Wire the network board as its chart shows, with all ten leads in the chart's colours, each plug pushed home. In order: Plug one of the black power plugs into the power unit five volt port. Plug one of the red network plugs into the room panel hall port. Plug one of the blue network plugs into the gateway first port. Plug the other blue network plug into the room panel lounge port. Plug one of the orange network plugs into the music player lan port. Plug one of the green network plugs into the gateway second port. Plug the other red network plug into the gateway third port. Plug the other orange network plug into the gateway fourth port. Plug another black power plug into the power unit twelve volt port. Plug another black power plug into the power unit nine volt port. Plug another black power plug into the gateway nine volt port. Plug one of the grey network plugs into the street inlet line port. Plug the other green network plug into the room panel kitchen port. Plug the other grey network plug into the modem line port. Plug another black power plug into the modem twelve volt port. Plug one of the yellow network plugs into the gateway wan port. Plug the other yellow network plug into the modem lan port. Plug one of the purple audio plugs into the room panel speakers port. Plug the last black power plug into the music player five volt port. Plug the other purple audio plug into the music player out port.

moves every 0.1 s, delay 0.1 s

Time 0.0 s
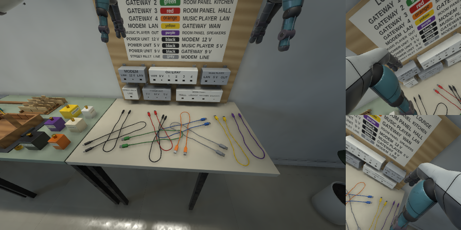C539 R572510356500600499505501600119t521486652i530630654m506630655e654510272 L445507385500600501496501400119t521514652i530370654m506370654e365512299

hold
Ri499500500m500498500
Ri497500500m500476498
Ri494500500m501446482
Ri493500499m502433454
Rm502451448
Rm502479463
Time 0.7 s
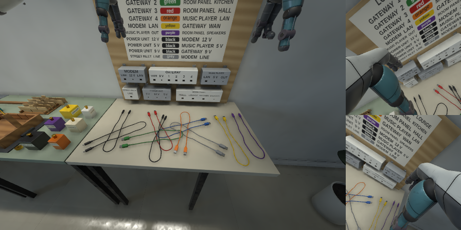C539 R572510356500600499505501600090t521486652i523627654m507565623e654510272 L445507385500600501496501400119t521514652i530370654m506370654e365512299

hold
Rm501498492
Rm500499494
Li499500500m500502500
Li497500500m500524498
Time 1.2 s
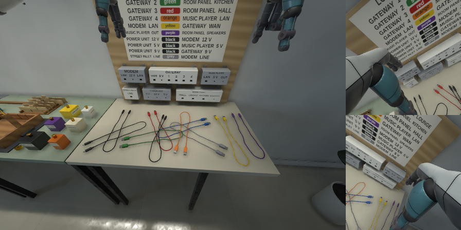C539 R572510356500600499505501600083t521486652i522625654m509554594e654510272 L445507385500600501496501400119t521514652i530370654m506370654e365512299

Li494500500m500554482
Li493500499m502567454
Lm503549448
Lm502521463
hold
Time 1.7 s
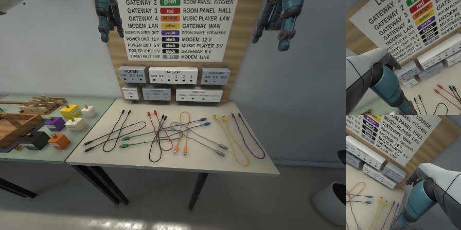C539 R572510356500600499505501600083t521486652i522625654m508554593e654510272 L445507385500600501496501400085t522514652i522374654m508443606e365512299

Lm500502492
Ri499499500 Li499501500m500500494
R499505499500499500500t500503501i499496500 L499505498500501500500t500497501i500504500
R496513498500498500500t500507501i500493500 L498512494t500493501i500507500
R493523498500497500500t500510501i500493499 L497521490500503500500t500490501i500507499
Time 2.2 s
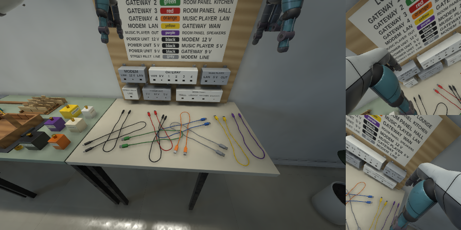C539 R572511356500600499504501600079t521488652i521619656m508554593e654510272 L445509384500600501495501400079t522512652i522381656m508445593e364513299

R491530497500496500500t500511501i500493499 L496528487500504500500t500489501i500507499
R490536496500496500500t500510500i500493499 L494533485499505500500t500490500i500507499
R489537495500496500500t500510500i500492500e507513493 L495534483499505500500t500490500i500508500e481517482
R489537495500495501500t500511500i500490496 L495534483500505500500t500489500i500510496
R489537495500495501500t500510499i501489491 L495534483500505499500t500490499i501511491
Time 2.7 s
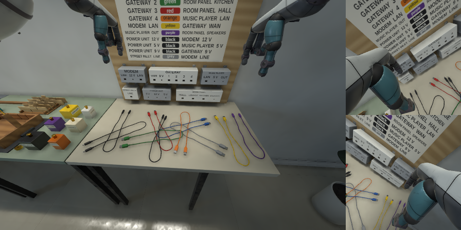C539 R567528354501600500497500600056t522504653i522607655m508554593e656517270 L443524377499600501488501401057t522496653i522392655m508445593e356521292

R490538496500495500500t500510493i502490485 L495534483499505499500t500490493i502510485
R489538496500495500500t502510486i503491484 L495534483499504499500t501490486i502509484
R489538496500495500500t502510483i502491490e504511495 L495535484499504500500t502490483i502509490e483514478
R489537496500495501500t502506487i502491496 L495535484499505500500t502494487i502509496e484510477
R490536496500495501500t500507492i501490499 L495534483500505500500t501493492i501510499e484512476
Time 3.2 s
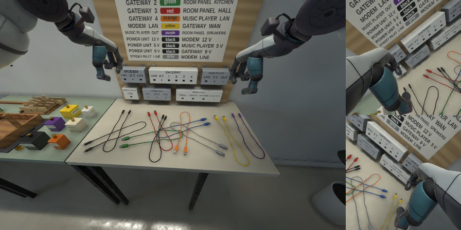C539 R561548352501600500487500599030t524521638i525590636m508554593e659525267 L440542368499600501479501402031t524479638i525410636m508445593e347530282

R490537495500495500500t500508497i501495500 L495534483500505499500t500492497i501505500e486514477
R491533496501496500500t500510499i500496500 L495534483499505499500t500490499i500504500e487512477
R492525497501497501500t500508500 L494534484499505500500t500492500
R495515498500498501500t500503500 L495529486500504500500t500497500i500502500
R498508499t500501500 L496524488500503500500t500499500
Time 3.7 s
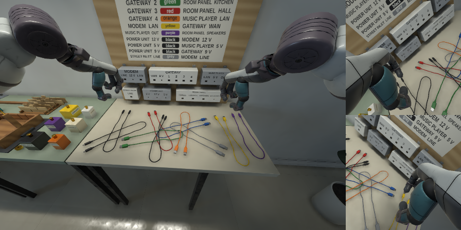C539 R557564350500600500480500598014t524533634i526582635m508554593e660531266 L437560359499600500471500404015t524467634i526418635m508445593e340536270

Rt500501500 L498514493t500499500
Rt500500499i500497499m500500499 Lt500500499i500503499m500500499
Rt501505497i501493497m500500497 Lt501495497i501507497m500500496
Rt500500499i500499500m500501500 Lt500500499i500501500m500501500
Rt500501501i499503501 Lt500499501i500497501m500500501
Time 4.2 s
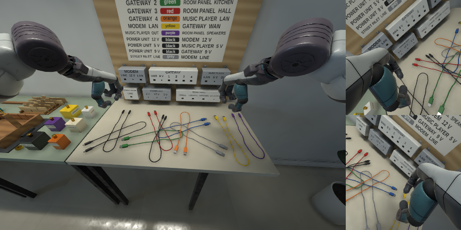C539 R556565350500600500480500598009t524536632i527577634m508554591e660532266 L437565357500600500469500405010t524464632i527423634m508445591e338538265

Ri499504502m500500502
Lt500500501
B500499500
B500495500
B500490500
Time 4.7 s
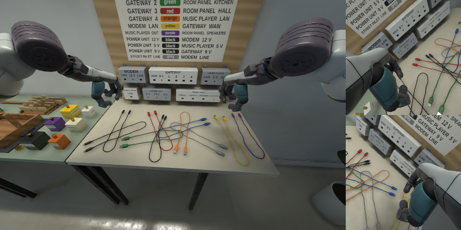C539 R556565350500600500480500598012t524536633i526581636m508554593e660532266 L437565357500600500469500405012t524464633i526419635m508445593e338538265

B500484500
L502500499500501500500 B500479500
L502500500 B500475500
B500472500
B500468500
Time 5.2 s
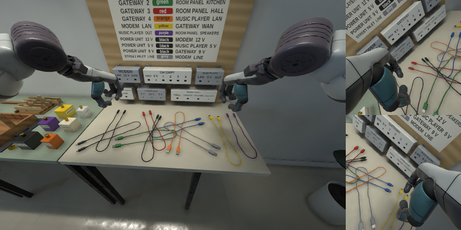C539 R556565350500600500480500598012t524536633i526581636m508554593e659532266 L437565357500600500468500405012t524464633i526419635m508445593e336538265

B500465501
B500463501
B500462500
B500462500
B500462500
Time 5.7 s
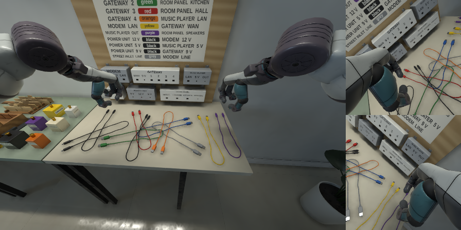C539 R556565350500600500480500598012t524536633i526581636m508554593e658532266 L437565357500600500468500405012t524464633i526419635m508445593e336538265

B500463500
B500464500
B500467500
B500470500
B500473500
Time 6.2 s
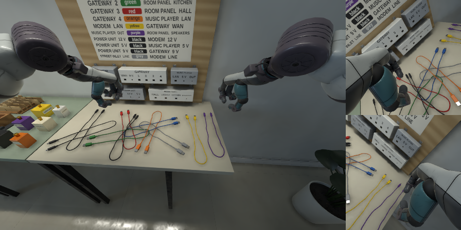C539 R556565350500600500480500598012t524536633i526581636m508554593e658532266 L436565357500600500468500405012t524464633i526419635m508445593e336538265

B500477500
B500482500
B500487500
B500492500
hold
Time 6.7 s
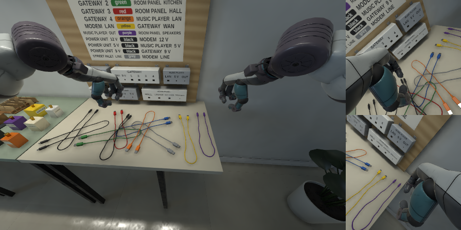C539 R556565350500600500480500598012t524536633i526581636m508554593e659532266 L436565357500600500468500405012t524464633i526419635m508445593e337538265

hold
L499501501500501500500
L499503504502505500500
L499505508503510499500
L498507511505514499500
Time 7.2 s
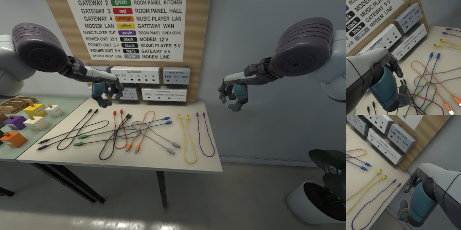C539 R556565350500600500480500598012t524536633i526581636m508554593e660532266 L436566358500600502463502407012t524464633i526419635m508445593e338538265

L498509513506516499500
L497509513506517499500
L497509514505517499500
L498509514506517500500
L499509513506517500500
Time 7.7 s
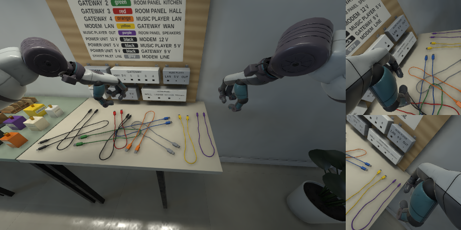C539 R556565350500600500480500598012t524536633i526581636m508554593e660532266 L435570366502599511438510422012t524464633i526419635m508445593e337541262

L498509513506516500500
L497509513506516501500
L498509513506517501500e503503506
L498509513506517501500e503504506
L498509514507516502500e504505508
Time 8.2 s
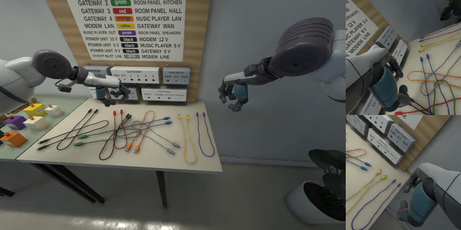C539 R556565350500600500480500598012t524536633i526581636m508554593e660532266 L435575373505598521417516446012t524464633i526419635m508445593e337544264

L498509513507516503500e506506511
L499509513506516503500e505506510
L498509513506516503500
L498510513506516503500
L498509514507516504500
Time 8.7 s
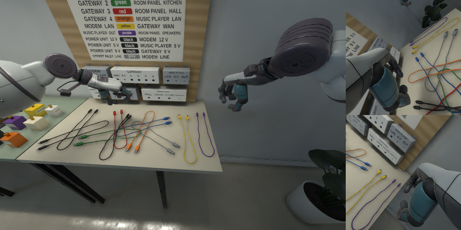C539 R556565350500600500480500598012t524536633i526581636m508554593e660532266 L434580380508595530405516475012t524464633i526419635m508445593e340547269

L498508514507516505500
L499509513507516505500
L499510513507516505500
L499512514507515505500
L499516517507515506500
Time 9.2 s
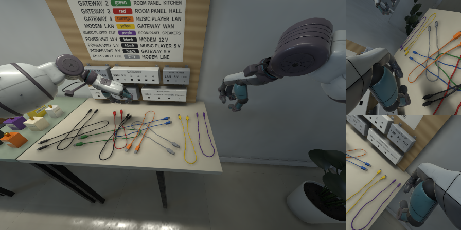C539 R556565350500600500480500598012t524536633i526581636m508554593e660532266 L433584388511591540401509505012t524464633i526419635m508445593e344551276

L499522518507514506500e512505518
L500527518505511505500
L499529516503506503500
L500530514502503502500
L500529512501501501500
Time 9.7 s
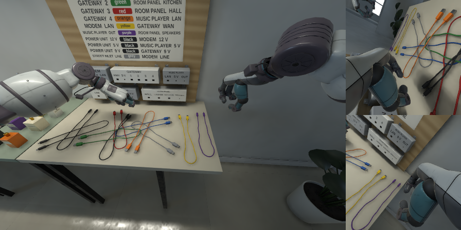C539 R556565350500600500480500598012t524536633i526581636m508554593e660532266 L433597397512588545403500525012t524464633i526419635m508445593e350556284

L501525509
L501520508
L500511505
hold
hold
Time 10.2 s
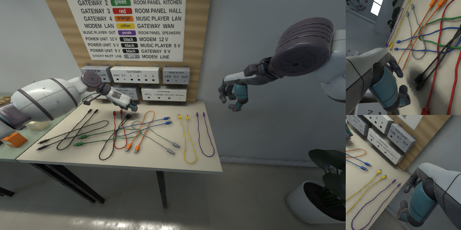C539 R556565350500600500480500598012t524536633i526581636m508554593e660532266 L433607401512588546403500526012t524464633i526419635m508445593e353561287

hold
hold
hold
L501504493
L502509485e491498488
L502512481500499500500
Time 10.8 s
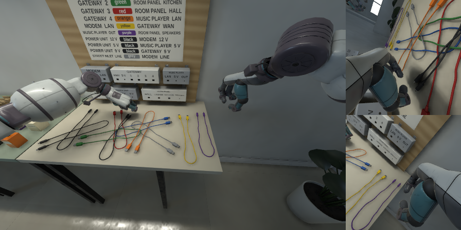C539 R556565350500600500480500598012t524536633i526581636m508554593e660532266 L433607400512588546403500526012t524464633i526419635m508445593e353561286

L501512483
L501511488
L500510495
L501509499
L503508500
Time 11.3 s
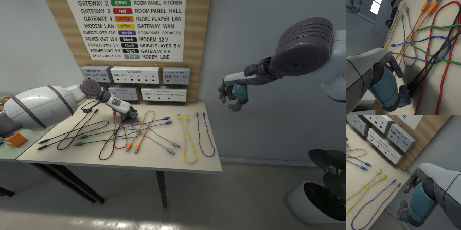C539 R556565350500600500480500598012t524536633i526581636m508554593e660532266 L434613393511588546403500525012t524464633i526419635m508445593e349562281

L508505498
L514502496
L517501495
L518500495
L518500495
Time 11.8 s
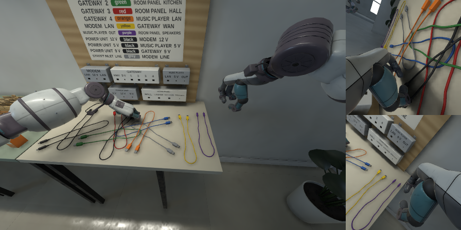C539 R556565350500600500480500598012t524536633i526581636m508554593e660532266 L439616392511588546403500525012t524464633i526419635m508445593e350563282

L516500496e502498504
hold
L500499500
L497499501
hold
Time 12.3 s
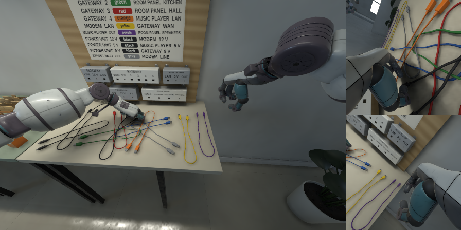C539 R556565350500600500480500598012t524536633i526581636m508554593e660532266 L444615390511588546403500525012t524464633i526419635m508445593e351563283

hold
hold
hold
hold
L498501499500505500500
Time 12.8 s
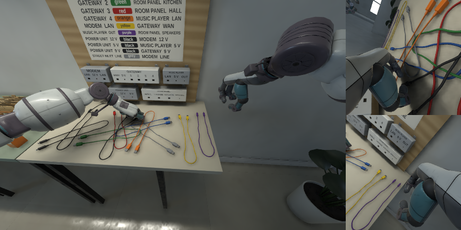C539 R556565350500600500480500598012t524536633i526581636m508554593e660532266 L444615390511588546403500525012t524464633i526419635m508445593e351563283

L496503499500510500500
L495504500500514500500
L495505500500515500500
L495505500500514500500
L496504499500512500500
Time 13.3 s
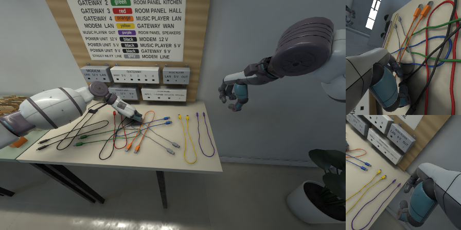C539 R556565350500600500480500598012t524536633i526581636m508554593e660532266 L442617390521588543410500544012t524464633i526419635m508445593e353565285

L497503500500507500500
L499503500499503501500i500501500
hold
Lt500498500
Lt500495500i500505500
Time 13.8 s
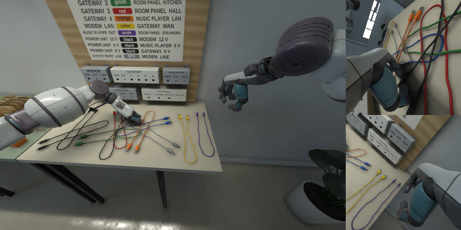C539 R556565350500600500480500598012t524536633i526581636m508554593e660532266 L442617390525588540415500552012t524465633i526418635m508445593e355566288

Lt500496500
hold
Lt500499500i501504500
Li501504501
Lt500498500i501504501
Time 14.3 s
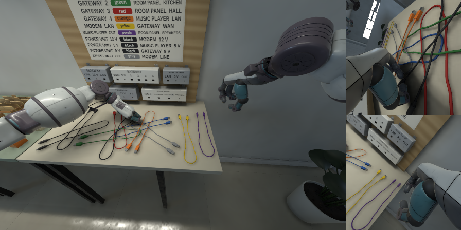C539 R556565350500600500480500598012t524536633i526581636m508554593e660532266 L442617390525588540415500552005t524460633i527424635m508445593e355566288

Lt500497500i500504501
Lt500496500i500505500
Lt500496500i500505500
Lt500496500i501505500
Lt500498499i500502499
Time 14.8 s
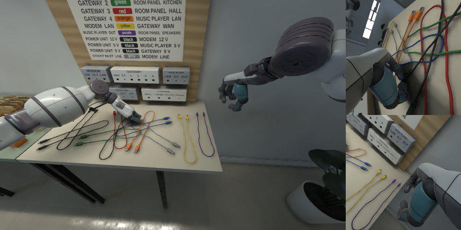C539 R556565350500600500480500598012t524536633i526581636m508554593e660532266 L442617389525588540415500552000t524456634i527429635m508445593e355566288

Lt501491495i502509495m500500497
Lt502485492i503515492m500501496
Lt502483491i503517491
Lm500500496
Lm501500496
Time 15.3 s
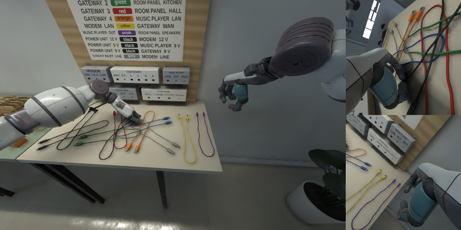C539 R556565350500600500480500598012t524536633i526581636m508554593e660532266 L442617390525588541415500552000t524455633i531430636m508446589e355566288

Lt502483491m501500496
Lm500500496
L498505500
L498503500m500500496
L498500500
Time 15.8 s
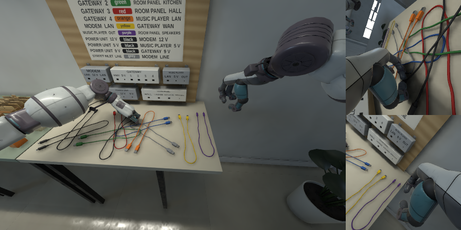C539 R556565350500600500480500598012t524536633i526581636m508554593e660532266 L442616390525588540415500552000t524455633i533430636m509446583e355566288

Lt502489494i497511493m500500501
Lt501501498i495499497m500500507
Lt501509501i495490499m500502510
Lt501510502i497488500m500500509
Lt500509501i497490501m500499506
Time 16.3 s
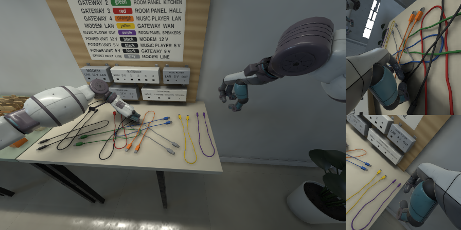C539 R556565350500600500480500598012t524536633i526581636m508554593e660532266 L442616390524588540415500552003t525459633i528425634m509447589e355566288

Lt499504499i498496500
Lt500501499
L500499500i500501500
L500494500
L500489499t500499500e498493500
L499486498e497491499
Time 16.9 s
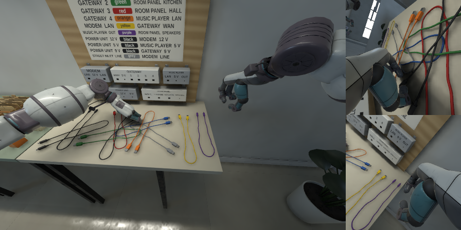C539 R556565350500600500480500598012t524536633i526581636m508554593e660532266 L442616390524588540415500552013t524465633i526419635m509446593e355565287

L498485496
L495486492
L492489488
L491490487
L493492488
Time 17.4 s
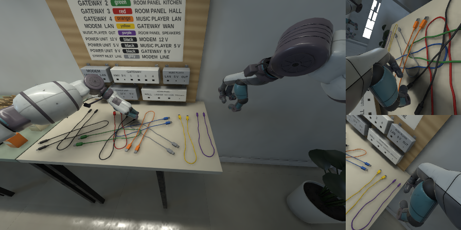C539 R556565350500600500480500598012t524536633i526581636m508554593e660532266 L440609386524588541415499552012t524464633i526419635m509446593e352562285

L496495493
hold
hold
hold
L503503506500497500500
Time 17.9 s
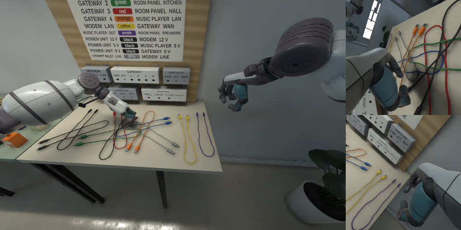C539 R556565350500600500480500598012t524536633i526581636m508554593e660532266 L438606383524588541415499552012t524464633i526419635m509446593e350561282

L506506512500493500500
L509509517500490500500
L510509519501490500500e506502508
L509511516501491500500e506502508
L506512512501493500500e504503504
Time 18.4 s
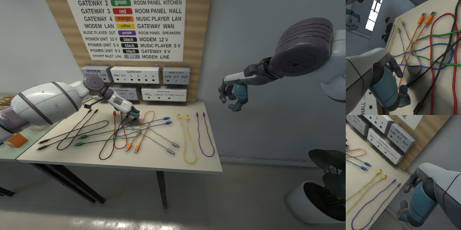C539 R556565350500600500480500598012t524536633i526581636m508554593e660532266 L441610390519588543409500541012t524464633i526419635m509446593e352562285

L504512506
L501511502
L500508500
hold
hold
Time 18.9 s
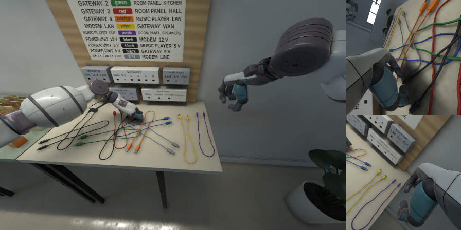C539 R556565350500600500480500598012t524536633i526581636m508554593e660532266 L442615393517588545407499536012t524464633i526419635m509446593e354564286

hold
hold
L500503499500501500500
L499506498500503499500
L499508498499504499500
L499508498499504500500
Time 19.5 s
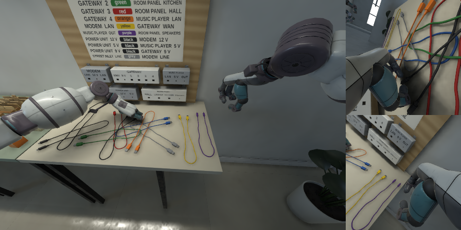C539 R556565350500600500480500598012t524536633i526581636m508554593e660532266 L442617393518588544408500538012t524464633i526419635m509446593e354565286

hold
hold
Li500499501
Lt500498500i500502501
Lt500496500i500504501
hold
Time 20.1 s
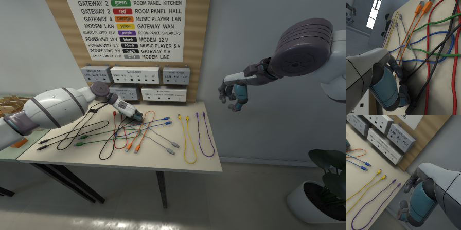C539 R556565350500600500480500598012t524536633i526581636m508554593e660532266 L442618392520588543409500541011t524464633i526420635m509446593e355566287

Lt500497500i500504501
Lt500498500i500505500
Lt500498500
Lt500497500i501505500
Lt500497500i500504501
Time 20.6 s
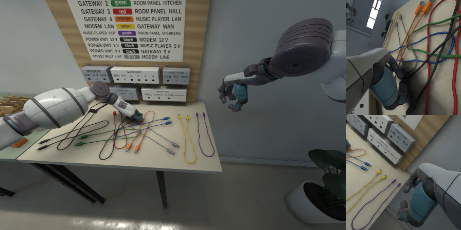C539 R556565350500600500480500598012t524536633i526581636m508554593e660532266 L443618392520588543409500541004t524459633i527425635m509446593e355566287

Lt500496500i500504501
Lt500496500i500504501
Lt500501499i500500501
Lt501495497i501505497m500500498
Lt501489494i502511494m500501496
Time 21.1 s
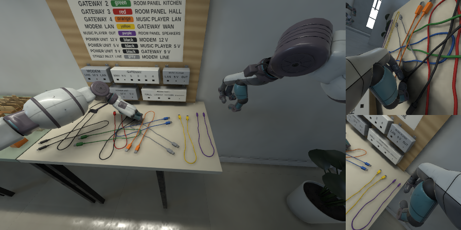C539 R556565350500600500480500598012t524536633i526581636m508554593e660532266 L443617392520588543409500541000t524457633i527428635m509446593e354566287

Lt502485492i503515492
Lm500500496
Lt502484492i503516492m500500496
Lm500500496
Lm500500496
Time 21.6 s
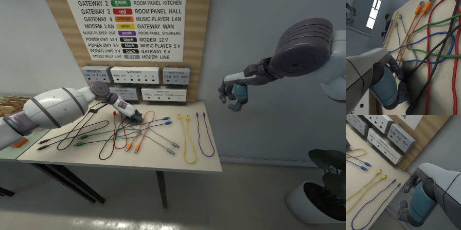C539 R556565350500600500480500598012t524536633i526581636m508554593e660532266 L442618392520588543409500541000t524456633i527429635m509446587e355566287

Lm500500496
L499503501
L499499501t503484492m500500496
L498495500
L498491500t503485493i503514492m500499497
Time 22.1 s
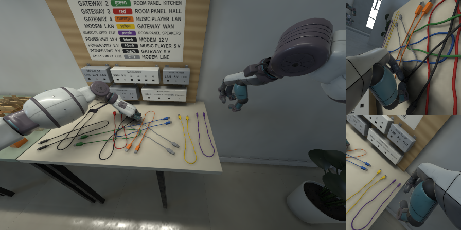C539 R556565350500600500480500598012t524536633i526581636m508554593e660532266 L442617392519588543409500541000t524456633i527429635m509446581e355566287

L498485497500499500500t502489495i502510494m500499498
L497478494500497500500t501493497i500507496m500499498e492488494
L495472490500495500500t501494497m500499499e487484488
L493468488500493500500i501507496e486483486
L490467485500491500500
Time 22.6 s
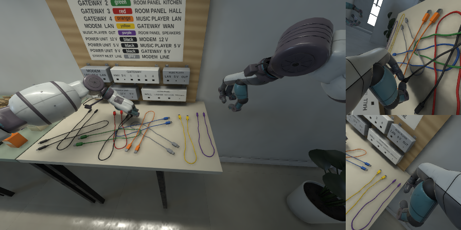C539 R556565350500600500480500598012t524536633i526581636m508554593e660532266 L440607389517588544407500536000t524456634i527429635m509445578e351561284

L486467482499488500500t501492496
L482471479498485500500t501493496
L478474477498484500500t501491495i501508495
L476478475498483500500t502490494i502510494
L474480475498482500500t501491496i501508497
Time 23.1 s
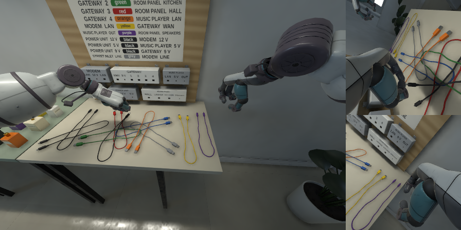C539 R556565350500600500480500598012t524536633i526581636m508554593e660532266 L431591379505589545401500511000t525451630i528434632m509444578e342552271

L474482476499481500500t501490496i501509497
L474482477499482500500t499502503i499498504m500501515
L475484477499482500500t499498502i499499503
L475485476500482500500t500498500i500501500m499500511
L480490481500486500500t502490495i502509495m499500500
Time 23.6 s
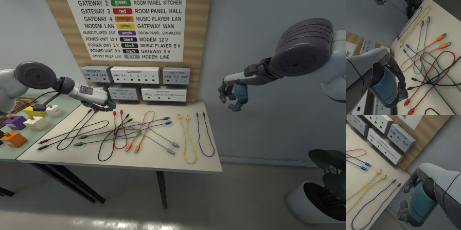C539 R556565350500600500480500598012t524536633i526581636m508554593e660532266 L417582366490590543403500478000t524451633i528434635m509446591e333544251

L490495491500493500500t502492496m500500496
Lt501497499i501504499
Lt500500499i499500501m500500496
L500501501t500500499m500500496
Li500500499m500500496
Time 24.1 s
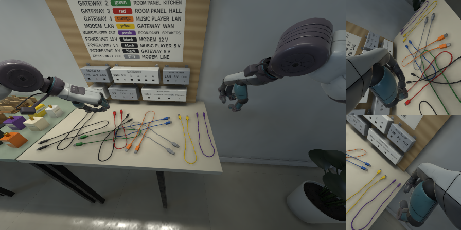C539 R556565350500600500480500598012t524536633i526581636m508554593e660532266 L413580362486590542405500468000t524451633i528435635m509446587e330541243

hold
L500500500500498499500t500499500i500499500m500500499
L501501503501494496500t500504500i499494500m500500503
L502501505502489494500t500511502i498487501m500500507
L503502505503486492500t500514501i498485500m500500504
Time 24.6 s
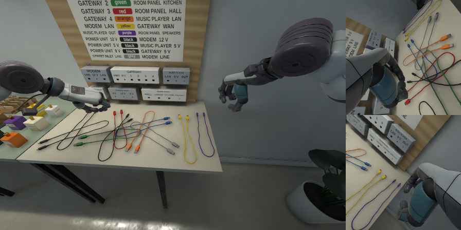C539 R556565350500600500480500598012t524536633i526581636m508554593e660532266 L413580363487590542407504463000t524453633i527431635m509446586e330541242

L503502505503484492500m500500503
L502502505503484491500t500505500m500500504
L502502506503484491500i500499500
L503502506503484491500
L504502505503484491500t501499499i500501500
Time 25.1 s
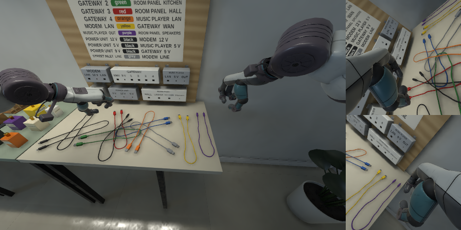C539 R556565350500600500480500598012t524536633i526581636m508554593e660532266 L415581366489590542423519439013t524465634i526418635m509446593e330541239

L503502505503484491500
L503502505502484491500t500499500
L503502506502484492500
L503502506503484492500
L503502506503484491500
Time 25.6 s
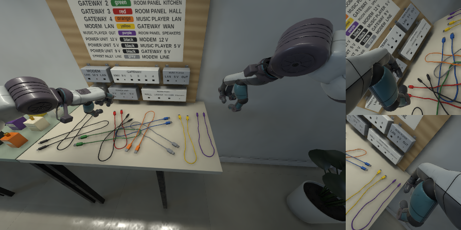C539 R556565350500600500480500598012t524536633i526581636m508554593e660532266 L416582369491590542448532421012t524464633i526419635m509446593e330542240

L503501506502484491500
L503501506502484491500
L503502506502484491500
L503502506502484491500
L503502506502484492500e504506515
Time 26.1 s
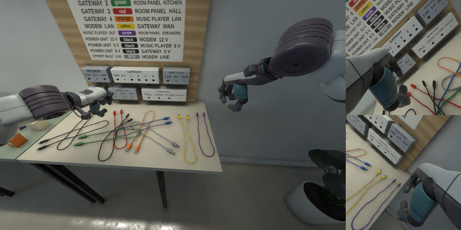C539 R556565350500600500480500598012t524536633i526581636m508554593e660532266 L418583372495590544479542412012t524464633i526419635m509446593e331546244

L503502506502484492500e505508516
L503501506501484492500e506509518
L503502505501484491500e508511519
L503502505501484491500
L503503506501484491500
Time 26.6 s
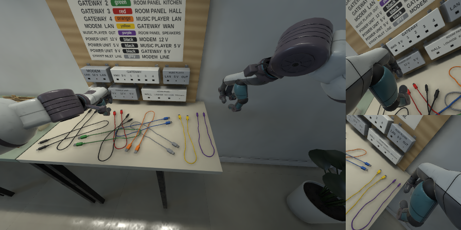C539 R556565350500600500480500598012t524536633i526581636m508554593e660532266 L419583375497589545512545411012t524464633i526419635m509446593e334550252

L503503506501483492500
L503503506500483492500
L503502506500484492500
L503502506500484491500
L503502506500484491500
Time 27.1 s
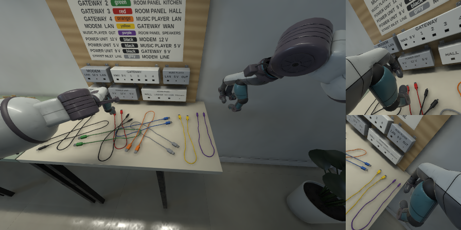C539 R556565350500600500480500598012t524536633i526581636m508554593e660532266 L421585378499589545544541420012t524464633i526419635m509446593e339557263

L503502506500484492500
L503502506500484492500e515511523
L504503506500484491500e515509523
L504502506500484491500
L503503506499484491500
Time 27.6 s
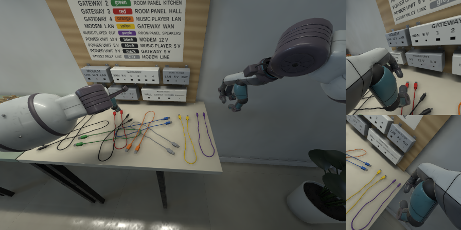C539 R556565350500600500480500598012t524536633i526581636m508554593e660531266 L422585381502589546572531437012t524464633i526419635m509446593e345563274

L503502506499484491500
L503502506499484492500
L503502506499484492500
L503502506499484491500
L504505506499484491500
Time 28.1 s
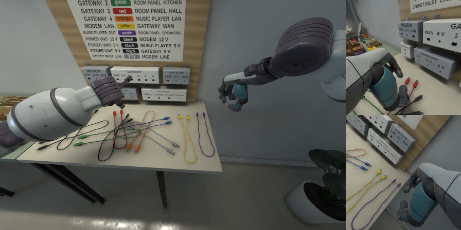C539 R556565350500600500480500598012t524536633i526581636m508554593e660532266 L424586384504589546591517461012t524464633i526419635m509446593e354569284

L503508506499484491500e517511516
L503515506499485492500e514511512
L502523505500488493500
L502531503500492495500
L500532501500496498500
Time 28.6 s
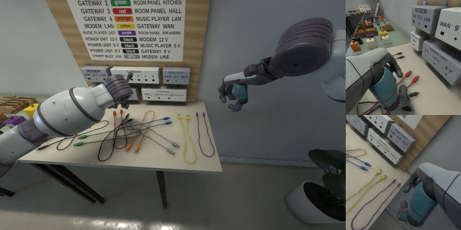C539 R556565350500600500480500598012t524536633i526581636m508554593e660532266 L425594387506588547599502485012t524464633i526419635m509446593e362576291

L500531500e501511495
L500527500500499500500e500508495
L500520500
L500510500
hold
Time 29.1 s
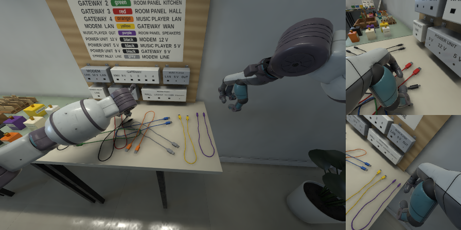C539 R556565350500600500480500598012t524536633i526581636m508554593e660532266 L425608388505588547599500488012t524464633i526419635m509446593e363582288

hold
hold
L501504506500501500500
L502508512500502500500
L503511516500503500500
L503512516
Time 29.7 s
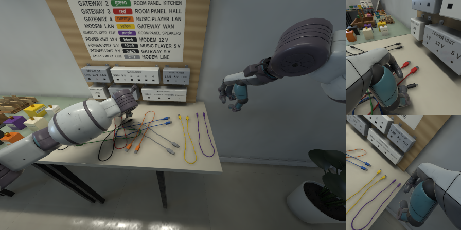C539 R556565350500600500480500598012t524536633i526581636m508554593e660532266 L426610391506588547599500486012t524464633i526419635m509446593e364583289

L502513512500501500500
L501513507500501500500
L501511503e499501499
L500510501
L500509500
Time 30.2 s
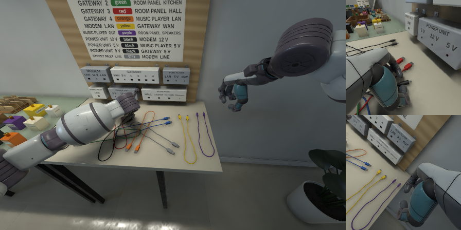C539 R556565350500600500480500598012t524536633i526581636m508554593e660532266 L427616395507588546599500484012t524464633i526419635m509446593e366585290

L500509500
L500506500
hold
Lt500501500
Lt499500500i500501500
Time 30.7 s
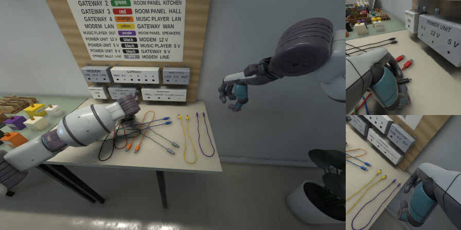C539 R556565350500600500480500598012t524536633i526581636m508554593e660532266 L427618396508588547599500484012t525464633i526419635m509446593e366586290

Lt500497500i501505500
hold
Lt499496500i500505500
Li500505500
Li500505500
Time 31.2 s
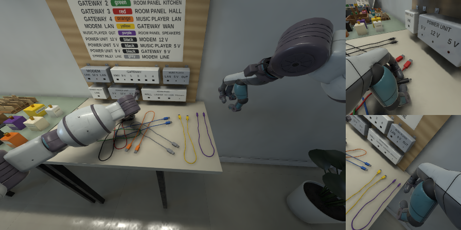C539 R556565350500600500480500598012t524536633i526581636m508554593e660532266 L427619396508588547599500484007t525462633i526424635m509446593e366586290

Lt499498501i500505500
Lt499497501i500505500
Lt499496501i500505500
Lt499496500i500505500
Lt499500500i500501500
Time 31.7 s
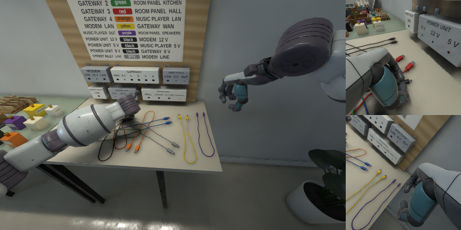C539 R556565350500600500480500598012t524536633i526581636m508554593e660532266 L427618396507588547599500484000t525459633i527431636m509446593e366586290

L499504500t500493497i501507496m500500498
Lt501487494i503513492m500501496
Lt501482492i503517490
Lm500500496
Lm500500496
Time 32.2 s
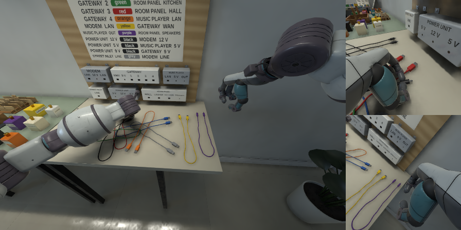C539 R556565350500600500480500598012t524536633i526581636m508554593e660532266 L427619395507588547599500484000t525457633i529432635m509447589e366586290

Lm500500496
Lt501482492i501517490m500500496
Lm500500496
hold
Lt501482491m500500496
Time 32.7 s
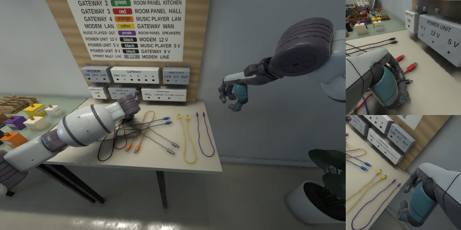C539 R556565350500600500480500598012t524536633i526581636m508554593e660532266 L427618395507588547599500484000t525457633i529432636m509446583e366586290

L499502500
L499499500
L500495500m500498499
L500491499m500498499
L500486499t501487494i501514492m500498498
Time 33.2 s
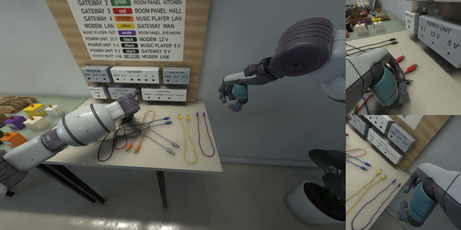C539 R556565350500600500480500598012t524536633i526581636m508554593e660532266 L427617395507588546599500484000t524457633i529432636m509445579e366586290

L500479499500500499500t501491496i501510495e498491503
L500472500500499497500e497488504
L499465500499499495500t502490495e498487505
L500465499498499492500m500500501e498489504
L500467499497498487500t502491496
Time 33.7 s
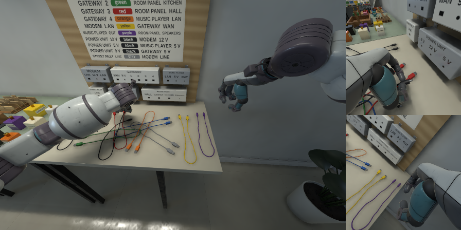C539 R556565350500600500480500598012t524536633i526581636m508554593e660532266 L427604395511588546599495485000t523457634i529433637m509444578e365582291

L499474499496498485500
L499483499496498487500t501489495i501511493
L500490499497499489500t501491496i501510494
L500492499496499487500
L500492499495498484500e495498496
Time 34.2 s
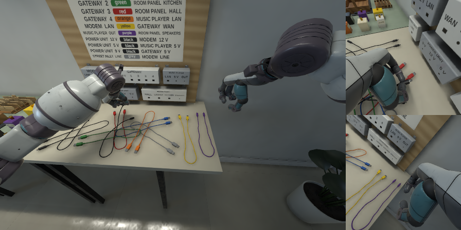C539 R556565350500600500480500598012t524536633i526581636m508554593e660532266 L428593394530586542595472489000t522457634i527433637m509444579e364580291

L500494499495497483500t501490495i502512492e491491495
L499497499495498484500t501488494i503513491e489491493
L499500499495499487500t501486494i503515490
L500504501496499488500t502484493i504517489
L501508506496499488500t501487494i503514490
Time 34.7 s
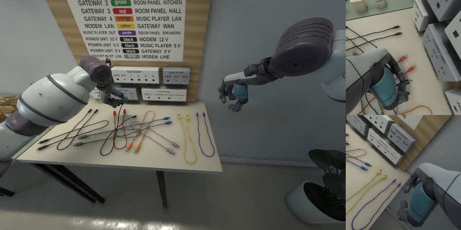C539 R556565350500600500480500598012t524536633i526581636m508554593e660532266 L429591393551578536584446496000t522457634i528433637m509444579e361578289

L501511513495499488500t500492496i501510493m500500499
L501513521496499491500t500491496i502511493
L502513526498499495500e512503511
L502512526t501489495i503513491m500500501
L502510524500500499500t501487495i503515490
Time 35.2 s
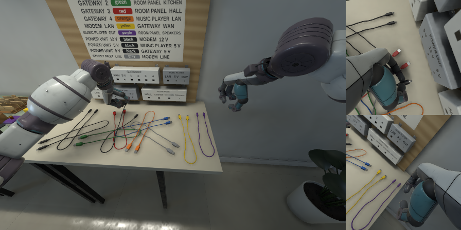C539 R556565350500600500480500598012t524536633i526581636m508554593e660532266 L430597402563571532575434501000t521457634i527433637m509444578e365581291

L501509521t501486494i503516489
L500507517t502484492i504518487
L500504509t502483491
Lt501484492
Lt501485493i503517488m500500499
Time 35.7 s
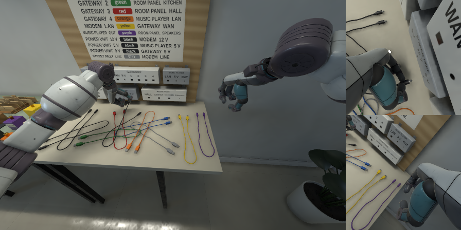C539 R556565350500600500480500598012t524536633i526581636m508554593e660532266 L430601411563571532574433501000t521457634i527433637m509444579e370582296

Lt501490495i503513491
L500500500t501492497i502510493
hold
L500500501
L500500506501500500500
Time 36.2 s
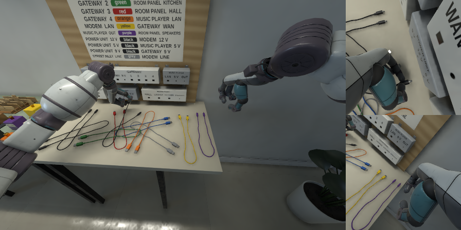C539 R556565350500600500480500598012t524536633i526581636m508554593e660532266 L430601411563571532574433501000t520457634i527433637m509444578e370582296

L500500511501501500500
L500501515501502500500
L499501516
L500500513
L500499509
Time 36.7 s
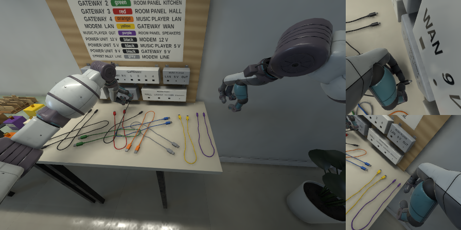C539 R556565350500600500480500598012t524536633i526581636m508554593e660532266 L430601417564570532574433499000t520457634i527433637m509444578e373582299

L500500507
L500500506
L500500506
L500500506
Lt503490496i503513492m500500501
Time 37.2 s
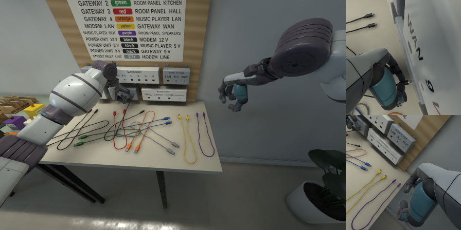C539 R556565350500600500480500598012t524536633i526581636m508554593e660532266 L430601420564570532574433499000t519457633i527433637m509444578e375581301

Lt505489495i503514490
Lt505487494i502515490
Lt505485493i499513491
Lt506484492i502517488
Lt507482492i504519486
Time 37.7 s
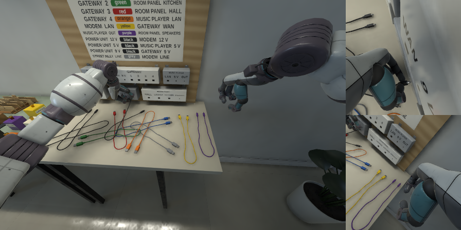C539 R556565350500600500480500598012t524536633i526581636m508554593e660532266 L430601421564570532574433499000t517457633i528434636m509444579e376581302

L501499502t508477488i505523481
L501498504t508473485i505526478
L500498505
L499499504
L499501503t511475487
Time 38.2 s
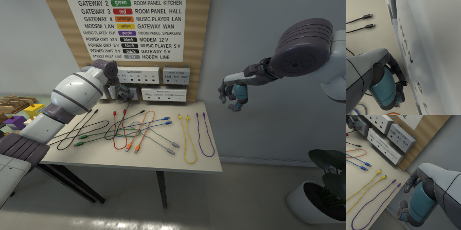C539 R556565350500600500480500598012t524536633i526581636m508554593e660532266 L430600422564570532574433498000t514455632i528435636m509444579e376581303

L500502503t512476487i505525479
L501502502t512480490i504521483m500500499
L501502501t512484493i504518486m500499497
L502501501t512487495i503515488m500500498
L502500501t512485494i503516487
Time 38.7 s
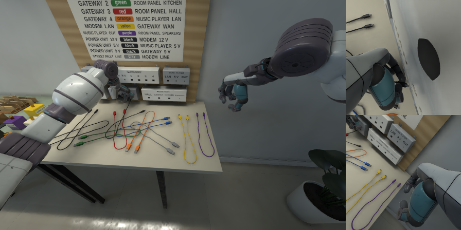C539 R556565350500600500480500598012t524536633i526581636m508554593e660532266 L430601423564570532574433498000t513455632i528436635m509443577e377581303

Lt512486495i503515488m500501501
L501498502t513483493i504517486
L500498502t513481491i504519484m500500501
L499498502t514478489i505521482m500500501
Lt514476488i505523480
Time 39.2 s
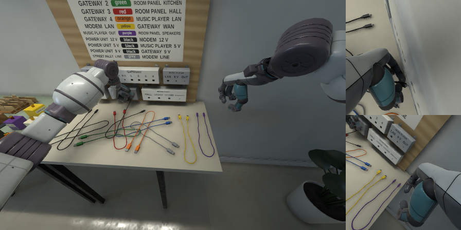C539 R556565350500600500480500598012t524536633i526581636m508554593e660532266 L431600423564570532574433498000t513455632i528436635m509444578e377581304

L499501502t515475488e499496501
hold
L500501502
hold
hold
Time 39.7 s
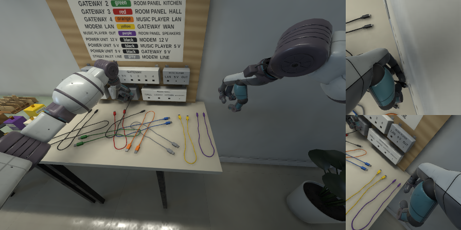C539 R556566350500600500480500598012t524536633i526581636m508554593e660532266 L430601424564570532574433498000t512454631i529436635m509444578e377580304

hold
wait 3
Lt517476488i505523480
hold
L500500500
L499499497
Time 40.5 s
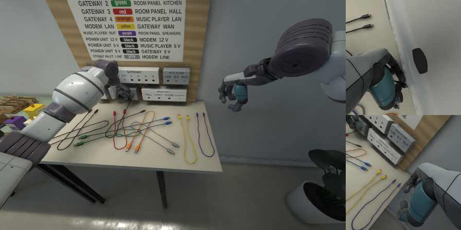C539 R556566350500600500480500598012t524536633i526581636m508554593e660532266 L430601424564570532574433498000t512454632i529437635m509444578e377580304

L498498495500500500500t511485494i503515489
Lt502497499i500503498
Lt500501500i500499500
hold
Lt501500500
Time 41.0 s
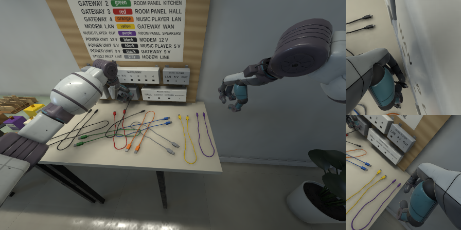C539 R556566350500600500480500598012t524536633i526581636m508554593e660532266 L430600422564570532574433498000t511455632i528436635m509444578e376580303

Lt501501500i500499500
Lt501504499i500497500
Lt506508501i499489499m500501506
Lt510511501i498484499m500501507
Lt510509502m500500507
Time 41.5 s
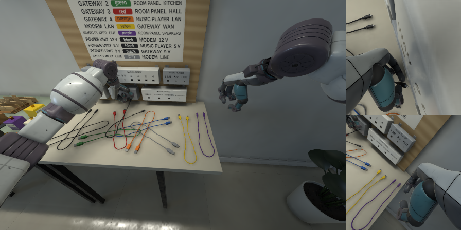C539 R556566350500600500480500598012t524536633i526581636m508554593e660532266 L430600422564570532574433498002t513460632i528431635m509444579e376580303

Lt506504501i498494501m500500507
Lt503500500m500500507
L499499498t502498500m500501506
L496495493t501497500
L492492489t501498500
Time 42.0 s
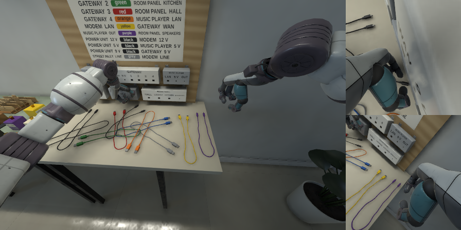C539 R556566350500600500480500598012t524536633i526581636m508554593e660532266 L430600422564570532574433498015t523467633i526419636m509445591e376580302

L490490486
L490489486
L490488485
L491487482499500501500
L492483477498500503500
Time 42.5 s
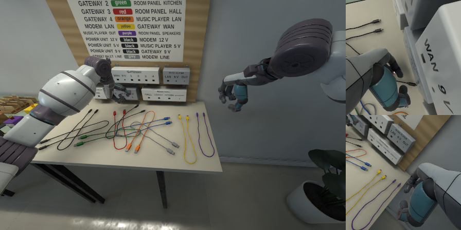C539 R556566350500600500480500598012t524536633i526581636m508554593e660532266 L425595415563570533575433498012t524465633i526419636m509446593e370579298

L494478473497500506500
L497474469496500508500e484477495
L500472467495501509500e481465496
L499471467494501509500e481458496
L499474470495501508500e485460497
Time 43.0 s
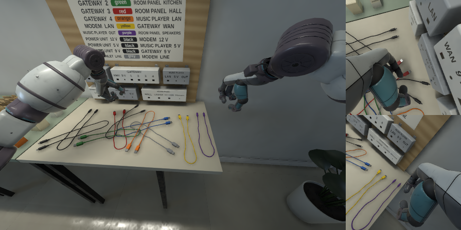C539 R556565350500600500480500598012t524536633i526581636m508554593e660532266 L423584400555578530581442502012t524465633i526419636m509446593e362570294

L499480476496500507500e488467497
L500488484496500505500e493476499
L500494493
hold
hold
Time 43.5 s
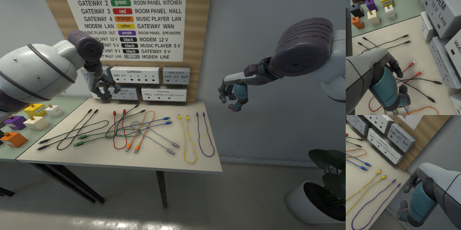C539 R556565350500600500480500598012t524536633i526581636m508554593e660532266 L422575389546585525587451505012t524465633i526419636m509446593e356555292

hold
L501500498503505501500e494493494
L503501497506510503500e488488488
L503501495508514504500
L504502495509515504500
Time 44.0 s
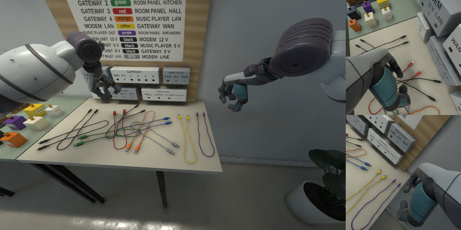C539 R556565350500600500480500598012t524536633i526581636m508554593e660532266 L422575389546585525588453497012t524465633i526419636m509446593e354553290

L504502496510516503500
L504502496510516504500
L503502495510515504500
L504502495510515504500
L504502495510515504500
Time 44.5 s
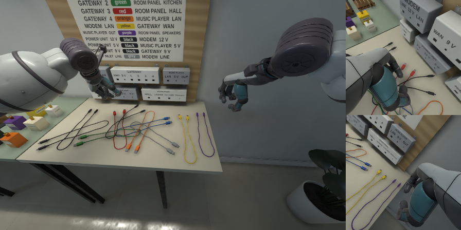C539 R556565350500600500480500598012t524536633i526581636m508554593e660532266 L425576387547585526586463465012t524465633i526419636m509446593e348553282

L504502495510515504500
L504502496510515504500
L504502496509516504500
L504502496510516504500
L503502495510515504500
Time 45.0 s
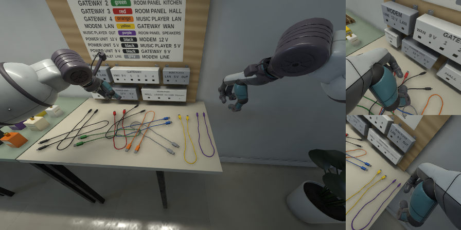C539 R556565350500600500480500598012t524536633i526581636m508554593e660532266 L427577384547584527575479437012t524465633i526419636m509446593e343553273

L503502495510515504500
L504502495510515504500
L504503495510515504500
L504503495510515504500
L503502496509515504500
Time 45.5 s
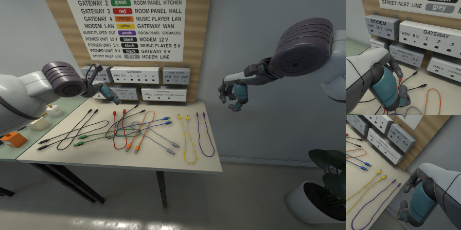C539 R556565350500600500480500598012t524536633i526581636m508554593e660532266 L429578382547584529555498417012t524465633i526419636m509446593e338553263

L504502496509515504500
L504502496510515504500
L504503496510515504500
L503503496510515504500
L503502497510515504500
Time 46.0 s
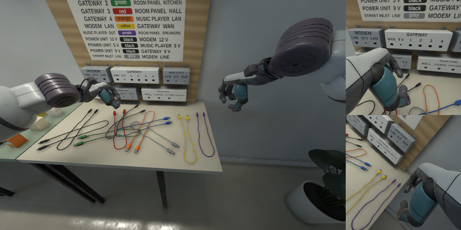C539 R556565350500600500480500598012t524536633i526581636m508554593e660532266 L431579380547583530530517406012t524465633i526419636m509446593e334551254

L503502497510515504500
L504502497509515504500
L504502498509515505500
L504503499510515505500
L504503499510515505500
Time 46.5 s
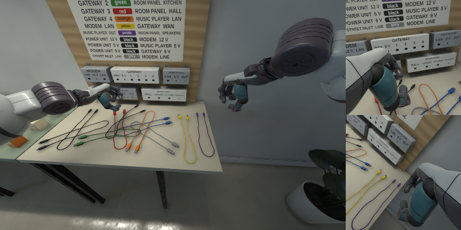C539 R556565350500600500480500598012t524536633i526581636m508554593e660532266 L434580378548582531502535406012t524465633i526419636m509446593e333550249

L504502499509515505500
L504502499509515505500
L504502500510515505500
L504503501509515505500e501494505
L504502501508514504500e501497505
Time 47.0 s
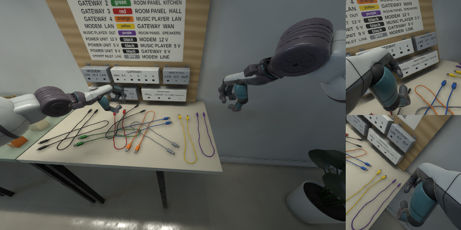C539 R556565350500600500480500598012t524536633i526581636m508554593e660532266 L436582378548581533473549417012t524465633i526419636m509446593e332549248

L504501502509513504500e502504505
L504503502509513505500e503511506
L505502502509514505500
L505502502509515506500
L505501503510515506500
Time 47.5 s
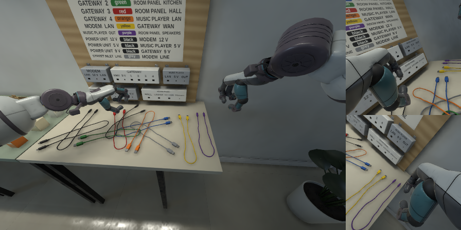C539 R556565350500600500480500598012t524536633i526581636m508554593e660532266 L438583379549581534450558435012t524465633i526419636m509446593e334551251

L505501504510515506500
L505502504510515506500
L505502504510515506500
L505502505510515506500
L504502506509515506500
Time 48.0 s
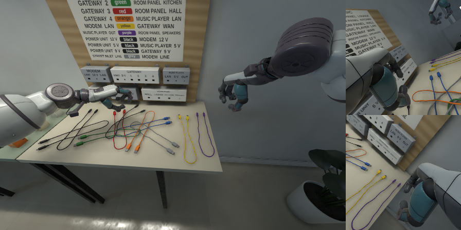C539 R556565350500600500480500598012t524536633i526581636m508554593e660532266 L440583381549580536429560463012t524465633i526419636m509446593e337561257

L504503505509515506500e510511517
L505502505509514506500
L506502505510514506500
L505502505510514507500
L504502505509515507500
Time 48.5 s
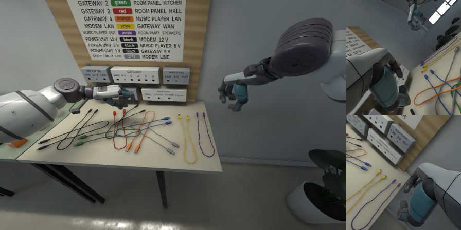C539 R556565350500600500480500598012t524536633i526581636m508554593e660532266 L443584383550578537417556494012t524465633i526419636m509446593e343567266

L505501506509515507500
L505502506509514507500
L505502505510514507500e512501520
L505502505510514507500e512499520
L505502505509514507500e513499520
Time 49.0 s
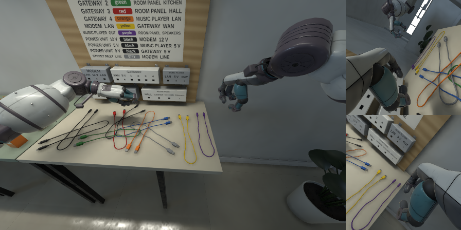C539 R556565350500600500480500598012t524536633i526581636m508554593e660532266 L445585386550578538413543525012t524465633i526419636m509446593e349571277

L505502505509514507500
L504502505509514507500
L505502505510514507500
L505502505510514508500
L505502506510514508500
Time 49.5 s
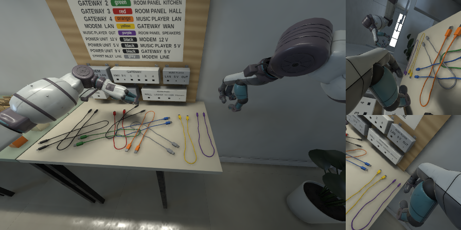C539 R556565350500600500480500598012t524536633i526581636m508554593e660532266 L448587389551577539420526553012t524465633i526419636m509446593e356571286

L505504507509514507500
L505509511509513507500
L506516516509513507500e518496521
L505520521507510506500
L503524523504506504500
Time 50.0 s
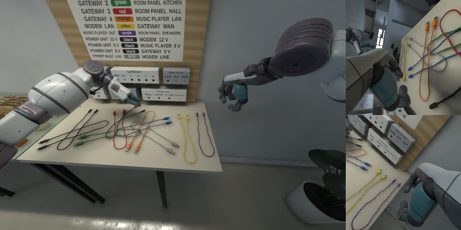C539 R556565350500600500480500598012t524536633i526581636m508554593e660532266 L450591394551576540434505575012t524465633i526419636m509446593e364570296

L502525523502502502500
L501525522
L501523519
L501520517
L501514512
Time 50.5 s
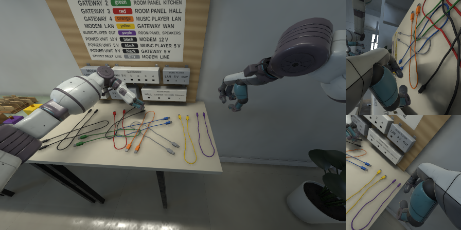C539 R556565350500600500480500598012t524536633i526581636m508554593e660532266 L451603405551576540438500579012t524465633i526419636m509446593e374573304

hold
hold
hold
L500500500
L499504501
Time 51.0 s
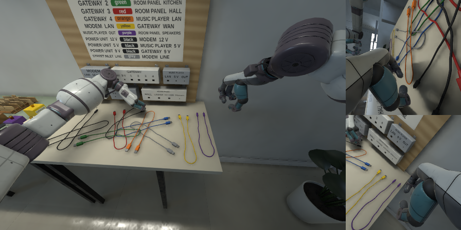C539 R556565350500600500480500598012t524536633i526581636m508554593e660532266 L451606408551576540438500578012t524465633i526419636m509446593e377574306

L495511502500501501500e500499500
L493516501
L494516501501501500500
L497515500
L498513501
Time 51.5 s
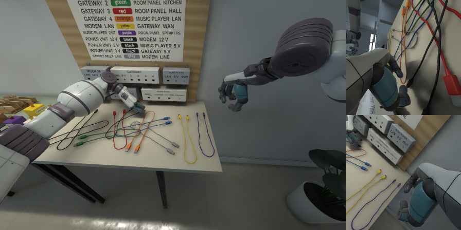C539 R556565350500600500480500598012t524536633i526581636m508554593e660532266 L449612409550577540439499579012t524465633i526419636m509446593e377575306

L499512500
L500511500
L500508500
L500505500
hold
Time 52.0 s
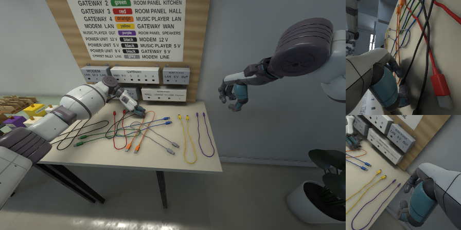C539 R556565350500600500480500598012t524536633i526581636m508554593e660532266 L449617409551576540439499579012t524465633i526419635m509446593e378578305

Lt500498500i500503500
Lt500496500i500504500
hold
Lt500497500i500504501
Lt500498500i500504501
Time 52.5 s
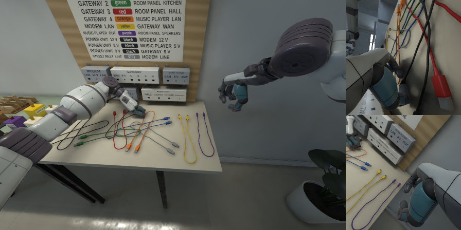C539 R556565350500600500480500598012t524536633i526581636m508554593e660532266 L449617409551576540439499579008t524462633i526421635m509446593e378578306

Li500505501
Lt500497500i501505500
Lt500497500i501505500
Lt500497500i501505500
Lt500497500i501505500
Lt500497500i501505500
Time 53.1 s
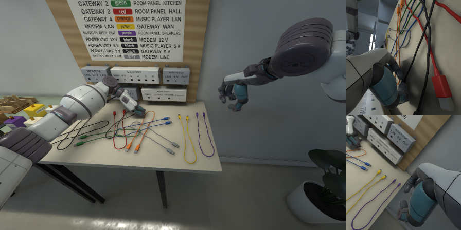C539 R556565350500600500480500598012t524536633i526581636m508554593e660532267 L449617409551576540439499579001t524457633i527426635m509446593e378578306

Lt500497500i501505500
Lt500501500i500505500
Lt500498498i500503499
Lt501491495i501508496m500500497
Lt503485492i503513492m500501496
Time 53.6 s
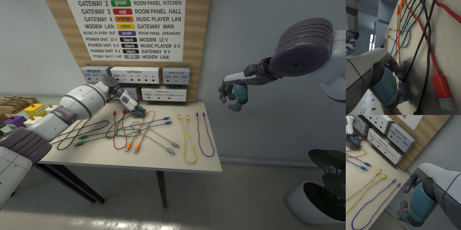C539 R556565350500600500480500598012t524536633i526581636m508554593e660532267 L449617409551576540439499579000t524456633i527429635m509446592e378578306

Lt503484492i503515492
Lt503483492m500500496
Lm500500496
Lm500500496
Lt503484491i503516491m500500496
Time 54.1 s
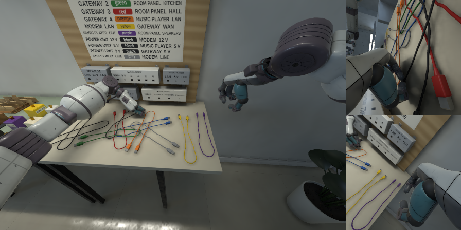C539 R556565350500600500480500598012t524536633i526581636m508554593e660532267 L449617409551576540439499579000t524455633i527428635m509446586e378578306

L499504501
L499502501m500500496
L499499501
L499496501
L499492500t502485492i503514492m500499498
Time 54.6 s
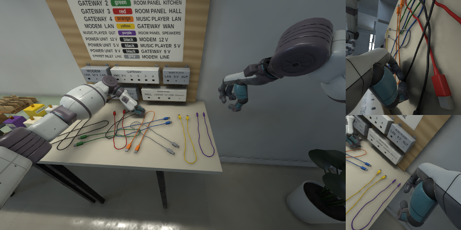C539 R556565350500600500480500598012t524536633i526581636m508554593e660532266 L449617409550576540439499579000t524455633i527429635m509446581e378577305

L498489497t502489494i502511494
L496488495500499500500t501493496i501507496m500499498e491493496
L494487493500497500500m500498499
L493487491500497500500i501507497
L492487491500497500500m500499500
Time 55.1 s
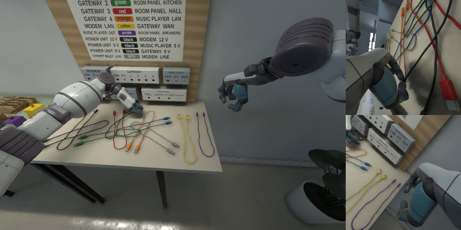C539 R556565350500600500480500598012t524536633i526581636m508554593e660532266 L447611407549576542437498577000t524455633i527429635m509444578e374575303

L493487491500497500500
L493487492
L495490493499498499500
hold
L500499499500500500500
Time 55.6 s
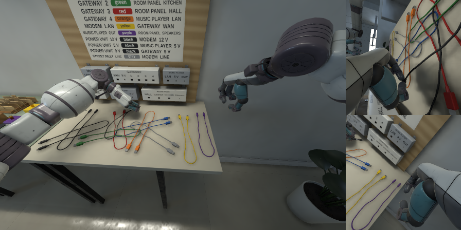C539 R556565350500600500480500598012t524536633i526581636m508554593e660532266 L444605403547577544433499574000t524455633i527429635m509444578e368573299

L501500501
hold
L498497497499498500500
L494491491499495500500
L489484485499491501500
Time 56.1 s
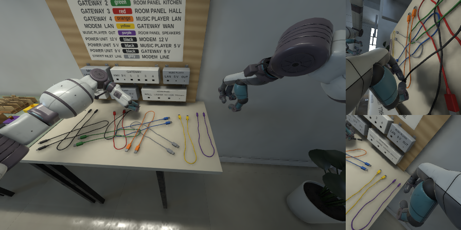C539 R556565350500600500480500598012t524536633i526581636m508554593e660532266 L443604402546577544432499573000t524455633i527429635m509444578e367573298

L485478480499489501500e471488473
L483476476498487500500
L483476474497485500500t502491496i502508496
L483479474497484500500t502489495i502510495
L482480475496483500500t502488494i502512494
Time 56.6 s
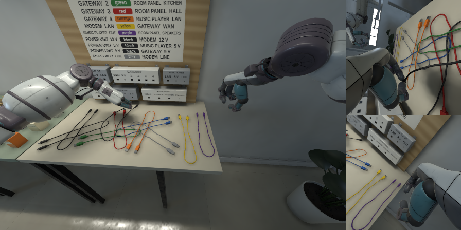C539 R556565350500600500480500598012t524536633i526581636m508554593e660532266 L435593391534579551417500555000t524455633i528429635m509444578e353568284

L482484475495482500500t502486493i502513492
L483487475494482500500t502485492i502515491
L484490476495483500500t503484491e479478468
L484490477496483501500t503482490i503517490e480478467
L484490477496482501500
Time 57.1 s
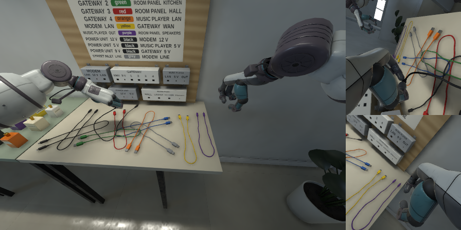C539 R556565350500600500480500598012t524536633i526581636m508554593e660532266 L425586378516584552403502526000t524455634i527429635m509444578e341558266

L484491476496482500500
L484491477497482500500
L484492477498482500500
L484492477499481501500
L483493477499481501500
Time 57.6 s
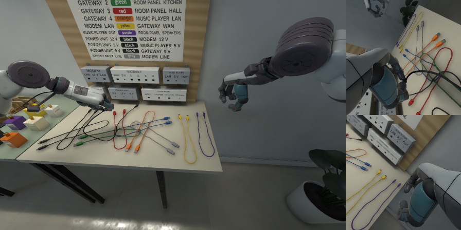C539 R556565350500600500480500598012t524536633i526581636m508554593e660532266 L416581366497587550400502492000t524454634i529429636m509444578e332548249

L482495477499482500500
L482497478499482499500
L481498478499482500500
L481500478499481500500
L480502479500481500500
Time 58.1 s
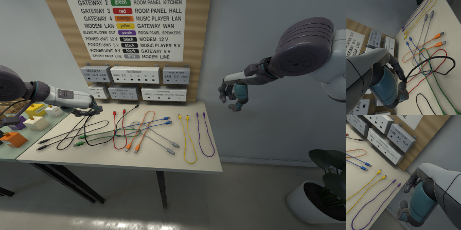C539 R556565350500600500480500598012t524536633i526581636m508554593e660532266 L406579354481587545409501459000t524454634i529429636m509444578e328537231

L479503479500481500500
L478504479499481499500
L478507480499481499500
L477509480499482499500
L477511480499482500500e502488477
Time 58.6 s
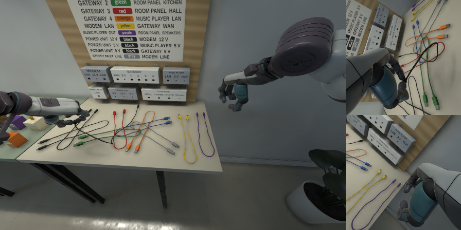C539 R556565350500600500480500598012t524536633i526581636m508554593e660532266 L394581343468588535428502430000t524454634i529429636m509444578e328527215

L476512481499481500500
L476513481499481500500
L475514481499481500500
L474515482499481501500t503483491
L474516485499482501500
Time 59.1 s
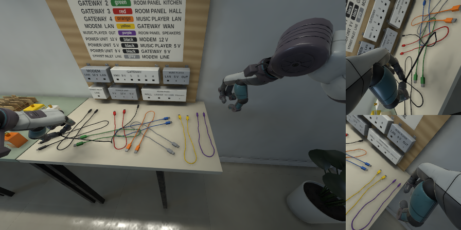C539 R556565350500600500480500598012t524536633i526581636m508554593e660532266 L381588332460589521456501410000t524454634i529429636m509444578e329520204

L474519488500484502500
L474520492500487502500
L475521495500489501500
L477520499500491501500
L479520501500493501500e499506504
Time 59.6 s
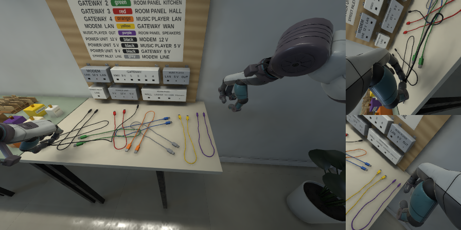C539 R556565350500600500480500598012t524536633i526581636m508554593e660532266 L367598327455589510480501402000t525454634i529429636m509444578e330518200

L479520503500495501500e499507505
L480519504500495500500t504486493i501514492
L481519504500495500500t503490495i500510494m500500499
L482520503500496500500t503491496
L485518503500497501500t502492496i500508495
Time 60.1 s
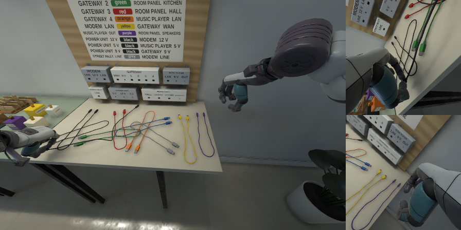C539 R556566350500600500480500598012t524536633i526581636m508554593e660532266 L357609328454588505490500401000t526455634i529429636m509444578e329521203

L490516501500498501500i501508496m500500501
L496514501t501491495i501508495
L499512500t501491496i500508496
L500509500500499500500t501496498i501504498
L500505500t501500500i501500500m500500499
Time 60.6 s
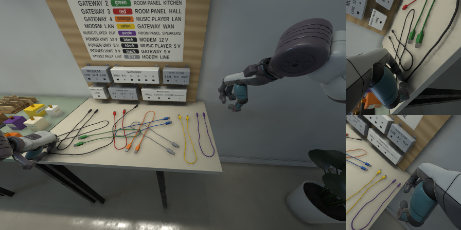C539 R556565350500600500480500598012t524536633i526581636m508554593e660532266 L353616329453588504492500400000t526455634i527430635m509444578e329522205

Lt501501500i501499500
Li500499500
Lt500501500i500499500
Lt500502500i500498500
Lt500506500i500494500m500500501
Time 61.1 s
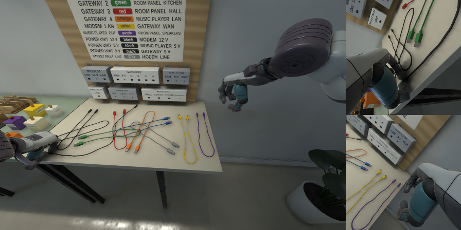C539 R556566350500600500480500598012t524536633i526581636m508554593e660532266 L353617329453588503493500400000t526456634i528428635m509444578e329523206

Lt499510500i498491500m500501507
Lt499508499i498492500m500502510
Lt499504499m500501510
Lt499500500m500500507
Lt499499500m500500505
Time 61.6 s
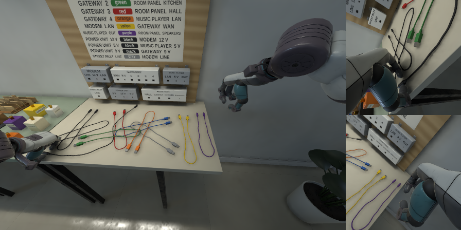C539 R556565350500600500480500598012t524536633i526581636m508554593e660532266 L353617329453588503493500400013t525466633i526419635m509446588e329523206

L500496500m500500504
L500491500
L498486500
L496484500
L492484501
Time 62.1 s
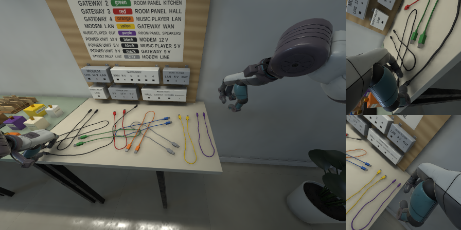C539 R556566350500600500480500598012t524536633i526581636m508554593e660532266 L352613329453588503493500400013t524465633i526419635m509446593e329522205

L488485501
L486486501
L486487501e502497492
L489490501
hold
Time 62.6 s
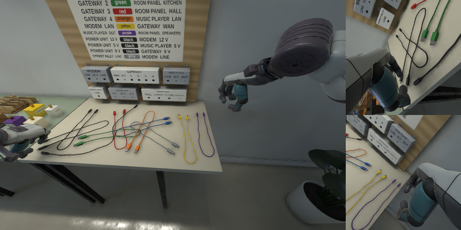C539 R556565350500600500480500598012t524536633i526581636m508554593e660532266 L346606329453588503493500400013t524465633i526419635m509446593e330518201

hold
L500500500
hold
L500495500
L500487500
L501475501
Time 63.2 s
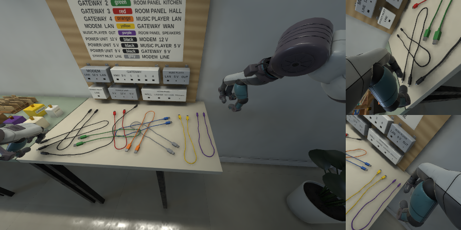C539 R556565350500600500480500598012t524536633i526581636m508554593e660532266 L346604329453588503493500400013t524465633i526419635m509446593e330518199

L503463503501499499500
L510463509504496497500
L521472517508492494500
L529485523510489492500
L532494526510488492500
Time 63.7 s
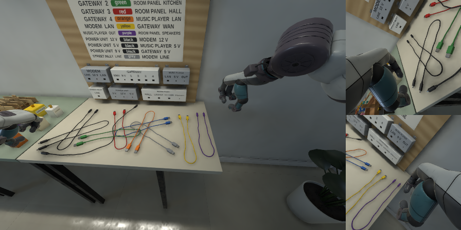C539 R556565350500600500480500598012t524536633i526581636m508554593e660532266 L350589333456590506499506400013t524465633i526419635m509446593e330517199

L533499526510487492500
L534500526511487491500
L534500525510487491500
L534500525510487491500
L534500525509487490500
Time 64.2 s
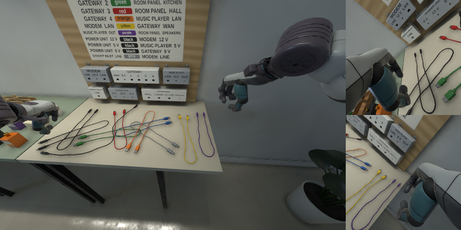C539 R556565350500600500480500598012t524536633i526581636m508554593e660532266 L368587347469594515524523406013t524465633i526419635m509446593e328529216

L534501526509487490500
L533501526508487490500
L533501525508487490500
L533500525507487489500e511524546
L534500525507487489500e514523547
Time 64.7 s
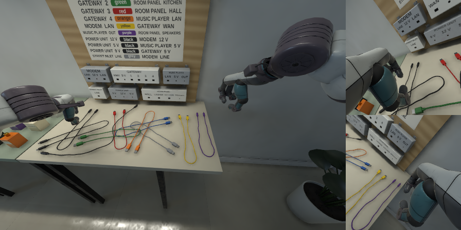C539 R556565350500600500480500598012t524536633i526581636m508554593e660532266 L386587360483596524550529419013t524465633i526419635m509446593e330544239

L534500526507487489500e517521548
L534502525506487489500e519525546
L533501526505487489500e522524546
L533500526505487488500e524522544
L534500525505487488500e526521543
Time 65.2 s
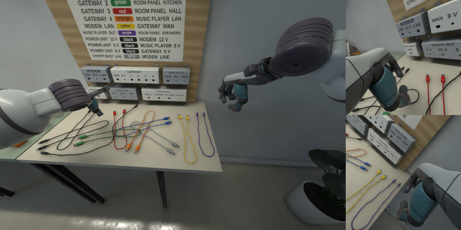C539 R556565350500600500480500598012t524536633i526581636m508554593e660532266 L404587374497594533574524437013t524465633i526418635m509446593e339556263

L534501525505487488500e527520541
L533502526504487487500
L533504528504487487500
L530510529503489489500
L524517530503492491500
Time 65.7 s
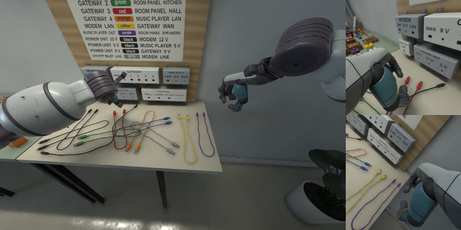C539 R556565350500600500480500598012t524536633i526581636m508554593e660532266 L422588388511591541590508458013t524465633i526418635m509446593e353566284

L515522529502495494500e521514518
L508525525501497497500e515510512
L503525522e511509508
L501526521e509510505
L501525519e508509504
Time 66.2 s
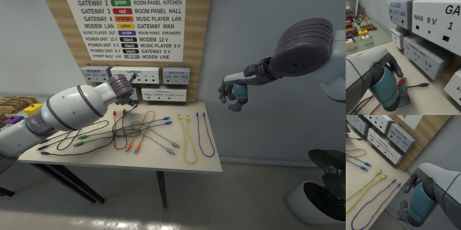C539 R556565350500600500480500598012t524536633i526581636m508554593e660532266 L430599403516588544594500467013t524465633i526419635m509446593e364574294

L500522516
L500515511
L499507505
hold
hold
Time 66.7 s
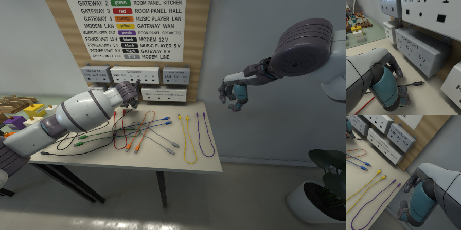C539 R556565350500600500480500598012t524536633i526581636m508554593e660532266 L430608410516588544594500466013t524465633i526418635m509446593e367577296

hold
L502504506503502499500
L504509513505504498500
L505513516506504497500
L505513517506504497500
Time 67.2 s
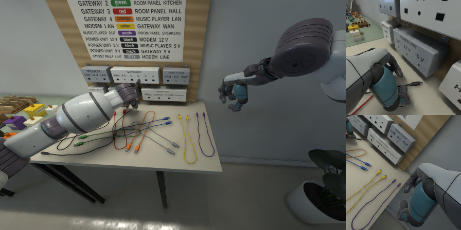C539 R556565350500600500480500598012t524536633i526581636m508554593e660532266 L431610413518587547593500464013t524465633i526418635m509446593e367579295

L504513514505503498500
L503512510e502504500
L501511507e502502501
L501509506
L500510506
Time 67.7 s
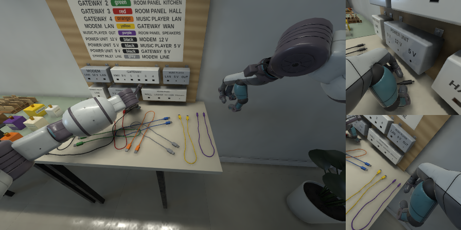C539 R556565350500600500480500598012t524536633i526581636m508554593e660532266 L433616419522583551592500460013t524465633i526418635m509446593e369582295

L500509506
L500505503
L500504501
Li500502500
Lt499497501i500505500
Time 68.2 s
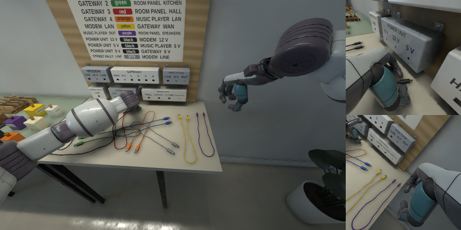C539 R556565350500600500480500598012t524536633i526581636m508554593e660532266 L433618421522583551592500460012t525464633i526419635m509446593e370583296

hold
Li500505500
Lt499497500i500505500
Li500505500
Lt499497500i500505500
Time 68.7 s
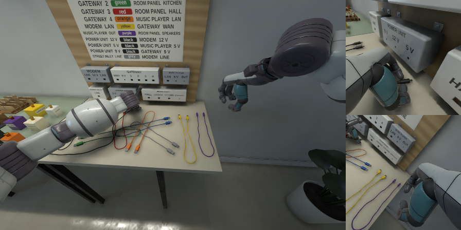C539 R556565350500600500480500598012t524536633i526581636m508554593e660532266 L433618421523583551592500460006t525462633i527425635m509446593e370583296

Lt499497500i501505500
Lt499496500i501505500
Li501505500
Li500503498
Lt500490496i502509495m500500497
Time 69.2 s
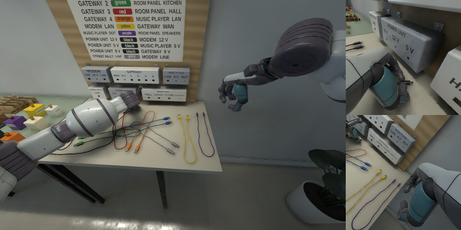C539 R556565350500600500480500598012t524536633i526581636m508554593e660532266 L433618421522583551592500460000t525459633i528431636m509446593e370583296

Lt501484493i503515491m500501496
Lt501482492i503516491
Lm500500496
Lm500500496
Li503516490m500500496
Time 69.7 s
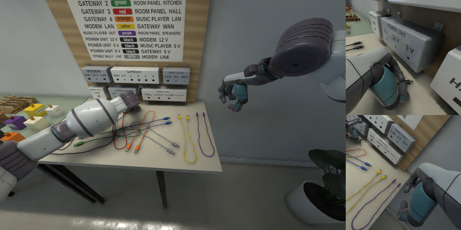C539 R556565350500600500480500598012t524536633i526581636m508554593e660532266 L433618421522583551592500460000t526458633i528433635m509446589e370583296

Lm500500496
hold
L499503501m500500496
L499500499
L499497497m500499497
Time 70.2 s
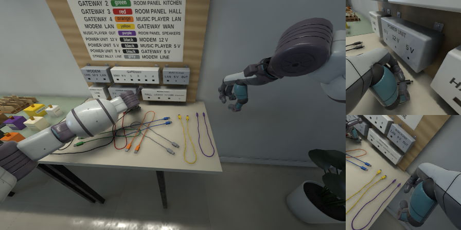C539 R556565350500600500480500598012t524536633i526581636m508554593e660532266 L433618421522583551592500460000t526458633i528433635m509446583e370583296

L500494496
L500491495t500487493i502513492m500499498
L500489493t500491496i501509495m500499498
L499488490t500492496i501508495
L499485484500499499500e490492494
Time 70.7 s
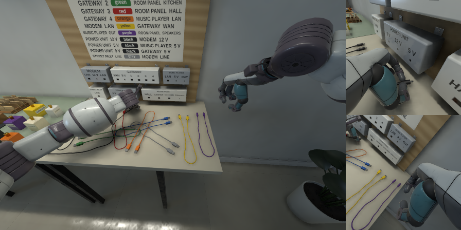C539 R556565350500600500480500598012t524536633i526581636m508554593e660532266 L433615419522583552592500460000t525458633i529432636m509445579e369582295

L498482477499499498500e486490491
L498480472499499498500e485491489
L498480470499499498500t501489495i501510494e485492488
L498479470498499497500t501488494i502512493
L498478471497498495500t501486493i502513492m500500501
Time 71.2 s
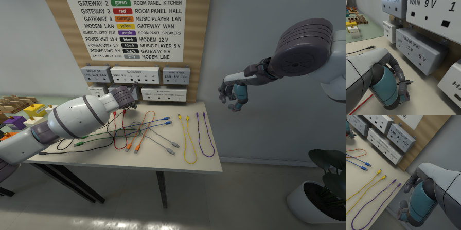C539 R556565350500600500480500598012t524536633i526581636m508554593e660532266 L432606407523582552592498462000t525458633i528432636m509444578e362578290

L497478475496496491500t501484492i502515491
L497479480494494488500t502483491i499516489
L497484488494494488500
L498490494495496489500e496495498
L498493498495496489500t504485492i502515490
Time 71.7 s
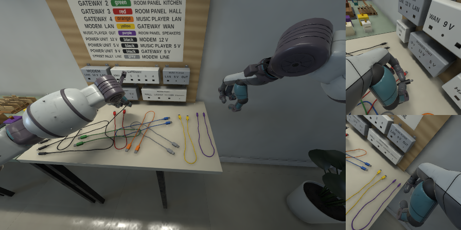C539 R556565350500600500480500598012t524536633i526581636m508554593e660532266 L431595395533581549593481470000t524457633i529432636m509444579e357575285

L497492498494495489500t503487494i502512493m500500499
L497492498493494487500t503491496i501509495
L497494498493494486500t503493496i501508495
L497498499492494486500t503492496
L497501500492494487500
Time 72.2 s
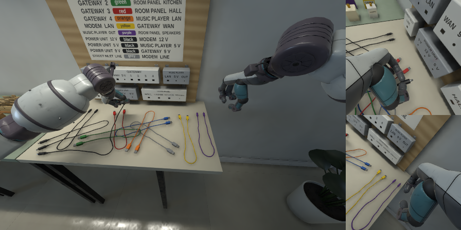C539 R556565350500600500480500598012t524536633i526581636m508554593e660532266 L430591393546577545589458481000t524457633i528432636m509444578e356575285

L497502501493495490500
L498503502495497492500i500507496
L499506507494497491500e503502502
L499510514493496490500e506504505
L499512521495496492500
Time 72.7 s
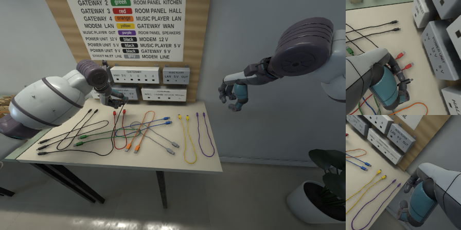C539 R556565350500600500480500598012t524536633i526581636m508554593e660532266 L430593394557572540580440495000t525458633i527432636m509444578e357577285

L500513524497498495500t503490496i502509495m500500501
L501511524t502489495i502510494
L501510523t503487494i503512493
L501509520t503485493i503514492
L501507517t503484492i502515490
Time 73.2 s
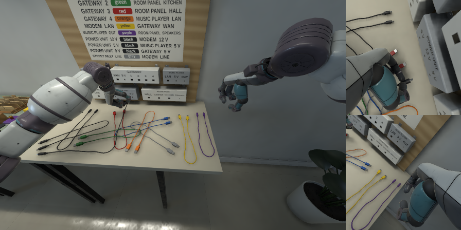C539 R556565350500600500480500598012t524536633i526581636m508554593e660532266 L430599406562569537574433501000t525457633i529432636m509444579e364579291

L500504511t503483491i501516489
L500502504t503485492i503514491
L500500500t502489495i502511494m500500499
Lt502493497i501507496
hold
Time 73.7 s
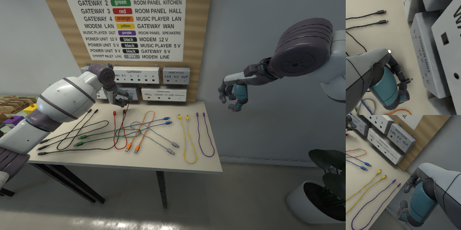C539 R556565350500600500480500598012t524536633i526581636m508554593e660532266 L430601411562569538575433501000t525457633i528432636m509444579e367580294

hold
L500500506499504500500
L499500512497509501500
L499500515496511500500
L499500515496511500500
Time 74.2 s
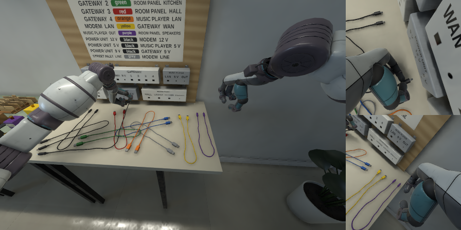C539 R556565350500600500480500598012t524536633i526581636m508554593e660532266 L430601413563570533575434497000t526457633i527432636m509444578e368579296

L500500512498507500500e507492510
L500500509500503500500t502492496i502508495m500500501
L500500506t502493497
L500500505
L500500505
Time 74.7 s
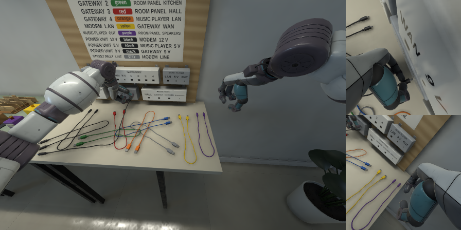C539 R556565350500600500480500598012t524536633i526581636m508554593e660532266 L430601418567571523574433491000t526457633i528432636m509444579e372576301

L500500506t501492496
Lt502490495i502510494
Lt502488495i502512493
Lt503487493i502514491
Lt503485493i501515490
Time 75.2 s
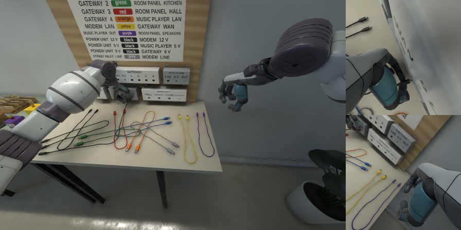C539 R556565350500600500480500598012t524536633i526581636m508554593e660532266 L430601420567571523574433492000t525457633i529432636m509444579e373576302

L502499502t504481490i503519487
L503498503501499500500t505475486i504524482
L504497505502498500500t505474485i504525481
L502498505t506473484i506526481
L501499505i506527480
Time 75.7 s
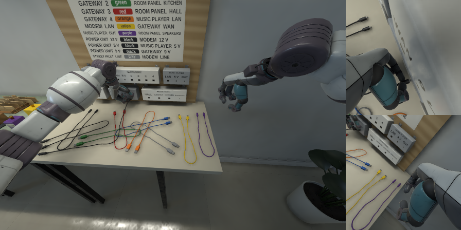C539 R556565350500600500480500598012t524536633i526581636m508554593e660532266 L430601420566571525574433492000t524456633i527432636m509444579e373576302

L501500505501500500500
L502501506
L502501506
L503501506
hold
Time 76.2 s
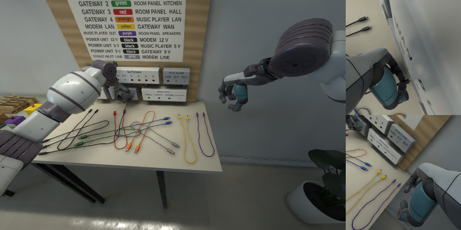C539 R556565350500600500480500598012t524536633i526581636m508554593e660532267 L430601421566571526574434492000t524456633i527432637m509444579e374577302

L504500506t504473483
L504499506
hold
L502498504
L501497503
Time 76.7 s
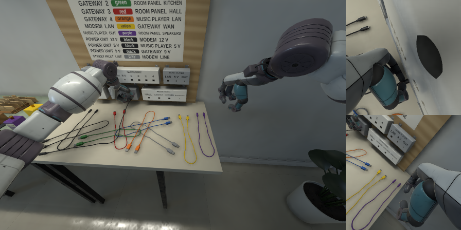C539 R556565350500600500480500598012t524536633i526581636m508554593e660532266 L431601422566571526574434492000t523456633i527432637m509444579e374577302

L501498504
L501499504
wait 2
L500500502
L500500500t504480488i505522485
L500500500t501493497i501508496
L500500500t500501500i500499500
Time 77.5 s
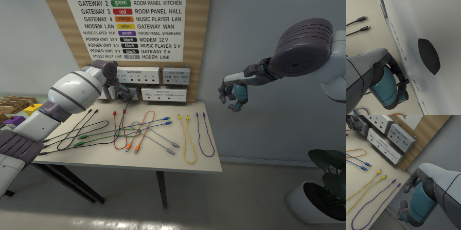C539 R556565350500600500480500598012t524536633i526581636m508554593e660532266 L430601422566570526574434492000t524456634i527432637m509444579e374577302

hold
Lt500501500i500499500
Lt500501500i500499500
Lt500503500i500497500
Lt500507499i499491499m500501504
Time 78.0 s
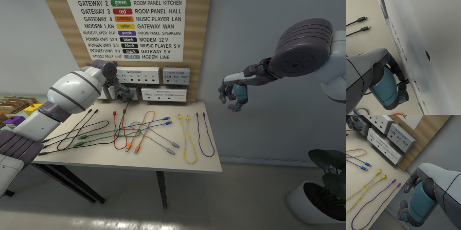C539 R556566350500600500480500598012t524536633i526581636m508554593e660532266 L430601422566570526574434492000t523457634i527430637m509444579e374577302

Lt501510499i499489498m500500507
Lt501507500m500500507
Lt500503500m500500508
Lt500499500m500501506
L499499499t500498500m500501505
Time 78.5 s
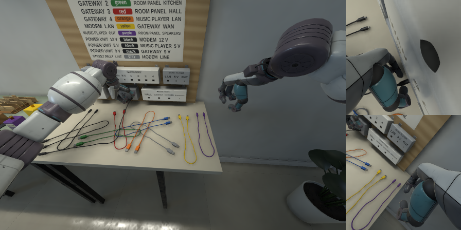C539 R556566350500600500480500598012t524536633i526581636m508554593e660532266 L430601422566570526574434492015t524467633i526419635m509445587e374577302

L496496495m500500503
L493493491
L491490488
L489489486
L489488485
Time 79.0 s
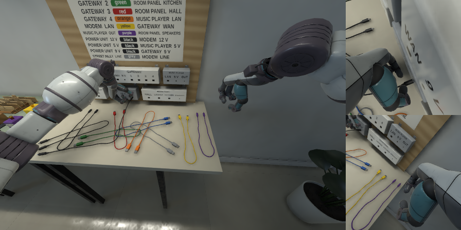C539 R556565350500600500480500598012t524536633i526581636m508554593e660532266 L428599418566570526574434492013t524465633i526418635m509445592e371576300

L490488484499501501500
L492484480498501503500
L494479474498500505500e486487492
L496474469497500507500e486484493
L498472467496500509500e489481496
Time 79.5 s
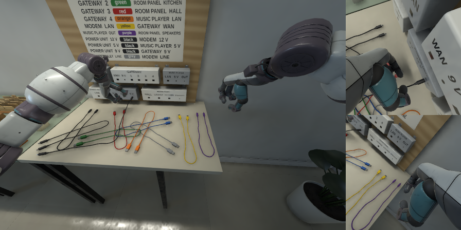C539 R556566350500600500480500598012t524536633i526581636m508554593e660532266 L423591408563573525577437492013t524465633i526418635m509445592e364573294

L500472467496501510500e488474497
L500474470496501509500i500501500e486467496
L499480475496500507500e488467497
L499485482496500505500e491473497
L500492490e496485499
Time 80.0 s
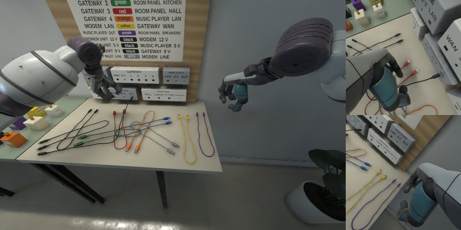C539 R556565350500600500480500598012t524536633i526581636m508554593e660532266 L422578392551583522586449496012t524464633i526419635m509445592e357559292

Le499494500
hold
hold
R491501502501497500500 L500500491502504503500e492492492
R481503505502494501500 L499499481504509505500e484485483
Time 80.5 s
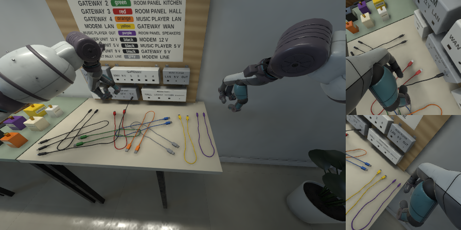C539 R556566350500600500480500598012t524536633i526581636m508554593e660532266 L422576389549585520587450497012t524464633i526419635m509445592e356555291

R468504508504490501500 L497498473505513506500e480487476
R458505511506487501500 L495498471505515507500e480492474
R451507513507484502500 L491496472505516508500e480493472
R448508514507483502500 L487494475505516507500e481492471
R447507515508483501500 L484491478505516507500e481490469
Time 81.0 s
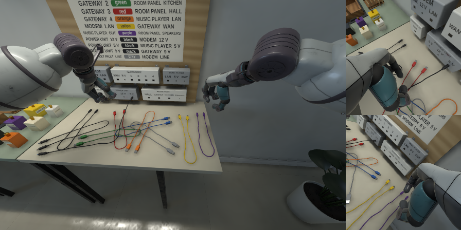C539 R539568355498600507461492592012t524536633i526581636m508554593e654534277 L420575377542589517589463473012t524464633i526419635m509445593e347550280

R446508514508483501500 L482490479505516507500
R446508514508483501500e472509533 L481489480505516507500
R446508514508483501500e471509532 L481489480504517507500
R447508515509483500500e470508531 L480488481504517506500
R447509515509483499500e467509531 L479488482504517506500
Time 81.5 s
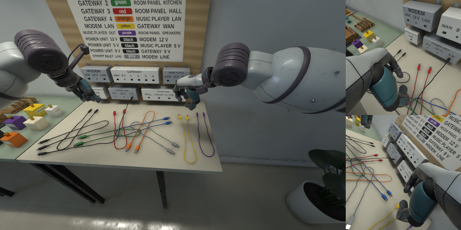C539 R511572363493598519435481574012t524536633i526581636m508554593e639538295 L410570365534593513581479445012t524464633i526419635m509445593e337545262

R446508515509484499500e466507530 L478487482504517506500
R446508514509484499500e463507529 L478487482504517506500
R446509514509484498500e462506528 L478488482503517506500
R446508515510484498500e462504526 L479488482503517506500
R446509515510484498500e459503525 L478488483502517506500
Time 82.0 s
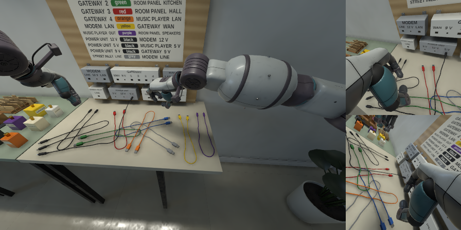C539 R482576371489595531416475548012t524536633i526581636m508554593e620541311 L399564356526596510562492422012t524464633i526419635m509445593e330538242

R447508515510484497500e459502523 L478487482502517506500
R447508515510484497500e456500522 L478487482502517505500
R446509515510484496500e453498521 L478488482502517505500
R446509515510485496500e452496519 L478487483501518505500
R446509515510485496500 L478487483501518505500
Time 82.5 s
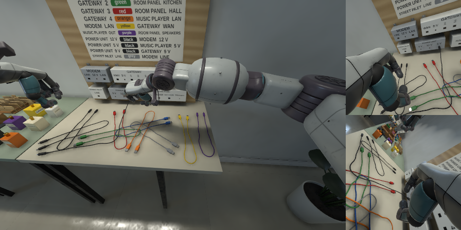C539 R454580379484589542405475518012t524536633i526581636m508554593e597540323 L387558346517598507535501406012t524464633i526419635m509445593e328532222

R447508515510485495500 L478487482501517505500
R447509515510485494500 L478488482500517505500
R446508515511486494500e446495510 L478488482500518505500
R446509515511486494500e442497508 L478488483499518505500
R447510516511486494500e441501505 L478488483499518504500
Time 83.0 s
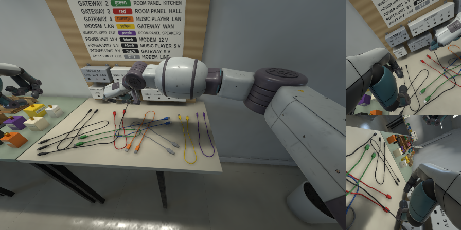C539 R426585387480583553402485488012t524536633i526581636m508554593e570538331 L376551337508600504503504400012t524464633i526419635m509445593e328528206

R449511517510487494500e441506502 L478488483499518504500
R457517519509490494500e447513499 L481490484499516504500e502495488
R467522522508492495500e455518497 L485492487498513503500e500497493
R481524525505495498500e467521496 L491495493499507502500
R492526525503498499500e477521496
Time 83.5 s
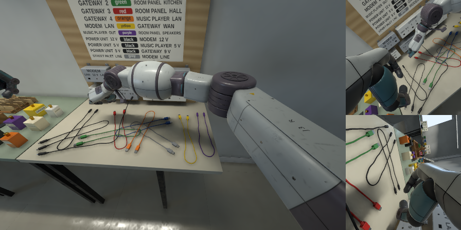C539 R402592397477576561406499465012t524536633i526581636m508554593e541542331 L365546328501600501473501404012t524464633i526419635m509445593e329526199

R500527524e485522496
R502526522501500500500e487521496 L501499500499500500500
R502523520e489518495
R501519515
R501510509
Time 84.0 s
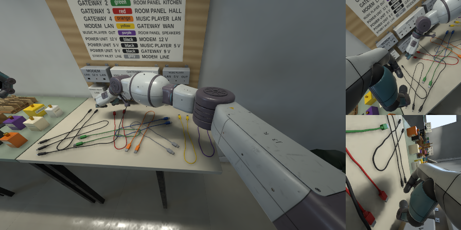C539 R400605408476575562407501463012t524536633i526581636m508554593e531553329 L364545327500600500471500404012t524464633i526419635m509445593e329527199

R501504503
hold
L500500500
R500501499
R503505494500499500500
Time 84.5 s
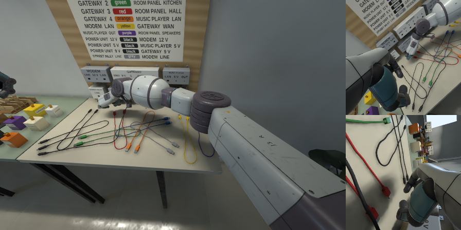C539 R400608410476575562407501463012t524536633i526581636m508554593e530555328 L364545327500600500471500404012t524464633i526419635m509445593e329527199

R507509487500498500500
R509512484500497501500
R509514485500497501500
R504516490500498500500
R499514494e501504499
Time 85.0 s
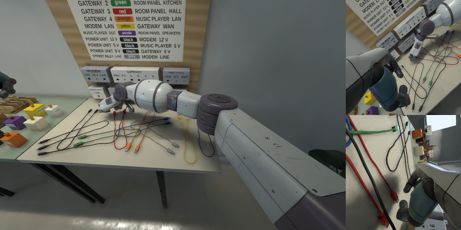C539 R403613404474574561408500460012t524536633i526581636m508554593e537559329 L364545328500600500471500404012t524464633i526419635m509445593e329527199

R491509495e493501499
R487503494e490499499
R492501496
R501498500
R504499502
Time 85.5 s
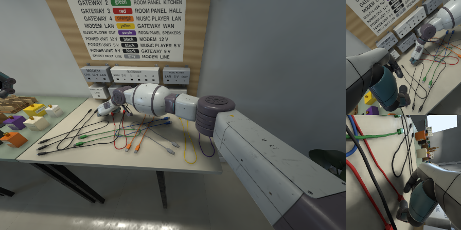C539 R400617401473574561409501460012t524536633i526581636m508554593e535560328 L364545327500600500471500404012t524464633i526419635m509445593e329527199

hold
hold
hold
R500503501500499500500
R501507502500498500500
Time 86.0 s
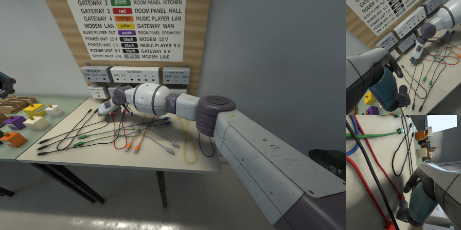C539 R401616402473574561409501460012t524536633i526581636m508554593e535560328 L364545327500600500471500404012t524464633i526419635m509445593e329527199

R502509502500497500500
R501509501500497500500
R501507501500498500500
Rt500503500i500498500
Rt500506500i500495500
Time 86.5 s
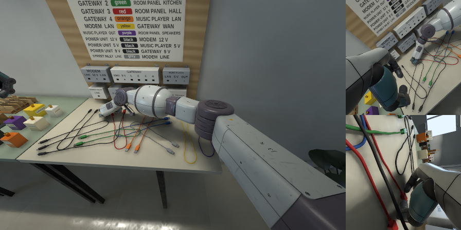C539 R401618403470574560410500456012t524536633i526581635m508554593e535563328 L364545328500600500471500404012t524464633i526419635m509445593e329527200

hold
Rt500503500
Rt500501500i501495500
Rt500501500i501495500
Rt500502500
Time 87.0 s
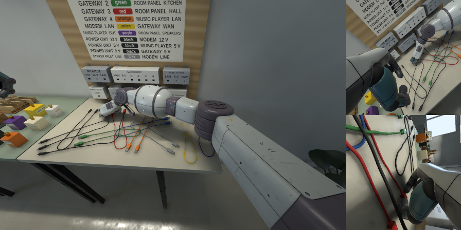C539 R400618403470574560410500456005t524541633i526579635m508554593e535564328 L364545328500600500471500404012t524464633i526419635m509445593e329527200

Rt500503500i501495500
Rt500503500i501495500
Rt500503500i501495500
Rt500498499i500499499
Rt501505496i501493496m500500498
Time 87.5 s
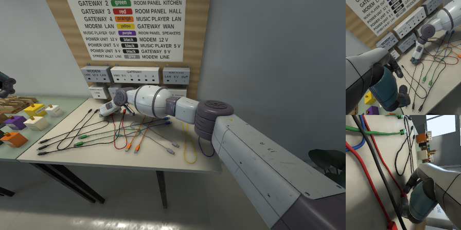C539 R400618402470574560410500456001t524544634i526577636m508554593e535564328 L364545328500600500471500404012t524464633i526419635m509445593e329527200

Rt502512493i503486493m500499496
Rt503517491i504481491
Ri503483492m500500496
Rm500500496
Ri502483492m500500496
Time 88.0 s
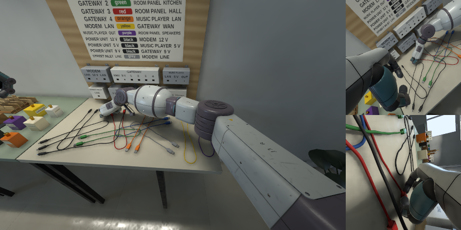C539 R401618403470574560410500456000t524545632i528576634m508553589e534564328 L364545328500600500471500404012t524464633i526419635m509445593e329527200

Rt502516492m500500496
Rm500500496
R501506502
R501503501m500500496
R501499501
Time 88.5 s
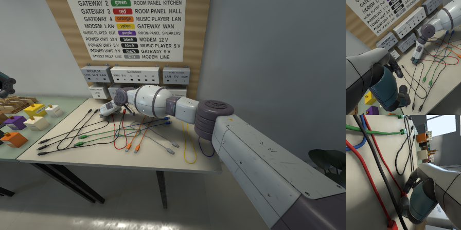C539 R401618403470574560410500456000t524545632i528576634m509554583e535564328 L364545328500600500471500404012t524464633i526419635m509445593e329527200

R500496501
R499491500m500502499
R499484497t502512494i501487493m500502499e502487503
R499478495500501501500t501508496i500490495m500501498
R499472492499502501500t501506497i500493496m500501498
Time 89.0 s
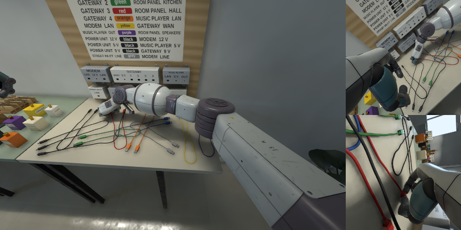C539 R401615402471574560410500456000t524545632i528575635m509555579e535561328 L364545327500600500471500404012t524464633i526419635m509445593e329527199

R502469489499503500500i501493497
R511466488499506500500i502492496m500501500e521466507
R522469488499509501500e531464507
R535476490498511502500t502509496i501490495e541468505
R544484492498512502500t502511495i501489494
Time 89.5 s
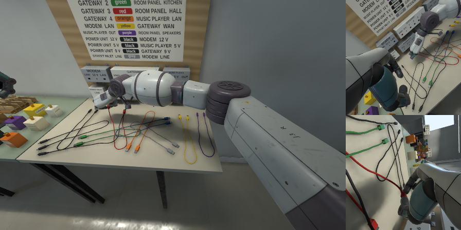C539 R405599397476575562407499464001t524545632i527575635m508556578e545546331 L364545328500600500471500404012t524464633i526419635m509445593e329527199

R549489494498513502500t502513494i502487493
R549492495498513502500t503515492i503485492
R549494498499513502500t503517491i503484491
R549497500499513502500e545505493
R550501501500512502500t503518491i503483491e542508492
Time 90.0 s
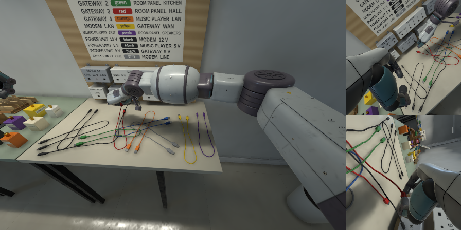C539 R430593394487575565401494487001t524545632i527575635m508556578e570540331 L364545328500600500471500404012t524464633i526419635m509445593e329527199

R549503504500511502500e541512490
R544506510500510502500e532513491
R536508516500509501500e524511492
R524511521501506500500t503516492i503484491e511509496
R514512524t502512495i502487494e502505499
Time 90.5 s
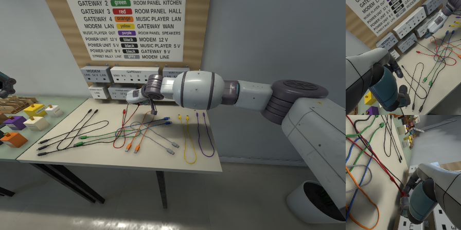C539 R454595398497575566401490506000t524545633i526575635m508556578e588546326 L364545328500600500471500404012t524464633i526419635m509445593e329527199

R506512525500501500500t502508497i502491496m500500499e496504501
R502510524t502507497i502492496e493501502
R501510521m501500500
R501507519t501508496i501491495m500500501
R501504512t501507497i501492496
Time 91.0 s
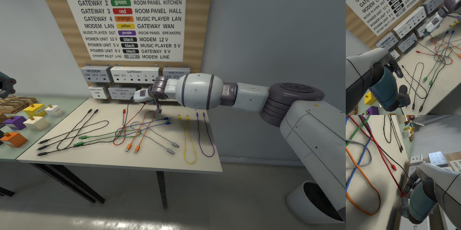C539 R458600410499575567401490509001t525545633i527575635m509556577e587548327 L364545327500600500471500404012t524464633i526419635m509445593e329527199

hold
R500500500
hold
R500500500
R501500505501500500500
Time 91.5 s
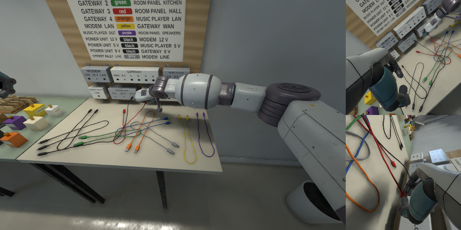C539 R458602413499575567401490509001t525545633i527575635m509556578e586548327 L364545328500600500471500404012t524464633i526419635m509445593e329527199

R503500510
R504500512501500500500
R503500511501500501500
R502500509
R501500506
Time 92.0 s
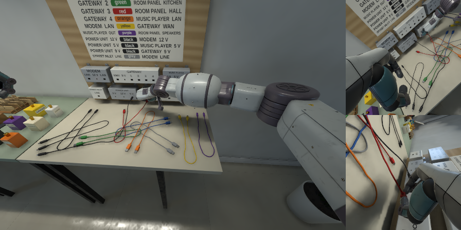C539 R460601418498573568401490509001t525545633i527575635m509556578e585548327 L364545328500600500471500404012t524464633i526419635m509445593e329527199

R501499506
R501500505
R500500505
R500501505
Rt501509496i501491496
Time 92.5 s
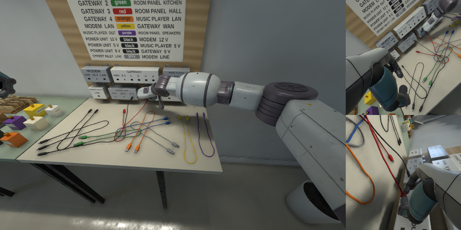C539 R460601421498573568401489509001t525544633i527575635m509556578e584547328 L364545328500600500471500404012t524464633i526419635m509445593e329527199

Rt501511495i502490495
Rt501513494i502488494
Rt502514493i503486493
Rt502516492i503484492
R500501503t503523487i505478487m500499501
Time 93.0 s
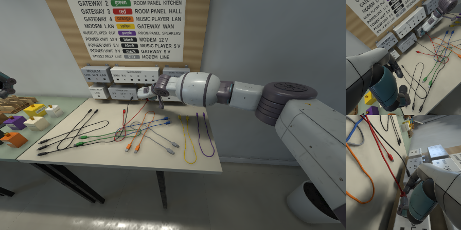C539 R460601421498573568401489509001t525544633i527575635m509556578e584547328 L364545328500600500471500404012t524464633i526419635m509445593e329527199

R500502506t503525485i504476485
R500503508t503526485
R501503511
R500504511
R500504511
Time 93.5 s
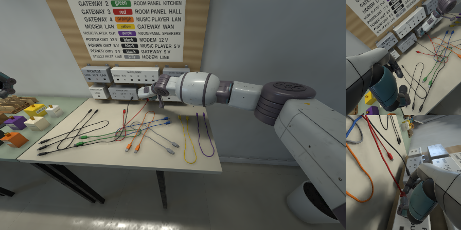C539 R460601423498573568401489509000t525544633i528574635m509555579e583547328 L364545328500600500471500404012t524464633i526419635m509445593e329527200

R500504512
hold
hold
hold
R500502503e499496501
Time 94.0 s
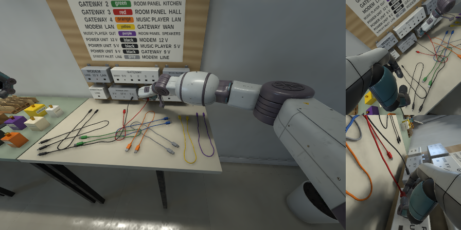C539 R460601424498573568401489508000t525544632i528574635m509555579e582547329 L364545328500600500471500404012t524464633i526419635m509445593e329527200

R499501500t502520489i503481489
R499501499t501507497i501493497
Rt501500500i501500500
Rt501499500
Ri500501500
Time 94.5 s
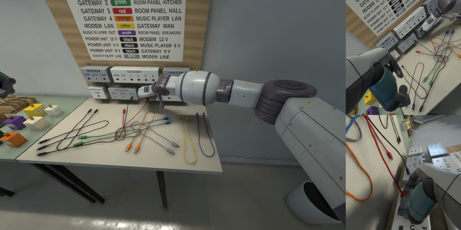C539 R460601423498573568401489508001t525543633i528575635m509555579e583546328 L364545327500600500471500404012t524464633i526419635m509445593e329527199

Rt500499500i500501500
Rt501497499i500503499
Rt500493500i499506499m500499504
Rt500492500i499505500m500499508
Rt499495501i499503501m500498509
R500499499t499499501i499501501m500500508
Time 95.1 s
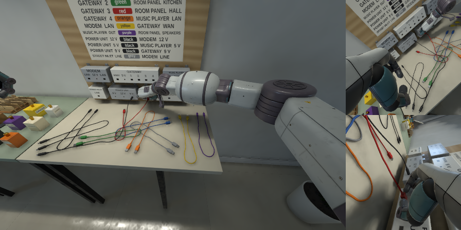C539 R460601423498573568401489509011t525536633i527580634m509554583e583546328 L364545327500600500471500404012t524464633i526419635m509445593e329527199

R500495496m500500506
R500491492m500501504
R500487488
R501485485
R500482480
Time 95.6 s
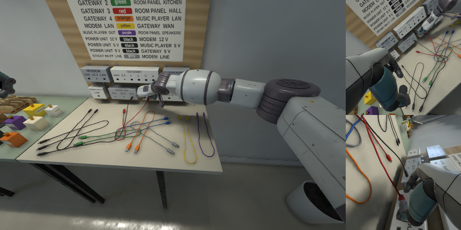C539 R460598420498573568401489509012t524535634i526581635m509554592e585545327 L364545327500600500471500404012t524464633i526419635m509445593e329527199

R498480474
R497478470e511489497
R497477468
R497478468
R497481471500500499500
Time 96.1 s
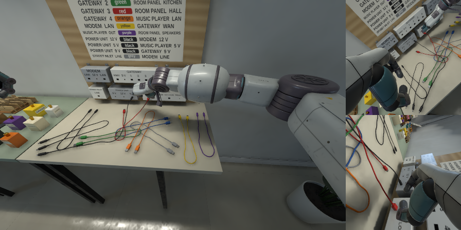C539 R459587407498573568401489509012t524535634i526581635m509554592e591541326 L364545327500600500471500404012t524464633i526419635m509445593e329527199

R498484477
R498488483
R499494491
hold
hold
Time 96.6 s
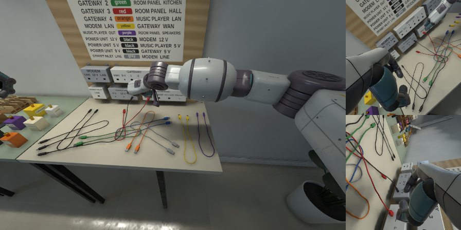C539 R458580396498573568401490509012t524535634i526581635m509554592e593538325 L364545327500600500471500404012t524464633i526419635m509445593e329527199

hold
R505501494498504501500
R511502486496509501500e505502498
R516504479494514501500e508502497
R519503477494517500500
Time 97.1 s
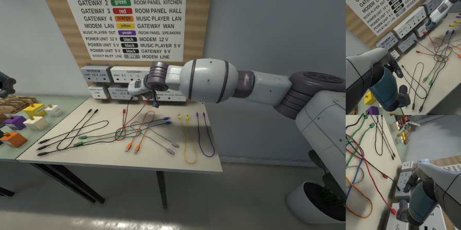C539 R460581393502575566402489515012t524535634i526581635m509554592e595539324 L364545327500600500471500404012t524464633i526419635m509445593e329527199

R520505476494518499500
R520505477495518499500
R520505481495519499500
R520504486496519498500
R520505491497519497500e493495503
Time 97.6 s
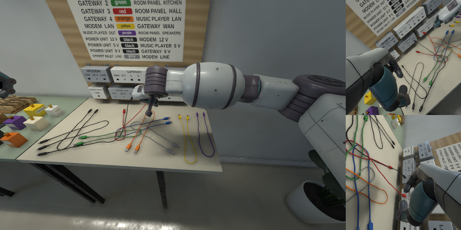C539 R472583381521581555411492545012t524535634i526581635m509554592e597541324 L364545328500600500471500404012t524464633i526419635m509445593e329527199

R520506496498519496500e491494504
R521505502498519496500e489495504
R522505507499519496500e489497504
R522506513500519495500e489497504
R522508517500519495500e486498505
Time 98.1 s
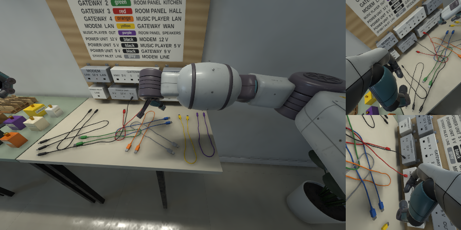C539 R484585379541581542431498572012t524535634i526581635m509554592e594539325 L364545327500600500471500404012t524464633i526419635m509445593e329527199

R522508520501518494500
R522513521502517494500
R520521520503515494500
R516529518502512495500
R509533514501507496500e490513502
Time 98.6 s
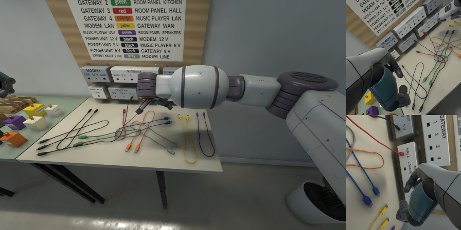C539 R496591388559576528456501590012t524535634i526581635m509554592e588540327 L364545327500600500471500404012t524464633i526419635m509445593e329527199

R504532510e493512501
R501529506
R500524504
R500513502
hold
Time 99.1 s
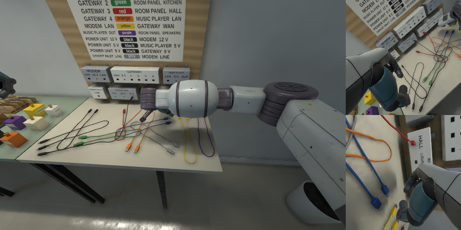C539 R499607393563574525462501593012t524535634i526581635m509554592e584548327 L364545327500600500471500404012t524464633i526419635m509445593e329527199

hold
R500500500
R499501500
R494505499501502500500
R487510498501504500500
R483514496500504500500
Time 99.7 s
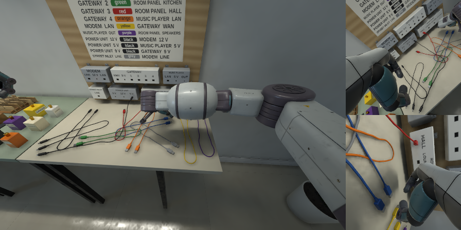C539 R498608393563574525463500593012t524535634i526581635m509554592e583549328 L364545327500600500471500404012t524464633i526419635m509445593e329527199

R484516497500504500500e481508503
R490516499
R495513503
R497509508
R496503514
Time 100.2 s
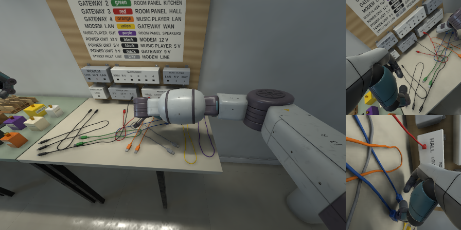C539 R492616392564574521468500595012t524535634i526581635m509554592e575554329 L364545328500600500471500404012t524464633i526419635m509445593e329527199

R494501517
R494500516
R497499507
R500498499
R502499497
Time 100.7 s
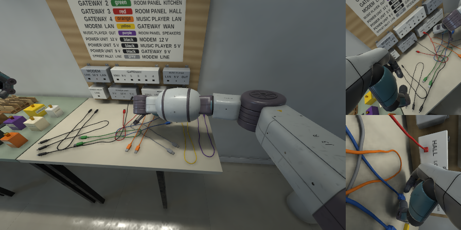C539 R489617399564573521468501595012t524535634i526581635m509554592e571555329 L364545328500600500471500404012t524464633i526419635m509445593e329527199

hold
hold
hold
R499502499500496501500e505497500
R499503499500492501500
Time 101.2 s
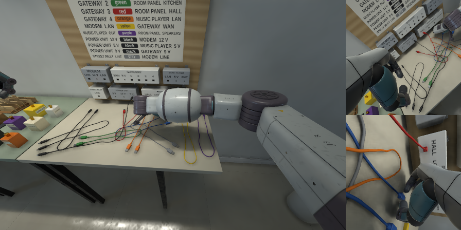C539 R490617398564574522468500595012t524535634i526581635m509554592e572555329 L364545328500600500471500404012t524464633i526419635m509445593e329527199

R500504498500489500500
R500505498500487500500
R499506499500487500500
R499506499499490500500
R499506499499494500500
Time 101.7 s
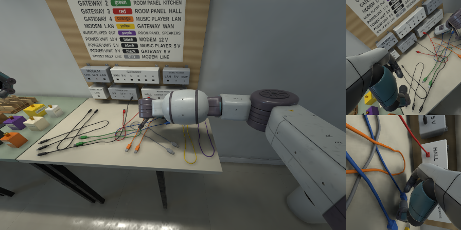C539 R489618398559574534450500587012t524535634i526581635m509554592e579554328 L364545328500600500471500404012t524464633i526419635m509445593e329527199

Rt500503500i500497500
Rt500504500i500495501
hold
R500506499i500495500
Ri501494500
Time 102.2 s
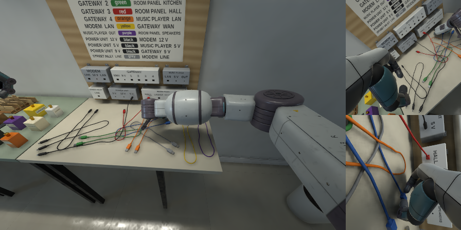C539 R488618399556574537446499584008t524539634i526580636m509554592e581554328 L364545328500600500471500404012t524464633i526419635m509445593e329527199

Rt500502500
Rt500503500
Rt500503500i501494500
Rt500503499i501494499
Rt500503499i501494499
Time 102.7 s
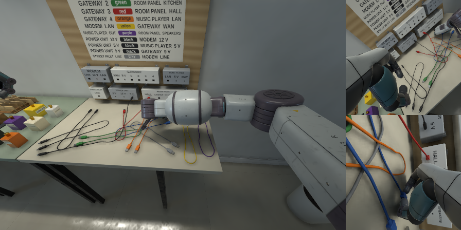C539 R488618399556574537446499584004t524542634i526577636m509554592e581554328 L364545328500600500471500404012t524464633i526419635m509445593e329527199

Rt500499500i500498499
Rt501505497i502492496m500500499
Rt502512494i503486493m500499496
Rt503517491i504481491
Rt502516492m500500496
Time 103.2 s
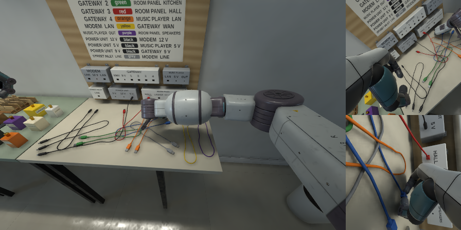C539 R488618399556574537446499584000t524544632i527575634m509554591e581554328 L364545328500600500471500404012t524464633i526419635m509445593e329527199

Rm500500496
Ri498483491m500500496
Rm500500496
Rm500500496
hold
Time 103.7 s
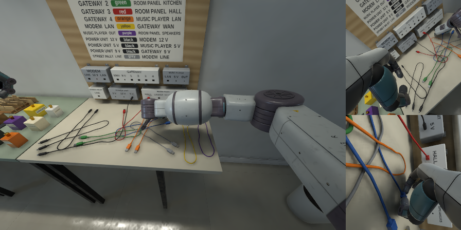C539 R488618398556574537446499584000t523543632i527573634m509554584e581554328 L364545328500600500471500404012t524464633i526419635m509445593e329527200

Rt503518491m500500496
R502503502
R502500502
R502496502500501500500m500502499e499494501
R501492501t503517491m500502499
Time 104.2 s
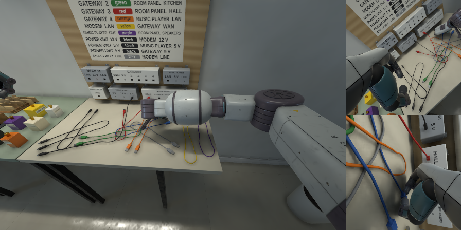C539 R488618398556574536446500584000t523543632i527573635m509554579e581554328 L364545327500600500471500404012t524464633i526419635m509445593e329527199

R499488500t503513494i502487493m500502499
R499486498t503509496i502490495m500501498
R499479495500498501500t502507497i502492496m500500499
R499472491500497501500e510484499
R497466488499495502500i501492496e510480499
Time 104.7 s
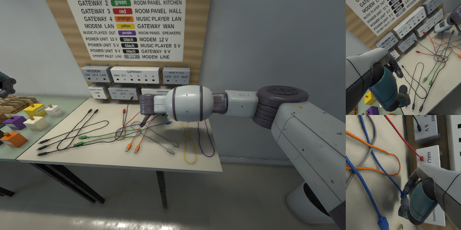C539 R488611397556574537445499584001t523543632i527573635m509556577e582550328 L364545327500600500471500404012t524464633i526419635m509445593e329527199

R494462486499494502500m500500501e512480498
R488462484498491502500t501509496i501490495e510482498
R481463483498488503500t501508496i502491495e506481499
R474464482498487503500t501509496i502490494e502482500
R471464481498486503500t501511495i502488493e501483500
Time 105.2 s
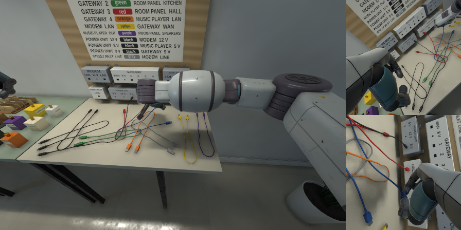C539 R483593390547577543434498575001t523543632i527573635m509556578e587540327 L364545328500600500471500404012t524464633i526419635m509445593e329527199

R468464482499484503500t502513494i502486492e499482500
R467465484499483503500t502515493i503484491
R466467489500483503500t502517492i503483490
R464470495501482503500i503482489
R462475505502481502500t502518491
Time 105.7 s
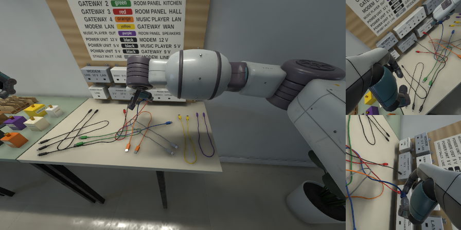C539 R465575382530580553416496553001t523544632i528573635m509556578e585531328 L364545328500600500471500404012t524464633i526419635m509445593e329527199

R461480514502481502500i504481488e484495504
R461487523503482502500e483497504
R462491529504482502500e481498504
R467495533505485501500
R475501534504488501500
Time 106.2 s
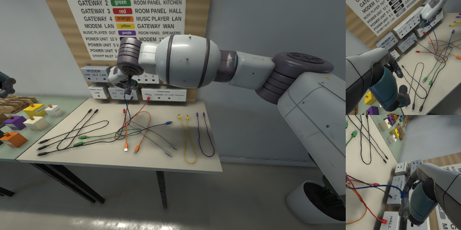C539 R444564390509577563403492523001t522544633i528573635m509556578e577528329 L364545328500600500471500404012t524464633i526419635m509445593e329527199

R484506533503491501500
R492508532502495501500
R497511529
R501512526501499501500
R502511523e495505501
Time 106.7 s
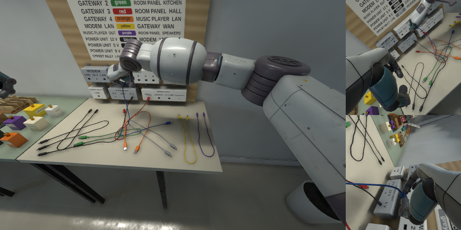C539 R436567406500575566401491510001t522544633i528573635m509556578e568531331 L364545328500600500471500404012t524464633i526419635m509445593e329527199

R502509521
R501505514t501515493i502483490
Rt501511495i502487492m500500499
R500500501t501507497i502490494
Rt501507497
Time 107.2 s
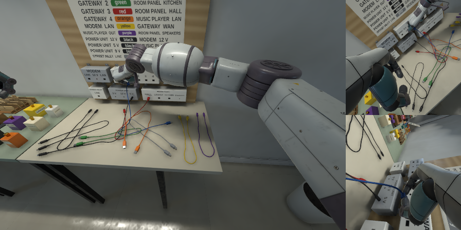C539 R437571415499574567401491509001t521544633i527573636m509556578e566533331 L364545328500600500471500404012t524464633i526419635m509445593e329527199

Ri501490495
R500500502499500500500m500500501
R501499507497501501500
R502499511496501503500
R502499512496501503500
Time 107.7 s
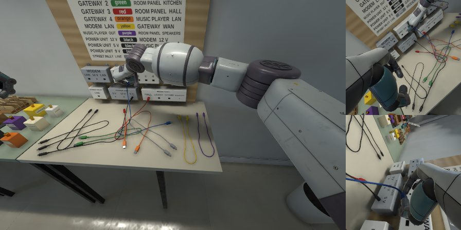C539 R437571416499575566401490510001t522543633i528573635m509556578e565533331 L364545328500600500471500404012t524464633i526419635m509445593e329527199

R502500510497501502500
R501500508
R500500505
R500500505
R500500505
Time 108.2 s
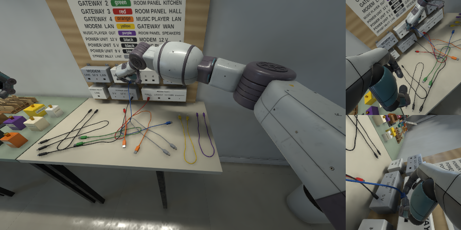C539 R437571421497578562401488511001t522543633i528573635m509556578e563534331 L364545328500600500471500404012t524464633i526419635m509445593e329527199

R500500505
R500500504
R501500503t500509497i501489494
R501500503t501511496i502487493
Rt501513495i502485492
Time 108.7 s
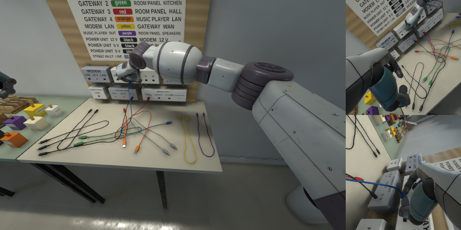C539 R437570423497578563401488511001t522543633i528573635m509556578e562535332 L364545328500600500471500404012t524464633i526419635m509445593e329527199

Rt501515493i502484490
R501501503t502520490i503479487
R501501505t504526486i506475482
R502502508i506474482
R502502509i506474481
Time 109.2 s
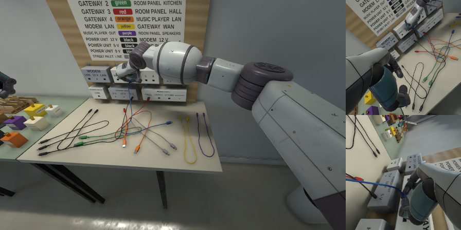C539 R437570423497578563401488511001t521543633i527573635m509556578e562535332 L364545328500600500471500404012t524464633i526419635m509445593e329527199

R502503510
R502503512
R502503513e496498500
R502503511t506527485i505475484
hold
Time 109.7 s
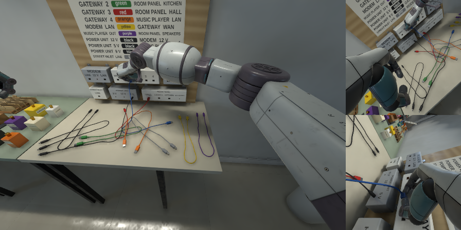C539 R437571426497578563401487511001t522543633i527572635m509556578e561535332 L364545328500600500471500404012t524464633i526419635m509445593e329527200

hold
R502502506
R502502504
R502501502
R501501500t504521489i503480488
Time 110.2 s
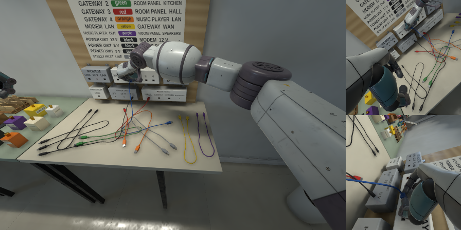C539 R437570425497578563401487511001t522543633i528573635m509556578e561534332 L364545328500600500471500404012t524464633i526419635m509445593e329527199

R501501500t502507497i501493497
Rt500499500i500500499
hold
Rt500498500i500501500
Rt500498500
Rt500496500i500503500
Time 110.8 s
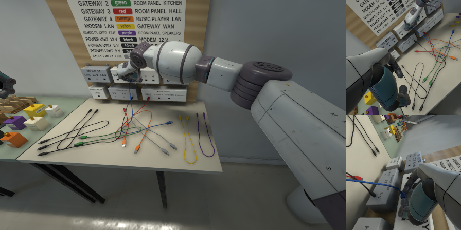C539 R438570425498578563401488511004t522541633i528574636m509556578e561534332 L364545328500600500471500404012t524464633i526419635m509445593e329527199

Rt501493500i499508500m500499504
Rt501495500i498508499m500498509
Ri498504499m500498509
R500499499t501499500i499500500m500499509
R500494496t501500500m500500506
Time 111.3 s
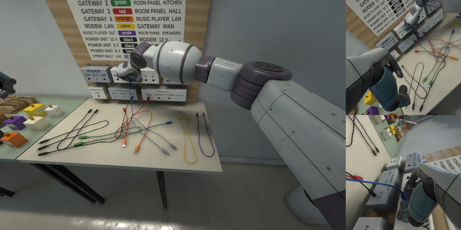C539 R438571425497578563401488511012t523535633i526582635m509554587e561534332 L364545328500600500471500404012t524464633i526419635m509445593e329527199

R500489492
R501486489
R501485486m500500501
R499482480
R497479474e509483498
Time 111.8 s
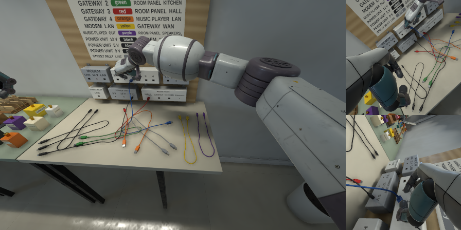C539 R438564420498578563401488512012t524535633i526581635m509554592e564532331 L364545328500600500471500404012t524464633i526419635m509445593e329527199

R497478470
R498478468
R497479467
R497480470
R497484476e503485498
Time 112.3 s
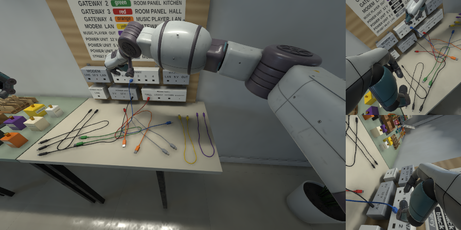C539 R436553404497578563401487511012t524535633i526581635m509554593e569524330 L364545328500600500471500404012t524464633i526419635m509445593e329527199

R498489483
R499495491
hold
hold
hold
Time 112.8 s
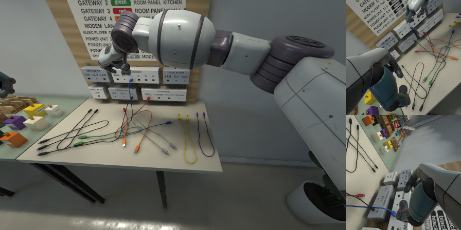C539 R436549397497578563401487512012t524535633i526581635m509554593e571520329 L364545327500600500471500404012t524464633i526419635m509445593e329527199

R506502495498503500500
R513505490497506500500
R522508484496510499500
R529511479495514499500
R533512476495516498500e520494495
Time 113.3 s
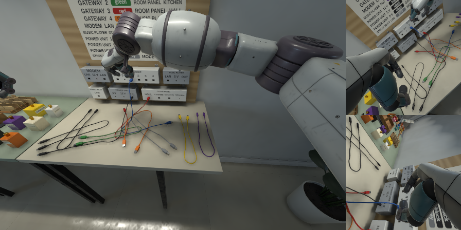C539 R443551392504581559403489523012t524535633i526581635m509554593e574520329 L364545327500600500471500404012t524464633i526419635m509445593e329527199

R534513475495517498500e518493495
R535513477496518497500e516493495
R535514480497518497500e512495496
R535514484497518496500e511494496
R536513489498519496500e510493496
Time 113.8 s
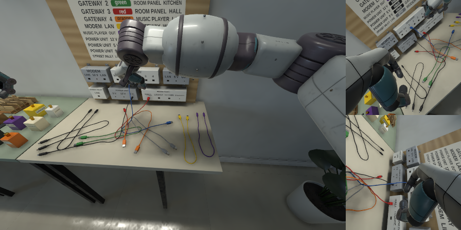C539 R461559380523584549414494551012t524535633i526581635m509554593e584518326 L364545328500600500471500404012t524464633i526419635m509445593e329527199

R536514494499519496500 Le500500500
R536514498499518495500
R537513502500518494500
R538516506500518494500
R537515510501518494500
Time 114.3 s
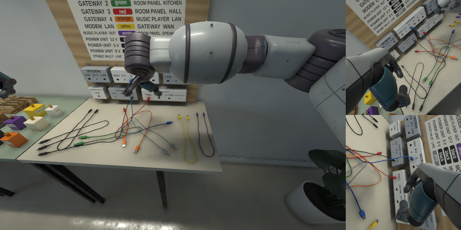C539 R482566378544582538435499576012t524535633i526581635m509554593e589516325 L364545328500600500471500404012t524464633i526419635m509445593e329527199

R537516512502517494500
R535521511503516493500e500504501
R531527510503514493500e499505502
R522532508503510495500e498509502
R513535505502506497500
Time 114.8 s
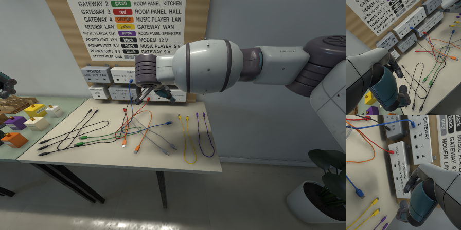C539 R500577383560575527459501591012t524535633i526581635m509554593e591519325 L364545328500600500471500404012t524464633i526419635m509445593e329526199

R506533502501503498500
R502533500
R501532500e499515502
R500532500e498515502
R500531500e497517502
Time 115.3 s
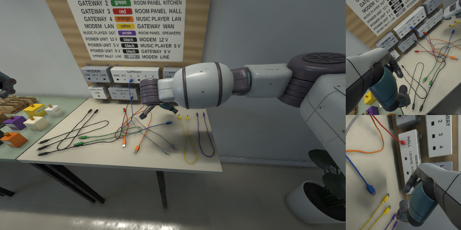C539 R503594383563574525462501593012t524535633i526581635m509554593e590528326 L364545328500600500471500404012t524464633i526419635m509445593e329527199

R500531500e497517502
R500527500e499514501
R500522500e498512501
R500512500
R500505500
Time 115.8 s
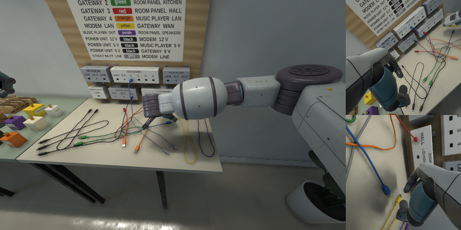C539 R503607383563573525462501593012t524535633i526581635m509554593e588535327 L364545327500600500471500404012t524464633i526419635m509445593e329526199

hold
hold
R495504498
R490509496500501501500
R487512495500502501500
R487513495
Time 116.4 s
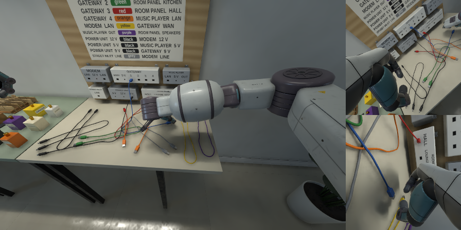C539 R500610382562574525463500593012t524535633i526581635m509554593e586537327 L364545327500600500471500404012t524464633i526419635m509445593e329527199

R490513496500501500500
R495513498e491504502
R498512499e494504501
R499510499
R500510500
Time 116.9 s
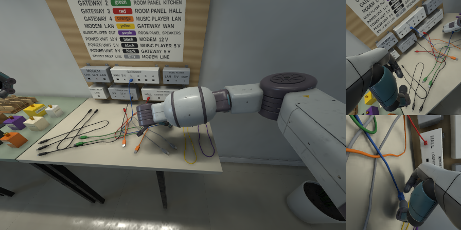C539 R497617381563574524464500593012t524535633i526581635m509554593e581541329 L364545328500600500471500404012t524464633i526419635m509445593e329527199

R501509500
hold
R500506499t500501500i500499501
R500506500t500504500i500496501
hold
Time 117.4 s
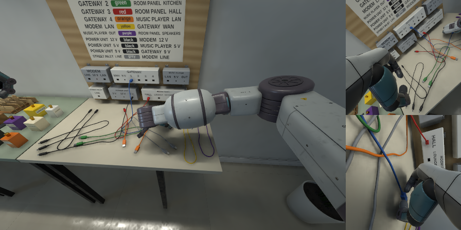C539 R497618381562574524464499593011t524536633i526581635m509554593e581543329 L364545328500600500471500404012t524464633i526419635m509445593e329527199

Ri500496500
Rt500502500i500495500
hold
Rt500502500
Rt500503500i501495500
hold
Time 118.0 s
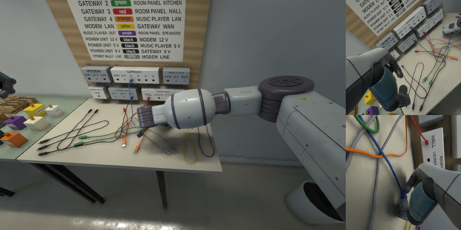C539 R497618382562574525465499593006t524540633i526579635m509554593e581543329 L364545328500600500471500404012t524464633i526419635m509445593e329527199

Rt500503500
Ri501495500
Rt500503500
hold
Rt500498500i500498500
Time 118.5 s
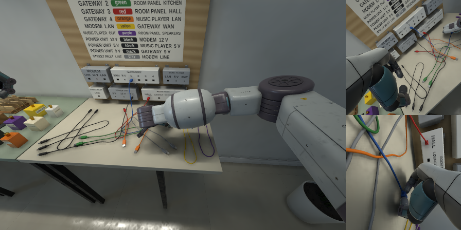C539 R496618382562574525465499593002t524544633i526578635m509554593e581543329 L364545328500600500471500404012t524464633i526419635m509445593e329527199

Rt500504497i501493497m500500499
Rt502511493i503486493m500500496
Rt503518491i504481491
Rt502516492i503483492m500500496
Rm500500496
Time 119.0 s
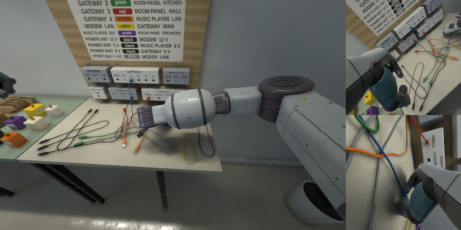C539 R497618382562574524465499593000t524546632i527576634m509554589e581543329 L364545328500600500471500404012t524464633i526419635m509445593e329527199

Rm500500496
Rt503515492m500500496
Rm500500496
R501502499
R500499499m500500496
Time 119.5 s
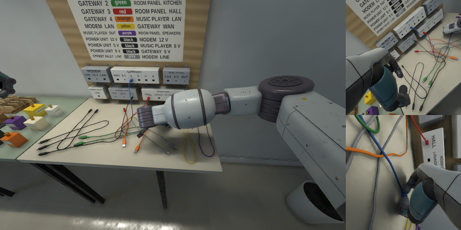C539 R496618381562574524464499593000t524546632i526576634m509554583e581543329 L364545328500600500471500404012t524464633i526419635m509445593e329527199

R500495500
R499491500500500500500
R499485500t503512494i503486494m500501498
R499481500500499500500t502508496i502490496m500501498e502486500
R499473500500497501500t501505497i501493497m500502498e509481498
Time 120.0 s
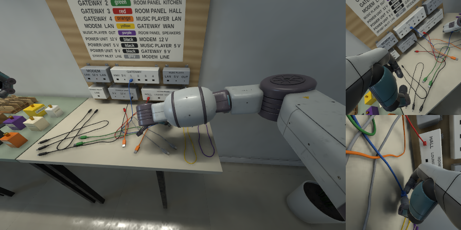C539 R496615381562574524464500593000t524546632i527576635m509554579e582542328 L364545327500600500471500404012t524464633i526419635m509445593e329527199

R499467499499494502500t501506497e515480496
R498461498498491503500m500501500e520478494
R497461496498489504500i501493496m500500501e521478493
R493460495498486505500t502509496i502491496e522480492
R491463494497484505500t502511495i502489495e525482490
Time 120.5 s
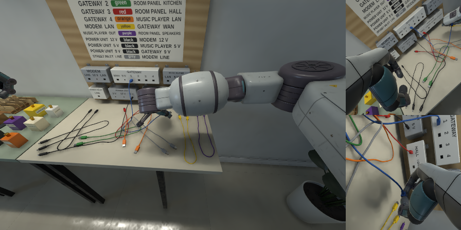C539 R495598381556577530453499588001t524545632i527575635m509556578e589531326 L364545328500600500471500404012t524464633i526419635m509445593e329527199

R490464493498483504500t502513494i502487494e523483490 Le500498499
R490465494499483504500t503515492i503486492e522485490
R490474495499482504500t503517491i503484491e522491490
R489475498500482504500 Le500500500
R490484501501482503500t503518491i503483491
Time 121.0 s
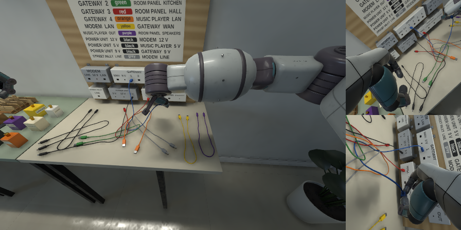C539 R489580378539582543429498570000t524545632i527575635m509556578e600523322 L364545328500600500471500404012t524464633i526419635m509445593e329526199

R490493505501482503500
R490500510502482502500
R490510513503482502500e510510496
R490520518504482501500
R490527521504482501500
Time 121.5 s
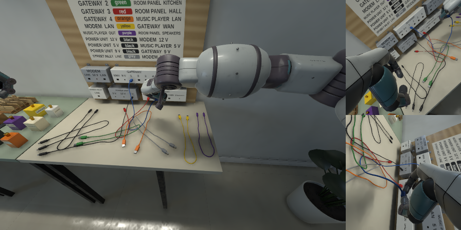C539 R482577381521581555410493544000t524546633i528575635m509556578e607524319 L364545327500600500471500404012t524464633i526419635m509445593e329526199

R490532524505482501500
R491535527505484501500
R493532528505487500500e495515503
R495527528504490500500e492509504
R497521527503494500500e492506504
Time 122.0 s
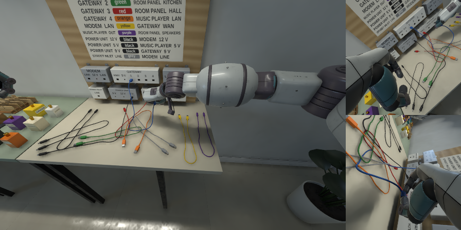C539 R477591394503576565402491516000t524546633i528575635m509556578e607533319 L364545327500600500471500404012t524464633i526419635m509445593e329526199

R500518525501497500500
R501512525
R502511523t503516492i502483491
R502510521t503512494i501487493m500500499
R502508518t502508496i500490495
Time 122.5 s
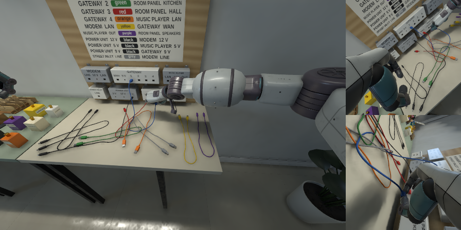C539 R476600408500575566401491510000t524546633i528575635m509556578e602535322 L364545328500600500471500404012t524464633i526419635m509445593e329526199

R501505511t502507497i501492496
hold
Rm500500501
hold
R500500501
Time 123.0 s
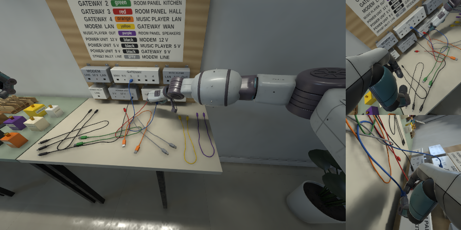C539 R477602413500575567401491509000t525545633i527575635m509556578e600536323 L364545328500600500471500404012t524464633i526419635m509445593e329527199

R501500505501500501500
R502499510502499501500
R503500512503499500500
R502499511
R501500508501500500500
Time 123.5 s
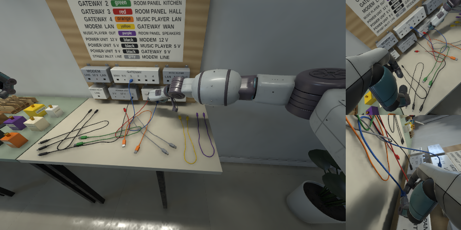C539 R477602416498573568401490508000t525545633i527575635m509556578e599536323 L364545328500600500471500404012t524464633i526419635m509445593e329526199

R501499507
R501500506
R501500505
R500500505e497494501
R500500505
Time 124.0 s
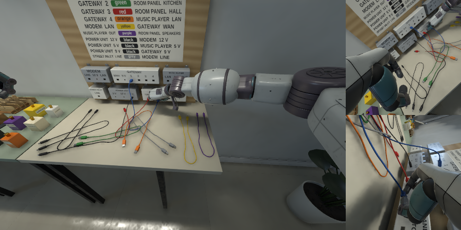C539 R478602420498572569401490508000t525545633i527575635m509556578e598536323 L364545328500600500471500404012t524464633i526419635m509445593e329526199

hold
Rt501510496i502490496
Rt501512495i502488495
Rt501513493i502487493
R500501503t502518491i503483491
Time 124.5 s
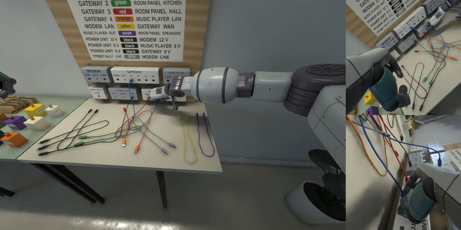C539 R478601421498572569401490508000t525545633i527575635m509556578e597534324 L364545328500600500471500404012t524464633i526419635m509445593e329527199

R501501505t504525485i505476485
R501502507
R501503508t504526484i505475484
R501503509
R501503511
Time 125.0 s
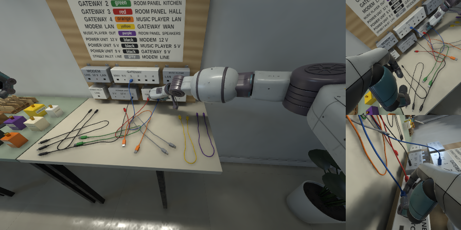C539 R478602422498572569401490508000t525545633i527575635m509556578e596534324 L364545328500600500471500404012t524464633i526419635m509445593e329527199

R501503513
hold
R501504511
R501504507
hold
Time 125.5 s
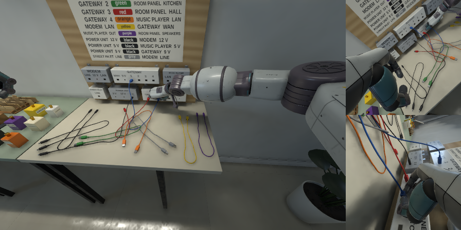C539 R478601424498572569401490508000t527545632i527575635m509556578e595533325 L364545328500600500471500404012t524464633i526419635m509445593e329527200

hold
hold
hold
R501502503
R501501500t501520489i503480489
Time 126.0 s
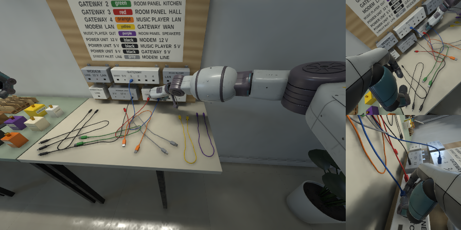C539 R478601424498572569401490508000t526545632i527575635m509556578e595533325 L364545328500600500471500404012t524464633i526419635m509445593e329527200

R500501500t500507497i501493497
R500501499t500499500i499500500
Ri496501500
Rt501498500i499501500
Ri499501500
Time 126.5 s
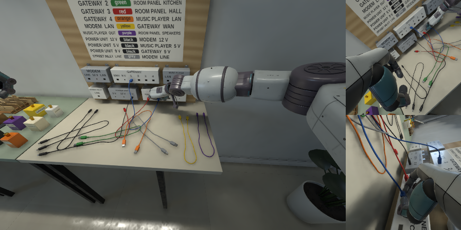C539 R478601423498572569401490508002t526544633i528576635m509556578e596533324 L364545328500600500471500404012t524464633i526419635m509445593e329526199

Rt501497499i499503499
Rt499493500i498506499m500499504
Rt498493500i498506499m500498509
Rt498495501i499502501m500498509
Rm500499509
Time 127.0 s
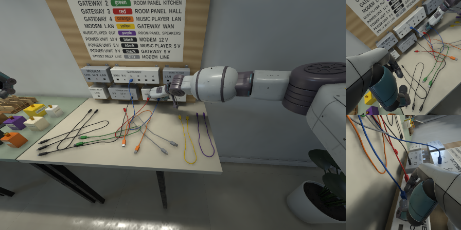C539 R478602423498572569401490508011t525537633i526582634m509554585e596533324 L364545328500600500471500404012t524464633i526419635m509445593e329526199

R500496496m500500506
R500491491i500499500
R500487487m500501502
R499485485
R499482480
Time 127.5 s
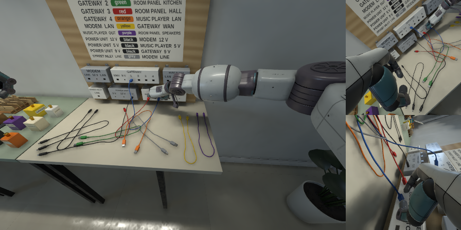C539 R478598419498572569401490508012t524535633i526581636m509554592e598532323 L364545328500600500471500404012t524464633i526419635m509445593e329526199

R498479475
R498478470e514490493
R498478468e513488493
R497478469
R496480471
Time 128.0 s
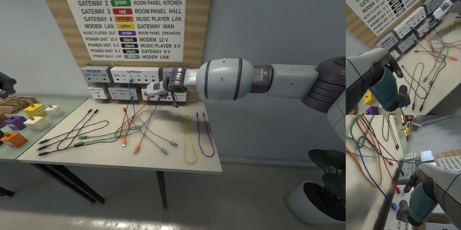C539 R477587405498572569401490508012t524535633i526581636m509555593e605529320 L364545328500600500471500404012t524464633i526419635m509445593e329527199

R498484477
R498488483
R499494491
hold
hold
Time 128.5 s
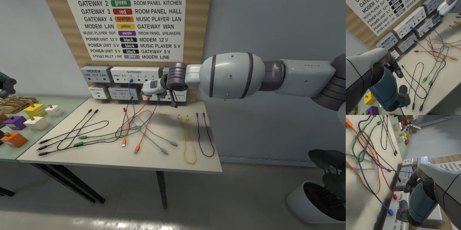C539 R476580396498572569401490508012t524535633i526581636m509555593e608526318 L364545328500600500471500404012t524464633i526419635m509445593e329527199

hold
R499497493499501501500 L507504501498495500500
R498492484498502502500 L515509502496489500500
R498486473497504504500e507499496 L521512503495485500500
R498483466495505505500e509499495 L523512503494484501500
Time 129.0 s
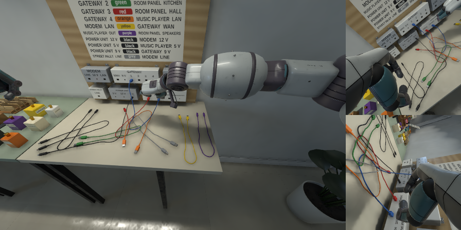C539 R476578391498574568401488511012t524535633i526581636m509555593e609526318 L368548328500600496481496402012t524464633i526419635m509445593e329526201

R503480461493508507500e514497492 L524512503493483502500
R509479462492510508500 L524514503493483502500
R520481469491511508500 L523513503493483502500
R528485477490512508500 L523513503493483502500
R535487485490512508500 L524513504493483503500
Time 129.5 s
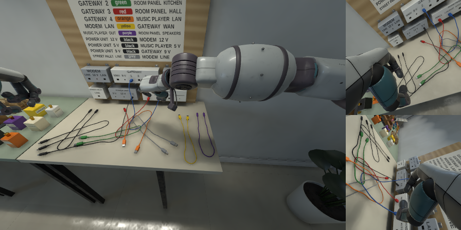C539 R481568373498582558407478529012t524535633i526581636m509555593e617525313 L380554329502599484512484402012t524464633i526419635m509445593e328529214

R539489490490513508500e531499477 L525514504493483504500
R542491493490513507500e531497475 L524513504493484504500
R542491495490513506500e529496475 L524513503493484504500
R542492496490514506500 L523514503492484505500
R541491497490513505500 L522513504492485505500
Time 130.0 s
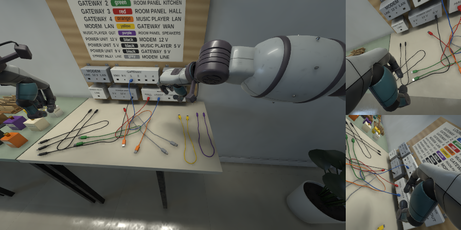C539 R502563367498590543420473554012t524535633i526581636m509555593e633525301 L393561330503597474542475413012t524464633i526419635m509445593e329536236

R533493498492510504500 L519510503494488504500e510507538
R523495499494508502500 L514507502495491504500e507497526
R517497498496507501500 L510505501496493503500e505491518
R517496498496506501500 L509506501497494502500e506487516
R518497498496506502500 L509506501497494503500e504483513
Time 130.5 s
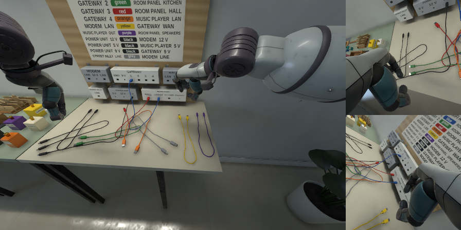C539 R516560366499595533432475569012t524535633i526581636m509555593e642525292 L401566331503594466560471425012t524464633i526419635m509445593e333539254

R519496499496506502500 L511506502497494503500e505479514
R521496499496506502500e505498493 L512505502497493503500e506476513
R521496499495507501500e505501494 L511506502497493503500e507477514
R522497498495507501500e509496487 L511507501496492503500e508478515
R528495498494510502500e511491482 L515509502495489504500e513474523
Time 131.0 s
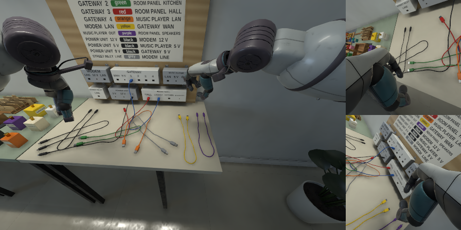C539 R526559364499597525441480578012t524535633i526581636m509555593e647525286 L406569332503592461570470435012t524464633i526419635m509445593e336528261

R537492497492513503500 L520511503494486506500e519465530
R544492497490515502500 L524513503493485507500e525462535
R545492497490515502500 L525513504493485508500e527465536
R542492497491514501500 L524513504493486508500e530471537
R539493497491514500500 L522513503493486508500e532474536
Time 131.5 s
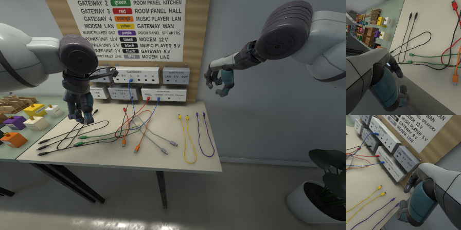C539 R547555362499599510463490592012t524535633i526581636m509555593e654522275 L417575333504587451587473458012t524464633i526419635m509445593e346512276

R532494497492512499500 L522514503493485509500e534478536
R524495498494508499500 L523513503493485509500e536482536
R514498500497504499500 L524513504493486509500e538483535
L524514504493487509500e540485534
L523518504492487510500e542488534
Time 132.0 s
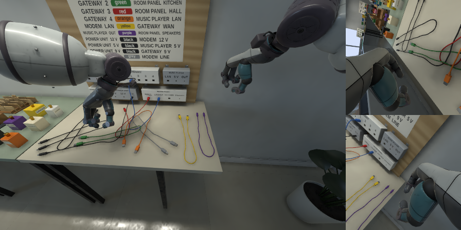C539 R560553361500600500477500597012t524535633i526581636m509555593e658521269 L429582334505581442598484486012t524464633i526419635m509445593e364501294

R499499500500500500500 L522521503492487510500e540498533
L520527503494488509500e535507530
L516533502495491507500
L509534501497495504500
L503532500
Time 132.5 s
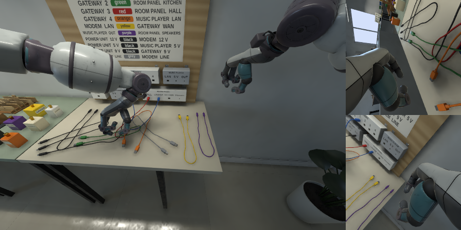C539 R560553361500600500477500597012t524535633i526581636m509555593e657521269 L439595335505574433600499507012t524464633i526419635m509445593e383501311

R499500499 L500528500
L500523499
L500514500
L500505500
hold
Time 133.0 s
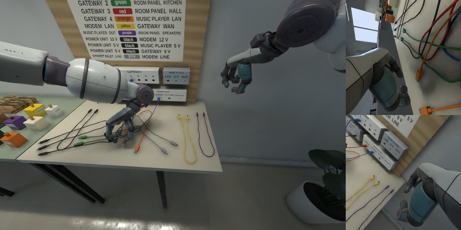C539 R560553361500600500477500597012t524535633i526581636m509555593e658521269 L440607335505574433600500508012t524464633i526419635m509445593e386509315

hold
L499504505503497501500
L499508511505495501500
L498512515506494501500e502503502
L498513515506494501500e502503502
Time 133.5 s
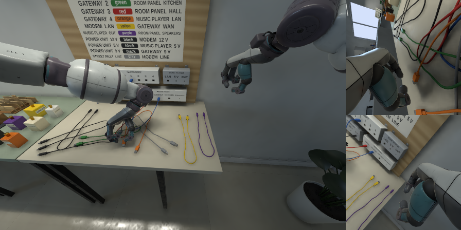C539 R560553361500600500477500597012t524535633i526581636m509555593e658521269 L440609338508577437599500512012t524464633i526419635m509445593e386509315

L499513511505496500500e502503502
L499512506504498500500
L500511503502499500500
L500511501
L500510500
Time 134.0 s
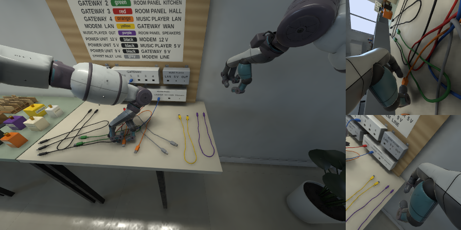C539 R560553361500600500477500597012t524535633i526581636m509555593e658521269 L439616342511581442598500518012t524464633i526419635m509445593e387512316

L500510499
L500506500
Lt500498500i500503501
Lt500496500
hold
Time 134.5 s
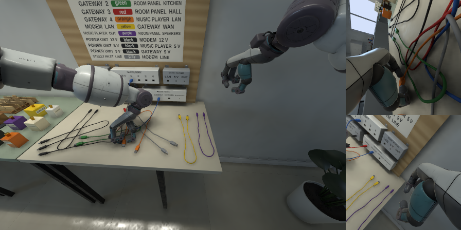C539 R560553361500600500477500597012t524535633i526581636m509555593e657521269 L439618343510581443598500518011t524464633i526420634m509445593e387513318

Li500504501
Lt500498500
hold
Lt500498500i500504501
Lt500497500
hold
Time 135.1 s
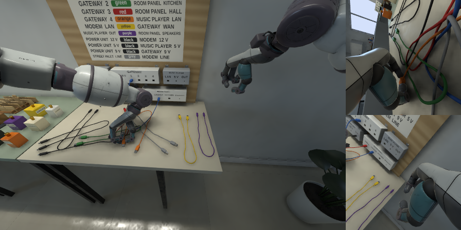C539 R560553361500600500477500597012t524535633i526581636m509555593e658521269 L439618343510581443598501518006t524460633i526421635m509445593e387513317

Lt500497500i501505500
Lt500497500
hold
Lt500498500
Lt500499499i500503499
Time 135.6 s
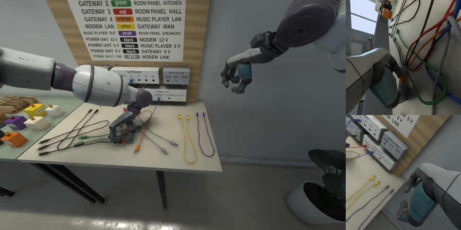C539 R560553361500600500477500597012t524535633i526581636m509555593e658521269 L439617343510582443598501518002t524456633i526422635m509445593e387513317

Lt501492495i502510496m500501497
Lt502486492i503516493m500501496
Lt502485492i503517493
Lm500500496
Lm500500496
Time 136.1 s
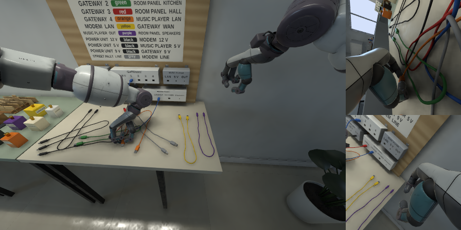C539 R560553361500600500477500597012t524535633i526581636m509555593e658521269 L439618343510581443598501518000t524454632i527423634m509446589e387513317

Lt502485492m500500496
Li503517492m500500496
L501503500
L501500500m500500496
L501496500
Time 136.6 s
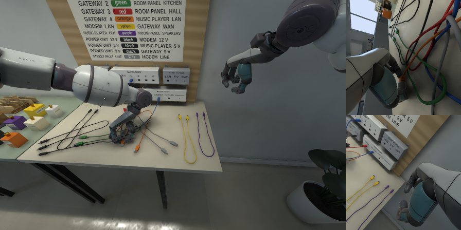C539 R560553361500600500477500597012t524535633i526581636m509555593e658521269 L439618343510581443598500518000t524454632i526423634m509446583e387513317

L500492499500500500500
L500487499501501500500t503488494i503514494m500499498
L500482499502503498500t502492496i502510496m500499497
L500476499504506496500t501495497i501507497m500499498
L500470499506510493500m500499499e484478483
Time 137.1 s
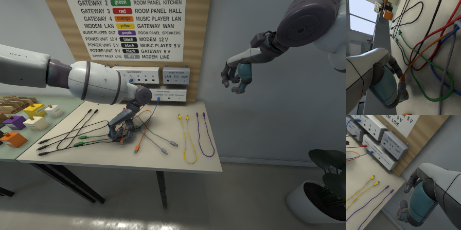C539 R560553361500600500477500597012t524535633i526581636m509555593e658521269 L439613342510582444599499516000t524454632i527424635m509445579e385510315

L500469500508513492500t501494497
L503471502509514491500t502492496i502509496
L504476503508514492500t502490495i502510495
L506480505508515492500t502488494i502512494m500500501
L508484507509515492500t502486493i502514493
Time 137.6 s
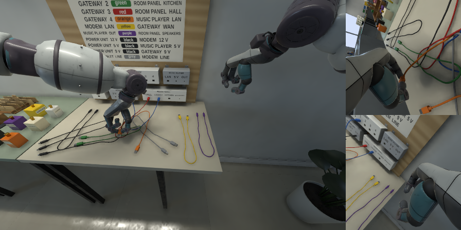C539 R560553361500600500477500597012t524535633i526581636m509555593e658521269 L440598343510588453599485493000t524455632i527424635m509444578e377501306

L508487507509515493500t502485492i503515492
L509488508509515493500t502484491i503516491e490493488
L509489508509515493500t503483491i504517491e491493488
L509489508509515494500e488500489
L510489508509515494500e484510490
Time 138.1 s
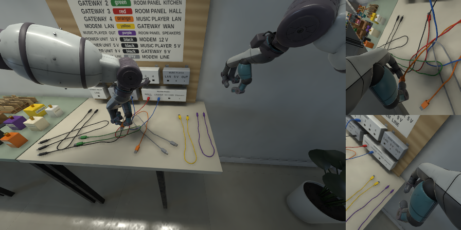C539 R560553361500600500477500597012t524535633i526581636m509555593e658521269 L444591347510593464590476463000t524455632i527424635m509444579e371497299

L509489508509515494500e484515491
L508490508509516495500e486509490
L509490508509516495500e489501489
L510489508509516495500e490501489
L510489508509516496500
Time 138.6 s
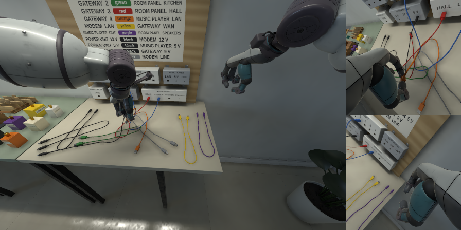C539 R560553361500600500477500597012t524535633i526581636m509555593e658521269 L449586352510597477573477435000t525454632i532425635m509444579e365501294

L509489508509516497500
L509489508509516497500
L509489508509516497500e486515491
L509490507509516497500e486517491
L508491508509516498500e488513491
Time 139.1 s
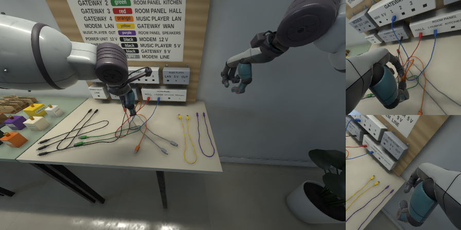C539 R560553361500600500477500597012t524535633i526581636m509555593e658521269 L454579357509599489549486414000t525454632i532425635m509444579e359503290

L509490508509516498500e491507491
L510490508509517499500t503483492i498517490e491505491
L509491508509517499500e492505491
L509492509509516499500
L509493509508516500500
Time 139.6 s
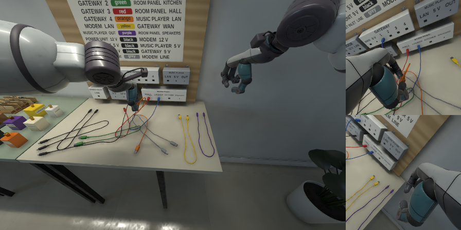C539 R560553361500600500477500597012t524535633i526581636m509555593e658521269 L459574362509600502521500402000t525455633i526425635m509444579e354507286

L510493509508517500500
L510493509509517501500
L510493508509516501500e494504494
L510494508509516501500e496503495
L510494509509516502500e496503496
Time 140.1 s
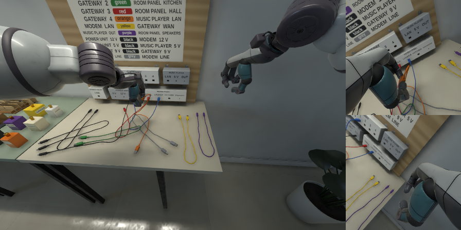C539 R560553361500600500477500597012t524535633i526581636m509555593e658521269 L464570367509599514491515402000t525455633i526425635m509444579e352510283

L510494510509516502500e497503497
L510494510509516503500
L510495509509517503500
L510496509508516504500
L511496510508516504500
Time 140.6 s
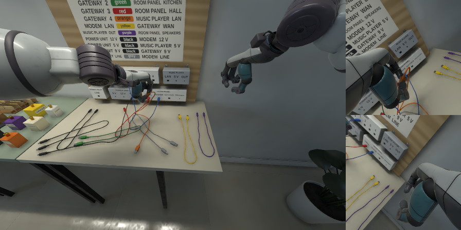C539 R560553361500600500477500597012t524535633i526581636m509555593e658521269 L470567372509596527461528412000t525455633i526425635m509444579e351511282

L511497510509516504500
L511498510509516505500e503496503
L510498509508515506500
L511496510508515506500
L511497510509515506500
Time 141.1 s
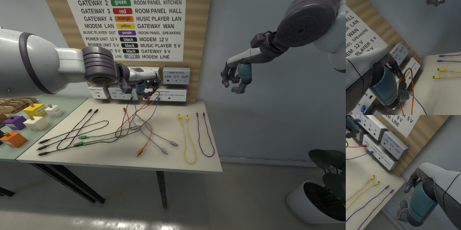C539 R560553361500600500477500597012t524535633i526581636m509555593e658521269 L476565378509592539435535432000t525455633i526425635m509444579e353509285

L511498510509515506500
L511499510508515507500
L511498510508515508500
L512497510509514508500e511490509
L511498510508514508500e510496510
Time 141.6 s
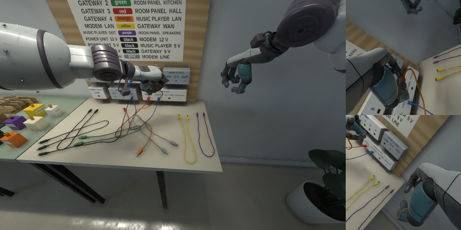C539 R560553361500600500477500597012t524535633i526581636m509555593e658521269 L481564384510586550415533458000t525455633i527425635m509444579e358505288

L511499510508514509500e511496511
L511498511509514509500e511497511
L512498511509514510500e511500512
L511500514508513510500e513501514
L512502519508512510500e517497516
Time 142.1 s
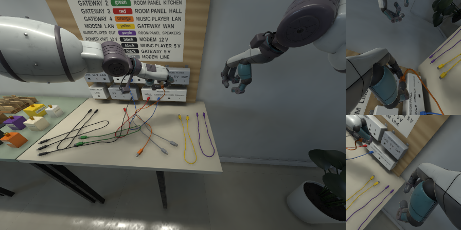C539 R560553361500600500477500597012t524535633i526581636m509555593e658521269 L487562390510579561404523486000t525455633i527425635m509444579e363503294

L510505524507510508500e518498517
L507509526505507506500e516505517
L504510526e514509516
L502511525501501501500e512510514
L501509523
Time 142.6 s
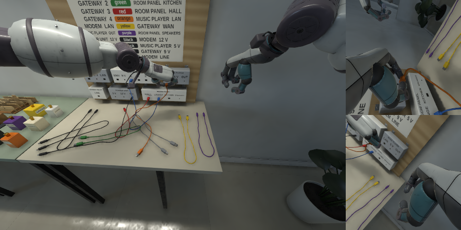C539 R560553361500600500477500597012t524535633i526581636m509555593e657521269 L492565402510574567401511502000t525455633i527425635m509444579e371504303

L501509521t502485492i503515492
L500505515t502483490i503517490
L500503507t502485492i503515491
Li503515492m500500499
Lt501489495i502511494
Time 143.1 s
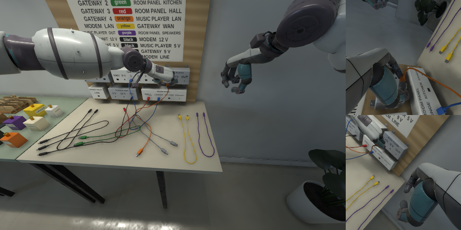C539 R560553361500600500477500597012t524535633i526581636m509555593e658521268 L492569411510574567401510503000t525455633i526425635m509444579e375509307

Lt501493497i501508496
L500500503501501502500
L500500507504504507500
L501500511506506510500
L501499512506506511500e512494507
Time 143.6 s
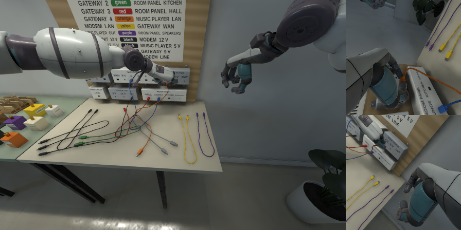C539 R560553361500600500477500597012t524535633i526581636m509555593e658521269 L492569412508572569400506505000t525455633i527425635m509444578e376509308

L500499511505504509500t501491496i502509495m500500501
L500499508503502506500t501489495i502511494
L500500506t502487494i503513493
L500499506t501491496i502510495m500500499
L500500506t501493497i501508496
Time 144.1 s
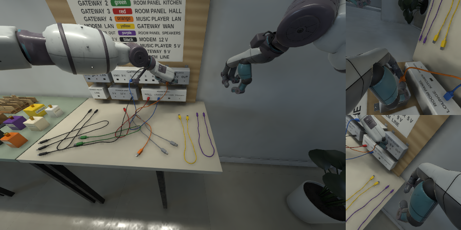C539 R560553361500600500477500597012t524535633i526581636m509555593e657521269 L492568418503568573401492512000t525455633i527425635m509444579e380508311

L501501506
L501500505
Lt501491496i502509495m500500501
Lt500489495i502511494
Lt500487494i502513494
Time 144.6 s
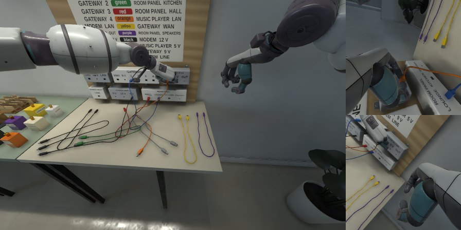C539 R560553361500600500477500597012t524535633i526581636m509555593e658521269 L492568420503568573401492512000t526455633i527425635m509444578e382509312

Lt501485493i503514493
L500500504t502477487i505521487
L500501507t502475485i505523485
L500502509t502474485i505524485
L501502509
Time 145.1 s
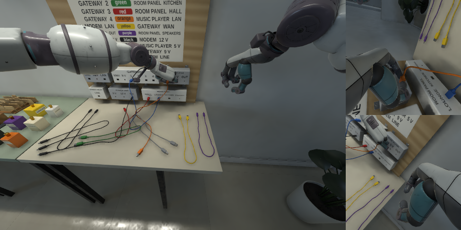C539 R560553361500600500477500597012t524535633i526581636m509555593e658521269 L492568420503568573401492512000t526455633i527425634m509444579e382509313

L501502510
L501502512
L500503512
L500503509
hold
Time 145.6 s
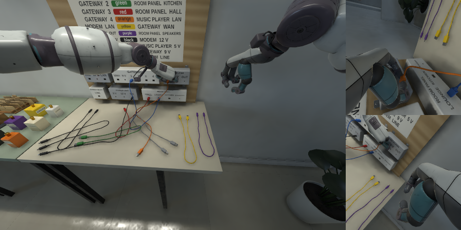C539 R560553361500600500477500597012t524535633i526581636m509555593e658521269 L493568423504568573401492512000t527455633i527425634m509444579e383511314

hold
hold
L500501504e500497499
L500500500t501480489i504519490e499495498
L500500500t500493496i501507497e499496498
Lt500501500i501500500
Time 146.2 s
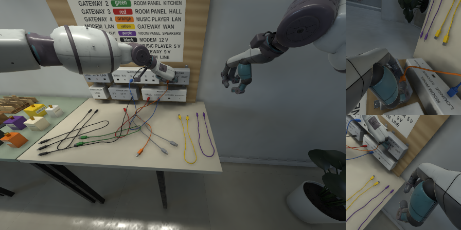C539 R560553361500600500477500597012t524535633i526581636m509555593e658521269 L492569422503568573401492512000t527455633i527425634m509444579e383510313

Li500499500
Lt500501500
Lt500501500i500499500
Lt500503500i500497500
Lt499508500i499494500m500501504
Lt498507500i499494500m500500507
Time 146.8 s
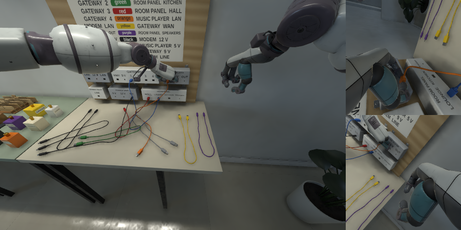C539 R560553361500600500477500597012t524535633i526581636m509555593e658521269 L492568422503568573401492512004t527458633i527423635m509444579e383509313

Li499498500m500500507
L500499499m500500508
L500495495t499501500m500500506
L499491491m500501506
L499488487
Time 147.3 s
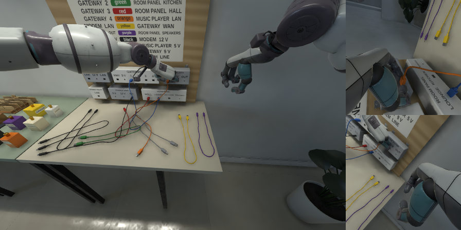C539 R560553361500600500477500597012t524535633i526581636m509555593e658521269 L492568421503568573401492512013t525465633i526418635m509445589e382509313

L499487484
L499483479
L499480474e489483486
L498478470e487481483
L498477468e487481482
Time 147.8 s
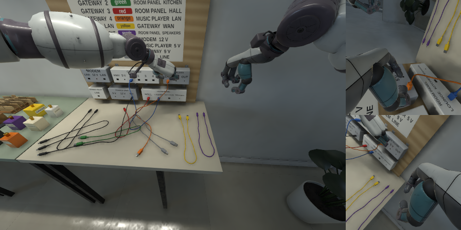C539 R560553361500600500477500597012t524535633i526581636m509555593e658521268 L492560412503568573401492512013t525465633i526418635m509446593e378503307

L498478469e488484483
L498479472e487487483
L499484477e491492488
L499489484e493494491
L500495491
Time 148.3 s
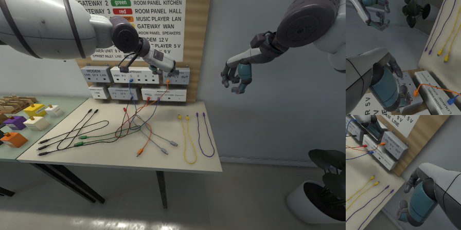C539 R560553361500600500477500597012t524535633i526581636m509555593e658521269 L491549397503568574401492512013t524465633i526418635m509446593e371495299

hold
hold
hold
L492502497498497499500e493508497
L483505494496494497500e485515493
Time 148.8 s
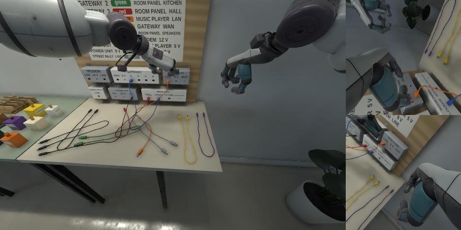C539 R560553361500600500477500597012t524535633i526581636m509555593e658521269 L491548394503568573401492512013t525465633i526418635m509446593e371494298

L472509490494490496500e479514486
L466510488493486495500
L463512486492484495500e475514479
L462512486492484496500e475520480
L461514486492483496500
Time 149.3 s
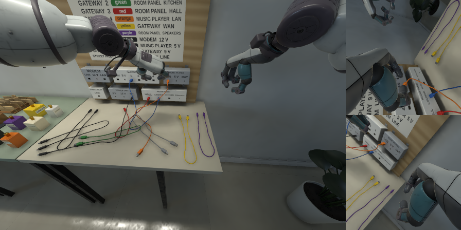C539 R560553361500600500477500597012t524535633i526581636m509555593e658521269 L477552389495575565400500492013t524465633i526418635m509446593e360501290

L461513487493483497500
L461513486494482497500
L462513486494482498500
L462513486494482499500e484506478
L462513486495482499500e485507478
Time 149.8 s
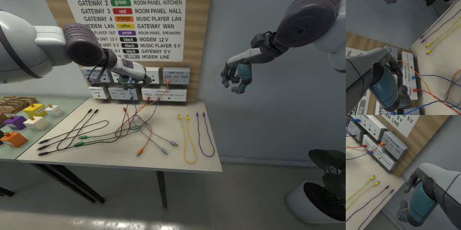C539 R560553361500600500477500597012t524535633i526581636m509555593e658521269 L455559381482583552408504462013t524465633i526418635m509446593e349509278

L462513486496482499500e485517480
L461514486496482500500e485521481
L460514487496481501500
L462514487497481502500
L462513487498481502500
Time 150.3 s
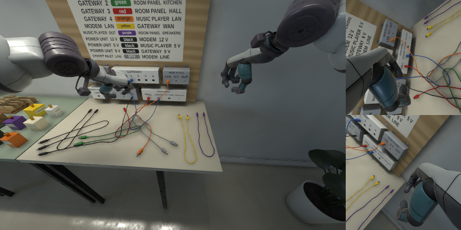C539 R560553361500600500477500597012t524535633i526581636m509555593e658521269 L434567373469588537425502434013t524465633i526418635m509446593e341517267

L462514486498481503500
L461514486499481504500
L462514487499482504500e494505486
L461514487499482504500
L461514487500482505500
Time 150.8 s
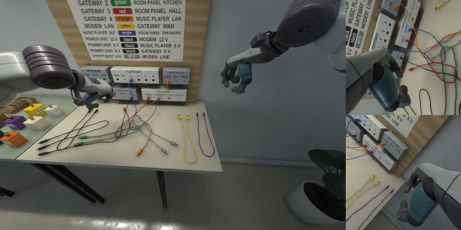C539 R560552361500600500477500597012t524535633i526581636m509555593e658521269 L413574365456587522452497413013t524465633i526418635m509446593e336522258

L461514486501482506500
L462514486501482507500
L462515487501482507500e497506493
L461516487502482508500e498503493
L461518487502483508500e498506494
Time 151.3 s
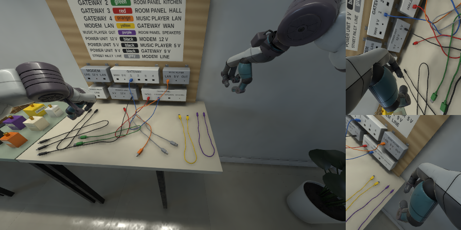C539 R560553361500600500477500597012t524535633i526581636m509555593e658521269 L393581357444582507483496402013t524465633i526418635m509446593e333527251

L463521487502484508500e498510495
L470526490502487508500e499507499
L478532493502491506500
L489535497501495504500
L496534499
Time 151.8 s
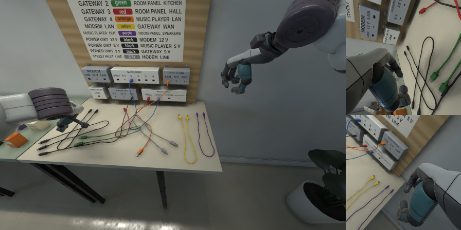C539 R560553361500600500477500597012t524535633i526581636m509555593e658521269 L375593351434575495509500400013t524465633i526418635m509446593e332531248

L500529500
L500523500
L500514500
hold
hold
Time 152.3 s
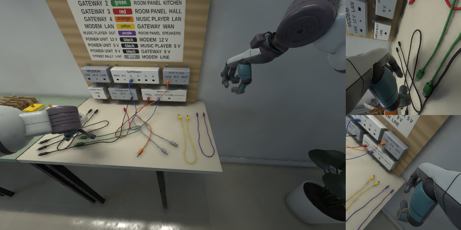C539 R560553361500600500477500597012t524535633i526581636m509555593e658521269 L374607351433574493510500401013t524465633i526418635m509446593e333534251

hold
L507504501500501500500
L514509503500502500500e504495515
L518513504499502500500
L517514505500502500500
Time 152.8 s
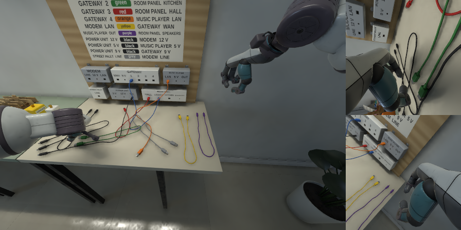C539 R560553361500600500477500597012t524535633i526581636m509555593e658521269 L378609352433574495509501400013t524465633i526418635m509446593e334533254

L511515503
L504514503500501499500
L500510508
L499504514
L500500517
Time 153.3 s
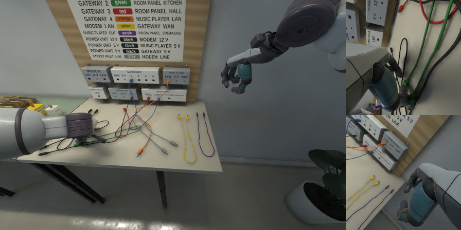C539 R560553361500600500477500597012t524535633i526581636m509555593e658521269 L381616355433574495507500400013t524465633i526418635m509446593e336533261

L499500516
L500500508
L500499499
L500499496
hold
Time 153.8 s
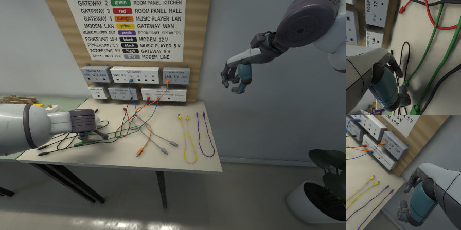C539 R560553361500600500477500597012t524535633i526581636m509555593e658521269 L381615359433574495507500400013t524465633i526418635m509446593e338533264

hold
hold
hold
hold
L500503498500502500500
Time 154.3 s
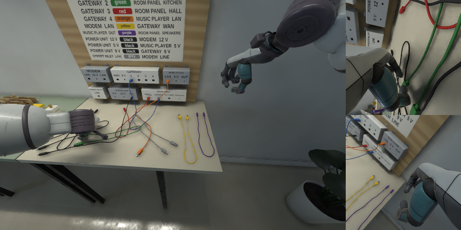C539 R560553361500600500477500597012t524535633i526581636m509555593e658521269 L381615359433574496507500400013t524465633i526418635m509446593e337533263

L499507497500505501500
L498509496500507501500
L498508496500506500500e494509486
L499507496500504500500t500498500i500501501
L499507497499502500500t500495500i500499501
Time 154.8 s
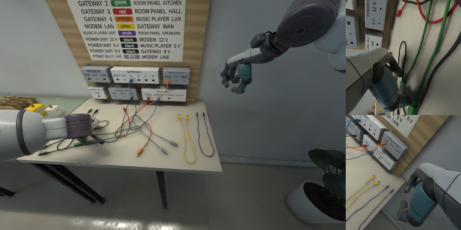C539 R560553361500600500477500597012t524535633i526581636m509555593e657521269 L381617358433574502498501400014t524465633i526417634m509446593e335535260

hold
L499507499
Li500500501
Li500499501
Lt500504500i500500501
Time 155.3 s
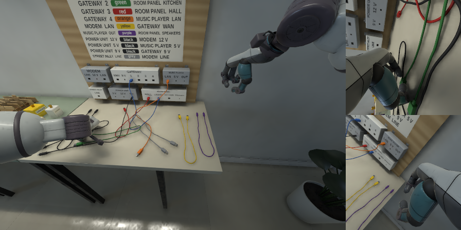C539 R560553361500600500477500597012t524535633i526581636m509555593e657521269 L381617358433574503497502400009t525460633i526416634m509446593e335536259

Lt500500498i501504499m500500499
Lt501493496i502511497m500500496
Lt502485493i503517494
Lt502485494i503517494m500500496
Lt499508503i499497502m500500503
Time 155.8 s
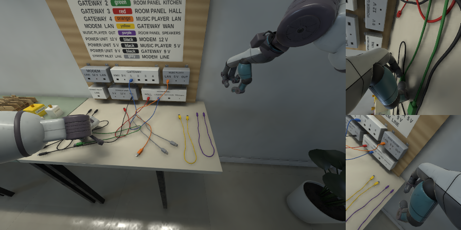C539 R560553361500600500477500597012t524535633i526581636m509555593e657521269 L380617358433574503498502400000t525454629i527422632m509446589e335536258

Lt499501501i500503501m500500502
Lt500494498i501510498m500500499
Lt502485494i503516495m500500496
Lt502486494i503517494m500500496
Lt502487494m500500496
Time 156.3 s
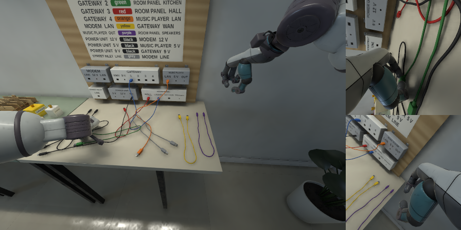C539 R560553361500600500477500597012t524535633i526581636m509555593e657521269 L381617358433574503498501400000t525454631i527423633m509446588e335536259

Li503516494m500500496
Lt502486493i503517493m500500496
Lm500500496
L499503498m500500496
L499499498499500500500
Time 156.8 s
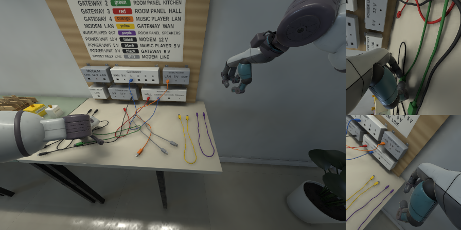C539 R560553361500600500477500597012t524535633i526581636m509555593e657521269 L381617358433574503497501400000t525454631i526423634m509446581e335536259

L499496498t502485492i503518492m500499498
L499493499
L501488501
L501483501500501499500
L501475501500504498500
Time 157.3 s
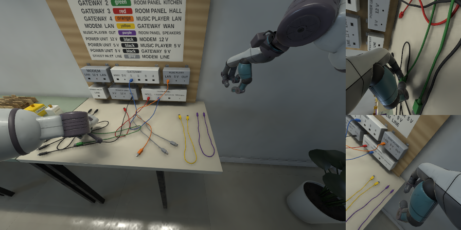C539 R560552361500600500477500597012t524535633i526581636m509555593e658521269 L381613358433574502497501400000t524454632i526424635m509445579e335535257

L501468500499507497500
L504462501498510495500
L508462504497512493500e493494480
L515465509497514493500e496493486
L520470512497516493500e499494493
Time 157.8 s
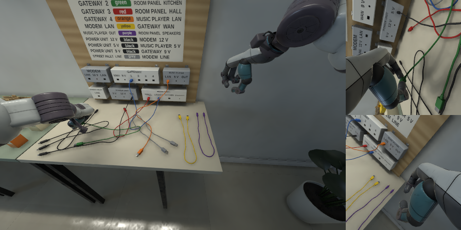C539 R560553361500600500477500597012t524535633i526581636m509555593e658521269 L384596360440579510481499402000t524454632i526424635m509445579e332534248

L523475513497517493500e500495496
L523475515498517493500
L524476514499517493500
L524476514500518494500
L524478514501518494500
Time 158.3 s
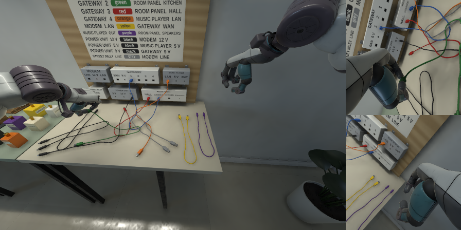C539 R560553361500600500477500597012t524535633i526581636m509555593e658521269 L396582367454586524452499412000t524454632i526424635m509445579e332531246

L525479515501518495500
L525480515501519496500
L525482515502519496500
L525483515502518496500e505491512
L526485515503518497500e505490513
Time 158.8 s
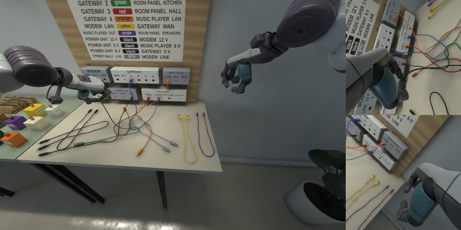C539 R560553361500600500477500597012t524535633i526581636m509555593e658521269 L410572375471588538426504433000t524454632i526424635m509445579e333528250

L527486516504518498500e506490515
L527489516504518498500
L527491516505518498500
L527493516505518499500
L528494516506518500500
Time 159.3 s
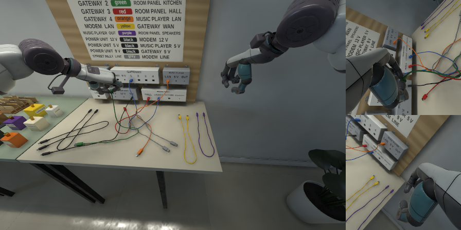C539 R560553361500600500477500597012t524535633i526581636m509555593e658521269 L425565384487585551409510461000t524454632i526424635m509445579e336524259

L529495517507517500500
L529496518507517500500
L528497518507517501500
L527500522507515502500e514501527
L523503526507512501500e516500528
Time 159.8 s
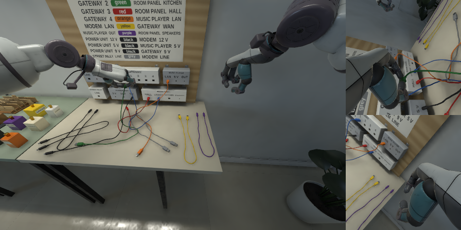C539 R560553361500600500477500597012t524535633i526581636m509555593e658521269 L440563393503578563401511492000t524454632i526424635m509445579e342523271

L516506528505508501500
L509510527503505500500
L504509525502502500500
L501510523
L501508521
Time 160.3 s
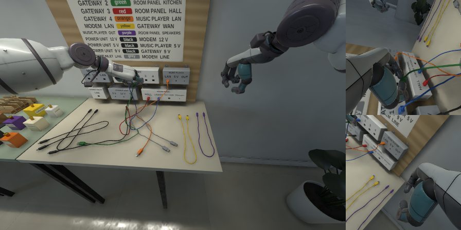C539 R560553361500600500477500597012t524535633i526581636m509555593e658521269 L447566407509574567401510503000t524454632i526424635m509445579e349525283

L501508518e508502513
L501505511e505499507
hold
hold
hold
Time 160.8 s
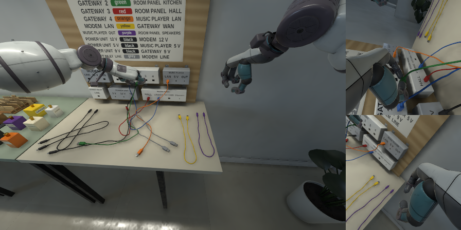C539 R560553361500600500477500597012t524535633i526581636m509555593e657521269 L447569414509574567401510503000t524454632i526424635m509445579e352526289

hold
L499500506499500500500
L499499512497500500500
L500499514497500500500
L500499512497499500500
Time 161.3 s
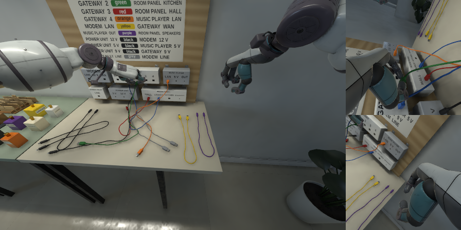C539 R560553361500600500477500597012t524535633i526581636m509555593e658521269 L447569417509575565401510503000t524454632i526424635m509445579e354527290

L500500510
L500500508
L500501507t503483491i504518491
L500501506
L500502506
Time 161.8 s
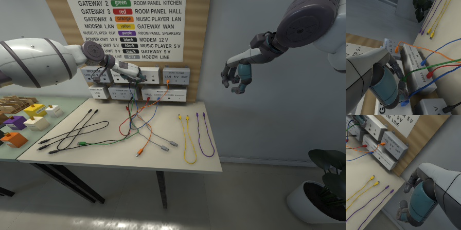C539 R560553361500600500477500597012t524535633i526581636m509555593e658521269 L447568421509577564400510502000t524454632i529425635m509445579e357527294

L500502506
hold
L500503505
hold
hold
L500503506
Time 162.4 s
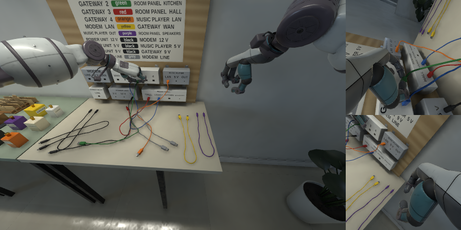C539 R560553361500600500477500597012t524535633i526581636m509555593e658521269 L447568422508577564400510501000t526454632i532425635m509445579e358527296

L500503508
hold
hold
hold
hold
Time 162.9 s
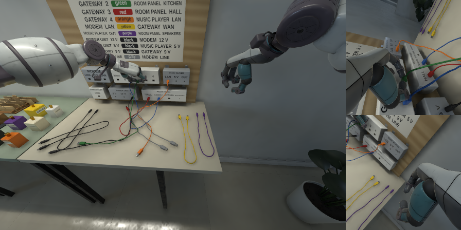C539 R560553361500600500477500597012t524535633i526581636m509555593e658521269 L447568422508577564400509501000t526454632i532425635m509445579e358527296

L501505506500501504500t502477487i500522487e504494505
L501505506501501508500t502476485i500524485e508488507
L502505507501501509500t503475485e508487506
L501504507500500508500
L500504509500500505500
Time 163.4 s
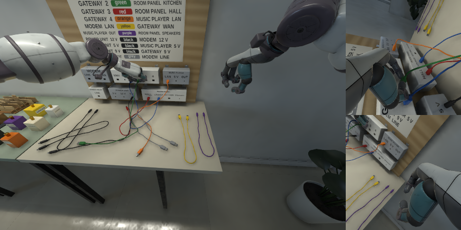C539 R560552361500600500477500597012t524535633i526581636m509555593e657521269 L447568423502576564400501502000t524454632i527425635m509445579e360522297

L500504511
L500504512
L500504512
hold
hold
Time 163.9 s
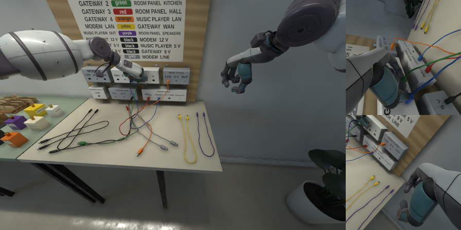C539 R560552361500600500477500597012t524535633i526581636m509555593e658521270 L448568425499576565400496502000t525455632i528425635m509445579e362521300

hold
hold
hold
L499504507
L499503505
L499502503
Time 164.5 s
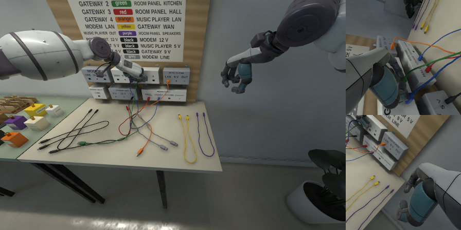C539 R560552361500600500477500597012t524535633i526581636m509555593e658521270 L447568425499576565400496503000t525455632i528425635m509445579e362521300

L500502501t502480489i503520489
L500502501t501493497i501507497
Lt501500500i501500500
Lt501501500i501499500
Lt500501500i500499500
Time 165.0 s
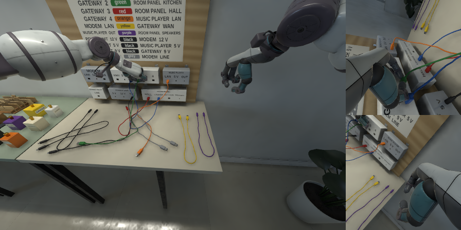C539 R560552361500600500477500597012t524535633i526581636m509555593e658521269 L447568424499576565400496502000t525455633i528425635m509445579e361521298

Lt500501500i500499500
Lt500504500i500497500
Lt500509501i499494500m500501504
Lt500511501i498495500m500501508
Lt500510501i499498500m500502509
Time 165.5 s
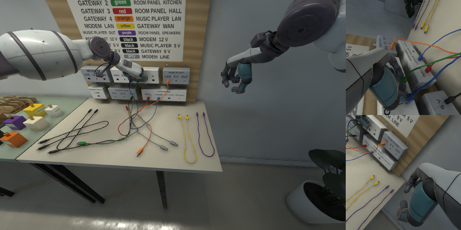C539 R560553361500600500477500597012t524535633i526581636m509555593e657521269 L447568424498576564400496502007t524460632i527419635m509445581e362521298

L499501499t500508501m500500508
L498497496t501506501i500501500m500499506
L498492492t501504501
L499488489t501502501
L501485486t500497500m500500501e494492492
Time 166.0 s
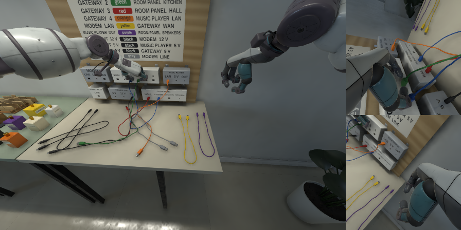C539 R560553360500600500477500597012t524535633i526581636m509555593e658521268 L447566422498576565400496502017t525469633i526419635m509445592e361520297

L500482480t500496500e491490488
L499479474e487488482
L498479469t500498500
L497478467
L497478468
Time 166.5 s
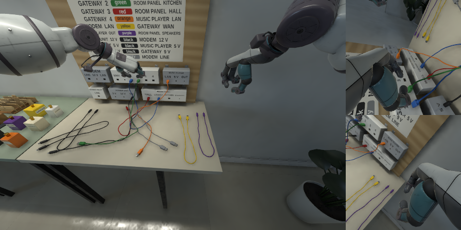C539 R560553361500600500477500597012t524535633i526581636m509555593e658521269 L447556409498576565400496502013t525465633i526419635m509446592e355516289

L497481471e488493481
L498484477
L499489483
L499494491
hold
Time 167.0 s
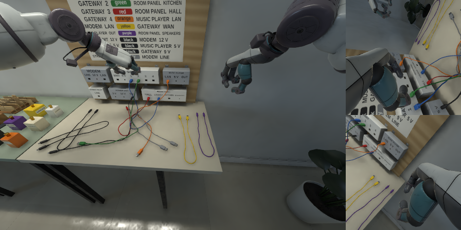C539 R560553361500600500477500597012t524535633i526581636m509555593e658521269 L446548397498576565400496502013t525465633i526419635m509446592e349513280

hold
hold
L501500500
Le500506502
Le499513503
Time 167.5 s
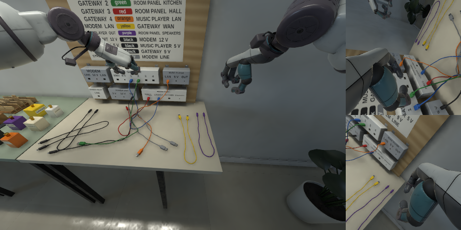C539 R560553361500600500477500597012t524535633i526581636m509555593e658521269 L446547396498576565400496502013t525465633i526419635m509446592e349513280

Le499520505
Le499519504
Le500520505
Le500520505
Le501519506
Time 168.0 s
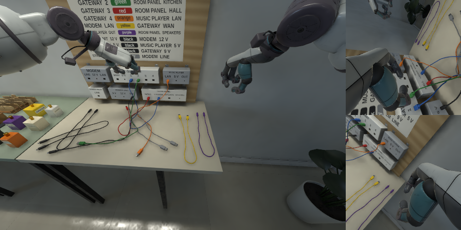C539 R560552360500600500477500597012t524535633i526581636m509555593e658521269 L446547396498576564400496502013t525465633i526419635m509446592e348521282

Re500500500 Le501518505
Le502520505
Le503519506
Le503520506
Le503519505
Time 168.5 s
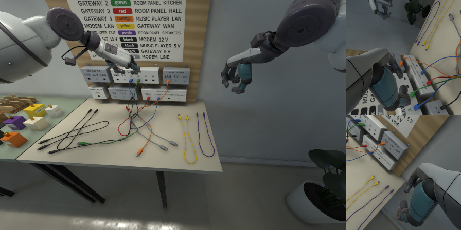C539 R560553361500600500477500597012t524535633i526581636m509555593e658520269 L446547396499577564400496502013t525465633i526419635m509446592e349532284

Le505520507
Le505519506
Le506521507
Le506521506
Le506519506
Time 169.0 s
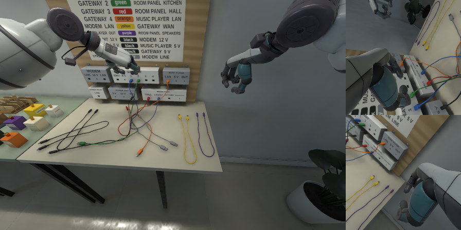C539 R560553361500600500477500597012t524535633i526581636m509555593e658521269 L446547396499576564400497502013t525465633i526419635m509446592e351542287

hold
hold
hold
hold
hold
L493506499501499500500
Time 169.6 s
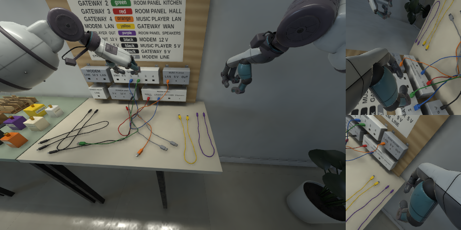C539 R560553361500600500477500597012t524535633i526581636m509555593e658521269 L446547396498576564400496502013t525465633i526419635m509446592e352547289

L485513498502497500500
L475521497504494500500
L469527496506493500500
L463532495508492500500
L461534495509491499500
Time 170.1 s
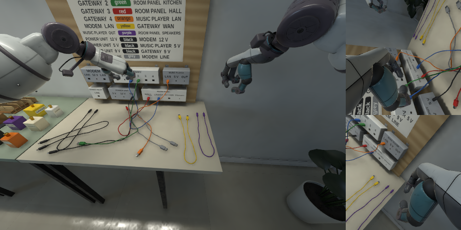C539 R560553361500600500477500597012t524535633i526581636m509555593e658521269 L436555396493573568400496494013t525465633i526419635m509446592e346550279

L464536498508492499500
L469537502507494499500
L478537507505495499500
L486536511504497500500
L494533514
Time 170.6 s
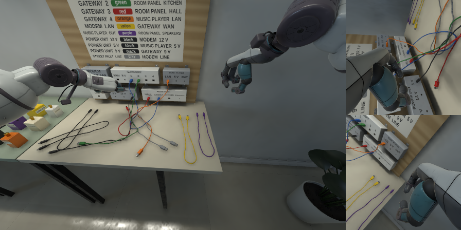C539 R560553361500600500477500597012t524535633i526581636m509555593e658521269 L419573396485564576402500481013t525465633i526419635m509446592e338553262

L498531516501499500500e504508507
L501528516
L501527516
L501527515
L500528515
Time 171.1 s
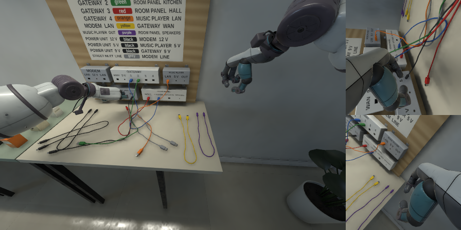C539 R560552361500600500477500597012t524535633i526581636m509555593e658520269 L418589404484562576402500480013t525465633i526419635m509446592e340558265

L500528516
L501527515
L501524513
L501520511
L500511507
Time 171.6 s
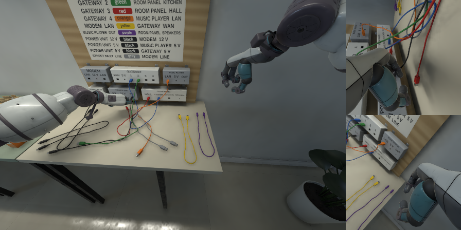C539 R560552360500600500477500597012t524535633i526581636m509555593e658520269 L418603412484562576402500480013t525465633i526419635m509446592e344565270

Li499500500
hold
hold
L500507500500502500500
L501514500500503501500
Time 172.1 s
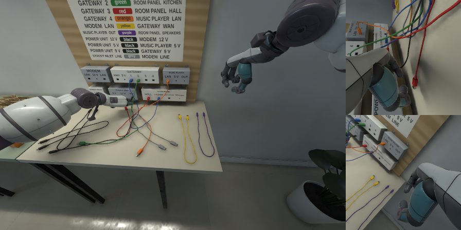C539 R560552361500600500477500597012t524535633i526581636m509555593e658520269 L418606414484562577402500480013t525465633i526419635m509446592e345566271

L501518502499503501500
L501517504499502500500
L501513505500501500500
L501511505m499500501
L501509505
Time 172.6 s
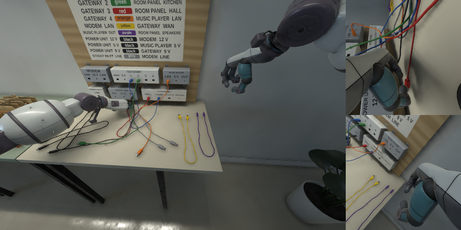C539 R560553361500600500477500597012t524535633i526581636m509555593e658520269 L419613415487563577401500484013t525465633i526419635m509446592e346569272

L501509505
L500509506e503500505
L499508505
L499506503
Lt500499500i500501501
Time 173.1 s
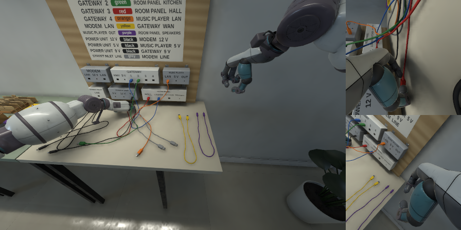C539 R560552361500600500477500597012t524535633i526581636m509555593e657520269 L419616417488562577401500484012t524465633i526419635m508446593e347570274

Lt500496500i500504501
hold
Lt500496500i500504501
Li501505500
hold
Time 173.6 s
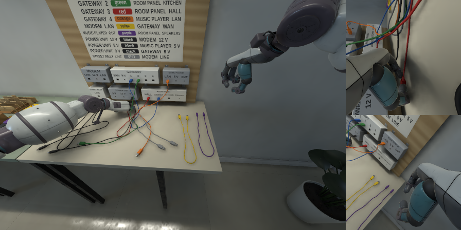C539 R560553361500600500477500597012t524535633i526581636m509555593e657521269 L419616417488562577401500484008t524461633i526421635m508446593e347570274

Lt500498500i501505500
Lt500497500
Li501505500
Lt500497500
Lt500498499i500504499m500500499
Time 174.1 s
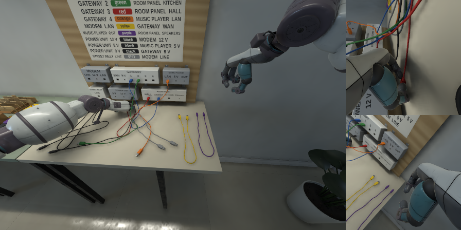C539 R560553361500600500477500597012t524535633i526581636m509555593e657521269 L419616418488562577401500484004t524458633i526424635m508446593e348570275

Lt501490495i502511495m501500496
Lt502484491i503517491
Lt503483491i504518491m500500496
Lt503483491m500500496
Lm500500496
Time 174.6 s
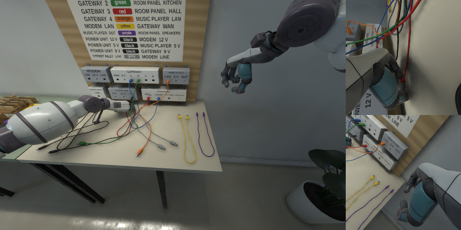C539 R560553361500600500477500597012t524535633i526581636m509555593e657520269 L419616418488562577401500484000t524456632i527426634m509446589e348570274

Lm500500496
Lt502483491m500500496
hold
Lt502482491i497517492m500500496
L498509499
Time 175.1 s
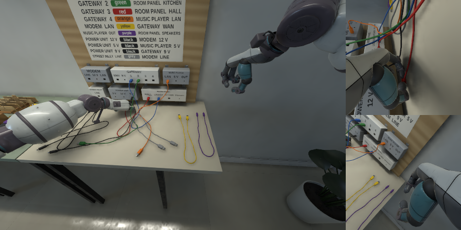C539 R560553361500600500477500597012t524535633i526581636m509555593e657521269 L419615418488562577401501483000t524456633i533427634m509446583e348570275

L498506499
L498502501i500518490m500499498
L499499502t504482490i500518490
Lt504488493i501513492m500500502
L500497500t503499498i500501497m500502508
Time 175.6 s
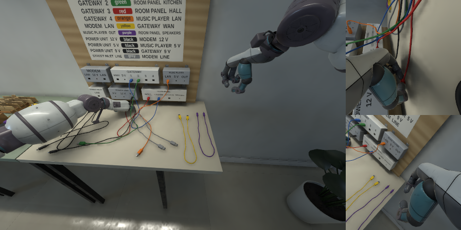C539 R560553360500600500477500597012t524535633i526581636m509555593e658520269 L419616417487563577401500484000t522456633i527427636m509445579e348570274

Lt501508501i497493500m500501509
Lt501509501i498491500m500500508
Lt501509501i498492501m500499507
Lt500504500i498494501
Lt500500499
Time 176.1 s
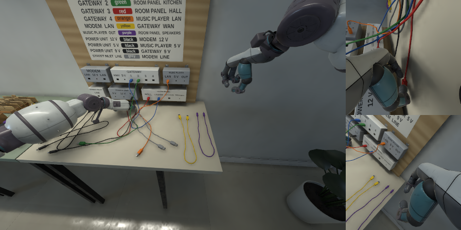C539 R560552361500600500477500597012t524535633i526581636m509555593e658520269 L419615418487562577401499484012t524465634i526419635m509446590e348570274

L500500499t500499500
L500497496t500499500i499500500m500500501
L500492492i500501499
L499489491i500502499
L499488492i500503500
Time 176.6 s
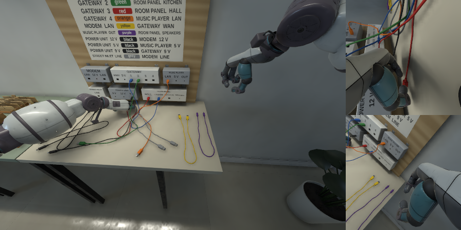C539 R560553361500600500477500597012t524535633i526581636m509555593e658520268 L419614416487562577401499484014t524465633i525416636m509446593e347569273

L499488501i500502500
L497488510
L497489515
L498490515i500501500
L499494511
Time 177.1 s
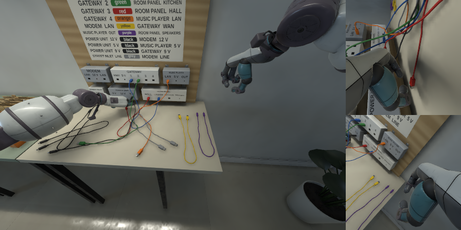C539 R560553361500600500477500597012t524535633i526581636m509555593e658520269 L418608417487562577401499484012t524465633i526418635m508446593e347567274

L500496506
hold
hold
L501504496499503499500m500498501
L502510492498506498500
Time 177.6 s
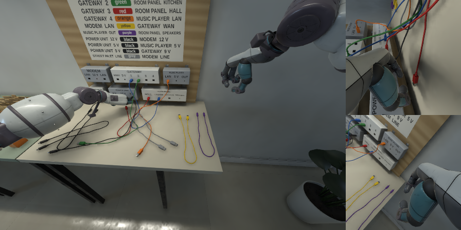C539 R560552361500600500477500597012t524535633i526581636m509555593e658520269 L417606419488562577401499485012t524465633i526419636m508447592e348568275

L501515494498506496500
L500517499499505493500m500499501
L499516505500503492500
L497513508500501492500m500501500
L492507506500500495500
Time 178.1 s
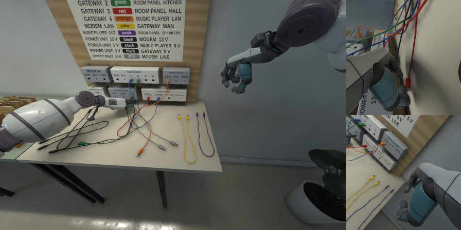C539 R560553361500600500477500597012t524535633i526581636m509555593e658520269 L418613418500564577400507494013t524465633i526419635m509444593e348573274

L486504502500500498500e499501497
L482500500
L482500499
L482501499
L482500500
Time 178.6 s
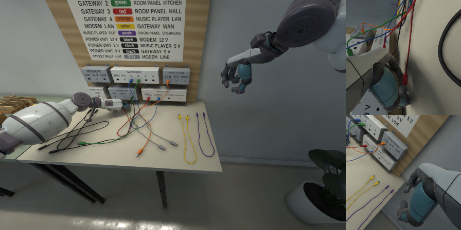C539 R560553361500600500477500597012t524535633i526581636m509555593e658521269 L411615419504564577401512495012t524465633i526419635m509446593e348575272

L484500499500500501500
L488499499500500503500
L497498499499500507500
L505497499499500511500
L506497499
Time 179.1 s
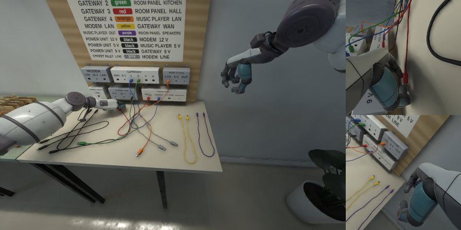C539 R560553361500600500477500597012t524535633i526581636m509555593e658521269 L405615419501564577400507495012t524465633i526419635m509446593e347574271

L503499499500499503500
hold
hold
L500501500498495500500
L501503499496489500500e497488502
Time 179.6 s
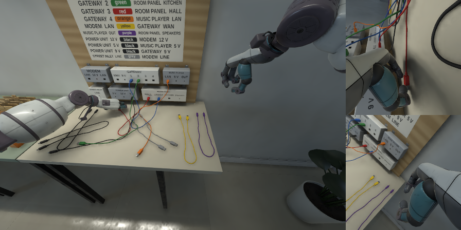C539 R560553361500600500477500597012t524535633i526581636m509555593e658521269 L406614419496564577400500494012t524465633i526419635m509446593e347571272

L502504499496485499500
L502504498496483499500
L503505498496482499500
L503504499497481500500
L502505499499483500500
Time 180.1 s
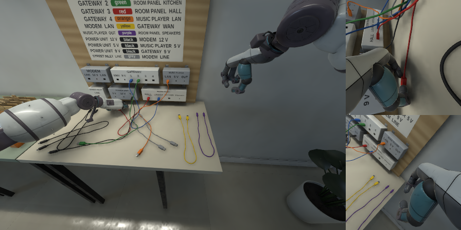C539 R560553361500600500477500597012t524535633i526581636m509555593e658521269 L406617418477569568405500468012t524465633i526419635m509446593e346567273

L501506499499486501500i500499500
L501506499499491501500
Lt500497500i500503501
Lt500495500i500504501
hold
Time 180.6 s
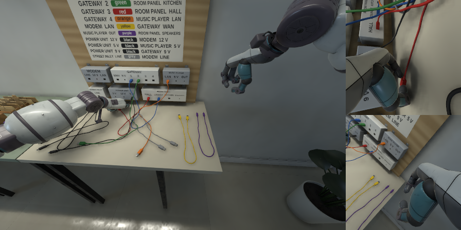C539 R560553361500600500477500597012t524535633i526581636m509555593e657521269 L406617417464570561414500449011t524464633i526420634m509446593e347570274

Li500505500
Lt500498500
Lt500498500i501505500
Lt500497500i501505500
Lt500497500i501505500
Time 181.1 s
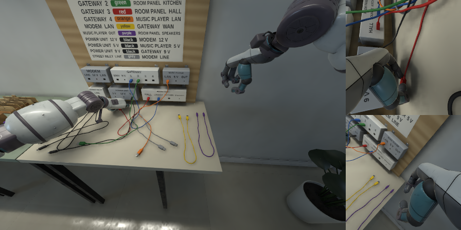C539 R560553361500600500477500597012t524535633i526581636m509555593e657521269 L406617418464570562414500449004t524459633i526423635m509446593e347570274

Lt500501500i500501500
Lt501495497i501507497m500500498
Lt502487493i503513493m500501496
Lt503482490i504518490
Li503516492m500500496
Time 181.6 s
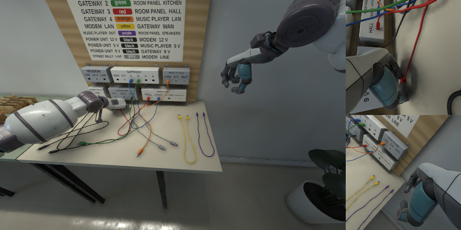C539 R560553361500600500477500597012t524535633i526581636m509555593e657521269 L406617417464570562414500449001t524457633i527426634m509446591e347570274

Lt503483491i502517492m500500496
Lm500500496
Lm500500496
Lm500500496
L498505500
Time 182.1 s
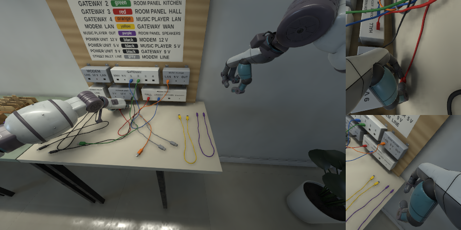C539 R560553361500600500477500597012t524535633i526581636m509555593e657521269 L406617417464570562414500449000t523456632i529427634m509446585e347570274

L498502500m500500496
L499498499500500500500
L499494499
L500490498t504484492i501515492m500498498
L500487497t503488494i500511494
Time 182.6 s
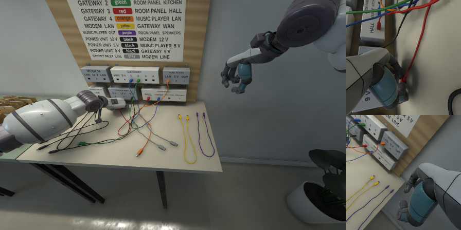C539 R560553361500600500477500597012t524535633i526581636m509555593e658520268 L406615417464570561414500449000t523456633i529427635m509446580e347569273

L500485491t503492496i500507496m500499498
L500481483500501500500t503492496i501507497m500499499
L499479476499502499500e486482483
L497478472499502499500
L499476472499502499500t503489495i502509496m500500501
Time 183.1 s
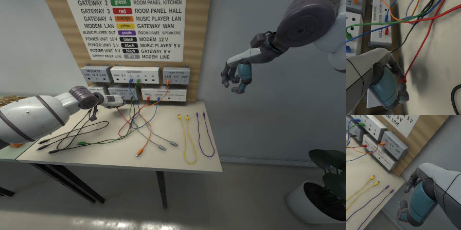C539 R560553361500600500477500597012t524535633i526581636m509555593e658520268 L406607410465570562413500450002t524457633i527427635m509444578e343564269

L502475472499503499500t503487494i502511495
L507470476499504499500t503485493i502513494
L513466482499506499500t503484491i502514492
L520463488498508498500t503482490i503516491
L525461493498509497500
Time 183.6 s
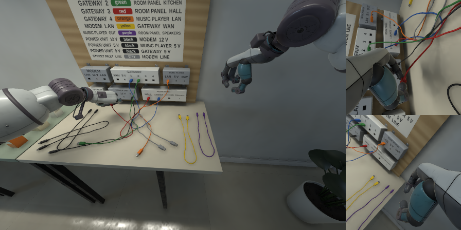C539 R560553361500600500477500597012t524535633i526581636m509555593e658521269 L409592397470571563410501456002t524457633i527427635m509444578e337556260

L528460495498509497500t504480490i504517491
L530460496499509498500
L531461497499509498500e507493518
L533464498499510498500i493516490
L537469499500511497500
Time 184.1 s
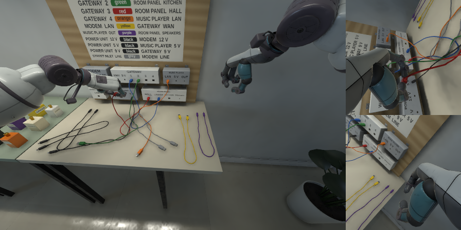C539 R560553361500600500477500597012t524535633i526581636m509555593e658520269 L423572394483573566404504471000t523455633i539430635m509444578e339553266

L540475500500512497500t506485492i494514492
L542485501501512497500t506487494i501512494m500500499
L545493504502513497500t505490495i502509496e517506526
L543501508502512498500t504488494i500511495e518508526
L536505514502510498500t503491495i501508496e520508527
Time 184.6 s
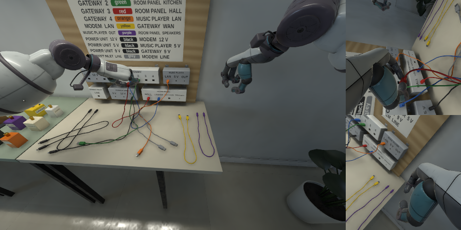C539 R560553361500600500477500597012t524535633i526581636m509555593e658520269 L445561395500573568401508492001t525457634i527427636m509444578e346554279

L526510520501506499500t503489494i502510495m500500501
L515511523501504499500t503487493i502511494
L507511524t503485492i502513493
L503510523t503483491i502515492
L502509521i503514493
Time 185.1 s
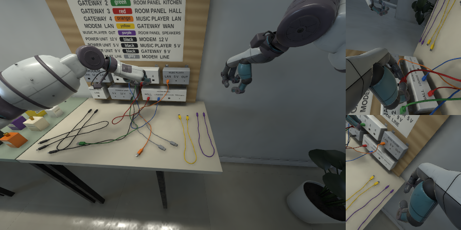C539 R560553361500600500477500597012t524535633i526581636m509555593e657520269 L458565405509572569401510503001t525457634i527427635m509444578e356558290

L501508520t503485493i502512494
L501506515t503490495i502508496m500500499
hold
Lt500491496i502509496
hold
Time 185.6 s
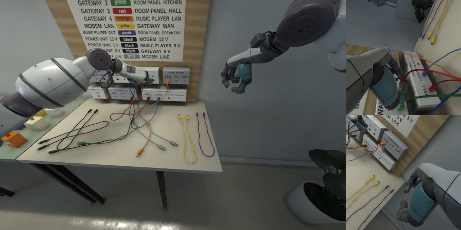C539 R560553361500600500477500597012t524535633i526581636m509555593e657520268 L459569413509572569401510503002t526457634i527427635m509444578e360561295

hold
hold
hold
L500499506498501503500
L501498511497503505500
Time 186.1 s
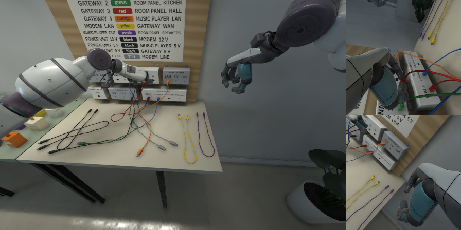C539 R560553361500600500477500597012t524535633i526581636m509555593e658520269 L459569413509571569401510503001t524457633i527427636m509444578e360561295

L502497514496503506500t502490495i501510495m500500501
L501499513496502505500t502488494i502512494
L501498510498501503500t502490495i502510495
L500500506t502488494i502512494
L500500504t502491496i501509496
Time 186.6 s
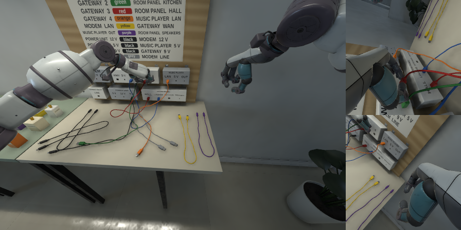C539 R560553361500600500477500597012t524535633i526581636m509555593e657520268 L459568419506576565400502507001t523457633i528427636m509444578e366558302

L500500505
L500500506e502496503
L500501506t502490495i501510495
Lt502488494i502512494
Lt502486493i502514493
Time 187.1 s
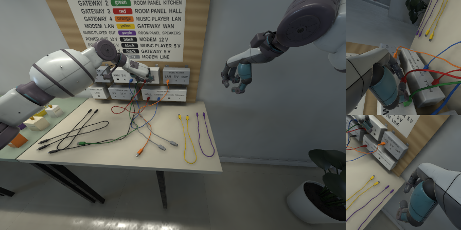C539 R560553361500600500477500597012t524535633i526581636m509555593e657520269 L459568421506576565400502507001t524457633i527427636m509444579e368557304

Lt502484492i502515492
L500501503t503482491i503517490
Lt503480490i504519489
L500501503500500500500
L500502502t502481490
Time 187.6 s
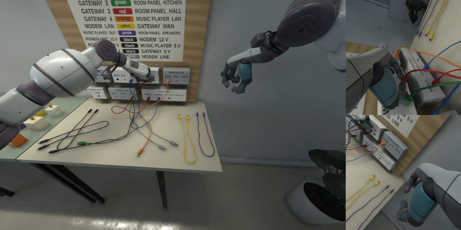C539 R560552361500600500477500597012t524535633i526581636m509555593e658520269 L459567421506576565400502507001t524457633i529427635m509444579e368557304

Lt503477487i503522486
L500502505500500502500t504474485i505525484
L501503508500500503500t504473484
L501503510i504525483
L501503511500500501500
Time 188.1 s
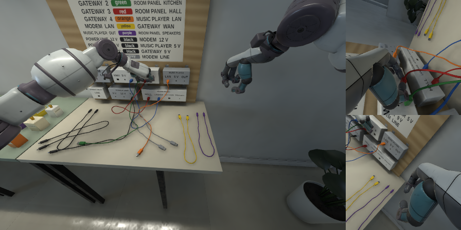C539 R560552361500600500477500597012t524535633i526581636m509555593e658521269 L459568422504576565400499507001t524457633i527427636m509444579e369556305

L500504512
L500504514
hold
hold
hold
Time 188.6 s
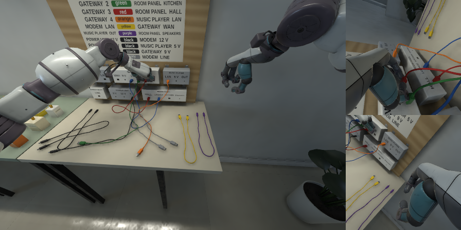C539 R560552361500600500477500597012t524535633i526581636m509555593e658521269 L459568424503576565400498507001t525457633i528427635m509444579e371556307

L500504508
L500503504
L499502501t502479489i503520489
L500501500t501493497i501507497
Lt500501500i499500500
Li499499500
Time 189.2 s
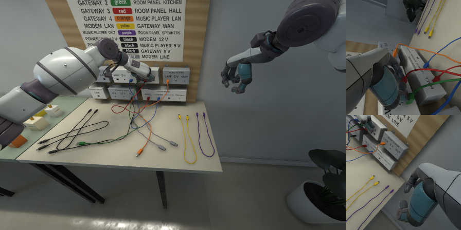C539 R560553361500600500477500597012t524535633i526581636m509555593e658520269 L459568423503576565400498507001t525457633i528427636m509444579e370556306

L500501501t501501500i500499500
Lt500501500i500499500
Lt500503500i500497500
Lt500508501i499492499m500501504
Lt500509500i499493499m500502509
Lt500509500i499496500m500502509
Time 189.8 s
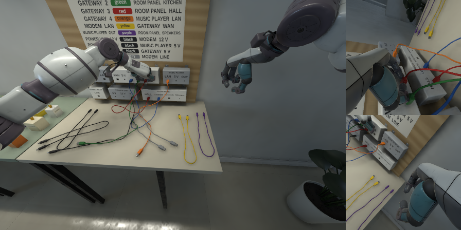C539 R560553361500600500477500597012t524535633i526581636m509555593e658520269 L459568423503576565400498507007t524460633i527422636m509444579e370556306

L499501500t500507500m500501509
L498497497m500500506
L498492492
L498488488t501501501
L499485485t500496501
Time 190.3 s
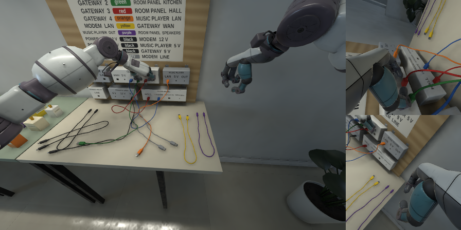C539 R560553360500600500477500597012t524535633i526581636m509555593e658520268 L459566422503576565400498507017t524469633i526418636m509446592e369555305

L500482480m500500501
L499479475t500496500e487488490
L498478470
L498477468
L498479468
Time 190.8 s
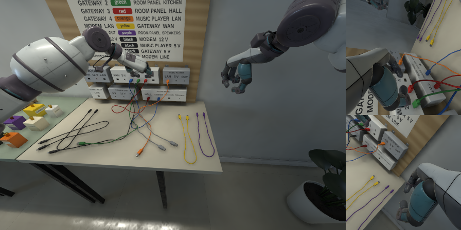C539 R560553361500600500477500597012t524535633i526581636m509555593e658520268 L458556410503576566400498506013t524465634i526418636m509446593e363551300

L498481471
L499485476
L499489483
L500494491
hold
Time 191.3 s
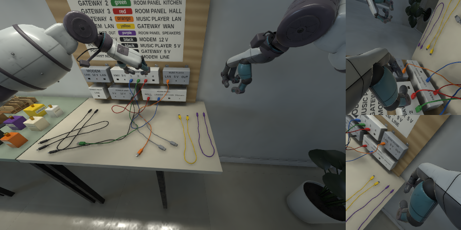C539 R560553361500600500477500597012t524535633i526581636m509555593e658521269 L458547397503575566400498507013t524465634i526418636m509446593e357548294

hold
hold
R492503498499505500500 L499500492499499499500
R484506494497510501500 L499500481497497498500e490496489
R477508492495514501500 L497500469496494496500e484495481
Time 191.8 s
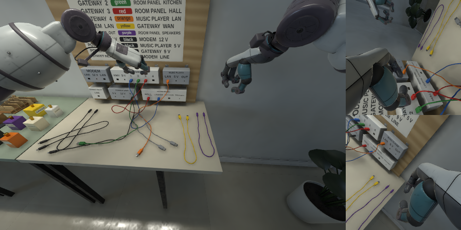C539 R558553360500600499480501598012t524535633i526581636m509555593e657520269 L457547395503576565400499506013t524465634i526418636m509446593e356548293

R474508491494516501500 L496499462494492494500e480497475
R472509490494517501500 L490500460493490492500e478498469
R472511490494518500500 L484500464491489491500e477497466
R472511490494517500500 L478501470491488491500
R472511491494517500500 L475501476491487492500
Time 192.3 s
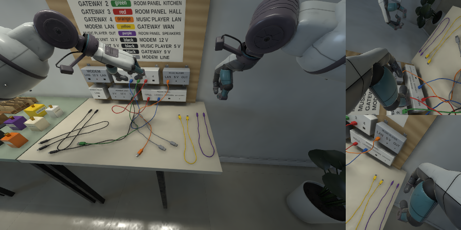C539 R545558355496599490508510599012t524535633i526581636m509555593e648516282 L454548377503582557401510490013t524465634i526418636m509446593e346547280

R473510491493517499500 L472501481491486492500
R473510491493517499500 L471501484490486493500
R472510490493517498500 L470501486490486493500
R472510490493516498500 L470500487491486494500
R472510490493516498500e466493527 L469501488492486494500
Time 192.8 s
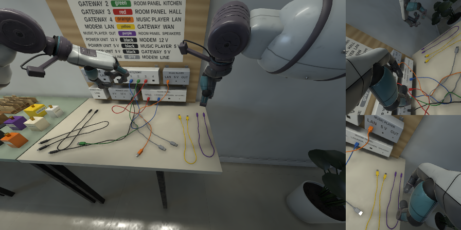C539 R531564350492598481539521590012t524535633i526581636m509555593e634513298 L439548366502590543409520464013t524465634i526418636m509446593e337544263

R473510491493516498500e466483522 L468501489491486495500
R472510490492516497500e463469518 L468501489491485495500
R472509491492516497500e462465515 L468500490492485496500
R473510490492516497500e461477516 L468501489492485496500
R473510490492516496500e462480515 L468501489491484497500
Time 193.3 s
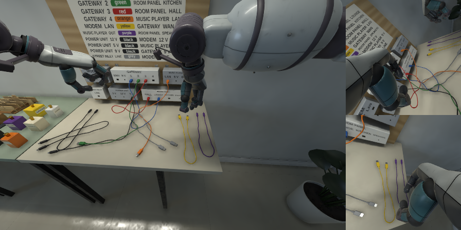C539 R516569344489595471564529571012t524535633i526581636m509555593e615502309 L423549359502596529424520438013t524465634i526418636m509446593e332540248

R473511491492516496500e459480514 L469501490491484497500
R473509491493516496500e460487514 L469501490491484498500
R473510490492516496500e461493514 L468501490492485498500
R472510490492515496500e459488511 L468501490492485499500
R473510491492515495500e459489510 L468501490492484499500
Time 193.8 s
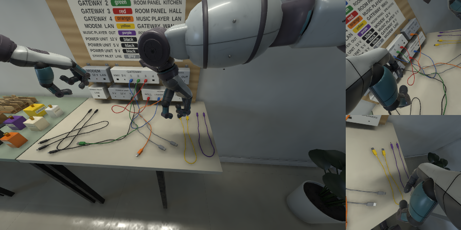C539 R502573338485591462584532545012t524535633i526581636m509555593e595494316 L406549353501599514446513417013t524465634i526418636m509446593e329536236

R473510490491515495500e461498511 L469502489491484500500
R473511490491515495500e459494508 L473501491493486500500
R473511491491515494500e460493506 L480501494494490501500
R473509491492515494500e462500507 L488500496497494501500
R473510490491514494500e465509509
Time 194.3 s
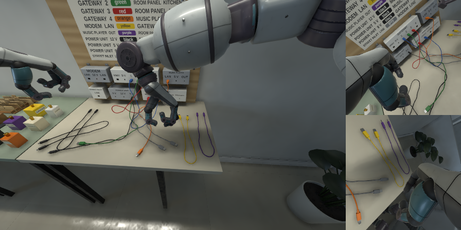C539 R488579333482587453595528515012t524535633i526581636m509555593e573490320 L391550347501600501469501405013t524465634i526418636m509446593e328534229

R473511490491514494500e467515510
R473511491491514493500e468516509
R473511491491514493500
R473511490491514493500
R473514490490514493500
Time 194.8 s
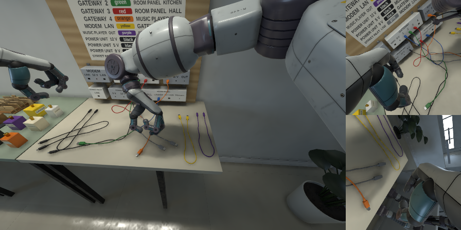C539 R473584327479581445598515486012t524535633i526581636m509555593e556496325 L390550347500600500471500404013t524465634i526418636m509446593e328534229

R473519490490513493500e477533509
R478525492492511494500e484547512
R484531494494508495500e490547510
R491534497496505498500
R497532499
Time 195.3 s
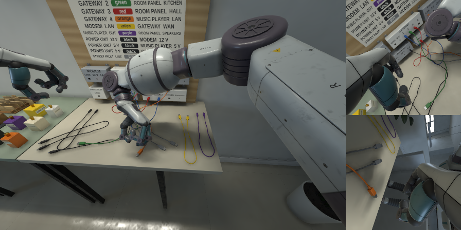C539 R461595323477575439593500464012t524535633i526581636m509555593e545515329 L390550347500600500471500404013t524465634i526418636m509446593e328534229

R500527500e501522503
R501522500e501518502
R500513500e500509501
Re501502500
hold
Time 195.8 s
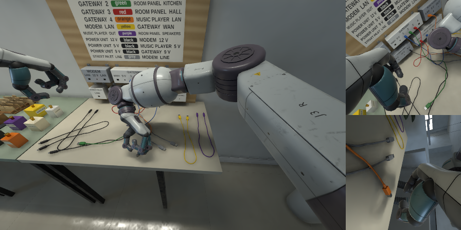C539 R460608322476574438593499463012t524535633i526581636m509555593e543526331 L390551347500600500471500404013t524465634i526418636m509446593e328534229

hold
R502504507500501499500
R504510513500503499500e503511501
R505514515500504500500e505516502
R504516513501503500500e506516501
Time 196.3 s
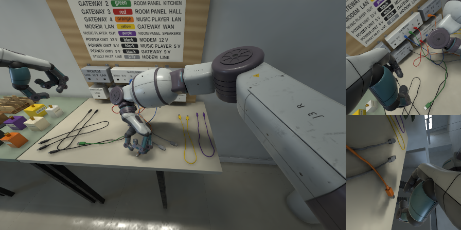C539 R461610325475575438592498461012t524535633i526581636m509555593e544528331 L390550347500600500471500404013t524465634i526418636m509446593e328534229

R502515507e501515501
R500514502e501513500
R498510500e499510500
R497505501
R496500502
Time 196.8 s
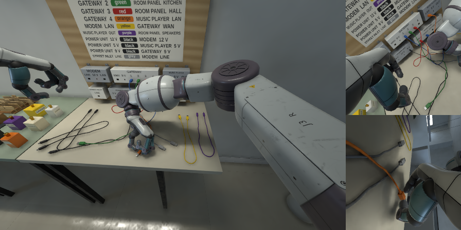C539 R461617328473575439591499459012t524535633i526581636m509555593e545535332 L390550347500600500471500404013t524465634i526418636m509446593e328534229

R495496503
R495494502
R495495502
R494496502
R493497503
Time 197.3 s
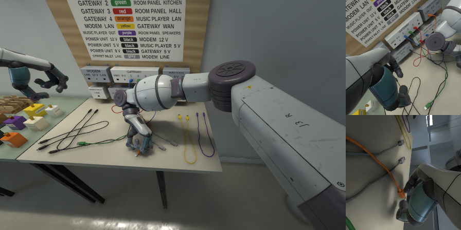C539 R459615330474575440591499459012t524535633i526581636m509555593e542535331 L390550347500600500471500404013t524465634i526418636m509446593e328534229

R493499503
R493499503
R495497502
R497493501
R499489495e502486499
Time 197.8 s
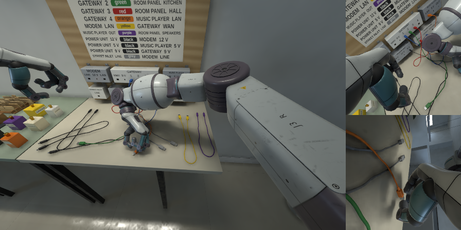C539 R456614331474575440591499459012t524535633i526581636m509555593e539535331 L390550347500600500471500404013t524465634i526418636m509446593e328534229

R501486487e503476499
R501487483e502471498
R500490483e499475498
R499494489
R500498496499500500500
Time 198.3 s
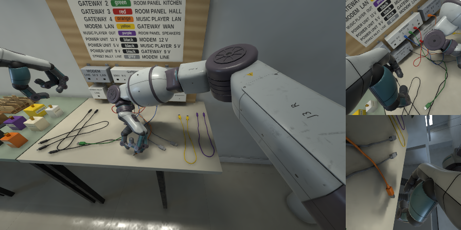C539 R455608325473576440591499459012t524535633i526581636m509555593e539524331 L390550347500600500471500404013t524465634i526418636m509446593e328534229

hold
hold
R503505506500503500500
R506510511500506500500e509505501
R508514514500507501500e509507502
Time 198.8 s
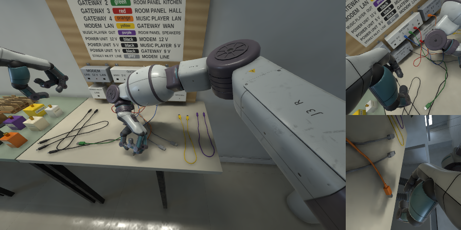C539 R456608325473575440590499457012t524535633i526581636m509555593e540524330 L390550347500600500471500404013t524465634i526418636m509446593e328534229

R508515513500506501500e507508502
R505516507
R502514503500502500500
R501511499
R503506498
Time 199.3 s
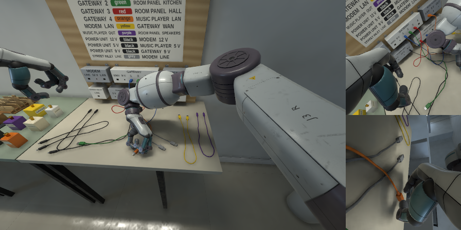C539 R458616330467575442586499450012t524535633i526581636m509555593e543529331 L390550347500600500471500404013t524465634i526418636m509446593e328534229

R504500497
R505496498
R505494498
R505494497e504492500
R505495496e503492500
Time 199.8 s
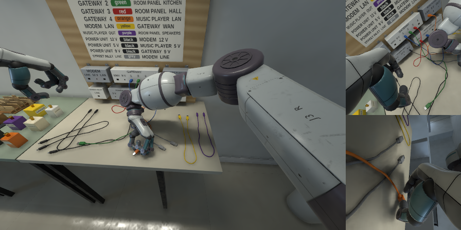C539 R461616329467575442586499449012t524535633i526581636m509555593e545528331 L390550347500600500471500404013t524465634i526418636m509446593e328534229

R505497496e504494500
R506498496e506496500
R507499497e506496500
R506496498e506492499
R503493497e502491499
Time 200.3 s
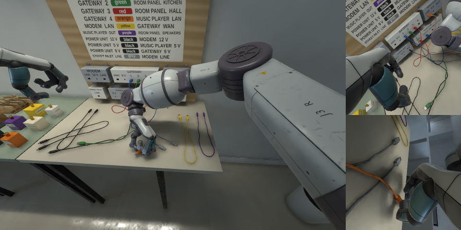C539 R463614327467575443586499449012t524535633i526581636m509555593e548524331 L390550347500600500471500404013t524465634i526418636m509446593e328534229

R496488496e495487498 Le500498499
R489487493e488484498
R485488491e485485497
R485490490e487487497
R491494493e492492498
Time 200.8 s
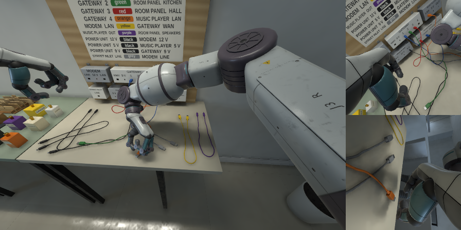C539 R461609324467575443586499449012t524535633i526581636m509555593e545518330 L390550347500600500471500404013t524465634i526418636m509446593e328534229

Re497496499
hold
hold
R502504506500497500500e500510502
R505508511500494500500e501521504 Le500500500
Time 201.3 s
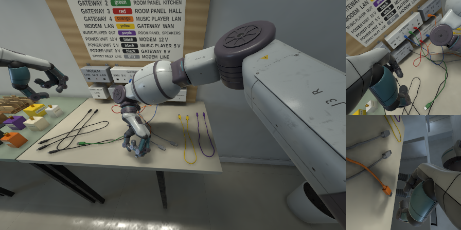C539 R458608322467575442586499449012t524535633i526581636m509555593e543516329 L390550347500600500471500404013t524465634i526418636m509446593e328534229

R508512514500492500500e503528504
R508513514500492500500e501530504
R505513511500495500500e502524502
R503513506500497500500e502520501
R501512502e502518501
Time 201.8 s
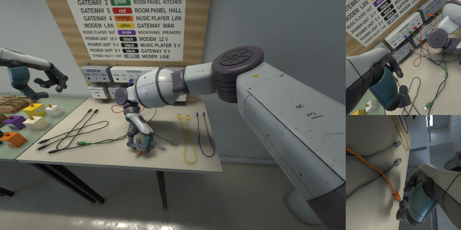C539 R462613328473574439591499460012t524535633i526581636m509555593e544528331 L390550347500600500471500404013t524465634i526418636m509446593e328534229

R501512500e502517501
R500511500e502517501 L500500500
R500508501e504514500
R500507499
Rt500501500i500499501
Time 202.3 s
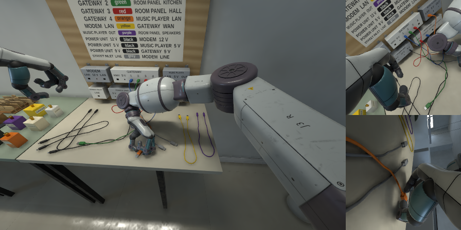C539 R462618329474574438592499461012t524536633i526581635m509555593e545537332 L390550347500600500471500404013t524465634i526418636m509446593e328534229

Rt500504500i500496501
R500505501
hold
Rt500502500i501495500
hold
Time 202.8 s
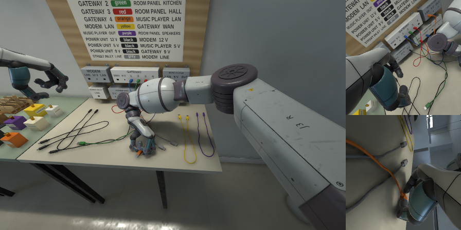C539 R462618329475575438592499461008t524539633i526579635m509555593e545537332 L390550347500600500471500404013t524465634i526418636m509446593e328534229

Rt500502500
Rt500503500i501495500
Rt500503500
Rt500503500
Rt500503500i501495500
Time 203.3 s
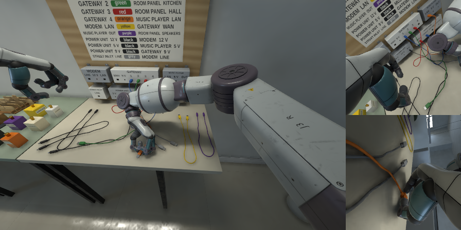C539 R463618329475575438592498461004t524542633i526578635m509555593e545537332 L390550347500600500471500404013t524465634i526418636m509446593e328534229

Rt500503500
Rt500503500
Rt500501498i501496498
Rt501508495i502489495m500500497
Rt502514492i503483492m500499496
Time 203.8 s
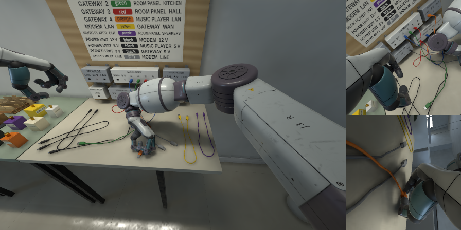C539 R463618329475575438592499461001t524545633i526577635m509555593e545537332 L390550347500600500471500404013t524465634i526418636m509446593e328534229

Rt502516492i503483492
Rt502515492m500500496
Ri503482492m500500496
Rm500500496
Rm500500496
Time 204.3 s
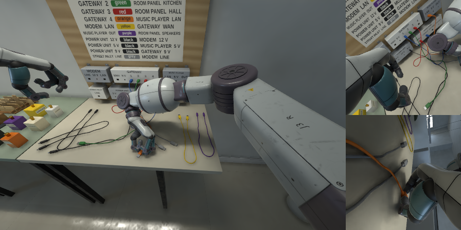C539 R463618329475575439592499461000t524546632i526577634m509554586e545537332 L390550347500600500471500404013t524465634i526418636m509446593e328534229

hold
R498502500m500500496e501504500
R498498500e503504500
R498494500500500500500m500501497
R499489499t502514493i503484492m500501498
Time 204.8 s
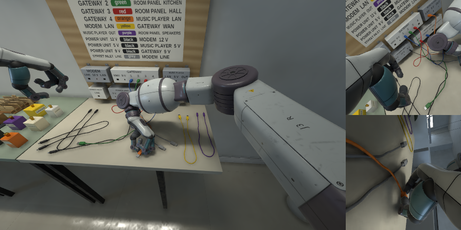C539 R462618328475575439592499461000t524546632i526576635m509554581e546538332 L390550347500600500471500404013t524465634i526418636m509446593e328534229

R500481499503497502500t502510495i503488494m500501498e502482500
R500475499506493505500t501506497i501492496m500501498e502466499
R500470499508490506500e499448496
R500470499510488507500e501448494 Le500500500
R500472502511487508500t501507497e504457494
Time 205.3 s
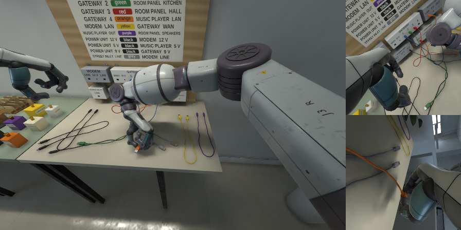C539 R462607328476578443595508471000t524545632i526576635m509556578e546525331 L390550347500600500471500404013t524465634i526418636m509446593e328534229

R500476504511487508500t502509496i502490495m500500501e507470495
R501479507511487507500t502511495i502488494
R501483508511487507500t502513494i503487493
R501487509511487506500t502514493i503485492
R500488510511486506500t502516492i503483491
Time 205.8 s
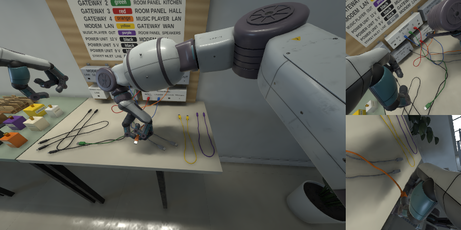C539 R462595332477586454597525498000t524545632i527576635m509556578e550508328 L390550347500600500471500404013t524465634i526418636m509446593e328534229

R501489511511486506500
R501489510511486506500t503517491i504482490
R502489510510486505500
R501489510511485504500
R501490510511485504500
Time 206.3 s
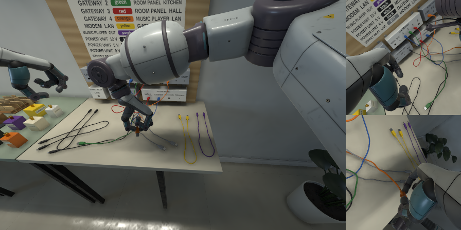C539 R463590338479591464591532528000t525546632i530575635m509556579e555500326 L390550347500600500471500404013t524465634i526418636m509446593e328534229

R501490510511485504500e512492497
R501489511510485504500
R501489511510485504500
R501490510511485503500
R501490510511485502500
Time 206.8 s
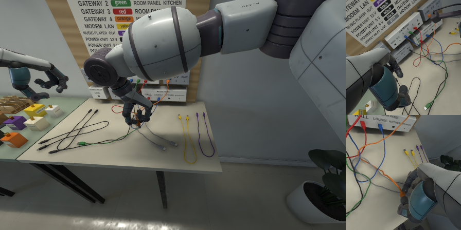C539 R464585344481595476576529557000t525546632i531575635m509556579e561496324 L390550347500600500471500404013t524465634i526418636m509446593e328534229

R501489510510485502500
R501489510510485502500
R502490510510484502500
R502490511510484501500e513491494
R502490511510484501500e513489493
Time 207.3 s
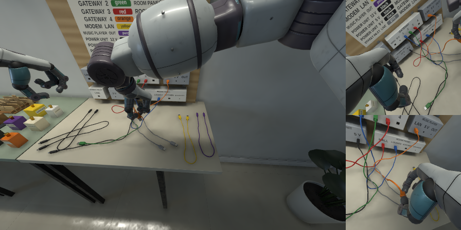C539 R464579350484598488555519581000t525546632i531575635m509556579e567491322 L390550347500600500471500404013t524465634i526418636m509446593e328534229

R501491510510484500500
R501490511510485500500
R501492510510485500500
R501492511510484499500t503517491
R502493511509484499500
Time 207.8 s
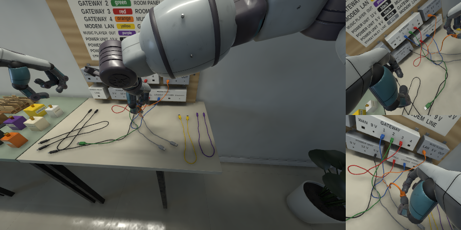C539 R465574356486599501530503595000t525546632i531575635m509556579e573487319 L390550347500600500471500404013t524465634i526418636m509446593e328534229

R502492511509484498500e514497495
R502493511510484498500e514495494
R501493511510484498500e514495494
R501494511509484497500
R501494511509484497500
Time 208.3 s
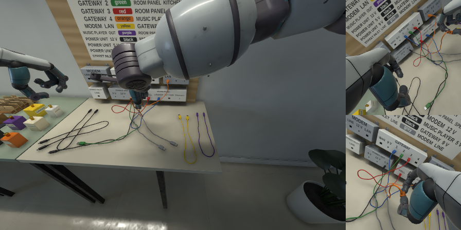C539 R466570363489598514500486599000t526546632i531575635m509556579e580485316 L390550347500600500471500404013t524465634i526418636m509446593e328534229

R501495512509484496500
R502495512509484496500
R502495513508485496500e513498495
R502496512508485495500t504517492
R501496512509484495500
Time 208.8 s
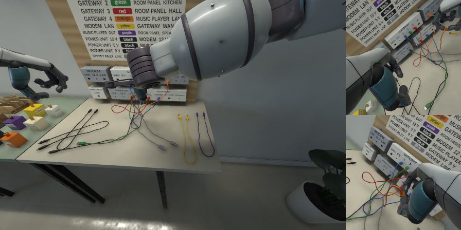C539 R466568369491596526471472592000t526546632i531575635m509556579e587485314 L390550347500600500471500404013t524465634i526418636m509446593e328534229

R501497512509484494500
R502497513508485494500
R502497513508485494500e507498496
R502497513508485493500e507495495
R501497512508485493500e504495496
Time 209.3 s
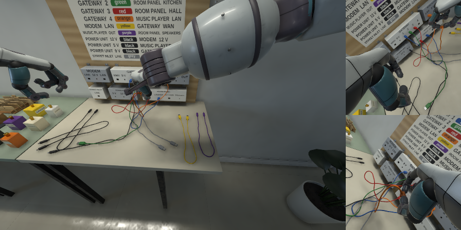C539 R467566377493592539443465574000t526546633i531575635m509556579e591484313 L390550347500600500471500404013t524465634i526418636m509446593e328534229

R501498512508485492500e504497497
R502498513508486492500i499482489e505502499
R502499513507486492500e504502499
R502498513507486491500e503503500
R501498512508486490500t503516491i503485491e503502500
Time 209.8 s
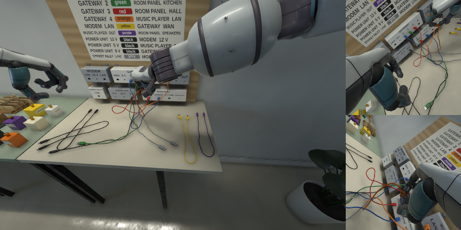C539 R468565384496587550421467551000t527545634i527575635m509556579e593483311 L390550347500600500471500404013t524465634i526418636m509446593e328534229

R501498513508486490500t503517491i503484491e502503501
R501499513507487490500t503518490e500502501
R501499514507487490500e496497500
R501500514507487489500e492492499
R501501519507487489500e487489499
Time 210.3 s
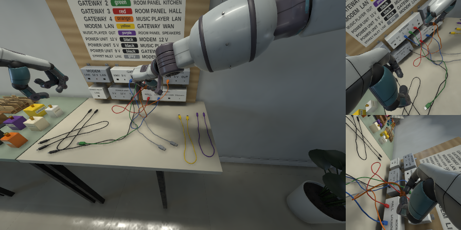C539 R469564391498579561406478526000t527545634i527575635m509556579e593483311 L390550347500600500471500404013t524465634i526418636m509446593e328534229

R502503524506489490500e484491501
R502506528504492492500e486500505
R502509528502496495500e492511509
R502511526501498498500e496518511
R502510524e498519510
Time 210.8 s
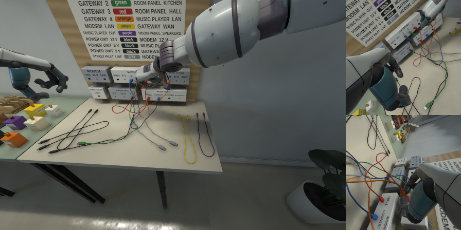C539 R470567404500575566401491510000t527545634i527575635m509556579e586482313 L390550347500600500471500404013t524465634i526418636m509446593e328534229

R502509522e499520510
R501507519e497513507
R501504511t501516492i503485492e497506504
Rt501515492e500502501
Rt501511494i502489494m500500499
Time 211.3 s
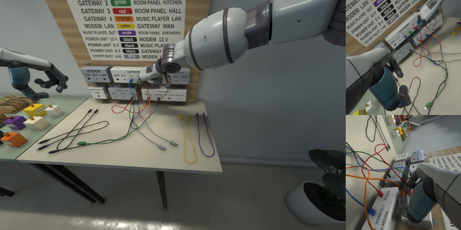C539 R470571413499575567401491509000t527545634i527575635m509556579e584489317 L390550347500600500471500404013t524465634i526418636m509446593e328534229

R501500500t500507496i501493496
hold
R501500505501498496500e491493499
R501499510502496492500e484489499
R500497512503495490500t501509496i502492496m500500501e487497502
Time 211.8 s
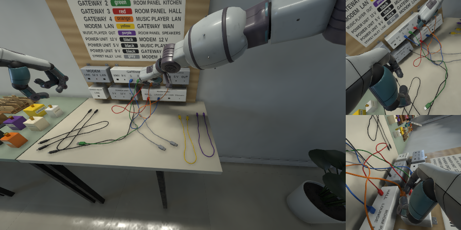C539 R471570415501574568400494507000t527545633i527575635m509556578e583488317 L390550347500600500471500404013t524465634i526418636m509446593e328534229

R501497512502495490500t501511495i502490495e495509506
R502499510501496493500t500509496i501491496
R502499508t499511494i502489495
R501501506t499513493i502488494
R499499505t499512494
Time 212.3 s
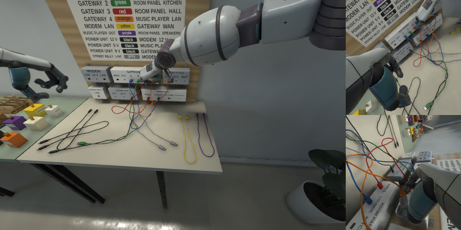C539 R472570420505572569400506501000t526545633i527575635m509556579e580490319 L390550347500600500471500404013t524465634i526418636m509446593e328534228

R500499506t500509496i501491496m500500499
R500500508t501511495i502489495
Rt501513494i502488494
R500501508t502515492i503486493m500500501
Rt502517491i503485492
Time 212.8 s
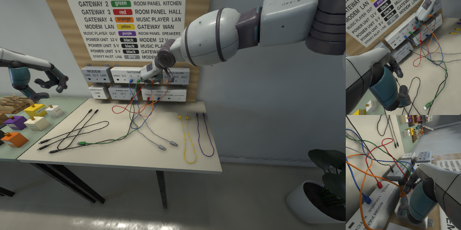C539 R472569421504572570400506500000t525544633i527574635m509556578e580493321 L390550347500600501471500404013t524465634i526418636m509446593e328534229

Rt502518490i503483491
hold
hold
R500501506
R499501502
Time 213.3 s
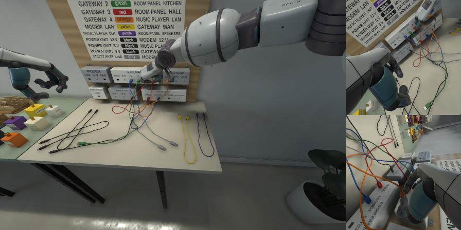C539 R472569421504572570400506499000t526544633i528574635m509556579e581493321 L390550347500600500471500404013t524465634i526418636m509446593e328534229

R499501498
R500500497501503500500
R500499498501504500500e496491497
R500498501t502515492i502486492m500500499e500501500
R500499504t501511495i501490495m500500498e502509503
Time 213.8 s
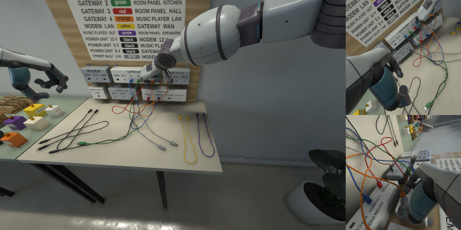C539 R472569420506571570400506503000t525545633i527575635m509556579e580490319 L390550347500600500471500404013t524465634i526418636m509446593e328534229

R501500507t501509496i501491496e501508503
R502500509t501511495i502490495m500500499e499504502
Rt502513493i503488493m500500501e498502502
R501501508t502515492i503486492
Rt502517491i503485491
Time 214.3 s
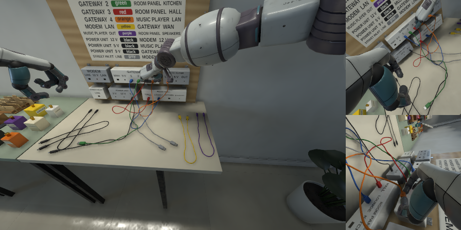C539 R472569421506571570400505502000t525544633i528574635m509556577e581493320 L390550347500600501471500404013t524465634i526418636m509446593e328534229

Rt501519491i502483491
hold
Rt501518491
hold
R501502505
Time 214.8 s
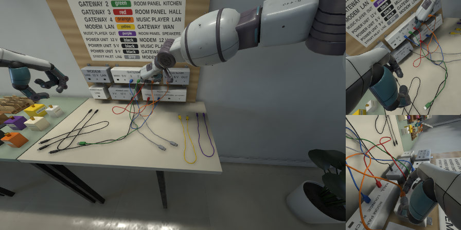C539 R472569421506571570400505503000t525545633i529574635m509556578e581493320 L390550347500600500471500404013t524465634i526418636m509446593e328534229

R501502501
R500502498
R499502496499499499500
R498501496498497500500t503516492i501484491
R498500499498497500500t502512494i500488493m500500499
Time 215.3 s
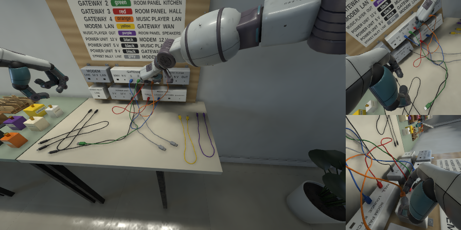C539 R472570419505571570400506501000t524545633i528575636m509556578e581492320 L390551347500600500471500404013t524465634i526418636m509446593e328534229

R499501503498498500500t502508496i500492495
R499500505
R500501506m500500501
R500501507t502510495i502490495
R501501509t502512495i502489495
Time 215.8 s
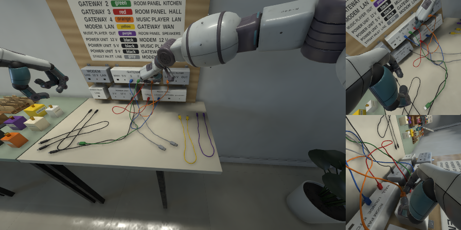C539 R471570420503573568400506498001t525544633i527575635m509556578e582497322 L390550347500600500471500404013t524465634i526418636m509446593e328534229

Rt502514494i502487494
Rt501516492i502486492
Rt502518491i503484491
Ri503483491
R500502507
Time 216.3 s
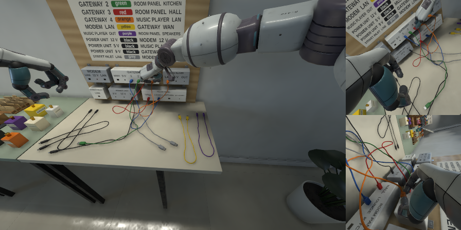C539 R471569421502573568400506497000t525545633i527575635m509556578e583498322 L390550347500600501471500404013t524465634i526418636m509446593e328534229

R500502502e494490498
R500502497500503500500
R499501491501503500500
R499501487t502516491i503484491
R499499485t502517491
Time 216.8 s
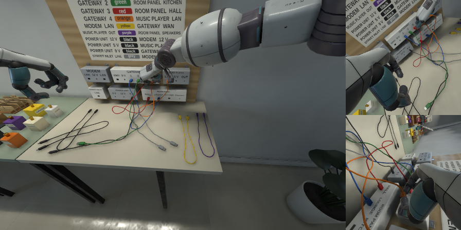C539 R471570418504572569400505500000t524545633i526575635m509556578e582493319 L390550347500600500471500404013t524465634i526418636m509446593e328534228

R501499487500502500500t502516491e504494496
R501499493t502512494i502488494m500500499
Rt502508497i502492496
hold
R499500500
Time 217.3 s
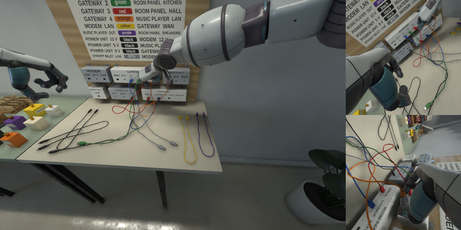C539 R471569414505572569400505502000t524545633i527575635m509556578e583490318 L390550347500600500471500404013t524465634i526418636m509446593e328534229

Ri501492496m500500501
hold
R500500503501500500500
R500500508502500501500
R500501511503500502500
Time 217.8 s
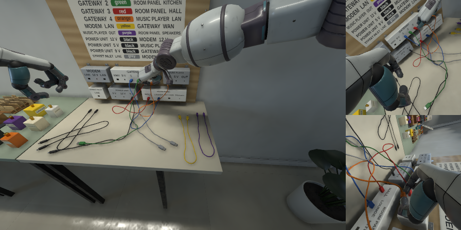C539 R471569414505571570400505502000t524545633i527575635m509556578e583490318 L390550347500600500471500404013t524465634i526418636m509446593e328534229

R501500511503500502500
R501500509
R500499506
R500500505
R500500505
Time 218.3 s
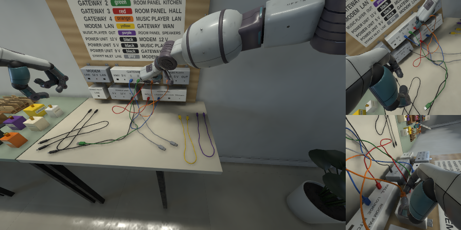C539 R471569419503569572400503502000t524545633i527575635m509556578e583492319 L390550347500600500471500404013t524465634i526418636m509446593e328534229

R500501505
R501501507t502509496i502491496
R501501507t502511495i502489495
Rt502513494i502488494
Rt502515492i502486492
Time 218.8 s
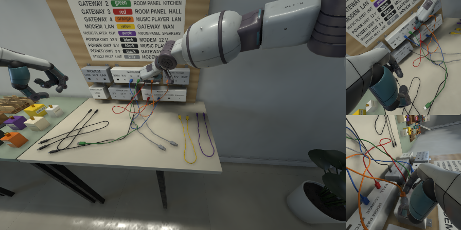C539 R471569421502569572400503501000t525544633i527574635m509556578e582494320 L390550347500600501471500404013t524465634i526418636m509446593e328534229

Rt502517491i502485491
Rt503518490i503483490
R501502504e497496499
R500502499500501500500e497493498
R499502496501500500500t502518491e499494498
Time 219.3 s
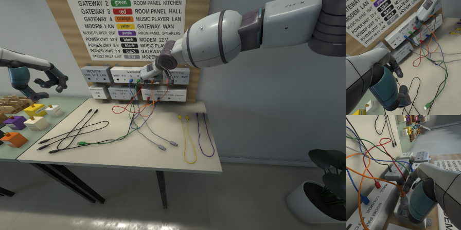C539 R471569420502569572400503501000t525545633i529574635m509556578e582493320 L390550347500600500471500404013t524465634i526418636m509446593e328534229

R498500496502499500500e500497499
R499498499502499499500
R500499503t501514493i500486493
R500500506t500510495i499490495m500500498
R500501507t500508496i499492496m500500499
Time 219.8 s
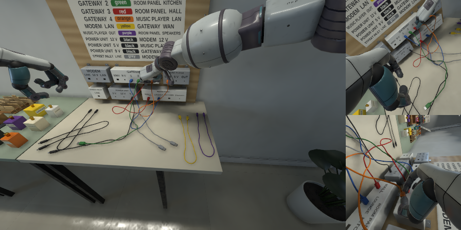C539 R471569420502567574400503499000t525545633i529575635m509556578e582492319 L390550347500600500471500404013t524465634i526418636m509446593e328534229

R500500506t501509496i500491495
R501501506t501512495i501489495m500500501
Rt501514494i501487494
Rt501516493i502486493
Rt502518491i503483491
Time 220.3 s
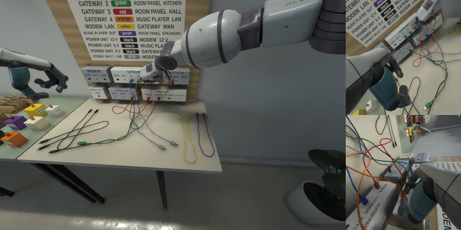C539 R470569421501567574400503499000t525544633i527575635m509556578e582492320 L390550347500600500471500404013t524465634i526418636m509446593e328534229

Rt502519490i504482490
R501501502
R501502498
R500504494498502500500t501517492i495485492
R501502494497503500500t502513494i493490495m500500499
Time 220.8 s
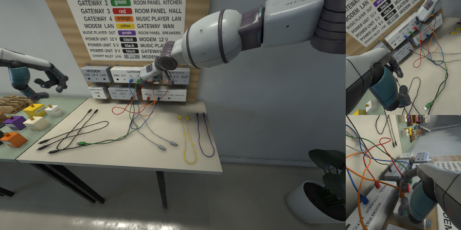C539 R471569420502568574400503500000t524545633i536573635m509556578e582492319 L390550347500600500471500404013t524465634i526418636m509446593e328534228

R501501499497503500500t502509496i494492496
R501501503497502500500
R501501505m500500501
R501501506
R501500507t503510495i502490495
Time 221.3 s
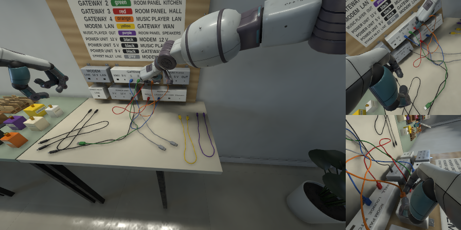C539 R471570420504571570400503503000t523545633i527575636m509556578e582492320 L390550347500600500471500404013t524465634i526418636m509446593e328534229

R501501508t503512494i502488494
R501501507t503514493i502487493e497500501
Rt502516492i502485492e497498500
Rt503518490i503484491
Rt503520489i503482490
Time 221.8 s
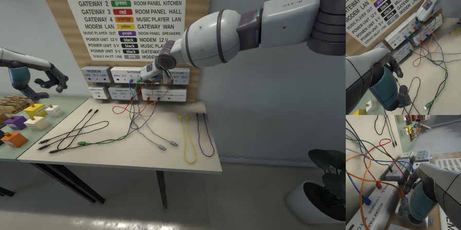C539 R471570420504571570400503502000t524545633i527574635m509556578e581493320 L390550347500600501471500404013t524465634i526418636m509446593e328534229

hold
hold
hold
R500503499
R499502493501500500500e507503499
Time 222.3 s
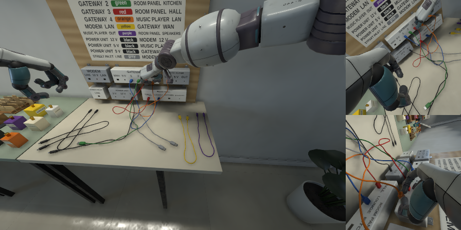C539 R472569421504571570400503503000t524545633i532573635m509556578e581493320 L390550347500600500471500404013t524465634i526418636m509446593e328534229

R498501488501499500500t503518490i498484491e511506499
R499499486501499500500t503516491i498486492e511505499
R499498486502499500500t503517491i499485491
R499498487t503514493i500487493m500500499
R499500492t503510495i500491496
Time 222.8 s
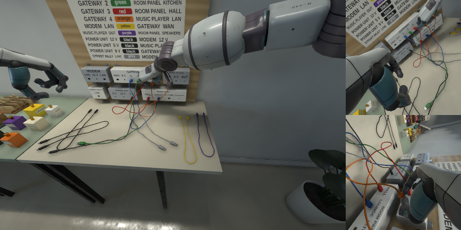C539 R471569415503569572400503502000t523545634i528574636m509556578e585494319 L390550347500600500471500404013t524465634i526418636m509446593e328534229

hold
hold
Rm500500501
hold
R501499503496500503500
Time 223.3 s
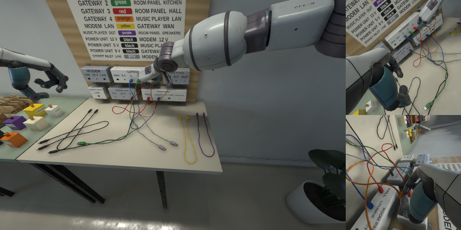C539 R471569413503569572400503502000t523545634i527573636m509556578e586494319 L390550347500600500471500404013t524465634i526418636m509446593e328534229

R501498507492502506500
R502497510489503508500i502491495
R502498510487503509500t501510495i501492496
R503499511487503509500
R503499510489503508500
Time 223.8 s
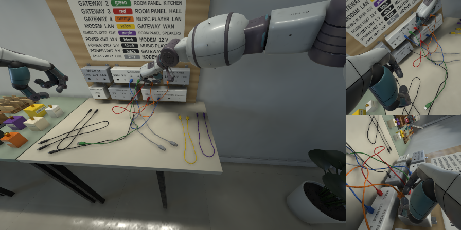C539 R471569416497580559401492506000t524545634i527573635m509556578e588499320 L390550347500600500471500404013t524465634i526418636m509446593e328534229

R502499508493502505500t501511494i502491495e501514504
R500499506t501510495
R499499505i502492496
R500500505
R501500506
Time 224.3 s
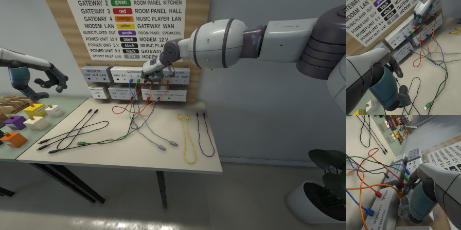C539 R472569420494585552401487509000t524545634i527573635m509556578e588506323 L390550347500600500471500404013t524465634i526418636m509446593e328534229

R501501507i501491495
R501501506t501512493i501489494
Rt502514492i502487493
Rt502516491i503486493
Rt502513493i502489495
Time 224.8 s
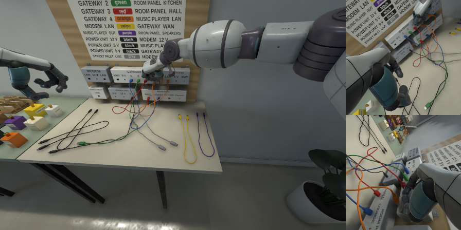C539 R472569422494585552401487509000t524552630i528567632m509556578e588508323 L390550347500600500471500404013t524465634i526418636m509446593e328534229

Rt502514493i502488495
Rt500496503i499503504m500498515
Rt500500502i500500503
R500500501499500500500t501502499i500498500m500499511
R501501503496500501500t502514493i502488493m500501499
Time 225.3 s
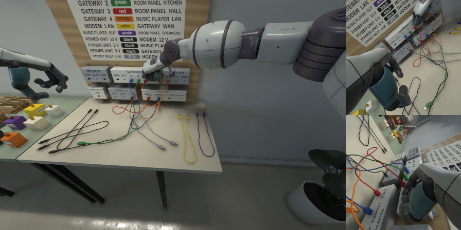C539 R472569422494585552401487509000t524550633i528568635m509554592e588508323 L390550347500600500471500404013t524465634i526418636m509446593e328534229

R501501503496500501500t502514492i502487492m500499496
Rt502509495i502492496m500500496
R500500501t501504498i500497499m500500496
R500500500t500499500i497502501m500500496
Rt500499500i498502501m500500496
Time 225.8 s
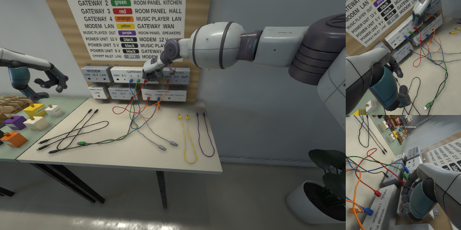C539 R472569422493587549401486510000t524551632i529566634m509554587e587510324 L390550347500600500471500404013t524465634i526418636m509446593e328534229

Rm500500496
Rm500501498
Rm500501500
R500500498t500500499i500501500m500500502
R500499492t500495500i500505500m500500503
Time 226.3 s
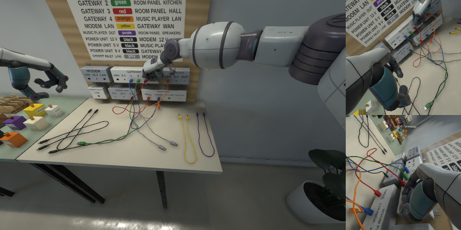C539 R472569422493587549401486510000t524550633i528568635m509555583e587510324 L390550347500600500471500404013t524465634i526418636m509446593e328534229

R499497488t500488501i499511501m500500507
R500492486t500485501i498513500m500500507
R500489487m500500506
R501485488i499504500
R500483486t500499500e506482492
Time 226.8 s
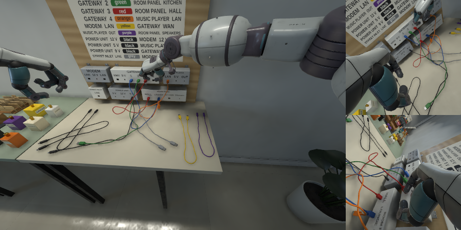C539 R472565416493587549401486510013t524535633i526582635m509554592e590506322 L390550347500600500471500404013t524465634i526418636m509446593e328534229

R500481479i500499500
R498479472
R497479467e510474486
R496479466e508472485
R496480467e506472485
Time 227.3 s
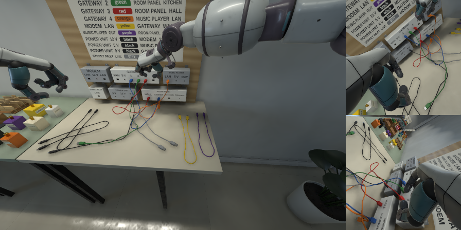C539 R471555403493586550402486510013t524535633i526581635m509555592e594495316 L390550347500600500471500404013t524465634i526418636m509446593e328534229

R497483471e506478487
R497487477e504484490
R498491485e503490493
R499496493e501495497
hold
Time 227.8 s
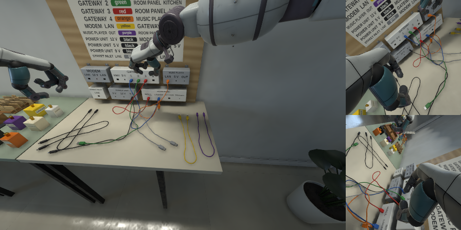C539 R470547391493587550402486510012t524535633i526581635m509555592e597483310 L390550347500600500471500404013t524465634i526418636m509446593e328534229

hold
hold
R502508502499500499500
R504517504498500498500
R506526507497501498500e497509506
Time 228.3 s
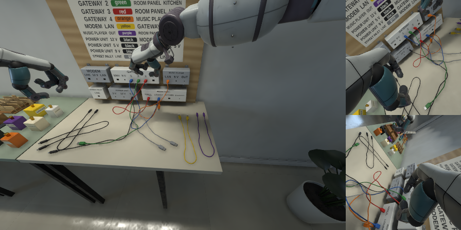C539 R470550391494587548401487510012t524535633i526581635m509555592e597484310 L390550347500600500471500404013t524465634i526418636m509446593e328534229

R507529509497502498500
R507531508497502497500
R507530508497501497500
R508530508498501497500e495511507
R508531508497502497500e495509506
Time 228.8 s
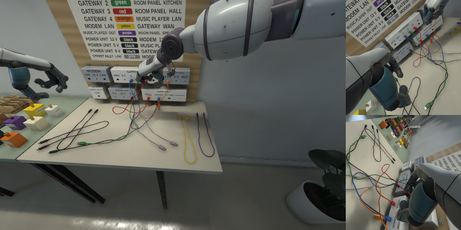C539 R474565395499590544401492513012t524535633i526581635m509555592e595490314 L390550347500600500471500404013t524465634i526418636m509446593e328534229

R507530508497502497500e494511507
R507530508497502498500e496513507
R507532508497502497500e495513507
R507529508497502497500e494512507
R506526507e496512506
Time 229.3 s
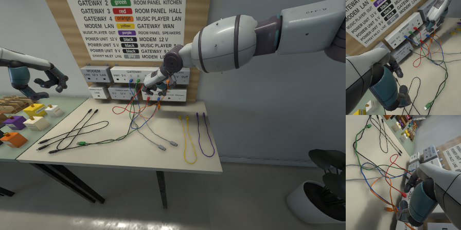C539 R478581399505592539401498517012t524535633i526581635m509555592e593497318 L390550347500600500471500404013t524465634i526418636m509446593e328534229

R505522505498501498500
R503513503
hold
hold
hold
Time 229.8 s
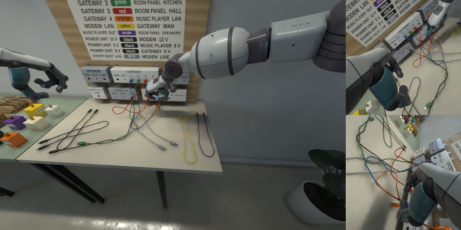C539 R480589401507593536402501518012t524535633i526581635m509555592e591501320 L390550347500600500471500404013t524465634i526418636m509446593e328534229

hold
hold
R499506498
R498512496t501502499i500497499
R498516495501500500500t501501500i500499500
R498515496i500499500
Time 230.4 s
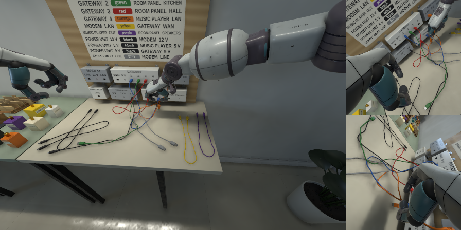C539 R480591400507593536402501518012t524535633i526580635m509555592e591502320 L390550347500600500471500404013t524465634i526418636m509446593e328534229

R499514497t501505499i501496499m500500497e496502502
R499514498t500499500i500500501m500500501e496502502
R499512499t500503499i500497499m500500499e497503502
R500511500t499499501i499502501m500500502e498504502
Ri500501500e499502501
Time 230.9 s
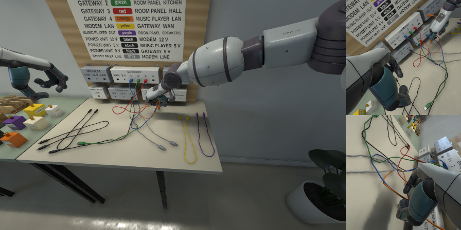C539 R479599398507593537402500518009t525537633i526578635m509554592e589503321 L390550347500600500471500404013t524465634i526418636m509446593e328534229

R501503500
R500500500
Rt500502500i500498500
Rt500505500i500495500
hold
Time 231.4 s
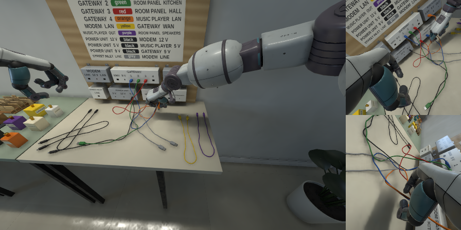C539 R479601399507593537402501518008t524538633i526579635m509554593e589503321 L390550347500600500471500404013t524465634i526418636m509446593e328534229

Rt500504500i501495500
Ri501495500
Rt500502500i501495500
Rt500503500i500495500
Rt500504500i500495500
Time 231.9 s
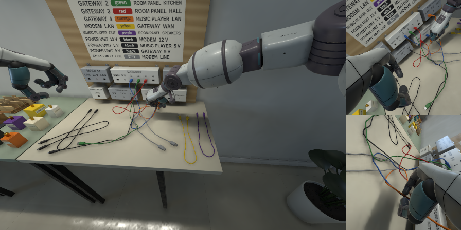C539 R479601399507593537402501518000t524543633i527571635m509554593e589503321 L390550347500600500471500404013t524465634i526418636m509446593e328534229

Rt500504500i500495500
Rt500504500i501495500
Rt500505500i501495499
Rt500501499i500499499
Rt501506497i501495497m500500498
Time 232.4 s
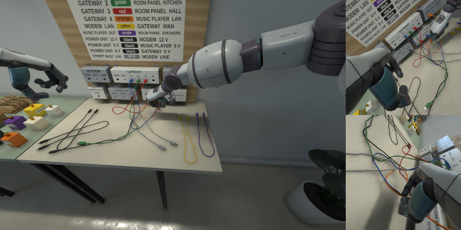C539 R479601399507593537402501518000t524546635i528566637m509554593e589503321 L390550347500600500471500404013t524465634i526418636m509446593e328534229

Rt501509494i502491494m500499496
Rt502512493i503488493
Rt501511494m500500496
Rm500500496
Ri495493496m500500496
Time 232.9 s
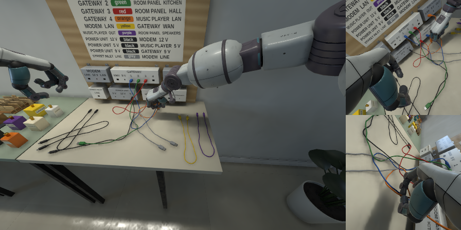C539 R479601399507593537402501518000t526548633i535563634m509554589e589503321 L390550347500600500471500404013t524465634i526418636m509446593e328534229

Ri495494497m500500496
Ri496494496m500500496
Rt502510496i499492495m500500496
Rm500500496
R500498499m500501497
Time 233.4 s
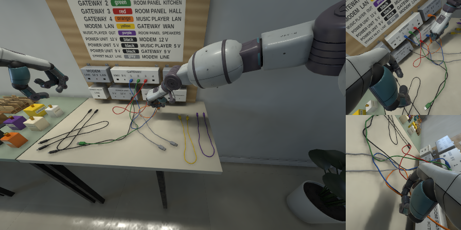C539 R479601399507593537402501518000t523550632i530563635m509554582e589503321 L390550347500600500471500404013t524465634i526418636m509446593e328534229

R501493498500501500500
R503487497m500502499
R503484496500501500500i496492495m500501499
R503483495500502500500e503486494
R504483494e502483493
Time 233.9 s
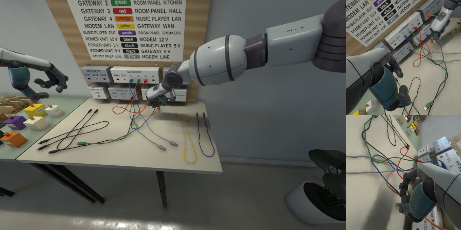C539 R480596397508593537402500519000t524550632i532563635m509556579e590501320 L390550347500600500471500404013t524465634i526418636m509446593e328534229

R504482491499503500500i501490494e502481492
R506480488499504500500e507482490
R508479486500505500500e512487490
R509480484500506499500e516491490
R509481483500507500500e513490490
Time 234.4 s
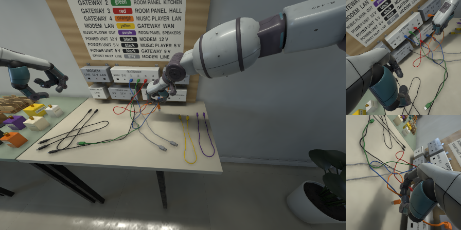C539 R483586392510593536403500525000t524550633i533562635m509556578e594492315 L390550347500600500471500404013t524465634i526418636m509446593e328534229

R508486480499510500500e512492491
R507491479499513500500e511496493
R504496478500516499500e505494495
R504500478500517499500e498492497
R503502480500517499500e495491498
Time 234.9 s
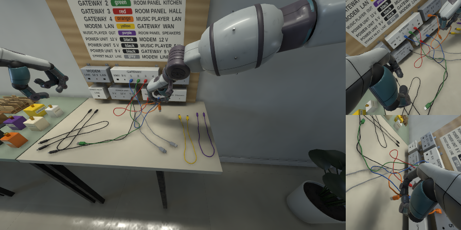C539 R487580382517593533410500545000t524550633i533562635m509556578e600488311 L390550347500600500471500404013t524465634i526418636m509446593e328534229

R503502484500514500500e494493499
R501501491e496495499
R500500497500502499500e498498500
Re499500501
hold
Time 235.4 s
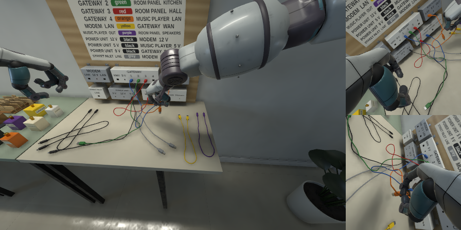C539 R488580375523593530420501561000t524550633i533562635m509556578e598486311 L390550347500600500471500404013t524465634i526418636m509446593e328534229

hold
hold
hold
hold
hold
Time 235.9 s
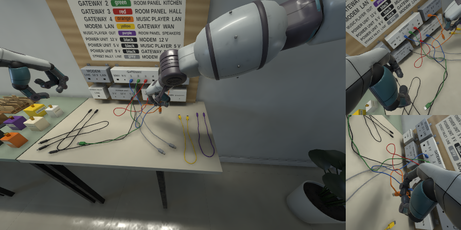C539 R488581375524593529420501561000t524550633i533562635m509556578e598486311 L390550347500600500471500404013t524465634i526418636m509446593e328534229

R499493498e506505500
R499485495e510510500
R499481494e508504498
R498481493e503493495
R496481492500501500500e500488494
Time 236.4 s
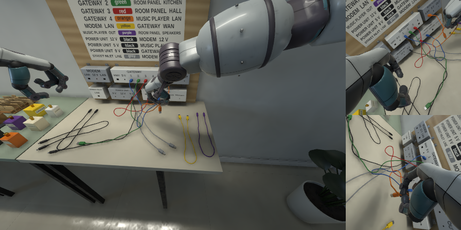C539 R488576374524593529420501561000t524550633i533562635m509556578e600488310 L390550347500600500471500404013t524465634i526418636m509446593e328534229

R496482491e499488494
R497483489500502500500e500490495
R497484488500502500500e502498498
R497485487500503500500e504505501
R498488488500503500500e502502500
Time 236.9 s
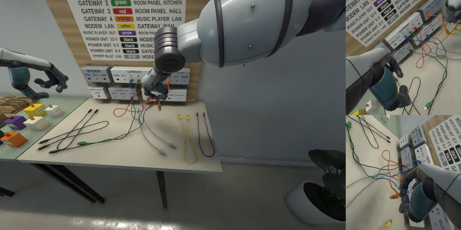C539 R486566369524593529422500562000t524550633i533562635m509556578e601483308 L390550347500600500471500404013t524465634i526418636m509446593e328534229

R499492493500502500500e500499499
R499497497
hold
hold
hold
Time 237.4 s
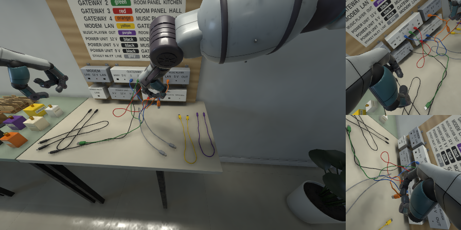C539 R485563365525593529424500565000t524550633i533562635m509556578e601484308 L390550347500600500471500404013t524465634i526418636m509446593e328534229

hold
hold
R499494503
R499488506500499500500
R498484507500498500500
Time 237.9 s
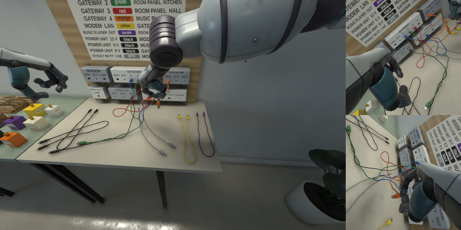C539 R485562366525593528424501565000t524550633i533562635m509556578e601484308 L390550347500600500471500404013t524465634i526418636m509446593e328534229

R498484508500498500500
R498483509
R498484509500499500500e498494498
R498484509500498500500e499493497
R498484509
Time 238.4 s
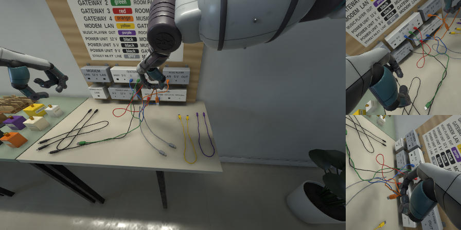C539 R484554370524593529422501563000t524550633i533562635m509556578e600482307 L390550347500600500471500404013t524465634i526418636m509446593e328534229

R498485510
R498485510500499500500
R498486510e500506504
R499487509e502514507
R500493506e502512506
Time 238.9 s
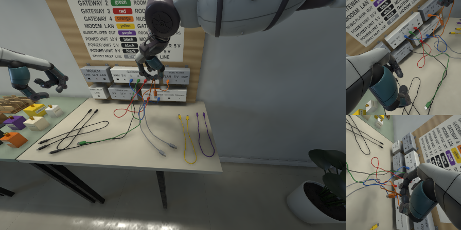C539 R483546375524593529421501561000t524550633i533562635m509556578e599481308 L390550347500600500471500404013t524465634i526418636m509446593e328534229

hold
hold
hold
R500499500
hold
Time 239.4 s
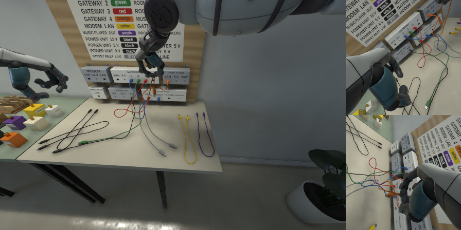C539 R483544377524593529421501561000t524550633i533562635m509556578e600484309 L390550347500600500471500404013t524465634i526418636m509446593e328534229

hold
hold
hold
R500500498
R498503493500499500500
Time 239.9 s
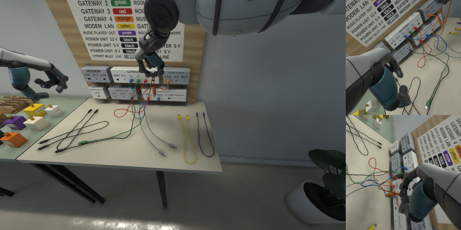C539 R483544377524593529421501561000t524550633i533562635m509556578e600484309 L390550347500600500471500404013t524465634i526418636m509446593e328534229

R497506486
R496508480500498500500
R495508477500498500500e501498498
R494509477500498500500e501497498
R495510478e501499499
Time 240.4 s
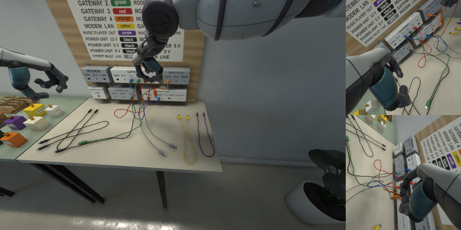C539 R481547369523593530419501559000t524550633i533562635m509556578e601484309 L390550347500600500471500404013t524465634i526418636m509446593e328534229

R496511480e501500500
R496511481
R496511482499499500500
R496512482
R496511482e498499500
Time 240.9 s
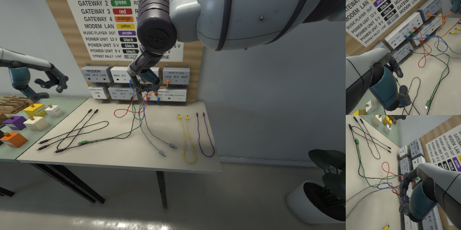C539 R479553359522593530418501558000t524550633i533562635m509556578e600484309 L390550347500600500471500404013t524465634i526418636m509446593e328534229

R496511482e497498500
R497510483e498500501
R497509485e498501502
R498506491e498500501
hold
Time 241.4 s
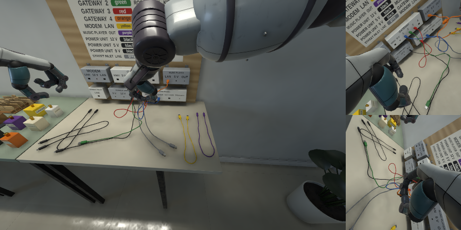C539 R477558350522593530418501558000t524550633i533562635m509556578e599484309 L390550347500600500471500404013t524465634i526418636m509446593e328534229

hold
hold
hold
hold
hold
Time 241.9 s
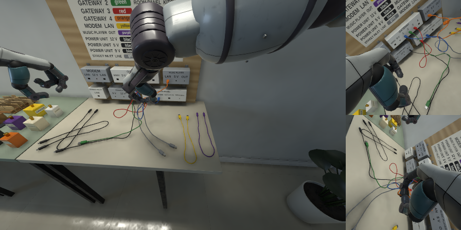C539 R477559350522593530418501558000t524550633i533562635m509556578e599484309 L390550347500600500471500404013t524465634i526418636m509446593e328534229

hold
hold
hold
hold
hold
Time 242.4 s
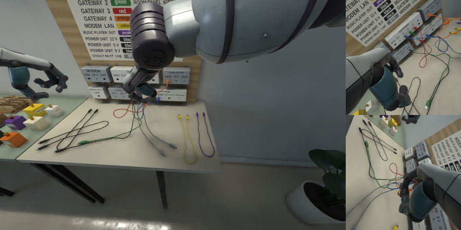C539 R477559350522593530418501558000t524550633i533562635m509556578e599484309 L390550347500600500471500404013t524465634i526418636m509446593e328534229

R501497494
R502494487500499500500
R502492481500498500500
R503491479500498500500
R503491478500498500500t502510495
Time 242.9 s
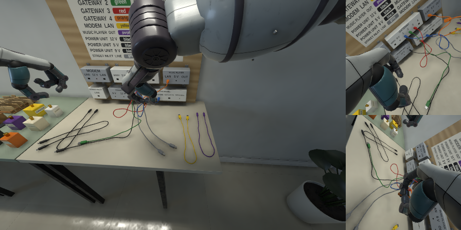C539 R478557345522593531418501557000t524550633i533562635m509556578e600483308 L390550347500600500471500404013t524465634i526418636m509446593e328534228

R503491479500498500500e507501497
R502492482500498500500e507509502
R502494485e505508502
R501497492
hold
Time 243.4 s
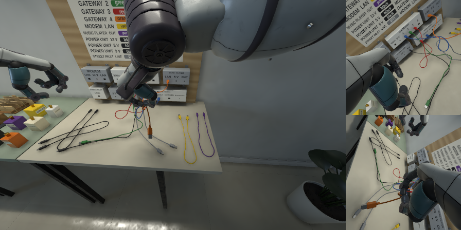C539 R479553335521593532416500554000t524550633i533562635m509556578e604485307 L390550347500600500471500404013t524465634i526418636m509446593e328534229

hold
R500500499
hold
hold
hold
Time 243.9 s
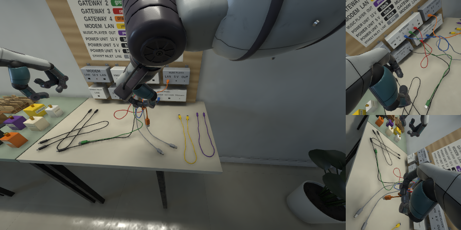C539 R479553334521593532416501554000t524550633i533562635m509556578e604484307 L390550347500600500471500404013t524465634i526418636m509446593e328534229

hold
hold
hold
R503505507500501500500
R506511514500504500500
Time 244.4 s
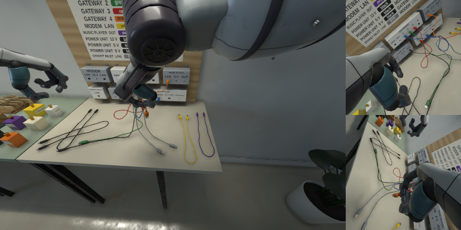C539 R479553334521593531416501554000t524550633i533562635m509556578e604484307 L390550347500600500471500404013t524465634i526418636m509446593e328534229

R508517519500506500500
R509519522500507500500
R510520523500507500500e501509504
R510519523500507500500
R510519521500507500500
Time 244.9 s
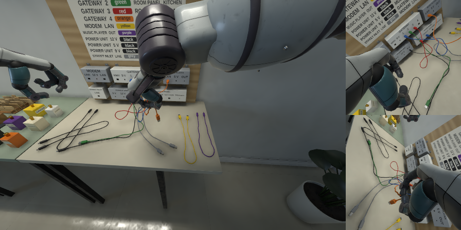C539 R483561344524593529422501562000t524550633i533562635m509556578e605489309 L390550347500600500471500404013t524465634i526418636m509446593e328534229

R509520520500507500500
R509520519501506500500
R508520517501505500500
R508519515501505500500e500509504
R508519514500505500500e499509504
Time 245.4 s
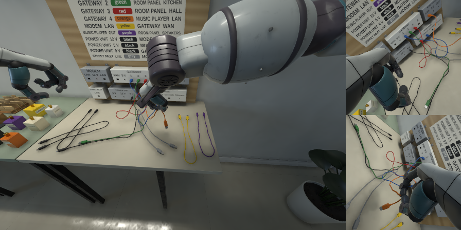C539 R488571354527593526429501571000t524550633i533562635m509556578e605496312 L390550347500600500471500404013t524465634i526418636m509446593e328534229

R508518512500504500500e501509503
R508518512500504500500
R507518512501504500500
R506519511501504500500
R504519508500504500500
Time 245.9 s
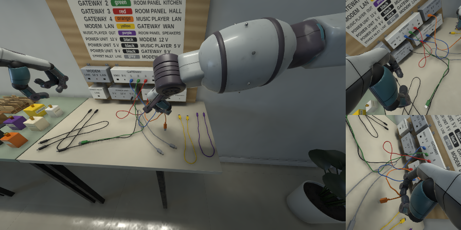C539 R492581361529593523435501576000t524550633i533562635m509556578e605502314 L390550347500600500471500404013t524465634i526418636m509446593e328534229

R502519505500503500500
R499518501e494508505
R496516498e492506505
R495515496e492507505
R494515495e493507505
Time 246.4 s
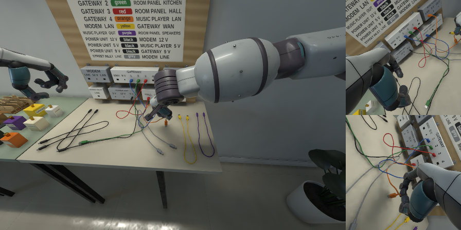C539 R493591363530593522439501579000t524550633i533562635m509556578e603507317 L390550347500600500471500404013t524465634i526418636m509446593e328534229

R493514495
R492513494
R491513492
R490513491
R489513492
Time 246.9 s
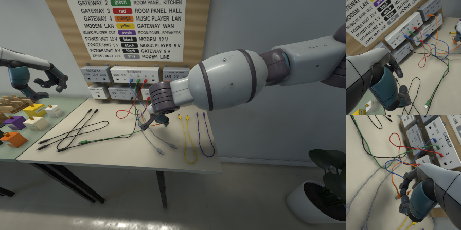C539 R489598360530593522438501579000t524550633i533562635m509556578e599511320 L390550347500600500471500404013t524465634i526418636m509446593e328534229

R489512492
R489512491
R490513491
R490513492e486506506
R490512492e486504506 Le500499500
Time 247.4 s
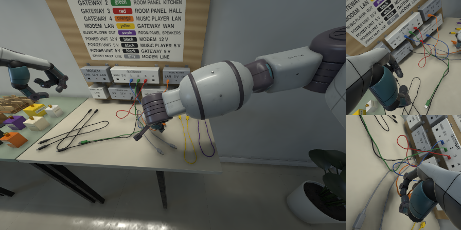C539 R484605355530593523438501579000t524550633i533562635m509556578e593515323 L390550347500600500471500404013t524465634i526418636m509446593e328534229

R490511492
R490513491
R489508493
R490510492
R491510492
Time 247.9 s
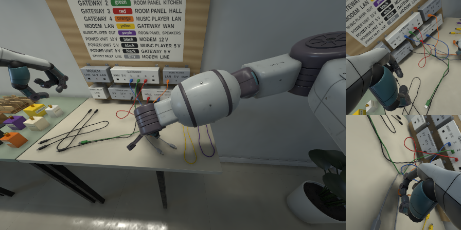C539 R478611351530593523438501579000t524550633i533562635m509556578e587519326 L390550347500600500471500404013t524465634i526418636m509446593e328534229

R491509493t502509495
R494506496t501503497i496497496m500499503
Rt501492501i495509499m500498509
Rt501485502i495518501m500499509
Rt501483503i496519501m500500508
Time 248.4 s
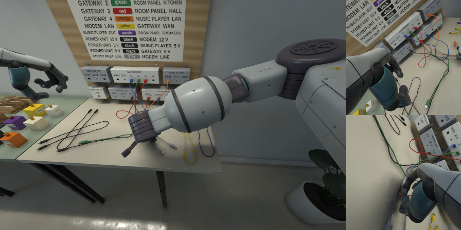C539 R475614349530593523438501579000t523549631i530565634m509554582e583522327 L390550347500600500471500404013t524465634i526418636m509446593e328534229

Rt500488501i496513501m500500507
Rt500496499i498505500m500500505
Ri499500500
R500499500t500502500i500498500
R500493499t500502499i500498499e498492499
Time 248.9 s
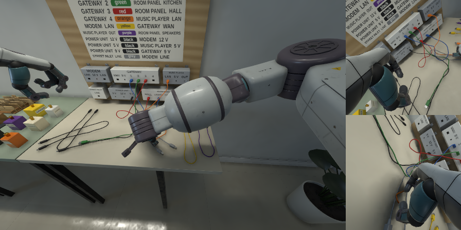C539 R475614349530593523438501579015t524533633i526583635m509554593e583522327 L390550347500600500471500404013t524465634i526418636m509446593e328534229

R499486499t501505498i501495498m500500497
R498481498t500499500i500499500m500500501
R498481498t500502499i500497499m500500499
R498479499t500499501i500502501m500500502
R499476500e500482496
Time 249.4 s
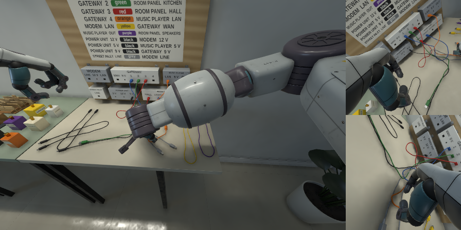C539 R474608348530593523438501579011t524536633i526580634m509554592e583518327 L390550347500600500471500404013t524465634i526418636m509446593e328534229

R500473500500499500500
R501470501500497500500
R503468502500496500500
R504469502500496500500e513479491
R503474501500496500500
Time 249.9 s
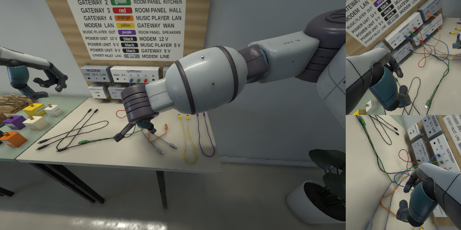C539 R474592348529593524436500577012t524536633i526581635m509554593e586508323 L390549347500600500471500404013t524465634i526418636m509446593e328534229

R502479501500497500500
R502490501
hold
R500500501
hold
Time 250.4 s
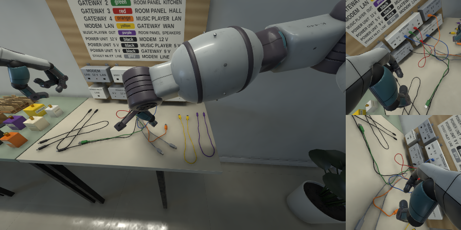C539 R475584349528593525433500574012t524536633i526581635m509554593e590503321 L390550347500600500471500404013t524465634i526418636m509446593e328534229

R501499500 L501500500
R507497501499501501500 L509502502502503500500
R516494502499502502500 L519504505504507500500
R528490504499504504500e531498487 L531506508506511500500
R538487506499506505500e540499482 L539508511508514501500
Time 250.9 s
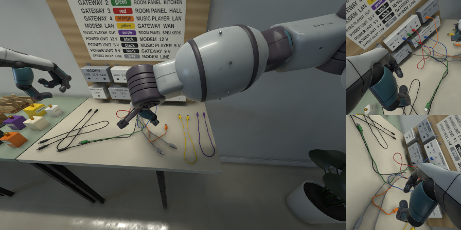C539 R478583349527593524434500575012t524536633i526581635m509554593e594503320 L394551348500600503467503406013t524465634i526418636m509446593e329534230

R545484507498507506500e548500476 L543509512509516501500
R548483507497508506500e552501472 L544510512510517501500
R550482508497508506500e551503469 L544510512510517502500
R549481507497508506500e548503467 L544510511510516502500
R550482508497509506500e544504466 L544510512509516503500
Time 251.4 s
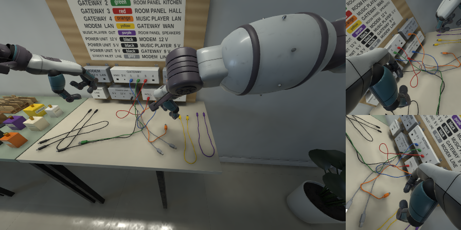C539 R500575352520596518443496582012t524536633i526581635m509554593e618504307 L416555355500598519441515421013t524465634i526418636m509446593e330538240

R550482508497509505500e542504465 L544510512509516504500
R550482508497508505500e538504464 L544510512510516504500
R549482507497508505500e537505463 L544511512510516504500
R549482507497509505500e534508464 L544510512509516505500
R549482508496509505500e530507465 L544510513510515506500
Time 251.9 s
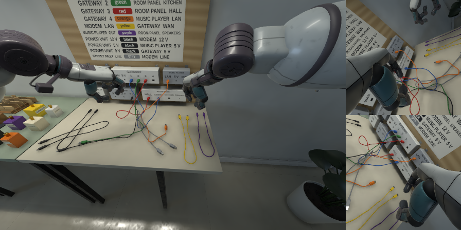C539 R526565356512599511457495590012t524536633i526581635m509554593e640506288 L439560362501594535420522444013t524465634i526418636m509446593e335545257

R550482508496508505500e527507465 L544510513510515506500
R549482508496508505500e524505466 L544511512510515507500
R546483507497508505500 L544510512510515507500
R541485506497507504500 L544510512510514508500
R532489505497506502500 L544510512509514508500e526509537
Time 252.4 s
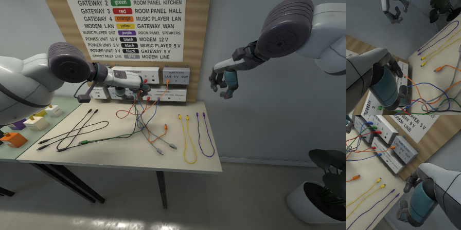C539 R551556359503600503471498596012t524536633i526581635m509554593e654510270 L462565369502586551406518472013t524465634i526418636m509446593e345552277

R522492504498504501500 L544511513509514509500
R511496502499502501500 L542514513510513509500
L540520511510512509500
R500500500 L532527509507509507500
L521533506505506505500
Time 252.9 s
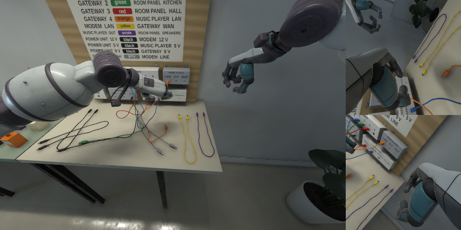C539 R561553361499600500477500597012t524536633i526581635m509554593e658512264 L485572376502577564400505498013t524465634i526418636m509446593e359558295

L510536503e506513502
L503534501502501501500
L500533500501501500500
L500534500
L500534500
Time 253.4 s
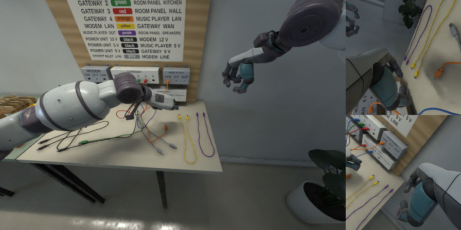C539 R561553361500600500477500597012t524536633i526581635m509554593e658512265 L491589378502573568400499504013t524465634i526418636m509446593e363565297

L500533500
L500529500
L500524500
L500513500
L500505499
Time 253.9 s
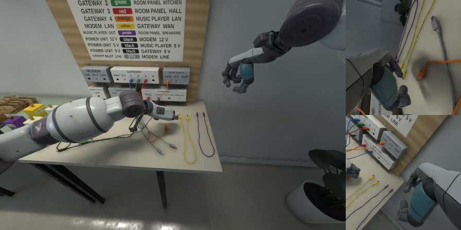C539 R561553361500600500477500597012t524536633i526581635m509554593e658512265 L491605379503573568400500504013t524465634i526418636m509446593e363573294

hold
hold
L501505494499496500500
L502510487499492500500
L503513484500490500500
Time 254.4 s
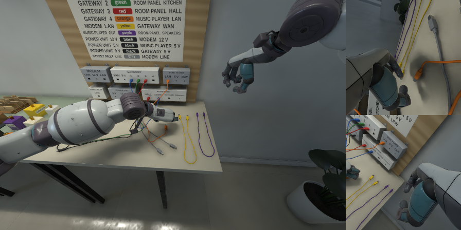C539 R561553361500600500477500597012t524536633i526581635m509554593e658512265 L491607378501574568400500502013t524465634i526418636m509446593e364575293

L502514487500491500500
L501515492500495500500
L500514497
L501511499e501503499
L504506500e503501502
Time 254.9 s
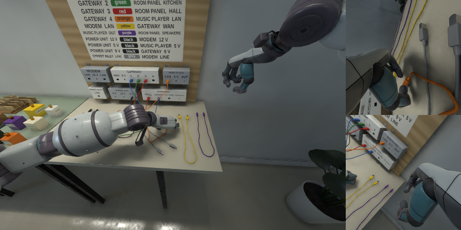C539 R561553361500600500477500597012t524536633i526581635m509554593e658512265 L491615372494574567400500490013t524465634i526418636m509446593e365582291

L505500500e504500504
L505496500
L505495500
L506494501
L507496501
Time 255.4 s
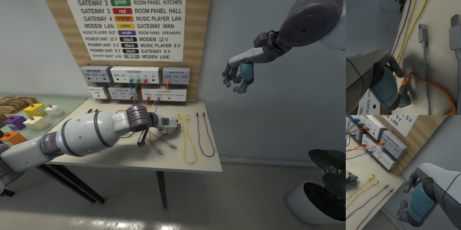C539 R561552361500600500477500597012t524536633i526581635m509554593e658512265 L493615372494574567400500491013t524465634i526418636m509446593e366582293

L507497501
R500500500 L507499501
L507499501
L506497500
L503493501
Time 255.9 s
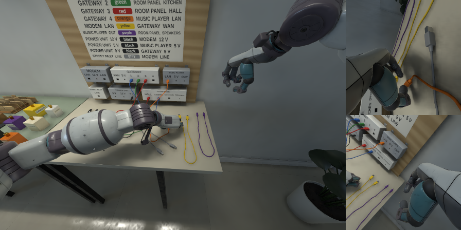C539 R561552361500600500477500597012t524536633i526581635m509554593e658512265 L497613373494574567400500491013t524465634i526418636m509446593e370583295

L498488505
L493485510
L491486514
L491490515
L495495510
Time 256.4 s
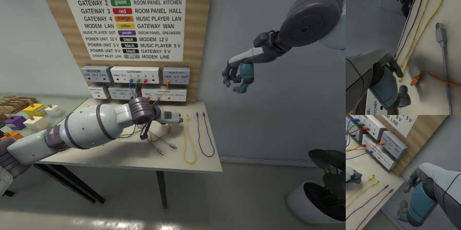C539 R561552361500600500477500597012t524536633i526581635m509554593e658512265 L496607376494574567400500491013t524465634i526418636m509446593e369579297

hold
hold
L500500500
L500501499
L500505493500502500500
L500510487500504500500
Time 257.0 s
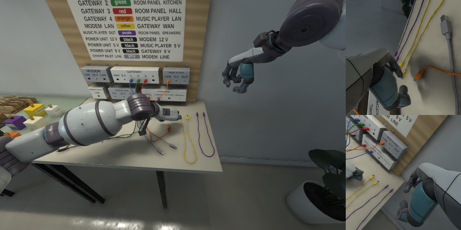C539 R561552361500600500477500597012t524536633i526581635m509554593e658512265 L494606379494574567400500491013t524465634i526418636m509446593e369578297

L500514486500504500500
L500516488500504500500
L500516492
L500514497
L498511500
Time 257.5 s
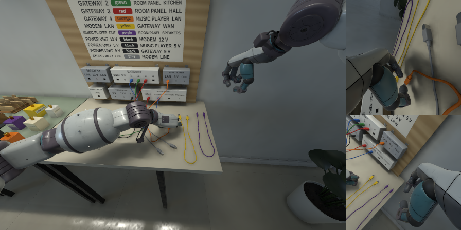C539 R561552361500600500477500597012t524536633i526581635m509554593e658512265 L495613373498574567400500497013t524465634i526418636m509446593e366580293

L496507500
L495500500e495494498
L496495499
L495493500
L494495500
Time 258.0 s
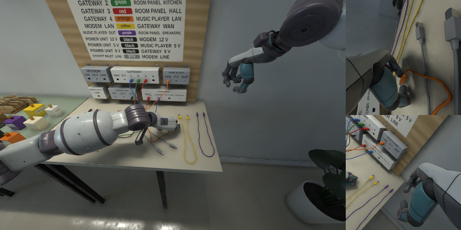C539 R561552361500600500477500597012t524536633i526581635m509554593e658512265 L493615373498574567400500497013t524465634i526418636m509446593e365580292

L493496501
L493497500
L493499500
L493499500
L494496500
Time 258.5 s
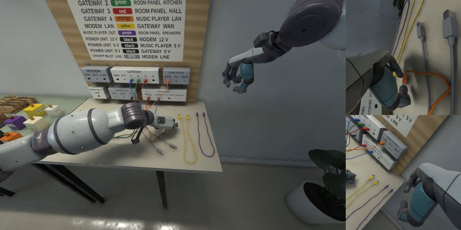C539 R561553361500600500477500597012t524536633i526581635m509554593e658512265 L490613373498574567400500497013t524465634i526418636m509446593e362578290

L496492501
L501488505
L506486511
L508488515
L507492516
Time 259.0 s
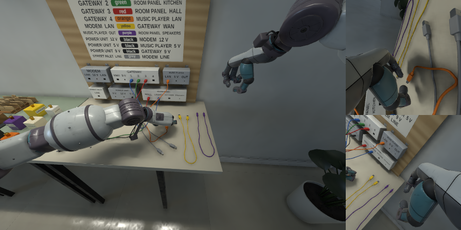C539 R561552361500600500477500597012t524536633i526581635m509554593e658512265 L489609375498574567400500497013t524465634i526418636m509446593e362576292

L505495510
L501498504
hold
hold
R492502502502496500500 L500491497500500499500
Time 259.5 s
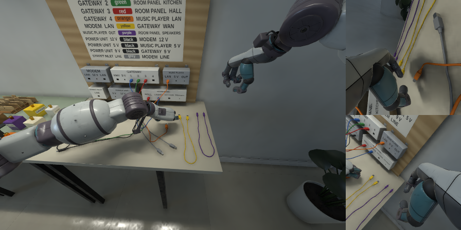C539 R561553361500600500477500597012t524536633i526581635m509554593e658512265 L491606379498574567400500497013t524465634i526418636m509446593e365575295

R484505504505491500500 L500481495499498498500
R477507505507487499500e497502507 L500468493497497497500
R474508505508485499500e496501508 L499459491496496496500
R473508506509484499500 L498451488496494496500
R473508506509484499500 L495448487495493495500e496477504
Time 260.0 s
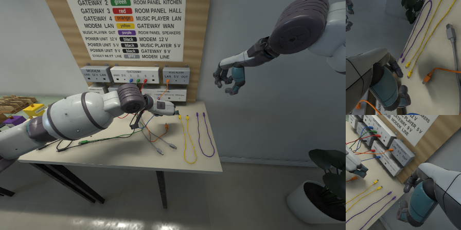C539 R553555363500600509461492592012t524536633i526581635m509554593e656512268 L491594376498576565400504493013t524465634i526418636m509446593e364571295

R473508507508484499500 L489450487493491493500e491477499
R472508507508484499500 L481454488491489491500e487479493
R472508507509484498500 L474464489491487491500
R472509506509484497500 L469472491491486492500
R473508506509485496500 L467479492491486492500
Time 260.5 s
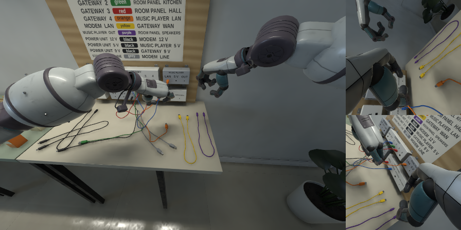C539 R538559367499597523436481575012t524536633i526581635m509554593e653515275 L483570369498584554404515474013t524465634i526418636m509446593e358560293

R473509506508485496500e490501516 L466483493490486492500
R472509507508485496500e488498517 L465488494490486493500
R472508507509485496500 L464490495491486493500
R473509506509485495500 L464491495491485494500
R473509506509485494500 L463491494491485494500
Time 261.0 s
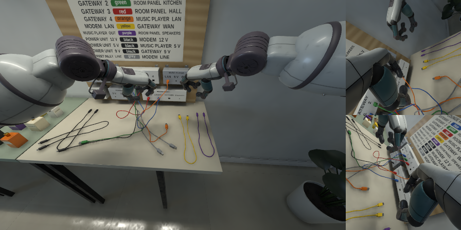C539 R524563371498592538417478551012t524536633i526581635m509554593e647516284 L465563365499592539417521448013t524465634i526418636m509446593e348555281

R473509507509486494500 L463491494491485495500
R473509507508486493500e483496519 L463492494490485496500
R473509506508486493500e481495519 L464492495490484496500
R473508506509486493500e480495519 L464491495491484497500e488486480
R473510507509487492500 L463491495491484498500
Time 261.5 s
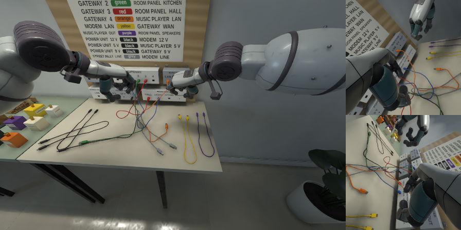C539 R509568375497586551404483524012t524536633i526581635m509554593e638515294 L446558361500597523437517424013t524465634i526418636m509446593e340550269

R473511507509487492500 L463491494491484498500
R472518506509487491500 L464493494490484498500
R474524506508488491500 L465492495491485499500
R480529505506491493500e481507517 L470493496492487500500
R488532503504495496500e488512512 L477495497494490500500
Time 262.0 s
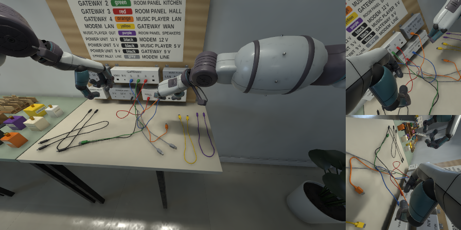C539 R495576379497577563400497499012t524536633i526581635m509554593e626515305 L427554357500600506462506408013t524465634i526418636m509446593e336544260

R495533501502497498500e494517508 L488497498496494500500
R499533500501499500500e498521506 L496499499
R500531501
R501531500
R500532499
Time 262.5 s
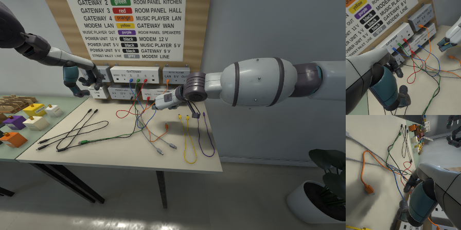C539 R492592380496575566400501494012t524536633i526581635m509554593e622523309 L421552356500600500471500404013t524465634i526418636m509446593e335543258

R500530499 L500500500
R500527500
R501522500
R500513500
R500504500
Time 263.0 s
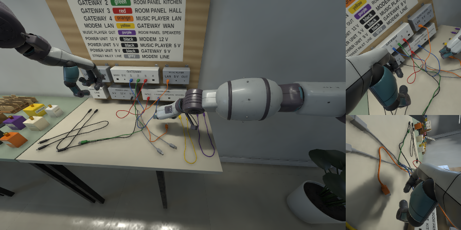C539 R492607380496575566400500494012t524536633i526581635m509554593e622535310 L421552356500600500471500404013t524465634i526418636m509446593e335543258

hold
hold
R501504494500499500500
R501508488
R501512484500499499500
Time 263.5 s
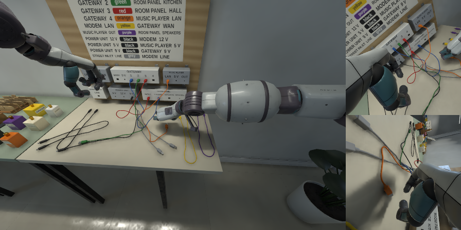C539 R492608379496575566400500493012t524536633i526581635m509554593e623536310 L421552356500600500471500404013t524465634i526418636m509446593e335543258

R501513484e504508497
R501513489500499500500
R500512494
R500512498
R500511500
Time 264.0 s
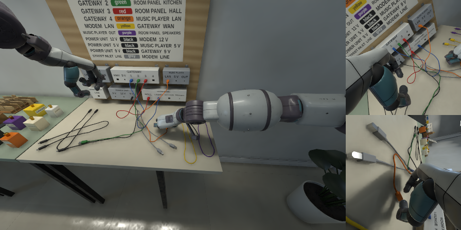C539 R492615373495575566400501492012t524536633i526581635m509554593e625541308 L421553356500600500471500404013t524465634i526418636m509446593e335543258

R500510501
R500509500
R500506499
hold
Rt500504500i500497501
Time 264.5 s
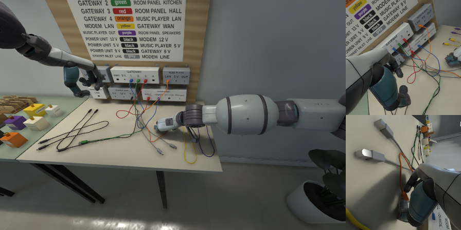C539 R492618373495575566400501492012t524536633i526581634m509554593e624545308 L421553356500600500471500404013t524465634i526418636m509446593e335543258

Rt500505500i500496501
hold
Ri501495500
Rt500501500i501495500
Rt500502500i501495500
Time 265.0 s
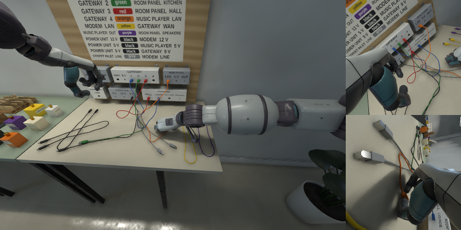C539 R492618373495575566400500492006t524540633i526579635m509554593e625545308 L421553356500600500471500404013t524465634i526418636m509446593e335543258

Rt500502500i501495500
Rt500503500i501495500
Rt500503500i501495500
Rt500499500i500498500
Rt501505497i501494497m500500498
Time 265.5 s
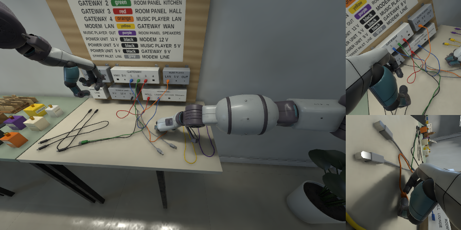C539 R492618373494575566400500492002t524543633i527575636m509554593e624545308 L421553356500600500471500404013t524465634i526418636m509446593e335543258

Rt502512493i503487493m500499496
Rt502517491i503482491
Ri503485492m500500496
Rt502516492i503484492m500500496
Rm500500496
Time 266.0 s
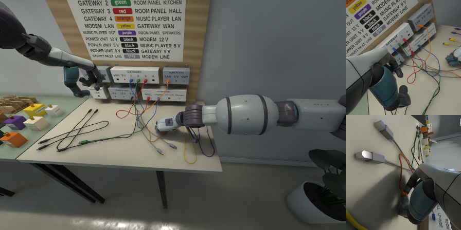C539 R492618373495575566400500492000t525545632i527573634m509553589e624545308 L421553356500600500471500404013t524465634i526418636m509446593e335543258

Rt502517491i503483492m500500496
Rm500500496
hold
R502503501m500500496
R502499501
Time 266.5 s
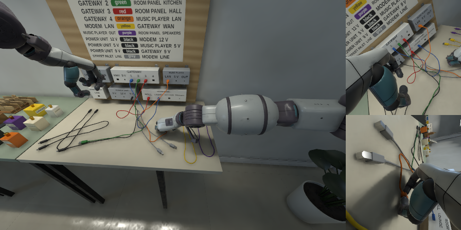C539 R492618373495575566400500492000t525545632i527573634m509554583e624545308 L421553356500600500471500404013t524465634i526418636m509446593e335543258

R501496501
R500492500t502516492i503485492m500502498
R499488499500500501500t501512494i502489494
R499482499501500502500t500508496i501493497m500501498
R500476500501501504500t500507496m500501499
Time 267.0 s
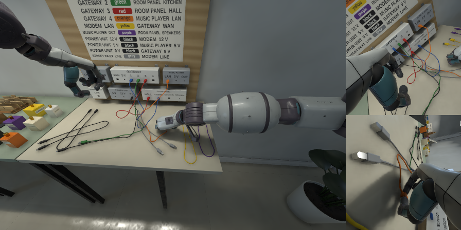C539 R492615372495575566400500492000t525545633i528572635m509555579e625543308 L421553356500600500471500404013t524465634i526418636m509446593e335543258

R501469501502502507500
R500465501502502511500e515501488
R498465500503502515500t501508496i501492496m500500501
R496467501503503517500t501510495i502490495
R494473501503503518500t501512494i502489494
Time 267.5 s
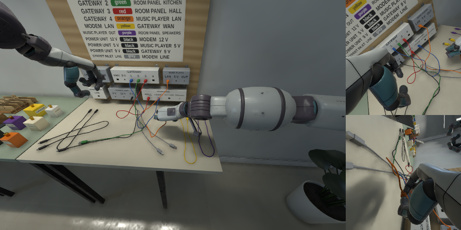C539 R491599373485571569401485494000t524544633i527572635m509556578e631543303 L421553356500600500471500404013t524465634i526418636m509446593e335543258

R493475502503503518500t502514493i503487493
R494478503503503518500t502516492i503485492
R493479502503503519500t502517491i503484491
R493480502503503519500
R493480502503502519500t502518490i502482490
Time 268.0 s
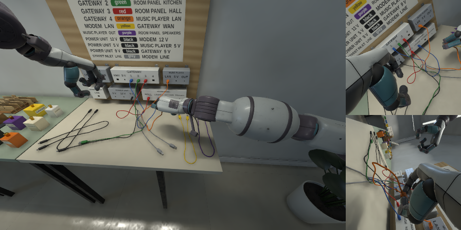C539 R487586374468561572411455499000t525545633i528572635m509556579e634564296 L421553356500600500471500404013t524465634i526418636m509446593e335543258

R493481504503502519500
R493483505502502519500
R492484506502502519500
R492485507502502519500
R492487508502501519500
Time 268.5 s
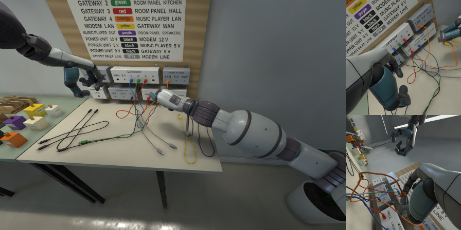C539 R482575376453547575430429500000t525545633i528572635m509556579e628591289 L421553356500600500471500404013t524465634i526418636m509446593e335543258

R492488510501501519500
R492489511501501520500
R492491513501501520500
R492494514500500519500
R491495516500500519500
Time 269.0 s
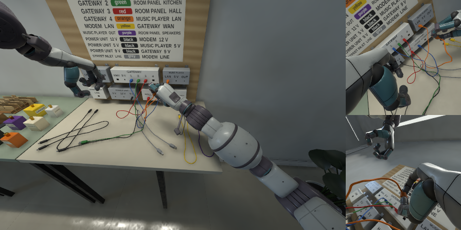C539 R477567381441528575457410500000t525545633i528572635m509556579e608618281 L421553356500600500471500404013t524465634i526418636m509446593e335543258

R491496517500500519500
R500501501500500500500 B500500500
hold
hold
hold
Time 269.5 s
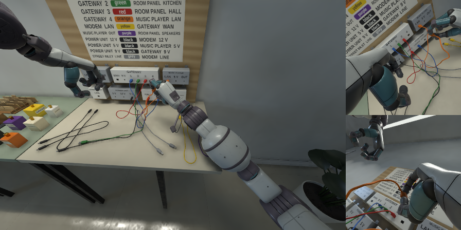C539 R477565384437521575469405500000t525545633i528572635m509556579e600625279 L421553356500600500471500404013t524465634i526418636m509446593e335543258

hold
Rt503518490i502483490
Rt502514493i501487493m500500498
Rt501510495i500490495m500501497
Rt502509496i501492496m500500499e504496502
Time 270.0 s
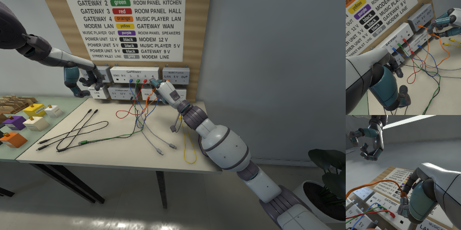C539 R477564384437520575469405500000t525545633i528572635m509556578e599625279 L421553356500600500471500404013t524465634i526418636m509446593e335543258

hold
Rt502510495m500499502e505495503
R500500500t502509495
Re505495503
Rt502509496
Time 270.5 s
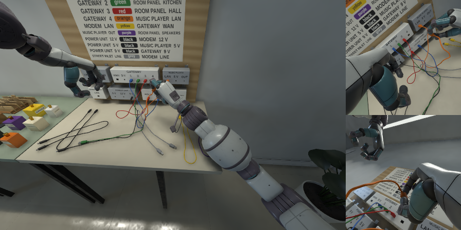C539 R477565384437520575469405500000t525545633i528572635m509556578e601624280 L421553356500600500471500404013t524465634i526418636m509446593e335543258

Re506494503
hold
Re506493503
hold
Re508491504
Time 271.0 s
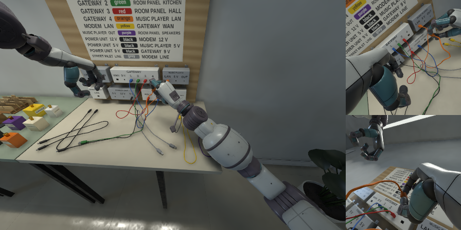C539 R476565384437520575469405500000t525544633i528572635m509556578e604621281 L421553356500600500471500404013t524465634i526418636m509446593e335543258

Re509490506
Re510488506
R499500500e510487506
Re511485507
Re514482509
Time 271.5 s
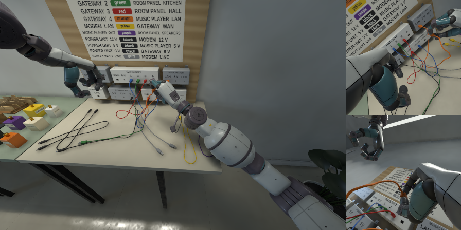C539 R477565384437520575469405500000t525544633i528572635m509556578e608616284 L421553356500600500471500404013t524465634i526418636m509446593e335543258

Re517477511
R500500500e518472513
Re519467514
R499500500t502511495i501490496e519462516
Rt502513493i502489494e518459517
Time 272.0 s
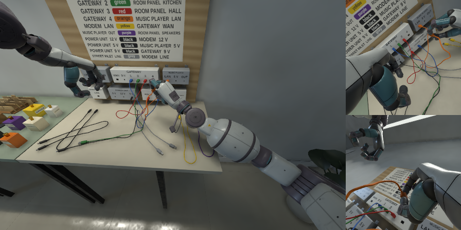C539 R476565384437520575469405500000t525544633i528572635m509556578e616604290 L421553356500600500471500404013t524465634i526418636m509446593e335543258

R499500500499499499500t502515492i502487493e516457517
Rt503517491i503485492e514456516
Rt503518490i503484491e511455516
Rt503519489i503483490e509454516
R499500499i499482489e506453516
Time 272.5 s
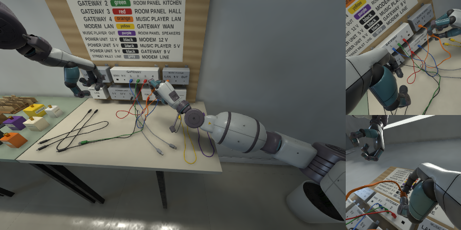C539 R476565384437520575469405500000t526545633i531572635m509556578e623582298 L421553356500600500471500404013t524465634i526418636m509446593e335543258

Rt501515492i496486492e502453516
Rt503516492e500457514
Rt504518490i502483490e500473508
Rt505519490
R500501500t504515492i502486492
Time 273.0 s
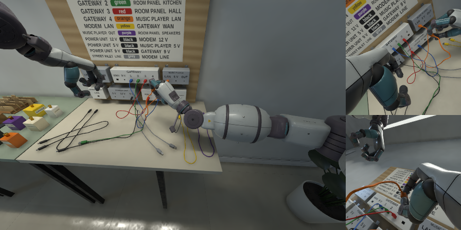C539 R477564384437520575469405500000t524545633i527572636m509556578e625561305 L421553356500600500471500404013t524465634i526418636m509446593e335543258

Rt502511495i499490495m500501499
Rt502509496i499491496
Ri502492496
Rm500499501
hold
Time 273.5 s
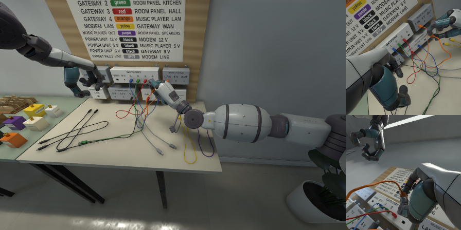C539 R476565384437521575469405500000t525545633i528572636m509557577e625561305 L421553356500600500471500404013t524465634i526418636m509446593e335543258

R499500502500500502500
R497501508500500506500
R494503514499500511500e484517507
R491504520499500514500e477522510
R490504522499500516500t502511495i501490495e473525511
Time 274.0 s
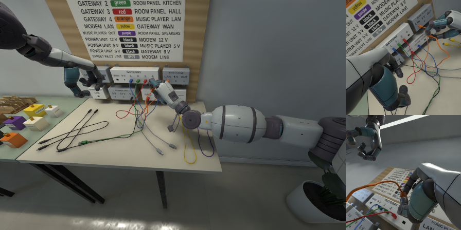C539 R475565387436516575477403501000t525545633i528572636m509556578e622565307 L421553356500600500471500404013t524465634i526418636m509446593e335543258

R490504523499500517500t502510495i501491495e470525511
R491504523499499516500t502512494i501489494
R492504522499499514500t503514493i502488494
R494505522499499511500t503515492i503487493
R496506522500500508500t502513493i502488494
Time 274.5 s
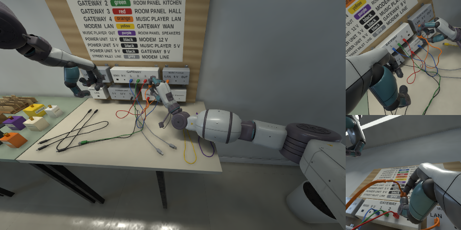C539 R470566399432499573504400503000t525545633i527572636m509556578e607576312 L421553356500600500471500404013t524465634i526418636m509446593e335543258

R498505521500500505500t502509496i501492496
R500506519t502510495i501491495e488500506
R501505518t501509495e491497505
R501505516e491498505
R501504513
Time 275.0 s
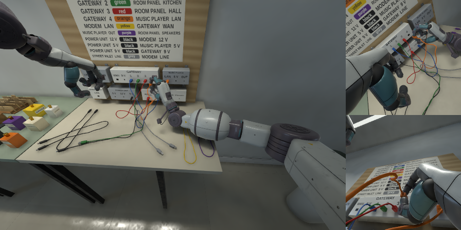C539 R469569409431494572512401503000t525545633i527572636m509556578e599579315 L421553356500600500471500404013t524465634i526418636m509446593e335543258

R501503508
R501500503500501500500
hold
hold
hold
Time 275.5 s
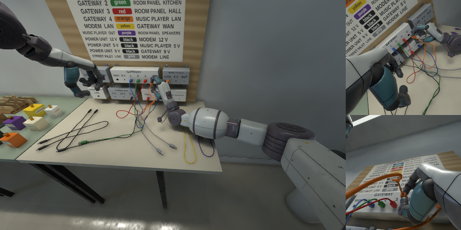C539 R470570413432494573512401503000t524544633i527572636m509556578e597579316 L421553356500600500471500404013t524465634i526418636m509446593e335543258

hold
hold
hold
hold
hold
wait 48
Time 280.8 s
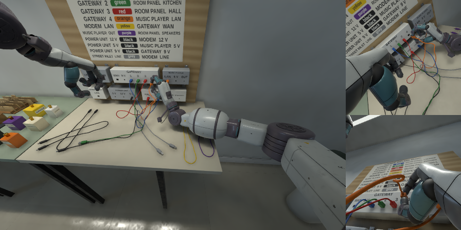C539 R470570413432494573512401503000t524544633i527572636m509556578e597579316 L421553356500600500471500404013t524465634i526418636m509446593e335543258

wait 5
R500501505
R500501510499499501500
R499501512498499502500
R499501511
R500501508
R501500506
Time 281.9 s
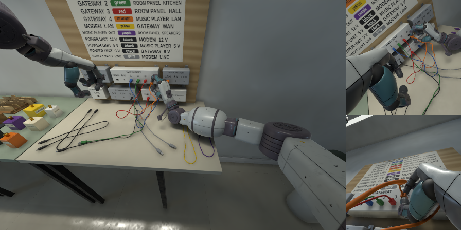C539 R469570417431494572514401505000t524544633i527572636m509556578e595579317 L421553356500600500471500404013t524465634i526418636m509446593e335543258

R501500505
R500500505
R500500505
R500500505
Rt501511495i502489495
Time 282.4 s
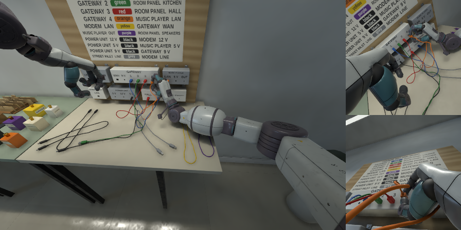C539 R470570420431494572514401505000t524544633i527572635m509556578e593578317 L421553356500600500471500404013t524465634i526418636m509446593e335543258

Rt501513494i502487493
Rt502515493i503485492
Rt502517492i503484491
Rt503521489i504479488
R500502505t504526485i506475484
R501503507t504527484i506474483
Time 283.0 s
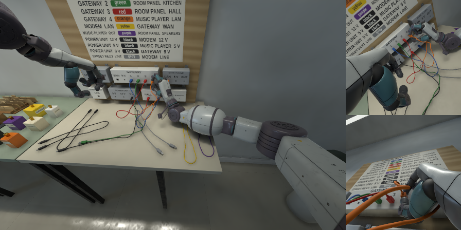C539 R470570421431494573514401505000t524545633i527572636m509556578e593578318 L421553356500600500471500404013t524465634i526418636m509446593e335543258

R500503509
R501503509499500500500
R501503511
R501504513
R501504512
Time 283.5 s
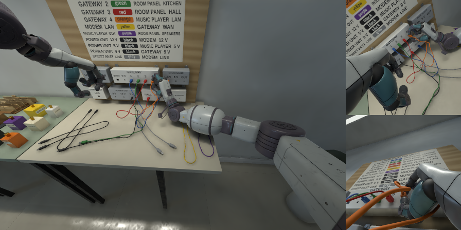C539 R470570423432494573514401505000t524545633i527573636m509556578e592578319 L421553356500600500471500404013t524465634i526418636m509446593e335543259

hold
hold
R501503505e501494502
R500502502
R500501498
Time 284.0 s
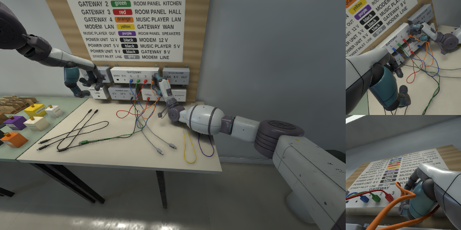C539 R470570423432494573514401505000t524546633i527573636m509556578e591578319 L421553356500600500471500404013t524465634i526418636m509446593e335543259

R500501495
R500500495
Rt505527483i506472481
hold
hold
R500500499
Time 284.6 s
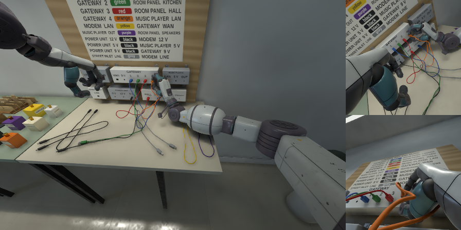C539 R470570422432494573514401505000t523546634i527573637m509556578e593578318 L421553356500600500471500404013t524465634i526418636m509446593e335543258

R500500501i506472480
R500500502t504519488i504479486m500499503
Rt502502496i501495494m500500507
Rt501490501i499507498m500499513
Rt501488501i499509499
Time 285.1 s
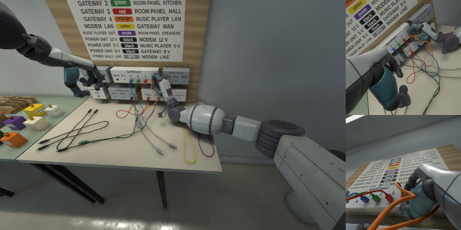C539 R470570423432494573514401505000t524545633i527573636m509555583e592578318 L421553356500600500471500404013t524465634i526418636m509446593e335543258

Rt500488501i498510500m500500507
Rt499495499i499505500
Rt500500499i500501500
R500500500i500499500
R504501496t500501500
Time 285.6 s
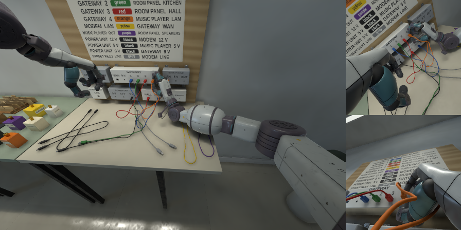C539 R470570422432494573514401505014t524534633i526582635m509555592e592578318 L421553356500600500471500404013t524465634i526418636m509446593e335543258

R509501491i500499500
R513501486
R515499483
R516496479
R517492474e528495488
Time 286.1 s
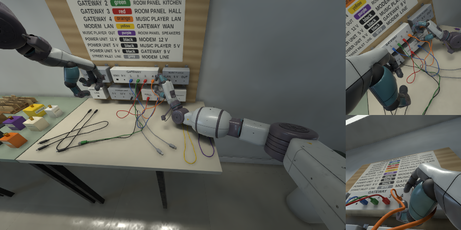C539 R476570416432495573514401506013t524535633i526581635m509555593e599578315 L421553356500600500471500404013t524465634i526418636m509446593e335543258

R517487470e530493487
R516481469e529492487
R512475470e526492488
R507469472e522489490
R503466475e517488493
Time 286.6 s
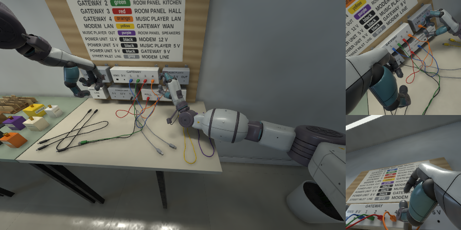C539 R483561401432495573514401506013t524535633i526581635m509555593e614575308 L421553356500600500471500404013t524465634i526418636m509446593e335543258

R502467478e514488495
R501474482e511491496
R502480488e508492497
R501488494
hold
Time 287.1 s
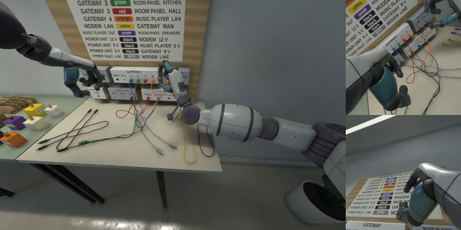C539 R484547391432495573514401506013t524535633i526581635m509555593e621570306 L421553356500600500471500404013t524465634i526418636m509446593e335543258

hold
hold
R508500496496500498500 L491503499499497501500
R517499492491500495500 L481507497498494502500
R525497488488500492500e534477479 L470511494498491504500
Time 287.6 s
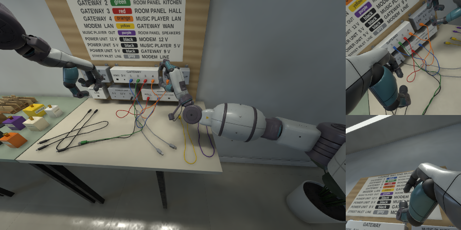C539 R486547390432499573512401510013t524535633i526581635m509555593e623569304 L418554355499600499474499404013t524465634i526418636m509446593e335543257

R527497485485500491500e537468477 L462514492497488506500
R529498485484500490500e536464475 L454517491496486507500
R528499486484500490500e534462474 L450520491496485507500
R528498487484501490500e531458474 L448520492497485508500
R528498486484501490500e527454474 L448520491497485508500
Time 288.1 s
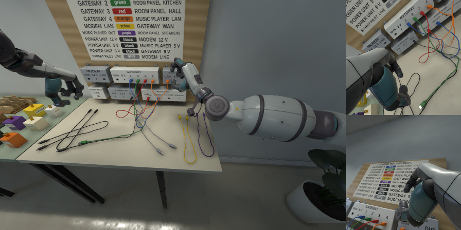C539 R501548384434529570497407535013t524535633i526581635m509555593e640554293 L396562351490599492497492400013t524465634i526418636m509446593e331540245

R528499486483502490500 L449520491497485509500
R529499487483502490500 L449519491498484509500
R528499487484502490500 L449520491498485510500
R528498487484502489500 L448520492498485510500
R528498488484503489500e511459474 L449521492499485510500
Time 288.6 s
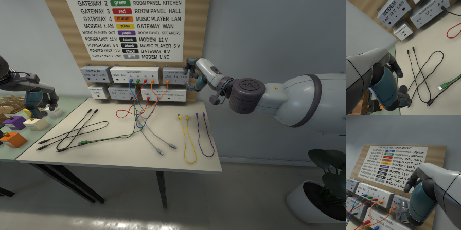C539 R516548376444557560484422560013t524535633i526581635m509555593e653531279 L368573346479596483526489404013t524465634i526418636m509446593e328537232

R528499489484503489500e511467474 L448520492500485510500
R528500488483503489500e508474477 L449520491500486511500
R527499488483503489500e506472479 L449520491500486511500
R527500488484504488500e503471482 L452523492500487511500
R527500488485504488500e503478484 L456526493500488510500
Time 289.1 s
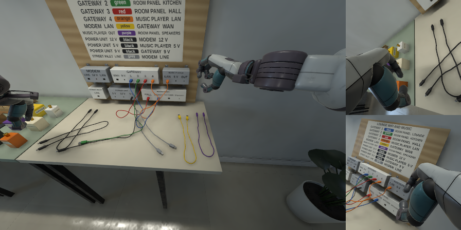C539 R532549369459581543476446580013t524535633i526581635m509555593e658516266 L341583341469592476551495414013t524465634i526418636m509446593e328534225

R527500488484504488500e503490489 L466531495500491508500
R528501489484504488500e502500495 L478534497500494506500
R528501489485504488500e501501498 L490535499
R527501489485505488500e499496500 L497534501
R527501489485505487500e499498503 L500529501
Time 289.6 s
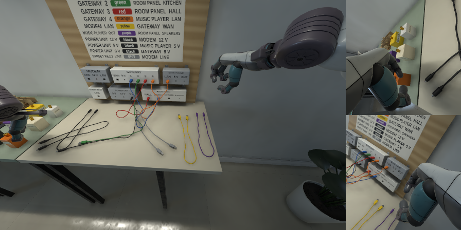C539 R547550362480596521474473593013t524535633i526581635m509555593e660512260 L328599338463588471562500421013t524465634i526418636m509446593e328535224

R526501489486504487500e497497505 L500524500501500500500
R523501491487504489500 L500514500
R520501493490504490500
R512501496494502494500 L500501500500500500500
L500500500
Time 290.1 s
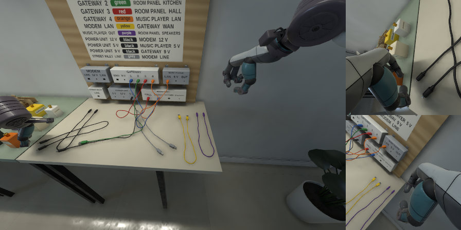C539 R560550356498600502477498597013t524535633i526581635m509555593e659509261 L328608339463588472562501421013t524465634i526418636m509446593e328536225

R500500501499501499500
hold
hold
hold
hold
L505503503
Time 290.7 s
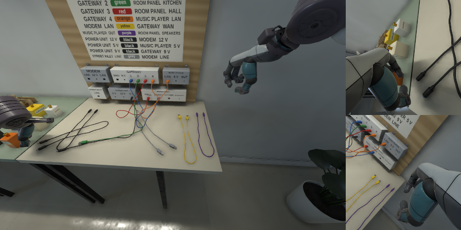C539 R560550356500600500478500598013t524535633i526581635m509555593e659509262 L328608339463588472562501421013t524465634i526418636m509446593e328536225

L509507506
L512511509
L512511509499500500500
L510512507
L507512505
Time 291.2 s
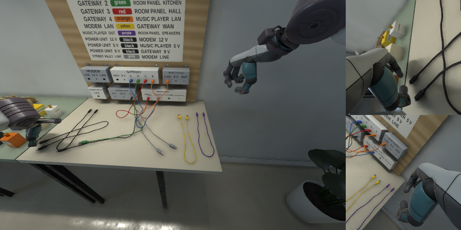C539 R560550356500600500478500598013t524535633i526581635m509555593e659509262 L332611342463588471562500421013t524465634i526418636m509446593e328539230

L503511502
L502510501
L501510500
L500510500
hold
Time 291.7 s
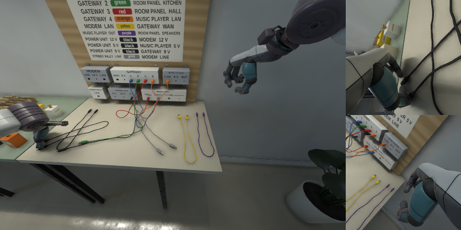C539 R560550356500600500478500598013t524535633i526581635m509555593e659509262 L334617343463588471562500421012t524464633i526418636m509446593e329542233

Li500502500
Lt502498501i500505500
Li500505500
Lt502497501i501505500
Li501505500
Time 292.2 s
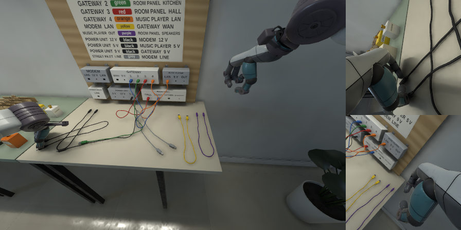C539 R560550356500600500478500598013t524535633i526581635m509555593e658509262 L334617344464588470562499421008t522462633i526422636m509446593e329542233

Lt502498501i501505500
L499505499t502498501i500505500
Lt502497501i500505500
Lt502496500i500505500
Lt502496500i501505500
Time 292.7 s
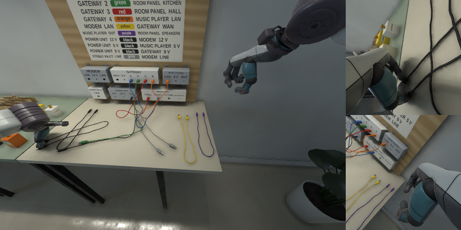C539 R560550356500600500478500598013t524535633i526581635m509555593e658509262 L334617344464588471562499421000t522458633i527430636m509446593e329542233

Lt502498499i500502499
Lt502493496i501506496m500500497
L499505499t503489494i502510494m500501496
Lt503488494i502512493
Lt503487494m500500496
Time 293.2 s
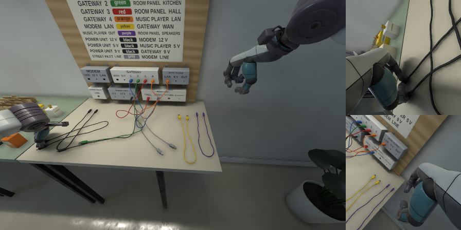C539 R560550356500600500478500598013t524535633i526581635m509555593e658509262 L334618343463588471562500421000t522457633i527431635m509446591e329542233

Lm500500496
Lm500500496
Lm500500496
hold
Lm500500496
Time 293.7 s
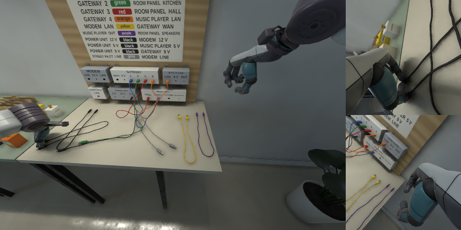C539 R560550356500600500478500598013t524535633i526581635m509555593e658509262 L334618344463588471562500421000t522457633i527431635m509446585e329542233

L499501499
L499497500500501500500m500499497
L500494503500504499500
L501492506500507497500t503490496i502509496m500499498
L502494510501512495500t502494497i501506497m500499498
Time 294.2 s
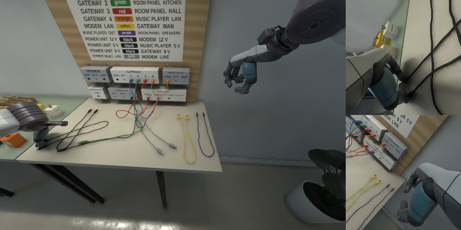C539 R560550356500600500478500598013t524535633i526581635m509555593e659509261 L334616344463589472560499420000t523457633i527431635m509446580e329542232

L502497513501515493500t502493497
L502499514501517493500t502492496i501507496
L502500514501517493500t502490495i502509495
L503500514501517493500t501493497i501507497
L503500514501517493500t501492497i501507497
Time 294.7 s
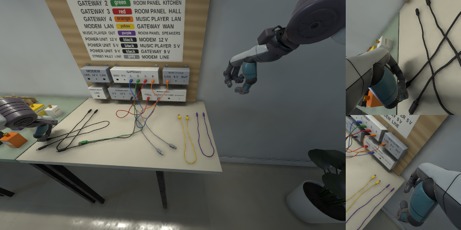C539 R560550356500600500478500598013t524535633i526581635m509555593e659509262 L335615351466592481537495407000t524452631i528436633m509445578e328538229

L502499514501518494500t501491497i501508497
L502499514502518495500t502490496i502508496
L502499514502518495500i502509496
L502500511502514496500t502490495i502509495
L501500506501507497500t501492496i498506497m500499498
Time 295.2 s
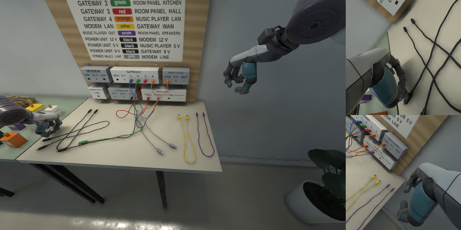C539 R560550356500600500478500598013t524535633i526581635m509555593e659509262 L337615358471595492506493400000t524451632i532438633m509445578e328537227

L500500502t500496498i495500500m500499497
Lt500501500i496497501m500499498
L500500500500500500500t500501500i499498501m500500502
L500495500t500503500i500496501m500501505
L501488500t500508501i499490501m500501507
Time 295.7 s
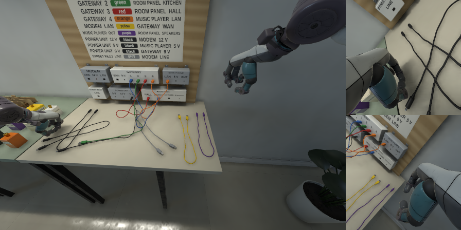C539 R560550356500600500478500598013t524535633i526581635m509555593e659509262 L337615360472596495499494400000t524452632i529435635m509443576e328537227

L499482497500497501500t500513502i498484501m500501509
L497482493500493502500t500511500i497486500m500500507
L496487488499488503500t500507500i498492500m500500508
L495495485499485504500t500502500m500500506
L493499484499484505500m500501505
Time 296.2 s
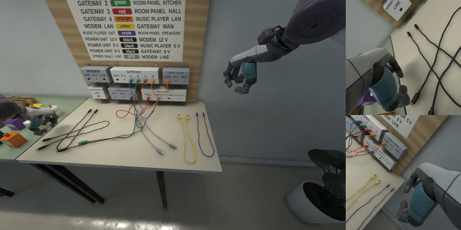C539 R560550356500600500478500598013t524535633i526581635m509555593e659509262 L336608357471595492509494401013t523465633i526418635m509445588e328535225

L492500483499483505500
L492500483499483506500t501499500i500501500
L493500483499483507500
L494500483499483507500
L494500483499484507500
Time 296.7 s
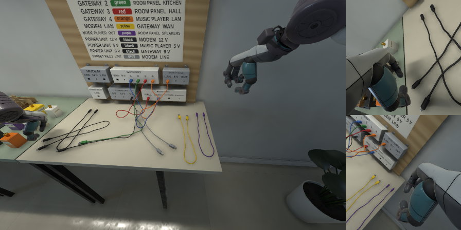C539 R560550356500600500478500598013t524535633i526581635m509555593e659509262 L332607348466592481539496408012t524465633i526419635m509446593e328534224

L494501484499485507500
L494501486499487507500
L496501491499491505500
hold
L500501499
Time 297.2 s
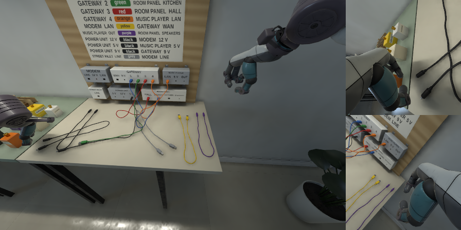C539 R560550356500600500478500598013t524535633i526581635m509555593e659509262 L329607340463589473560501420012t524465633i526419635m509446593e328536226

hold
hold
hold
L505503506500504500500
L510507511500508500500
L514510515500511500500
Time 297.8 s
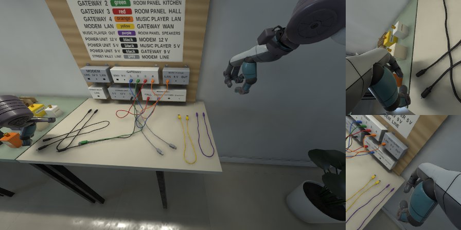C539 R560550356500600500478500598013t524535633i526581635m509555593e659509262 L330608341462588473559500419012t524465633i526419635m509446593e328537227

L514511516500512500500
L512512514500511499500
L508514511500508499500
L503513508
L498510508501502500500
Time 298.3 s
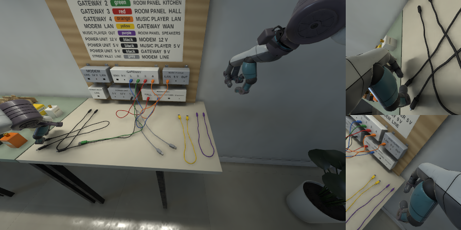C539 R560550356500600500478500598013t524535633i526581635m509555593e659509262 L336614348458588479543500410012t524465633i526419635m509446593e328540230

L495505511
L494502513
L497500507
L501499499
hold
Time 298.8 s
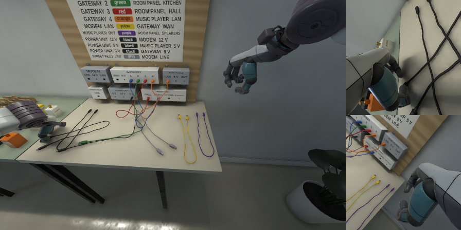C539 R560550356500600500478500598013t524535633i526581635m509555593e659509262 L334616353457588480542500409012t524465633i526419635m509446593e329543233

hold
hold
L500500500
hold
L500501499
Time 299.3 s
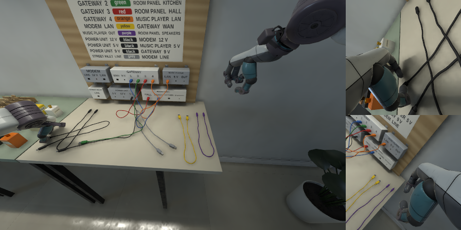C539 R560550356500600500478500598013t524535633i526581635m509555593e659509262 L334616352457588481542500409012t524465633i526419635m509446593e329542232

L501504497500502500500
L501506496500503500500
L501507495500503500500
L501506496500502500500
L501505497499502500500
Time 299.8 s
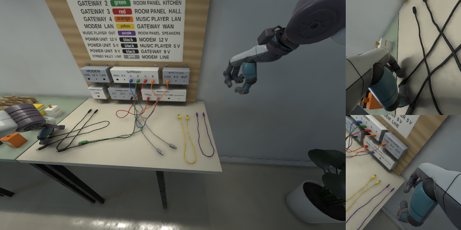C539 R560550356500600500478500598013t524535633i526581635m509555593e659509262 L335618351456588482539501408012t524465633i526419635m509446593e328541231

Lt500498500i500503501
L500505499499500500500t500496500i501505501
hold
Li501505500
Li501505500
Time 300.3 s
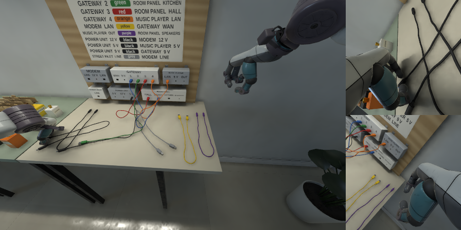C539 R560550356500600500478500598013t524535633i526581635m509555593e658509262 L335618351456588483537501407008t524462634i526420635m509446593e328541230

Lt500499500
Lt499498500i500504501
Lt499497500i500504501
Lt500496500i500504501
Lt500496500i500504501
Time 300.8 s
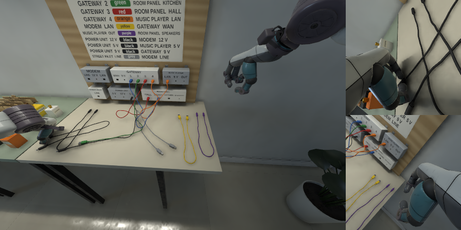C539 R560550356500600500478500598013t524535633i526581635m509555593e658509262 L335618351456588483537501407004t524459634i527425635m509446593e328541231

Lt500496500i500504501
Lt500496500i500504501
Lt500499499i500501500
Lt501493495i501507496m500500497
Lt502487492i502513493m500501496
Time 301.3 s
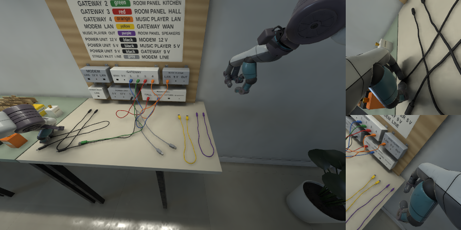C539 R560550356500600500478500598013t524535633i526581635m509555593e658509262 L335618351456588483537501407000t524455634i527428635m509446593e328541231

Lt503485491i503516492
Lm500500496
Lt503484491m500500496
Lm500500496
Lm500500496
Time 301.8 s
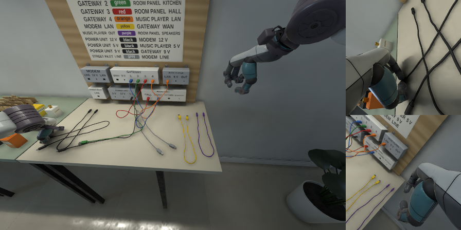C539 R560550356500600500478500598013t524535633i526581635m509555593e658509262 L335618351456588483537501407000t524455633i527428634m509446587e328541231

hold
L499503499m500500496
L499501499
L499500499t502491496i502509496m500500499
Lt500499499i500501499m500500502
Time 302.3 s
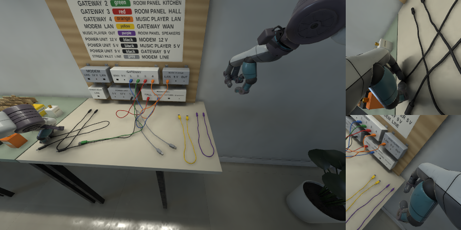C539 R560550356500600500478500598013t524535633i526581635m509555593e658509262 L335618351456588483537500407000t524455633i527428635m509446581e328541230

Lt500501500i500499500
hold
Lt500501500i500498500
Lt500502500
Lt500505500i499494500
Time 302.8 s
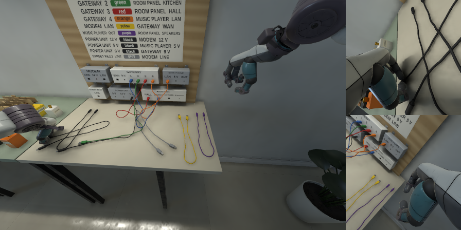C539 R560550356500600500478500598013t524535633i526581635m509555593e659509262 L335618350456588482537500407000t524456633i527427635m509446583e328540230

Lt500508500i498491500m500500505
Li498490501m500500507
Li499494501m500499507
Li500499501m500499505
hold
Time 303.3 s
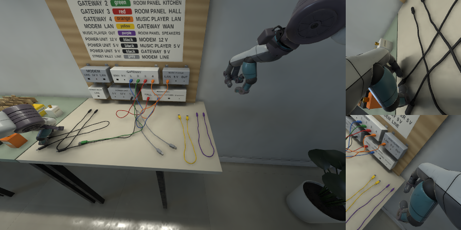C539 R560550356500600500478500598013t524535633i526581635m509555593e659509262 L335618350456588482537500407012t524464633i526417635m509446589e328540230

L500498500m500500502
L500493500i500501500
L499487500i500501500
L498485499i500501500
L495486498i500501500
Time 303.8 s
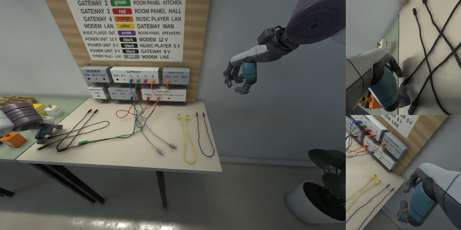C539 R560550356500600500478500598013t524535633i526581635m509555593e659509262 L335615350456588482537500407013t524465633i526418635m509446593e328540230

L490487496
L486488495
L485489494
L488492495
hold
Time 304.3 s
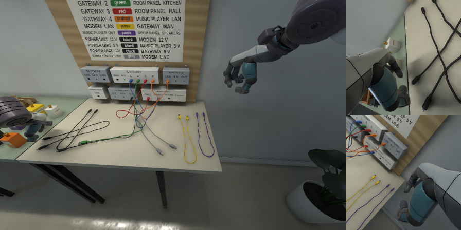C539 R560550356500600500478500598013t524535633i526581635m509555593e659509262 L329608348456588482537500407012t524465633i526419635m509446593e328535226

hold
hold
hold
L506503502501500498500i500502500
L512505505501501496500t500496500i500504500
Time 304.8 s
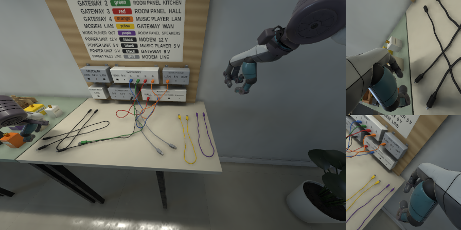C539 R560550356500600500478500598013t524535633i526581635m509555593e659509262 L328607348456588482537500407012t524465633i526419635m509446593e328534224

L517507507502501495500t501497499i501503499m500500499
L517507507502501495500t501500500i500501500m500500501
L518508507502501495500t500499500i500501500
L518508507502502495500t500498499i500504499m500500499
L516510506502502496500t500501500i500501500m499500500
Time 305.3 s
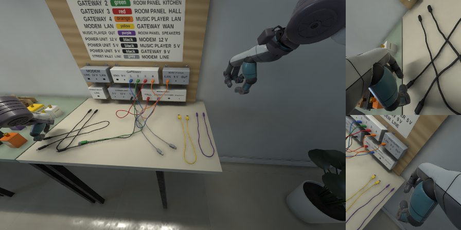C539 R560550356500600500478500598013t524535633i526581635m509555593e659509262 L336611351463592486536500407009t524463633i526422635m509446593e328536227

L512511505501501497500t500499500i500501500
L507512503501500498500i500498501m500500501
L502511501
L500511500i500499500
L500510500
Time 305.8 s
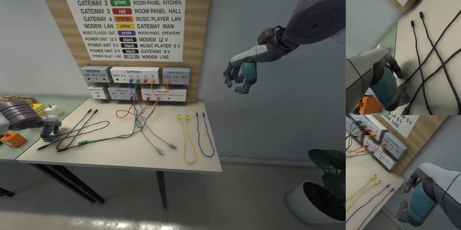C539 R560550356500600500478500598013t524535633i526581635m509555593e659509262 L342616353467594488535500406007t524461633i527423635m508446593e328539229

L500507500
hold
hold
Lt500498500i500500501
Lt500495500i500503501
hold
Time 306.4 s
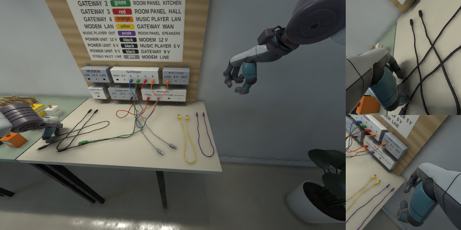C539 R560550356500600500478500598013t524535633i526581635m509555593e658509262 L341618353467594489535501406006t524461633i527423634m509446593e328539229

Li500503501
L501504499t500497500i500504501
hold
Lt500497500i500504501
Lt500497500i500504501
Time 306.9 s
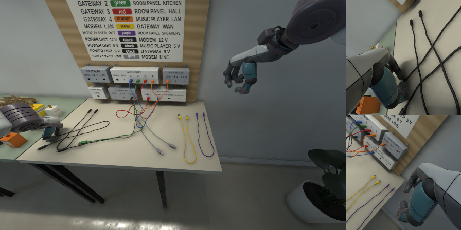C539 R560550356500600500478500598013t524535633i526581635m509555593e658509262 L341618354467594489535501406000t524455633i527427634m509446593e328539229

Lt500497500
Lt500497500i500504501
Lt500496500i500504501
hold
Lt500496500i500504501
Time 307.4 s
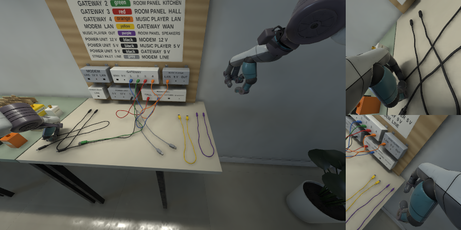C539 R560550356500600500478500598013t524535633i526581635m509555593e658509262 L341618354467594489535501406000t524451633i527432635m509446593e328539229

Lt500500499i500500501
Lt501495497i501505498m500500498
Lt502490494i502509495m500501496
Lt502486493i502512494
Lm500500496
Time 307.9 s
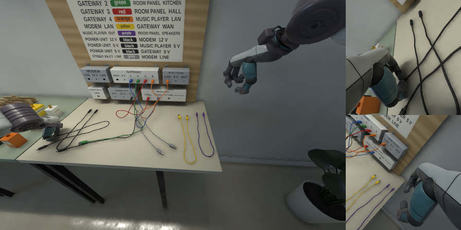C539 R560550356500600500478500598013t524535633i526581635m509555593e658509262 L342618354467594489535501406000t524450633i528432635m509446591e328539229

Lm500500496
Lm500500496
Lm500500496
L500504499m500500496
L500501499m500500496
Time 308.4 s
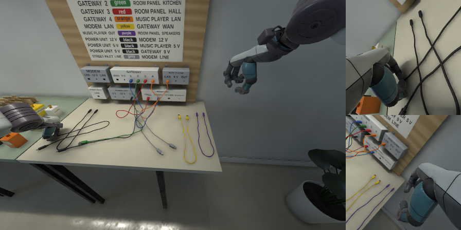C539 R560550356500600500478500598013t524535633i526581635m509555593e658509262 L342618354467594489535501406000t524449633i528432634m509446585e328539229

L500497500499501500500m500500496
L500494502500504499500m500499497
L500491506500507499500t501489494i502510495
L500493509500512499500t501493496i501507497m500498498
L500496512500516499500t501494497i501505498
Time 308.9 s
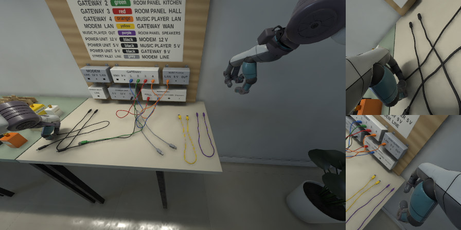C539 R560550356500600500478500598013t524535633i526581635m509555593e659509262 L342616354468594490530500405000t524450634i528433635m509445580e328538228

L499499513500518498500t501493496i501506497
L499499513501518498500t501491495i502508496
L499498513501518499500t501490494i502509495
L500498513501518500500t501489494i502510495
L500498514500518500500t501488493i501511494
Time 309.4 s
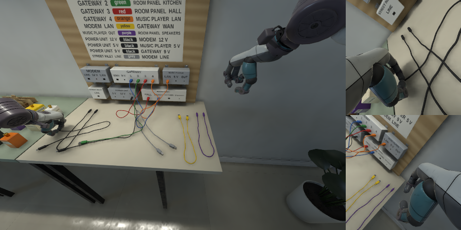C539 R560550356500600500478500598013t524535633i526581635m509555593e659509262 L342615361467595500499500400000t525450634i528433635m509444578e328537227

L500499514500518500500t502486492i502512493
L500499513500518499500
L500500512500518499500
L501499512500518499500
L501500512500518499500
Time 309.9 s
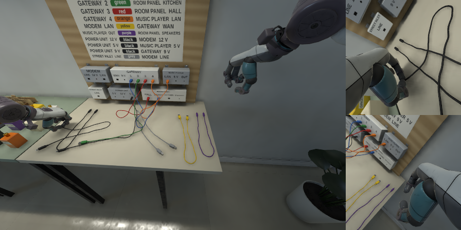C539 R560550356500600500478500598013t524535633i526581635m509555593e659509262 L342614369469595510467499406000t526450634i530433635m509444578e328539230

L501500511500518499500
L501500511499518499500
L501500510499518499500t500487492e502508514
L501501510499518499500e503508516
L501500511500518499500
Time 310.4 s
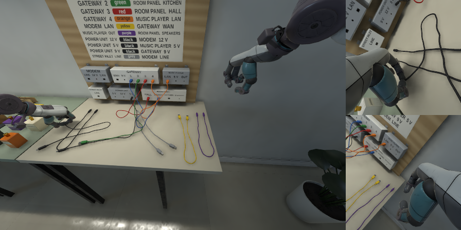C539 R560550356500600500478500598013t524535633i526581635m509555593e659509262 L343614375475595519438499421000t526450634i530433635m509444578e329544235

L501502510500518499500
L501501510500518499500
L501501510500518499500
L502500511501518500500
L502501511501518500500
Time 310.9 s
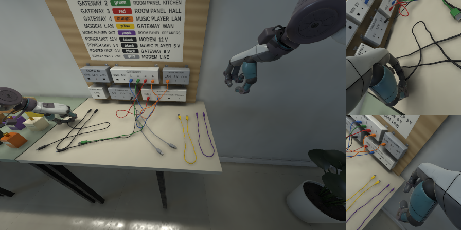C539 R560550356500600500478500598013t524535633i526581635m509555593e659509262 L344614380484595526416500446000t526449634i530433635m509444578e332549245

L502501510501518501500
L502502510501517501500
L501502510501517501500
L501502509501516501500
L501506507501511501500
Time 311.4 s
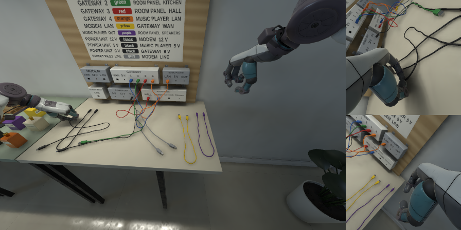C539 R560550356500600500478500598013t524535633i526581635m509555593e659509262 L345615386493594532403501475000t526449634i530433635m509444578e336556256

L500509503501506501500
L500507501500502501500t499494495i499506496m500501504
Lt499506498i498495499m500502509
Lt498514499i497487500m500499510
Lt499515500i497485500m500501510
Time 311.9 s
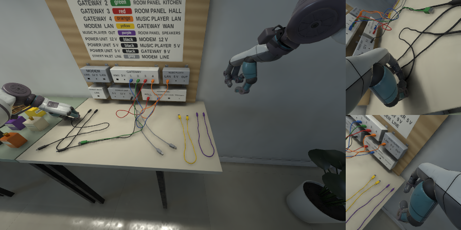C539 R560550356500600500478500598013t524535633i526581635m509555593e659509262 L345617388495594534401500486000t525451633i528432635m509445582e339559261

Li498490501m500500507
Lt500504500
hold
L500499500
L500495500e499495500
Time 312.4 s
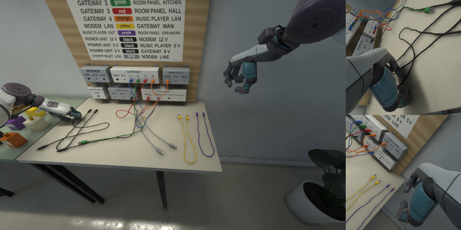C539 R560550356500600500478500598013t524535633i526581635m509555593e659509262 L345617388495594534401500486013t524465633i526419635m509446593e338559261

L500490500
L500484500
L500481500
L500477500
L500474499
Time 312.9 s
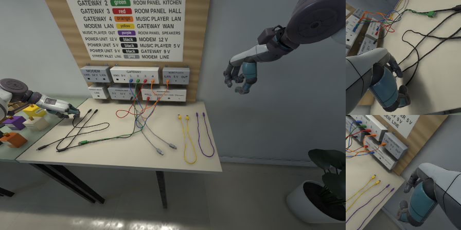C539 R560550356500600500478500598013t524535633i526581635m509555593e659509262 L345611388495594534401500486013t524465633i526419635m509445593e338557261

L500472500
L500474500
L500477500
L500482500
L500490500
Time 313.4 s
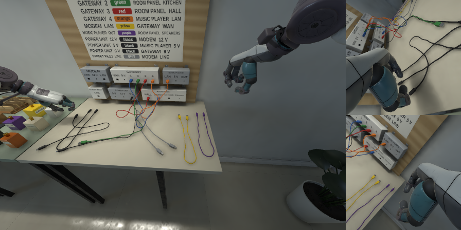C539 R560550356500600500478500598013t524535633i526581635m509555593e659509262 L345598388495594534401500486013t524465633i526419635m509445593e337554261

hold
hold
hold
Le499494500
Le498489499
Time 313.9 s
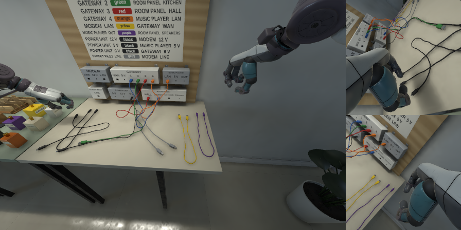C539 R560550356500600500478500598013t524535633i526581635m509555593e659509262 L345595388495594534401500486013t524465633i526419635m509445593e337553261

Le498488499
L500500500e498487499
Le498486499
Le499489499
Le499489499
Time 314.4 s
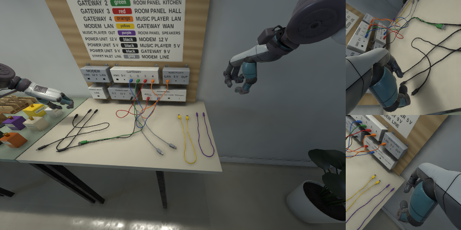C539 R560550356500600500478500598013t524535633i526581635m509555593e659509262 L345595388495594534401499486013t524465633i526419635m509445593e337547261

Le499488500
Le499489500
Le499488500
hold
Le500491499
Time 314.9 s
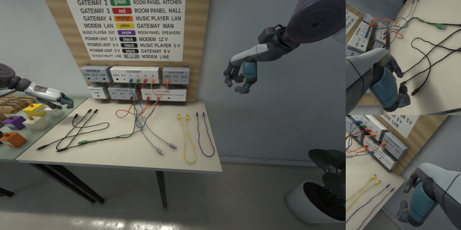C539 R560550356500600500478500598013t524535633i526581635m509555593e658508261 L345595388495594534401500486013t524465633i526419635m509445593e336540261

Le500488500
Le500487501
Le500490501
Le500488501
hold
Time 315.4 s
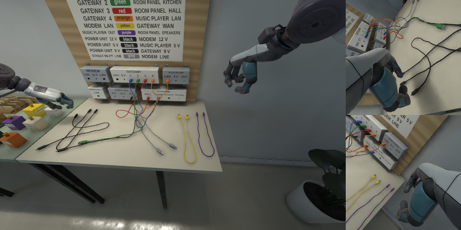C539 R560550356500600500478500598013t524535633i526581635m509555593e659508262 L345595388495594534401500486013t524465633i526419635m509445593e336535261

Le500490501
Re500499500 L500501500e501488502
Re500499500 Le502486502
hold
hold
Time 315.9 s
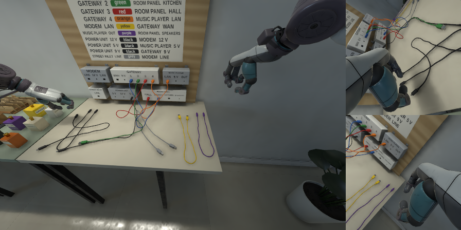C539 R560551356500600500478500598013t524535633i526581635m509555593e659509262 L345596388495594534401500486013t524465633i526419635m509445593e337530262

hold
hold
L500491500e501494499
L500480500
L501466500
L501459499
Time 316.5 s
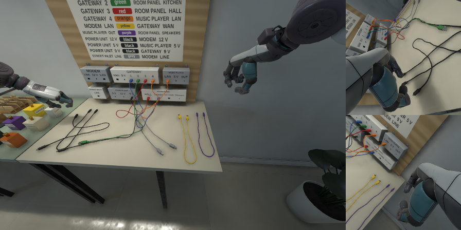C539 R560550356500600500478500598013t524535633i526581635m509555593e659509262 L345592388495594534401500486013t524465633i526419635m509445593e337527261

L501454500e501488500
L500453501e503484502
L501453501499499499500
L501457499499496498500
L501467499501491497500
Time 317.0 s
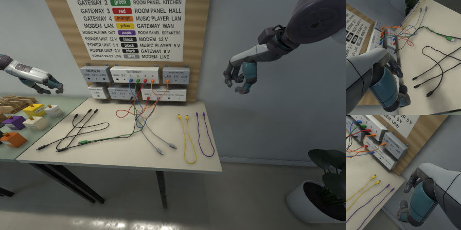C539 R560550356500600500478500598013t524535633i526581635m509555593e659509262 L345568388495594534401500486013t524465633i526419635m509445593e337521261

L499480497501486495500
L499492496502483494500
L500499497502482493500
L500503497502482493500
L500504497502482493500
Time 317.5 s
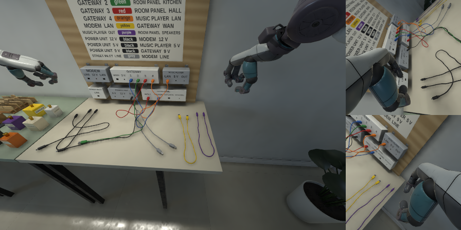C539 R560550356500600500478500598013t524535633i526581635m509555593e659509262 L346558387495594534408509462013t524465633i526419635m509445593e334523252

L500504496502482494500
L500504496503482494500
L499503496503482494500
L499504496502483493500
L500504497502483493500
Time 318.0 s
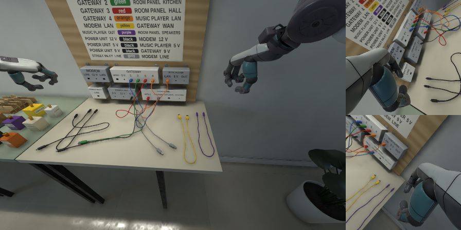C539 R560550356500600500478500598013t524535633i526581635m509555593e659509262 L345560385494593536427520435013t524465633i526419635m509445593e330529241

L500504497503482493500
L500503496503482494500
L500503496502482494500
L500503497502483493500
L500504498503483493500
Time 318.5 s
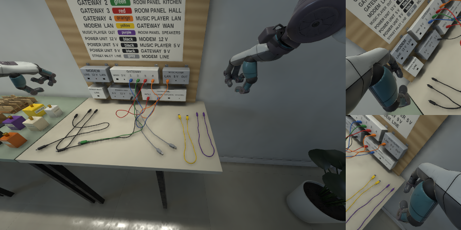C539 R560550356500600500478500598013t524535633i526581635m509555593e659509262 L345562383494593537455530416013t524465633i526419635m509445593e328535231

L500504498503482493500
L501504498502482493500
L500504498502482493500
L500503498502482494500
L500503499502483494500
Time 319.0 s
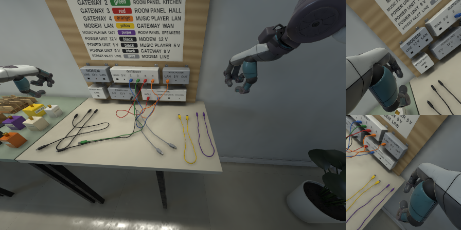C539 R560550356500600500478500598013t524535633i526581635m509555593e659508262 L345564382494592538488538408013t524465633i526419635m509445593e328538226

L500503499502483493500
L500504500502482493500
L500503500503482493500
L501503500502482493500
L500504500502482493500
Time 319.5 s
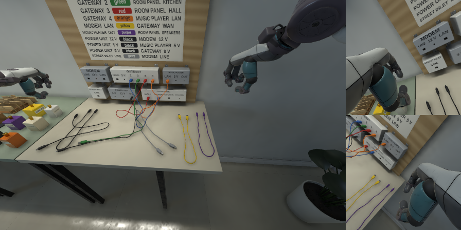C539 R560550356500600500478500598013t524535633i526581635m509555593e659508262 L345565382493591540522541411013t524465633i526419635m509445593e328539225

L501503501502482493500
L500503502502483493500
L501503502502483493500
L500504502502482493500
L501504502502482493500
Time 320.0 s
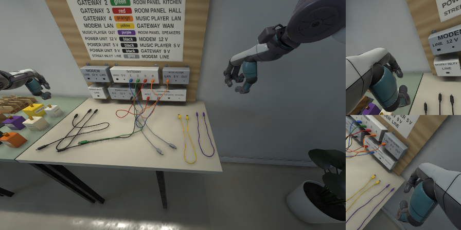C539 R560550356500600500478500598013t524535633i526581635m509555593e659508262 L345567382493591542553539425013t524465633i526419635m509445593e328537229

L501504502502483493500
L501504502501483493500
L501504503501482493500
L501503503502482493500e505489521
L501503503502483492500
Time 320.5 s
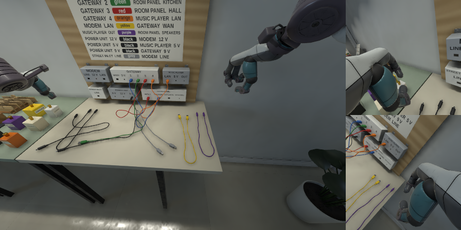C539 R560550356500600500478500598013t524535633i526581635m509555593e659508262 L345568384492590543579532448013t524465633i526419635m509445593e329534237

L500503503501483492500
L500505503501483492500
L501504503501483493500
L500504503502482493500
L501503503502482492500e508489522
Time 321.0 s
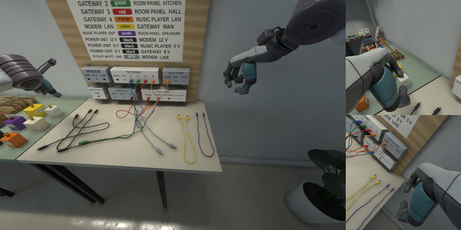C539 R560551356500600500478500598013t524535633i526581635m509555593e659509262 L345571385492589545595521476013t524465633i526419635m509445593e332531247

L501504503502483492500
L500506503501483492500
L500513503501483492500
L500522503501485493500
L501530502501488494500
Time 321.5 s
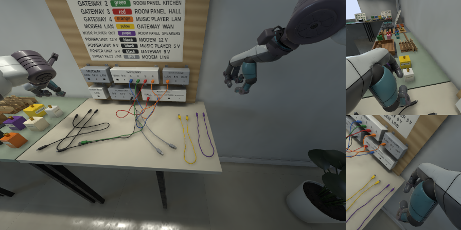C539 R560550356500600500478500598013t524535633i526581635m509555593e658509262 L345574387491588546600506508013t524465633i526419635m509445593e335527257

L500534501501493497500
L500534500e502505505
L499534500e501504503
L500533500500500500500e501505504
L500533499e502507504
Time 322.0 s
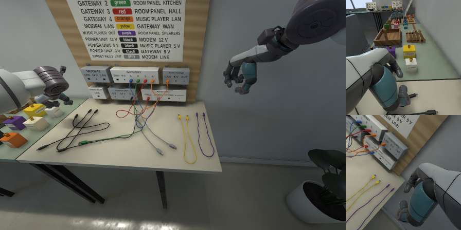C539 R560550356500600500478500598013t524535633i526581635m509555593e659509262 L346591388491588546598501519013t524465633i526419635m509445593e337529262

L500532500e502506505
L500529500
L500523500
L500514499
hold
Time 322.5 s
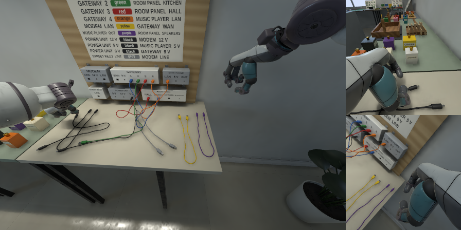C539 R560550356500600500478500598013t524535633i526581635m509555593e659509262 L345607387490588546598501519013t524465633i526419635m509445593e338533264

hold
hold
L499504505
L498509511500499499500
L498512515
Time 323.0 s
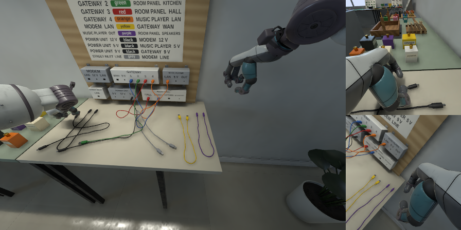C539 R560550356500600500478500598013t524535633i526581635m509555593e659509262 L345609389491588546598500519013t524465633i526419635m509445593e338533265

L498512516
L499513511
L499512506
L499511502e503500506
L500510501
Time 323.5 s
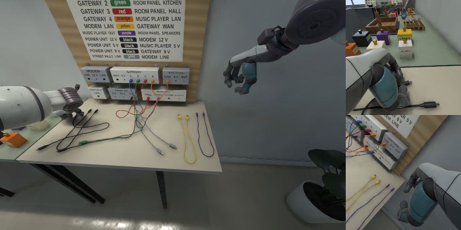C539 R560550356500600500478500598013t524535633i526581635m509555593e659509262 L344616394491588546598500520013t524465633i526419635m509445593e341535271

L500509500
L500509500
L500506500
Lt500500501
Lt500497501i501503500
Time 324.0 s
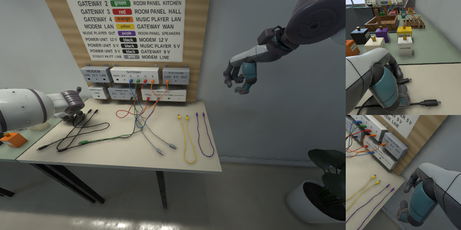C539 R560550356500600500478500598013t524535633i526581635m509555593e658509262 L344619395491588546598500520012t524464632i526419635m509445593e341535273

Lt500496501i501505501
Li500505500
Li500505500
Lt499498500i500505500
Li501505500
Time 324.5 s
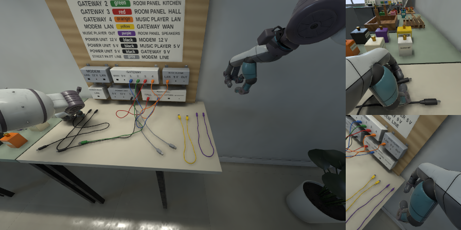C539 R560550356500600500478500598013t524535633i526581635m509555593e658509262 L345619395491588546598499520006t525461633i527425635m509445593e341535273

Lt499497500i501505500
Lt499497500i501505500
Lt499496500i500505500
Lt499499500i500502499
Lt500493497i501507496m500500497
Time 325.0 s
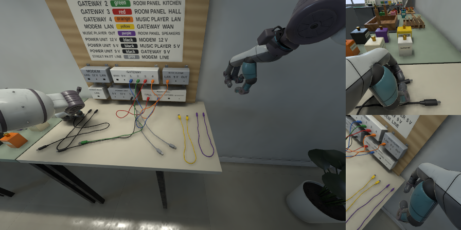C539 R560550356500600500478500598013t524535633i526581635m509555593e658509262 L345619395491588546598499520000t525459633i527431636m509445593e341535273

Lt501486494i503512492m500501496
Lt501484493i503514491
Lt501484493i502515491m500500496
Lt501484493m500500496
Lm500500496
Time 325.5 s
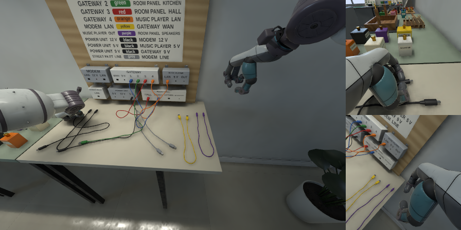C539 R560550356500600500478500598013t524535633i526581635m509555593e658509262 L345619395491588546598499520000t525457632i530432635m509446588e341535273

Li500516491m500500496
hold
L499500500m500500496
L499496499
L500492500m500499497
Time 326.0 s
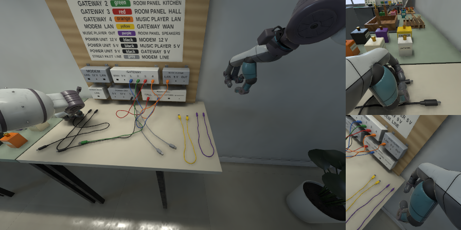C539 R560550356500600500478500598013t524535633i526581635m509555593e658509262 L345619395491588546598500520000t525457633i529432636m509446582e342535273

L501489500t502487494i501512492m500499497
L501482500500500499500t501491496i500508495
L500475500500501498500t501493497i499507496m500499498
L501468500499501497500e496489492
L503464500499501495500m500499500e496487491
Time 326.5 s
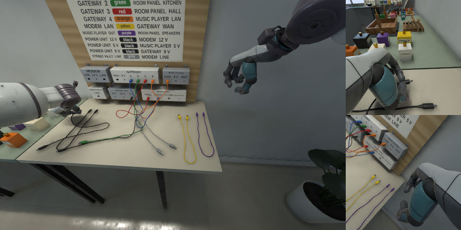C539 R560550356500600500478500598013t524535633i526581635m509555593e659509262 L345609394493588546598498519000t524457633i528432636m509444578e340534270

L509461500499502494500t502492496
L516460500499503492500t502493497
L524461501498503491500
L529461501498503490500t502491496i502508495
L532462501498504490500t502489495i502510494e502487501
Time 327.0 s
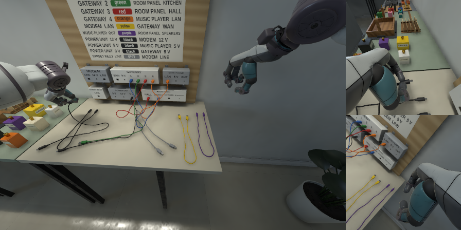C539 R560550356500600500478500598013t524535633i526581635m509555593e659509262 L353589395506589545598485515000t525457633i527432636m509444578e339528267

L533462500498504489500t502487494i502511493e503485503
L536465500498504488500t502486493i502513492
L538469501498504488500t502484492i503514491
L542479501498504487500i503515490
L545489501498505486500t503482491i502517489e505494508
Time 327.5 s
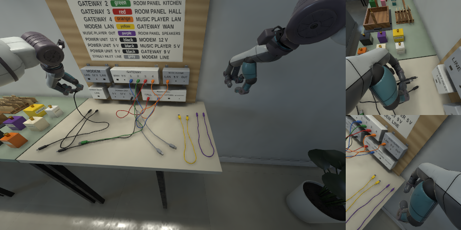C539 R560550356500600500478500598013t524535633i526581635m509555593e659509262 L373571394527587541594467509000t525457633i529432636m509444578e340523268

L546504500498505486500i502517490
L545515500498504486500
L541527500498504488500
L538533500499504489500
L536537500499503489500e502511506
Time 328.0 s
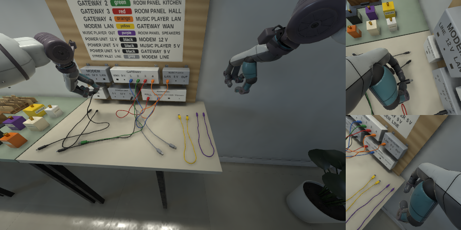C539 R560550356500600500478500598013t524535633i526581635m509555593e658509262 L397577394549580536585447504000t525457633i529432636m509444578e343523273

L534537501500503489500e503509507
L530534507500503491500
L525532513500502493500
L517525519
L509520523500500498500
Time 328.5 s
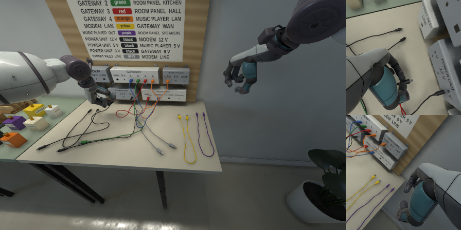C539 R560550356500600500478500598013t524535633i526581635m509555593e659509262 L413593398562571533575434501000t525457633i529432636m509444578e345528278

L504515524500500499500
L502512523
L501510521e512500516
L501508519
L501505511t503484492i502515490
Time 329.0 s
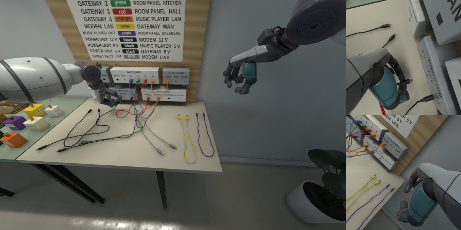C539 R560551356500600500478500598013t524535633i526581635m509555593e659509262 L415600410563571532575433501000t525457633i529432636m509444578e352531288

L500503503t503482491i502517489
Lt503486493i502514492
Lt502490495i502510494m500500499
Lt502492496i501508495
hold
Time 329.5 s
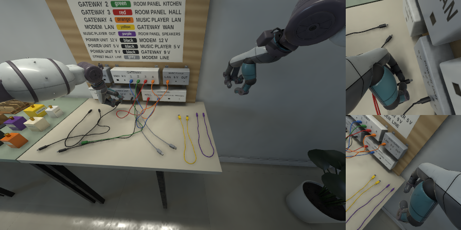C539 R560551356500600500478500598013t524535633i526581635m509555593e659509262 L415601412563571532575434501000t525457633i527432636m509444578e354532291

L500501504m500500501
L500501509500502500500
L501501513
L501500515499502499500
L500500513
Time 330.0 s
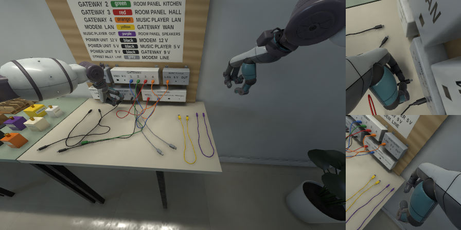C539 R560551356500600500478500598013t524535633i526581635m509555593e659509262 L415602416563571531575433499000t525457633i527432636m509444578e355532293

L500500509500501500500
L500501506
L500500506
L500500506
L500500506
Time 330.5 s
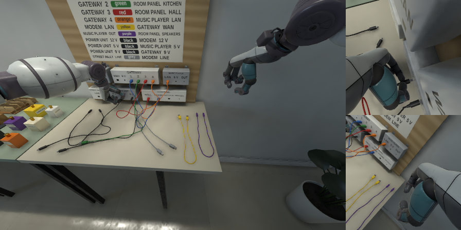C539 R560551356500600500478500598013t524535633i526581635m509555593e659509262 L415602420564571530574433499000t525457633i527432636m509444578e359533297

L501500505t502489496i502510495
Lt502488495i502511494
Lt503486494i503513493
Lt503485492i503515491
Lt503483491i502517489
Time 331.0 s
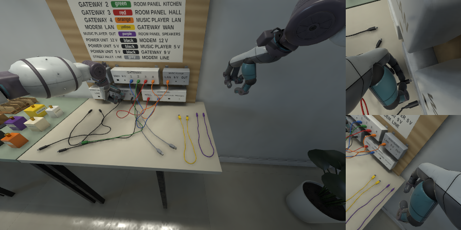C539 R560551356500600500478500598013t524535633i526581635m509555593e659509262 L415602421564571530574433499000t525456633i531432637m509444578e359533298

Li500518488
hold
L501500502t505478488i503522485
L500499503t507474484i506525481
L500499505i506526481
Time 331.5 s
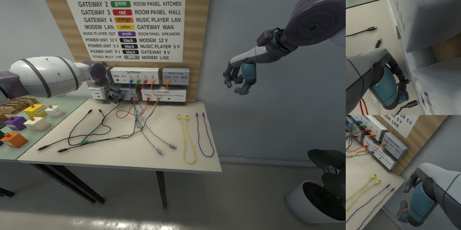C539 R560551356500600500478500598013t524535633i526581635m509555593e659509262 L415602421564571530574433499000t524456633i527432637m509444578e359533298

L500499505t506473484
L499500506
L499501506i506526480
L500502506t507474483e503497503
hold
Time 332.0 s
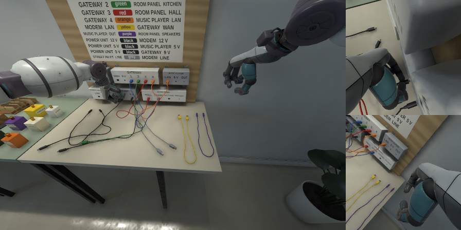C539 R560551356500600500478500598013t524535633i526581635m509555593e659509262 L415602422564571530574433499000t523456633i527432637m509444578e360533299

L502501506
hold
L503500506t505474484
hold
L502499504
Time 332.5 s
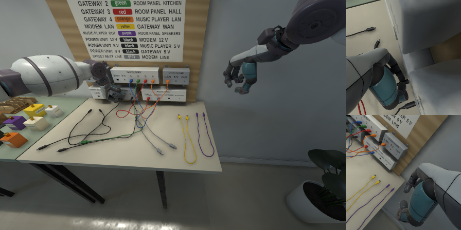C539 R560550356500600500478500598013t524535633i526581635m509555593e659509262 L415601423564571530574433499000t523456633i527432637m509444578e361532299

L501498503
hold
L501499504
L501500504
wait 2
L501500502
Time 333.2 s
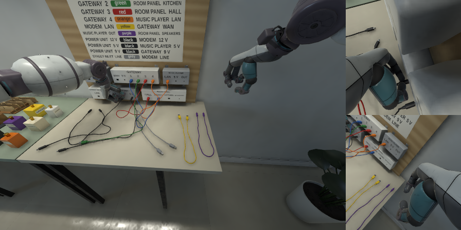C539 R560550356500600500478500598013t524535633i526581635m509555593e659509262 L415601423564571530574433499000t523456633i527432637m509444578e361532299

L500501500t504480488i504521486
Lt501493497i501508496
Lt499500500i499500500
Lt500501500i500499500
hold
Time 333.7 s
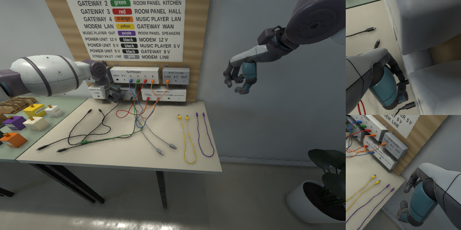C539 R560550356500600500478500598013t524535633i526581635m509555593e659509262 L415601423564571530574433499000t522457634i527431637m509444578e361532299

Lt501501500i500498500
Lt500503500i499496500
Lt501507499i499491499m500501504
Lt501511500i498489499m500502509
Lt501507500i499492499m500502509
Lt501502500m500501509
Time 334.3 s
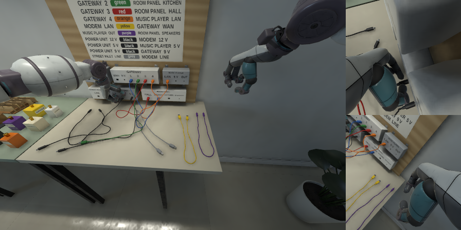C539 R560550356500600500478500598013t524535633i526581635m509555593e659509262 L415601423564571530574433499010t523464633i526422636m509445583e361532299

Lt501498500
L500499499m500499504
L497496495
L493493490
L490490487
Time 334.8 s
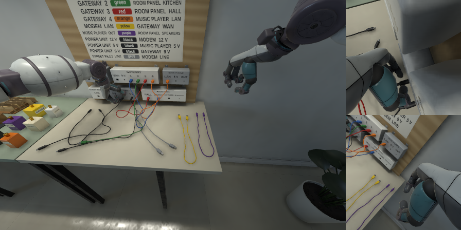C539 R560550356500600500478500598013t524535633i526581635m509555593e659509261 L415601422564571530574433499013t524465633i526419636m509445592e360532298

L490489486
L490488485
L490488484499501501500
L491484479498501503500e488490484
L494480474497500505500e489487484
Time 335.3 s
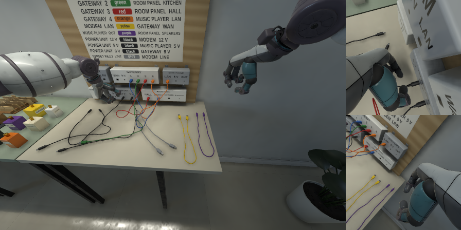C539 R560550356500600500478500598013t524535633i526581635m509555593e659509262 L410595414564571530575434499013t524465633i526418636m509445592e354530291

L497474469497500507500e490485484
L499472467496500508500
L499473467495500509500
L500474469495501509500
L500479475495501508500
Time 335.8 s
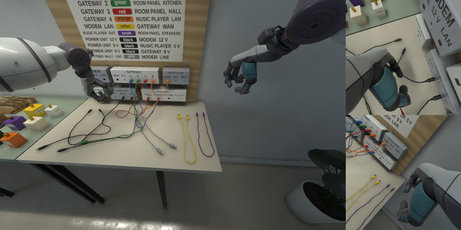C539 R560550356500600500478500598013t524535633i526581635m509555593e659509262 L407583399554580526582443502013t524465633i526418636m509445592e348523283

L500485482496500505500
L500493491
L500498497499501501500
hold
hold
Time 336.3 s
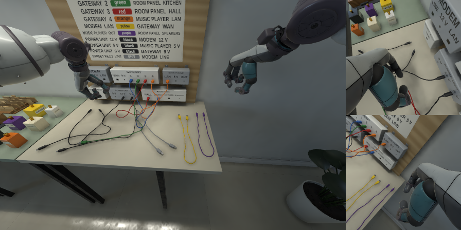C539 R560550356500600500478500598013t524535633i526581635m509555593e659509262 L407576390548585523587450504013t524465633i526418636m509445592e347521280

L501491500e502492501
L501481500
L500469500500499501500
L497465500500498502500
L490471502501496507500
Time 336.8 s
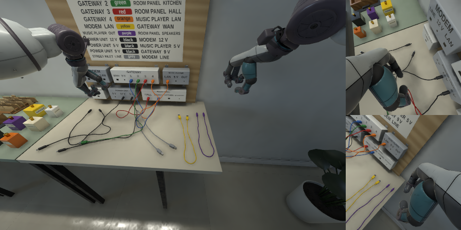C539 R560551356500600500478500598013t524535633i526581635m509555593e659509262 L407569390547585522587451504013t524465633i526418636m509445592e348517280

L482485504502494512500
L478500505502492515500
L477509506503491516500e505494505
L476514506504490516500
L476514505505490516500
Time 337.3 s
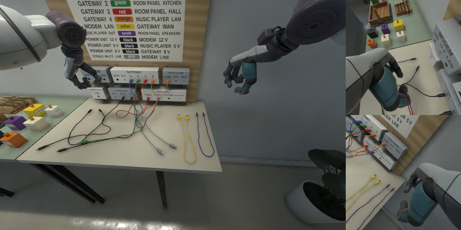C539 R560550356500600500478500598013t524535633i526581635m509555593e659509262 L397563392527592530594468513013t524465633i526418636m509445592e350513282

L477516505505490515500
L477519505506490515500
L478525507506491515500
L480530508506492514500e506506510
L485535508505494510500e507509512
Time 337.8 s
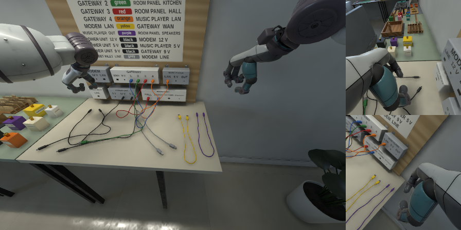C539 R560550356500600500478500598013t524535633i526581635m509555593e659509262 L384572396496591540596491528013t524465633i526418636m509445592e352515286

L490535507503496507500e507510512
L495534506e505511509
L499532506501499501500e505512509
L500532505e505512509
L501530506e505510508
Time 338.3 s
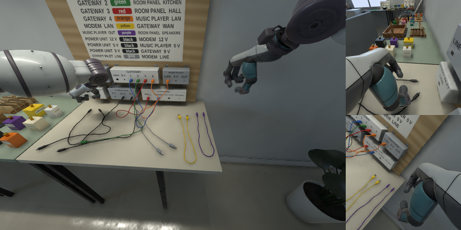C539 R560550356500600500478500598013t524535633i526581635m509555593e659509262 L378589399484589544594500534013t524465633i526418636m509445592e355520291

L501532505e505511508
L500531505e505512509
L500526505
L500522504
L500513502
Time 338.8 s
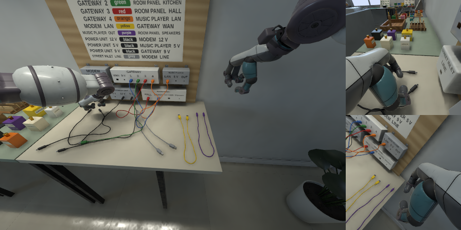C539 R560550356500600500478500598013t524535633i526581635m509555593e659509262 L379605402484588544594500534013t524465633i526418636m509445592e358526295

hold
hold
hold
hold
L498504506
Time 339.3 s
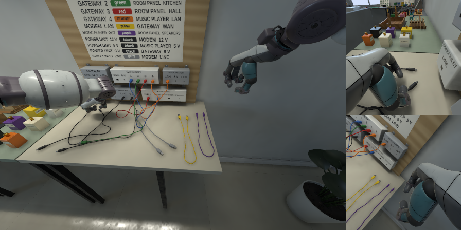C539 R560550356500600500478500598013t524535633i526581635m509555593e659509262 L379608403484588544594500534013t524465633i526418636m509445592e358528296

L497508511
L496512515
L496513515
L496513511e507502507
L498512506
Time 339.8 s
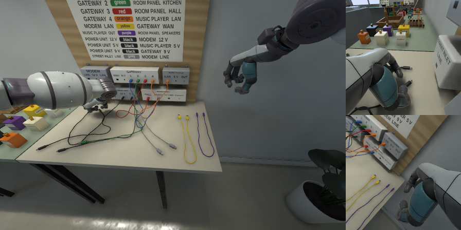C539 R560550356500600500478500598013t524535633i526581635m509555593e659509262 L377612408484589544594500534013t524465633i526418636m509445592e361530299

L499510502
L500510500
L500509500
L500510500
hold
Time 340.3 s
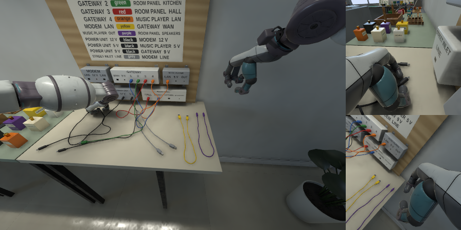C539 R560551356500600500478500598013t524535633i526581635m509555593e659509262 L377618410484588544594500534013t524465633i526418636m509445592e363532301

L500504500
Lt499498500i500503500
Lt499497500i500505500
hold
Lt499497500i500504500
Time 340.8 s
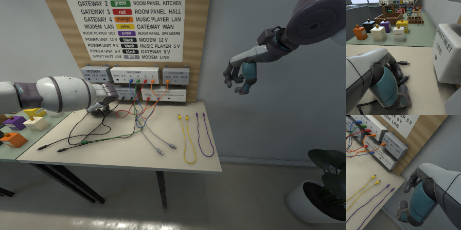C539 R560551356500600500478500598013t524535633i526581635m509555593e658509262 L377619410484588544594500534010t525464633i526421635m509445592e363533302

Lt499497501i500504501
Li501504501
Lt499497500i501505500
Lt499496500i501505500
Li500505500
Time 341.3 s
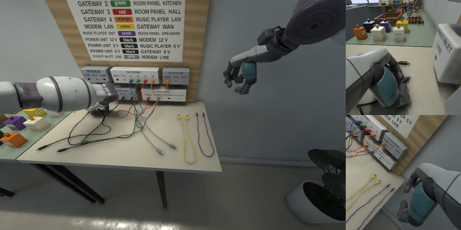C539 R560550356500600500478500598013t524535633i526581635m509555593e658509262 L377619410484588544594500534004t525461633i527427636m509445592e363533302

Lt499499500i500502499
Lt500493496i501508495m500501497
Lt501486493i503513491m500501496
Lt501485493i503513492
Lt502485494i503514492m500500496
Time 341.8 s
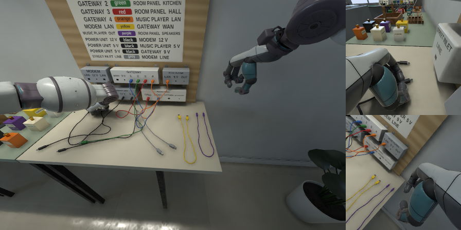C539 R560551356500600500478500598013t524535633i526581635m509555593e658509262 L377619410484588544594500534000t525458631i528432634m509446590e363533302

Lm500500496
Lt501484494i501515492m500500496
Lm500500496
L499501500
L499498500t502485493m500500496
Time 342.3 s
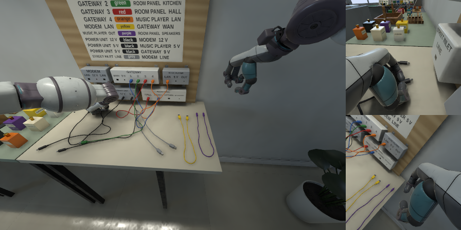C539 R560550356500600500478500598013t524535633i526581635m509555593e658509262 L377619410484588544594500534000t525457632i528432635m509446584e363533302

L499494500
L500491500t502486493i501514491m500499497
L501486497t502490495i501510494m500499498
L500481492500501499500t501494497i499507496m500499498e491490490
L499476487500501497500m500499499e486486484
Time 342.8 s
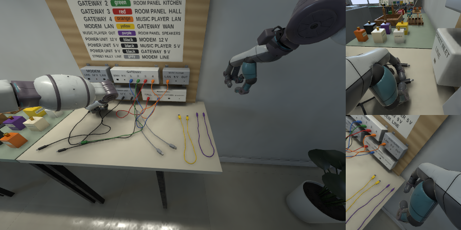C539 R560550356500600500478500598013t524535633i526581635m509555593e659509262 L377615410484588544594500534000t524457633i531432636m509445579e362531300

L498472482499501497500t502494497
L499470479499502496500t502493497
L500468478499503494500t502491496i501509495
L503465478498504492500t502489495i502510494e480488472
L506463478498505490500t502487494i502512493e481489472
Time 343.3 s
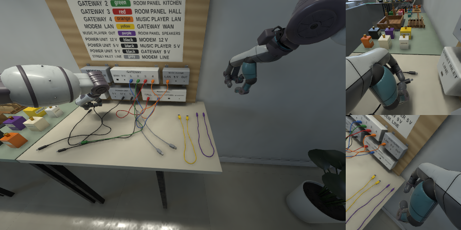C539 R560551356500600500478500598013t524535633i526581635m509555593e659509262 L377601400491589544595494531000t525457633i527432635m509444578e353526289

L509460478498506488500t503486493i503513492e481490470
L510459477498506487500t503484492i503515491e482492470
L511463478498507485500e483495470
L512467482498508484500t503483492i502517490
L513478488498509484500
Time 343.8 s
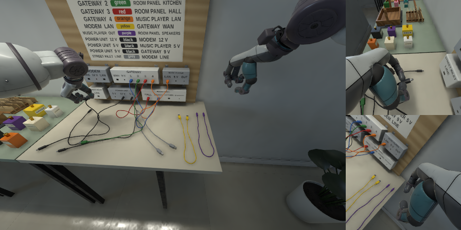C539 R560550356499600500478500598013t524535633i526581635m509555593e659509262 L382581389514590542594475521000t525457633i529432636m509444578e344521274

L515491495499509484500
L516507503499508483500
L516521511500507484500
L516532518500507485500
L516537522501507485500e503509508
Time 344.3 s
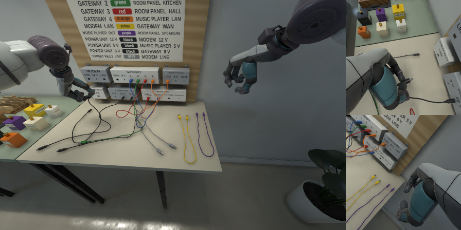C539 R560550356500600500478500598013t524535633i526581635m509555593e659509262 L392578387544582536586450509000t525457633i527432636m509444578e340524268

L514535524501505487500
L510530525501503491500
L508525525501502494500
L505519525
L503514525
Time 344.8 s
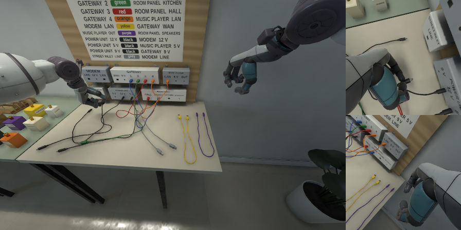C539 R560550356500600500478500598013t524535633i526581635m509555593e659509262 L399594399562572532576434502000t525457633i527432636m509444578e343528275

L502511524501500499500
L502510522e512501519
L501509520e511499516
L501506515
L501504507
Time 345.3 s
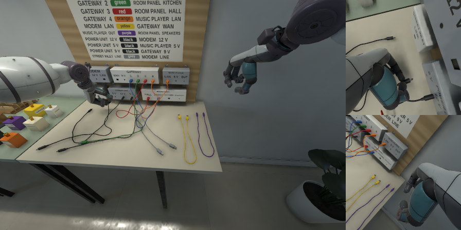C539 R560550356500600500478500598013t524535633i526581635m509555593e659509262 L400600411563571532574433501000t525457633i527432636m509444578e349529285

Lt503485493i503515491
Lt502489495i502511493m500500499
Lt502492497i502508496
L500500501
L500500506500502501500
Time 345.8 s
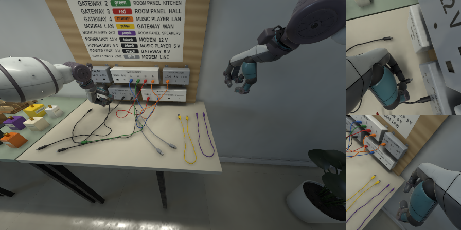C539 R560550356500600500478500598013t524535633i526581635m509555593e659509262 L400601412563571532574433501000t525457633i527432636m509444578e350530286

L500500511500505501500i501508495m500500501
L500500514500506500500
L499500514500506500500
L499499511
L500499507
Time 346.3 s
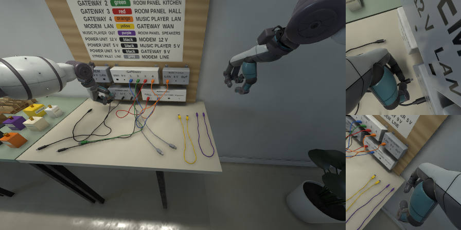C539 R560550356500600500478500598013t524535633i526581635m509555593e659509262 L400601417565571527575434495000t525457633i527432636m509444578e354530291

L500500505500500500500
L500500505
L500500506
L501500506
Lt502490495i502510494
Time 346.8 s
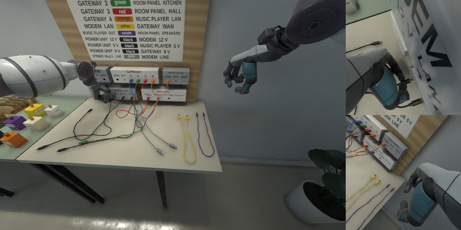C539 R560550356500600500478500598013t524535633i526581635m509555593e659509262 L400601420565571526575434494000t525457633i527432636m509444578e356531293

L501500503t502489494i502511493
Lt503487494i503513492
Lt503485493i503514491
Lt504482490i504518488
L502498504t505475485i503525481m500500501
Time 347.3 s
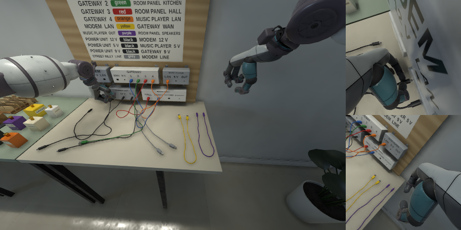C539 R560550356500600500478500598013t524535633i526581635m509555593e659509262 L400601421565571526575434495000t525456633i530432636m509444578e356531294

L502497505t506474484
L501499505t506473484i506526481
L500500506
L500501506m500500499
L501501506
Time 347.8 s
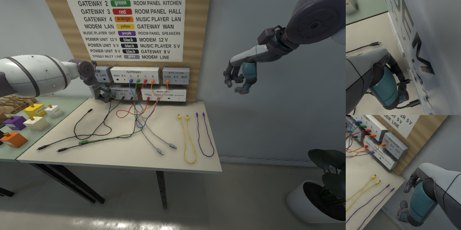C539 R560550356500600500478500598013t524535633i526581635m509555593e659509262 L400601422565571526575434494000t524456633i527432636m509444579e357531295

L502501506
L503501506
L503501506
L503500506
L503499506
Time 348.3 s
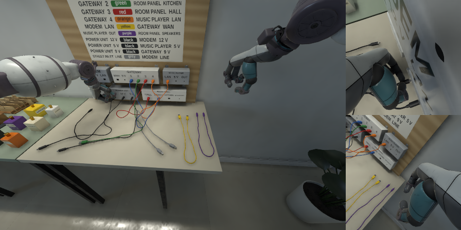C539 R560550356500600500478500598013t524535633i526581635m509555593e659509262 L400601423565571526575434494000t523456633i527432637m509444578e357531295

L503498507
hold
L502498507t505473483
L501499505
L501499505
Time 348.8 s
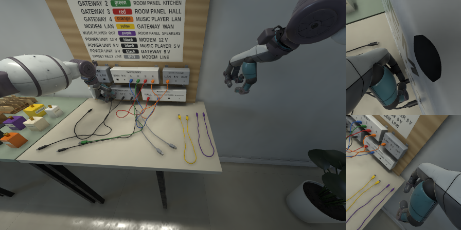C539 R560550356500600500478500598013t524535633i526581635m509555593e659509262 L400601423565571526575434495000t524456633i527432637m509444578e358531296

hold
hold
hold
L500500502
L500500500t504479488i505521486
Lt501493497i502508496
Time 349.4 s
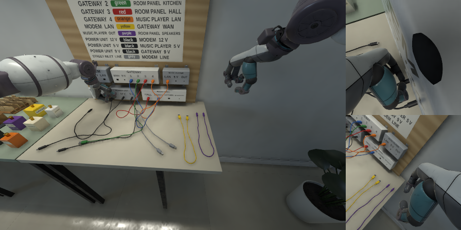C539 R560550356500600500478500598013t524535633i526581635m509555593e659509262 L400601423565571527575434495000t524456633i527432637m509444578e358531296

Lt500501500i500499500
hold
Lt500501500
Lt500501500i500499500
L500500500t500503500i499497500
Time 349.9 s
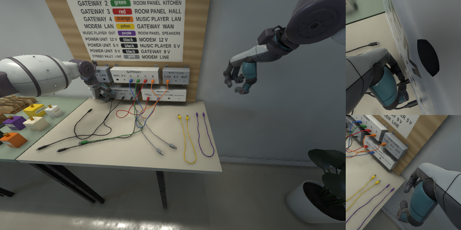C539 R560550356500600500478500598013t524535633i526581635m509555593e659509262 L400601423565571526575434494000t523457634i527430637m509444578e357531295

Lt501507500i499491499m500501504
Lt500510500i498487499m500502508
Lt500507500i499491499m500502509
Lt500502500i499497500m500501509
Lt500499500m500499507
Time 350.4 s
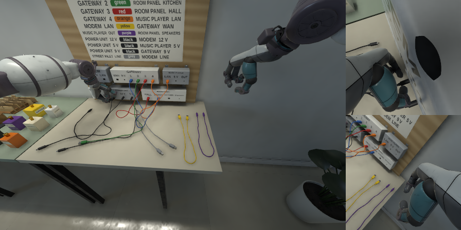C539 R560550356500600500478500598013t524535633i526581635m509555593e659509262 L400601423565571526575434494014t524467633i526418636m509447587e357531295

L500499499i500501500
L497496495e497494497
L493493491
L490490487
L490489486
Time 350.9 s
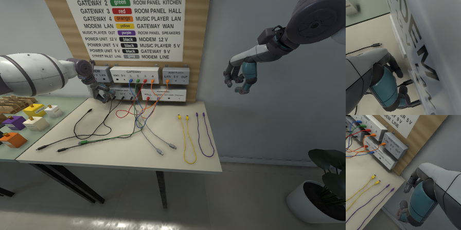C539 R560550356500600500478500598013t524535633i526581635m509555593e658509262 L398599420565571527575434494013t524465633i526419636m509445592e356529293

L489488486
L490488484499500501500
L492484479498500503500
L494479474498501505500
L496475469497501507500
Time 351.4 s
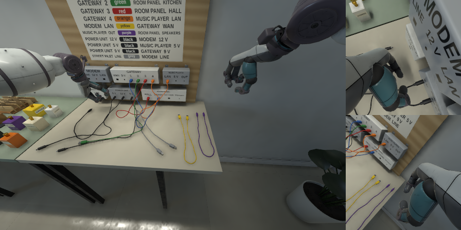C539 R560550356500600500478500598013t524535633i526581635m509555593e659509261 L393591411563573526577436495013t524465633i526419636m509445592e350528285

L498473467496500509500e491484483
L500473467495500510500
L501474469495501509500
L500480475496501507500
L500485482497500505500
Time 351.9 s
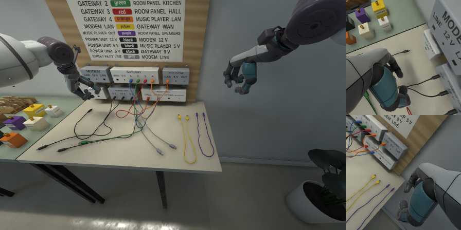C539 R560551356499600500478500598013t524535633i526581635m509555593e658509262 L392579394551583521585448498013t524465633i526419636m509445592e344522276

L500492491498500503500
hold
L500501500
hold
hold
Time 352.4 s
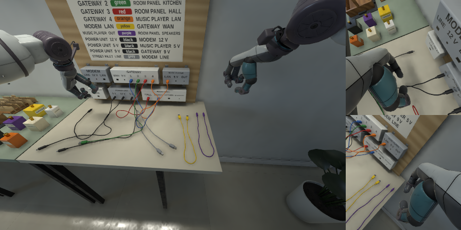C539 R560551356500600500478500598013t524535633i526581635m509555593e659509262 L392576391548586520587451499013t524465633i526419636m509445592e344520274

hold
L506502505502500503500t500498500i500502500
L512506512505499507500t501497498i501505498m500500499
L517510518508499510500t501500500i500502500m500500501
L520512522510499512500t500499499i500502499e513494519
L522513523512499513500t501494498i501506498m500500498
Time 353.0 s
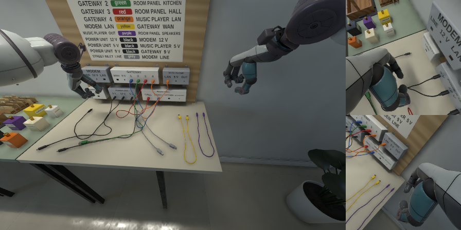C539 R560550356500600500478500598013t524535633i526581635m509555593e659509262 L395578395541588526591459497009t524463632i526422635m509445592e346520278

L523512523512498514500t500499500i500499500m499500500
L523513523512498514500
L523513524512498513500
L524514522510499512500m500500501e524499528
L525514519509499511500
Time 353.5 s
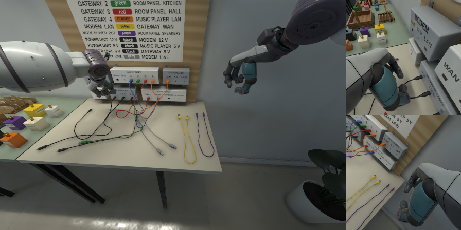C539 R560551356500600500478500598013t524535633i526581635m509555593e659509262 L406585408519588544598482494009t524462633i526421635m508445593e356519291

L525512515507499508500
L524511511504499504500
L522510507502499502500
L522509505e516501515
L522508504e515499513
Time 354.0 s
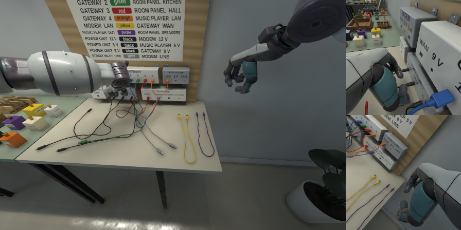C539 R560550356500600500478500598013t524535633i526581635m509555593e658508262 L418590416507585552600495494009t524463633i526421635m508446593e367519303

L522508504e516499513
L520510503
L518505503
L510503502
hold
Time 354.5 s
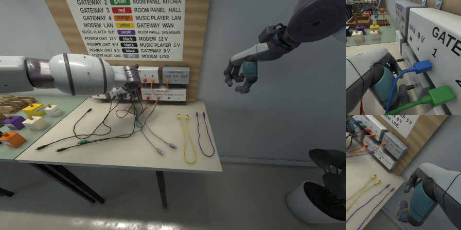C539 R560549356500600500478500598013t524535633i526581635m509555593e658508261 L429594418507585553600495494009t524463633i526421635m508446593e374520310

hold
hold
L501504502t500500501
L501508504
L501511505
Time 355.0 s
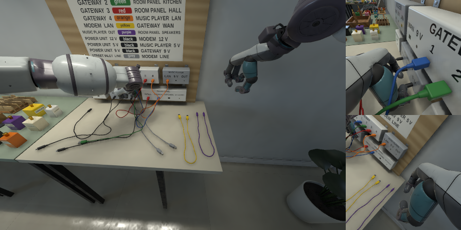C539 R560550356500600500478500598013t524535633i526581635m509555593e659508262 L430595418507585553600495494009t524463633i526421635m508446593e375520311

L500511505
L500511505
L500509504
L501506503
hold
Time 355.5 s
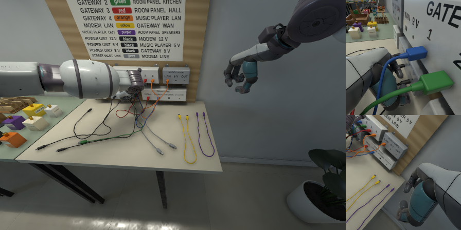C539 R560550356500600500478500598013t524535633i526581635m509555593e659508261 L430600421507585553600495494009t524463634i526421635m508446593e377524312

hold
Lt500498499i500501500
Lt500495499i501505500
hold
Li501505500
Lt500498500i500505500
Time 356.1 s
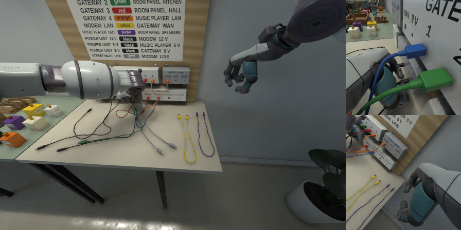C539 R560550356500600500478500598013t524535633i526581635m509555593e659508262 L430601421507585553600495494004t524459633i527425635m508446593e377524313

Lt500498500
Lt500503500i500505500
Lt500497498i501504498m500500499
Lt501487494i502512493m500500496
Lt503478489i504519488
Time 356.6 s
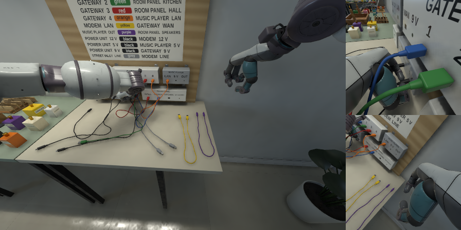C539 R560550356500600500478500598013t524535633i526581635m509555593e659508262 L430601421507585553600495494001t524459633i527430636m508446593e377524313

Lt503477488i504520487m500500496
Lm500500496
Li504522486m500500496
Lt503478488i504522486m500500496
Lm500500496
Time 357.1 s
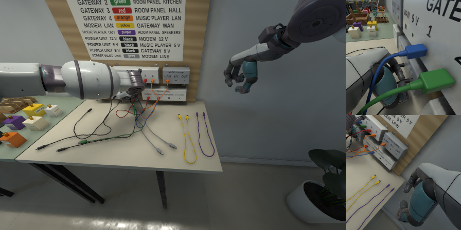C539 R560550356500600500478500598013t524535633i526581635m509555593e659508262 L430601421507585553600495494000t524455632i528430635m508445586e378524313

Lt504476486i505524484m500500496
L501499501t504475485i505526483m501500496
L501499503i506526482m501500497
L500500504t504477486i505524484m500499497
Lt505474484i506527481e502498501
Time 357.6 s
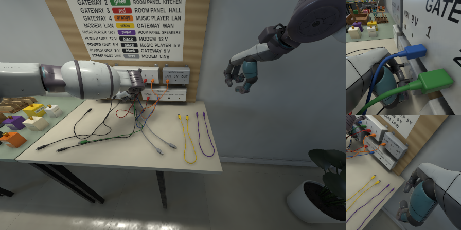C539 R560550356500600500478500598013t524535633i526581635m509555593e659508262 L430601421507585553600495494000t523454633i527430636m509445580e378524313

L500501505
L501501506
hold
L502500505
hold
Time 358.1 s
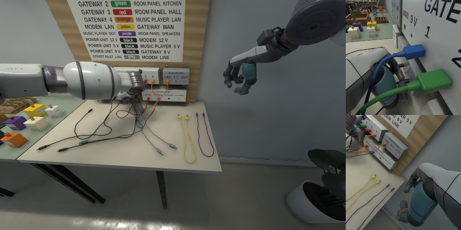C539 R560551356500600500478500598013t524535633i526581635m509555593e659509262 L430602422507585553600495494000t523454633i527430636m509444578e378525314

L501500506
hold
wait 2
L501501503
L501501501i506527482
L501501501t504482489i504519487m500501503
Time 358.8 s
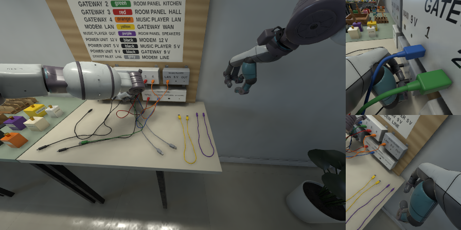C539 R560550356500600500478500598013t524535633i526581635m509555593e659509262 L430602422507584553600495494000t523454633i527430636m509444578e378525313

Lt502497497i501504495m500500507
Lt501507501i499492499m500503510
Lt501509501i499490499m500501510
Lt501510502i499490501m500502505
Lt500505501i499496501m500499504
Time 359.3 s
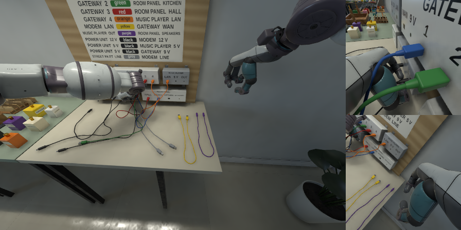C539 R560551356500600500478500598013t524535633i526581635m509555593e659509262 L430602422507585553600495494006t524461633i526422635m509447590e378525313

Lt500501500
L499498499i500501500
L499494497i500501500
L499489494t500499500
Re500501500 L498485492e494490494
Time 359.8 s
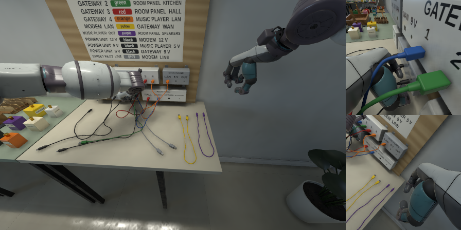C539 R560551356500600500478500598013t524535633i526581635m509555593e659509262 L430600421507585553600495494010t524463633i526420635m509446592e378524313

L495484491e492488492
L487484492
L479486493
L474488494
L472490494
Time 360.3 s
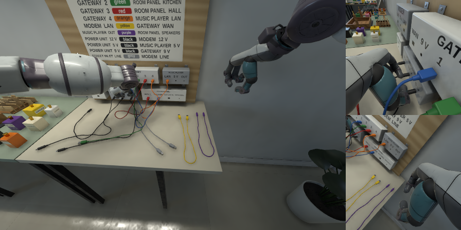C539 R560550356499600500478500598013t524535633i526581635m509555593e658508262 L423592417507585553600495494009t524463633i526420635m509446592e372520308

L471490493e479495480
L471489491e480495480
L470487485e477496476
L469488479e474499472
L469487476e473499469
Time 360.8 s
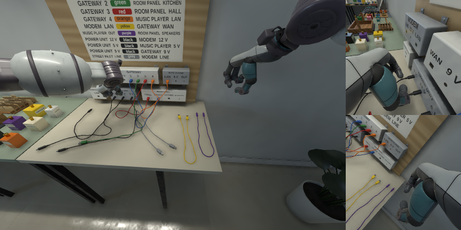C539 R560551356499600500478500598013t524535633i526581635m509555593e658509262 L408587411507585553600495494009t524463633i526420635m509446592e361519297

L472488475e476499470
L478491479e480501474
L485494484e487501482
L492496493
hold
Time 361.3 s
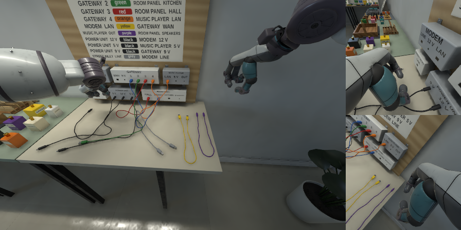C539 R560550356500600500478500598013t524535633i526581635m509555593e659509262 L397581401507584553600495494009t524463633i526420635m509446592e350519283

hold
hold
L500491497t500502500i500499500
L500480495
L500467492
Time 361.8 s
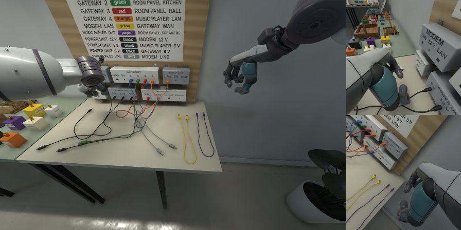C539 R560550356500600500478500598013t524535633i526581635m509555593e659509261 L396579400507585553600495494010t524464633i526420635m509446592e349518282

L498461491e496488490
L489461491499501501500e492489484
L478467492498502501500e489494480
L463487496498503501500e486504477
L452506501498504502500e484511475
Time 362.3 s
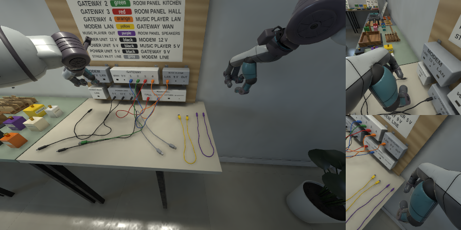C539 R560551356499600500478500598013t524535633i526581635m509555593e658509262 L390561396507585552600496492012t524465633i526419635m509446592e345514275

L446520504498505502500e485515476
L446522505498505502500e486513476
L451525504498504502500
L458527504499503502500
L469533504499502502500
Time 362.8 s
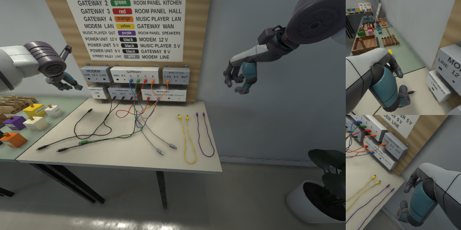C539 R560550356500600500478500598013t524535633i526581635m509555593e659509262 L364572397508588547599499484012t524465633i526419635m509446592e339520264

L480536505
L491537505500501501500e500507502
L497535504e501506504
L500533504e503505508
L500533504e503505508
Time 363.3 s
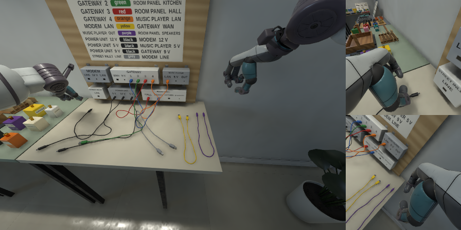C539 R560550356500600500478500598013t524535633i526581635m509555593e659509262 L356590399508589546598500482012t524465633i526419635m509446592e338525263

L500532504
L500533503
L500529503
L500523503
L500513502
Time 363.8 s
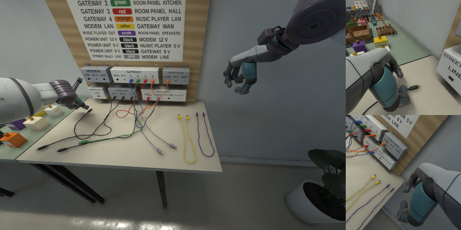C539 R560550356500600500478500598013t524535633i526581635m509555593e659509262 L356606401508589546598500482012t524465633i526419635m509446592e339529267

hold
hold
hold
L501504505
L503508511501499500500
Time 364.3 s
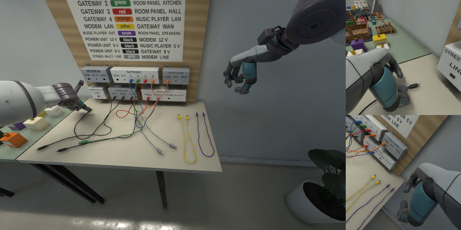C539 R560550356500600500478500598013t524535633i526581635m509555593e659509262 L356608402508588546598500482012t524465633i526419635m509446592e340530268

L504512515e509497518
L503513516500498500500e511498519
L502513512
L501512506
L500511501
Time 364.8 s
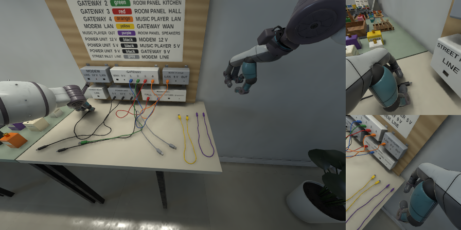C539 R560550356500600500478500598013t524535633i526581635m509555593e658509261 L358614409507588546599500484012t524465633i526419635m509446592e344530276

L500510500
L500510500
L500510500
hold
L500504500
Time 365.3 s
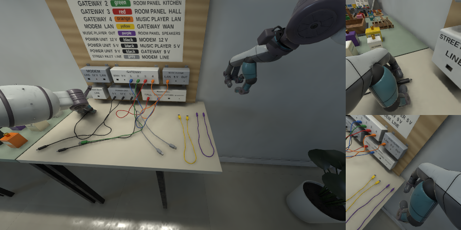C539 R560550356500600500478500598013t524535633i526581635m509555593e658509262 L358619409507588547599500484011t525464633i526419635m509446592e344532278

Lt499497500i500503500
Lt499495500i500505500
hold
Lt499497501i500505501
Li500505500
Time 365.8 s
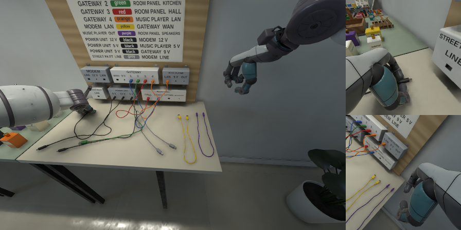C539 R560550356500600500478500598013t524535633i526581635m509555593e658509262 L358619409507588547599500484005t525460632i526424635m509446592e344532278

Li501505500
Lt500497501i501505500
Lt499497500i500505500
Lt499496500i500505500
Lt499498499i500503498
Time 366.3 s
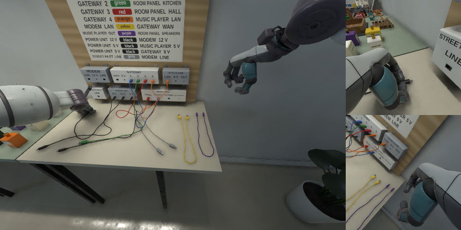C539 R560550356500600500478500598013t524535633i526581635m509555593e658509262 L358619409507588547599500484000t525458633i527430636m509446592e344532278

Lt500492496i502508495m500500497
Lt501486493i503513491m500501496
Lt501484493i503514491
Lt501484493i502515492m500500496
Li502515491m500500496
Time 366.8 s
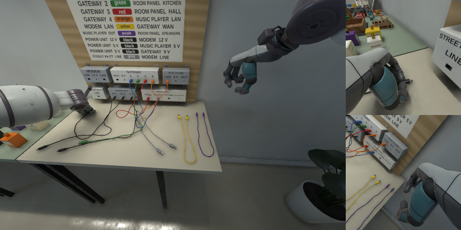C539 R560550356500600500478500598013t524535633i526581635m509555593e658509262 L358619409507588547599500484000t525457632i528432635m509447589e345532278

Lm500500496
Lt501484492m500500496
L499501500
L499498500m500500496
L500494500
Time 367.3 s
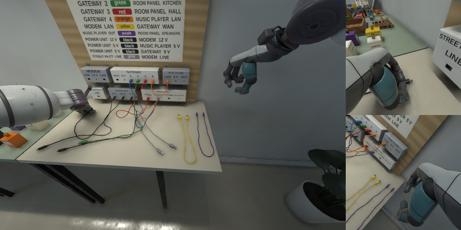C539 R560550356500600500478500598013t524535633i526581635m509555593e658509262 L358619409507588546599500484000t525457632i528432635m509446583e345532278

L501490500t502485493i502514492m500499497
L501484497500500499500t501489495i501510494m500499498e497493495
L500478492t501493497i500507496m500499498e494491489
L499472487499500498500m500498499e490492483
L500468484499499496500e489494478
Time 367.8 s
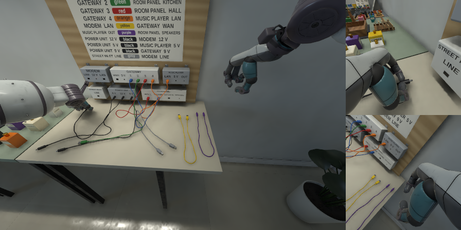C539 R560550356500600500478500598013t524535633i526581635m509555593e658509261 L358611407508588546599499485000t524457633i528432635m509445579e343530275

L503466483499499495500t501492497i501508496m500499500e490493479
L510464485498499494500e492492482
L518461489498499492500t501490496i501509495e496489489
L526460493497499490500t502489495i502511494
L531460496497499489500t503487494i503513493
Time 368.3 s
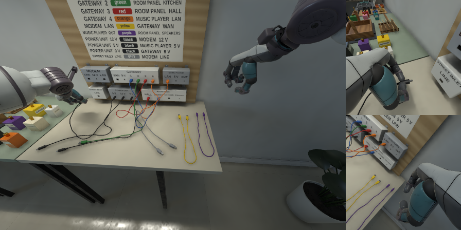C539 R560550356500600500478500598013t524535633i526581635m509555593e659509262 L364592399517588545598488487000t524457633i527432636m509444578e339526266

L533460496497499489500t503485493i503514492
L533462496496499489500t502484491i502516490
L535462497496499489500e506485508
L538465497496499488500t503482491i502517489e507483509
L540469497496499488500
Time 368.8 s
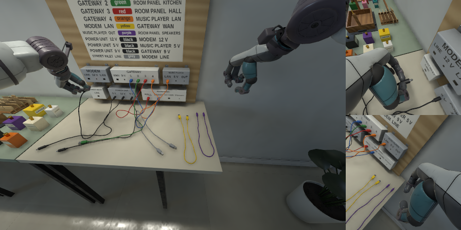C539 R560550356500600500478500598013t524535633i526581635m509555593e659509262 L382572397533585541594468490000t525456633i529432636m509444578e340520267

L543475497495499487500
L546480497495499486500
L548488497495499486500e510492515
L550496497495499486500e511492516
L549502500495499487500e512494518
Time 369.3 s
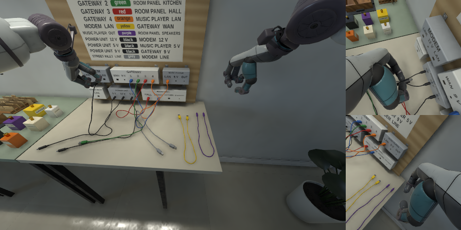C539 R560550356500600500478500598013t524535633i526581635m509555593e659508262 L405561395551578537585447495000t525456633i527432636m509444578e344515273

L545506506495499488500
L535510514496500490500
L522513521497500494500
L511512525499500497500
L505511525t502484492i503516491
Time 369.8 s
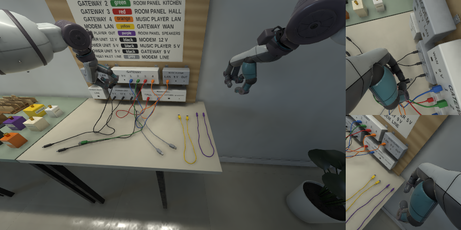C539 R560551356500600500478500598013t524535633i526581635m509555593e659509262 L424565401562571532575434501000t525456633i527432636m509444578e351514284

L502510523t502487494i503514493e512499515
L502509521t503485493i503515491
L501506516t503483491i502517489
Lt503482490
Lt502486493i502514492
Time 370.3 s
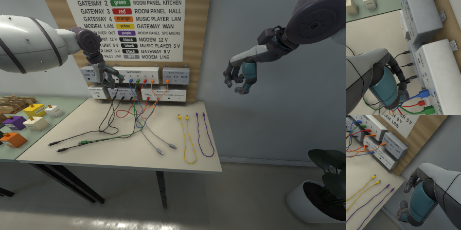C539 R560550356500600500478500598013t524535633i526581635m509555593e658509262 L425570411563571532575433500000t525456634i527432636m509444578e357515292

Lt502490495i502510494m500500499
Lt501492496i499509495
Lt502491495i496509494
Li500508495m500500501
hold
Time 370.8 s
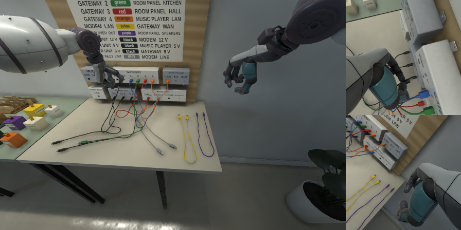C539 R560550356500600500478500598013t524535633i526581635m509555593e659509262 L425569411563571532575434500000t525457634i528432636m509444577e357515292

L500500501
L500500505498503500500
L500500511497506500500
L500501515497508500500
L500501516497508500500
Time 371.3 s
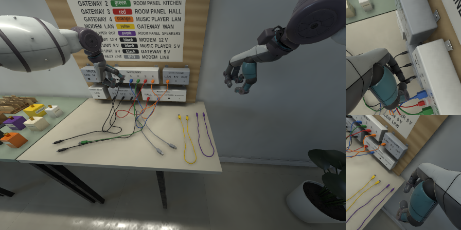C539 R560550356500600500478500598013t524535633i526581635m509555593e659509262 L425570414564572527575434498000t525457634i527432636m509444578e359515295

L500500513498506500500
L500500508
L500500505
L500499505
L500499506
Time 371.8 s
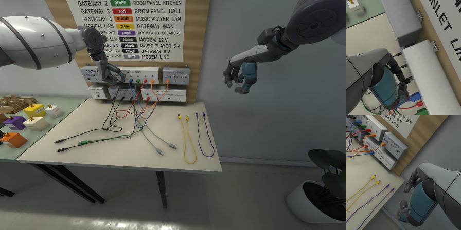C539 R560550356500600500478500598013t524535633i526581635m509555593e659509262 L425570419566572520574433494000t525457634i527432636m509444578e364516300

L501500506t502490496i502509495
Lt502488495i502511494
Lt503487494i503512493
L500500503t503485493i503514492
Lt504484492i503516490
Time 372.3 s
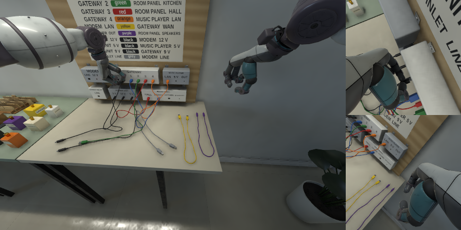C539 R560550356500600500478500598013t524535633i526581635m509555593e659509262 L425570420566572521575434494000t525456633i529432637m509444578e365516301

Lt504483491i502518488
Li503518488
Li504517489
Lt504482490i504518488
L501500503t506474484i506525482
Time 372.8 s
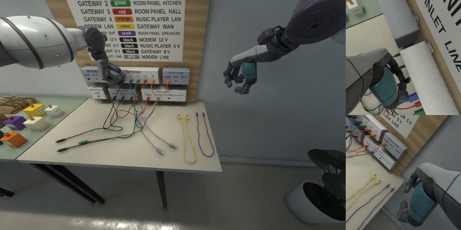C539 R560550356500600500478500598013t524535633i526581635m509555593e659509262 L425570420566572521575434494000t524456634i527432637m509444578e365516301

L501499505i506526481
L501499506t506473483
L500500507
Li506526480
L500501507
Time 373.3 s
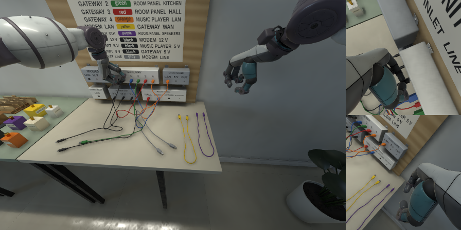C539 R560550356500600500478500598013t524535633i526581635m509555593e659509262 L425569421566572521575434494000t524456633i527432637m509444578e366516302

L501502507
L502502507t505474483
L503502506
L503501504
L503500504
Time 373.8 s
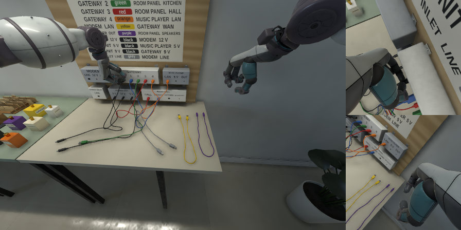C539 R560550356500600500478500598013t524535633i526581635m509555593e659509262 L425570422566572521575434494000t523456633i527431637m509444578e366516302

L503499504
L502499505e504496503
L501498505
L501499505
L501500506
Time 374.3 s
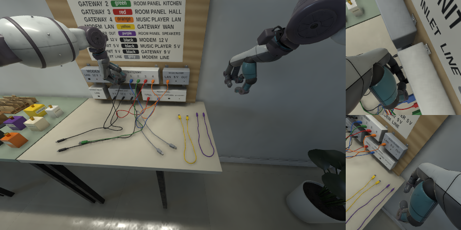C539 R560550356500600500478500598013t524535633i526581635m509555593e659509262 L425570422566572521574433495000t523455633i527431637m509444578e367515303

hold
hold
hold
L500501503
L500501501t504480488i505521486
L500501501t501493497i501508496
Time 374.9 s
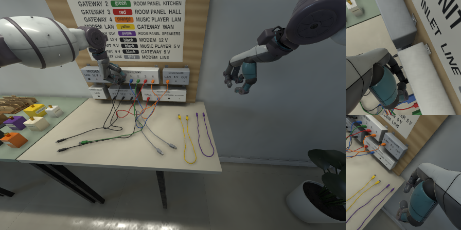C539 R560550356500600500478500598013t524535633i526581635m509555593e659509262 L425570422566572521574433494000t523455633i527431637m509444578e367515302

Lt500501500i500499500
hold
Lt500501500i500499500
Lt500501500i500499500
Lt500503500i499497500
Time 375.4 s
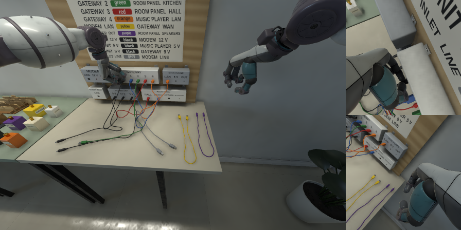C539 R560551356500600500478500598013t524535633i526581635m509555593e659509262 L425570422566572521574433494000t523457634i527430637m509444578e366515302

Lt501507500i499491499m500501504
Lt501511500i499488499m500502509
Lt501507500i499491499m500502509
Lt501502500i500496500m500501509
Lt500498500m500500506
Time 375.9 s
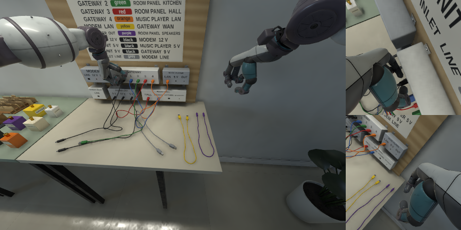C539 R560550356500600500478500598013t524535633i526581635m509555593e659509262 L425570422566572521574434494014t524467633i526418636m509446587e366515302

L499499499i500501500
L496496495
L493493491
L491490488m500500501
L489489487
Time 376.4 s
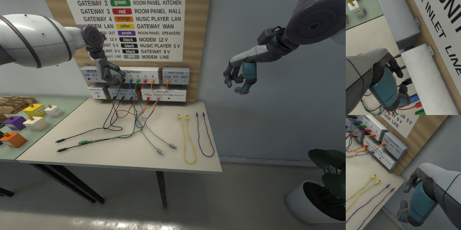C539 R560551356500600500478500598013t524535633i526581635m509555593e659509262 L423568419566572521575434494012t524465633i526419636m509446592e365515300

L489488486
L490487484499500501500
L492482479498501503500e491490487
L494478474498501505500e491485485
L497474470497500507500
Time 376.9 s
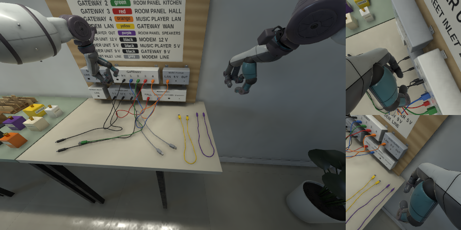C539 R560550356500600500478500598013t524535633i526581635m509555593e659509261 L418560410564574520576436495012t524464633i526419636m509446593e359513293

L499473467497500509500
L499473467497501510500
L500475470496501509500
L500480476496500507500e500486493
L500486482497500506500
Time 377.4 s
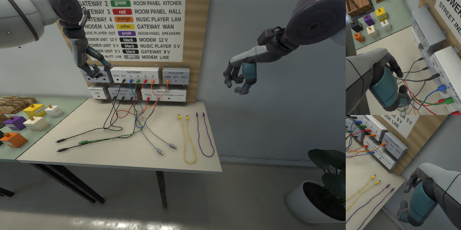C539 R560551356500600500478500598013t524535633i526581635m509555593e659509262 L417547394552584517585447498012t524464633i526419636m509446593e355506286

L500492490
hold
hold
hold
hold
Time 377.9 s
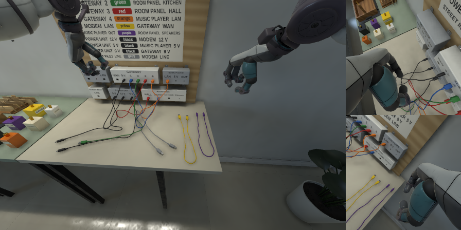C539 R560550356500600500478500598013t524535633i526581635m509555593e659509262 L417544390549586515587451498012t524464633i526419636m509446593e355502284

hold
B500501500
B500506500
B500512500
B500519500
B500524500
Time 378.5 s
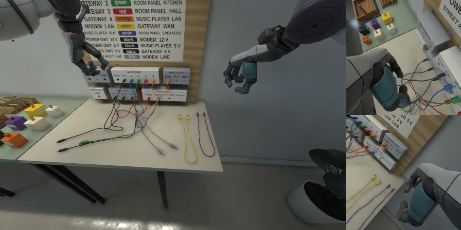C539 R560550356499600500478500598013t524535633i526581635m509555593e658509262 L417544390548586515587451498012t524464633i526419636m509446593e354502285

B500529500
B500533500
B500535500
B500536500
B499536500
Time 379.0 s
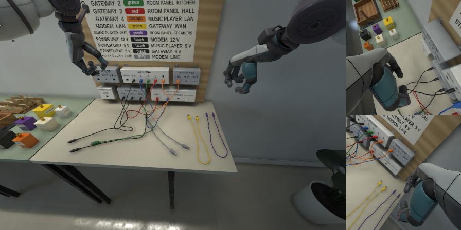C539 R560550356500600500478500598013t524535633i526581635m509555593e658509262 L417544390549586515587451498012t524464633i526419636m509446593e355502285

B499535500
B500533500
B500529500
B500524500
B500518500
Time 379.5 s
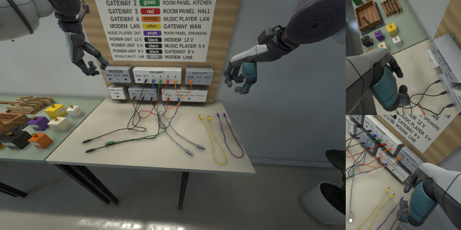C539 R560550356500600500478500598013t524535633i526581635m509555593e659509262 L417544390549586515587451498012t524464633i526419636m509446593e356502285

B500512500
hold
hold
hold
hold
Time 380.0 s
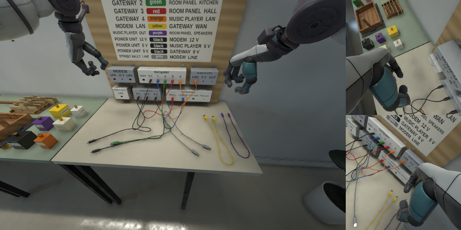C539 R560550356500600500478500598013t524535633i526581635m509555593e659508262 L417545390549586515587451498012t524464633i526419636m509446593e356502285

hold
hold
R497506496498505497500 L498500491502504502500
R495514492496509494500 L498500482504509504500
R491519489494512491500 L496500474506513506500
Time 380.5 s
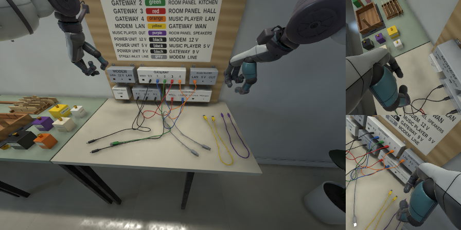C539 R560551355501600499481501598013t524535633i526581635m509555593e658508262 L416545389548586515588452496012t524464633i526419636m509446593e354503283

R489520487493514489500 L493500472506515506500
R489522487494515488500 L490500474506516507500
R490522487494514488500e475480529 L487501477506516507500
R491522488495514488500 L486501478506516507500e481519474
R491522488495514487500 L485500479505517506500e481522473
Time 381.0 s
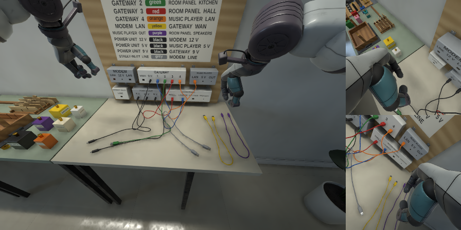C539 R556562348516598486506513599013t524535633i526581635m509555593e648501275 L412545376541590513588465468012t524464633i526419636m509446593e345508271

R491522487496514487500 L483501480505517506500e483521473
R490522487496513486500 L482500481505516506500e484523473
R490522487497513486500 L481500481504516506500e484521470
R491523488497513486500 L481501481504517506500
R491523488497513485500 L482499481504517506500
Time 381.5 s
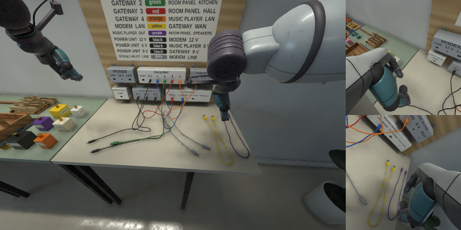C539 R552573341533591474533515593013t524535633i526581635m509555593e632494292 L403545365533594510578479440012t524464633i526419636m509446593e336519256

R491524487497513485500e451489533 L482500481504517506500
R490527487498512485500e446486531 L481500482503517506500
R490530487499511485500e441485529 L480500482503517505500
R492535488499509486500e444491527 L480500482503517505500
R494537492500507489500e454505525 L480500482503517505500
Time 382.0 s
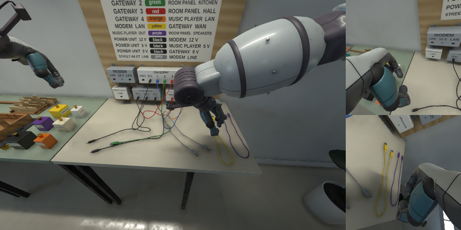C539 R549586334548579462556506583013t524535633i526581635m509555593e607489308 L393545355524597507557492418012t524464633i526419636m509446593e330527240

R497537496500504494500e471519521 L482500482502518506500
R499535498500502498500e486521515 L483500482502518506500
R501529499 L483499482502518505500
R500523499 L481500482501517505500
R500513500 L479500482501517505500
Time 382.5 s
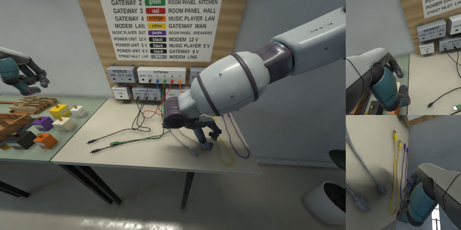C539 R547604331553574458562500578013t524535633i526581635m509555593e593496317 L383545345515599505528500404012t524464633i526419636m509446593e328536224

R500505500 L480500482501518505500
L481500482500518504500
L482500482499518505500
L481500482499518505500
L481500482499517505500e500503483
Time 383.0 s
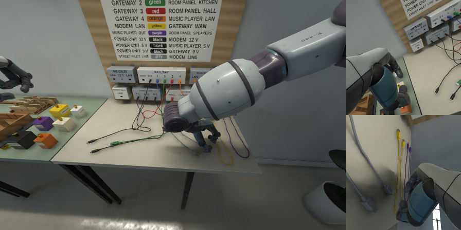C539 R547607331553574458562500578013t524535633i526581635m509555593e593498318 L372545336507600502496503400012t524464633i526419636m509446593e328542213

L482500484499516504500e500499484
L485500486499514503500
L491500492499508502500
hold
hold
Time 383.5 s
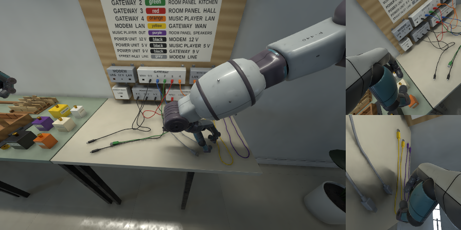C539 R547607331553574458562500578013t524535633i526581635m509555593e593498318 L364545328500600501471501404012t524464633i526419636m509446593e328543207

hold
hold
hold
R496505505500497500500
R492510510500494500500
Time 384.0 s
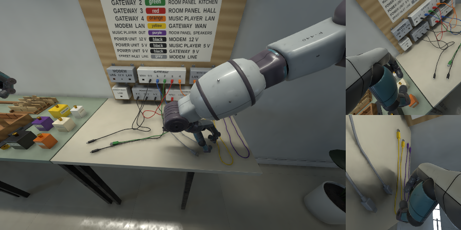C539 R547607331553574459562500579013t524535633i526581635m509555593e593498318 L364545328500600500471500404012t524464633i526419636m509446593e328543207

R490514513500493499500
R490515513500494500500
R494516509500496500500
R499514506e495506504
R504509508501499500500
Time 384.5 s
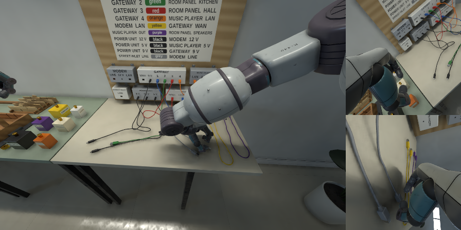C539 R544614337557573463554500584013t524535633i526581635m509555593e587503322 L364545328500600500471500404012t524464633i526419636m509446593e328543207

R507503511
R504500505
R500499499
R498499497
hold
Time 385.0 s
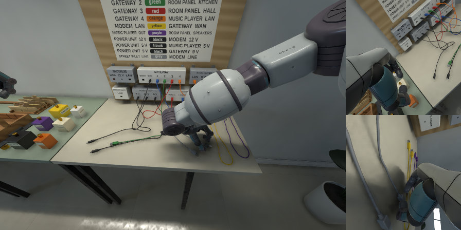C539 R545616340557574464554499584013t524535633i526581635m509555593e587504322 L364545328500600500471500404012t524464633i526419636m509446593e328543207

hold
hold
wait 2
R500503499500498500500
R499506499500497501500
R499508499500496501500
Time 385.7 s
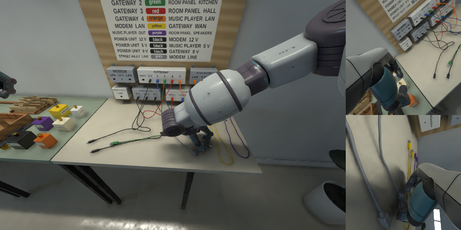C539 R545617339558574465552499585013t524535633i526581635m509555593e587504322 L364545328500600500471500404012t524464633i526419636m509446593e328543207

R500507499500496500500
R500506499
Rt500502500i500497501
Rt500504500i500496501
hold
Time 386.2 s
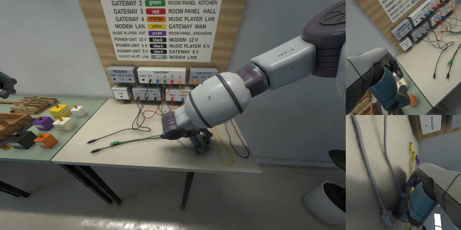C539 R545618340559574468549499587012t524536633i526581635m509555593e587505323 L364545328500600500471500404012t524464633i526419636m509446593e328543207

Ri500496501
Rt500502500i500496500
hold
Rt500502500i500495500 L500500501
Rt500502500
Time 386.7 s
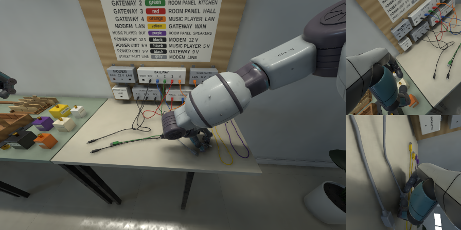C539 R545618340559574468549498587007t524540633i526580635m509555593e587504323 L364545328500600500471500404012t524464633i526419636m509446593e328543207

R499506498t500503500
hold
R499506498t500503500i501495500
hold
Rt500502500
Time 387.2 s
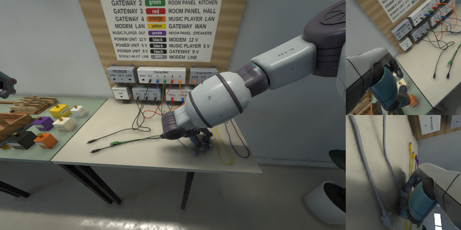C539 R545618340559574468549498587004t524543633i526580635m509555593e587504322 L364545328500600500471500404012t524464633i526419636m509446593e328543207

Rt500502500
Rt500502500
Rt500503500i500499500
hold
Rt500503500
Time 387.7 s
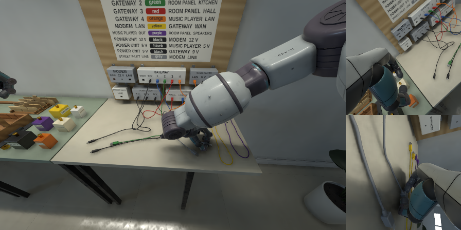C539 R545618340559574468549498587001t524546633i526580635m509555593e587504322 L364545328500600500471500404012t524464633i526419636m509446593e328543207

Ri500500501
Rt500503500
hold
Rt500503500
Rt501501498i501497499
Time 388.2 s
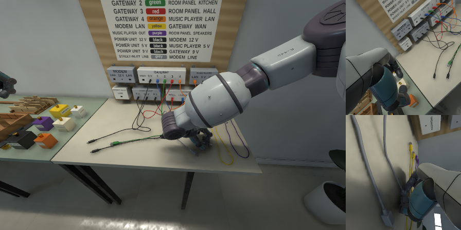C539 R545618340559574468549498587000t524549633i526581635m509555593e587504323 L364545328500600500471500404012t524464633i526419636m509446593e328543207

Rt502507495i502490496m500500497
Rt503513491i503484493m500499496
Rt502514491i503482492
Rt502514492i503483493m500500496
Rm500500496
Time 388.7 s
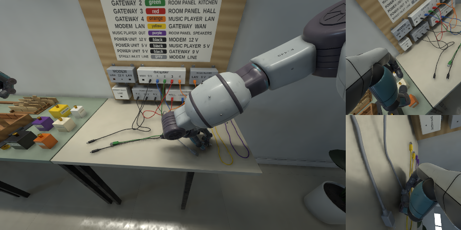C539 R545618339559574468549498587000t525551631i526580634m509554589e587504322 L364545328500600500471500404012t524464633i526419636m509446593e328543207

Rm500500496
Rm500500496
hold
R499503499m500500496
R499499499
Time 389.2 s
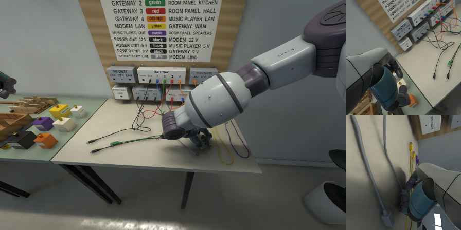C539 R545618340559574468549499587000t524551632i526580634m509554583e587504322 L364545328500600500471500404012t524464633i526419636m509446593e328543207

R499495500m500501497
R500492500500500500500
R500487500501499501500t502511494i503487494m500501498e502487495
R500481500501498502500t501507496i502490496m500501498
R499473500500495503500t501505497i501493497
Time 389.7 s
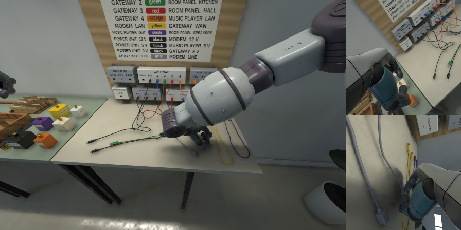C539 R545613339559575469548499588000t524551632i527579635m509555579e588501321 L364545328500600500471500404012t524464633i526419636m509446593e328542207

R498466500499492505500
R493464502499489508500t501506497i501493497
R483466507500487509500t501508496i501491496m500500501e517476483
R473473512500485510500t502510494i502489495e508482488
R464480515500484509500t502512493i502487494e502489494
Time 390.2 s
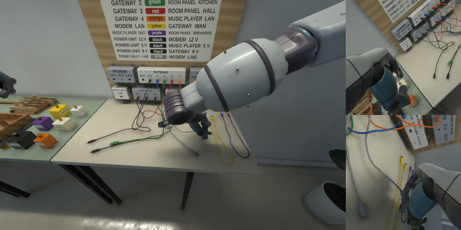C539 R539597342554581479531504595000t524550632i526578634m509556578e597490313 L364545328500600500471500404012t524464633i526419636m509446593e328543207

R460486517500483509500t503514492i503486493e499495498
R459487518501483509500t503515491i503484492e497497500
R459486518501483508500e497498501
R459487517502482508500t503516491i503483492e496499501
R459487517502482508500e496500501
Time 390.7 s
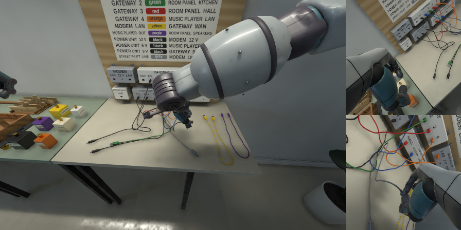C539 R518589351546589495500506600000t524550632i527578634m509556579e595486312 L364545328500600500471500404012t524464633i526419636m509446593e328543207

R459487517502482507500e496501502
R458488518503482506500e494503504
R458489518504481506500e493502504
R458491518504481505500
R458492518504482504500
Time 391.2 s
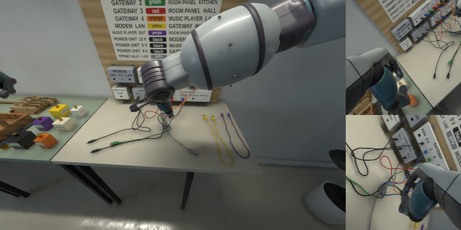C539 R496583361536593513467500594000t524550632i528578635m509556579e591486313 L364545328500600500471500404012t524464633i526419636m509446593e328543207

R457495518504482504500e487508508
R456496520504481503500e485509509
R455499520505481503500e485511510
R455501520505481502500e480512511
R455504520506482501500e478512511
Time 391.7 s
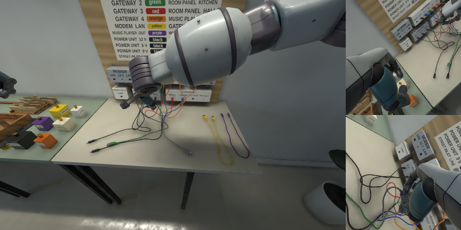C539 R473580371525592529438492578000t524550632i528578635m509556579e583489318 L364545328500600500471500404012t524464633i526419636m509446593e328543207

R454506520506482501500e476513511
R453509519506482501500e474517512
R454510520507483500500e473516511
R454512520507483499500e470518511
R454513520507483498500e468518510
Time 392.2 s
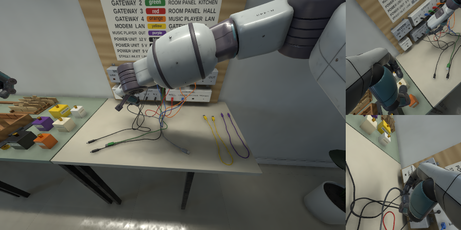C539 R448583383515588545417487554000t524550632i528578635m509556579e569495323 L364545328500600500471500404012t524464633i526419636m509446593e328543207

R454513520508484498500e466516508
R454514520508484498500e465517507
R455514520508484497500e462515505
R455513521509485497500e463523506
R458513522508486497500e471536508
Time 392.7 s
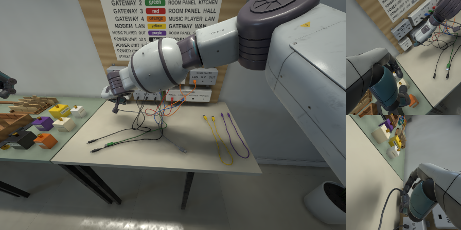C539 R424589394505580559404487526000t524550632i528578635m509556579e550502327 L364545328500600500471500404012t524464633i526419636m509446593e328543207

R465515525507489497500e478546509
R477515528506492498500e485546508 Le500502500
R487514529504495499500e491543506
R495512528e495540505
R500512526e497534503
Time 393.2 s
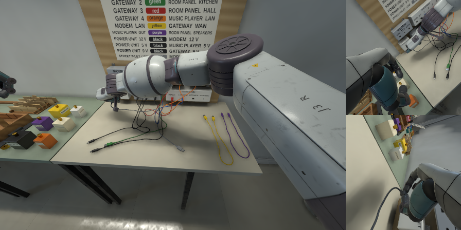C539 R411595407499574567401490509000t524550632i528578635m509556579e538521330 L364545328500600500471500404012t524464633i526419636m509446593e328543207

R501513523e497532502
R501509522e497528501
R501508516e498522500
hold
Rt504516491i502484491
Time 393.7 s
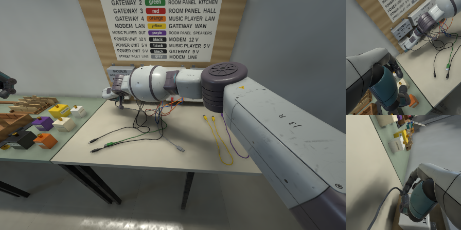C539 R411601418499574567401490509000t524550632i528578635m509556579e536535331 L364545328500600500471500404012t524464633i526419636m509446593e328543207

R500500500t504514493i501485492
Rt503511495i500489494m500500499
Rt503507497i500493496m500500498
Rt503506497m500500499
R501501501499500500500
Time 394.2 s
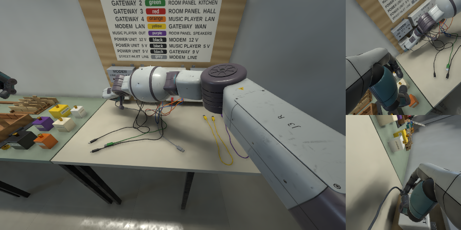C539 R411601418499574567401490509000t525550633i526578635m509556577e536536331 L364545328500600500471500404012t524464633i526419636m509446593e328543207

R502501505495500500500m500500501e496504500
R504501510490501499500e492512499
R504502513486501499500e486519498
R504503512486500499500t501509496i501492496e484521497
R502502509491500500500t501511495i501490496
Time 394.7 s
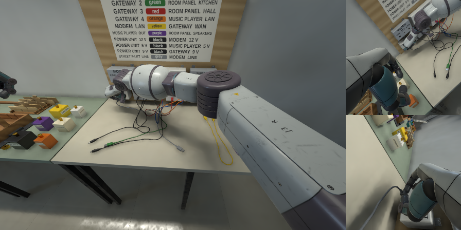C539 R412602421500584555401493511000t526550633i527577634m509556578e533540330 L364545328500600500471500404012t524464633i526419636m509446593e328543207

R502501507t502513493i502488494
R501500506t502514492i502487493
R500500506t503516491i503485492
R500499506t502512494i502488494
R500500507t501508496i502492496m500500499
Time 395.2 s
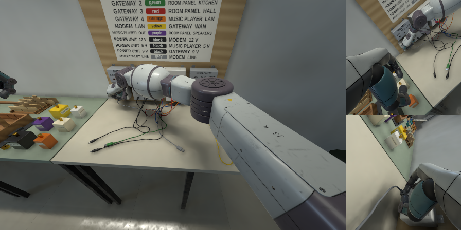C539 R413602424500586550401493512000t526550633i526577634m509556578e529545329 L364545328500600500471500404012t524464633i526419636m509446593e328543207

R501500506t500510495i501490496
Rt500513494i502489495m500500501
Rt500514492i502487494m500500501
Rt501516491i503485493
Rt501517490i503484492
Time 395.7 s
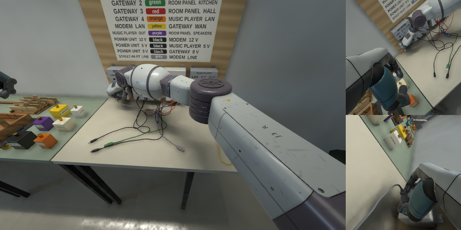C539 R413602425500586551401493512000t526550633i526577634m509556578e528545329 L364545328500600500471500404012t524464633i526419636m509446593e328543207

hold
hold
R501502505t502520488i504481490
R501503508t503524485i505478487
R502503510i504477487
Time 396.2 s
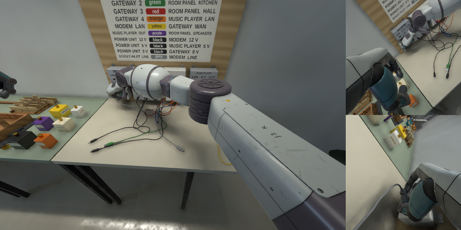C539 R413602426500586551401493511000t527550633i528577634m509556578e527545329 L364545328500600500471500404012t524464633i526419636m509446593e328543207

R502504512t503525484
R503505513t502525484
R503505512
R504505513
hold
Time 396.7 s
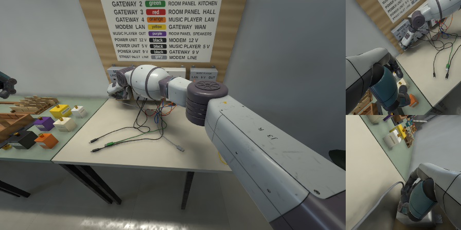C539 R412602428499586551401493510000t527550633i528577634m509555577e525547329 L364545328500600500471500404012t524464633i526419636m509446593e328543208

hold
hold
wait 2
R504504508
R503504503
R502503499
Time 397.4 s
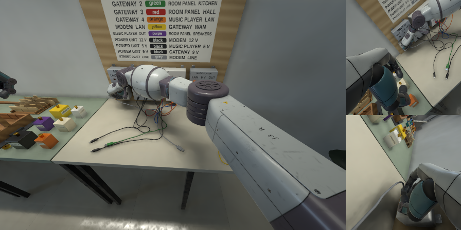C539 R412602428499585552401493510000t527550633i528577634m509556578e526547329 L364545328500600500471500404012t524464633i526419636m509446593e328543208

R502502496
R502501496
Rt503523484i503478488
R500499499t502520487i502482491m500500499
R499500500499500500500t501516490i501485493m500501497
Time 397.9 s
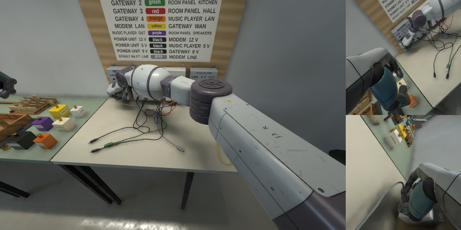C539 R413602425500586551401493512000t526550633i528577634m509556578e528546329 L364545328500600500471500404012t524464633i526419636m509446593e328543207

R500500500t500512492i501489495
Rt501511494i502490496m500500499
Rm500499502
hold
R499500495
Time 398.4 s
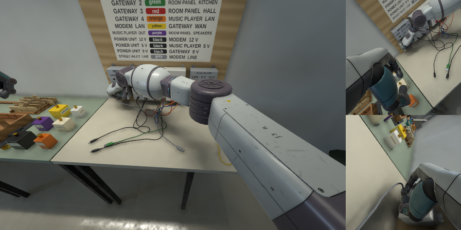C539 R413602425500586550401493512000t525550633i527577634m509556577e528546329 L364545328500600500471500404012t524464633i526419636m509446593e328543207

R499500488e510493502
R499500484e512496503
R500499484t502512493i502489495m500500501e513504502
R499500483t502513492i502488494e511507502
R499500485t502511493i501490495
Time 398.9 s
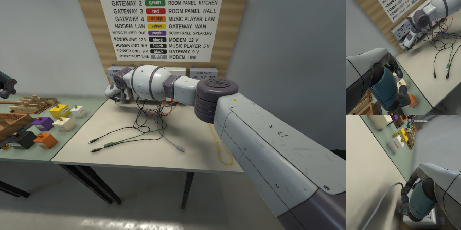C539 R413602419500586550401493512000t525550633i527577634m509556578e532545330 L364545328500600500471500404012t524464633i526419636m509446593e328543207

R499501489
hold
hold
hold
hold
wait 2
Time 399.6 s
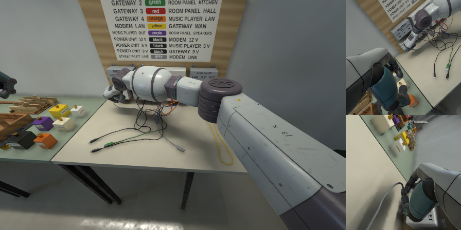C539 R413602415500586550401493512000t524550633i526577634m509556579e535546330 L364545328500600500471500404012t524464633i526419636m509446593e328543207

hold
R500498492
R499497484
R498495477500499500500
R498495474500497500500e513493502
R498496475500491500500e513496502
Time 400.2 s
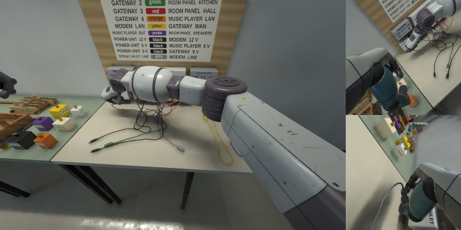C539 R412601408499586550401493511000t524550633i526577634m509556579e539545331 L364545328500600500471500404012t524464633i526419636m509446593e328543207

R498498479501486500500t503514492i502487494
R497500484501483501500t503517490i503485492
R497501489501482501500t504519489i504483491
R498502491502482500500t504521486i504480489
R498502491503482500500t505524484i504478487
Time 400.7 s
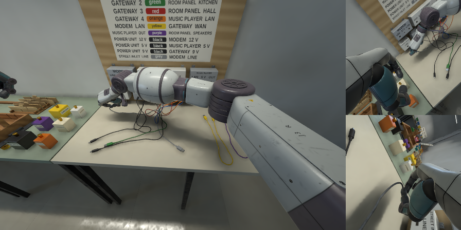C539 R410600399486585551402493484000t525550633i528577634m509556579e545547331 L364545328500600500471500404012t524464633i526419636m509446593e328543207

R498502491504483501500t504524484i502476486
R498502491504483501500t505525484e501516498
R498502491505483500500e499514498
R498501492505483500500e499514497
R498504491506483501500e498515498
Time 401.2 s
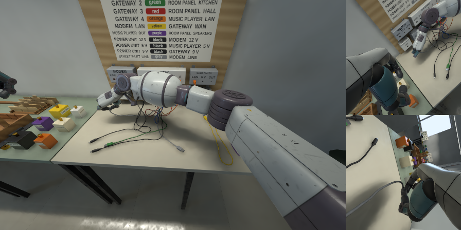C539 R408601394469581550411495454000t525551633i527577635m509556579e546555330 L364545328500600500471500404012t524464633i526419636m509446593e328543207

R497505492506484501500e497515497
R498512492506486500500e496516497
R498519493506488500500e498512497
R499525496504493500500e499506499
R500525499t505522486i504479488m500500499e498506499
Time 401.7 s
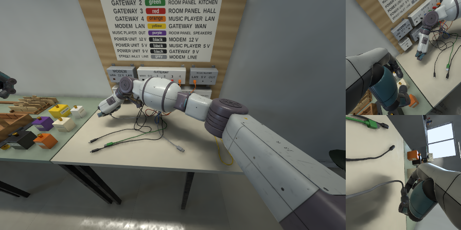C539 R407607390455575549426500433000t525551633i527577635m509556579e545563329 L364545328500600500471500404012t524464633i526419636m509446593e328543207

R500522500t504518489i503482490m500501497e498509498
R500518499t503514492i503486493e498509498
R500514500t502511494i502489495e498508498
R500511500t502508495i502491496m500500501e499506498
Rt500503499i500497499m500500501
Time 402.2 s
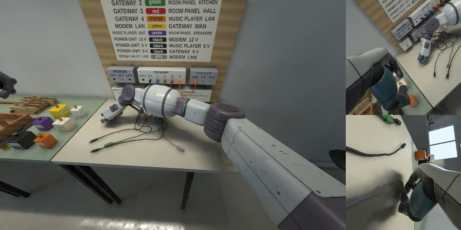C539 R407617390455575549427501432000t525550633i527577635m509557576e545567328 L364545328500600500471500404012t524464633i526419636m509446593e328543207

R500502500t500500499i499500500
Rt500499500i500501500
Ri500501500
Rt500499500i500501500
Rt500497500i499503500m500499501
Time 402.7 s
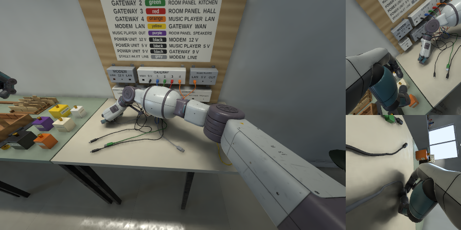C539 R407618390455575549427501432000t525548634i526579635m509557577e544568328 L364545328500600500471500404012t524464633i526419636m509446593e328543207

Rt500489501i499507500m500498505
Rt500485501i499507499m500497509
Rt500490499i500504500m500499510
Rt499496499i500500501m500499509
R500495500i500498500m500500507
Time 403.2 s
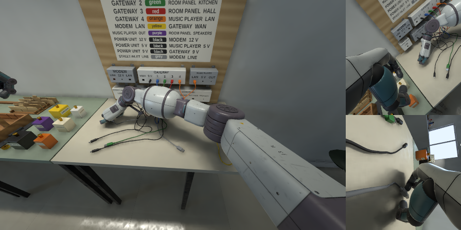C539 R407618390455575549427501432015t525535634i525586635m509554587e544568328 L364545328500600500471500404012t524464633i526419636m509446593e328543207

R500490500i500497500
R498486502i500497500
R495487504i500497500m500501501
R492487508
R491489511
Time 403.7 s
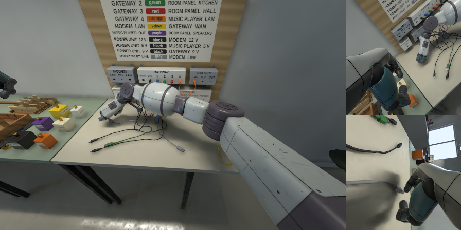C539 R405612391455575549427501432013t524535633i526582635m509554592e543565328 L364545328500600500471500404012t524464633i526419636m509446593e328543207

R490490510i500499500e485491500
R491491508e486486502
R495494506500500500500e492490501
Re497496500
hold
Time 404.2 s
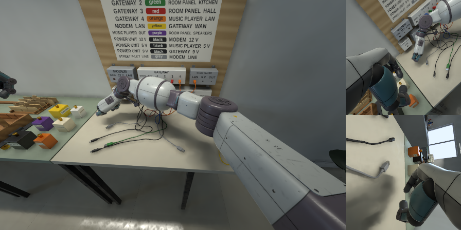C539 R401608395455575549427500432012t524535633i526581635m509555593e536560329 L364545328500600500471500404012t524464633i526419636m509446593e328543207

hold
hold
R500492496499501501500
R499482492497503501500
R498470486496505502500
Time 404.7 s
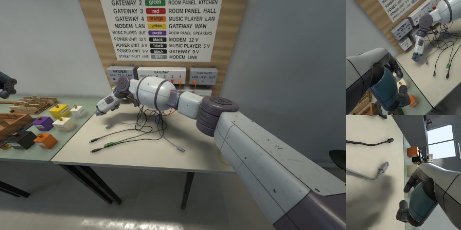C539 R402606394455575549426499433012t524535633i526581635m509555593e537560328 L364545328500600500471500404012t524464633i526419636m509446593e328543207

R498462481494506502500e513476506
R498454479493507503500e516469506
R499451478492508503500e517466505
R505452477491510503500e522465504
R513454478490512503500e530464502 L501501501
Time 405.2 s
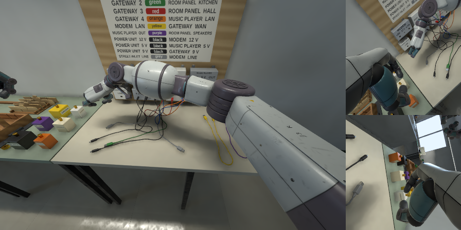C539 R401584384459579546418489444012t524535633i526581635m509555593e544547331 L364545328500600500471500404012t524464633i526419636m509446593e328543207

R523459480489513504500e536465501 L506505506499497503500
R532468483488513504500e543466498 L512510511497494506500
R541477488488513504500 L518515518496490508500
R546483492489514503500 L521519523495488510500
R550490494489514502500e550476490 L523522525495487512500
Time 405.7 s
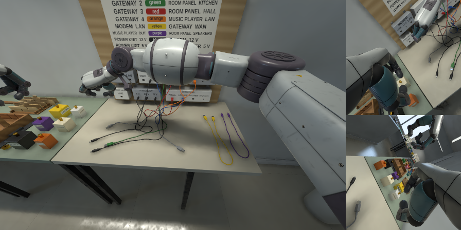C539 R416567375464584540408475470012t524535633i526581635m509555593e564528331 L369550333492600495481494402012t524464633i526419636m509446593e328540212

R552493495489514502500e551474487 L523522525496487513500
R554495495489515502500e549474484 L524522524497487513500
R554495495489515502500e549476481 L524522523497487513500
R554494496490515501500e547478479 L524521524498487514500
R554495496490515501500e543480478 L523522525498487514500
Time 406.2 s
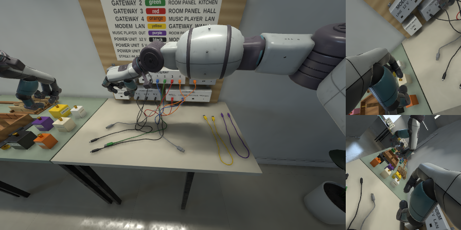C539 R444563372470590532405468501012t524535633i526581635m509555593e590514324 L380561345474595484507486401012t524464633i526419636m509446593e329532235

R553495495490515501500e543482476 L523522525499488514500
R553495495490516500500e541485475 L523523524499488515500
R554495495491516499500e540488474 L523523524500488515500e525490558
R554494496491516499500e538490473 L524523524500488515500
R554494496492516500500e537490471 L523524524500489515500
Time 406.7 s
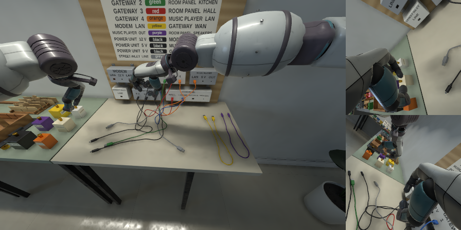C539 R473561369477594525411470533012t524535633i526581635m509555593e613506311 L391572358456586475533489406012t524464633i526419636m509446593e338527265

R553495496492516499500 L523529523500490515500
R553495496492516499500 L519533521501491514500
R553495495492516498500e532496470 L515537516501493511500e527503539
R553494495493517498500e530492468 L509538509501496507500e519498526
R553493495493517498500e527494469 L504534504e511501515
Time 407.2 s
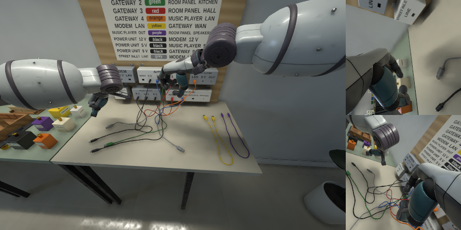C539 R501558366484597517425477561012t524535633i526581635m509555593e632503295 L400588367443575466549498413012t524464633i526419636m509446593e354528290

R553494495493517498500e526497469 L501532500501500501500
R553495495493517497500e524499470 L500532500
R553495496493517496500e522497470 L499529500500500500500
R554495497494517496500 L499523501
R554494496494517496500e520510475 L500512500
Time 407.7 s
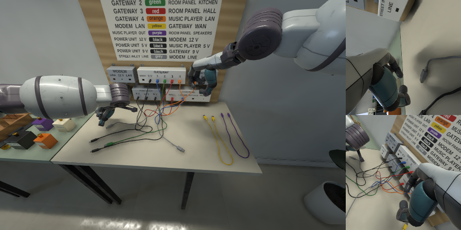C539 R530556364491599509447488584012t524535633i526581635m509555593e646502278 L400604368442574466550500413012t524464633i526419636m509446593e358531295

R553494495494517496500e519513477 L501504499
R550496496494516496500e516510479
R545495497495514496500e513512483
R535496498497511496500e509510488
R525498499498508497500e505505492
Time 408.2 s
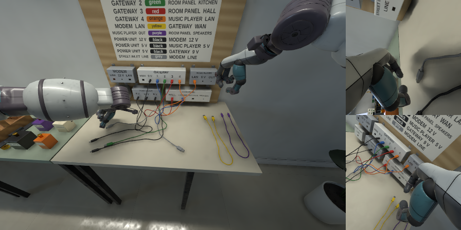C539 R556553361497600502473498596012t524535633i526581635m509555593e656508266 L400606368442574467550500413012t524464633i526419636m509446593e358533296

R513499500e502501496
R504499500499501498500e500501501
Re498498503
hold
hold
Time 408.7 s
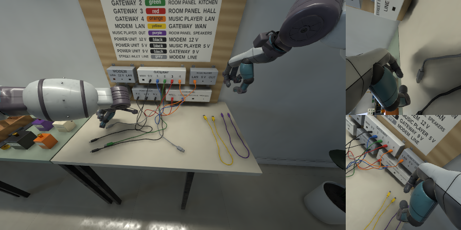C539 R561553361500600500478500597012t524535633i526581635m509555593e658509264 L400606368442574467550500413012t524464633i526419636m509446593e358533296

hold
L500500500
L503502502
L508506505
L513510507
L516512509
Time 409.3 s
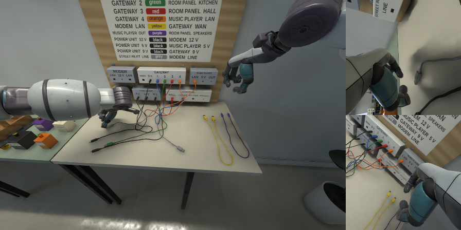C539 R561553361500600500478500597012t524535633i526581635m509555593e658509264 L403608370442574467550500413012t524464633i526419636m509446593e359533297

L513513508
L509513505
R500500500 L504512502
L501511501e503502503
L500510500
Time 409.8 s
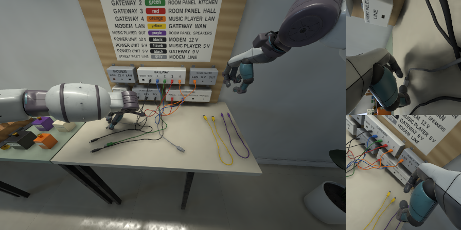C539 R561553361500600500478500597012t524535633i526581635m509555593e658509264 L408615372442574466550500413012t524464633i526419636m509446593e364537303

L500510500
L500508500
Lt500499500i500502500
Lt500496500i500505500
hold
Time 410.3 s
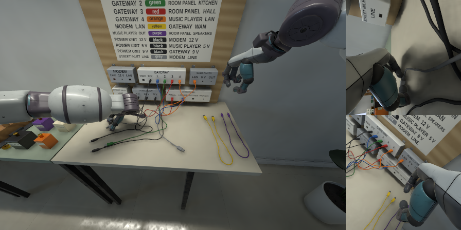C539 R561552361500600500478500597012t524535633i526581635m509555593e658509264 L407617373442574467550501413011t524464633i526419635m509446593e365538304

hold
Lt500498500i501505500
hold
Lt500498500i501505500
Lt500497500i501505500
Lt500497500i501505500
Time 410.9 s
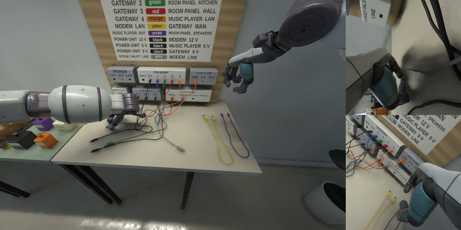C539 R561552361500600500478500597012t524535633i526581635m509555593e657509264 L407617373442575467550501413006t524460634i526422636m509446593e365538303

Lt500497500i501506500
Lt500497500
Lt501498498i501504498
Lt501491495i502510495m500500497
Lt502485491i503516491m500501496
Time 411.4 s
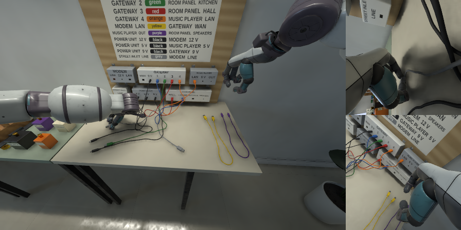C539 R561552361500600500478500597012t524535633i526581635m509555593e657509264 L407617373442575467550501413002t524457634i526423636m509446593e365538303

Lt502484491i503517492
Lt502484491m500500496
Lm500500496
Lt502483491m500500496
Li503517492m500500496
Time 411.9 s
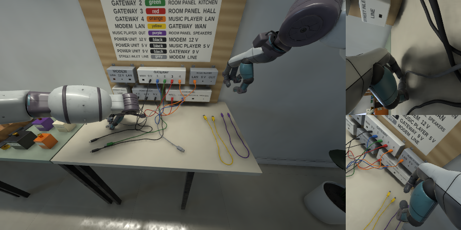C539 R561552361500600500478500597012t524535633i526581635m509555593e657509264 L407617373442575467550501413000t524456633i527425634m509446587e365538303

hold
L500501499m500500496
L499498499
L499494500500500500500m500499497
L499490500t502486492i503514494m500499498
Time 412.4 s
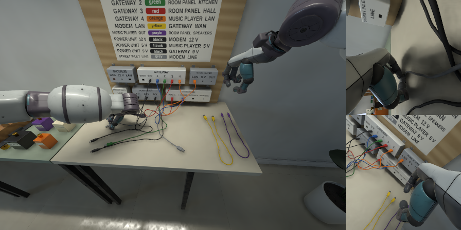C539 R561552361500600500478500597012t524535633i526581635m509555593e658509264 L407617373442574467550500413000t524456633i527425634m509446581e365537303

L499483500500501499500t502490494i502510496m500499497
L499477500500503497500t501493496i501507497m500499498e491487491
L499470500500507495500m500498499e487483486
L499466499499510493500m500499500e482484480
L499465500499512491500t501492496i501508497e477486474
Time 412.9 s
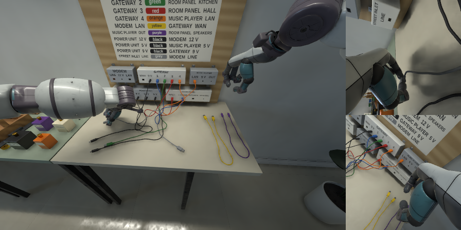C539 R561552361500600500478500597012t524535633i526581635m509555593e658509264 L407607373443577470545499411001t524456633i527426635m509444578e361532299

L499468501499514489500t501490494i501509496e476488471
L500474502500515489500t502488493i502511495e478490472
L499478503500516490500t502486492i503513494e480494473
L499481503500516491500t502484491i503514493
L499482504501516491500t502482490i503516492
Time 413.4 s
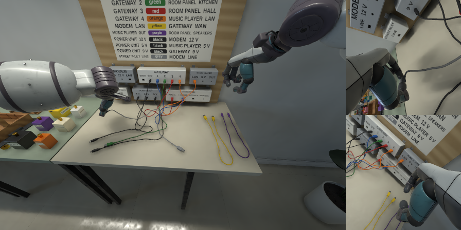C539 R561553361500600500478500597012t524535633i526581635m509555593e658509264 L407592374451585483520492402001t525456633i527426635m509444578e350527286

L499483503501516491500
L499483503502517492500t502481490i502517492
L499483503502517492500
L499484503502517493500
L499485504502517493500
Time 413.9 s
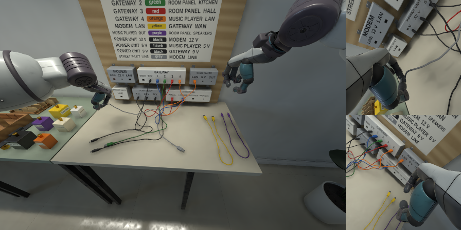C539 R561553361500600500478500597012t524535633i526581635m509555593e658509264 L407583376460592498489493401001t524456633i527426635m509444578e342527272

L499487504503518494500
L499489504503518494500
L499490504503518495500e492501481
L499493505503517496500e494500485
L499494506504517496500
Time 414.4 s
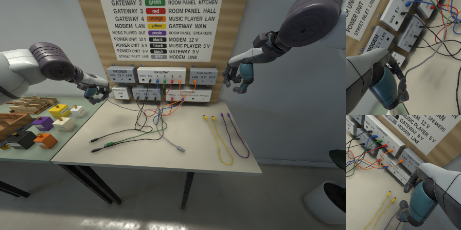C539 R561553361500600500478500597012t524535633i526581635m509555593e658509264 L408576379470594514458500409001t524456633i527426635m509444578e337529262

L499497507505518496500
L498498507505518497500
L499501507505518498500
L499503508506517499500
L499506509506517499500
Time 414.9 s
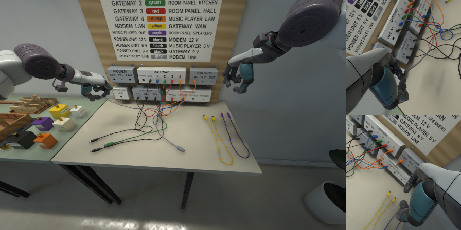C539 R561553361500600500478500597012t524535633i526581635m509555593e658509264 L408574383481594529432509427001t524456633i527426635m509444578e335531256

L499507509506517499500
L500510509506518500500
L499513510507517501500
L500516511508517502500
L499516511508516502500e501504504
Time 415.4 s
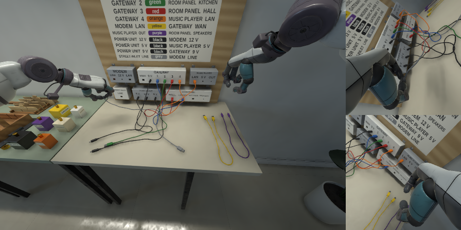C539 R561553361500600500478500597012t524535633i526581635m509555593e658509264 L408578388492589544413515453001t524456633i527426635m509444578e334534256

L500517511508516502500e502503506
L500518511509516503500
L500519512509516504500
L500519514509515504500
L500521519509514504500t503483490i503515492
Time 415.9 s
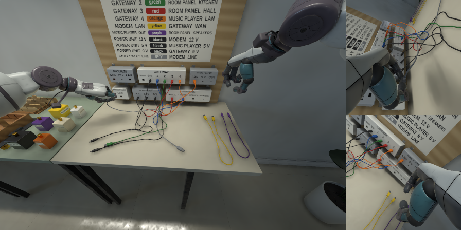C539 R561552361500600500478500597012t524535633i526581635m509555593e658509264 L408586395502581558403515483001t524456633i527426635m509444578e336537259

L500521523509512504500t503482490i503516492
L502518526506509503500
L502515525503505502500t503487494i501512494m500500499
L502512524t502491496i500508496
L501510523t502492496e511504519
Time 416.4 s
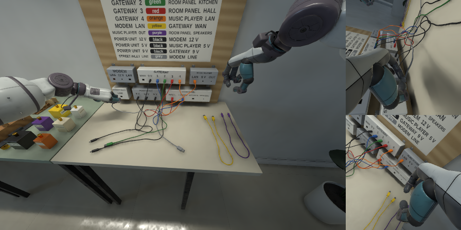C539 R561552361500600500478500597012t524535633i526581635m509555593e658509264 L409596407510574566401511503000t524456633i527426636m509444578e340543270

L501509521e511503519
L501507518m500500501e509502515
L501506511
hold
hold
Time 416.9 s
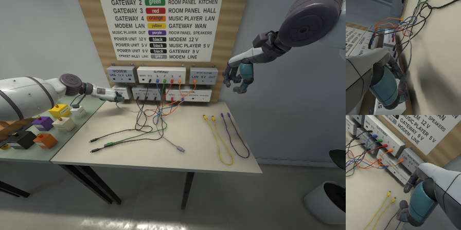C539 R561552361500600500478500597012t524535633i526581635m509555593e658509264 L410600417510574566401510503001t524456633i527426635m509444578e345545279

hold
hold
hold
hold
hold
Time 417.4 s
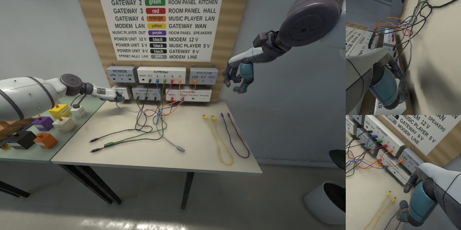C539 R561552361500600500478500597012t524535633i526581635m509555593e658509264 L410600417510574567401510503001t524456633i527426635m509444578e345545279

hold
L501499506501500500500
L502499511502501501500
L502499513
L501499512501500501500
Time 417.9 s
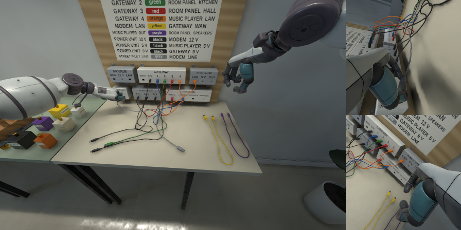C539 R561552361500600500478500597012t524535633i526581635m509555593e658509264 L410600420510573568401509504001t524456633i527426635m509444578e347546281

L501499509
L500500506501500500500
L499500505
L500500505
L501500505
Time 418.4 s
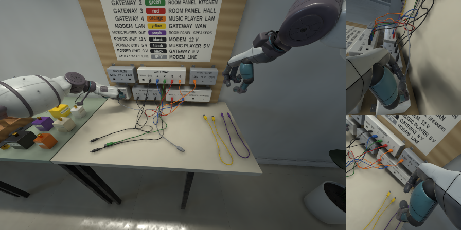C539 R561552361500600500478500597012t524535633i526581635m509555593e658509264 L410599424509572568400509504001t525456633i527426635m509444578e349547284

L501500505
hold
L500500503t502489495i502509495
Lt501487494i502511494
Lt501486493i502513493
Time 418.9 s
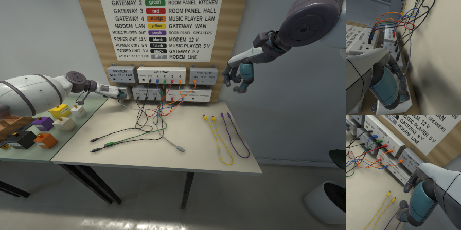C539 R561552361500600500478500597012t524535633i526581635m509555593e658509264 L411599425509572568400509504001t526456633i527426635m509444578e350547285

Lt502481490i503517491m500500501
L500501504t503474485i505523486
L500502507i505524485
L500502509
L501503510e506498508
L501503511
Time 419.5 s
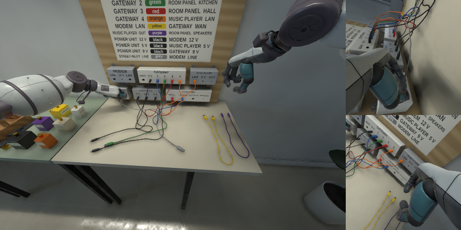C539 R561552361500600500478500597012t524535633i526581635m509555593e658509264 L411599427510572568401509504000t526456633i528426635m509444579e351548287

L501503512
L501503509
hold
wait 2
L500503505
L500502501
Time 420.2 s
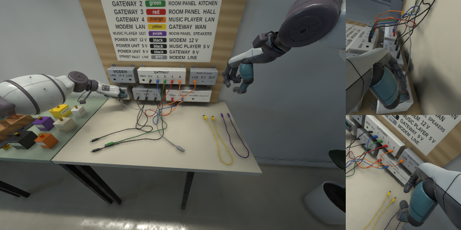C539 R561552361500600500478500597012t524535633i526581635m509555593e658509265 L411600428510572568401509504001t526456633i528426635m509444579e352547289

L500501498
L501500496
L501500495
L501500496t504474484i505525484m500500499
hold
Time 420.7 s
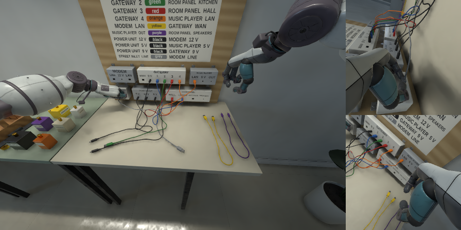C539 R561553361500600500478500597012t524535633i526581635m509555593e658509264 L411600426509572569400509504000t524456633i527426636m509444579e351547286

hold
L501499500
L501499502t504480488i504520488
L500499502t501493497i501507497
L500500502t499500500i499500500
Lt499501500i499499500
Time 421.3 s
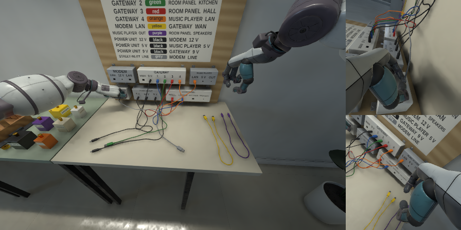C539 R561553361500600500478500597012t524535633i526581635m509555593e658509264 L411600427509572568401509504000t524456633i528426636m509444578e351547287

Li500499500
Lt500501500i500499500
L500500501t500503500i500497500
Lt500508500i499493499m500501504
Lt500509500i499493499m500502509
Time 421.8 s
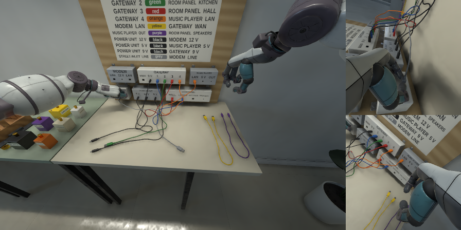C539 R561553361500600500478500597012t524535633i526581635m509555593e658509264 L411600427509572568400509504004t524458634i526424636m509444578e351547287

Lt500505500i499497500m500501510
L500500499m500501509
L499496496i500501500m500500506
L499491492
L498486488
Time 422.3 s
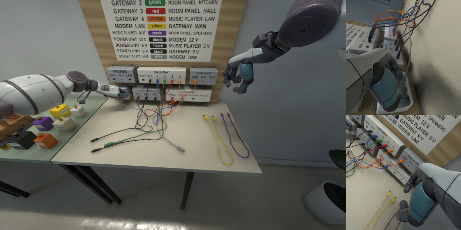C539 R561553361500600500478500597012t524535633i526581635m509555593e658509264 L411599427509572568400509504013t524465633i526418636m509446591e351547286

L498485485t501499500m500500501
L498482480e488488484
L498480474e485486478
L499478470e484488475
L499478467e484490473
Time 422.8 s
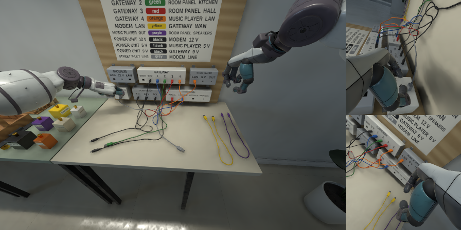C539 R561553361500600500478500597012t524535633i526581635m509555593e658509264 L410591417509572569400509504012t524465633i526419635m509446592e345542278

L499479468
L499479471
L499484477
L499488483
L500495491
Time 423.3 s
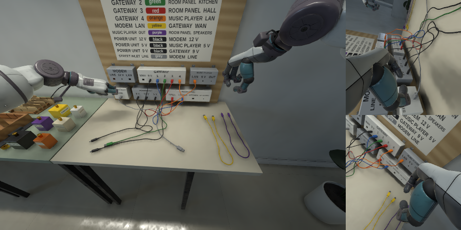C539 R561552361500600500478500597012t524535633i526581635m509555593e658509264 L409579402509572569400509504012t524465633i526419635m509446593e338538265

hold
hold
hold
R506500497 L500491498
R514500494 L500480496
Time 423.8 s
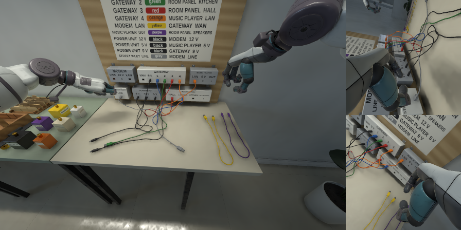C539 R561552361500600500478500597012t524535633i526581635m509555593e658509264 L409578400509572568400509504012t524465633i526419635m509446593e337537263

R524500491 L500466493499500500500e498489495
R531500488 L501460490498499500500e498486495
R538500486 L502464486496495498500
R541500485 L502476483493490497500
R539499486 L502488482491487496500
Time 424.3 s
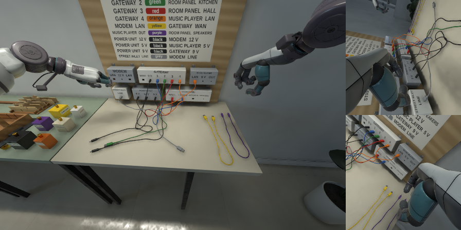C539 R574553356500600500477500597012t524535633i526581635m509555593e664515253 L409563395508574567401510501012t524465633i526419635m509446593e336533260

R533500487 L503499483490485495500
R526500490 L502506484490484496500
R519501494 L501508484491484497500
R510500497 L502509483491484497500
L503510483491483497500
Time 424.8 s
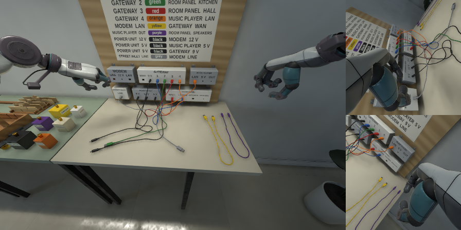C539 R590552350500600500477500597012t524535633i526581635m509555593e669522239 L410562386497584554405515472012t524465633i526419635m509446593e333532253

L502509484492483498500
L502508484493482499500
L503508483493482500500
L503508483493482500500e500497497
L502509484494482501500e500496499
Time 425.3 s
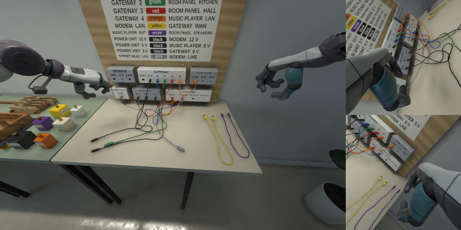C539 R591552350500600500477500597012t524535633i526581635m509555593e669522238 L411567376486591539419512442012t524465633i526419635m509446593e332532250

L502509484495482501500e501496501
L503509483495482502500
L503508483495482502500
L503509484495482503500
L503509484496481504500
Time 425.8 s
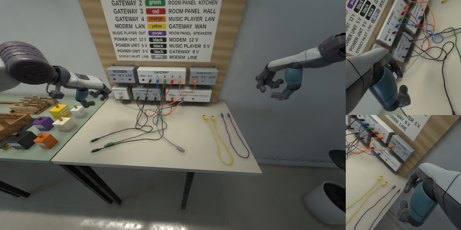C539 R591553350500600500477500597012t524535633i526581635m509555593e669523238 L412572367474594523442504418012t524465633i526419635m509446593e333531250

L503509484497481505500
L503509483497482505500
L503510483497482506500
L503510484497482507500
L503510484497482507500e511493525
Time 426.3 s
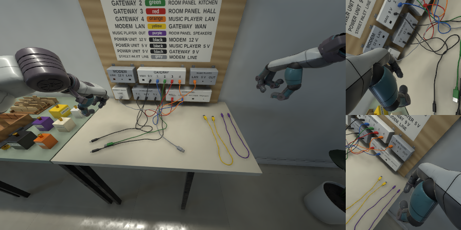C539 R591553350500600500477500597012t524535633i526581635m509555593e669523239 L412577358462592508473497404012t524465633i526419635m509446593e335530257

L503510484498482508500e512490526
L503509484498483509500e514493529
L503510484498483509500e515496530
L503510483499483509500
L503512483499483510500
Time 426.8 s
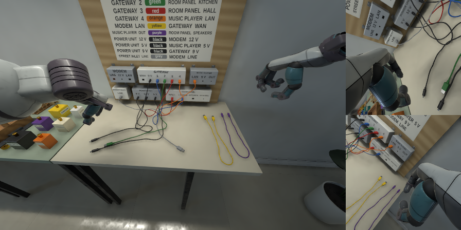C539 R591552350500600500477500597012t524535633i526581635m509555593e669522238 L413581349451587491505493400012t524465633i526419635m509446593e341526270

L503513484500484511500
L504517484500484512500e522491534
L504524485500486511500e526478534
Re500502501 L503530488500489510500e527472532
L501534492499493506500e521485524
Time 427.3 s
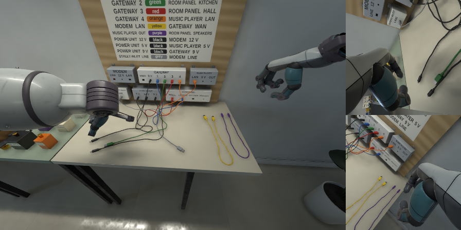C539 R591553350500600500477500597012t524535633i526581635m509555593e669523238 L414590340441578477534498406012t524465633i526419635m509446593e350523285

L500534496e513502515
L499530499e507510509
L499524499500500500500
L500513500
hold
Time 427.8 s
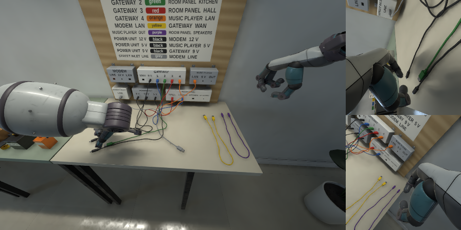C539 R591552350500600500477500597012t524535633i526581635m509555593e669523239 L414605337439574473540500409012t524465633i526419635m509446593e357522293

hold
hold
L506504503
L512509507500501500500
L516514509
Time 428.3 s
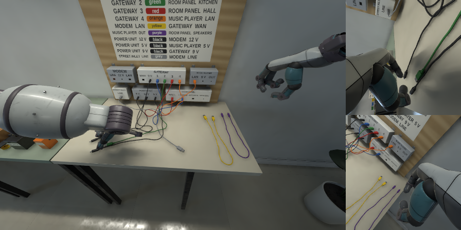C539 R591552350500600500477500597012t524535633i526581635m509555593e669523239 L415607338439575473540500408012t524465633i526419635m509446593e358523294

R501501501 L516515509499501500500
L510515507500501500500
L503514505e507505507
L497510508e503500503
L494504513
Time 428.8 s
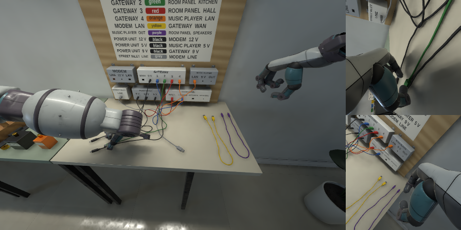C539 R591553350500600500477500597012t524535633i526581635m509555593e669523239 L420615342438574474539500408012t524465633i526419635m509446593e364526301

L493501516
L494498516
hold
L500499499
hold
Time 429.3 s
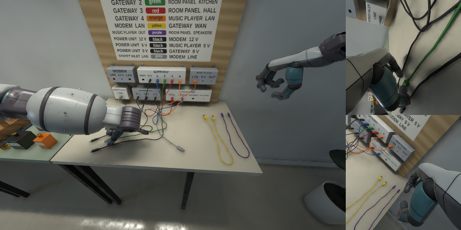C539 R591552350500600500477500597012t524535633i526581635m509555593e669523239 L418615348438574474539500408012t524465633i526419635m509446593e364525301

hold
hold
hold
L500504499500503500500
L501507498500505500500
L500508497500506500500
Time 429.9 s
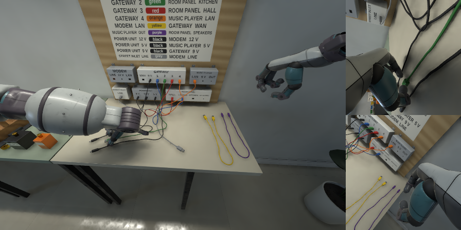C539 R591552350500600500477500597012t524535633i526581635m509555593e669523239 L418615347438574475537500407012t524465633i526419635m509446593e364526301

L500507497500506500500
L500506498
L500506499499502500500t500498500i501504500
Lt500497500
hold
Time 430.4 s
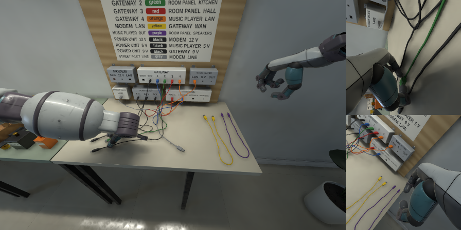C539 R591552350500600500477500597012t524535633i526581635m509555593e669523239 L418617347436574480530501405012t524464633i526418635m509446593e362526300

Lt500497500i501505500
hold
hold
Li501505500
Lt500498500
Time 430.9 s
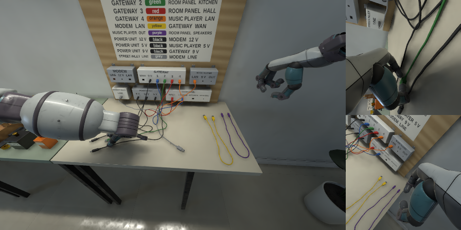C539 R591552350500600500477500597012t524535633i526581635m509555593e669523239 L418617348436574481530501405008t524460633i526419635m509446593e362526300

hold
Lt500498500i501505500
Lt500498500
Lt500498500
Lt500498500i501506500
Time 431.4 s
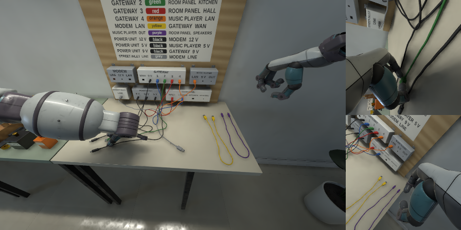C539 R591552350500600500477500597012t524535633i526581635m509555593e669523239 L418617348436574481530502405005t524458633i526419636m509446593e362526300

Lt500497500
hold
Lt500498500i501506500
Lt500498500
Li501506499
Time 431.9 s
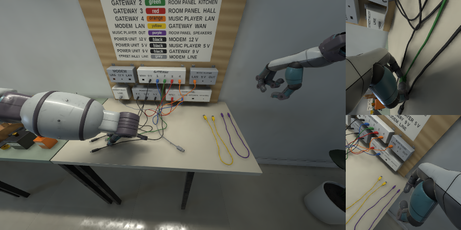C539 R591552350500600500477500597012t524535633i526581635m509555593e669523239 L418616348436574481530502405002t524455634i526420636m509446593e362526300

L500507497t500497500i501507499
Lt500499498i501505498
Lt501492495i502512495m500500497
Lt502486491i503518491m500501496
Lt503484491i504519491
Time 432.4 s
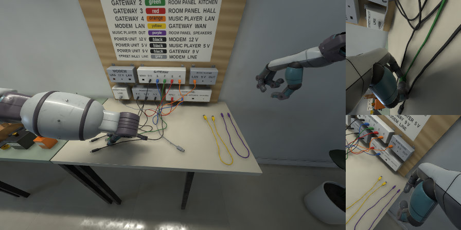C539 R591552350500600500477500597012t524535633i526581635m509555593e669523239 L418617347436574481530501405000t524453632i526422635m509446592e362526300

Lm500500496
Lm500500496
Lt502485492m500500496
Lm500500496
hold
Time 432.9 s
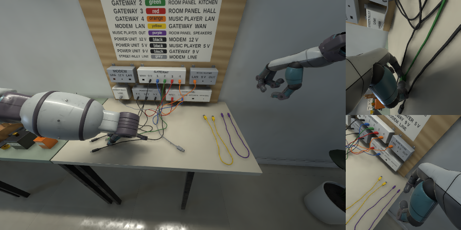C539 R591552350500600500477500597012t524535633i526581635m509555593e669523239 L418616348436574481530501405000t525452632i528422635m509447585e362526300

Lm500500496
L500504499
L500501499
L500497499499500500500m500498498e499496499
L499494500e500494499
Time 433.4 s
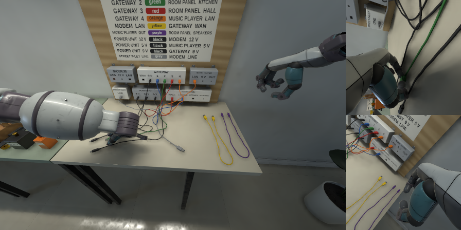C539 R591552350500600500477500597012t524535633i526581635m509555593e669523239 L418616347436574480530501405000t524453632i529423635m509447580e362526300

L499489501500500500500t502487493i501516492e499491497
L499485500500501499500t501491495i500512494m500499498
L500477500500504498500t501495497i499508496m500499498
L500470500499506496500t501494497m500499499
L504465501498510493500
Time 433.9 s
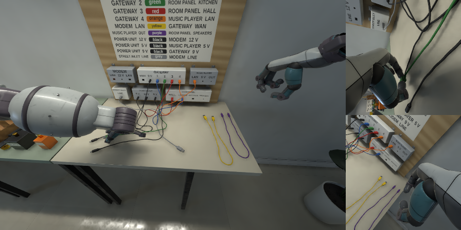C539 R591553350500600500477500597012t524535633i526581635m509555593e669523239 L418610347437575482528500404000t524453632i527423635m509444578e360522296

L510465503498512491500t501492496i501509496m500500501e484484476
L519470507499514491500t502490495i502511495
L527477510499515491500t502488494i503513494
L532484512499516491500t502486493i503515493
L534486513499517492500t502484492i502516492e502494500
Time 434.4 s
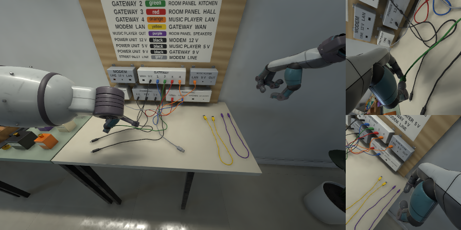C539 R591553350500600500477500597012t524535633i526581635m509555593e669523239 L426595350445583493506495400000t524454632i527424635m509444578e353516287

L535487513499517492500t502483491i502517491e502493501
L535487513500517492500t503483491i503517490e504493502
L535487513501517493500
L535487513501517493500
L535489514501518493500
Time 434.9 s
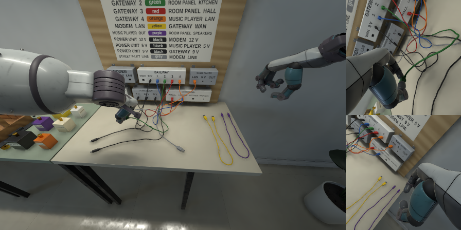C539 R591553350500600500477500597012t524535633i526581635m509555593e669523239 L444587358455589508475496403000t523454632i526424635m509444578e355512289

L535490514502518494500e504500505
L536491513503518495500e506498507
L537492513503518495500e507498508
L537494514503518496500e510500511
L537496515504518496500e511501512
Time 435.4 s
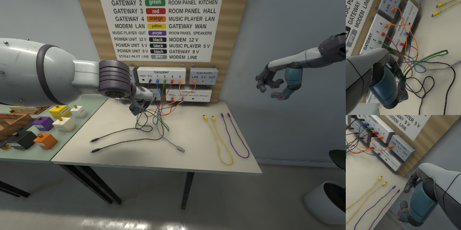C539 R591553350500600500477500597012t524535633i526581635m509555593e669523239 L463582365468592523445502416000t523454632i526424635m509444578e359511292

L538498515504518496500e511503513
L538501514504518497500e514503515
L539504514505518498500e514504516
L540505515506518499500e517504518
L540507515506518499500e519506519
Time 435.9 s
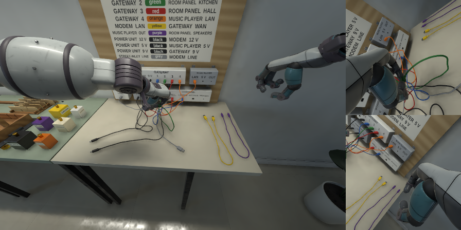C539 R591553350500600500477500597012t524535633i526581635m509555593e669523239 L484580373481591538422509438000t523454632i526424635m509444578e366511300

L541509515506518499500e521507520
L541512516507517500500e523507521
L542514516508517501500e526507522
L542515516508517501500
L543514516508517501500
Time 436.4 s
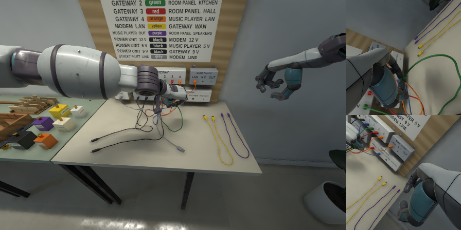C539 R591553350500600500477500597012t524535633i526581635m509555593e669523239 L505585382494585552407514467000t523454632i526424635m509444578e378514311

L542515516509516502500
L542515516509515503500e535505521
L537516519508513503500e535503519
L530515523507511502500e532503516
L520515525505508501500
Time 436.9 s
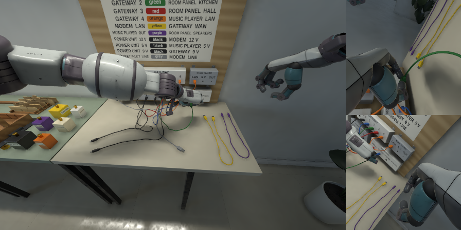C539 R591553350500600500477500597012t524535633i526581635m509555593e669523239 L527591391506577564401511495000t523454632i526424635m509444578e395516322

L511514525
L505512525501501500500
L502511524i504518490
L502509522t503487494i503515493
L502508519t502491496i502511495m500500499
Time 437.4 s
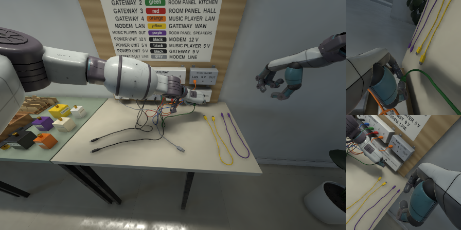C539 R591552350500600500477500597012t524535633i526581635m509555593e669523239 L533597404509574566401510503000t523454632i527424636m509444578e406516327

L501506513t501493497i500509496
hold
L499500501m500500501
hold
hold
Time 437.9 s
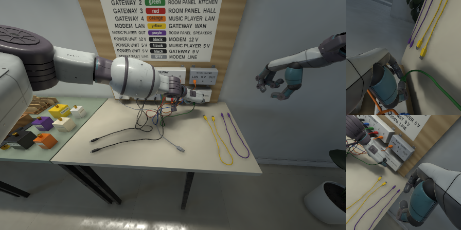C539 R591553350500600500477500597012t524535633i526581635m509555593e669523239 L534600410510574567401510503000t524454633i527424636m509444577e410516328

hold
L500501506
L500501511499500500500
L501500513
L502499512
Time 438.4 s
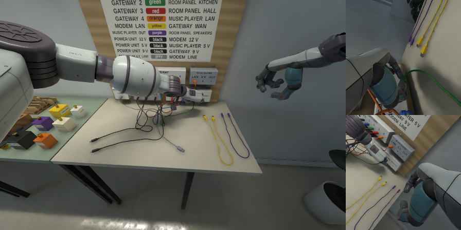C539 R591553350500600500477500597012t524535633i526581635m509555593e669523239 L534600413510574566401510503000t524454633i527424636m509444578e412515328

L500500510499500500500
L500499507
L500499505
L500500505
L500499506
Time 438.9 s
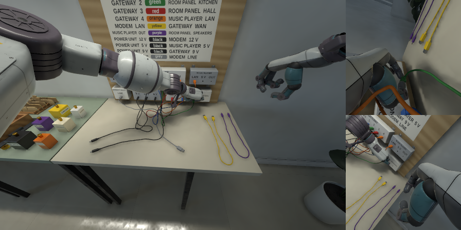C539 R591553350500600500477500597012t524535633i526581635m509555593e669523239 L534600417510575565401510503000t524454633i527424636m509444578e417509329

L500500505
Lt502490496i502511495
L500501503t502488495i502512494
Lt502486493i502514492
Lt502484492i502516492
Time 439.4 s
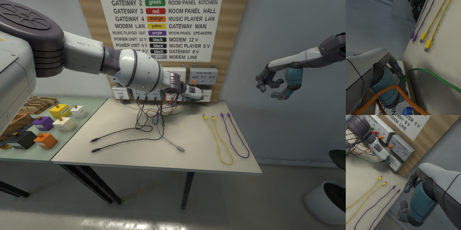C539 R591552350500600500477500597012t524535633i526581635m509555593e669523239 L534599418510575565401510503000t524454633i527424636m509444578e419507329

Lt502483491i503517491
Lt503482490i504518490
hold
L500502502t504477487i504522486
L501502503t503475485i502525484
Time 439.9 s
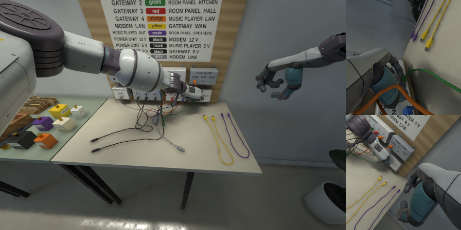C539 R591553350500600500477500597012t524535633i526581635m509555593e669523239 L534599419510575565401510503000t525454633i530425636m509444578e420507329

L501503506t504474484
L500502509
L500502511
L501503513
L501503512500500500500
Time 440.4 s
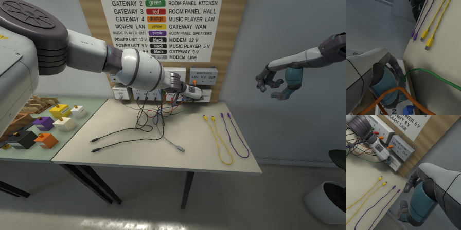C539 R591552350500600500477500597012t524535633i526581635m509555593e669523239 L534600421510575566401511503000t524454632i528424636m509444578e422506330

hold
hold
hold
L500503507
L500502505
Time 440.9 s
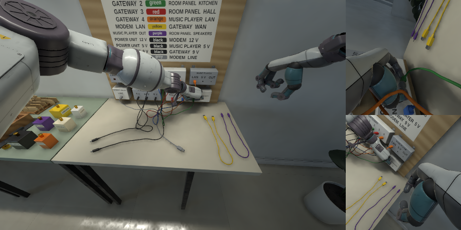C539 R591552350500600500477500597012t524535633i526581635m509555593e669523239 L534600421510575566401511503000t525454632i528424636m509444578e423507330

L500501502
L500501501t504475485
L500501501t502482490i502519489m500501503
Lt500498497i500505496m500501507
L500500501t500509501i499496499m500502510
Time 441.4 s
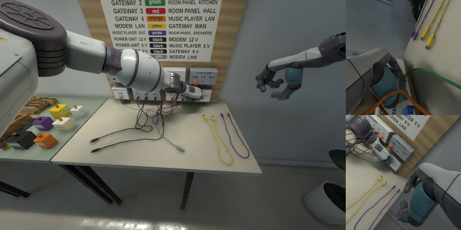C539 R591553350500600500477500597012t524535633i526581635m509555593e669523239 L534600420510575566401511503000t524454632i526424636m509444580e421507329

Lt500511502i499494500m500499509
Lt500512502i499493501m500500507
Lt500505501i499496501m500500503
Lt500501500i500499500m500500503
L500500499i500501500m500500503
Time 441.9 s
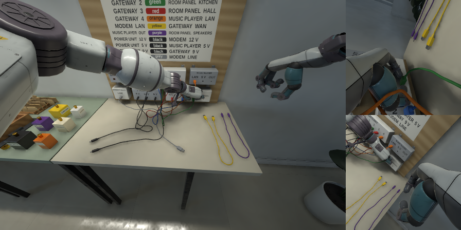C539 R591553350500600500477500597012t524535633i526581635m509555593e669523239 L534599420510575566401511503013t524465633i526418636m509445591e421507329

L499496496
L499491492
L498487488m500500499
L498484485
L498482480
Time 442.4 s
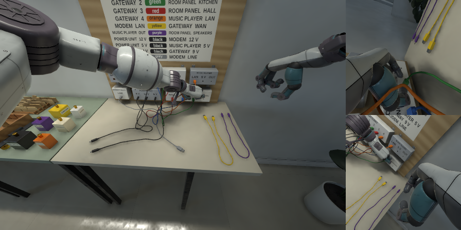C539 R591553350500600500477500597012t524535633i526581635m509555593e669523239 L533596417510575566401511503013t524465634i526419635m509445594e418506328

L499480474
L498479470
L499478468e479491490
L499479468e484490491
L499480470e485490491
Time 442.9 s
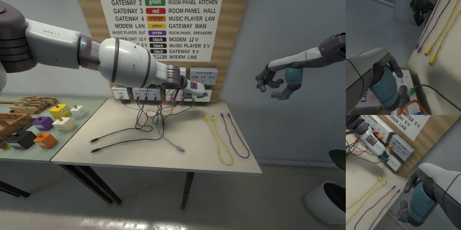C539 R591553350500600500477500597012t524535633i526581635m509555593e669523239 L533585402510575566401511503013t524465634i526419635m509445593e407503324

L499485476e487492492
L500489483e494493495
L500495491
hold
hold
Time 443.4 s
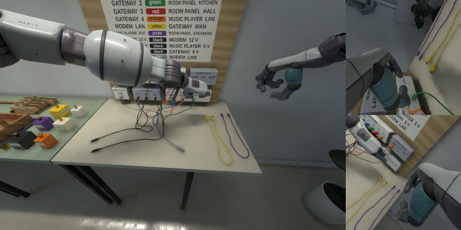C539 R591553350500600500477500597012t524535633i526581635m509555593e669523239 L532579393510575566401511503013t524465634i526419635m509445593e402500321

hold
L500491498
L500480496
L500468493
L499463490499501500500e500467485
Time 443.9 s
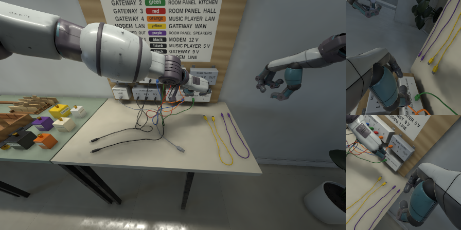C539 R591553350500600500477500597012t524535633i526581635m509555593e669523239 L532573392510575566401511503013t524465634i526419635m509445593e402497319

L498467488498504501500e501466484
L497476487497506503500e502470485
L497484487496508504500e497486491
L496494487494511505500e489512501
L496501486494514505500e481536509
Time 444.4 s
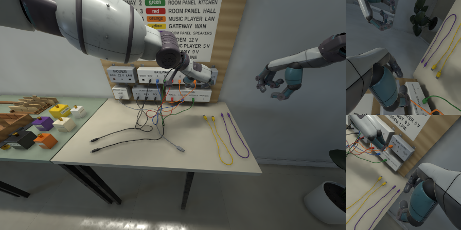C539 R591553350500600500477500597012t524535633i526581635m509555593e669523239 L531560385513578562401507512013t524465634i526419635m509445593e401483312

L495507485494516505500
L494509485493517505500
L494509484493518505500
L495510483494518504500e494535509
L495510483495518504500e498529508
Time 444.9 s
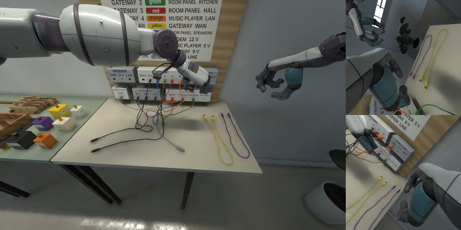C539 R591552350500600500477500597012t524535633i526581635m509555593e669523239 L529563376522585548408501540013t524465634i526419635m509445593e393502317

L495510484495518503500e500525507
L494510484495519503500e502523507
L494510484495519502500e504521507
L494510485496519502500
L494512484496519501500
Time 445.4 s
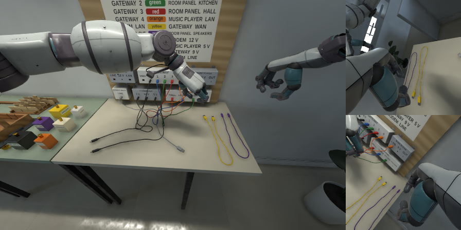C539 R591553350500600500477500597012t524535633i526581635m509555593e669523239 L526568367531589533426501568013t524465634i526419635m509445593e392515320

L495511484496519501500
L495511484497518500500e507516506
L495511484497518500500e507513505
L494511484497519499500e507514505
L495510484498519498500
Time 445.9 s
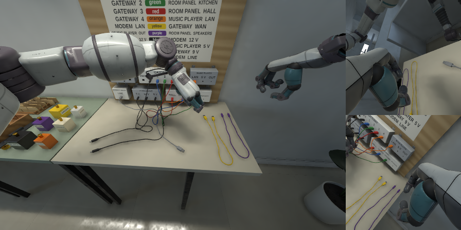C539 R591553350500600500477500597012t524535633i526581635m509555593e669524239 L524573358540590517453505588013t524465634i526419635m509445593e395525323

L495513484498519498500
L495510484499519498500
L494511484499519497500e507512504
L494511484499518496500
L494511484500518495500
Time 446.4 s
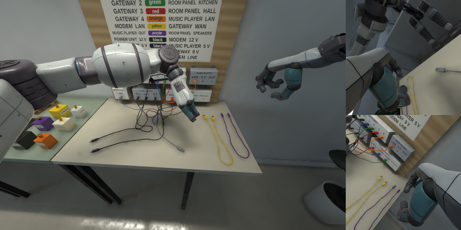C539 R591553350500600500477500597012t524535633i526581635m509555593e669523239 L521578349548588500486508599013t524465634i526419635m509445593e397532325

L495511484500518495500
L495511484500518494500e504512502
L495511484500517493500e502511501
L495511484501517493500e503512501
L495513484502517493500e502516500
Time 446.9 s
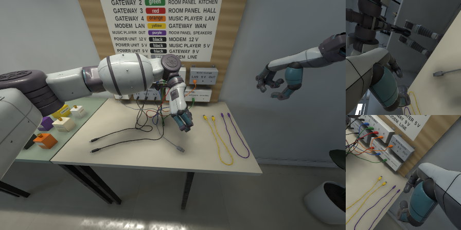C539 R591552350500600500477500597012t524535633i526581635m509555593e669523239 L519583339556582484518507598013t524465634i526419635m509445593e399539326

L495516484502516492500e502517500
L495524485501514492500e500519499
L496531488501512493500e499520498
L498534492501508496500e502519499
L500533497e502517499
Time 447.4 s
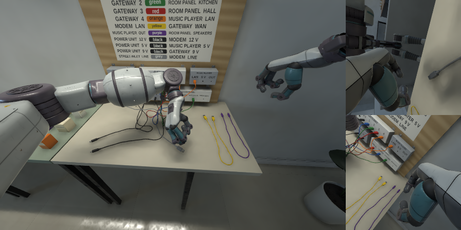C539 R591553350500600500477500597012t524535633i526581635m509555593e669523239 L517595331561574471543500590013t524465634i526419635m509445593e399548325

L500529500e502513499
L500524500e502512499
L500514500e500506499
hold
hold
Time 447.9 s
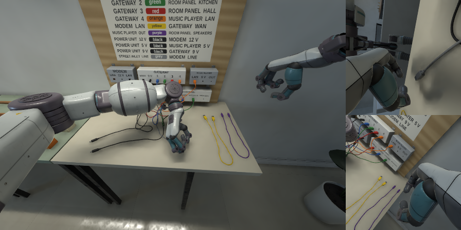C539 R591553350500600500477500597012t524535633i526581635m509555593e669523239 L517607331560574471544499590013t524465634i526419635m509445593e399555324

hold
L495504503
L490509506
L486512507
L486513507
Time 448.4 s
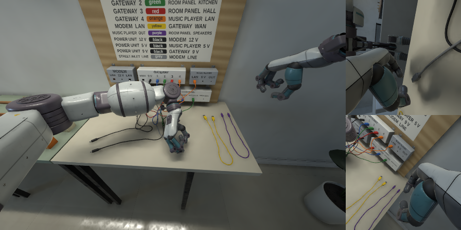C539 R591553350500600500477500597012t524535633i526581635m509555593e669523239 L514609333560574471544499590013t524465634i526419635m509445593e398556324

L490513505e495503497
L495513503e499503499
L499512501e500503499
L500511500
L500510500
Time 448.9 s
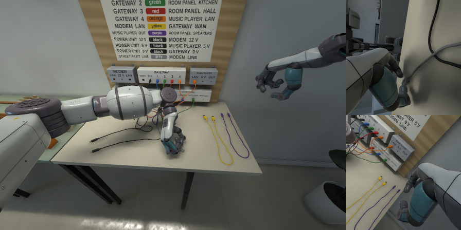C539 R591553350500600500477500597012t524535633i526581635m509555593e669523239 L510616334560574471544499590013t524465634i526419635m509445593e396559322

L500509500
L500506500
Lt500497500i500504501
Lt500495500
Li500504501
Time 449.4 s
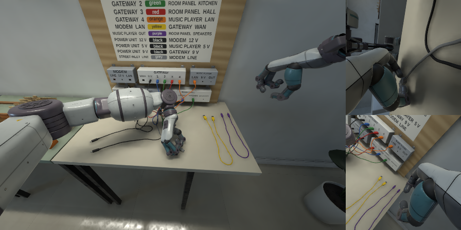C539 R591553350500600500477500597012t524535633i526581635m509555593e669523239 L510618335560574471544500590011t524464634i526420635m509445593e397560323

Li500505500
hold
Lt500498500
Lt500498500i500505500
Lt500497499
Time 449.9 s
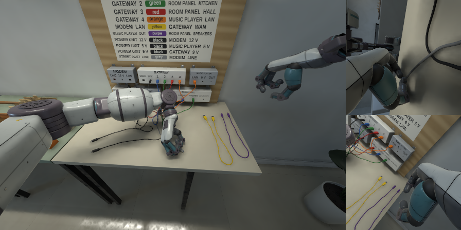C539 R591553350500600500477500597012t524535633i526581635m509555593e669523239 L510617334560575471544500590006t524459634i526421635m509445593e397560323

Lt500497499
Lt500497500
Li500505500
Lt500501500
Lt501496497i501507497m500500498
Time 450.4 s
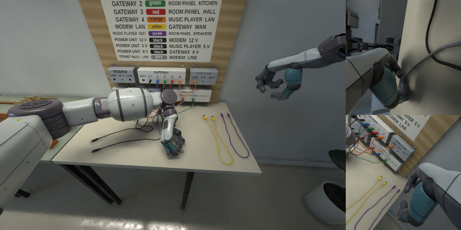C539 R591553350500600500477500597012t524535633i526581635m509555593e669523239 L510617334560575471544500590003t524456633i526422636m509445593e397560323

Lt502489494i503513494m500501496
Lt503483491i504518491
Lt502486493i503517492m500500496
Lt502486493m500500496
Lm500500496
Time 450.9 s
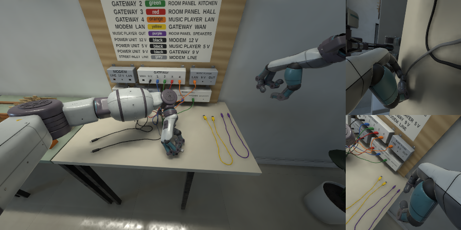C539 R591553350500600500477500597012t524535633i526581635m509555593e669523239 L510618335560575471544500590000t525454631i527423634m509446588e397560323

Lm500500496
Lm500500496
hold
L500503502m500500496
L500499501
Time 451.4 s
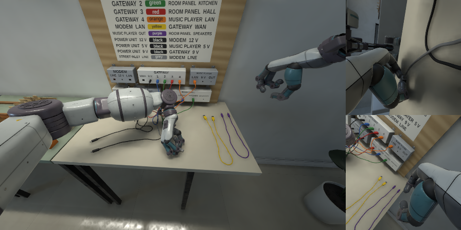C539 R591553350500600500477500597012t524535633i526581635m509555593e669523239 L510618334560575471544500590000t525454631i526423634m509446582e397560323

L500496501
L500492500t502485492i504518491m500498498
L499487499500499500500t501488494i503515493e498492501
L499483499499498501500t501492496i502511495m500499498e497488501
L499476499499496503500t500495497i499508496e496486501
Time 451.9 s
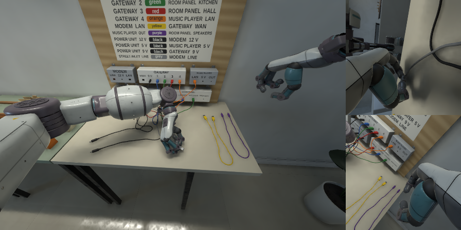C539 R591553350500600500477500597012t524535633i526581635m509555593e669523239 L510613334560575472543500590000t525454632i528424635m509444578e396558322

L500469499499493505500e494483500
L496465502499490506500m500500501e490479498
L489465505498487507500e485477495
L481470510498485508500t501493497e479479491
L475476514499484508500e476482488
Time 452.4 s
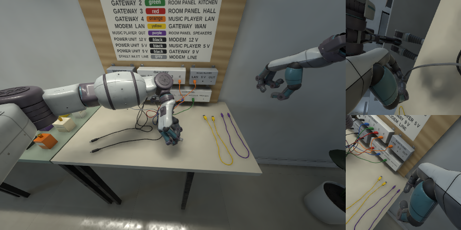C539 R591553350500600500477500597012t524535633i526581635m509555593e669523239 L507597336556580480526505596000t524455632i526424635m509444578e391548321

L471482516499483507500t501494498e473484485
L469484516499483507500e472485483
L469485517499483506500e474486483
L469484517500482506500t501492496i502509495e473486481
L469485517500482505500t501492497i502508496e475487481
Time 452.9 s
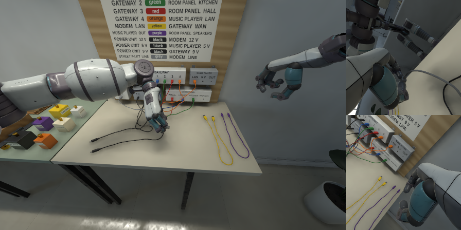C539 R591553350500600500477500597012t524535633i526581635m509555593e669523239 L491588345549587495495508600000t524455632i526424635m509444578e378540314

L469485517501482505500t501494497i501507496e474488479
L469485518501482504500t501494498e477489480
L469486517501482503500e477490479
L469486517502482503500t501493497i502508496
L469488517502482503500
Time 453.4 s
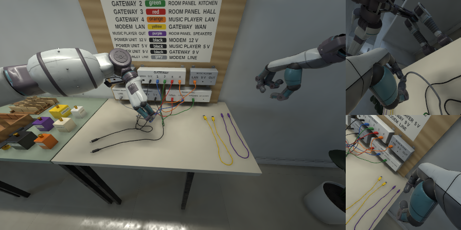C539 R591553350500600500477500597012t524535633i526581635m509555593e669523239 L475581355541590512462505592000t524455632i526424635m509444578e365534303

L469487518502482502500
L469488518503482501500t501494498e479493476
L469488518503482500500e480494476
L470489518503482500500t501493497e481495476
L470491518504482499500t501494497i501507496e482497476
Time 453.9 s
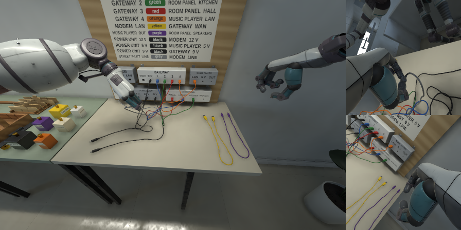C539 R591553350500600500477500597012t524535633i526581635m509555593e669523239 L458574365533590528434501575000t524455632i527424635m509444578e354530291

L470491518504482499500
L471492517504483498500t501492497i501509496
L472492517505483498500
L473494517505484497500
L473494517505485497500t501490495i502511494e488500480
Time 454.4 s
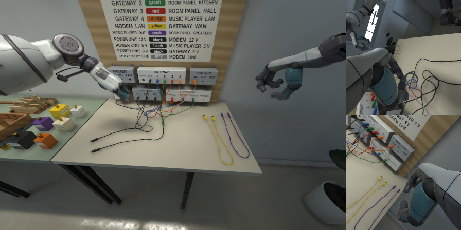C539 R591553350500600500477500597012t524535633i526581635m509555593e669523239 L442569375524587543414499551000t524455632i527424635m509444578e346530279

L474495516505485497500t501488494i502513493e488499479
L474495516505485496500t502486493i503515492e489500480
L474496516505486496500t502485492i503516491
L474495517506486495500t503484492i504517490
L474496517506486495500t502483492i503518490
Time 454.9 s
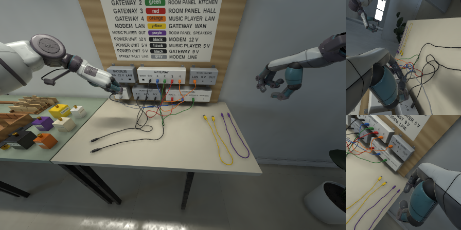C539 R591552350500600500477500597012t524535633i526581635m509555593e669523239 L428566384517582555404502526000t524454632i527424635m509444578e340530269

L474495516506486495500
L476495515506487495500
L480497513506489495500
L485498509504492497500
L493499504
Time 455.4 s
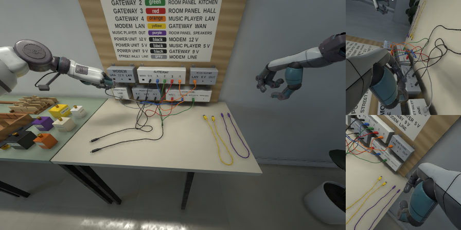C539 R591552350500600500477500597012t524535633i526581635m509555593e669523239 L416564392510575566401510505000t523454632i526424636m509444578e336533261

hold
L501500500501500500500
L500500500
hold
hold
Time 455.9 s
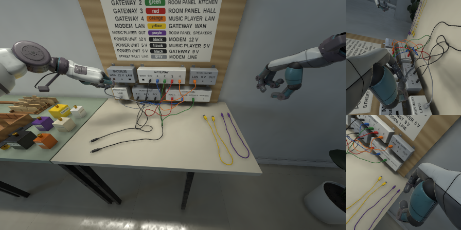C539 R591553350500600500477500597012t524535633i526581635m509555593e669523239 L415564393509574567401510503000t523454632i526424636m509444578e336533260

hold
hold
hold
hold
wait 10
L496501507498500500500
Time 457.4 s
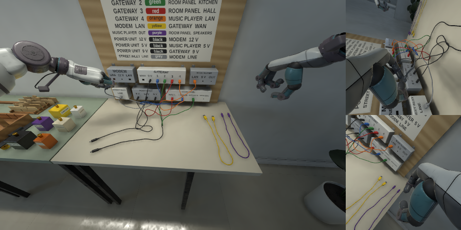C539 R591553350500600500477500597012t524535633i526581635m509555593e669523239 L415564393509574567401510503000t523454632i526424636m509444578e336533260

L493503515e505498512
L491505520497501500500e507498516
L491506521497500500500e508498518
L490506521497500500500e508499517
L490505521497500500500t503487493i503515491e509499518
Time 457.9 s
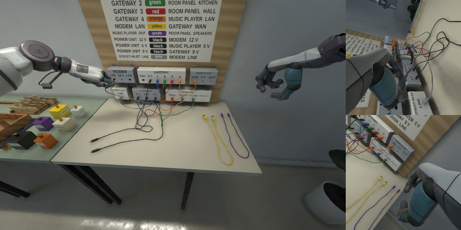C539 R591553350500600500477500597012t524535633i526581635m509555593e669523239 L411566400510576564401510503000t523454632i527424636m509444578e338533266

L490504521t502491496i502512494m500499498
L492504521498499500500t502494497i502509495m500500499
L494504520
L497501520499500501500
L500500518
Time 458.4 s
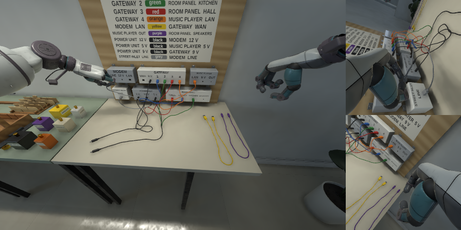C539 R591553350500600500477500597012t524535633i526581635m509555593e669523239 L407569411510579561401511502000t525455632i527424635m509444577e343534275

L501500516
L501500510
Le501497501
hold
hold
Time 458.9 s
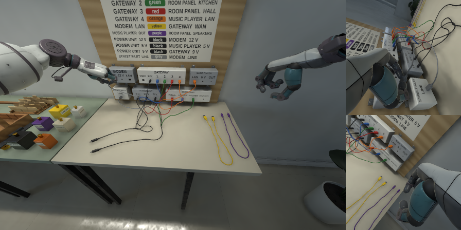C539 R591553350500600500477500597012t524535633i526581635m509555593e669523238 L407568417509579560401510502000t525455632i527424635m509444577e347533281

Lt500492496i501510495m500500501
Lt500493497i501509496
hold
hold
hold
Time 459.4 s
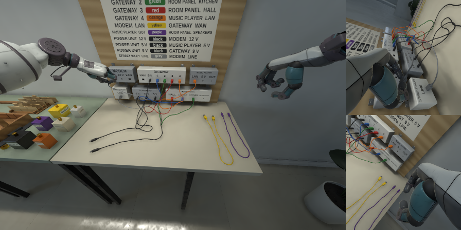C539 R591552350500600500477500597012t524535633i526581635m509555593e669523239 L407568417509579561401510502000t525455633i526424635m509444578e347532281

hold
L500500506
L500500511500501501500
L500501514501501502500
L500501513
L500500510500500502500
L501499506
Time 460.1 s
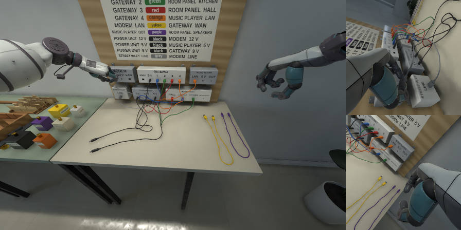C539 R591552350500600500477500597012t524535633i526581635m509555593e669523239 L407568422508579561400508503000t525455633i526424635m509444578e350532285

L500499505
L500500505
L500500506
L500500507t500491496i502510495
Lt499489494i502512494
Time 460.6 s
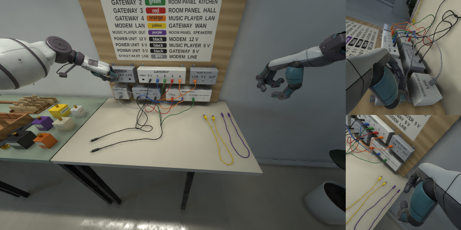C539 R591552350500600500477500597012t524535633i526581635m509555593e669523239 L407568425508579561400507503000t525455633i527425635m509444578e352532288

Lt500487493i503514493
Lt500485492i503515493
Lt501483491i503516492
Lt501482490i502517491
hold
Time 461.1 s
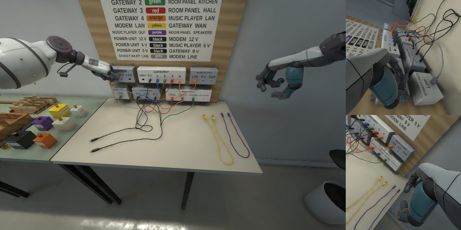C539 R591552350500600500477500597012t524535633i526581635m509555593e669523239 L407567426507579561400507503000t524455633i528425634m509444578e352532289

Lt502482490
hold
L499501498e498497497
L499501494e495496492
L499500494501499500500t502483490i503515492
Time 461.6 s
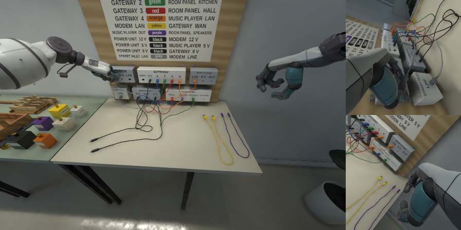C539 R591553350500600500477500597012t524535633i526581635m509555593e669523239 L407568425507579561400507503000t524455633i527425634m509444578e352532288

L498500496502498500500t501487493i502512495m500500499
L499498501502498499500t500491495i501508497
L499499505i501507497
L501500506
L500501506m500500501
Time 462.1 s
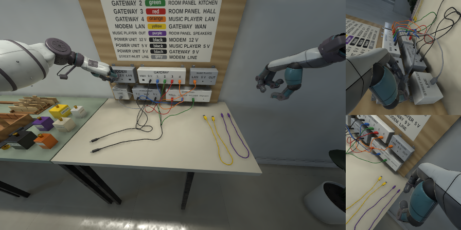C539 R591553350500600500477500597012t524535633i526581635m509555593e669523239 L407568425506577563400508501000t523455633i527425635m509444577e350532286

L500500504
Lt501490495i502509496
Lt501488494i502511495
Lt501486493i502513494
Lt502485491i503514493
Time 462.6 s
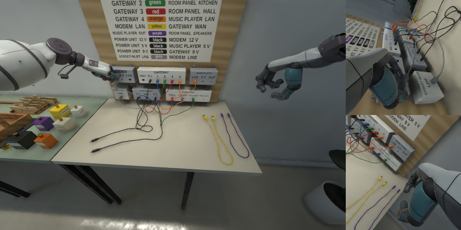C539 R591553350500600500477500597012t524535633i526581635m509555593e669523239 L407568426507577563400508501000t524455633i527425635m509444578e351533288

Lt502483490i503516492
Lt502482490i503517492
L500501501
L500501498
L500501495
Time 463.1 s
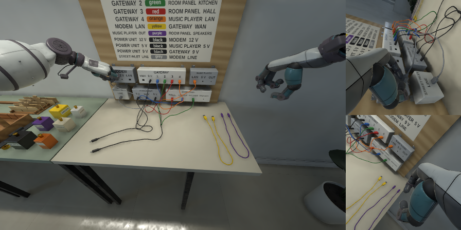C539 R591553350500600500477500597012t524535633i526581635m509555593e669523239 L407568426506577563400508501000t524455633i527425635m509444578e351533287

L500501493498502500500t502483490i503515492
L501500494497504500500t502487493i502512495m500500499
L502501499497504500500t501491495i501508497
L502502503498503501500t501492495i501507497
L502501505
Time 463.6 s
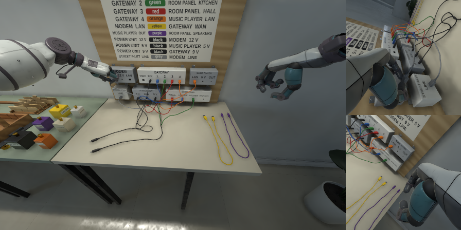C539 R591553350500600500477500597012t524535633i526581635m509555593e669523239 L407569424509579560400508505000t523455633i527425635m509444578e351533288

L501500505499501500500m500500501
L500499505
L500500505
hold
Lt501490495i501508497
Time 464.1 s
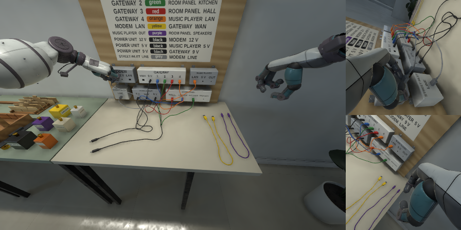C539 R591553350500600500477500597012t524535633i526581635m509555593e669523239 L408569426510580559400508506000t523455632i527425635m509444578e354533291

L500501501t502488494i502510495
Lt502487493i502511495
L500501500t503484491i503514493
L499501496500499500500t503482490i503516492
L499501490501499500500t503483490i503515492
L498499486501499500500t502487493i502511495m500500499e489496485
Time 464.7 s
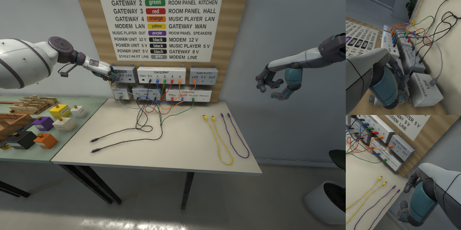C539 R591553350500600500477500597012t524535633i526581635m509555593e669523239 L408569426509580559400507505000t523455632i527425635m509444578e353533290

L498498485501499500500t501491495i501507497
L499498486501499500500
L499501488
L499500493
Lm500500501
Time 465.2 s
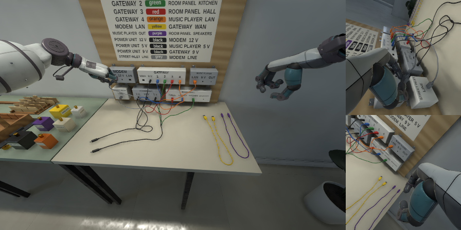C539 R591553350500600500477500597012t524535633i526581635m509555593e669523239 L407569419508579561400507503000t523455632i527425635m509444578e348532283

L500500500
hold
hold
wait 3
L500500492
L499500484
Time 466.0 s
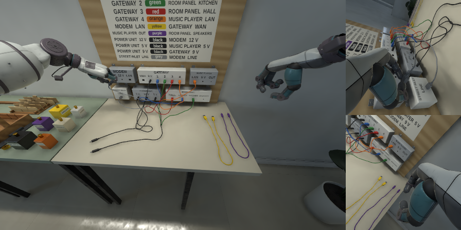C539 R591553350500600500477500597012t524535633i526581635m509555593e669523239 L407569418508579561400507504000t523455632i527425635m509444578e347533282

L499500478499498499500
L499501476498496499500t502490495
L500504479496492498500t503488494i502510496
L500508483493488498500t503487493i502511495
L500510487492485498500t503485492i503513494e493493487
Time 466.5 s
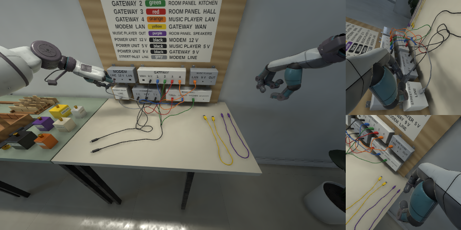C539 R591553350500600500477500597012t524535633i526581635m509555593e669523239 L407570407504581558401509494000t523455633i527425635m509444578e342533273

L501510489493484498500t503483490i503515492e494492488
L500509489494483498500t504481489i503516491
L500509489494483498500t503482489
L500510490494483499500t504481489i502517491
L500511490494483500500
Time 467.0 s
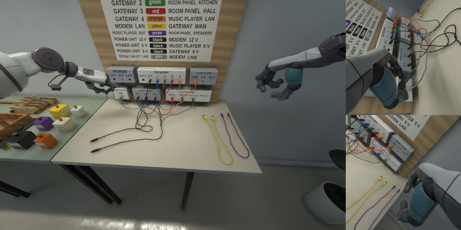C539 R591553350500600500477500597012t524535633i526581635m509555593e669523239 L406575401491588547407510464000t523454632i529425635m509444578e339530267

L500511490495482501500
L500511490496482501500
L501510490497482501500e500494498
L501510490497482502500
L501510490497482502500
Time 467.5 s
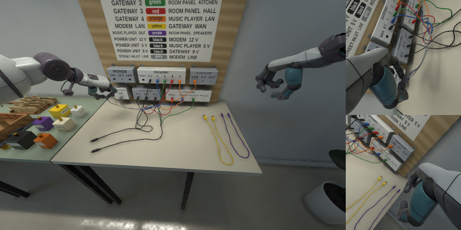C539 R591553350500600500477500597012t524535633i526581635m509555593e669523239 L405581395477591535424505436000t524454632i530425636m509444578e338528264

L500511490497482503500
L499513490498482503500
L499515490499482504500
L498517491500482505500
L498518491500482505500
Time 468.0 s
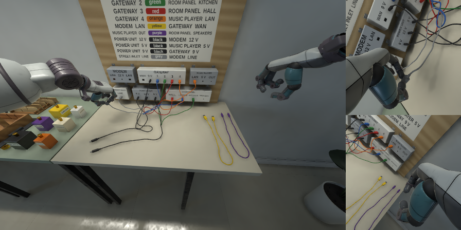C539 R591553350500600500477500597012t524535633i526581635m509555593e669523239 L404588389463590522448499414000t523454632i530425636m509444578e339528266

L497521491500482505500e506500512
L496523492501483506500e508501516
L495524493501483506500e508501516
L495526492501484506500
L495526492502485507500
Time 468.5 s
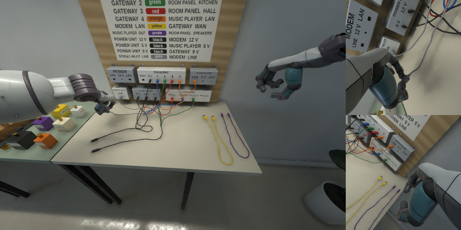C539 R591553350500600500477500597012t524535633i526581635m509555593e669523239 L402599385451587509478498403000t523454632i530425636m509444578e342529273

L495526493502485507500
L496523495502488506500t505481489i500518491
L497521496501492505500
L498517497500496503500
L499514499500498501500t505484491i501514493
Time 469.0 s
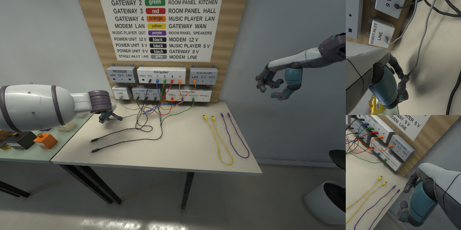C539 R591553350500600500477500597012t524535633i526581635m509555593e669523239 L399611381442581501498500400000t524454633i528425636m509444578e346533280

L500513499500499501500t505488493i501510495m500500498e503500505
L500511500t503492496i500506498m500500499e503501504
L500506501t500497498i500502499e501500502
Lt499500500i501500500m500500501
Lt499501500i501499500
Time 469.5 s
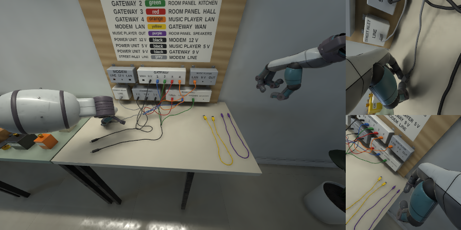C539 R591553350500600500477500597012t524535633i526581635m509555593e669522239 L399616381441581500500500400000t524454633i527425636m509444577e348533283

hold
Lt500502500i500499500
Lt500503500i500497500
Lt500509501i499493500m500501504
Lt500511500i498492499m500501507
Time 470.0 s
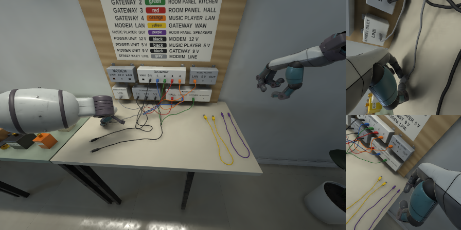C539 R591552350500600500477500597012t524535633i526581635m509555593e669523239 L399615381441581500500500400005t523458633i528422636m509444578e348533283

Lt500507500i498496500m500500507
Lt500502500i499501500m500500508
Lt501499500m500500507
Lm500501506
hold
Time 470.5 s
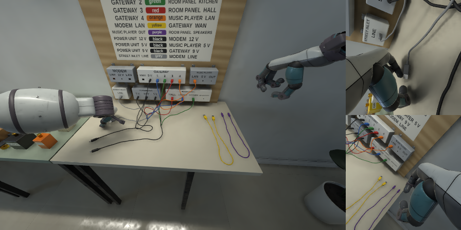C539 R591552350500600500477500597012t524535633i526581635m509555593e669523239 L399615381441581500500500400014t524465633i526418636m509445590e348533283

L500499500m500500502
L500495500
L500490500
L497487500
L493486500
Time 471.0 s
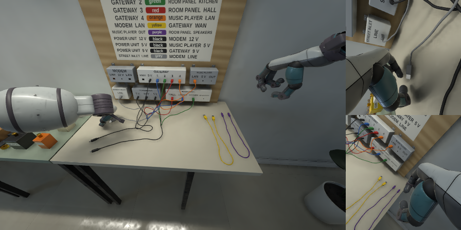C539 R591552350500600500477500597012t524535633i526581635m509555593e669523239 L399613381441581500499500400013t524465633i526418636m509445593e347533282

L488487500
L486488500
L486489500
L489490500
L493494500
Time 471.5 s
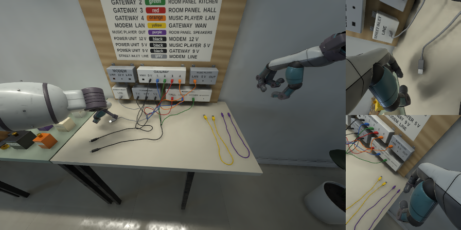C539 R591552350500600500477500597012t524535633i526581635m509555593e669523239 L393606381441581500500500400013t524465633i526418636m509445593e344531277

hold
hold
hold
L508502502500496501500
L516504504500492502500e516495526
Re500497499 L522506507499490503500e524496535
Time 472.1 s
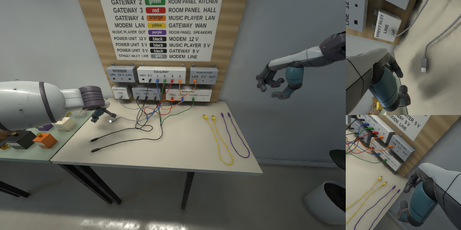C539 R591552350500600500477500597012t524535633i526581635m509555593e669523239 L392605381441581499502500400013t524465633i526418636m509445593e345531277

L524506508499489504500e527500537
L525507508499488505500e530501539
L524510506499489505500e532503538
L520510505499491505500
L515509504500493504500
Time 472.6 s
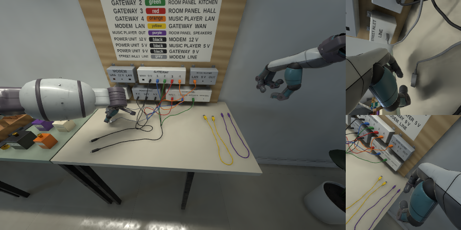C539 R591553350500600500477500597012t524535633i526581635m509555593e669523239 L404610384437576486521499402013t524465633i526418636m509445593e358532296

L508514501
L503512501
L499511501
L499508502
L499504504
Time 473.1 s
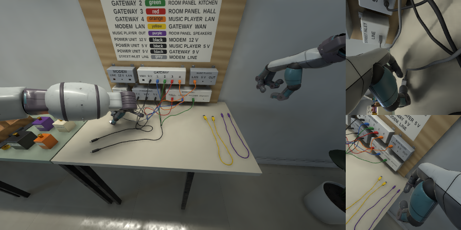C539 R591553350500600500477500597012t524535633i526581635m509555593e669523239 L408616385435574482527500404013t524465633i526418636m509445593e364535303

L499501505
L499499506
L498498505
hold
L499499501
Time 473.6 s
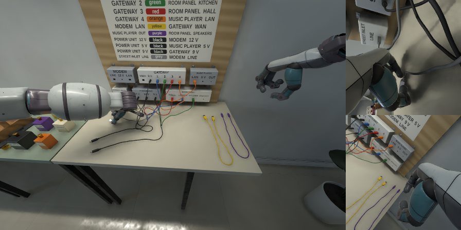C539 R591553350500600500477500597012t524535633i526581635m509555593e669523239 L407616388435574482527500404013t524465633i526418636m509445593e365536303

hold
hold
hold
L500501499504498501500e502499502
L500502498508496503500
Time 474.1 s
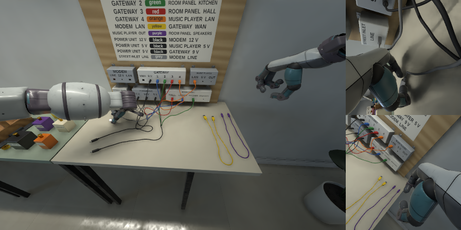C539 R591553350500600500477500597012t524535633i526581635m509555593e669523239 L407616388435574482527500404013t524465633i526418636m509445593e365536303

L500503498510496504500
L500502498510497503500
L500503498506498502500
L499502499
hold
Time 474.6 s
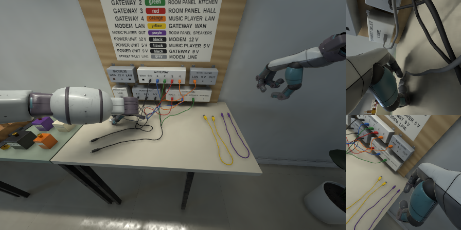C539 R591552350500600500477500597012t524535633i526581635m509555593e669523239 L407616387433574489532515407012t524464633i526418636m509445593e366537304

Lt500500501i500502500
Lt501497501i501505500
Li501505500
Lt501497501i501505500
Lt501498500i501505500
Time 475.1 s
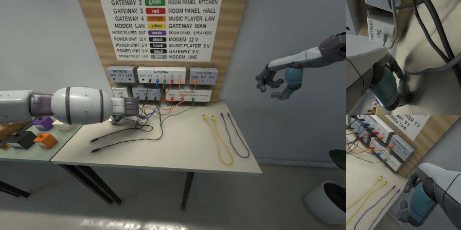C539 R591552350500600500477500597012t524535633i526581635m509555593e669523239 L407616387433573489533515407008t523462633i527423636m509445593e366537304

Li500505500
Lt501499499i500503498
Lt502492495i502509494m500500497
Lt503485493i503515491m500501496
Lt503484493i503515492
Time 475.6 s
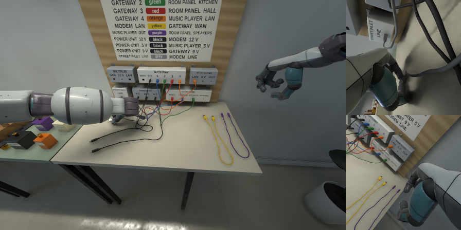C539 R591552350500600500477500597012t524535633i526581635m509555593e669523239 L407616387433573489532516407003t524460632i527428634m509445591e366537304

Lt502486495i502513494m500500496
Lt502490497i502509496m500500496
Lt503489496i502511495m500500496
Lt503487494i502513493m500500496
Lt503486494i502515492m500500496
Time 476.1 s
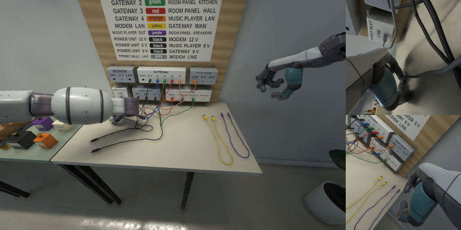C539 R591552350500600500477500597012t524535633i526581635m509555593e669523239 L407616387433573489532515407001t523459632i528428635m509446585e366537304

Lt503484492i503517490m500500496
L500497500m500500496
L499493500t504482492i504518490m500499497
L500490500t504486495i499514493m500499498
L500486500500501499500t504490497i499511495m500499498
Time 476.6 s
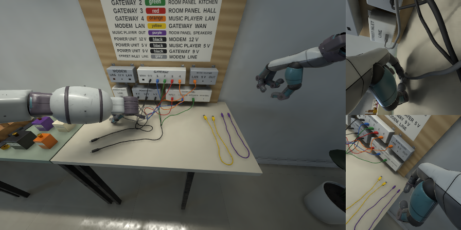C539 R591552350500600500477500597012t524535633i526581635m509555593e669523239 L407615387433573489532515407001t522458632i527429636m509445579e366536304

L500478500499503497500t504492497i502508495m500499498e491487491
L499470500498506496500m500499499e485482485
L499464499497510494500t503491496i502509495e482481480
L499464497497512493500m500500501e477484474
L498466497497514492500t502489495i502511494e476486471
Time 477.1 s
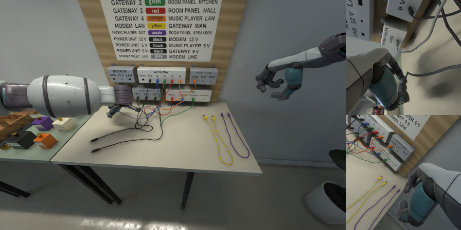C539 R591553350500600500477500597012t524535633i526581635m509555593e669524239 L407601387437577494522511403003t524459633i528429635m509444577e360531298

L498474495496516492500t502487494i502513493e474493469
L498476496497516492500t502485493i502514492e476493467
L498480495498516492500t503483492i503516491
L498480495498517493500t504481491i504518490
L498480495498518493500
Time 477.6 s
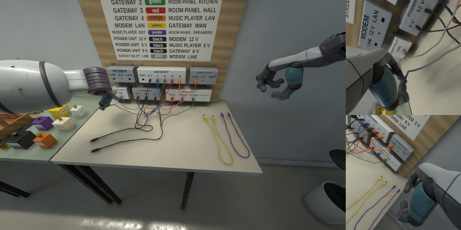C539 R591552350500600500477500597012t524535633i526581635m509555593e669523238 L406588385447585506495504400002t524459633i527429636m509444578e348525282

L498481495499518493500
L497482495499517494500
L497482496499517495500
L498483497500518495500e487501473
L498483498501518495500e489500475
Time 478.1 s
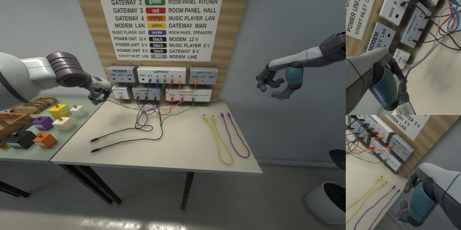C539 R591552350500600500477500597012t524535633i526581635m509555593e669523239 L406578383459589519464504407002t524459633i527429636m509444578e339526267

L498485498501518496500
L498487499501518496500
L498487501502518497500
L497487502502518497500
L498488503503518498500
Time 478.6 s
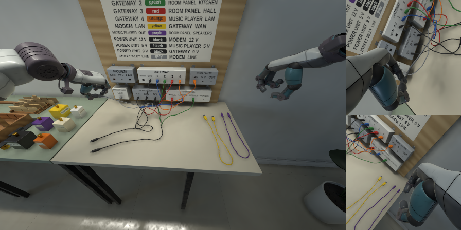C539 R591553350500600500477500597012t524535633i526581635m509555593e669523239 L406571383472590533437509423002t524459633i527429636m509444578e335527256

L498490505503518499500
L498492506504518499500
L498492508504518499500
L498493509505518500500
L499495510505518501500e502498504
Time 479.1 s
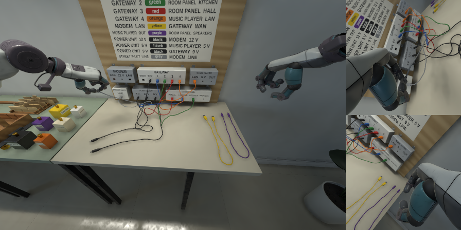C539 R591553350500600500477500597012t524535633i526581635m509555593e669523239 L406565387486587546416514448002t524459633i527429636m509444578e334529253

L499495512506517501500
L500495513506517501500
L500497513506517502500
L499498514507517503500
L499498515508516503500
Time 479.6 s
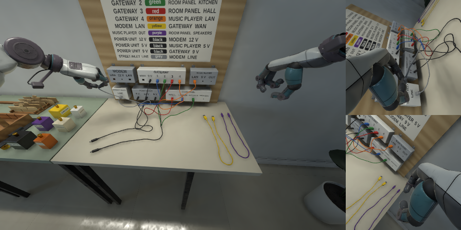C539 R591553350500600500477500597012t524535633i526581635m509555593e669523239 L406563394499581558404515478002t524459633i527429636m509444578e335529257

L500500519508515503500
L500503525508513503500t503483492i504516490
L501507528505509503500t503487494i503513492m500500499e511500526
L501509527503505502500t502491497i502509495e512500525
L502510525t502492497i502508495e511500522
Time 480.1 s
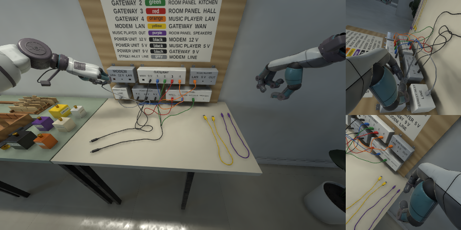C539 R591553350500600500477500597012t524535633i526581635m509555593e669523239 L407564406509574566401511502002t524459633i527429636m509444578e339531267

L501510523e510500519
L501509521m500500501
L501507517
L501504510
hold
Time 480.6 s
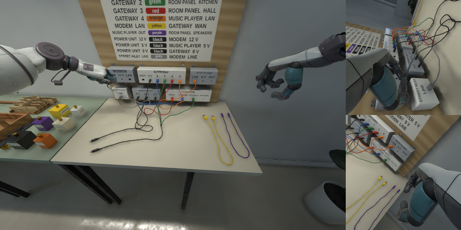C539 R591552350500600500477500597012t524535633i526581635m509555593e669523239 L407568417510574567401510503003t524459633i527429636m509444578e344531277

L499500500
hold
L500500500500500501500
L501500503500501504500
L502499505500501508500
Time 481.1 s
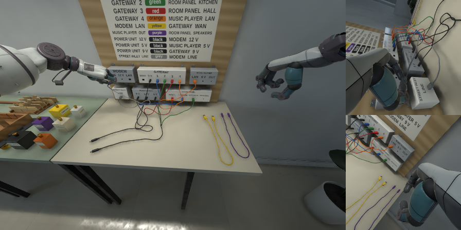C539 R591552350500600500477500597012t524535633i526581635m509555593e669523239 L407569417509574567400509503003t524459633i527429636m509444578e345531278

L503498506500501512500
L503498507500501514500t501491496i501509495
L502498506499501513500t502489495i502511494
L502498506499501511500t502487494i502513493
Lt502485493i503514491
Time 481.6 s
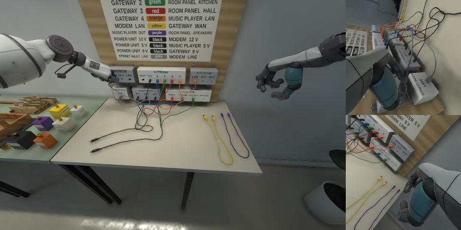C539 R591552350500600500477500597012t524535633i526581635m509555593e669523239 L408568420495574567401489505003t524459633i527429636m509444578e348526283

Lt502489495i502511494
Lt502492496i502509495
Lt502492497
L500500501
L501500504500500501500
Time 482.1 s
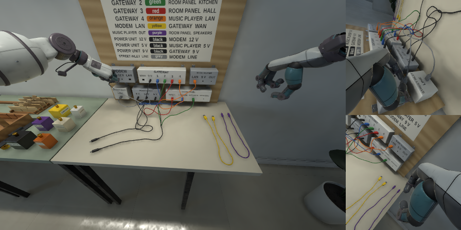C539 R591552350500600500477500597012t524535633i526581635m509555593e669523239 L408568421493574566401485505003t524459633i527429636m509444578e350525284

L502501506e504495504
L501501506
L500500506
L500500505
L501499505
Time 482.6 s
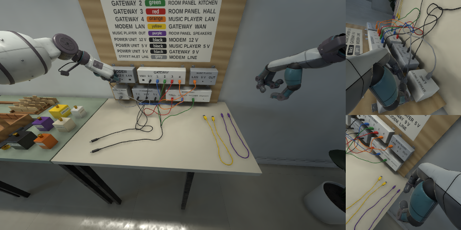C539 R591553350500600500477500597012t524535633i526581635m509555593e669523239 L408568424492574566401484505003t524459633i527429636m509444578e351524287

L501500505
L500500506t501490496i502510495
Lt500488495i502512494
Lt500486494i502513493
Lt500484493i502515491
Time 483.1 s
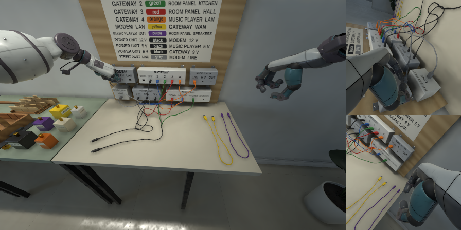C539 R591553350500600500477500597012t524535633i526581635m509555593e669523239 L408568425492574566401484505003t526459633i528429635m509444578e352524289

Lt501482492i503517490
Lt501481491
hold
hold
hold
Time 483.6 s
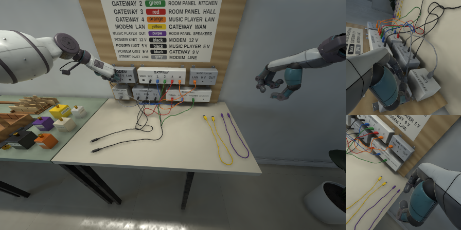C539 R591553350500600500477500597012t524535633i526581635m509555593e669523239 L408568425492574566401484505002t526459633i528429635m509444578e352524288

hold
hold
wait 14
L500502499
L500502494t500482491i503518489
L499501490t500483492i502516490
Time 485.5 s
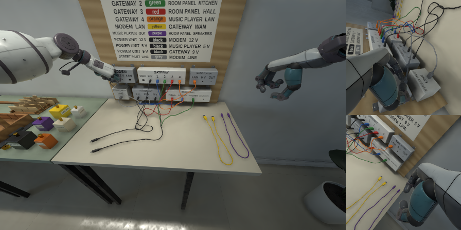C539 R591553350500600500477500597012t524535633i526581635m509555593e669523239 L408568424492574567401484505002t525459633i528429635m509444578e352524288

L499500487t500488495i502513493m500500499
L498499487t501493497i499509494
L499500487i496508495
L500500488t503491497i500511494
L500501489t502491497i501510495
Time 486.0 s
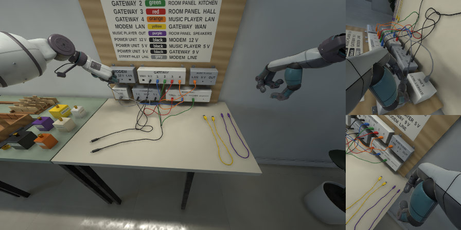C539 R591553350500600500477500597012t524535633i526581635m509555593e669523239 L408568418492574567401484505002t523459633i528429635m509444577e348525283

L499500493t502492497i501509495m500500501
hold
hold
hold
hold
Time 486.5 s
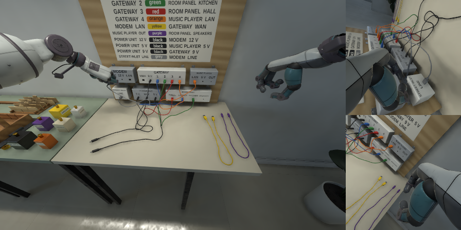C539 R591553350500600500477500597012t524535633i526581635m509555593e669523239 L408568416492574567401484505002t524459633i527429636m509444578e347526280

hold
hold
R492498502502498502500
R482496505503495503500
R471494508505492505500
R463492511507490507500
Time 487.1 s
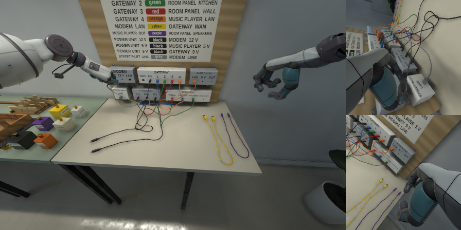C539 R587552351498600502474497597012t524535633i526581635m509555593e669523240 L408568416492574566401484505002t524459633i527429636m509444578e347526280

R457490513509488508500
R454490514510487508500e494496518
R452489514511487508500e493494519 Le500496500
R452490514511487508500e493496520
R452490514512486507500e492499523
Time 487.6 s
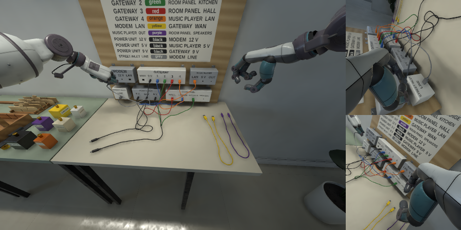C539 R565547358484598515456479588012t524535633i526581635m509555593e666521249 L408568415492574566401484505002t524459633i527429636m509444578e347525280

R452491514512487507500e492499523
R451490514513487507500e489498526
R451490514513487507500e488499527
R452490514513488506500
R452491514514488506500
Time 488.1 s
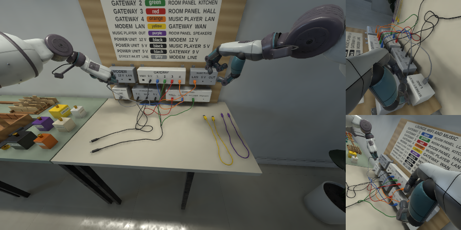C539 R539541366468590530441457568012t524535633i526581635m509555593e660519262 L408568416492574567401484505002t524459633i527429636m509444578e347524280

R452490515515488506500 L500499500
R452491515515489505500e481502533
R452490515515490505500e479500533
R451491514515490504500
R452493515515490504500
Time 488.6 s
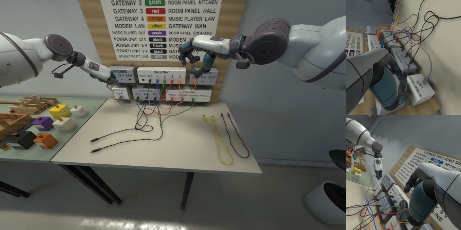C539 R513535374454578543434438542012t524535633i526581635m509555593e651520279 L408568415492574567401484505002t524459633i527429636m509444578e347524280

R453493516515491503500
R456494517514492503500
R457495517514493503500
R459497518513493502500
R460498518512494502500
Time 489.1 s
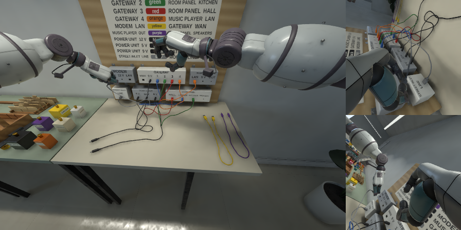C539 R488531383443563553432428514012t524535633i526581635m509555593e636524298 L408568415492574566401484505002t524459633i527429636m509444578e347524280

R461498518511495502500
R463501518510496502500
R464500519511496501500
R464501519510497501500
R464501518510497501500
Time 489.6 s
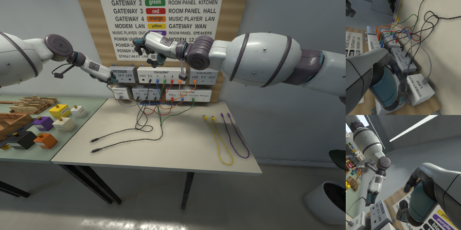C539 R467530393437551558434426493012t524535633i526581635m509555593e619525311 L408568415492574566401484505002t524459633i527429636m509444578e347524280

R464501518510497501500
R464500518511497501500
R464501518510497501500
R464501518510497501500
R464500518510498501500
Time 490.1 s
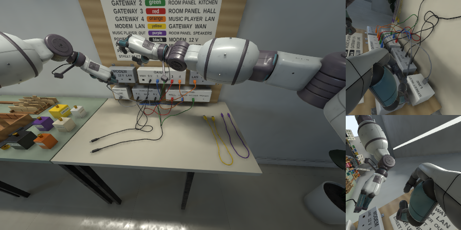C539 R448530402432539562436428475012t524535633i526581635m509555593e601526322 L408568415492574566401484505002t524459633i527429636m509444578e347524280

R464501518510498501500
R464501518510498501500
R464501518511498500500e458502511
R466502517510499500500e458502510
R471501514508499500500e464501507
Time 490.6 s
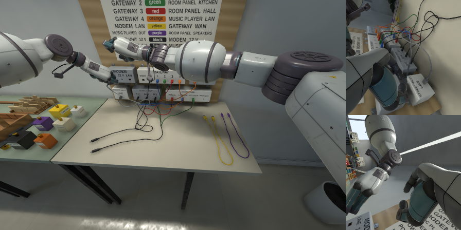C539 R429530412429527565438433459012t524535633i526581635m509555593e579527329 L408568415492574566401484505002t524459633i527429636m509444578e347524280

R479500511506500500500e474502504
R489500506504500500500e486504502
Re495502501
hold
R501499500
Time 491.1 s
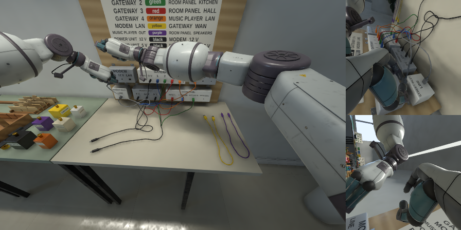C539 R419530417428520566439438452012t524535633i526581635m509555593e567528331 L408568415492574566401484505002t524459633i527429636m509444578e347524280

hold
hold
hold
hold
L500500504500500498500
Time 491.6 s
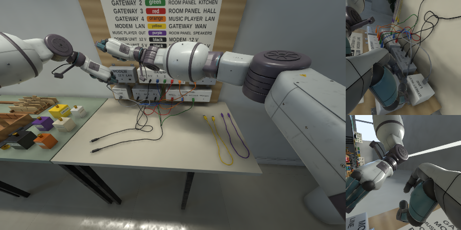C539 R420530417428520566438438452012t524535633i526581635m509555593e567527331 L408568415492574566401484505002t524459633i527429636m509444578e347524280

L500500507500500497500
L500500509500500497500
L501499509500500497500
L500500509500500496500
L500500509500500496500
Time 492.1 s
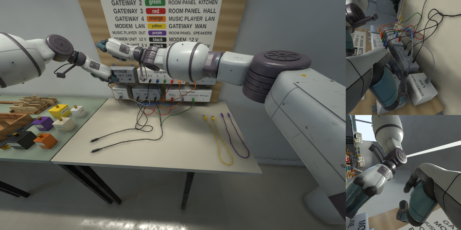C539 R420530417428520566438438452012t524535633i526581635m509555593e567527331 L408568419496575566401489505002t524459633i527429636m509444578e348526282

L499499509500500497500
L500500509500501497500
hold
hold
hold
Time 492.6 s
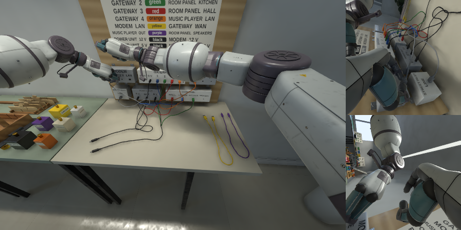C539 R420530417428520566438437452012t524535633i526581635m509555593e567527331 L408568423500575566400495506002t524459633i527429636m509444578e350528285

hold
L500499500
hold
R500501504500498500500
R501501511500493500500
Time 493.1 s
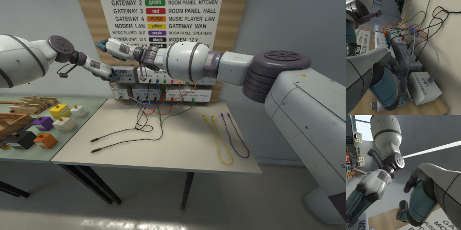C539 R420530417428520566439437452012t524535633i526581635m509555593e567527331 L408568423500575566400494506002t524459633i527429636m509444578e350528285

R501500515500489500500
R501500517500488500500
R501501513500491500500
R501500507
R500500502500499500500
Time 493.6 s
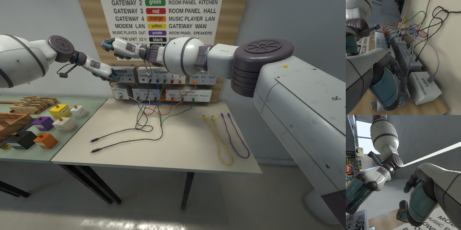C539 R420530423418520553448437442012t524535633i526581635m509555593e555522331 L408568423500575566400494506002t524459633i527429636m509444578e350527285

hold
hold
L500500502
L500500504
L500500505
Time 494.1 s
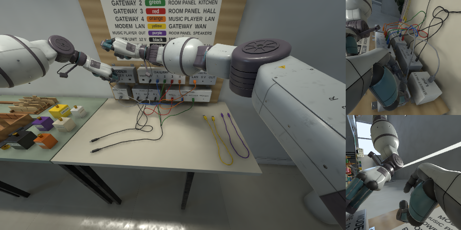C539 R420530423417520553448437442012t524535633i526581635m509555593e554522331 L408568423500575566400494506002t524459633i527429636m509444578e350528286

L500500504
L500500504
L500500504
Lt501490497i502511494
L499501502t501488496i502512493
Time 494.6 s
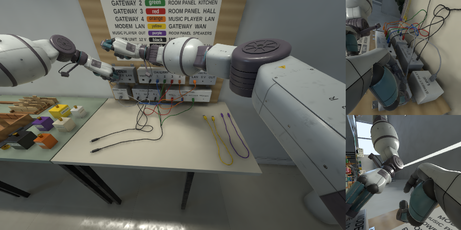C539 R420530423417520553448437442012t524535633i526581635m509555593e554522331 L409568425500575566400495506003t524459633i527429635m509444578e351528288

Lt501486494i503514491
Lt501485493i503516490
Lt502483492i504517489
Lt502482492i502518489
hold
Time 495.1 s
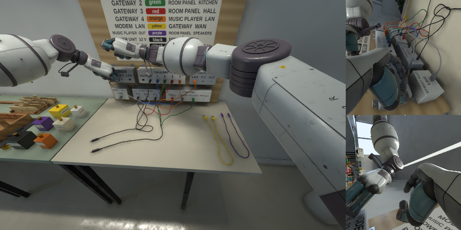C539 R420530423417520553448437442012t524535633i526581635m509555593e554522331 L408568425500575566400495506002t524458633i530429635m509444578e352528288

hold
hold
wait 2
L500502504
L500502506t504476487i506523484e503497504
L500503508t504474486i506525483
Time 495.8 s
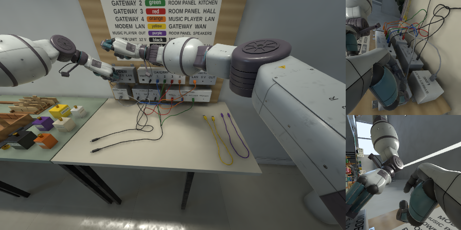C539 R420530423417520553448437442012t524535633i526581635m509555593e554522331 L409568426500575566400494506002t524459633i527429636m509444578e352528288

L500503508t504473485i506526482
L500503509
L500503511
L500504512
L500504512
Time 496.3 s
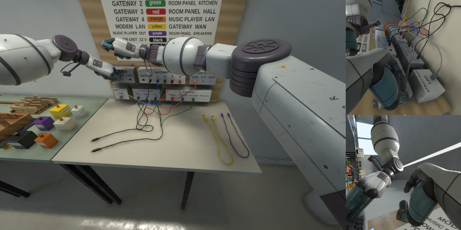C539 R420529423418520553448438442012t524535633i526581635m509555593e554522332 L409568428500575566400494506002t524459633i527429635m509444578e353527290

hold
hold
hold
L500503505
L499502501
L499502498
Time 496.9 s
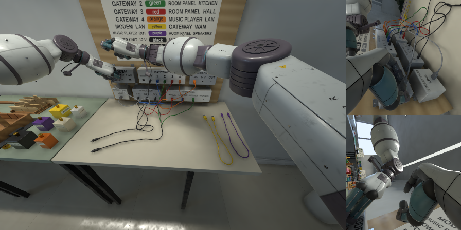C539 R420529423417520553448438442012t524535633i526581635m509555593e554522332 L409568428500575567400494506002t525459633i527429635m509444578e353527291

R500501501 L499501495
L500501495t504472484
hold
hold
L500500499
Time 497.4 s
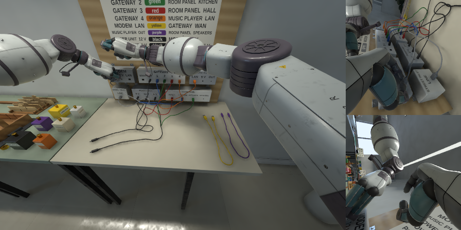C539 R420530423417520553448437442012t524535633i526581635m509555593e554522331 L408568427500575566400495506002t523458634i527429636m509444578e352527288

L500500501t504479488i505521486
L500500501t501493496i501508496
Lt500501500i500500501
Li500499500
Lt500501500
Lt500501500i500499499
L500501501t500503500i500497499
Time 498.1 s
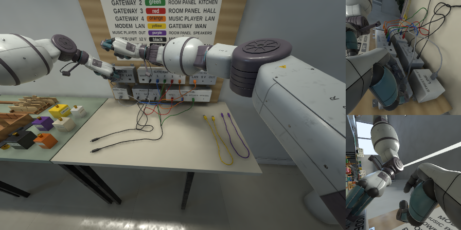C539 R420530423417520553448437442012t524535633i526581635m509555593e554522331 L409568427500575566400494506004t524460634i527427637m509444578e353527289

Lt500507500i499492499m500501504
Lt501508500i499490499m500502508
Lt500504500i499494500m500502509
L500499499t501500500i500499500m500501509
L500495496t500498500m500500507
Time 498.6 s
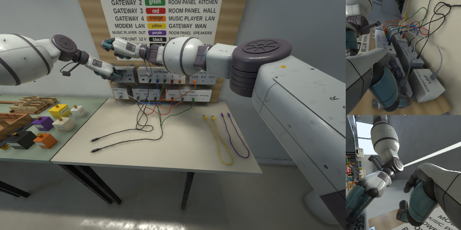C539 R420530423417520553448437442012t524535633i526581635m509555593e554522331 L409568427500575566400494506015t524467634i526417636m509446587e353527289

L500490492e495494494
L500487488e494492490
L500484485e492491487
L499483480
L498479475
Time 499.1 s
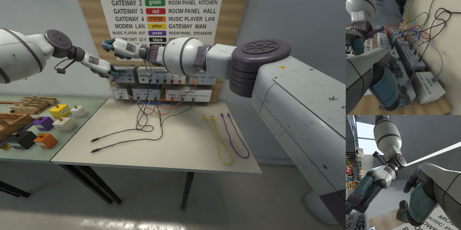C539 R420530423417520553448437442012t524535633i526581635m509555593e554523331 L409562422500575566400494506013t524465634i526419636m509446592e350525285

L498479470
L498478468
L498478468
L498480470e488496477
L498484477e491494481
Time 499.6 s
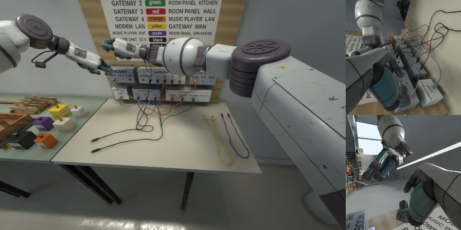C539 R420530423417520553448437442012t524535633i526581635m509555593e554522331 L407551406499574567400494506013t524465634i526419636m509446592e343523273

L499489483
L499494492
hold
hold
hold
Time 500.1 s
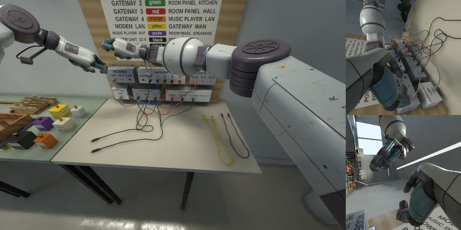C539 R420530423417520553448437442012t524535633i526581635m509555593e554522331 L407547400500575566400494506013t524465634i526419636m509446592e340522267

R508499492496500500500 L499499496497496497500
R517499484492499500500e529488497 L498498491494492493500
R529497477487500499500e545484495 L497496488492489491500
R535497473484501499500e553484491 L498496488492488491500e497500494
R539497473482502499500e556486488 L497497488492487491500
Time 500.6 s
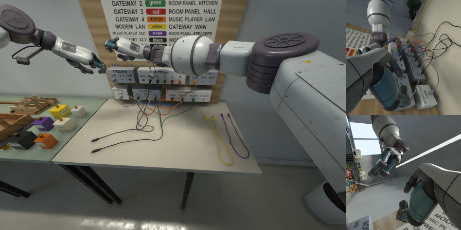C539 R428531416418528550447430452012t524535633i526581635m509555593e565519330 L406547396500580559400504494013t524465634i526419636m509446592e339522265

R538500475482503499500e552486486 L496498488492486491500
R536497478483505499500e550488484 L495497489491486492500
R535499479483506499500e545490484 L495497488491486492500
R536503481483507499500e543491482 L496498487491486493500
R536504481483507498500e541492481 L496498487492486493500
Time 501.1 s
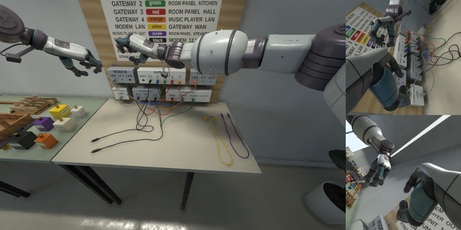C539 R448531404423544546443420481012t524535633i526581635m509555593e593513323 L404546390499589546407516468013t524465634i526419636m509446592e336522259

R535504481483507498500 L495497486492485494500
R534505481483507497500 L494498485491485494500
R533507481484508497500 L494499484491485494500
R533507481484508497500 L493499483491485495500
R533511480484508496500 L493499481492485496500
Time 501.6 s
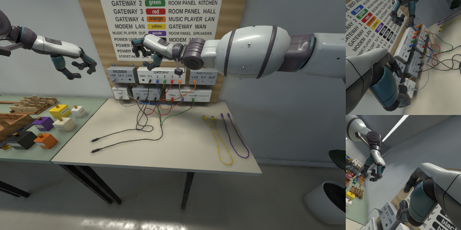C539 R466534394431560541440421514012t524535633i526581635m509555593e614513313 L401545381500595532421519441013t524465634i526419636m509446592e334523252

R532510478484508496500 L493499480492485496500
R532513476484508495500 L491499478491484496500
R533514475483508495500 L491500476491484497500
R533514473484508495500 L490500474491484498500
R532516471484507494500 L489501473491484498500
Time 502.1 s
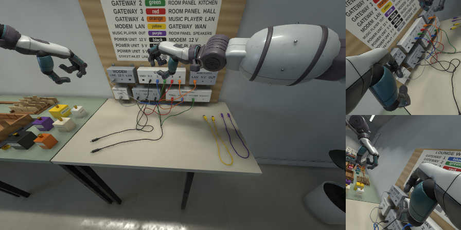C539 R484541381442575531439435545012t524535633i526581635m509555593e631516301 L397545369499599517443513419013t524465634i526419636m509446592e331526244

R531516471484507494500 L488501472491484498500
R530515470484507493500 L489501472492485499500
R530518468484507493500 L490501476493486500500
R530517466485506493500e518489474 L492501481494489500500
R531517466485506492500 L496500489496494500500
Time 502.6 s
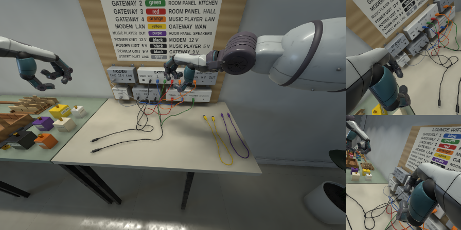C539 R501551365453587515441457568012t524535633i526581635m509555593e643513288 L391546355500600503468503405013t524465634i526419636m509446592e329530235

R530516465485506492500
R528516465485505492500 L500500500
R528516466486505492500
R527515465486505491500e512495479
R526514464486504491500e512495479
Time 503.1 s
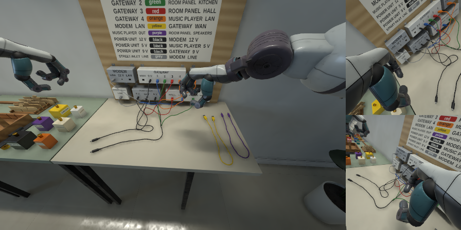C539 R517559345465594497446483582012t524535633i526581635m509555593e652511274 L390546353500600501471501404013t524465634i526419636m509446592e329531234

R522510469489503493500e509497482
R516508477492502495500
R509504488495501497500
hold
hold
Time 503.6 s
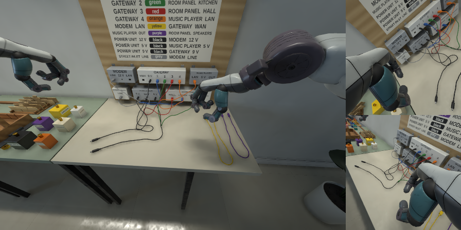C539 R526563332473595484449500586012t524535633i526581635m509555593e657511266 L390545353500600501470501404013t524465634i526419636m509446592e329530234

hold
hold
B500501500
B500503500
B500507500
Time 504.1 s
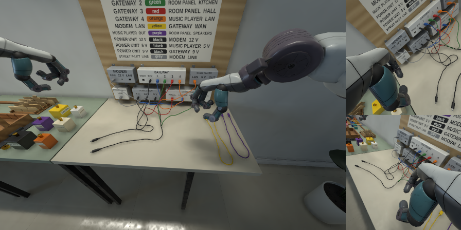C539 R526563333473595484449500586012t524535633i526581635m509555593e657511266 L390545353500600501470501404013t524465634i526419636m509446592e329530234

B500510500
B500514500
B500516500
B500519500
B501521500
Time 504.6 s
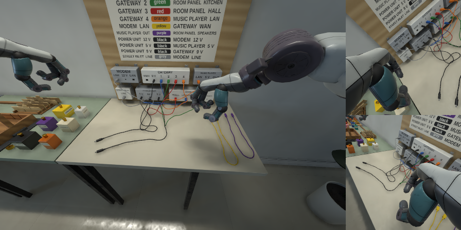C539 R526563333473595484449500586012t524535633i526581635m509555593e658511266 L390546353500600501470501404013t524465634i526419636m509446592e330530234

B501524500
B500527500
B500529500
B500531500
B501533500
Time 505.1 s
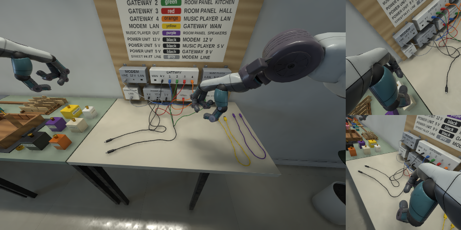C539 R526563333473595484449500586012t524535633i526581635m509555593e659511266 L390546353500600501470501404013t524465634i526419636m509446592e331530234

B501534499
B501536499
B500537500
B500539500
B500540500
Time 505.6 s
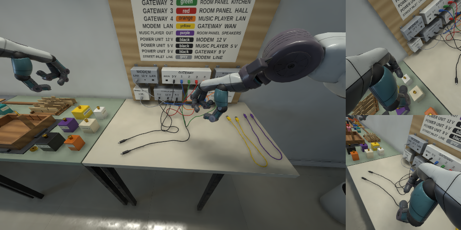C539 R526563333473595484449500586012t524535633i526581635m509555593e659511266 L390546353500600501470501404013t524465634i526419636m509446592e331530234

B501541500
B501541500
B501541500
L500500500 B500541500
B500541500
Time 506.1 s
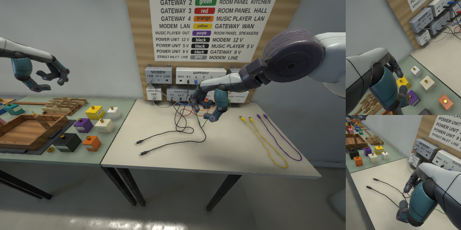C539 R526563333473595484449500586012t524535633i526581635m509555593e659511266 L390546353500600501470501404013t524465634i526419636m509446592e331530234

B501541500
B501540500
B501539500
B500538500
B500537500
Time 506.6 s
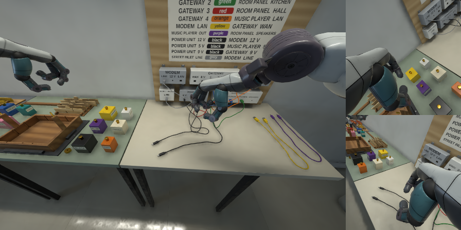C539 R526563333473595484449500586012t524535633i526581635m509555593e659511266 L390546352500600501470501404013t524465634i526419636m509446592e331530234

B500536500
B501534500
B501532500
B501530500
B500528500
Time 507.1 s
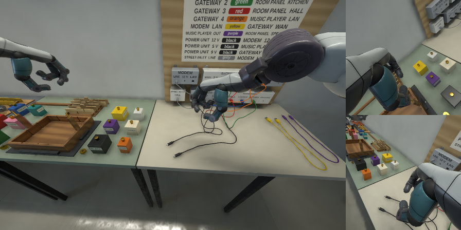C539 R526563333473595484449500586012t524535633i526581635m509555593e659511266 L390546352500600501470501404013t524465634i526419636m509446592e331530234

B500526500
B500524500
B500521500
B500518500
B501515500
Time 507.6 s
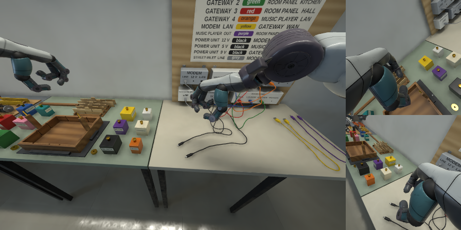C539 R526563333473595484449500586012t524535633i526581635m509555593e658511266 L390546353500600501470501404013t524465634i526419636m509446592e330530234

B501512499
B500509500
B500506500
hold
hold
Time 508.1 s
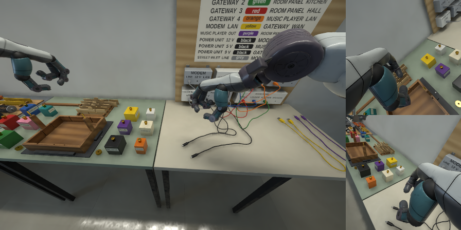C539 R526563333473595484449500586012t524535633i526581635m509555593e657511266 L390546353500600501470501404013t524465634i526419636m509446592e329530234

hold
R500507504499500501500
R499515508498499502500
R498526514497499504500
R498533519497499506500
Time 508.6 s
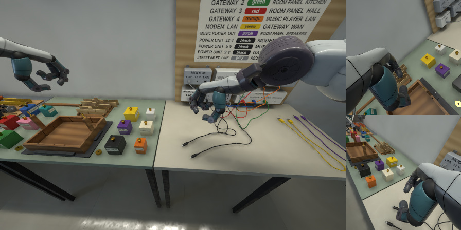C539 R526567335472594482448501585012t524535633i526581635m509555593e657512267 L390545353500600501470501404013t524465634i526419636m509446592e329530234

R499540521496499506500e498520512
R499543521496499506500e495518514
R499543518497499506500e496518512
R499540513498500505500
R499536508499500503500
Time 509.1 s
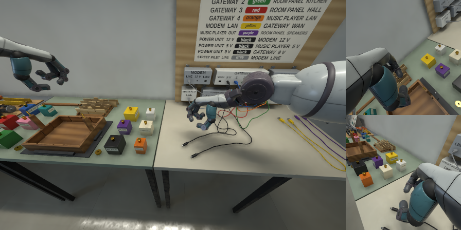C539 R525588344463589475446501584012t524535633i526581635m509555593e655521274 L390545352500600501470501404013t524465634i526419636m509446592e329530234

R500534505
R500532502500500501500e497511506
R500530500
R500525500
R500521500
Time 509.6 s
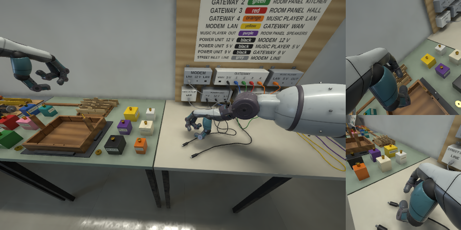C539 R524605346461588473446501584012t524535633i526581635m509555593e653529277 L390545352500600501470501404013t524465634i526419636m509446592e329530234

R500512500
hold
hold
hold
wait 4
R494503496
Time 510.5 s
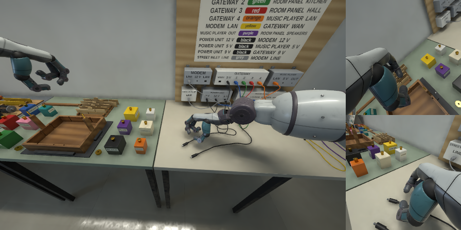C539 R524609346461588474446501584012t524535633i526581635m509555593e653532278 L390545352500600501470501404013t524465634i526419636m509446592e329530234

R489507493500501500500
R486512491500502500500
R487513492
R490513493e494502508
R495512496
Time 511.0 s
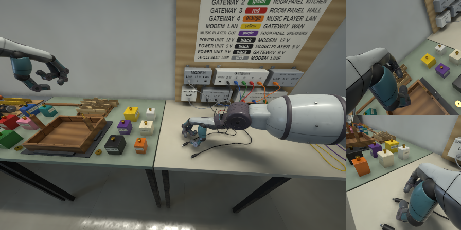C539 R519613343460588474448501585012t524535633i526581635m509555593e651533281 L390545352500600501470501404013t524465634i526419636m509446592e329530234

R498511499501501500500
R499511500
R500510500
R500510500
hold
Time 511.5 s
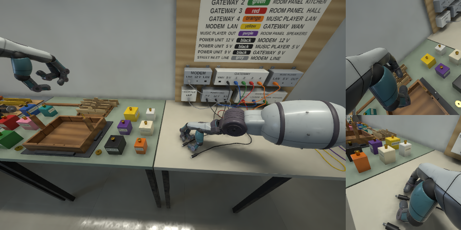C539 R518619342460588475448500586012t524535633i526581635m509555593e650536283 L390545353500600501470501404013t524465634i526419636m509446592e329530234

hold
Rt499502501i500497500
Rt500504501i501495500
hold
Ri500495500
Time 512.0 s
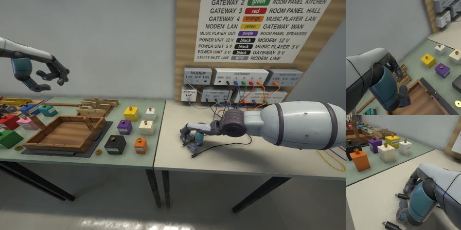C539 R518620342460588475448501586009t525537633i526578635m509555593e650536283 L390545353500600501470501404013t524465634i526419636m509446592e329530234

R500504500500500500500i500495500
Rt499502500i500495500
Rt499503500i501495500
Rt499503500i501495500
Rt499504501i501496501
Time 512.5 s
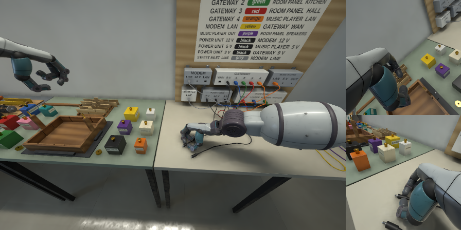C539 R518620342460588475448501586002t526540632i527570635m509555593e650536283 L390545353500600501470501404013t524465634i526419636m509446592e329530234

Rt499500501i499500500
Rt499505498i500496497m500500499
Rt500511495i502490493m500499496
Rt500516493i503485491
Rm500500496
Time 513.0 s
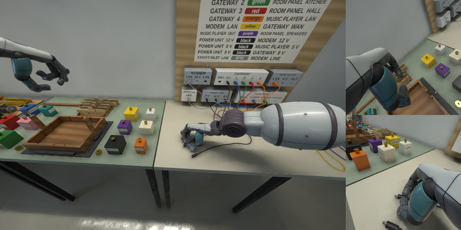C539 R518620342460588475448501586000t526542632i528568634m509554590e650536283 L390545353500600501470501404013t524465634i526419636m509446592e329530234

Rt500516493i502485492m500500496
Rm500500496
Rm500500496
Ri501485491m500500496
hold
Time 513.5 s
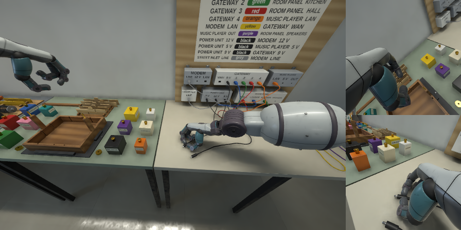C539 R518620342460588475448501586000t526542632i530567635m509554584e650536283 L390545353500600501470501404013t524465634i526419636m509446592e329530234

R499501500t501516493m500500496
R500497500
R500493500
R500489500t501514493i503487492m500502498
R500484500500502500500t501510495i502490494
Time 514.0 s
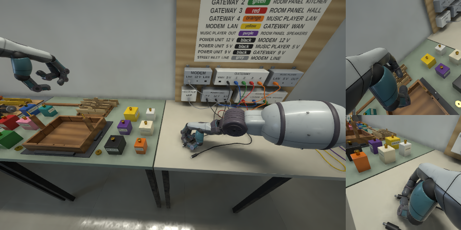C539 R518618341460588475448501586000t525543633i527567635m509554580e650536282 L390545352500600501470501404013t524465634i526419636m509446592e329530234

R501476500499506499500t500507497i501493496m500501498e503489495
R501469501499510499500m500500499e503486494
R501464502498513498500
R502466503498516498500t501510496i502491495m500500501
R503469507498517498500t501511495i502490494
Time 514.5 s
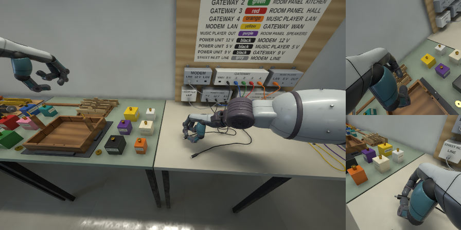C539 R518604343458589480463504593000t525542633i527567635m509556578e652530280 L390545353500600501470501404013t524465634i526419636m509446592e329530234

R504475509497518499500t502513494i503488493
R504479512497519499500t502515493i503487492e497489504
R504481512497519499500t502516491i502485490
R505483512496518499500
R505483512496518500500
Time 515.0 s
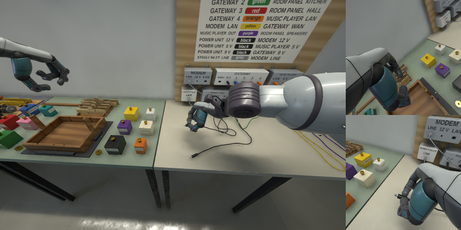C539 R521592348455589490496509600000t525543633i527568635m509556579e651526280 L390545352500600501470501404013t524465634i526419636m509446592e329530234

R505483513497519500500t502516492
R505484513497519500500e492487509
R505484513496518501500
R505484513496518501500
R505484512496518501500
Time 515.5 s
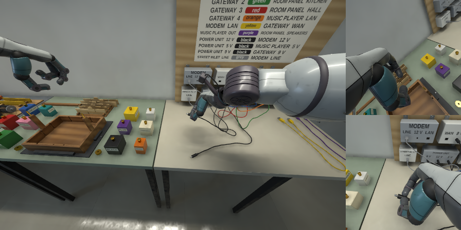C539 R523582355451587500529516594000t525543632i527568635m509556579e648520283 L390545352500600501470501404013t524465634i526419636m509446592e329530234

R505485512495518502500
R505485513495519503500e491488509
R505487514495518503500e489488510
R505488514496518503500e489490510
R505489514495518503500e491491509
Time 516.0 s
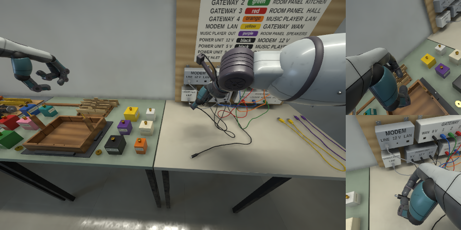C539 R526575363448585510557526578000t524543632i527568635m509556579e644516288 L390546353500600501470501404013t524465634i526419636m509446592e329531234

R505489513495518504500
R505489514495517504500
R506491514495517505500
R506492514495517505500
R506493515495517506500
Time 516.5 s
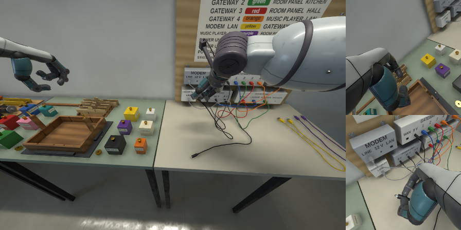C539 R529569370446582519575538554000t524543633i527568635m509556579e639513292 L390546353500600501470501404013t524465634i526419636m509446592e329530234

R505493515494517506500e492495507
R506494515494517506500e492496507
R505494515494517507500e492497507
R506496515494517507500e494499506
R506496515495516507500e495500505
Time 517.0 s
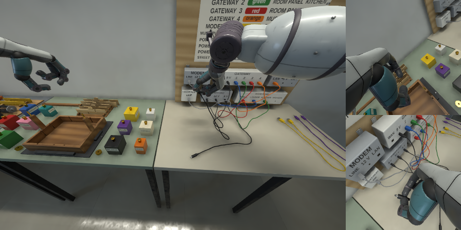C539 R532566379443577528582551524000t525543633i527568635m509556579e636512295 L390545353500600501470501404013t524465634i526419636m509446592e329530234

R506496516495516508500e495501505
R506497519494516508500
R506499524494515509500
R506504527495512507500
R505508529497508505500
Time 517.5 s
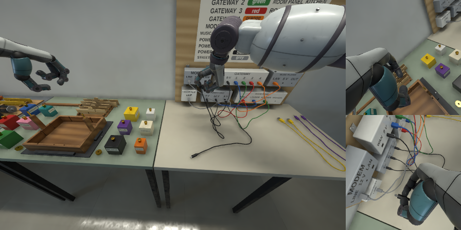C539 R535564389442572537577564495000t525543633i527568636m509556579e633513299 L390545353500600501470501404013t524465634i526419636m509446592e329530234

R503509528499504502500e490505510
R502510526500502501500e490502509
R501509523
R501509520
R501507515t503516492
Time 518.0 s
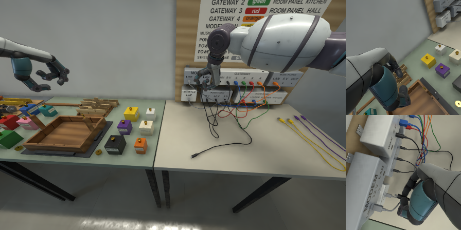C539 R536569403441571539574566490000t525543633i527568636m509556579e627516304 L390545353500600501470501404013t524465634i526419636m509446592e329530234

Rt503512494i503488493
R501500502t503508496i502492495m500500499
Rt502506497i501493496
hold
hold
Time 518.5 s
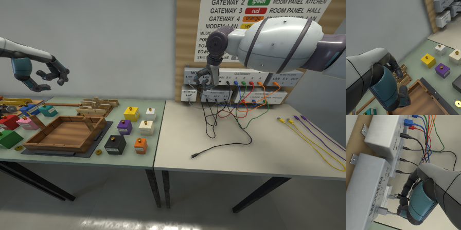C539 R537571406442571539574566490000t526543633i528568636m509556578e625517306 L390545353500600501470501404013t524465634i526419636m509446592e329530234

hold
R500501506499497500500
R501501512499495500500
R501502515499494500500
R502502515499494500500
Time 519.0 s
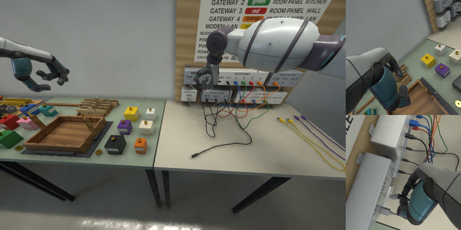C539 R537571409440572536575566493000t526543633i528568636m509556578e624518307 L390545353500600501470501404013t524465634i526419636m509446592e329530234

R501501512
R500499508
R500499505500500500500
R501499505
R501500506
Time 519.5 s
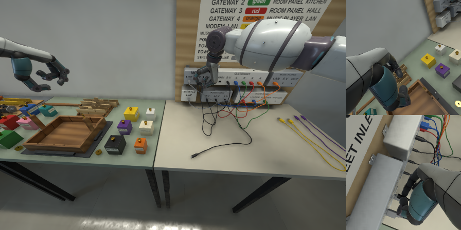C539 R537571414438572532575566495000t526543633i528568636m509556578e621519309 L390545353500600501470501404013t524465634i526419636m509446592e329530234

R500500506
Rt502508496i501492495m500500501
Rt502510496i501490494
Rt502512495i502488493
R500501502t503514494i503487492
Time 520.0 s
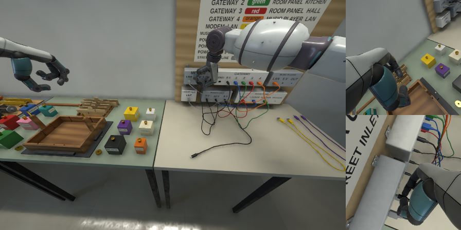C539 R537571415438572532575566495000t526543633i527568636m509556578e620519310 L390545353500600501470501404013t524465634i526419636m509446592e329530234

Rt503518491i504483489
R500500504t504525486i505477484
R500499505t504525485i505476482
R500500506t504527485i506474482e497496501
R499501506i506474481
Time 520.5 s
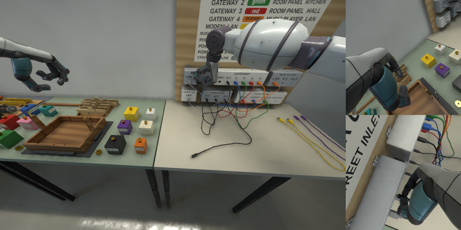C539 R537571416438572532575566495000t525543633i527568636m509556579e620519310 L390545353500600501470501404013t524465634i526419636m509446592e329530234

R499501506t505527484
R500502506
R501503506
R502503506
hold
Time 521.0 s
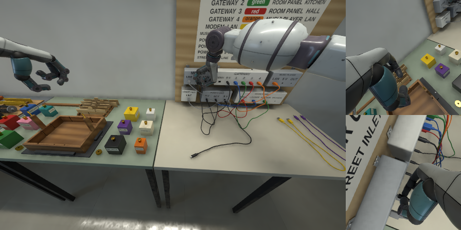C539 R537571416438572532575566495000t525544633i527568636m509556579e619518311 L390545353500600501470501404013t524465634i526419636m509446592e329531235

R503502507
R503501507
R502500507t503526484
hold
R500500504
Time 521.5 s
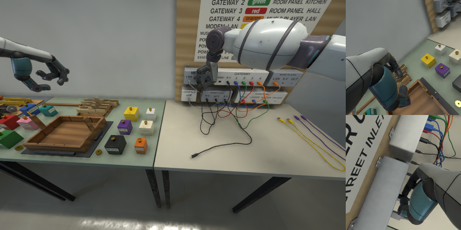C539 R538571417438572532575566496000t525544633i527568636m509556579e619518311 L390545353500600501470501404013t524465634i526419636m509446592e329530234

hold
R501501505
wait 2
R500501502
R500501500t503520488i505479486
Rt501507497i502492496
R500501500t500499500i500501500
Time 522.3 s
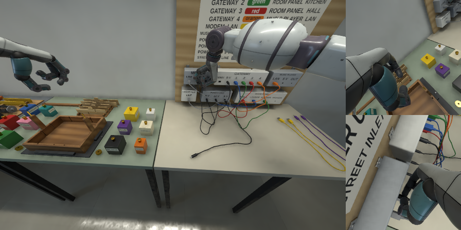C539 R537571417438572532575566495000t525544633i527568636m509556579e619518311 L390545353500600501470501404013t524465634i526419636m509446592e329530234

hold
Rt500499500
Rt500499500i500501500
Rt500497500i500503500
Rt500493500i499509499m500499504
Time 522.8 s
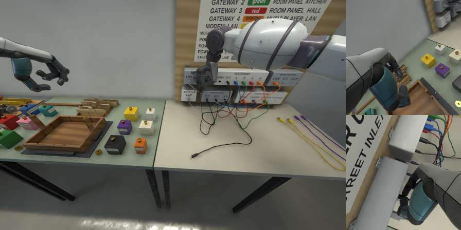C539 R538571417438572532575566495000t525542633i527570637m509556579e619518310 L390545352500600501470501404013t524465634i526419636m509446592e329530234

Rt499489500i498512499m500500507
Rt499492500m500500507
Rt499498500i499504500m500500508
Rt500502500m500500506
R501499499t500503500m500499506
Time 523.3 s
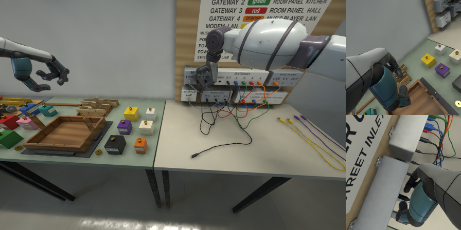C539 R537571417438572532575566495016t524532633i526582636m509555587e619518310 L390545352500600501470501404013t524465634i526419636m509446592e329530234

R503496495
R506493490
R508490486
R509489485
R508488484
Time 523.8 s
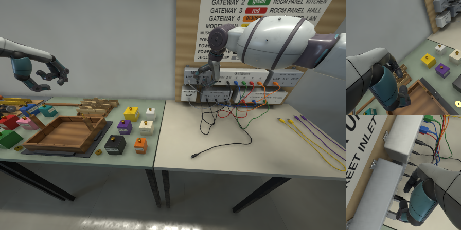C539 R540569413438572532575566495012t524535633i526582636m509554593e622518308 L390545352500600501470501404013t524465634i526419636m509446592e329530234

R508488483
R506484479498500498500e510488489
R503479474497499495500e505481491
R499474469496499492500e501478493
R497472467495500491500e497478496
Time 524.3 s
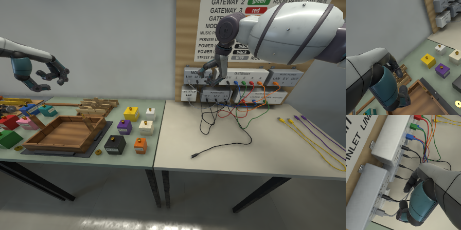C539 R543561403440574531577564494012t524535633i526582636m509554593e628513302 L390545352500600501470501404013t524465634i526419636m509446592e329530234

R496472467494500491500e495478497
R496474470495500491500e494478497
R497480476496499493500e494482498
R497485482496499495500
R499492490497500497500
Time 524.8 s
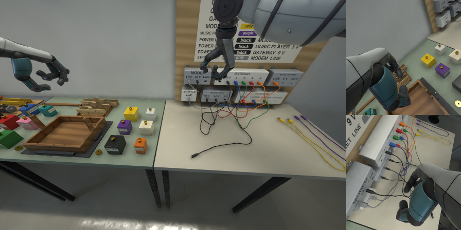C539 R542548387452584526585552490012t524535633i526582636m509554593e627502300 L390545352500600501470501404013t524465634i526419636m509446592e329530234

hold
hold
hold
hold
B500498500
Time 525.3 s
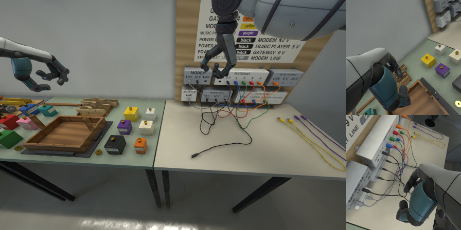C539 R542546384454586523586549489012t524535633i526582636m509554593e626500300 L390545352500600501470501404013t524465634i526419636m509446592e329530234

B500495500
B500491500
B500487500
B500484500
B499480500
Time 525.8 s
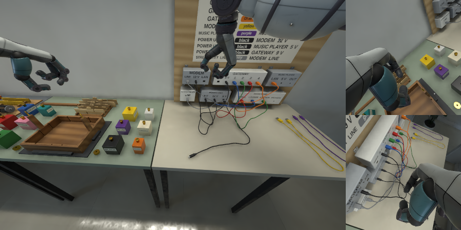C539 R542546384454586523586549489012t524535633i526582636m509554593e626500300 L390545352500600501470501404013t524465634i526419636m509446592e329530234

B499477500
B500474500
B500471500
B499468500
B499466500
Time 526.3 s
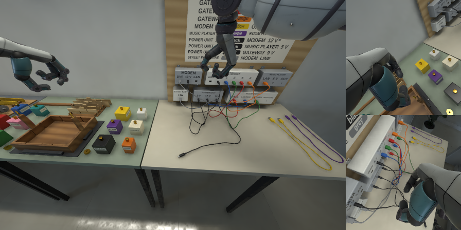C539 R542546384454586523586549489012t524535633i526582636m509554593e626500300 L390545352500600501470501404013t524465634i526419636m509446592e329530234

B500464500
B500463500
B499462500
B499461499
B499460499
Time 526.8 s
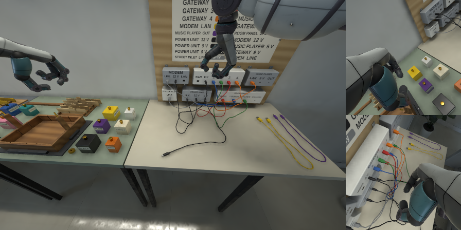C539 R542546384454586523586549489012t524535633i526582636m509554593e626500300 L390545352500600501470501404013t524465634i526419636m509446592e329530234

B499459500
B500459500
B500460500
B499462500
B499463500
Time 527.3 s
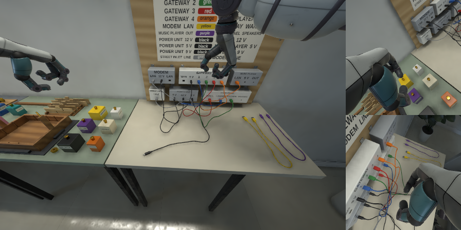C539 R542546384454586523586549489012t524535633i526582636m509554593e626500300 L390545352500600501470501404013t524465634i526419636m509446592e329530234

B499464500
B500466500
B500468500
B500471500
B499474500
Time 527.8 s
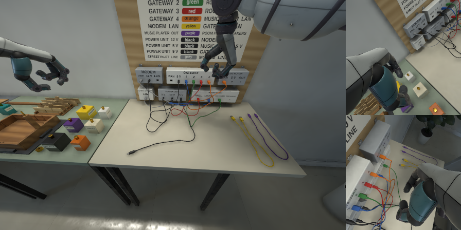C539 R542546384454586523586549489012t524535633i526582636m509554593e626500300 L390545353500600501470501404013t524465634i526419636m509446592e329530234

B499477500
B500480500
B500483500
B500486500
B500490500
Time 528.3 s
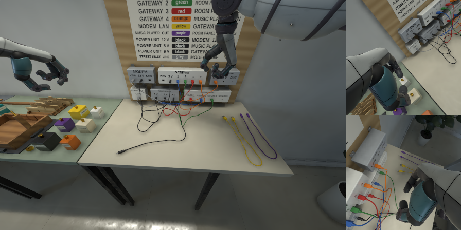C539 R542546384454586523586549489012t524535633i526582636m509554593e626500300 L390545353500600501470501404013t524465634i526419636m509446592e329530234

B500495500
hold
hold
hold
hold
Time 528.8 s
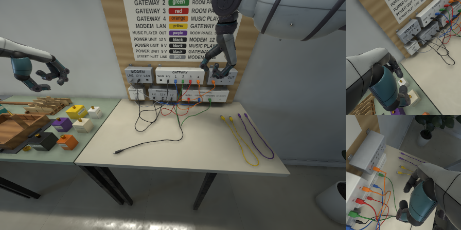C539 R542546384454586523586549489012t524535633i526582636m509554593e626500300 L390545352500600501470501404013t524465634i526419636m509446592e329530234

hold
hold
hold
hold
R498499491502496498500 L509501501501502500500
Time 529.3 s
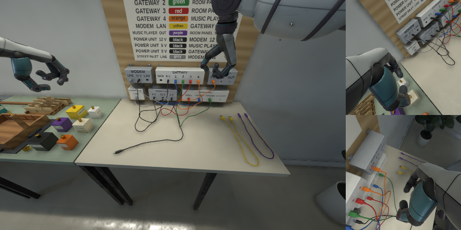C539 R542546384454586523586549489012t524535633i526582636m509554593e626500300 L390545352500600501470501404013t524465634i526419636m509446592e329530234

R498499482503491495500 L520503503502503500500
R499498475505488493500 L534504505504505501500
R501498473505486493500 L543506507505507502500
R506499475505485492500 L550507508505508502500
R512500480505484492500e517497482 L554508509506509501500
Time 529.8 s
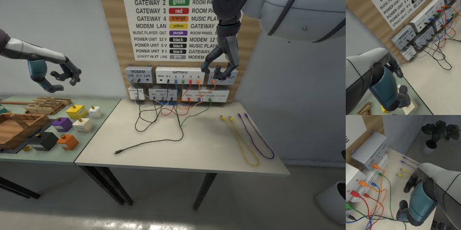C539 R542545375458588522591542506012t524535633i526582636m509554593e630499296 L403547355498600506464505407013t524465634i526419636m509446592e330528239

R517501483504484492500 L556508509506509501500
R520501484504484493500 L556508509506510502500
R522501486504484493500 L556508509506510502500
R524501487504484493500 L556508509507509502500
R525502488504484493500 L555508510507509502500
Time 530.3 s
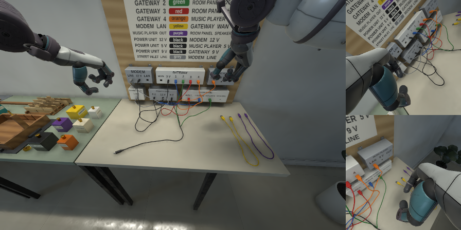C539 R550546366465592518589527536012t524535633i526582636m509554593e641500285 L431551360496599516448512415012t524465634i526419636m509446592e335523255

R526502489503484493500e523508471 L555508509506509502500e519488539
R527501489503484493500e523508470 L555507509506509503500e522488539
R528501489503484493500e523511469 L555508509506509503500e526488541
R528502490503484493500e523514468 L556508509506509503500e527490542
R528502490503483494500e522516467 L556508509506509503500e530492541
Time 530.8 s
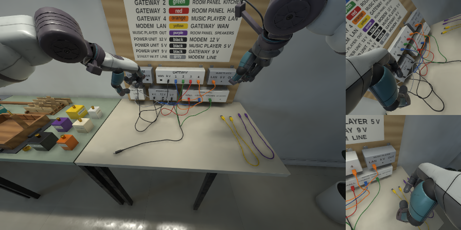C539 R565546359472595514577513562012t524535633i526582636m509554593e653505271 L460555366494596527435517426012t524465634i526419636m509446592e346517276

R528501490502483494500e521517465 L555508509506509504500e532492542
R529502489502483494500e520517465 L555508509506509504500e537492540
R529502490502483494500 L555508509506509504500e539493540
R528501490502483494500 L556508508506508504500e539494538
R528501490501483494500 L555508509506508504500e543496537
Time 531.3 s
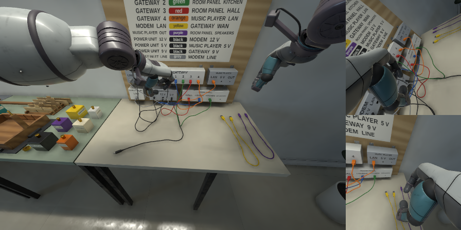C539 R580548354480597510555503583012t524535633i526582636m509554593e663514253 L489559371493592538422518440012t524465634i526419636m509446592e364512298

R528501490501483495500 L555509508506509505500e545496535
R528501490500483495500 L555508509506509505500e548496533
R528502489500483495500 L556508508506508505500e550497531
R529502489500483495500 L556508509506508505500e550497528
R529502490500483495500 L556508509506508505500e550497525
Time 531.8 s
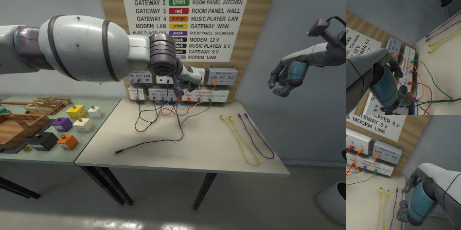C539 R594548348488599506527497596012t524535633i526582636m509554593e670522236 L518563376490587548413516454012t524465634i526419636m509446592e388510316

R528502490500483495500 L555507509506508505500e551497522
R528502490499483495500 L555508508506508506500e553499520
R528502489498483495500 L555508508506508506500e554499517
R527502490498483496500 L555508509505508506500e555498514
R525502491499485497500 L555509509505507506500e555498511
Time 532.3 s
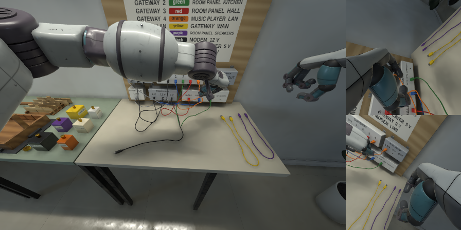C539 R610549343496600502495498600012t524535633i526582636m509554593e672530223 L548567381489581557406510468012t524465634i526419636m509446592e416508328

R520501493499488497500 L554510509505507506500e555501509
R512501496499493498500 L547516511505507506500e550506507
L538521514504505504500e541510505
L524529515503503502500
L513531514502502501500
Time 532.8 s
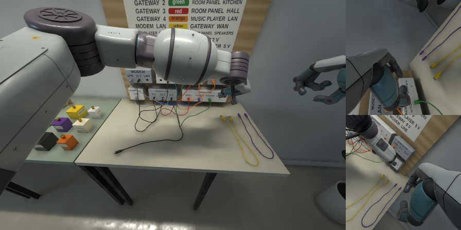C539 R618550340500600500478500597012t524535633i526582636m509554593e673532218 L573574387487575565402501479012t524465634i526419636m509446592e443509333

L504531514
L501531513
R500500499 L500532512e505519503
L500531512e503518502
Re500500500 L500530512e504520502
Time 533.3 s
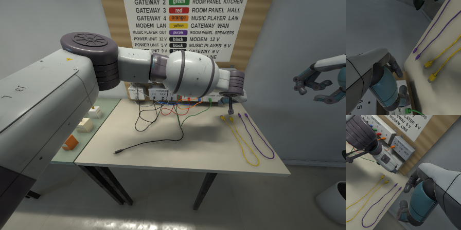C539 R618550339500600500478500598012t524535633i526582636m509554593e673532218 L577590394487574566402500481012t524465634i526419636m509446592e450520335

L500532512
L500529511
R500498501 L500520510
L500512504
L500504501
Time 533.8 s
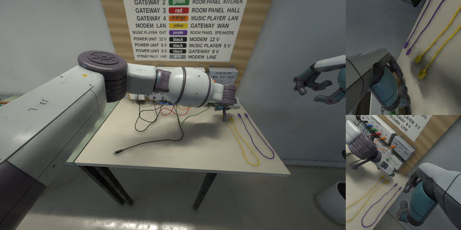C539 R618550339500600500478500598012t524535633i526582636m509554593e673532218 L577605400487574566402500481012t524465634i526419636m509446592e452530336

hold
hold
hold
hold
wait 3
L500504492500501500500
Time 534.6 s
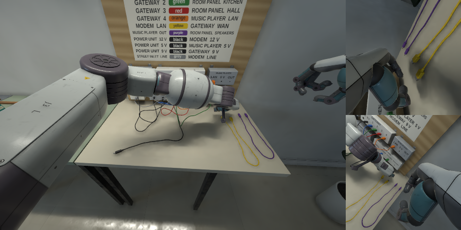C539 R618550340500600500478500598012t524535633i526582636m509554593e673532218 L577606400487574566402500481012t524465634i526419636m509446592e452532336

L501509485
L502514481500501499500e497507500
L502516482501501498500e495512500
L500517488502501494500
L498517494502500491500
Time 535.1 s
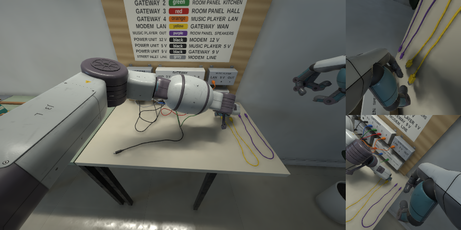C539 R618550340500600500478500598012t524535633i526582636m509554593e673533218 L578611393490574567402502483012t524465634i526419636m509446592e450535336

L492512498501500493500
L486506498
L484501498
L487500497500500502500
L496498499499500507500e507480501
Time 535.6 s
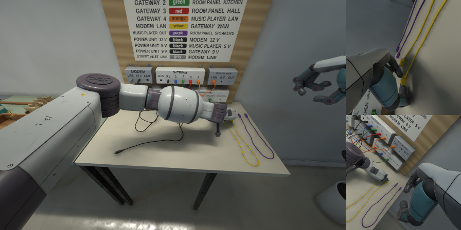C539 R618550340500600500478500598012t524535633i526582636m509554593e673533218 L574616391496573568402511483012t524465634i526419636m509446592e441545336

L505497501498500510500e525471502
L507497501498500508500
hold
hold
hold
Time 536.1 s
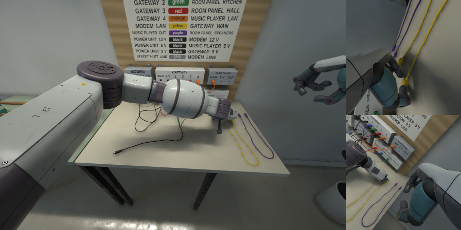C539 R618550340500600500478500598012t524535633i526582636m509554593e672532218 L573615391488574567401500483012t524465634i526419636m509446592e446536336

hold
hold
L502500500
hold
hold
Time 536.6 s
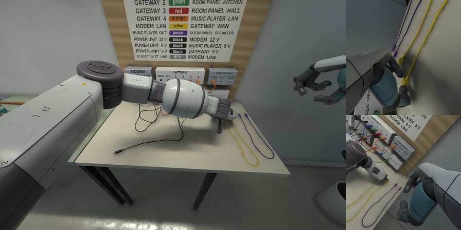C539 R618550340500600500478500598012t524535633i526582636m509554593e673532218 L574615391488574566401500483012t524465634i526419636m509446592e447536336

hold
L499503500500497500500
L499506499500494500500
L500508499500492500500
L500508499500493500500
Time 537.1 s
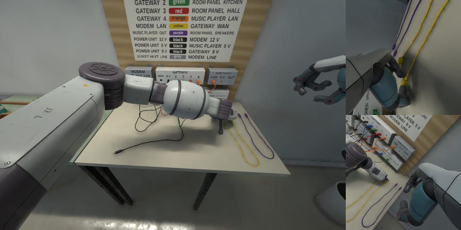C539 R618550340500600500478500598012t524535633i526582636m509554593e673532218 L573616391486574566402500479012t524465634i526419636m509446592e448538336

L500506499501495500500
L499506499500498501500i500501501
Lt500497500i500504501
hold
Lt500496499i500505500
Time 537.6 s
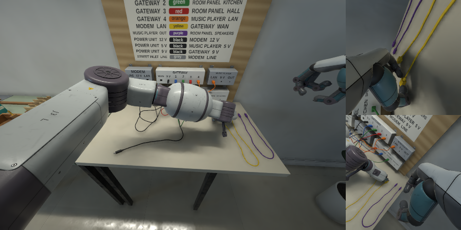C539 R618550340500600500478500598012t524535633i526582636m509554593e673533218 L573617391481574565404501472012t524464634i526419635m509446592e450540336

L499506500i501506500
Lt500498500
hold
Lt500498500i501506499
Lt500497500i501506500
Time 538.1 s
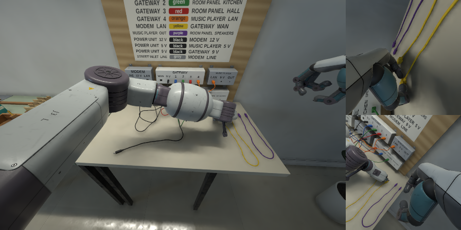C539 R618550340500600500478500598012t524535633i526582636m509554593e673533218 L574616391481574565404501472006t524461633i526422636m509446592e450540336

Lt500497500
Lt500497500i500505500
Lt500501499i500501499
Lt501494496i501507496m500500498
Lt502488494i503514493m500500496
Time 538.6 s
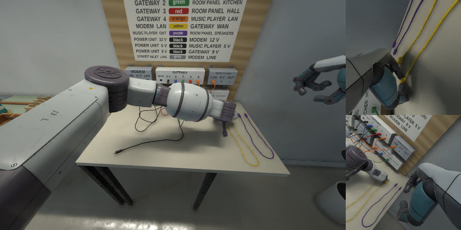C539 R618550340500600500478500598012t524535633i526582636m509554593e673533218 L574616391481574565404500472002t524458633i526425636m509446592e450540336

Lt503483492i504518491
Li503517492m500500496
Li501517492m500500496
Lt502484492m500500496
Li504517491m500500496
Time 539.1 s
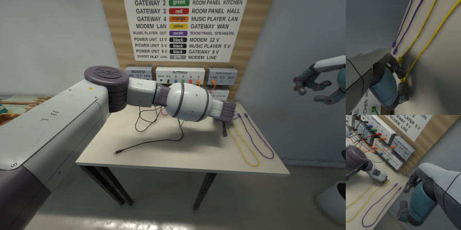C539 R618550340500600500478500598012t524535633i526582636m509554593e673533218 L574617390481574565404500472000t524457632i527427634m509446587e450540336

Lm500500496
hold
L499510499i495515492m500500497
L499509498500501502500i493513493m500499497
L499504499
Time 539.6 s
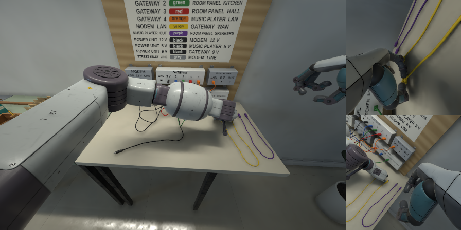C539 R618550340500600500478500598012t524535633i526582636m509554593e673533218 L574615391482575564404502471000t523457633i536430634m509446581e450539336

L499497502i498515491m500498498
L500491500t504484492m500499499
L500486498t503488494i501513492m500499499e500488500
L500481497500500500500t502492497i500509495m500500498e499485500
L500474498500501499500t502494498i500508496m500500499e497482500
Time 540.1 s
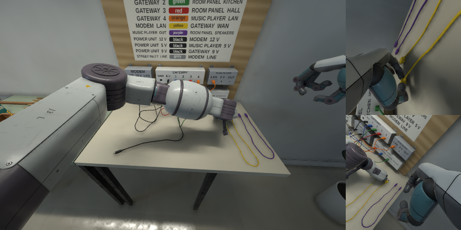C539 R618550340500600500478500598012t524535633i526582636m509554593e673532218 L573613390481574565404500472001t522457632i529427635m509444578e449537336

L498468498t502494497e492478499
L493464498499502500500i501508495m500500501e486474498
L486463498499503499500e480475498
L475465500499503499500t501491496i502510494e468477496
Re500500500 L467467500499503499500t501489496i502511494m500500501e461478495
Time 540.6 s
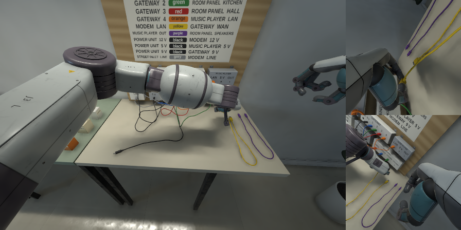C539 R618550340500600500478500598012t524535633i526582636m509554593e673532218 L570596389484574565403501475002t522458633i527428635m509444578e443525335

Re500499499 L462464502500503499500t502487494i503513492e456475492
L460474499499504499500t502485493i503515491e454480490
L460468501500504499500t502484493i503517490
L459470500499503499500t502483492i503517489
L458472501499503499500t502482492i502518489e456483484
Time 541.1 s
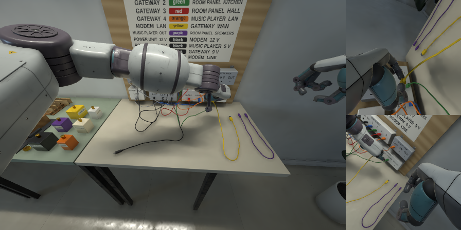C539 R618550340500600500478500598012t524535633i526582636m509554593e673533218 L552580389490574566402503482001t522457632i529428635m509444579e421514331

L457473502500504499500e455482481
L456476502500504499500e455484479
L454478503499504499500e455486477
L453481504499504499500e457489476
L452485505500504499500e456492474
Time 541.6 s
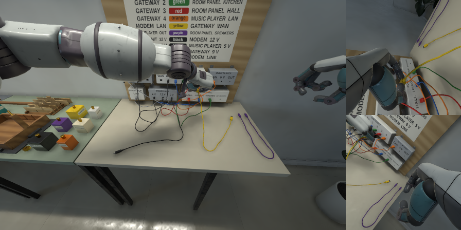C539 R618550340500600500478500598012t524535633i526582636m509554593e673533218 L530566389496574567401506489001t520457633i528428635m509444579e398506321

L451489505500504499500t503483492i503519488e458494473
L450493506499504499500e460498473
L449496507499504499500e461500472
L449500508500504498500e465503473
L450501509500503498500
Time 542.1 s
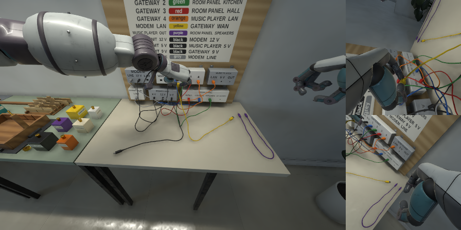C539 R618550340500600500478500598012t524535633i526582636m509554593e673533218 L505561392503574567400508496001t520457633i527428635m509444579e376504307

L453503510500503499500t503484493
L460505515500503500500
L471508521500503500500t502487495i503516490m500500499e489515494
L484511525t501489496i502514492e499512503
L494511525t503493498i502509495e505512509
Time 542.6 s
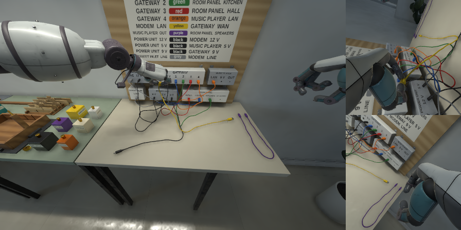C539 R618550340500600500478500598012t524535633i526582636m509554593e673533218 L483562398509573567401510502001t519457633i527428635m509444579e363511297

L499510524500500500500t503492497i502510494e509510512
L501510523e510508512
L501509521e511507512
L501506516t502492497e507506508
L500503508m500500501e504502504
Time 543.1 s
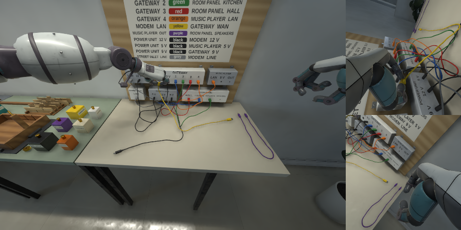C539 R618550340500600500478500598012t524535633i526582636m509554593e673533218 L481568411509574567401510503002t520458633i527428635m509444578e367516303

Le500500500
L500501499
hold
hold
hold
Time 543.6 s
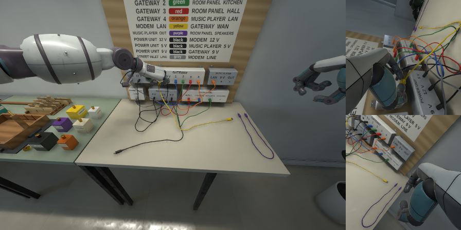C539 R618550340500600500478500598012t524535633i526582636m509554593e673533218 L481569413509574567401510503002t520458633i527428635m509444579e368517304

L501499505498499500500
L501499510496499500500
L502499512496499501500
L502499511497499501500
L501499508
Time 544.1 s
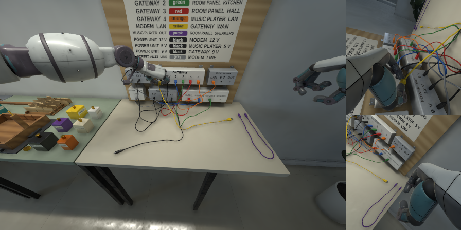C539 R618550340500600500478500598012t524535633i526582636m509554593e673533218 L482569416508576564400510501002t520458633i527428635m509444579e371517306

L500500505
L500500505
L501500505
L501500505
L500500505
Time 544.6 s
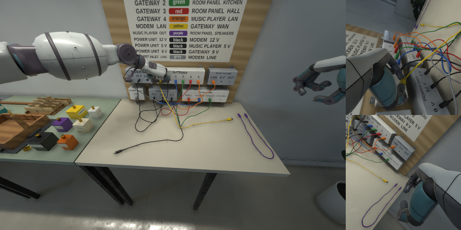C539 R618550340500600500478500598012t524535633i526582636m509554593e673533218 L482568419507577563400509501002t520458633i527428635m509444579e373518308

L499500505t502490496i503511493e502498501
Lt501488495i503513492
Lt501486494i502515491
Lt501485494i502516491
Lt502483493i504518489
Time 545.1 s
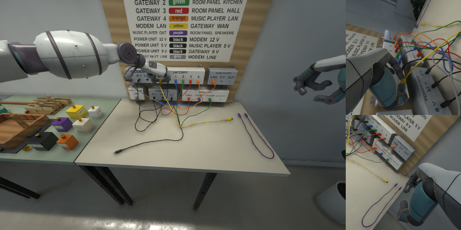C539 R618550340500600500478500598012t524535633i526582636m509554593e673532218 L482568420508577563400509501002t521458633i527428634m509444579e374517309

Lt502482492i504519488
L499501503500500499500t503477488i505523484
L499502506500500496500t503474486i505525482
L499503508499500494500
L499503510499500495500
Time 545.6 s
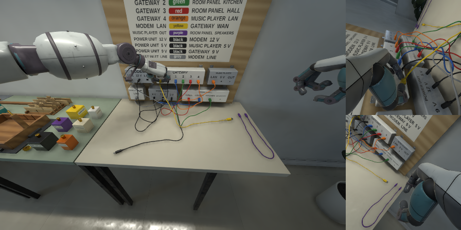C539 R618550340500600500478500598012t524535633i526582636m509554593e673532218 L482568420509577563401512501002t521458633i528428635m509444579e373519309

L499504511
L500504512
L500504513t507473485i504524485
hold
hold
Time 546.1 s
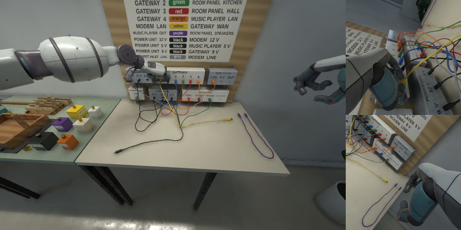C539 R618550340500600501478499598012t524535633i526582636m509554593e673533219 L483568423513577563401516501002t520458632i528428635m509444579e373523310

L499502504
L499501500t505479490i502519489
L499501500t502493497i501507497
Lt500501500i500500499
L500501500
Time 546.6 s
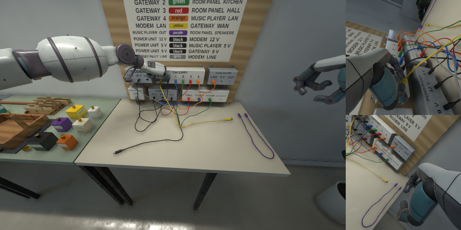C539 R618550339500600500478500598012t524535633i526582636m509554593e673532218 L482568422513577563401516501001t521457633i530428635m509444579e373522309

Lt499502500i499499500
hold
Lt500504500i500497500
Lt501508501i499492499m500501504
Lt502506500i498490499m500502508
Lt503502500i498491500m500502509
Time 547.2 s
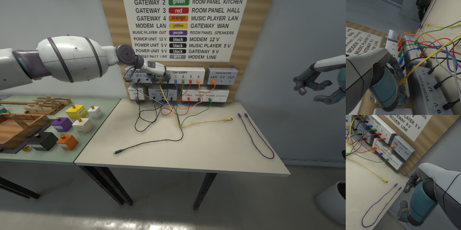C539 R618550339500600500478500598012t524535633i526582636m509554593e673532218 L482568422513577563401516501008t521463633i528424635m509444579e373523309

L500499499i498496501m500501509
L499495496i499501501m500500506e497493496
L498490492i500503500m500499504
L498486489
L498484486i500501500
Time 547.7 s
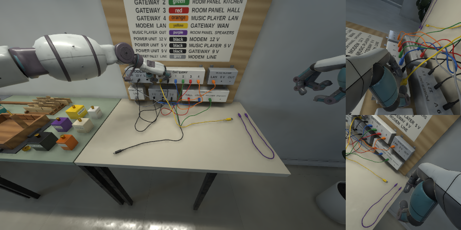C539 R618550339500600500478500598012t524535633i526582636m509554593e673532218 L482566421513577563401516500013t524465633i526418635m509446592e372520307

L498482481
L498480474e487484485
L499479469e486483483
L499477467e485483481
L500479468e487484482
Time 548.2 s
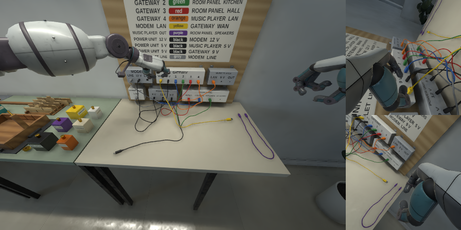C539 R618550340500600500478500598012t524535633i526582636m509554593e673532218 L481557410513577563401516500013t524465633i526418635m509445592e366514301

L500480471
L500485476
L499489483
L500495491
hold
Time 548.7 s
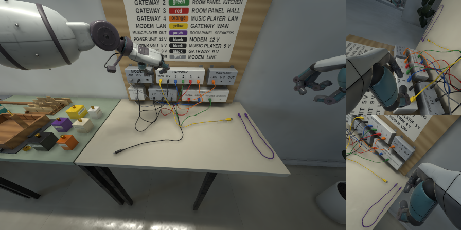C539 R618550340500600500478500598012t524535633i526582636m509554593e673532218 L481547396513577563401516500013t524465633i526418635m509445592e360508293

hold
hold
R496504507500500496500 L499499491499498499500
R491508516501500493500 L499499480497496497500
R484513526502500488500 L497499468495494496500e487491481
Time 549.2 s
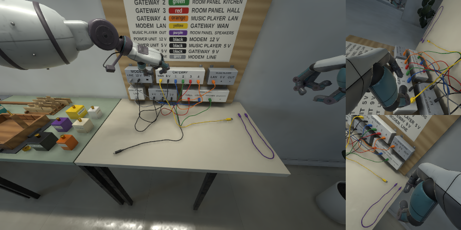C539 R618550340502600500478500598012t524535633i526582636m509554593e673532219 L481547394512577562401516500013t524465633i526418635m509445592e359507292

R481516533503501485500 L494501461493492495500e484491476
R478519538504501482500 L485500459491490494500
R477520540504501481500 L476501463489488493500e473516469
R476521541504500481500e486489554 L466500471488487493500
R476521542505500481500e482492556 L459502478488487494500
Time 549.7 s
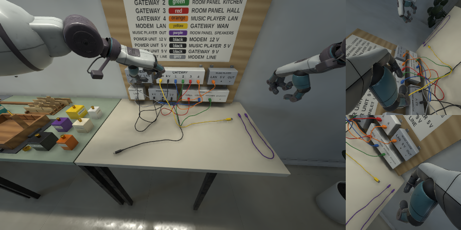C539 R610559358528596504479502598012t524535633i526582636m509554593e669524240 L475547374511583554405525481013t524465633i526418635m509445592e349507279

R478522541505501481500e478492556 L456501483489486495500e476522466
R478523540505501481500e475491556 L455501485489486495500e478527467
R480527537504500483500 L452501487489486496500e481522467
R482531534504500485500 L451500489489485496500e484513466
R488534525503500489500 L452501489489485497500
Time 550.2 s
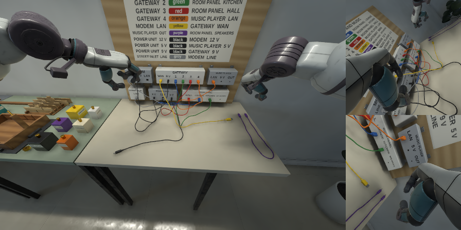C539 R600570379557582510481501598012t524535633i526582636m509554593e658520269 L452548364508592539416528453013t524465633i526418635m509445592e338519261

R493536517502500493500 L453501489490485497500
R498535510 L452500489490484498500
R499534506e495511508 L452500489490484499500
R501533504e497509506 L452500489490484499500
R501533504 L452501489490484499500
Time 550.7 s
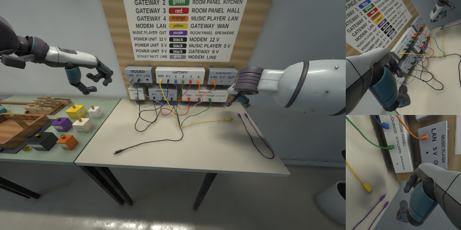C539 R596588387566574512481501598012t524535633i526582636m509554593e651525281 L426549358505597523435521427013t524465633i526418635m509445592e331526244

R500533504 L451501490490484500500
R500532503 L452501490490484501500
R500529503 L454501490490485502500
R500523502e497507504 L457501491491486502500
R500513501 L465501493493488502500e499503491
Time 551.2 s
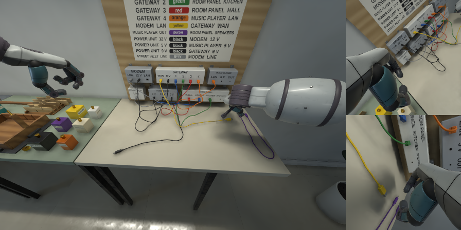C539 R597604389566574512481501598012t524535633i526582636m509554593e649531283 L401549351502600507459508409013t524465633i526418635m509445592e329532233

L475501495495492502500
L487502497497496502500
L496498500
hold
L501500500500500500500
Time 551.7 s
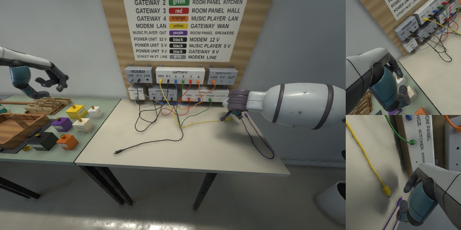C539 R597607389566574512481501598012t524535633i526582636m509554593e649533284 L390550348500600500471500404013t524465633i526418635m509445592e328533230

R499501500
R495504499500500499500 L500500500
R489509498e493500509
R486513497
R486514497
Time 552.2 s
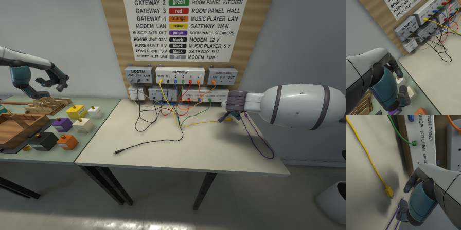C539 R595609389566574512481501598012t524535633i526582636m509554593e648533286 L390550348500600500471500404013t524465633i526418635m509445592e328533230

R490514498
R494513499 L500500500
R498511500
R499511500
R500510500
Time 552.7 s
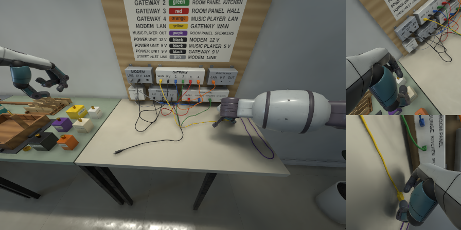C539 R590616388566574512481501598012t524535633i526582636m509554593e645537289 L390550348500600500471500404013t524465633i526418635m509445592e328533230

R500509499
R500507499
Ri500498500
Rt500503500i500495500
hold
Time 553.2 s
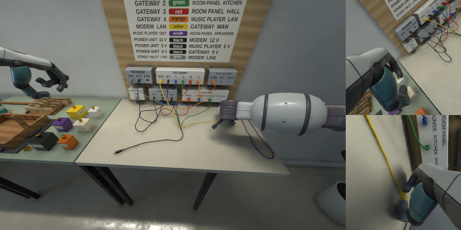C539 R590618389566574513481500598012t524535633i526581635m509554593e645538290 L390550348500600500471500404013t524465633i526418635m509445592e328533230

Rt500504500
R500507498i500495500
Ri501495500
Rt500502500
Rt500503500i501495500
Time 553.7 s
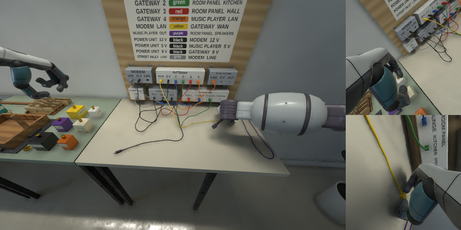C539 R590618389566574513481499598007t524540633i526579635m509554593e645538290 L390550348500600500471500404013t524465633i526418635m509445592e328533230

Rt500503500i501495500
Rt500503500i501495500
Rt500503500i501494500
Rt500503500
Rt500499500i501494500
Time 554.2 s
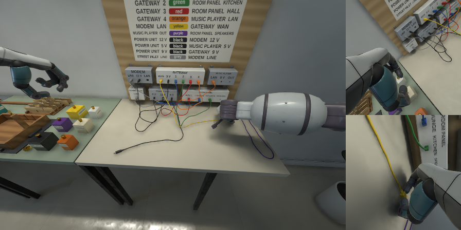C539 R590618389566574513481499598002t524543634i526577636m509554593e645538290 L390550348500600500471500404013t524465633i526418635m509445592e328533230

Rt501504497i502493497m500500499
Rt502511493i503486493m500500496
Rt503518490i504482490
Rm500500496
Rm500500496
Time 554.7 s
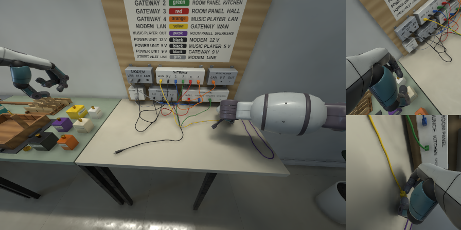C539 R590618389566574513481499598000t524545632i527575634m509554589e645538289 L390550348500600500471500404013t524465633i526418635m509445592e328533230

Rm500500496
Rm500500496
Rm500500496
R500508498
R500504498m500500496
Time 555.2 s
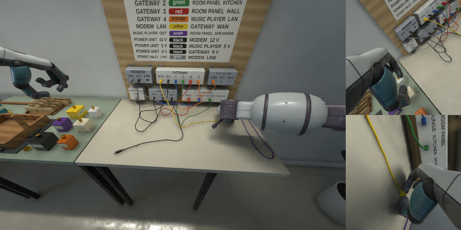C539 R590618389566574513481499598000t524545632i529575635m509554583e645538289 L390550348500600500471500404013t524465633i526418635m509445592e328533230

R500501499e498496502
R500497499e499494501
R500493500500500500500m500501498
R500488499t503515493i500484492
R500484497501499500500t502511495i499488494m500502498
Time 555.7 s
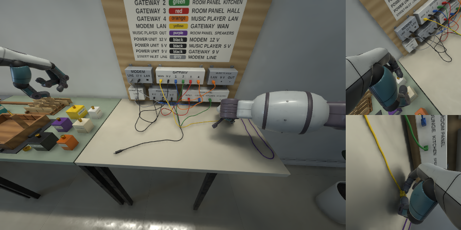C539 R590617388566574512481500598000t525545632i530575635m509555579e645536289 L390550348500600500471500404013t524465633i526418635m509445592e328533230

R499479490500497501500t502507497i499492496
R499474482499496502500t502506497i500493497e513488482
R497470476499495502500e516485478 Le500501501
R493469475499494503500t502509496i502491496m500499501e515486478
R484472475498492503500t502511495i502489495e513490481
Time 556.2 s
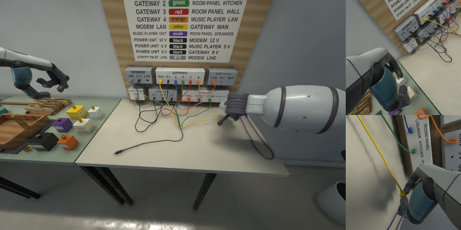C539 R589605382564575516476499597001t525544633i527575635m509557577e650532282 L390550349500600500470500404013t524465633i526418635m509445592e328533230

R475471478498490504500t502513493i502488494e506488488
R465477480497489504500t502515492i502486493e502490496
R458480483497488504500t503517491i503484492e497491504
R454483484498488504500i503483491e495492507
R455482485498487504500t503518490e493490508
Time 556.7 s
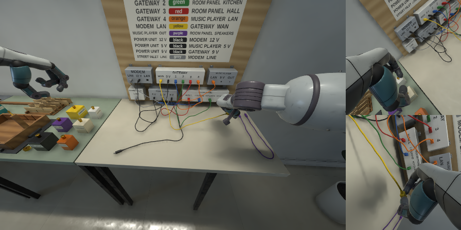C539 R574592371555580525458501591000t525544633i527575635m509556578e653527277 L390550348500600500471500404013t524465633i526418635m509445592e328533230

R455482484499487504500i504482491e492490509
R454482484499487504500e492489510
R454482485499487504500t503517491i503484491
R454483486500487503500t503517491i497484491
R453483489500486503500t503518490i496483490e487490515
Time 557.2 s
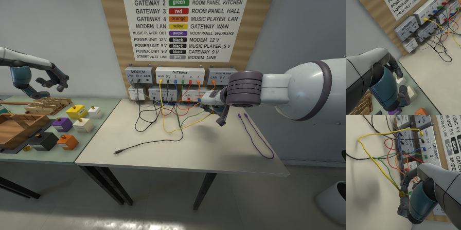C539 R550583363543583535438499579000t525545633i535573635m509556578e649521282 L390550348500600500471500404013t524465633i526418635m509445592e328533230

R453484493500486503500e485490517
R452484498501486503500e481491520
R452485502502487502500t504519489i491484490e480491522
R453487508502487502500e476491523
R453488512502487501500t507519489e476495524
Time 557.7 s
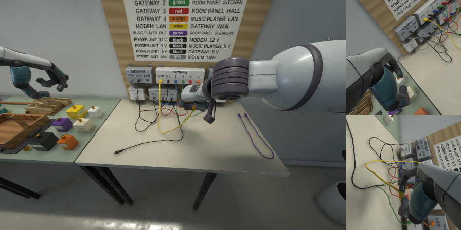C539 R525574361530584545421495561000t523545633i538571635m509556578e640516292 L390550348500600500471500404013t524465633i526418635m509445592e328533230

R454490517502487501500e474496524
R455491520503487501500e473496523
R456493524503488501500e471497523
R457493527503489501500e471497522
R458493529504489501500e470498521
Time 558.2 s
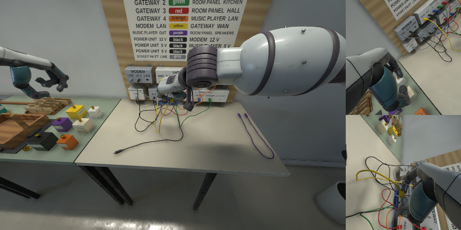C539 R500568370518582554410492542000t525545633i533573635m509556578e625513305 L390550348500600500471500404013t524465633i526418635m509445592e328533230

R459493529504489501500e469499520
R459494528504489501500t507519490e469500519
R459494529505490500500e469499518
R459494529505490500500e468499517
R460494529505490500500e467500516
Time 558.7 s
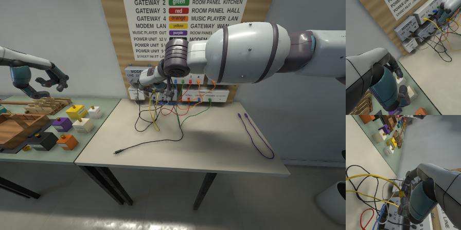C539 R478565385507579561403490524000t525545633i533573636m509556578e608511315 L390550348500600500471500404013t524465633i526418635m509445592e328533230

R467498531504491500500e469501514
R474502533504493500500e472502512
R485505532503496500500
R493509530502498500500
R499510528
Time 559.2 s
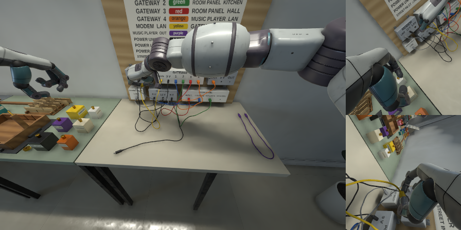C539 R461565401499575566401491510000t526545633i533573636m509556578e592511322 L390550348500600500471500404013t524465633i526418635m509445592e328533230

R502511525
R502510522t507519489i497482488
R502508519t506515492i496485491
R501505512t504511495i496489494m500501499
Rt503509496i498492496
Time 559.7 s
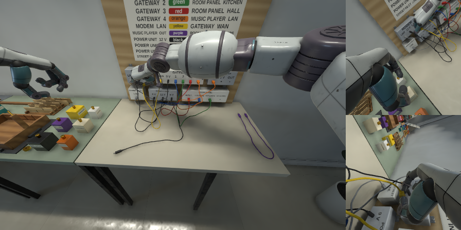C539 R461570413499574567401490509000t526545633i530574636m509556578e587515325 L390550348500600500471500404013t524465633i526418635m509445592e328533230

Rt501511495i501493497
Rt501510495i501494497
R501500500500499499500m500499501
R501500505500497496500e491489501
R500499510499495492500
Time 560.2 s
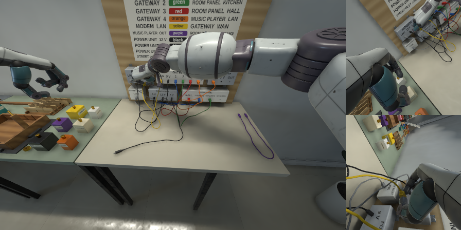C539 R461570415499574567401491508001t527544633i527574635m509556578e587516325 L390550348500600500471500404013t524465633i526418635m509445592e328533230

R500497512499495489500t501510495i501492497
R500498512498495489500t502512494i502490496
R500498510499496493500t502514493i502488495
R501500508t502516491i502487493
R501500506500500499500t502518490i503485492
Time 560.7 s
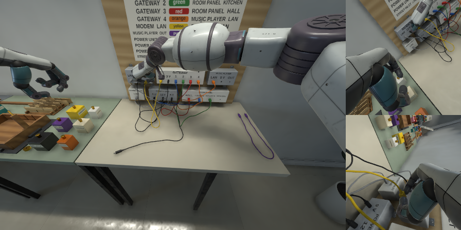C539 R462569420504575566400506500000t527544633i527574635m509556578e579511326 L390550348500600500471500404013t524465633i526418635m509445592e329533230

R500500505t502514493i502488494
R500499505t501510495i501492496m500501499
R500500505t501509496i501493497
hold
R500500502t501511494i501491496m500500501
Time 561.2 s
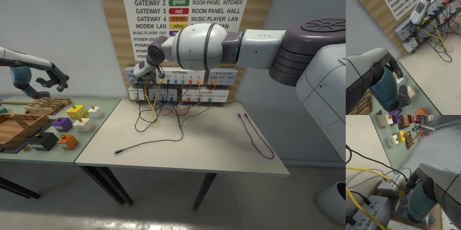C539 R462569423505575566400507499001t527544633i527574635m509556578e578513327 L390550348500600500471500404013t524465633i526418635m509445592e328533230

Rt501513493i502489495
Rt501515492i502488494
R501500502t502519489i503484491m500499501
R501501505500500502500t503526484i505477486
R501502507500500503500t503527483
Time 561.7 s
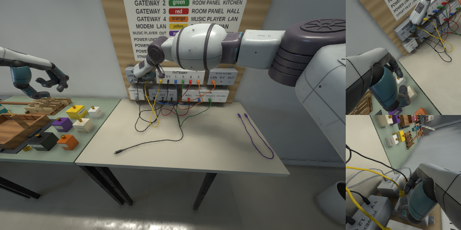C539 R462569423505575566400507499001t527544633i527574635m509556579e577513327 L390550348500600500471500404013t524465633i526418635m509445592e328533230

R501502509500500503500i505476485
R501502510
R501503512m500500499
R501504513e496503501
Rt501527484i504475484e496501501
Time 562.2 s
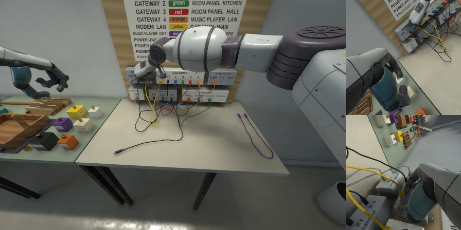C539 R462569426502575566400504499000t527544633i528574635m509556579e578515328 L390550349500600500471500404013t524465633i526418635m509445592e328533231

hold
hold
hold
R500502503
R500501500t501521489i503480489
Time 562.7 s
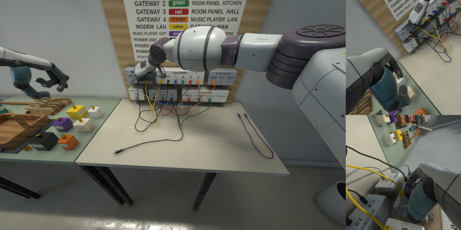C539 R462569426502575566400504499000t527544633i528574635m509555578e577515328 L390550349500600500471500404013t524465633i526418635m509445592e328533231

R500501499t500507497i501493497
Rt501500500i501500500
Rt501499500i501501500
Rt501499500
Rt500499499i500501499
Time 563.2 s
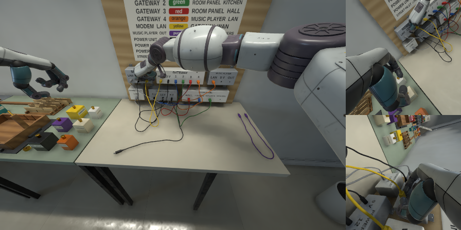C539 R462569425503575566400504499003t527543634i528576636m509555578e578514327 L390550348500600500471500404013t524465633i526418635m509445592e328533230

Rt500497499i500503499
Rt499492500i499506499m500499504
R500500500t498493500i498507500m500499507
Ri498506501m500501509
R499500499t498499500i498505501m500500508
R499496496m500500507
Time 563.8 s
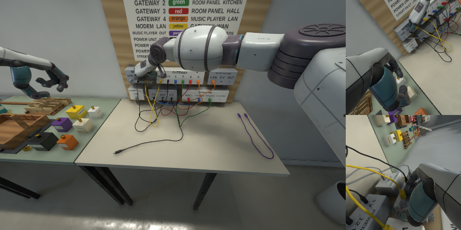C539 R462569425502575566400504499012t525535633i526581634m509555585e578515327 L390550348500600500471500404013t524465633i526418635m509445592e328533230

R499491492
R499487489i499500500m500500503
R499484486i500497500
R499481480e509482493
R499480474e510479492
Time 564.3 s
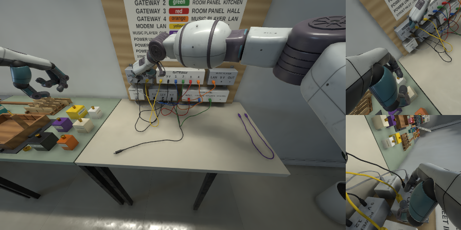C539 R462564421502575566400504499014t524535633i525584635m509555592e580511326 L390550348500600500471500404013t524465633i526418635m509445592e328533230

R499478470i500499500e512477490
R498478468e511478490
R497478468e510479490
R498480470e509482491
R498484476e506486493
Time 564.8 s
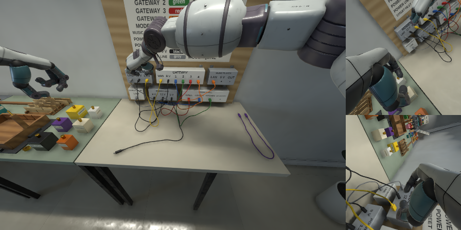C539 R461553406502575566400504500012t524536633i526581635m509555593e586499321 L390550348500600500471500404013t524465633i526418635m509445592e328533230

R499489483e504490495
R499494492
hold
R500501500
hold
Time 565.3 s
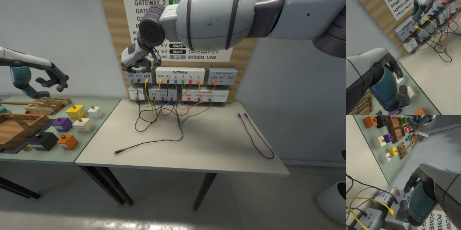C539 R460548398502575566400504500012t524536633i526581635m509555593e588495319 L390550348500600500471500404013t524465633i526418635m509445592e328533230

hold
hold
R508501497500504504500
R517503494499508508500
R526504491499512510500
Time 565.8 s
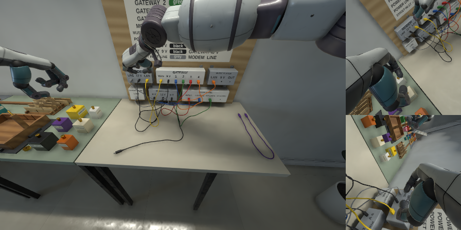C539 R463548397502575566400500503012t524536633i526581635m509555593e590495318 L390550348500600500471500404013t524465633i526418635m509445592e329533230

R530505490499514511500
R530505489499514512500e535513489
R530506489499514512500
R529506489499515512500
R530506490499515512500
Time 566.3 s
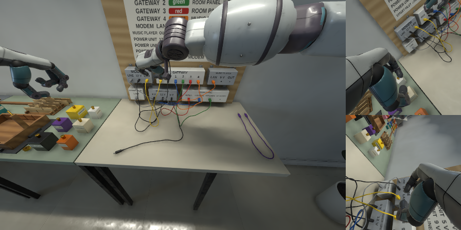C539 R478551392502577564406480528012t524535633i526581635m509555593e606501313 L390550348500600500471500404013t524465633i526418635m509445592e328533230

R530505490499515512500
R530506490499515512500e527524489
R530506490499515511500
R530505490499515511500
R529506489499515511500
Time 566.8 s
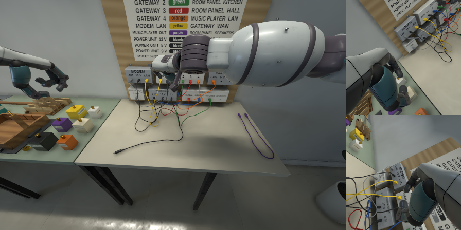C539 R493553386502579561424462552012t524535633i526581635m509555593e622515308 L390550348500600500471500404013t524465633i526418635m509445592e328533230

R529506489500515511500e520519488
R529506490499515511500
R530506490499515510500
R530507491499516510500
R529506491499516510500e514514489
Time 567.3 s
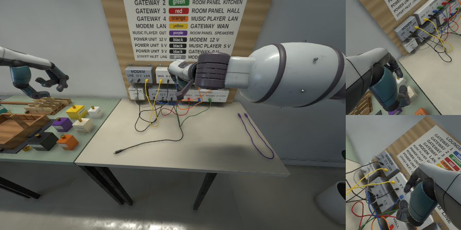C539 R509557380502580560450449570012t524535633i526581635m509555593e633526301 L390550348500600500471500404013t524465633i526418635m509445592e328533230

R530506492499516510500e512511489
R530505493499516510500e512511489
R530506494499516511500e512513489
R529506495499516510500e509510491
R529507496498516510500e509509491
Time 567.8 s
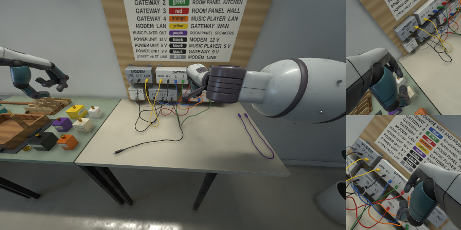C539 R525559376502582558483443581012t524535633i526581635m509555593e640533294 L390550348500600500471500404013t524465633i526418635m509445592e328533230

R530505497499516510500e507507491
R530506498499516510500
R530506499499516509500
R530507500498516509500
R530506501498516510500e505505493
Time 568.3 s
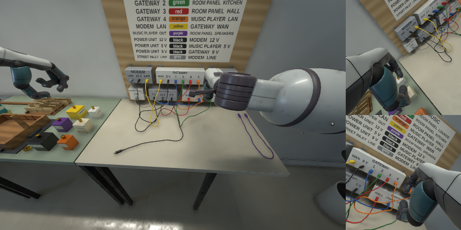C539 R541562375502583556517445582012t524535633i526581635m509555593e645538289 L390550348500600500471500404013t524465633i526418635m509445592e328533230

R530506502499516510500e507504492
R530506502499516509500e506505493
R530506503498516509500e505506494
R530505504498517509500e504505496
R531506505499517509500e504505495
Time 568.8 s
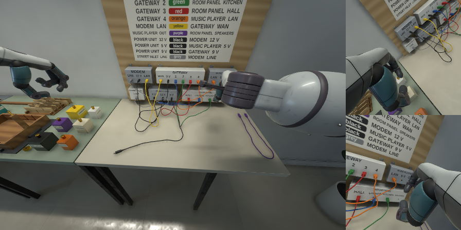C539 R557565376502585553549453573012t524535633i526581635m509555593e649541284 L390550348500600500471500404013t524465633i526418635m509445592e328533230

R530506506499516509500e502505496
R530505506499516509500e504504495
R530506505498517509500e501504498
R531505506499517509500e503504496
R531505506499517509500e503504496
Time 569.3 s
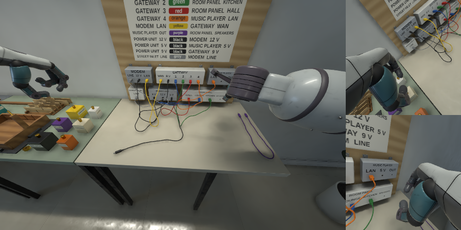C539 R573568378503586551576465555012t524535633i526581635m509555593e651544281 L390550348500600500471500404013t524465633i526418635m509445592e328533230

R531505506499517509500e502504497
R530505506499516509500e502503497
R530506506499516509500e503503496
R531505506499517509500
R530505506499517509500
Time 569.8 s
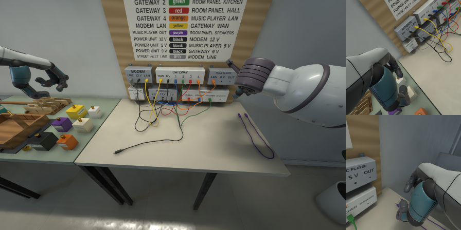C539 R589571381502587549593480530012t524535633i526581635m509555593e652546279 L390550348500600500471500404013t524465633i526418635m509445592e328533230

R530507505499517508500
R531510506499517508500
R530515507499516508500e500504499
R525524507499513507500e500507498
R519531506499510505500e500510498
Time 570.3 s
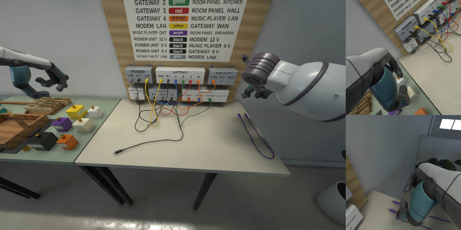C539 R605576384503588547600496501012t524535633i526581635m509555593e653549278 L390550348500600500471500404013t524465633i526418635m509445592e328533230

R510535505500506503500e499512499
R504534505e498512500
R501533504e498512500
R500533503e498511500
R500532503
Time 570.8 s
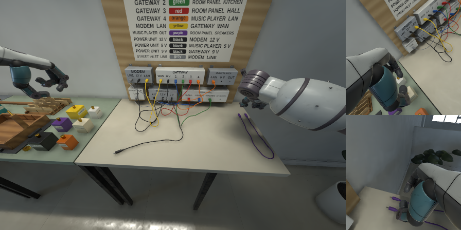C539 R609594387503589546600500494012t524535633i526581635m509555593e652554277 L390550348500600500471500404013t524465633i526418635m509445592e328533230

R500532504500500500500
R500529503
R500523503
R501513501
R500505500
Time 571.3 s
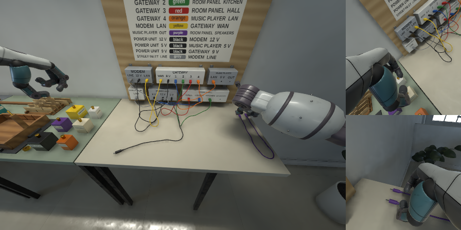C539 R609609388503589546600500494012t524535633i526581635m509555593e651560277 L390550348500600500471500404013t524465633i526418635m509445592e328533230

hold
hold
R500504507500501500500
R499510515e491502512
R498515519500501498500
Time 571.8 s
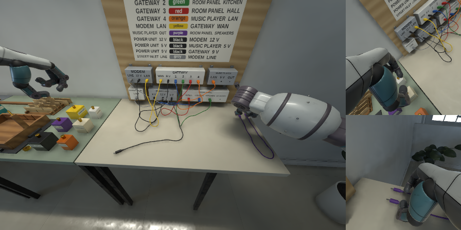C539 R609610390503589546600500493012t524535633i526581635m509555593e650562278 L390550348500600500471500404013t524465633i526418635m509445592e328533230

R498516517500501496500
R498518510499501493500
R497515505499501491500
R492510502500500492500
R486505501
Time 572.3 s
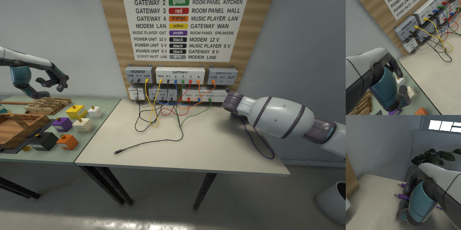C539 R608618396513588545599489492012t524535633i526581635m509555593e644565285 L390550348500600500471500404013t524465633i526418635m509445592e328533230

R483501501500500500500e492501509
R485500501500500502500e495500506
R496498501501500507500e503498497
R505497500501500511500
R507496499501500509500
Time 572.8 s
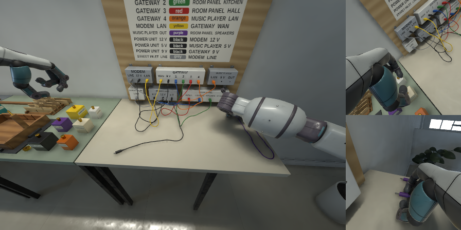C539 R602619397509588546599494492012t524536633i526581635m509555593e642566288 L390550348500600500471500404013t524465633i526418635m509445592e329533230

hold
hold
hold
R501503500500498500500
R503506500500496500500
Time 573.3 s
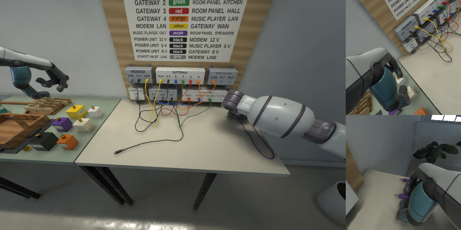C539 R603618396504589546600499492012t524536633i526581635m509555593e644566285 L390550348500600500471500404013t524465633i526418635m509445592e328533230

R504508499500494500500
R503507499500494500500
hold
hold
Rt498502501i500497501
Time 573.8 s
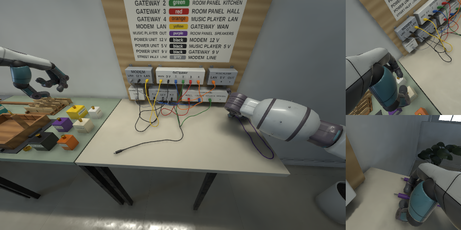C539 R604620397500589547600500500012t526535633i526581635m509555593e646566282 L390550348500600500471500404013t524465633i526418635m509445592e328533230

Rt499504501i501496501
Ri501496500
Ri501495500
Ri500495500
Rt498502500i500495500
Rt498503500i500495500
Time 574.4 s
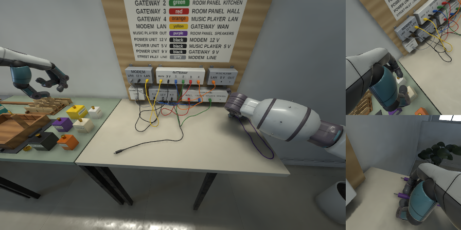C539 R604620396500588547600500500005t526539633i527574635m509555593e646566282 L390550348500600500471500404013t524465633i526418635m509445592e329533230

Rt498503500i500495500
Rt499504500i501495500
Rt499500500i500500501
Rt499505498i501495497m500500499
Rt500511495i502490494m500499496
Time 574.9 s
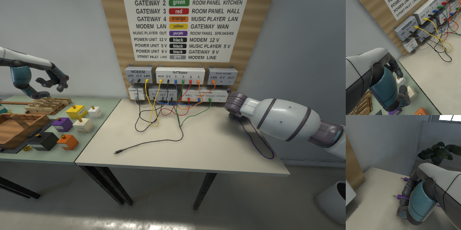C539 R604620396500588547600500500000t526541633i527569636m509555593e646566282 L390550348500600500471500404013t524465633i526418635m509445592e328533230

Rt501516493i503485491
Ri503487492m500500496
Rt501517493i503485492m500500496
Rm500500496
Rm500500496
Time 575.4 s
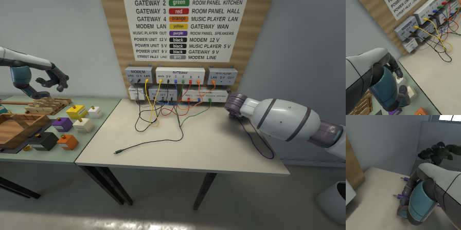C539 R604620396500589547600500500000t526542632i528568635m509554587e646566282 L390550348500600500471500404013t524465633i526418635m509445592e328533230

Ri503485491m500500496
hold
R501502501m500500496
R501499501
R501495501
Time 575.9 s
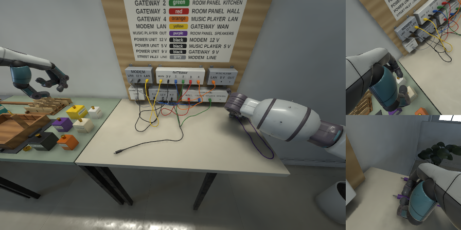C539 R604620396500589546600500500000t526542633i528568635m509554581e646566282 L390550348500600500471500404013t524465633i526418635m509445592e328533230

R500492500t501515493i502486492m500502498
R499488498t500511495i501490494
R498483495500500501500t500507497i501493496
R499478491500500502500e507489495
R499473486500500503500e509486493
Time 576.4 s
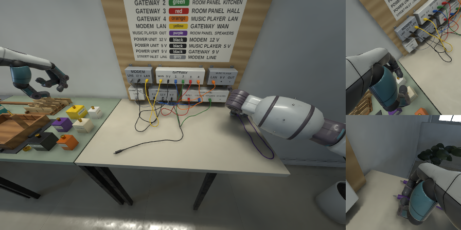C539 R604615395500589546600500500000t525543633i527568636m509556578e647564282 L390550348500600500471500404013t524465633i526418635m509445592e328533230

R499468484500500504500t501508496i501492495e510485491
R497465484499501505500t501510495i501491494
R494462488499501507500t502512494i502489493
R491459491498501509500t502513494i503488493
R489456495498500511500t502515493i503486492e502485501
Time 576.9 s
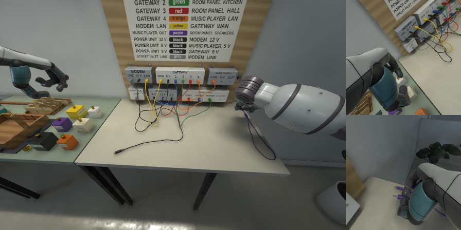C539 R602598388493588547600508499000t525543633i527568635m509556578e652557278 L390550348500600500471500404013t524465633i526418635m509445592e328533230

R488454497498500512500t502517491i502485490e500484504
R486455498498501514500i500484490e498486506
R484458498497501515500t502518491i502483490e497489507
R482469499497501516500e497493506
R481484499497501517500
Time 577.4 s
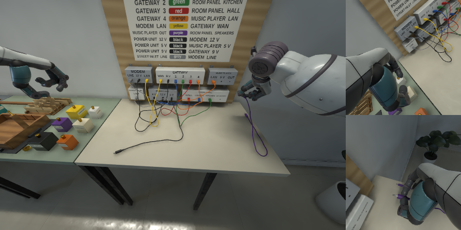C539 R594575386474586544595530497000t525543633i529568636m509556578e652551279 L390550348500600500471500404013t524465633i526418635m509445592e328533230

R480504499497501517500
R482524499497501516500
R483537500497500514500
R484543501497500513500e502519492
R486542505498500511500
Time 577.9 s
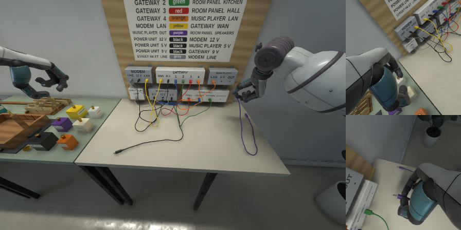C539 R583579385452578541583555492000t524543633i528568636m509556578e651556279 L390550348500600500471500404013t524465633i526418635m509445592e328533230

R490538510498500509500
R494531516499500506500
R497523521499500504500
R500516523t504517491
R501512523
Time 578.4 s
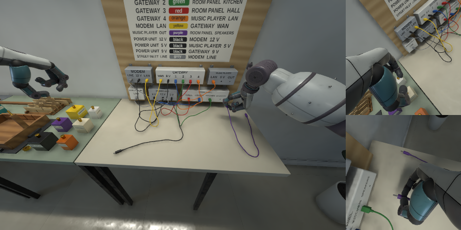C539 R578597391441572538574566490000t524543633i528568636m509556578e648564280 L390550348500600500471500404013t524465633i526418635m509445592e328533230

R501510521
R501508519e492500510
R501506514
R501502507t503516492i503484490
Rt503515493i503485491
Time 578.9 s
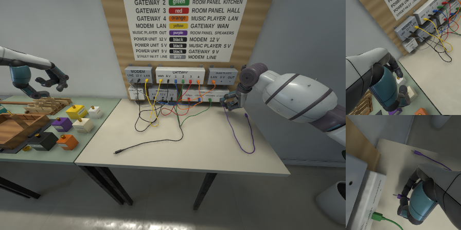C539 R578602402441571538574567490000t525543633i528568636m509556578e643565286 L390550348500600500471500404013t524465633i526418635m509445592e328533230

Rt502511495i502489494m500500499
R500500500501501500500t502508496i502492495
hold
Rm500500501
hold
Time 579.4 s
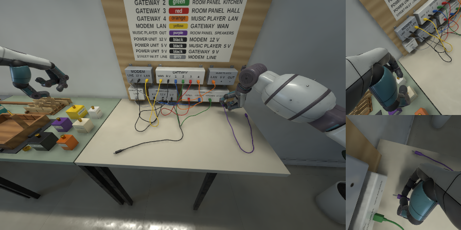C539 R578602402441571539574567490000t526543633i528568636m509556577e643566286 L390550348500600500471500404013t524465633i526418635m509445592e328533230

R500500502
R501500508500499500500
R502500513
R502500515500499499500
R502500514500499499500
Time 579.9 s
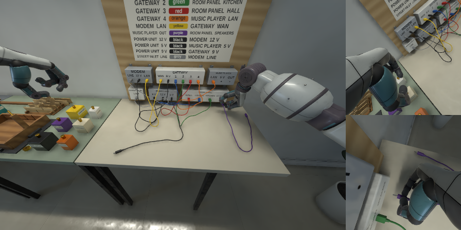C539 R579602405441571538574567491000t526543633i528568636m509556578e642566288 L390550348500600500471500404013t524465633i526418635m509445592e328533230

R501500511
R501500507501500500500
R501500506
R501500506
R500500506
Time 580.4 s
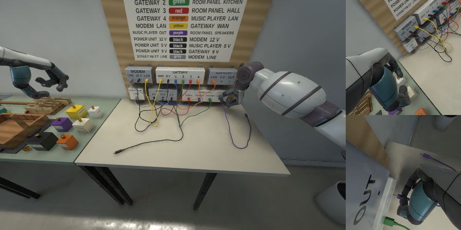C539 R579602411441571538575566492000t526543633i528568636m509556578e639566291 L390550348500600500471500404013t524465633i526418635m509445592e328533230

R500500505
Rt502510495i501490494
Rt503512495i502488493
R500500502t503514494i503487492
Rt503515493i503485491
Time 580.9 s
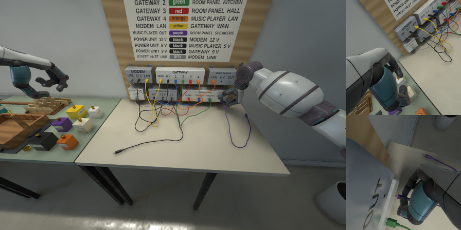C539 R580602412441571538575566492000t525543633i527568636m509556578e638566292 L390550348500600500471500404013t524465633i526418635m509445592e328533230

Rt502517492i501482489
Rt503518490i498481487
Rt505515492i501483489
R500500501t506522487i504479485
R500499505
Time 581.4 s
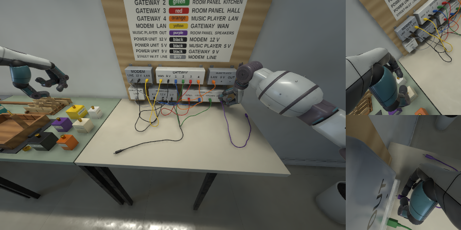C539 R580602413441571538575566492000t525543634i528568637m509556578e638566292 L390550348500600500471500404013t524465633i526418635m509445592e328533230

R500499507t505523487i505479485
R500500507t506525485i506476483
R500500506t506527483i506474481
R500501506i506474480
R500502506
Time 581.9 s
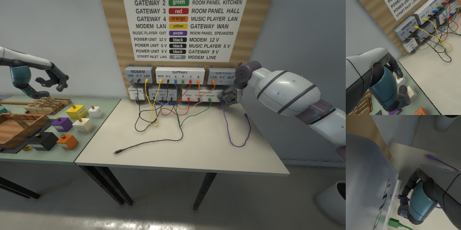C539 R579602414441571538575566492000t524544634i527568637m509556578e637566294 L390550348500600500471500404013t524465633i526418635m509445592e328533230

R501502506
R502501505
hold
R502500504
R502499504
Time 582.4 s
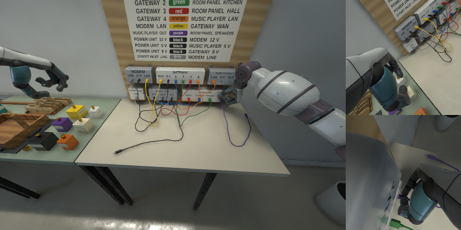C539 R580602415441571538575566492000t524544634i527568637m509556578e637566294 L390550348500600500471500404013t524465633i526418635m509445592e328533230

hold
R501499504
R500499504
R500500505
hold
R501500505
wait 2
R501500502
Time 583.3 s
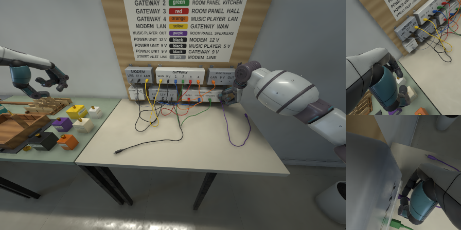C539 R580602415441571538575566492000t524544634i527568637m509556578e636566294 L390550348500600500471500404013t524465633i526418635m509445592e328533230

R501500500t506521489i505479486
Rt502507497i502492496
Rt500499500i500501500
hold
Rt500499500
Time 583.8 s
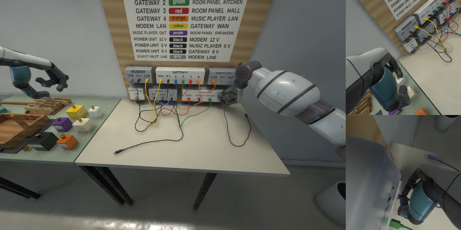C539 R580602415441571538575566492000t524543634i528569637m509556578e637566293 L390550348500600500471500404013t524465633i526418635m509445592e328533230

Rt500499500i500502500
Rt500496500i499504500
Rt500493500i499509499m500499504
Rt500490500i499511499m500498509
Rt500493500i499508499m500498509
Rt500498499m500499509
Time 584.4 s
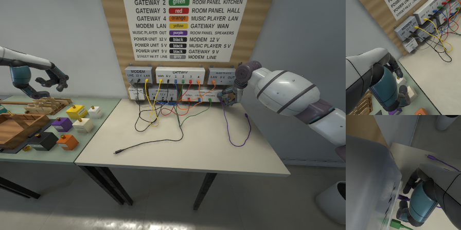C539 R580602415441571538575566492012t524534634i526579636m509554585e636566293 L390550348500600500471500404013t524465633i526418635m509445592e328533230

Rt500502500
R500499499m499501504
R503496494
R506493489e510493492
R508490486m500500501
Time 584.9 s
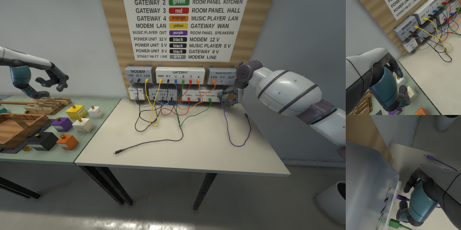C539 R580601413441571538575566492013t524535633i526581636m508555592e637566293 L390550348500600500471500404013t524465633i526418635m509445592e328533230

R508489485
R508489483
R507488482499499500500
R506484478498499498500
R503479474497500495500
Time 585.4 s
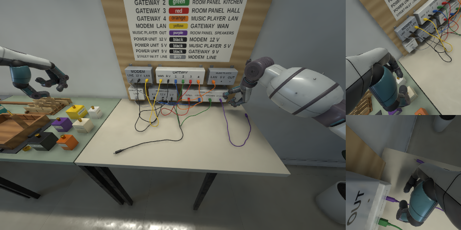C539 R584595404441572538575566492012t524535634i526581636m508554593e644563286 L390550348500600500471500404013t524465633i526418635m509445592e328533230

R500474470495500493500
R497472467494499492500
R496472467493499491500e504482500
R497474469493500492500e503481501
R497479475494500493500e502478502
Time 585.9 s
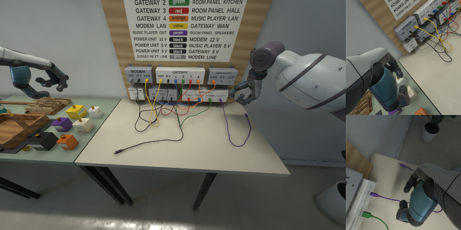C539 R585582388452581532583554487012t524535634i526581636m508554593e648556284 L390550348500600500471500404013t524465633i526418635m509445592e328533230

R497485482496499495500e503479500
R498492491497499497500e501487501
Re500494501
R500500500499500500500
hold
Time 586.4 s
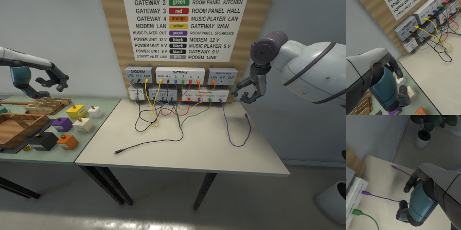C539 R584577382457586528586548485012t524535634i526581636m508554593e649548284 L390550348500600500471500404013t524465633i526418635m509445592e328533230

hold
Re501492500
Re503483498
R500500500e505479495
Re504479496
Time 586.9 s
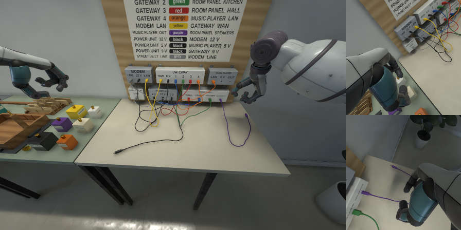C539 R584577381457586528586548485012t524535634i526581636m508554593e649545283 L390550348500600500471500404013t524465633i526418635m509445592e328533230

R500500500e502480498
Re503481496
Re502481497
hold
Re501493498
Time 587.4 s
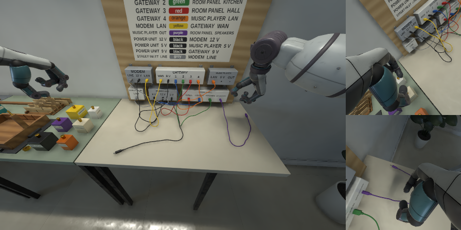C539 R584576381457586528586549485012t524535634i526581636m508554593e651534281 L390550348500600500471500404013t524465633i526418635m509445592e328533230

hold
hold
hold
hold
R500491500
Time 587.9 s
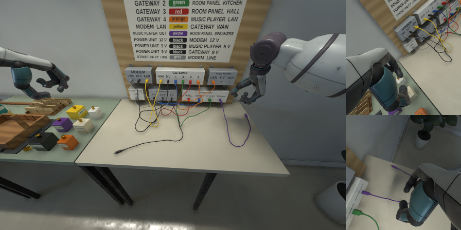C539 R584577382457586528586549485012t524535634i526581636m508554593e651533281 L390551348500600500471500404013t524465633i526418635m509445592e328533230

R499480500
R498468499500499500500
R494463498501498499500
R483468495502493497500
R469480491503487496500e494488507
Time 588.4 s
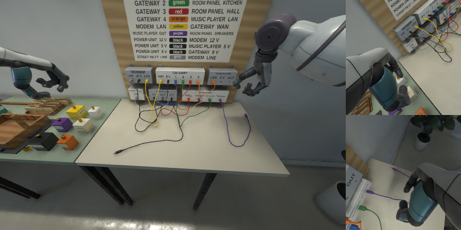C539 R582564381457586528587548487012t524535634i526581636m508554593e650529282 L390551348500600500471500404013t524465633i526418635m509445592e328533230

R461494489504484495500
R460503488504483495500
R460509487504482495500
R460509487504482496500e493501509
R459509486504483497500e493501509
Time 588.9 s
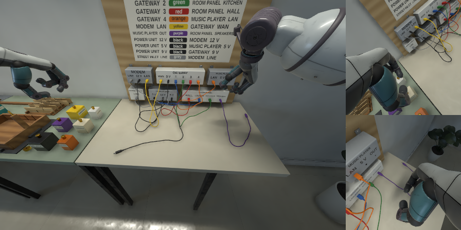C539 R562563375457588521590540517012t524535634i526581636m508554593e646527287 L390551348500600500471500404013t524465633i526418635m509445592e328533230

R459509486504483497500e492501510
R459509486504482497500e490500511
R460508487504482497500
R460509487504482498500
R460511487503482498500
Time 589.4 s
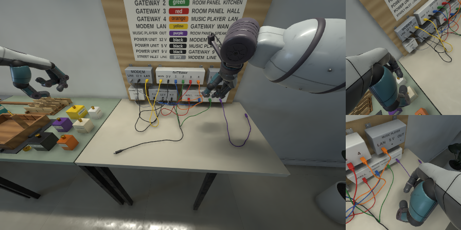C539 R541567367458590514582532547012t524535634i526581636m508554593e641527293 L390550348500600500471500404013t524465633i526418635m509445592e328533230

R459509487503482498500e487503514
R459508487504482499500e487502513
R459509487504482499500e487502513
R460509487504482499500e487503513
R460508487504482500500e486505513
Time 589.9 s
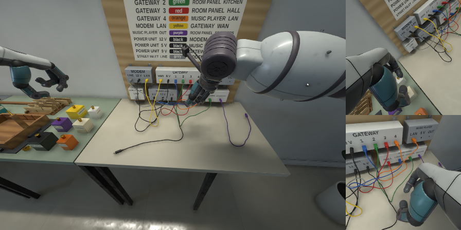C539 R519572360458591505563525573012t524535634i526581636m508554593e634528300 L390550348500600500471500404013t524465633i526418635m509445592e328533230

R460509487504482500500e486506513
R460509487504482500500e483507514
R459509487504482501500e482508514
R459510487504482501500e484507513
R460510486504482501500e483508513
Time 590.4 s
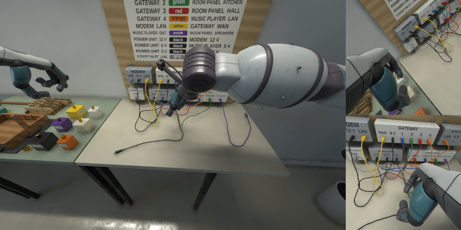C539 R498577353458591498536519592012t524535634i526581636m508554593e625531308 L390550348500600500471500404013t524465633i526418635m509445592e328533230

R460508487504482502500e484509512
R460510487504482502500e481512513
R459508488504482502500e480510513
R460510487503482503500e479511512
R460508487504482503500e480510511
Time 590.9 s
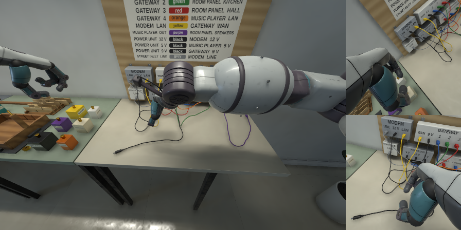C539 R477581345459591490503512599012t524535634i526581636m508554593e615535315 L390550348500600500471500404013t524465633i526418635m509445592e328533230

R460510487504482503500e479512511
R459508488504483504500e478511511
R460511488503483504500e479514510
R461514487503483504500e479517509
R463518489504484504500e480520508
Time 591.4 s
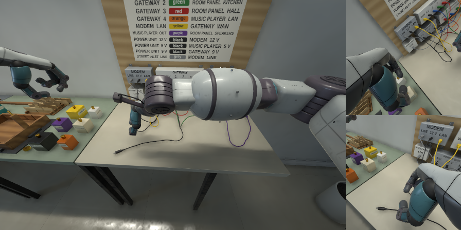C539 R456587338459590483471505596012t524535634i526581636m508554593e603540321 L390550348500600500471500404013t524465633i526418635m509445592e328534230

R472527492503488504500e485524505
R482532495501492503500e490524502
R492533498e496524499
R498532500e501524497
R501529501e500520497
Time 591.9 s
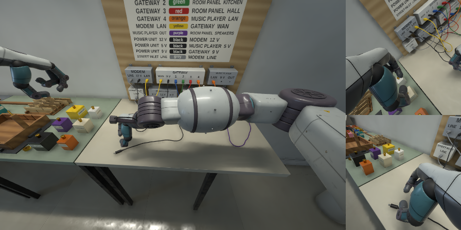C539 R445602334459589479456501590012t524535634i526581636m508554593e595551324 L390550348500600500471500404013t524465633i526418635m509445592e328533230

R501524501
R501514500
hold
hold
hold
R495504498
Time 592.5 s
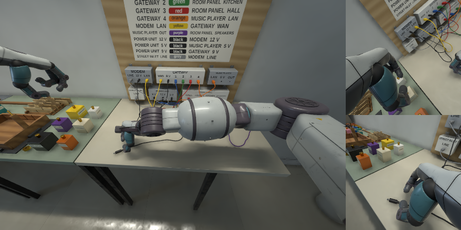C539 R445609334459588479456501590012t524535634i526581636m508554593e595557322 L390550348500600500471500404013t524465633i526418635m509445592e328533230

R489508495501500500500
R486511493
R486512493500501500500
R490513494500501500500
R494513497e493508500
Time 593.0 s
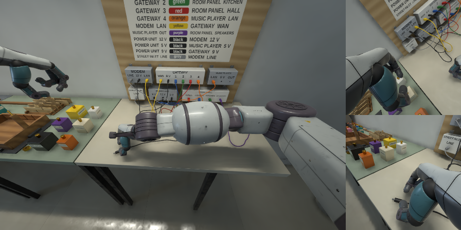C539 R440613332459589479456501590012t524535634i526581636m508554593e590562323 L390550348500600500471500404013t524465633i526418635m509445592e328533230

R497512499
R499511500
R500511500
R501509500
hold
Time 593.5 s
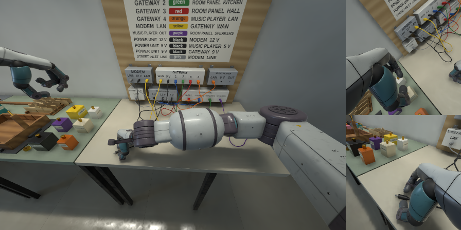C539 R438620331458589480457500590012t524535634i526581636m508554593e588566323 L390550348500600500471500404013t524465633i526418635m509445592e328533230

R500504500
Rt499502500i500496500
Rt499503500i501495500
hold
Ri501495500
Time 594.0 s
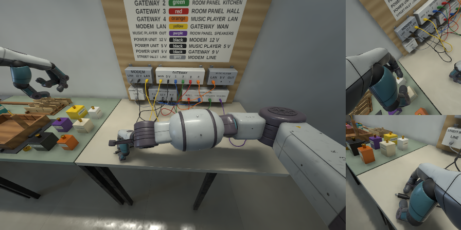C539 R438620331458589480457500590009t525537633i526578635m508554593e588567323 L390550348500600500471500404013t524465633i526418635m509445592e328533230

Rt499502501i500495500
Rt499502501i500495500
Rt499503501i500495500
Rt499504500i501495500
Ri501495500
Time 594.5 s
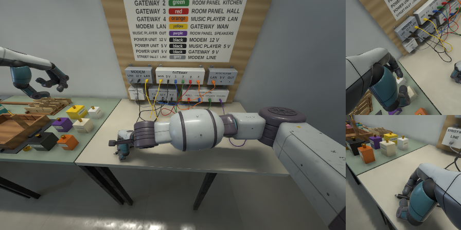C539 R438620331458589480457500590004t526539633i527571635m508554593e588567323 L390550348500600500471500404013t524465633i526418635m509445592e328533230

Rt498504500i500498500
Rt499505498i501495497m500500499
Rt500511495i502490493m500499496
Rt501516492i503485490
Rt501515493i503486492m500500496
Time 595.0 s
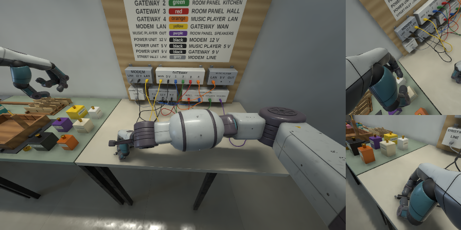C539 R438621331458589480457500590000t526542632i528568635m508554591e588567323 L390550348500600500471500404013t524465633i526418635m509445592e328533230

Rt501516493i503485492m500500496
Rm500500496
Rm500500496
Rm500500496
hold
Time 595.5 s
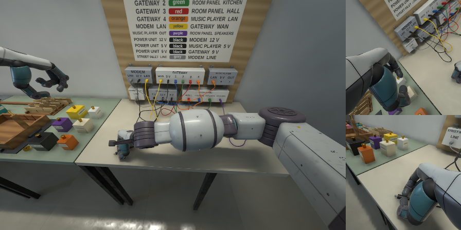C539 R438621331458589480457500590000t526542632i528567635m508554585e588567323 L390550348500600500471500404013t524465633i526418635m509445592e328533230

R500501501m500500496
R500497501
R500493500
R500490500t501515493i503487492m500502498
R500485499500502500500t500510495i502490494e498488504
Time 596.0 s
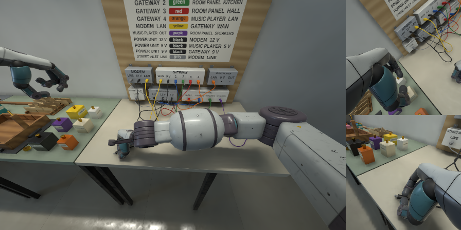C539 R438619331458589480457500590000t525542633i527567635m508554580e589566323 L390550348500600500471500404013t524465633i526418635m509445592e328533230

R500477499499505499500t500507497i501493496m500501498
R501469500498508499500
R504464501498512499500e494482505
R511465504498515498500t501510496i502491495m500500501e498481504
R521469508497517498500t501512495i502490494e506480502
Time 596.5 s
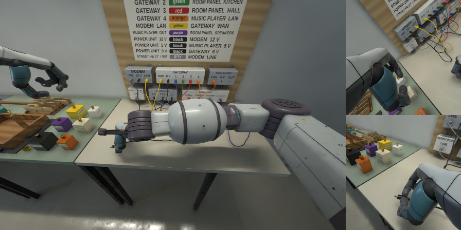C539 R439606331457589483467502595000t525542633i527567635m509556578e587559325 L390550348500600500471500404013t524465633i526418635m509445592e328533230

R531475512497518499500t501513494i502488493e515484498
R537479514496518499500t502515493i503487492e521487495
R540481516496518500500t502516492i503485491e523489492
R540482516496519500500e524490492
R540483516496519500500t502518491i504483490e523489492
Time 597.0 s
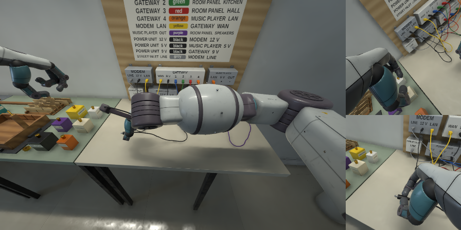C539 R455593338453588492499508600000t525543633i527567635m508556579e595552323 L390550348500600500471500404013t524465633i526418635m509445592e328533230

R540483516496519500500e522489492
R540483516496518500500e523489491
R541483516495518501500e521490490
R541483516495518502500e521491489
R541483516495518502500e522491488
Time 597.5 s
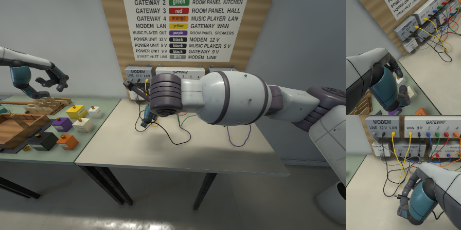C539 R475583346450587502531516594000t525543633i527567636m508556579e608547318 L390550348500600500471500404013t524465633i526418635m509445592e328533230

R541483517495518502500e521491488
R541485517495518502500e523492487
R542487517495518503500e522495486
R543487518495518504500e523495484
R544488518495518504500t502516492i503485491e522496484
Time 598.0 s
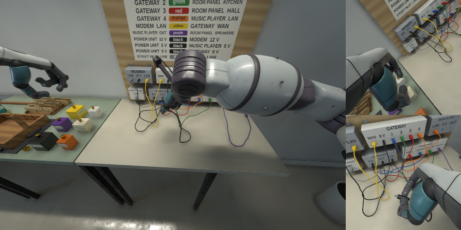C539 R497575355448585511558526577000t525543633i527567636m508556579e620543311 L390550348500600500471500404013t524465633i526418635m509445592e328533230

R544489517495518504500t502514493i503486492e521497484
R544490518494518505500t501512495i502489494m500500499e522499483
R545491518494517505500t501514494i502487493e521498482
R546493518495517505500t502513494i503488493e521497481
R546494518495517506500t501511495i502489494
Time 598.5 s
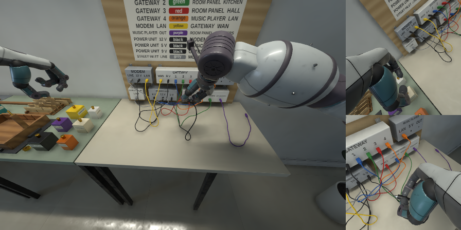C539 R520569365445581520576539552000t525543634i527567636m508556578e632542302 L390550348500600500471500404013t524465633i526418635m509445592e328533230

R547494519494517506500t501509496i501491495
R547495519494516506500t501508496
R547496519494516507500t502510495i501490494m500500501e517499482
R547496519494517508500t502512494i502489493e515498483
R548495519495516508500t502514493i502487492e513499484
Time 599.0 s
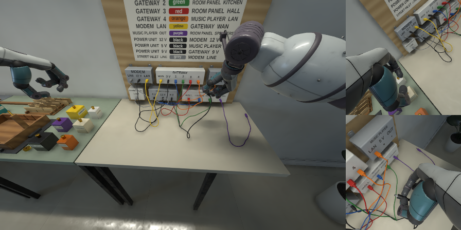C539 R544566375443577529582553523000t525543634i528567636m508556578e642543292 L390550348500600500471500404013t524465633i526418635m509445592e328533230

R547495519495516508500t502515492i503486491e511500486
R544498521495514507500t502517491i501484489e509501489
R537500524495512506500i502483489e504501495
R527504527496509504500e498501503
R516507528498505503500
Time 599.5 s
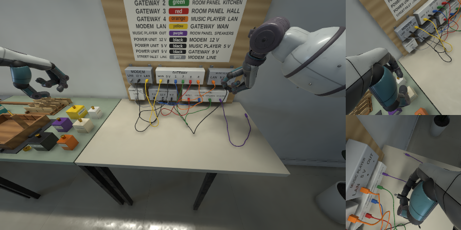C539 R567565387441572537576565495000t525543633i528567636m508556579e647543286 L390550348500600500471500404013t524465633i526418635m509445592e328533230

R508510527500503501500
R503510525
R501510523
R501509521
R500507515
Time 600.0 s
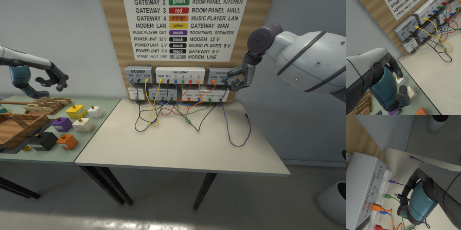C539 R572569400441571538574566490000t525543633i527567636m508556579e643544291 L390550348500600500471500404013t524465633i526418635m509445592e328533230

R500504507
Rt503516492i503485491
Rt502512494i502489494m500501499
Rt502508496i502493496
hold
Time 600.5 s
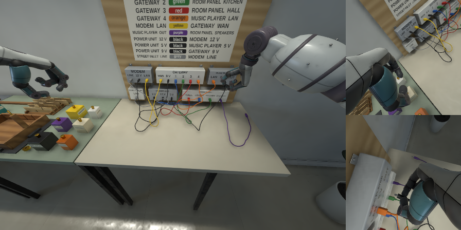C539 R573570404442571539574566490000t525543633i528567636m508556578e641545293 L390550348500600500471500404013t524465633i526418635m509445592e328533230

R500500501500499500500
R501500506499497500500
R501501512498494500500
R501501516497492501500e491496509
R501501516498492501500
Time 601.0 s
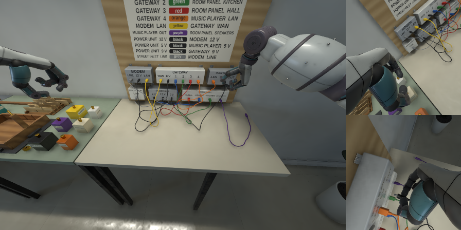C539 R573571406440572535575566493000t526543634i529567636m508557578e640545295 L390550348500600500471500404013t524465633i526418635m509445592e328533230

R502500512499495500500t502509496i501491495m500499501
R501501507t502511495i501489494
R501499506t501509496i500492495
R501500506
R500500506
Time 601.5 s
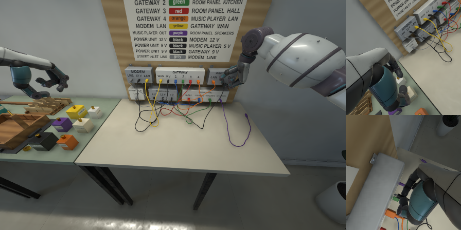C539 R573571412437572529575567497000t526543634i528567636m508556579e636544299 L390550348500600500471500404013t524465633i526418635m509445592e328533230

R500500505i502491495
R500500504t503511495i502489494
Rt503513494i502488493
Rt503514493i503486492
R500501503t503516492i503485491
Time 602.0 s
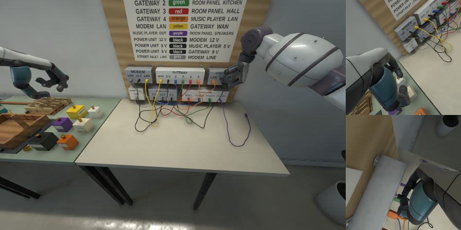C539 R573571413437572529575567497000t525543633i527568636m508556579e635544300 L390550348500600500471500404013t524465633i526418635m509445592e328533230

Rt504520489i504481487
R500500505t505526484i506476482
R499499506t505526484i505474481
R499500506t506527484
R499501507
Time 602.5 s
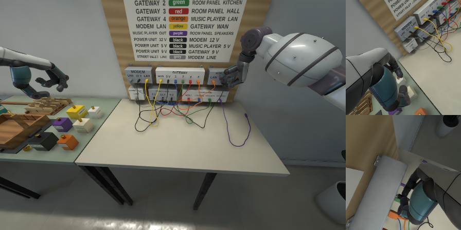C539 R573571414437572529575567497000t525544633i527568636m508556579e635544300 L390550348500600500471500404013t524465633i526418635m509445592e328533230

R499502507
R499503507t504527484i506473480
R500503506
R501503505
R501502504
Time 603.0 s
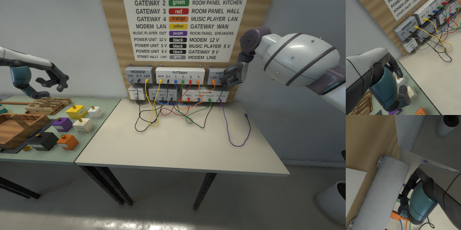C539 R573571415437572529574567497000t524544633i527568637m508556579e634544301 L390550348500600500471500404013t524465633i526418635m509445592e328533230

R502501504
hold
R501500505
hold
R500500505
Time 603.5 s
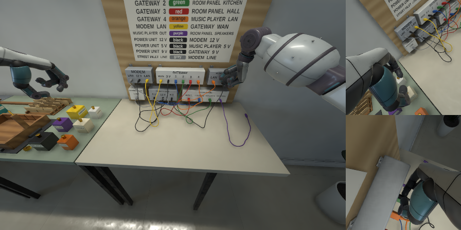C539 R574571415437572529575567497000t524544633i527568637m508556579e634544301 L390550348500600500471500404013t524465633i526418635m509445592e328533230

hold
R500501506
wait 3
R500501503
R500501500t504521488i505478485
R500501500t501507497i502492496
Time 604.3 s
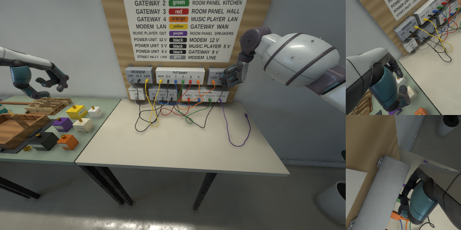C539 R573571415437572529575567497000t524544633i527568637m508556579e634544301 L390550348500600500471500404013t524465633i526418635m509445592e328533230

Rt499500500i500501500
Rt500499500
Ri499501500
Rt500499500i500501500
Rt500497500i500503500
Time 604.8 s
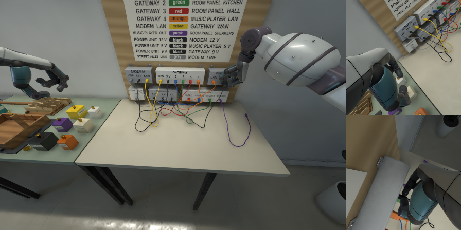C539 R573571415437572529575567497000t524543634i527569637m508556579e634544300 L390550348500600500471500404013t524465633i526418635m509445592e328533230

Rt500493500i499509499m500499504
Rt500489500i498512498m500500507
Rt500492500m500500507
Rt500497500i499504500m500500508
Rt500502500m500500507
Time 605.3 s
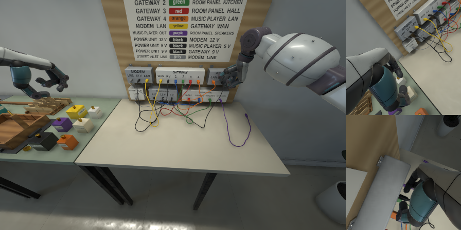C539 R573571415437572529575567497016t524532634i526582635m508555586e634544300 L390550348500600500471500404013t524465633i526418635m509445592e328533230

R501499499i500499500m500499506
R503496495
R506492490
R508490487
R509489486e511493490
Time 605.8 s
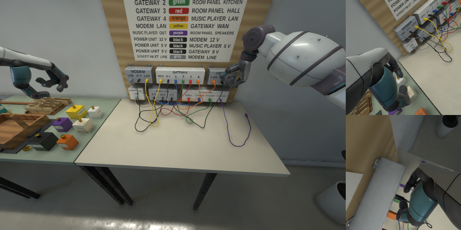C539 R575569412437572529575566497013t524535634i526581635m508554593e636544299 L390550348500600500471500404013t524465633i526418635m509445592e328533230

R509488485
R508487483499500499500
R506483478498500497500
R503478474497500495500
R499474469496499493500
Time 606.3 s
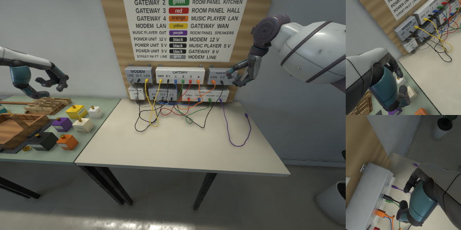C539 R579562402439574529576564496012t524535634i526581635m508554593e641541293 L390550348500600500471500404013t524465633i526418635m509445592e328533230

R497473467495499491500e504475495
R496472468495499491500e504464494
R496474470495500491500e505459491
R497480474496500493500e502465492
R498484482497499495500e501473494
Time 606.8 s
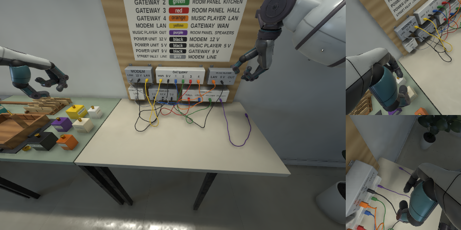C539 R578549386451584523585552492012t524535634i526581635m508554593e644527289 L390550348500600500471500404013t524465633i526418635m509445592e328533230

R499493490e500486497
Re499491499
R500501500499500500500
hold
R501500500500500499500
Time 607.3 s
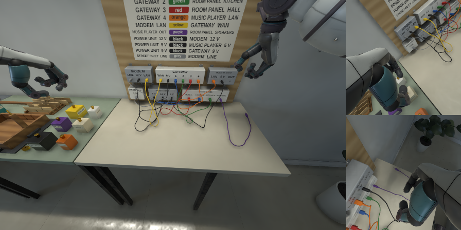C539 R578545382453586521587549491012t524535634i526581635m508554593e645518287 L390549348500600500471500404013t524465633i526418635m509445592e328533230

R506504500501501497500e502497497
R513510501502502494500e504491493
R522516501503503491500e507495490
R529521500505503488500e509503489
R534525500506504486500e511507487
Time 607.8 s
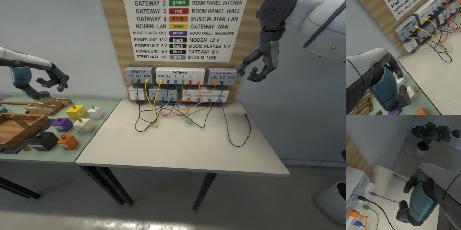C539 R585551383463589525591540490012t524535634i526581635m508554593e646517285 L390550348500600500471500404013t524465633i526418635m509445592e328533230

R536527500506505485500e510507488
R537527501507505484500e510508488
R536527501507505484500e509508489
R535530501507505484500
R534532501507505485500
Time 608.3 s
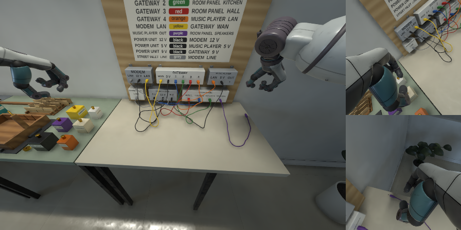C539 R605565384490592538598516486012t524535634i526581635m508554593e652521279 L390550348500600500471500404013t524465633i526418635m509445592e328533230

R528533502506504488500
R522535503504503491500
R513535504503502494500e502511499
R508535504502501496500e499510503
R503532504e499510503
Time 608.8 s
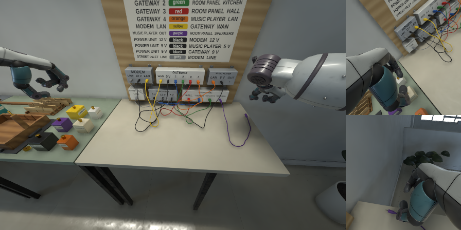C539 R618583386508589545598500482012t524535634i526581635m508554593e654529276 L390550348500600500471500404013t524465633i526418635m509445592e328533230

R501532504
R500529504
R500531503
R501530504
R501530504
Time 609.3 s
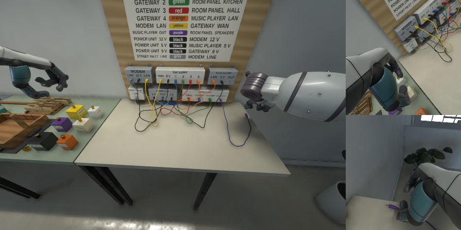C539 R619598387509589545598499481012t524535634i526581635m508554593e653534278 L390550348500600500471500404013t524465633i526418635m509445592e328533230

R500526503
R500520502
R500512501
hold
hold
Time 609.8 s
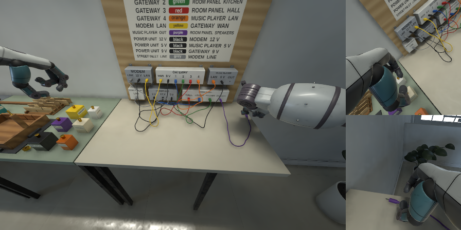C539 R619609389509589545598499481012t524535634i526581635m508554593e652539280 L390550348500600500471500404013t524465633i526418635m509445592e328533230

hold
R501504506
R502508512500501500500
R503512516
R504513515
R503513511e493503509
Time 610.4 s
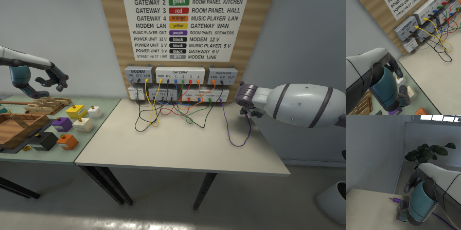C539 R620612393509589545598499481012t524535634i526581635m508554593e650541283 L390550348500600500471500404013t524465633i526418635m509445592e328533230

R501512506501501500500e496501505
R500511502
R500511501
R500509501
R500509500
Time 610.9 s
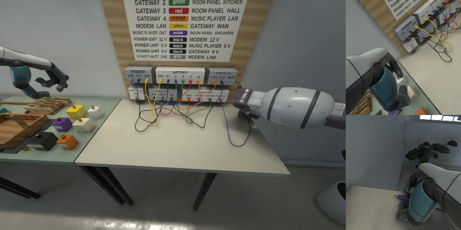C539 R620618396510589545598499480012t524535634i526581635m508554593e648543286 L390550348500600500471500404013t524465633i526418635m509445592e328533230

hold
R501505500
Rt499501500i500497500
Rt499503500i500495500
hold
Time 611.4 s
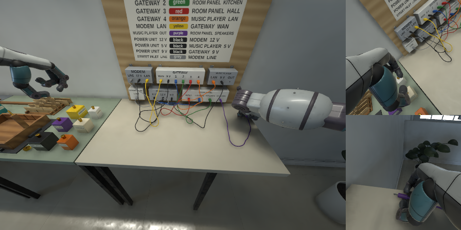C539 R620620396510588546598500480011t525536633i526580635m508554593e648544286 L390550348500600500471500404013t524465633i526418635m509445592e328533230

R501504500t499503501i500495501
Rt499503501i500496501
Ri500495500
Rt499503500i501495500
Rt499504500i501495500
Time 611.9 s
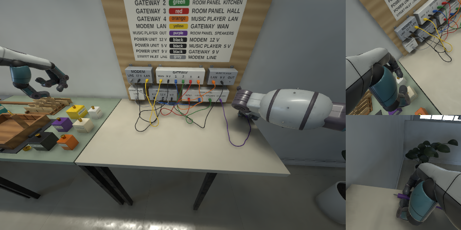C539 R620620396510588546598500480004t525539633i527573636m508554593e648544286 L390550348500600500471500404013t524465633i526418635m509445592e328533230

Ri501495500
Rt499504501i500495500
Rt499502499i500497498
Rt500508496i501492494m500500497
Rt501514493i503487491m500499496
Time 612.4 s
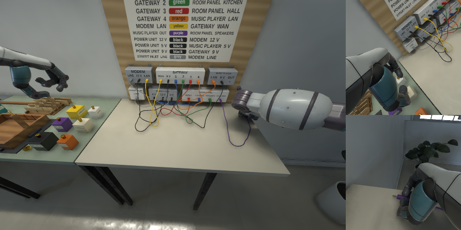C539 R620620396510588546598500480000t525541633i527568636m508554593e648544286 L390550348500600500471500404013t524465633i526418635m509445592e328533230

Rt501516493i503486491
Rt501516493i503485492m500500496
Rm500500496
Rt501516493m500500496
Ri503485491m500500496
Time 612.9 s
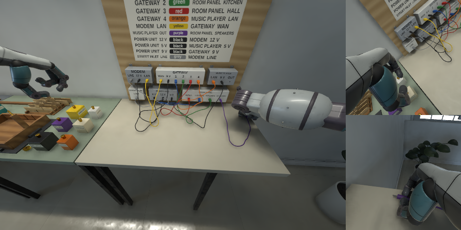C539 R620620396510588546598500480000t525542632i528567635m509554586e648544286 L390550348500600500471500404013t524465633i526418635m509445592e328533230

hold
R501502500m500500496
R501498500
R500494501t501517492m500501497
R500491501t501515493i503486492
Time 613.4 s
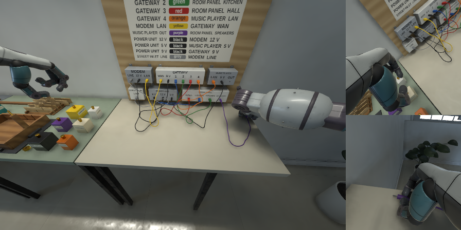C539 R620619396510589545598500480000t525542633i528567635m509554581e648544286 L390550348500600500471500404013t524465633i526418635m509445592e328533230

R499486498t501511495i502490494m500501498
R499481494500500501500t500507497i501493496m500501498
R499476489500499503500m500501499e510488487
R499473484500499503500e512486484
R498468482500499504500t501508497e512486483
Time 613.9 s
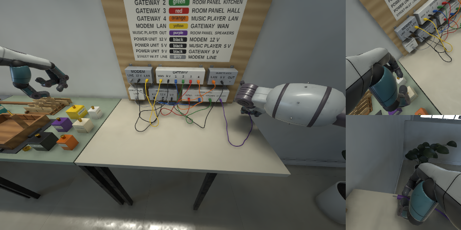C539 R620610393507589546598502480000t524542633i527567635m509555578e650541283 L390550348500600500471500404013t524465633i526418635m509445592e328533230

R496465483499499506500t502510496i502491495e512488482
R492460488499499508500t502512495i502489494e509488486
R488459492499499509500t502513494i503488493e506486490
R484457495499498511500t502515493i503486492e505486491
R483454498499498512500t502516491i502485490e503486494
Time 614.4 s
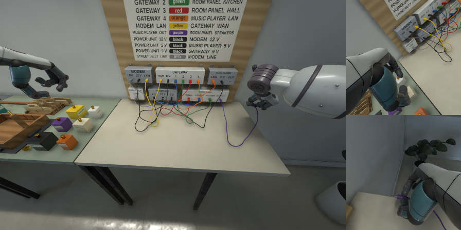C539 R615591386496589546597514482000t525542633i531567636m509556578e655534275 L390550348500600500471500404013t524465633i526418635m509445592e328534230

R481456498498497513500i499485490e501486497
R479457499498497514500
R477459499499497515500t503516492
R474464499499497517500
R473473499499497517500
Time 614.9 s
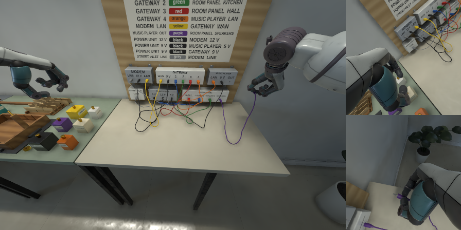C539 R603568385472586544592537486000t524543633i527567636m509556578e656528273 L390550348500600500471500404013t524465633i526418635m509445592e328533230

R475484500499497515500
R480494501499497512500e500499501
R484500501499498509500e501499501
R485504504499498509500
R481508510499498511500t503514493i503486491
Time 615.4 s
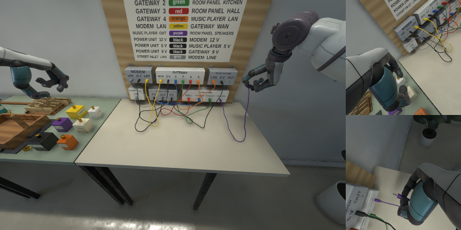C539 R591562385452578541582556488000t524543633i527567636m509556578e656527273 L390550348500600500471500404013t524465633i526418635m509445592e328533230

R482510517499498511500t502512494i502489493
R489512522500498507500t502510495i502490494
R496513524500499504500t502512494i502489493
R500511524t503514493i503487492
R501509522t502515492i503486491e491500513
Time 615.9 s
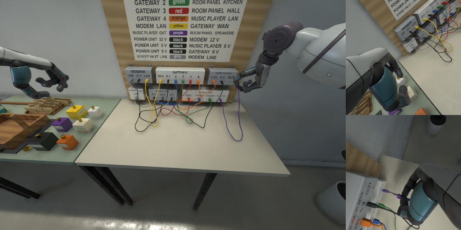C539 R585568395441571538574567490000t525543633i527567636m509556578e652530279 L390550348500600500471500404013t524465633i526418635m509445592e328533230

R501508520t503516492i504485490
R501506514i503485490
Rt502515493i503486491
Rt502510495i502490494m500501499
R501499500t502507497i501493496
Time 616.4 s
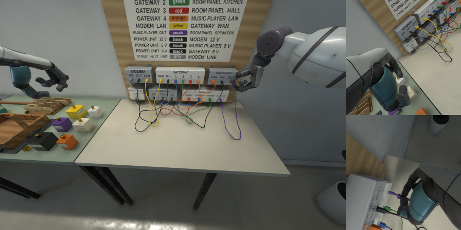C539 R585571402441571538574567490000t525543633i528567636m509556578e648531284 L390550348500600500471500404013t524465633i526418635m509445592e328533230

hold
Rt501507497m500500501
hold
R500500502
R501500507500498500500
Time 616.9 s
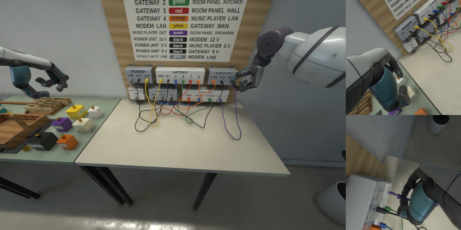C539 R585571402441571539574567490000t525542633i528568636m509556578e649531284 L390550348500600500471500404013t524465633i526418635m509445592e328533230

R501501512500496500500
R501502515499495500500
R501502515499495500500
R501501511
R501500507
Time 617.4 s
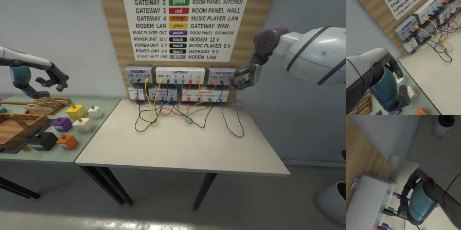C539 R586571409438571533574567494000t525542633i528568636m509556578e645531288 L390550348500600500471500404013t524465633i526418635m509445592e328533230

R501500505
R501500505
R500500506
R500500506
Rt502508496i501492495
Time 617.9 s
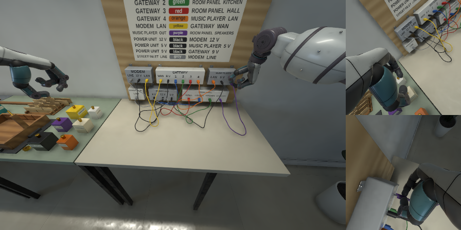C539 R586571412438571533574567495000t524543633i528568636m509556578e643532291 L390550348500600500471500404013t524465633i526418635m509445592e328533230

Rt503510495i502490494
Rt503512494i502489493
Rt503513494i502487492
Rt503515492i502485490
R499499502t504520489i503481487
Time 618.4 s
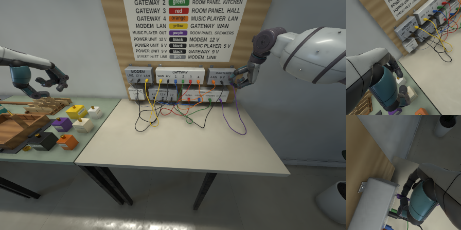C539 R586571412439571534574567495000t525543633i529568636m509556578e643532291 L390550348500600500471500404013t524465633i526418635m509445592e328533230

R499499504t504522488i504479486
R500499507t504524486i505477484
R499499508t505526485i506476482
R499500507
R499501507
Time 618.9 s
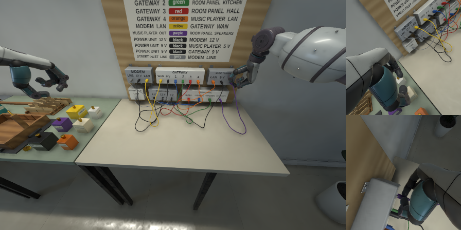C539 R586571414439571533574567494000t524544633i527568636m509556578e642532293 L390550348500600500471500404013t524465633i526418635m509445592e328533230

R499502507
R500502505
R501502504
hold
R502501504
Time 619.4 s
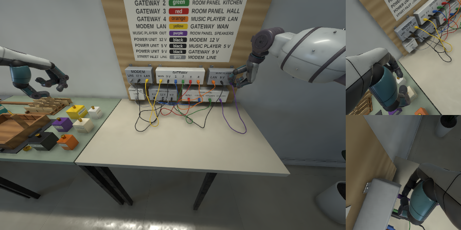C539 R586571415439571534574567495000t524544633i527568636m509556578e642532293 L390550348500600500471500404013t524465633i526418635m509445592e328533230

R502500505e498494502
R501500505e498496502
R500499505e498499502
Re498499502
R500500506
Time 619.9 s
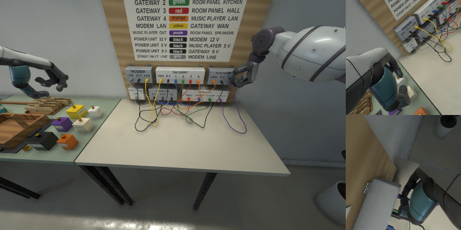C539 R586570414439571534574567495000t524544633i527568636m509556578e642530293 L390549348500600500471500404013t524465633i526418635m509445592e328533230

R500501506
Rt504525485i506475481
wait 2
R500501503
R500501500t503519489i504480486
R500501500t501507497i501493496
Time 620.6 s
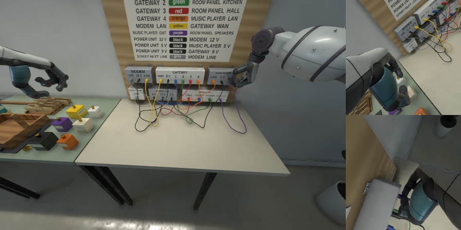C539 R586571415439571534574567495000t524544633i527568636m509556578e642530293 L390550348500600500471500404013t524465633i526418635m509445592e328533230

Rt499500500i499500500
Rt500499500i500501500
Rt500499500i500501500
Rt500499500i500501500
Rt500497500i499503500
Rt501493500i499509499m500499504
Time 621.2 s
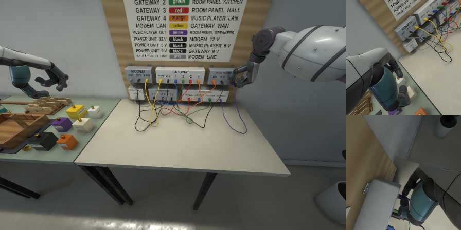C539 R586571414439571534574567495001t523542633i527570636m509556578e642530292 L390550348500600500471500404013t524465633i526418635m509445592e328533230

Rt500488501i498514498m500500507
Rt501492500i499509499m500500507
Rt500498500m500500507
Rt500503500m500499506
Ri500499500m500499506
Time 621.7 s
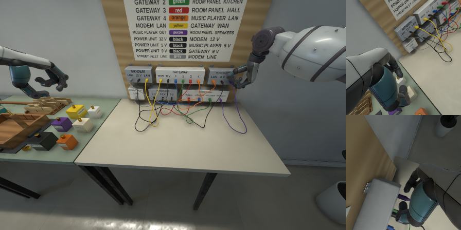C539 R586571414439571534574567495016t524533633i526582635m509556588e642530293 L390550348500600500471500404013t524465633i526418635m509445592e328533230

Rt500502500m500499504
R501499499
R503496495
R506493490
R508490486
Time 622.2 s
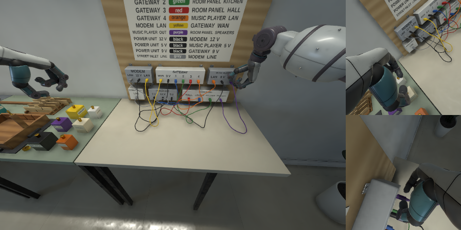C539 R587570413439571534574567495012t524535633i526581635m509554592e642530292 L390550348500600500471500404013t524465633i526418635m509445592e328533230

R508489485
R508489484500500499500
R508488483
R506484479498499497500
R503479474497499495500e507487489
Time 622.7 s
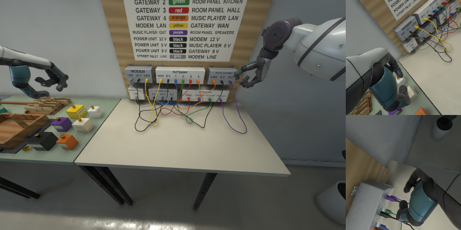C539 R591564404440572534575566494012t524535633i526581635m509554593e648529285 L390550348500600500471500404013t524465633i526418635m509445592e328533230

R500474469496500493500e504482491
R498472467495500492500
R496473467494500491500
R496474470494499491500
R497479476495499493500
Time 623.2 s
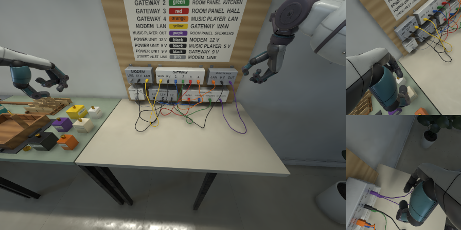C539 R591551388450582529583554490012t524535633i526581635m509554593e651522281 L390550348500600500471500404013t524465633i526418635m509445592e328533230

R498485482496500495500
R499492490
hold
R500501500499499500500
hold
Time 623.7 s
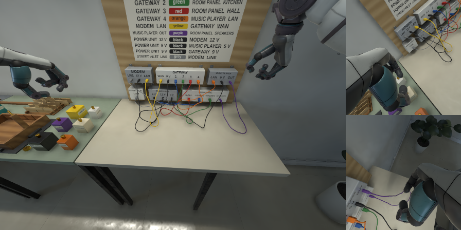C539 R591546381455586525586549488012t524535633i526581635m509554593e650519280 L390550348500600500471500404013t524465633i526418635m509445592e328533230

hold
R496500499501496496500 L505500506500499500500
R492501497502491493500 L511500514500497500500
R489502496503487491500e499495500 L518500524500495500500
R489503496503486490500e499495500 L523500531500494501500
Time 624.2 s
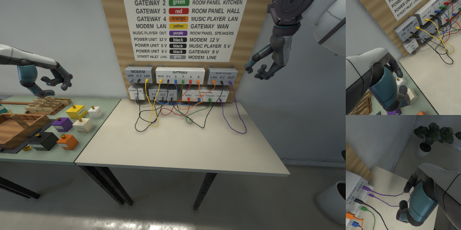C539 R589546380458588522590543497012t524535633i526581635m509554593e650518281 L393550352500600500473500404013t524465633i526419635m509445592e329532233

R488502495503485490500e499495500 L528499535500494501500
R488502495502484490500 L530500537501493500500e512485542
R488501495502484490500 L530500538501493500500
R488502495502485490500 L529500538501493501500
R488502495501484491500 L528499536501493501500
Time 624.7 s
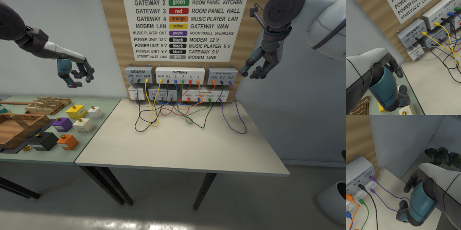C539 R583548378470594516593526525012t524535633i526581635m509554593e649516281 L407550371500600499485499401013t524465633i526419635m509445592e334523254

R489503495500484491500 L527500533501493500500
R489502494500484491500 L521500526501495500500
R488502494500484492500e500497499 L515500518501496500500
R488501494500484492500e500495499 L507499509e506493508
R488501494500484492500e499496500 Le502496502
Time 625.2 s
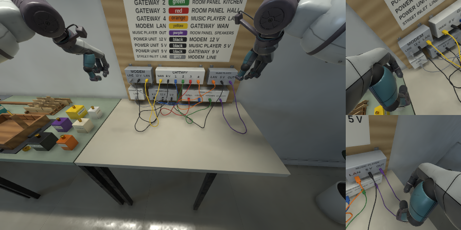C539 R577549374482598509585511551012t524535633i526581635m509554593e649515281 L418550384500600499494499400013t524465633i526418635m509445592e343518271

R488502494499483492500e499496500
R488503495498483493500
R488503496498484493500
R488503496497484493500
R489502495497485494500
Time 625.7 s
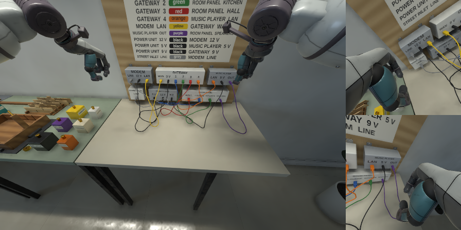C539 R572551372494600503567502574012t524535633i526581635m509554593e648513281 L418550385500600500495500400013t524465633i526419635m509445592e343517272

R491502495498487495500 L500500500
R495501497499492497500
hold
hold
hold
hold
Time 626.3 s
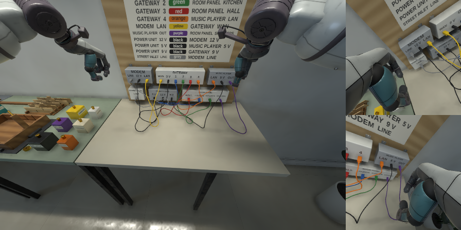C539 R569551370501600500555500584012t524535633i526581635m509554593e647513282 L418550385500600500495500400013t524465633i526419635m509445592e343517272

hold
L499500500
hold
hold
hold
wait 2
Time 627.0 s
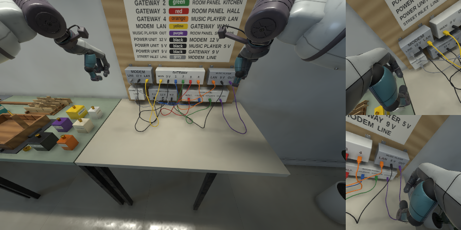C539 R569551370500600500555500584012t524535633i526581635m509554593e648513282 L418550385500600500495500400013t524465633i526419635m509445592e343517272

hold
hold
hold
hold
hold
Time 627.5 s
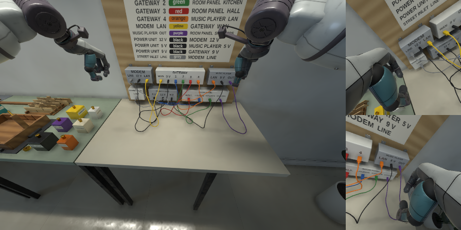C539 R569551370500600500555500584012t524535633i526581635m509554593e648513282 L418550385500600500495500400013t524465633i526419635m509445592e343517272

done
